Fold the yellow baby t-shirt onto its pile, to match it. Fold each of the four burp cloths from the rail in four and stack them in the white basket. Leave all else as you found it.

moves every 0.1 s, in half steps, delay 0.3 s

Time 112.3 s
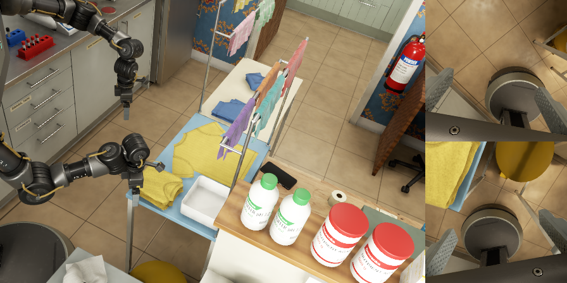C543 R478786480500600500523500403110e409746447 L454788592500600500523500403110e405698620

hold
L501500498
L505502493499504497500
L510506482499512493500
L517512470498520488500e494518493
L525516456498528484500e495528487
L533516444501534478500e492534483
L537514433500538474500e491538481
L541512426502542470500e485544478
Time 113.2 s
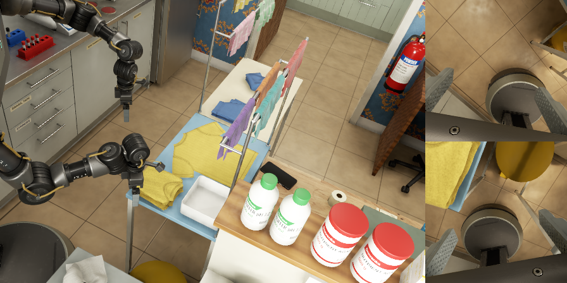C543 R478786480500600500523500403110e409746447 L456789589504600499516499401110e405700620

L541508420505544467500e482548477
L541504415509544465500e479554473
L539496414511542464500e474558469
L535488419515540465500e469560467
L527480427519536467500e463560464
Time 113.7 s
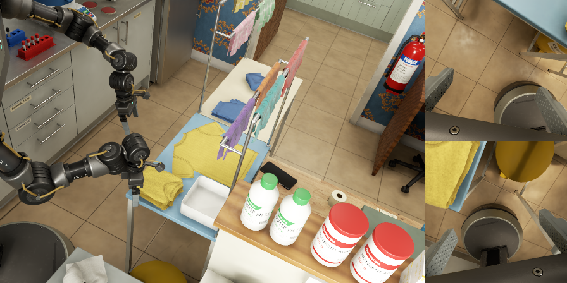C543 R478786480500600500523500403110e409746447 L465793572525597496482500402110e403710615

L518478438524530469500e459562463
L508476451526524474500e456560461
L498474464528520481500e452560460
L488476477529514488500e450556459
L474480489529510497500e448552458
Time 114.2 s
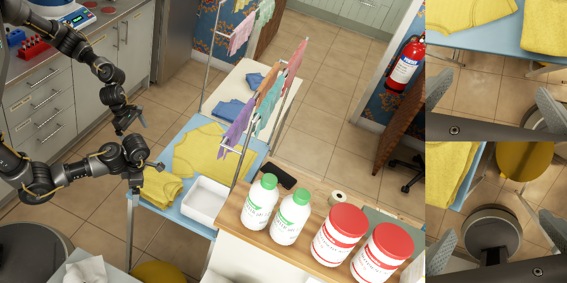C543 R478786480500600500523500403110e409746447 L473790553550587497454523414110e395724606

L461486499528508506500e448546458
L452490505528508512500e449540461
L445496511523506517500e450536465
L440500513519506521500e453530467
L438504513514506523500e459524469
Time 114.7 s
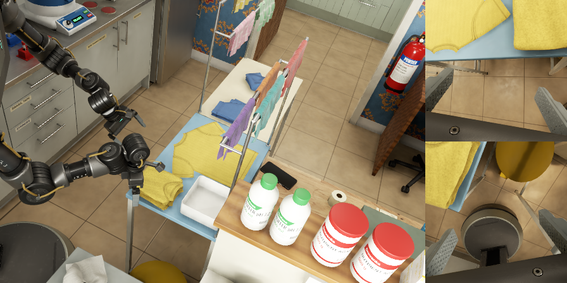C543 R478786480500600500523500403110e409746447 L469785548555583510446545429110e383738595

L437504510511506524500e462520473
L440506507507504525500e466518477
L448506504506504522500
L457506503503504519500
L466504503503504514500
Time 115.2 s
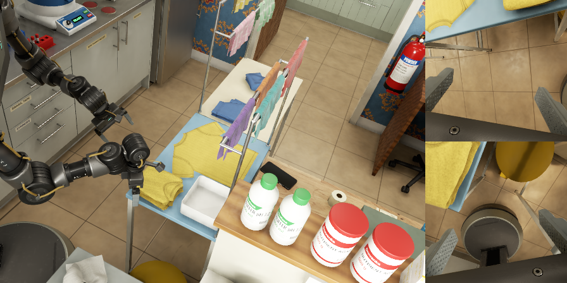C543 R478786480500600500523500403110e409746447 L454785551540589520434544439110e370746586

L478502501501502509500e488504493
L488502502500502504500e497500501
hold
L500500500
hold
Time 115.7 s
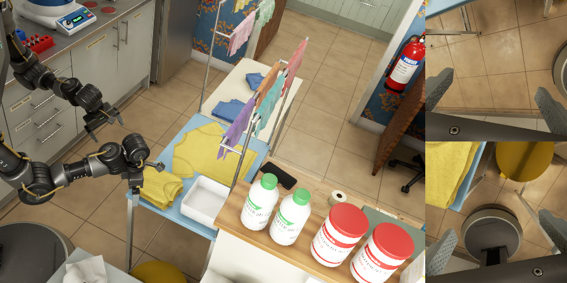C543 R478786480500600500523500403110e409746447 L444786552528594521427535442110e364749582

hold
hold
B500500505
B500500514
B500500524
L499500502 B500500533
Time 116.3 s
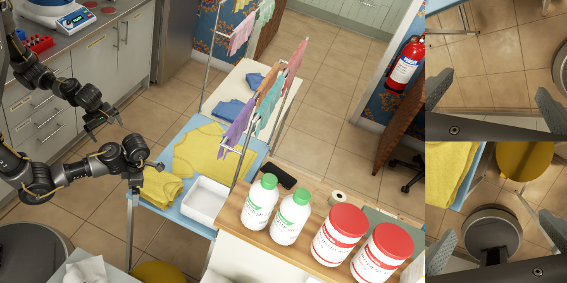C543 R478786480500600500523500403110e409746447 L443786552527594521426534442110e364749582

B500500542
R498500504 B500500550
L497500501 B500500558
B500500564
L499500502500498500500 B500500570
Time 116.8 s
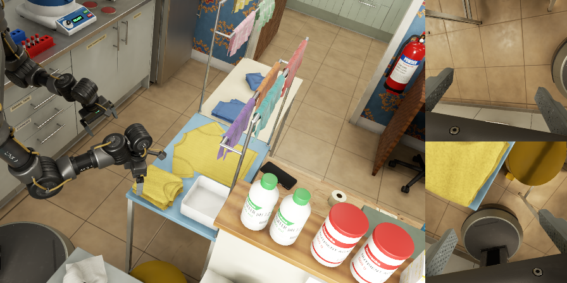C543 R478786495500600500533500406110e413746453 L436786562525594524433534434110e356749584

R499498502 B500500575
B500500580
L498500499 B500500583
B500500585
B500500585
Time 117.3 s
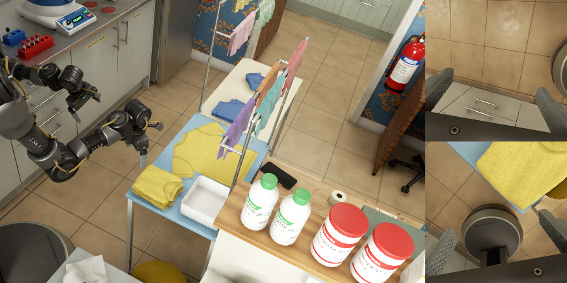C543 R473786528500600500555500417110e420746470 L415786583518594529451534420110e333749584

B500500585
B500500585
B500500582
B500500579
B500500574
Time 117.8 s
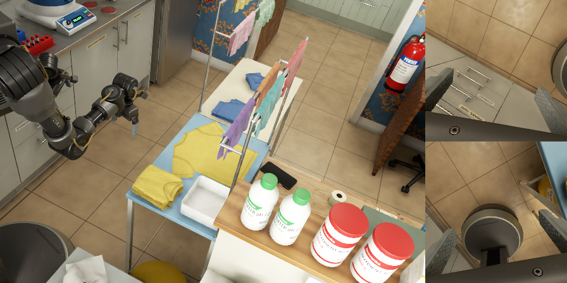C543 R455786565500600500578500437110e422746494 L383786599508594533478534409110e305749576

B500500569
B500500563
B500500555
R503500499 B500500547
B500500540
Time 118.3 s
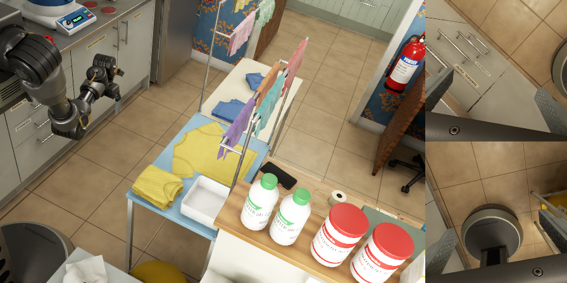C543 R431786592500600500592500461110e418746515 L352786606499594534504534406110e283749562

L503498499 B500500531
R501500498 B500500522
B500500512
R503500497 L502500501500502500500 B502500504
B508500500
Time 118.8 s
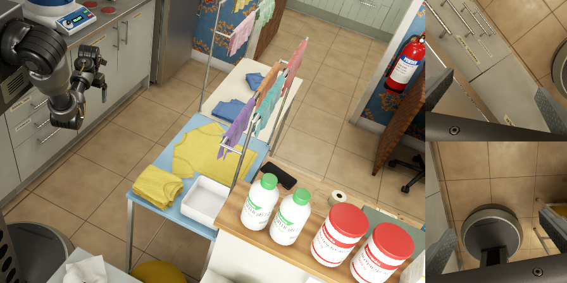C543 R415786603500600500597500475110e413746527 L335786605494594534518534408110e272749550

B517500499
R500502504 B527500499
L501504507 B537500499
B545500499
B553500500
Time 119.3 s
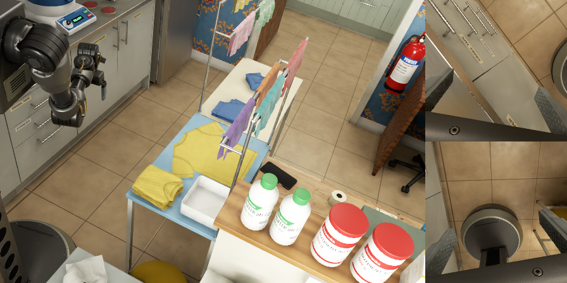C543 R415786607500600500597500476110e413746531 L334785609494594534518535408110e271749552

B559500500
B565500500
B568500500
B571500500
B572500500
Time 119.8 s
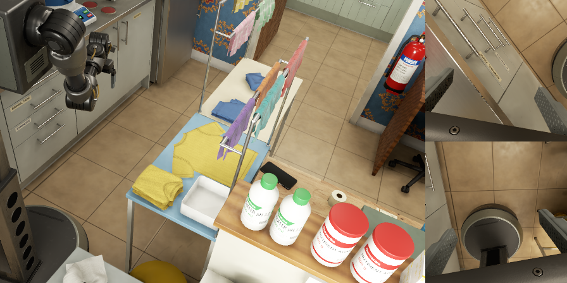C543 R421786633500600500597500476110e419746554 L341786635494594534518535408110e277749576

B572500499
B570500499
B568500500
B563500500
B557500500
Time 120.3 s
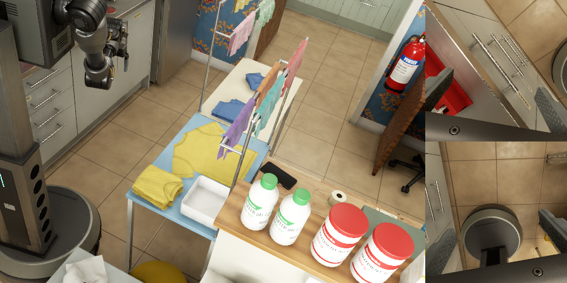C543 R430786670500600500597500476110e427746590 L350786671494594534518534408110e286749611

B551500500
B543500500
B534500500
B524500500
B515500500
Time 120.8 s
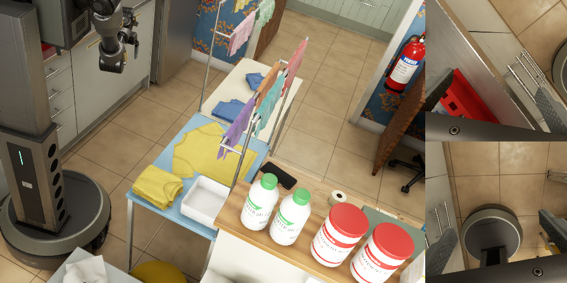C543 R437786699500600500597500476110e435746620 L357786701494594534518534408110e294749642

B506500499
B500500494
B499500487
B500500477
R504502502 L504500502 B500500469
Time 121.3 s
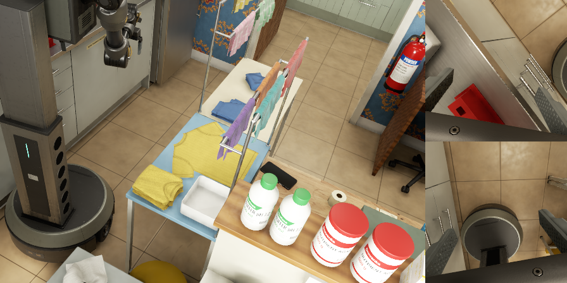C543 R440786708500600500597500476110e438746632 L360786710494594534518534408110e297749653

B500500461
R503500499 B500500453
B500500446
B500500439
R501500498 L501500498 B500500434
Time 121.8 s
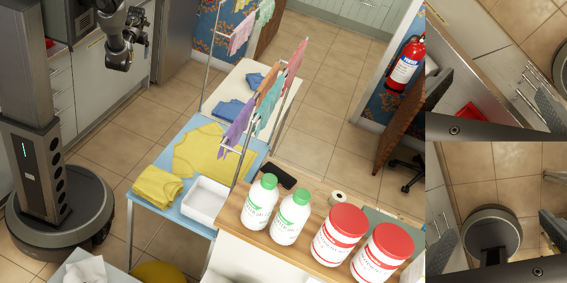C543 R451786700500600500594500466110e441746625 L372786710497594534508534406110e302749659

B500500428
L502500501 B500500423
R501500498 B500500419
B500500417
B500500416
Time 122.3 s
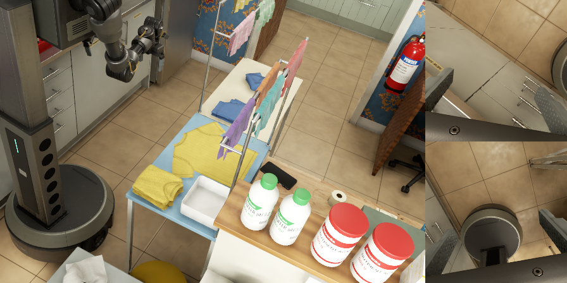C543 R474786678500600500583500445110e446746609 L399786706505594534486534407110e319749673

L501500498 B500500414
R500500500 B500500413
B500500414
B500500415
B500500418
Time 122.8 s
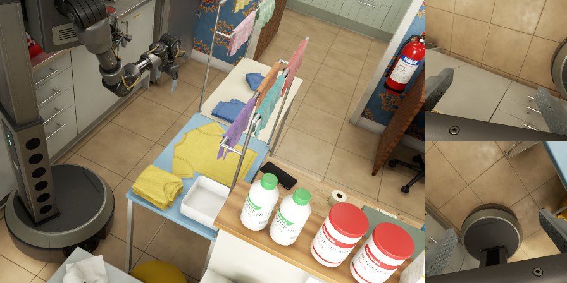C543 R495786643500600500563500422110e447746585 L432786692515594531459534416110e345749685

B500500421
B500500426
B500500430
B500500436
L499500502 B500500442
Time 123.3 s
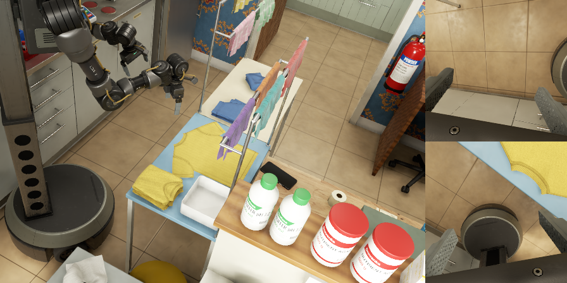C543 R504786604500600500537500407110e442746563 L459786670524594525436534432110e373749688

B500500450
R499498502 B500500456
B500500464
R501500503 L497500501 B500500473
R501500503 B500500482
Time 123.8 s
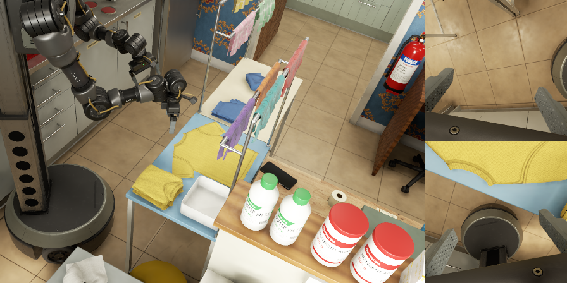C543 R503786575500600500517500401110e433747548 L473786649528594519423534447110e395749685

L499500502 B500500490
hold
R499500502 L499498502
hold
hold
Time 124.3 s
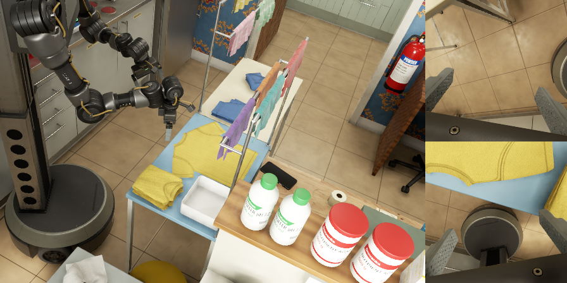C543 R501786566500600500509500400110e429746542 L477786642530594517419534453110e403749683

L500500500
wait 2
R503494497500504496495 L502496490494488498495
R508488492499510491489 L503490477490476493489
R511484490498512488500 L505488469486470492500
R511484490498512488490 L504488471488470493495
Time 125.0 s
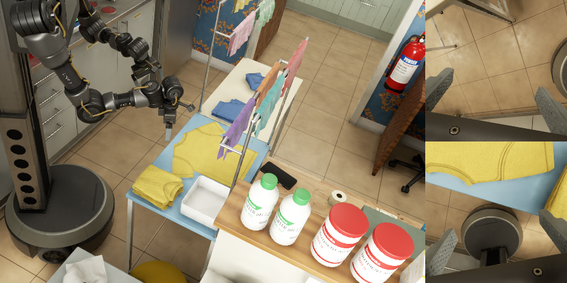C543 R501786566500600500509500400110e429746542 L476786642530594517419534452110e402749683

R510484491498512488500 L506488472485468494500
R510484491498512488495 L507488473485468494494
R510484491498512488500 L506490472485470494500
R510484491498512488494 L506488472488470493495
R509484489498512488500 L506488472486470492500
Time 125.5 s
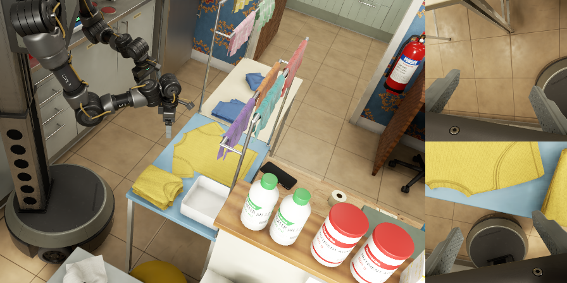C543 R504782564510600498499498400088e428747539 L478783635532594514437532429088e406748681

R511484490498512488495 L506488472486470492494
R511484490498512488500 L506488472485470494500
R511482490498512488494 L505488474487468494495
R509482489498512488500 L505488474487468494500
R509484489498512488495 L506488472486470492494
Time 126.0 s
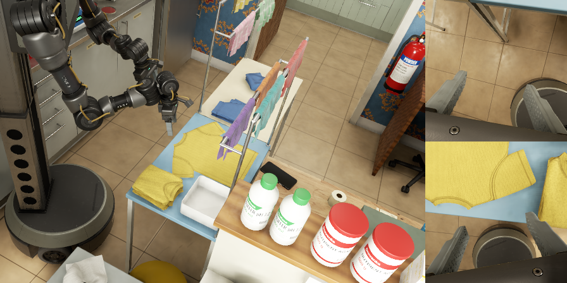C543 R506778561519598495488497401077e428747533 L479780628534593512460526412077e411747679

R511484490498512488500 L506488472486470492500
R511484490498512488494 L506488472486470492495
R511482490498512488500 L505488474487470494500
R509482489498512488495 L505488474487470494494
R509482489498512488500 L505488474486470492500
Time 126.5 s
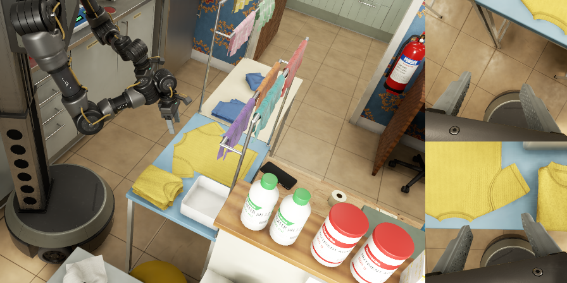C543 R509774559528596491477498403061e430747527 L481777621537592511486517402061e417745677

R509484489498512490494 L506488472486468492495
R511482490498512490500 L506488472486470492500
R510484491499512491500 L507488475487472494500
R505490493501508494500 L503494484491482496500
L501498494496492498500
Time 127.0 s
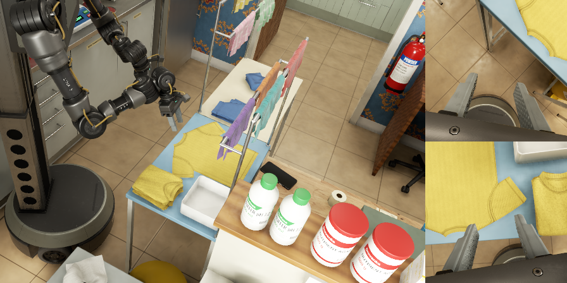C543 R511770556536592486467499406049e433745520 L482774614540591510514505401050e423743675

hold
hold
hold
B503500500
B513500500
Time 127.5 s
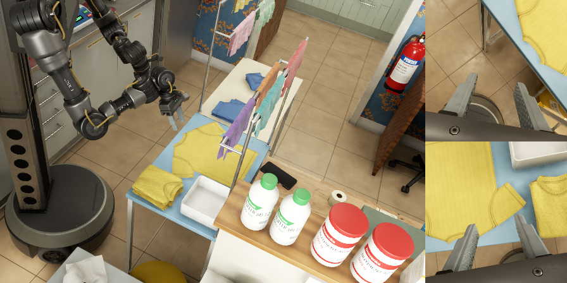C543 R512768555539591484463500407049e435744516 L483773612541591510525500403050e427742673

B527500500
L506502501 B541500500
B552500500
R511506500 B560500500
B564500500
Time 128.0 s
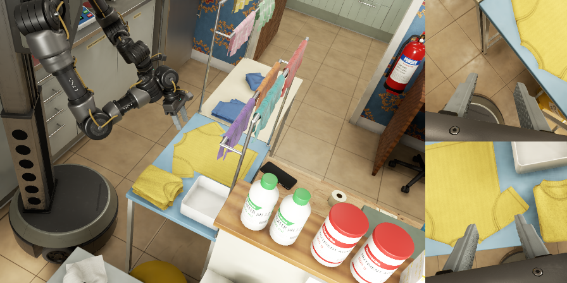C543 R518767555539591485463500407049e440744517 L488772612542590510524500403050e432742674

B563500500
B559500499
B551500499
B542500500
B528500500
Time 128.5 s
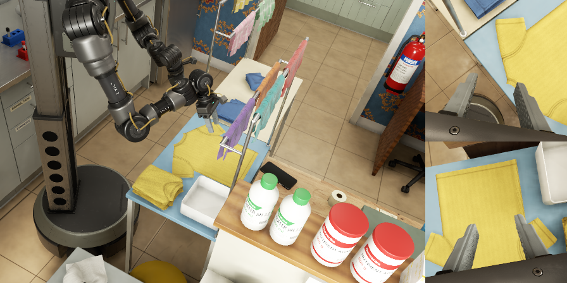C543 R551768558539591484463500407049e470744520 L521773615541591510524500403050e462742676

R494496499499500497500 B514500500
hold
hold
hold
hold
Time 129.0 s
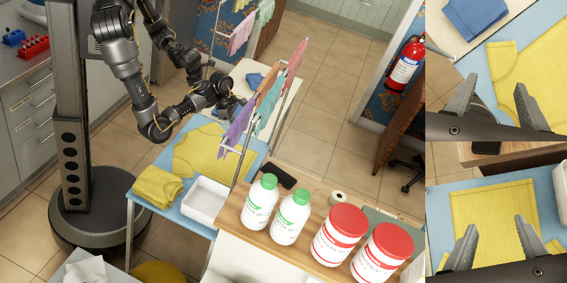C543 R568769560539591484463499407049e489743521 L537774617541591510524500403050e481742678

hold
hold
hold
hold
R498500499 L498502499
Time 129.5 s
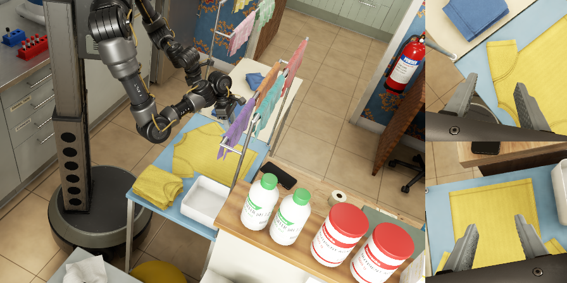C543 R567768560539591484463500407049e488743521 L537773617541591510524500403050e481742678

R500512500e500512500 L500512500e500512500
R502528501e500526500 L502526501e500526500
R500542500e500540500 L500542500e500540500
R500550500e498544499 L500552500e497546501
R500556500e496546498 L500556500e496548500
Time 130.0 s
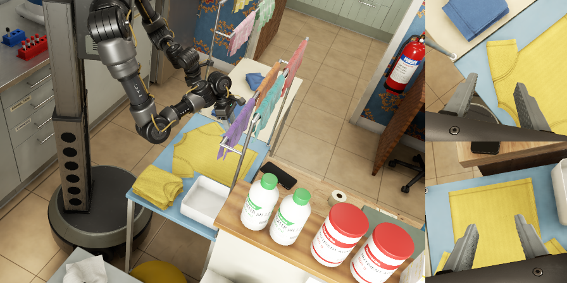C543 R566770559539591484463500407049e488744521 L536775616541591510524500403050e480742678

R500552500e498546499 L500550500e497546501
R500544500e500544500 L500544500e500544500
R500542500e500544500 L500540500e502544501
R500540500e500544500 L500540500e502544501
R500542500e500544500 L500542500e502544501
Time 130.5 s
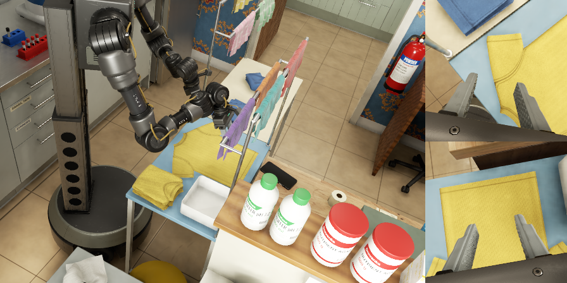C543 R566782560539591484463500407049e488755521 L536787616541591510524500403050e480753678

R500544500e500544500 L500544500e500544500
R500542500e500544500 L500542500e500544500
R500540500e502544501 L500540500e500544500
R500530500e504542502 L500530500e504542500
R500516500e504526502 L500516500e504526500
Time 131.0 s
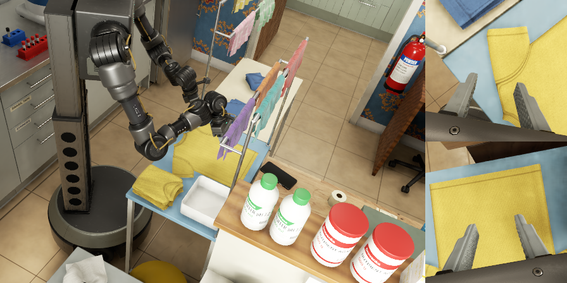C543 R566793560539591484463500407049e488766521 L536798617541591510524500403050e480764678

hold
hold
hold
hold
hold
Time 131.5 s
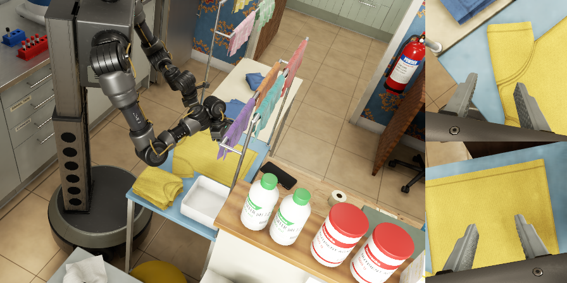C543 R567798559539591484463500407049e489774521 L536803616541591510524500403050e481772678

R520502515500502500497 L507502499499498502497
R539504530 L513502499498496506500
R553506538500504500500 L520504500499494508500
R555510539500504500495 L523506503499494506494
R554512536 L526506505499494506500
R553514534500502500497 L526506505498494506500
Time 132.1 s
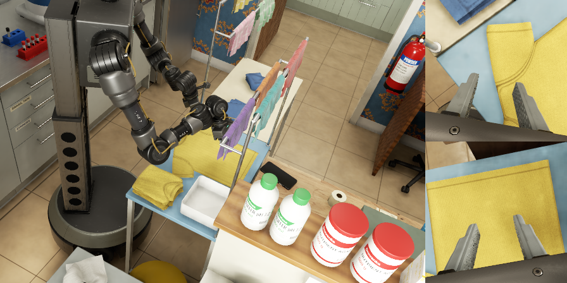C543 R570798562539591483462500408046e492772524 L537803616539591510526500403047e480772676

R551516533500502500500 L528508506497494507500
R552518531503504499497 L530512506498494506495
R552520531503504499500 L532512507498496506500
R554522527 L534512508498496506500
R552526527500502500500 L536516511
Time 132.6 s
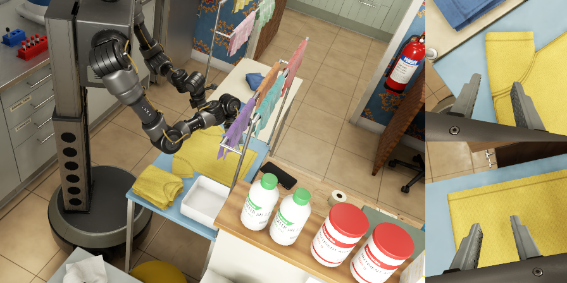C543 R584802571538591482459499409038e502767534 L544805617533594511531500405041e480773670

R550532526 L540524513
R551538524 L543532516
R548540521 L543534516
R531526513 L528524510
R513510506
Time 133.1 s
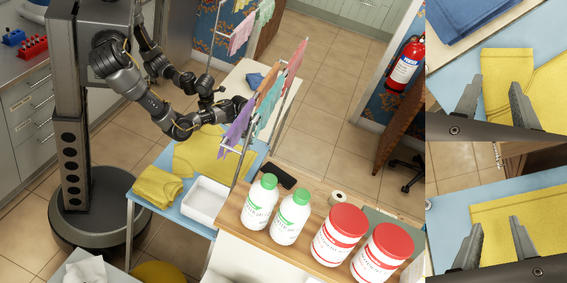C543 R597808578538591482457500410035e511759546 L553809620529595510533500406036e480773664

hold
hold
hold
R498510499 L501510503
R499520497 L499520502
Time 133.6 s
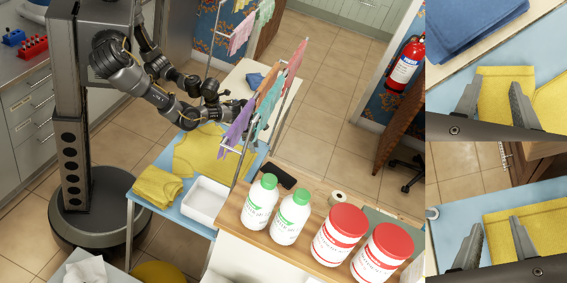C543 R603814581538591482457500410035e516753553 L559814622529595510533500406036e481773661

R497524497 L497524501
R499520497 L498520499
R500516500 L500516500
R500514500 L500514500
R500512500 L500512500
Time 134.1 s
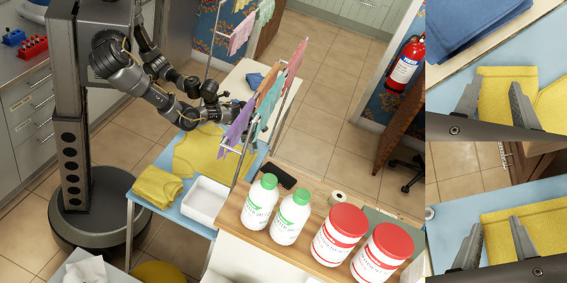C543 R603817580538591482457500410035e515753553 L558817622529595510533500406036e480773660

R500510500 L500510500
hold
hold
R500504500
hold
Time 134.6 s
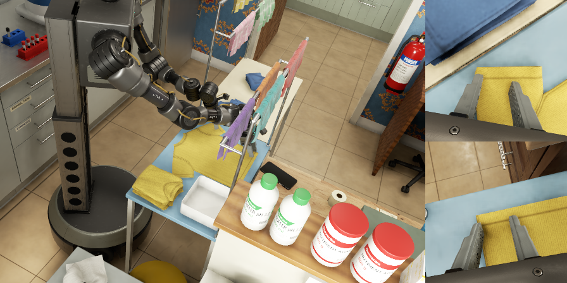C543 R603820580538591482457500410035e516752554 L558820622529595510533500406036e479773660

hold
R500506500 L500504500
L500506500
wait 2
R499506497500500500496 L500506500502500501495
R498506495500500500490 L501506498502500501490
R497506492
R497506492500500500490 L501506498499498502492
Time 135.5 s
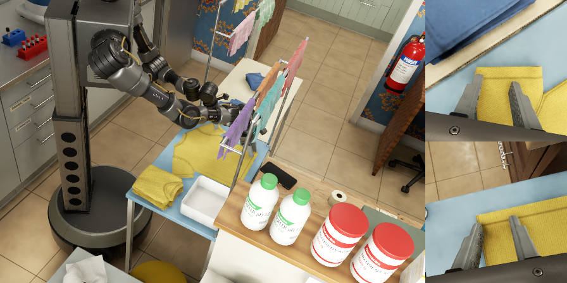C543 R603820580538591482457500410035e516752554 L558820622530595510533499406036e479773660

R496506494500500500497 L501506498
R497506492499500502493 L501506498499500502496
R497506492
R499506493502500501496 L500504500502500501495
R499506493
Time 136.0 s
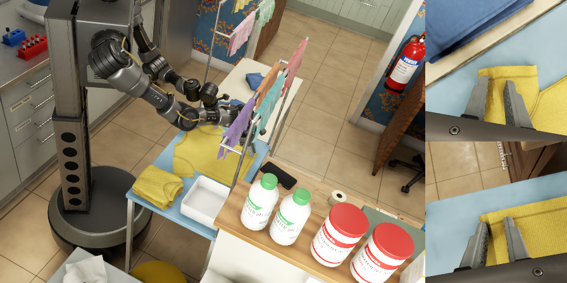C543 R602820579539590481457500410018e515754553 L559820621529595510534500406018e479773659

R499506493500500500496 L502504501500500500496
R498506495499500502500
L500504500
R499506497
hold
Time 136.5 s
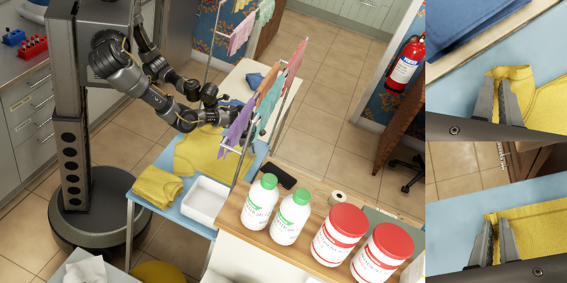C543 R602820578539590482457500410009e514755551 L559820621529595510534500406009e479773659

hold
R499506497500500500497 L500504500502500501497
hold
R500506496
L501504503500500500503
L501504503500500500495
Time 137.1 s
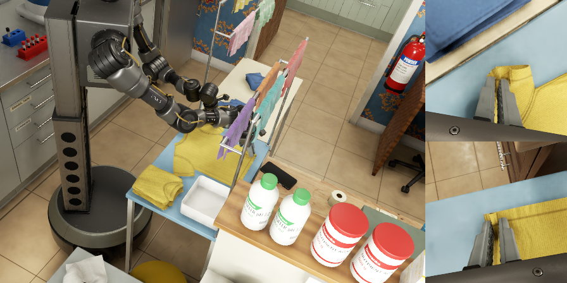C543 R602820578539591482457500410009e514755551 L559820621529595510534500406004e479773659

R499506497
hold
hold
hold
hold
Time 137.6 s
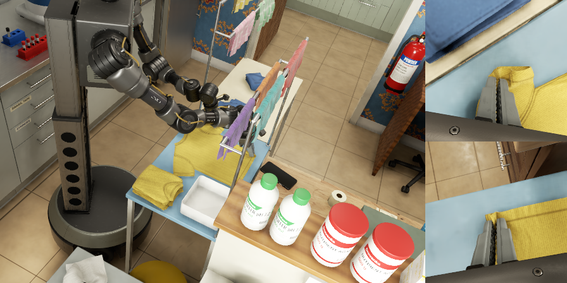C543 R602820578539591482457500410004e514755551 L559820621530595510534500406003e480773659

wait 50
R499500497504498500500 L499486497500502500500
R499494497507496499500 L496468494502504496500
R497488497511494496500 L496456489502506494500
R499484497513494495500 L493456486502506494500
R497486497513494495500 L492458483500506496500
R499486497512494497500 L491462481501506494500
R498488495511494496500 L488466477501506494500
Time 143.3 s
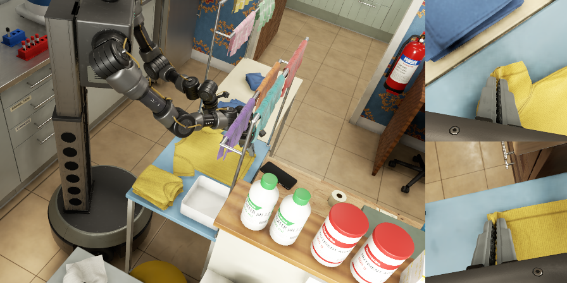C543 R601818577541591488460506409004e512758548 L558814619532594510531500405003e480773661

R496488494512496497500 L486468472502506494500
R495490491513496495500 L484470467502506496500
R495490491513494495500 L482470462502508496500
R496494489511494494500 L481476459501508494500
R495494491511494496500 L481482457501506494500
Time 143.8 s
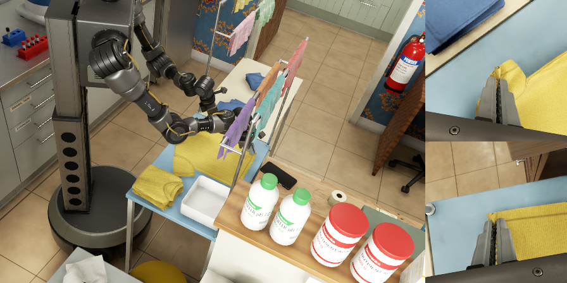C543 R601815576544590500464517408004e507763544 L555805614538592509526499403003e483771664

R497496492511494496500 L480490456501506494500
R497496492512494497500 L479494454500506496500
R496498489513496495500 L477498453500506496500
R494498489513496495500 L477498451500506496500
R494500489511494496500 L477500453502508494500
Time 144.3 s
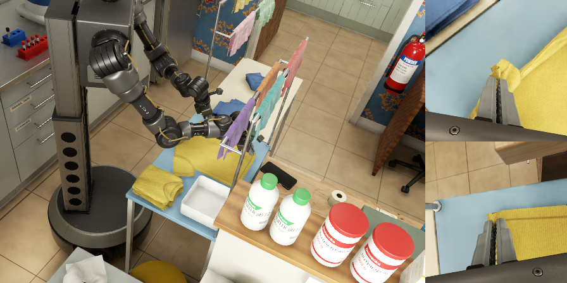C543 R600814574547587511470528409004e501767542 L550800603543590508520499402003e487769662

R496498489511494496500 L479500454502508494500
R495500491511494496500 L480504456501506494500
R495502491513494495500e487508499 L480508456500506496500
R495502491513494495500 L481516459500506496500
R496506489512494497500 L481522459501508494500
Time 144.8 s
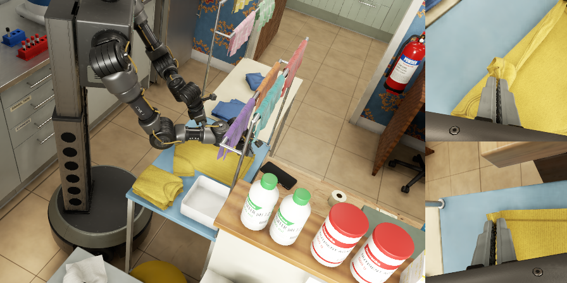C543 R599813571550584522475538411004e496770543 L545800591547588507515499401003e489767658

R497506492512496497500 L483526464501506494500
R497508492511496496500 L483528469501506494500
R496508494511494494500 L487528475500506496500
R498506495511494496500 L488530477502506496500
R497506497511494496500 L491530481502506496500
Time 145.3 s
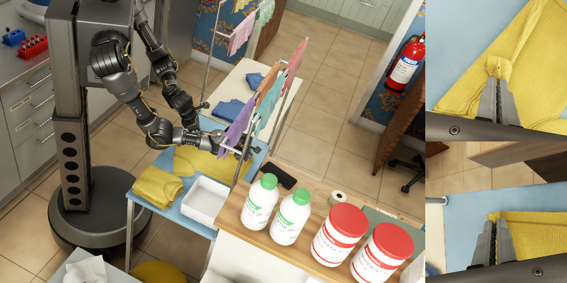C543 R598814569552579533481548415004e494771543 L540805582552585505510499400003e490766653

R499506497511496496500 L492530483500506496500
L495520491
hold
hold
hold
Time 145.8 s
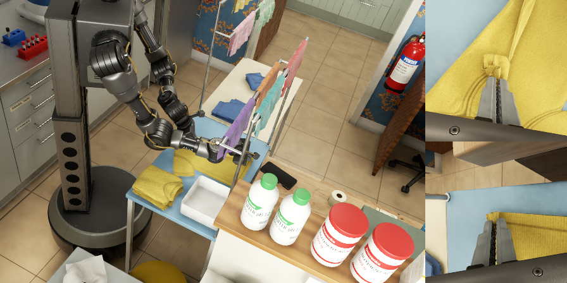C543 R597816568553574542487556418004e493772543 L538813577555583503505500400003e489766650

R500498500500500500505 L501502503
R499498497500500500513 L502504505
R498496495 L503506508
R497496492500500500516 L505504509
R495496491 L505504509501500498500
R494496489 L503504508
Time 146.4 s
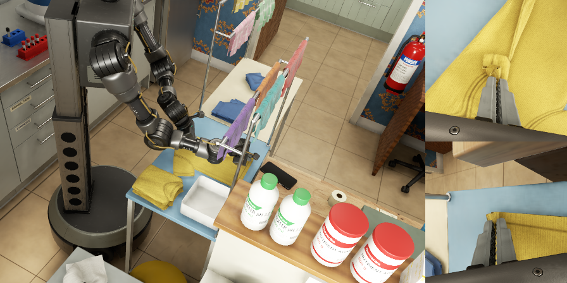C543 R597816568553573543487557419009e494772543 L538813577555583502505499400003e489767650

R493496486 L502504510
R492496483500500500503 L504504511
R489496480 L504502511
R486496477 L505502509
R483496473 L503502508
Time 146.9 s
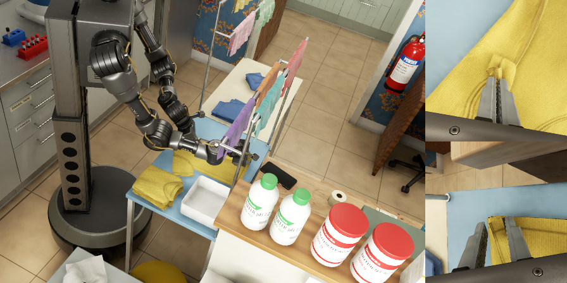C543 R596815565553573543487557419025e493772542 L539814579556583503505500400003e489767652

R484492471500500500504
R482486471494502504500
R480480472486506507500
R474470474482508507500
R472460475482508507504
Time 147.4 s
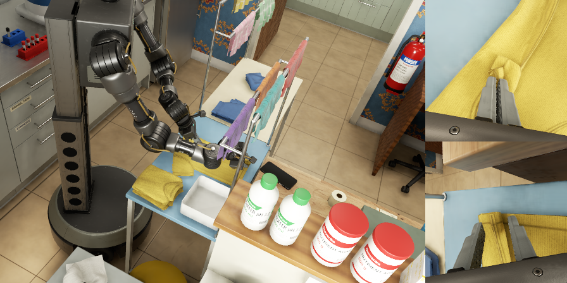C543 R592814559553573542487557419032e491773541 L540815581556583503505500400003e488767654

R469450476483508510500
R471448477483508510500
R481464483
R490484493
R498498499
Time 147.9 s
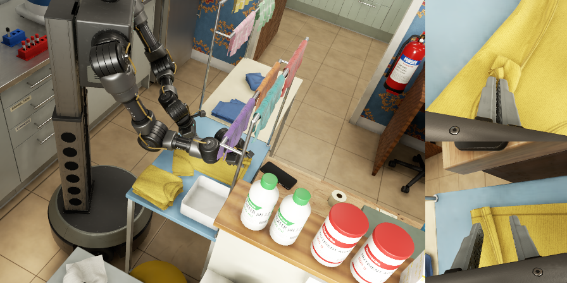C543 R586805552550581529478544413036e489774544 L540815581556583503505500400003e488767654

L500500500
hold
hold
R518508529500500500492
R535518554500500500484
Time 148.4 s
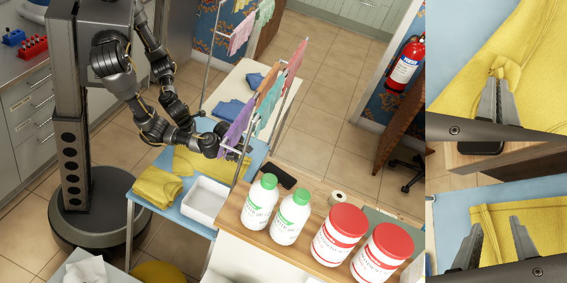C543 R583801550549584524476539411036e490773548 L540815581556583503505500400003e488767654

R541526566
R536528557500500500491
R530528548
R525528539
R518532529
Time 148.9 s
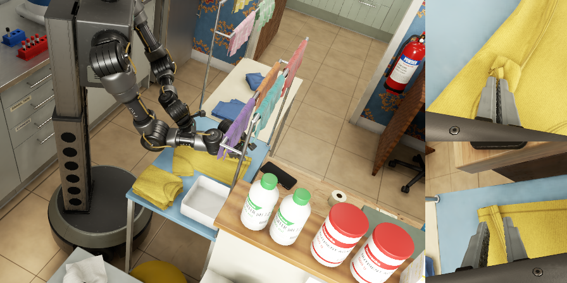C543 R589804558548584524475539411020e491773541 L540815581556583503505500400003e488767654

R515534522
R509534515
R506528511
R499522502
R497514492
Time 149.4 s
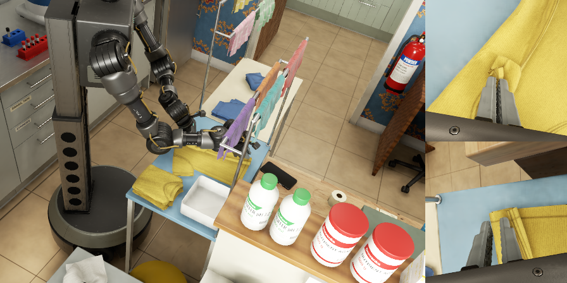C543 R594812567548584524475539411012e495771537 L540815581556583503505500400003e488767654

R490510483
R489508476
R488508473
R488506473
R489504480
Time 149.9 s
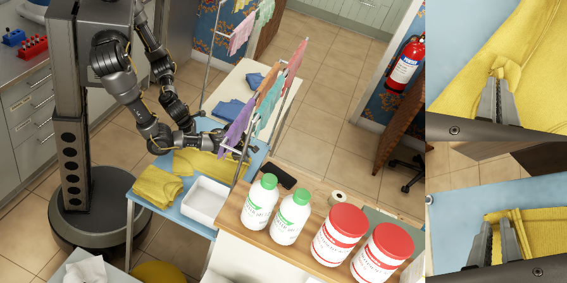C543 R595817567549584524476539411012e494772536 L540815581556583503505500400003e488767654

R493502486
R496502494 L502492505500498504500
L504484511501494509500
L507472518500492511500
L509462524498492510500
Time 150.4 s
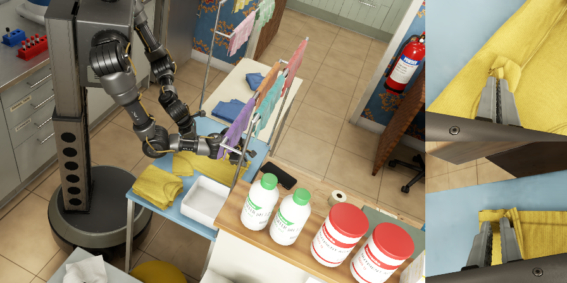C543 R592818561549584524476539411012e491773533 L540815581556583503505500400003e488767654

L513458532499492508500
L514460534501492509500
L518462538500490511500
L519466541498488514500
L520472545497486516500
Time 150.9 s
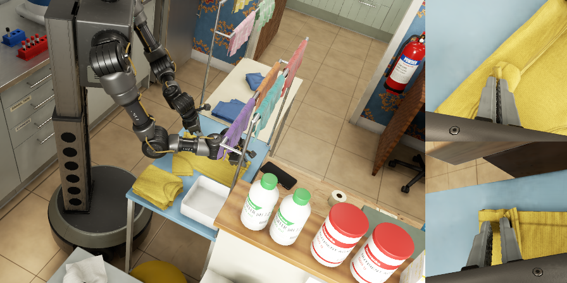C543 R592818561549584524476539411012e491773533 L542808586549587505511499401003e487768655

L519480547498488514500
L520488544499488513500
L520496544500488511500
L520500539498490510500
L516502538499492508500
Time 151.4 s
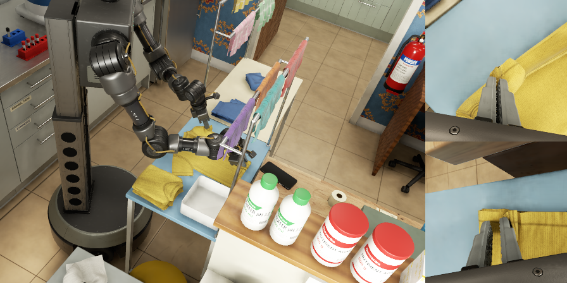C543 R592818561549584524476539411012e491773533 L546800596538592507520499402003e486769656

L509500524499494506500
L504500511
hold
hold
hold
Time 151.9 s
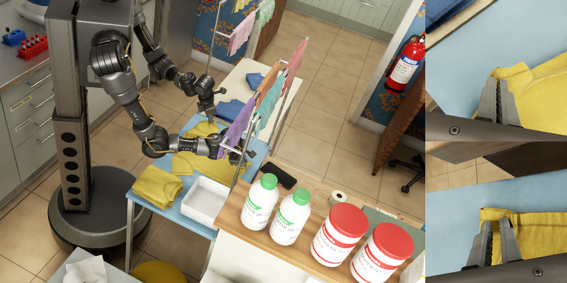C543 R592818561548584524476539411012e491773533 L551800606530595509528500404003e486769656

L509506519500498500500
L517512536
L519514543500496500500
L514510532500496500500
L509506524
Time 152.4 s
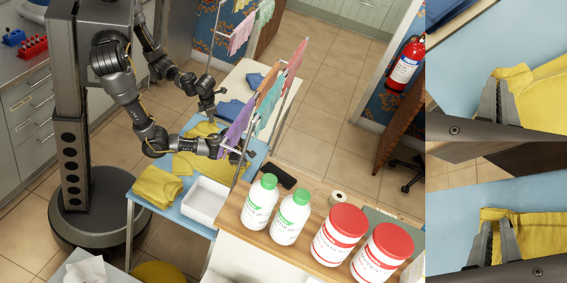C543 R591818561548584524476539411012e491773533 L551800606530595509529500404003e486769656

L505504513500498500500
L499500502502498496500
L495496491503500493500
L489490480504504491500
L484488471504504491500
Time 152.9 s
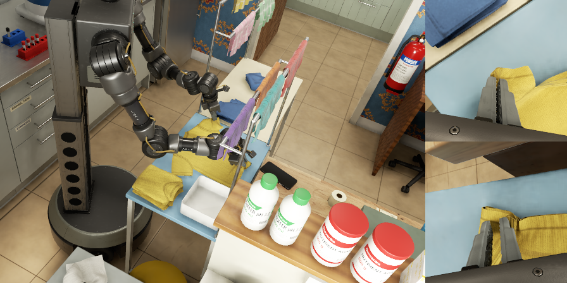C543 R591818561548584524476539411011e491773533 L555803614529595509531500405003e485770659

L482488466504504491500
L483490464504504491500
L484494467504504491500
L484498467507504490500
L485502465507504488500
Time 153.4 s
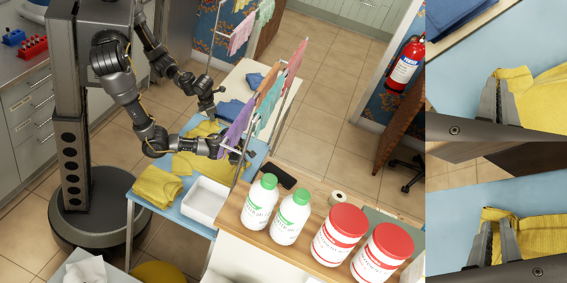C543 R591818561548584524476539411012e491773533 L552801609537592511530500404003e487769661

L485502465507504488500
L485504465507504490500
L485504465507504490500
L485506465507504488500
L486508466506506485500
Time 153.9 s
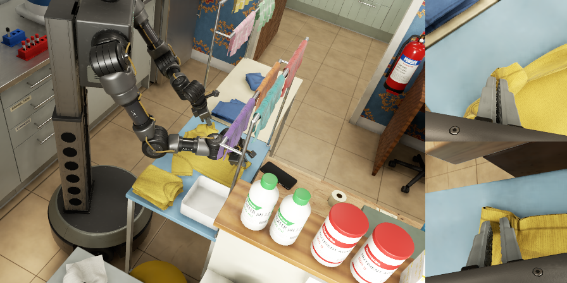C543 R592818561549584524476539411012e491773533 L548800600546587515526502404003e492765661

L487514468506506485500
L488520471504504485500
L488524471504504485500
L490524474504504485500
L492516483504504491500
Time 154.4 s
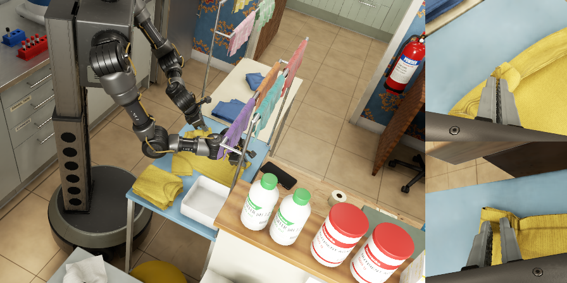C543 R592818561549584524476539411012e491773533 L545802592556581518523506403003e497761657

hold
hold
hold
hold
L501502498499504502510
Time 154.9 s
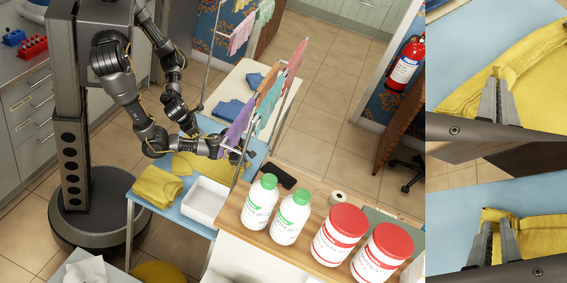C543 R592818561549584524476539411012e491773533 L543807587565574519521507402003e500758652

L500502496498506506512
L500504496497508507500
L499504493497508507507
L497504492496510505500
L496504489496510505500
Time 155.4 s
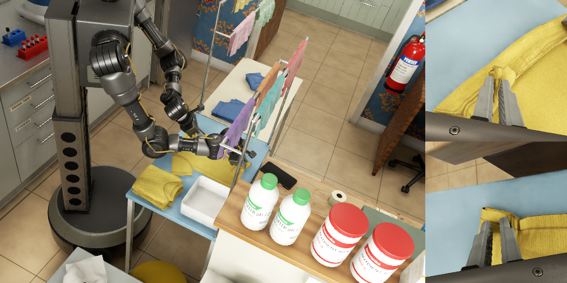C543 R592818561549584524476539411012e491773533 L543807586564575517518506402015e499759653

L497506488496508505500
L496506485498508506504
L495506482498508506500
L492510479498510506500
L491512476496508505500
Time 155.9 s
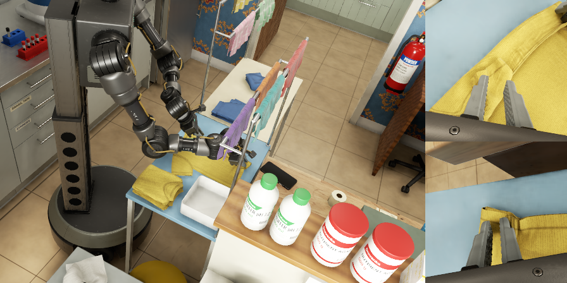C543 R592818561549584524476539411012e491773533 L542808584561579510511504401022e496762655

L490512474496508505504
L488512471496508505500
L488512471498508506500
L491508481498506504500
hold
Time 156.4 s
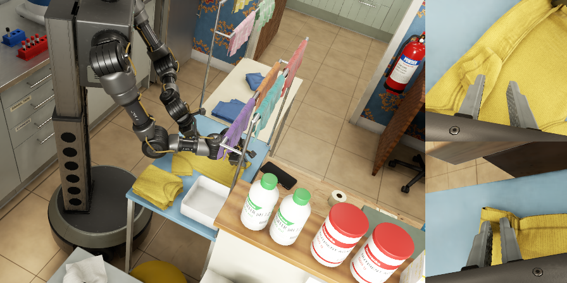C543 R592818561549584524476539411012e491773533 L540810579558582503504501400030e491765652

hold
hold
L500478504499496506495
L498456510500494511490
L499450517500492515500
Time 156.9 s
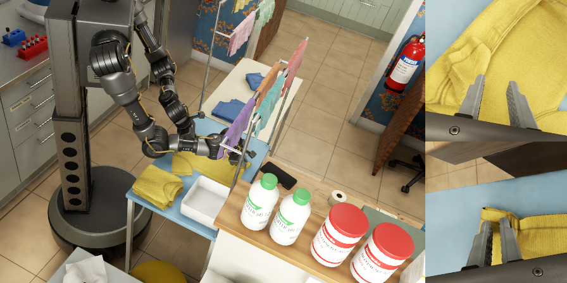C543 R592818561549584524476539411012e491773533 L538812575556583500499500400030e489766650

L500462524500492515496
L506478531500488515500
L511488540498486514496
L516496553497484516500
L524496565497482516497
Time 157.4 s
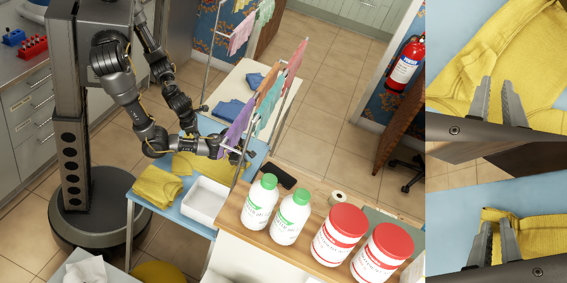C543 R592818561549584524476539411012e491773533 L538804578548588502504500400016e487767649

L529498575499482517500
L531500579500484515500
L522502555500490511500
hold
hold
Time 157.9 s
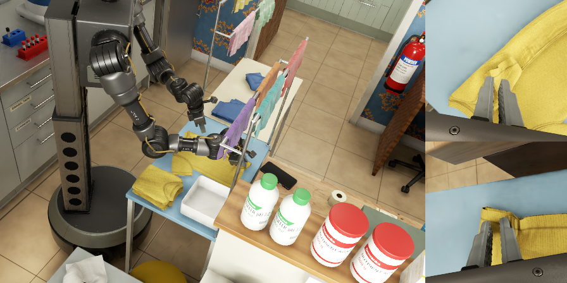C543 R592818561549584524476539411012e491773533 L543802592535594506518499402008e484770652

hold
hold
L512526503499506491500
L523550503496514483500
L523558501496518479500
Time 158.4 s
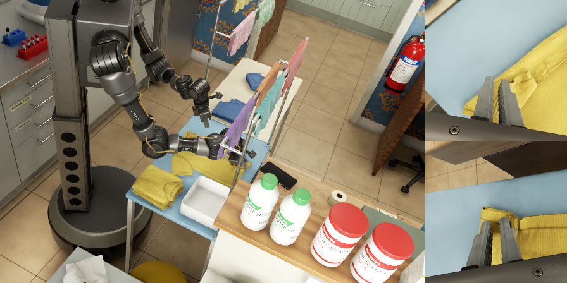C543 R592818561549584524476539411012e491773533 L545802598530595507522500402008e483771653

L519546497496518479500
L509536493497512486500
L502528490
L496518485
L493514482
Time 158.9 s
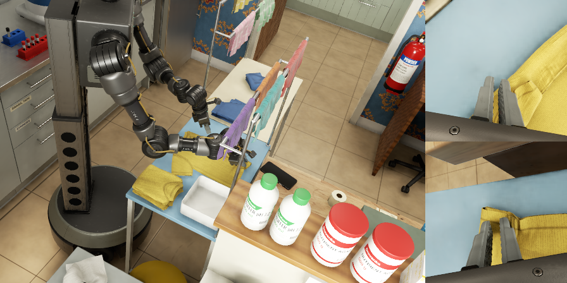C543 R592818561549584524476539411012e491773533 L550812599542591501512496401008e480773658

L490506478501502498500
L490502478502504496500
L489500476502504494500
L488500473500504496500
L486500468500504496500
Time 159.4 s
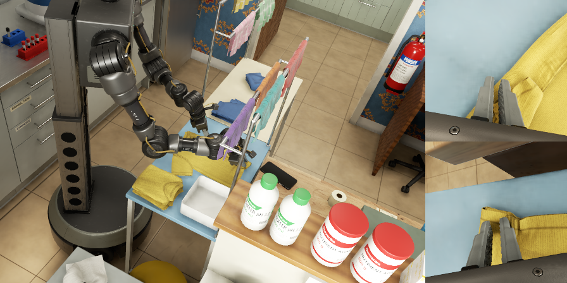C543 R592818561549584524476539411012e491773533 L549816595544590500509496401008e479773658

L486500468502506496500
L485500470502504494500
L486500472502504494500
L486500472502504496500
L488498473501506498500
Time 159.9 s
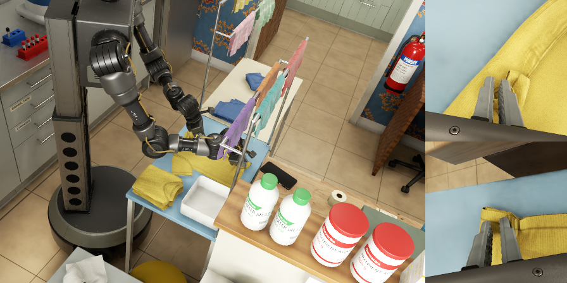C543 R592818561549584524476539411012e491773533 L546816588548588499505496400008e482772656

L487500475501506498500
L487500475501506498500
L485500474503504499500
L487500475503504499500
L486502477501506498500
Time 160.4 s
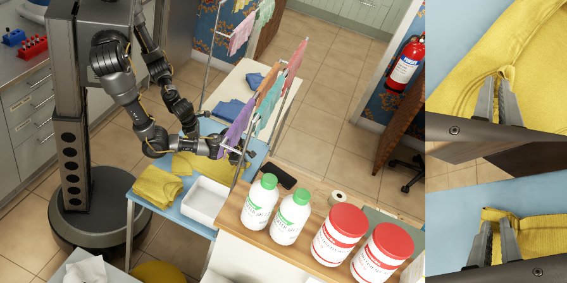C543 R592818561549584524476539411012e491773533 L542816581551586498501498400008e484770653

L486500477501506498500
L486500477501506498500
L490500478501504498500
L493502486
hold
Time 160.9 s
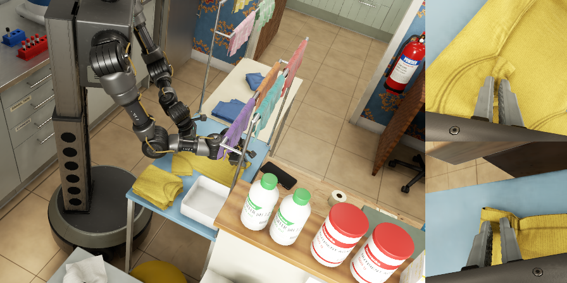C543 R592818561549584524476539411012e491773533 L539816575552585497496499400008e484769649

hold
hold
hold
R499496497492504503500
R497492497485506504500
R497488497481508505500
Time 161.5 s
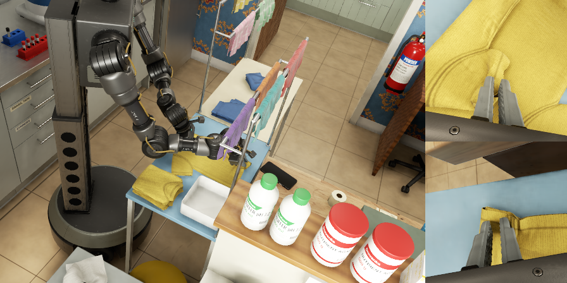C543 R592818561549584524476539411012e491773533 L537817572553585497494500400008e485769647

R497490497481508505500
R496492494481510505500
R496494494481508505500
R496498494483508504500 L496500498500504500500
R496500494487506505500 L491500496500506500500
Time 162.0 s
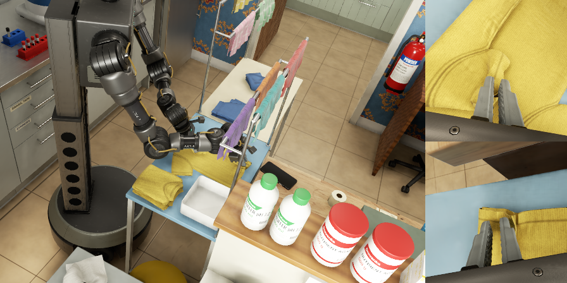C543 R591816560547588512470528409012e492773532 L537817572553585497494500400008e485769647

R495502491489506504500 L485500494500506500500
R496502489490504502500 L482500490500506500500
R496502489490504502500 L481500489500506500500
R495502491490504502500 L481500489500508500500
R498504495 L482502490500506500500
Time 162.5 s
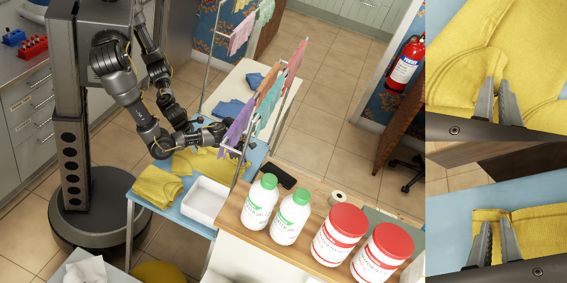C543 R590816559543590497463514408012e496770529 L536817571553585495491500400008e484769648

R499508497497502501500 L486506492500506500500
R499510497 L486508492500504500500
R498510499 L488510493500504500500
R499508497 L490510493500504500500
R497506497500500500503 L493506495500506500504
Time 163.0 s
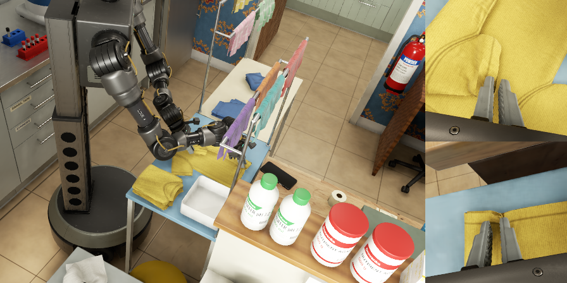C543 R589817557542590490461508408012e498769527 L531817569553585492486500401008e483769648

R494496493497500501500 L496498498501506503500
R491482490495502502505 L500488500501506503508
R487462486492504503500 L501476503501506503500
R483448479492504503500 L502464505501504503504
R477434477492504503500 L502454505501504503500
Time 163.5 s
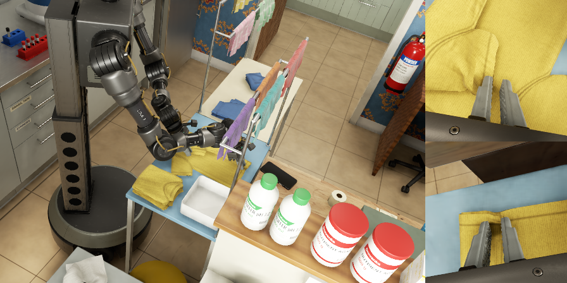C543 R589819556541590489460507409015e497770526 L529819567552585490482500402012e482770648

R475432476494504504500 L502450505501504503500
R483452484 L503466503
R494482493497500501503 L503486503
hold
hold
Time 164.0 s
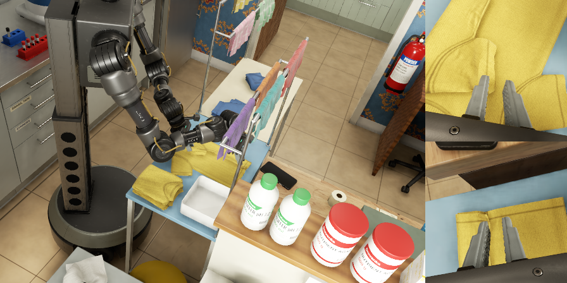C543 R584805551539591483457501410018e496770525 L530810568549586489477500403020e482770649

hold
R497498501
hold
hold
hold
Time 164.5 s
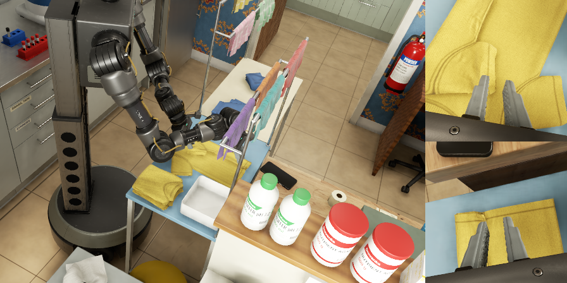C543 R583803550538591482457500410021e496770525 L530808569549587489477500403020e482770649

R475496507500490500500 L502492527499496502503
R450490515500480500503 L504484556499492502504
R432486521500474500500 L506480577499490502500
R435482520500476500505 L506478577499488502500
R435486520500476500500 L507480575501488503500
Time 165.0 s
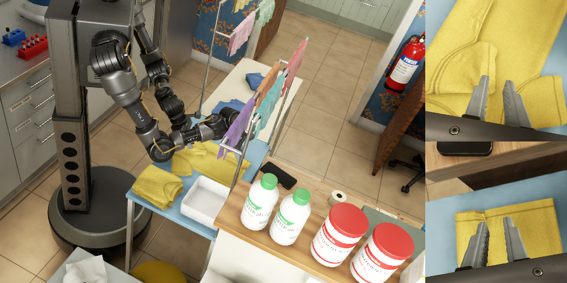C543 R582803550539591482459500409021e494771525 L530807570549587489478500402020e482770650

R436488518500474500500 L510480574502488501504
R434488517499474502500e436524538 L510482574502488501500
R433486519499474502504 L509480576501488503500
R434486522500476500500 L507480575501488503500
R435486520500476500500 L507480575499488502504
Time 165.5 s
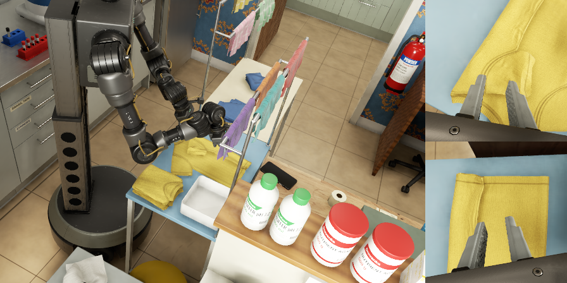C543 R565799555542590492480500402026e479779528 L532802589548587494487500401028e482772664

R434486517500474500500 L508480573500488500500
R438488517499476502500 L506482568502490501500
R460492511500484500500 L504488545502492501500
R485496504500494500503
L502500501
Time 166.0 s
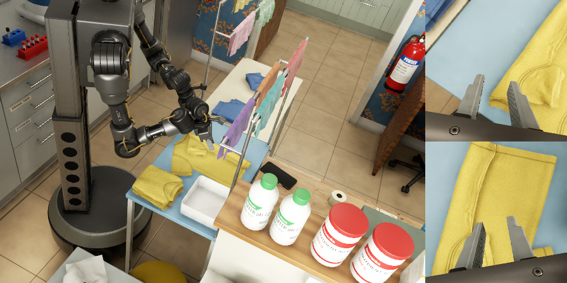C543 R549796560542591501502500400030e462783539 L534797607547588498497499400032e480772676

hold
hold
hold
hold
hold
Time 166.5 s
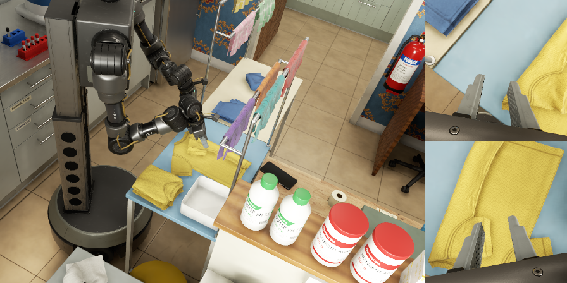C543 R544795561542591504509500400033e457783542 L535796613547588500501500400032e479772680

hold
R500500500 B500500496
B500500486
B500500471
R499500497 B500500455
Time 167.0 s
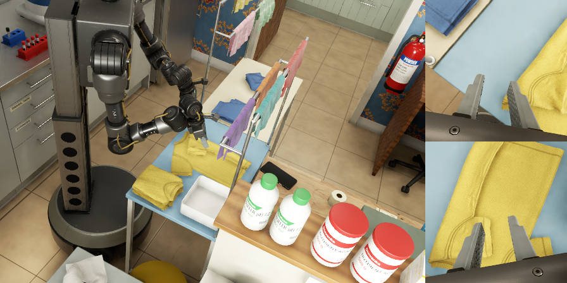C543 R544795561542591504509500400033e457783542 L534796613547588500501500400032e480772680

L500500496 B500500442
R498500495 B500500433
L499500497500502500500 B500500426
B500500425
B500500427
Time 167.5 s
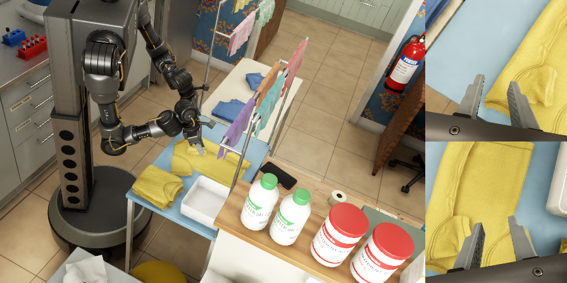C543 R539795548542591499498500400033e450783539 L535796600547588495489500401032e489772673

L500498500 B500500432
B500500440
B500500452
R501500503 L501500503 B500500466
B500500483
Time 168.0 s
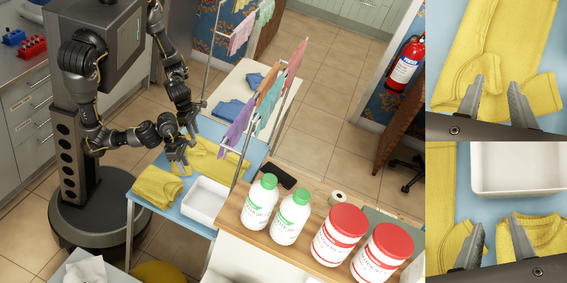C543 R521794519541591488472500404033e433783535 L532796571543588483463500407032e505772653

hold
R504498502 L501500503500498500500
R502500501
R500500500
hold
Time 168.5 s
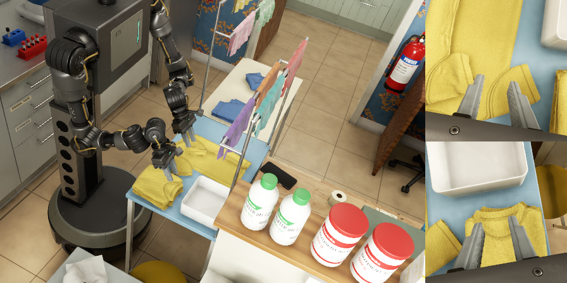C543 R512795510539591484462500408033e427783534 L528796559541588478453500412032e511772644

hold
R499500502 L504500500
R500500511501494503500 L527502492504494500500
R499502522500490504500 L554504482509486499500
R501506529502486505500 L569504475511482500500
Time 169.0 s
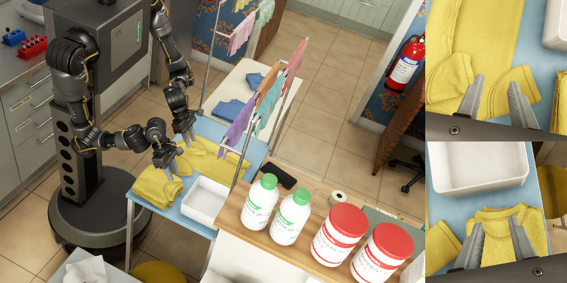C543 R513795510539591484462500408033e427783534 L529796560542588479454500411032e511772644

R503508529501486507500 L569508475511482500500
R504508532501486507500 L567510476512482498500
R505508535501486507500 L565512476512482498500
R507512535502486505500 L566514474510482498500
R508514536502486505500 L564514473509486499500
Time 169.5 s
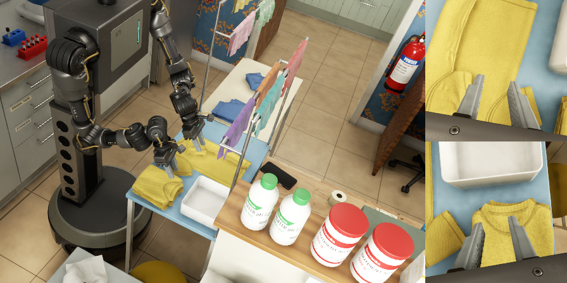C543 R513795515537592488469500405033e428783538 L541797556543590489463506407032e513770636

R508518536502486505500 L562518468503496499500
R509520539501488507500 L558520462494508499500
R510526542501488507500 L553526458489516500500
R514534543501488507500 L551528452487518499500
R515542546502486505500 L550532450487520499500
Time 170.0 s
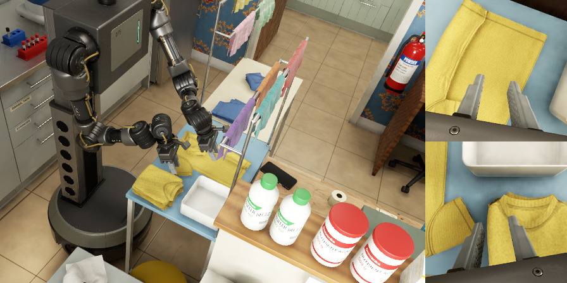C543 R514799524533594493481500402033e430782541 L557801549544590501475514404032e515764622

R517546547502486505500 L548536444487520499500
R516550548502488505500 L544540443487518499500
R517548547499488506500 L539538445487516499500
R511532531 L524526465491512501500
hold
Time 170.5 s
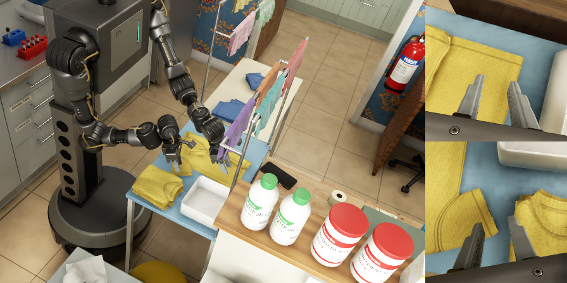C543 R518808535528596498492500400033e431782540 L570808537543589487461505408032e511763613

L501500498
hold
hold
R501512498 L501512503
R502522496 L502522505
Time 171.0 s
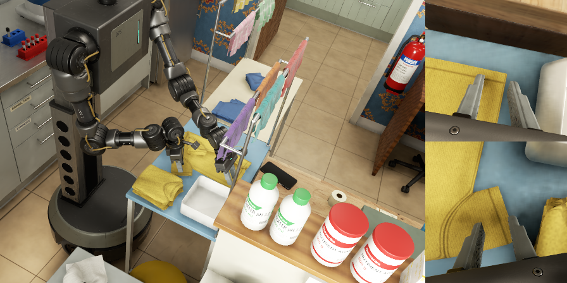C543 R520814541526597499497499400033e433782536 L575814529541588479454500411032e511759607

R500526496 L500524504
R499520497 L501520503
R500516500 L499516502
R500512500 L500514500
R502510501 L500510500
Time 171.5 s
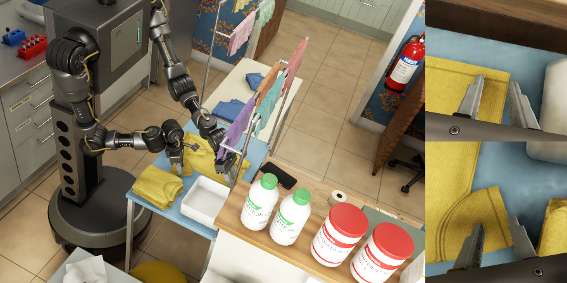C543 R520817540526597499497499400033e433782535 L575817530542588479454500411032e511760607

R500508500502500501497 L500506500
R500504500502500501509 L500504500
L500504500
hold
R500506500500500500497 L500504500500500500495
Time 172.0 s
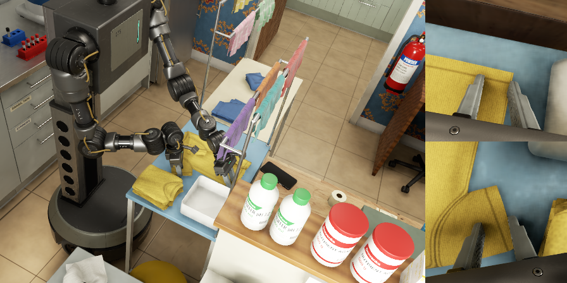C543 R520820540526597499497500400033e432782533 L575820530542588478454500411032e511759607

hold
hold
hold
R500504500500500500495 L502504501499500502495
hold
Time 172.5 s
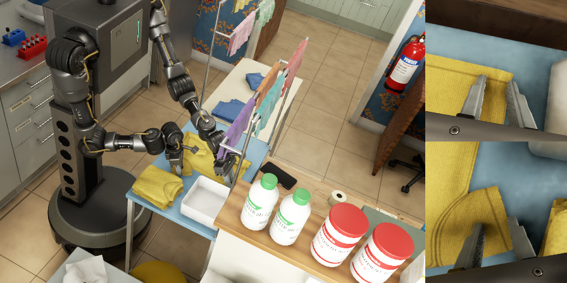C543 R520820541526597499497500400028e432782533 L575820530542588478454500411027e511759607

R499506502500500500495 L501504503500500500495
L501504503
R499506502501500503495 L503504503500500500496
R500506504 L502504505
R499506506500500500496 L504504506499500502496
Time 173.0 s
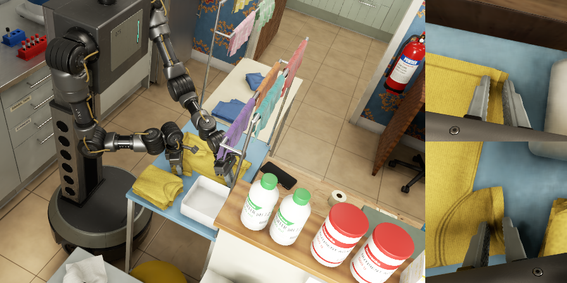C543 R520820541526596499497500400018e432782533 L575820530542588478454500411018e511759607

R499504506500500500500 L504504506
R500506504500500500497 L504504506502500501497
R501506507 L503504508
R499506508 L505504509
R501506509 L505504509
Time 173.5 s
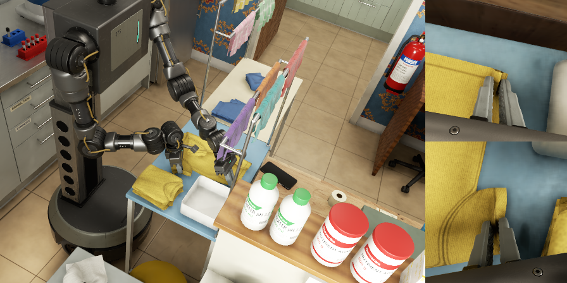C543 R520820542526596499497500400009e432782532 L576820531542588478454499411009e511760608

R501506509 L505504509
hold
hold
hold
R501490503 L502500501496504505500
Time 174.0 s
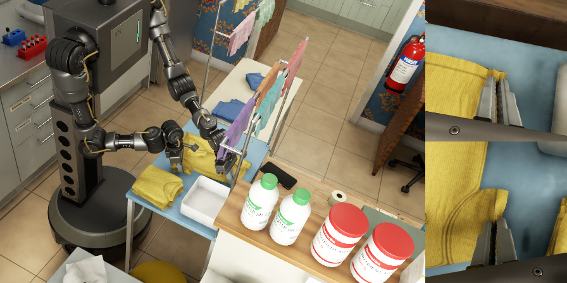C543 R521820543526596499497500400005e433782532 L577820533542588478454500411005e511760609

R502476505501500498500 L502496501492506508500
R505464509500500496500 L501494503492508509500
R506464511501500494500 L499490502492510508500
R507466514501500494500 L500490500492510508500
R507470514500500496500 L500492500490510509500
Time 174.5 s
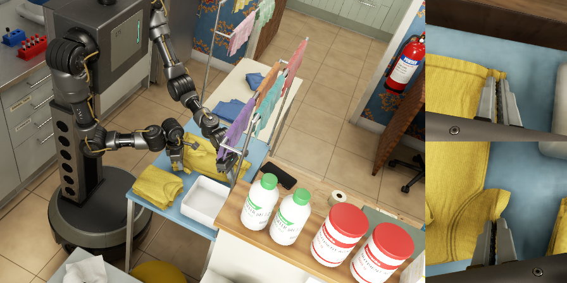C543 R521817544527596499497500400005e433782534 L577819533538589474452496413005e511761610

R510470517499500493500 L500492500489512510500
R512472523499498493500 L501492503486514512500
R513474525501498492500 L501492503486514512500
R515476530501498492500 L501492503486514513500
R517480531499498491500 L503494503486516513500
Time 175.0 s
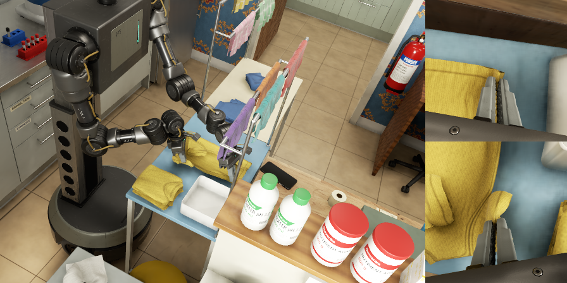C543 R523809548532595499498500400005e434782535 L577817533528589464444485418004e510762611

R517486531499498491500 L503496503486516512500
R517494531501502492500 L502498505489512510500
R518498534503506493500 L502498505491508511500
R517502536503506493500 L504500506491506511500
R517504536503506493500 L504500506492504509500
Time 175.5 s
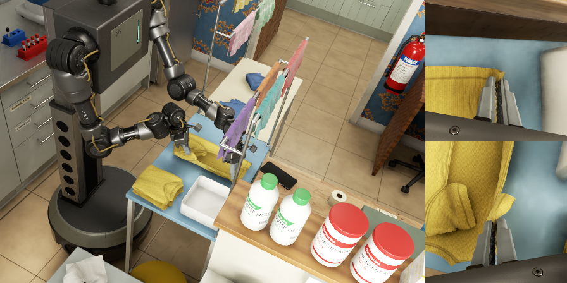C543 R527804555539592499499500400005e438781533 L577816534514586451437469429004e511761610

R518504534502506494500 L504500506492504509500
R517506531502508494500 L501500507492504509500
R515508530505508493500 L502498505492504508500
R514512528505506493500 L502500505493500506500
R513514525505506493500 L502502505494498504500
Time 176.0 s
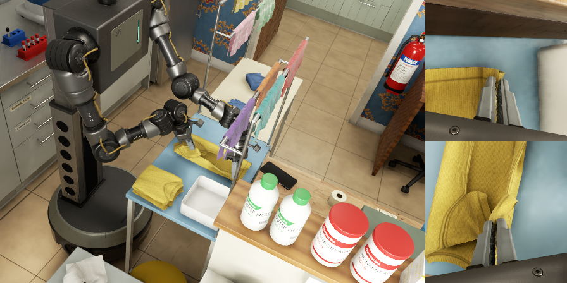C543 R531805564544590499493502400005e445779526 L578816536504583444437459435004e515758609

R511518524504506495500 L502504505494498504500
R511522524504508495500 L502506505494498504500
R512524523504508495500 L504504506494498504500
R508516512
L502500501497500501500
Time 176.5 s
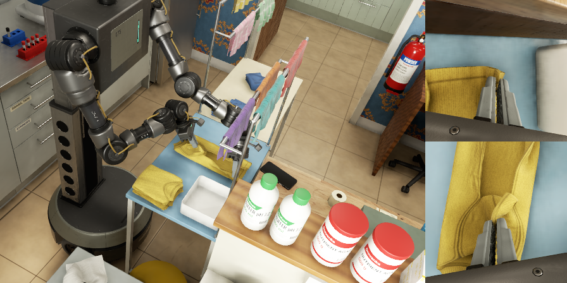C543 R535809571548587499487506401004e452776520 L579816537500579439439452437004e518757610

hold
R497500501
hold
hold
hold
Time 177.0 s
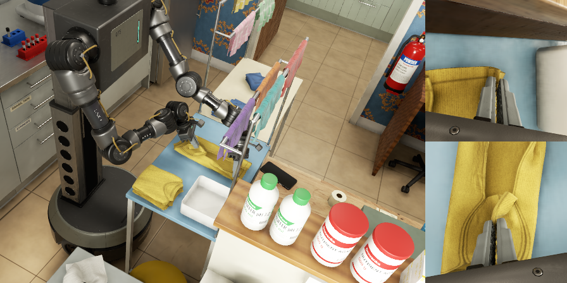C543 R536811573550587499484507402004e455774519 L579817537499578437440449438004e519756611

R498500495503500499507
R496500489505502498518
R493500486507502499500
R495500487508500501521
R496500489508500501500
R497502492506500501500
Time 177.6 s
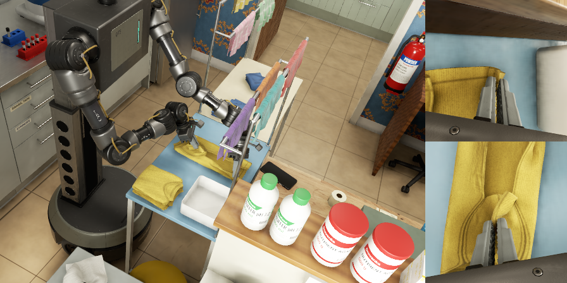C543 R536811572551586500484509402012e454775518 L579817538499578437440449438004e519756611

R499506493507502499500
R499510491509502499500e484506497
R499514493509500499500
R500512496509500499500
R502508505
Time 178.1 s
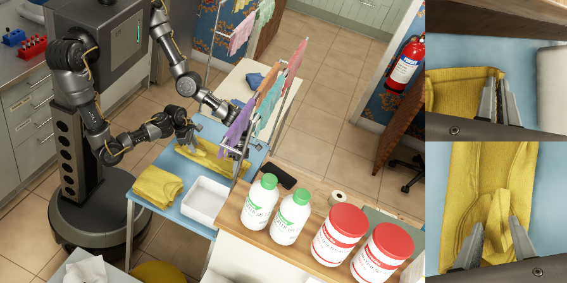C543 R535812569550586505483515403033e448777519 L579817538499578437440449438004e519756611

R505502513
R510500522
R514498528
R514498532
R514500534
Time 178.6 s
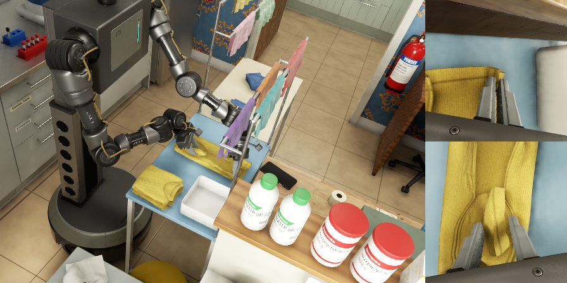C543 R535814570551586510483521404033e446778519 L579817537499578437440449438004e519756611

R514498534
R515500537
R515500537
R515502535
R512502529
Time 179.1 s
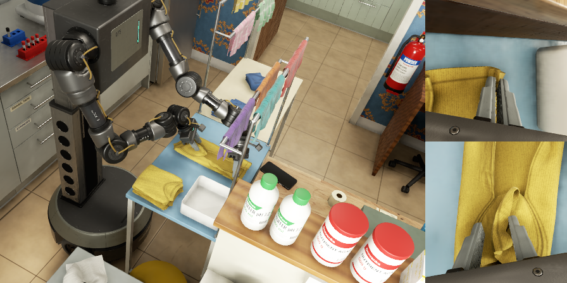C543 R539814577551586510483521404033e452776523 L579817537499578437440449438004e519756611

R508502521
R504506511
R501510503
R500510500
R498506499
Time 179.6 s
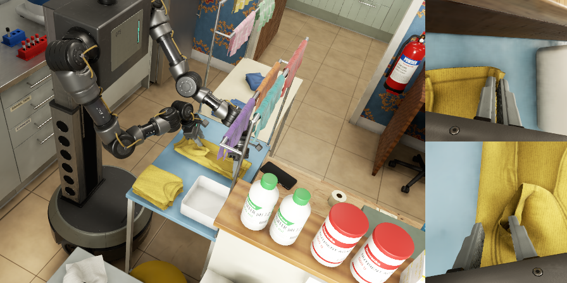C543 R542814585551586510483521404033e458774527 L579817538499578437440449438004e519756611

R494490498
R488470493
R482454486
R477446477
R473452471499500502500
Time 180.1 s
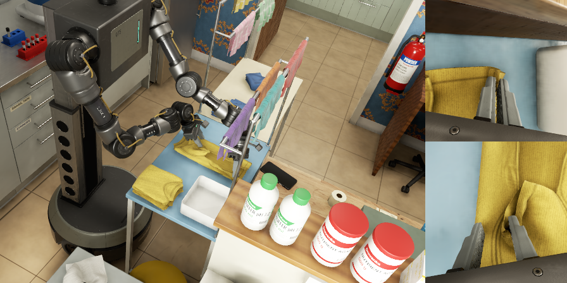C543 R542816585551586510483521404033e458774527 L579817537499578437440449438004e519756611

R471460466497502501500
R467468460495502502500
R462470451495502502500
R457474442495504502500
R452476434
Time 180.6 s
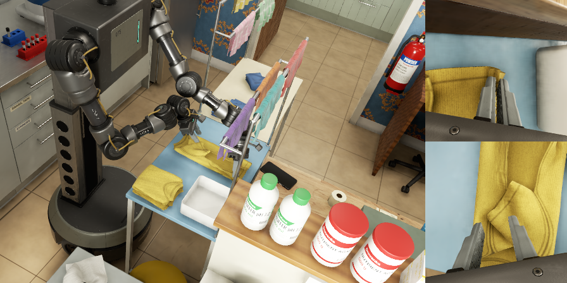C543 R536804580550586509483521404033e450777528 L579817537499578437440449438004e519756611

R450482428496502500500
R450488428496502500500e433516504
R467494451e457508503
R485498478497502501500e484502502
Re502500496
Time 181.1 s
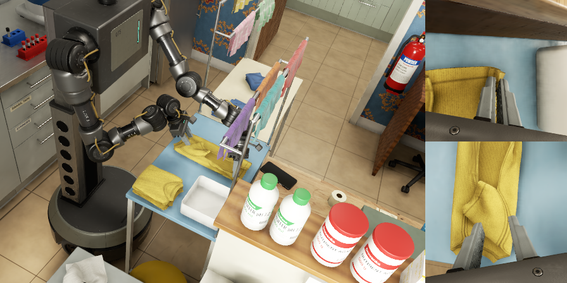C543 R525798565549587505481517403033e437781527 L579817537499578437440449438004e519756611

hold
hold
hold
hold
R480498481497498501500 L498498499507496494506
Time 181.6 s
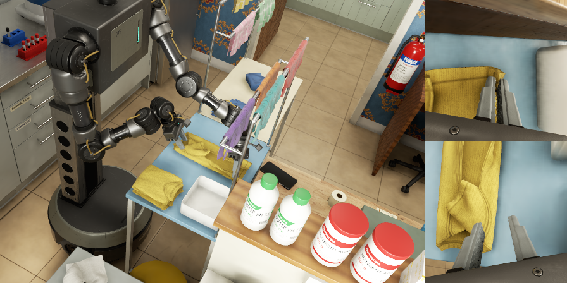C543 R521797558549587503480515403033e431783527 L579817538499578437440449438004e519756611

R458496460495496502500 L499496497514492488516
R448496449493496501500 L494494493518490484500
R454496456493496501500 L493492491518490484512
R469498467493496501500 L494496489518490484500
R481500479492496503500 L498500490518490484500
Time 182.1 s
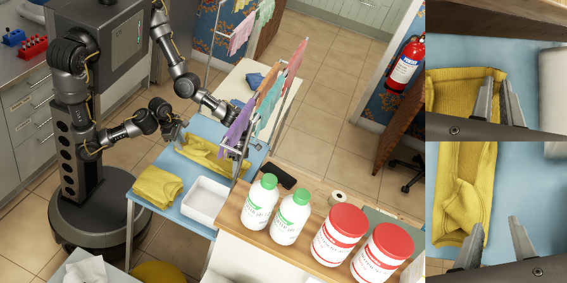C543 R517797555548587502481513403033e427783528 L579817538504580441440454434018e516759611

R491500490 L497504492521486481500
L495504491525482478500
L492506492527480477500
L495506496527482479500
L501502503519488486500
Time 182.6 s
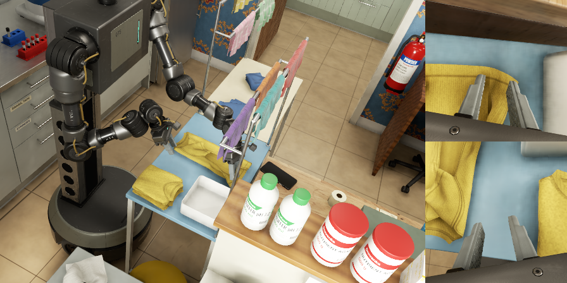C543 R510796548547588499484508402033e419784527 L578816535521587455441475423030e510763611

L508500512
L510498522
L512498527
L513496530
L515498530
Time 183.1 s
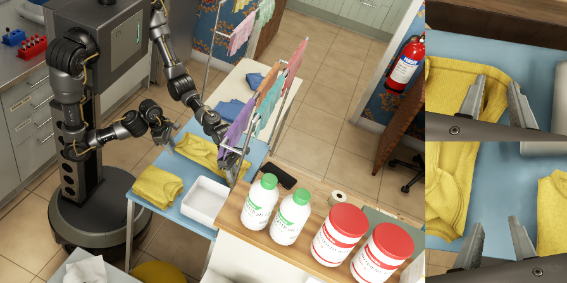C543 R510796547547588499484507402033e419784527 L578817535538589475450497414030e511762611

L516500533
L515502535
L513502530
L511504524
L507506514
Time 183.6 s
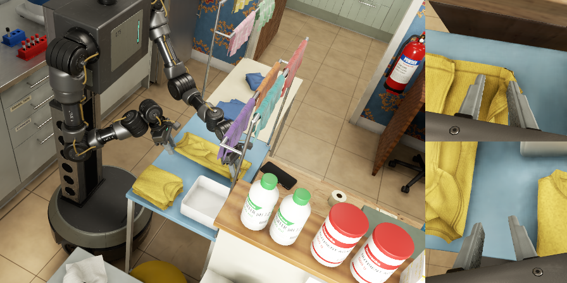C543 R510796547547588499484507402033e419784527 L581816542538589475449497414030e511764616

L502510505
L498512499
L498508499
L498494504
L498478510
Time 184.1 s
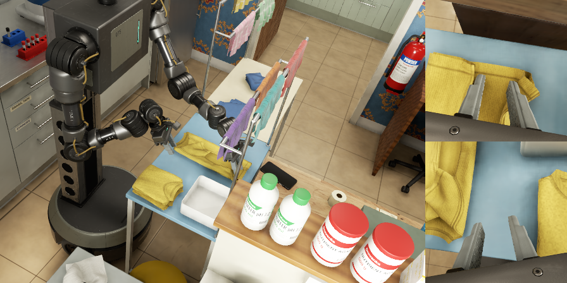C543 R510796548547588499484507402033e419784527 L584818547537589475449497414030e511766620

L496464515
L493458521
L494460528501510498500
L498464540501520498500
L502470555503526499500
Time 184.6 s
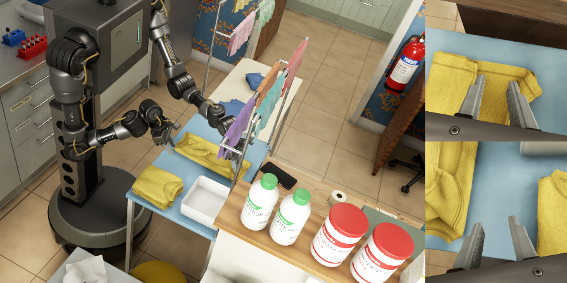C543 R510796547547588499484507402033e419784527 L583815549537589475449497414030e511767621

L505470570503528499500
L506472583503528497500
L505476589503526497500
L504486563503516499500
L502496527
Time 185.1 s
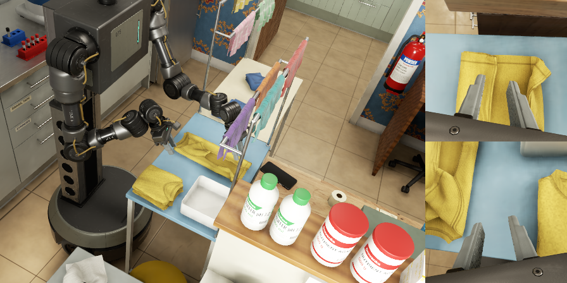C543 R510796548547588499484507402033e419784527 L583806560534589470436498423030e506771625

hold
hold
hold
R531500494497494501496 L504498506500510500500
R561500489497490503491 L507498514500520500500
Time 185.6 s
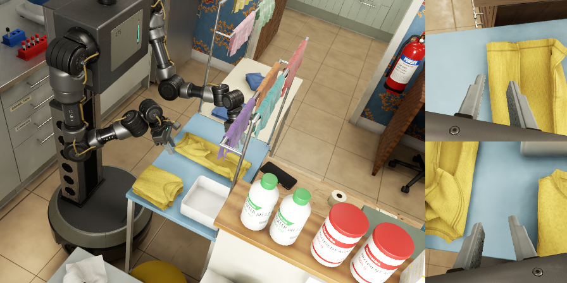C543 R510796548547588499484507402033e419784527 L583803572531589467427500431030e501773624

R580502486496486505500 L509500515500524500500
R580504486495486507495 L509502515500524500500
R577504483493486506500 L505502513500526500500
R575504482494486504495 L503498508500526500503
R571504481496486505500 L502500505500524500500
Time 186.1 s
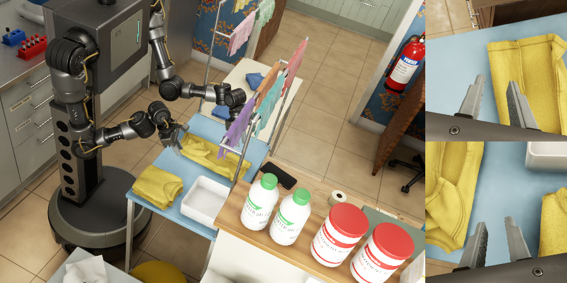C543 R519796546546589500490505401024e427783532 L584802574528589464421500439030e501771620

R571506481496488505500 L505498504500524500500e530478487
R570508478494492504500 L505502504500524500500
R574510475492496503496 L506500502500524500500
R575514473492496503500 L505500498500522500500
R575518471492496503500 L506498496502522501500
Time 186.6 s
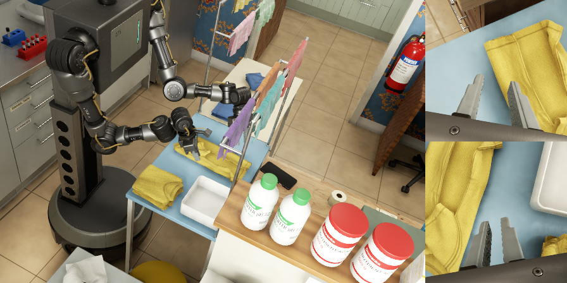C543 R538798541541591502502501400014e445779537 L585803576519589459409500458033e505767615

R571522472492496503500 L508498497502522501500
R566524474492498503500 L508500497500522500500
R557526479493496501500 L505500498500524500500
R547528483493496501503 L503500497500522500500
R534534486 L501498498500514500500
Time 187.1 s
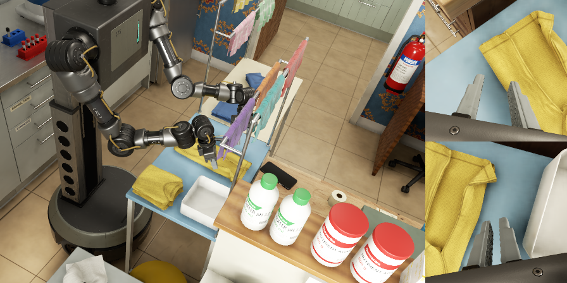C543 R556802535538593497505494400010e462772529 L587803576511589456403500476033e513762613

R525540487498500499494
R518546488500500500500
R517548490
R516540494
R512530498
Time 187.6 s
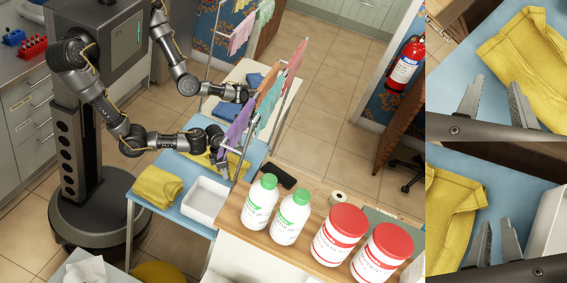C543 R568810530536593493508490401013e471765523 L588803576505589455400500490033e517759613

R510514502
R510504507
R512498514
R514498519
R517494521
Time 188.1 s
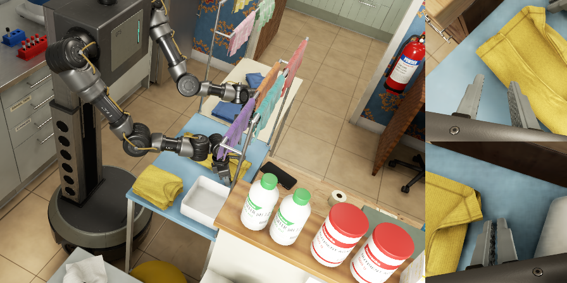C543 R571819529536593493508490401005e475763522 L588803576505589455400500490033e517759613

R519490521
R521488522
R522490525
R522494525
R521498527
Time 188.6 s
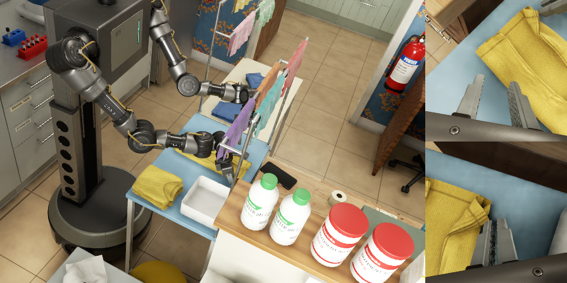C543 R575818533536593493508490401005e479759525 L588803576505589455400500490033e517759613

R523498527
R521500527
R517500521
R511502516
R506504507
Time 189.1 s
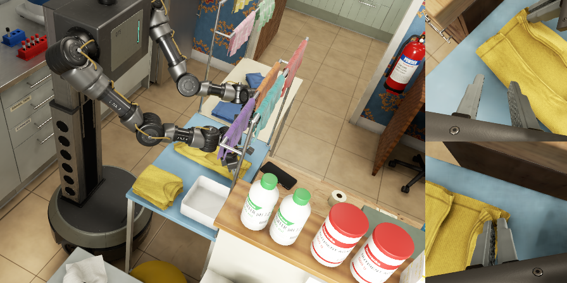C543 R581817539536593493508490401005e485753529 L588803576505589455400500490033e517759613

R501508503
R498510499
R500510500500498500509 L500500500500502500500
R497502501504486500500 L500502496500508500500
R495490502508474501518 L500506489498514499500
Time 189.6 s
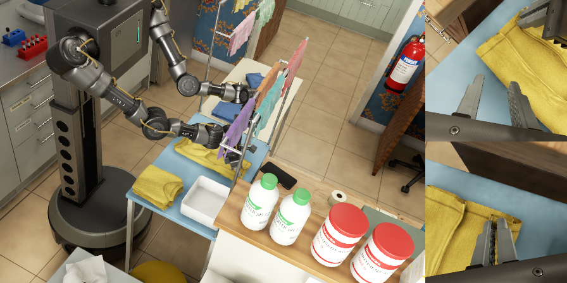C543 R583818543536593493508490401005e489749533 L588803576505589455400500490033e517759613

R488478497511466500500 L503510482498518499500
R483466495511464500509 L507514475498518499500
R475454492510464502500 L509518469497518501500
R475448492508466501500 L508522466497516501500
R483466493506478501500 L505514478500510500500
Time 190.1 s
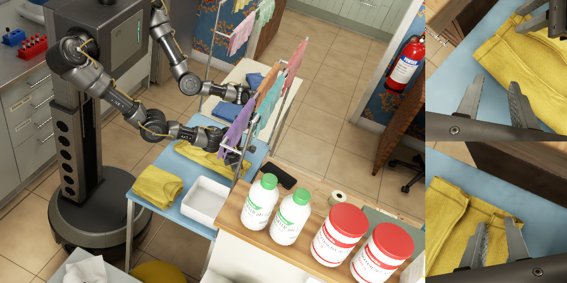C543 R582817543536593503522494403023e488751530 L588804574501589454400500498033e520758615

R493486497 L501506492
hold
L500500500498500499500
hold
hold
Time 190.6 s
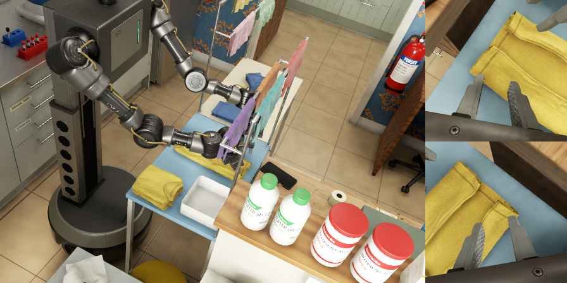C543 R578808541534593516543500410032e484754526 L590808568496589454400500509033e526754619

R509518495 L509518484
R517536490 L517536470
R518544488 L519544471
R515538491 L516538478
R506528496 L507528490
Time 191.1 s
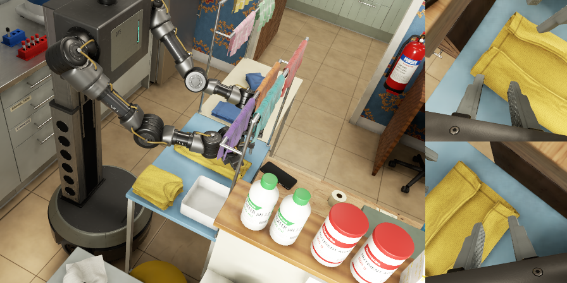C543 R578809541534593516543500410032e485753526 L590809567496588453400500509033e527754619

R503520499 L502520496
R497518501 L499518502
R500516500 L500516500
R500512500 L500512500500500500497
R500508500 L500508500
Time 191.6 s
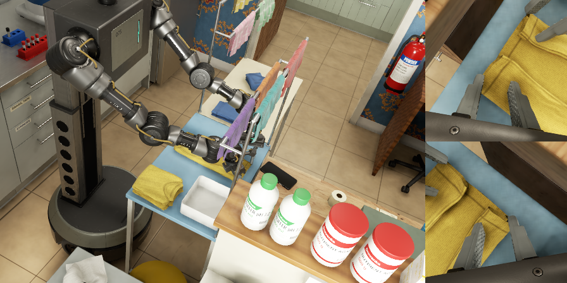C543 R581818539534593516543500410032e489748525 L593817562496588453400500509033e532750621

R500508500500500500497
R500508500499500502490 L500508500502500501490
R500508500499500502490
R500508500499500502504 L500508500502500501509
R501508498500500500509
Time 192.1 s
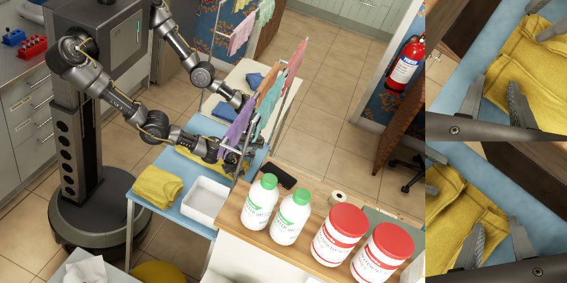C543 R581820539534593516543500410032e490747525 L593819562496588453400501509030e533749621

R501508498500500500505 L500508500500500500503
R498508499
hold
L498508499501500503497
hold
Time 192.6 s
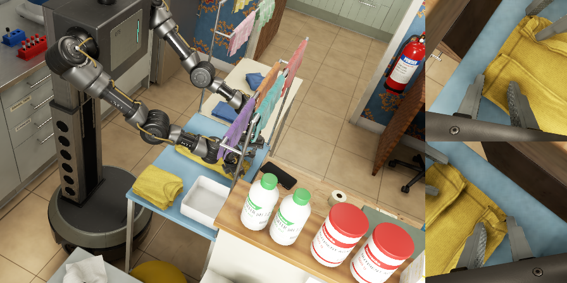C543 R581820540534593517543500410028e490747525 L593819562496588453400501509031e533749621

hold
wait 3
L497508501502500501503
hold
hold
hold
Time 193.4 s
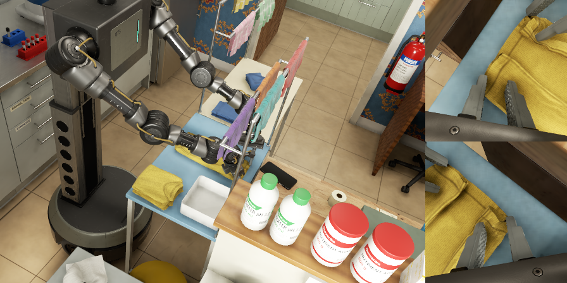C543 R581820540534592517543500410028e490747525 L593819562496588453400501509025e533748621

L498508499499500502497
hold
hold
hold
hold
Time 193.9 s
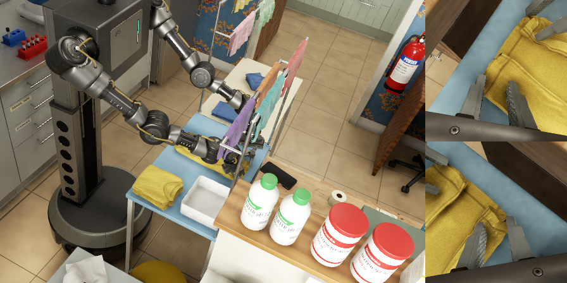C543 R581820540534592517543500410028e490747525 L593819562496588453400500509027e533749621

hold
hold
L498508499502500501503
hold
hold
L499508502500500500497
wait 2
L498508499501500503500
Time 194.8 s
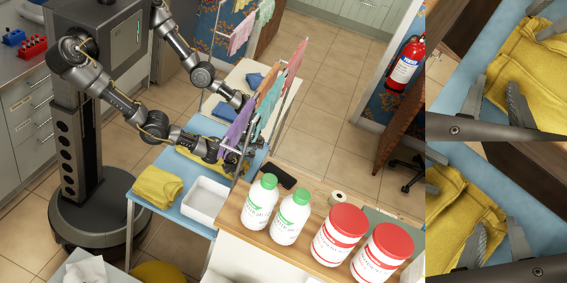C543 R581820540534592517543500410028e490747525 L593819562496588453400501509028e533749621

hold
hold
hold
L498508499500500500503
hold
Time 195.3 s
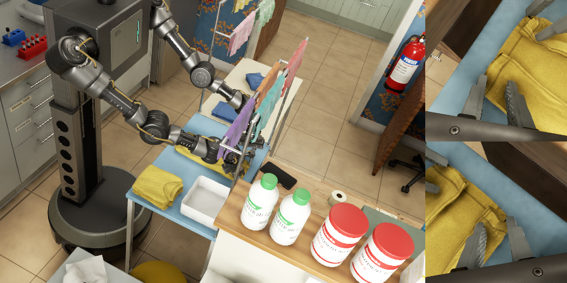C543 R581820540534592517543500410028e490747525 L593819562496588453400500509026e533748621

hold
L497508501501500503497
hold
hold
hold
hold
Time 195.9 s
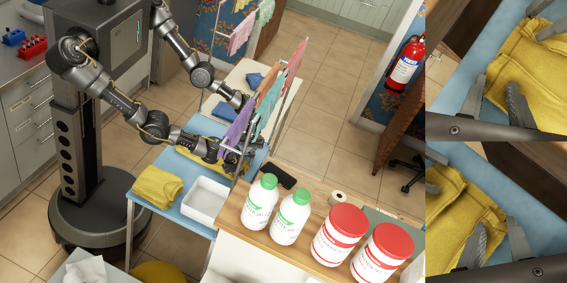C543 R581820540534592517543500410028e490747525 L593819562496588453400501509028e533749621

L500508500
hold
hold
L498508499502500501503
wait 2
L499508502500500500497
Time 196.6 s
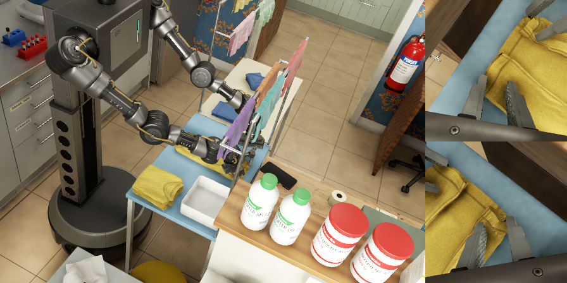C543 R581820540534592517543500410028e490747525 L593819562496588453400500509025e533748621

hold
hold
hold
hold
hold
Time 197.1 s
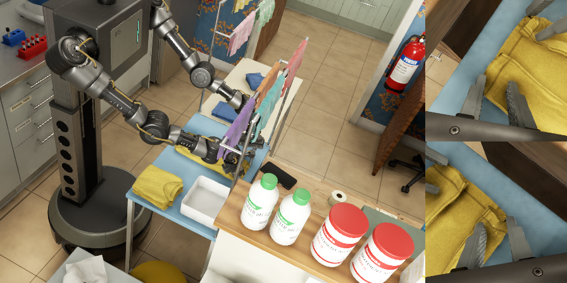C543 R581820540534592517543500410028e490747525 L593819562496588453400501509025e533749621

R500508500499500502495 L498508499502500501497
hold
R497508501
L497508501
R498508499497500501495 L496508500499500502495
R497508501
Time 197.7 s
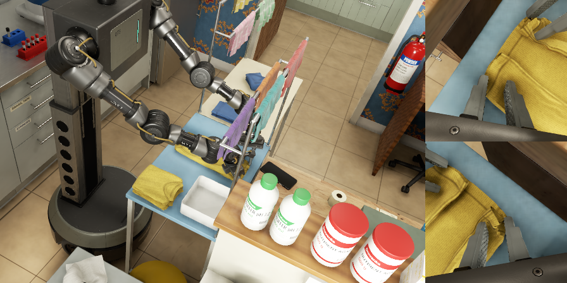C543 R581820540534593517543501410023e490747525 L593819562496588453400501509023e533749621

R497508501499500502495 L496508500502500501495
R497508503 L494508499
R497508503500500500496 L494508499502500501496
R496508505 L493506501
R496508505499500502497 L493506501499500502497
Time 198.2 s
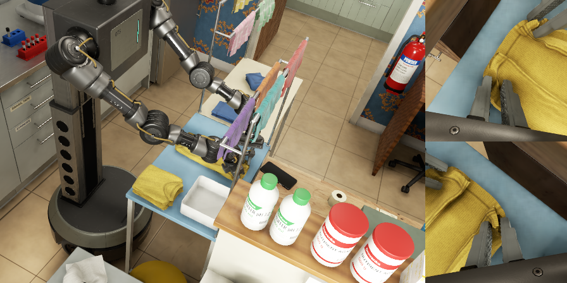C543 R581820540534593516543500410013e490748525 L593819562496588453400501509014e532749621

R496508505 L491508501
R495508507 L491506501500500500495
R494508508 L488506502502502501500
hold
R496508505 L494506499
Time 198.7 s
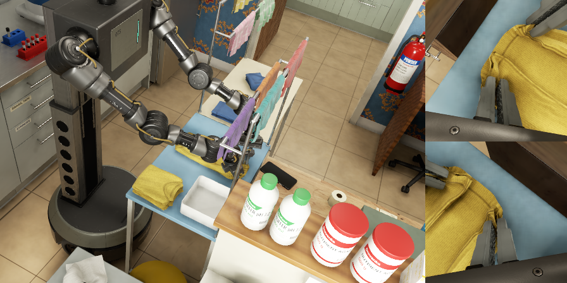C543 R581820541534593516543500410005e489749526 L591819562496588453400501509003e531751621

hold
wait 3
Le505498504
Le516488513
Le528480521
Le533472521
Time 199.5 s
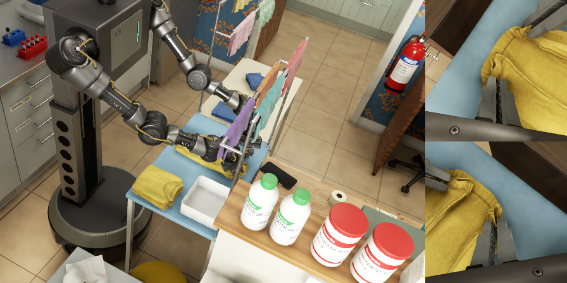C543 R580820542534593516543500410005e488750526 L590819563496588453400501510003e529752621

Le532470516
Le532468512
Le529466508
Le527464503
Le523464497
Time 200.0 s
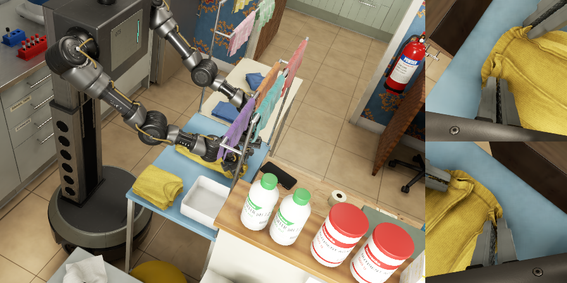C543 R580820542534593516543500410005e488749526 L590819562496588453400501510003e535747625

Le521466492
Le518466488
Le516466483
Le511468479
R499506502 L502504501500498500500e509472480
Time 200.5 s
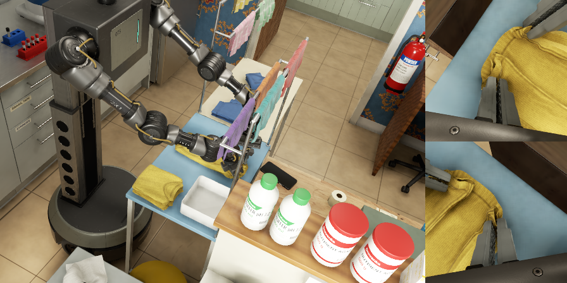C543 R580820542534593516543500410005e488749526 L590819562496588453400501510003e542739625

R497498501500500500500 L518490503500496496500e507496514
R497488501498502499500 L506484502501496494500e508522558
R497478501499502497500 L488480502e504532576
R496470505497502497500 L475478502499498497500e500528570
R490468502 L486470507498496495500
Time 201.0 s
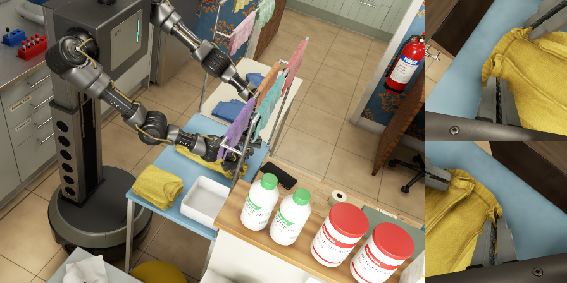C543 R580819542534593516543500410005e488750526 L591819563498588453400502508003e545733623

R501506507500498500500 L498496499500500500500
hold
L501500498500500500500
hold
hold
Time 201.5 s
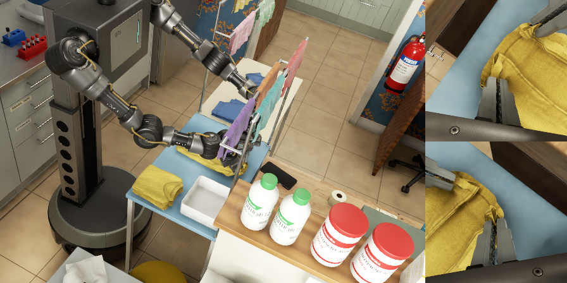C543 R579814543536592515542498409005e485754526 L590816562500588453400504508003e545736631

hold
Le494510499
Le488518497
Le485522496
Le483522495
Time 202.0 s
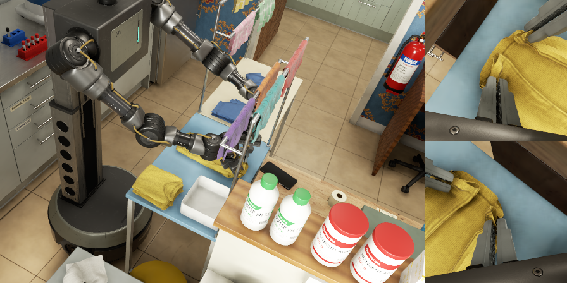C543 R580817543535592515543499410005e486752526 L590816562500588453400504508003e545736631

Le483524495
L500498500
hold
L500498500
hold
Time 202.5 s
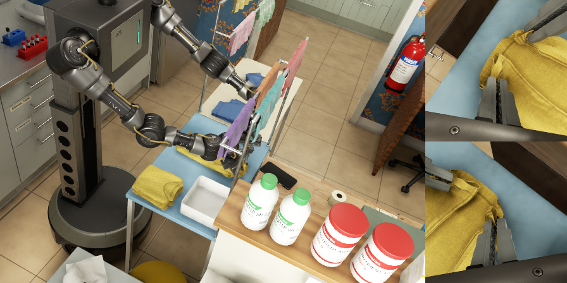C543 R580817543535592515543499410005e486753526 L590816562500588453400504508003e543739631

R500500500
R498498499
R497498492 L499498493
R496498485 L498496484
R497498481 L499496478
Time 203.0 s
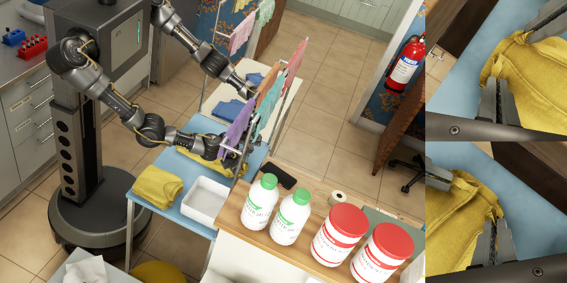C543 R580817543535592515543498410005e486753526 L590816562500588453400504508003e544739631

R495496481 L499496478
R495496481 L500496480
R496496483 L498496484
L498498490
hold
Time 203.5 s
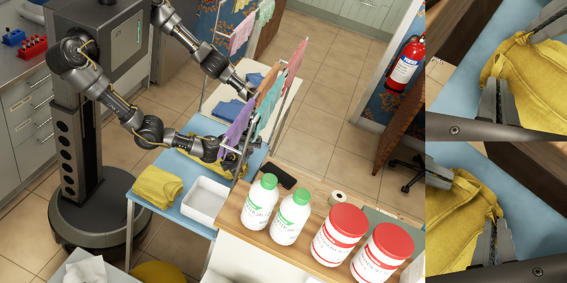C543 R579816539535592515543498410005e485753524 L590815558500588453400504508003e544737627

L500500500
R500500500
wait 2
L501500498e490514498
Le486522498
Le481528498
Le480528500
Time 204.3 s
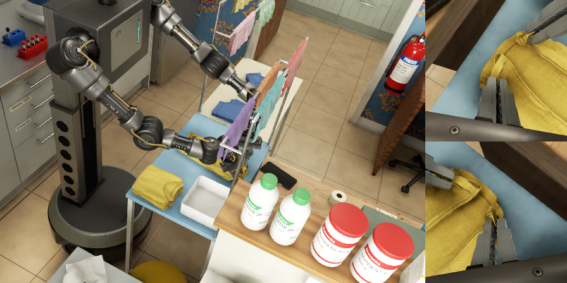C543 R579816537535592515543498410005e485754523 L590815556500588453400504508003e543736625

Le478530499
Le477530497
Le475530493
Le472530490
Le469528487
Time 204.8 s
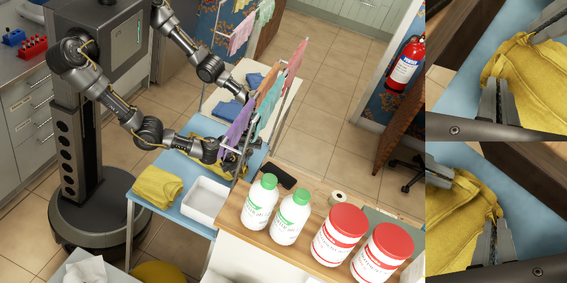C543 R579816537535592515543498410005e485754523 L590815556499588453400503508003e539743624

Le468528484
hold
hold
L502500501
hold
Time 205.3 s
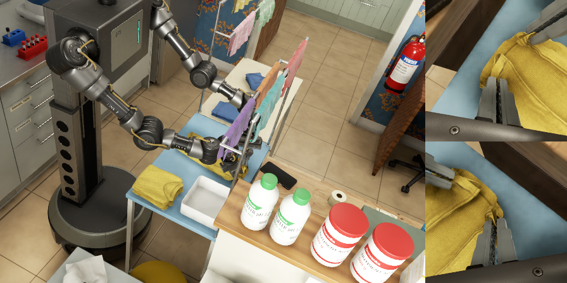C543 R579816537535592515543498410005e485754523 L590815556499588453400503508003e533749622

hold
R497498501 L498496499
R492486503500498496500 L495486502498496495500
R485474509499498493500 L491476507497492492500
R480466511499498491500 L484470511496490489500
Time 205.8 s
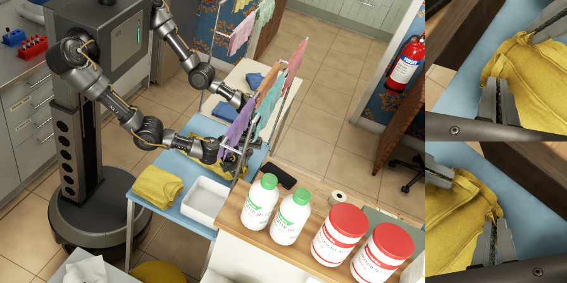C543 R579816537535592515543498410005e485754523 L590815556499588453400504508003e532750621

R478466515500498489500 L484468511496490489500
R479468513498496488500 L482470512497490488500
R480470515498496488500 L482470512497490486500
R478470515499496487500 L478470515496488485500
R476470516501496487500 L476472516496486485500e438540502
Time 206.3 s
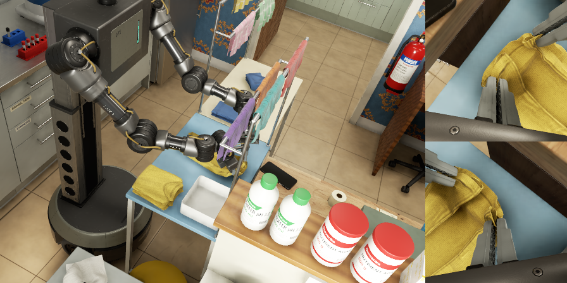C543 R575810539540590515544496410005e478760525 L588809558508587451401510502003e524759623

R473472517499496487500 L472472519496488485500
R474474519499498487500 L471474518496488485500
R472478520500498489500 L469476521497490488500
R469478521499496491500 L467480521497492488500
R466482524499496491500 L466482523498494488500
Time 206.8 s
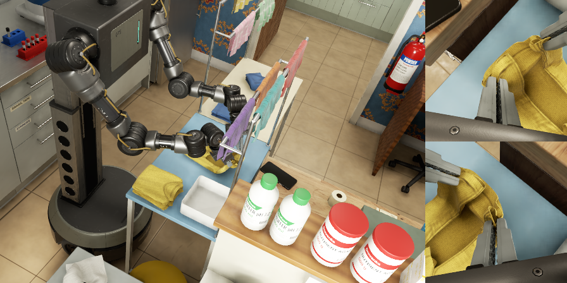C543 R570802543550585516546490412005e469767527 L582802562524583450403522491003e510768624

R460484526499496491500 L463486525498494488500
R458486528501498494500 L458486526498494490500
R458488528500498496500 L455488529499496491500
R455492533500498496500 L454492530499498491500
R456494531500496496500 L456494531499498491500
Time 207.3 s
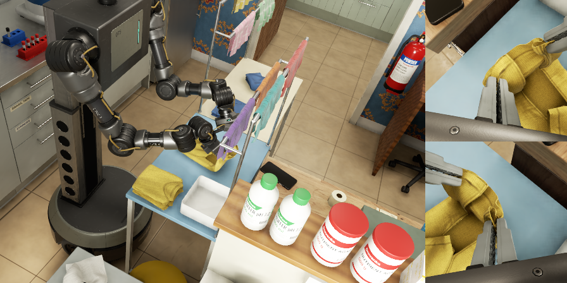C543 R561797549557581517547485413005e460773530 L574797567536579451407533484003e496776627

R470498520 L470498520500498496500
L488498508
R499500502
R503502499
hold
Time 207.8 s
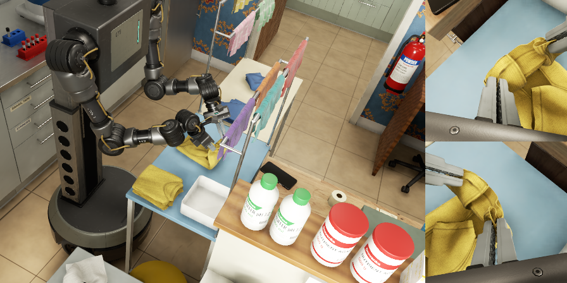C543 R551795556559579518549483414005e450777534 L563795574543576451410539481003e484780631

hold
hold
L500498500
R500500500 L500498500
hold
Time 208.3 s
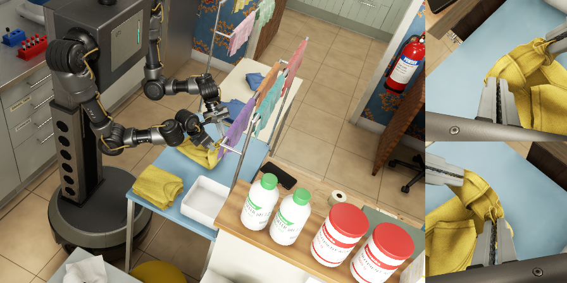C543 R551795556559579518549483414005e450777534 L563795574543576451410539481003e484780630

hold
R480502511501500498500 L482502516499500497500
R463504521500498496500 L466504529501498494500
R452506525501498494500 L458506536499498491500
R452506525501498494500 L459506535499498491500
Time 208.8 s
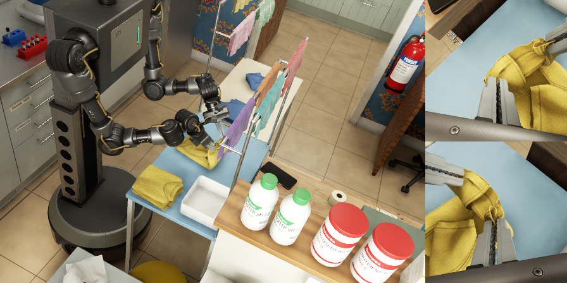C543 R551795556559579518549483414005e450777534 L563795574543576451410539481003e483780629

R457510523500498496500 L462508532499498493500
R462512523500498496500 L464510528499496493500
R465512522500498496500 L466512524499498493500
R465514522 L466514524501498494500
R467514521501498498500 L468514523500498496500
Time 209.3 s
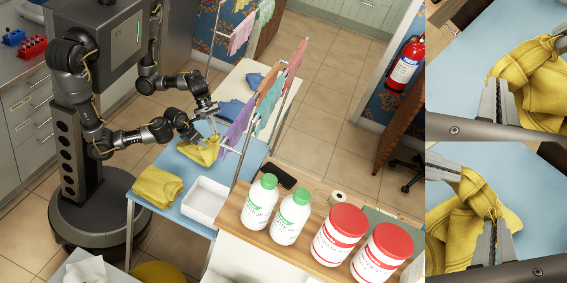C543 R541797561562576519549481415005e440781528 L554796582548573452412544480003e472784643

R469518521501498498500 L470518524500498496500e447496538
R470520520502498496500 L473518523500498496500e445494526
R472522519 L473522521500498496500e442492519
R475524518 L475524518500498496500
R478524517499498497500 L477524514500498496500
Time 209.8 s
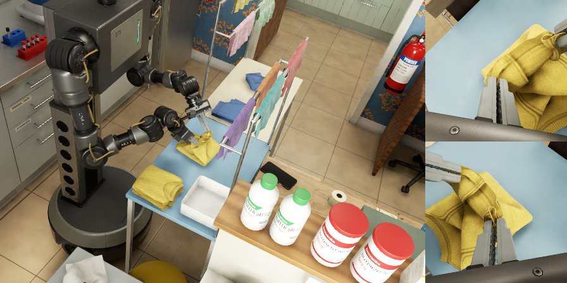C543 R532800567564574520550480416005e435781516 L546800588552571452415547478003e460784658

R484516511 L484516511
hold
hold
hold
hold
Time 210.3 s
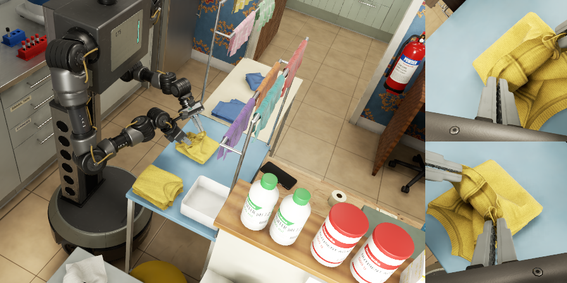C543 R526805571565573521550479416005e434779507 L540805592555569453417550477003e448782662

hold
R500500500 L501500498
hold
hold
hold
hold
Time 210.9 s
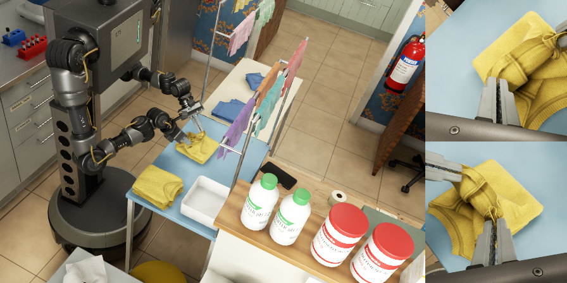C543 R526805571565573521550479416005e434779507 L540805592555569453417550477003e448782662

hold
R496502505498504499500 L497504503501500498500
R491506507496506498500 L491506507502500496500
R485508509494506499500 L485508509503498497500
R484508506492506499500 L485508509503498497500
R486508507492508499500 L486508507503498497500
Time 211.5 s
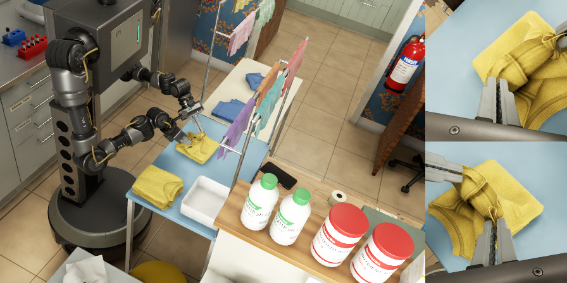C543 R526806572566573520549478416005e435779507 L540806592555569453417551477003e447782661

R487508505492508499500 L486508507
R486508507494508499500 L486508507503498497500
R487508505494508499500 L488508508
R490506502 L491506505
hold
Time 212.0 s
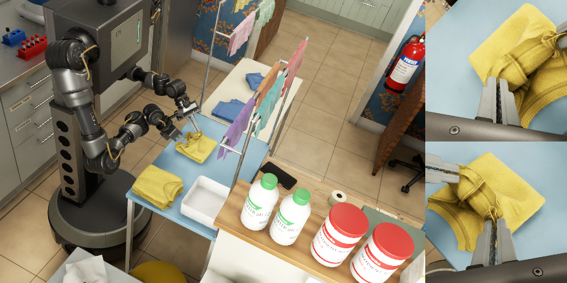C543 R522808573567573511544473414005e447774503 L536808594557569455418553477003e440780660

L500500500
hold
hold
R508498497 L508498497
R516496494 L517496492
R517496490 L517496490
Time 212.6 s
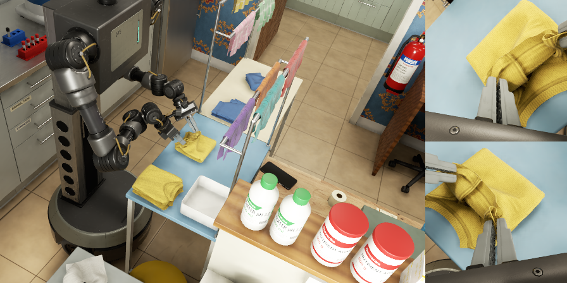C543 R521809574568573508541471414005e454771504 L535809594558569456419554478003e437779659

R512496492500500500504 L512496492500500500510
R507496494 L505496498500500500506
R503496499500500500512 L502494501500500500512
R500496500 L501494503
R498496499500500500508 L502492501500500500514
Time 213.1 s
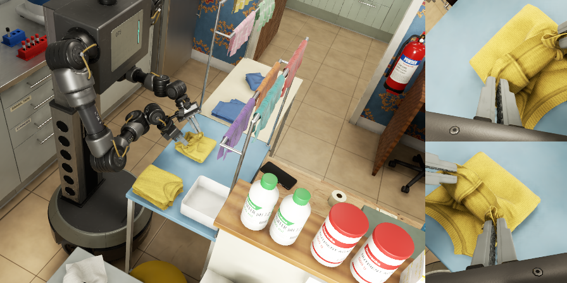C543 R524808572568573508541471414005e452772504 L538808593558569456419554477011e440780658

R499496497 L502492501
R499494497 L501492503500500500505
R497488497505502504500 L502488505503500503500
R495480491509504510504 L505482509506500507500
R491472485512506514500 L510474513509500510500
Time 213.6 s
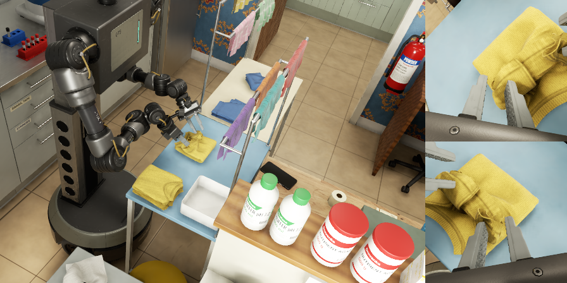C543 R524807572568573508541471414025e452772504 L538806593558569456419554477026e441781658

R493466482512506514500 L513474516510500511504e528508480
R495466487512506514500 L517476516510498511500e524506460
R497474488510506513506 L520482515509498510500e516504442
R502484490509512510500 L532490512503492508500e520504439
R510492491505518509505 L549496508499486508500e533504444
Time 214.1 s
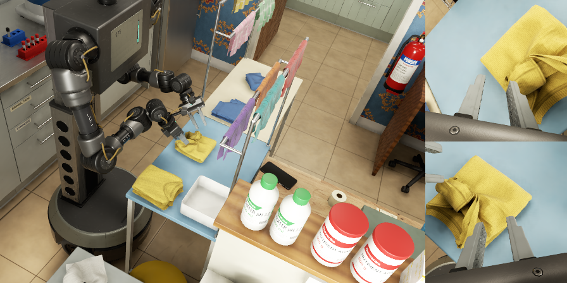C543 R522801569561579511540482410029e443777507 L540801596553575461415549481030e446782656

R519492495503522508500 L572500499494482508500
R523494497502522510505 L593500492494482508500
R525494502502522510500 L605500489494482508500
R526494505503522508505 L608500488495480507500
R528496506503522508500 L602500485495480507500
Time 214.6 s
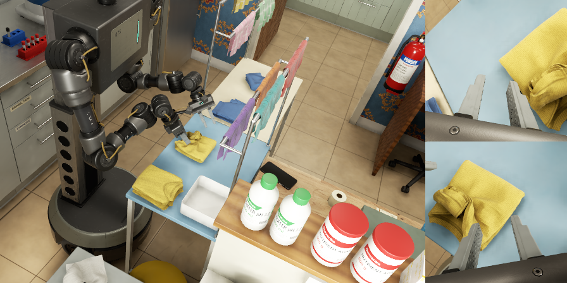C543 R524797567555583508529490405045e443778512 L552799597550579466414543472030e453783641

R528498506505522509505 L593500486495482507500
R531498505503522508500 L571498487495482507500
R528498506503522508505 L548498490495482507500
R530500506503524503500 L523500497
R531502509504528500505 L509500499497496501500
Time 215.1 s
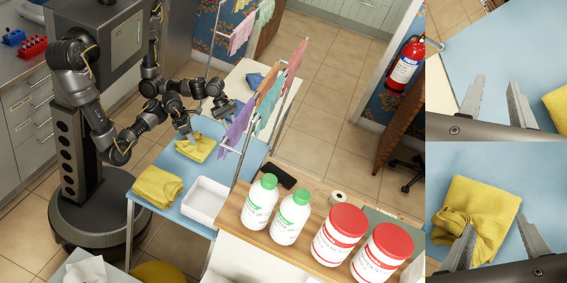C543 R531796568550587501511495401055e455774515 L577800594550581470417535457030e478782634

R531508509504530495500
R530512511504532495505
R534514512504532495500
R534514512503528497500
R522510509503518497500
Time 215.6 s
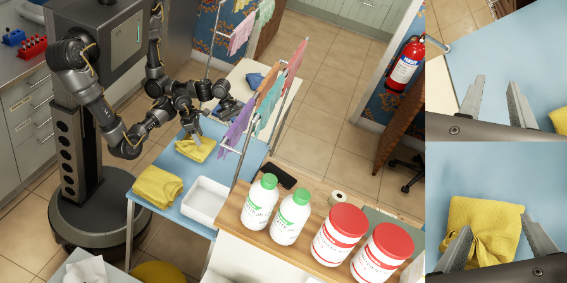C543 R539798570548587492488498401069e464770520 L581800593550582471419532451030e485780633

hold
L498498499
hold
hold
R498516506
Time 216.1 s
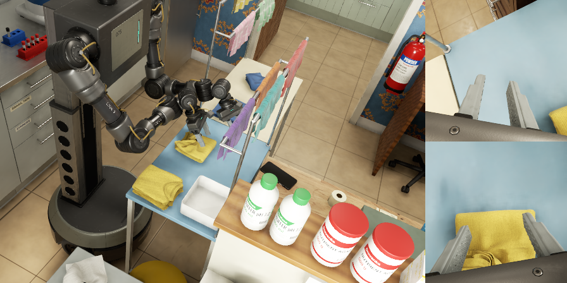C543 R544800572548587486472500404070e470767525 L582800593550582471419533451030e485780633

R495532511
R494540515
R494538513
R494538513
R494536513499500502500
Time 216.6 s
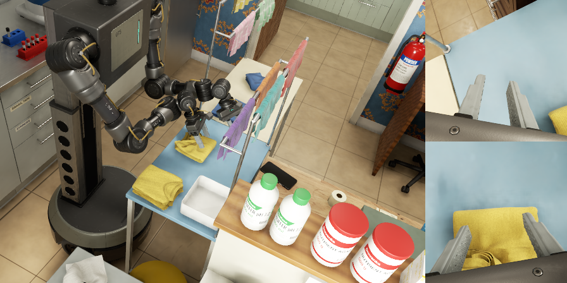C543 R544804573548587486472500404070e468768527 L581800593550582471419533451030e485780633

R496522509
R498510504
hold
hold
hold
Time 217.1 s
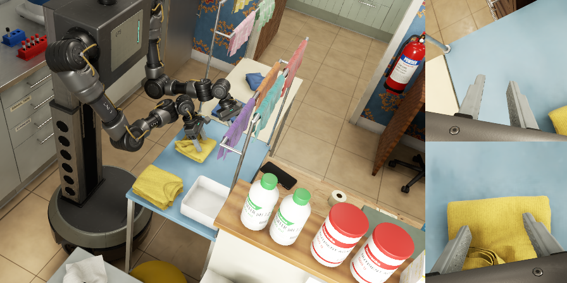C543 R543812576547587486472500404070e464771531 L581800593550582471419533451030e485780633

R489498504
R478498510
R472500514
R472500514
R473502512
R475500513
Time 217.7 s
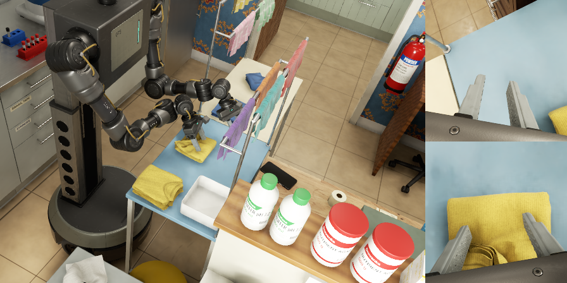C543 R541812577548587486472500404070e464771531 L581800593550582471419533451030e485780633

R474500515
R474500515
R474500515501500498500
R475500513
R475502513
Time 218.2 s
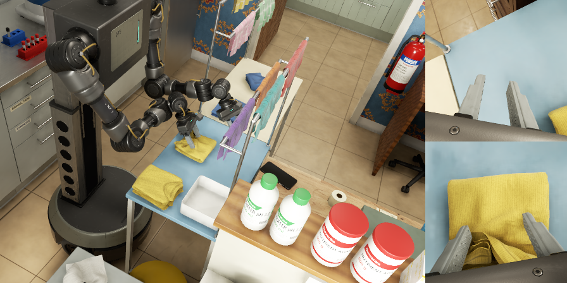C543 R534812580548587486472500404070e466770529 L581800593550582471419533451030e485780633

R475502513498500499500
R475500513
R477500514499500497500
R477500514
R475502513
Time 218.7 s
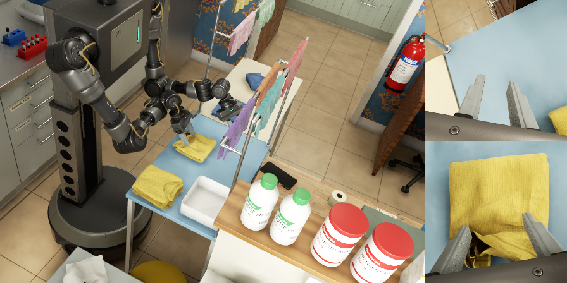C543 R528812584549586486472500404070e468768527 L581800593550582471419533451030e485780633

R477500514501500498500
R478500510499500497500
R486500507
hold
hold
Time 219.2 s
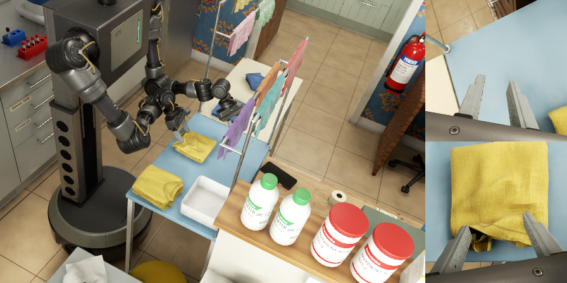C543 R522812587550585486472500404070e471766527 L581800593550582471419533451030e485780633

hold
hold
R496514500
R493528501
R492528503
R495518502
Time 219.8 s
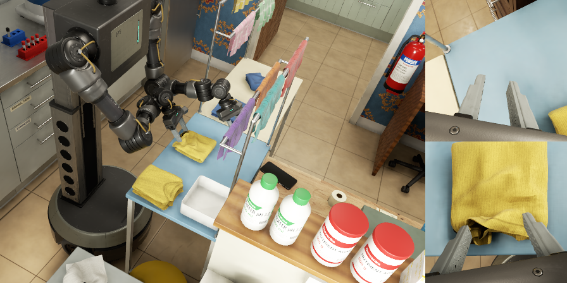C543 R520812588551585485472500404070e473765527 L581799593550582471419533451030e485780633

R499510502
R500502500500498500495
R502482501500492500500
R507460499501484498490
R512450498499480497500
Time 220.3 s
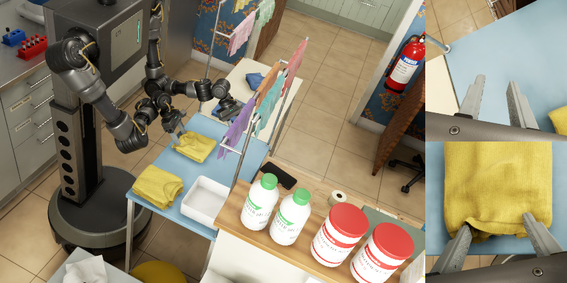C543 R519818588551585485472500404070e469767528 L581799593550582471419533451030e485780633

R519450497499480497481
R531468498501480498500
R544488499500480500476
R548502501500480500500
R546506500500482500500
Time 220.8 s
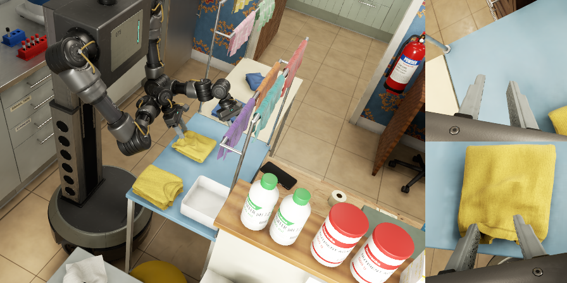C543 R522808588554584492485500401041e472765524 L581800593550582471419533451030e485780633

R530514500501488498500
R515522500
R506526501
R502526501
R496520505
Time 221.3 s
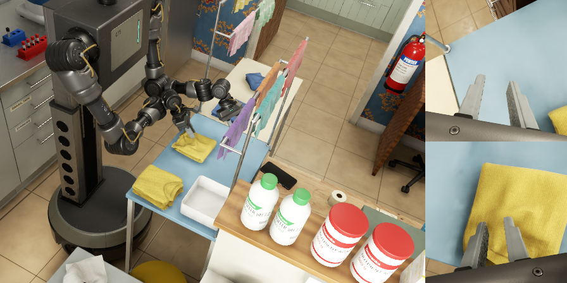C543 R531809588554584500499500400022e460773527 L581799593550582471419533451030e485780633

R488510508
R480504511
R475502513
R471502516
R470502515
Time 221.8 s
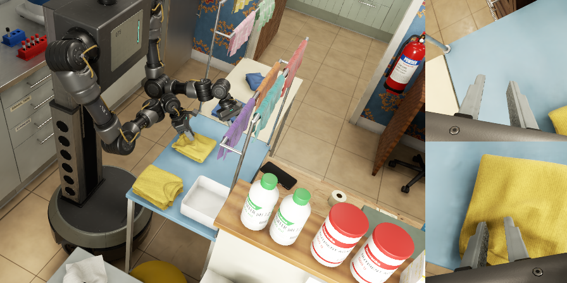C543 R531814589555584500499500400022e457775529 L581799593550582471419533451030e485780633

R470504515
R470502515
R473502517
R477502512
R488508508
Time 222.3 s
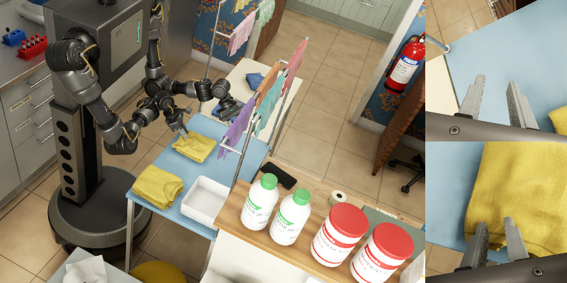C543 R523815593555584500499500400022e459773528 L581800593550582471419533451030e485780633

R495512502
R499516502
R501512498
R500500496
R498486490
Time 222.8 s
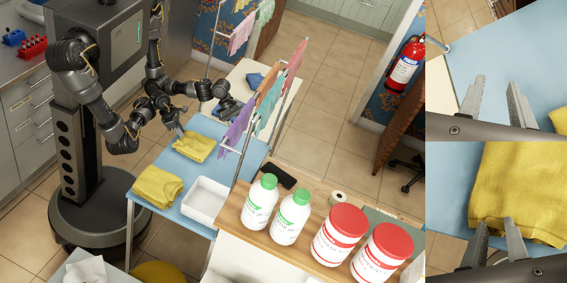C543 R520816595555584500499501400022e461773528 L581800593550582471419533451030e485780633

R496468483
R495452476
R496436470
R495432467
R495452476
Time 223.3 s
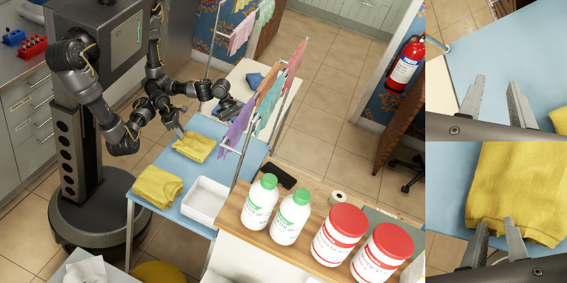C543 R519813593555584500499501400022e462772526 L581799593550582471419533451030e485780633

hold
hold
hold
hold
hold
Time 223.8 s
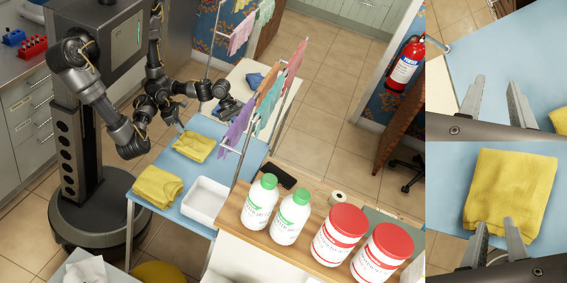C543 R518803587555584500499501400022e472764517 L581800593550582471419533451030e485780633

R504492491501492492500
R507486483503484482503
R510482476503480477500
R510484476506480476504
R511484479506480476500
R512488481506478476500
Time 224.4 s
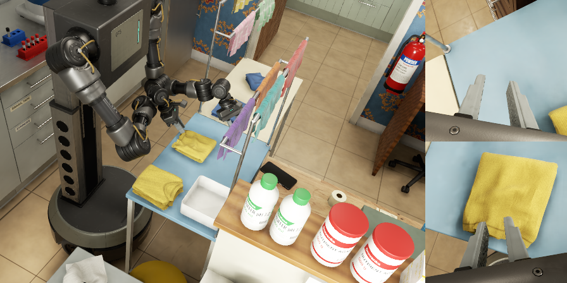C543 R519801586559581504504501400022e472763513 L581800593550582471419533451030e485780633

R516488483506478476500
R516490483506480476503
R518490484506480476500
R516492487504480476500
R520492489503480477500
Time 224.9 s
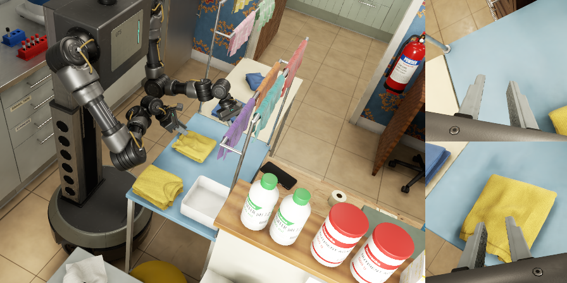C543 R522798581572567519523503403026e469761499 L581800593550582471419532451030e485780633

R521492492504478480500
R520498493499476493500
R518504493492474508503
R518506493487474516500
R522508490485474520500
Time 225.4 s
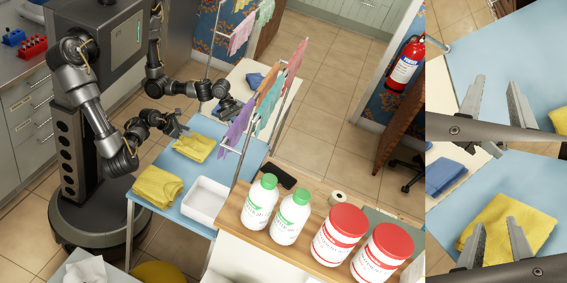C543 R527795578579551534539500408029e465757488 L581799593550582471419533451030e485780633

R521512492485474520500
R521512492485474520500
R523512492483474519500e557434509
R525512491483474519500e557434518
R527516492483474519500e553440523
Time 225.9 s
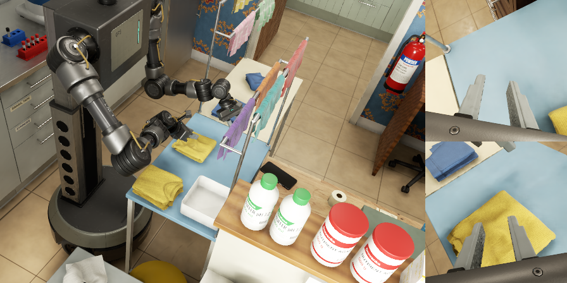C543 R532797576564562545559497419032e476741480 L581800593550582471419533451030e485780633

R525518493485474520503
R527518494485474520500
R530516496485474520500
R532518496484474517500
R534520497484476517500
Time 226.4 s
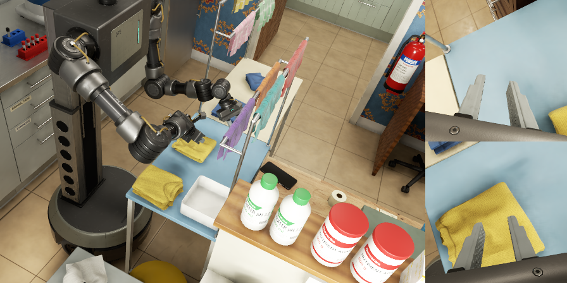C543 R538801574543577547575498434032e489727484 L581800593550582471419533451030e485780633

R534522497484476517500
R533520499486476518500
R522512499491484511500
hold
hold
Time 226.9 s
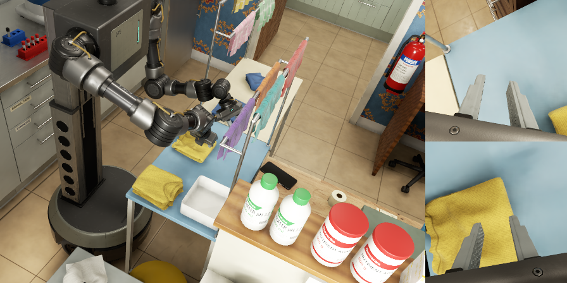C543 R546806573520588544588504452035e499719497 L581800593550582471419533451030e485780633

hold
hold
R502516501
R502532501
R502540501
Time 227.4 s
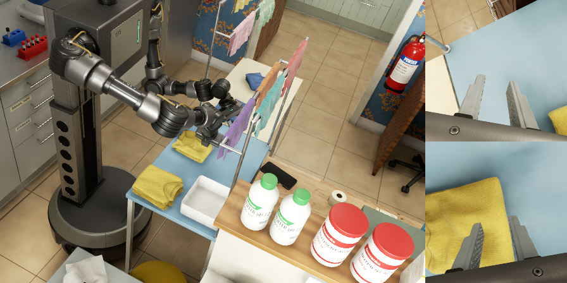C543 R549807573513590541591506458035e502717504 L581799593550582471419533451030e485780633

R501534498
R501528498
R498524499
R499520502
R500518500
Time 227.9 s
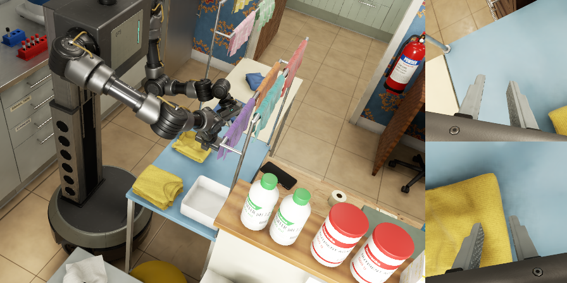C543 R549814573512590541591507458035e501721506 L581800593550582471419533451030e485780633

R500514500
R500508500
R500504500
R500504500
R500504500500500500496
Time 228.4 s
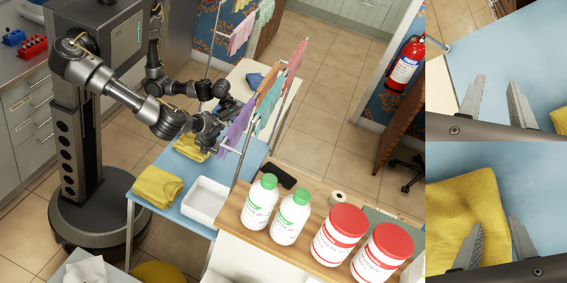C543 R549819573513590541591506458035e500724508 L581800593550582471419533451030e485780633

hold
hold
hold
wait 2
R501504498498500499494
R498504499
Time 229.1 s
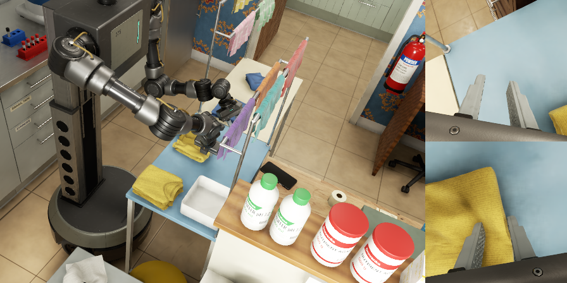C543 R549819573512590542591507458031e500725508 L581799593550582471419533451030e485780633

hold
hold
R501504498500500500495
R498504499
R498504499500500500494
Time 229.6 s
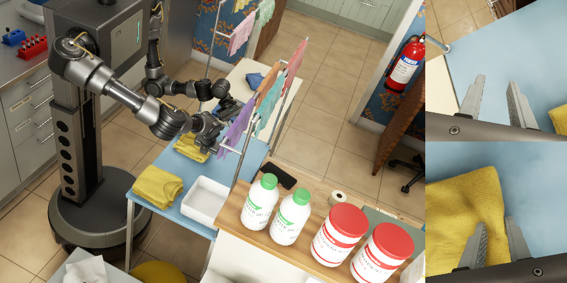C543 R549819573513590541591506458025e500724508 L581799593550582471419533451030e485780633

hold
R498504499498500499494
R496504500
R495506502499502502496
R493506501e502496501
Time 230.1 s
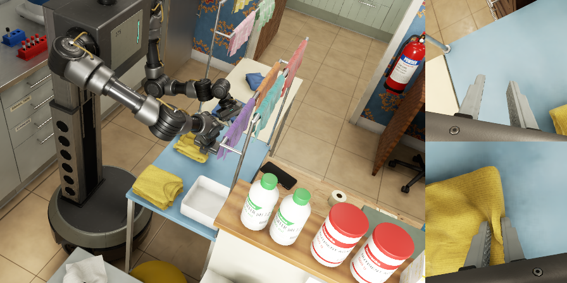C543 R549819573512590542591507459011e500725508 L581799593550582471419533451030e485780633

R492506503500500500500e502496501
R492506503
R492506503
hold
hold
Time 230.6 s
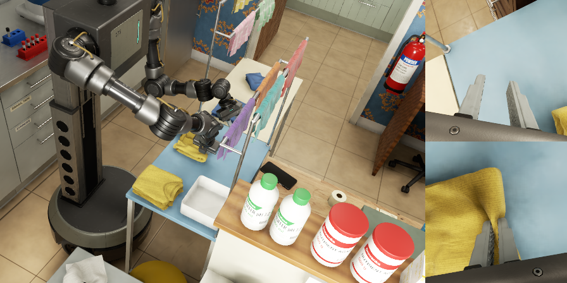C543 R548819574513590541591506458008e501724508 L581799593550582471419533451030e485780633

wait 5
R496488500498500499500
R496472500497502497500
R496458500
R495452502498504495500
R493448501496504494500
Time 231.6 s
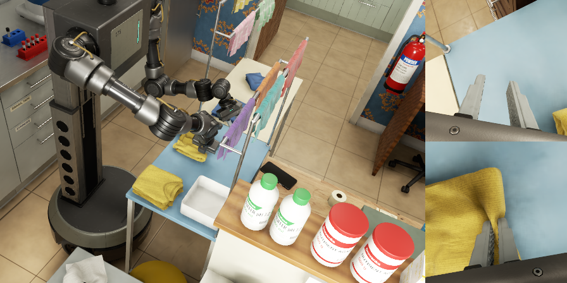C543 R547818574513590541591506458007e501723507 L581800593550582471419533451030e485780633

R492448503496504494500
R490446502495504491500
R489446504493504491500
R484442506492506488500e508458491
R482440507492508488500
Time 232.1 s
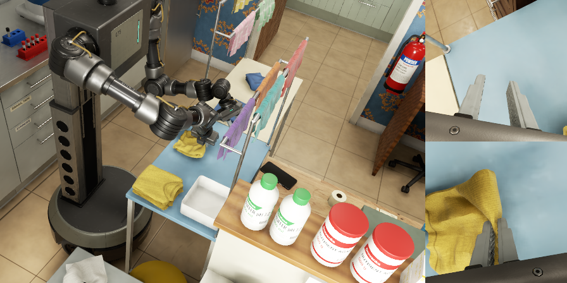C543 R545807574519591538589500455007e501717502 L581799593550582471419533451030e485780633

R482438507492508488500
R485440504492506488500
R486440503490506487500
R483442499490506487500
R485440496492506488500
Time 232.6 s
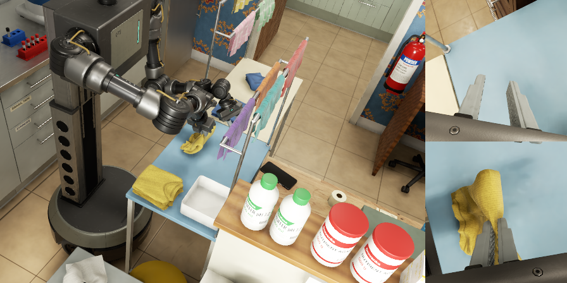C543 R542792576530590531586489451006e503707499 L581799593550582471419533451030e485780633

R486442492492506488500e508448512
R486446487492506488500e508446512
R486452483490506487500
R484462476491506490500
R482468471493506491500
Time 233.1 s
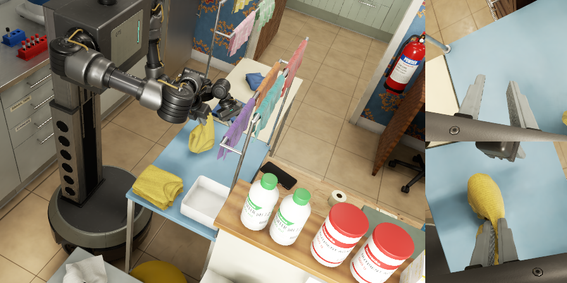C543 R538777575541588523582476448006e505696501 L581799593550582471419533451030e485780633

R479474458492504492500
R475478448492504492500
R471482440492504494500
R471488440493504495500e490464478
R481492459495502496500e492466488
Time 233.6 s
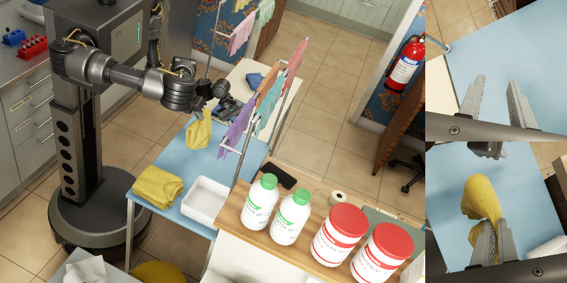C543 R534768569550585515576465446006e505686501 L581800593550582471419533451030e485781633

hold
hold
hold
R500500500
hold
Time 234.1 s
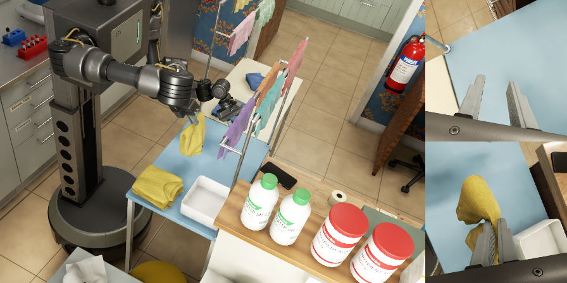C543 R528765557554584510573459446006e503679497 L581800593550582471419533451030e485781633

hold
hold
hold
hold
hold
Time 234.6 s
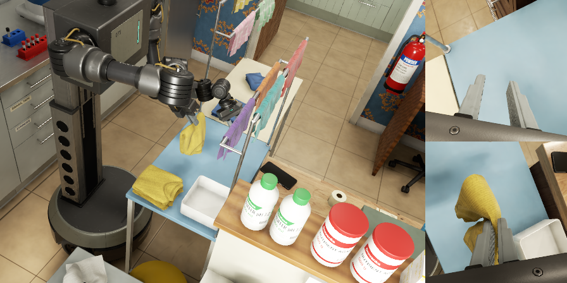C543 R528765557554584510574459446006e503679497 L581799593550582471419533451030e485781633

hold
hold
hold
hold
hold
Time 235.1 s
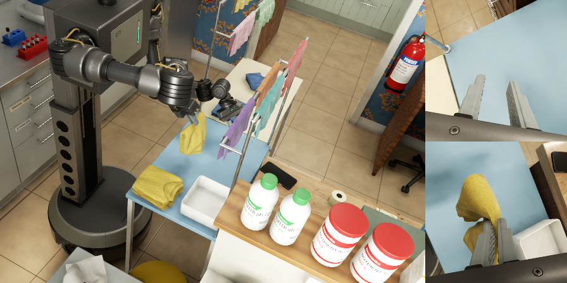C543 R528765557554584510574459446006e503679497 L581799593550582471419533451030e485781633

hold
hold
hold
hold
hold
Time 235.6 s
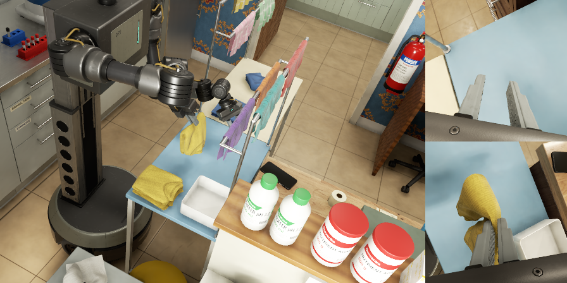C543 R528765557554584510574459446006e503679497 L581800593550582471419533451030e485781633

hold
hold
hold
hold
R500498500 L500498500
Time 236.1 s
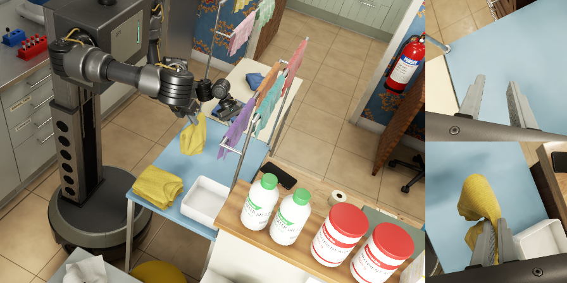C543 R528765557554584510574459446006e503679497 L581800593550582471419533451030e485781633

R500488500e500488500 L500488500e501486503
R500472500e500472500 L500472500e501470503
R500454500e500454500 L500456500e500456500
R497446501e499446502 L497446501e503454499
R498446499e499446502 L498444499e504454500
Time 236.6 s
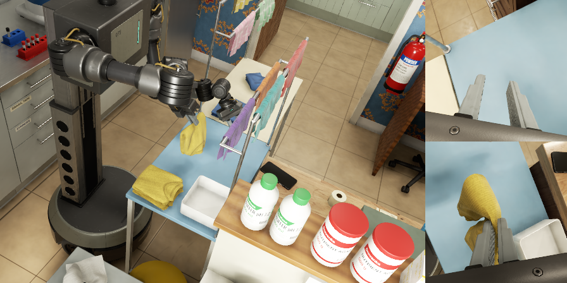C543 R529764557554584510574459446006e503679497 L581799593550582471419532451030e485780634

R500450500e500452500 L500450500e504456502
R502454501e500456500 L500456500e502456501
R500456500e500456500 L500458500e500456500
R500458500e500458500 L500458500e498456499
R500464500e502464501 L498464499e496456498
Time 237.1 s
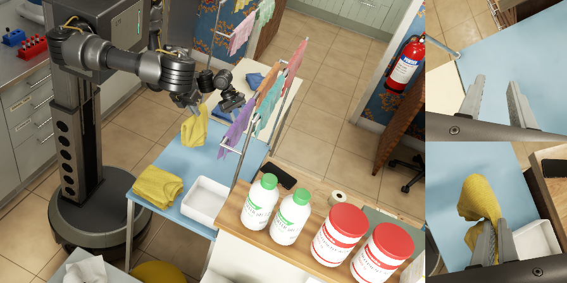C543 R528752557554584510574459446006e503666497 L581786593550582471419533451030e486769634

R500476500e502476501 L498476499e494464498
L500492500
hold
hold
L500498500
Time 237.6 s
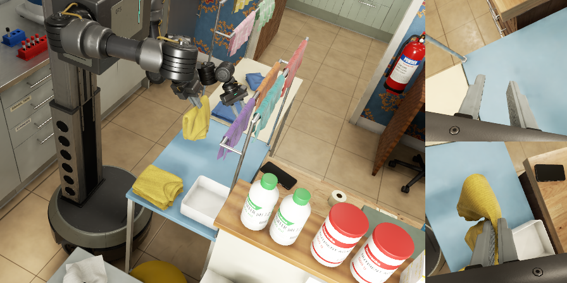C543 R529742557554584510573459446006e503657497 L581777593550582471419532451030e485758634

hold
hold
hold
hold
R500500500
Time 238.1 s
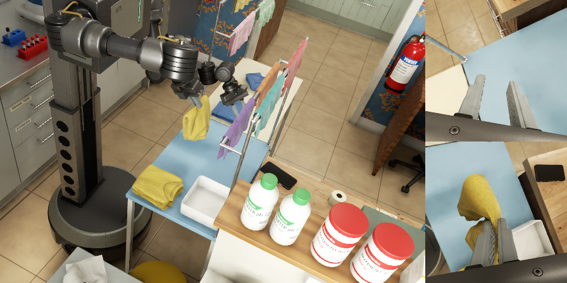C543 R529742557554584510574459446006e503657497 L581777593550582471419533451030e485758633

hold
hold
hold
hold
hold
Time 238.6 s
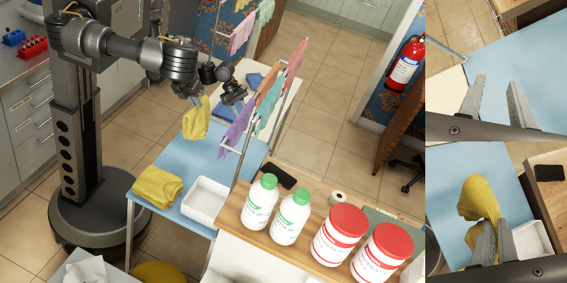C543 R529742557554584510574459446006e503657497 L581777593550582471419533451030e485758633

hold
hold
hold
hold
hold
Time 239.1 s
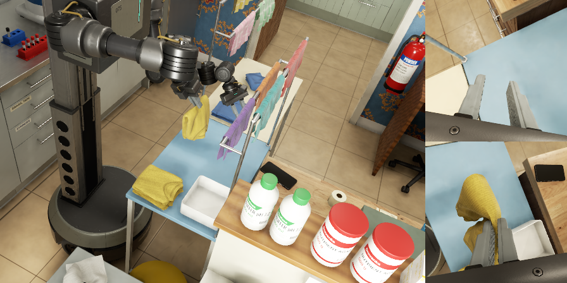C543 R529742557554584510574459446006e503657497 L581777593550582471419533451030e485758633

hold
hold
hold
hold
hold
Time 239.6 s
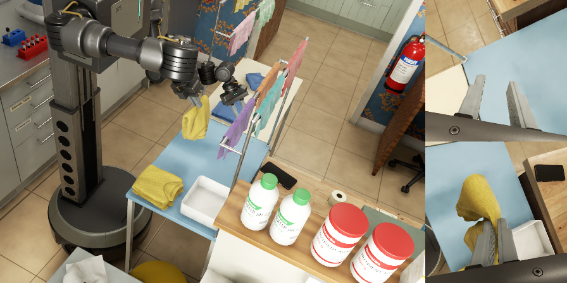C543 R529742557554584510574459446006e503657497 L581777593550582471419533451030e485758633

hold
hold
hold
hold
hold
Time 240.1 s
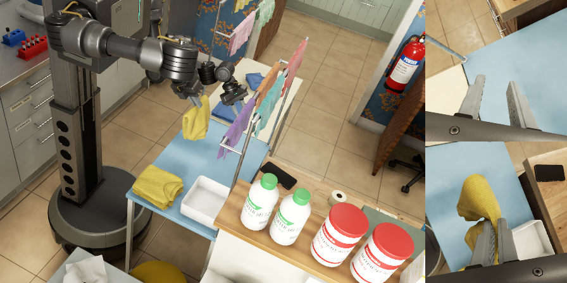C543 R529742557554584510574459446006e503657497 L581777593550582471419533451030e485758633

hold
hold
hold
hold
hold
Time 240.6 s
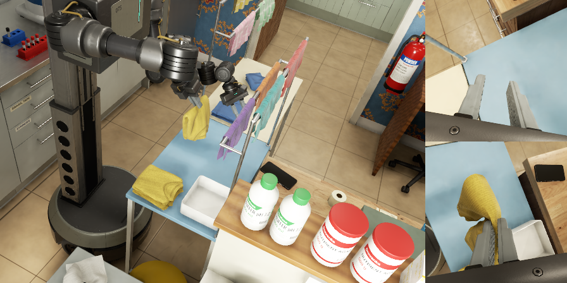C543 R529742557554584510574459446006e503657497 L581777593550582471419533451030e485758633

R491516481 L485500496501504503506
R482534460 L469500491503508503512
R477546447498502499500 L458500486503510503500
R477544447499502497500 L456500485503510503514
R479540452 L454500487503512503500
R481538453499500497500 L453500488503512503506
R482534455 L451500488503512503500
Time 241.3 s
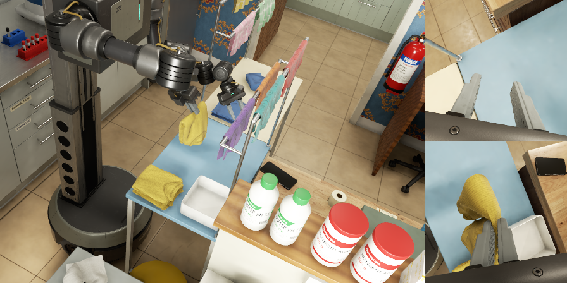C543 R526748551554584509573459446006e501662491 L577777591548583470417532455042e482759634

R482530455498502499500 L451500488501510503506
R484524456499502497500 L448500484503510503500
R485520459 L446500483503512503505
R486514461 L445500485503514503500
R487510464e454514454 L444502484502514505505
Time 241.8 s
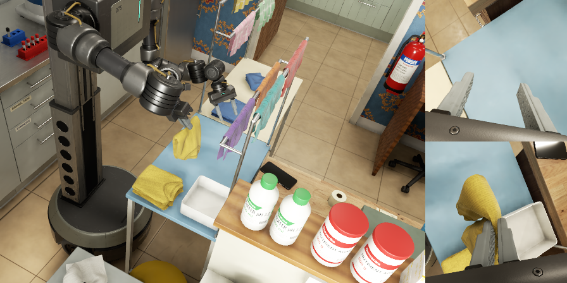C543 R521757539555583508572457446006e493674477 L565777588542585468412530464060e475760635

R487510464 L442500484504516506500
R487510464499500497500 L440500483504516506505
R489508465 L437500484504516506500
R488508467501502498500 L437502484503516503505
R490506467501502498500 L435500483503516503500
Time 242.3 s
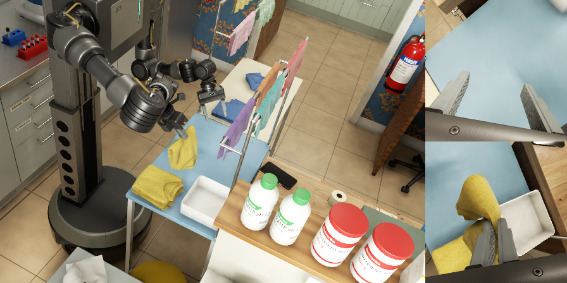C543 R518761530556583507572456446006e481679465 L551777584536587466407528475070e468760637

R490506467 L434500482504516506505
R492506468 L432500482504516506500
R491506470501500498500 L430500481504516506505
R493504471 L428502480504516506500
R493502471 L428500480504516506505
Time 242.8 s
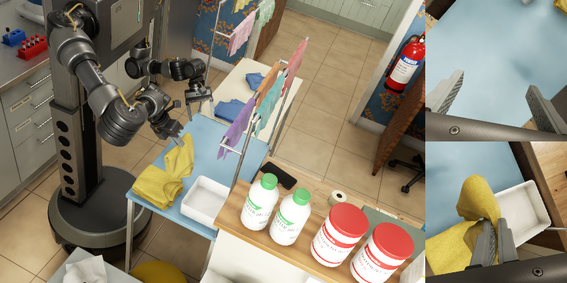C543 R515763521557582507570455445006e468684455 L535777580527589464404525489085e461761639

R494502473499500497500 L425500481503516503500
R495502476 L424500480505516504505
R495502476 L424500480504516506500
R497500477501500498500 L428500480502516505500
L451502488
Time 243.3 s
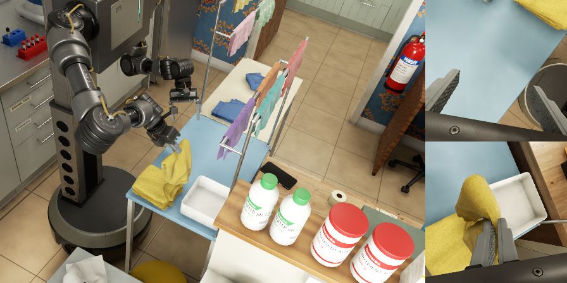C543 R513764514558581507570454445006e456687448 L517777575519592464402521503095e456761643

R498500495 L478500495501504503500
hold
hold
hold
hold
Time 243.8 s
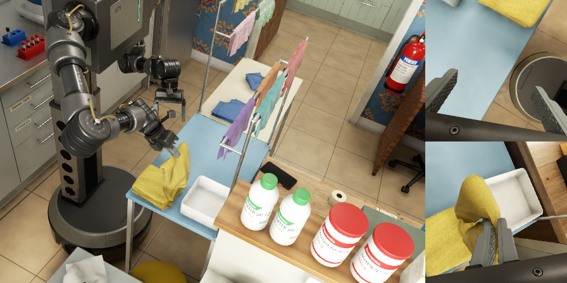C543 R513764509559580507569453445006e449688445 L503777571513593465403518513100e453761645

hold
hold
R499500502 L500500500
hold
hold
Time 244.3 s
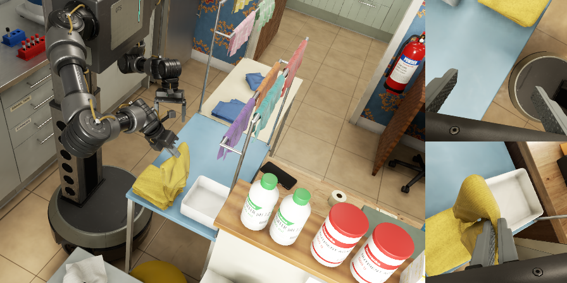C543 R513764509559580507569453445006e449688445 L503777571512593465402518513100e452760644

hold
hold
hold
hold
hold
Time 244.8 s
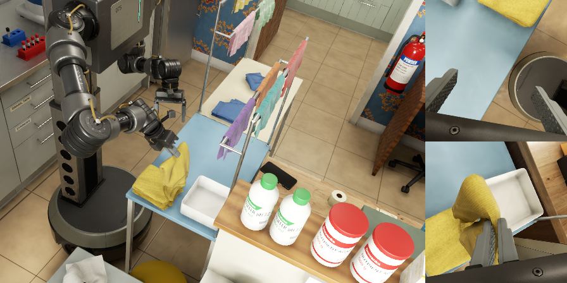C543 R513764510559580507569453445006e449688445 L503777571512593465402518513100e452760644

hold
hold
hold
hold
hold
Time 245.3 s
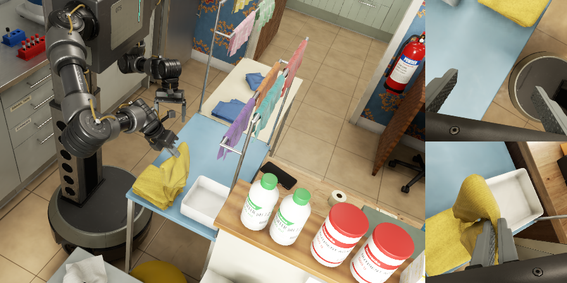C543 R513765510559580507569454445006e449688445 L503777571512593465402518513100e452760644

hold
hold
hold
hold
hold
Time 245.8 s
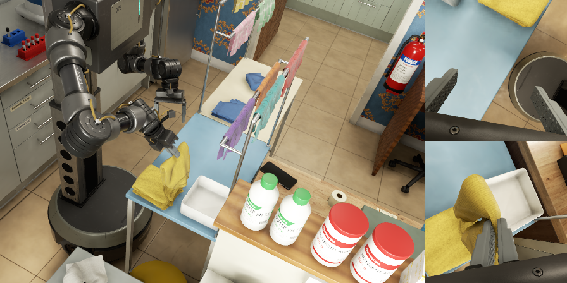C543 R513764510559580507569453445006e449688445 L503777571512593465402518513100e452760644

hold
hold
hold
hold
hold
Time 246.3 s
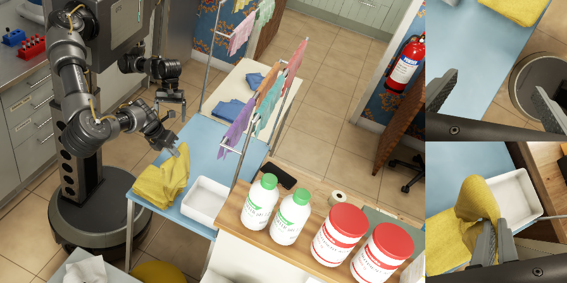C543 R513764510559580507569453445006e449688445 L503777571512593465402518513100e452760644

R516504494496504494500e502508501
R529506488495506487500e493522506
R532510487492508483500
R523512488492508483500
R509516493493506486500
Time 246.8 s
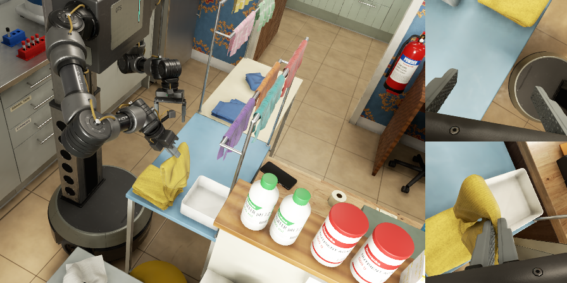C543 R513765509560580506568452445006e449688446 L503777571512593465402518513100e452760644

R502518496496504489500
R497520501497502492500
R494522504498502495500
R485524509498502495500
R481524509498504495500
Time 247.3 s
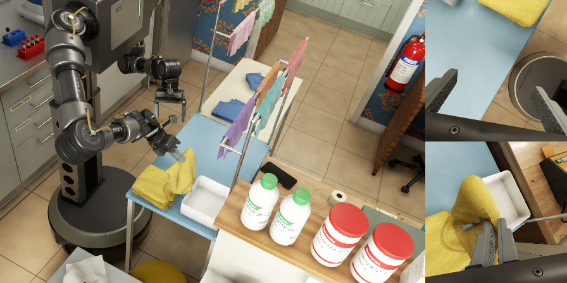C543 R518769507569572498559442444006e444699447 L503777571512593465402518513100e452761644

R484518506498502495500
R495506502
hold
hold
hold
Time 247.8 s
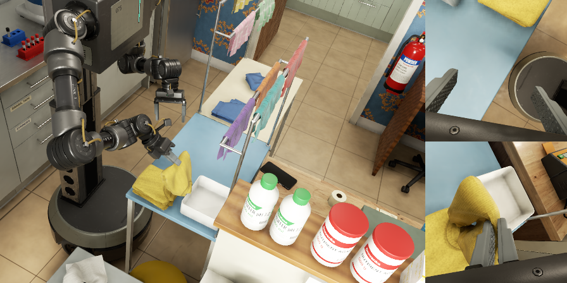C543 R515774508572570495556439444006e437709449 L503777571512593465402518513100e452761644

hold
hold
R500498500
hold
hold
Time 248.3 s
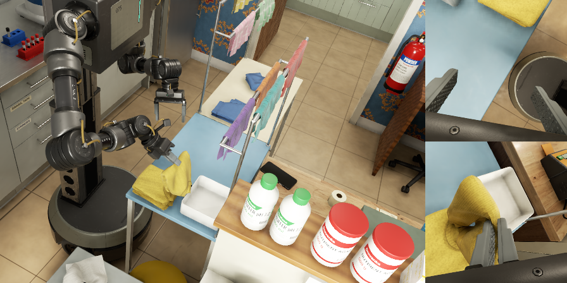C543 R515774508572569495555438445006e437710450 L503777571512593465402518513100e452761644

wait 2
R491510507
R480520511499502497500
R472526514
R473526512497502497500
R475526513e483544525
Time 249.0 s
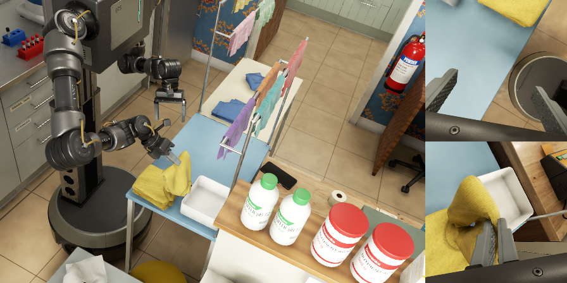C543 R515775509572569495555438444006e436711450 L503777571512593465402518513100e452761644

R475528513497502497500e484544528
R476526511
R473528512499502497500
R473526512498502495500
R473526512
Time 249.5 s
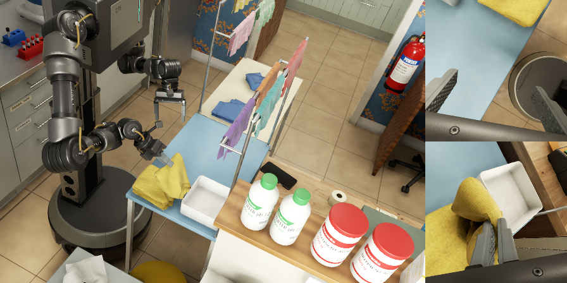C543 R508781512574567493553436445006e431722456 L503777571512593465402518513100e452761644

R475526513
R475528513499502497500
R475530513497502497500
R474528515497502497500
R475528513499502497500
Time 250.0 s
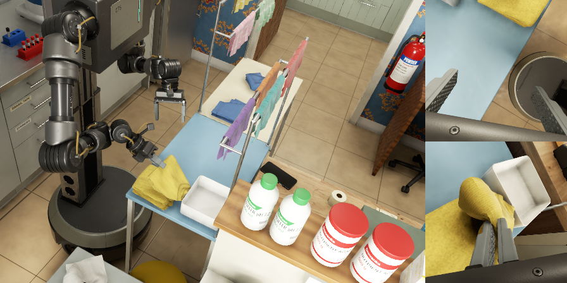C543 R501788515575565492551434445006e426731462 L503777571512593465402518513100e452760644

R473528512499502497500
R473530512499502497500
R475528513499502497500
R485518509
hold
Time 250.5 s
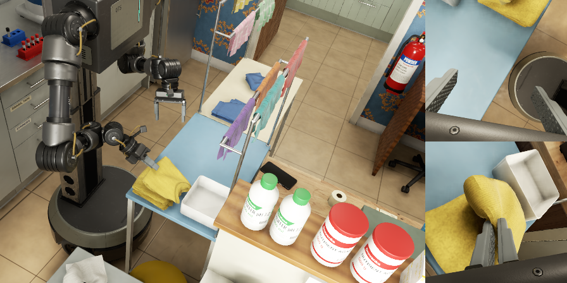C543 R495795518577563490549432445006e420737468 L503777571512593465402518513100e452760644

R500500500
hold
hold
hold
hold
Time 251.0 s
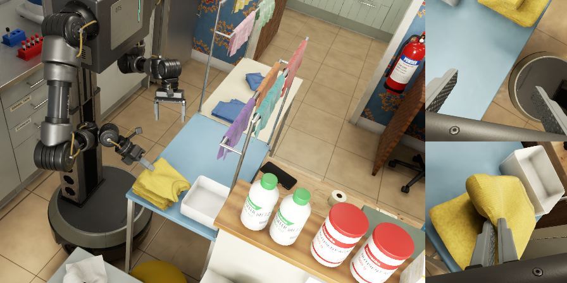C543 R491799520577562489547431445006e418740472 L503777571512593465402518513100e452760644

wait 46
R492506503497496501500
R487512505496494500500
R482518505495492502500
R482518505495494502500
R482518505495494502500
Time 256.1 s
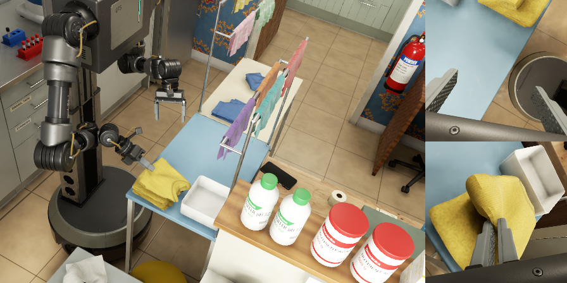C543 R491799520577562489548431446006e418740471 L503777571512593465402518513100e452760644

R484518506495494502500
R487516505495492502500
R487516505495492502500
R488518503495494502500
R488520503494494504500
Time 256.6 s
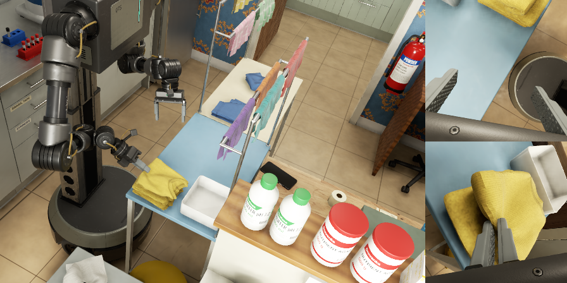C543 R487804521577563491552429452006e416741472 L503777571512593465402518513100e452760644

R488518503494494504500
R488518503495494502500
R493512501497496501500
R496508500
hold
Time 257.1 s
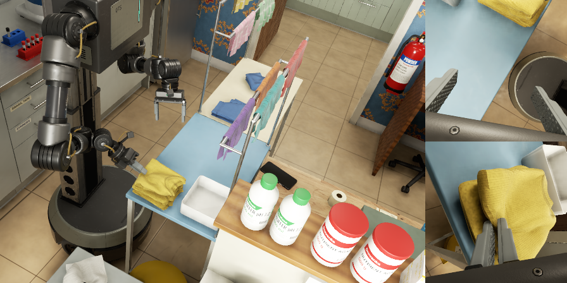C543 R484808522576565492556429458006e415741473 L503777571512593465402518513100e452760644

hold
hold
hold
hold
hold
hold
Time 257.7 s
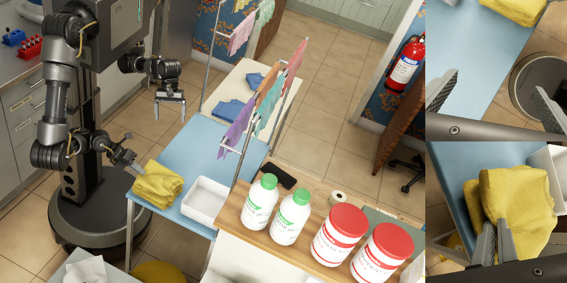C543 R483810523576565493557428460006e414741473 L503777572512593465402518513100e452760644

hold
hold
hold
hold
hold
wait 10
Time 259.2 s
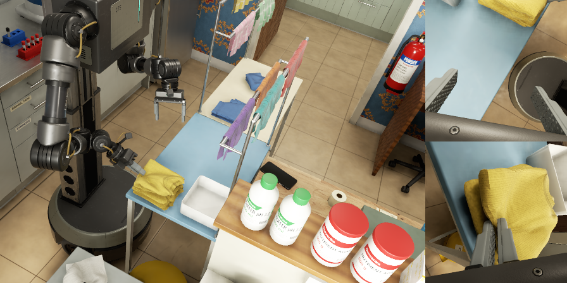C543 R483810523576565493557428460006e414741473 L503777572512593465402518513100e452760644

hold
hold
hold
hold
hold
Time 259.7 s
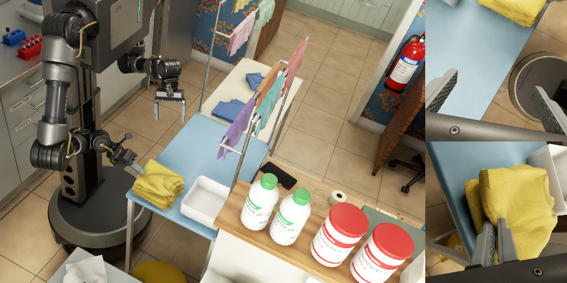C543 R483810523576565493557428460006e414741473 L503777571512593465402518513100e452760644

hold
hold
hold
hold
hold
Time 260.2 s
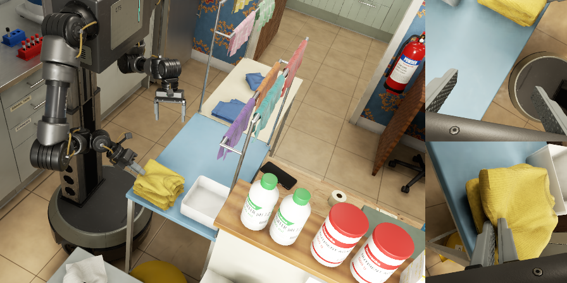C543 R483810523576565493557428460006e414741473 L503777571512593465402518513100e452760644

hold
hold
hold
hold
hold
hold
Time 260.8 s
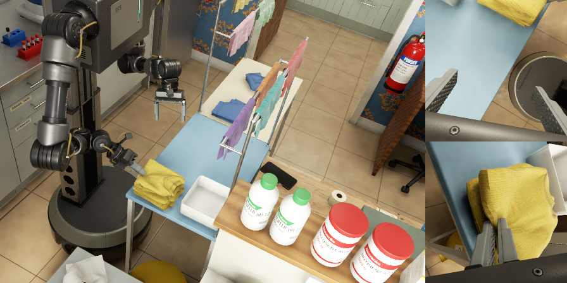C543 R483810523576565493557428460006e414741473 L503777571512593465402518513100e452760644

hold
hold
hold
hold
hold
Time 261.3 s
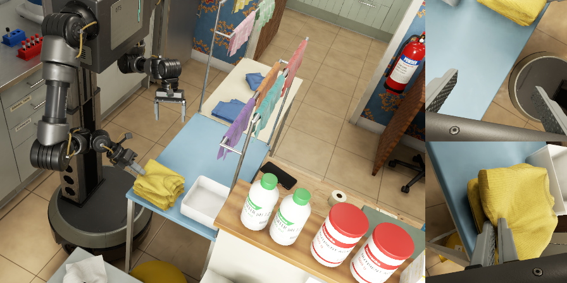C543 R483810523576565493557428460006e414741473 L503777571512593465402518513100e452760644

hold
hold
hold
hold
hold
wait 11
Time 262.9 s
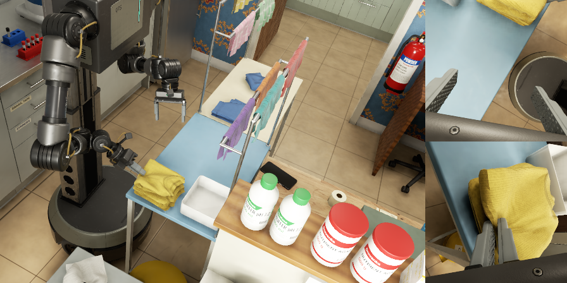C543 R483810523576565493557428460006e414741473 L503777571512593465402518513100e452760644

hold
hold
hold
hold
hold
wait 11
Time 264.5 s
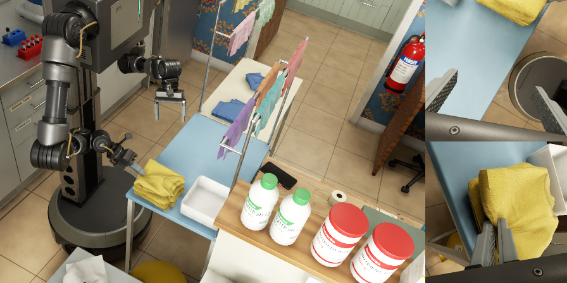C543 R483810523576565493557428460007e414741473 L503777571512593465402518513100e452760644

hold
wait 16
R500500500500500500505
hold
R500500500500500500508
hold
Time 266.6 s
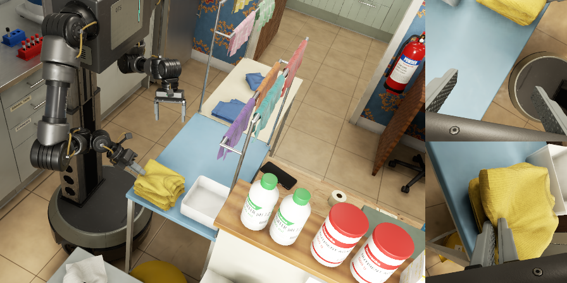C543 R483810523576565493557428460007e414741473 L503777571512593465402518513100e452760644

R502498501500500500507
hold
R500498500
R496496500
R488496502
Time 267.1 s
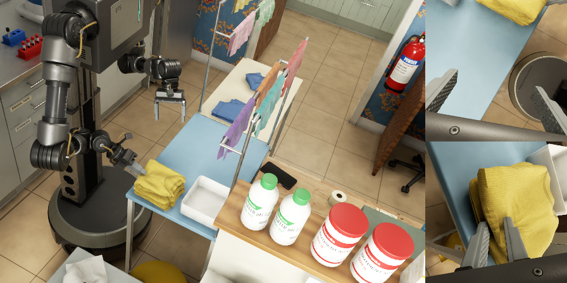C543 R483810523576564492557428461022e414741473 L503777571512593465402518513100e452760644

R481496503
R477496503500500500503
R475494502
R475492502
R478488501500500504500
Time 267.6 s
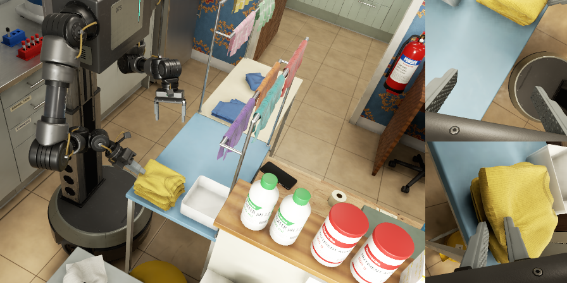C543 R481809523576565493557428460022e413741473 L503777571512593465402518513100e452760644

R480484500503500508496
R481476503502500510500e473490491
R483468504503500508495e463492495
R481462503503502508500e465492496
R484460502503502508500e469492495
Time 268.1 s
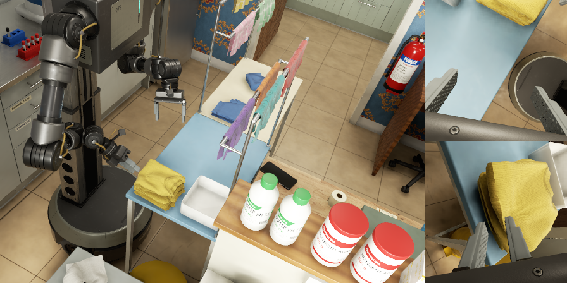C543 R475806523574567493559430460025e409740472 L503777571512593465402518513100e452760644

R491472501e479494498
R496488500501500503500e489498500
hold
hold
hold
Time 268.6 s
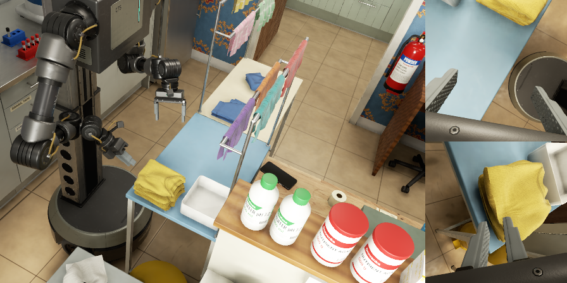C543 R471798524569572494563435458020e401738471 L503777571512593465402518513100e452760644

R513486490502498510510
R524472480504498521520
R534466471506498527500
R533472475506496527527
R528480481504496521500
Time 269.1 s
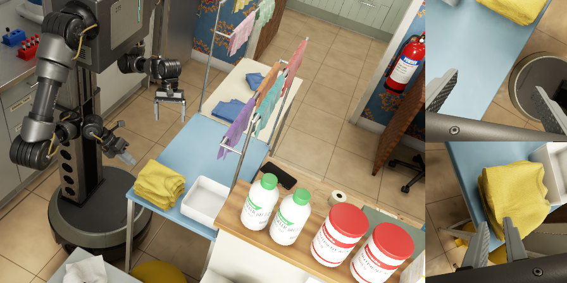C543 R472796523566575496566438458020e402738470 L503777572512593465402518513100e452760644

R518488484501498518500
R513492495504498515500
R512494488503500514510
R512498481503500519500e639402475
R514502473502498520500e645404493
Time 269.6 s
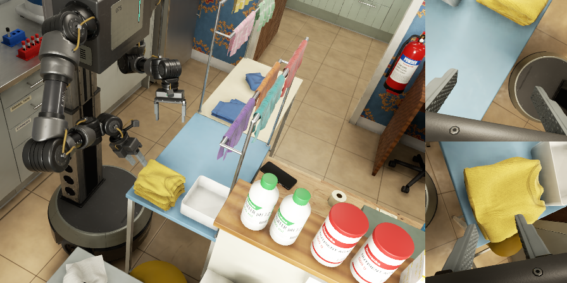C543 R479791518552586499577453457050e418722454 L503777571512593465402518513100e452760644

R519502467500498524506e636410504
R526512465503500529500
R536516463505502535507
R538526462506502537500
R538532466506500537507
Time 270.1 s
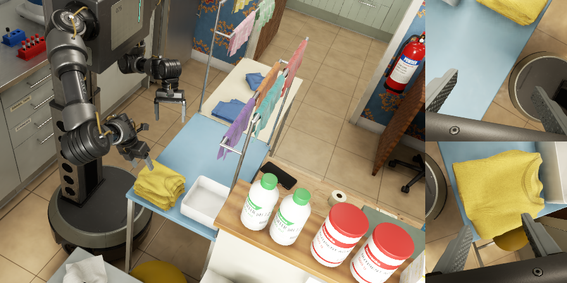C543 R484790513539592502584466457066e448700449 L503778571512593465402518513100e452761644

R531534474507500535500
R521534483505500533500
R508534491504502521500
R503534499
R497536501500500500500e504520511
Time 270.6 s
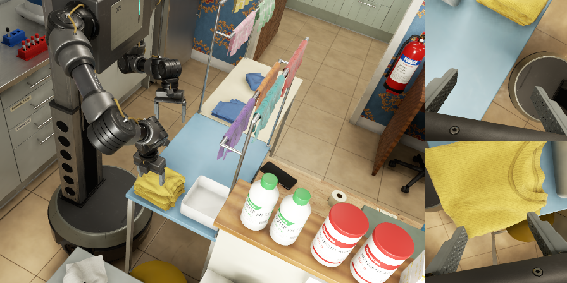C543 R493797505510599507589494456080e464691454 L503777571512593465402518513100e452760644

R498538499
R498536499
R502532501
R501524503
R500516500
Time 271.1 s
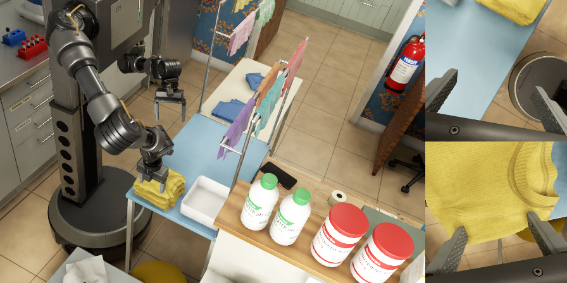C543 R493806504504600508589500455080e468695458 L503777571512593465402518513100e452760644

R500510500
hold
hold
R500508500
R502496501
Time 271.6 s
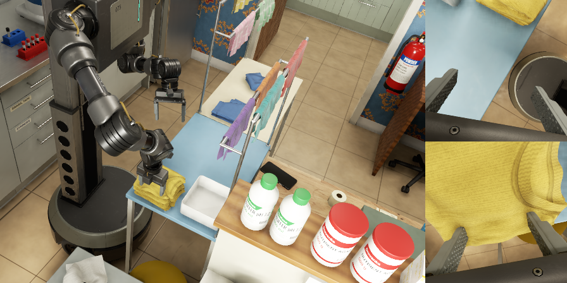C543 R493809504503600508590501456080e468698459 L503777572512593465402518513100e452760645

R501480503
R503460503
R502444505
R504444506e507460490
R503456508
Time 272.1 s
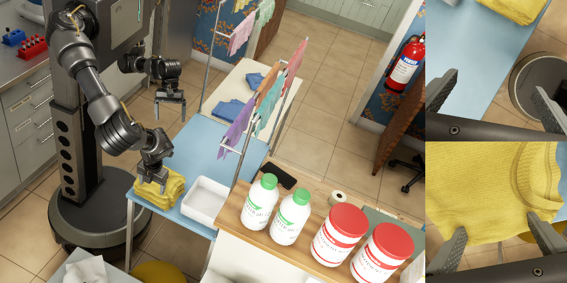C543 R493807504503600508590501456080e468697459 L503778571512593465402518513100e452760645

R507474514503500499500
R511488524507500499500
R519494537508500497500
R523496547509500495500
R529496558509500495500
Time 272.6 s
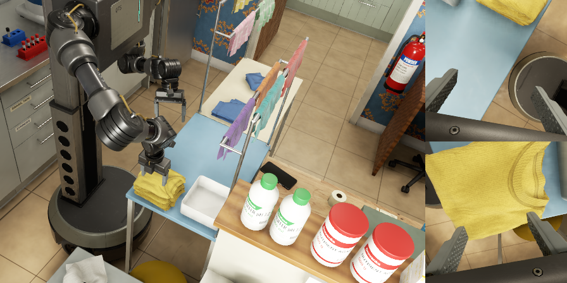C543 R495797507505600509589500455080e469690457 L503777572512593465402518513100e452760644

R532498566508500497500e536510533
R537498575508500497500e545508541
R536498572506500496500e541512542
R523498549
R509498519503500499500
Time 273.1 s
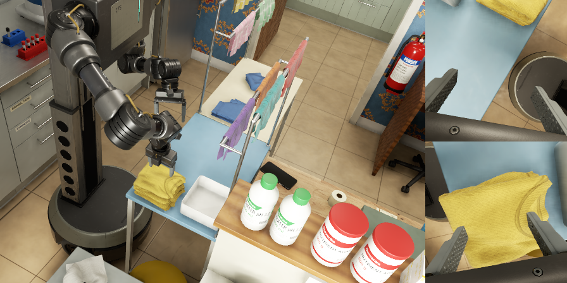C543 R501796520508598516589500455080e474692461 L503777571512593465402518513100e452760644

hold
hold
hold
hold
R497526501
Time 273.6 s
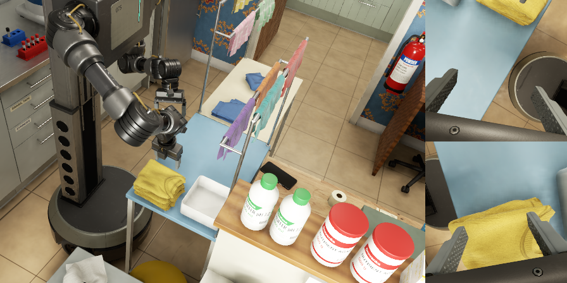C543 R505795528509598519589500455080e479694467 L503777571512593465402518513100e452760644

R493548501
R490560502
R493554501
R495546502
R495536502
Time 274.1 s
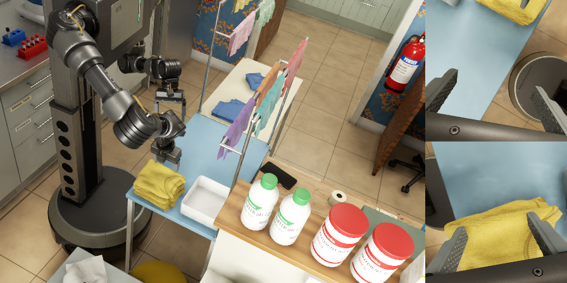C543 R505801528509598519589501455080e479697467 L503777572512593465402518513100e452760644

R497526503e501514509
R496522500
hold
hold
hold
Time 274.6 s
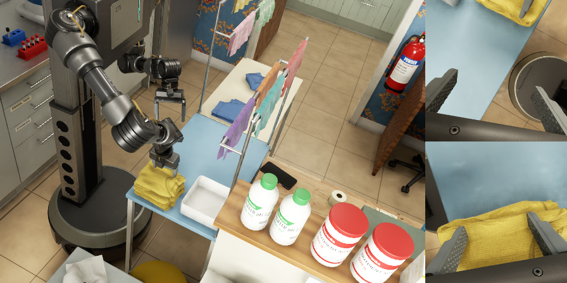C543 R504809530510598519589500455080e477704470 L503777572512593465402518513100e452760644

hold
R501492498
R501478498
R502460494
R505448489
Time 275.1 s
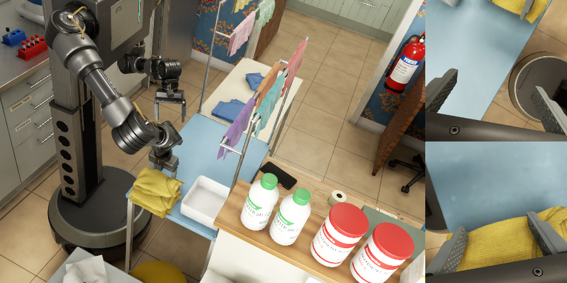C543 R503812528509598519589500455080e477705470 L503778571512593465402517513100e452760644

R508438486
R510434487
R510434487e507446483
R510438487498500499495
R513444480495502491500
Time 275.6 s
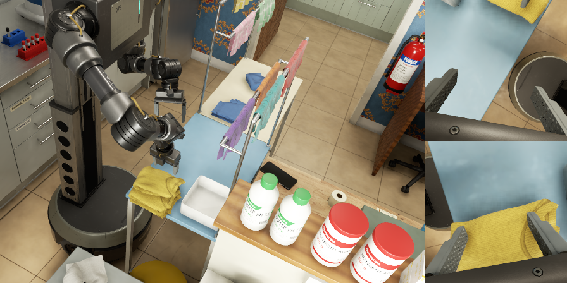C543 R505800526509598519589500455080e477698467 L503777571512593465402518513100e452760644

R516450474489504484490
R518454469487504479500
R521454466487504479495
R521454461487504479500
R524454458487506479495
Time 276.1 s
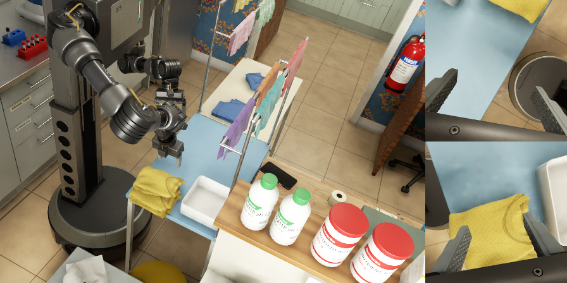C543 R508786521516598514588492454070e477687462 L503777571512593465402518513100e452760644

R526458455485506478500
R526462455486504481500e487472484
R515476470492502488500e491478490
Re495490496
R500498500
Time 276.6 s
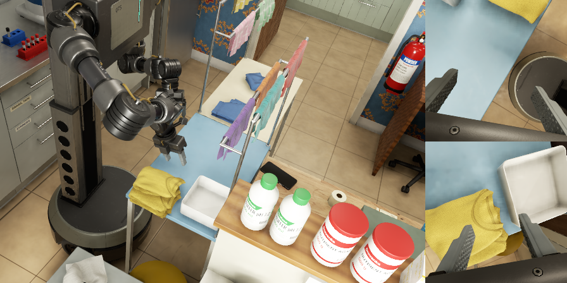C543 R514775511534594502583471453060e473680458 L503777571512593465402518513100e452760644

hold
hold
R481508483500500504503
R464514467500500511505
R454518456501498513500
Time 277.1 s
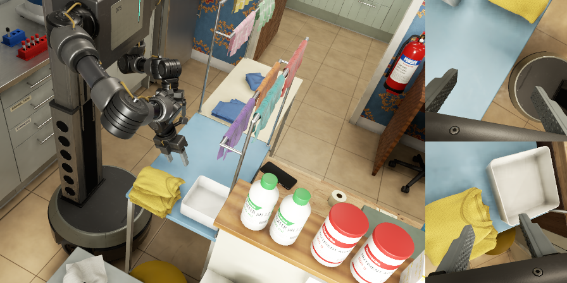C543 R515772508538593500582467453060e472677456 L503777571512593465402518513100e452761644

R453518458501498513504
R455520459501498513500
R456520461501498513500
R456520461501498513500e466498483
R456520461501498513505
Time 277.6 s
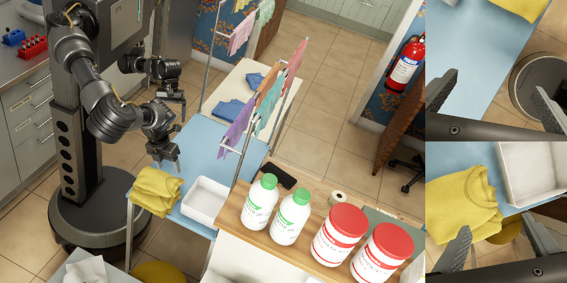C543 R506776500529596500585474453068e465677451 L503777571512593465402518513100e452761644

R458522462501498513500
R456524461503500514500
R457524464503500514500
R457524464503500512505
R459526465502498512500
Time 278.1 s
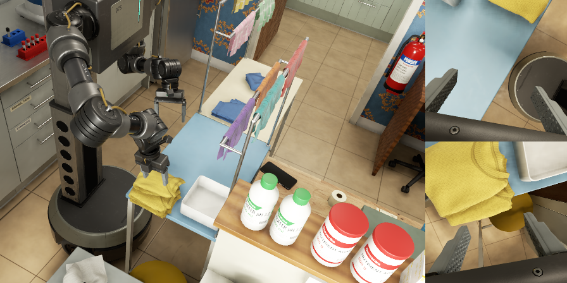C543 R495781491518598502588484455073e456678446 L503777571512593465402518513100e452760644

R459528465501498513500
R460528467503500514500
R461526468502500512500
R474518480501500507500
R488506493500500504503
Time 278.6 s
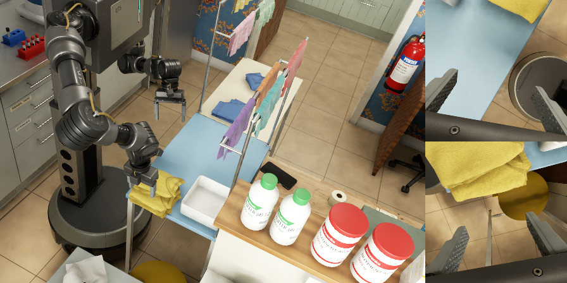C543 R485788482507600504589495455078e448680443 L503777571512593465402518513100e452760644

R500500500
hold
hold
hold
hold
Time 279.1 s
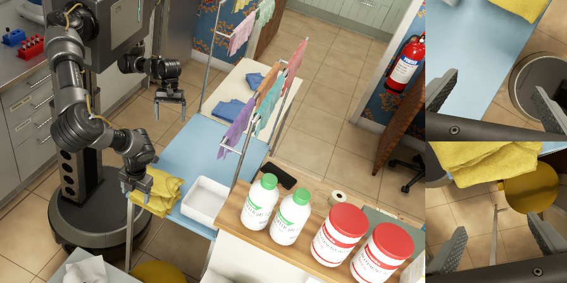C543 R480791478502600505589500455081e445681442 L503777571512593465402518513100e452760644

R504514500 L511508481502502494495
R508528501497500501500 L522518464503504488490
R511536500 L531526453504506485500
R513536499496500500500 L529528454506506487493
R511536500496500500500 L524528454506506487500
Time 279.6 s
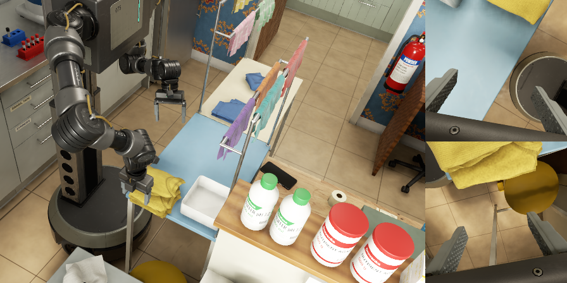C543 R481792478502600504589500455081e446681443 L504778569514593466403520514099e454761644

R508534501495498502500 L518530453504506486495
R506532502 L515534454504506485500
R505532504497500501500 L512538457506506487496
R505534504 L507542457506510496500
R505534504 L501546452508512506496
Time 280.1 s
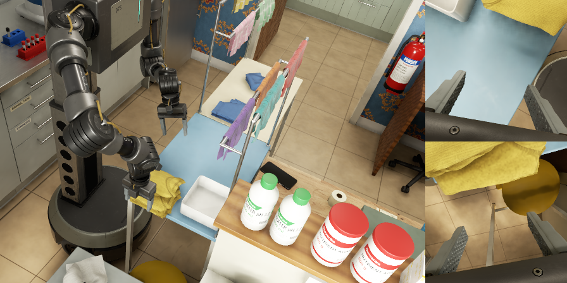C543 R483801478500600501590500456081e451688446 L510786557524592469407531519080e476761645

R502534505 L495554450509512510500
R502532505 L494558449510512511496
R503532503 L495560452509514510500
R504528506 L494554458509512510500
R502518505 L498536475506508507500e507488464
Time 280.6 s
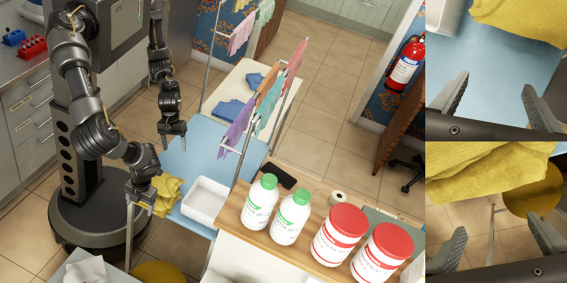C543 R484810479500600500589500455081e454694449 L511798546521594474409529529068e485758636

R501506503 L498514490e517490481
Le525492493
Le528492495
Le530490491
L500500500499500502496e533488490
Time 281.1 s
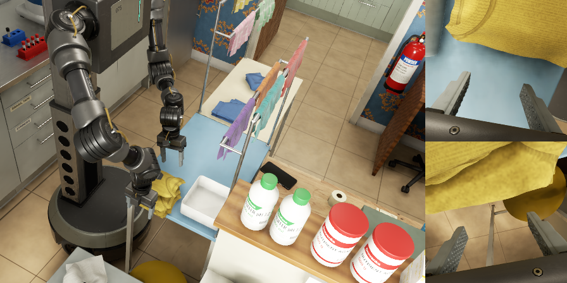C543 R485815480500600500589500455081e455698451 L511807539514596478410522537068e486756626

R502506501 L497512492502504505500e527484479
R503514503 L493528482508508508500
R503518508 L491536476508508508500
R503516508 L492534479
R505514509 L492528483
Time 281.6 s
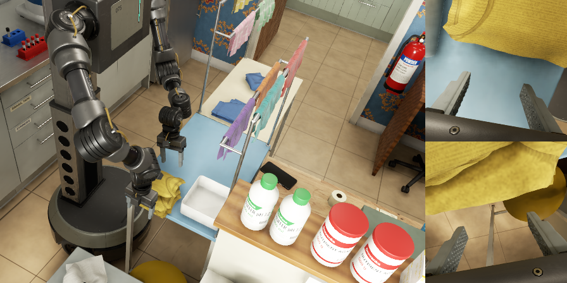C543 R485815480500600500589500455081e455698451 L510808538512597478410520539064e494753623

R504512511e515506511 L492524488
R504508511e516502509 L493520491
R505504509e512504507 L496514494
R505504509 L500508496
R505502509 L499502497
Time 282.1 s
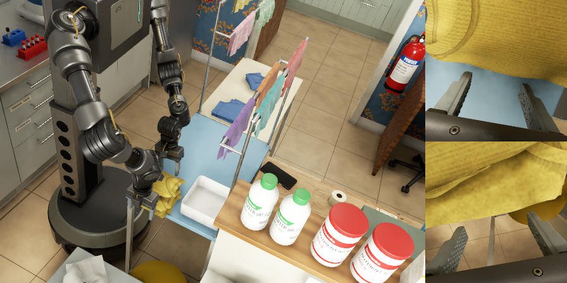C543 R486819482500600500589500455081e458701454 L508816533509598481411517542064e497749617

R504500511
R503498512
R502500512
R502500510
R502500510
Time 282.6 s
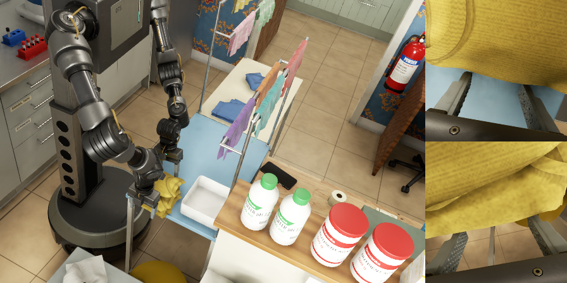C543 R487820485500600500589500455081e460702455 L508818533509598480411517542064e497749616

R504500511
R503500512
R503500512
R502500512
R502500512
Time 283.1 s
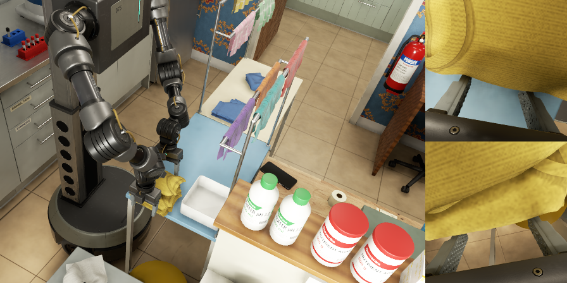C543 R488820487500600500589500455081e461703456 L508818533509598480411517542064e497749616

R502498512
R503498512
R502500510
hold
hold
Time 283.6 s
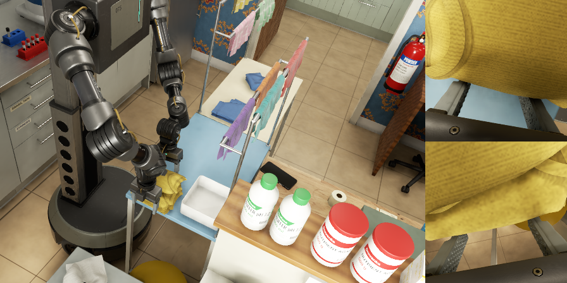C543 R488820490500600500589500455081e462703457 L508818533509598480411517542064e497749616

hold
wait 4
R502498505 L502498505498500499500
R502498512 L506498511496500498500
R503500514 L508498517494500498500
R502500512 L508496517494500499500
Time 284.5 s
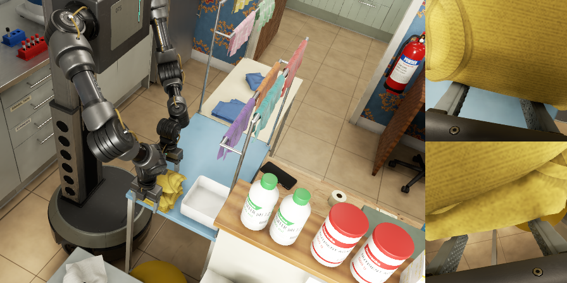C543 R489820491500600500589500455081e463704458 L508818533509598480411517542064e497749616

R503500508 L508494517494502499500
R499500506 L509494519494502498500
R498500504 L509494519494500498500
L508492521494500498504
R498496499 L508486523492502499500
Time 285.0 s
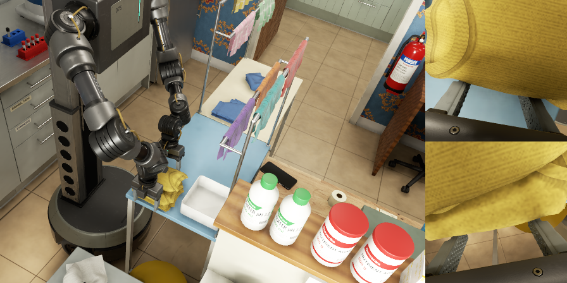C543 R489820493500600500589500455081e464704459 L509817536510597476411520541064e498751622

R495492496 L506478527487502499508
R493486491 L503470528483502499500
R490482487 L499462532483502499504
R489478484 L498456534483502499500
R490474483 L496452535483502499504
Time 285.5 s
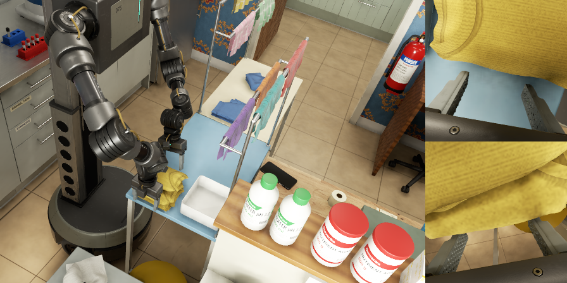C543 R489819493500600500589500455081e463704458 L512814541512595470412524541072e499753631

R490470483 L496452535484502497500
R489468484 L496454535484502497505
R488466488501500494500 L494456534485502500500e498500556
R488462493501500487500 L495460533485500500505
R487456494501502483500e451470466 L493460532487500501500
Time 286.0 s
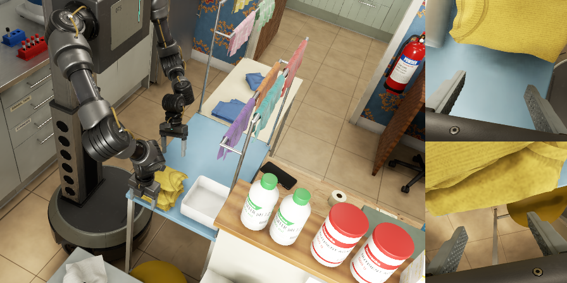C543 R486813489500600500589500455081e460699454 L511803550512589456413531538080e497756647

R482450497503502482500e447466466 L491462531487500501505
R478444499503502482500e437466464 L491460531487502501500
R475438502503500482500e431468468 L491462531487502501505
R473434506502500481500 L490462533487500501500
R474434504501500483500 L489464530488500502500
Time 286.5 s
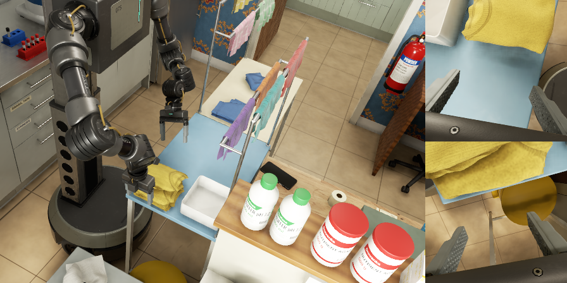C543 R483803487510599501589491455081e450692447 L509792558512583445413536534095e496756660

R481458503500502489500 L493476521
R493482501 L497490507496500498500
hold
L503502499500500500500
hold
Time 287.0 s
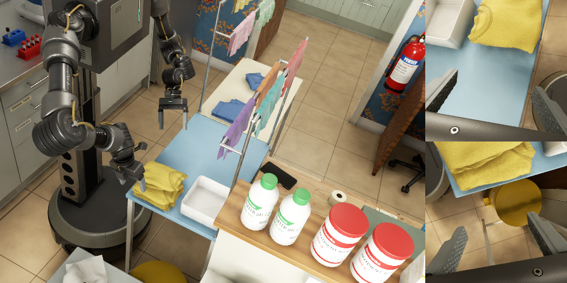C543 R477788488524597502586479454081e434685440 L507783565511577437413538531100e496755670

L500500500
hold
R501500503506504502497
R503502503515514506500
R505502504520522509500
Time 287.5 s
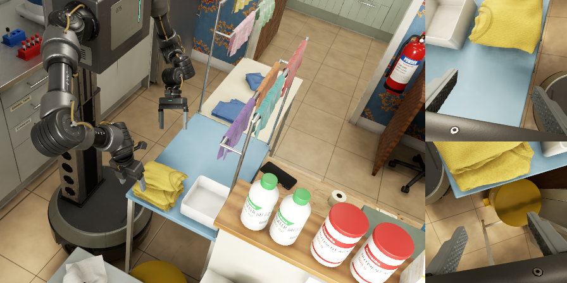C543 R477788488525597502586479453081e433685440 L507783565512576437413539531100e495755671

R504502506522526509497
R503502508524526510495
R503504508524526510500
R503504508524526510497
R505504509523526512500
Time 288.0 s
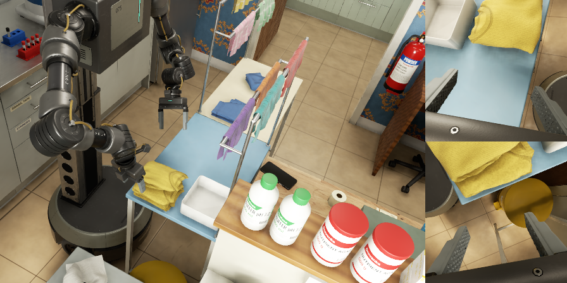C543 R478789489521597511580490441075e433684440 L507784565512577437413539531100e495755670

R505504509521524511500
R507506509522524509500e498500499
R505506509524526510495
R505506509524526510500
R507506509522526509500
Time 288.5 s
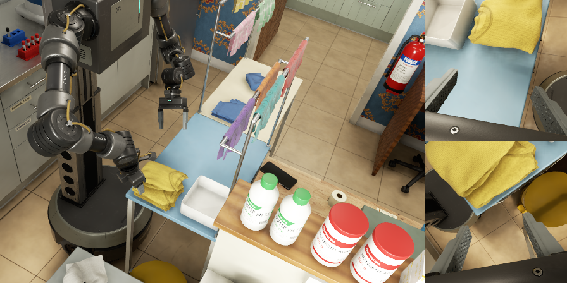C543 R479790491515595526565510425070e432685440 L507783565512577437413539531100e495755670

R508506508522526509500
R508506508522526509495
R507506509524526510500
R509508510524524510500
R508508508522524509500
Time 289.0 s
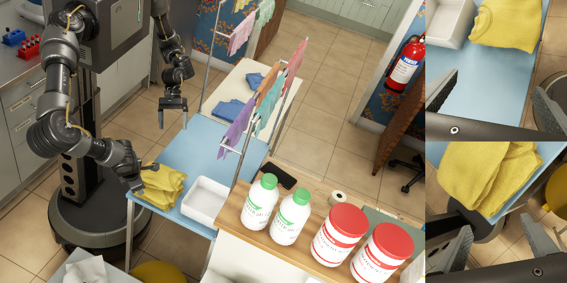C543 R480791493515590541545531416065e431687440 L507784565512577437413539531100e495755671

R509510508522524509496
R509510508522524509500
R509512510522524509500
R511514509520524509500
R511516509520524509496
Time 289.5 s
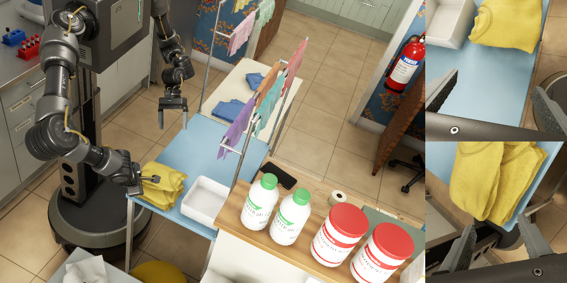C543 R482793495518582555523550417056e429691441 L507783565512577437413539531100e495755671

R511516509522524509500
R511518509522524509500
R511520509522524509500
R513520510520524509496
R511520509520524509500
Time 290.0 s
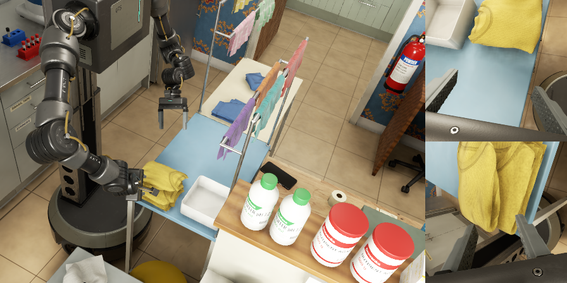C543 R485797498524572565502566425052e428697442 L507783565512577437413539531100e495755671

R513520510520524509497e501532513
R513522510522524509500
R510518507518520508500
R505510504
hold
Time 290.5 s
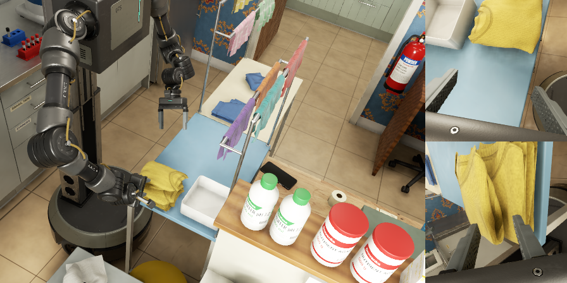C543 R488802500532562571482578440045e427705446 L507783565512577437413539531100e495755671

hold
hold
R505502509
R511504520
R515506526
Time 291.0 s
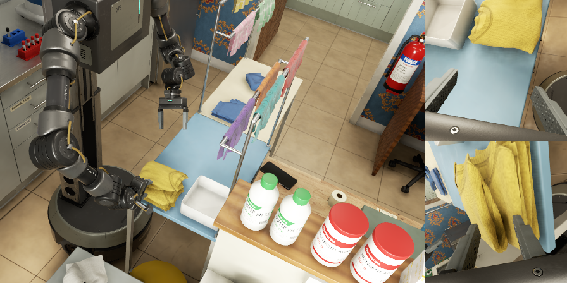C543 R489804501537557573474582449045e427709447 L507783565512576437413539531100e495755671

R513506525
R513506525
R511502524
R509502524
R508502521
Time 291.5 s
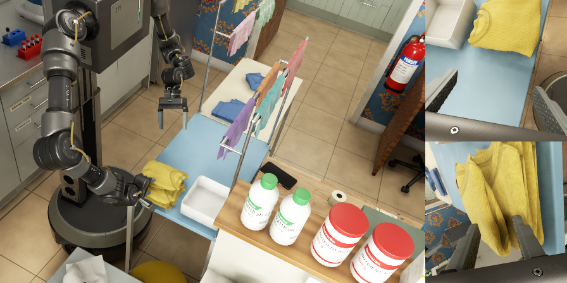C543 R492805505537558573474582448044e429711449 L507783565512576437413539531100e495755671

R509500519
R507500514500500500493
R505502509
hold
hold
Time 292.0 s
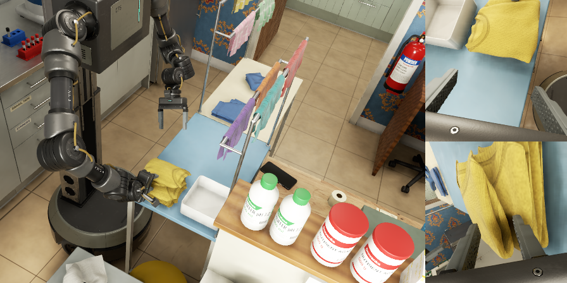C543 R494805511536558573474582448044e431713450 L507783565512576437413539531100e495755671

R500500500500500500493
hold
R502500501500500500492
R502500501
R502500501500500500493
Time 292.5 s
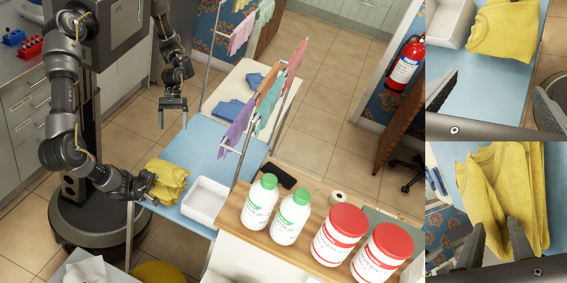C543 R495806511536558573474582449030e431713450 L507783565512576437413539531100e495755671

hold
R501500503500500500494
hold
R499500502500500500492
R500500500
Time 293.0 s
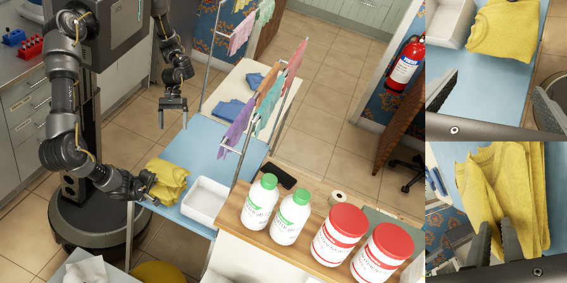C543 R495806512536558573474582449009e432713450 L507783565512576437413539531100e495755671

hold
hold
R487486484495496502509
R476474470492490503515
R471468466489488504500
R475472476488486503507e501454478
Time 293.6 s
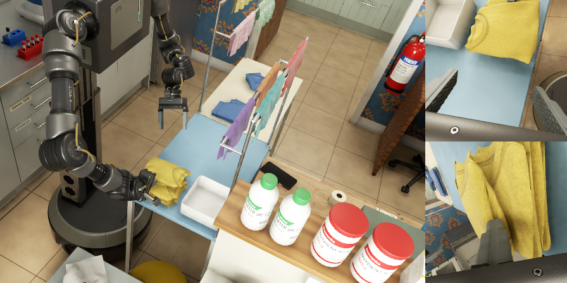C543 R495806512536558573474582449000e432714451 L507783565512576437413539531100e495755671

R481476488481484498500
R487480499475482492503
R488486508473480486500
R488486512471480486503
R486486513471480486500
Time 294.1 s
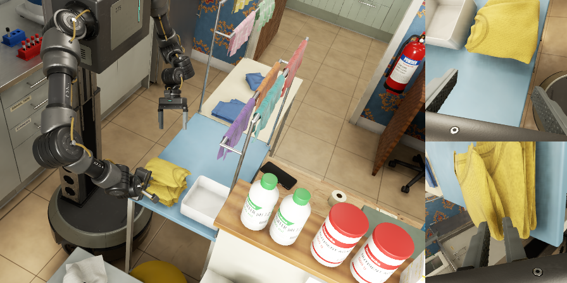C543 R490799506528566570479575438018e431704445 L507783565512577437413539531100e495755671

R486486513471480486503
R485488515471480486500
R488488519471480486503
R487490520473480486500
R486490522474480484503
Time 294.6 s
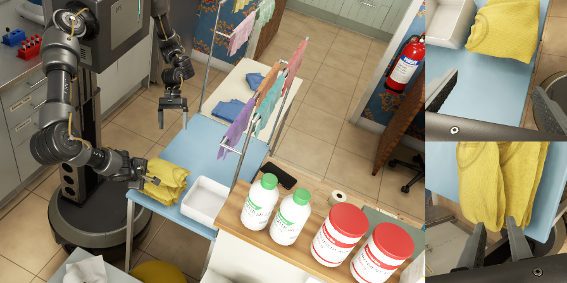C543 R486796508526578557499559419027e430698443 L507783565512576437413539531100e495755671

R489492521472480484500
R489492521471482486503e520502504
R491494522471480486500
R492494523471480486504
R492498523473480486500
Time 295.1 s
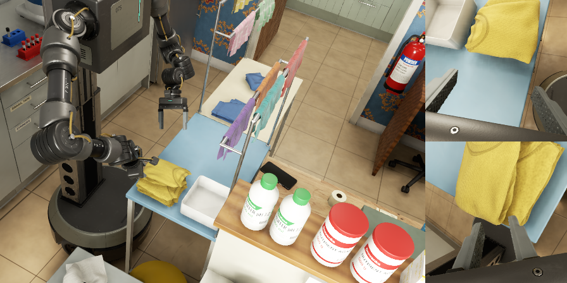C543 R483793513528586542520537409033e431698443 L507783565512576437413539531100e495755671

R493498521473482486500
R496500520474482484500
R499502522476482481503
R500506524478480480500
R502506525477482482500
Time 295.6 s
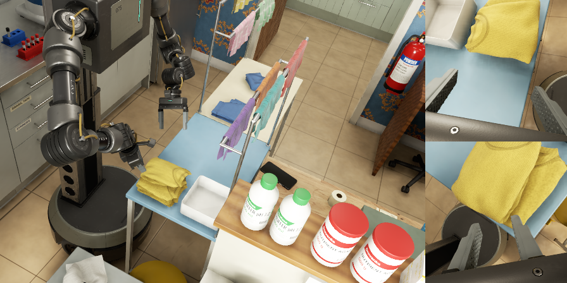C543 R481792518534591525539511409040e437701445 L507783565512576437413539531100e495755671

R504506526477482482500
R505508528476482479504
R506512527476480479500
R506514527477482482500e445588552
R509514525478482480500e454590565
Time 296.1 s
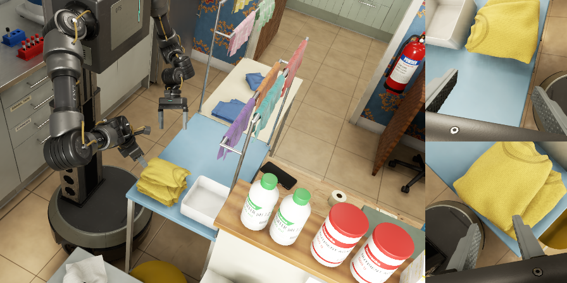C543 R481793524545588513553486416043e435712450 L507783565512577437413539531100e495755671

R510518528476482479504
R510520526475482478500
R510520526476484481500
R509512515484490487500
R504506506
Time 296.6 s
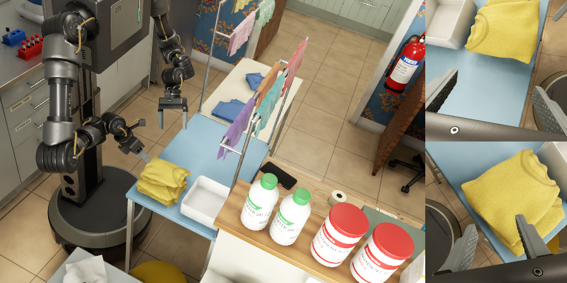C543 R483797532557582506562462431051e423733463 L507783565512577437413539531100e495755670

hold
hold
hold
R504510502494498493500
R506520501490498487500
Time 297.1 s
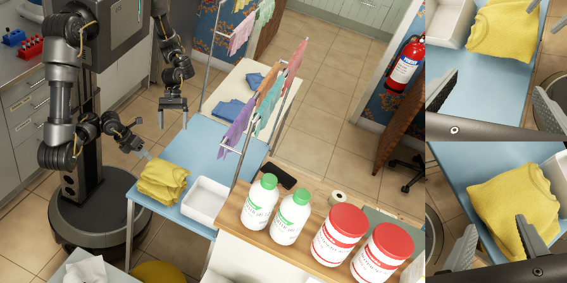C543 R484800535564577501563449441051e420742473 L507783565512576437413539531100e495755670

R507524499487496484500
R508522497487496486500
R510520498488496488500
R512518498491498490500
R512514497495498491500
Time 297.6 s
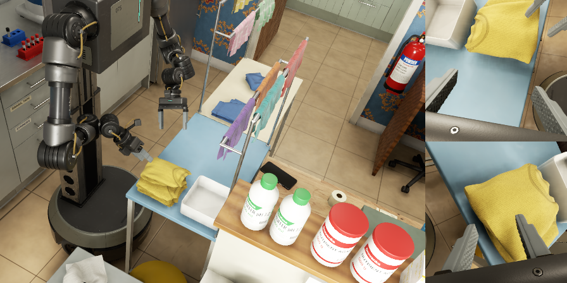C543 R485803535569573498560442444051e418744477 L507783565512576437413539531100e495755670

R512510497494496493500
hold
R503502499
hold
R500500500500500500492
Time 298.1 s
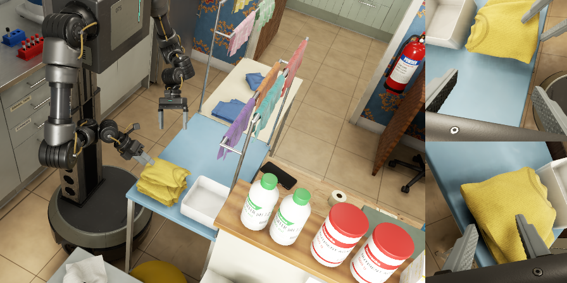C543 R488807534575566495556433451051e418747480 L507783565512576437413539531100e495755670

hold
hold
hold
hold
hold
R502500501500500500491
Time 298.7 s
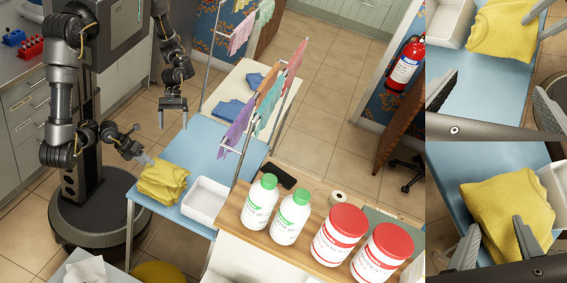C543 R488807534575566495556433452043e418747480 L507783565512576437413539531100e495755670

hold
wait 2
R500500500500500500491
hold
R501498498
hold
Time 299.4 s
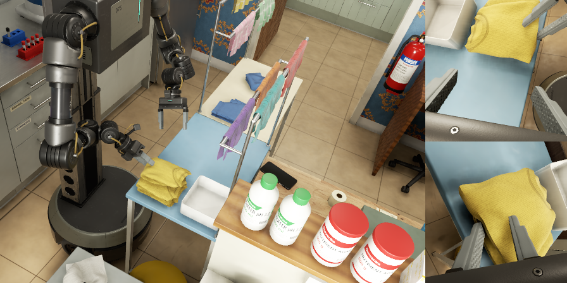C543 R488807534575566495556433452034e418747480 L507783565512576437413539531100e495755670

R500500500500500500490
R500500500500500500490
hold
hold
R500500500500500500494
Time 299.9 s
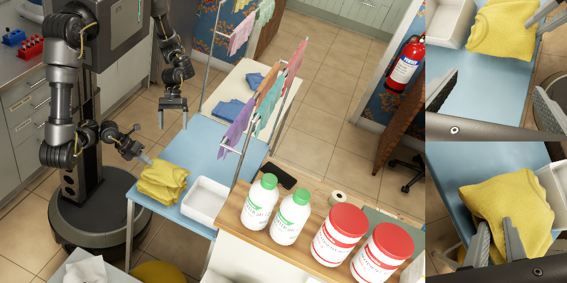C543 R489807534575566495556433452015e418746480 L507783565512576437413539531100e495755670

hold
R500498500500500500494
R500498500500500500497
hold
R500500500500500500504
R500500500500500500495
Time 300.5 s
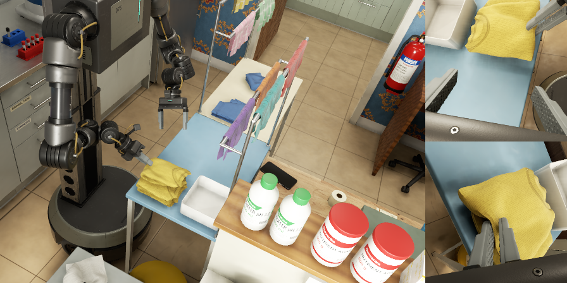C543 R489807534575566495556433452009e418746480 L507783565512576437413539531100e495755670

hold
R500498500
hold
hold
hold
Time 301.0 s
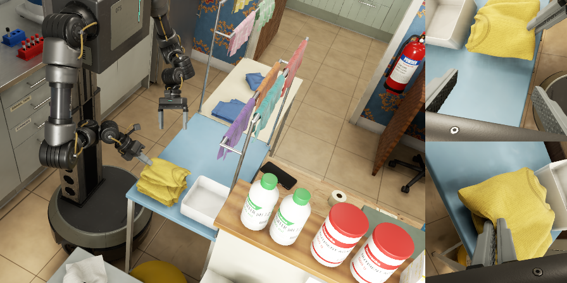C543 R489807534575566495556433452004e418746480 L507783565512576437413539531100e495755670

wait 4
R505486498e509494495
R511472494502500501500e512490488
R517464490e513488484
R519464491503502499500e509490484
R520462489503502499500
R520462489
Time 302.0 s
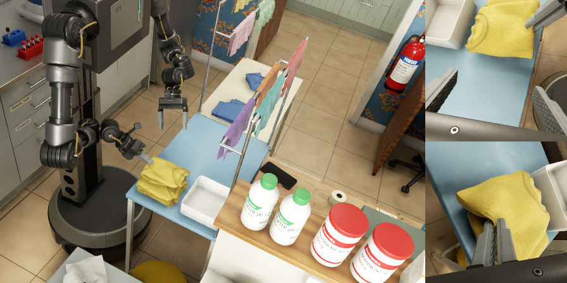C543 R490804533575566495556433452004e420745479 L507783565512576437413539531100e495755671

R523462488502502501500
R527460488503504499500
R528462486502504501500
R531462483502504501500
R531460483502504501500
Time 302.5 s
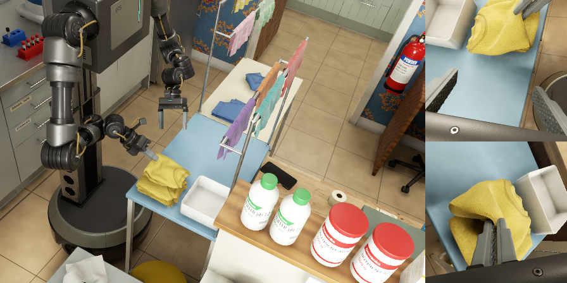C543 R495795531575566496556434450004e422743475 L507783565512576437413539531100e495755671

R531462483503504499500e529484484
R531462483502504501500
R531464483
R530466485503502503500
R529466484
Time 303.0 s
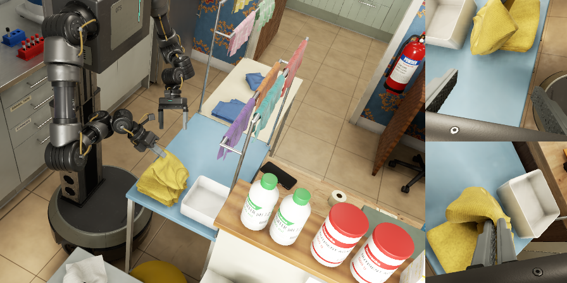C543 R502785527574567495554435446004e427740472 L507784565512576437413539531100e495755671

R529466484503500503500
R529468484
R529466484503498503500
R523466488503498503500e556392437
R518466484502498505500e571372441
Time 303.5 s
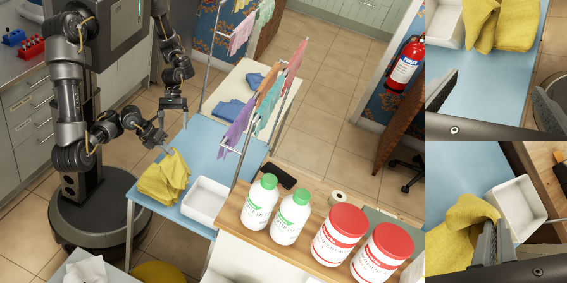C543 R509777523573568495555437445004e434732465 L507783565512576437413539531100e495755670

R516468483502498505500
R512474477501498507500
R508482475501498507500e538428484
R507492475502498505500e514456488
R505500474e492478488
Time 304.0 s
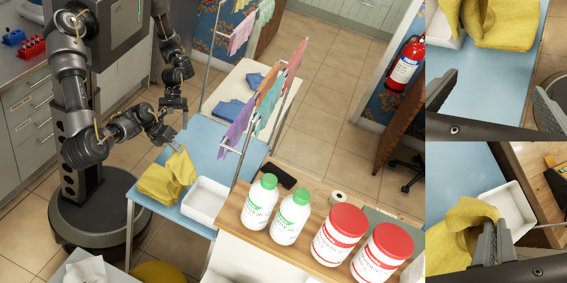C543 R516768519572570497557439444004e448707452 L507784565512577437413539531100e494755671

R503500473e483486488
R502498470e473492486
R501498478e478496491
Re488500497
hold
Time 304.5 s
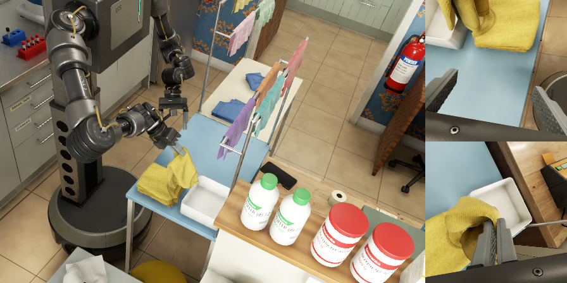C543 R518765512569572498559442444004e451696448 L507783565512576437413539531100e495755670

hold
hold
hold
R498500499
hold
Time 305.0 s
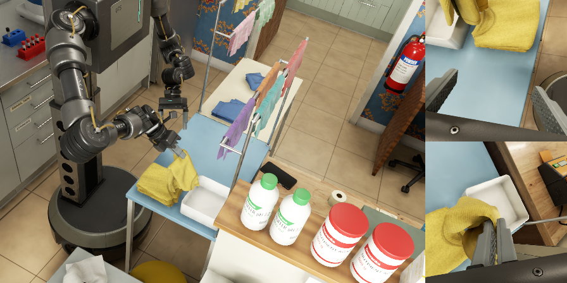C543 R518765509569572498559442444004e448696447 L507783565512576437413539531100e495755670

hold
hold
hold
hold
hold
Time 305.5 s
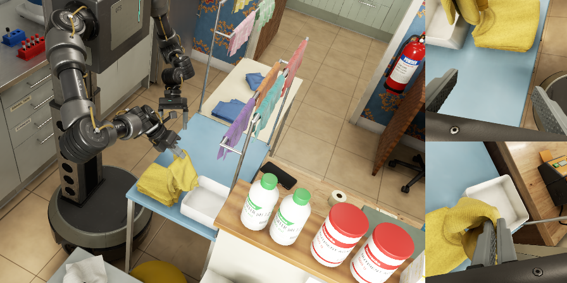C543 R518765509569572498559442444004e447696447 L507783565512577437413539531100e495755671

hold
hold
hold
hold
hold
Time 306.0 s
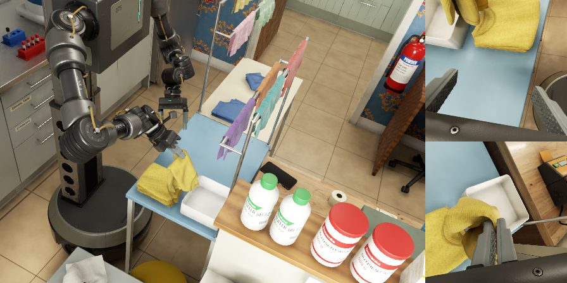C543 R518765509569572498559442444004e447696447 L507783565512576437413539531100e495755670

hold
hold
hold
hold
hold
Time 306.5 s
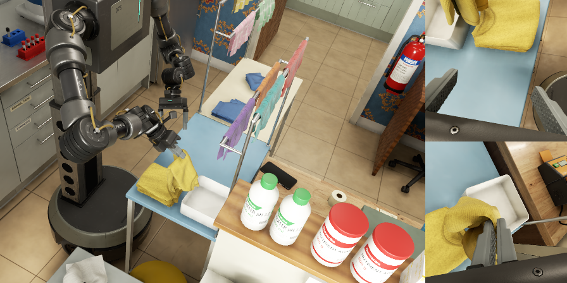C543 R518765509569572498559442444004e447696447 L507783565512576437413539531100e495755670

hold
R497516503499502497500
R491532505498502495500
R485540504496504494500
R483534504497504492500
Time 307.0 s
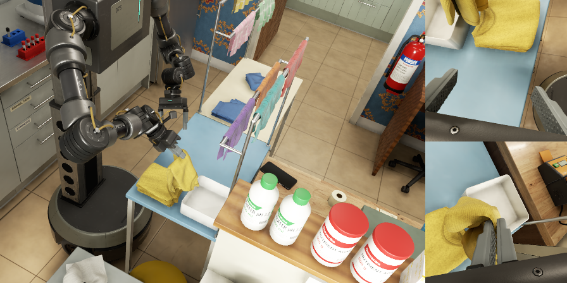C543 R518765509570572498559441444004e447696447 L507783565512576437413539531100e495755670

R481532505
R479530508498502495500
R477526512
R475526513497502497500
R476524511e482546527
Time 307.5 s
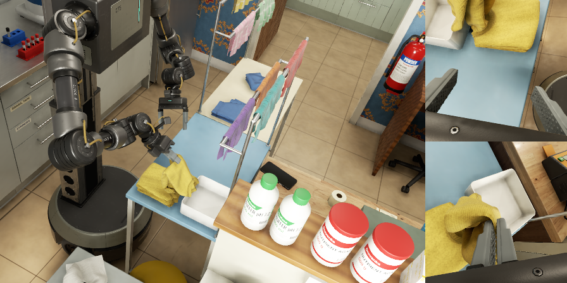C543 R514774511572569495555438444004e438710450 L507783565512577437413539531100e495755671

R476526511497502497500e483546530
R476526511e481542529
R473528512497500497500e478542530
R475526513497500497500
R475526513497500497500
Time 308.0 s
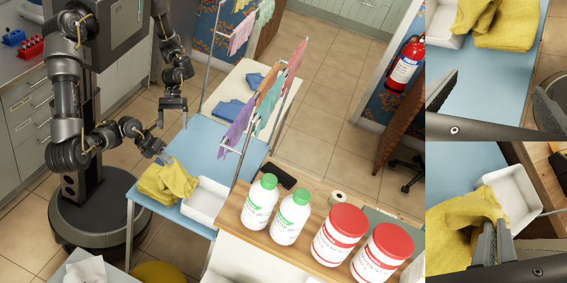C543 R508781514574567493553436445004e433722457 L507783565512577437413539531100e495755671

R475528513497500497500
R474528515497500497500
R474528515496500498500
R474528515496498500500
R474528515
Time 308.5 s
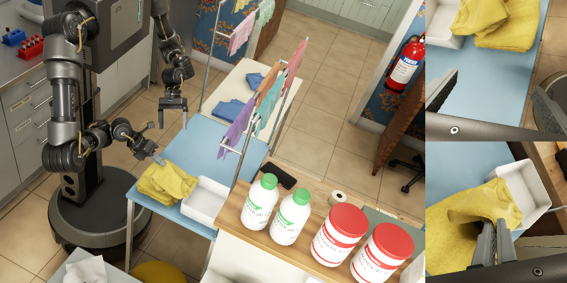C543 R501788517575565492552433446004e427731463 L507783565512577437413539531100e495755671

R475528513496498500500
R475528513496498500500
R475526513496496500500
R485518509
R494508504
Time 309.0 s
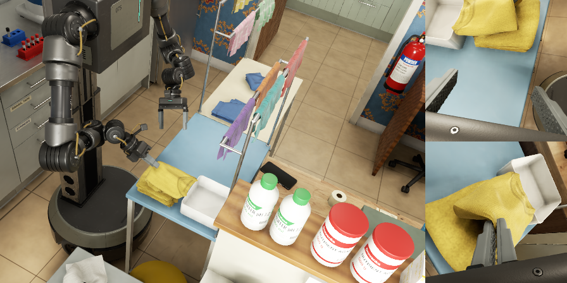C543 R495795521576565491553432450004e423737469 L507783565512577437413539531100e495755671

hold
hold
hold
hold
hold
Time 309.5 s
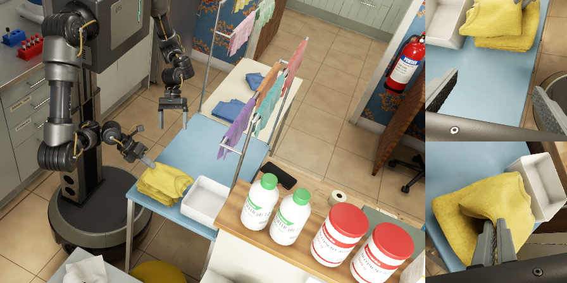C543 R493798522576565491553431451004e421740471 L507783565512576437413539531100e495755671

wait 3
R494500504503500499500
R486502507e499500497
R483504508504498500500e497498497
R485504509
R486504507504498502500
R483504508504496500500
R484506506
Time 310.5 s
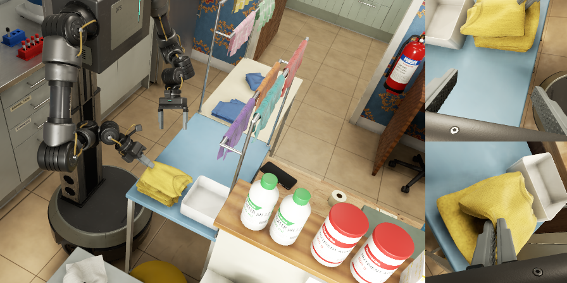C543 R491798523576565493553432450004e420739471 L507783565512576437413539531100e495755671

R483510508503498499500
R483514508503498499500
R486516507
R489518504500498500500
R494518504497498501500
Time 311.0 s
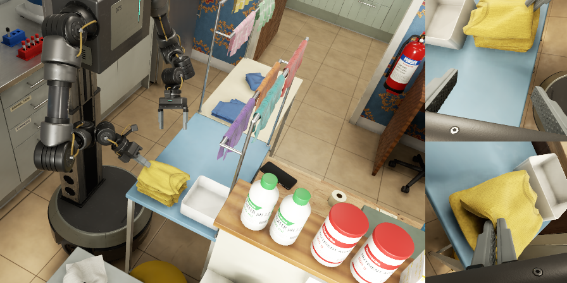C543 R487800525576565496554433449004e418739470 L507783565512576437413539531100e495755670

R495520502495500502500
R497520503495500502500
R497514501
hold
hold
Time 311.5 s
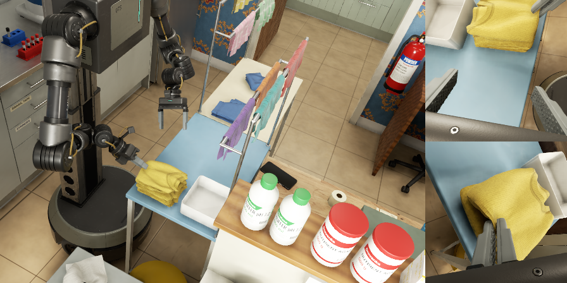C543 R484804526576565497555433451004e417740472 L507783565512577437413539531100e495755670

hold
hold
R499500502500500500510
R499500502500500500504
R500500500500500500504
R500498500
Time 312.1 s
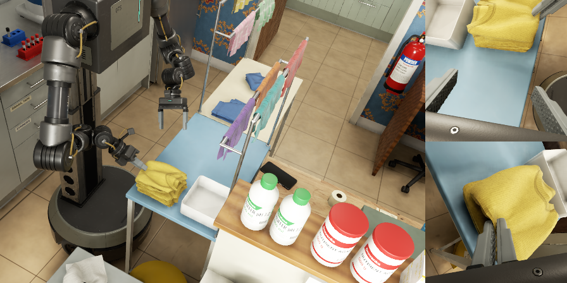C543 R484806526576565496556432452004e417741472 L507783565512576437413539531100e495755670

hold
hold
R500500500500500500507
hold
R497498501
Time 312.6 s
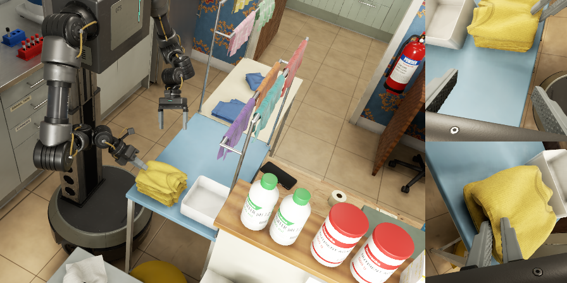C543 R484806526576565496556432452013e417741472 L507783565512576437413539531100e495755670

R495496502501500503500
R489496504503498503500
R485494504504498506500e500490489
R478492506504498506504e498490488
R479488504504498506500
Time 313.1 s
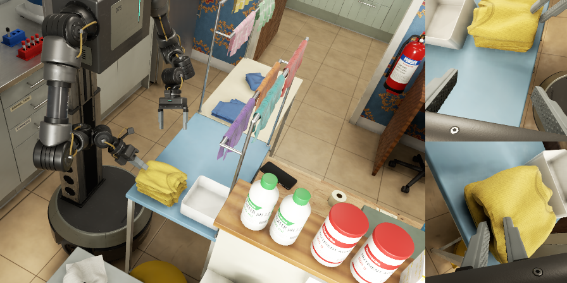C543 R483806527575566496556433451020e416741472 L507783565512576437413539531100e495755670

R480488500504498506500
R486482496506496507500
R489478495507496509500
R491472490506496511500
R489466491505496513500
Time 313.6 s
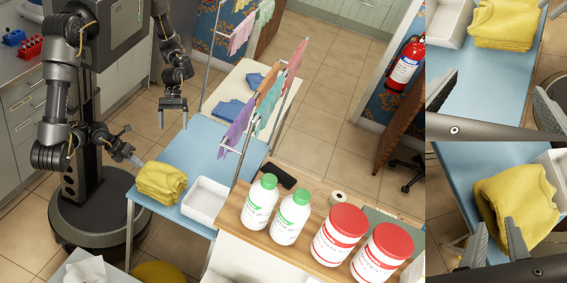C543 R479803527572569500560437450024e415739469 L507784565512576437413539531100e495755671

R488460486505496513500
R488458486506496511500
R493470491506498507500
hold
hold
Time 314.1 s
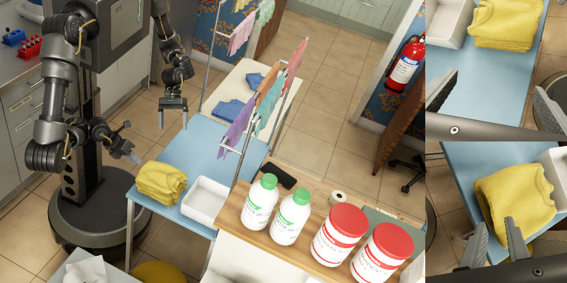C543 R476796525565576506568446450024e415730461 L507784565512576437413539531100e495755671

hold
hold
hold
R500502500
hold
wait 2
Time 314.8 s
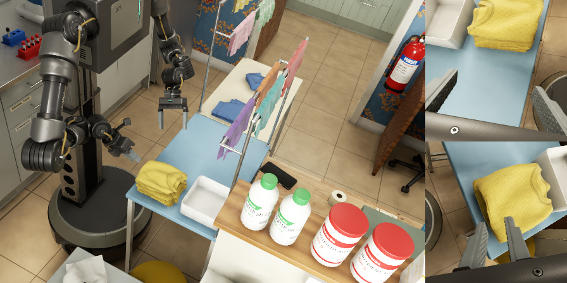C543 R475792524562578508570450449024e415726457 L507783565512576437413539531100e495755671

R510482487498500490505 L509492504492494494500
R520466474497500481510 L518484510484490487500
R524456465495500476500e481484489 L523480518480486481500
R521456466495500476505e483484488 L524478521479484478500
R524456465496502474500e482486490 L526480520479484478500
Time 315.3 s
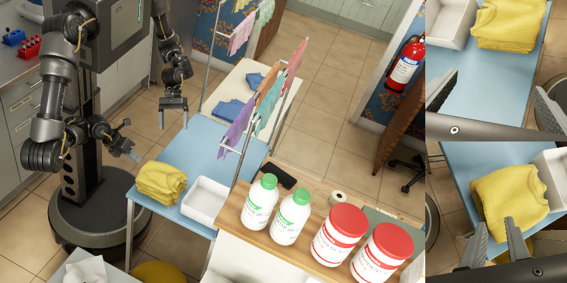C543 R477790522565575508568447449029e415726457 L508783565515574435413542528100e493755672

R525458463496502474505 L527480518479484478500
R527458464496502474500 L529478519478484480500
R524458465495500476506 L526478520478484480500
R523454466495500476500 L526478520478484480500
R523454466495502476504 L524478519479484478494
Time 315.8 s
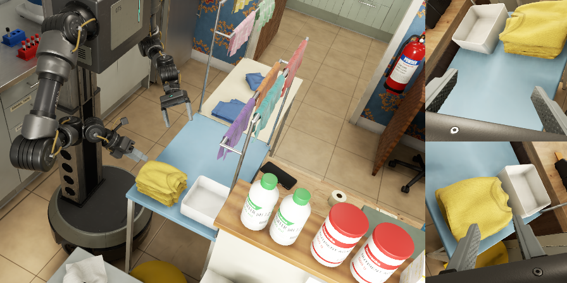C543 R483780514580560504554432451044e410721454 L514778570534558426420559509100e468757681

R523456466496502474500 L524478519479484478500
R523456466496502474504 L523478518478484480488
R524456465496500474500 L524478521478484480500
R523456466495500476504 L522478520480484481494
R521456466495500476500e499482491 L522478520480484481500
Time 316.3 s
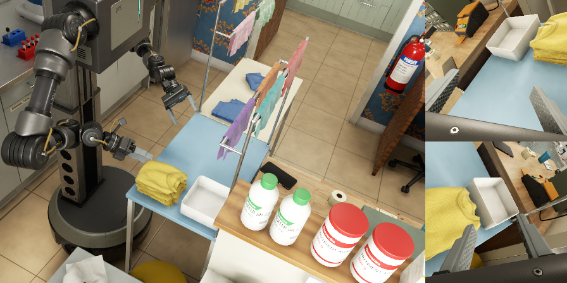C543 R488769505591542502538420454058e406717451 L520772575553536423432572487089e454755684

R521454466496502474504e503486493 L524478521480484481494
R521454466496502474500 L523478523478486480500
R521456466495502476504 L521478522478486480494
R521456466495500476500 L521478522480486481500
R521458467495500476500 L520480519482486481500
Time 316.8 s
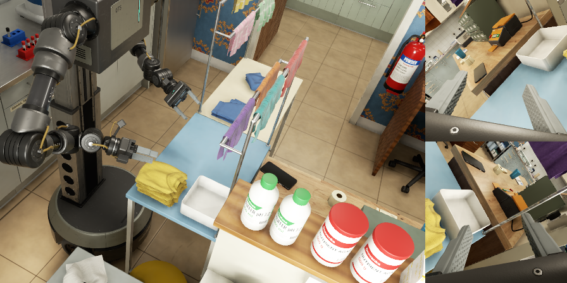C543 R494757497597522500520412457066e405712449 L526767580567513427448578466076e446754684

R513472480498500484500 L512486514488490488500
L505494504
hold
hold
hold
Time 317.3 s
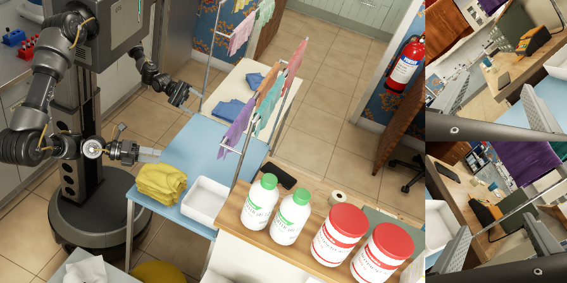C543 R498748490600505499504409459070e405710448 L530762584574493433463578450070e443754682

B496500500
B484500500
L497498501 B470500500
B464500500
B470500500
hold
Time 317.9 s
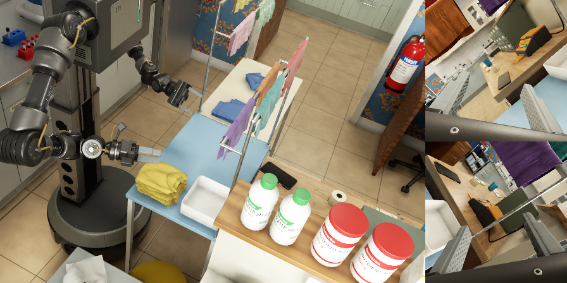C543 R497749490600506499505409459070e403710449 L529763585574493433462578450070e441754682

hold
R519508491
hold
hold
hold
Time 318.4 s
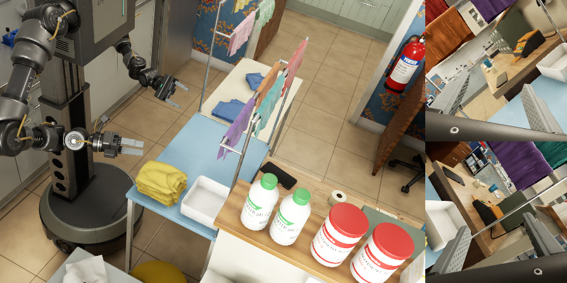C543 R484748496600505499504409459070e392710453 L516762590574492433463578450070e430754687

hold
hold
hold
hold
hold
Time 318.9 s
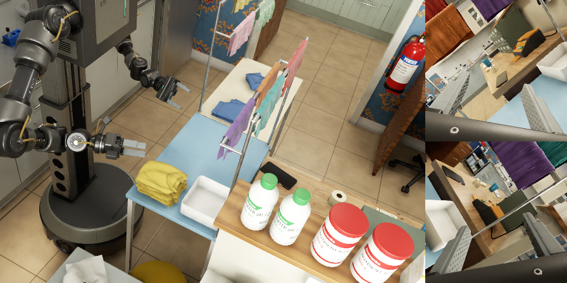C543 R485748495600505499504409459070e392710453 L517762590574492433463578450070e430754687

R516494498498502506497 L522492483506502502497
R539490491497504512500 L552486466513502506500
R556488487497504516500 L573480453517502505496
R556488487497504516496 L571480452518504508497
R550482489497504516500 L564474453517504507500
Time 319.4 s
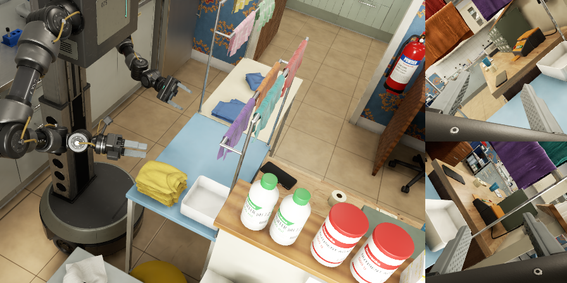C543 R486748495600506499505409460070e393710453 L518762589574494433462578451069e432754686

R547480492498502514500 L557470455517504507500
R544478493498502514500 L551470457517504505500
R546478494497504516496 L554468456517504505495
R546476494497504516500 L552468455517502507500
R546474494496504515497e542468490 L548466455517502507500
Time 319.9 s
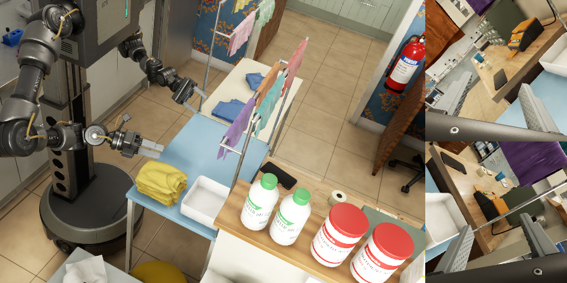C543 R500744492598519495516409461063e399705450 L535756577572508431456582464064e448760675

R544472495496504515500 L541464456517504507500
R543470497497504516500 L539460456517504505496
R542470498498502514500 L536460457517504505500
R540470498498502514496 L533460458517502507500
R539468500497504516500 L531458459517504507500
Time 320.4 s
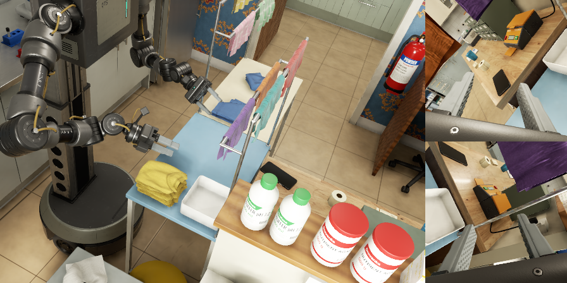C543 R511738490594532491526411463056e408698447 L547748565569522431451584477059e465761662

R538466499497504516500 L528456460517504505495
R537466501496504515500 L525456463517504505500
R535468500497504516496 L520456463517502507500
R535466500495504517500 L516454463519502506500
R533464499495504517500e586406522 L514450462522500505496
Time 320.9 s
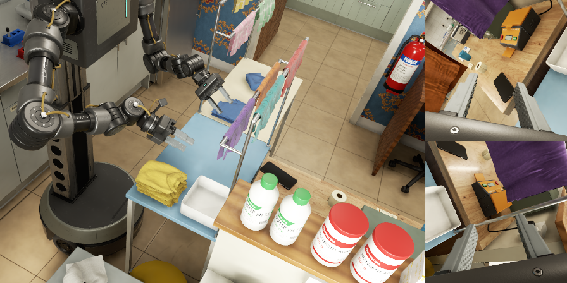C543 R521730490589543487536414464052e419684445 L556738555566535434447584491050e482757648

R532462501493504517500 L512448462523500503500
R532456501493506517496 L511442459523500503500
R530454502494506519500 L508440460524500504500
R530450502495506517500 L505436459524500504496
R529448504493504517500 L500432459523500501500
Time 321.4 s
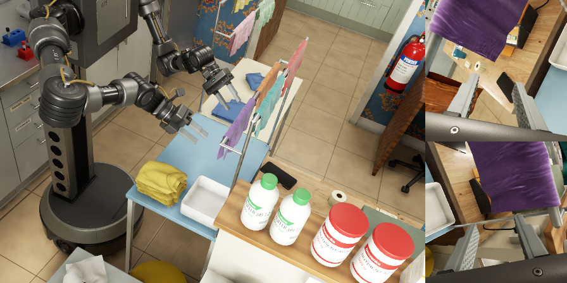C543 R530721490583553483546418467048e438663448 L560726545564549440443582506046e498747633

R528446506493504517496 L497430457523500501500
R527444507493504517500e543430547 L496428459523500503500
R525446508494504515500 L494432463522500505500
R515464506496502509500 L495454476514500502500
R505486504
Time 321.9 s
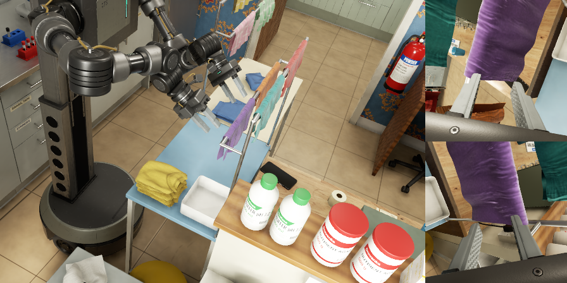C543 R538708490574563476556423469040e452646458 L561710535563561452441578522042e511730616

hold
hold
hold
hold
R509506495 L508506497
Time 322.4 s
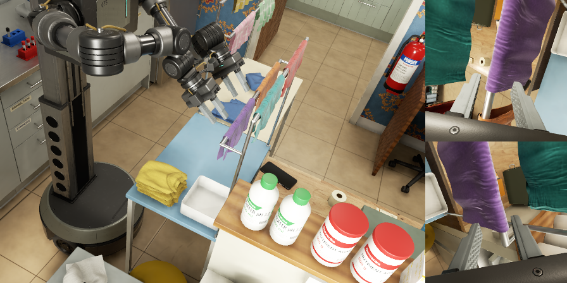C543 R541701491569567473560426470040e457637464 L560701530561567459440574530042e514719606

R517512490499502502500 L516512494
R523516488 L522518490
R522516490 L522518490
R522514490 L519518491499498502500
R519514491 L517516492
R517514490 L517514492
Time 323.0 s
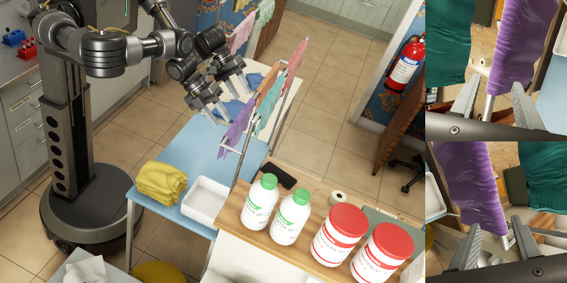C543 R544703490568568473561426470040e458639465 L563703528562567458440574530042e514719606

R517514490 L517514492
R517516492 L518516493
R516516494 L517514492
R511510496 L511510496
hold
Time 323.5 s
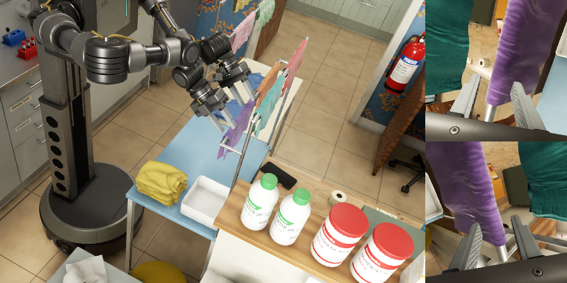C543 R549707487568568472561426470040e460643464 L567707526561567459439574529042e514719606

hold
hold
hold
hold
hold
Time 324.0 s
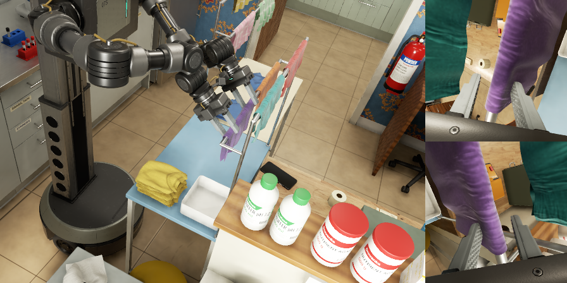C543 R551709486568568472561426470040e461645464 L570709525561567459439574529042e514719606

hold
hold
R499498502500500500497 L499498502500500500497
hold
L500500500
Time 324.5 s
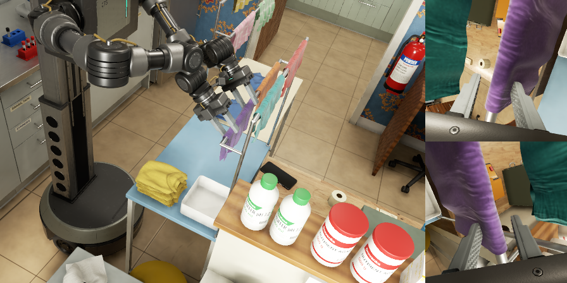C543 R551709486568568472561426470040e460645464 L570709525561567459439574529042e514719606

R500500500500500500497 L500500500500500500497
hold
R500500500500500500497 L500500500500500500497
L500500500
R499500502500500500497 L500500500500500500497
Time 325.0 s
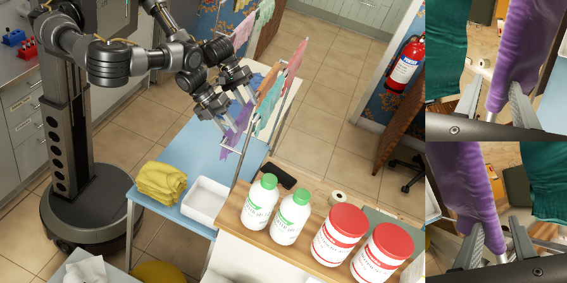C543 R551709486568568472561426470034e461645464 L570709525561567459439574529036e514719606

hold
R500500500500500500497 L500500500500500500497
hold
R500498500500500500497 L499498502500500500497
hold
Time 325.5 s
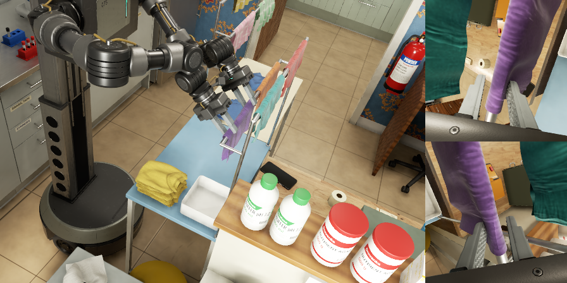C543 R551709486568568472561426470028e461645464 L570709525561567459439574529030e514719606

R503498499499500497497 L500498500500500500497
hold
R503496499498500499497 L503498499499500497497
R503496499500500500500 L503498499
R503496499501500498497 L503496499498500499497
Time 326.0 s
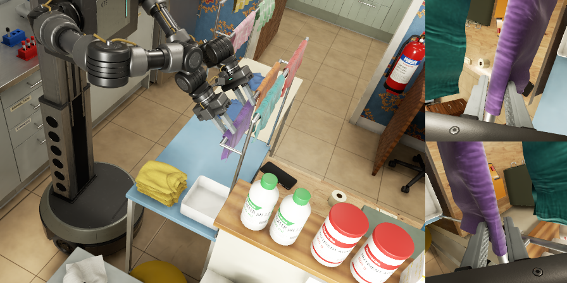C543 R551709486568568473561427470021e460645464 L569709525561568459439573530022e514719606

hold
hold
hold
R505494498498500499497 L503496499499500497497
hold
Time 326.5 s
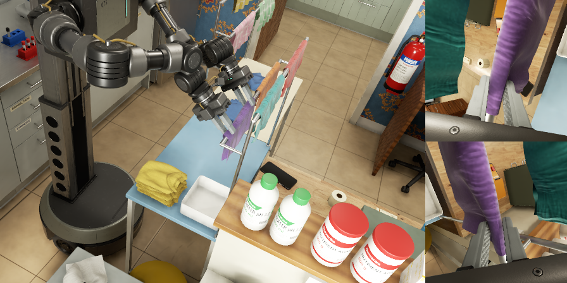C543 R550709487568568473561427470019e460645464 L569710525561568459438573529019e514719606

L505496498499500497497
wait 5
L505494498
R508492497499500497509 L506492496499502497509
L508492497
R508490497
hold
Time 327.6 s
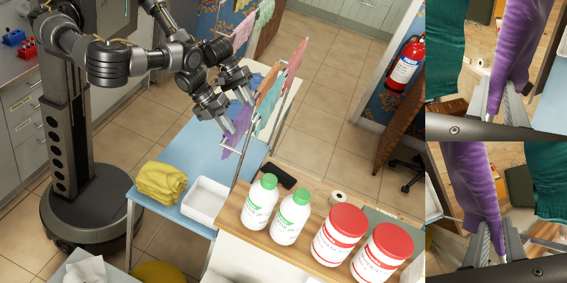C543 R550709487568568473562427470019e461645464 L569710525561568459439573530019e514719606

L503498499
hold
hold
hold
R503498499 L503498499
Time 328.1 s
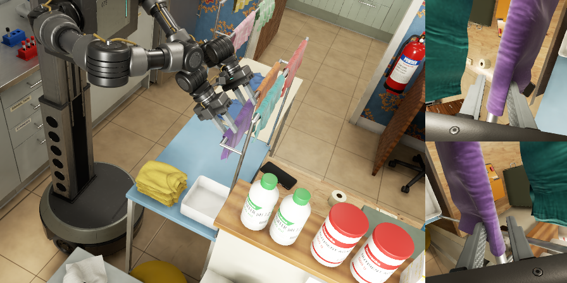C543 R551708486568568473561427470029e460645464 L570709525561567459439574530029e514718606

L504500500
L505502498
R505500498 L508504497
L508504497
R505500498 L508504497
R505500498 L511506496
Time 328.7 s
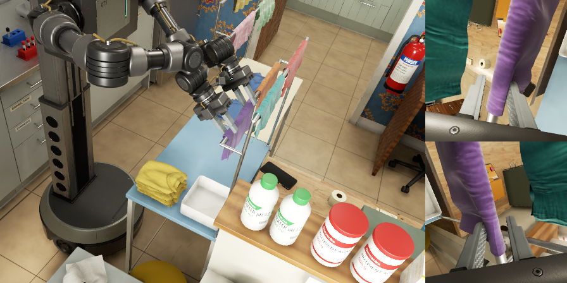C543 R551708486568568473561427470028e460645464 L570709525561567459439574530028e514718606

hold
hold
hold
hold
hold
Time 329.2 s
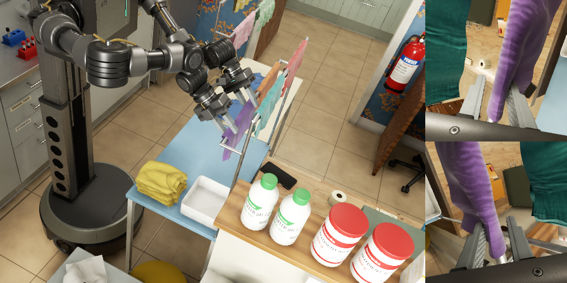C543 R552709486568568473561427470028e461645464 L572711524561567459439574530028e514718606

hold
hold
hold
R502502501501500498497 L500502500500500500497
R499506502 L497506501
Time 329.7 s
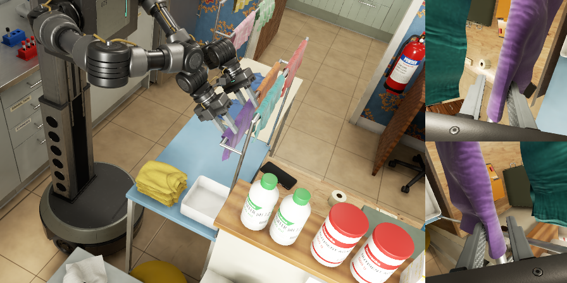C543 R552709486568568473561427470029e461645464 L572711524561567459439574530029e514718606

R497506501 L497506501
R497504501498500499497 L497504501500500500497
R497502501
R497502501500500500497 L498502504500500500497
L499502502
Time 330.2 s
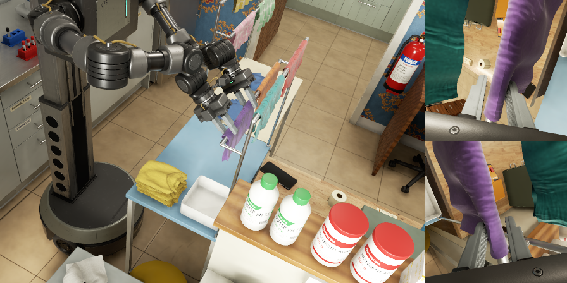C543 R552710486569567473561426470026e460646464 L571711524561567459439574530026e514719606

R500500500500500500497 L499500502500500500497
R499500502
L497500501500500500497
R497498501
R497498503500500500497 L495498502
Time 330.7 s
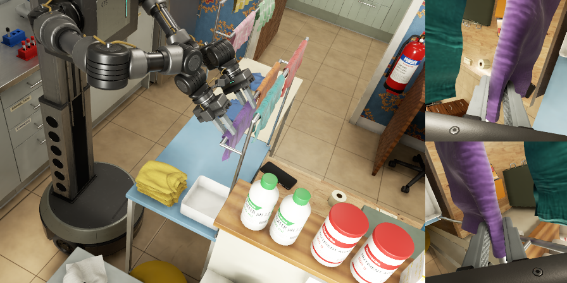C543 R551710486569567473561426470019e460646464 L571712525561567459439574530019e514719607

R495498502 L492496503
R494496504 L492496503
L491494505
R491494505 L489492506
R491492505 L487490505
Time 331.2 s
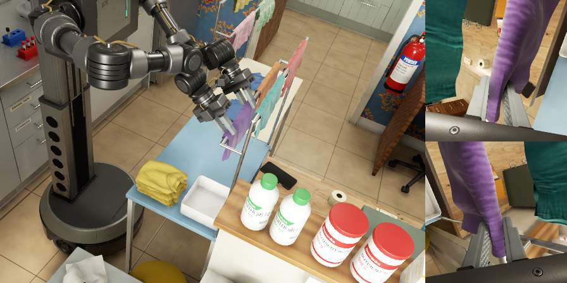C543 R551710486569567473561426471019e460646464 L571712525562567459439574530018e514719607

R491492505 L487492505
R491494505 L489492506
R491492505 L489490506
R491492505 L487490505
R489490504 L487488505
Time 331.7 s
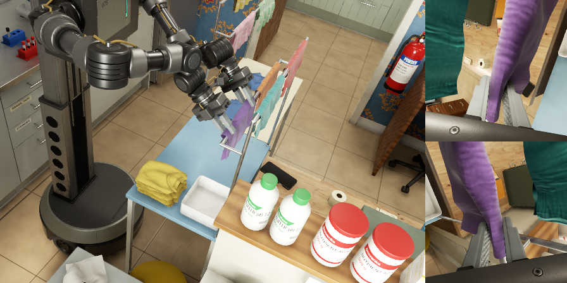C543 R550709487569567473561426471018e460645464 L570710525562567458439574529018e514719607

L489490504
R495496502500502500497 L492494503
R500500500500500500497 L497498501500500500497
Re499494502 L502502501500500500497
R503502499502500501497
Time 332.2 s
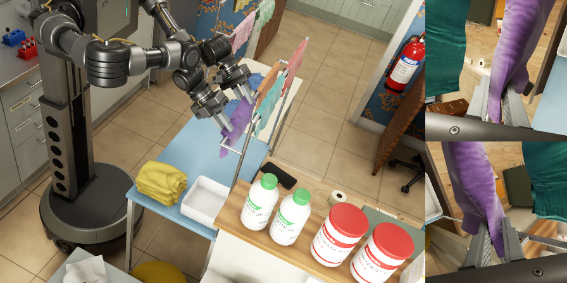C543 R549708487569567473561426471016e459644464 L568708526562567458440574530017e514719607

hold
R503502499500500500497 L503504499499500502497
R503502499
L503504497502500501497
R503504497499500502497
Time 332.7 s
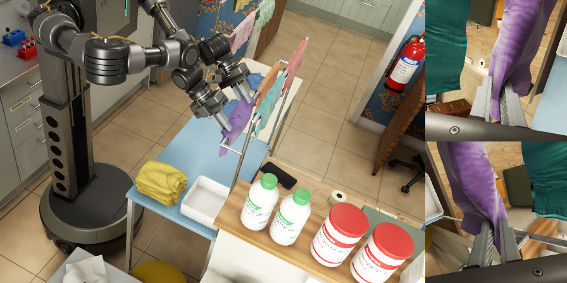C543 R548707488569567473560426470010e459643464 L567708526562567458440574530013e514720607

L505506498502500501497
hold
R511500496501502498500
hold
R511500496499500497507
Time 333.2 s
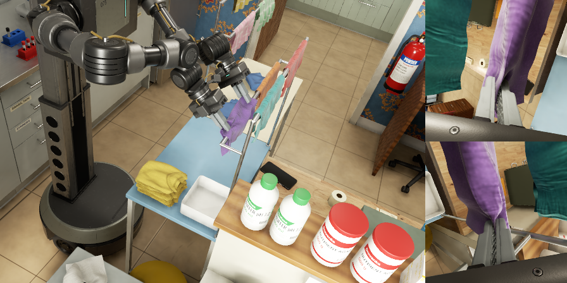C543 R547708488568568473561427471003e460643464 L567707526562567458440574530005e514719607

R511500496499500497500 L507510499499500502507
hold
hold
L507508499
hold
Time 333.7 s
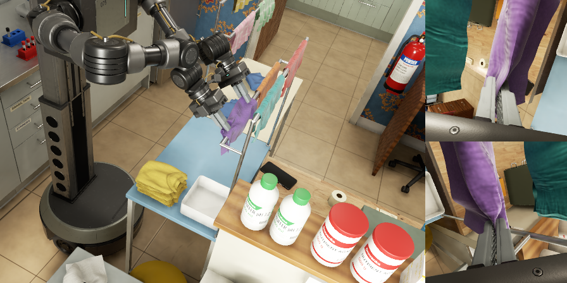C543 R548708488568568473561427470003e460643464 L567707526562566458440574529005e514719607

hold
hold
hold
hold
hold
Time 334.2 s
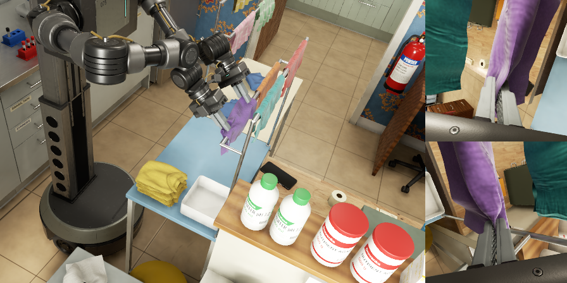C543 R548708488568568473561427470003e460643464 L567707526562566458440574529005e514720607

hold
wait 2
R505496498500500500492 L502504501502498501492
R500490500 L498498504
R497486503 L493494506
R489486506 L489486506
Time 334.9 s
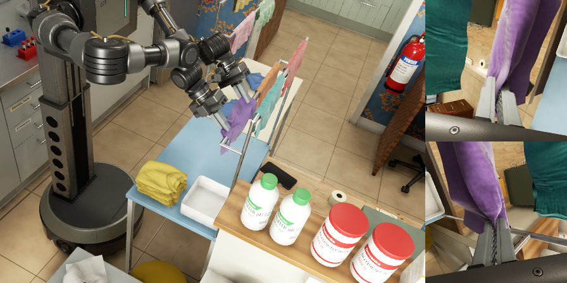C543 R548708488568568473561427470003e460643464 L567707526562566458440574529005e514720607

R480480511499500497500 L479478508500502500500
R475474513500498496500 L476472511499502497500
R470476515500498496500 L472474514497502497500
R467482516500498496500 L470480515497500497500
R459494524500498496500 L460492522497500497500
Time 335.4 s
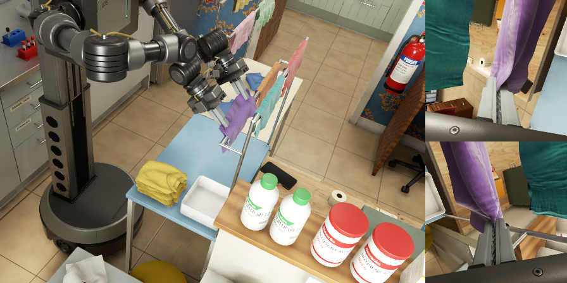C543 R545704489569567473560426470002e458641464 L564704528562567458440574530002e514719607

R452504530500498496500e495484502 L453504528497500497500
R452514531500498496500e502476512 L452516531497502497500
R461520531500498496500e508474517 L458520532e502526536
R478528525501498498500e515492515 L477530527
R498538521502498501500e521512511 L498536521501500503500
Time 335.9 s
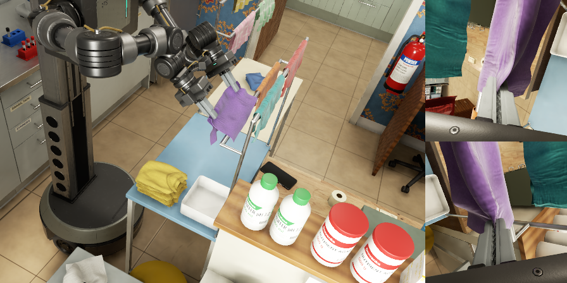C543 R535702495572564474558423471002e455638463 L554702533564563456443577528002e514722610

R509550519503498503500 L510550517502500505500
R511558520503498503500 L514556519
R511560524503498503500 L514562523500502504500
R512562529503498503500 L512562529500502504500
R511562531503500503500 L511562531
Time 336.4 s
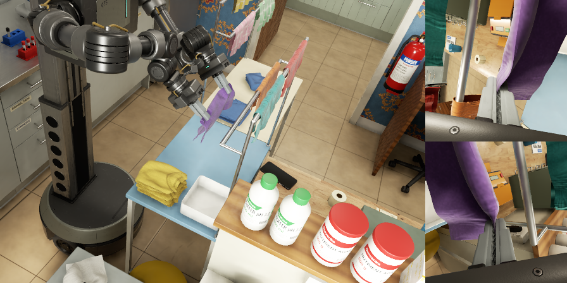C543 R532711501573564476558424472002e459637466 L551711539563564456442576528002e513729618

R512562529503500503500 L513560530503500503500
R512558527503500503500 L514558528503500503500
R513556525500500504500 L512556527503498503500
R513552525500502504500 L512554527503498503500
R513550530500502504500 L512552529
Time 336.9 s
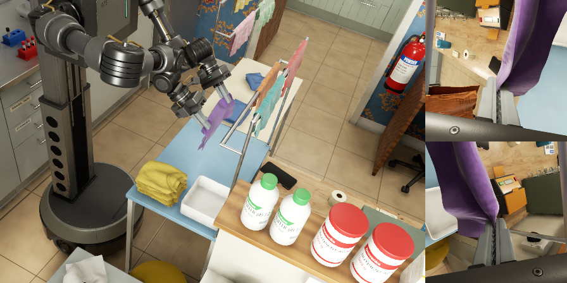C543 R535726507571567478560426470002e468648470 L554726546560567456439574530002e507739627

R513550530500502504500 L513550532503500503500
R513552530500502504500 L514550532
R513552530500502504500 L515550530503498503500
R513550530 L515550530503498503500
R515548530500502504500 L515548530503498503500
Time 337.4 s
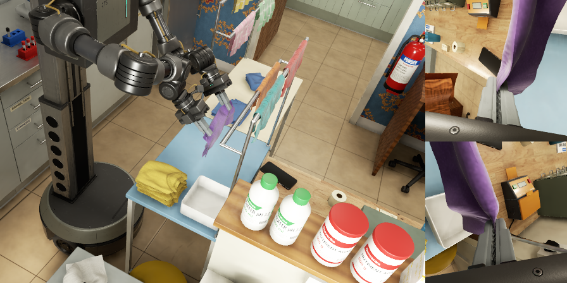C543 R539739514568570477563429469002e476658477 L558739553558569458437572531002e502745634

R514548532500502504500 L515550530503498503500
R515548535500502504500 L514548532504498502500
R515548535500502504500 L516546533504500502500
R516546533500502504500 L515548535503500503500
R515542530e518526540 L515544530503498503500
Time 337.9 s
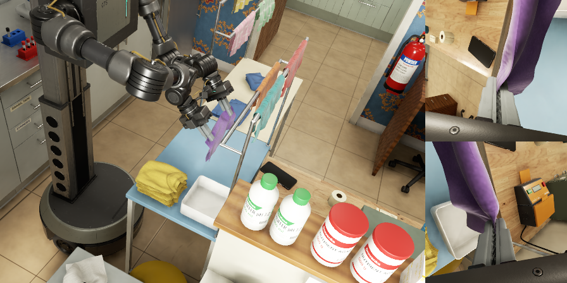C543 R543752522565572476565431468002e483668485 L562752560557572460435569531002e495750640

R508528521499500502500e514514528 L508528521
L505510509
hold
R498500499
hold
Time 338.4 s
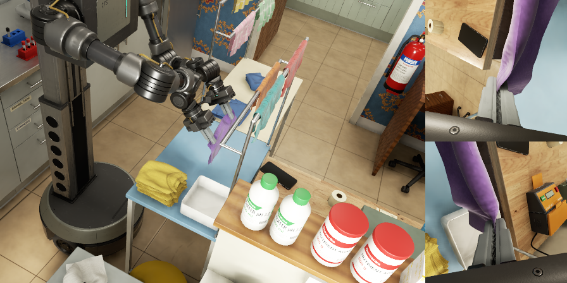C543 R546762529563574475566433467002e488675495 L565761567556574463433567532002e490753644

hold
L499500502
hold
hold
hold
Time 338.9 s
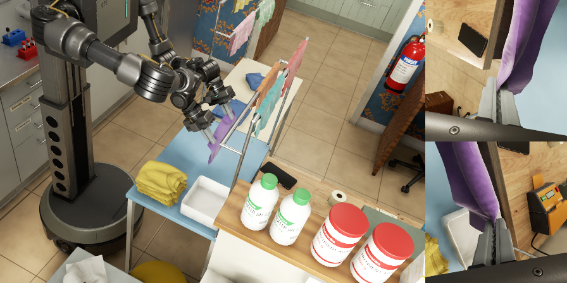C543 R546762529563574475566433467002e488676495 L565761567556574463433567532002e490753644

hold
hold
R506522511499502502500 L506522511
R511542524 L509544524501500503500
R512556533499502502500 L511558531
R512554533499502502500 L511554531502500501500e476510516
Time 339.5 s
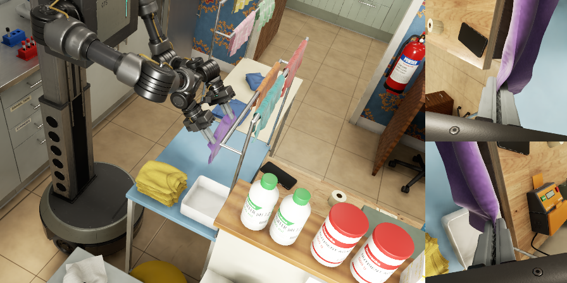C543 R546762529563574475566433467002e488676495 L565761567556574463433567532002e490753644

R507552529 L509554530
R505550528499502502500 L506552527502498501500
R500550524498502504500 L504550526502498501500
R500548524 L501548522
R500546520501502503500e502528531 L499548522504500502500
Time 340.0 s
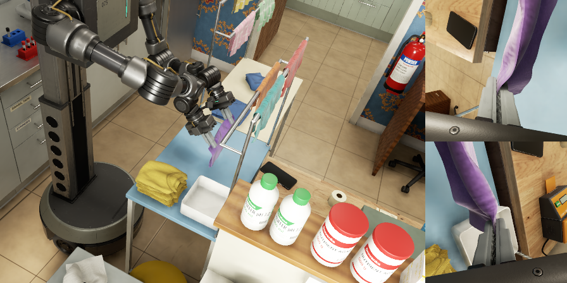C543 R549774536561575474567434467002e490685504 L567774574555575463433566533002e485755647

R497544518501502503500 L497546518
R494542515499502502500 L494542513
R489544510499502502500 L491542511502498501500
R485540509 L485540509
R481538509498500499500 L480538511499500497500
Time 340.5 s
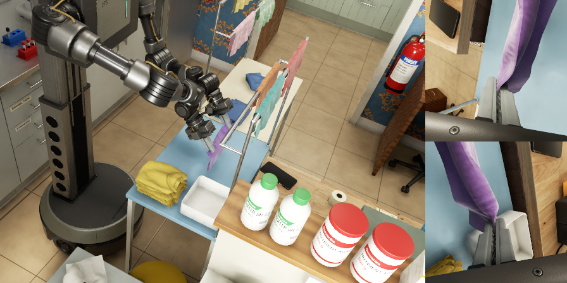C543 R549786541558576472568435466002e491693512 L568786579555576465432565534002e482757652

R475536513497500497500 L475536513498500495500
R470534515498500495500 L470534515498500495500
R463532519498500495500 L464532517498500495500e465510526
R462532518498500495500e492528518 L462532518
R461532520498500495500 L462532518498500495500
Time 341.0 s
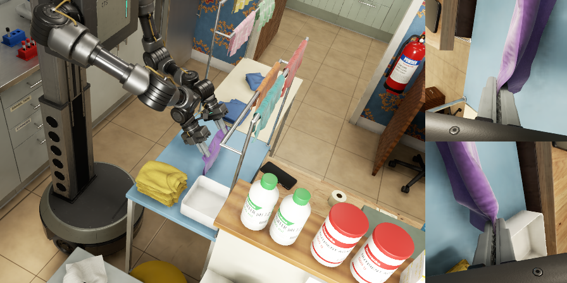C543 R545796544558576471568435466002e489702517 L564796582556575466433566534002e479758657

R464532517498500495500 L464532517498500495500
R466532518497500497500e481540509 L464534517498500495500
R467532516496500494500e476544505 L466534518498500495500
R465532515496500494500 L467532516496500494500
R465532515496500494500 L465532515496500494500
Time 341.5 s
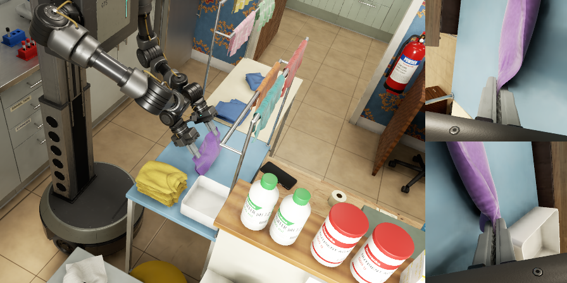C543 R536804548562572469565431467002e486709521 L555804587559572464435569532002e470760664

R467530516498500495500 L467530516496500494500
R470528515498500495500 L469528517498500495500
R471526516 L471526516
R473522512 L475522513
R483514508 L482514507
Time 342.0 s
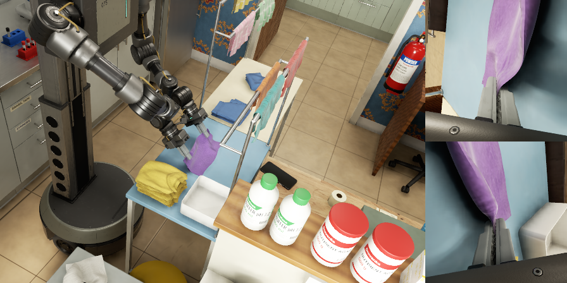C543 R528812552565569467561427469002e481719524 L547812591563568462439573530002e463760669

hold
hold
hold
hold
R500500500500500500510 L500500500498500499510
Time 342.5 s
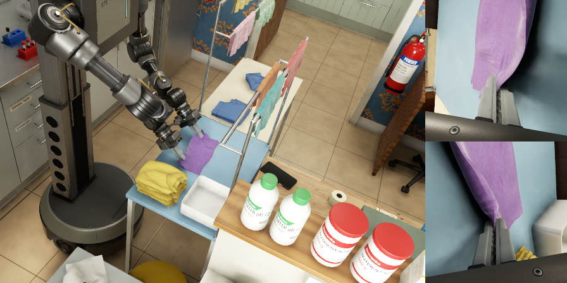C543 R523816555566567467560426470002e478723526 L541817593564567462440574530002e458760671

R498498499500500500506 L500500500498500499506
L500500500500500500500
hold
R500500500501500498506 L500498500500500500506
hold
R499498502500500500513 L497498501500500500513
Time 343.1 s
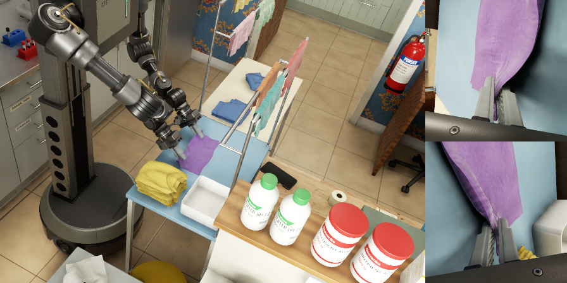C543 R522816555566568467561426470007e478723526 L542817593564567462440574530007e458760672

R497496501 L497498501
R496496500 L497496501
R492494503 L491494505
R486492507500500500503 L484492506500500500503
R477488512 L476490511
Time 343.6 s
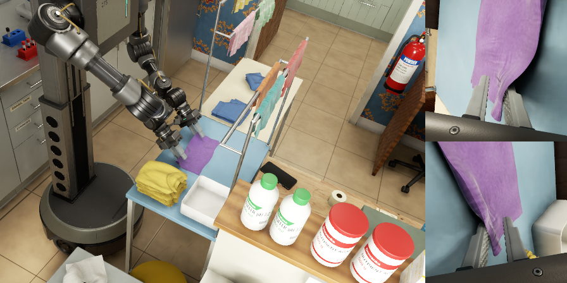C543 R522816555566567467560426470020e478723526 L541816593564567462440574530020e458760672

R475486513 L475486513
R476486511 L476486511
R481486509500502500503 L481486509500500500503
R491486507511510500500 L491484505
R500488504521518502503 L498484504501500503503
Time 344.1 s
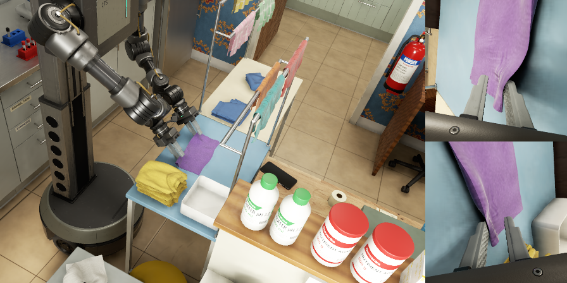C543 R518814557566568467560426470023e477725524 L537814596564567462440574530023e455760675

R507488503527524503500 L503482503
R511486505527524503500e492502477 L506480502500500504500
R515484506529524504500e493502482 L507480505500500504500
R517482512528524506504e494502484 L508478506500498504504
R519484511528524506500 L508478506
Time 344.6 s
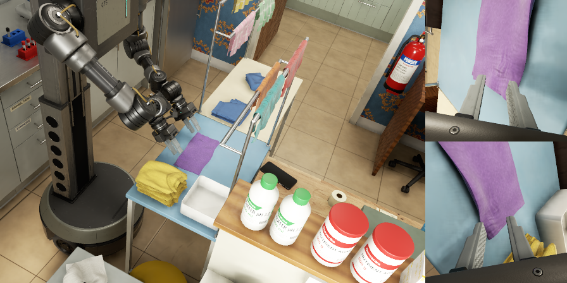C543 R516810559562572468558431456029e473728519 L535810597563568462439573530029e453759677

R521484511529524504500 L510476507500500504500
R521484511527524503500 L510478507
R522484514527526503505 L512476507500500504505
R522486514528524506500 L510478507
R524488515529524504500 L509478508501500503500
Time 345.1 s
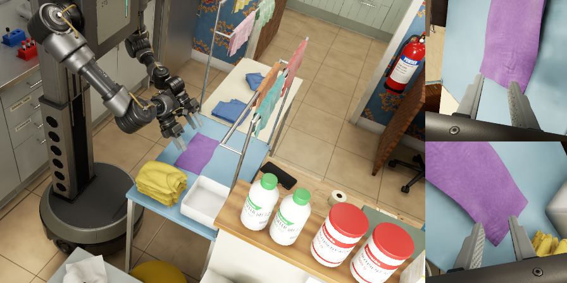C543 R521807561553581475548448430033e471729515 L537805598561570463436571530033e455759679

R522488514527524503500 L508478506500500504500
R520490515527526503503 L507480505500500504505e505502498
R519492512523528503500 L507482505500500504500
R519494511516532503500e500508524 L505484504501500503504
R518494510513534501500e504504532 L507480505501498503500
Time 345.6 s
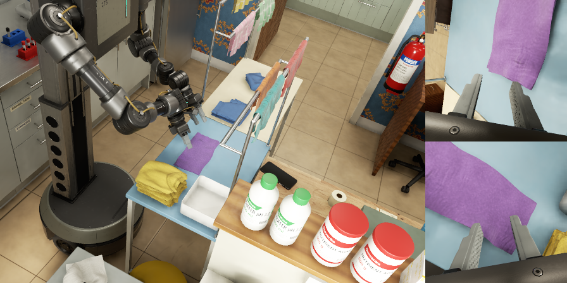C543 R526803564545588485531468411038e470730515 L539799600558572463434569530038e458758681

R517494512511536500500 L507482505501498503503
R517494512511536500500 L507484505501500503500
R518494510513534501503 L506484502501500503503
R518494510513534501500 L506482502
R517496512513534501504 L506484502500500504504
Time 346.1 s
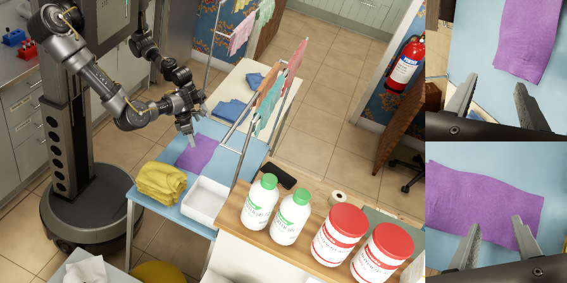C543 R531801567540591486506483402041e469732520 L541795601557574464432567530050e460758680

R519496512511536500500 L505484504
R519496512511536500500 L507484505498500504503
R519498512511536500500 L505486504
R514498513511532500500 L505488504501500503500
R510500507509520499500 L502492501
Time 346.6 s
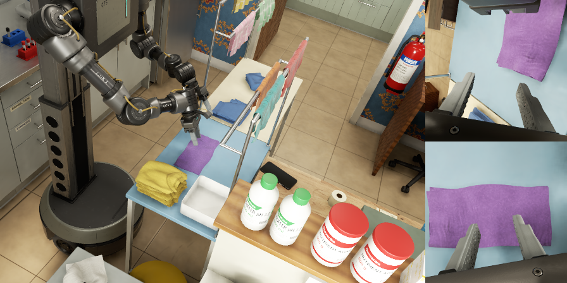C543 R536800570534593485476493403045e470734528 L543791602555576464430565530057e461758680

R503500503504508500500
R501500498
hold
hold
hold
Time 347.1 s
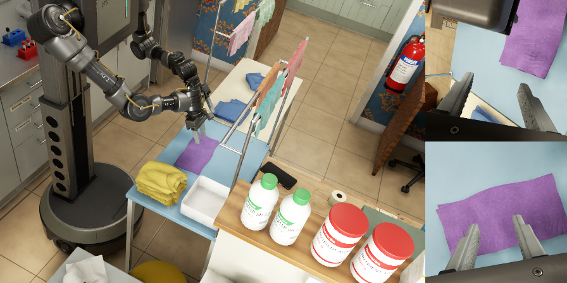C543 R539800572530594485455500410045e470733534 L544788603553577464429564530060e462759678

R502524496
R502550494500496500500
R503562493e508492497
R502554494500494500500
R503544497501494498500
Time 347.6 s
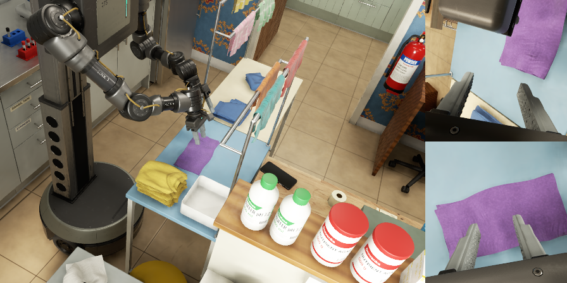C543 R539803572530594485456500410045e470733534 L543788603553577464429564530060e462759678

R501538498
R501532498500496500500
R501528498500498500500
R503522499
R502518501
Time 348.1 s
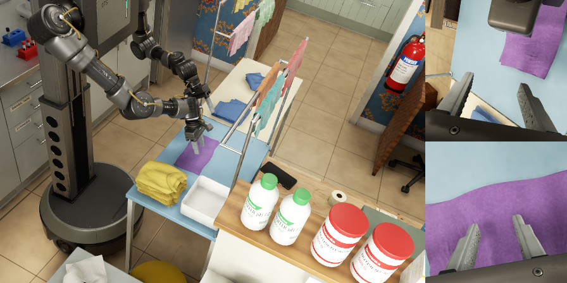C543 R540815571532594486459500409045e471732534 L544788603553577464429564530060e462759678

R502512501
R500510500
hold
hold
L500500500
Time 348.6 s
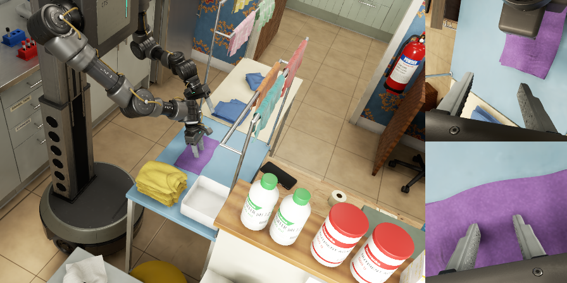C543 R540820571532594486460500408045e472732537 L544788603553577464429564530060e462759678

hold
hold
R499504497500500500494
hold
hold
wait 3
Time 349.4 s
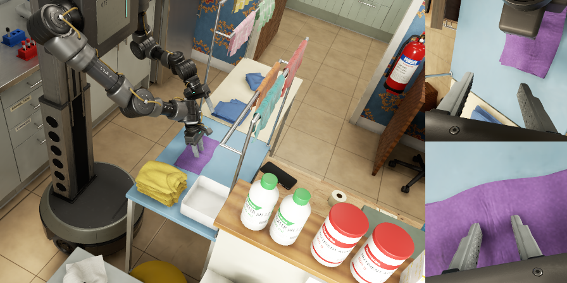C543 R540820571532594486460500408039e471732537 L543788603553577464429564530060e462759678

R500504500500500500493
hold
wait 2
R499504497499500502493
hold
hold
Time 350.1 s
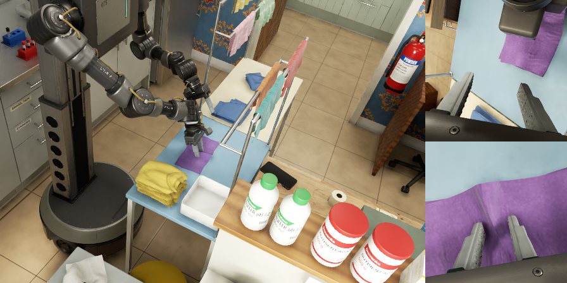C543 R540820571532594486460500408032e471732537 L543788603554577464429564530060e462759678

R498504499500500500500
R498504499500500500493
hold
hold
hold
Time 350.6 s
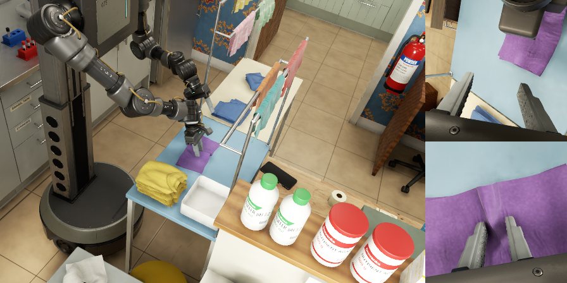C543 R540820571532594486460500408020e472732538 L543788603553577464429564530060e462759678

R499504497500500500493
hold
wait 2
R501504498500500500495
hold
hold
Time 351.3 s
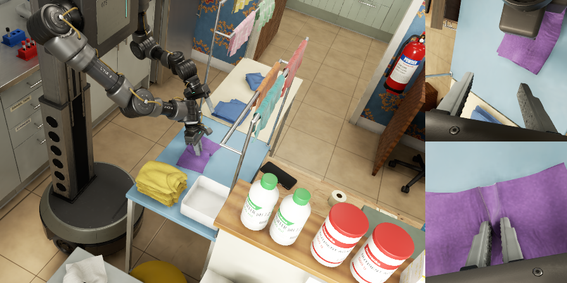C543 R540820571532594486460500408013e471732537 L543788603553577464429564530060e462759678

hold
R499504497499500502495
hold
hold
R498504499500500500500
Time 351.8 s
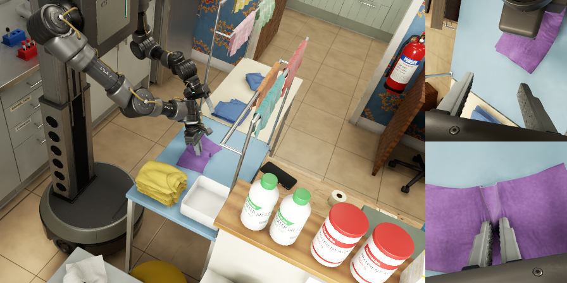C543 R540820571532594486460500408009e471732537 L543788603554577464429564530060e462759678

hold
hold
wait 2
R499500497
R499496497
R501492498
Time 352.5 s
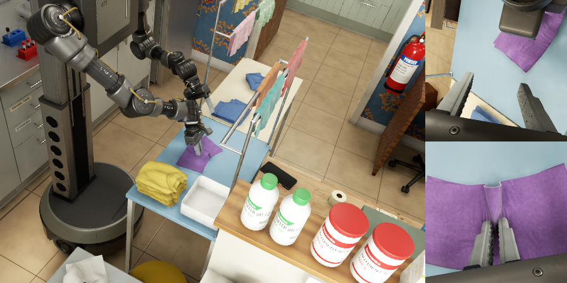C543 R540820571532594486460500408009e471732537 L543788603553577464429564530060e462759678

R500488500
R500486500
R500484500
R500482500
R500480500
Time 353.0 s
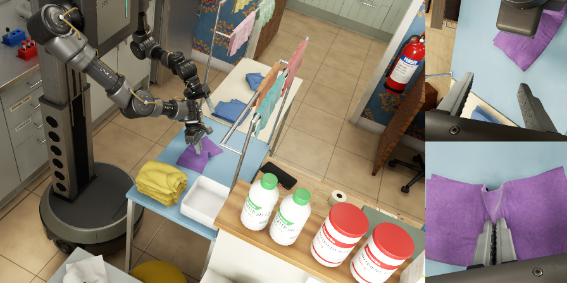C543 R540818571532594486460500408004e471732536 L543788603553577464429564530060e462759678

R500478500
R501474498e505494489
R500472496
R500470496
R500468496
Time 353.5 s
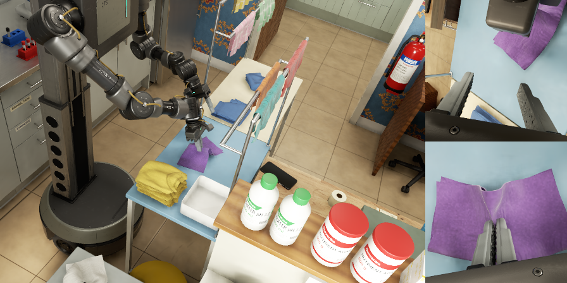C543 R540814571532594486460500408004e471732534 L543788603553577464429564530060e462759678

R502468496
R501478498
R500492500
hold
hold
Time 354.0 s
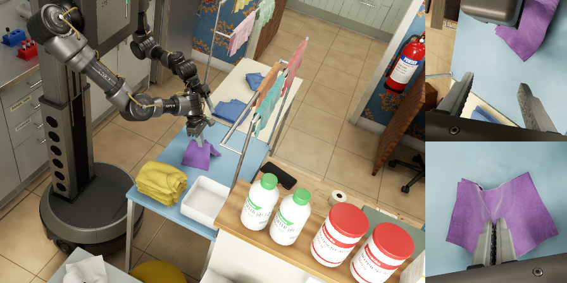C543 R540806570532594486460500408004e472732531 L543788603553577464429564530060e462759678

hold
R499520502
R498538504
R498548504
R500540504
R498532504
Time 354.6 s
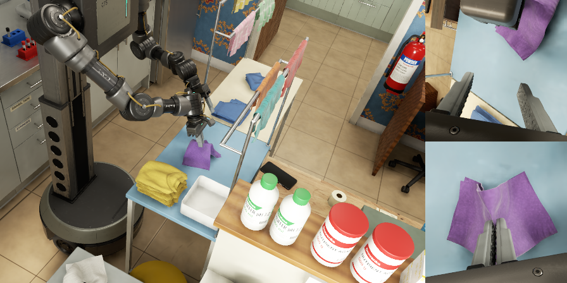C543 R540808570531594486460500408004e472732531 L543788603553577464429564530060e462759678

R497524501500500500506
R497516501
R500510500500500500514
R499506502
R500506500500500500509
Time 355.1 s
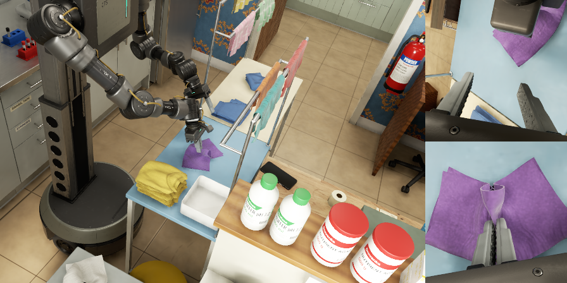C543 R540817571531594486460499408007e471732535 L543788603553577464429564530060e462759678

R500506500
R500504500500500500509
R500502500
R499500497
R496490494502500501500
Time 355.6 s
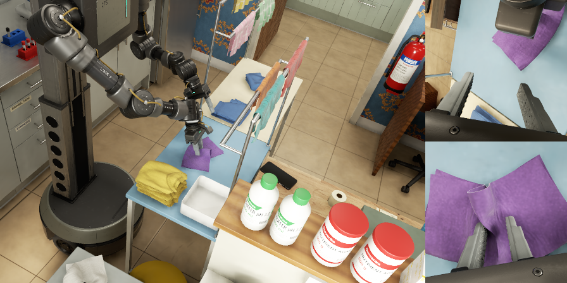C543 R540818571531594486460500408033e471732536 L543788603553577464429564530060e462759678

R492478488504498502500
R486464481506498502500e496502455
R483454473506498502500
R480454470506498502500
R477462466505498504500
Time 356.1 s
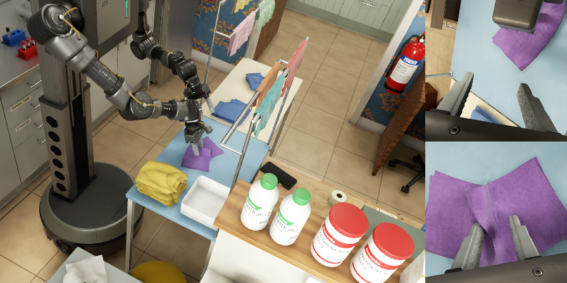C543 R539816569531594488461501408036e471733534 L543788603553577464429564530060e462759678

R478472465501500503500
R479482463498504499500
R476490464495506496500
R475490463495506496500
R472492460494506498500
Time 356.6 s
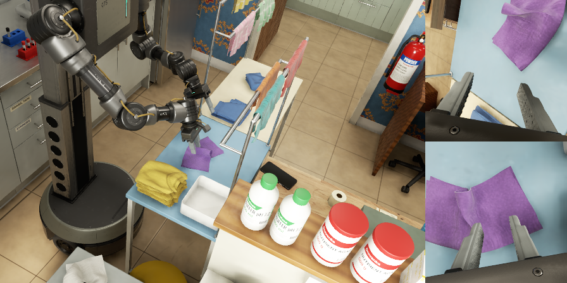C543 R534806561529595491462503408036e467735522 L543788603553577464429564530060e462759678

R471494457494506498500
R469496456494506498500e470514468
R470498459497504497500e472510468
R481498472
R492500488498502499500
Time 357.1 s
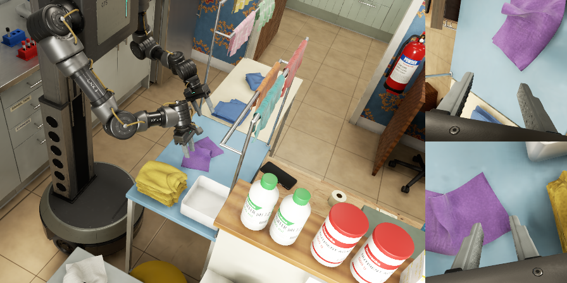C543 R527804552532594485457501410036e460739515 L543788603553577464429564530060e462759678

hold
hold
hold
R515512511500488500500
R529524519502478501500
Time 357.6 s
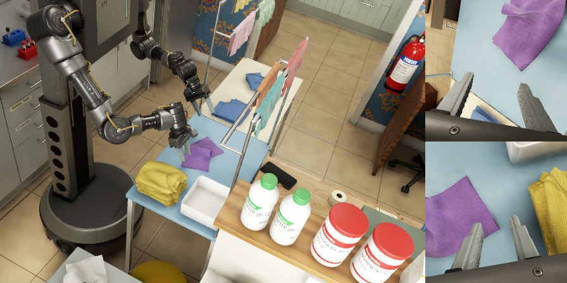C543 R524804547533593483455500411036e456741511 L543788603553577464429564530060e462759678

R537530520502472501500
R536530522502472501500
R531528520500472500500
R525524517500472500497
R519522512500472500497
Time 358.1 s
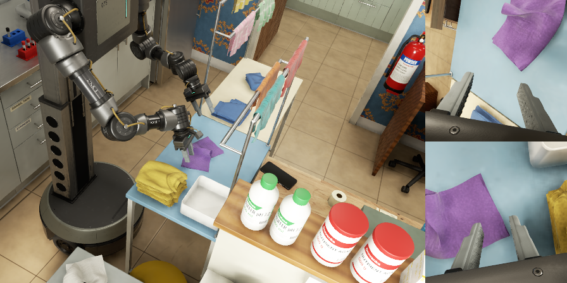C543 R529809550534593489468500405036e460737510 L543788603553577464429564530060e462759678

R516522509500474500500
R509522504500484500500
R506520501
R504520500
R503520499
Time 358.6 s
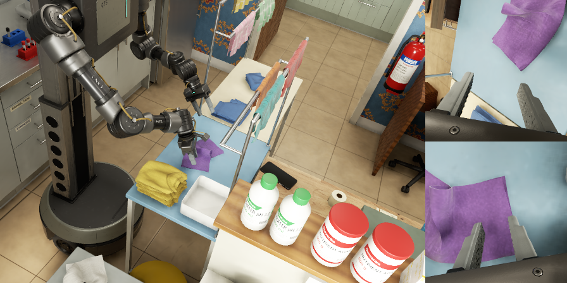C543 R535815554535594496491499400033e466733511 L543788603553577464429564530060e462759678

R502518501
R502514501
R500508500
hold
hold
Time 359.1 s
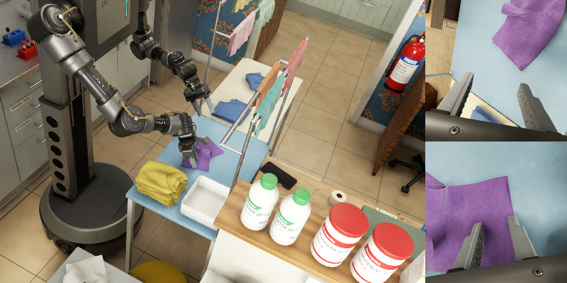C543 R536820554535594497492500400033e466734513 L543788603553577464429564530060e462759678

R499504502502500501496
R498504504502500501490
R500504504
R500504504500500500490
R500504504
R499504506500500500494
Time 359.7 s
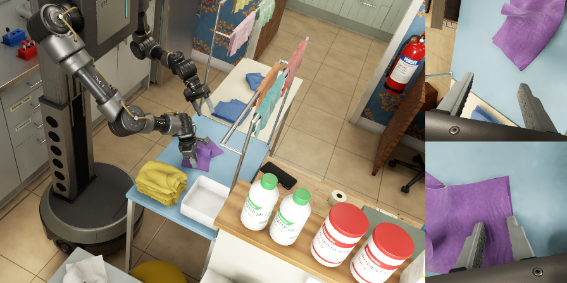C543 R536820554535593497492500400023e466734514 L543788603553577464429564530060e462759678

hold
R498504504502500501495
R498504504
R499504506500500500497e505496504
R499504506500500500500
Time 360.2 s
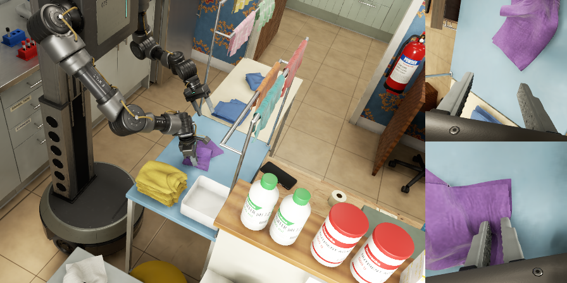C543 R536820555536593497492500400010e466734514 L543788603553577464429564530060e462759678

R500504504500500500495
R500504504
R500504504
R498504504
hold
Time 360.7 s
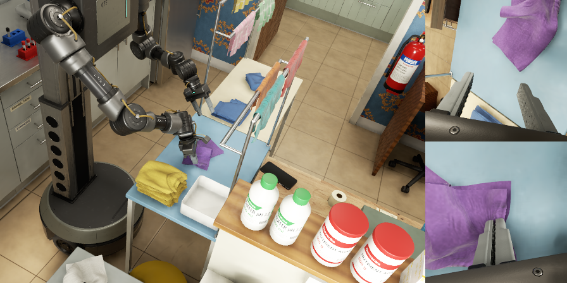C543 R536820556536593497492500400002e467733515 L543788603553577464429564530060e462759678

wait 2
R499498502
R499492502
R500484500
R500478500
R499474502504502500500
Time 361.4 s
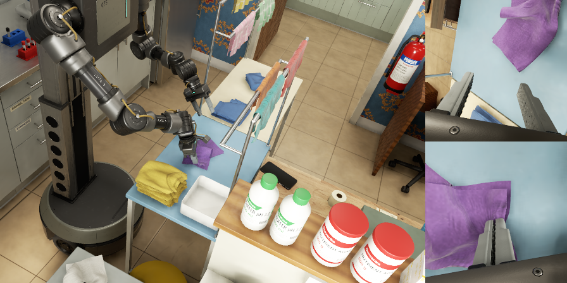C543 R536820557536593497492500400002e467733515 L543788603553577464429564530060e462759678

R500472504506506501500
R500468504509508499500
R501464507507508499500
R501460509507506499500
R502458512507506499500
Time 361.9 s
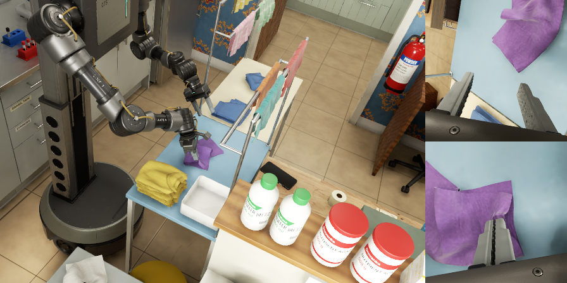C543 R536814557536593499489503401002e467733513 L543788603553577464429564530060e462759678

R501472509e502494494
hold
R500498500
R500500500502500501500
hold
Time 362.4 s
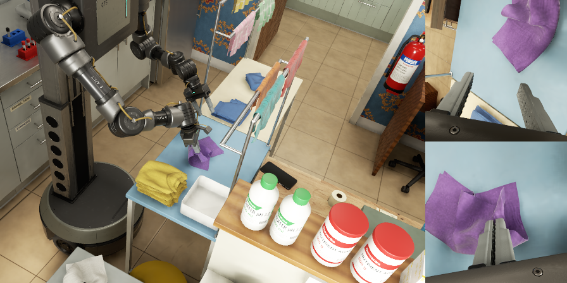C543 R536805559537593502485508402002e466733511 L543788603553577464429564530060e462759678

hold
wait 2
R498512490496498500500
R498524480493496501500
R498532475491494501500
R499530478493494501500
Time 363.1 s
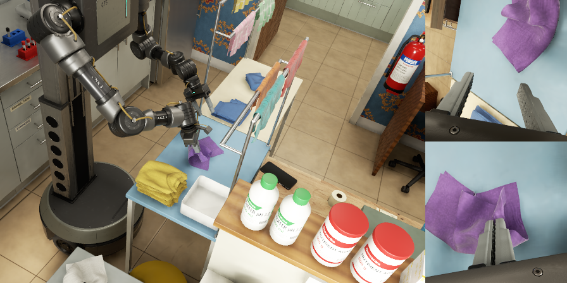C543 R537805559536593503485509402002e466732511 L543788603553577464429564530060e462759678

R498528484493492501500
R499528487493492501500
R499530493
R498532495
R499528497498500499500
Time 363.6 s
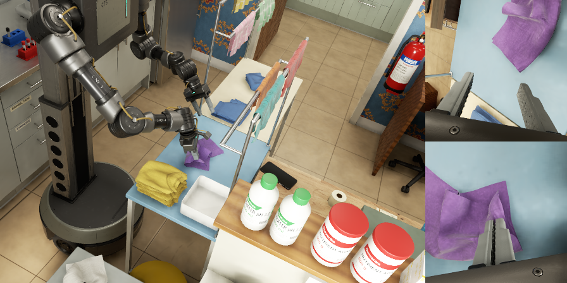C543 R536812554535594499490503401002e466732510 L543788603553577464429564530060e462759678

R501520498498500499510
R500512500500500500506
hold
R500500500
hold
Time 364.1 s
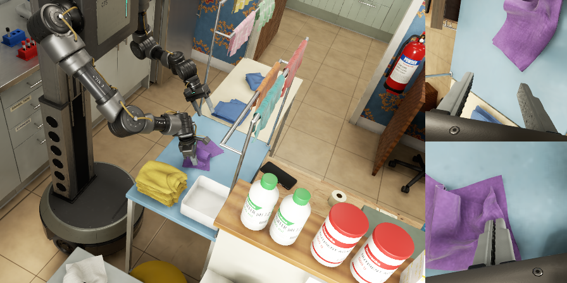C543 R536819553535593497492500400002e466733513 L543788603553577464429564530060e462759678

hold
R500500500500500500507
hold
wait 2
R500500500500500500507
hold
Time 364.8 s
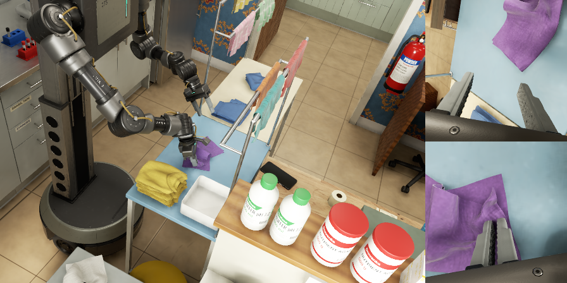C543 R536820553535594497492500400011e466733513 L543788603553577464429564530060e462759678

R500500500500500500506
hold
R500498500500500500507
hold
hold
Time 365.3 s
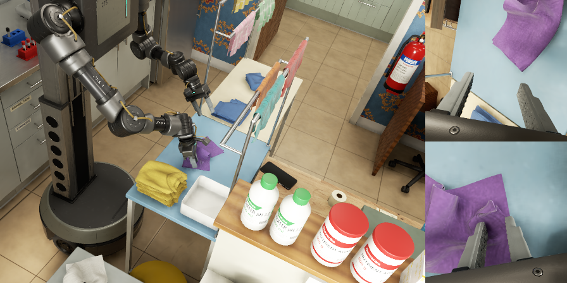C543 R536820553535594497492500400025e466733513 L543788603553577464429564530060e462759678

R496492498
R494484498500500500505
R492470494
R490458493500500500503e498492473
R488448493e499490471
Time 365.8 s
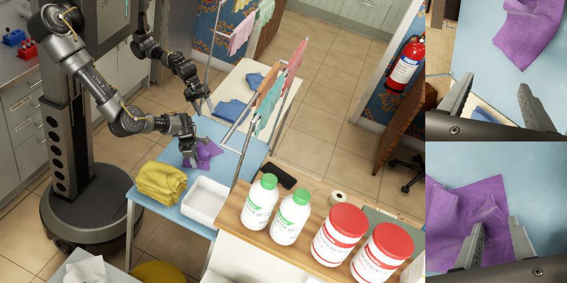C543 R536818553535594497492500400037e466733512 L543788603553577464429564530060e462759678

R488446493
R492464494
hold
hold
R499502502
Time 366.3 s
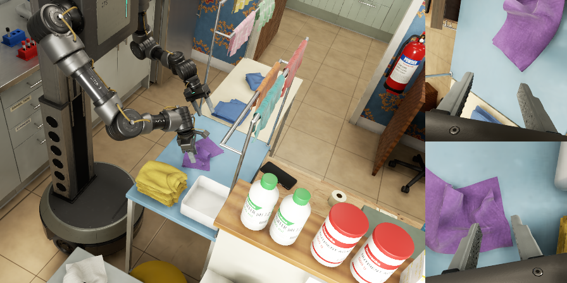C543 R533807551535593497492500400040e465732506 L543788603553577464429564530060e462759678

hold
hold
hold
R498500499
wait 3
R491482490501498498500 L501502494492494509497
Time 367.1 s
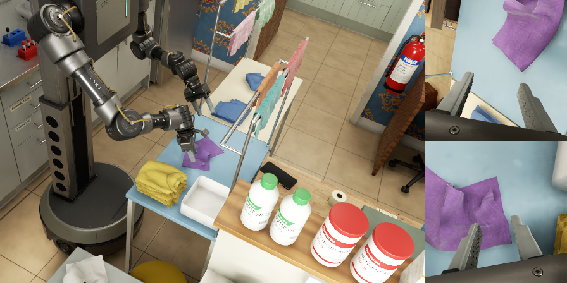C543 R533807551535594497492500400040e465732506 L543788603553577464429564530060e462759678

R485466478503494497500 L500506485484490517500
R482460471505494498500 L498508480480488522500
R481462468504494500500 L498510480480488522496
R482462471504492500500 L499508482479488524500
R484462471504492500500 L500510485479488524497
R483464473504494500500 L503510484479488524500
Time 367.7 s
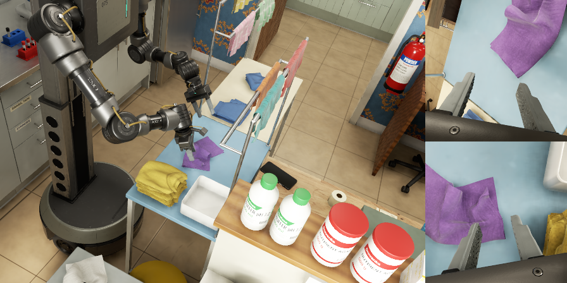C543 R530802548537593500495502400040e462731500 L543789601548578460422559521057e460760670

R481468472504494500500e485484459 L501510483482488523500e518498458
R482470471505492498500 L503508484482488523500
R481472468505492498500 L503510484480488522495
R480474470504494500500 L506510485480488522500
R482476471503494499500 L506510487482488523500
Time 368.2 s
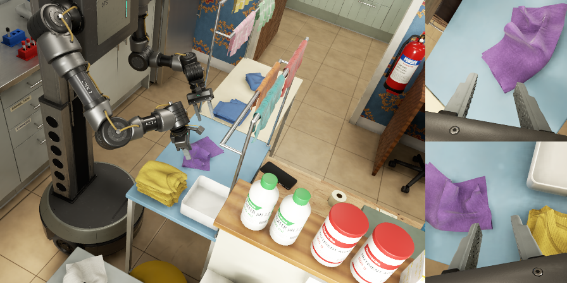C543 R526792541537593506501506400040e458729490 L544791597538578451411545502050e462761657

R482478471503494499500 L510510491491482520500
R483480469503494499500 L511514496502478520500
R480480470504496500500 L509514495508476521500
R481480468503496499500 L511514496511474520496
R481482468503496499500 L511516496511474520500
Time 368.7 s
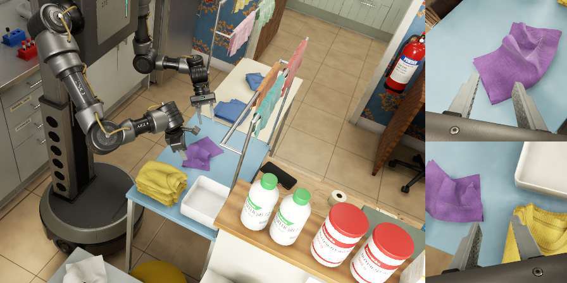C543 R521786533538592511507509401040e452725481 L545794593530577443405526486045e468760652

R481482468503496499500 L512516497509474519495
R480484470503496499500 L512516497508474521500
R481484468503496499500 L512516497510474522500
R481486468503496499500 L513516495511474520500
R481486468503496499500 L511516494511474520500
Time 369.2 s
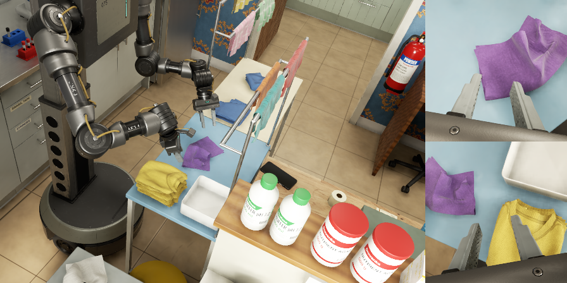C543 R517781526538591515510512401040e446722473 L548798592526586456407511466040e471759645

R483488469503496499500 L511518496511474520497
R481490468502496501500 L512516497509474519496
R481492468502496501500 L514518497509474519500
R482494471504496500500 L513516495509476519500
R489496480503498499500 L508510497506484511500
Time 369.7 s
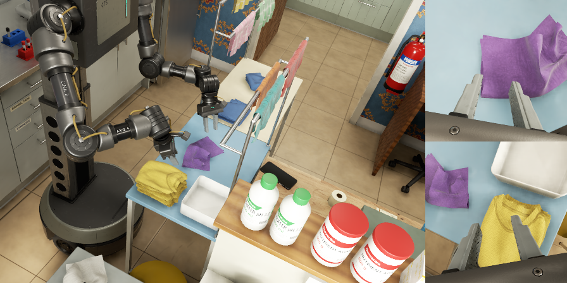C543 R512778518539590518514514402040e438719466 L551802591519593468416499447037e477757639

hold
L499500502500498500500
hold
hold
R500500500
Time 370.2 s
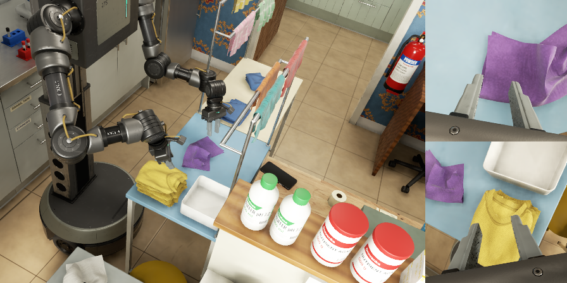C543 R509776512538590521516516403040e433717462 L553805590512597477426493433036e482755637

hold
R499500497
hold
hold
hold
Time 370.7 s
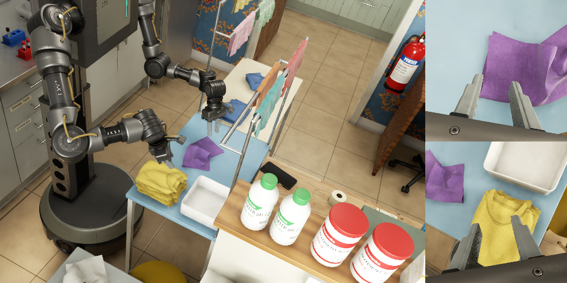C543 R509776512538590521516516403040e433717462 L553805590512596477426493433036e482755637

L505520493
L511540490502500501500
L512550492
L511544494503500499500
L507538494
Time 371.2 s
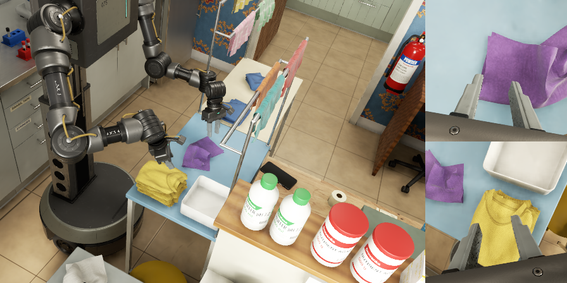C543 R508776511538590521516516403040e433717462 L554807589512597477426493433036e483755637

L505530498501498498500
L503524499
L502520501
L500516500
L500512500
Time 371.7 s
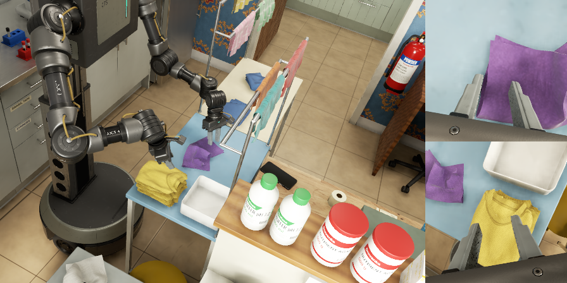C543 R509776512538590521516516403040e433717462 L556817588512597478427494432036e489753643

hold
hold
L498500499500500500496
hold
hold
hold
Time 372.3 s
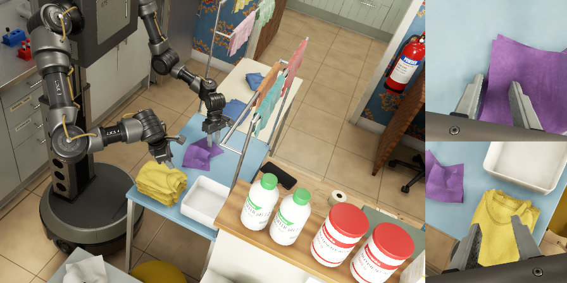C543 R508776512538590521516516403040e433717462 L556820588513597478427494432036e490753644

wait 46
L500500500500500500495
L499502497
L497502497500500500494
L495500496
L494502498502500501495
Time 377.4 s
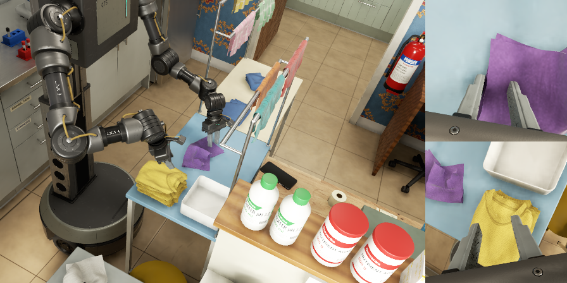C543 R509776512538590521516516403040e433717462 L556820588513597478427494432028e490753644

L493502495
L495502496500500500495
L493502495
L495502496500500500497
L493502495
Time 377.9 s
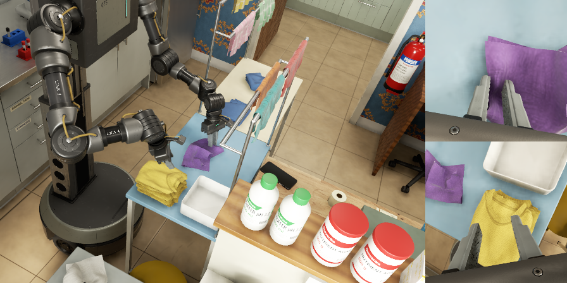C543 R508776512538590521516516403040e433717462 L555820587512597479427495432018e490753643

L495502496500500500497
L495502496
L497504497
hold
hold
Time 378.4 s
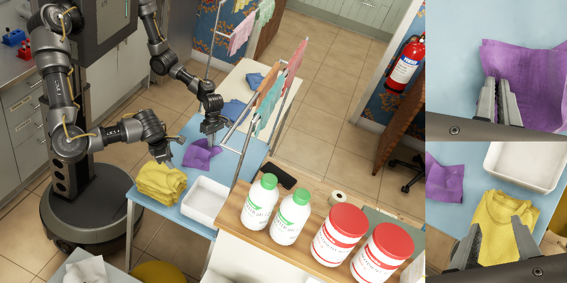C543 R508776512538590521516516403040e433717462 L554820586512597479427495432005e489753643

L500504500500500500497
hold
R502500501 L500504500
hold
hold
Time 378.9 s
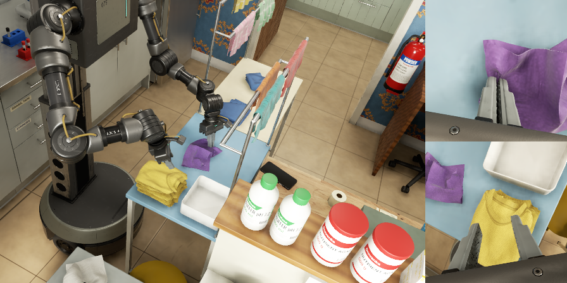C543 R508776512538590521516515403040e433717462 L553820585512597479427495432003e488754643

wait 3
L499482497496498498500
L498462495494494498500
L497448492493492497500
L495446491493490497500
L496444489493490497500
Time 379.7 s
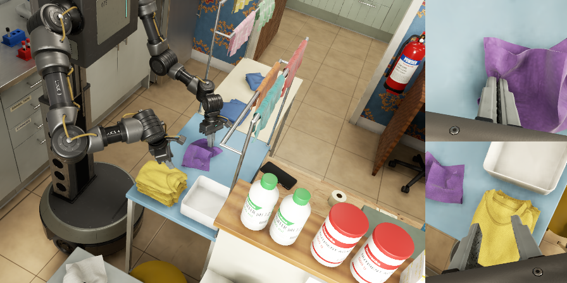C543 R509776512538590521516516403040e433717462 L553819585513597478427494432002e488754643

L498446490493490497500
L497446488491490496500
L496448489491490496500
L494448489493488497500
L494450489493490497500
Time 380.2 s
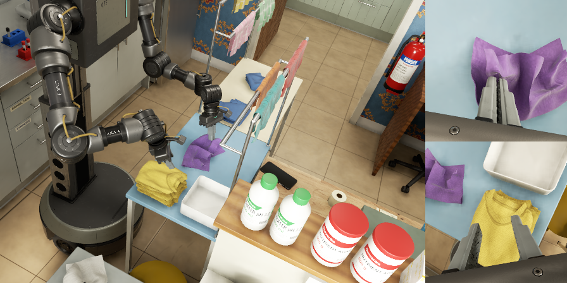C543 R509776512538590521516516403040e433717462 L552806583517595473432492427002e481756639

L497466492494494498500
hold
hold
hold
hold
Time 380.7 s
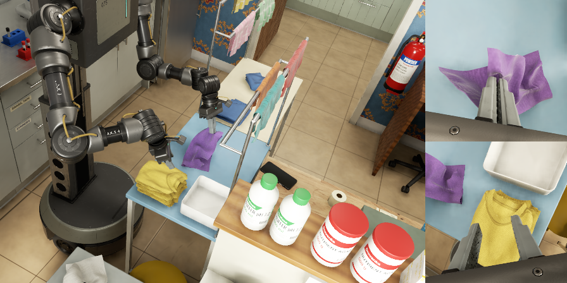C543 R509776512538590521516516403040e433717462 L551794580523592468438489422002e475756633

hold
hold
hold
hold
hold
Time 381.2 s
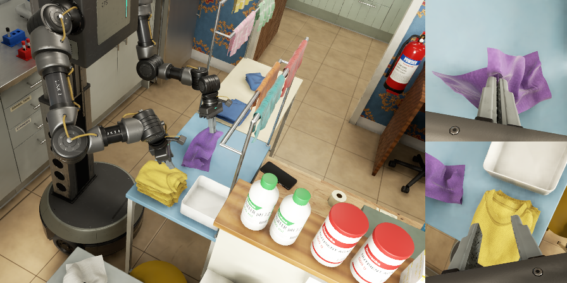C543 R509776512538590521516516403040e433717462 L551794580523592468438488422002e475756633

hold
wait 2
Le510498502
Le521496507
Le529496513
L500500500e533494514
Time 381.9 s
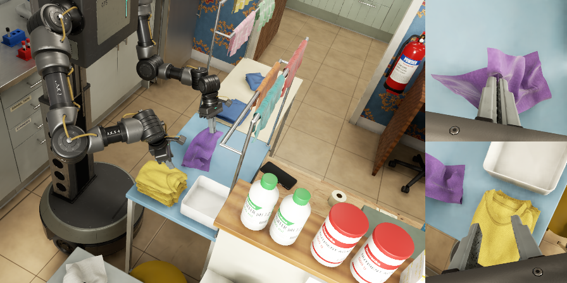C543 R509776512538590521516516403040e433717462 L551794580523592468438488422002e475756633

L498500499499500502500e537492516
Le539490521
L500498500e544490525
Le547488531
L502500501e550486537
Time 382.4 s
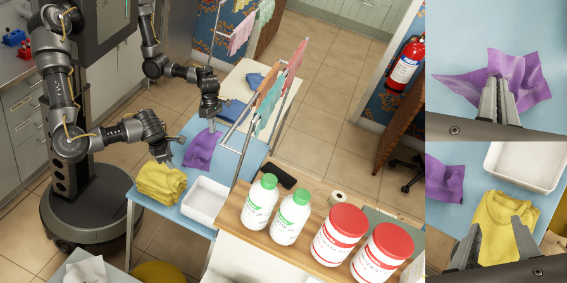C543 R509776512538590521516516403040e433717462 L551794580523592468438489422002e482755637

Le552484542
Le555480545
L500500500e555476545
Le555472543
Le557468544
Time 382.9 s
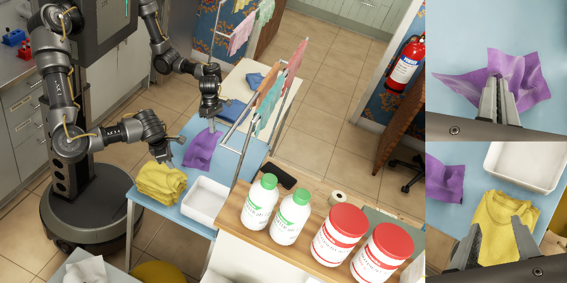C543 R509776512538590521516516403040e433717462 L551794580523592468438488422002e493752645

Le557464540
Le558460538
Le556458533
Le555454528
Le553450523
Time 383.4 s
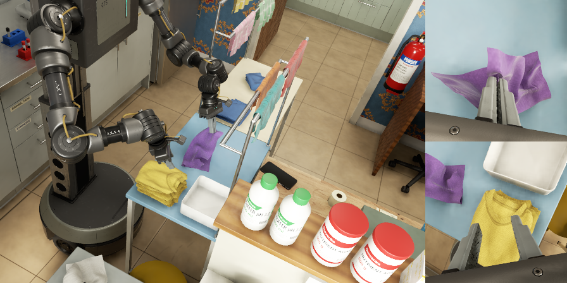C543 R509776512538590521516516403040e433717462 L551794580523592468438488422002e507745656

Le552448520
L500500500
hold
hold
hold
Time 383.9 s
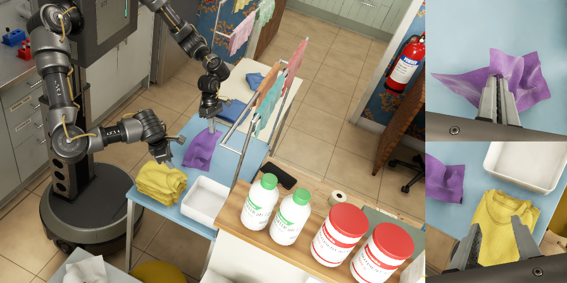C543 R508776512538590521516516403040e433717462 L551794580522592468438488422002e517737662

hold
hold
hold
hold
hold
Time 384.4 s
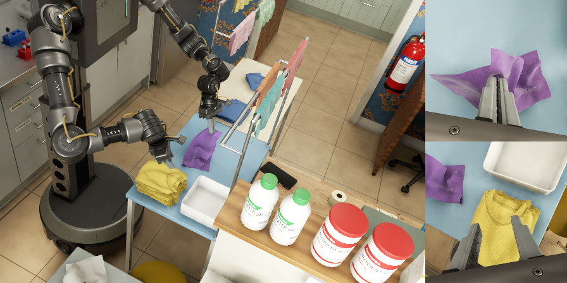C543 R509776512538590521516516403040e433717462 L551794580522592468438488422002e517737662

hold
hold
Le492508492
Le470526483
L500500500e451542472
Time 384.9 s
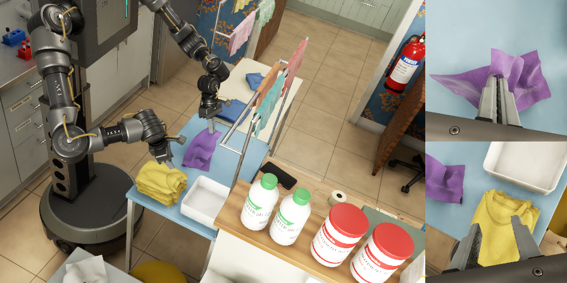C543 R509776512538590521516516403040e433717462 L551794580522592468438488422002e517737662

Le443546465
Le444540463
Le435542453
Le431542448
Le434534446
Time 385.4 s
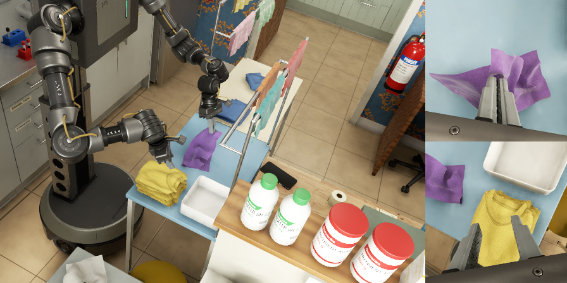C543 R509776512538590521516516403040e433717462 L550794580522592468438488422002e510743658

Le430532444
Le444520454
Le459514465
hold
hold
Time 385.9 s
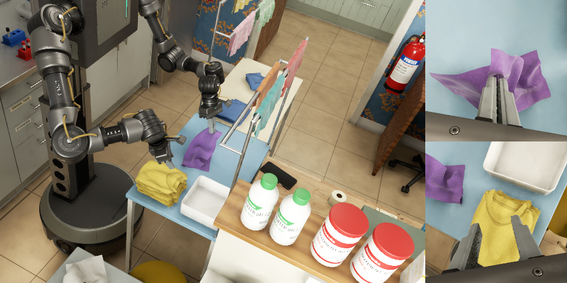C543 R509776512538590521516516403040e433717462 L551794580522592468438488422002e495751647

hold
hold
hold
hold
L505488498501494494500
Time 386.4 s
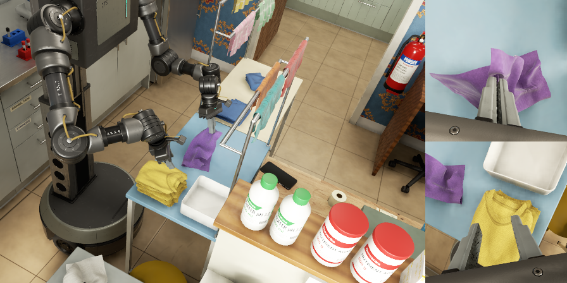C543 R509776512538590521516516403040e433717462 L551794580522592468438488422002e490753643

L511476494499490487500
L512466492497486481500
L510462491497486481500
L510462491497486481500
L512462492497488481500
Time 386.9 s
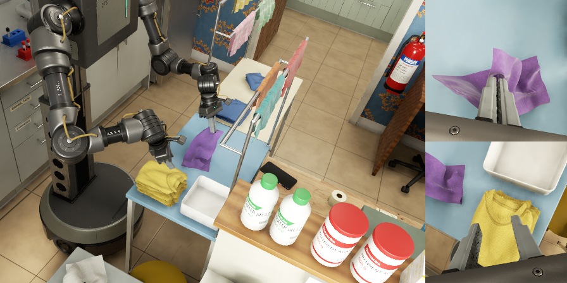C543 R509776512538590521516516403040e433717462 L552791579529591469441491420002e490753644

L512460492497488481500
L512458492496488483500
L510458491496488489500
L508458491493490495500
L507454488494490499500
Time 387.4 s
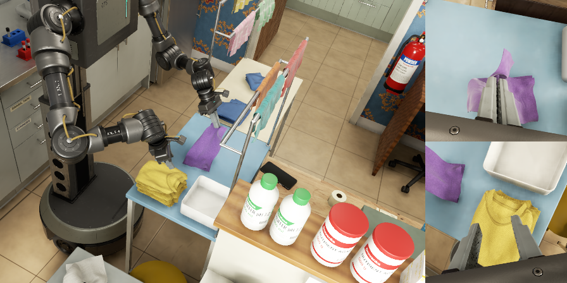C543 R509776512538590521516516403040e433717462 L555782577546584472450498413002e494753654

L507454488494490499500
L509450489494490499500
L509450489494490498500
L509448489494490499500
L509450489494492499500
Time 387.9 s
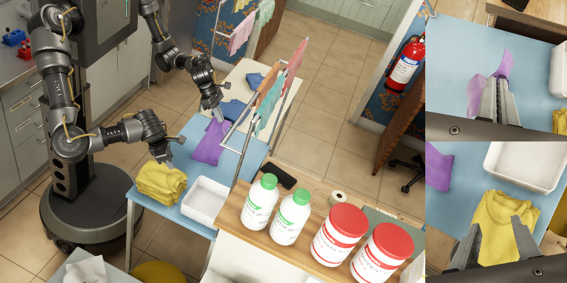C543 R509776512538590521516516403040e433717462 L557771574551581472458495409002e494752650

L505466493
hold
L500498500
hold
hold
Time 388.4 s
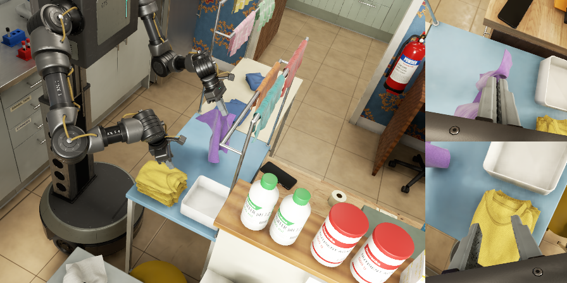C543 R509776512538590521516516403040e433717462 L559760572553580471463491407002e491752639

hold
hold
hold
hold
hold
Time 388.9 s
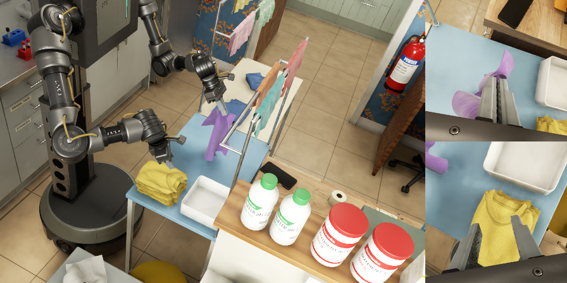C543 R509776512538590521516516403040e433717462 L559760572553580471463491407002e491752639

hold
hold
hold
hold
hold
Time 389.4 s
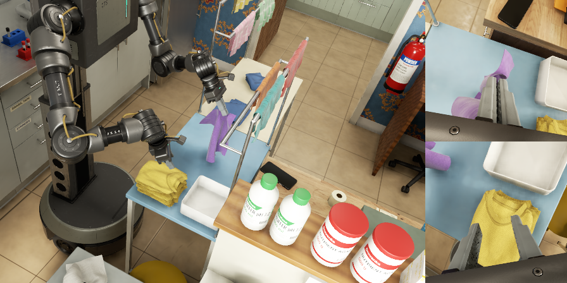C543 R509776512538590521516516403040e433717462 L559760572553580471463491407002e491752639

hold
hold
hold
hold
hold
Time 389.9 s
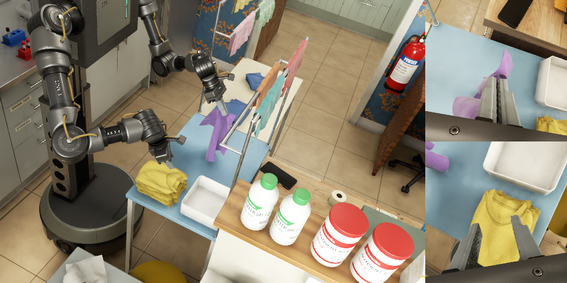C543 R509776512538590521516516403040e433717462 L559760572553580471463491407002e491752639

hold
hold
hold
hold
hold
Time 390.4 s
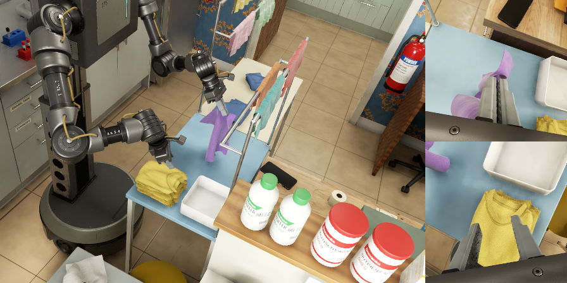C543 R509776512538590521516516403040e433717462 L559760572553580471463491407002e491752639

hold
hold
hold
hold
hold
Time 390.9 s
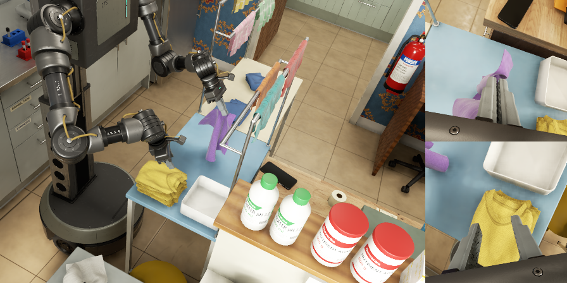C543 R509776512538590521516516403040e433717462 L559760572553580471463491407002e491752639

hold
hold
hold
hold
hold
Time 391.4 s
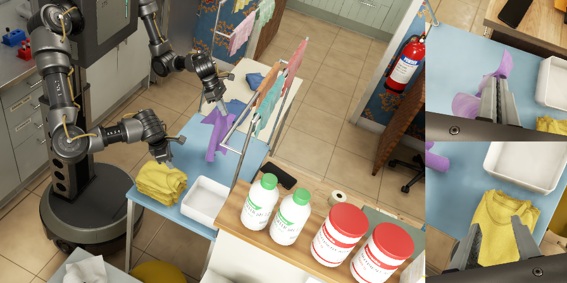C543 R509776512538590521516516403040e433717462 L559760572553580471463491407002e491752639

hold
hold
hold
hold
hold
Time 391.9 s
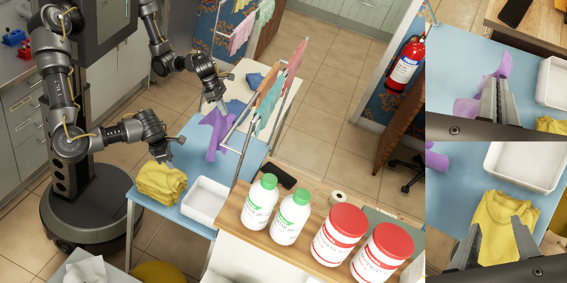C543 R509776512538590521516516403040e433717462 L559760572553580471463491407002e491752639

hold
hold
hold
hold
R503498508495494496500 L502498501495490502500
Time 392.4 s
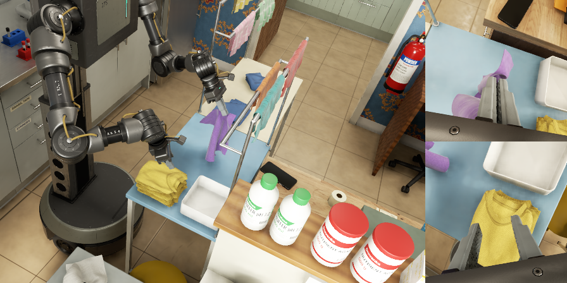C543 R509776512538590521516516403040e433717462 L559760572553580471463491407002e491752639

R507498518488488493503 L502498501489484504500
R509498524484486491500 L501496503486480507500
R509498524484486491500 L501498503486480507500
R509498524485484489500 L501498503486478507500
R508498523485484489500 L500498500486478507500
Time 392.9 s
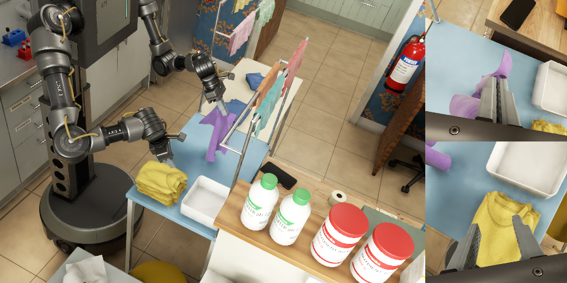C543 R510776514540590518522510403043e434718463 L559760572554579472470487406002e492752640

R508500523485484489500 L501496503485480509500
R508498523486486492503 L502496501486480507500
R509498524486486492500 L501498503486480507500
R510496522484486491500 L502498501486480507500
R509498524485484489500 L501498503485480509500
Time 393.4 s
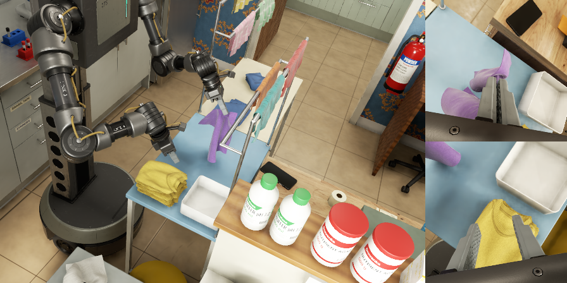C543 R512776519546588512535495406043e437720466 L559759572553580471488473404002e491752640

R508498523485484489500 L500496500486480507500
R508498523487486490500 L500496500486478507500
R509498524486486492504 L502498501486478507500
R509498524484486491500 L503498503486480507500
R509498524484484491505 L501498503486480507500
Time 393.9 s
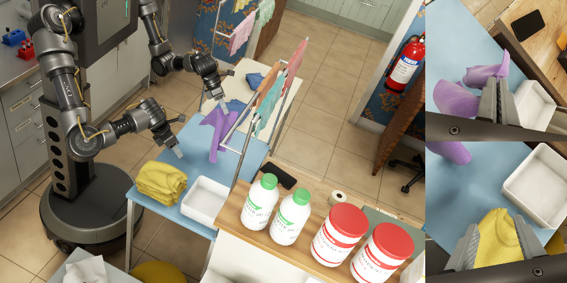C543 R514775525552585508545480413046e441722469 L559759572553580471507462408002e490753640

R509496524484484491500 L499496502484480506500
R508498523484486491500 L500496500486480507500
R508498523484486491500 L502498501486480507500
R509498525483486493500 L502498501486480507500
R509496524483486493500 L501498503486478507500
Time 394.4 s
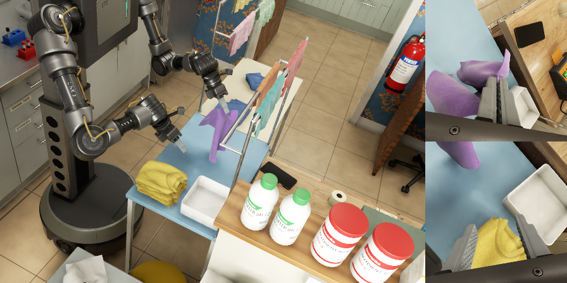C543 R516775531557582504554466423051e444724473 L560758573554579471526452416002e490753641

R509496524483486493504 L499498502486480507500
R509496524484486491500 L501496503486480507500
R508498523482486490505 L502496501484480506500
R508498523482486492500 L500496500486478507500
R509496524483486493500 L499498502486480507500
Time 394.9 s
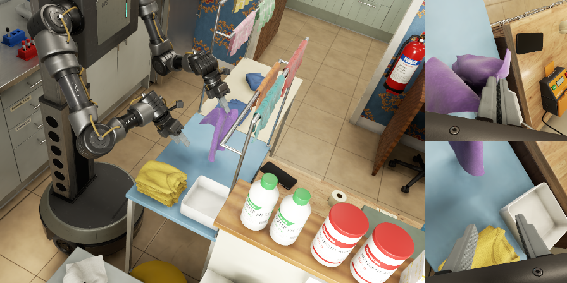C543 R519774537562578500560452436054e447726477 L560758573554579471543445428002e491753642

R510494526483486493500 L501498503486480507500
R509496524483486493500 L503498503486480507500
R509496525484484491500 L502498501486478507500
R509496524484484491504 L502498501486480507500
R508496523483486493500 L502498501486480507500
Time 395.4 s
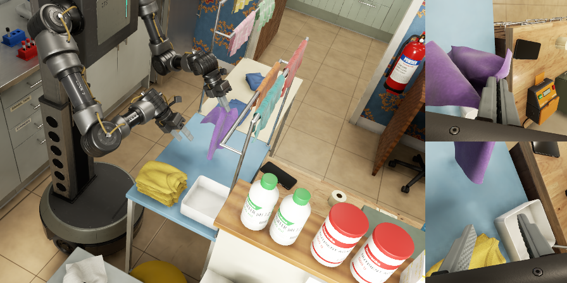C543 R521774543568574496563439452056e451726480 L560757574554579471558440445003e491753643

R508498523483486493500 L500496500486480507500
R504498515 L499498502491488505500
hold
L500500500
R499500497500500500500
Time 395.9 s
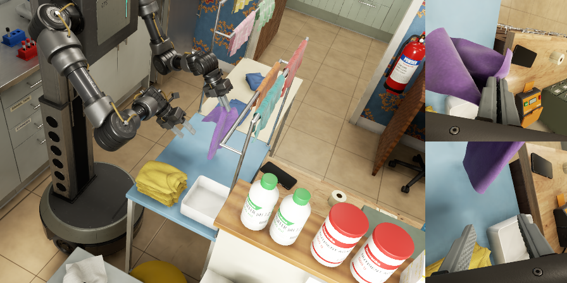C543 R523773548573568495564429469056e462716481 L561756574554579471569438463003e492753644

L498498499500498500500
L500500500
R501500503
hold
hold
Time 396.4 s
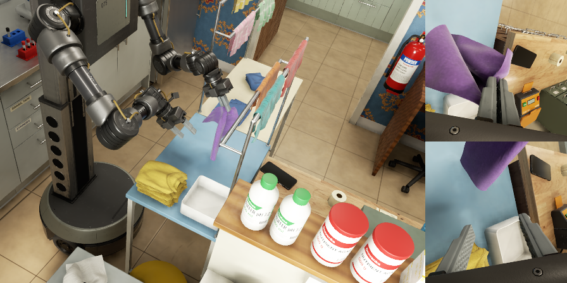C543 R523773548573568495564429469060e464714481 L561756574554579471570439464003e492753644

hold
hold
hold
hold
hold
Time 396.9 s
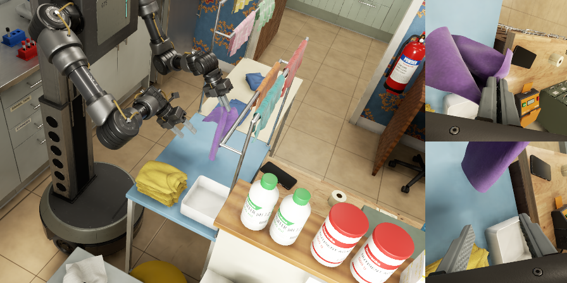C543 R523773549573568495564429469060e464714481 L561756574554579471570439464003e492752644

hold
hold
hold
hold
hold
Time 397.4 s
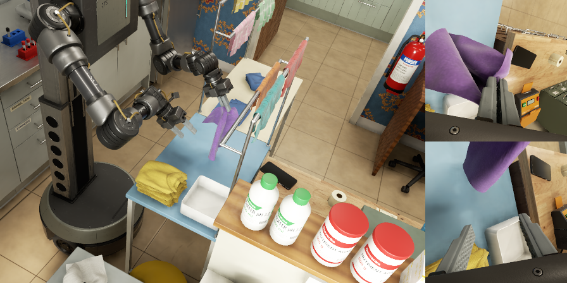C543 R523773549573568495564429469060e464714481 L561756574554579471570439464003e492752644

hold
hold
hold
hold
hold
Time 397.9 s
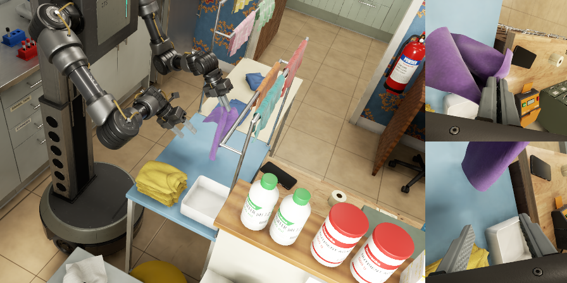C543 R523773549573568495564429469060e464714481 L561756574554579471570439464003e492752644

hold
hold
hold
hold
hold
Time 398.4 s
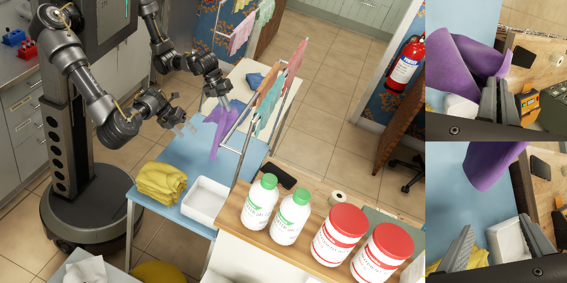C543 R523773549573568495564429469060e464714481 L561756574554579471570439464003e492752644

hold
hold
hold
hold
hold
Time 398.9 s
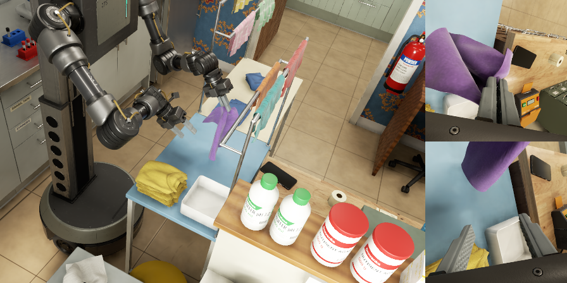C543 R523773549573568495564429469060e464714481 L561756574554579471570439464003e492752644

hold
hold
hold
hold
hold
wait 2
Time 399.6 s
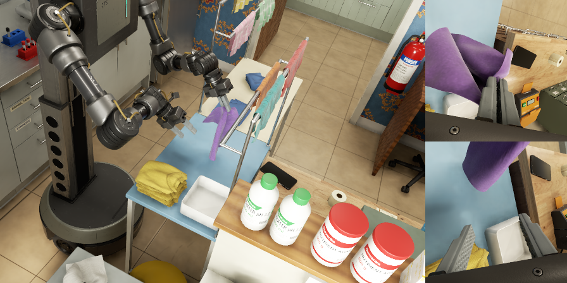C543 R523773549573568495564429469060e464714481 L561756574554579471570439464003e492752644

hold
hold
hold
hold
hold
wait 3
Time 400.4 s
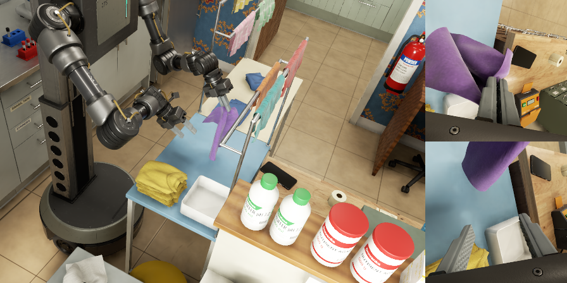C543 R523773549573568495564429469060e464714481 L561756574554579471570439464003e492752644

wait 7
R502500512512504498500
R504500521523510497497
R506498527530514496500
R506498527533514495500
R506498527533512495500
R506498527533512495500e524472510
R505498528532512496500e519484512
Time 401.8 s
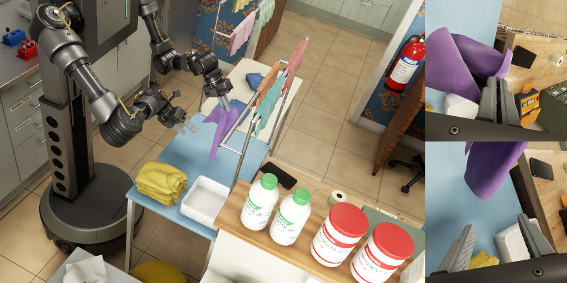C543 R524773553574567500559434454057e466711482 L561756574554579471570439464003e492752644

R506498527530512496500e516490513
R506498527530512496497
R506498527533512495500
R507498525533514495500
R504498526531514494500e496528515
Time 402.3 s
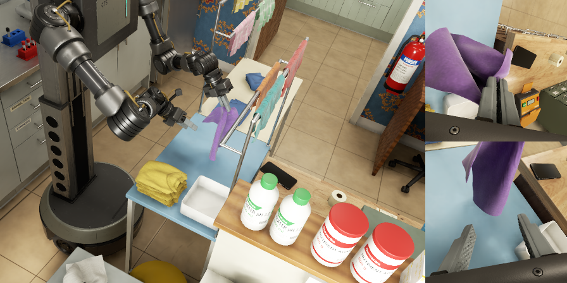C543 R526773559578562509551447432057e471706484 L561756574554579471570439464003e492752644

R506498527531514494500e483544514
R506496527531512494500e475552513
R507496525531512494500e476548516
R505498524531512494497e483540519
R507498525531514494500e488534523
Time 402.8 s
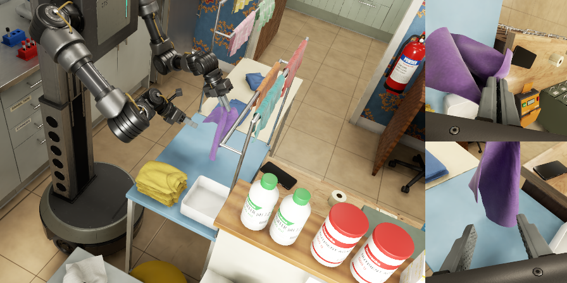C543 R527772566582555516540466415054e471712488 L561756574554579471570439464003e492752644

R507498525530514496500e489534526
R506496527530514496500e488534528
R505498524528512495500e487532525
R503498514519508495500
R502498505
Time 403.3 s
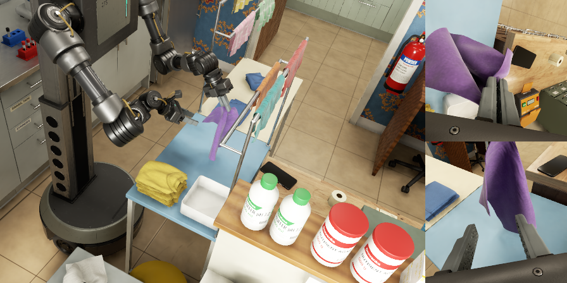C543 R529771572586547520528489405051e466722493 L561756574554579471570439464003e492752644

hold
hold
hold
hold
hold
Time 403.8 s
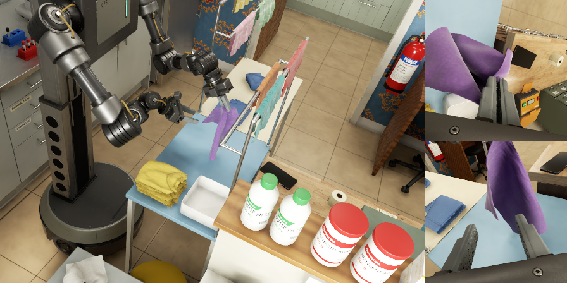C543 R529771574588542521524500403051e465726496 L561756574554579471570439464003e492752644

R499500502
hold
R499500502
hold
hold
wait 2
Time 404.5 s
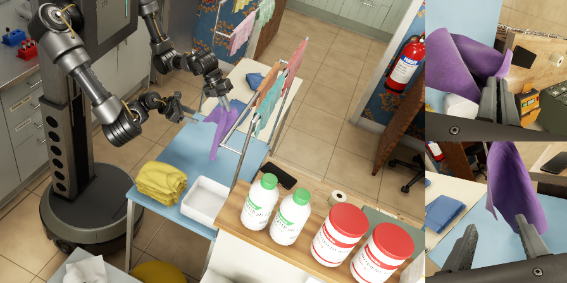C543 R529771575588542521524499403051e465726496 L561756574554579471570439464003e492752644

R520508504502500501497
R538514508502500501496
R550518511500500500500
R545518511
R539514510e515496515
R532510507
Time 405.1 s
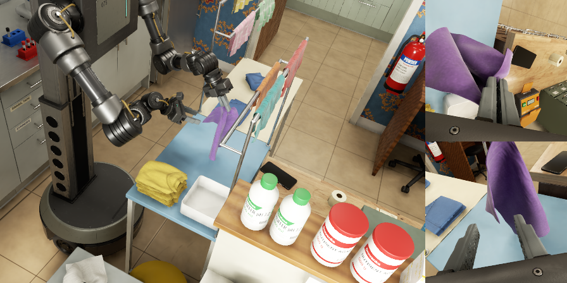C543 R533772575588542521524500403047e465726497 L561756574554579471570439464003e492752644

R523508503
R514506502500500500497
R506502502
hold
hold
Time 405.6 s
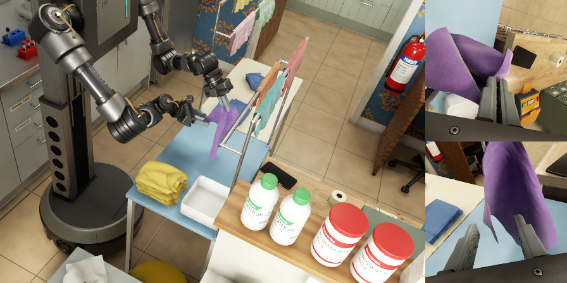C543 R542776577588542521524500403047e468726501 L561756574554579471570439464003e492752644

R500500500500500500489
hold
hold
hold
R499500502500500500489
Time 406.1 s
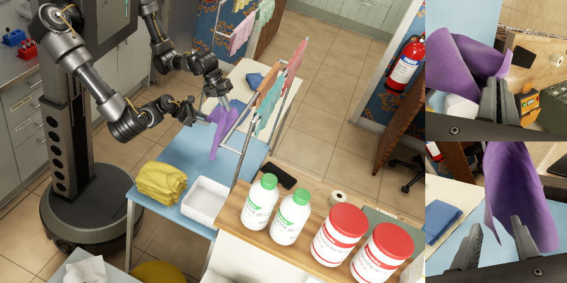C543 R543776578588542521524500403033e468726501 L561756574554579471570439464003e492752644

hold
hold
hold
R500500500500500500489
hold
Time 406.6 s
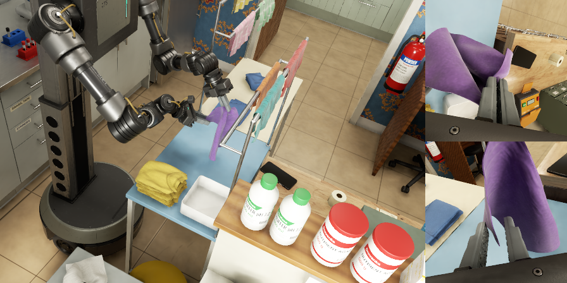C543 R543776578588542521524500403022e468726501 L561756574554579471570439464003e492752644

hold
hold
R500498500500500500494
R500498500500500500494
hold
hold
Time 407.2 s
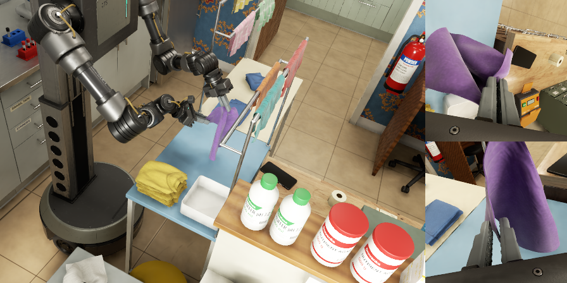C543 R543777578588542521524500403011e468726501 L561756574554579471570439464003e492752644

hold
hold
hold
hold
hold
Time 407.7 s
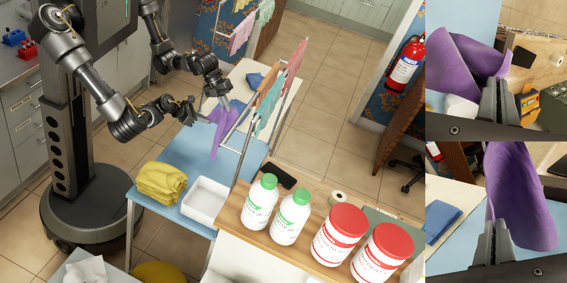C543 R543776578588542521524500403002e468726501 L561756574554579471570439464003e492752644

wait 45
R497500486490498502500 L504500500498500499500
R495498472482494505500 L510500498
R495496461475492507500 L512500497
R495496461475492507500e508464466 L511500496499500497500
R498494464475492507500 L511500496
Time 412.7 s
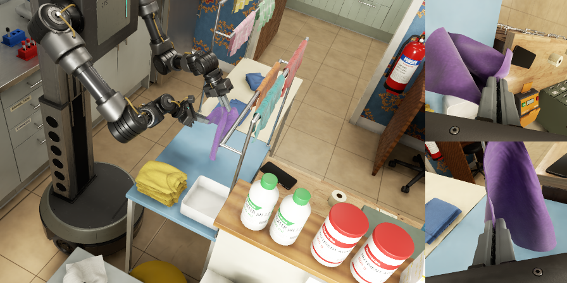C543 R543776576588544520524496403002e468726501 L561756574554579470570438464003e492752644

R499494467477492508500 L510502498499502497500
R498494469477492508500 L510502498498502499500
R500492465477492508500 L510502498498500499500
R502492466475492507500 L509500495
R503490467475494507500 L511500496499500497500
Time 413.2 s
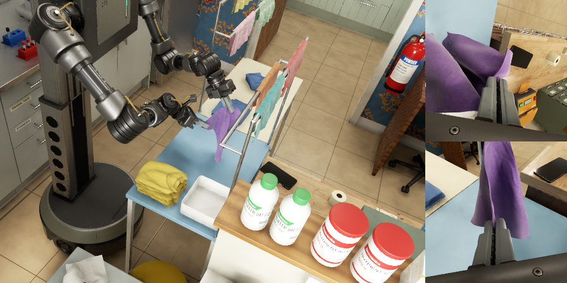C543 R542775567583553517532479408002e470718493 L564757573555578470569437464003e493752644

R505490469475494507500 L508500497497500497500
R506490470477492508500e506478487 L509500499
R506488472477492508500e508478491 L508500497
R506488470477492508500 L508500497498500499500
R507490473475492507500 L507500494
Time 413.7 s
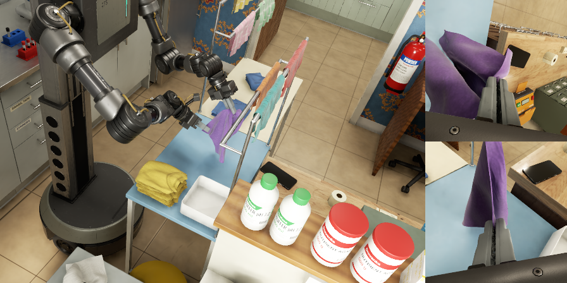C543 R543773559579560510539462416002e470712488 L567757572557576468568435465003e494751644

R510488472475494507500 L506500496499500497500
R511486474475494507500 L508500497499500497500
R514484473477494508500 L507500499
R514484473477492508500 L508500497496500498500
R514484473475492507500 L506500496
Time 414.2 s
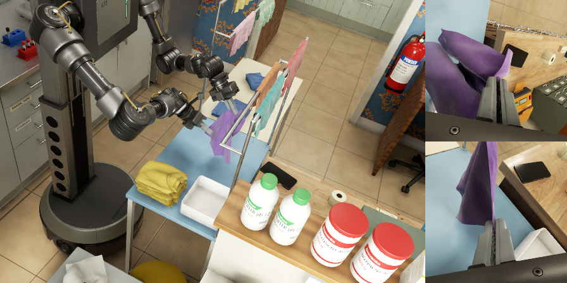C543 R545770552575566502547449428002e472708486 L568757571557575468567434466003e495751644

R516482474475492507500 L506502496
R517480475475492507500e522478516 L505500498499500497500
R518478473477494508500e523474517 L505500498
R519478476477494508500 L505500498
R521476476475494507500 L504500495498502499500
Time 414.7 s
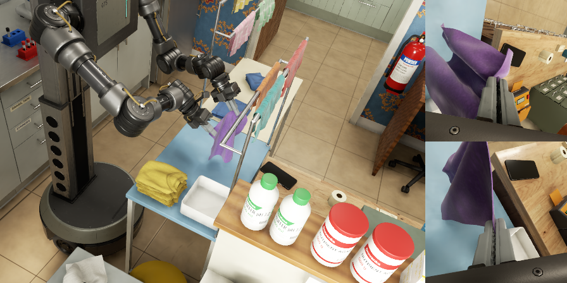C543 R548766545571570493555438444002e475705488 L570757570558574466566433467003e495751644

R522476475475492507500 L504500495e507498505
R522476475475492507500 L504502495496500498500e508496508
R521478476477494508500 L505500498e508496508
R514484487485496504500 L502502496498500499500
hold
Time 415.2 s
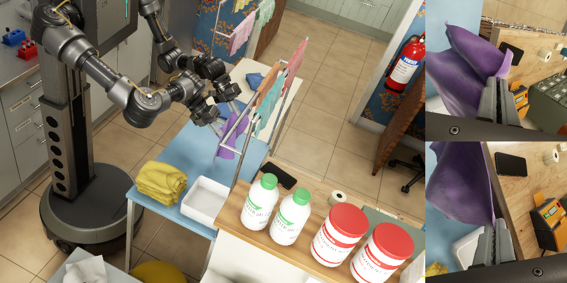C543 R553760539568571483562432461002e480699492 L572758569559573465565431467003e497750644

L500498500
hold
hold
hold
hold
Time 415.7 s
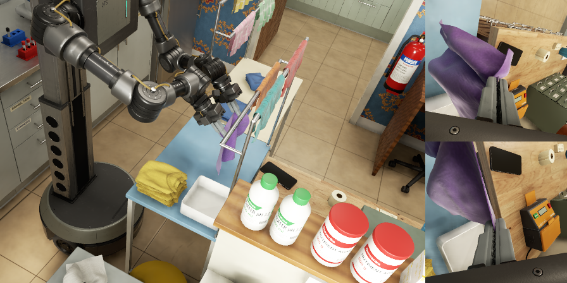C543 R556757537567572479565431468002e483695495 L572758569560572465565431468003e498750646

hold
hold
hold
R500500500
hold
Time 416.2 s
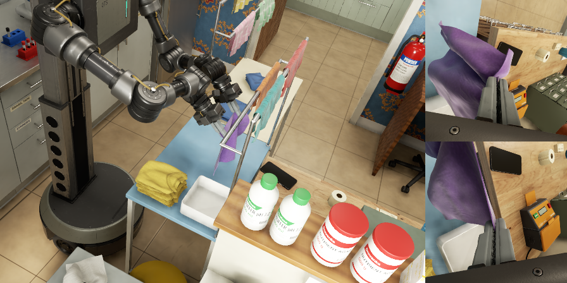C543 R556757537567572479564431468002e483695495 L572758569560572465565431468003e498750645

hold
hold
hold
hold
hold
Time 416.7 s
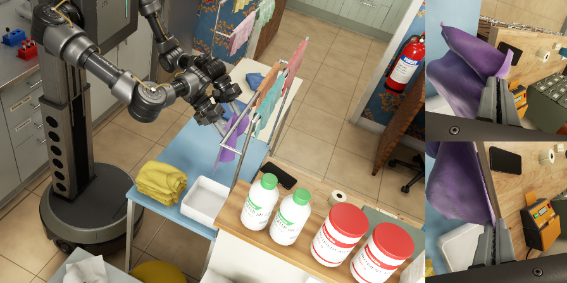C543 R556758537567572479564431468002e483695495 L572758569560572465565431468003e498750645

hold
hold
hold
hold
hold
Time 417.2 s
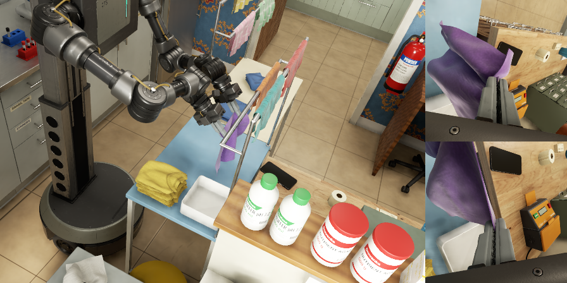C543 R556758537567572479564431468002e483695495 L572758569560572465565431468003e498750645

hold
hold
hold
hold
hold
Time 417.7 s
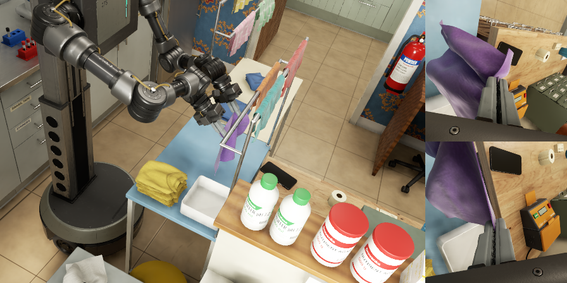C543 R556758537567572479564431468002e483695495 L572758569560572465565431468003e498750645

hold
hold
hold
hold
R491510505 L491512507
R481522509 L482522512
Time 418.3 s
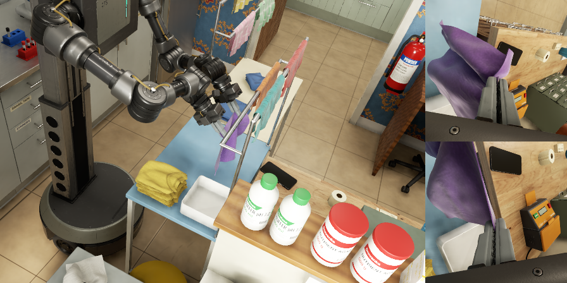C543 R556758537567572479564431468002e483695495 L572758569560572465565431468003e498750645

R475530513 L476530516
R475530513 L476530516
R475532513 L476532516
R473534512 L474532515
R473534512 L474534515
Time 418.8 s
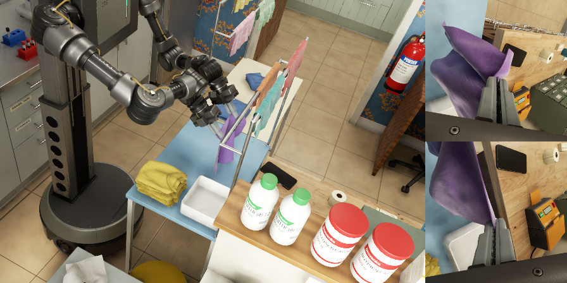C543 R552762538567572479564431468002e482698495 L569762571560572465565431468003e496751649

R471536512 L472536514
R470538513499500502500e494522508 L471538516
R470538513e495520511 L470538515
R470538515e493522510 L470538515501500503500
R468540514e490524509 L469540517
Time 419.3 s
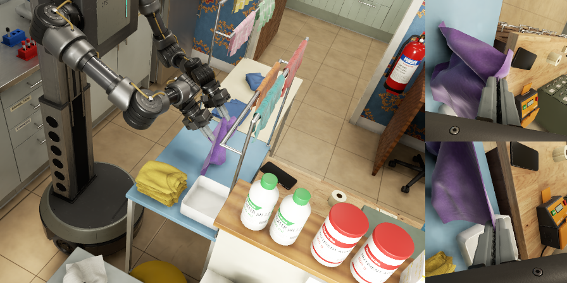C543 R546770542567572479564431468002e480704496 L562771574560572465565431468003e494752659

R468540514499502502500e493526512 L468540514
R468540514 L470540515
R470540515 L470540515
R470540515 L469540517
R470538515 L469538517
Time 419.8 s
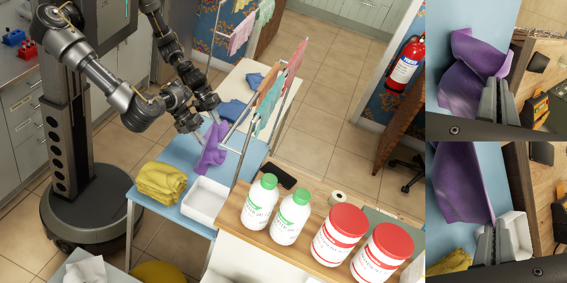C543 R538780545565572478565431468002e479709498 L555780578559573465565432467003e493752668

R470538513 L470538515
R470538513 L472538514
R470538513 L471538516
R470536513 L471536516e493498517
R470536513498502499500 L470536515
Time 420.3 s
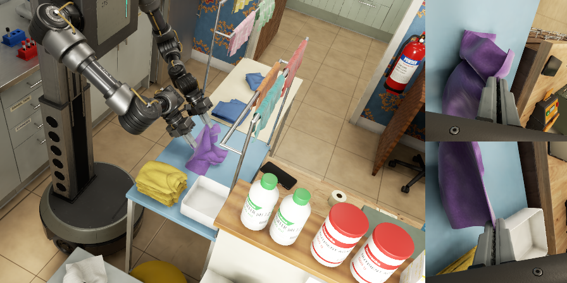C543 R531790549565572477565431468002e477715501 L547790582559573465565432467003e492752674

R470536513 L470536513499500497500
R470536515 L470536515
R470534513 L471534516
R470536513498500499500 L471534516
R470536513 L470534515
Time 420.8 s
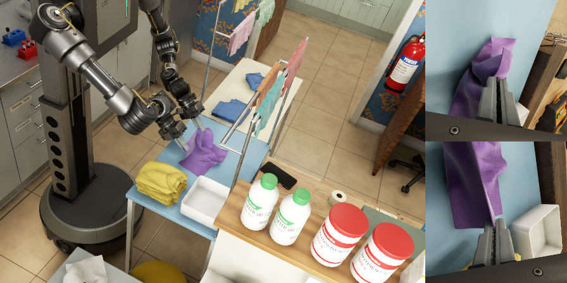C543 R524799553565572476565431468002e476719505 L540799586559572465565431468003e489752678

R470534515499500497500 L470534515499500497500e483506508
R470534513499500497500 L470534513497500497500
R470534515497500497500 L472534514
R470532515 L470532515499500497500
R468528514498502499500 L467530516499500497500
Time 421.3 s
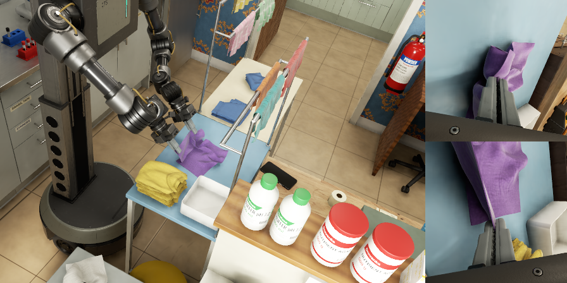C543 R516808556566571476564430469002e475723510 L532808589560571464564430468003e484753681

R468526514 L467526516499500497500
R468522514 L470522515
R479514508 L480514511
hold
hold
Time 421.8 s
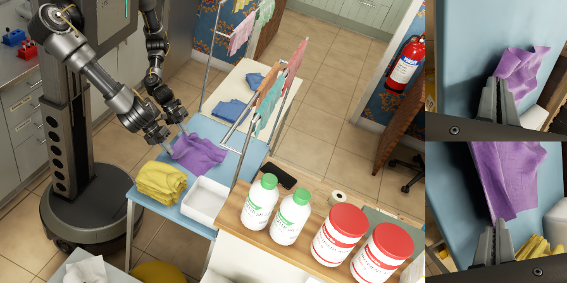C543 R508815560567570474563428469002e473728517 L525815593562570463562428469003e478755682

hold
R500500500
hold
hold
R492500503501498498500 L494498504
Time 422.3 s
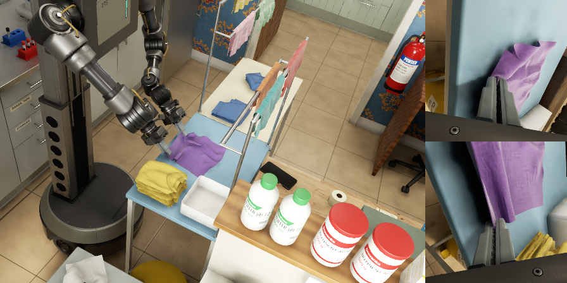C543 R507817561567570474563428469002e472729518 L523817594562570464562428469003e476755683

R483500508 L490498509e499498506
R477500512 L484500511e499498508
R477498512 L487498510
R477498512503498499500 L485498509
R476500511 L485498509
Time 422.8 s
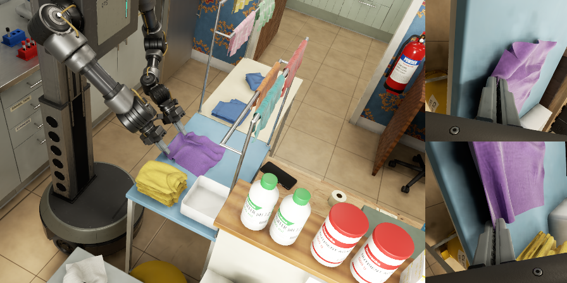C543 R505817562568569475562428469002e472729518 L522817595562570464562428469003e475755684

R477500512 L484500511
R478500510500498500500 L487498510
R487500505 L492498508
R495500502
hold
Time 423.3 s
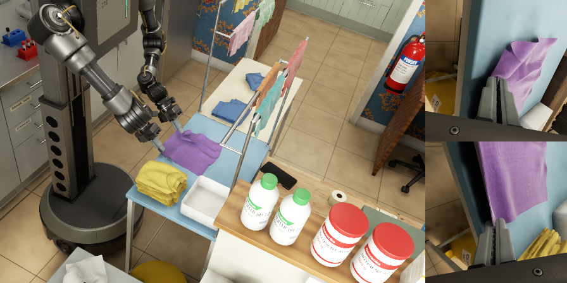C543 R499816565568569477562428469002e470731519 L518816597562570463563428469003e474755686

hold
hold
R498500499500500500506 L500500500500500500510
L500500500500500500506
hold
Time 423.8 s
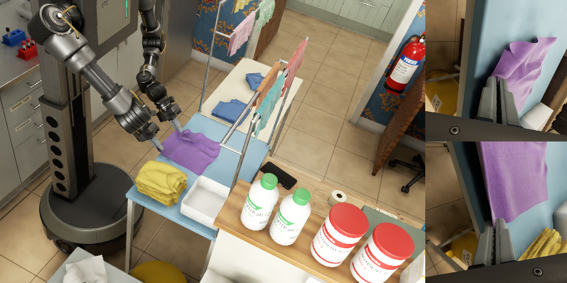C543 R498816566569569477562428470002e470732520 L518816598562570463562428469003e473755687

hold
hold
hold
hold
hold
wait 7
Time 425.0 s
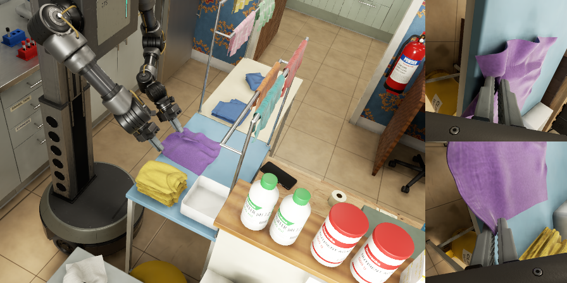C543 R498816566569569477562428470006e470732520 L518816598562570463562428469007e473755687

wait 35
R500498500500500500507 L497498501500500500506
hold
R498498499500500500514 L497498501500500500513
R497496501 L499496502
R495494502500500500504 L497494503500500500505
R492492503 L494492504
R487490505500500500506 L489490506500500500505
R482488505 L483488508
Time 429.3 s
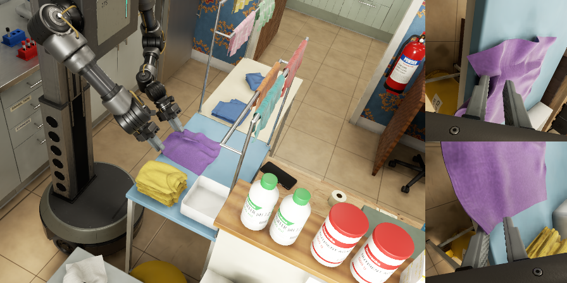C543 R498816566569569477562428470024e470732519 L517815598562570463562428469025e473755687

R477486508500500500505 L478484510500500500505
R475482509 L475482513
R479484508 L480484511
hold
R497496501
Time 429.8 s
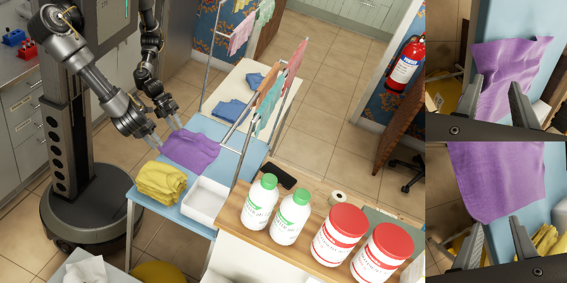C543 R493813567569569477563428470035e467734518 L513812600561570463563429469035e471754689

hold
hold
hold
hold
hold
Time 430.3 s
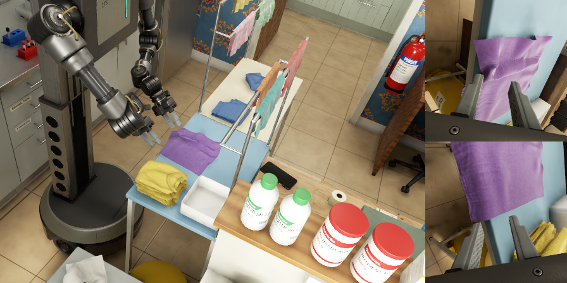C543 R491811568569569477563428470035e465736517 L512811601562570463563429469035e469754690

Le505498498
R500492500e500492504 L500492500e505490498
R500478500e498478504 L500478500e503476499
R500464500e499464502 L497464501e500464500
R498462499e502460501 L497462501e500462500
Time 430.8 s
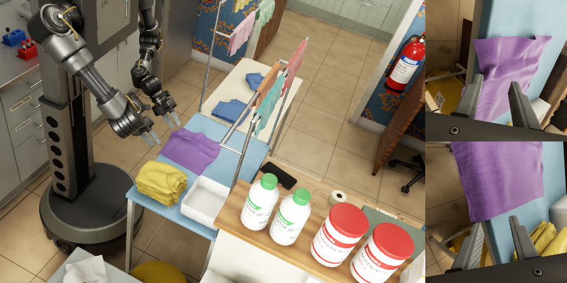C543 R491811568569569477562428470035e465735517 L512811601562570463562428469035e469754690

R500472500e501470503 L500472500e500470500
R500488500 Le501488498
hold
L500500500
hold
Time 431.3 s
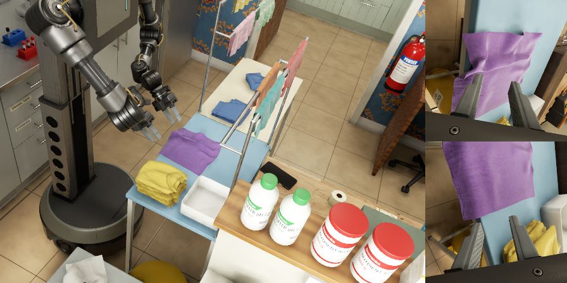C543 R491804568569569477562428470035e465728517 L511804601562570463562428469035e470747690

hold
R503500497503500503500 L502494501511510496500
R508500492505500504500 L506490502520522493500
R511500490506500507500 L508488501527528492500
R510502491506498507500 L510488502527528492500
R510502491505498509500 L508488501527528492500
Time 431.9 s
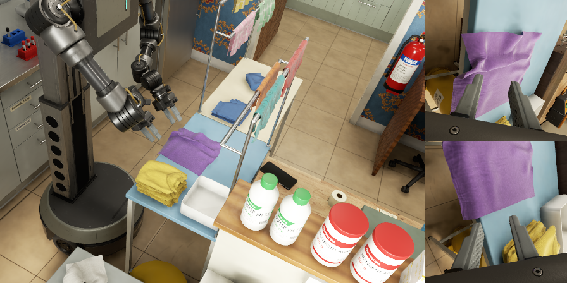C543 R491804568568570478563429469035e465728517 L512803601561570464561429466035e470747690

R510502491506500507500 L507490503527530494500e536488502
R510502491506500507500 L508490501527530494500e538488499
R511502494508500508503 L510492502527528492503e534490497
R511502494507498509500 L508494501527528492500
R511500494505498509500 L510492502527528494500
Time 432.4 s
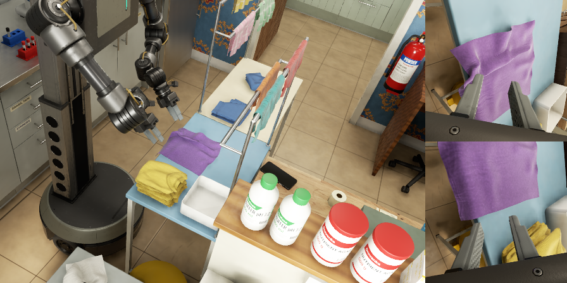C543 R494804566564575482567434466035e467725512 L514800602557574466545436437035e477745691

R509500493506498507500 L508492501527528494500
R509500493506500507500 L510492502527528492500
R511502494506500507500 L508496501527528492500
R511502494505500509500 L511496500527528492500
R511500494505498509500 L511496500527528494500e536490487
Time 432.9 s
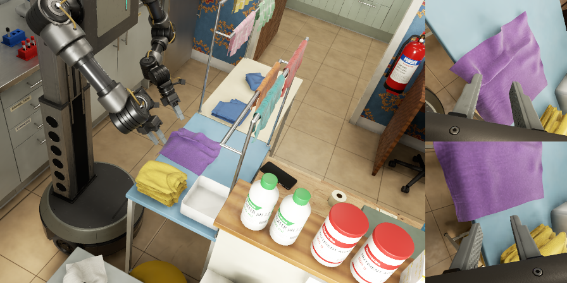C543 R497805564559580486572441464038e468722508 L516798602554579470523452415038e484742690

R509500493506498507500 L509496499527530494500
R511502496506500507500 L511496500527528494500
R511502496506500507500 L510496502527528492500
R511502496508500508500 L509498499527528492500
R511500494506498507500 L509498499527528492500
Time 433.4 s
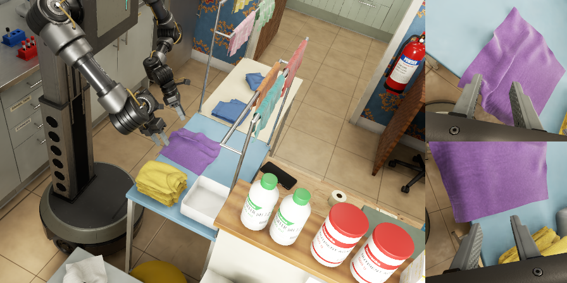C543 R500805563554584491576447462038e469719505 L518797603552582475497473404038e492741687

R511500496505500509500 L510500498527528494500
R511500496505500509500 L512500498527528494500
R509502495506500507500 L510500498521532496500
R511502496506498507500 L509498495518536499500
R511502496506498507500 L505502498515536500500
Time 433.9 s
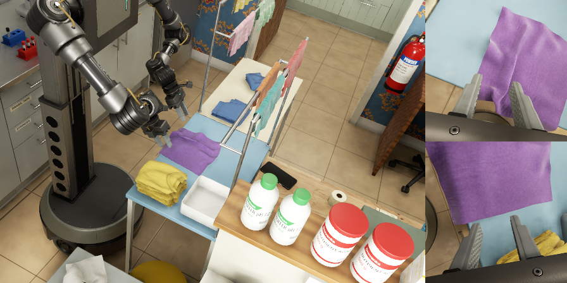C543 R502805562548588495579454460038e470717502 L521797603553583482472496404038e501737681

R512500498506498507500 L506502496513536499500
R512500498506500507500 L508504497513536499500
R512502498506500507500 L509504495515538500500
R512502498506500507500 L509504495515538500500
R512502498506500507500 L509506495515538500500
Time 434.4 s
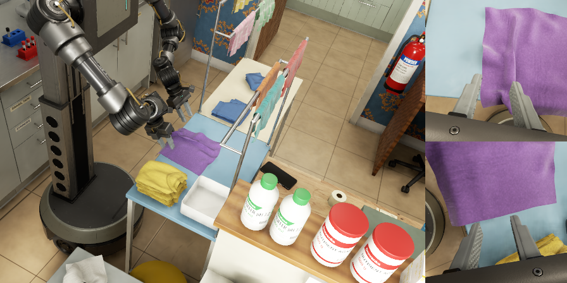C543 R505806561543591500582461458038e470715500 L523797602549585480446512417038e494740687

R512502498506500507500 L508506497515536500500
R511502500505498509500 L508508497515536500500
R513502501503498508500e511488505 L509508495514536502500
R514502502504498506500 L509510495514538502500
R514504502506500507500 L509510495515538500500
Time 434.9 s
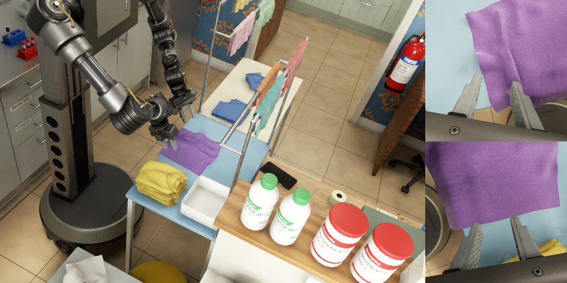C543 R508806560537593504584468456038e471714499 L526799601542588477423522441038e482744688

R514504504506500507500 L509510495515538500500
R514502504506500507500 L509510495515536500500e516504472
R514502504506500507500 L509512495515536500500e523502473
R514502504506500507500 L511512496515536500500e526498474
R513502506506498507500 L511512496514536502500
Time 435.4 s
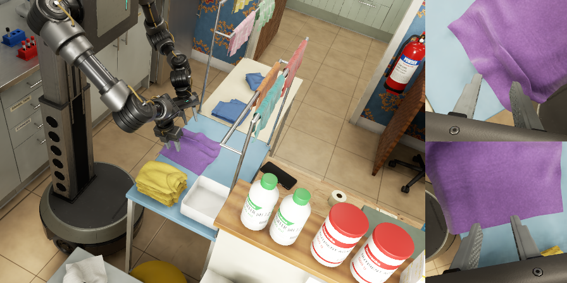C543 R511807561531595508586476456038e473712500 L528801600534591477408527471038e479747682

R514502504506498507500 L509514495514536502500
R514504504506500507500 L511516496515538500500
R514504504504500506500 L511516496515538500500
R513504506504500506500 L511516496515536500500
R515502506506498507500 L511516496515536500500
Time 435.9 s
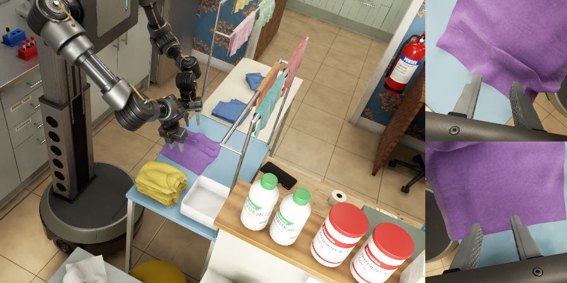C543 R515808562525596513588483456038e474711501 L530804599527594479404528505038e485747675

R513502506506498507500 L511514496515534500500
R509500504 L508508497511522500500
R504500502
L498500499500502500500
L497500501
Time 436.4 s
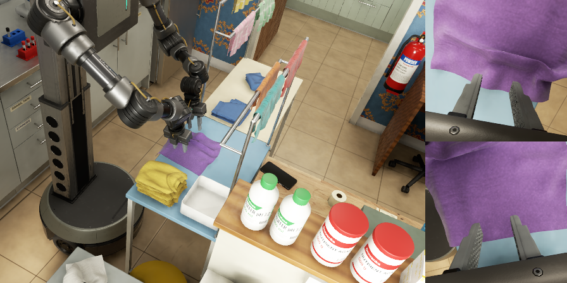C543 R518809563519596518589490456038e476711504 L533808598521596484411525538038e494744670

hold
hold
R503514499500502504500 L508514497501500507500
R503526499501504509500 L516528494504500515500
R504534500501504509500 L521534492505500519500
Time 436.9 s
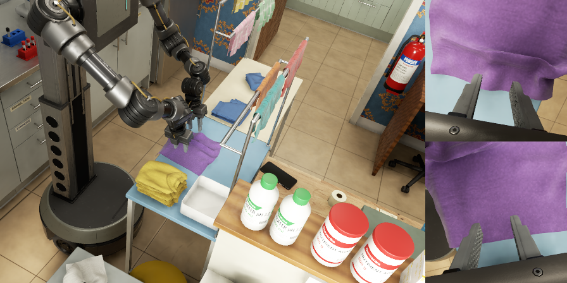C543 R519809563519596518589491456038e476711505 L533809597520597485413525542038e495743669

R503532497501504509500 L519530495505500518500
R503528499501504509500 L512526497505502518500
R501522498501504509500 L503524499505502518500
R497520501 L498522499504500515500
R498520499 L497520501504500511500
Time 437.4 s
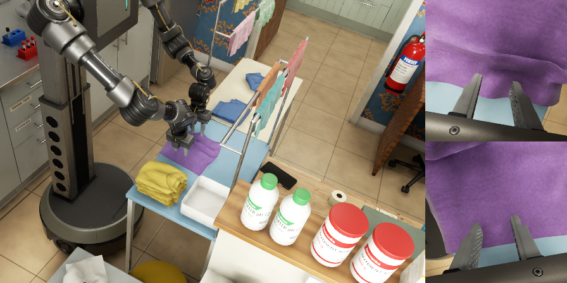C543 R519814563514597518589496454038e476713510 L537815596509599488411514543038e500741662

R500518500 L498516499501500507500
R500512500 L500510500502500505500
R500508500 L499506502
hold
hold
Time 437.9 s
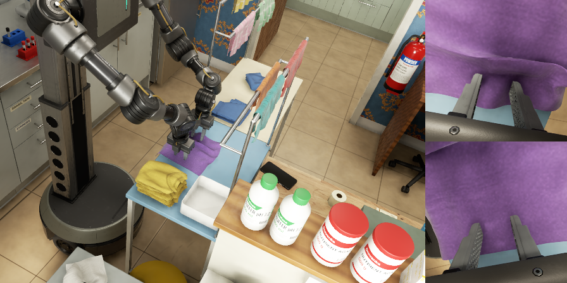C543 R519820563510598518588500452038e476716515 L537820596498600491410502544038e504739655

hold
R500500500500500500496 L500500500499500502497
hold
L500500500500500500500
hold
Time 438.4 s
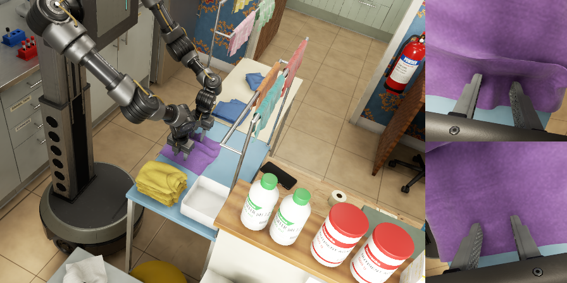C543 R520821563510598518588500452038e476716516 L537821596496600492410500544038e505739654

hold
hold
R500502500500500500495 L500500500500500500495
hold
hold
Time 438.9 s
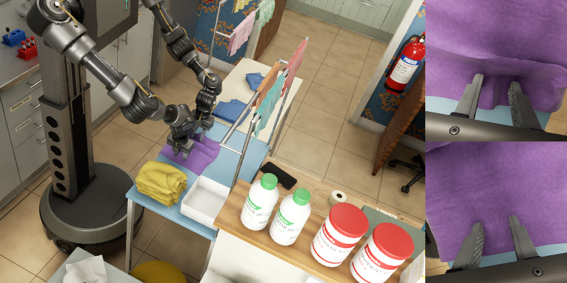C543 R520820563510598518588500452034e476716516 L537821596496600492410500544035e505739654

hold
R500500500500500500495 L501500498500500500494
hold
hold
hold
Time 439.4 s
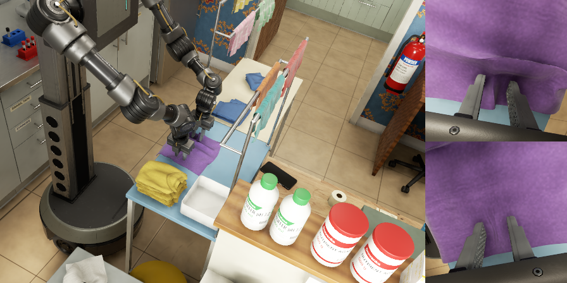C543 R520821563510598518588500452025e476716516 L537821596496600492410500544024e505739654

R498500499500500500495 L500500500500500500496
hold
hold
hold
hold
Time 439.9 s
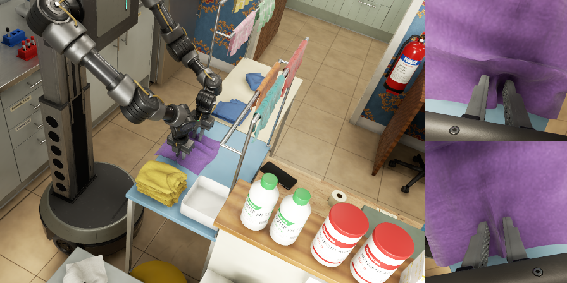C543 R519820563510598518588500452019e476716516 L537821596496600492410500544020e505739653

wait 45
R500500500500500500495 L500500500500500500494
hold
hold
hold
hold
hold
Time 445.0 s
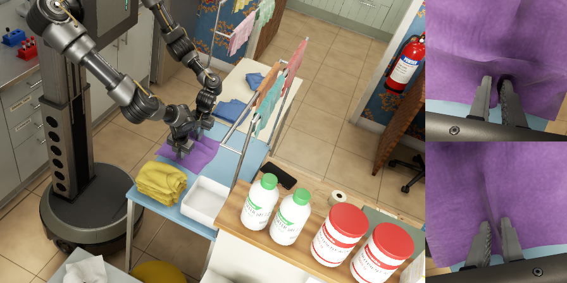C543 R519820563510598518588500452014e476716516 L537821596496600492410500544014e505739653

R500500500500500500495 L500500500500500500496
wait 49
R500502500500500500497 L500500500500500500497
hold
hold
R500500500500500500504
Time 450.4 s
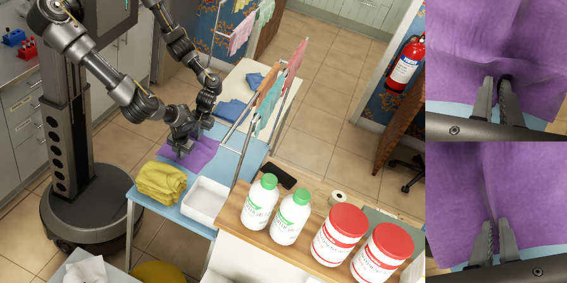C543 R519820563510598518588500452009e476716516 L537821596496600492410500544010e505739653

hold
hold
R500500500500500500495 L498500499500500500497
hold
hold
hold
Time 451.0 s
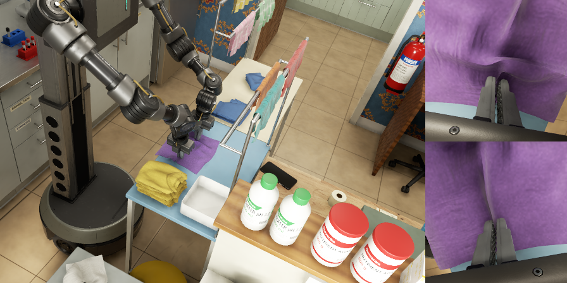C543 R519820563510598518588500452004e476716516 L537821596496600492410500544005e505739653

hold
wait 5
R501484498497500492500 L502484501496500494500
R502468496493498486500e502482466 L503468499493500486500
R504458495490498483500 L503458497490500483500
R504456495490498483500 L502456494490500483500
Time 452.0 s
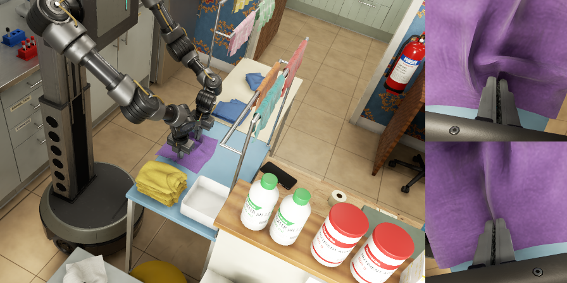C543 R519820563510598518588500452002e476716516 L537821596496600492410500544002e505739653

R502458494490500483500 L503456497490500483500
R506458492491500481500 L503456497491500481500
R506458492491498481500 L504458495491500481500
R504458491492498483500 L504458495490500483500
R503456493493498486500 L502458494491502485500
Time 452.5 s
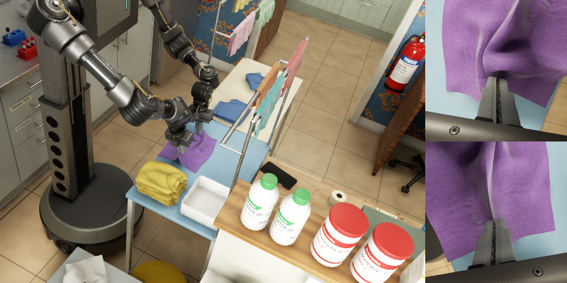C543 R520811562523597511587484454002e476712508 L538811595509598484411515543002e501741662

R503458493494500489500e507478483 L504456495495500487500
R507458490494500489500e509478484 L505458493494500489500
R507458488494500489500e508478486 L507458490494500489500
R507458488494498489500 L507458490496500489500
R508458486494498489500 L507456488496500489500
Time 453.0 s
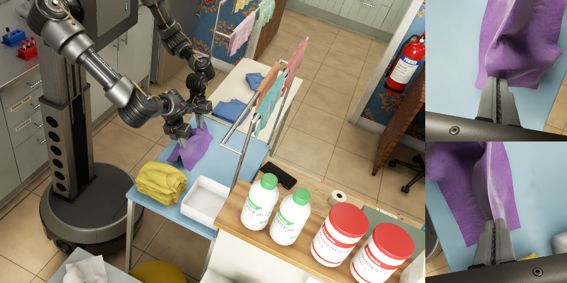C543 R521801560536593505585470456002e477708502 L539800594523595478415531542002e498742669

R509458484494500489500 L510458487494500489500
R510458482494500489500 L511458485494500489500
R511458485494498489500 L511458485494500489500
R511460485495498491500 L511460485496500489500
R507474490496500494500 L507474490
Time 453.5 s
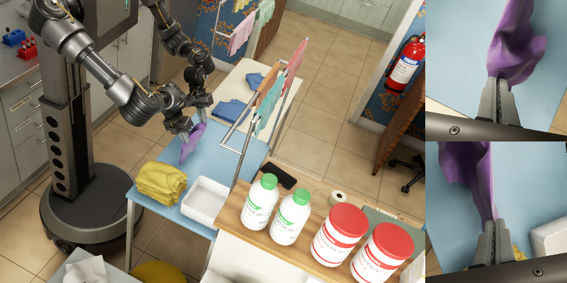C543 R523790556545589501582460459002e478702498 L540790591532591473418540540002e498742670

L502488494499500497500
R500500500 L500498500
hold
hold
hold
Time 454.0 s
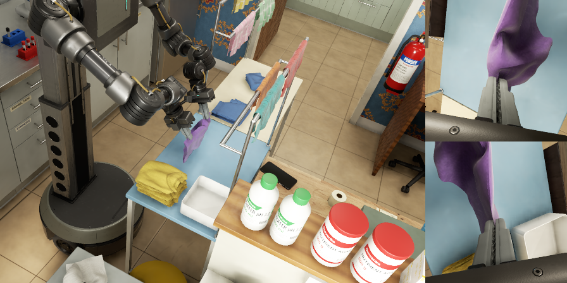C543 R525782553551586498579453461002e478699495 L542782589538588471421547539002e499741668

hold
hold
hold
hold
hold
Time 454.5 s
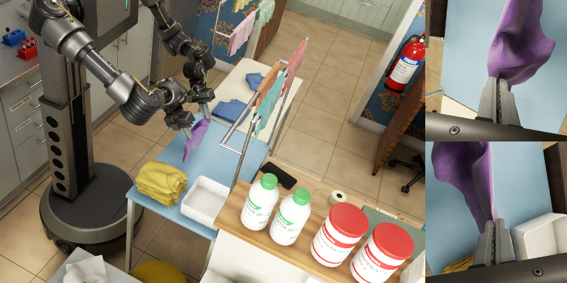C543 R525782554551586498579453461002e479699495 L542782589538588470421547539002e499741668

hold
hold
hold
hold
hold
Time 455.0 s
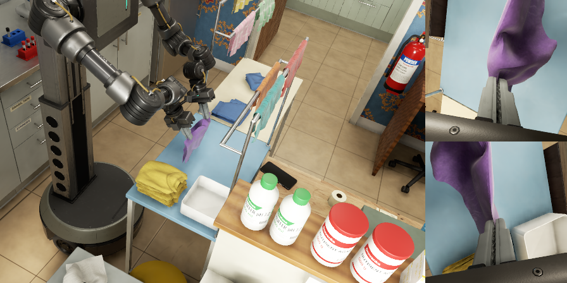C543 R525782554550586498579453461002e479699495 L542782589538588470421547539002e499741668

hold
hold
hold
hold
hold
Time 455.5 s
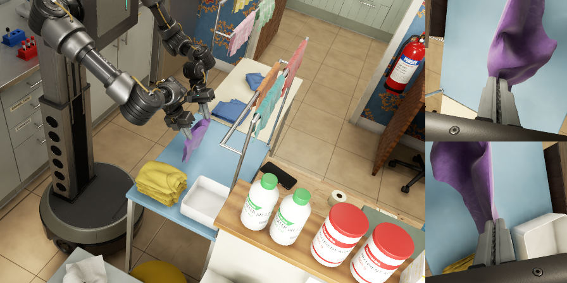C543 R525782554550586498579453461002e479699495 L542782589538588470421547539002e499741668

hold
hold
hold
hold
hold
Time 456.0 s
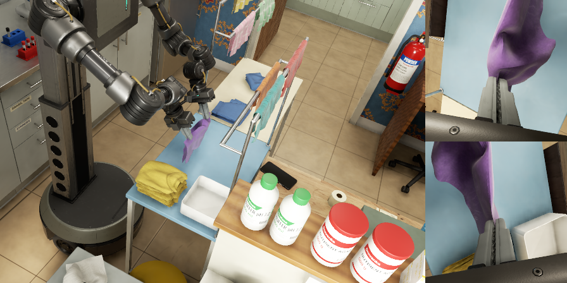C543 R525782554550586498579453461002e479699495 L542782589538588470421547539002e499741668

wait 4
R505486493497500497500e507486499 L507486494497502497500
R513470486496500494500 L514470488494502493500
R517460481493502491500 L519462486492502492500
R517462481493502491500 L519462486492502492500
R516462483492502492500 L519462486494502493500
R516462483492502492500 L517460486493502491500
R518462484492502492500 L517460486493500491500
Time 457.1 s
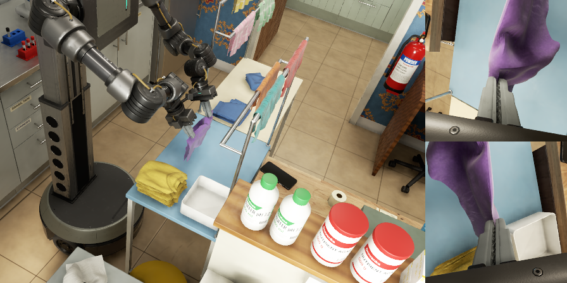C543 R528777551554584495576448462002e480696494 L545777587540585467423551538002e500741668

R516464483492502492500 L519462486493500491500
R516462483492502492500 L519460486492502492500
R516464483492502492500e512476503 L516464487494502493500
R512476488496502494500 L510476491
L504490495499500497500
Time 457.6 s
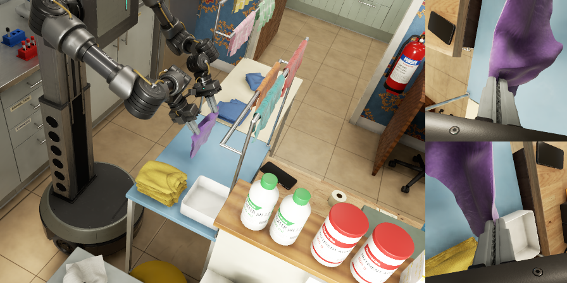C543 R532768547559580489573441464002e481691494 L550767583546580462427559535002e503739667

hold
hold
hold
hold
hold
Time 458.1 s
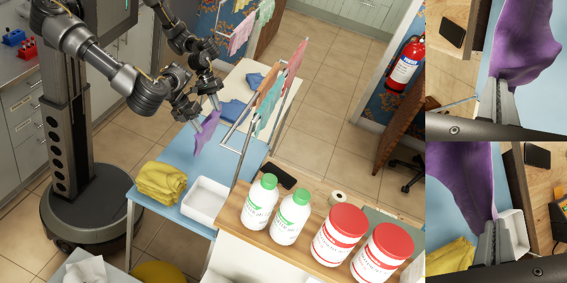C543 R534764545562578487570438465002e483688494 L552763582548578460429562535002e505738666

hold
hold
hold
hold
hold
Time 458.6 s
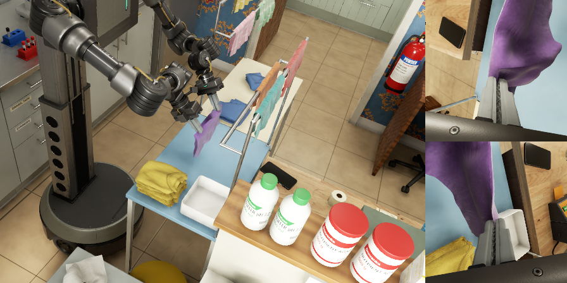C543 R534764545562578487570438465002e483688494 L552764582548578460429562535002e505738666

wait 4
L499500502503498499500
R498498499498500499500 L501500503504494495500
R498500499499500497500 L501498503507492494500
L501500503508492492500
R500500500499500497500 L501498503508492492500
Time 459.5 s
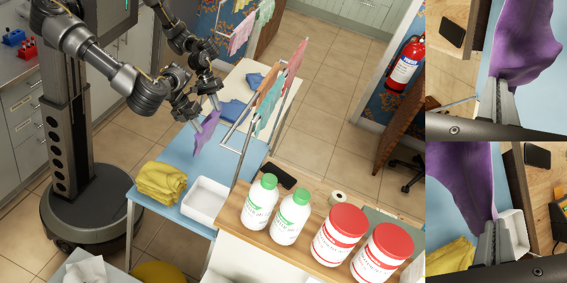C543 R533764545562578487570438465002e483688494 L552764582548578460429562535002e505738666

L501500503509492493500e485512480
L501500503507492494500
R498500499499500497500 L499500502507492494500
L502498505507492494500
L501500503507494494500
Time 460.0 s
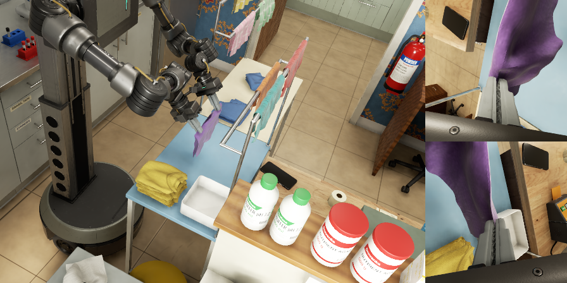C543 R533764545563576486569437465002e483689495 L552763583555577468431563534002e504739663

R501500498498500499500 L501500503506496496500
hold
hold
hold
L500498500
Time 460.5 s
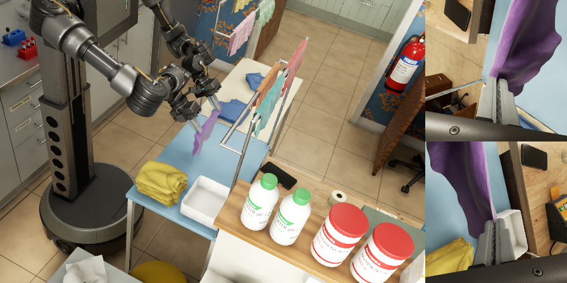C543 R533764545564576486568436466002e483689495 L552763583560576476432565534002e504739661

hold
hold
hold
hold
hold
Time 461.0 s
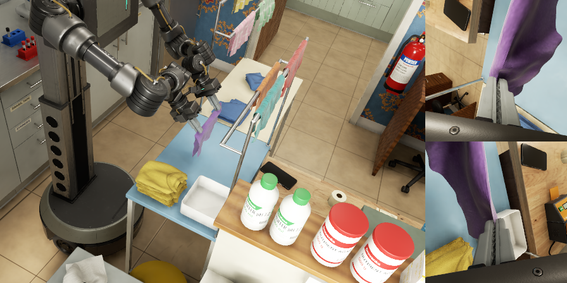C543 R533764545564575486568435466002e483689495 L552763583560576476431564534002e503740660

hold
hold
B502500493
B506500477
R499500497 L501500498 B510500458
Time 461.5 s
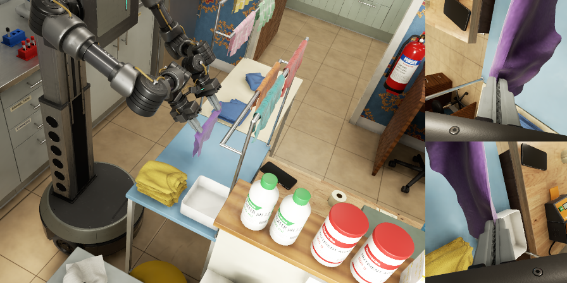C543 R533764545564575486568435466002e483689495 L552763583560576476431564534002e503740660

B513499443
R499502491 L501502492 B516499435
B516499434
B515499439
B512499450
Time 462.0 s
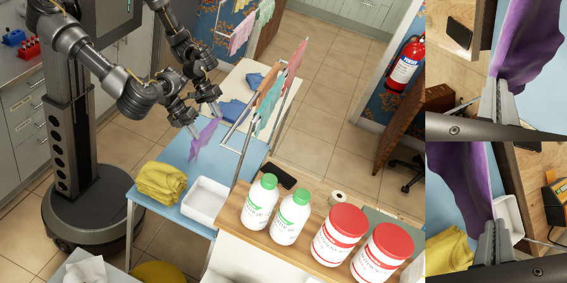C543 R530764531562575479564435459002e474689487 L553763568557576470435564541002e511740649

B509500466
B503500486
R502500505 L501498507
hold
R498498504
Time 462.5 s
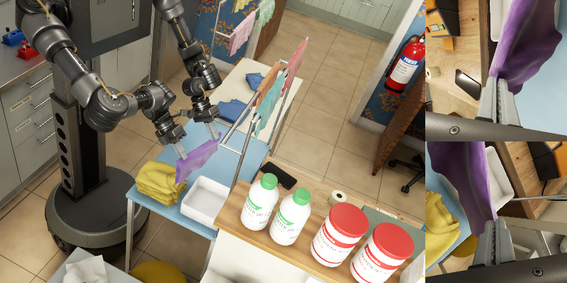C543 R519764505557575468555436447002e456689473 L549764536550577460445564553002e524740625

hold
hold
hold
R500500500
hold
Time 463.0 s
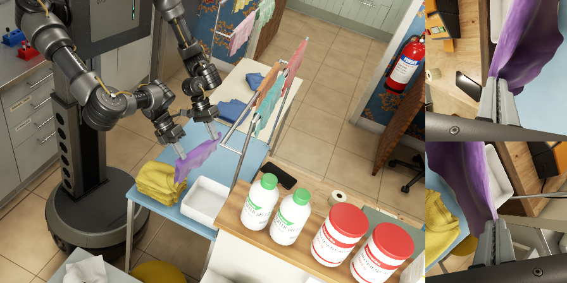C543 R519764506557575467555435447002e456689473 L549763537550576459445564553002e524740625

L499500502
hold
hold
hold
hold
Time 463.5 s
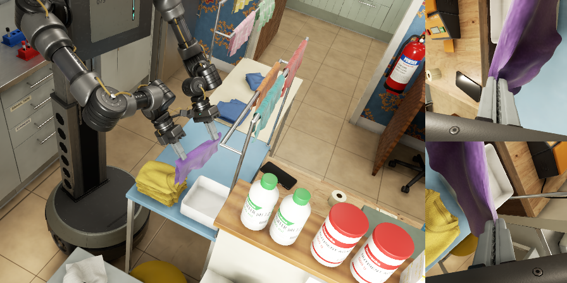C543 R519764505557575467555435447002e456689473 L549763537550576459445564553002e524740625

hold
hold
hold
hold
hold
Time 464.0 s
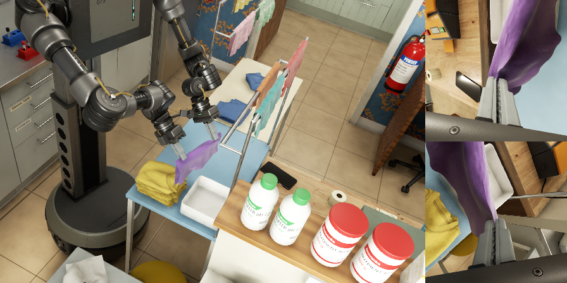C543 R519764505557575467555435447002e456689473 L549764536550576459445564553002e524740625

hold
hold
hold
hold
hold
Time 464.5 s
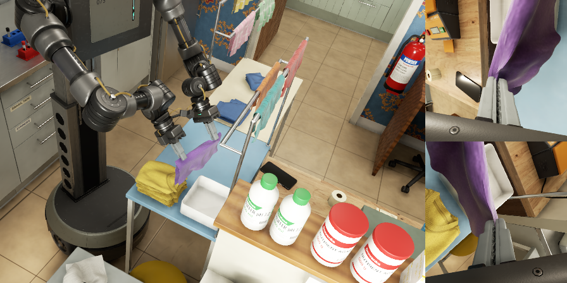C543 R519764505557575467555435447002e456689473 L549764536550576459445564553002e524740625

hold
hold
hold
hold
hold
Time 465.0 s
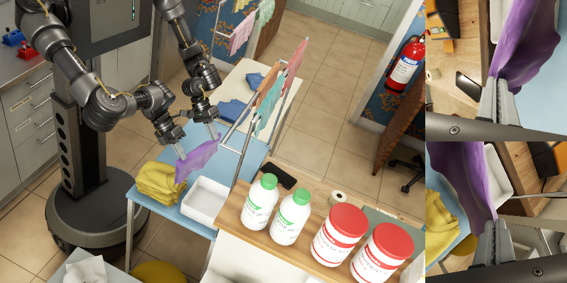C543 R519764505557575467555435447002e456689473 L549764536550576459445564553002e524740625

hold
hold
hold
hold
hold
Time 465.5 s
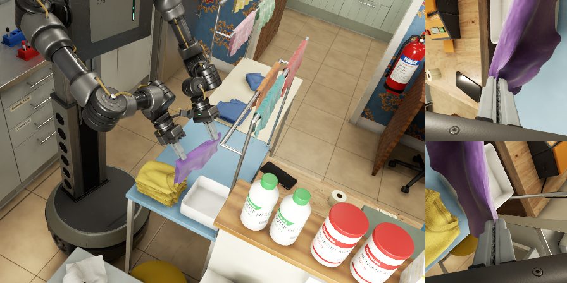C543 R519764505557575467555435447002e456689473 L549764536550576459445564553002e524740625

hold
hold
R507502490505506498500 L507500490495496507500
R513502480513510495500 L511502481487490514500
R518502473516512494500 L514504473485488520500
R519502471518512493500 L511506474485488520500
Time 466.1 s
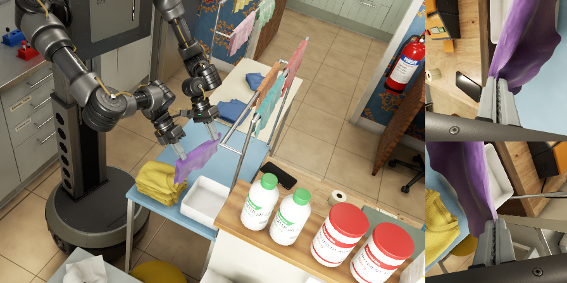C543 R519764505557575467555435447002e456689473 L549764536550577459445564553002e524740625

R518502473518512493500 L511504474485488520500
R515502476517512492500 L511502479483488519500
R516502478516512494500 L511502479483488519500
R515504480516512494500 L511502481483488519500
R516502483518512495500 L511502481483488519500
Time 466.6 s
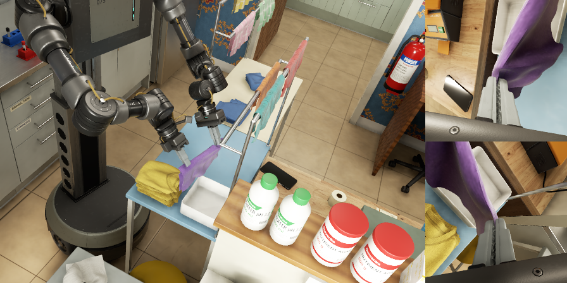C543 R523765499558577472545441433002e450689468 L552765530542579455430560539002e528738624

R515502485518512493500 L508504482485488520500
R514502487517512492500e486504492 L507502483485488520500
R514502488516514494500e492502494 L504502485485488520500
R514502493519514495500 L506502487487484520500
R513502495523514497500 L505502489489482521500
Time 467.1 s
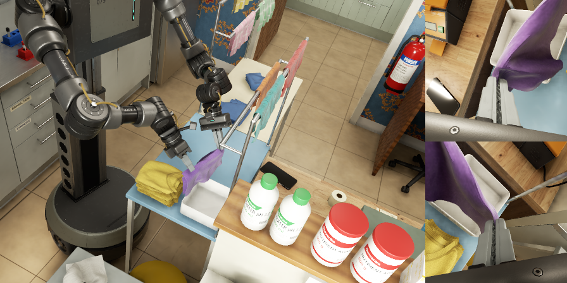C543 R527765494559577477535450421002e445690464 L554765525534578448417551523002e528738624

R513504495525516498500 L507502490492482523500
R513502495525516498500 L505502489492482523500
R512502497525516498500 L505504489494480524500
R511502496523514497500 L504504491494480524500
R510502498523516497500 L504502491492480523500
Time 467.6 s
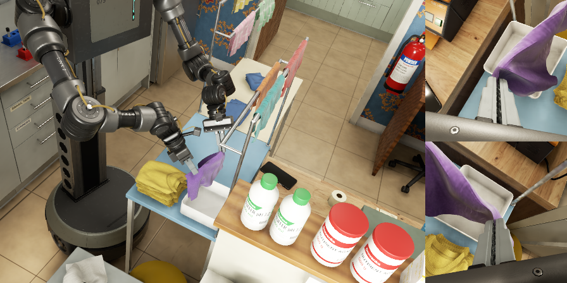C543 R531766493559579483522465409002e443692464 L556766522527579444407536506002e524739620

R512502498525516498500 L504502491492480523500
R512502498525516498500 L504502491492480523500
R511502496525514498500 L503502493494482524500
R508504497523516497500 L503502493494480524500
R510502498522516499500 L501500494492480523500
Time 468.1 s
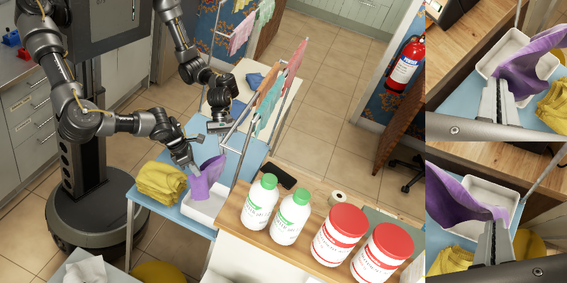C543 R534767492559580492509484402002e441695464 L557767520520580443402517488002e521740614

R509502499524516500500e496506500 L500500496492480523500
R506500501525514498500e494506499 L500502496492482523500
R506500501525516498500 L502502496492482523500
R504500500523514497500 L499502497493482521500
R503500499514510497500 L500500500496488514500
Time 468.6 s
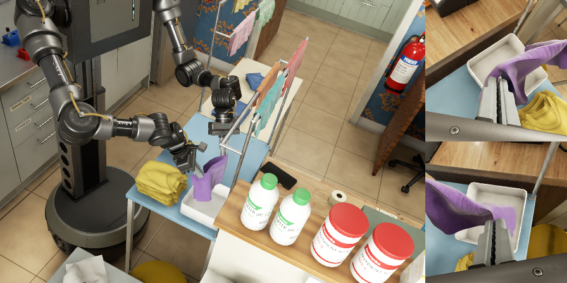C543 R536768491560580501495505400002e439698464 L557767518514580441404496471002e518740609

hold
hold
hold
hold
hold
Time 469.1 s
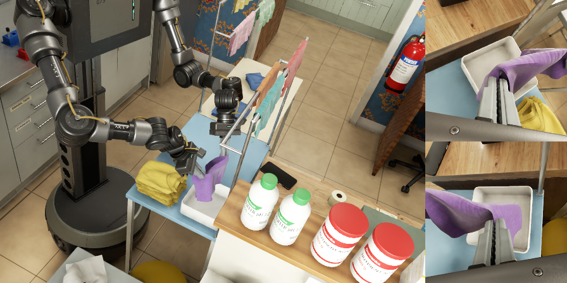C543 R537767491561579506487517402002e437700464 L557768517510579440409483462002e516740606

R500500500
hold
hold
L500500500
hold
hold
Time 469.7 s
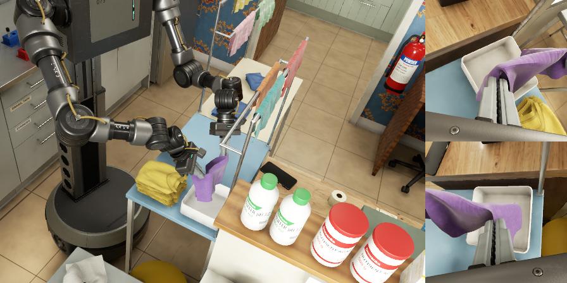C543 R537768491561579506487517402002e437700464 L557768517510579440409483463002e516740606

R497500501492494503500 L499498502503506493500
R496498500483488504500 L501498503507514483500
R494496499476486505500 L500498504509518478500
R493496501474486504500 L499498506508518477500
R490496502474486504500 L497496507508518477500
R490498502476484505500 L495496507509520478500
R488496502476484505500 L495496507510520476500
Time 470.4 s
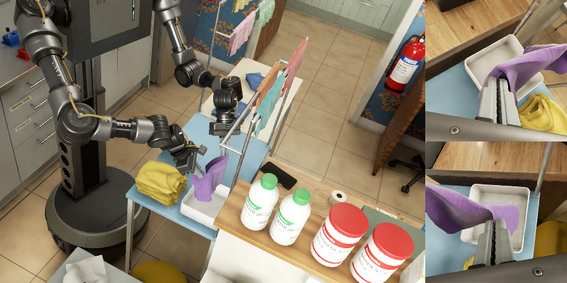C543 R536767491559580502493508401002e439698464 L557767518513580442405493469002e518739607

R488496502474484504500 L495498507510518476500
R486498503474486504500 L494498508508518475500
R485498504474486504500e514484502 L492496508508520477500
R485496504474486504500e513482499 L492496508508520477500
R485494504476484505500 L492496508509518478500
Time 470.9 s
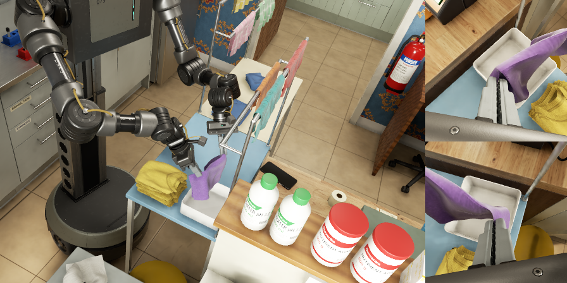C543 R534767491557582492506486401002e442695464 L557767519520581446402514485002e520739611

R486496503476484505500 L490496509510518476500
R485496504476484505500 L490496509510520476500
R482496505474486504500 L490496509508520475500
R482496505474486504500 L490496509508520477500
R482496505479484504500 L489496510509518478500
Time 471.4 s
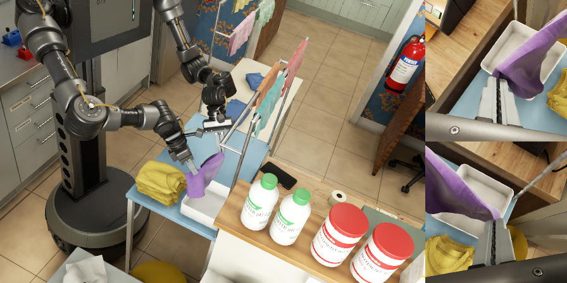C543 R530766492555581482520466408002e445691464 L555766521528581448406534503002e523739616

R482496507481480505500 L487496510511518481500
R479496508483480504500 L484496511512520481500
R476498509485480504500 L483496510512520483500
R474496510485480504500 L479496513512520481500
R474496510485480504500e499484493 L478496515512518483500
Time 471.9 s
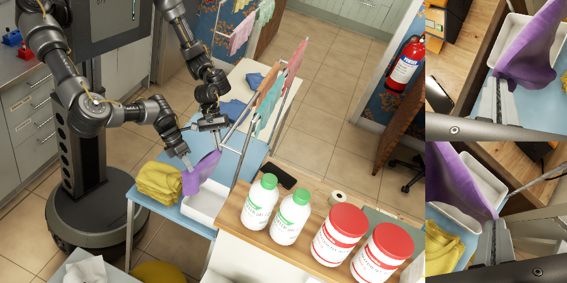C543 R526765494556579474534450420002e446689465 L552765524535579449416551521002e527738621

R471496512482480505500 L476496516512518481500
R470496513482480505500 L476496516512518483500
R468496514485480504500 L474496515512520481500
R469496511485482504500 L475496513512518483500
R480498507490488502500 L482498507509512489500
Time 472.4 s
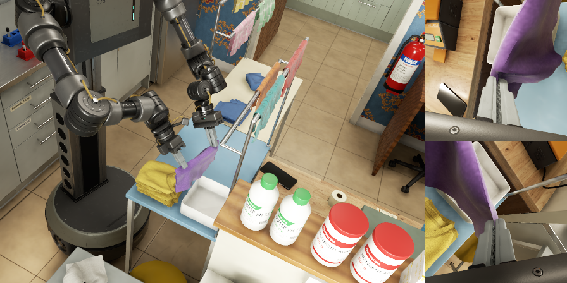C543 R520764496558577473548441435002e446686464 L547764527539578451430559540002e528737622

hold
hold
L502500501
hold
hold
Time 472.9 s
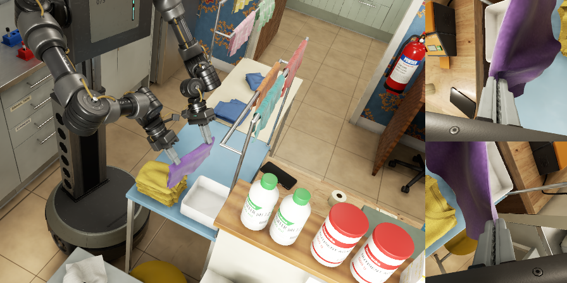C543 R514763498559576473557437448002e446685463 L542763530542578453443563552002e525739621

hold
hold
hold
hold
hold
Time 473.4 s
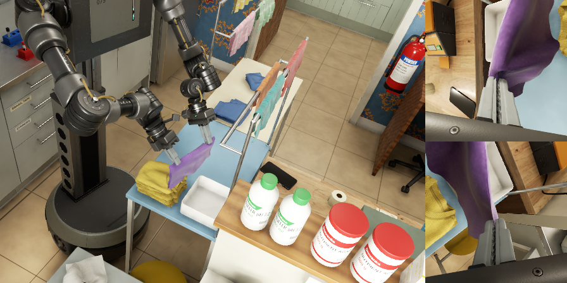C543 R514763498559576473557437447002e446685463 L542763530542578453442563552002e525739621

hold
hold
hold
hold
hold
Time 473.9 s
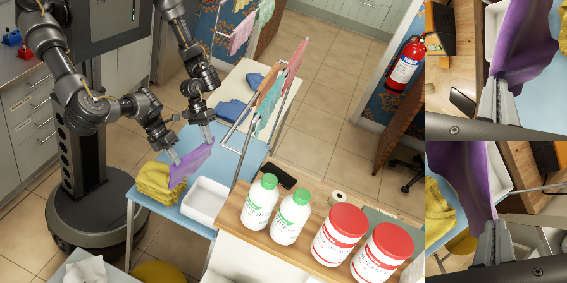C543 R514763498559576473557437447002e446685463 L542763530542578453442563552002e525739621

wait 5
B500500497
B500500491
B500500481
B500500471
R496500498 B500500462
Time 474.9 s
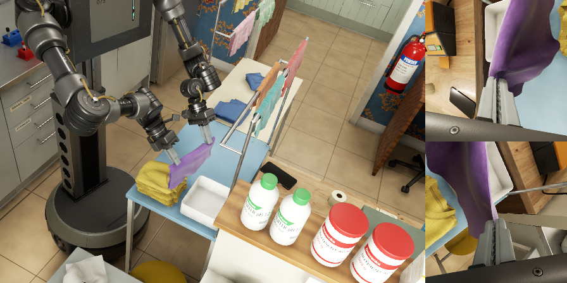C543 R514763498559576473557437447002e445685463 L542763530542578453442563552002e525739620

L497500497 B500500455
R496500498 B500500448
B500500440
R498498499 B500500433
B500500429
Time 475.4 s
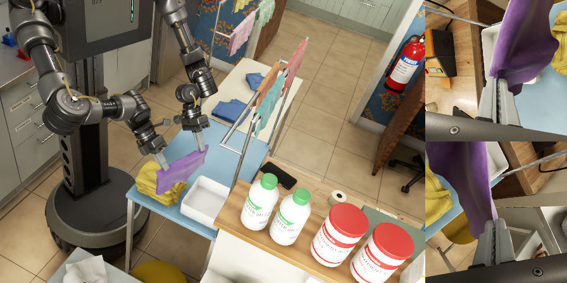C543 R502763489555576467551437441002e430685461 L534763517536578448448563558002e527739609

L496500498 B500500424
R498500499 B500500420
L497498501498502499500 B500500417
R497500501 L499498502 B500500416
B500500415
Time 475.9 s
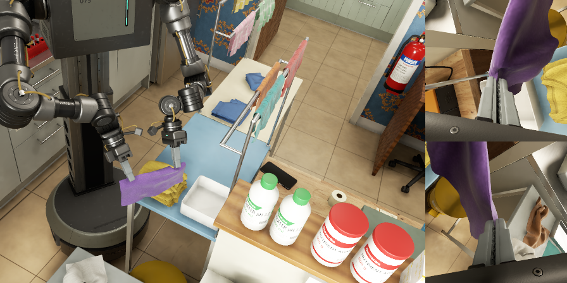C543 R473763472546576454536437431002e397685463 L511764492523578441464563569002e526739583

B500500414
B500500415
B500500418
B500500421
B500500425
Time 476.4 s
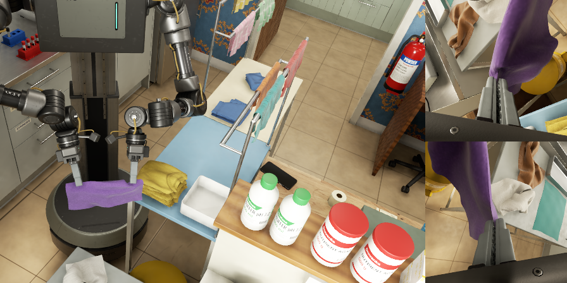C543 R432763462530576443513437423002e357685476 L474763469503577436487563576002e519738551

B500500430
B500500435
B500500443
R503500499 L502500501 B500500451
B500500457
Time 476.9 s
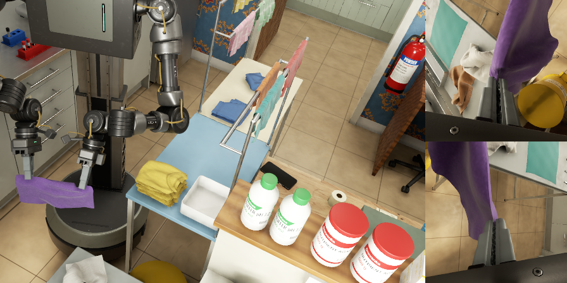C543 R394763465513576437491437423002e325685499 L436763460486577438509563577002e502738526

B500500465
B500500474
L502500501 B500500484
R503498499 L504500500 B501500493
B509500499
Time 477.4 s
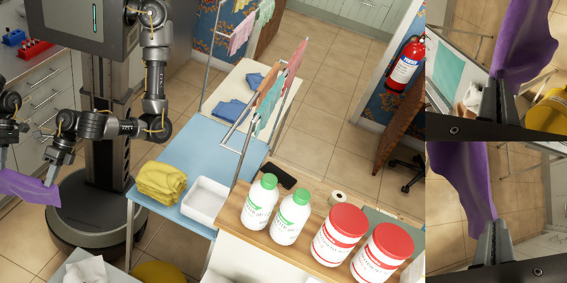C543 R371763471501576435478437426002e310685517 L412763459475577441522563574002e489738513

B523500501
B539500501
R496508489502500501500 L496506489503498499500 B548500500
L495508487 B549500500
B542500500
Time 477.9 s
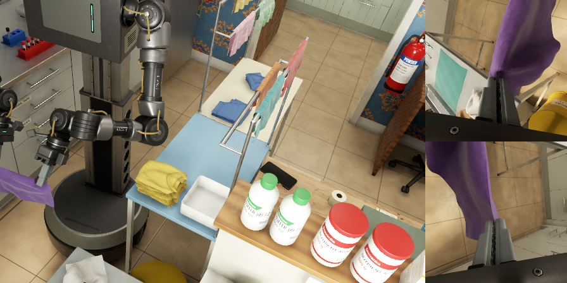C543 R368762470499576435476437427002e307685516 L408762457473577442524564573002e485738507

B527500500
B510500501
B500500506
L505490519 B498500513
B499500522
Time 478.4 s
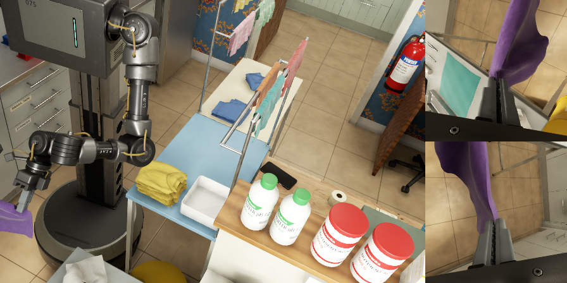C543 R360764446499577436476438425002e301685495 L401765433474578443524562574002e478738487

R501502494 B500500530
L500508485 B501500538
B501500544
R504498502 B500500551
L504494511 B500500557
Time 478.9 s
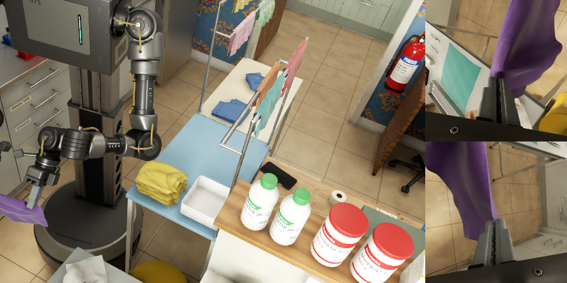C543 R368763447503576435480437425002e306685489 L409763436477577440520563575002e483738491

B500500564
B500500569
R501504494 L501504494 B500500574
R502502496 L502502496 B500500578
B500500581
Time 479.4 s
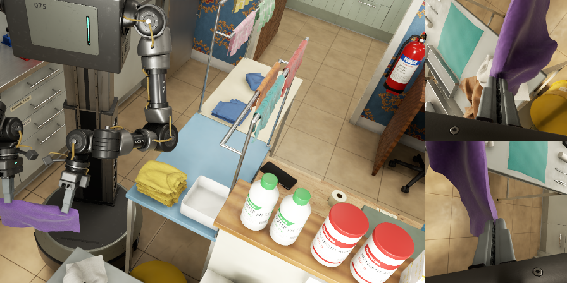C543 R394763439515576437495437423002e324685470 L436763437489577438505563577002e497739506

B500500585
B500500586
B500500587
B500500587
R500500500500498500500 L500500500 B500500586
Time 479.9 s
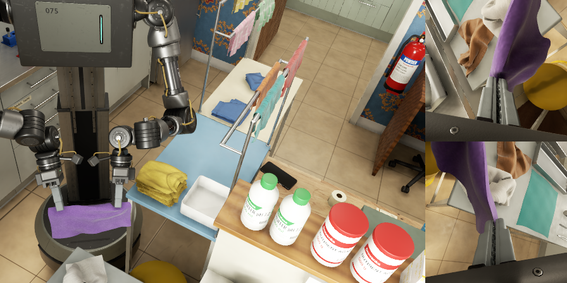C543 R433763438532576444517437424002e357685449 L474763448507577437483563576002e513739532

B500500585
B500500583
B500500581
B500500578
R498500499 B500500574
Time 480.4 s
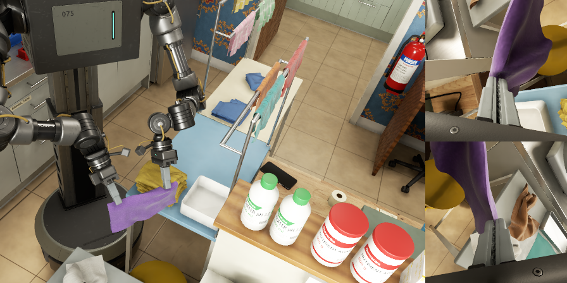C543 R474763451548576457540437433002e398685437 L510764472526577442460563567002e521739565

B500500569
B500500563
B500500557
B500500552
R498500499 L499500497 B500500545
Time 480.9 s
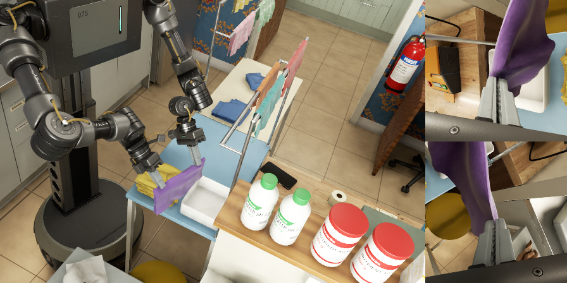C543 R505763472558576472557437447002e436685438 L534763503541577452444563553002e519739595

B500500537
R497500497 B500500529
B500500521
B500500514
R499498497500502500500 L497498497
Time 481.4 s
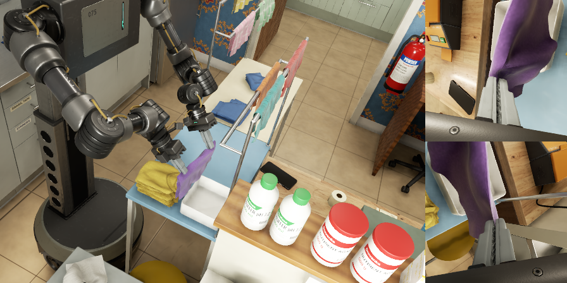C543 R522763490562576482565437458002e460685444 L545763525549577460435563542002e514738613

hold
hold
hold
R499500502 L500500500
hold
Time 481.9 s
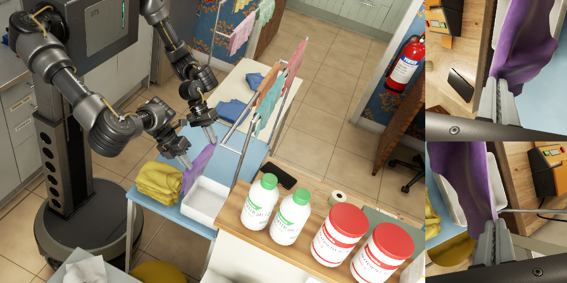C543 R525763494563576485567437460002e465685446 L546763531551577462433563539002e512739617

hold
hold
hold
hold
hold
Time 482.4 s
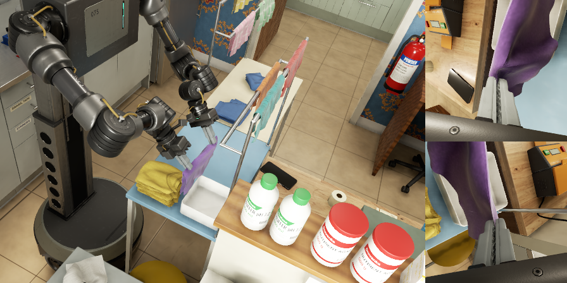C543 R525763494563576485567437460002e465685446 L546763531550577462433563540002e512739617

hold
hold
hold
hold
hold
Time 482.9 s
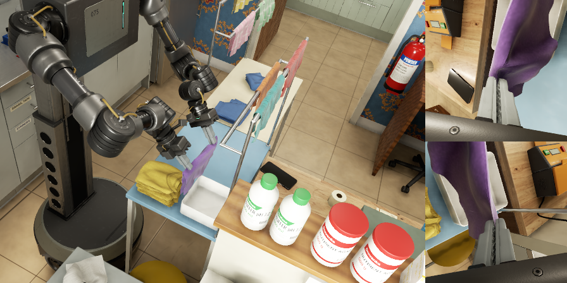C543 R525763494563576485567437460002e465685446 L546763531550577462433563540002e512739617

hold
hold
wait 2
Le512492498
Le532478496
Le550464495
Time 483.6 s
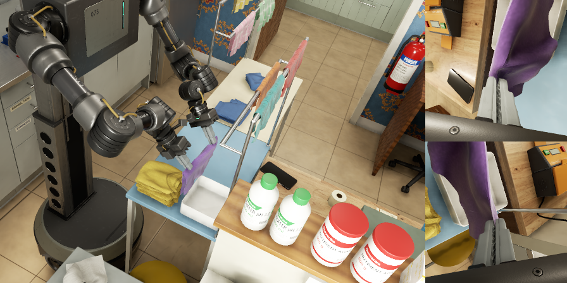C543 R525763494563576485567437460002e465685446 L546763531550577462433563540002e512739617

Le558454497
Le563448496
Le564440497
L500500500e563436495
Le561432494
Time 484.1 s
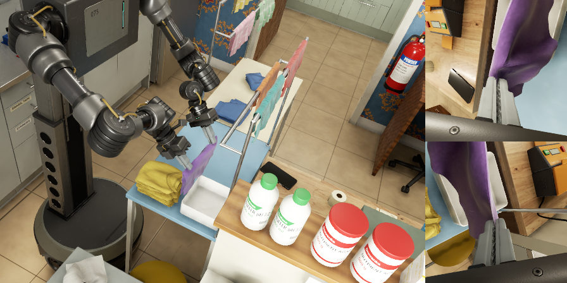C543 R525763494563576485567437460002e465685446 L546763531551577462434564539002e520732616

Le559428490
Le554424486
Le551422483
Le544420478
Le540420472
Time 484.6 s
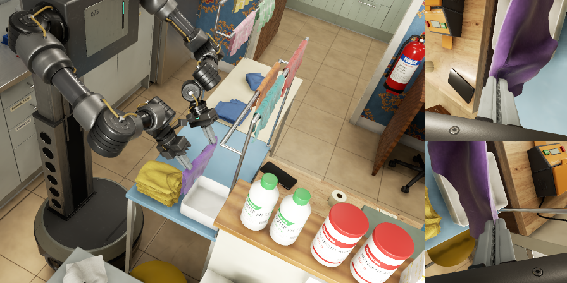C543 R525763494563576485567437460002e465685446 L546763531551577462434563539002e536716615

L498500499e535418465
Le529420462
Le523414456
Le518416453
Le513426455
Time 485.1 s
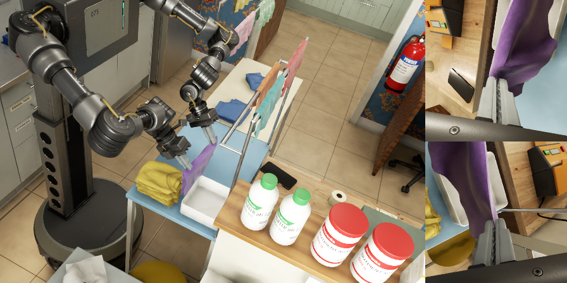C543 R525763494563576485567437460002e465686446 L546763531551577462433563539002e546697609

L501500503
hold
hold
hold
hold
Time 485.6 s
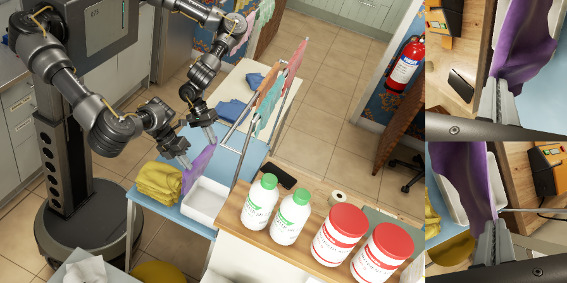C543 R525763494563576485567437460002e465685446 L546763530551577462433563539002e550679600

hold
R497500501 L496500500
R491502507505496509500 L482502512503496508500
R483502514508492517500 L468502523505494518500
R480502515511490520500 L461502529508492521500e502492494
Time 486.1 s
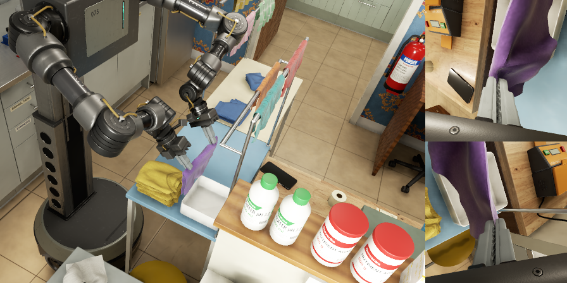C543 R525763494563576485567437460002e465685446 L546763531551577462433563540002e550679600

R479502517511490520500 L461502529508490521500e500488489
R480504515512488523500 L463502525508490521500e503488493
R483504514512488523500 L466504523508492521500
R486502512513490521500 L472504520508492521500
R488502512511490520500 L474504519508492523500
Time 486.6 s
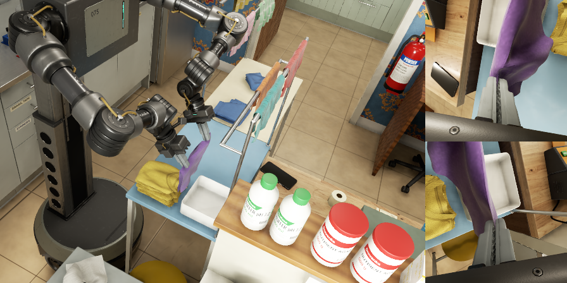C543 R521764498554584493576448461002e465683445 L540764536542585467424553538002e550679599

R490502513511490520500 L479502517508490523500
R491502511510490522500 L481502514506490522500
R492502509512488523500 L487502510507492520500
R494502508513490521500 L488504508507492520500
R497502507512502518500 L492502503505488519500
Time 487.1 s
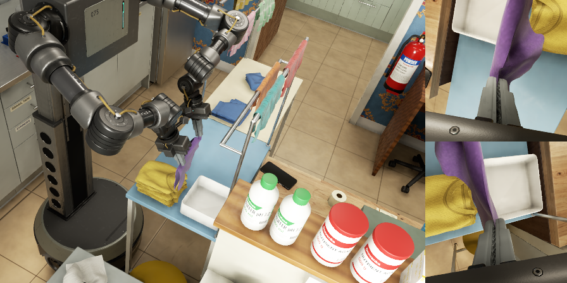C543 R518765501538592507587467464002e465681444 L532765541528593476413535535002e551677600

R500502504509514515500 L497502501504482517500
R503502503507520514500 L500502500502480516500
R506502502508522512500 L503502499503480514500
R507502503508522512500 L503502497503480514500
R509502499508522512500 L506502496503482514500
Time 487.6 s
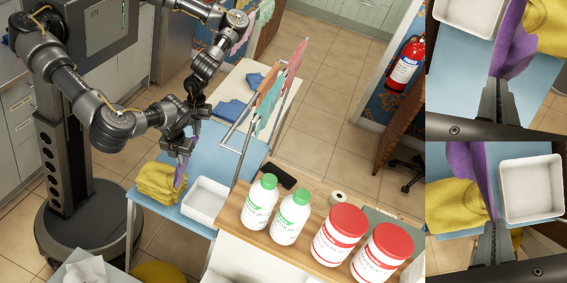C543 R517765503522596516592485463002e466680445 L530765542514597482405518527002e551677602

R510502498507522514500e510496511 L509502493502482516500
R512502497507524514500e510494511 L513502490502480516500
R516502498507522514500 L516504489503480514500
R518504499508522512500 L518502488501480513500
R519504495508522512500 L522502485501480513500
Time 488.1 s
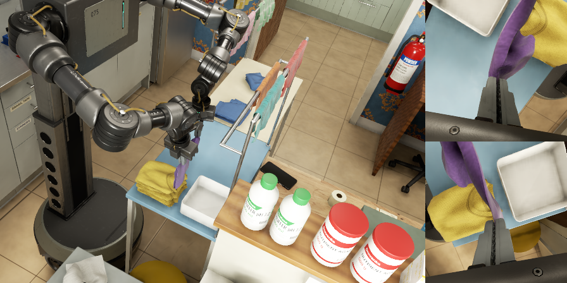C543 R519766503515597519584498446002e468681447 L531766541504599486401505511002e552678604

R518502495508522512500 L524502484501482513500
R512500497 L516502489501488509500
L507500494
R500500500500502500500
hold
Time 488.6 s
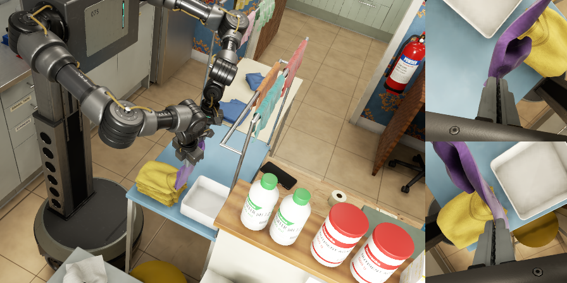C543 R523767502508597524571511431002e471681451 L536767538494599487400493494002e551679603

hold
hold
hold
hold
hold
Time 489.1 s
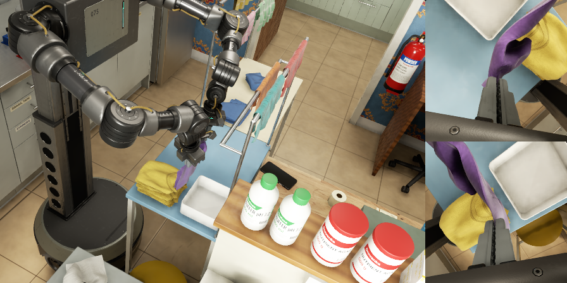C543 R524767502508597524569512429002e471681451 L537767537493599487401491492002e551679603

hold
hold
hold
hold
hold
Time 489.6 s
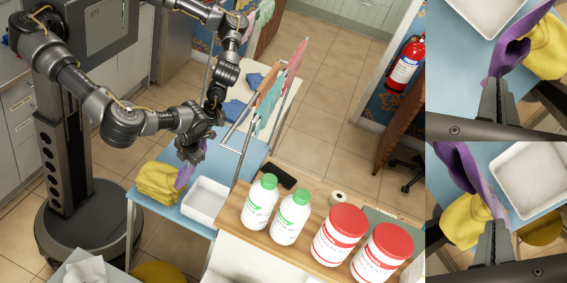C543 R524767502508597524569512429002e471681451 L537767537493599487401491492002e551679603

hold
hold
hold
hold
hold
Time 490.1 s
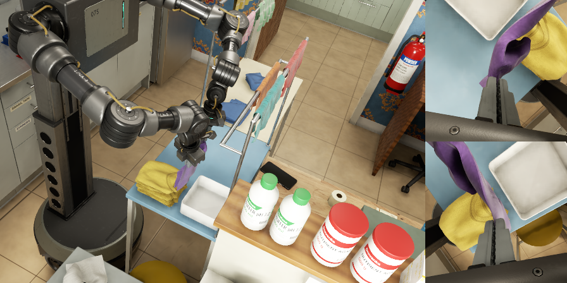C543 R524767502508597524569512429002e471681451 L537767537493599487401491492002e551679603

R506502501504506502500 L502500496498494504500
R510502502508514501500 L506502492495486507500
R514502504512520503500 L509504489494482508500
R514502504513522501500 L510504487494482508500
R514502504511520500500 L510502487492482508500e501504507
R512504503511520500500 L510500487492482508500
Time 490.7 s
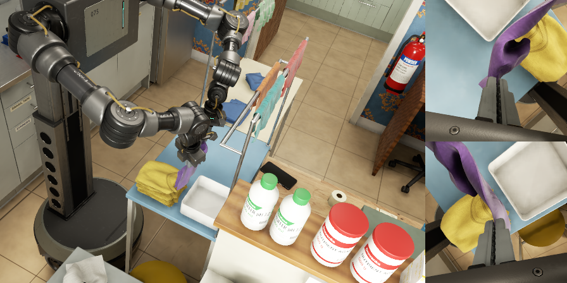C543 R525767502508596526566514426002e471682452 L537767537491598485401489488002e551680604

R514502504510520502500 L509500489492482508500
R514502504510520502500 L509502489492482508500
R515502504510520502500 L509504489492484508500
R516502503511520500500 L509504489492484508500
R514502502511520500500 L510500487494482508500
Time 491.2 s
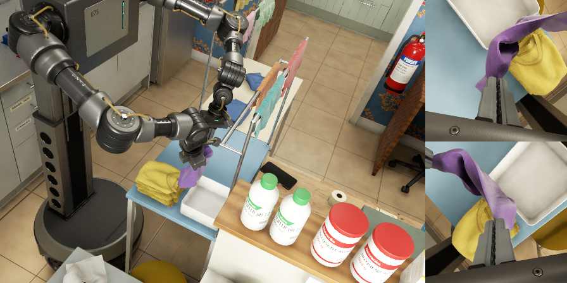C543 R528768503512593533552523418002e469686450 L540767533487597478405481474002e551681607

R513502501513520501500 L510502487494482508500
R512502503512522503500 L510502487492482508500
R512502503510520502500 L509502489492484508500
R509502504506512501500 L507500494496488505500
hold
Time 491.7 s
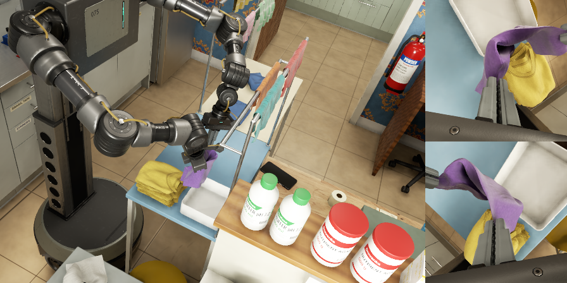C543 R532768503517590539537531413002e467690450 L543768530484594471412473461002e551685609

hold
hold
hold
hold
hold
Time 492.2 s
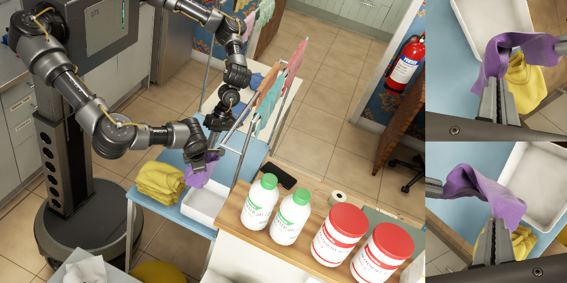C543 R534769504520588542529536411002e466692450 L544769529484593466416469455002e551686611

hold
hold
hold
hold
hold
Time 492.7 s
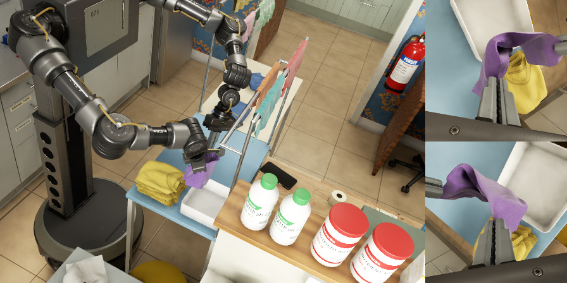C543 R534769504520588542529536411002e466692450 L544769529484593466416469455002e551686611

hold
hold
hold
R506500501504508502500 L502502494498494506500
R514502504508516501500 L507502488494488508500
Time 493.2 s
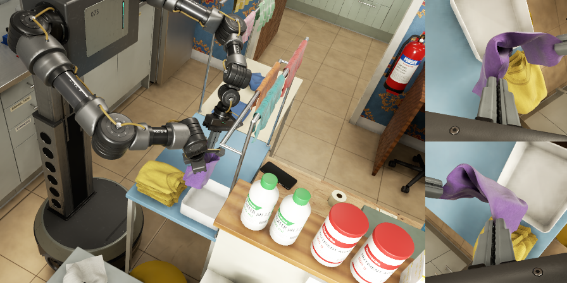C543 R534769504520588542529536411002e466692450 L544769529484593466416469455002e551686611

R517504505512520503500 L511504485493484510500
R517504505513520501500 L511502485494484508500
R517502505513518501500 L509502484493484510500
R516502503513518501500 L509502484493484510500
R515504504513520501500 L510504487493482510500
R518502503513520501500 L511502485492482508500
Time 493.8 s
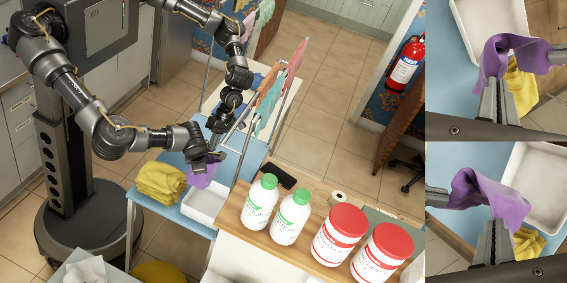C543 R537769505524586545518542411002e465694450 L546769526481590461423462449002e550689611

R517502505510520502500 L510504487492484508500
R517502505512518503500 L510504487493484510500
R517504505513520501500 L511502485493484510500
R516504503513520501500 L509502484493484510500
R516504503511520500500 L509502484494484508500
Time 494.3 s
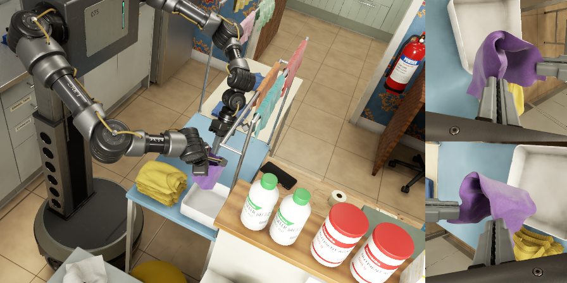C543 R541770506531581549503551414002e463699451 L548770523481586453434453441002e549693613

R519500502511518500500e497508503 L511502485493482510500
R518502503512518503500 L511502485493484510500
R518502503512520503500 L510504487493484510500
R517504505513520501500 L511502485492484508500
R516502503511518500500 L508504486494484508500
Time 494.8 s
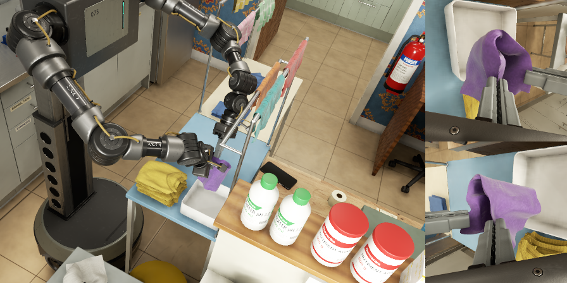C543 R545771507538577552488560420002e462703453 L551771519480582446447445436002e547696613

R508502501508512501500 L507502490496490505500
hold
R500500500
hold
hold
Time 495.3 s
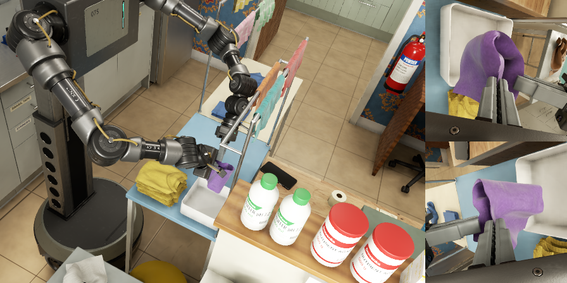C543 R549771507545572553476566429002e461706454 L553771516482578440460438433002e546700613

hold
hold
hold
hold
hold
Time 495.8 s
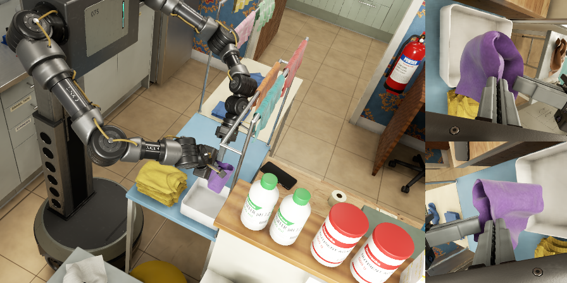C543 R549771507545572553476567429002e460706454 L553771516482578440459438433002e546700613

hold
hold
hold
hold
R490498478500502500500 L490498478499498502500
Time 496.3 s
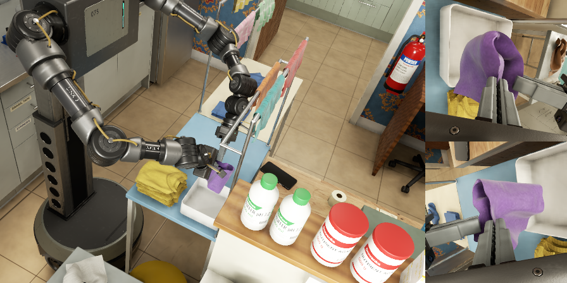C543 R549771507545572553476566429002e460706454 L553771516482578440459438433002e546700613

R481498459498504499500 L481498457497498501500e496502468
R474498443498506499500 L474498443497498501500
R473498442501506498500 L475496441496498500500
R474498445501506498500 L474496443
R475500448500506500500 L475498446496498500500
R478498449498506499500 L476498448
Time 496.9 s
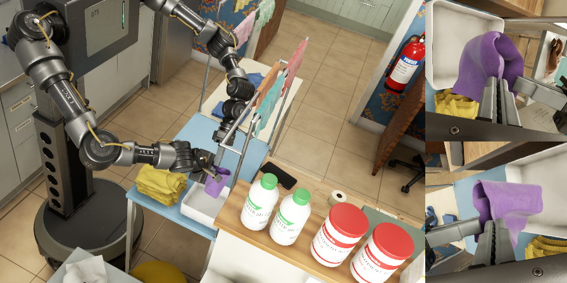C543 R546771499546573551474566429002e456707450 L550771507482577438461437433002e545700608

R476498448e468490469 L476500448496498500500
R472500444498504499500e466488468 L473500442
R470500439500502500500 L470500439
R469500435 L468500434
R469500435 L468500434
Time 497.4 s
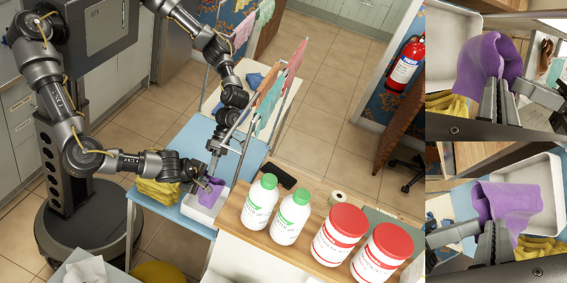C543 R540771486549572548472566430002e447706441 L544771494482574436462434435002e541702598

R470502437 L470500437
R474502445 L474500445
R481502459 L481502457
R486504472 L487504470
R495512487 L495512487
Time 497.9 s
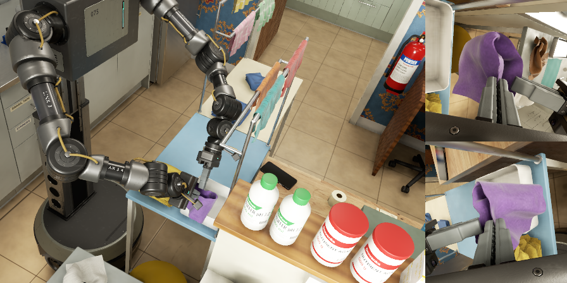C543 R532771470550572548471566430002e439703434 L536771478482574436462434435002e535702582

R502524496 L501524498e492502488
R507540505 L508540506
R509548510 L511546509
R507536509 L507534509
R503514503
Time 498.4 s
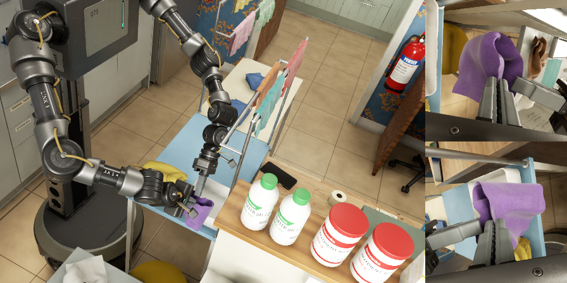C543 R530774465550572548471566430002e436703433 L534775473482574435462434435002e530702575

hold
L498500499
L500500500
L500500500
hold
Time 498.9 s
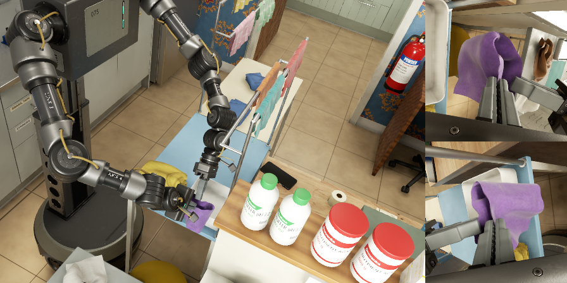C543 R531780466550573548471566430002e439706436 L535780474482574435462434435002e528704574

hold
hold
hold
hold
hold
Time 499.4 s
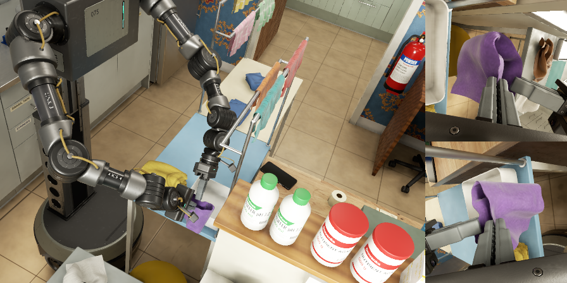C543 R531780466550573548471566430002e439706436 L535780474482574435462434435002e528704573

hold
hold
hold
hold
R508504512 L506506511
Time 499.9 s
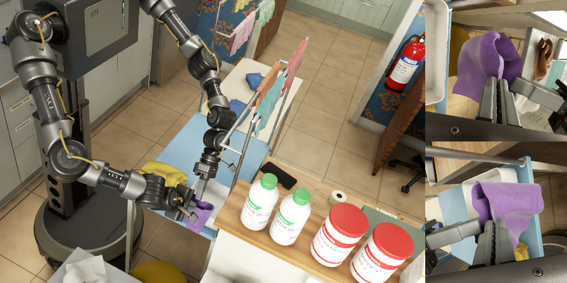C543 R531780466550573548471566430002e439706436 L535780474482574435462434435002e528704573

R515508526 L514510523
R520512535 L519516532
R520512535 L520516535
R519514532 L516518533
R515514530 L517518531500498500500
R515514530e519504517 L514518528
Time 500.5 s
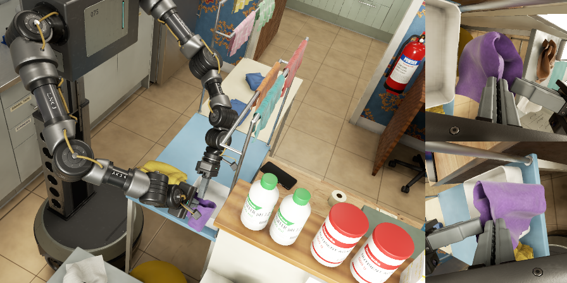C543 R534782471550572548471566430002e441708439 L538782478482574435462434435002e529706577

R515514530 L516520529
R517516531 L516520529
R514518532 L515522530
R515518530 L515524530500498500500
R516518529 L513526530
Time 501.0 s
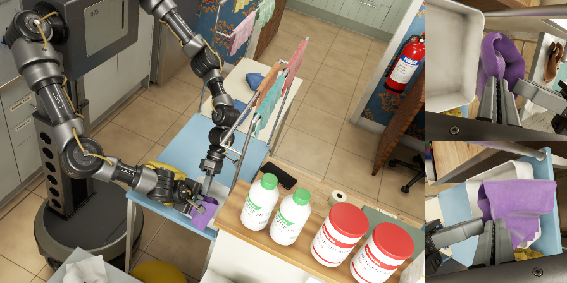C543 R538785479550573548471566430002e446710443 L542787486483574435462434435002e531708583

R515520530501502498500 L514526528500496500500
R515522530 L514526528
R513522530 L512528527500496500500
R513522530500502500500 L511530524
R514524528498504499500 L513532525501496498500
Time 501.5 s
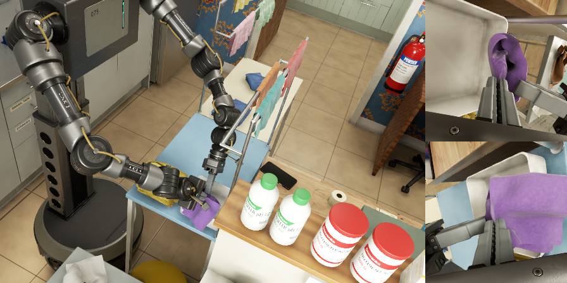C543 R542790486550572548471566431002e450713450 L546793493484574435463434434002e532711587

R512524527 L511530524
R508516517 L506520516
L503508508
R500500500
hold
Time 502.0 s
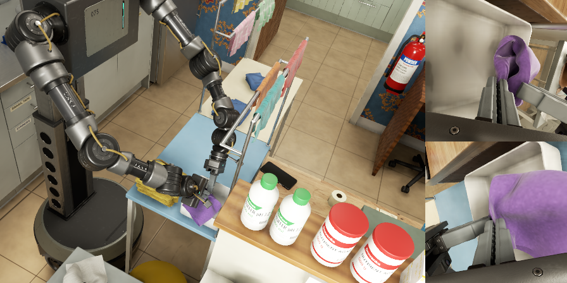C543 R545796493551572546470566431002e454717457 L548801499486575435464435433002e530715590

hold
hold
hold
R505502509502502501500 L506504507499498502500
R510504517 L509508515499496502500
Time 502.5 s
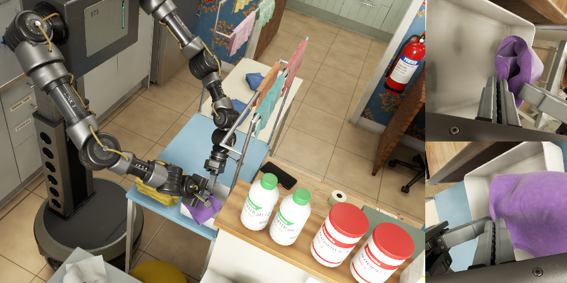C543 R546797494552572546470566431002e454717458 L549801500486575435464435433002e530715590

R514506523 L513512521
R514506523500502500500 L513512521498498499500
R514506523 L513512521497496501500
R514506523500504500500 L511510520
R513506521 L512510518
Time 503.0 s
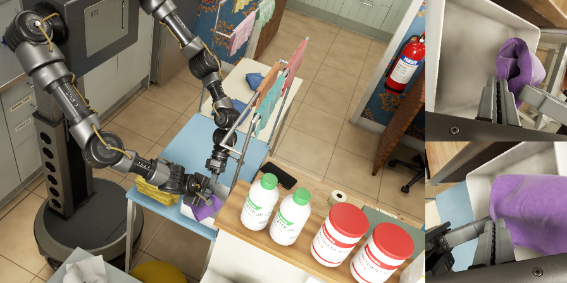C543 R548798497552572546469566432002e456717461 L551803502487574434466434433002e530716592

R513506521501502498500 L513510516498498499500
R508504512 L508506512
L504502506500498500500
hold
hold
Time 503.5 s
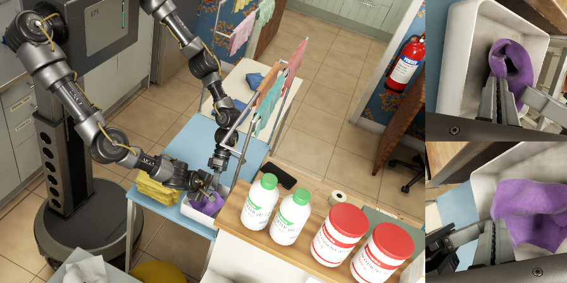C543 R551799502553571546468567433002e459719466 L553806507488573433468433433002e530717594

hold
hold
hold
R497498503502494501500 L492500503500494500500e506504522
R489498504502488501500 L485500504500488500500e505512539
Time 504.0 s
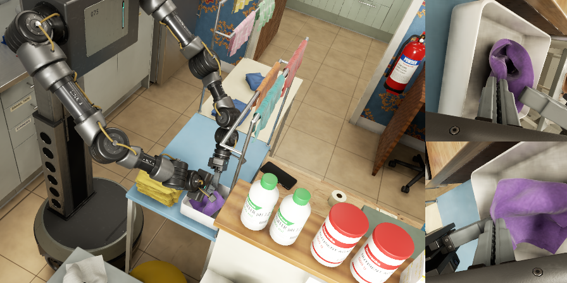C543 R551799502553571546468567433002e459719467 L554806507489573433468433433002e530717595

R487500505500484500500 L482502507500484500500e501518548
R484500506500484500500 L483500508498484499500e496520544
R485500509500484500500 L483498508497484501500
R487498505500484500500 L482498507499484502500
R486500507500484500500 L482500507500484500500
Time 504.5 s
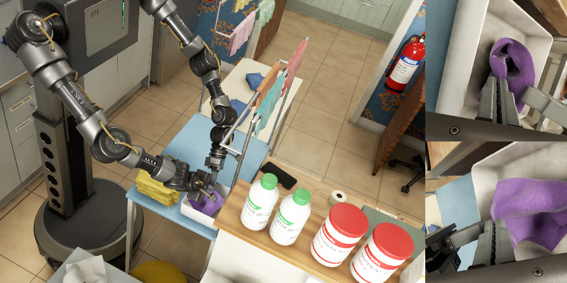C543 R549799503549571550474567431002e461718467 L551806508494573432473434430002e531719601

R484500506500484500500 L482500505500484500500
R483500508500484500500 L483500508500484500500
R486500507500486500500 L483500508500484500500
R492500503500490500500
L495500502
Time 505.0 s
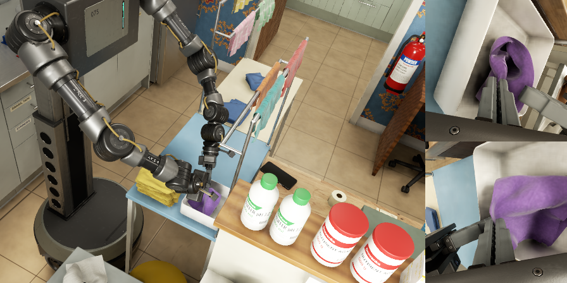C543 R546799505542571556484567428002e463715468 L547806510503573432483433427002e529724609

hold
R500500500
hold
R498500499 L499502497
R500504496 L501504494
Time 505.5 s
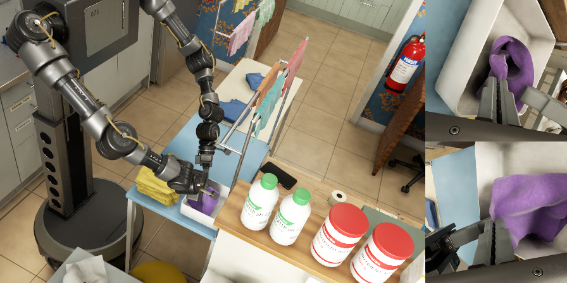C543 R544799506539571559488567427002e465714469 L545806511507573432487433427002e527726613

R501506492 L500504489
R503504493 L502504490
L501502494500500500510
L499500497500500500505
R500500500 L500500500500498500507
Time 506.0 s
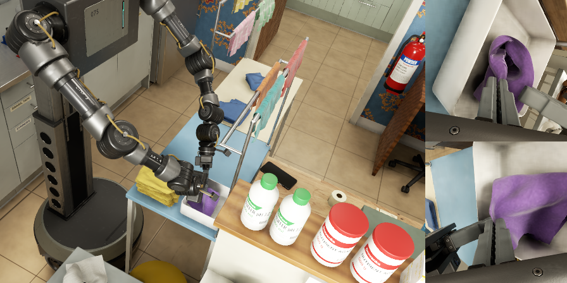C543 R544800504539571559488567427002e465714469 L545806510507573432487433427002e527726611

hold
L500500500500500500500
hold
L500500500500500500503
hold
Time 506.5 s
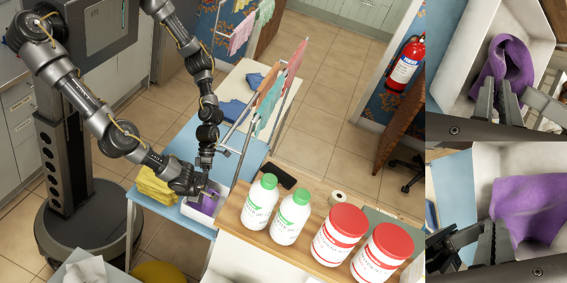C543 R545800504539571559488567427002e466714470 L545807509507573432488433427009e526726610

L498492504
L497482512502500501500
L499472522
L500464526502502501500
L502464525502502501503
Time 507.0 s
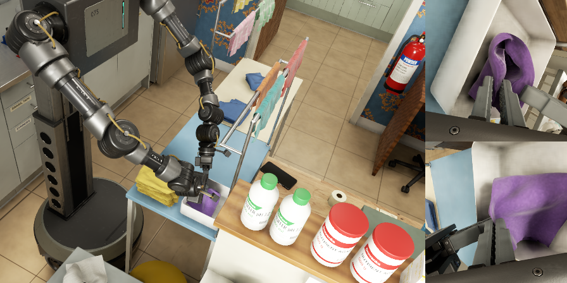C543 R545800504539571559488567427002e466714470 L545806510507573432488433426012e526726611

L504466517504502502500e522478520
L504472511e519478511
L505474509504500502500
L505476504504500502500
L507478503506500502500
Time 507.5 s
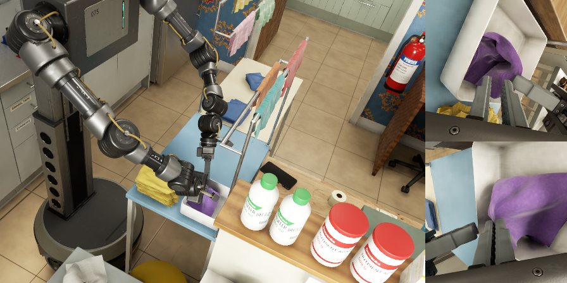C543 R545800504539571559488567427002e466714470 L546798515506575434488435425015e531723618

L508484501
hold
hold
L498500499
hold
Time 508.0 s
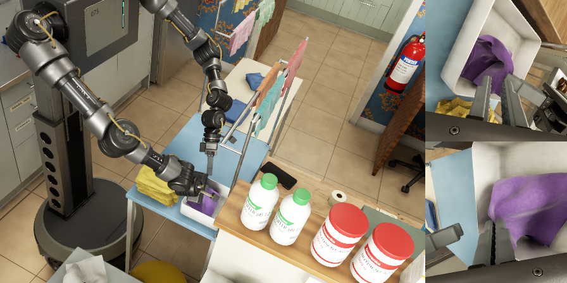C543 R545800504539571559488567427002e466714471 L547793516505577436488437423015e534719619

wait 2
R501508507497504501500 L505500504502504501500
R504514515497506501500 L510500507502508501500
R507518520495508502500 L514500508502510501500
R509518519495510502500 L514502508504508502500
R508518521496510500500 L516502509504508502500
R507518520496508500500 L514500508502508501500
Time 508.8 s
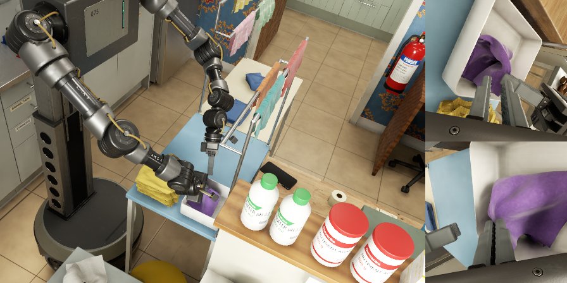C543 R545801506539572557486566426002e466715471 L548793516503578437487438423015e535718618

R505518518496508500500 L511502509501510503500
R506518516495508502500 L511500509503508503500
R507518518495510502500 L514500508504508502500
R507516518495508502500 L514500508504508502500
R503512512
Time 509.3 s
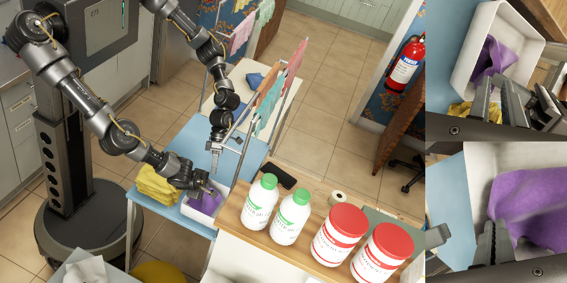C543 R547806510543575551480563425002e466718476 L551793519497579438482439423015e537715617

R500504504498502499500
hold
hold
hold
hold
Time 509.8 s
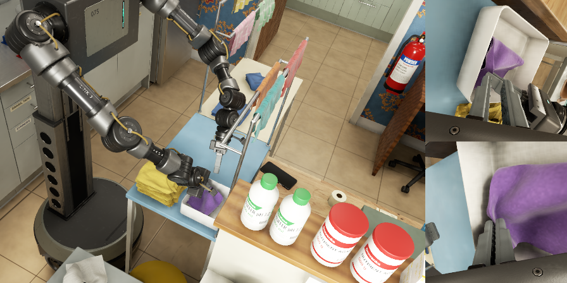C543 R548809514544577546475560424002e466719481 L554793520493580440479440423015e538713615

R502496505500500500510
R503494508500500500511
R503494508
R502496505500500500516
R502496505
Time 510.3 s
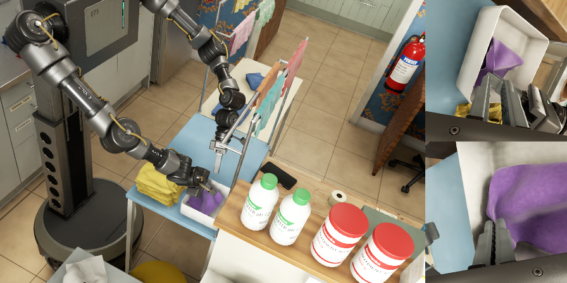C543 R548809514545577546475560424002e466719480 L554793520493580440479440423015e538713615

hold
hold
R498496499
R495486496
R491476490e485496454
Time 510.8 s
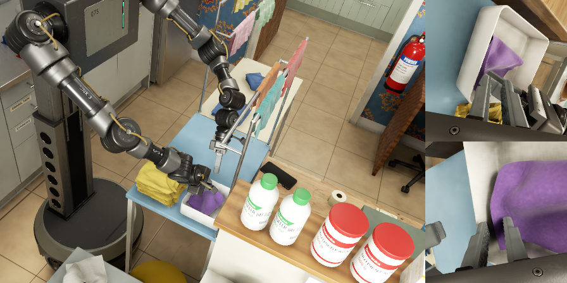C543 R549808515545577546475560424020e466719480 L554793520493580440479440423015e538713615

R484466482 L500500500
R478458480500500500503
R475458476494500499500
R472460475487500499504
R467462475486502498500
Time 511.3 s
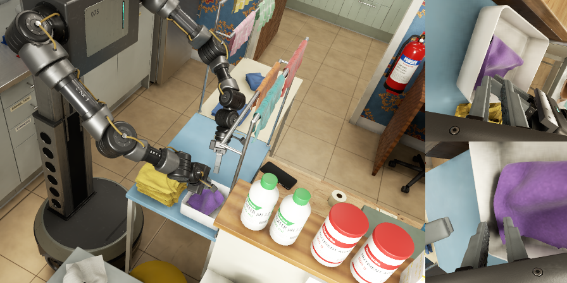C543 R547804514545577546475560424020e463719472 L554793520493580440479440423015e538713615

R464464473485502500503
R460466472485502500500
R456466470484500497500
R450466470484500497500
R452468471486502498500e468480453
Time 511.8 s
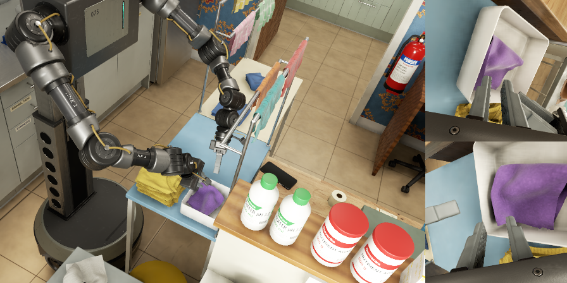C543 R540794507546581538474553419027e454717457 L554793520493580440479440423015e538713615

R467478479491502501500e480484470
R486492492497500501503
hold
hold
hold
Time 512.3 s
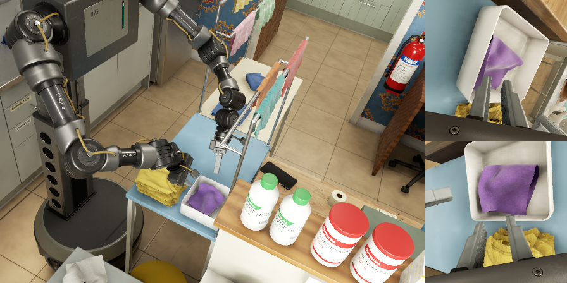C543 R529786500547584527474543413027e446713446 L554793520493580440479440423015e538713615

hold
hold
R496498498493494497500 L499500502503508488500
R494496498488488493500 L501500503507516479500
R492494499484486491500 L503498503509520473500
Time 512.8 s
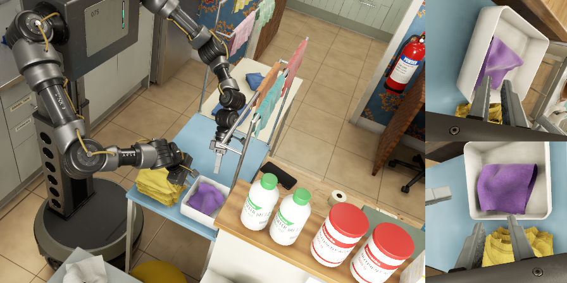C543 R529786500547584527474543413030e446713446 L554793520493580440479440423015e538713615

R490492498484486491500 L504494502512520472503
R490488498484486491500 L502492501512520472500
R493486497484484491500 L502490501511520474504
R494484499483484493500 L501490503509520473500e514478493
R496482498483486493500 L503486503510520472500e514476493
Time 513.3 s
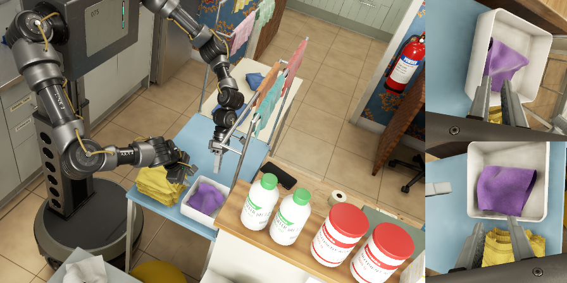C543 R527785500549584523484535408030e445713445 L554793521500584445460450423015e539711614

R496480498484486491500 L505484504512520472500
R496478498484486491500 L503482503511520474500
R494476498484484491500 L502478501509520473500
R496472498484484491500 L501478503510520472503
R496470498484484491500 L503476503512520472500
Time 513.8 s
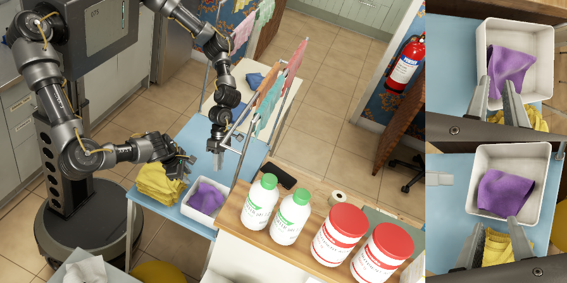C543 R526781499553583518498522403030e445710443 L555790521511587452437469428019e542706612

R498470499483486493500e508478491 L503476503511520474504
R498468499483486493500e510476491 L504472502509520473500
R500466500484486491500e508476491 L504472502509520473500
R498466499484486491500 L504470502511520474500
R499462497484486491500 L502468501512520472503
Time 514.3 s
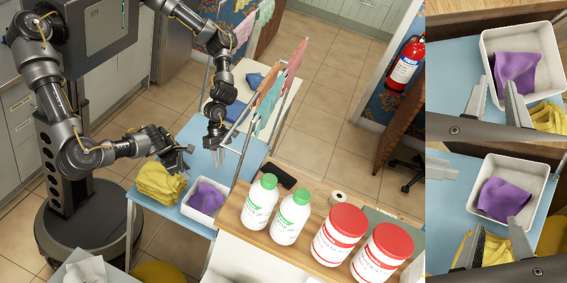C543 R525774499556581514513508401030e445706440 L556784522524587457421492439023e545701611

R498462499484484491500 L502466501510520472500
R500462500484484491500 L501466503509520473500
R500462500483484493500 L503464503511520474500
R502460501483486493500 L503464503511518474500e509470484
R503458499484486491500 L502462501510518472500
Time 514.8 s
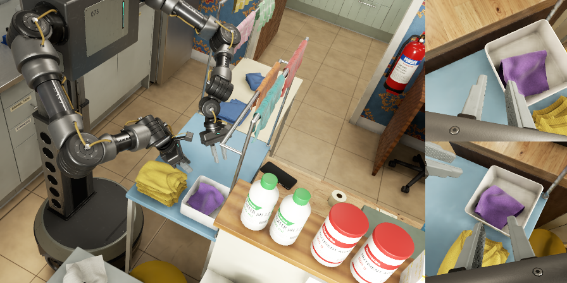C543 R525765498561578510525493403030e446701438 L557777522537584460413516454026e547695609

R501458498484486491500 L500462500510520472503
R501458498484486491500 L500462500511520474500
R500458500484486491500e511466494 L502458501511520474504
R502458501483486493500e515464491 L501460503509520473500
R502456501483484493500 L502458501509520473500
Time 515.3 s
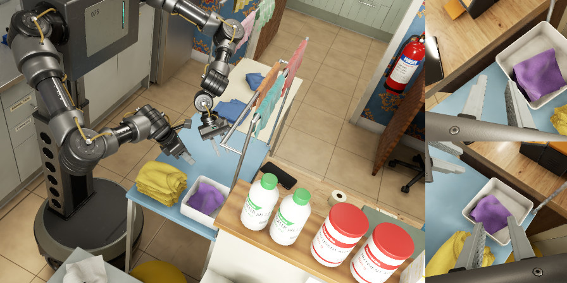C543 R525755498566575508536478409030e448695436 L557768523549577459413540472026e549689606

R502452501480482491500 L498454504510522476500
R503448499478482491503 L497446503509522478504e512458498
R505442498475480492500 L494440508507524479500e513450510
R506436501473480491504 L493434512506524481500e513446516
R508430501473480491500 L493424517508524482500e513446521
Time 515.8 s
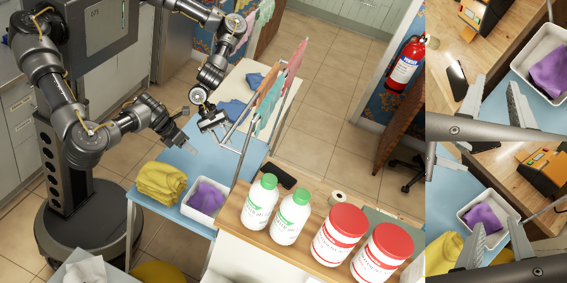C543 R525744498570571506546462420030e451687434 L557757523557569456421560491030e551682605

R510428502473480491500 L492418518508524482503e508442521
R511424500473480491500 L490414518508524482500e509436519
R512422498473480491504 L490414518506524481500e508434523
R512422497473482491500 L492412514506524481500e504432526
R514424497473482491500 L492414514509524480503e502434525
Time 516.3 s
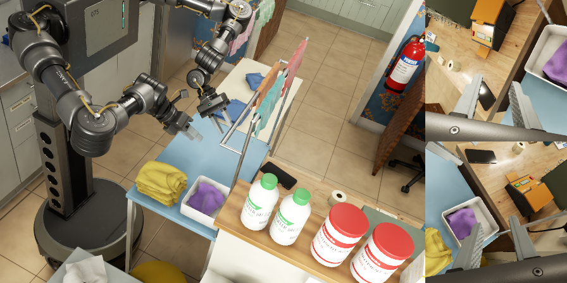C543 R527728498575566503554442439034e457673435 L555739526559562448432573511037e554669608

R515424500473480491500 L494414508509524480500e499436528
R515432500475482492500 L496420505508522482500
R517436496483488493500 L502424501
R521438496 L506426496501502498500
R527440492499500497500 L511428494499494502500
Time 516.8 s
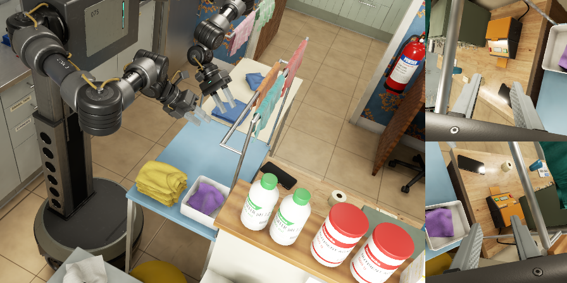C543 R530709498579561502557426464038e460656436 L553718530557556440450582529040e555652615

R532440492499502497500 L517430490498494504500
R535442489 L523432486498494504500
R542442490 L530432487500494504500e485446509
R547444487498500499500 L535430485501494503500
R550446485497500497500 L539430480499494502500
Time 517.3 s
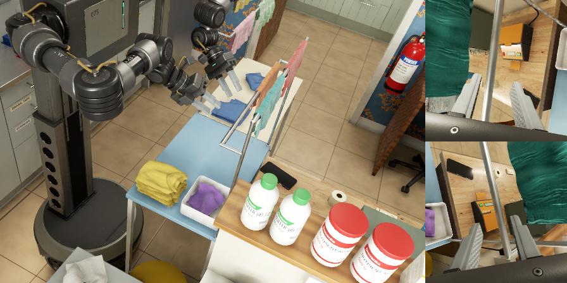C543 R536694496582558501556422472038e460646438 L555700529557555439454583531040e552636616

R554448482e504476511 L542434474498494504500
R556448481499502497500 L547432472498494504500
R558448481499502497500 L549434473498494504500
R555452482 L546438474
R538468488499500497500 L531458483
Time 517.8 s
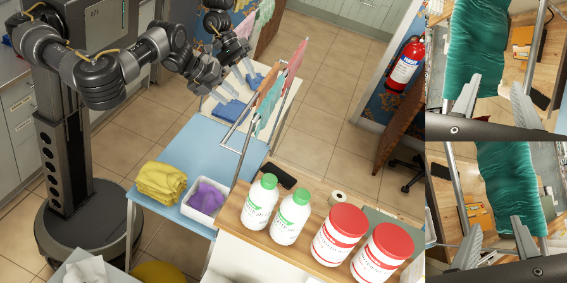C543 R548680493582557500555421473038e461640439 L564683524558557441450581529040e549626618

L512482492500498500500
hold
hold
hold
hold
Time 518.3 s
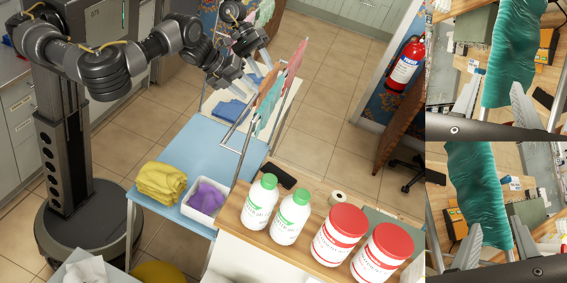C543 R559671490583556499553420474038e463637442 L573671519559558443447581527040e547622617

L502502501
L504502502
L502502501
hold
hold
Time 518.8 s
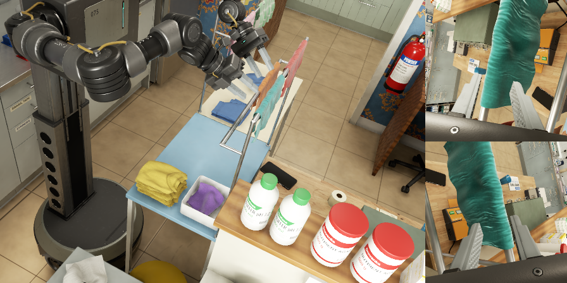C543 R558671490583555499553420474038e463637442 L573671519559557443447581526040e547622617

hold
R511506496 L511506496
R524510491 L522510490
R530516487 L530514487e505512498
R528516486 L528516486500502500500
R523516488 L524514489
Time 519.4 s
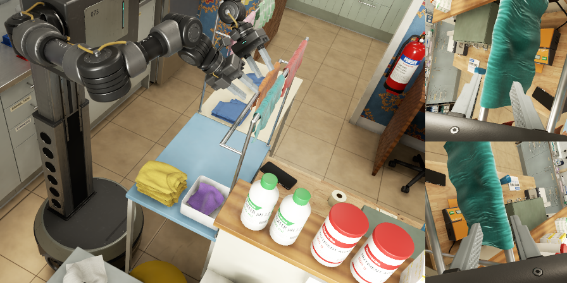C543 R559671489583555499553419474038e463637442 L573671519559557443447581526040e548622617

R519512491 L519512491
R517512492 L517512492
R514512493 L515512491
R514514493 L515514491
R514512493 L514514493
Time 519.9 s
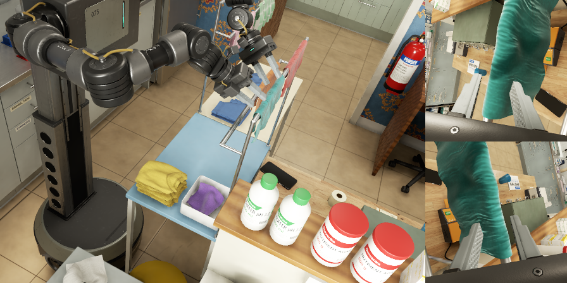C543 R565675486583555499553420473038e464641443 L580675516558558443447581527040e549626616

R509508495
L503502499
R499500502
hold
hold
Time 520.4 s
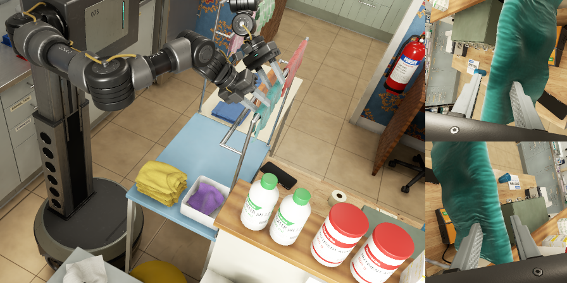C543 R569678484583555499553420473038e465643443 L583678514558557443447581527040e550629615

hold
hold
L499498497
hold
hold
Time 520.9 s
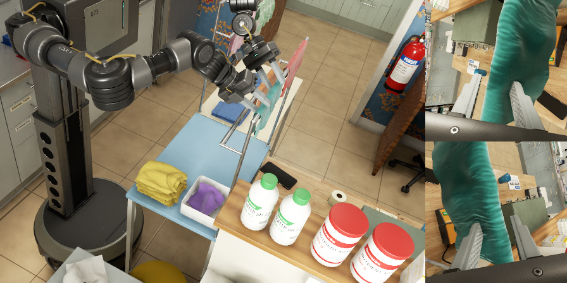C543 R569678485583555499553420474038e466644443 L583678514559557443447581527040e550629615

hold
hold
R501500498
hold
hold
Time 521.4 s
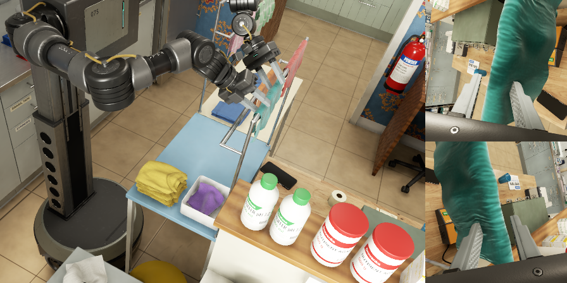C543 R569678484583555499553420474038e466644443 L583678514559557443447581527040e550629614

hold
hold
hold
hold
R502500501500500500496 L502500501500500500495
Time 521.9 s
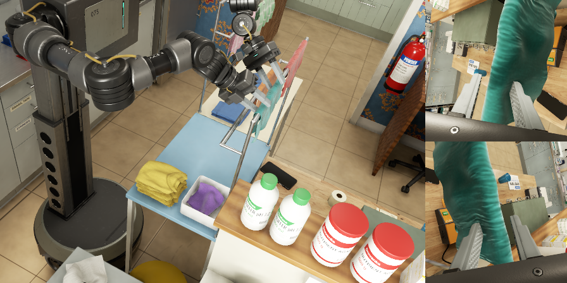C543 R569678484583555499553420474038e465644443 L583678514559557443447581527040e550629614

R503498499500500500492 L503500499
R505496498 L503500499500500500493
R503496497500500500496 L503498499500500500494
R503496497 L503498499
R503496499 L503496499
R503494499 L501496498
L501496498
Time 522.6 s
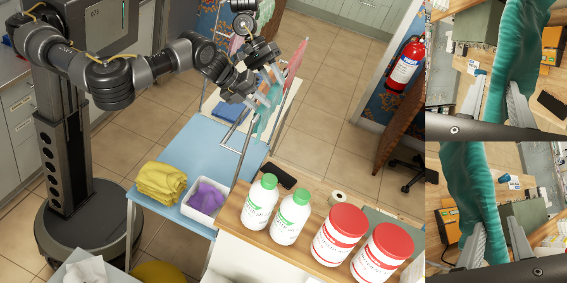C543 R570678484583555499553420474029e466643443 L584678514559557443447581527029e550629614

hold
R500496500501500498497
hold
R503498499
R505498498
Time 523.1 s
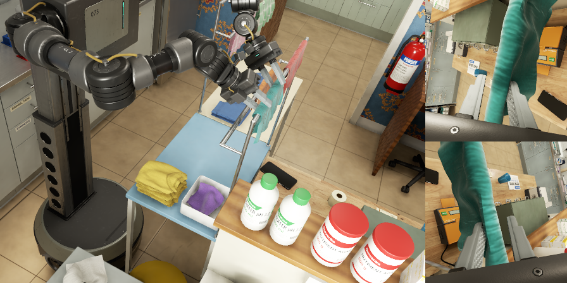C543 R570677484583556499553420474030e466643443 L584677513558557443447581527029e550629614

R506498496 L503500499
R509500495 L505502498
R509502495
R511504494 L508504497
R512504492 L508504497
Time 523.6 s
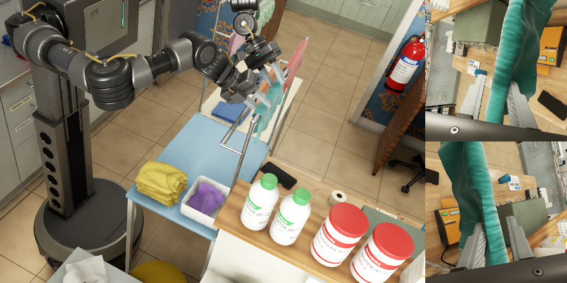C543 R570677484583556500554420474028e466644443 L584677513559557443447581527029e550629614

R514504493 L508504497
R511504494 L506504496
R509502495
hold
R506498496500502500500
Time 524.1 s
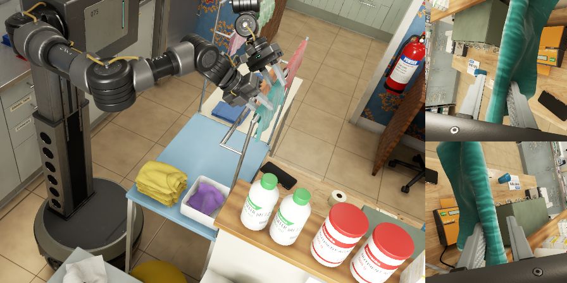C543 R572679483583556500553420474028e466645444 L585678513558558443447580527030e550630614

hold
L503500499
hold
hold
hold
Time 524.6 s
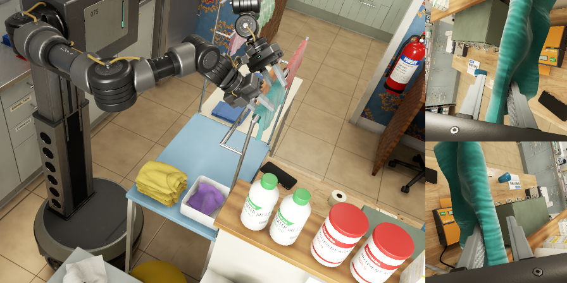C543 R573679482583556499554420473028e467645444 L586678513559557443447581527029e550630614

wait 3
R503498499501500498497 L503502499500500500497
R501500498 L500504500
R501502498 L500506500
R501502498500500500497 L500504500500500500497
R500502500 L497504501
R500502500500502500497 L497502501500500500497
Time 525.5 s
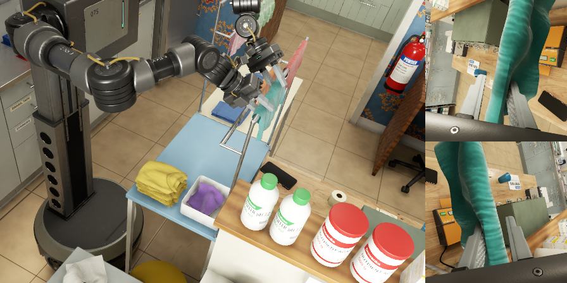C543 R572680483583556499553420473026e467645444 L586679513558558443447580527027e550630614

R498502499 L497504501
R498502499501500498497 L500502500500500500497
L500502500
R500500500500500500497 L500500500500500500497
hold
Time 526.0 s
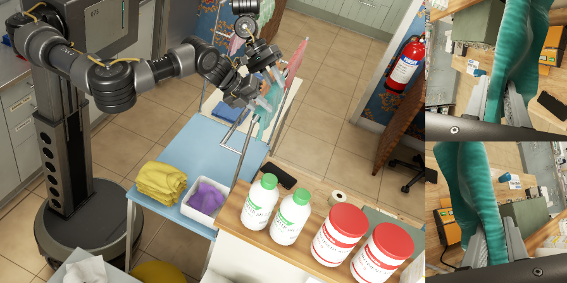C543 R572680483583556499553420473021e467646444 L585680513558558443447580527021e550631614

R500500500500500500497
hold
hold
hold
hold
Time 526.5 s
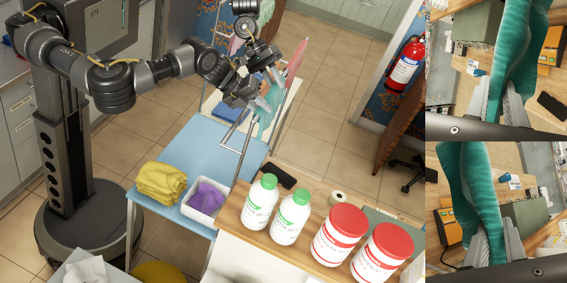C543 R572681483583555499553420473018e466646443 L585680513558557443447580527018e551631614

hold
R497496501e501488503 L497498503
R494492504 L494496504
R489490506 L491494505
R486488507 L489492506
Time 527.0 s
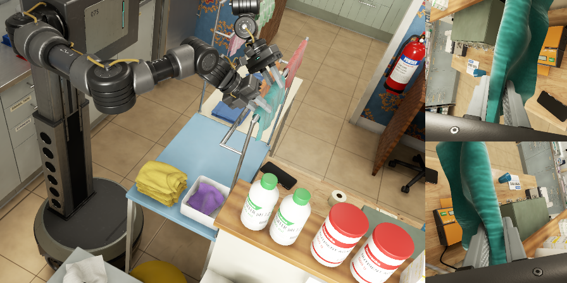C543 R572681483583555499553420473018e466646443 L585680513558557443447580527018e551631614

R486488507 L487490505
R486488507 L487490505
R489488506 L489492506e497488501
R489490504 L491494505
R491490505 L492494503
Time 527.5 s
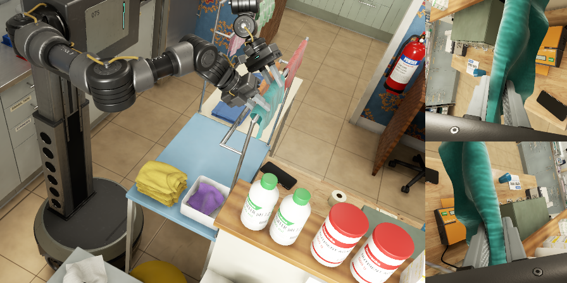C543 R571679483583556499553420473018e466644443 L584679513558558443447580526018e550630614

R491490505 L491494505
R491490505 L489494504
R491490505 L491494505
R492492503 L492496503
R495494502
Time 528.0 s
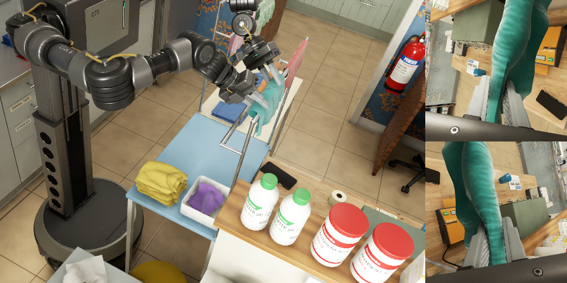C543 R569678484583556499554420473018e465643443 L583678514558558443447580527019e550628615

L497498503500500500497
R498498499500502500497 L497500501
hold
R503500499498500499497 L502502501502500501497
hold
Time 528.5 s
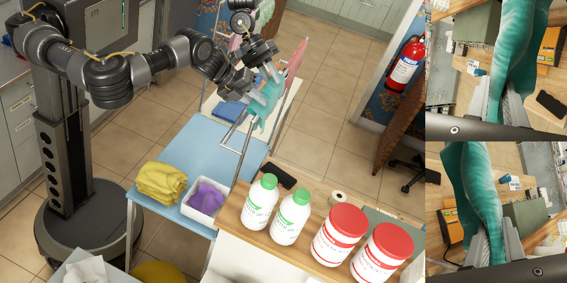C543 R567677485583555500553420473017e465642443 L582677515559557443447581526018e550628615

R503502497500500500497 L503504497500500500497
hold
R506504496500500500497 L505506498500500500497
hold
R509506495500500500497 L508506497501500503497
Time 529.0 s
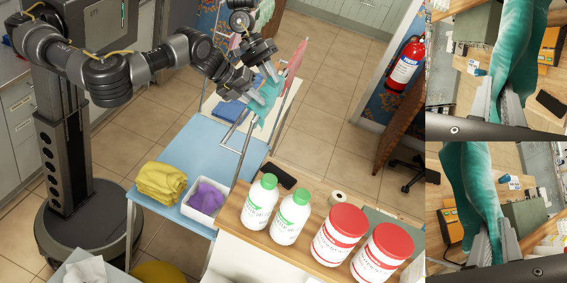C543 R567676485583555499553420473012e465641443 L581676515559557443447581527013e550628615

hold
L510508498501500503497
L510508498
hold
hold
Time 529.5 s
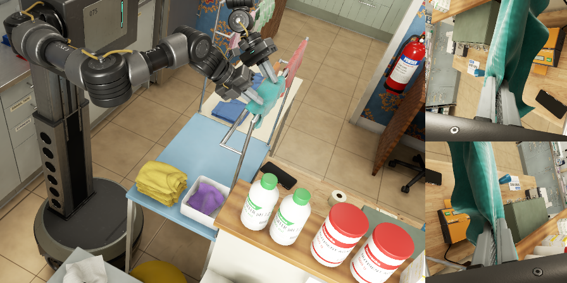C543 R566676486583555500553420473004e465642443 L580676515558557442447581527004e550628615

hold
L511508496500498500507
hold
hold
hold
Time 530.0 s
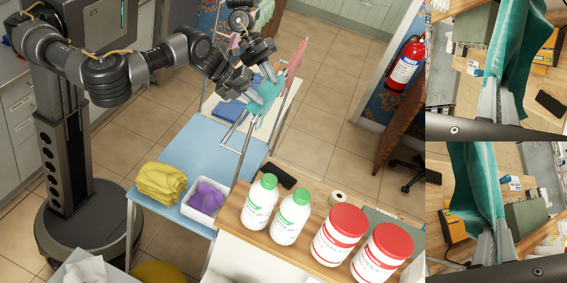C543 R566676486583556500553420473004e465642443 L580676515558557442447581527002e550628615

hold
hold
hold
hold
hold
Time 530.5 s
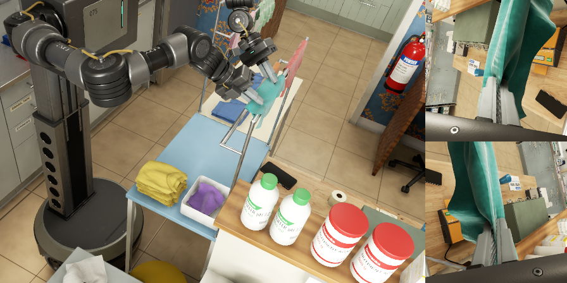C543 R566676486583556500553420473004e465642443 L580676515559557443447581526003e550628615

hold
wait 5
R503498497498502499492 L504502500502500501492
R497492501 L498496504
R491490505500500500500 L491490507
R483488510 L481484509
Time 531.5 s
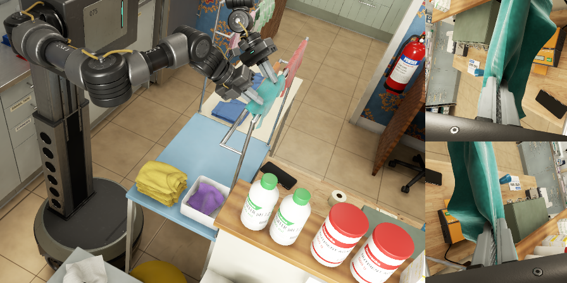C543 R566676486583556500553420473004e465642443 L580676515559557443447581526003e550628615

R473480512501500498500 L473476512498500499500
R468478514499500497500 L470474513
R470482513499498497500 L472478514499502497500
R472488514499498497500 L474484515499502497500
R471494516 L474492515
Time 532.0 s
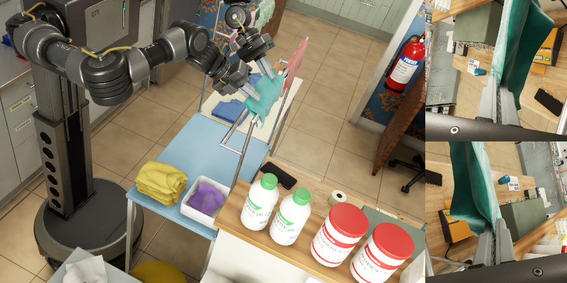C543 R563672487584555499552419473002e464639442 L577673517559557443447581526002e549625616

R466500518499500497500 L469500517498500499500e494484508
R462504518 L462504518e493484506
R459504519 L458504521499502497500e493486506
R459506519501498498500 L459508519499502497500
R463510519 L463510519
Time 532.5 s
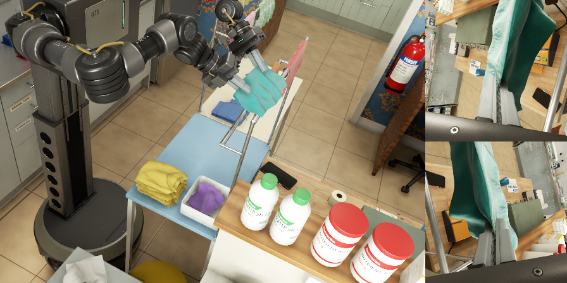C543 R555670491585553499551418474002e462637441 L570670521559555441449582526002e547621619

R469520517501498503500 L467520516500500504500
R472528514503498508500 L470528513503502508500
R472540514507498509500 L472540514504502511500
R472550514507498509500 L474550515503502512500
R475558513507498509500e501522494 L473558512503502512500
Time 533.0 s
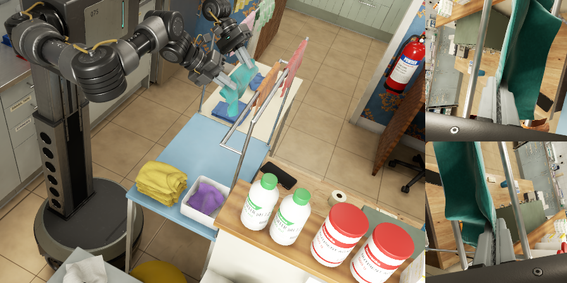C543 R546673496585553501551418474002e460636440 L560673525558555440449582526002e546619620

R476564511507498509500 L476564511504502511500
R476568511507498509500 L476566511504502511500
R476568511507498509500 L477568512504502511500e512534497
R476568509506498511500 L478568510506502511500e510530491
R477568508503500512500 L478568510506500511500
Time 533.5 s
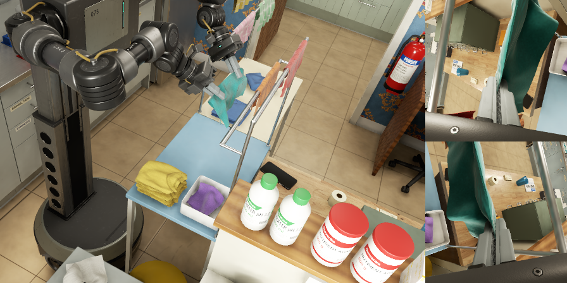C543 R539687499581559505558424471002e461641439 L554687529552562441442576529002e548624619

R477570503503500512500 L475572507507498509500
R477576503503502512500 L476576505507496509500
R478578499503502512500 L478578501509496510500
R477580499503502512500 L477580499509496510500
R477580499503502512500 L477580499509498510500
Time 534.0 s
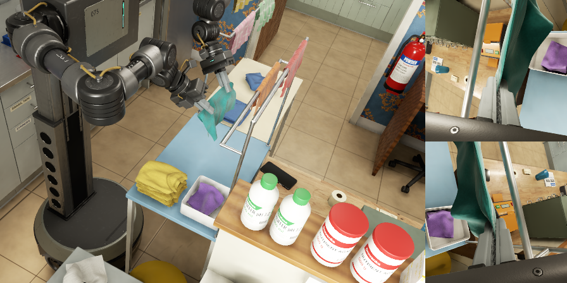C543 R534704501574566508565431468002e462651438 L548704531546569444435569533002e551632615

R477578499503502512500 L477578499509498510500e503546467
R478576501503500512500 L476576500509498510500e502544470
R478572501503500512500 L475572502507498509500e501546472
R477568503505500513500 L476566505507498514500e504546486
R478564506508500517500 L476564505508498517500
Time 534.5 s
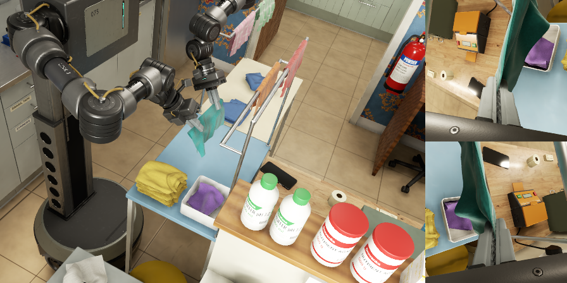C543 R528724501567574509571439465002e461664437 L542724531541577451429561535002e553644606

R477562508509500519500e491532496 L477562508509500519500
R477562508511498520500e488530497 L475562507508500521500
R477558508509498519500e489530495 L477558508507500520500
R476558505511498520500e489530500 L475558507507500520500
R476554505510500517500 L475556507509500519500
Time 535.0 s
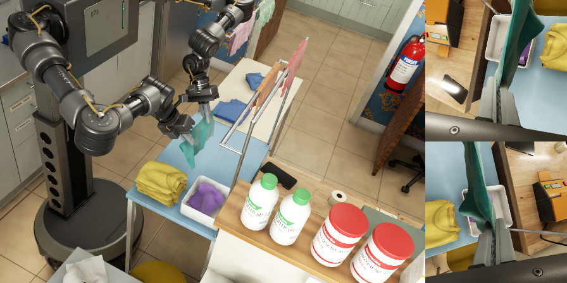C543 R522741502557581514579452462002e458675436 L537741532531585457421548538002e553655603

R476554505510500517500 L477554508509500519500
R477550508510498517500 L477550508509500519500
R477548508509498519500 L479546508507500518500
R484530506 L484530506505500513500
R495512502502500505500
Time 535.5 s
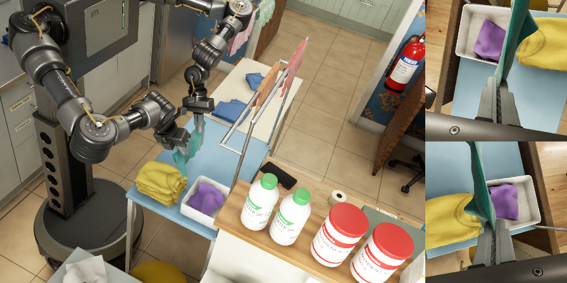C543 R517755504543588521585468459002e456683436 L531755533516592464414532541002e553666605

hold
hold
hold
hold
hold
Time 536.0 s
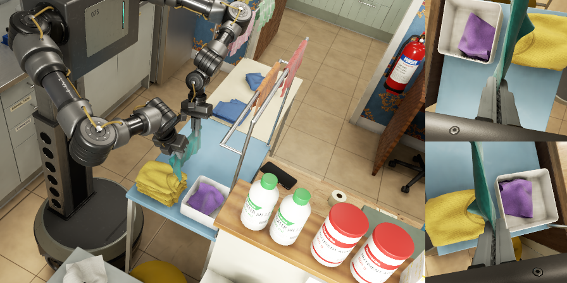C543 R514760504537590525588476459002e455686437 L528760534510594466412524542002e553671605

hold
hold
hold
hold
hold
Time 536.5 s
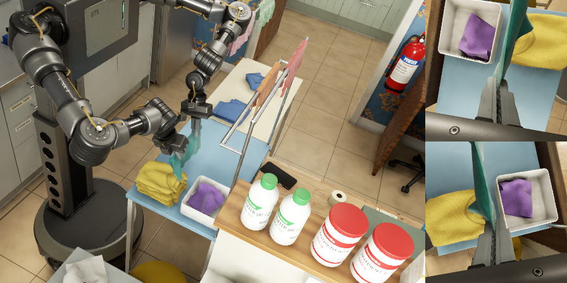C543 R515760504537590525588476459002e455686437 L528760534510594466412524542002e553671605

hold
hold
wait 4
R502502494503508508500 L502500494501492507500
R505504489504516515500 L505500489504484515500
R506504485507520518500 L504502485505478518500
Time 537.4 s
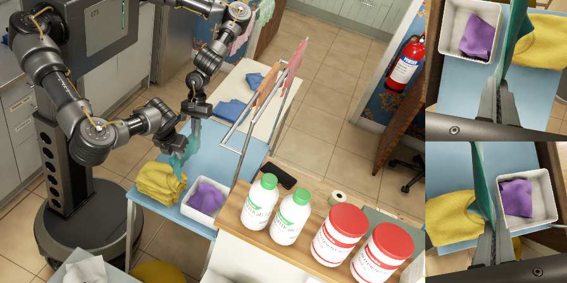C543 R515760504537590525588476459002e455686437 L528760534510594466412524542002e553671605

R506506485507522518500 L505502483505478518500
R504506485507522518500 L503502482505480518500
R504506485505522519500 L504500480505480518500e495498481
R506504485505520519500 L504502480505480518500e495498481
R506506485505520519500 L504502480505480518500
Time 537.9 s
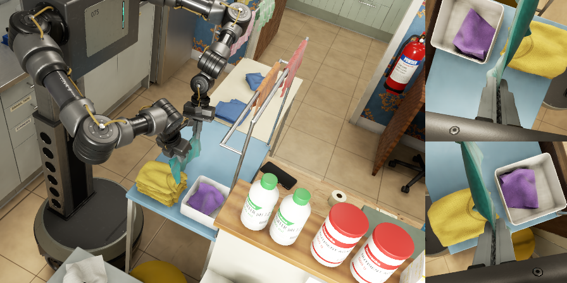C543 R516761501529593525583489445002e457685438 L529760531503596471405512529002e553671603

R506506485507520518500 L504502480505478518500
R505508483507522518500 L505502478505478518500
R505506483505522518500 L504502476505480518500
R505506483505522518500 L502502475505480518500
R509504484509522515500 L502502475502478516500
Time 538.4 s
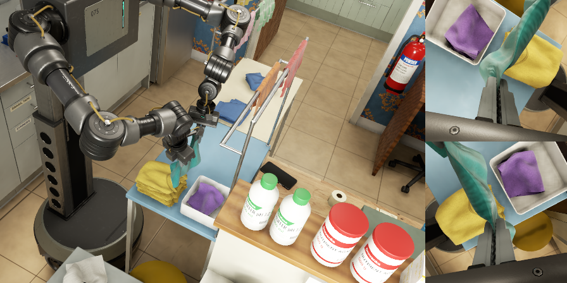C543 R517763498518595525573505431002e460684441 L531761526493597475401496512002e551671599

R511506485513524510500 L505502474498476514500
R511506485514524508500 L504504471496474514500
R510506482513526506500 L503504468496474514500
R510506482513526506500 L503504468496476514500
R510508482513526506500 L503504467496476515500
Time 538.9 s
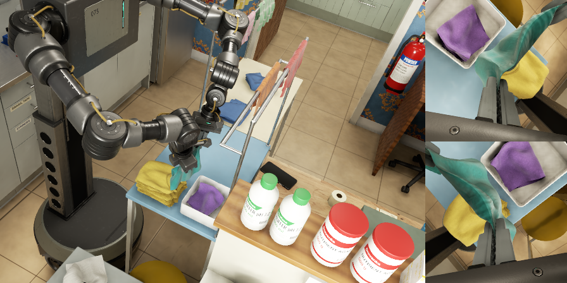C543 R519764493511595530556519419002e461685442 L532761520484595474402481493002e550674595

R512506483515524506500 L503506467497476516500
R512506481515526504500 L505506463496474514500
R512506481515526506500 L503506462496474514500
R510506482513524506500 L502508464496476514500
R507502488507516503500 L501504477498484510500
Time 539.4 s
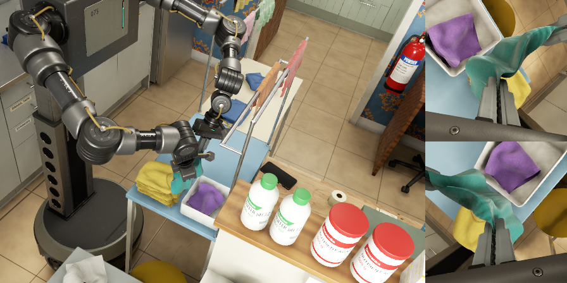C543 R522766489514591539537532412002e458688440 L532763511478592468409469473002e548679593

hold
hold
R499500502
hold
hold
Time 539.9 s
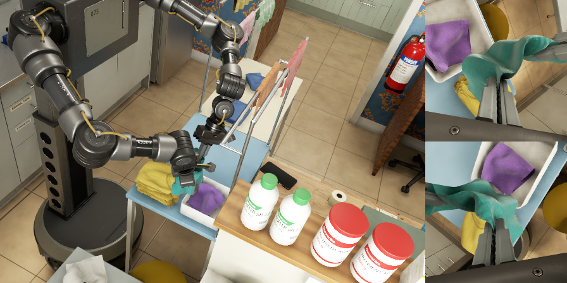C543 R524767486517589543523539411002e456691439 L533764505475590463416461462002e546683590

hold
hold
hold
R494500508494490499500 L498500514502510494500
R487498514487480499500e517482505 L496500529505520489500e508476501
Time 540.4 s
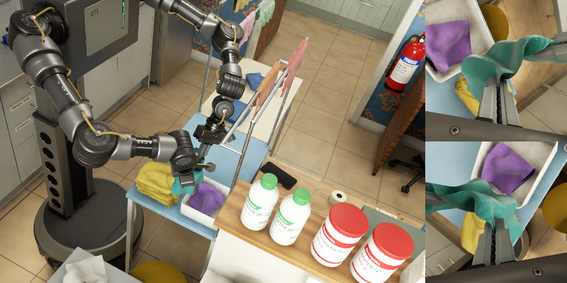C543 R524767486517589543523539411002e456691439 L533764506475590463416461462002e546683590

R486498518484474497500 L495498537506526485500e509472504
R487498516484474497500 L494498539508526486500
R486500518484474497500 L495498537509526484500
R487498516484474497500 L496500535507526483500
R486498513482474497500 L497500533506526485500
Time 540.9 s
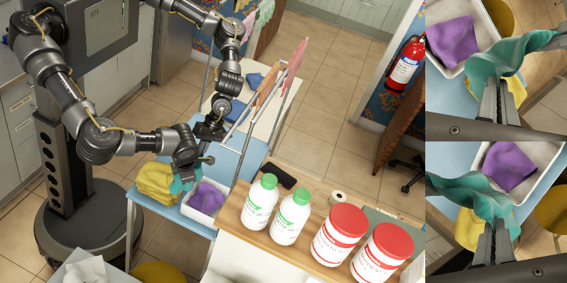C543 R522767488512592537535531412002e458688440 L532764511478592469409469472002e547680590

R487498514482472497500 L497498533506526485500
R487498516483472499500 L499496532508526486500
R489498515485474500500 L497498532508528486500
R488498517487472499500 L495498531505528489500
R491496516493470497500 L494498528501530494500
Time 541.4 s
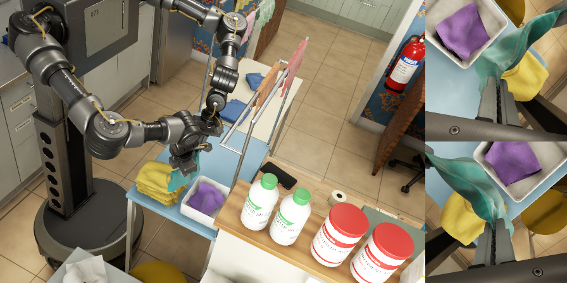C543 R518767492508596526556517419002e463685443 L531764519484596479402482492002e549675591

R490496518496468498500 L493496527502532496500
R490496518498468499500 L493498525501532498500
R490496518498468499500 L494496524501532498500e504482506
R491496516498470499500 L496496524501532498500e504482506
R491496516498470499500 L496494524502532496500e503484503
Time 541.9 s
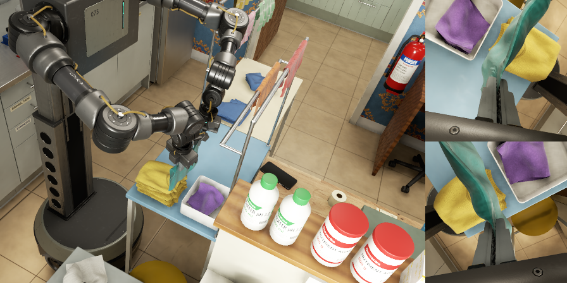C543 R516766496503598520575511434002e467682447 L530763527487598485402489517002e549672592

R491496516498470499500 L494498524501528498500e503488503
R495498511498480499500 L496498514501518498500e502490501
hold
hold
L500498500500500500500
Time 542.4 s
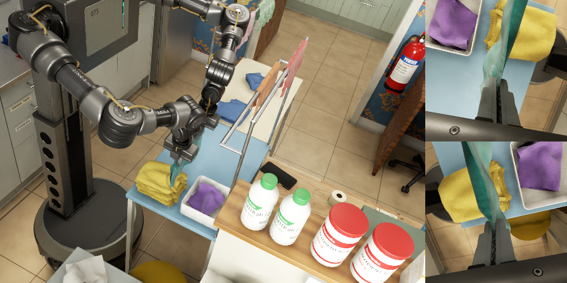C543 R514765500499598519589509456002e470680450 L529762532485598489410491542002e550668594

L500500500
hold
hold
hold
hold
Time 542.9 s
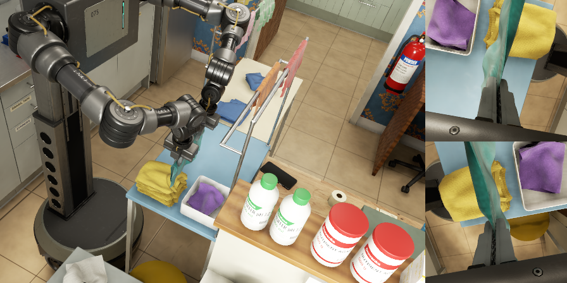C543 R514765501499598518590509457002e471680450 L529762532486598490410491543002e550667594

hold
hold
hold
R501500498498510499500 L499500497501490498500
R501502498496518498500 L499502493502482496500
R500502496494524498500 L499502491501476494500
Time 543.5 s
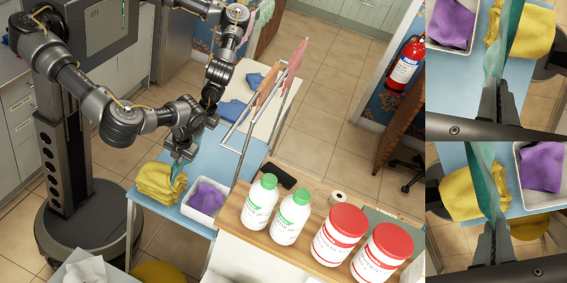C543 R514765501499598518590509457002e471680450 L529762533485598490410491543002e550667594

R502502496495524496500e497500497 L498502488501476494500
R502502494495526496500 L498502488501476494500
R504502495494526498500 L500502489501476494500
R504504495494524498500e504492502 L500504489501474494500
R503502497496524498500e507484503 L501504487502474496500
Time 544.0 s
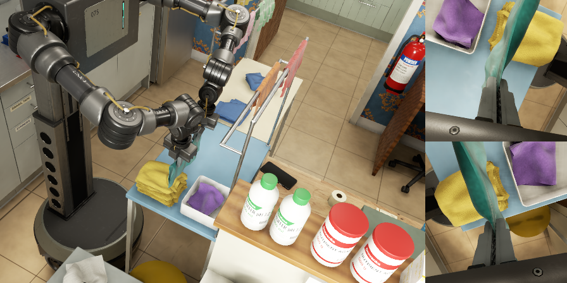C543 R514766500503599515583506444002e470681450 L529763531490599489405494529002e550669592

R503502497501524503500 L499504487501476503500
R502504496508524508500 L497502486502476512500
R504504495512524512500 L497504486502476516500
R504504495512524512500 L498504484501476518500
R506504496512522512500 L499504482501478518500
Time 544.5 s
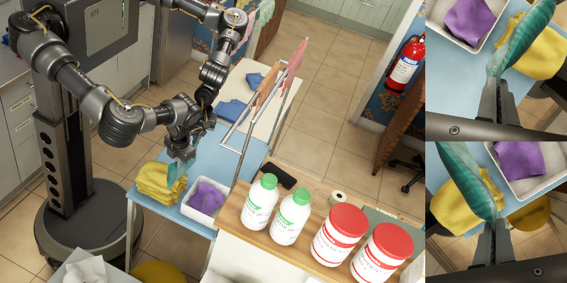C543 R515766499507599511569504427002e470679450 L529764528496599488400497508002e549670589

R505504498511522509500 L500504485500478515500
R503502497508514506500 L500502489501486509500
hold
hold
hold
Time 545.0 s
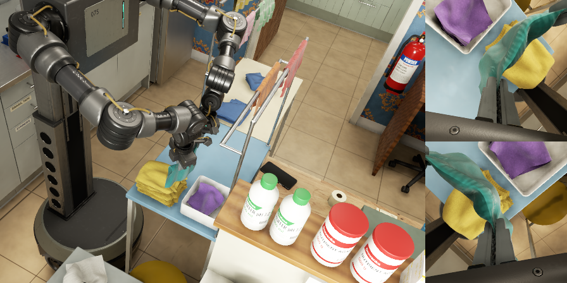C543 R516768498500598520552517416002e470682450 L529765524484598487402483489002e548674589

hold
hold
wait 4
R485500509502492501500 L489500515499512502500
R470500515504484502500 L481500529498528504500
R460500518506478502500 L476500535499536506500
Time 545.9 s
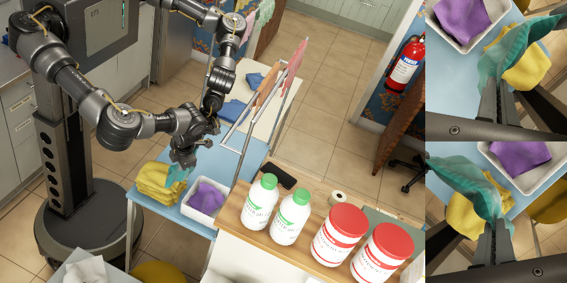C543 R516768497500598522550519416002e469682449 L529765523483598487403481486002e548675589

R460498518506476502500 L476498531499536506500
R462500518506476502500 L477498529499536506500e504488506
R463500519505478504500e501496498 L479498528499536506500e502488505
R463500521508482506500 L477500527500532511500e502496505
R464498524513486510500 L476500526501526518500e502500501
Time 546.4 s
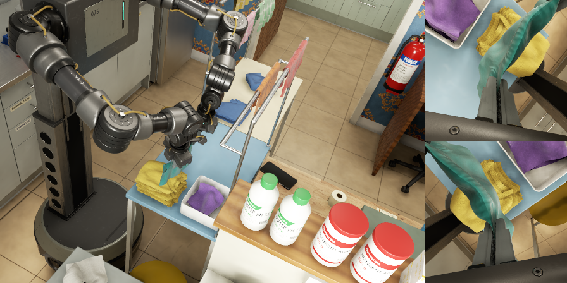C543 R510768501496597525560522423002e467683448 L525765529478597491403478507002e549674591

R463500525516490513500e497504497 L475500528504522521500e498502499
R465500526516492513500e504498502 L476500525505522519500
R471500522516492513500e502494501 L478500521505522519500
R478500517517492512500 L482500516505520519500
R489500510515498506500 L490500509500510515500
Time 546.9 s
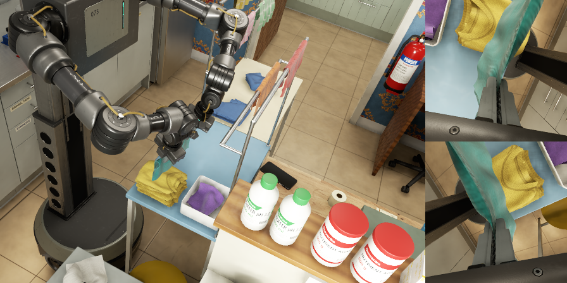C543 R501768506486594532569532435002e467683447 L519765536465594498411468531002e549673592

R498500506511504500500 L495500502496498509500
R502500505508510497500 L496500500493490506500
R504498506508510497500 L496498498493488506500
R504500506508510497500 L496500498492488508500
R503500503509510495500 L498500495492488508500
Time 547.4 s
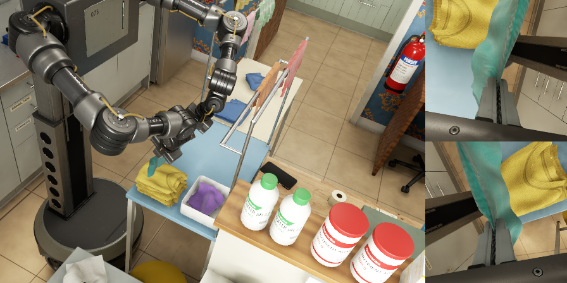C543 R496768510479588542568544442002e466684446 L515765539453588503420456540002e549674592

R503500503509510495500 L496500494493488506500
R504498502509508495500 L497498492493488506500
R502498501505506498500
L500500500497496501500
hold
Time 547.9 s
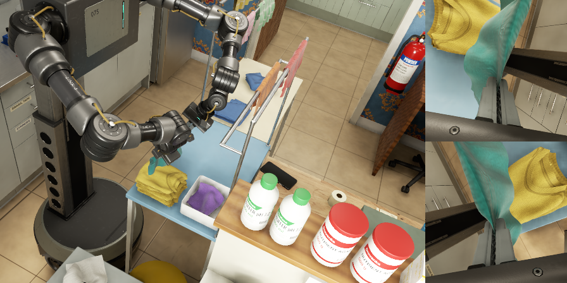C543 R497768511486586550565546439002e461687442 L514765538449586493418454535002e550678599

hold
hold
R500500500
hold
L496500498
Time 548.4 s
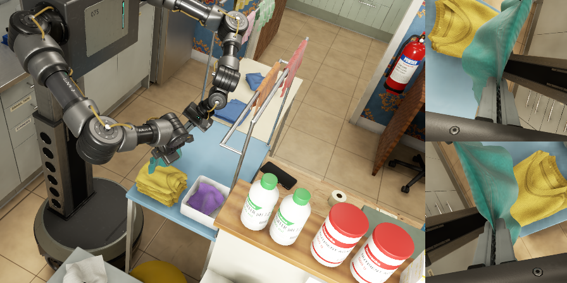C543 R497767511488585552564547439002e459688441 L514765538448585489418453533002e551679602

hold
hold
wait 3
R502500501500504500500 L497498497502494501500
R506500502499508502500 L495498491502488501500
R506500502499512502500 L495500487503484499500
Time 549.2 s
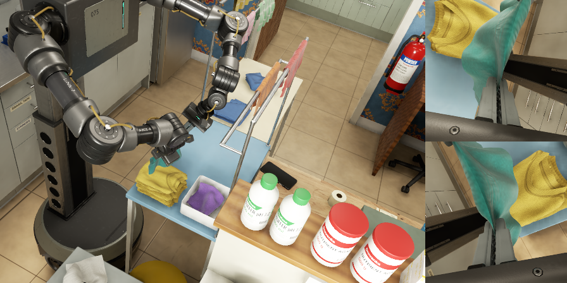C543 R497768511488585552564547439002e459688441 L514765538448585489418453533002e551679601

R507500503499512502500 L497500488503484499500
R507500503499512502500 L497500488504486500500
R508500501498512504500 L497500488503484499500
R508500501498516504500 L497500486502482501500
R509500499498518504500 L499500487502478501500
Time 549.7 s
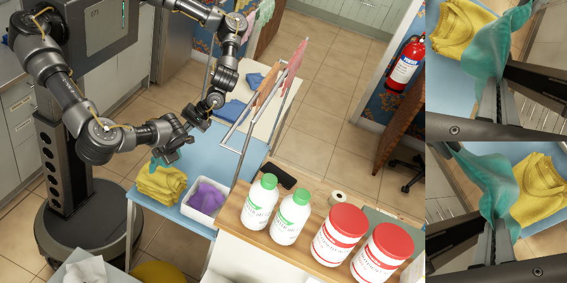C543 R499768512491585552558547434002e458689441 L513765535449585486415453523002e551680602

R508500501499520502500 L499500487504476502500
R511498500501520503500 L499500487504476502500
R511500500501520503500 L502500486504476502500
R512500498500520504500 L502500486502478501500
L502498490502486501500
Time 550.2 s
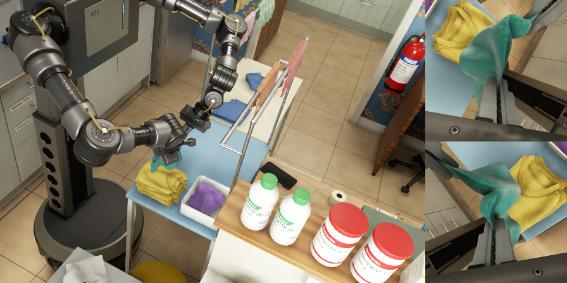C543 R501768512496585552547548426002e457690440 L513765532452585479412452507002e550683603

L499500497
hold
hold
hold
hold
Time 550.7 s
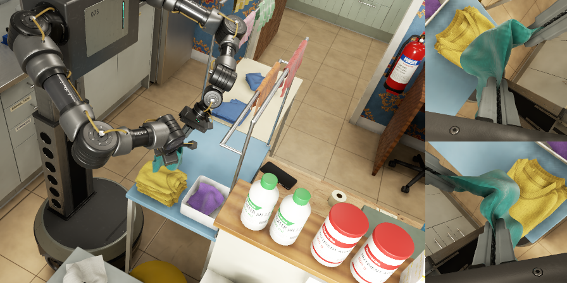C543 R503768512500585553538549421002e456692440 L513765529454585475413452495002e550685605

hold
hold
R507500494502510501500 L502500490499488502500
R511500490504520502500 L505502478500478504500
R515502485504524502500 L506502472499472506500
R517502486504524500500 L507502468500472504500e497512503
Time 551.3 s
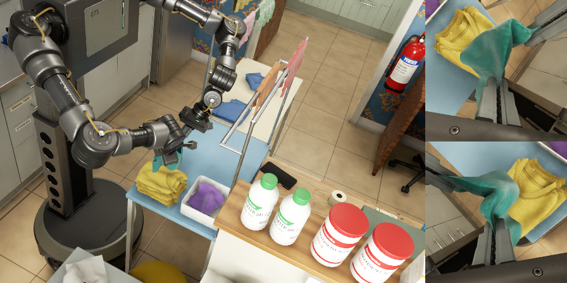C543 R503768512500585553538549421002e456692440 L513765529454585475413452495002e550685605

R519504482504524500500 L507502468498470504500e497512503
R517504481506524501500 L507502468498470504500
R519502482506524502500 L509504469498472506500
R518502479504524502500 L512504468499472506500
R519504480506526501500 L512504468498470506500
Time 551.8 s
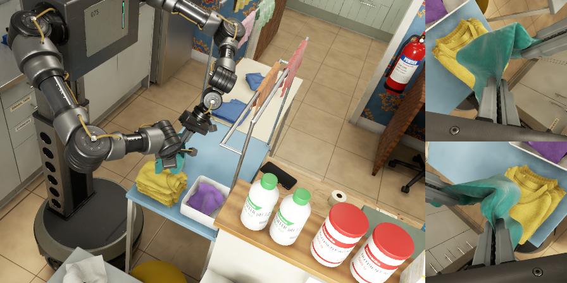C543 R506768508509583555522552417002e451694437 L514765523457584465418448476002e549688605

R520504478507526499500e475510487 L512502466496470505500
R521504476508526497500e474512489 L512504466495470507500
R519504476508526497500e474510489 L513504464495468507500
R520506474509526499500e473514493 L516504463493468506500
R523504471507526499500e476514494 L516504463493468506500
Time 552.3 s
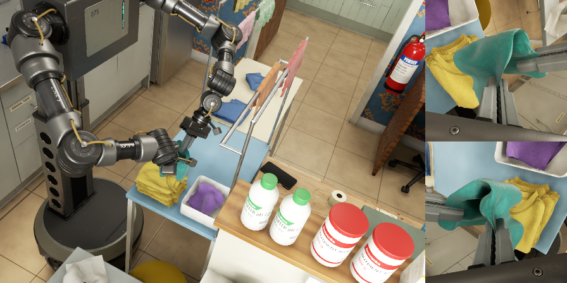C543 R511769503520580556504556417002e445697435 L517766515464581454429444458002e547693606

R525504472508526497500e478516495 L518504464493468506500
R523506471508526497500 L518506462495468507500
R524506469510526498500 L521506461495468507500
R522504468507524499500 L519504465496472505500
R516504478504516500500 L512504477497480503500
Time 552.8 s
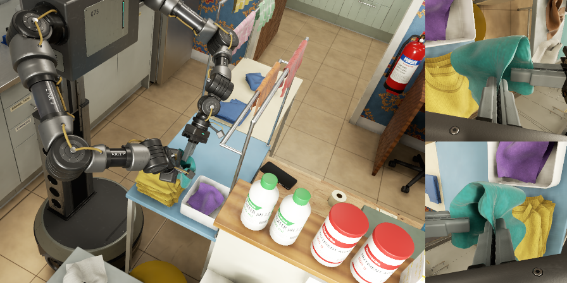C543 R517770497534576555487562422002e439700433 L521767506474577442445438444002e545700606

L504502491497492501500
hold
L501498503
hold
hold
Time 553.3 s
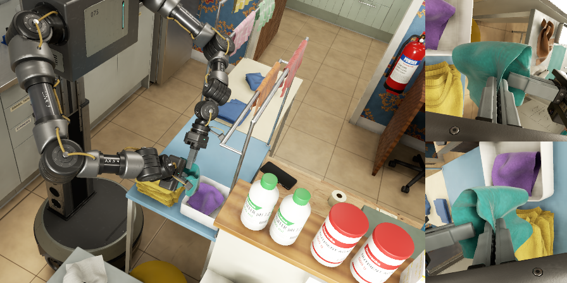C543 R521772491543573553476566429002e436703432 L524769499483574435459435436002e542704605

hold
hold
hold
hold
R509500478501502498500 L509500478500498500500
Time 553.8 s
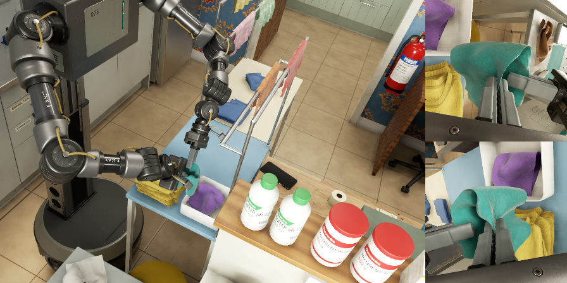C543 R521772491543573553476566429002e436703432 L524768499483574435459434437002e542704605

R520502454 L518502453500496500500
R525504441 L523504440e490488441
R525506443500502500500 L523506442500496500500
R520508450 L522508449500496500500
R518508453498504499500 L518508453500496500500
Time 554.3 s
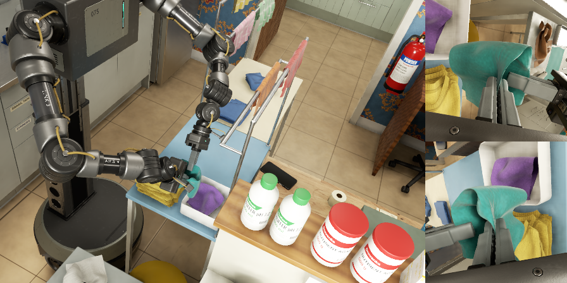C543 R523772487544573553476566429002e436702432 L526769495483574435460434436002e541704601

R516510457 L516508457501496498500
R516514459 L514512458501496498500
R513520460500502500500 L512520457500496500500
R511526459 L511526459500496500500
R509532465500504500500 L511532465500496500500
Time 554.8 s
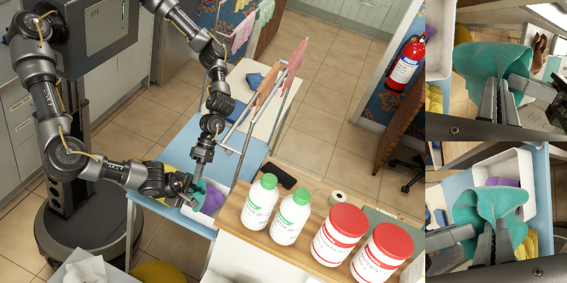C543 R528774474545573551475566429002e439700433 L531771482485574434462434435002e537702587

R508536475 L508534475
R507540490 L507538488
R509538499 L506540501498498499500
R509536508 L509540510
R511532516 L510536513
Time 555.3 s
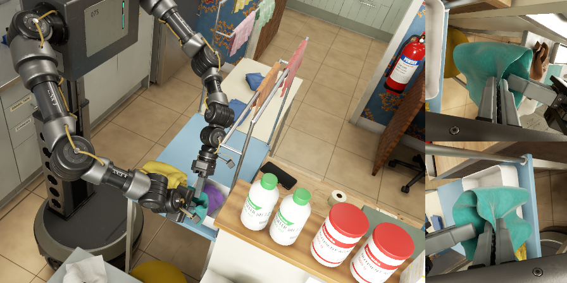C543 R531780465546573551474566430002e442702436 L534777473487574434463435434002e530704576

R511524520 L510530517
R512514523 L510524522
R513508525 L515516526
R516506533 L515512530
R518506538 L517512536
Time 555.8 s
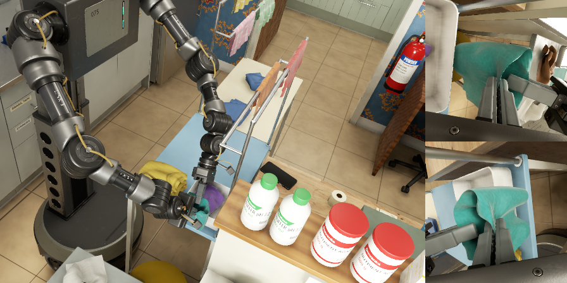C543 R533789467546573551474566430002e447706442 L536787474487574434464434434002e526708574

R518504538 L516514538
R516504538e515502515 L517514536e515500526
R517506536e517502516 L516514533e514498523
R516508533500502500500 L517514531e512502523
R516510533 L515518530502498501500
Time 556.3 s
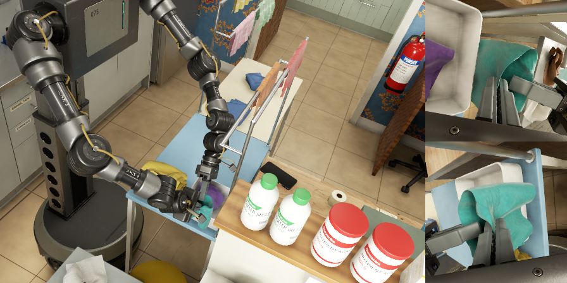C543 R537791475546573551474566430002e451708446 L540791482488574434464434434002e529710580

R517510531500504500500 L515518530
R516510533 L515518530500498500500
R514512532500504500500 L515520530500498500500
R514512532 L513520530500496500500
R513514530 L512520527
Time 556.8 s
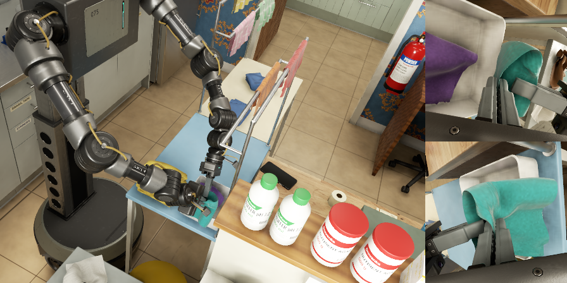C543 R542793483547573550473566430002e455710451 L544795490488574434464435433002e531711586

R514512528500502500500 L513518525
R512512527500504500500 L513518525500498500500
R513510525 L511518524500496500500
R513512525501502498500 L511518524497496501500
R512510527501502498500 L512516523
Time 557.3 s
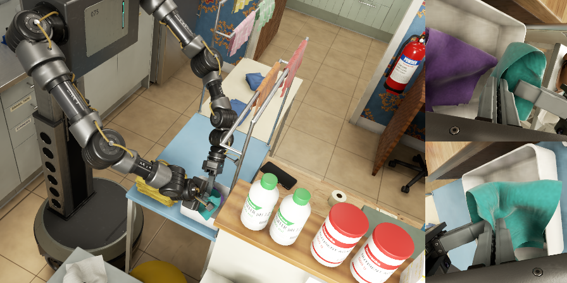C543 R545796491548573549471566430002e458713457 L548799497489574434466434433002e531714591

R510512526 L512516523498498499500
R510510522500504500500 L511514520500496500500
R511510520502504501500 L509516519
R509510519 L507514518499498502500
R507506514 L503510512
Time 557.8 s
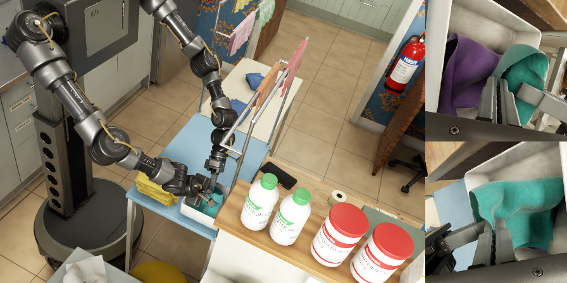C543 R548799498549572548470566431002e461715463 L551804503490573432467434433002e531716594

hold
hold
R498500499501500498500
hold
hold
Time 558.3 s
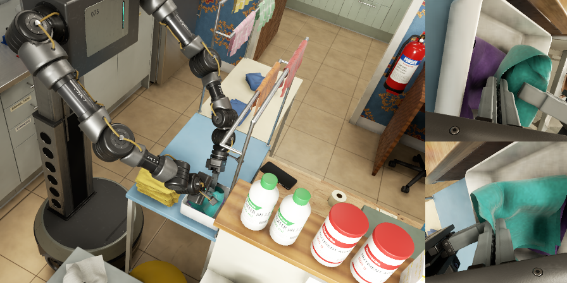C543 R550801501550572548469567432002e463716468 L552807507491573432469433433002e530718596

hold
hold
L500500500500500500511
hold
hold
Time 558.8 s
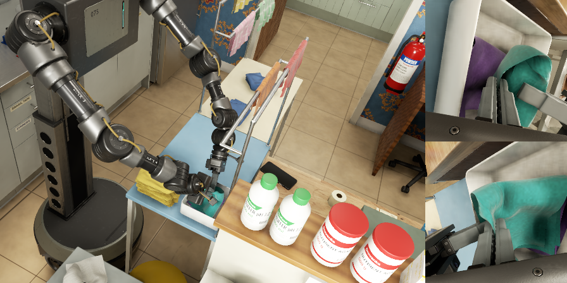C543 R550801501551571548470567433002e462716468 L552807506491573432469433432002e530718596

hold
L500498500
hold
hold
hold
L500498500
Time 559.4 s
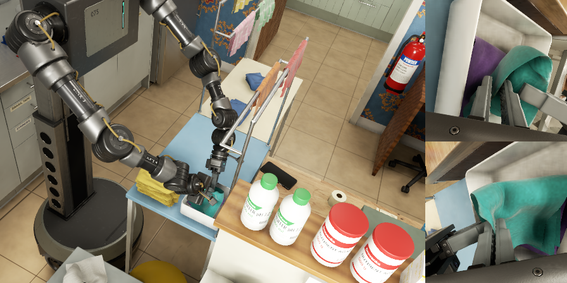C543 R550801501551572548469567432002e462716468 L552807506491573432469433432013e530718596

L501496503
L501490507
L503484514
L504480521
L502476525
L502474525
L502472525
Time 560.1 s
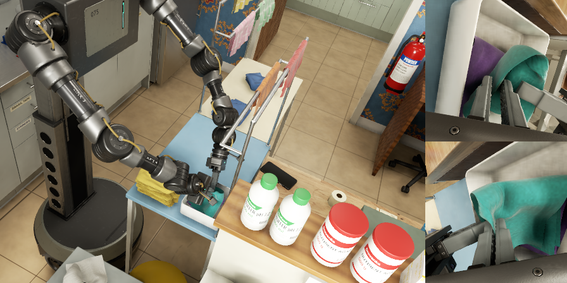C543 R550801501551571548470567433002e462716468 L553805508491573432469433432013e532717599

L499470528504504495500e525474539
L495466533511514490500
L487458540518524484503
L480450546521526481500
L474444550524526480504
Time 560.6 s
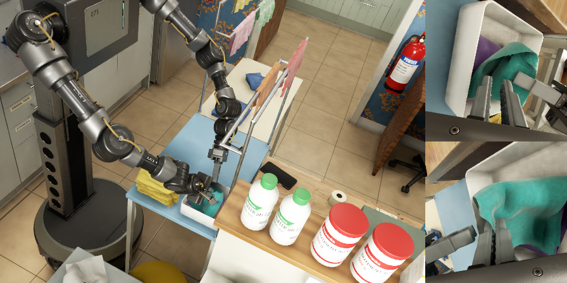C543 R550801501551571548469567433002e462716468 L553798514491574433468434432013e537714609

L469442552523526482500
L469446552523528482500
L468452554523528482500
L467458551519528480505e522448509
R500500500497502501500 L465466550515530480500
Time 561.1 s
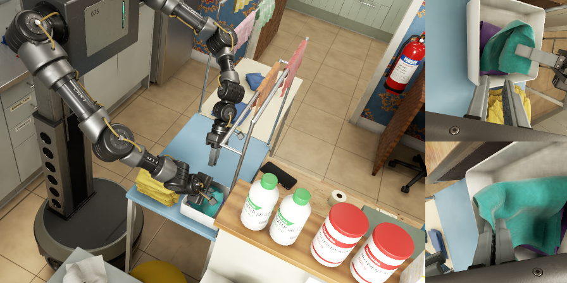C543 R550801501551571548470567433002e462716468 L548786525492585448445453431018e546700617

R500500500495502502500 L462470549511534479500
R497502501495502502500 L458472552511534479500
R497502501495500502500 L459474550511534479505
R497504501496500500500 L462478547511534479500
R498504499496500500500 L468484539509534478500
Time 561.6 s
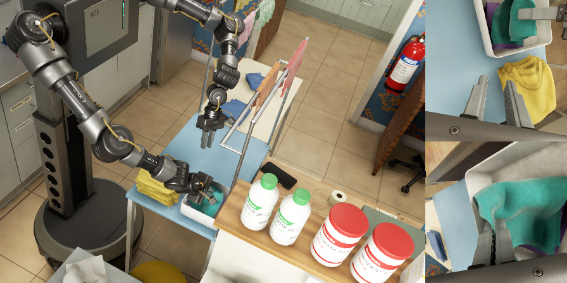C543 R550801501550573547469566432002e462716467 L540776538497593463422474443023e550689621

R498504499495502502500 L477488527509534478500
R498504499490502502500 L487492516507528483500e503482482
R498504499482502505500 L493496506506516492500
R496506498475502507500 L499500502503504499503
R498506499475502509500
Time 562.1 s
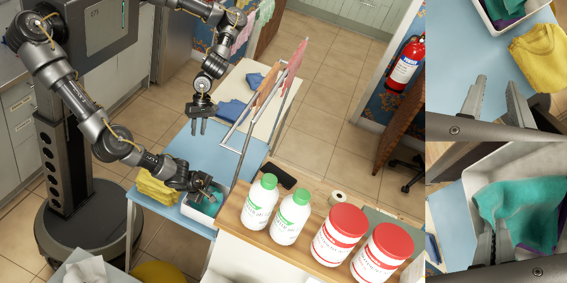C543 R550802501550575543468563429002e462716467 L532771549505595471406495467028e552684622

R500506500475502509500e520484513
R501504503473500508500
R501504503473500508500
R501506503473502508500
R501504503473502508500
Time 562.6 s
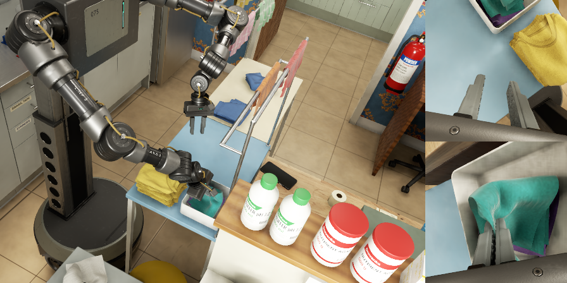C543 R549803501546584528463547420002e464714469 L531770549507596472404499473031e552682620

R500504504473502508500
R500504504475502509500
R501504507475502509500
R500502504480502507500
R500500504
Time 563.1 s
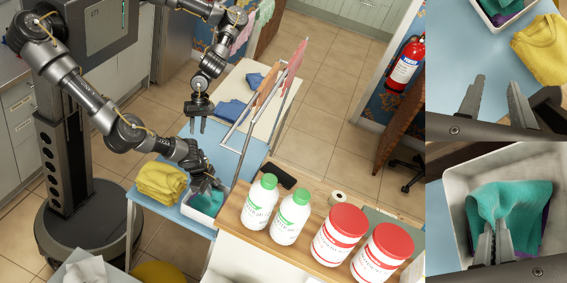C543 R550805502540591507460525412002e470712476 L531770549507596472404499473031e552682620

R500500500496500500500
L498500499
hold
hold
R500500500500500500510
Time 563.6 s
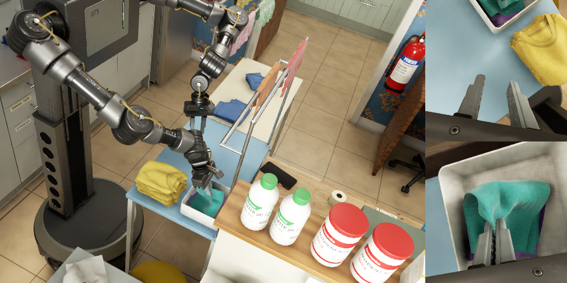C543 R550805503537593494459511410002e474711484 L531770549507596472404499473031e552682620

R500500500500500500509
R498500499
hold
hold
hold
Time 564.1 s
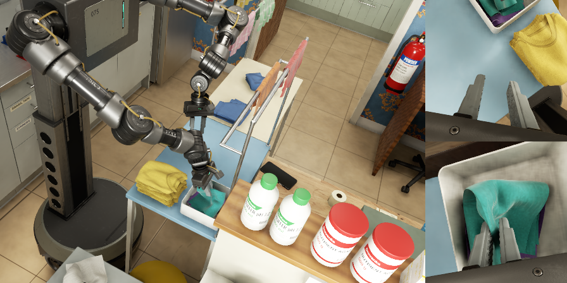C543 R550805503537593494459511410011e474711484 L531771549507596472404499473031e552682620

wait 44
R500500500500500500511
hold
hold
hold
hold
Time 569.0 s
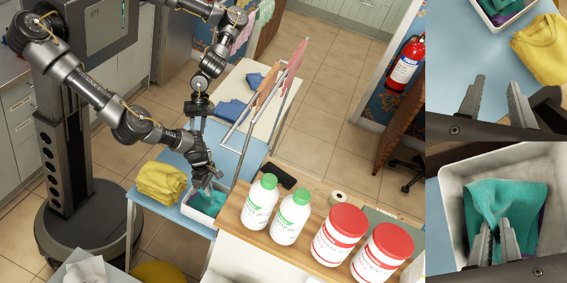C543 R550805503537593494459511410011e474711484 L531770549507596472404499473031e552682620

hold
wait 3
R499496502
R500494504
R501490507
R501488509
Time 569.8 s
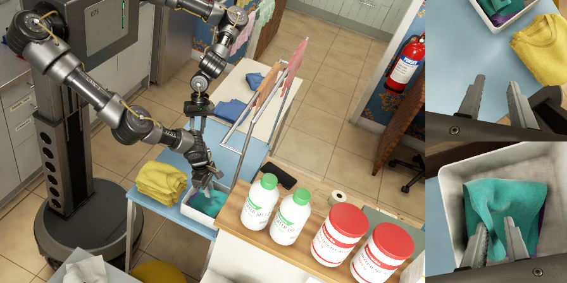C543 R550805503537593494459511410022e474711484 L531770549507596472404499473031e552682620

R499484513
R498482514
R498478514
R498474514e506486492
R496470515e507484488
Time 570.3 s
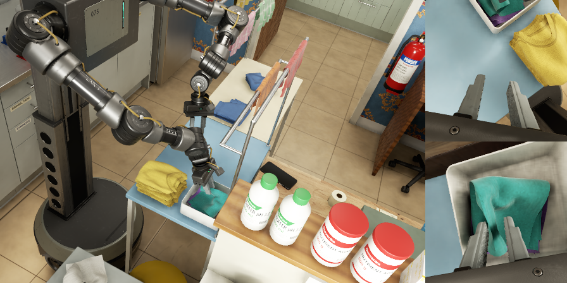C543 R550802505537593494459511409022e474710483 L531770549507596472404499473031e552682620

R495466517
R491462516
R487462514
R481464509500490500500
R478466506500482500504
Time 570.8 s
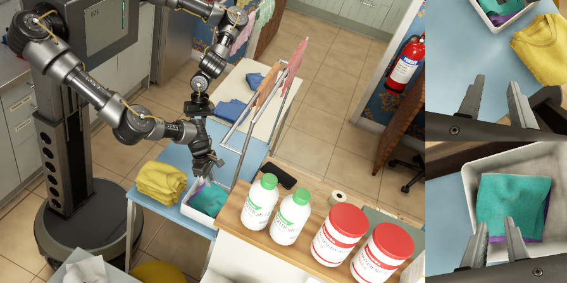C543 R549795509537593494459511409022e475707480 L531771549507596472404499473031e552682620

R472468499500476500500
R467468497500474500506
R460468492500474500500
R456470490501474503500e482480446
R454470491501476503500e481478448
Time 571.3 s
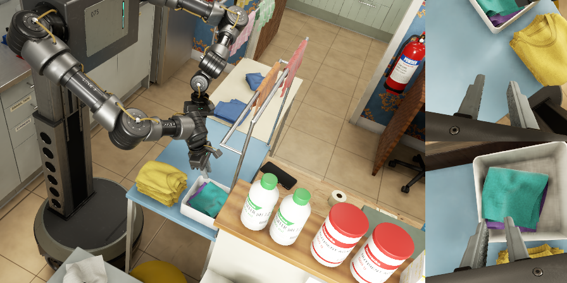C543 R544786511538593498470510405028e474704472 L531770549507596472404499473031e552682620

R454472491499474502504
R453472493497472501500
R449472491495468502500
R447474492492466503500
R444474493492464503505
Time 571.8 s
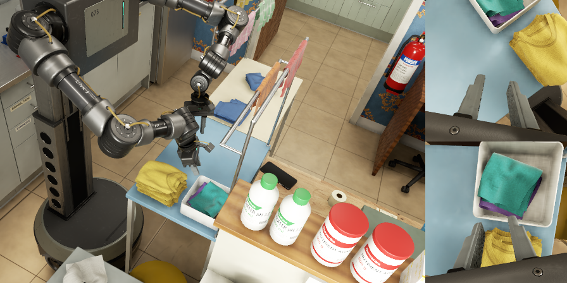C543 R533779508536593507492510401032e469700459 L531770549507596472404499473031e552682620

R440476492492464503500
R437476490492464503503
R434476491492464503500e482474466
R438478493492468503500e485474470
R459488495495478502500
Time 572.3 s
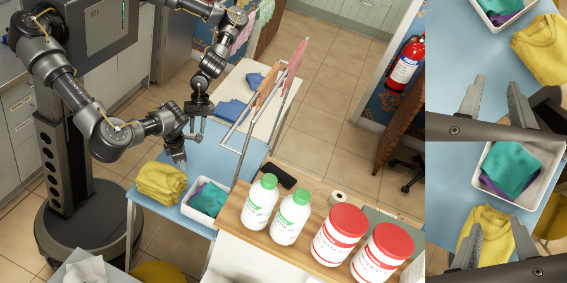C543 R519772506532594511522504402040e464695449 L531771549507596472404499473031e552682620

R484496497
R498500499
hold
hold
R504492495495492496500 L502492486503512493500
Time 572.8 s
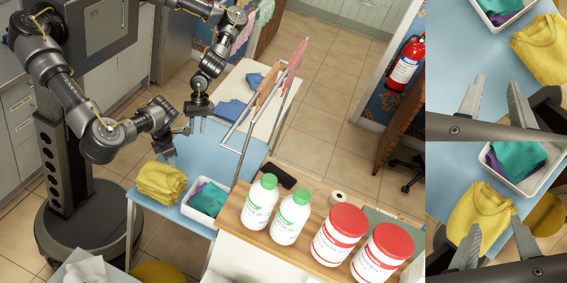C543 R508769505529595512540500408040e460691444 L531770549507596472404499473031e552682620

R507486488490482493500 L504484471506526485503
R512482483487476490500 L505478463508532482500
R511482481487476490500 L505480463508532482500
R512482483487476490500 L505480463508532482500
R511482485489476491500 L507480464508532482500
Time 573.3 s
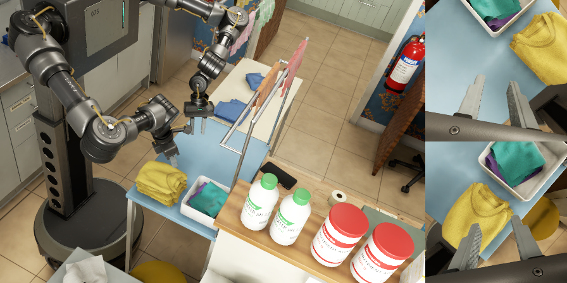C543 R509767504530595511547495412040e460690443 L531769546509596474401505484031e553681616

R510482487489476491500 L507478464505532483500
R511482485487476490500 L507480464505532483503
R511482485487476490500 L505480463508532482500
R512482483487476490500 L505480463508532482500e490472448
R512482483487476490500 L505478463508532482500e489470450
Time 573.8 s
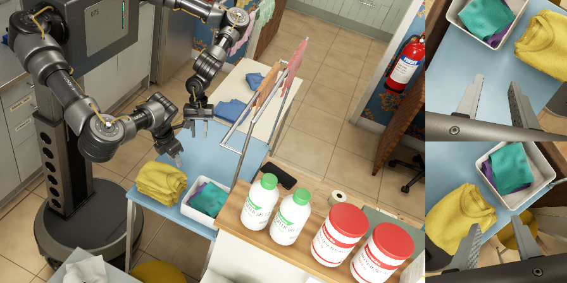C543 R512763500537593508563482425040e460686441 L533763537517595476403521512037e552675602

R511482485487478490500 L505478463507532483503e487474455
R511480485487478490500 L505478463507532483500e486476457
R510482487489478491500 L506480466507530483500
R508490492494484493500 L503488477505520489500
R503494497497494497500
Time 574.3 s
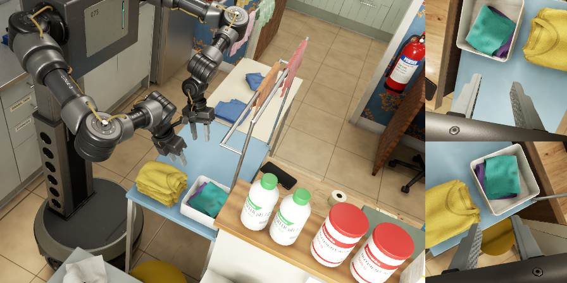C543 R515758496543590505575468442040e458682438 L534758527525594476415533540040e549669591

hold
hold
hold
hold
B499500501
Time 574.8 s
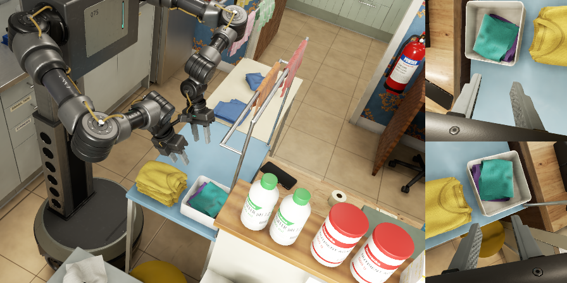C543 R516756494546589505578462450040e457681437 L535756523528593476422537551040e548666585

B495500508
B487500523
L498498506 B477499540
R498496510 B468498555
B462498565
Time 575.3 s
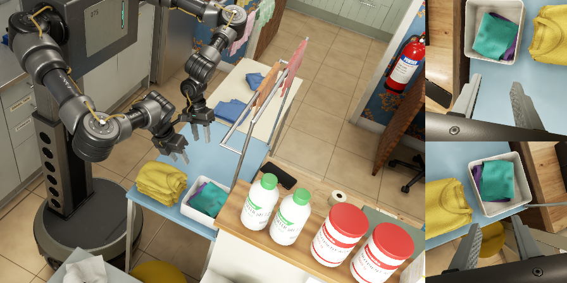C543 R517757496546589506579463451040e457681437 L535757525528593476421537550040e547666586

R496496509 L496496509 B458497571
R497498501500498500500 B457497573
B458497571
B462498562
B468498554
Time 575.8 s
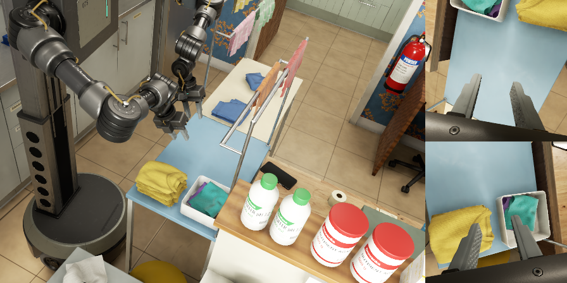C543 R514756528544589516587463469040e468681455 L525756561533593483412537531040e527666619

R502502496 L502500496 B476499541
B485499526
R504504495
R503504493500502500500 L506502492
hold
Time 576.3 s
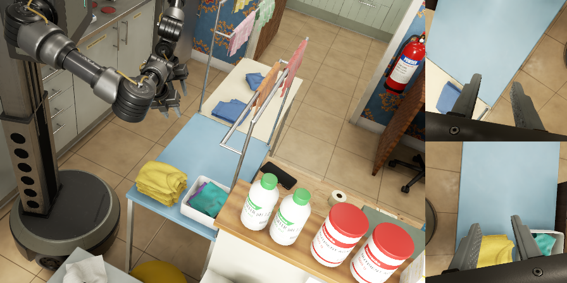C543 R505756555540589524592462488040e476681477 L509756590536593489408537513040e497666650

hold
R499498502
L496498505
hold
hold
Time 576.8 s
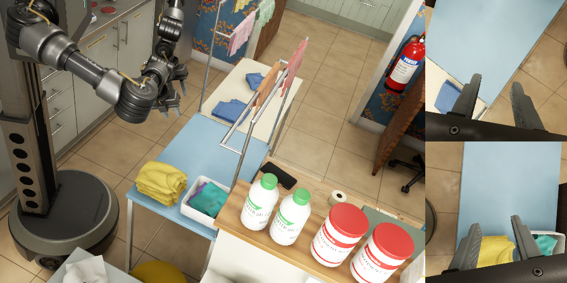C543 R505757555539589524592463488040e476681478 L510756589536593490408537513040e495666651

hold
R523482503500504496500 L527482503501502494500
R543460512498508488500 L553462510499504487500
R557448518497510486500 L569448512499506482500
R557450520497508486500 L568450514499506482500
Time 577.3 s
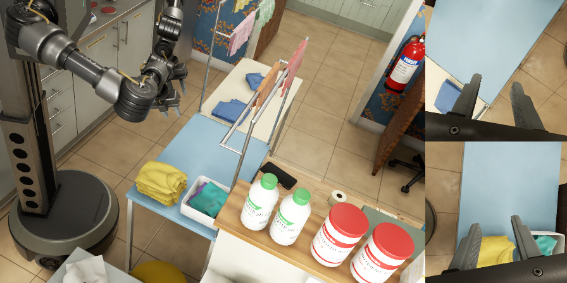C543 R505756555540589524592462488040e476681478 L510756590536593490408537513040e495666651

R556450516497508486500 L571450513499506482500
R555450513497510486500 L570452510501504483500
R556450511497510486500 L569450508501504483500e498466514
R555450513497510486500 L568450510502506481500
R555450515496508483500 L567450511500506480500
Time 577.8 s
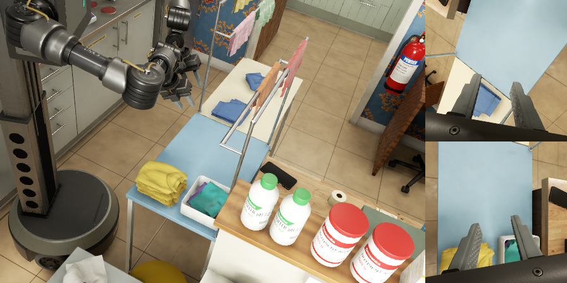C543 R519744559551584519586452482040e480675485 L526744593548587488415550517040e495660657

R556450516496510483500 L567450511499506482500
R556450516497510486500e513462536 L567448511498506484500
R555450515497508488500e510462537 L565450511499506487500
R554448512496508485500 L565452511499506487500
R554450512496508485500 L566450509499508487500
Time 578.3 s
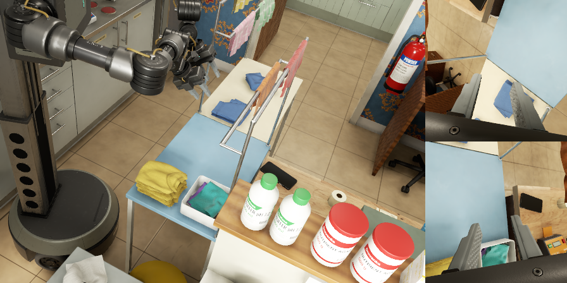C543 R533732562563577512577441476040e483667493 L544732595560578485424562521040e494653661

R555450513496508485500 L565448511497508486500
R555448515497508486500 L565450511497508488500
R555450515497508486500 L564450512499506487500e496484509
R555448513496508485500 L565448511499508487500e495478507
R554450512496508485500 L564448508499508487500
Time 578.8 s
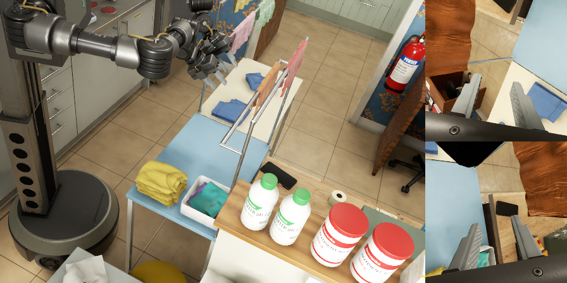C543 R547719566572569505568431473040e486660502 L560719598568571481433570524040e493649666

R547452512497508486500 L561452509498506488500
R531468509 L539468506499504491500
R514486504 L515486504
R501498498498500499500
hold
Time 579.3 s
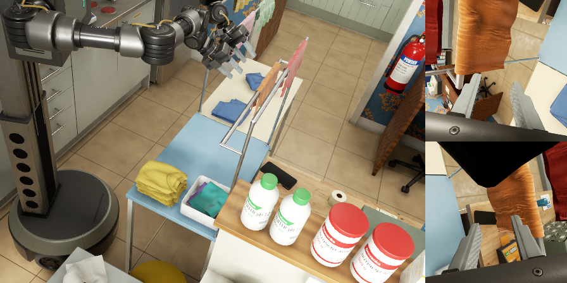C543 R560707569580560498557423471040e487654511 L576707600573564476442577527040e492645667

R498500499
R511494494 L510494491498500499500
R534482486499500497500 L530482480496502498500
R552474476498500495500 L546474470494504498500
R553474473498498495500 L549474467494506498500
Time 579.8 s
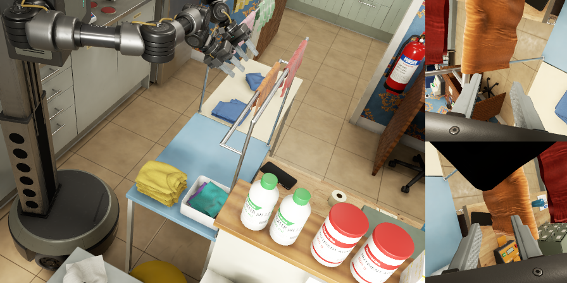C543 R561706569580560497557423472040e487653513 L577706601574563476443578528040e492645668

R548478475498498495500e499486493 L545480467495506496500
R541484481498498495500e499488497 L539486475495504496500
R534492486498498495500 L532494481496504498500
R529498488 L528500486498502499500
R525506487 L525504487
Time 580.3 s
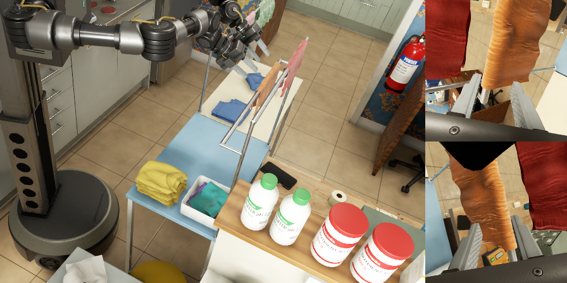C543 R573701564582557497554420473040e486651511 L587701593574560470446580527040e493646660

R523512488 L523510488
R518518488 L519516491
R515522491 L515524491
R511520496 L509520495
R504510500 L504512500
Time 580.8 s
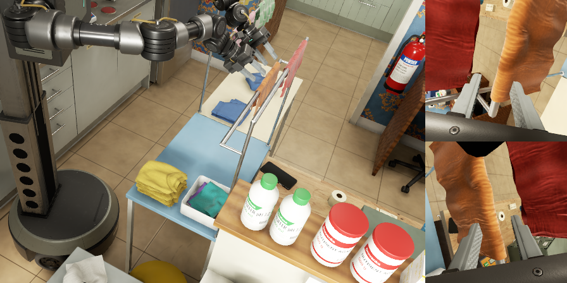C543 R580702561583555497553419474040e487651511 L594702590574559469447580526040e494649651

R499502502 L501502503
hold
hold
hold
hold
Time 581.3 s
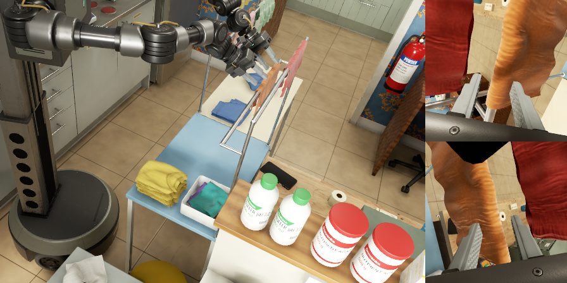C543 R581705560583555497553419474040e487654511 L596706589574559469447580526040e495653648

R505504498 L505506498
R511510496 L508510497
R511512494 L509514493
R512512492 L511514494
R511512494 L511514494
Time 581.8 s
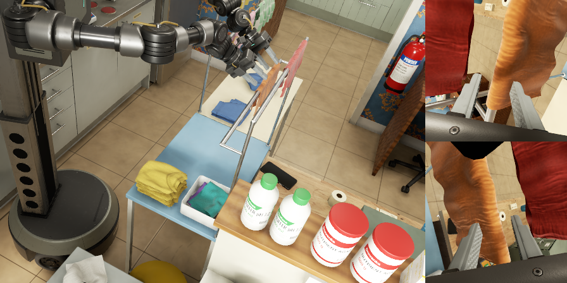C543 R582706559583555497553419474040e487654511 L596706589574559469447580526040e495653647

R511512494 L509514495
L504508495
hold
R500500500
hold
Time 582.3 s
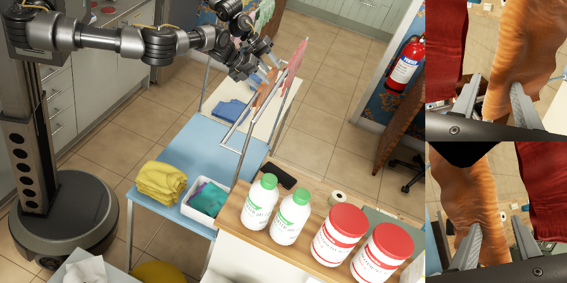C543 R585709558583555497553419474040e487656512 L599710588574559469447580526040e495657642

hold
hold
hold
hold
hold
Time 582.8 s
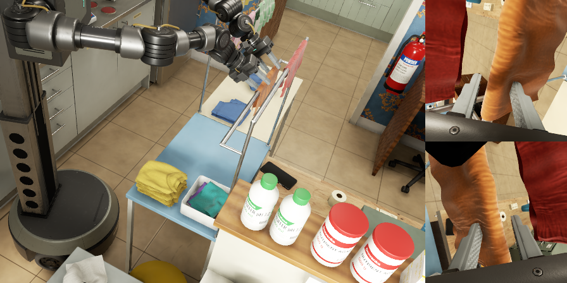C543 R585709558583555497553419474040e487656513 L599710588574559469447580526040e495657641

hold
hold
hold
hold
hold
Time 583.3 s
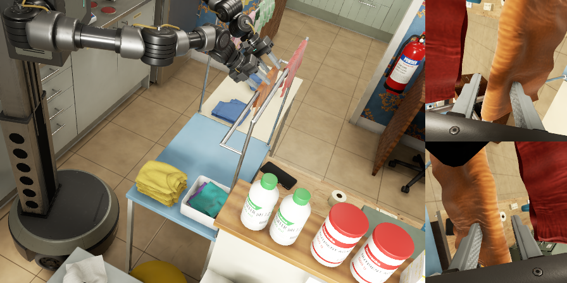C543 R585709558583555497553419474040e487656513 L599710588574559469447581526040e495657641

hold
hold
hold
R500498500500500500495 L503500499500500500495
L505500498
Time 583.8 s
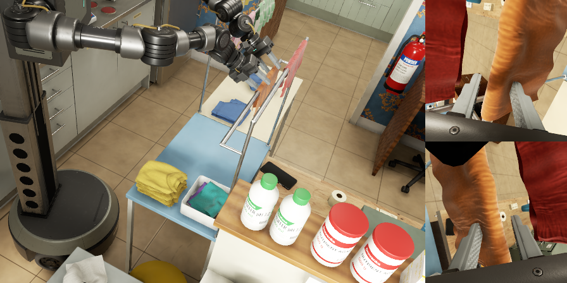C543 R585709558583555497553419474040e487656513 L599710588574559469447581526040e495657641

R501498498500500500493 L503500497500500500493
R503498499 L502498496500500500494
R503496497500500500496 L503498497
R503496499500500500495 L503496497
R501496498 L503496499
R503494499
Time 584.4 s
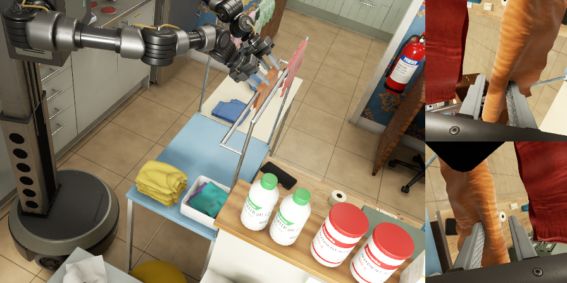C543 R585709558583555497553419474033e487656513 L600710587574559469447580526029e495657640

hold
hold
hold
R503496497 L501498498
hold
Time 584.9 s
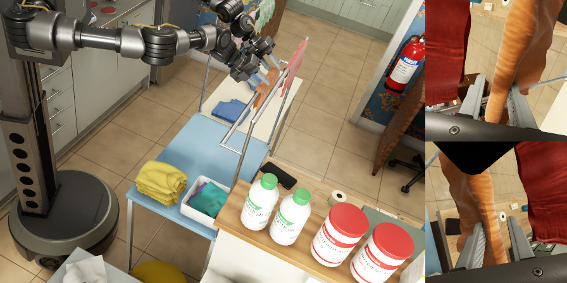C543 R586709558583556497554419474030e487656513 L601709587574559469447580526029e495658638

R506498496 L503500497
R509500495
R509502493 L506502496
R512504492 L506504496
R512504492 L509504495
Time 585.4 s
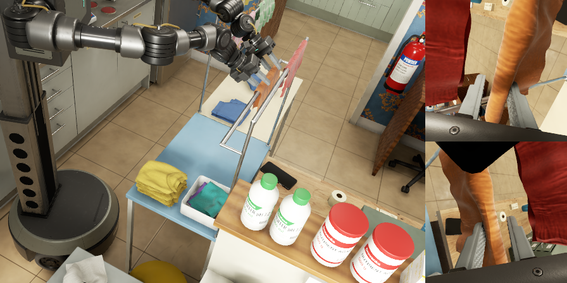C543 R586709558583556497554420474030e487656513 L601709587574559469447580526030e494658637

R513504490 L509504495
R513504490 L507504494
L504502495
L503500497
hold
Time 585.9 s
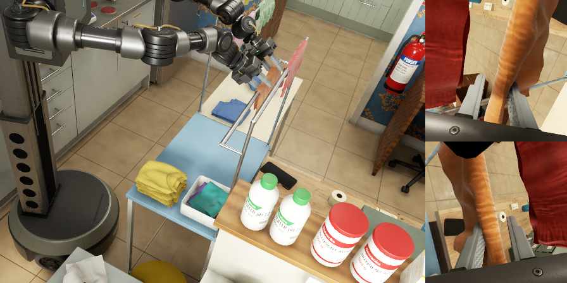C543 R588710557583556497554420474030e487658514 L602710586574560469446580526030e494660634

hold
hold
hold
hold
hold
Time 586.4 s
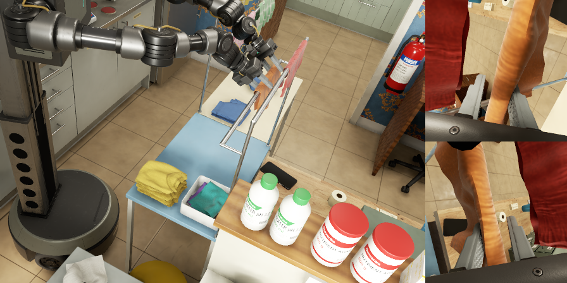C543 R589711556583556497553419475030e487658514 L603711586574559469447580526030e494661632

hold
hold
hold
hold
hold
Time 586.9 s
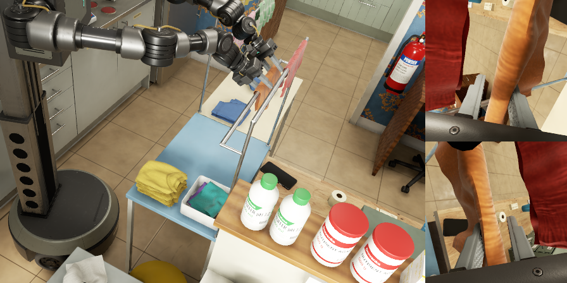C543 R589711556583556497553419475030e487658514 L603711586574559469447580526030e494661632

hold
hold
hold
hold
hold
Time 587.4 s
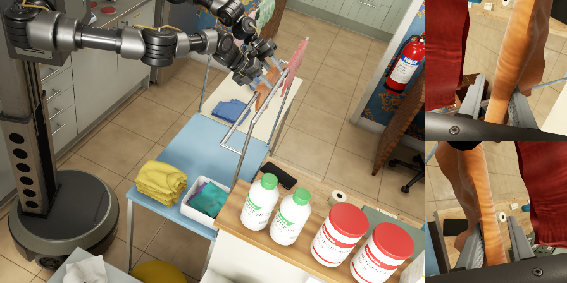C543 R589711556583556497553419475030e487658514 L603711586574559469447580526030e494661632

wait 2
R503498497501502498497 L501500498500500500497
R503500499 L498502499
R501502498 L498504499
R500502500500500500497 L498502499498500499497
R498502499500500500497 L497504501
R498502499 L497502501500500500497
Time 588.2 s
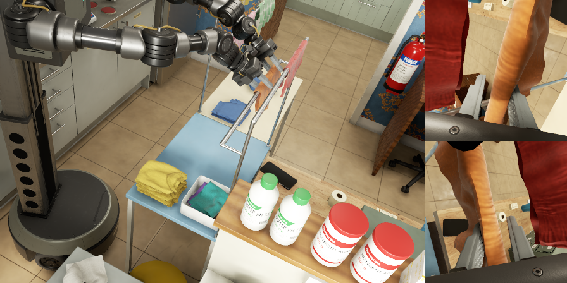C543 R589711556583555497553419474029e487658515 L602711586574560469446580526027e494661632

R498502499500500500497 L497502501
L497502501501500498497
R498500499500500500497
R500500500 L500500500500500500497
R501498498501500498497
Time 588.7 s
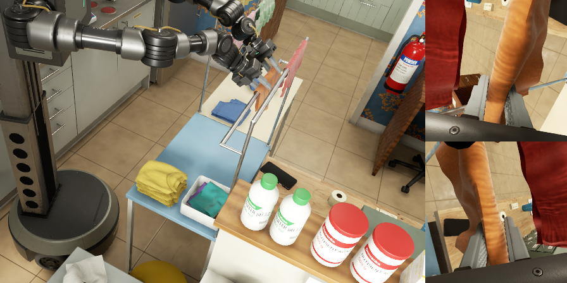C543 R588712556583556497553419474022e487659514 L602712586574559469447581526021e494661634

hold
R501498498500500500497
hold
hold
hold
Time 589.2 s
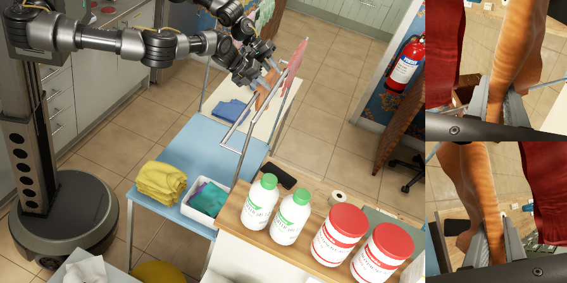C543 R588712556583555497553419474018e487659514 L602712586574559469447581526019e494661634

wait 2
R497494501 L495496502
R492490503 L492494503
R489488504 L489492504500502500497
R487484505 L487490505
R487484505 L487488505
R486484507 L487490505
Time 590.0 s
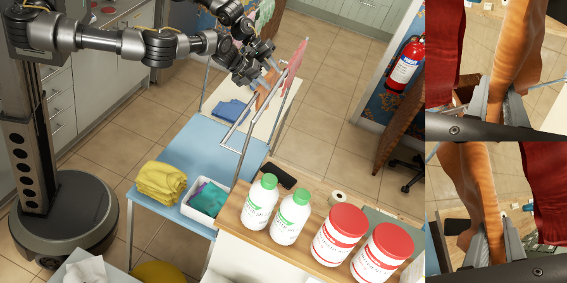C543 R588712556583556497553419474018e487659514 L602712586574559469447581526018e494660637

R489486506 L489490506
R489486504 L489492504
R490486502e499486497 L489492504
R490488502
R493488501 L490492502
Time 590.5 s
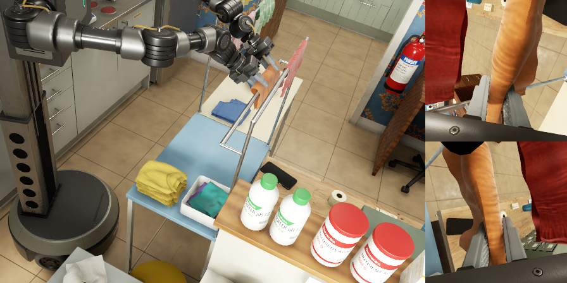C543 R585710558583556497554420474018e487657513 L600710587574559468447581526018e495658641

R493488501 L490494502
L492494503
R496490500 L492496503
L495496502
R498492499
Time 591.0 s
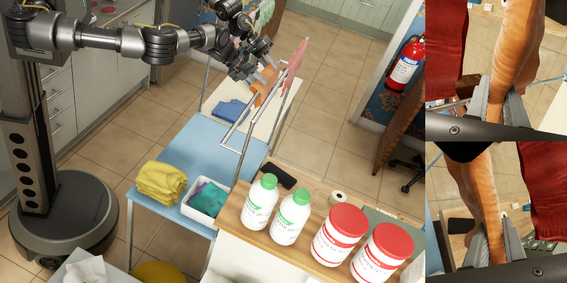C543 R584709559583556497554420474018e487655512 L598709588574559468447581526018e495656644

R498494499499502497497
hold
R502496496499500497497
R504500495501500498497 L500500500500500500497
hold
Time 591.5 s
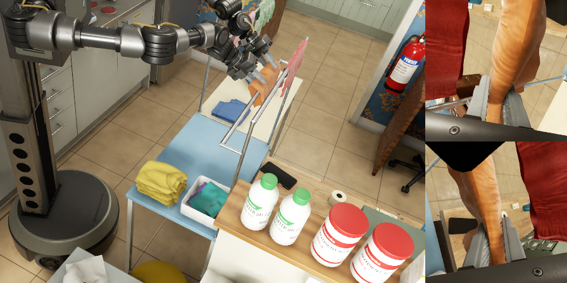C543 R583708559583556497554420474017e487655512 L598709588574559468447581526018e495656645

R505506493500500500497 L503504497502500501497
hold
R507506494498500499497 L503504497500500500497
hold
R507506494500500500497 L505506498500500500497
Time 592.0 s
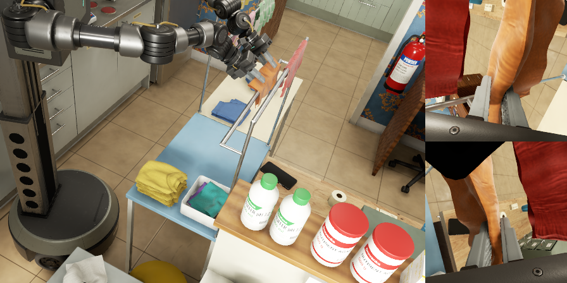C543 R582707559583555498553419474013e487655512 L597708589574559468447581526014e495656645

hold
R507506494
hold
hold
hold
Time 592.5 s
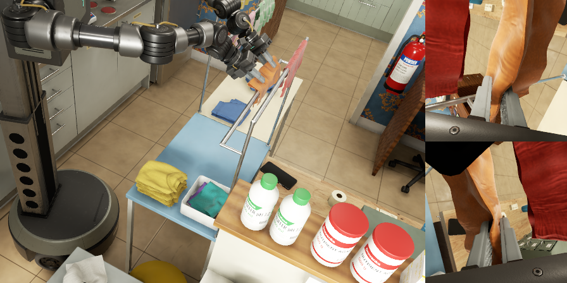C543 R582707559583555498553419474012e487655512 L597708589575559468447581526013e495656646

hold
hold
hold
hold
hold
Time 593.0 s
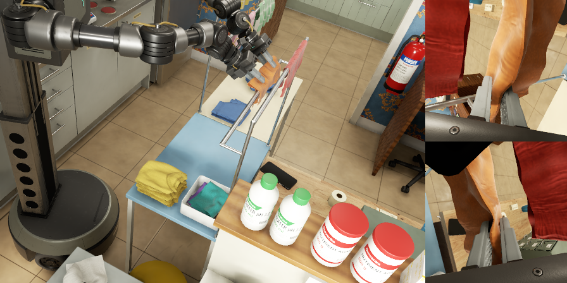C543 R582707559583555498553419474012e487655512 L597708589575559468447581526013e495656646

hold
hold
hold
hold
R506506496 L503504497
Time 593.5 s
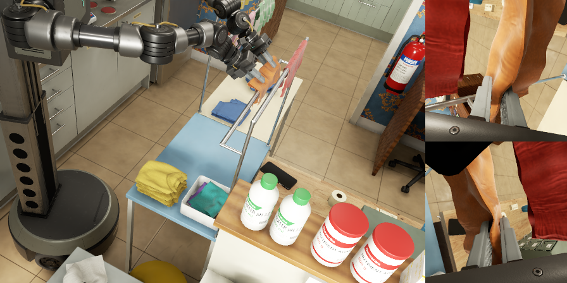C543 R582707559583555498553419474012e487655512 L597708589575559468447581526013e495656646

R504504495 L503502499
R503502497 L503502499
R502502496 L500502500
R501502498 L500500500
L500500500500500500497e501490498
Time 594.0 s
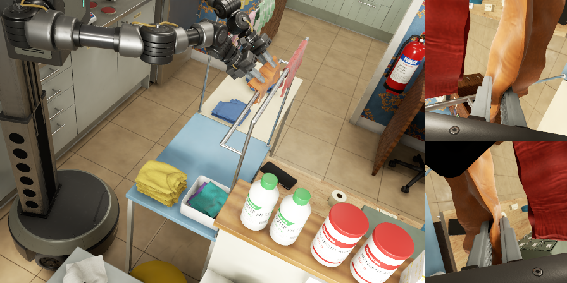C543 R582707560583555498553419474012e487655512 L597708589574559468447581526012e495655646

R501502498 Le499488497
hold
hold
L500500500
L500500500
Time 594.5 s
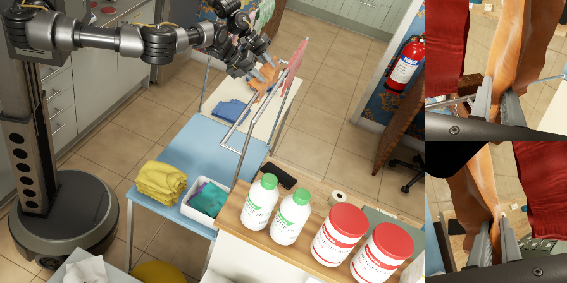C543 R582706559583555498553419474011e487654511 L597708589574559468447581526012e495654646

hold
hold
hold
hold
hold
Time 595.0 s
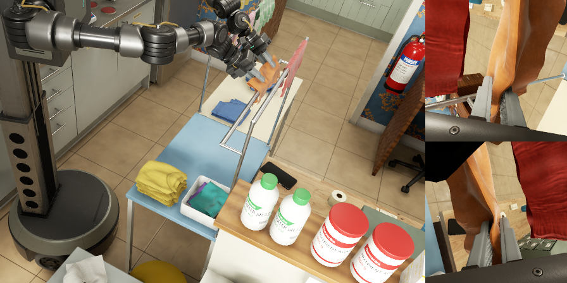C543 R582706559583555498553419474011e487654511 L596708589574559468447581526012e495654647

hold
hold
hold
hold
hold
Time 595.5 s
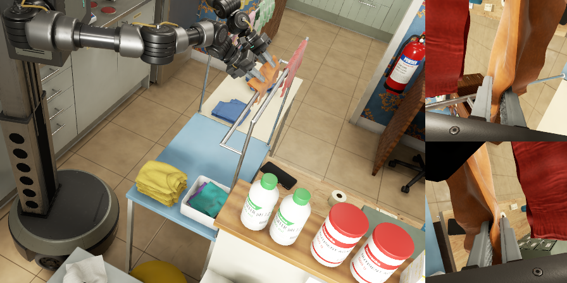C543 R582706559583555498553419474011e487654511 L596708589574559468447581526012e495654647

hold
hold
R501506498497500501496 L500500500500500500496
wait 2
L501500498500500500497
hold
R501504498500500500497
R501504498500500500497
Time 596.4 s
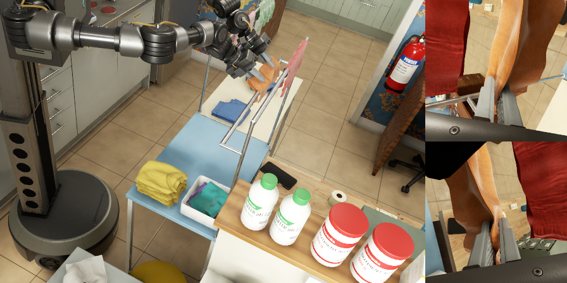C543 R582706560583555497553419474010e487654512 L596708589574559468447581526005e495653647

R503504497500500500497 L506498496500500500497
hold
L506494496499500497500
hold
L509494495
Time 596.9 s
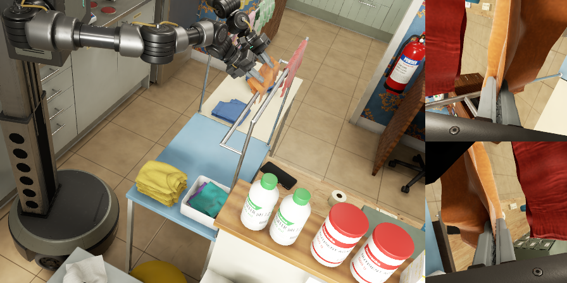C543 R582706559583555497553419475002e487654512 L596708590573560469446580527003e495653647

hold
hold
hold
hold
hold
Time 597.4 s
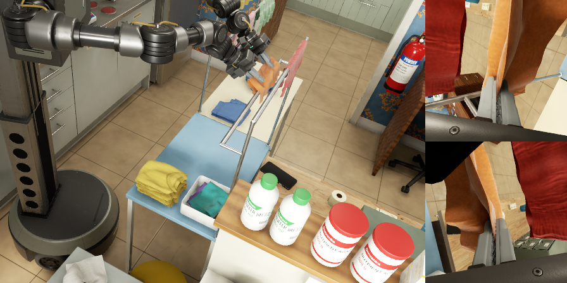C543 R582706559584555497552419475002e487654512 L596708589574560469446580527003e495653646

hold
hold
hold
hold
hold
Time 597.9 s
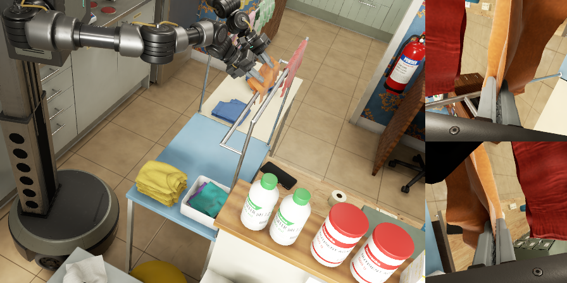C543 R582706559584555497552419475002e487654512 L596708589574560469446580527003e495653646

hold
hold
hold
hold
hold
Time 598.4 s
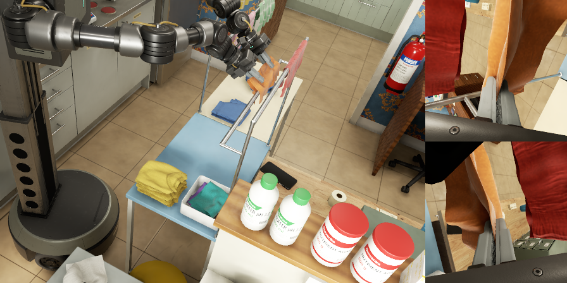C543 R582706559584555497552419475002e487654512 L596708589574560469446580527003e495653646

hold
R497502501 L503490497
R492500503 L498488499
R487496505 L495484502
R484490506 L489480504
R483482508502502501500 L487478505
R481478509 L482476507502498501500
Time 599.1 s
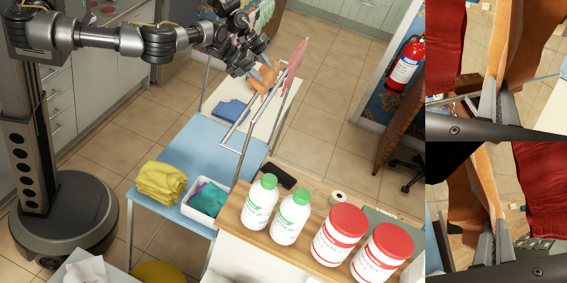C543 R581706560583555497553419475002e487654511 L595708590574560469446580527003e495653648

R477478512499502502500 L480476511
R476482511 L477478512
R472490514499502502500 L473488512
R469498517 L469496517502498501500
R463504519e502496510 L463506519
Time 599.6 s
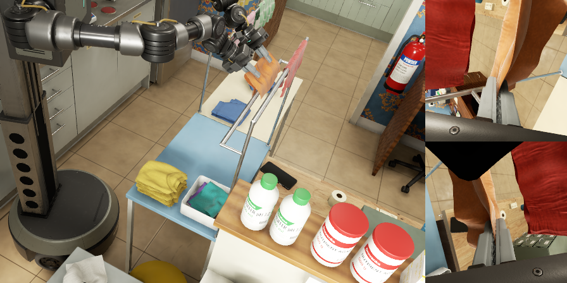C543 R577702561583556496553419474002e487652511 L592702591575559470447580526003e494648653

R459508519499502502500e500496511 L461506520
R459508519 L459508519502500501500
R462508518 L462508518
R466514514501500503500 L464514513500500504500
R467518510504498506500 L466518507501502507500
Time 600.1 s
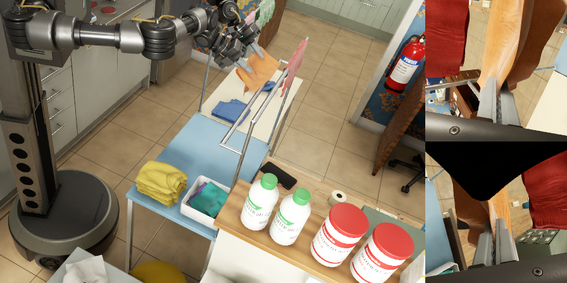C543 R569701566582556495553420473002e487650513 L584702595575560471446580526003e493645662

R468526504506496507500 L468526499502504510500
R467532497508496508500 L468532497502504510500
R465536489508496508500 L466536492501504509500
R464538489506496507500 L465538491501504509500
R463540490506496507500 L462542492501504509500
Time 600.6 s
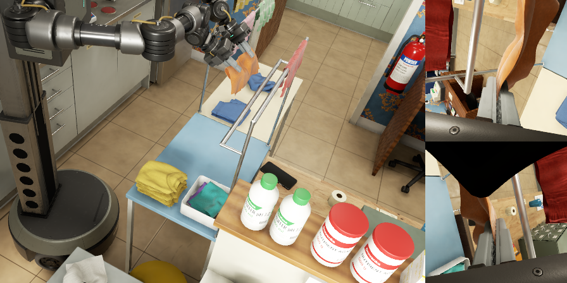C543 R560705569581559497556422472002e487653512 L575706598572563471443578528003e491645669

R462544492506496507500 L459544493502502512500
R457548493505496513500e498522475 L454546495504498515500
R453552493505494519500e498518475 L448548495507492518500
R447556490503492523500e496520474 L441554496508488521500
R445558487502490525500e494526469 L433558493508488523500
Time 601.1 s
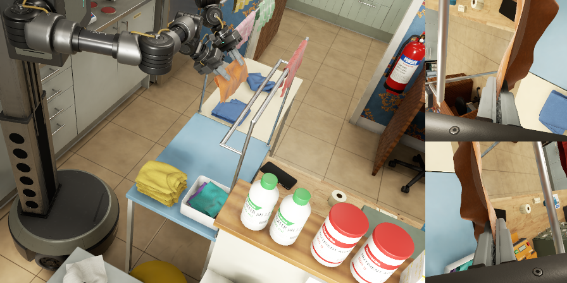C543 R551715567577564503561427470002e486659505 L566716597566569469438573530003e492649670

R443564486502490525500e491534470 L429564493509488524500
R442566488505492524500e489536469 L426564494509488524500
R439570489505492524500e489536469 L425568496509488524500
R439568489502492525500e491534476 L423568497508488523500
R442568493502490525500e490536478 L426566499508488521500
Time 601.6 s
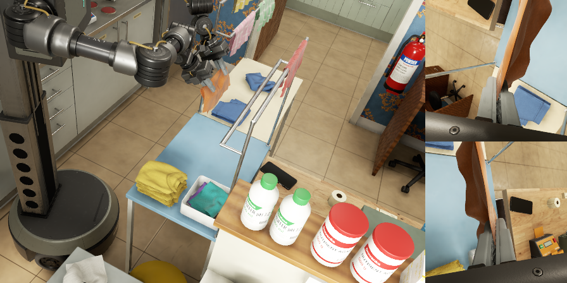C543 R538729564564576510576440473002e485665498 L551729595555581479424559528003e493652665

R445566496503492523500e490536483 L428566501508488521500
R448564499503492523500e490536487 L435562505508488523500
R452562501502492525500e491538492 L440560507508490523500
R455558504502494525500e493532501 L448556510508490523500
R457554508500498524500e497528512 L450556511507492525500
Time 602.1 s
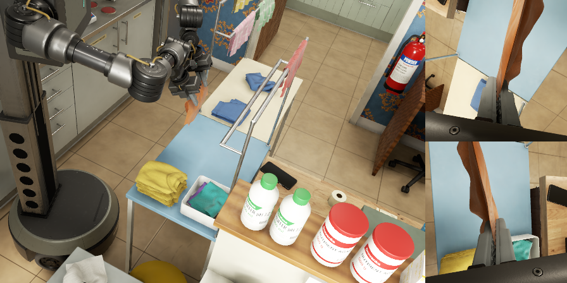C543 R524746562546587516588458477002e482674492 L533746595541591490412542523003e495658657

R459552509500500526500e499526517 L451554514507492525500
R459552509500500526500e498528519 L452552514507494525500
R461550509500500526500e498528521 L455550513507494525500
R462550508498500525500e497528523 L456550511507492525500
R463550506498500525500e497526523 L456548511506492522500
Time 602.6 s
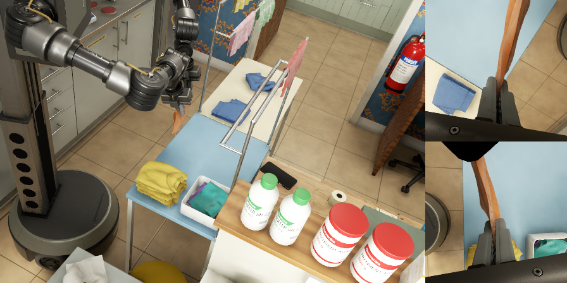C543 R513761564526595519595478480002e481682493 L519760597522598498404522518002e495667652

R462550508500500524500e498526525 L458548512506492522500
R463546510500500524500 L459548515507494525500
R466544509500500526500 L461546514507494525500
R466544509498500525500 L461544514507492525500
R466544507498500525500 L464544513505492524500
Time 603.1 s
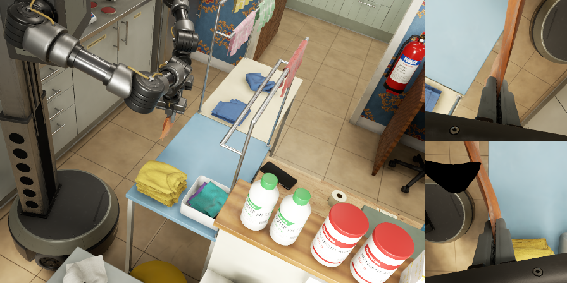C543 R503773566505598519598499480002e480689498 L508773600502600504401501512002e494675649

R466542509498500525500 L466544514507492525500
R470538509499500523500 L470540513506494522500
R480524507500500515500 L482524507505496513500
hold
R499500497
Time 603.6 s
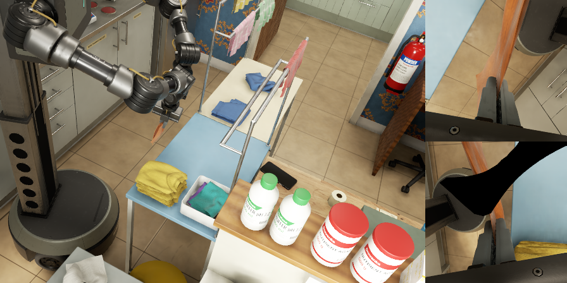C543 R495784568484597518596520480002e479696506 L499784603480598509402479506002e491685644

hold
L499500502500500500500
hold
hold
hold
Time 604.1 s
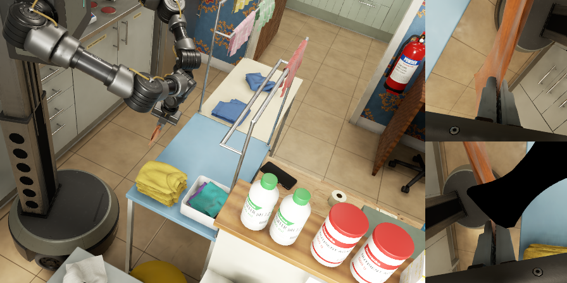C543 R492787569477596518594526480002e479698509 L496787604474596510404474503002e491688641

hold
hold
hold
hold
hold
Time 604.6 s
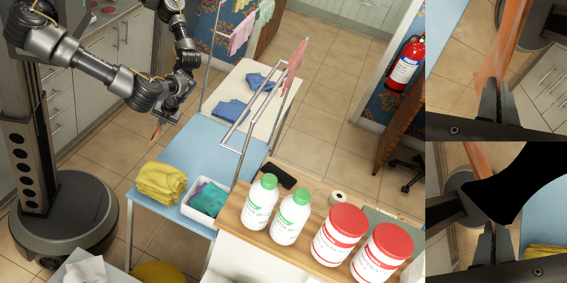C543 R492787569477596518594526480002e479698509 L496788604474596510404473503002e491688642

hold
hold
R500500500505504504500 L500500500496496505500
R502502501509508508500 L499500497493492510500
R501502503513510510500 L499500497490490513500
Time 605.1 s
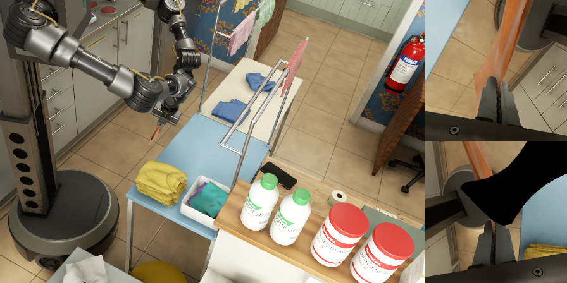C543 R492787569477596518594526480002e479698509 L496788604474596510404473503002e491688642

R500500504515510511500 L500500496489490515500
R500498504515510511500 L501500494487488514500
R502498505515510511500 L499498493487488514500
R501500507515510511500 L500498496488490512500
R501498509514512508500 L501498494490490513500
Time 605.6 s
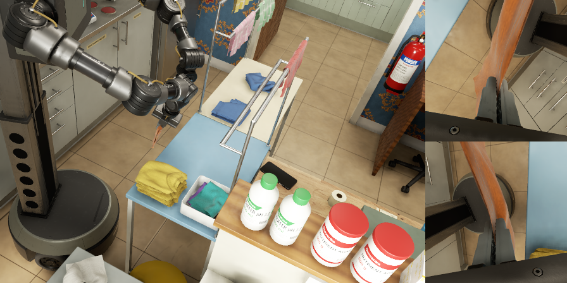C543 R492788570473592527591534477002e477700507 L496788604466594503406466500002e490689643

R501498507508514506500 L501500494494488508500
R502498505503514503500 L501500492498486504500
R504500506499514502500 L501500492500486500500
R505500509500514500500 L502498490500486500500
R504500511500514500500 L502500490502486501500
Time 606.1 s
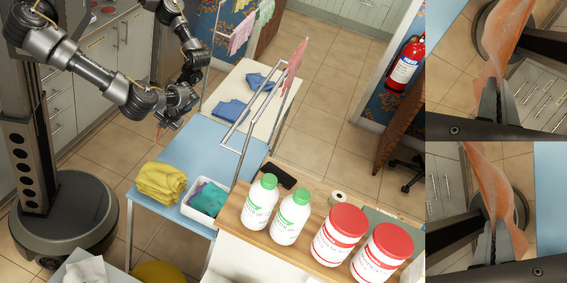C543 R493787571469586540586543473002e476702503 L496788602457590491410456494002e489691644

R505500509500514500500 L504500491502486501500
R504500506
R502500501497504501500 L501500498500496500500
hold
hold
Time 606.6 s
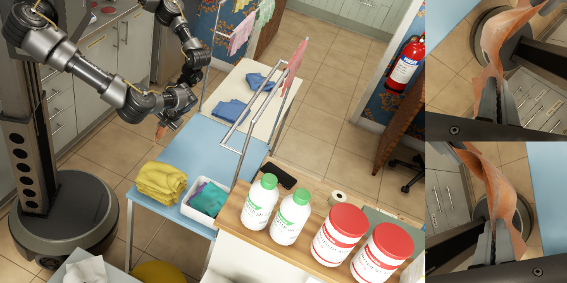C543 R494787573474586543582544462002e474704502 L497788600457590487412456483002e489693645

hold
hold
hold
hold
R502500505502510501500 L502498496499490502500
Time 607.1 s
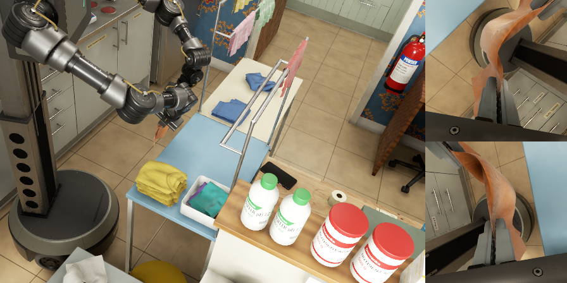C543 R494787574474587543581544460002e474704502 L497788600458590486412456481002e489693645

R505502509503520503500 L503498493498480504500
R507502509503526503500 L506500492498474504500
R510500507503526503500 L507500490498474504500
R510500507503524503500 L508498491498476504500
R511500505505526504500 L509498489498474506500
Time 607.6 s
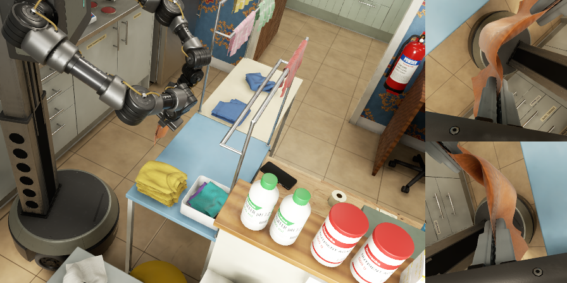C543 R495788574476586545578545456002e473706501 L497787599458589483414455476002e489693647

R511498505506528502500 L510498487496474505500e499504517
R510496502506528501500 L510498487497472503500
R514492502506528501500 L513494486495472502500
R515492500506528501500 L513492486495472502500
R517490501507530499500 L514488482495472502500
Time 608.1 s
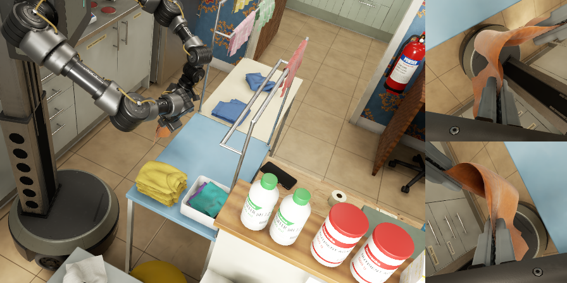C543 R497788576484584552565549441002e470710496 L499787596459587472423451459002e488696651

R516492498507530499500e478516471 L514488482495472502500
R517490496507528499500e480512472 L515486480494472504500
R518488495507528499500 L516486478495472502500
R518484493509530499500 L515484476493472501500
R517482490510534498500 L516482474493470501500
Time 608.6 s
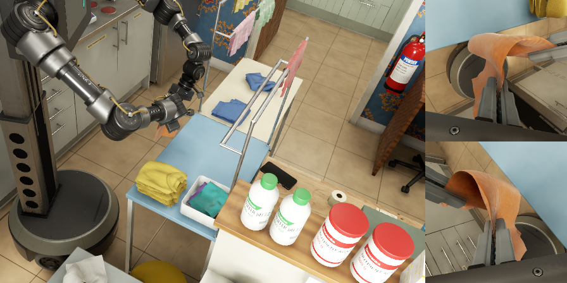C543 R501786576498581559549552430002e464714489 L503785592466585460436448444002e486698657

R518480484510534498500 L517478470491468501500
R516476478511532496500 L513476464491468501500
R516472472511532496500 L513472460491468501500
R516470468509532495500 L515470454490468502500
R516468463508534497500 L516466452490466502500
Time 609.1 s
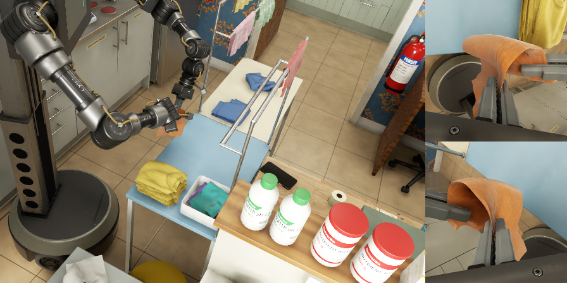C543 R506782574516576563530557423002e457718482 L507781586476582448453443433002e484701664

R516466459511534496500 L515464450491466501500
R515464456511532496500 L513462449491468501500
R515464456509530495500e468498462 L511464448491470501500
R510474472505520498500e482496475 L506476466494480499500
Re493498491
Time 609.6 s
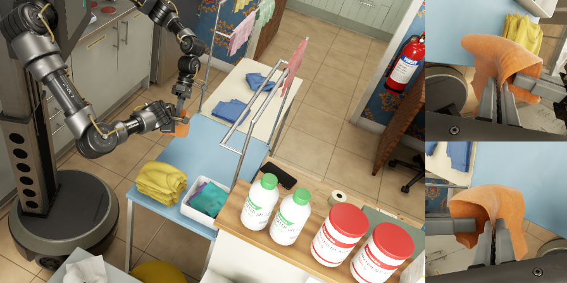C543 R510774565536571561510562422002e448721472 L511773575492577437474437427002e480706667

L502500501
hold
R499500502
hold
hold
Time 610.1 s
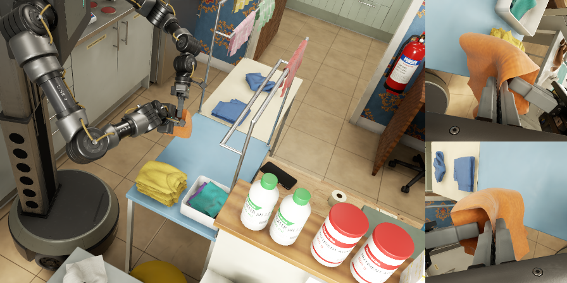C543 R512769559546567558500566425002e444721467 L512768568502575433484434426002e479709666

hold
R500500500
hold
hold
hold
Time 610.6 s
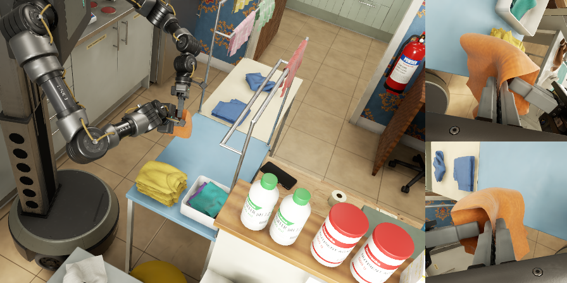C543 R511769559545567558500566424002e444721467 L512768568501575433484434426002e479709666

hold
hold
hold
hold
B500500499
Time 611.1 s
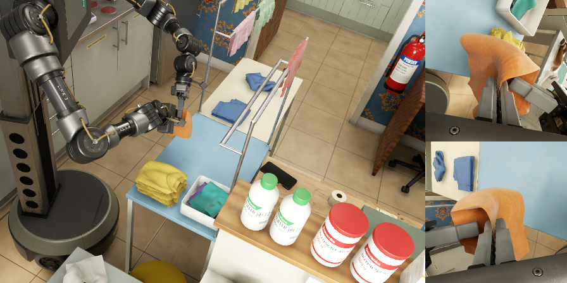C543 R512769559545567558500566424002e444721467 L512768568501575433484434426002e479709666

B504500492
B511500478
R502502496 L502500496 B520499464
L505502493 B527499454
R506504492 L506504492 B533499447
B537499440
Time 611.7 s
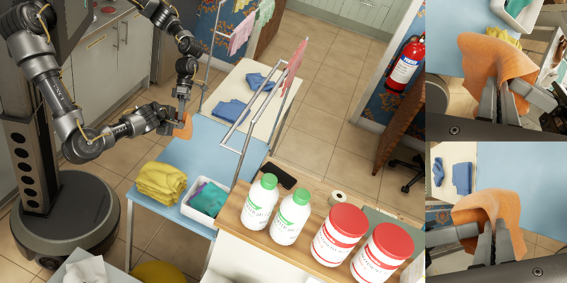C543 R512769553549567556496565424002e442721465 L514768561498574433480434427002e484709662

R500500500500502500500 L498500499 B538498433
B538498431
B536499435
R496498498 B532499443
B525500452
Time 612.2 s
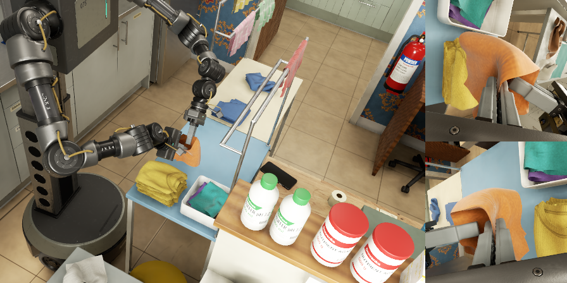C543 R520770518560568543478565428002e430721450 L523769526482574436464434434002e516709633

B519500464
B511500480
R498496506 L499496508
R499498506
R500498504
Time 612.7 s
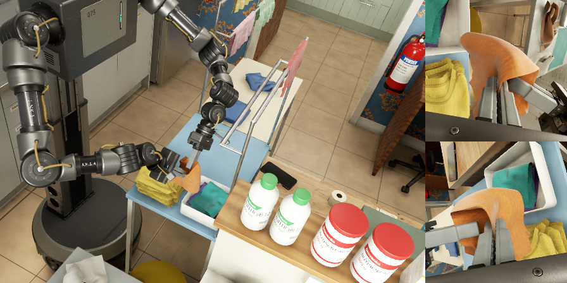C543 R520770491567567532466566433002e418721440 L525769498471575440453435441002e538709603

hold
hold
hold
hold
hold
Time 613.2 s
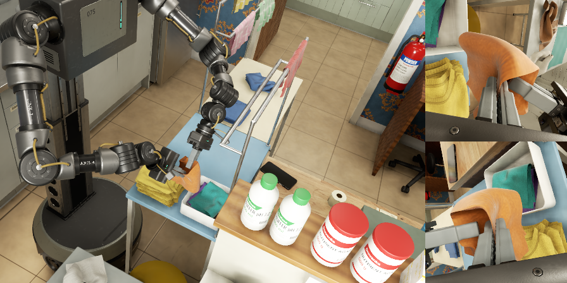C543 R520769492567567531465565433002e417721440 L524768499471575440452434442002e539709601

hold
R498496499
hold
hold
hold
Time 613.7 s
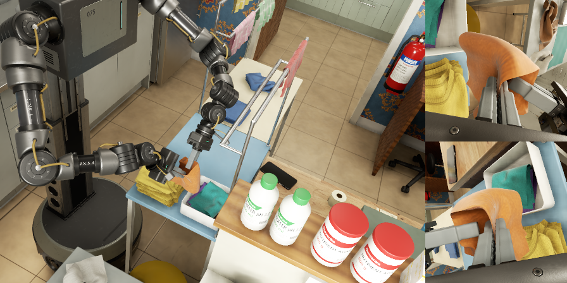C543 R520769491567567531465565433002e417721440 L524768499471575440452434442002e539709601

hold
hold
hold
hold
hold
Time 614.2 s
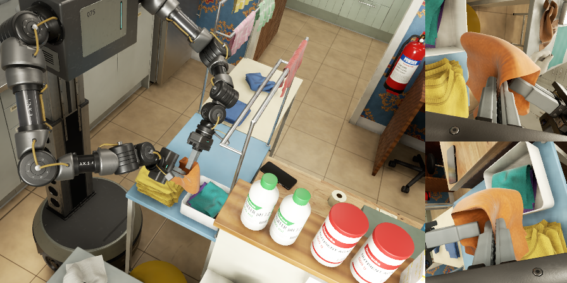C543 R520769491567567531465566433002e417721439 L524768498471575440452434442002e539709601

hold
hold
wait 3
R521504518 L519504517
R540508533 L540508533
R553512544 L554510543
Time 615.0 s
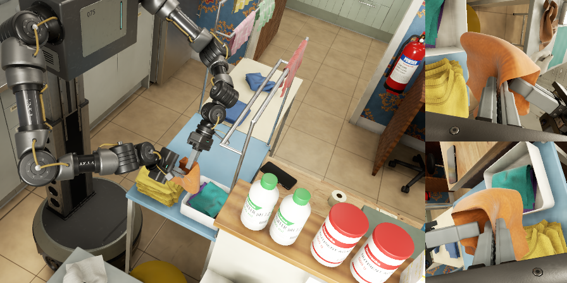C543 R520769491567567531465566433002e417721439 L524768498471575440452434442002e539709601

R554512543500498500500 L554510543
R548512540 L551510539500498500500
R546512535 L546510535
R544512534 L545512532
R545512532 L545512532
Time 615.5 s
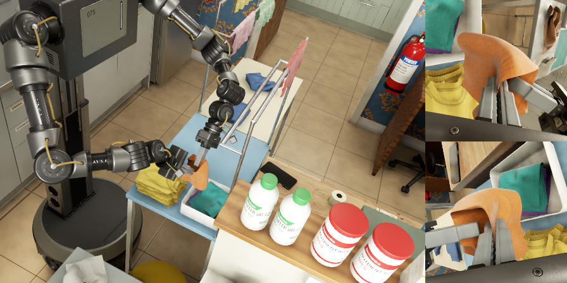C543 R529771498567567531466566433002e426724446 L533770506471574440452434442002e541707606

R545512532e545498532 L547514533
R545514532 L546514531
R544512530 L545512528500498500500
R545512528500502500500 L545512528
R545512528 L546512529
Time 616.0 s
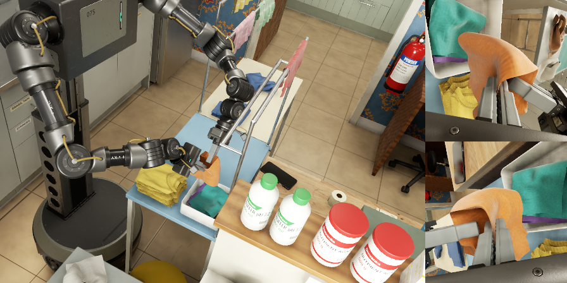C543 R540774507567567532466566433002e437725455 L545773514471575440453434441002e543706611

R545512528500504500500 L546512529
R544514525500506500500 L545514526500498500500
R540516524 L540516524
R533516519498504499500 L532518516
R526518511498504499500 L526518511
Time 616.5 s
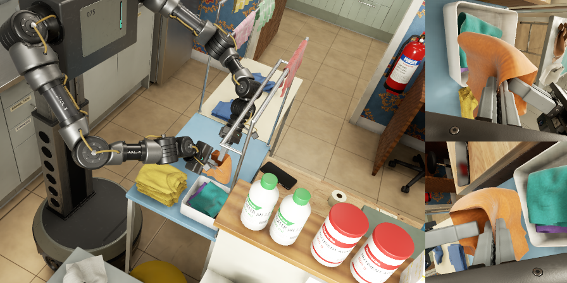C543 R552778514567567531465566433002e448725465 L556776521472574439453434441002e544704612

R515524504 L517524505
R510530502 L510530502
R506536502 L504536500
R504536502 L502538501501498498500
R502526501 L502526501
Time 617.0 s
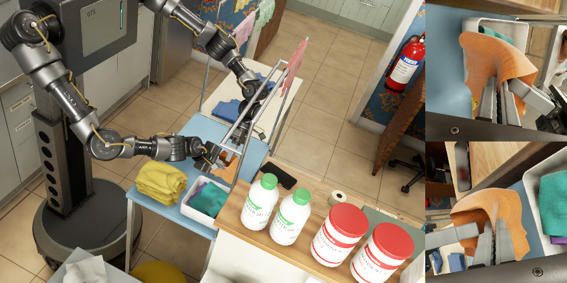C543 R559782518568567528463565434002e454724474 L564781525472574439454434440002e544703608

R500510500
hold
hold
hold
hold
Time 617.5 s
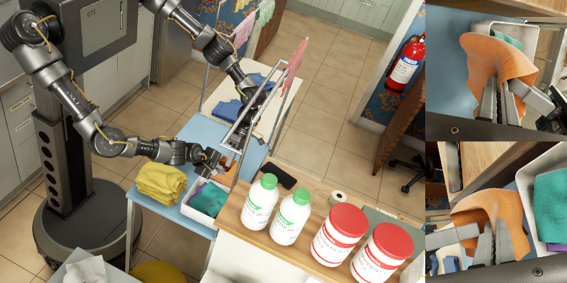C543 R561789519569567528463565434002e455725478 L565788525473575439454435440002e542705603

hold
hold
hold
hold
hold
R494504489 L492502488499502502500
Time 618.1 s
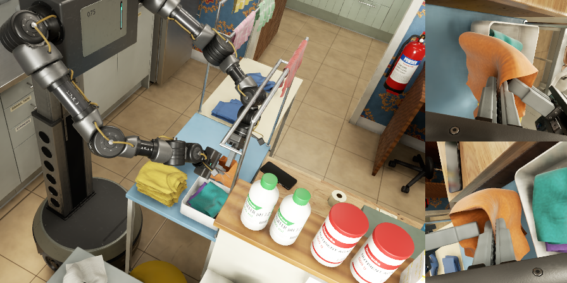C543 R560789518568567528463565434002e455726478 L565788525473575439454435440002e542705604

R486508477e493502480 L484506476
R480510470502500501500e488502473 L479506467
R480510470 L479506467
R482510471 L480506470
R483512473 L481508472
R484512476 L482508475
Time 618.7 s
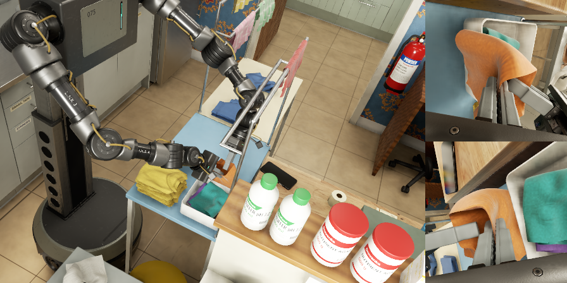C543 R558791514568567529463566434002e453726475 L562789521472574439454434440002e541706600

R484512476 L483508473
R482512475 L483508473
R484512476502502501500 L482510475500498500500
R484514476502504501500 L482510475
R485514478500504500500 L483510478499498502500
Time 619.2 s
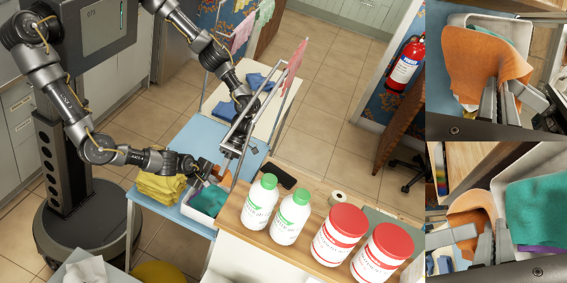C543 R554794508568567529463566434002e449727470 L558791514472574439454434440002e538707595

R485514480500504500500 L485508478499498502500
R485514480500504500500 L483510478
R485514478500504500500 L483510478500498500500
R485514480500504500500 L482510475500498500500
R485516480502504501500 L485510478500496500500
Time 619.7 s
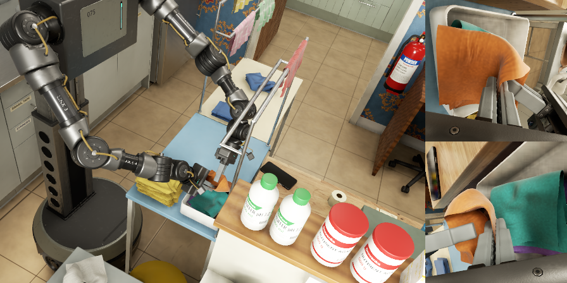C543 R550797502569567527461566436002e445729468 L554793508472574439456434440002e535709589

R486516483502504501500 L485510480
R486516483500504500500 L484512482
R488514486501504498500e491504496 L486512483499498502500
R491510490e496500498 Le496502494
Le502500505
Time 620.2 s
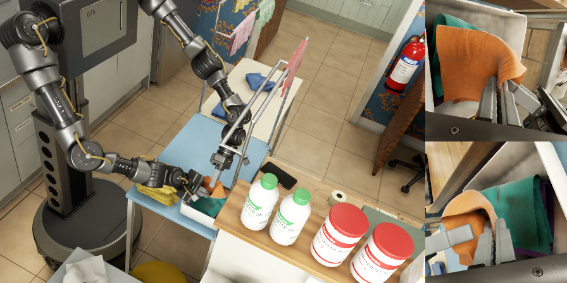C543 R546801497569567526459566438002e441730466 L550796502473574438457433439002e532711585

L500500500
hold
L500498500498500499500
R500500500
hold
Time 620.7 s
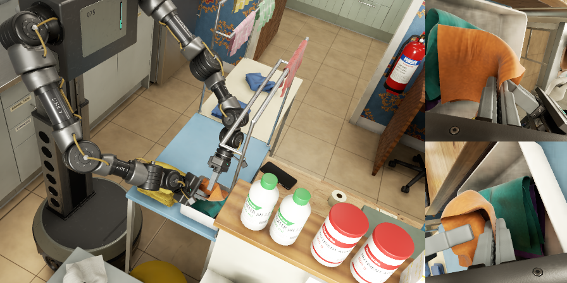C543 R545803496570567525458567438002e439731465 L548797500473574438458433439002e531711583

L500500500
hold
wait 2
R504500495 L502502494
R507502490 L507502490
R507502490 L507502490
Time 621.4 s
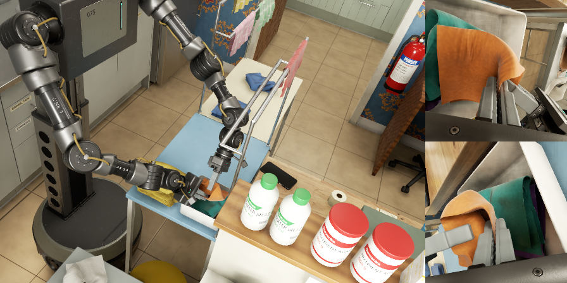C543 R545803496570567525458567438002e440731465 L548797500474573437458433439002e531711583

R505506493500502500512 L506500492
R503504497
hold
hold
hold
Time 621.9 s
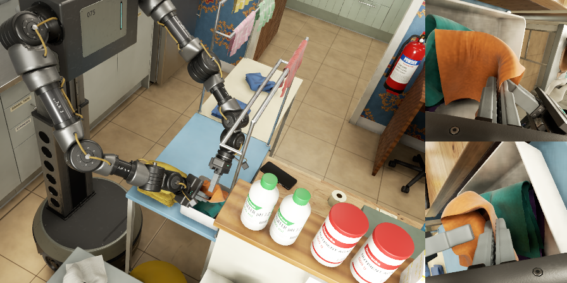C543 R546803494570567525458567439004e441731466 L549798499474573437458433439002e528710577

hold
hold
hold
hold
hold
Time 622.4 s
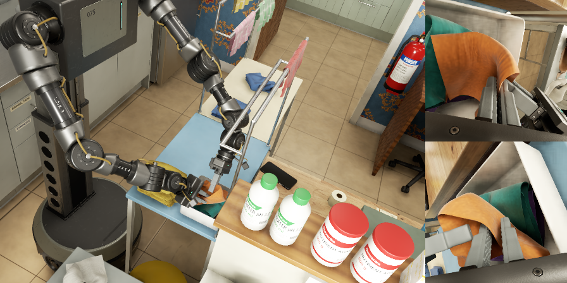C543 R546804494571567524458567439014e441731466 L550798499474573437458433439002e528710577

hold
hold
hold
hold
hold
hold
L500500500
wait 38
R496496498
R493492497
R486488496
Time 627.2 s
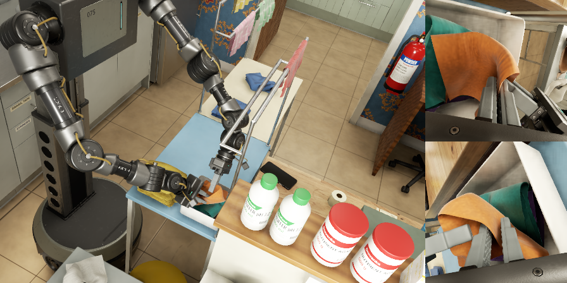C543 R546804494571567524458567439014e441731466 L550798499474573437458433439002e528710577

R480482496
R475478492
R470474489
R470472489
R470468489499496502500
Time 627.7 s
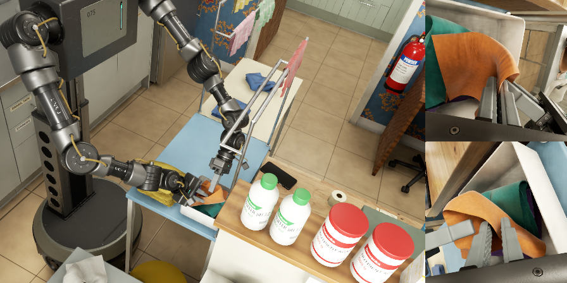C543 R543801493571567524458567439014e438731464 L550798499474573437458433439002e528710577

R466464488493486506500e483474453
R461460483485476509504e495458446
R455456478482470512500
R453452478479468513506
R451452477478466515500
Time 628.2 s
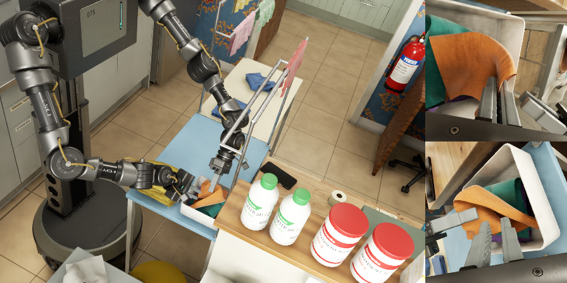C543 R535793490568569526460564434014e430729455 L550798499474573437458433439002e528710577

R453454482479466513500
R455458487480468511500 L499500502503500499500
R456462492482470507505 L499502502504500495500
R455464494481470505500 L498502499504498495500
R452466495481468505500 L496502498504498495500
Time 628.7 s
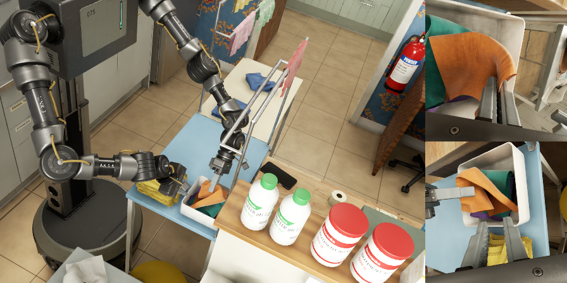C543 R524781485553580529475547415020e430716442 L550798499474573437458433439002e528710576

R453466497479468504500 L496502498504500495500
R452468499481468505505 L496502498505500493500
R454472500481470505500 L494502499505500493500
R460474498481470505500 L492502499504498495500
R465476500481470503500 L492504499504498495500
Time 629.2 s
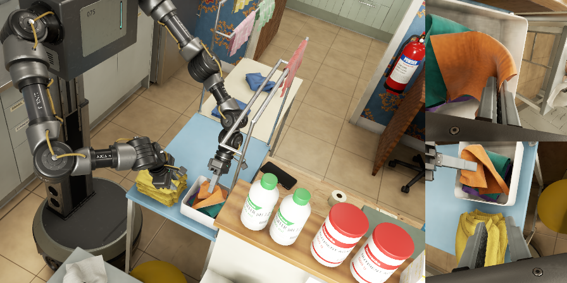C543 R512773484542587527497531405030e430707435 L549798498477577440456437436002e529710579

R470480500481470503505e517468490 L493504497504498495500
R478486499481470505500 L493504497506500496500
R486492498481472505500 L493504497506500496500
R494496499488482503500 L494504498510500491500
R497500501496492500500 L494506499514498487500
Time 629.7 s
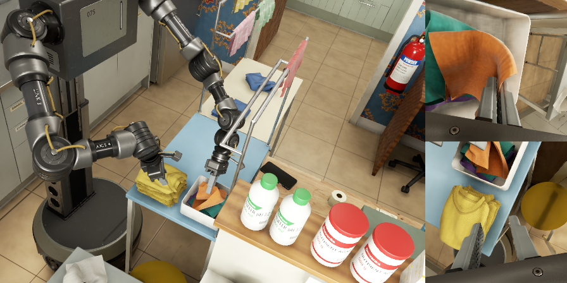C543 R503767483534592522521515403035e431700431 L547799498482580443454442433002e530711582

L494504498515498485500
L493504497515500485500
L493504497517500486500
L493504497518498484500
L494504498518498484500
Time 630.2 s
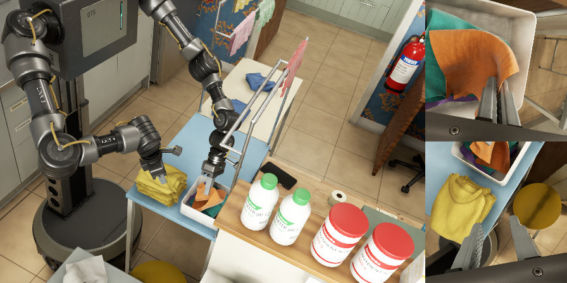C543 R502766483530594518532508406035e435697431 L546800497490587452450453427002e529711581

L493504497517500486500
L494504498517498486500
L493504497515498485500
L494502498511500490500
hold
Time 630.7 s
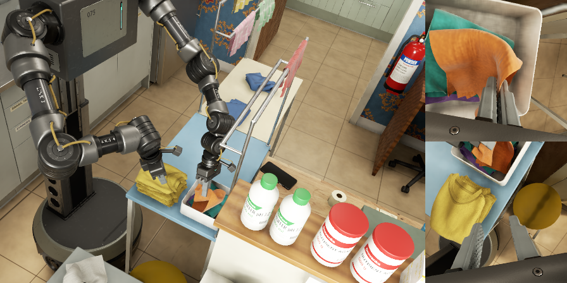C543 R502766483530594519532509406035e435697431 L544802497501594465445471421002e527710575

hold
hold
hold
L500500500500500500510
L498500499500500500509
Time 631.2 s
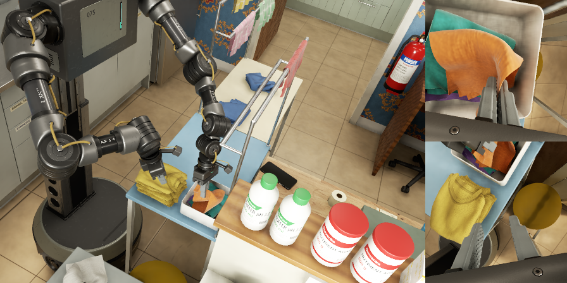C543 R502766483530594519532509406035e435697431 L543802496507595471444479420002e524709571

hold
L500500500500500500497
L502500501500500500494
L500500500500500500503
hold
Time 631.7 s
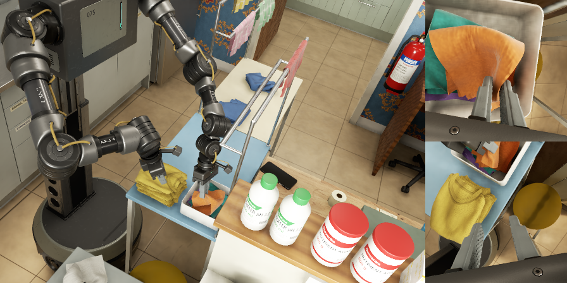C543 R502766483530594519532509406035e435697431 L543802496507595471444479420008e524709571

hold
L500500500500500500511
hold
hold
hold
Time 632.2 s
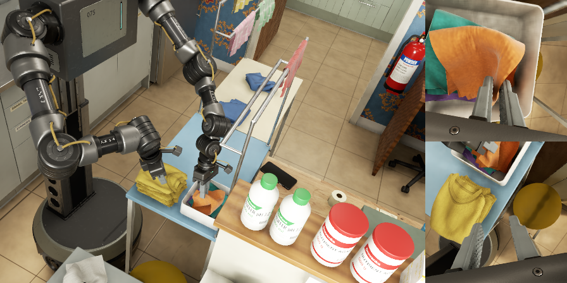C543 R502766483530594519532509406035e435697431 L543802496507595471444479420017e524709570

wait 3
L498498499
L496494498
L495490496
L495486496
L493484495
L492482492
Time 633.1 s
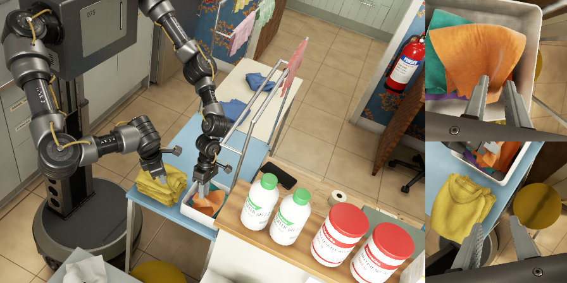C543 R502766483530594519532509406035e435697431 L543801496507595471444479420022e524709570

L491480490498500499500
L488474488496500498500
L487470490494502499500
L486466492494502499500
L485464494494502498500e519488517
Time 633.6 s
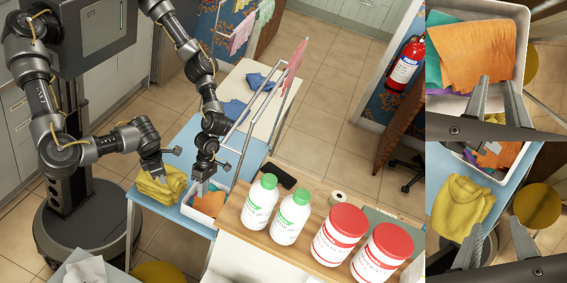C543 R502766483530594519532509406035e435697431 L541797494507595470444479420022e526708571

L487464494494504498503
R498498499496496498500 L487468499500514496500
R499498497494492498500 L487472505508526492500
R501498498493488497500 L490470509513532490500
R502498496493488497503 L490472509512532492500
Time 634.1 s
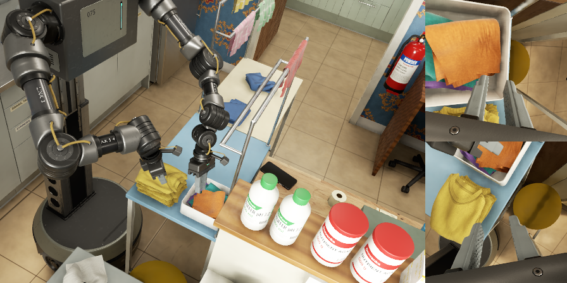C543 R502766483530594518532508406035e435697431 L538789492508593465442476422023e530706575

R500496496493488497500 L490472509512532492500
R501496494493488497500 L488474512512534492504
R501496492493488497500 L492472514513534490500
R501494492493488497500 L491472516512532492500
R501494492493488497500 L492472518512532492500
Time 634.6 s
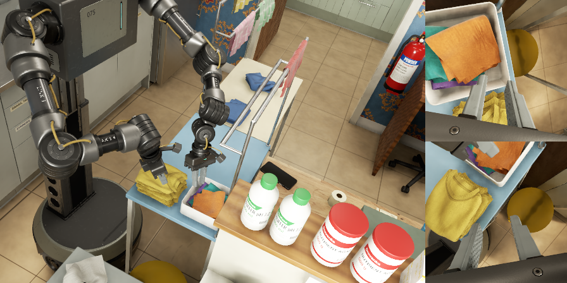C543 R502766482531594516541502409038e436696431 L535782494507596472421488439029e532700573

R501494492493488497500 L492476518512530492500
L496484514509520495500
hold
hold
hold
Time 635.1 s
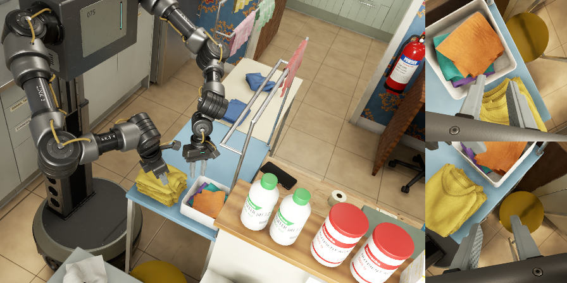C543 R502764480532594513550495414038e436695430 L533775498507598480407499462029e534693570

R503496499496494498500 L499492502501514494503
R506494496493488495500 L498484506499530487504e513480506
R507492494490484493500 L497478507499538482500
R506494496490484493500 L496480509500538485500
R506492496490484493500 L497480507500538485500
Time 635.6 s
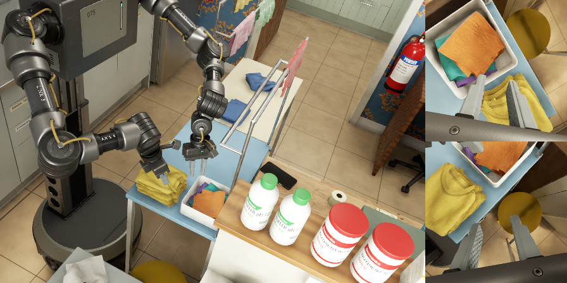C543 R503764480532594512552493415038e436694430 L533774498508598481405502469029e534692570

R506494496492484494500 L497480507500538485500
R507494494492484494500 L497478507501538483500
R507494494492486492500 L497480507501538483504
R507492494492486492500 L497480507501538483500
R506492496492486494500 L497480507500538485505
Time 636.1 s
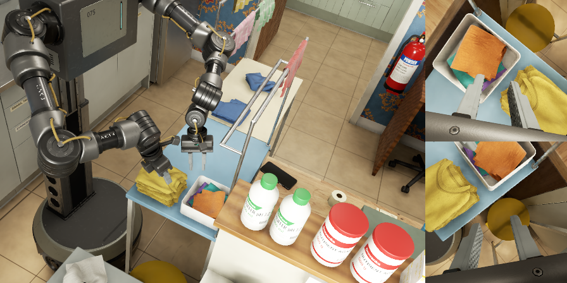C543 R504762478536593510563484424038e436693430 L532769500515596476401516502033e538687573

R506492496490484493500 L495480507502538486500
R506492496490484493500 L497480507500538485500
R507492494492484494500 L497478507500538485500
R507492494492484494500 L496480509501538483500e512474512
R507492494492486492500 L495480507501538483503
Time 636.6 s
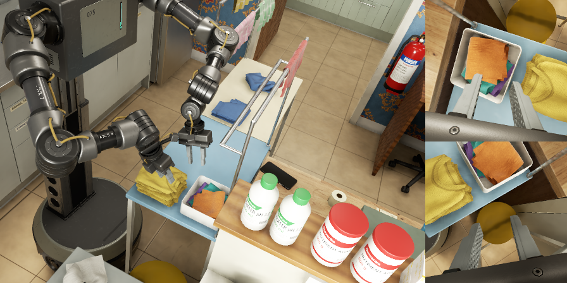C543 R506761477540591508571474435038e435692429 L531764502520594471411529534038e541682576

R506492496492486492500 L496480505500536485500
R503496497 L497488503501522492500
L499494502
L499500502500502500500
R500500500500500500500
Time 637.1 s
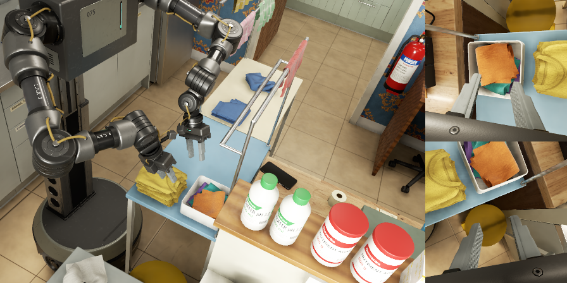C543 R508759476544589507577466446038e434691428 L530759504522591464431540560041e544676579

hold
hold
hold
B499500501
B495500509
B487500524
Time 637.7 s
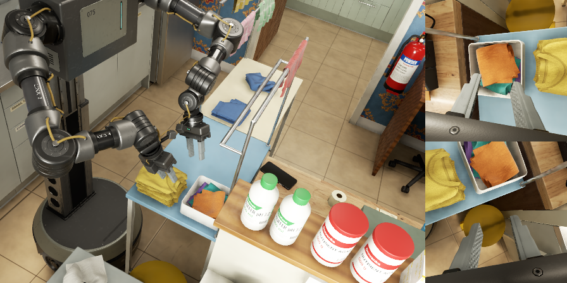C543 R508759476544589507577466447038e434691428 L530759504522591464432540561041e544676579

R500498504 L498498504 B477499543
B468498559
R497494512 L497494512 B462497570
B459497574
R498498504 B460497573
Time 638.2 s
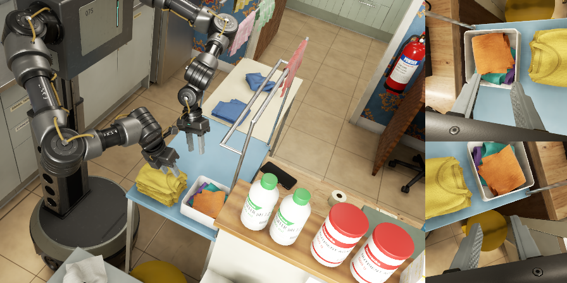C543 R510759486544589511581466452038e437691432 L530759515524591466427540556041e539676589

B464497566
B469498556
R502502494 B476498541
L502502496 B486499523
R502500496
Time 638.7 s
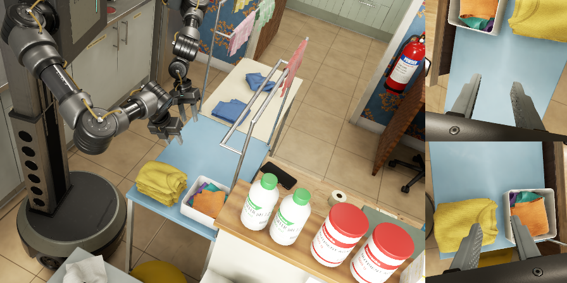C543 R510758522540589521590466474038e454691451 L522758556532591473416541536041e514676628

R503502493 L503502493
hold
hold
hold
hold
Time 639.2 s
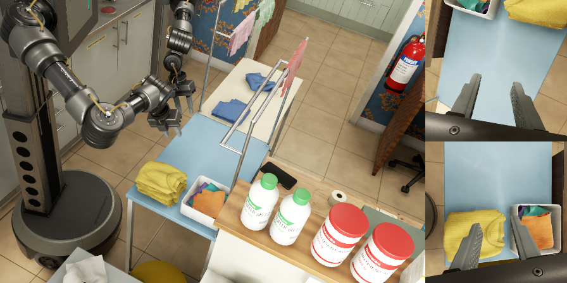C543 R508759530539589523592466480038e457691457 L518759564534591475414540531041e503676639

hold
hold
L503502499
hold
hold
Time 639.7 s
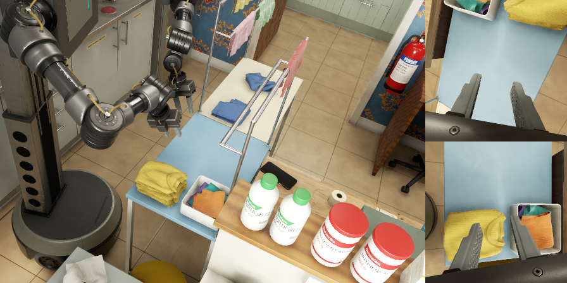C543 R508758530539589523592466480038e457691457 L518758564534591475414541531041e503676639

R508484512499502493500 L513486514498496488500
R518470519497504486500 L528474527497492477500
R526462524497506481500 L540468534497490471500
R526464524497506481500 L541468535497488471500
R528462525497506481500 L542466533497488471500
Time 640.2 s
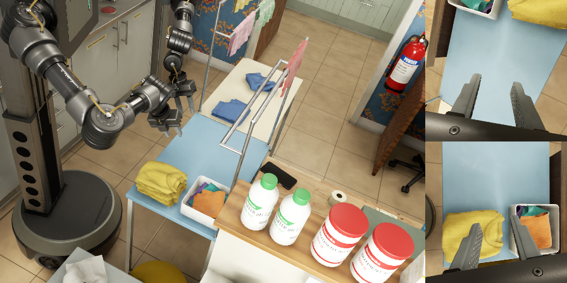C543 R509757530541588522591463479038e458691457 L520757565538589475415545529041e503676639

R532462522497506481500 L542464533496490470500
R533460525499506482500 L544462534497490471500
R533462525499506482500 L545462532497490471500
R535460526497506481500 L545460532497490471500
R535460524497506481500 L547460533497488471500e503488514
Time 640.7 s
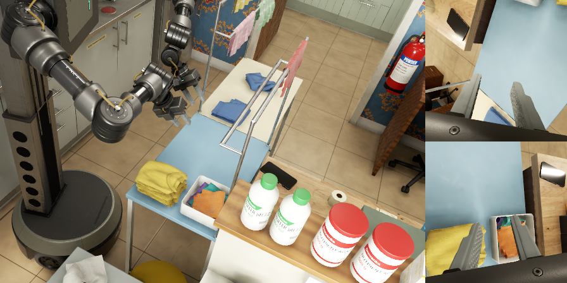C543 R516748536556581518582449475038e463689463 L530749574562575477427565520041e504673645

R536458527497506481500 L547458531496488470500e502488512
R536458527497506481500 L547458531496490470500e502486516
R538458527497506481500 L547458531497490472500e502488516
R542456529497506481500 L550454535498490473500e500478515
R541458531496506483500 L549458534500494480500e501454513
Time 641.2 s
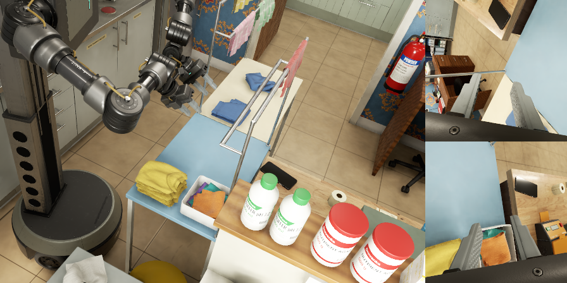C543 R525738543569572513572436472038e469686470 L542739581580557482444582512041e504670649

R543458532496506485500 L550460535500500489500e500430526
R548458536494504484500 L554458536502504494500e498416530
R553456538494504484500 L557458540502504496500e492422534
R556456542494504484500 L561454539502504496500e491434535
R557456540494504484500 L561456539503504497500e489464550
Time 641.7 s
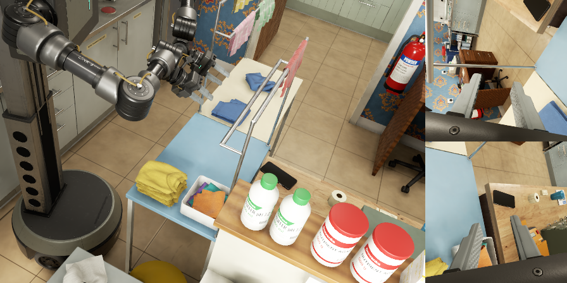C543 R536727550579561508561426471038e475682481 L554728590589543485458590509041e504661654

R558454538494504484500 L563454536503504497500e488486558
R559454534494504484500 L560454532503504497500e489494552
R558452532494504484500 L561450526502504494500e491498542
R555452524494504484500 L556450517502504494500e493494527
R552448516494504484500 L551448507502504494500e494486513
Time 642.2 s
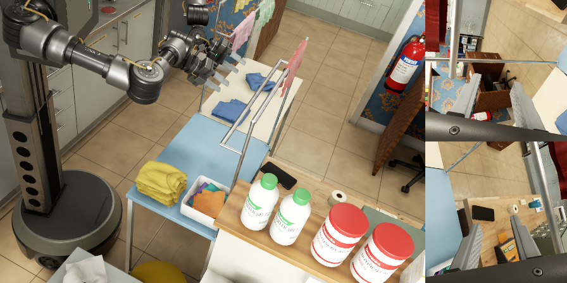C543 R550716560586551501549417474038e481676493 L570717599590540484461591513041e502648664

R549446508493504486500 L548444495502504496500
R546446500495502491500 L543444486501506498500
R545444497498498495500 L539444480499506502500
R546444494 L538442477499508502500
R546440494498496499500 L536440476498508504500
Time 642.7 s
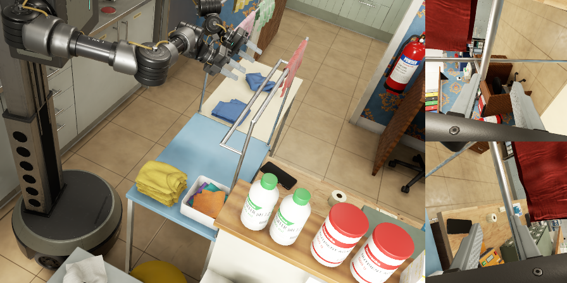C543 R564704564592539495538410478038e484666502 L583705602591538481465592516041e501646670

R547438492e501452509 L538436477498508504500e500470476
R548436490498496499500e498452510 L539432475498506504500e499468471
R547434487e498454510 L539432471499506502500e500470465
R548432484498498499500 L538430468497506501500e500476465
R550428480498498499500 L537428466497508501500e500474461
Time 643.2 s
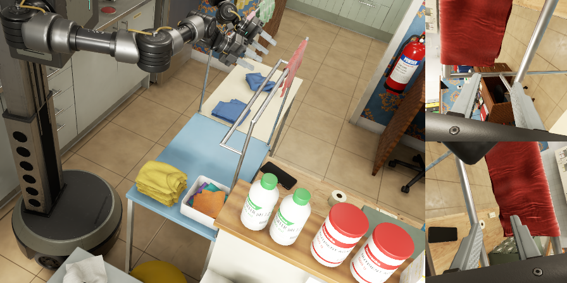C543 R576689563592538497537409480038e485656505 L593690596588540475464592517041e500640666

R545434480498496499500 L533432469498508504500
R529454488 L522452479
R511482496
hold
hold
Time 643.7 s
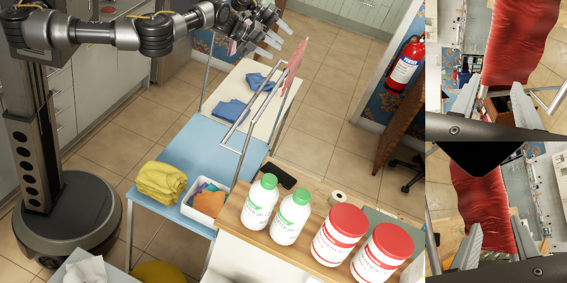C543 R588673559593538499537409482038e484645508 L602673589586541469463591518041e500633656

hold
hold
hold
L500500500
hold
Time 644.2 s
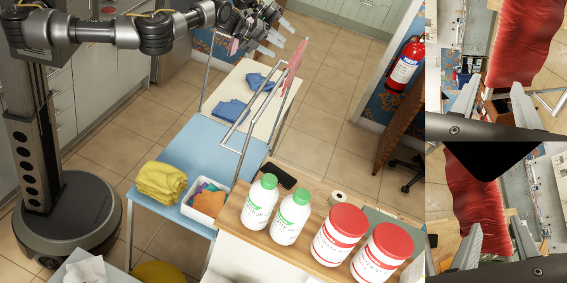C543 R588672559593538499537409482038e484644508 L603672588586541469463591518041e500632655

hold
hold
R508504492 L508504492
R518508484 L517510486
R524510480 L522514479
R524510480 L524514480
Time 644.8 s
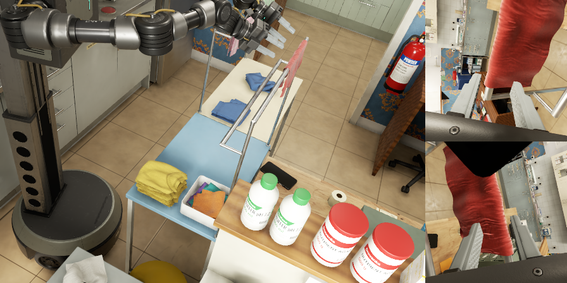C543 R588672559593538499537409482038e484644508 L603672588586541469463591518041e500632655

R522510483 L521512483
R519508486 L518510488
R517508490 L517510490
R519508491 L519508491
R519510491 L519508491
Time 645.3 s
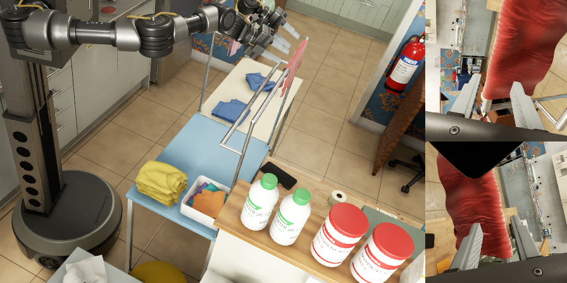C543 R593674554593538499537409482038e484646509 L608675584586541469463591518041e502636648

R519510491 L519510491
R517510492 L517508490
R515508491 L515506491
L507504494
R503500497 L503502499
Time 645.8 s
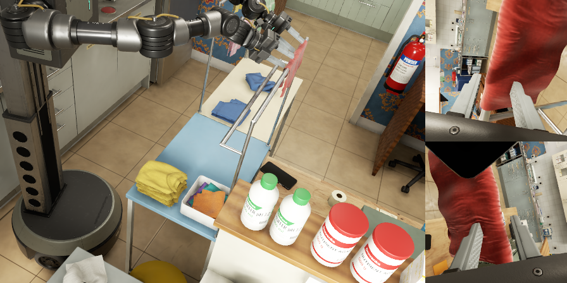C543 R598677552593538499537409482038e485648511 L613677582586541469463591518041e503641641

hold
hold
hold
hold
hold
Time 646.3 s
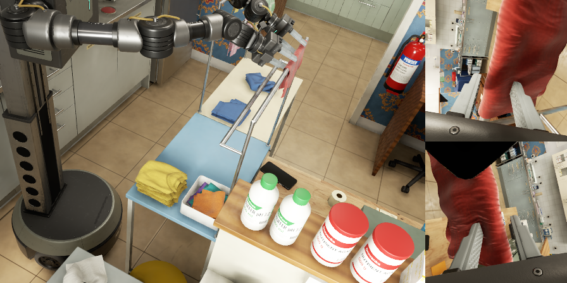C543 R600678551593538499537409482038e485650513 L615679581586541469463591518041e503643637

hold
hold
hold
hold
hold
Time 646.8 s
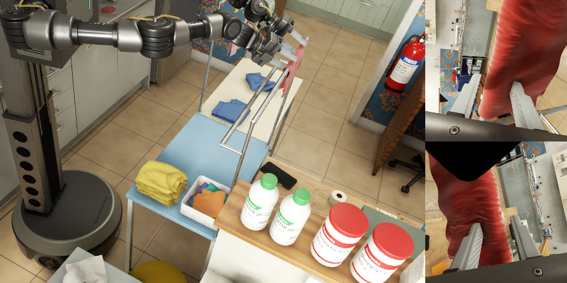C543 R600678551593538499537409482038e485650513 L615679581586541469463591518041e503643637

hold
hold
hold
R500498500500500500497 L500496500500500500494
R500496500
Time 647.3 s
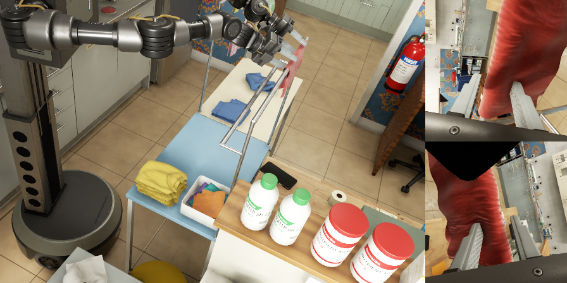C543 R600678551593538499537409482038e485650513 L615679581586541469463591518041e503643637

R500494500 L503494499500500500493
R501494498500500500494 L501496498500500500493
R503494499 L502494496
R503494499 L501494498
L503494499
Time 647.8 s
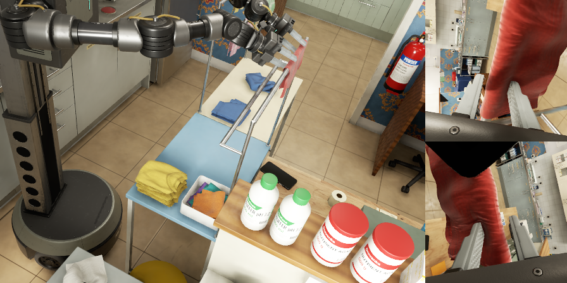C543 R601677551593538499537409482035e485649513 L615678581586541469463591518034e503643636

R500496500 L502496501
hold
R500496500500500500497
hold
R501496498
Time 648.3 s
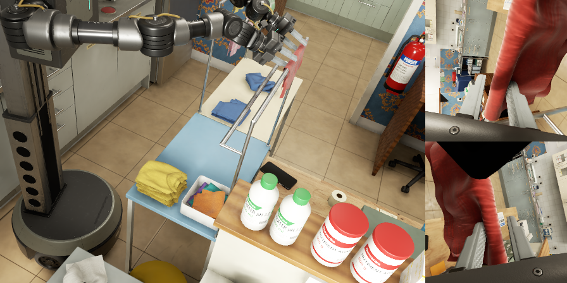C543 R601677551592538499537409482030e485649514 L616677580586541469463591518029e503643635

R503494497 L500500500
R503496497 L503500499
R506496496 L503502497
R509498495 L506502496
R509498493 L507502494
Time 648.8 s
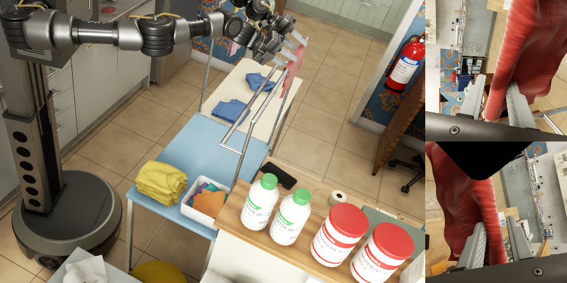C543 R601677551592539499538409482028e485649514 L616677580586541469463591518029e503643635

R509500493 L507504494
R511500490 L507504494
R513500490 L509504495
R513500490 L509504493
R512500492 L509504493
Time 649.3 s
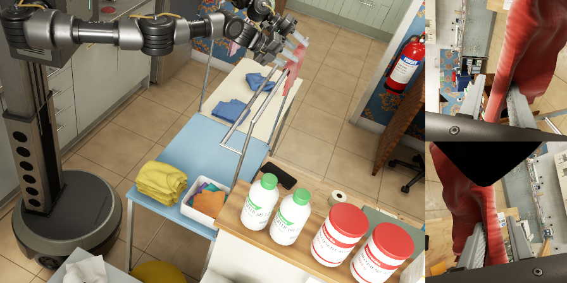C543 R602677550592539499538409482028e485649516 L617677580586541469463591518029e503645632

R508498491 L506502496
hold
hold
hold
hold
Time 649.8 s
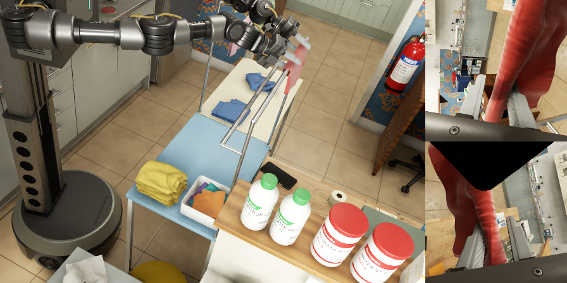C543 R605679549592539499538409482028e485651519 L619679579586541469463591518029e502648625

hold
L499498497
hold
hold
hold
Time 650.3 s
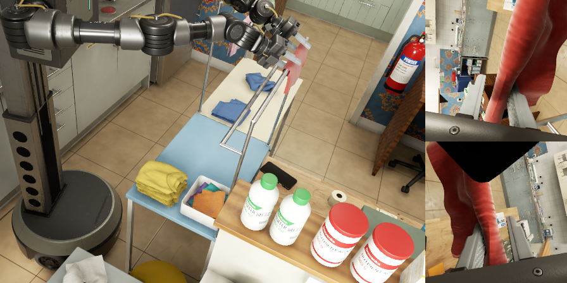C543 R605679549592539499538409482028e485651518 L619679579586541469463591518029e502648625

hold
hold
hold
hold
hold
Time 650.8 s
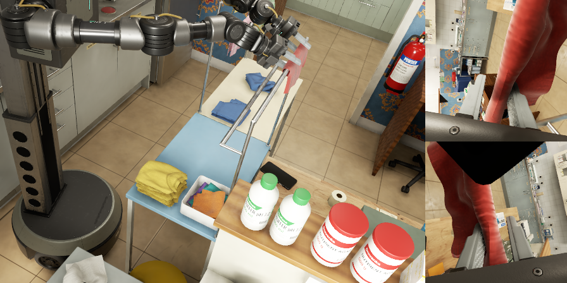C543 R605679549592539499538409482028e485651518 L619679579586541469463591518029e502649625

hold
hold
hold
hold
hold
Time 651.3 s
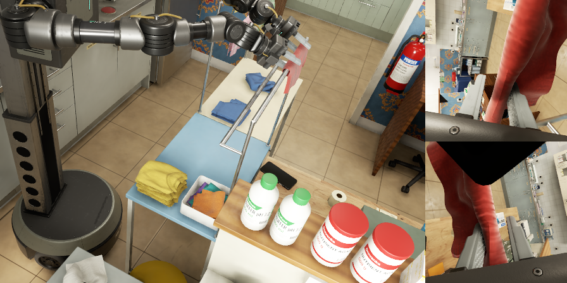C543 R605679549592539499538409482028e485651518 L619679579586541469463591518029e502649625

R500498496501500498497 L496500498500500500497
R500500496 L496502498
R500502496501502498497 L496504500
R499502497 L497502501500500500497
R498502499500500500497 L497504501
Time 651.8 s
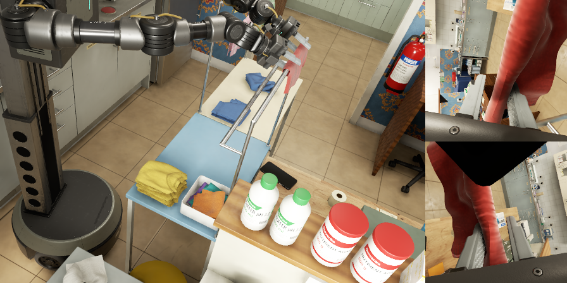C543 R605679549592538499538409482027e485651518 L619679579586541469463591518029e502648625

R498502499 L497502501500500500497
R498502499500500500497 L497504501
R498502499 L499500502500500500497
R498500499498500499497 L498502499
L498502499500500500497
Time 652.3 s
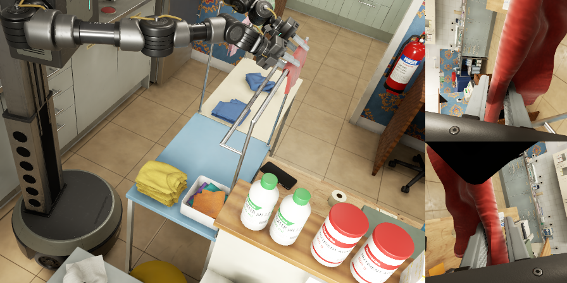C543 R605679549592538499537409482022e485652518 L619680579586541469463591518020e502648627

R500500500500500500497
hold
hold
hold
hold
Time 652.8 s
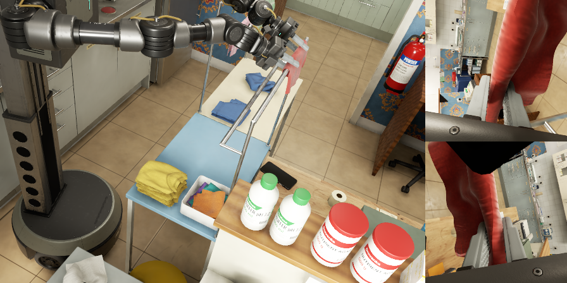C543 R605680549593538499537409482018e485652517 L619680579586541469463591518019e502648628

R495496502 L496500500
R489494504 L489496504
R486492507 L487494505
R483490508 L483492508
R482490507 L482492507
R483490508 L483492508
R486492507 L486494507
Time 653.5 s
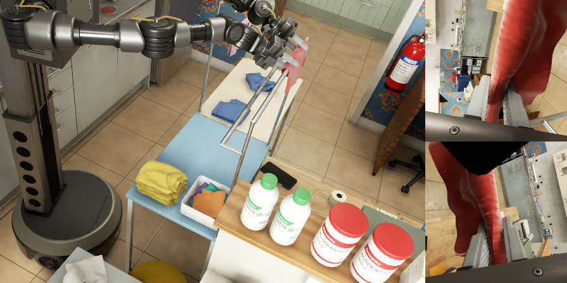C543 R604679549592538499537409482018e485651516 L618679579586541469463591518018e503646631

R488492508 L489496506
R489494506 L489496506
R489494506 L489496506
R489494506 L489496506
R489494504e500490496 L491496507
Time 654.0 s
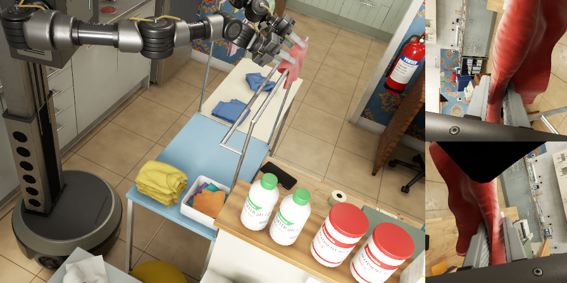C543 R601678551592538499537409482018e485650513 L615678580586541469463591518018e503643636

R492496503
R495496502 L494498504500500500497
R497498501500500500497 L497500503500500500497
R501500498500500500497 L500500500500500500497
L501500498500500500497
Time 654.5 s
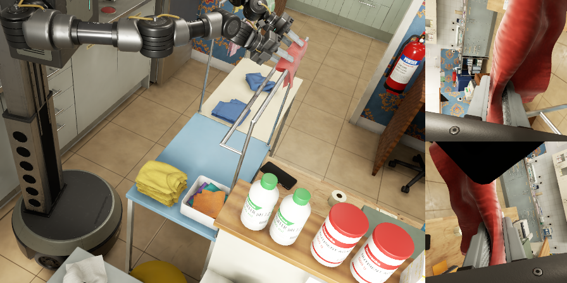C543 R599677552593538499537409482018e485648512 L613677581586541469463591518017e503642639

L501502498500500500497
hold
L503502499500500500497
R503502499500500500497
L506504496502500501497
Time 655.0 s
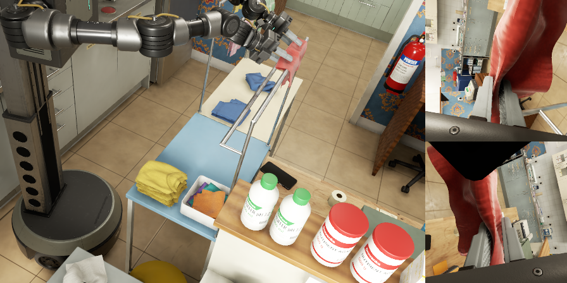C543 R598677552593538499537409482016e485648511 L612677582586541469463591518010e503641641

R505504498500500500497
hold
R507504494500500500497 L505508498499500502500
hold
L508506497499500502507
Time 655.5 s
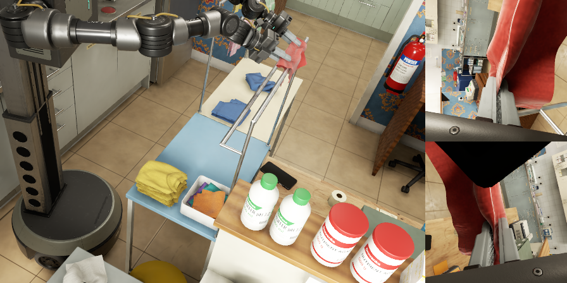C543 R597676552593538499537409482007e485648511 L612676582586540469464591518003e503641640

hold
L506506496502500501500
hold
hold
hold
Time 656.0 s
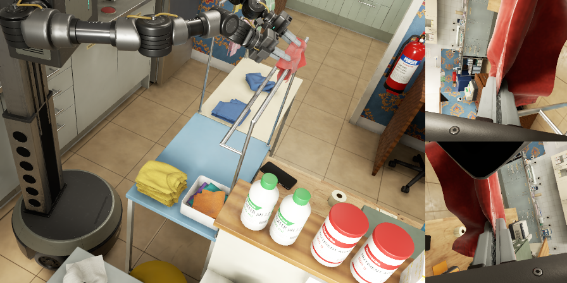C543 R597676552593537500537409482002e485648511 L612676582586541469463591517003e503641640

hold
hold
hold
hold
R506508496499502502497 L505504498500500500492
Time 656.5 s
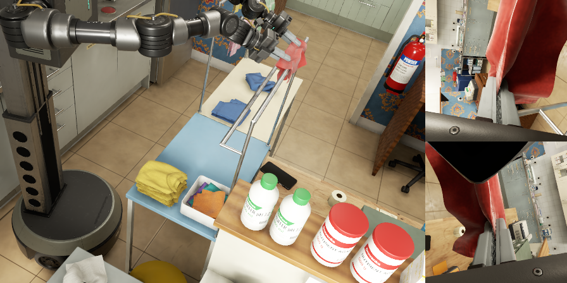C543 R597676552593537500536409482002e485648511 L612676582586541469463591518003e503641640

R505506498 L503504499
R503506497
R503506499 L502502501
hold
R503504499
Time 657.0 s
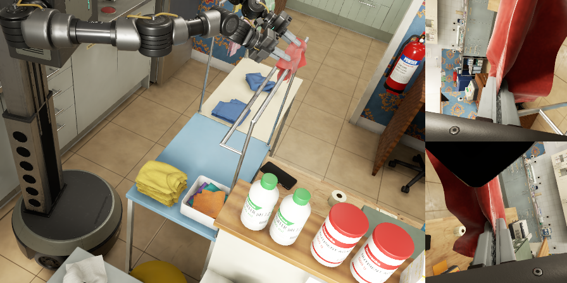C543 R597676552593537499537409482002e485648511 L612676582586540469463591518002e503641641

L503502499
hold
hold
hold
hold
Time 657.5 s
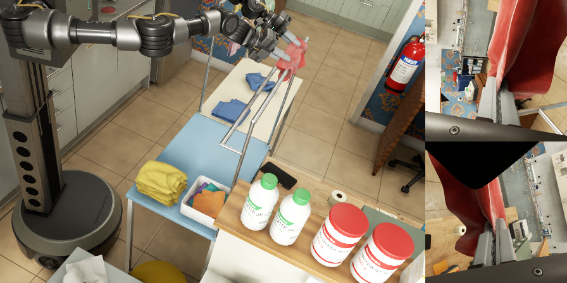C543 R597676552593538499537409482002e485648511 L612676582586541469463591518002e503641642

hold
hold
hold
hold
hold
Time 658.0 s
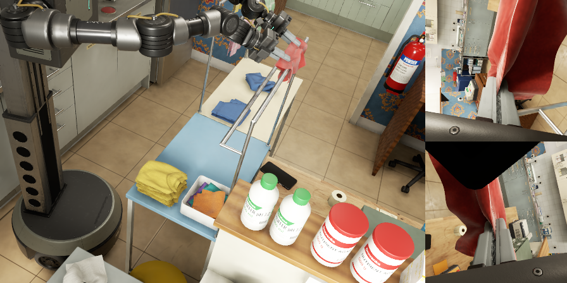C543 R597676552593538499537409482002e485648511 L612676582586541469463591518002e503641642

hold
R497500501 L495500502e498486506
R489498504 L489496506e495480517
R483492508 L483492508
R480486511 L481488509
R481480509500498500500 L479480508502500501500
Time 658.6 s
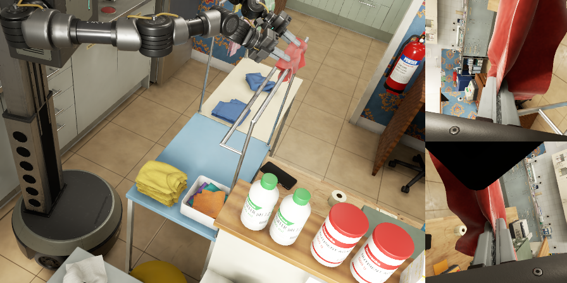C543 R597676552593538499537409482002e485648511 L611676582586541469463591518002e503640642

R480476507502498501500 L482474507501498503500
R479476504 L480474502501498503500
R477478503502498501500 L478480501
R472488505501498503500 L472488505502498501500
R466498509501498503500 L467498512
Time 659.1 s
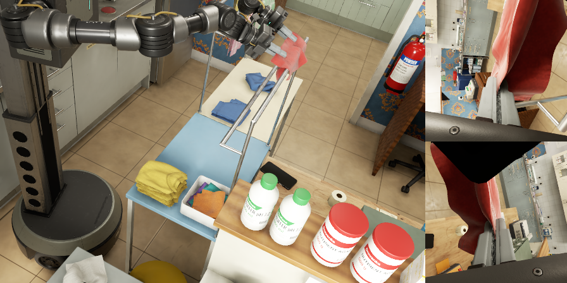C543 R593673554592538499537409482002e484645508 L607673584586541470463591518002e502635647

R457506514 L458506512502500501500
R452512516502498501500 L454510515501500503500
R451514514e498502480 L451514514501498503500
R454516511501498503500 L451516512503498503500
R457522510502498505500 L452522510505496504500e492486518
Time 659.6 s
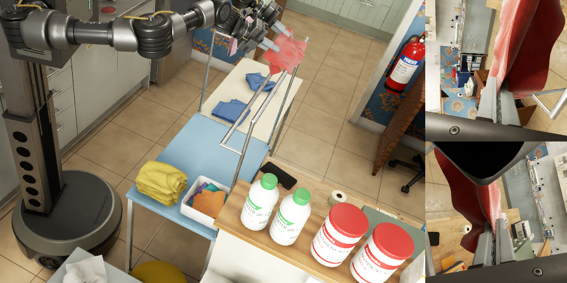C543 R585671556592539501539410481002e483644503 L600671586586542471462590519002e500630653

R459532509505496509500 L454530511505494509500
R460544507506494511500 L457544510504494511500
R463554506506492511500 L457556508506494511500
R463564504506492511500 L457564508506492511500
R464566502504492511500 L456566507506492511500e505510489
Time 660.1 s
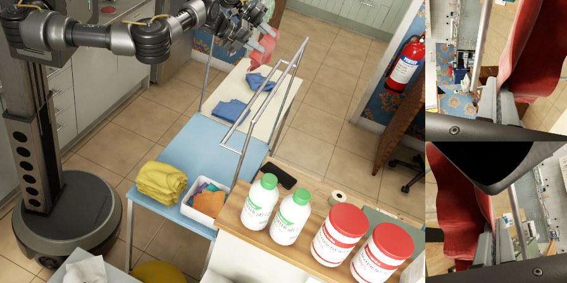C543 R574676559591542504542411480002e483646499 L588676589585546475458589520002e498628660

R460568502504492511500 L454566506506494511500e507514490
R458568502506494511500 L452566505506494511500e507516488
R454566502504496515500 L446566503504494515500e508518486
R451566498503496519500 L445566502505494518500e506516485
R447568497502496520500 L441568501504496521500e506512481
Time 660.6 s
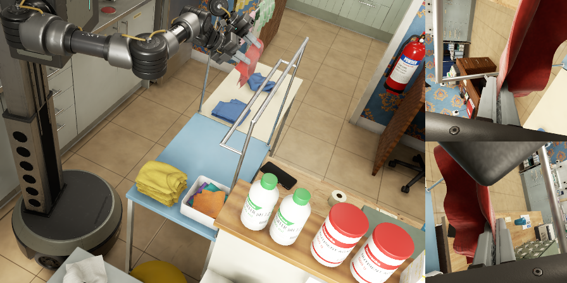C543 R564691560586550512551416480002e482655492 L577691591582554482449584521002e499631659

R446570494502498520500 L440570498504496521500
R445572492502498520500e496524485 L436570496504496521500
R440574492502498520500 L433572495504496521500
R440574492501498522500 L433572495504498521500
R440574492501498522500 L434572496505498519500
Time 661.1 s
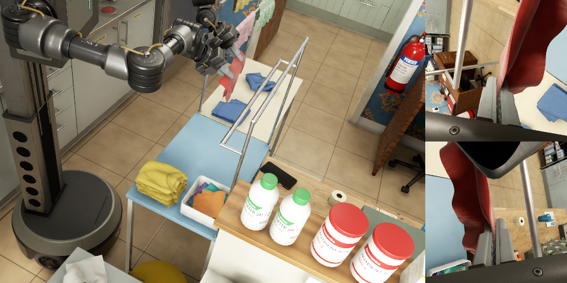C543 R552708560578561516563425479002e481663488 L563708591574566487437574521002e501635655

R442574493501498522500 L434572496505496519500
R441574494502498520500 L436572496504496521500
R442574497502498520500 L438570502504496521500e506528476
R445572502504498521500 L441568505504496521500
R449570506502498520500 L444568509505498519500
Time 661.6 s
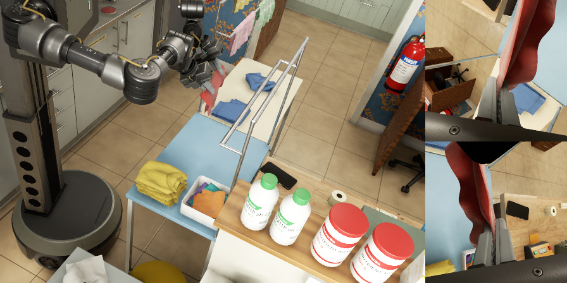C543 R537726558565574518576438479002e479671484 L546726590562578491424562522002e503642650

R452568510502498520500 L449566513504498521500
R456568516502500525500e498530514 L451566518507496525500
R458566517503502529500e501524522 L454564521508494527500
R457566519502504531500e502526525 L456564522509494530500
R456566516502502531500e500530526 L454564521509496530500
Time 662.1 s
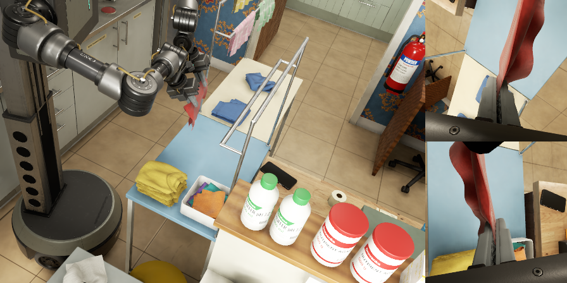C543 R524744559551583521586453479002e477681484 L532743591547588496414547522002e504651647

R456566516502502531500 L456562522509496530500
R458562517504502532500 L456560522509496530500
R458562517504504532500 L456560522509494530500
R461560516502504531500 L458558521509494530500
R458562517502504531500 L460558522509496530500
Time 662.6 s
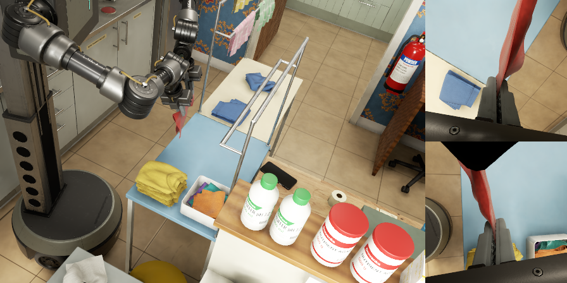C543 R513761563529593523594477476002e477688489 L521759596524597504405523520002e505660646

R460558518502502531500 L460556522510496528500
R460558518502502531500 L459556524512496529500
R461556516502502531500 L462554523511496531500e492540477
R461556516502504531500 L465554522509496530500e491540475
R465552515501504529500 L467550521508494527500
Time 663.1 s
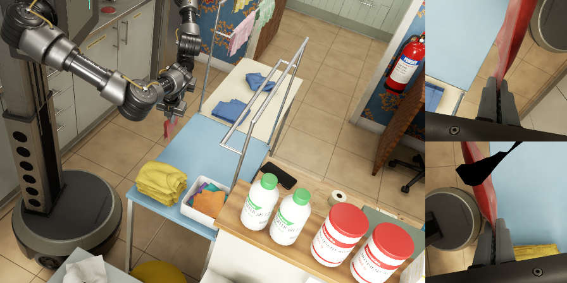C543 R503776568503597525596504473002e476697497 L510774601498599511402496517002e504671644

R479534508501502518500 L478532515505496518500
R490516502 L492512509
hold
hold
hold
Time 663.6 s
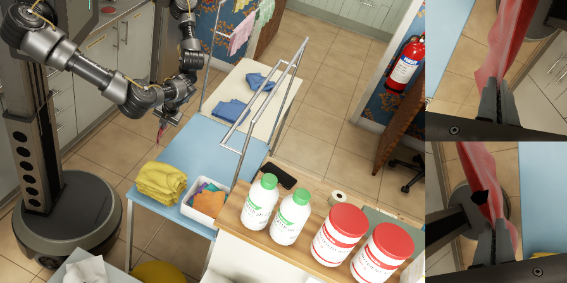C543 R495789572481594527592527471002e474703507 L502786606475595517405473512002e502681638

hold
hold
hold
hold
hold
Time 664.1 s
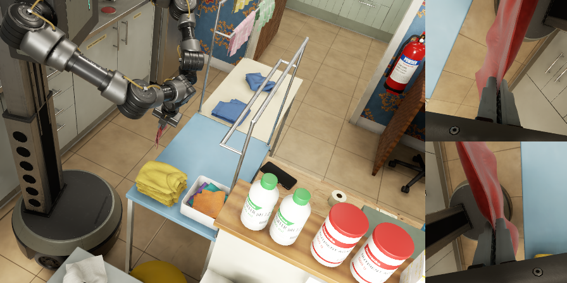C543 R494789572481594528592527472002e474704507 L501786606475595517405472512002e502682638

hold
hold
hold
hold
hold
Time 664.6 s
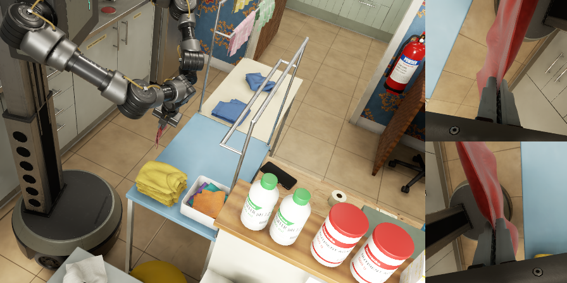C543 R494789572481594528592527472002e474704507 L501786606475595517405472512002e502682638

hold
hold
hold
hold
R502498496503504503500 L502500501498496504500
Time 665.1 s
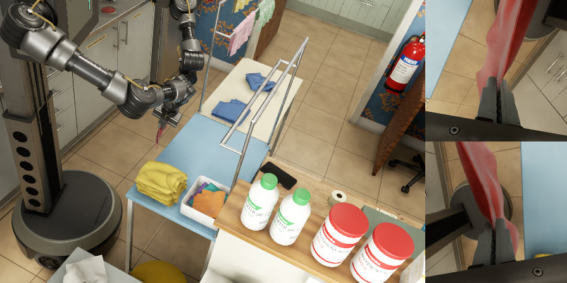C543 R494789572481594528592527472002e474704507 L501786606474595517405472512002e502682638

R503498499508508506500 L503500499493492510500
R504498500511510509500 L502502496490490513500
R503498503514510508500 L502500496490490513500
R503498503514510508500 L500500496490490513500
R502498505514510508500 L500500496490490513500
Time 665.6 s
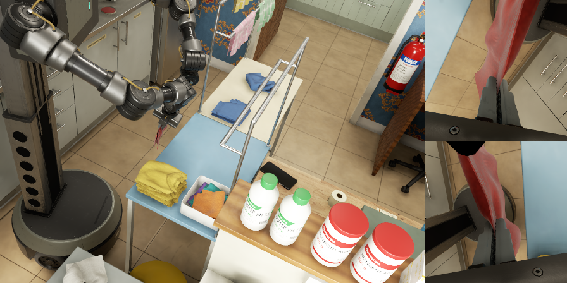C543 R494789572479593532590531469002e474704506 L501786606470594514406468510002e502682639

R502496505514510508500 L499500493490490513500
R501496507514510508500 L501500494490488513500
R503498508508512506500 L501500492494486508500
R506500507503514503500 L502500494498486504500
R504500506499514502500 L501500492500486500500
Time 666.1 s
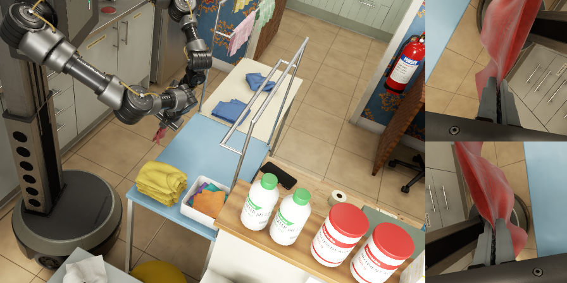C543 R495789573476586544585541466002e472707503 L501787604459591503409458505002e501685642

R504500506500514500500 L501498492500486500500
R505500509500514500500 L500498489500486500500
R507500509500514500500 L500498489500486500500
L501500492500490500500
R501498503500504500500
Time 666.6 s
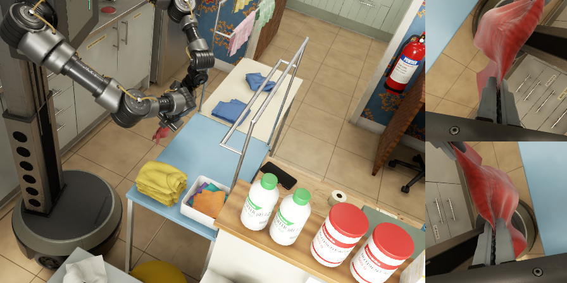C543 R496788575479585549579544458002e470709501 L502786603456590496410456494002e501687644

hold
R500500500
hold
hold
hold
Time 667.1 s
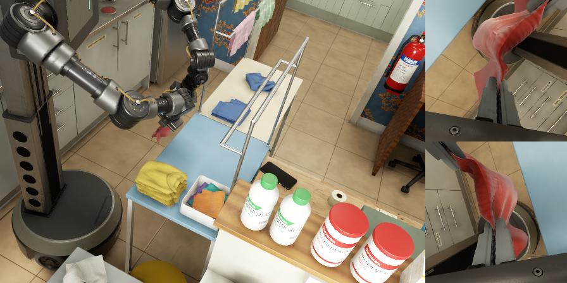C543 R497788576482585550577544453002e469710501 L502786601457590493411456489002e501687645

hold
hold
L500500500
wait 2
R501500503499510502500 L502500496499490502500
R505500504501520503500 L503500493498480504500
R507500505503524503500 L502500490498474506500
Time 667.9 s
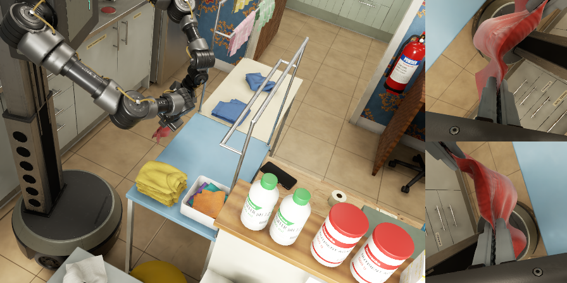C543 R497789576482585550577544454002e469710501 L502787601457590494411456489002e501687645

R507500503505526504500 L504500486498474506500
R508500501505526504500 L504500485498474506500
R509500499503526503500 L505500483498474506500
R510498498504526502500 L506498481497474503500
R511494496506528501500e480514470 L507496479497472503500
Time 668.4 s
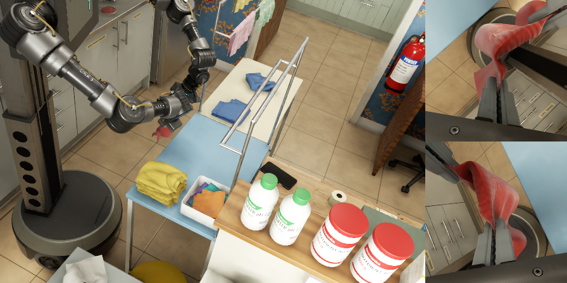C543 R498789577488584554567547442002e467713498 L503787599455588485415453475002e500689647

R509492493506528501500 L508490477495472502500
R512488488506528501500 L508488475494472504500
R512488488506528501500 L508486471494472504500
R513486484506528501500 L509484469494472504500
R514484482507528499500 L511484465495472502500
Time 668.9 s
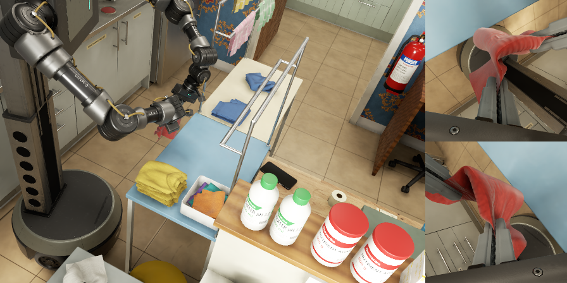C543 R501787576500581558551550430002e462717492 L505786594458586472425450458002e499692652

R515482480507530499500 L511484465495472502500
R515482476507532499500 L510482461495470502500
R514480473508532497500 L512480457493468501500
R514478467508532497500 L511478450491468501500e492512518
R515476461510532498500 L512476446489468500500
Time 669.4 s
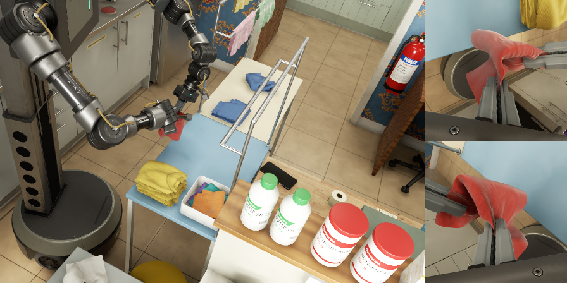C543 R504784572515578561533554423002e455721484 L507782586464584459438445443002e497695657

R515474454510532498500 L512474442488468502500
R513472449511532496500 L511474439490466502500
R514470443509532495500 L511470433491468501500
R513470438509532495500 L511468429491468501500
R515468435508532497500e461494455 L510466426491468501500
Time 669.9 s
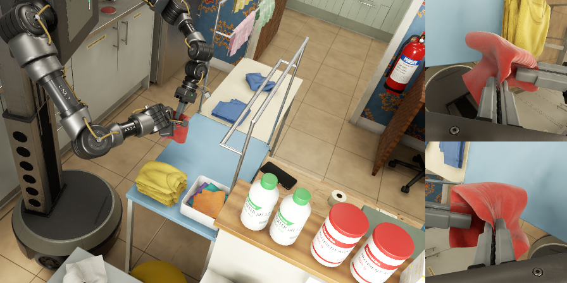C543 R508778562534573560512560421002e445724474 L510776573477579444456440433002e495699661

R512468436508530497500e463492456 L511468429491468501500
R508480456505520498500e476494470 L508478451493480501500
R503492484 L503490482496492500500
hold
hold
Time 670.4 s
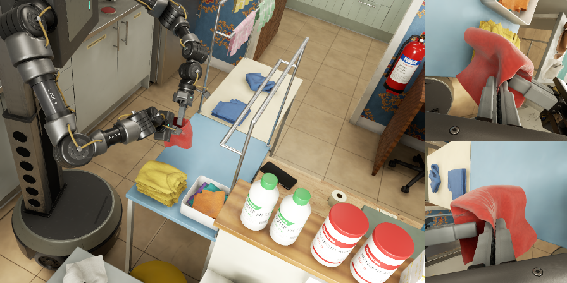C543 R511770547551568553493565424002e435724463 L513768555493575434476435428002e493704657

hold
hold
hold
R499500497 L499502497
R498500499
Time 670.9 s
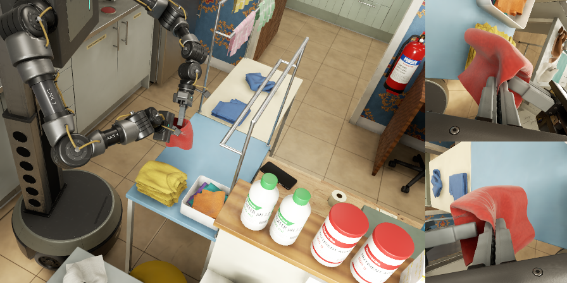C543 R512770546552567553492565425002e433724462 L513768555494574433477434429002e493704656

hold
hold
hold
hold
hold
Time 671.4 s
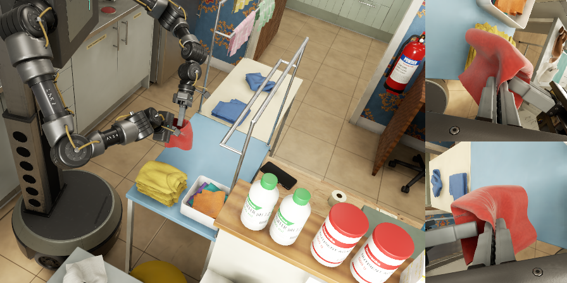C543 R511770546552567553492565425002e433724461 L513768554494574433477434429002e493705656

hold
hold
hold
hold
hold
hold
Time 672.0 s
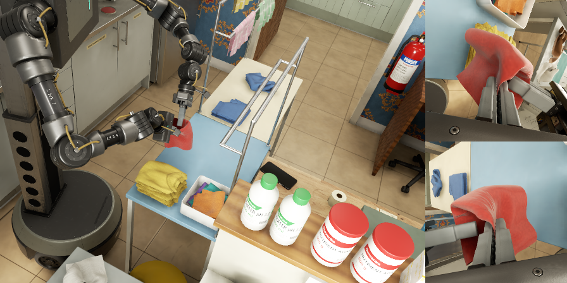C543 R511770546552567553492565425002e433724461 L513768554494574433477434429002e493705656

R500500500 B501500498
B506500489
B515500473
R502502496 L501500494502500501500 B524499459
R504504491 B531499450
B536499444
B539498437
B539498434
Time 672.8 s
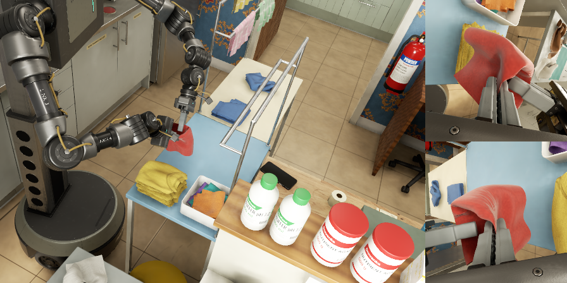C543 R512769535557567548486565425002e428724457 L515767543488574434470434431002e504705645

R497498501500502500500 B535499440
B530499449
B523500460
B514500475
R499498506 L499498506498500499500
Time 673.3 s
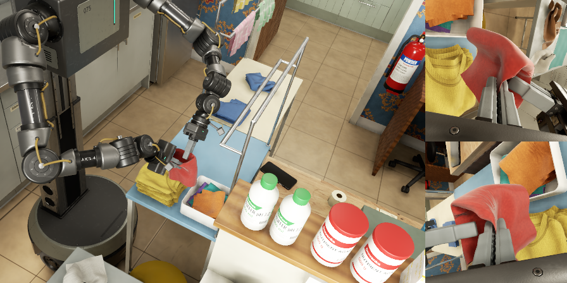C543 R517770499566567534469565431002e415724444 L521768507473575439456434439002e534704609

hold
hold
hold
L501502498
hold
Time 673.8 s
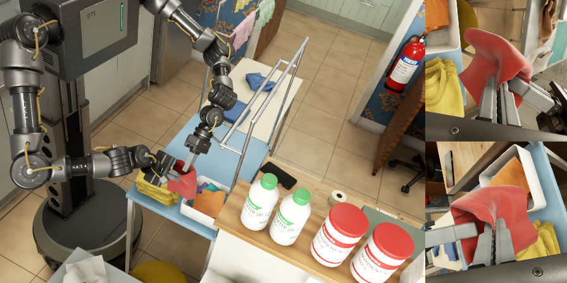C543 R517770488568567528463565434002e412724441 L521768495469575441451434443002e542704597

hold
hold
hold
hold
hold
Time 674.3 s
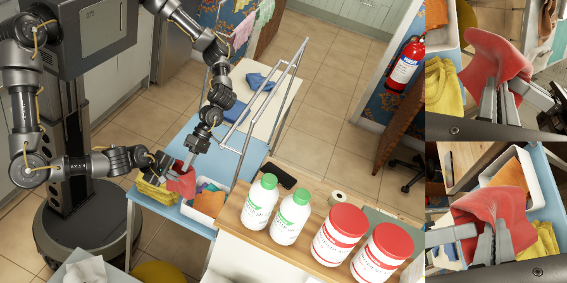C543 R516770487569567528463565434002e411724441 L521768495468575441451434443002e542705597

hold
hold
hold
hold
hold
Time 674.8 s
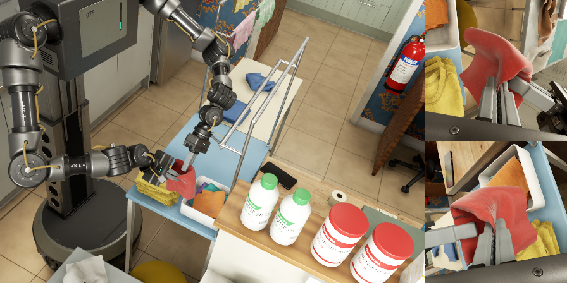C543 R516770488569567528463565434002e411724441 L521768495468575441451434443002e542705597

hold
hold
R520502515 L520502515
R539504532 L539504532
R552506542 L552506542
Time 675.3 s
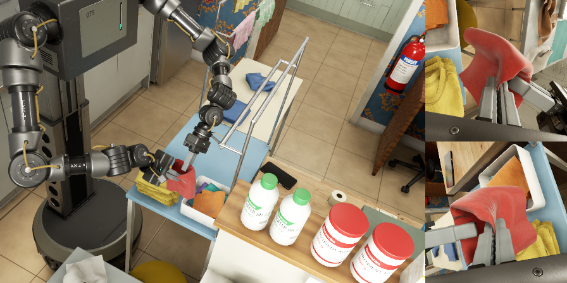C543 R516770488569567528463565434002e411724441 L521768495468574441451434443002e542705597

R554506543 L552508540
R551508539500498500500 L551508537
R547508538 L548508536500498500500
R546508535 L548508536
R547508538 L545510537
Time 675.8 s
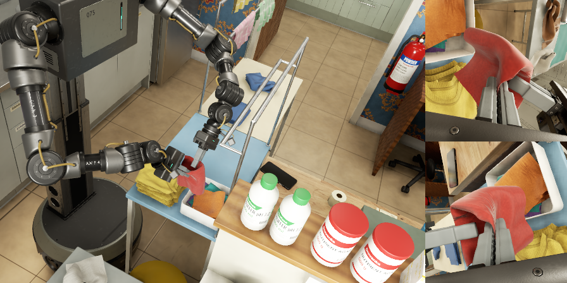C543 R526771496569567528463565434002e420727446 L530769503468574441451434443002e544703602

R547508538e547500531 L547510538
R547510538 L546510535
R546508535 L546510535
R544510534500498500500 L545510532e506486516
R544510534500500500500 L546510535501498498500e509486515
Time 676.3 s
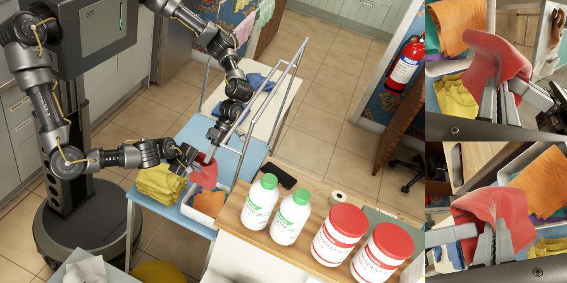C543 R538773505568567529464565434002e432728455 L542772512469574441451434443002e546702609

R548510536 L550510537
R551512539500504500500 L551512539500498500500
R552512540 L552512540500498500500
R549514538 L549514538500496500500
R543512532500502500500 L544514534
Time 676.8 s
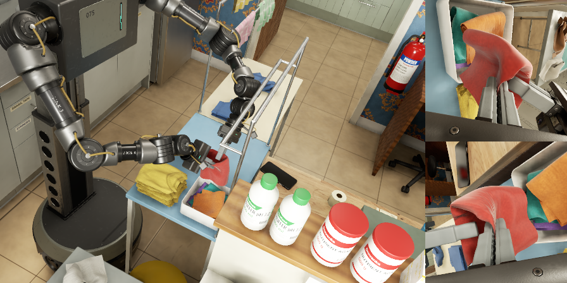C543 R549776513568567529464566434002e443728465 L554774520470575441451434442002e547699613

R533514525500504500500 L535516526500498500500
R525516517 L526518516500498500500
R517522512 L517522507
R509524504 L509524504
R506528502 L506528502
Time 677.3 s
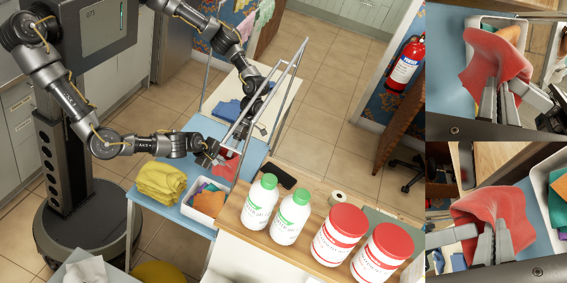C543 R560780522569567527462565434002e453726477 L565778529471574440453434441002e548698614

R504532500e507498514 L504532502
R503536503e507498518 L503536499
R502536501e505500518 L501536498
R500526500e503502514 L502526501
Re499500506
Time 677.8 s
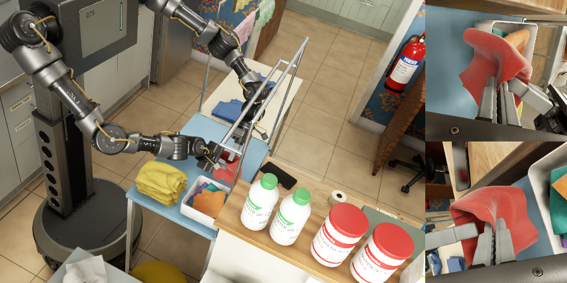C543 R563787523569567527462565435002e456726482 L567785530471574440453434441002e546701609

hold
hold
hold
hold
hold
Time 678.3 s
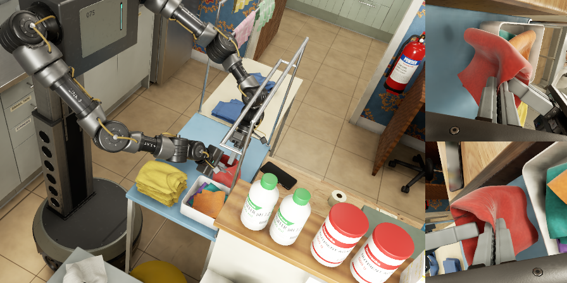C543 R563791523569567527462565435002e457726485 L568789530471574440453434441002e545703605

hold
R502498501 L502498501
hold
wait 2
R498500499 L498500499
hold
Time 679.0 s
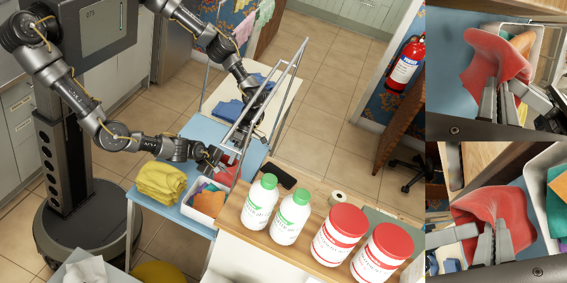C543 R563791523569567527462565435002e458726485 L568789530471574440453434441002e545703605

hold
hold
hold
R494502489 L494500489
R488504477 L486502477
R483506469 L481502468
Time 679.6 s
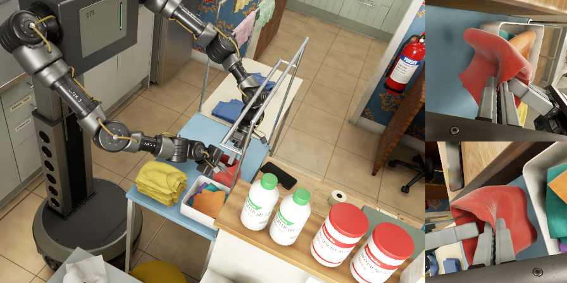C543 R563791523569567527462565435002e457726485 L568789530471575440453434441002e545703605

R483504469 L482502466
R482504471 L483502469
R484506471 L484502471
R485508474 L483504473
R485508474 L485504474
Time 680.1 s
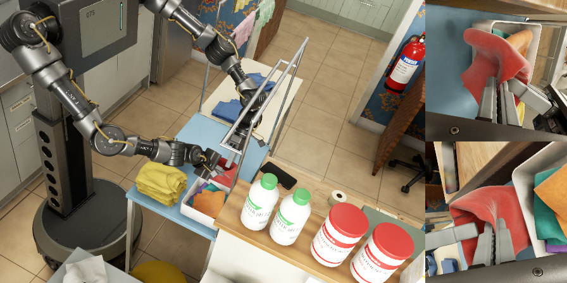C543 R560792518569567527462565435002e454727481 L565789525471575440453434441002e544704602

R484508476 L483504473
R484506476 L483504473
R484508476e489500480 L482504475
R486508477502502501500e489500480 L484504476500498500500
R488508477 L484504476
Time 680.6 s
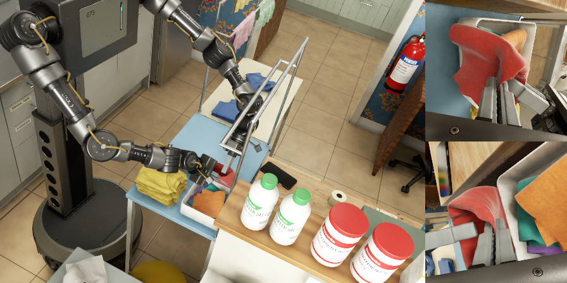C543 R557793512569567527462565435002e450729476 L561790518471574440453434441002e542705597

R485510478502504501500 L484506476499496502500
R485510478 L484506476
R485512478500504500500 L486506477
R487510479501504498500 L485506478500498500500
R486512481 L485506478500496500500
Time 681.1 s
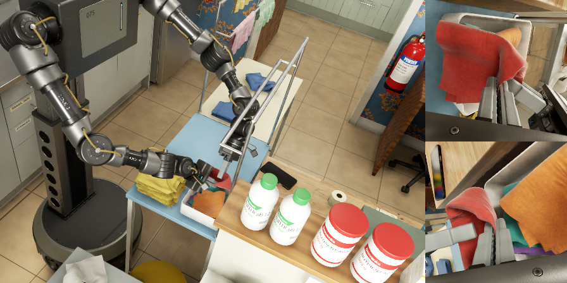C543 R553795506569567527461566436002e447729472 L557792511472574439454434440002e540707593

R486512481500504500500 L485506478499496502500
R486512481 L485508480
R487512484502504501500 L484508482499496502500
R489512484 L486508483
R491508490 L492504488
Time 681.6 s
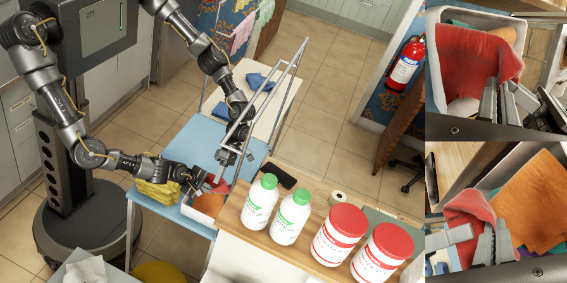C543 R550799501570567525459566437002e443731470 L553793506473574439457434439002e537709590

R495504496
hold
hold
hold
R499500493 L499500493
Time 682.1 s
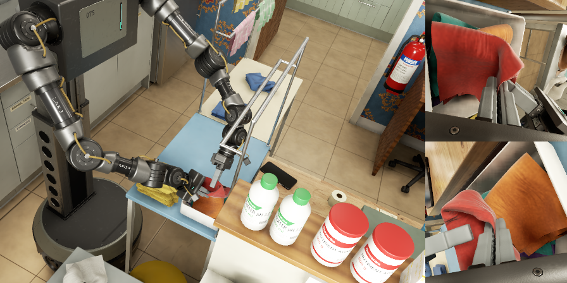C543 R547801497570567524458567438002e440732469 L551795502473574438458433439002e535710587

R497502486 L497502486
R496502483 L496502483
R497502488500500500512 L497502488
hold
hold
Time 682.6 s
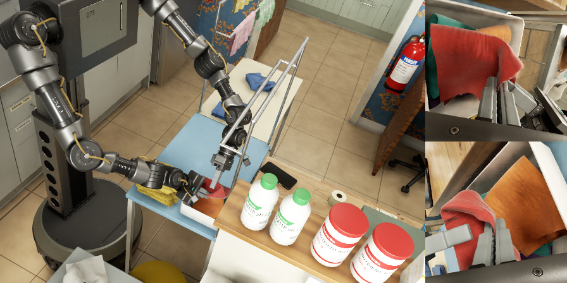C543 R547801496570567524458567438002e440732468 L550795501473574438458433439002e534710585

hold
hold
hold
hold
hold
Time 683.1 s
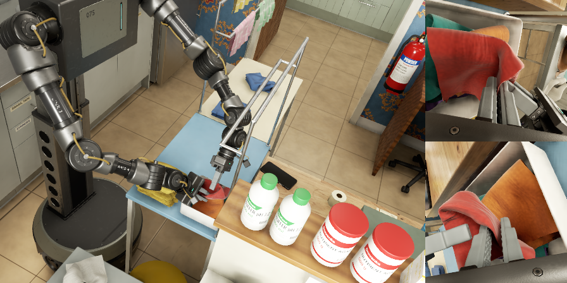C543 R547801495570567524458566438014e440732468 L550795500473574438458433439002e534710583

hold
hold
hold
R496496498
R492492499
R485486496
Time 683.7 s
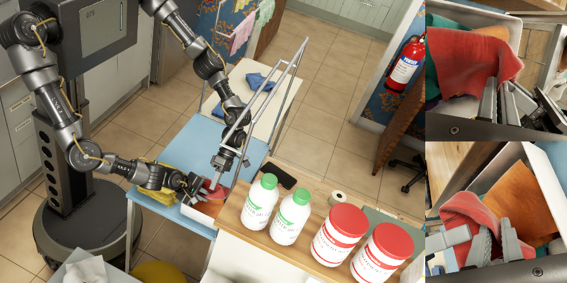C543 R547801495570567524458566438014e440732468 L550795500473574438458433439002e534710583

R479480493
R473476491
R470472489e467496466
R468470488e466494463
R468468488500498500500e467492464
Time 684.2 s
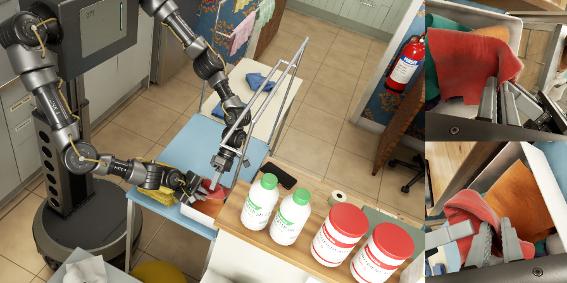C543 R544799494570567524458566438014e437732465 L550795500473574438458433439002e533710583

R466468488494488504500
R463464484485476509504
R459458480479468513500
R455454478478466515506
R455454478481466514500
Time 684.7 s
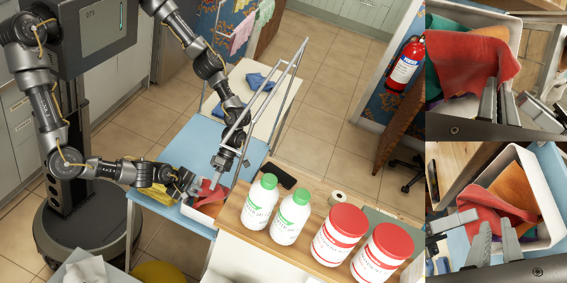C543 R536792491569568525459565436014e429730456 L550795500473574438458433439002e533710583

R454458480481468514503
R452466484480470511500 L500500500502500496500
R451470488478472506500 L498502499504498495500
R447472492479474504500 L498502499505498493500
R442472493480474502506 L496502500507500494500
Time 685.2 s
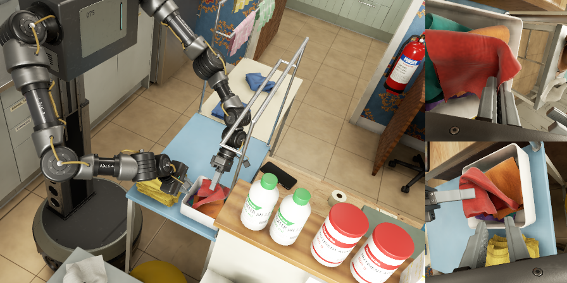C543 R525781486554579529473549417023e430719444 L550795500473574438458433439002e533710583

R442472493480474502500e486466468 L494502498507500494500
R444478493480474502503 L493502497506500496500
R450480496481474503500 L493504497504498495500
R455484498481474503503 L493504497505498493500e505496504
R468488499480476502500 L494504498505498493500e506496502
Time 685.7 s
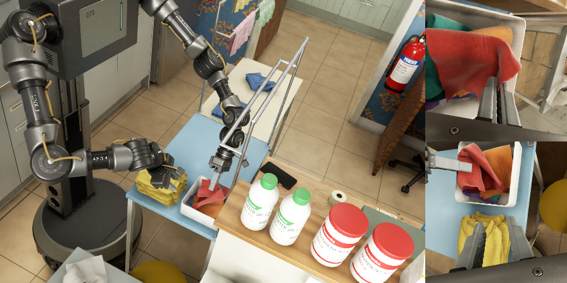C543 R512774484545585525492532406029e427711436 L549796499477578441456438435002e534710584

R478492499480478502500 L494502498507500494500
R490496498488486502500 L494506499510500491500
L494504498514500487500
R498502499500498500500 L494506498517498486500
L493504497517498486500
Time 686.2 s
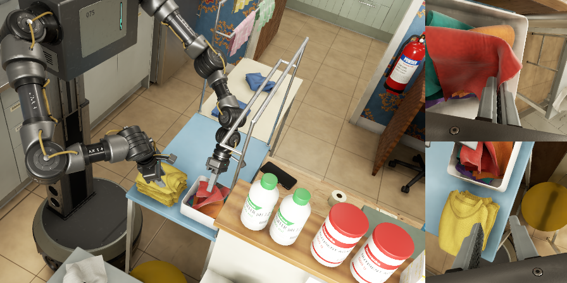C543 R502770483539590519512515402035e427706432 L548797499482581445454443432002e534709584

L494506498517498486500
L496504498518500484500
L494506498517500486500
L493504495517500486500
L493506497518498484500
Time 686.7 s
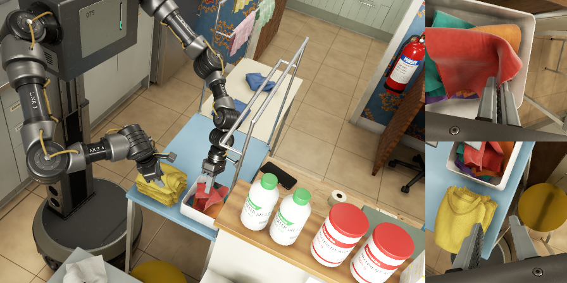C543 R502770483539590519515514402035e427705432 L546798498492589456449458425002e533708580

L493504495515498485500
L496502498511498490500
L500500500
hold
hold
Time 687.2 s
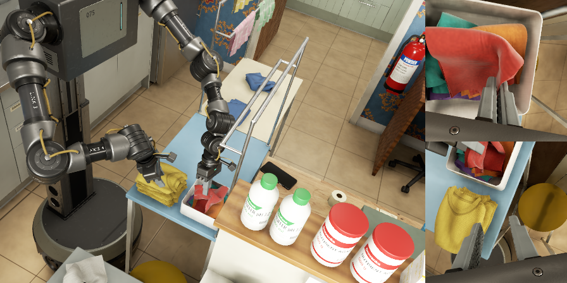C543 R502770483539590519515514402035e427705432 L545800497504595469445477420002e530706572

hold
hold
L498500499500500500510
L500500500500500500509
hold
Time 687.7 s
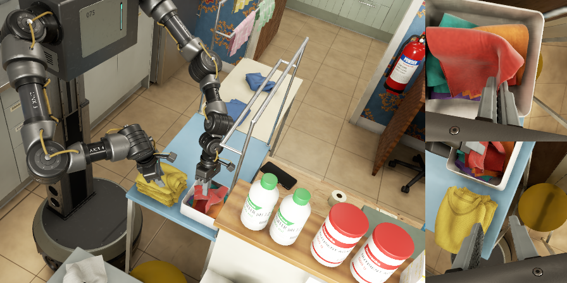C543 R502770483539590519515514402035e427705432 L545800497506596471445479419002e529706571

hold
L500498500500500500511
hold
hold
hold
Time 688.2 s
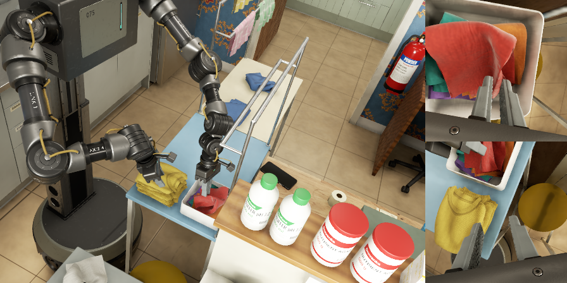C543 R502770483539590519515514402035e427705432 L545800497506596471445479419011e529706571

hold
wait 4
L498498499
L496496498
L495492496
L493488495
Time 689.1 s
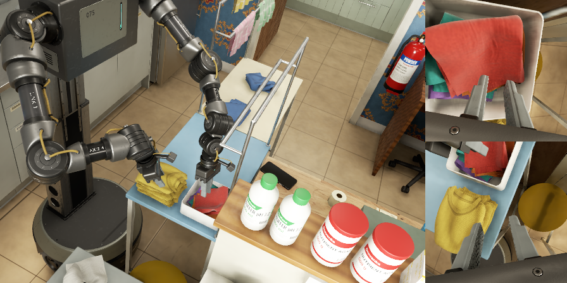C543 R502770483539590519515514402035e427705432 L545800497506596471445479419022e529706571

L494484493
L492482492
L491478490498502499500
L490474489494502498500
L489470491493502497500
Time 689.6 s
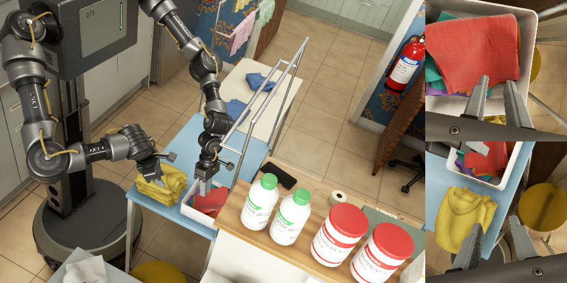C543 R502770483539590519515514402035e427705432 L544797496506596471445479419022e529705571

L486466492493502497500e519488517
L485464494494502498500
L486462498494504498504
L483464508500510496500
L486464522503516493509
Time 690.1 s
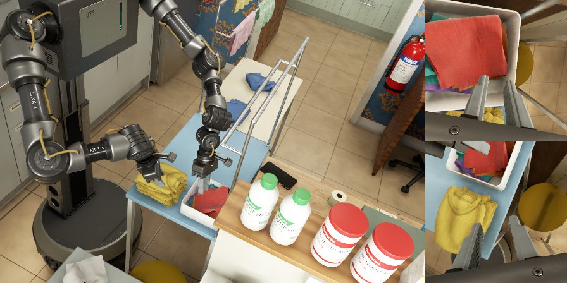C543 R502770483539590519515514402035e427705432 L541791493508594467444477421022e532703574

L484464537507522494500
L487462551507522494504
L485462561507524494500
L484464567508522492505e533472545
L483470569508522492500
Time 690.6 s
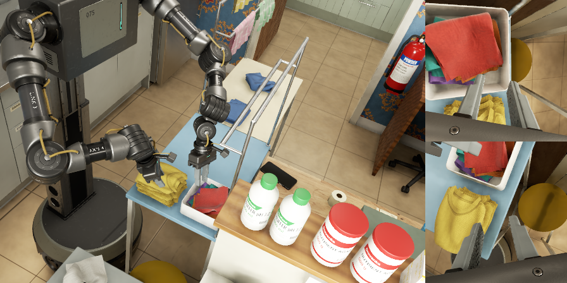C543 R502770483539590519515514402035e427705432 L537782497509594467435480427031e538699579

R500498500500500500506 L482472566507524494505
L480476566506526496500
R500500500500500500512 L480480566504528495505
L480482567502530494500
R500500500500500500506 L477482569502530494505
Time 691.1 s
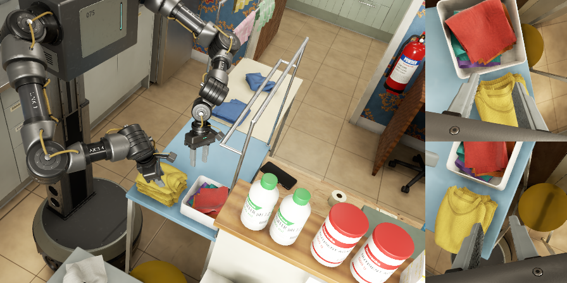C543 R502770483539590519515514402035e427705432 L533773513508595470421488440045e545693590

L475482572502530496500
R500500500500500500507 L475486574502530496505e515484561
L474488576502530496500
L474492571502528496500
L482494547502518496500
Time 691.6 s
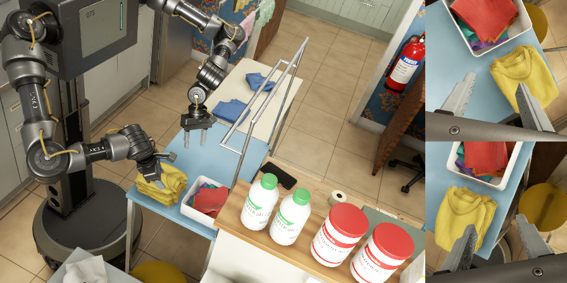C543 R502770483539590519515514402053e427705432 L528768530505595471408493462055e550690604

L493498521501508498500
L499500502
hold
hold
hold
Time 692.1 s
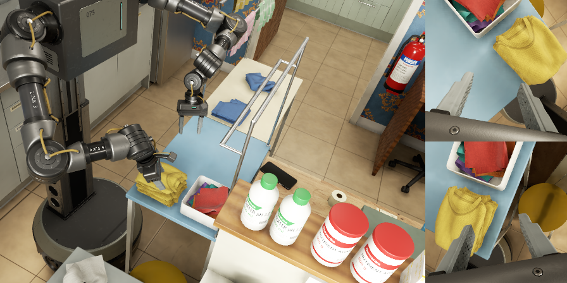C543 R502770483539590519515514402060e427705432 L523766544503595470402497480060e552688615

R499498502
R499498502
R499498502
hold
hold
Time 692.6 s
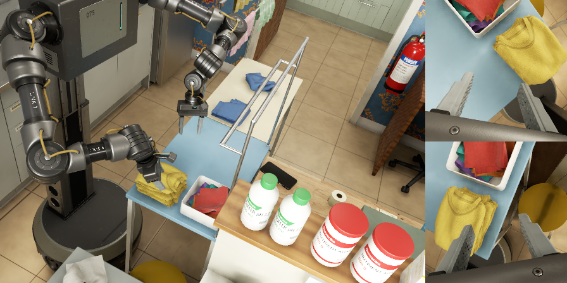C543 R502770483539590519515514402060e427705432 L523766543503596471402497480060e552688615

hold
R482494501500496500508 L487494505500506500508
R466488503500494500516 L475490509500512500516
R453486504501492498500 L466488509500516500500
R453486504501492498514 L464486508500516500515
R453486504501492498500 L466486507500514500500
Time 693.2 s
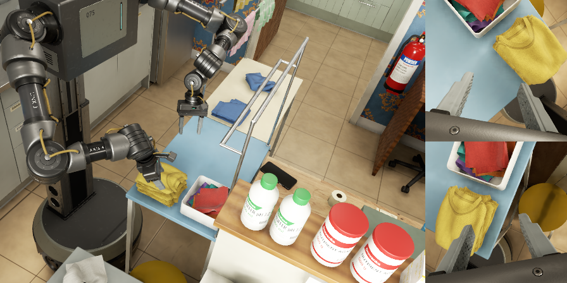C543 R501769483538590519516514402060e426705432 L523766543502596471402497481060e552688615

R456484505501492498508 L468488508500514500509
R457486503500492500500 L469488511500514500500
R455486503500492500508 L467488510500516500508
R455486504501492498500 L467488510500516500500
R453486504501492498509 L466488509500516500508e502488486
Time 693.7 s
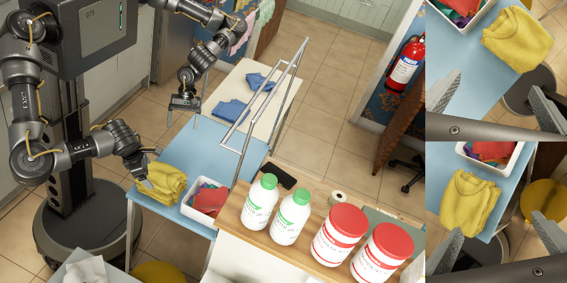C543 R489766484538590522523514404093e418704428 L514763546499596470400497493094e552687613

R455486504501492498500 L466486509500516500500e504478480
R459486504501492498500 L468488508500514500500e506470476
R472492503500494500500 L480492507e504478485
hold
R500500500
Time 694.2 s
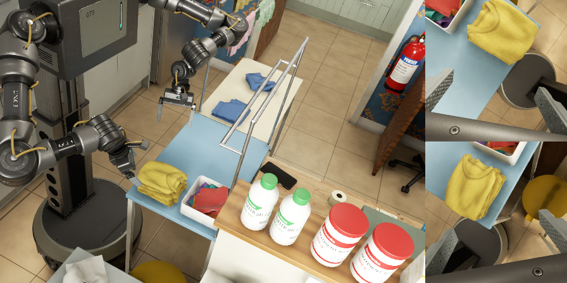C543 R478762485538589525529514405110e409701424 L506760548495595471400497507110e553684610

hold
hold
hold
hold
R499500497
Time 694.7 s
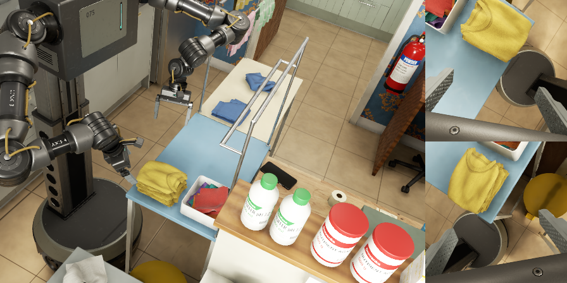C543 R475761485537589526532514406110e407700424 L504759549494595471401497511110e553681608

hold
hold
hold
hold
hold
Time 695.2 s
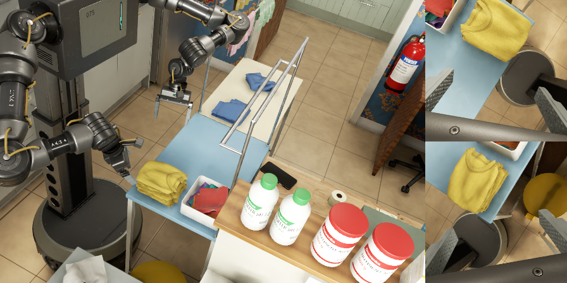C543 R475761485537589526532514406110e406700423 L504759549494595471401497510110e553682608

hold
hold
hold
hold
hold
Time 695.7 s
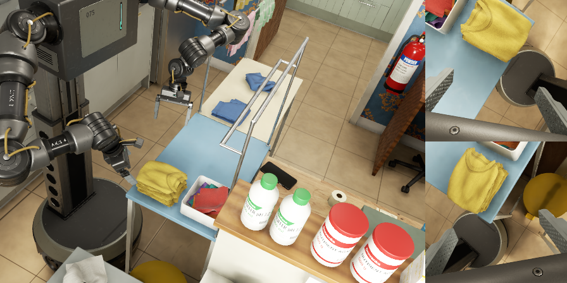C543 R475761485537589526532514406110e406700423 L504759549494595471401497510110e553682608

hold
hold
hold
hold
hold
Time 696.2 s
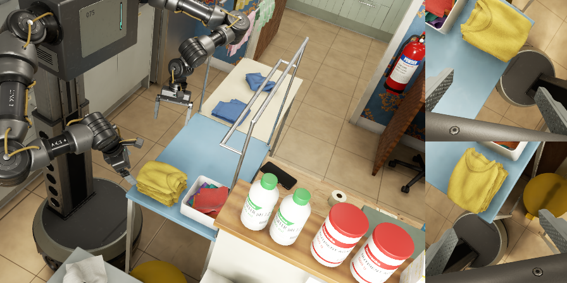C543 R475761485537589526532514406110e406700423 L504759549494595471401497510110e553682608

done
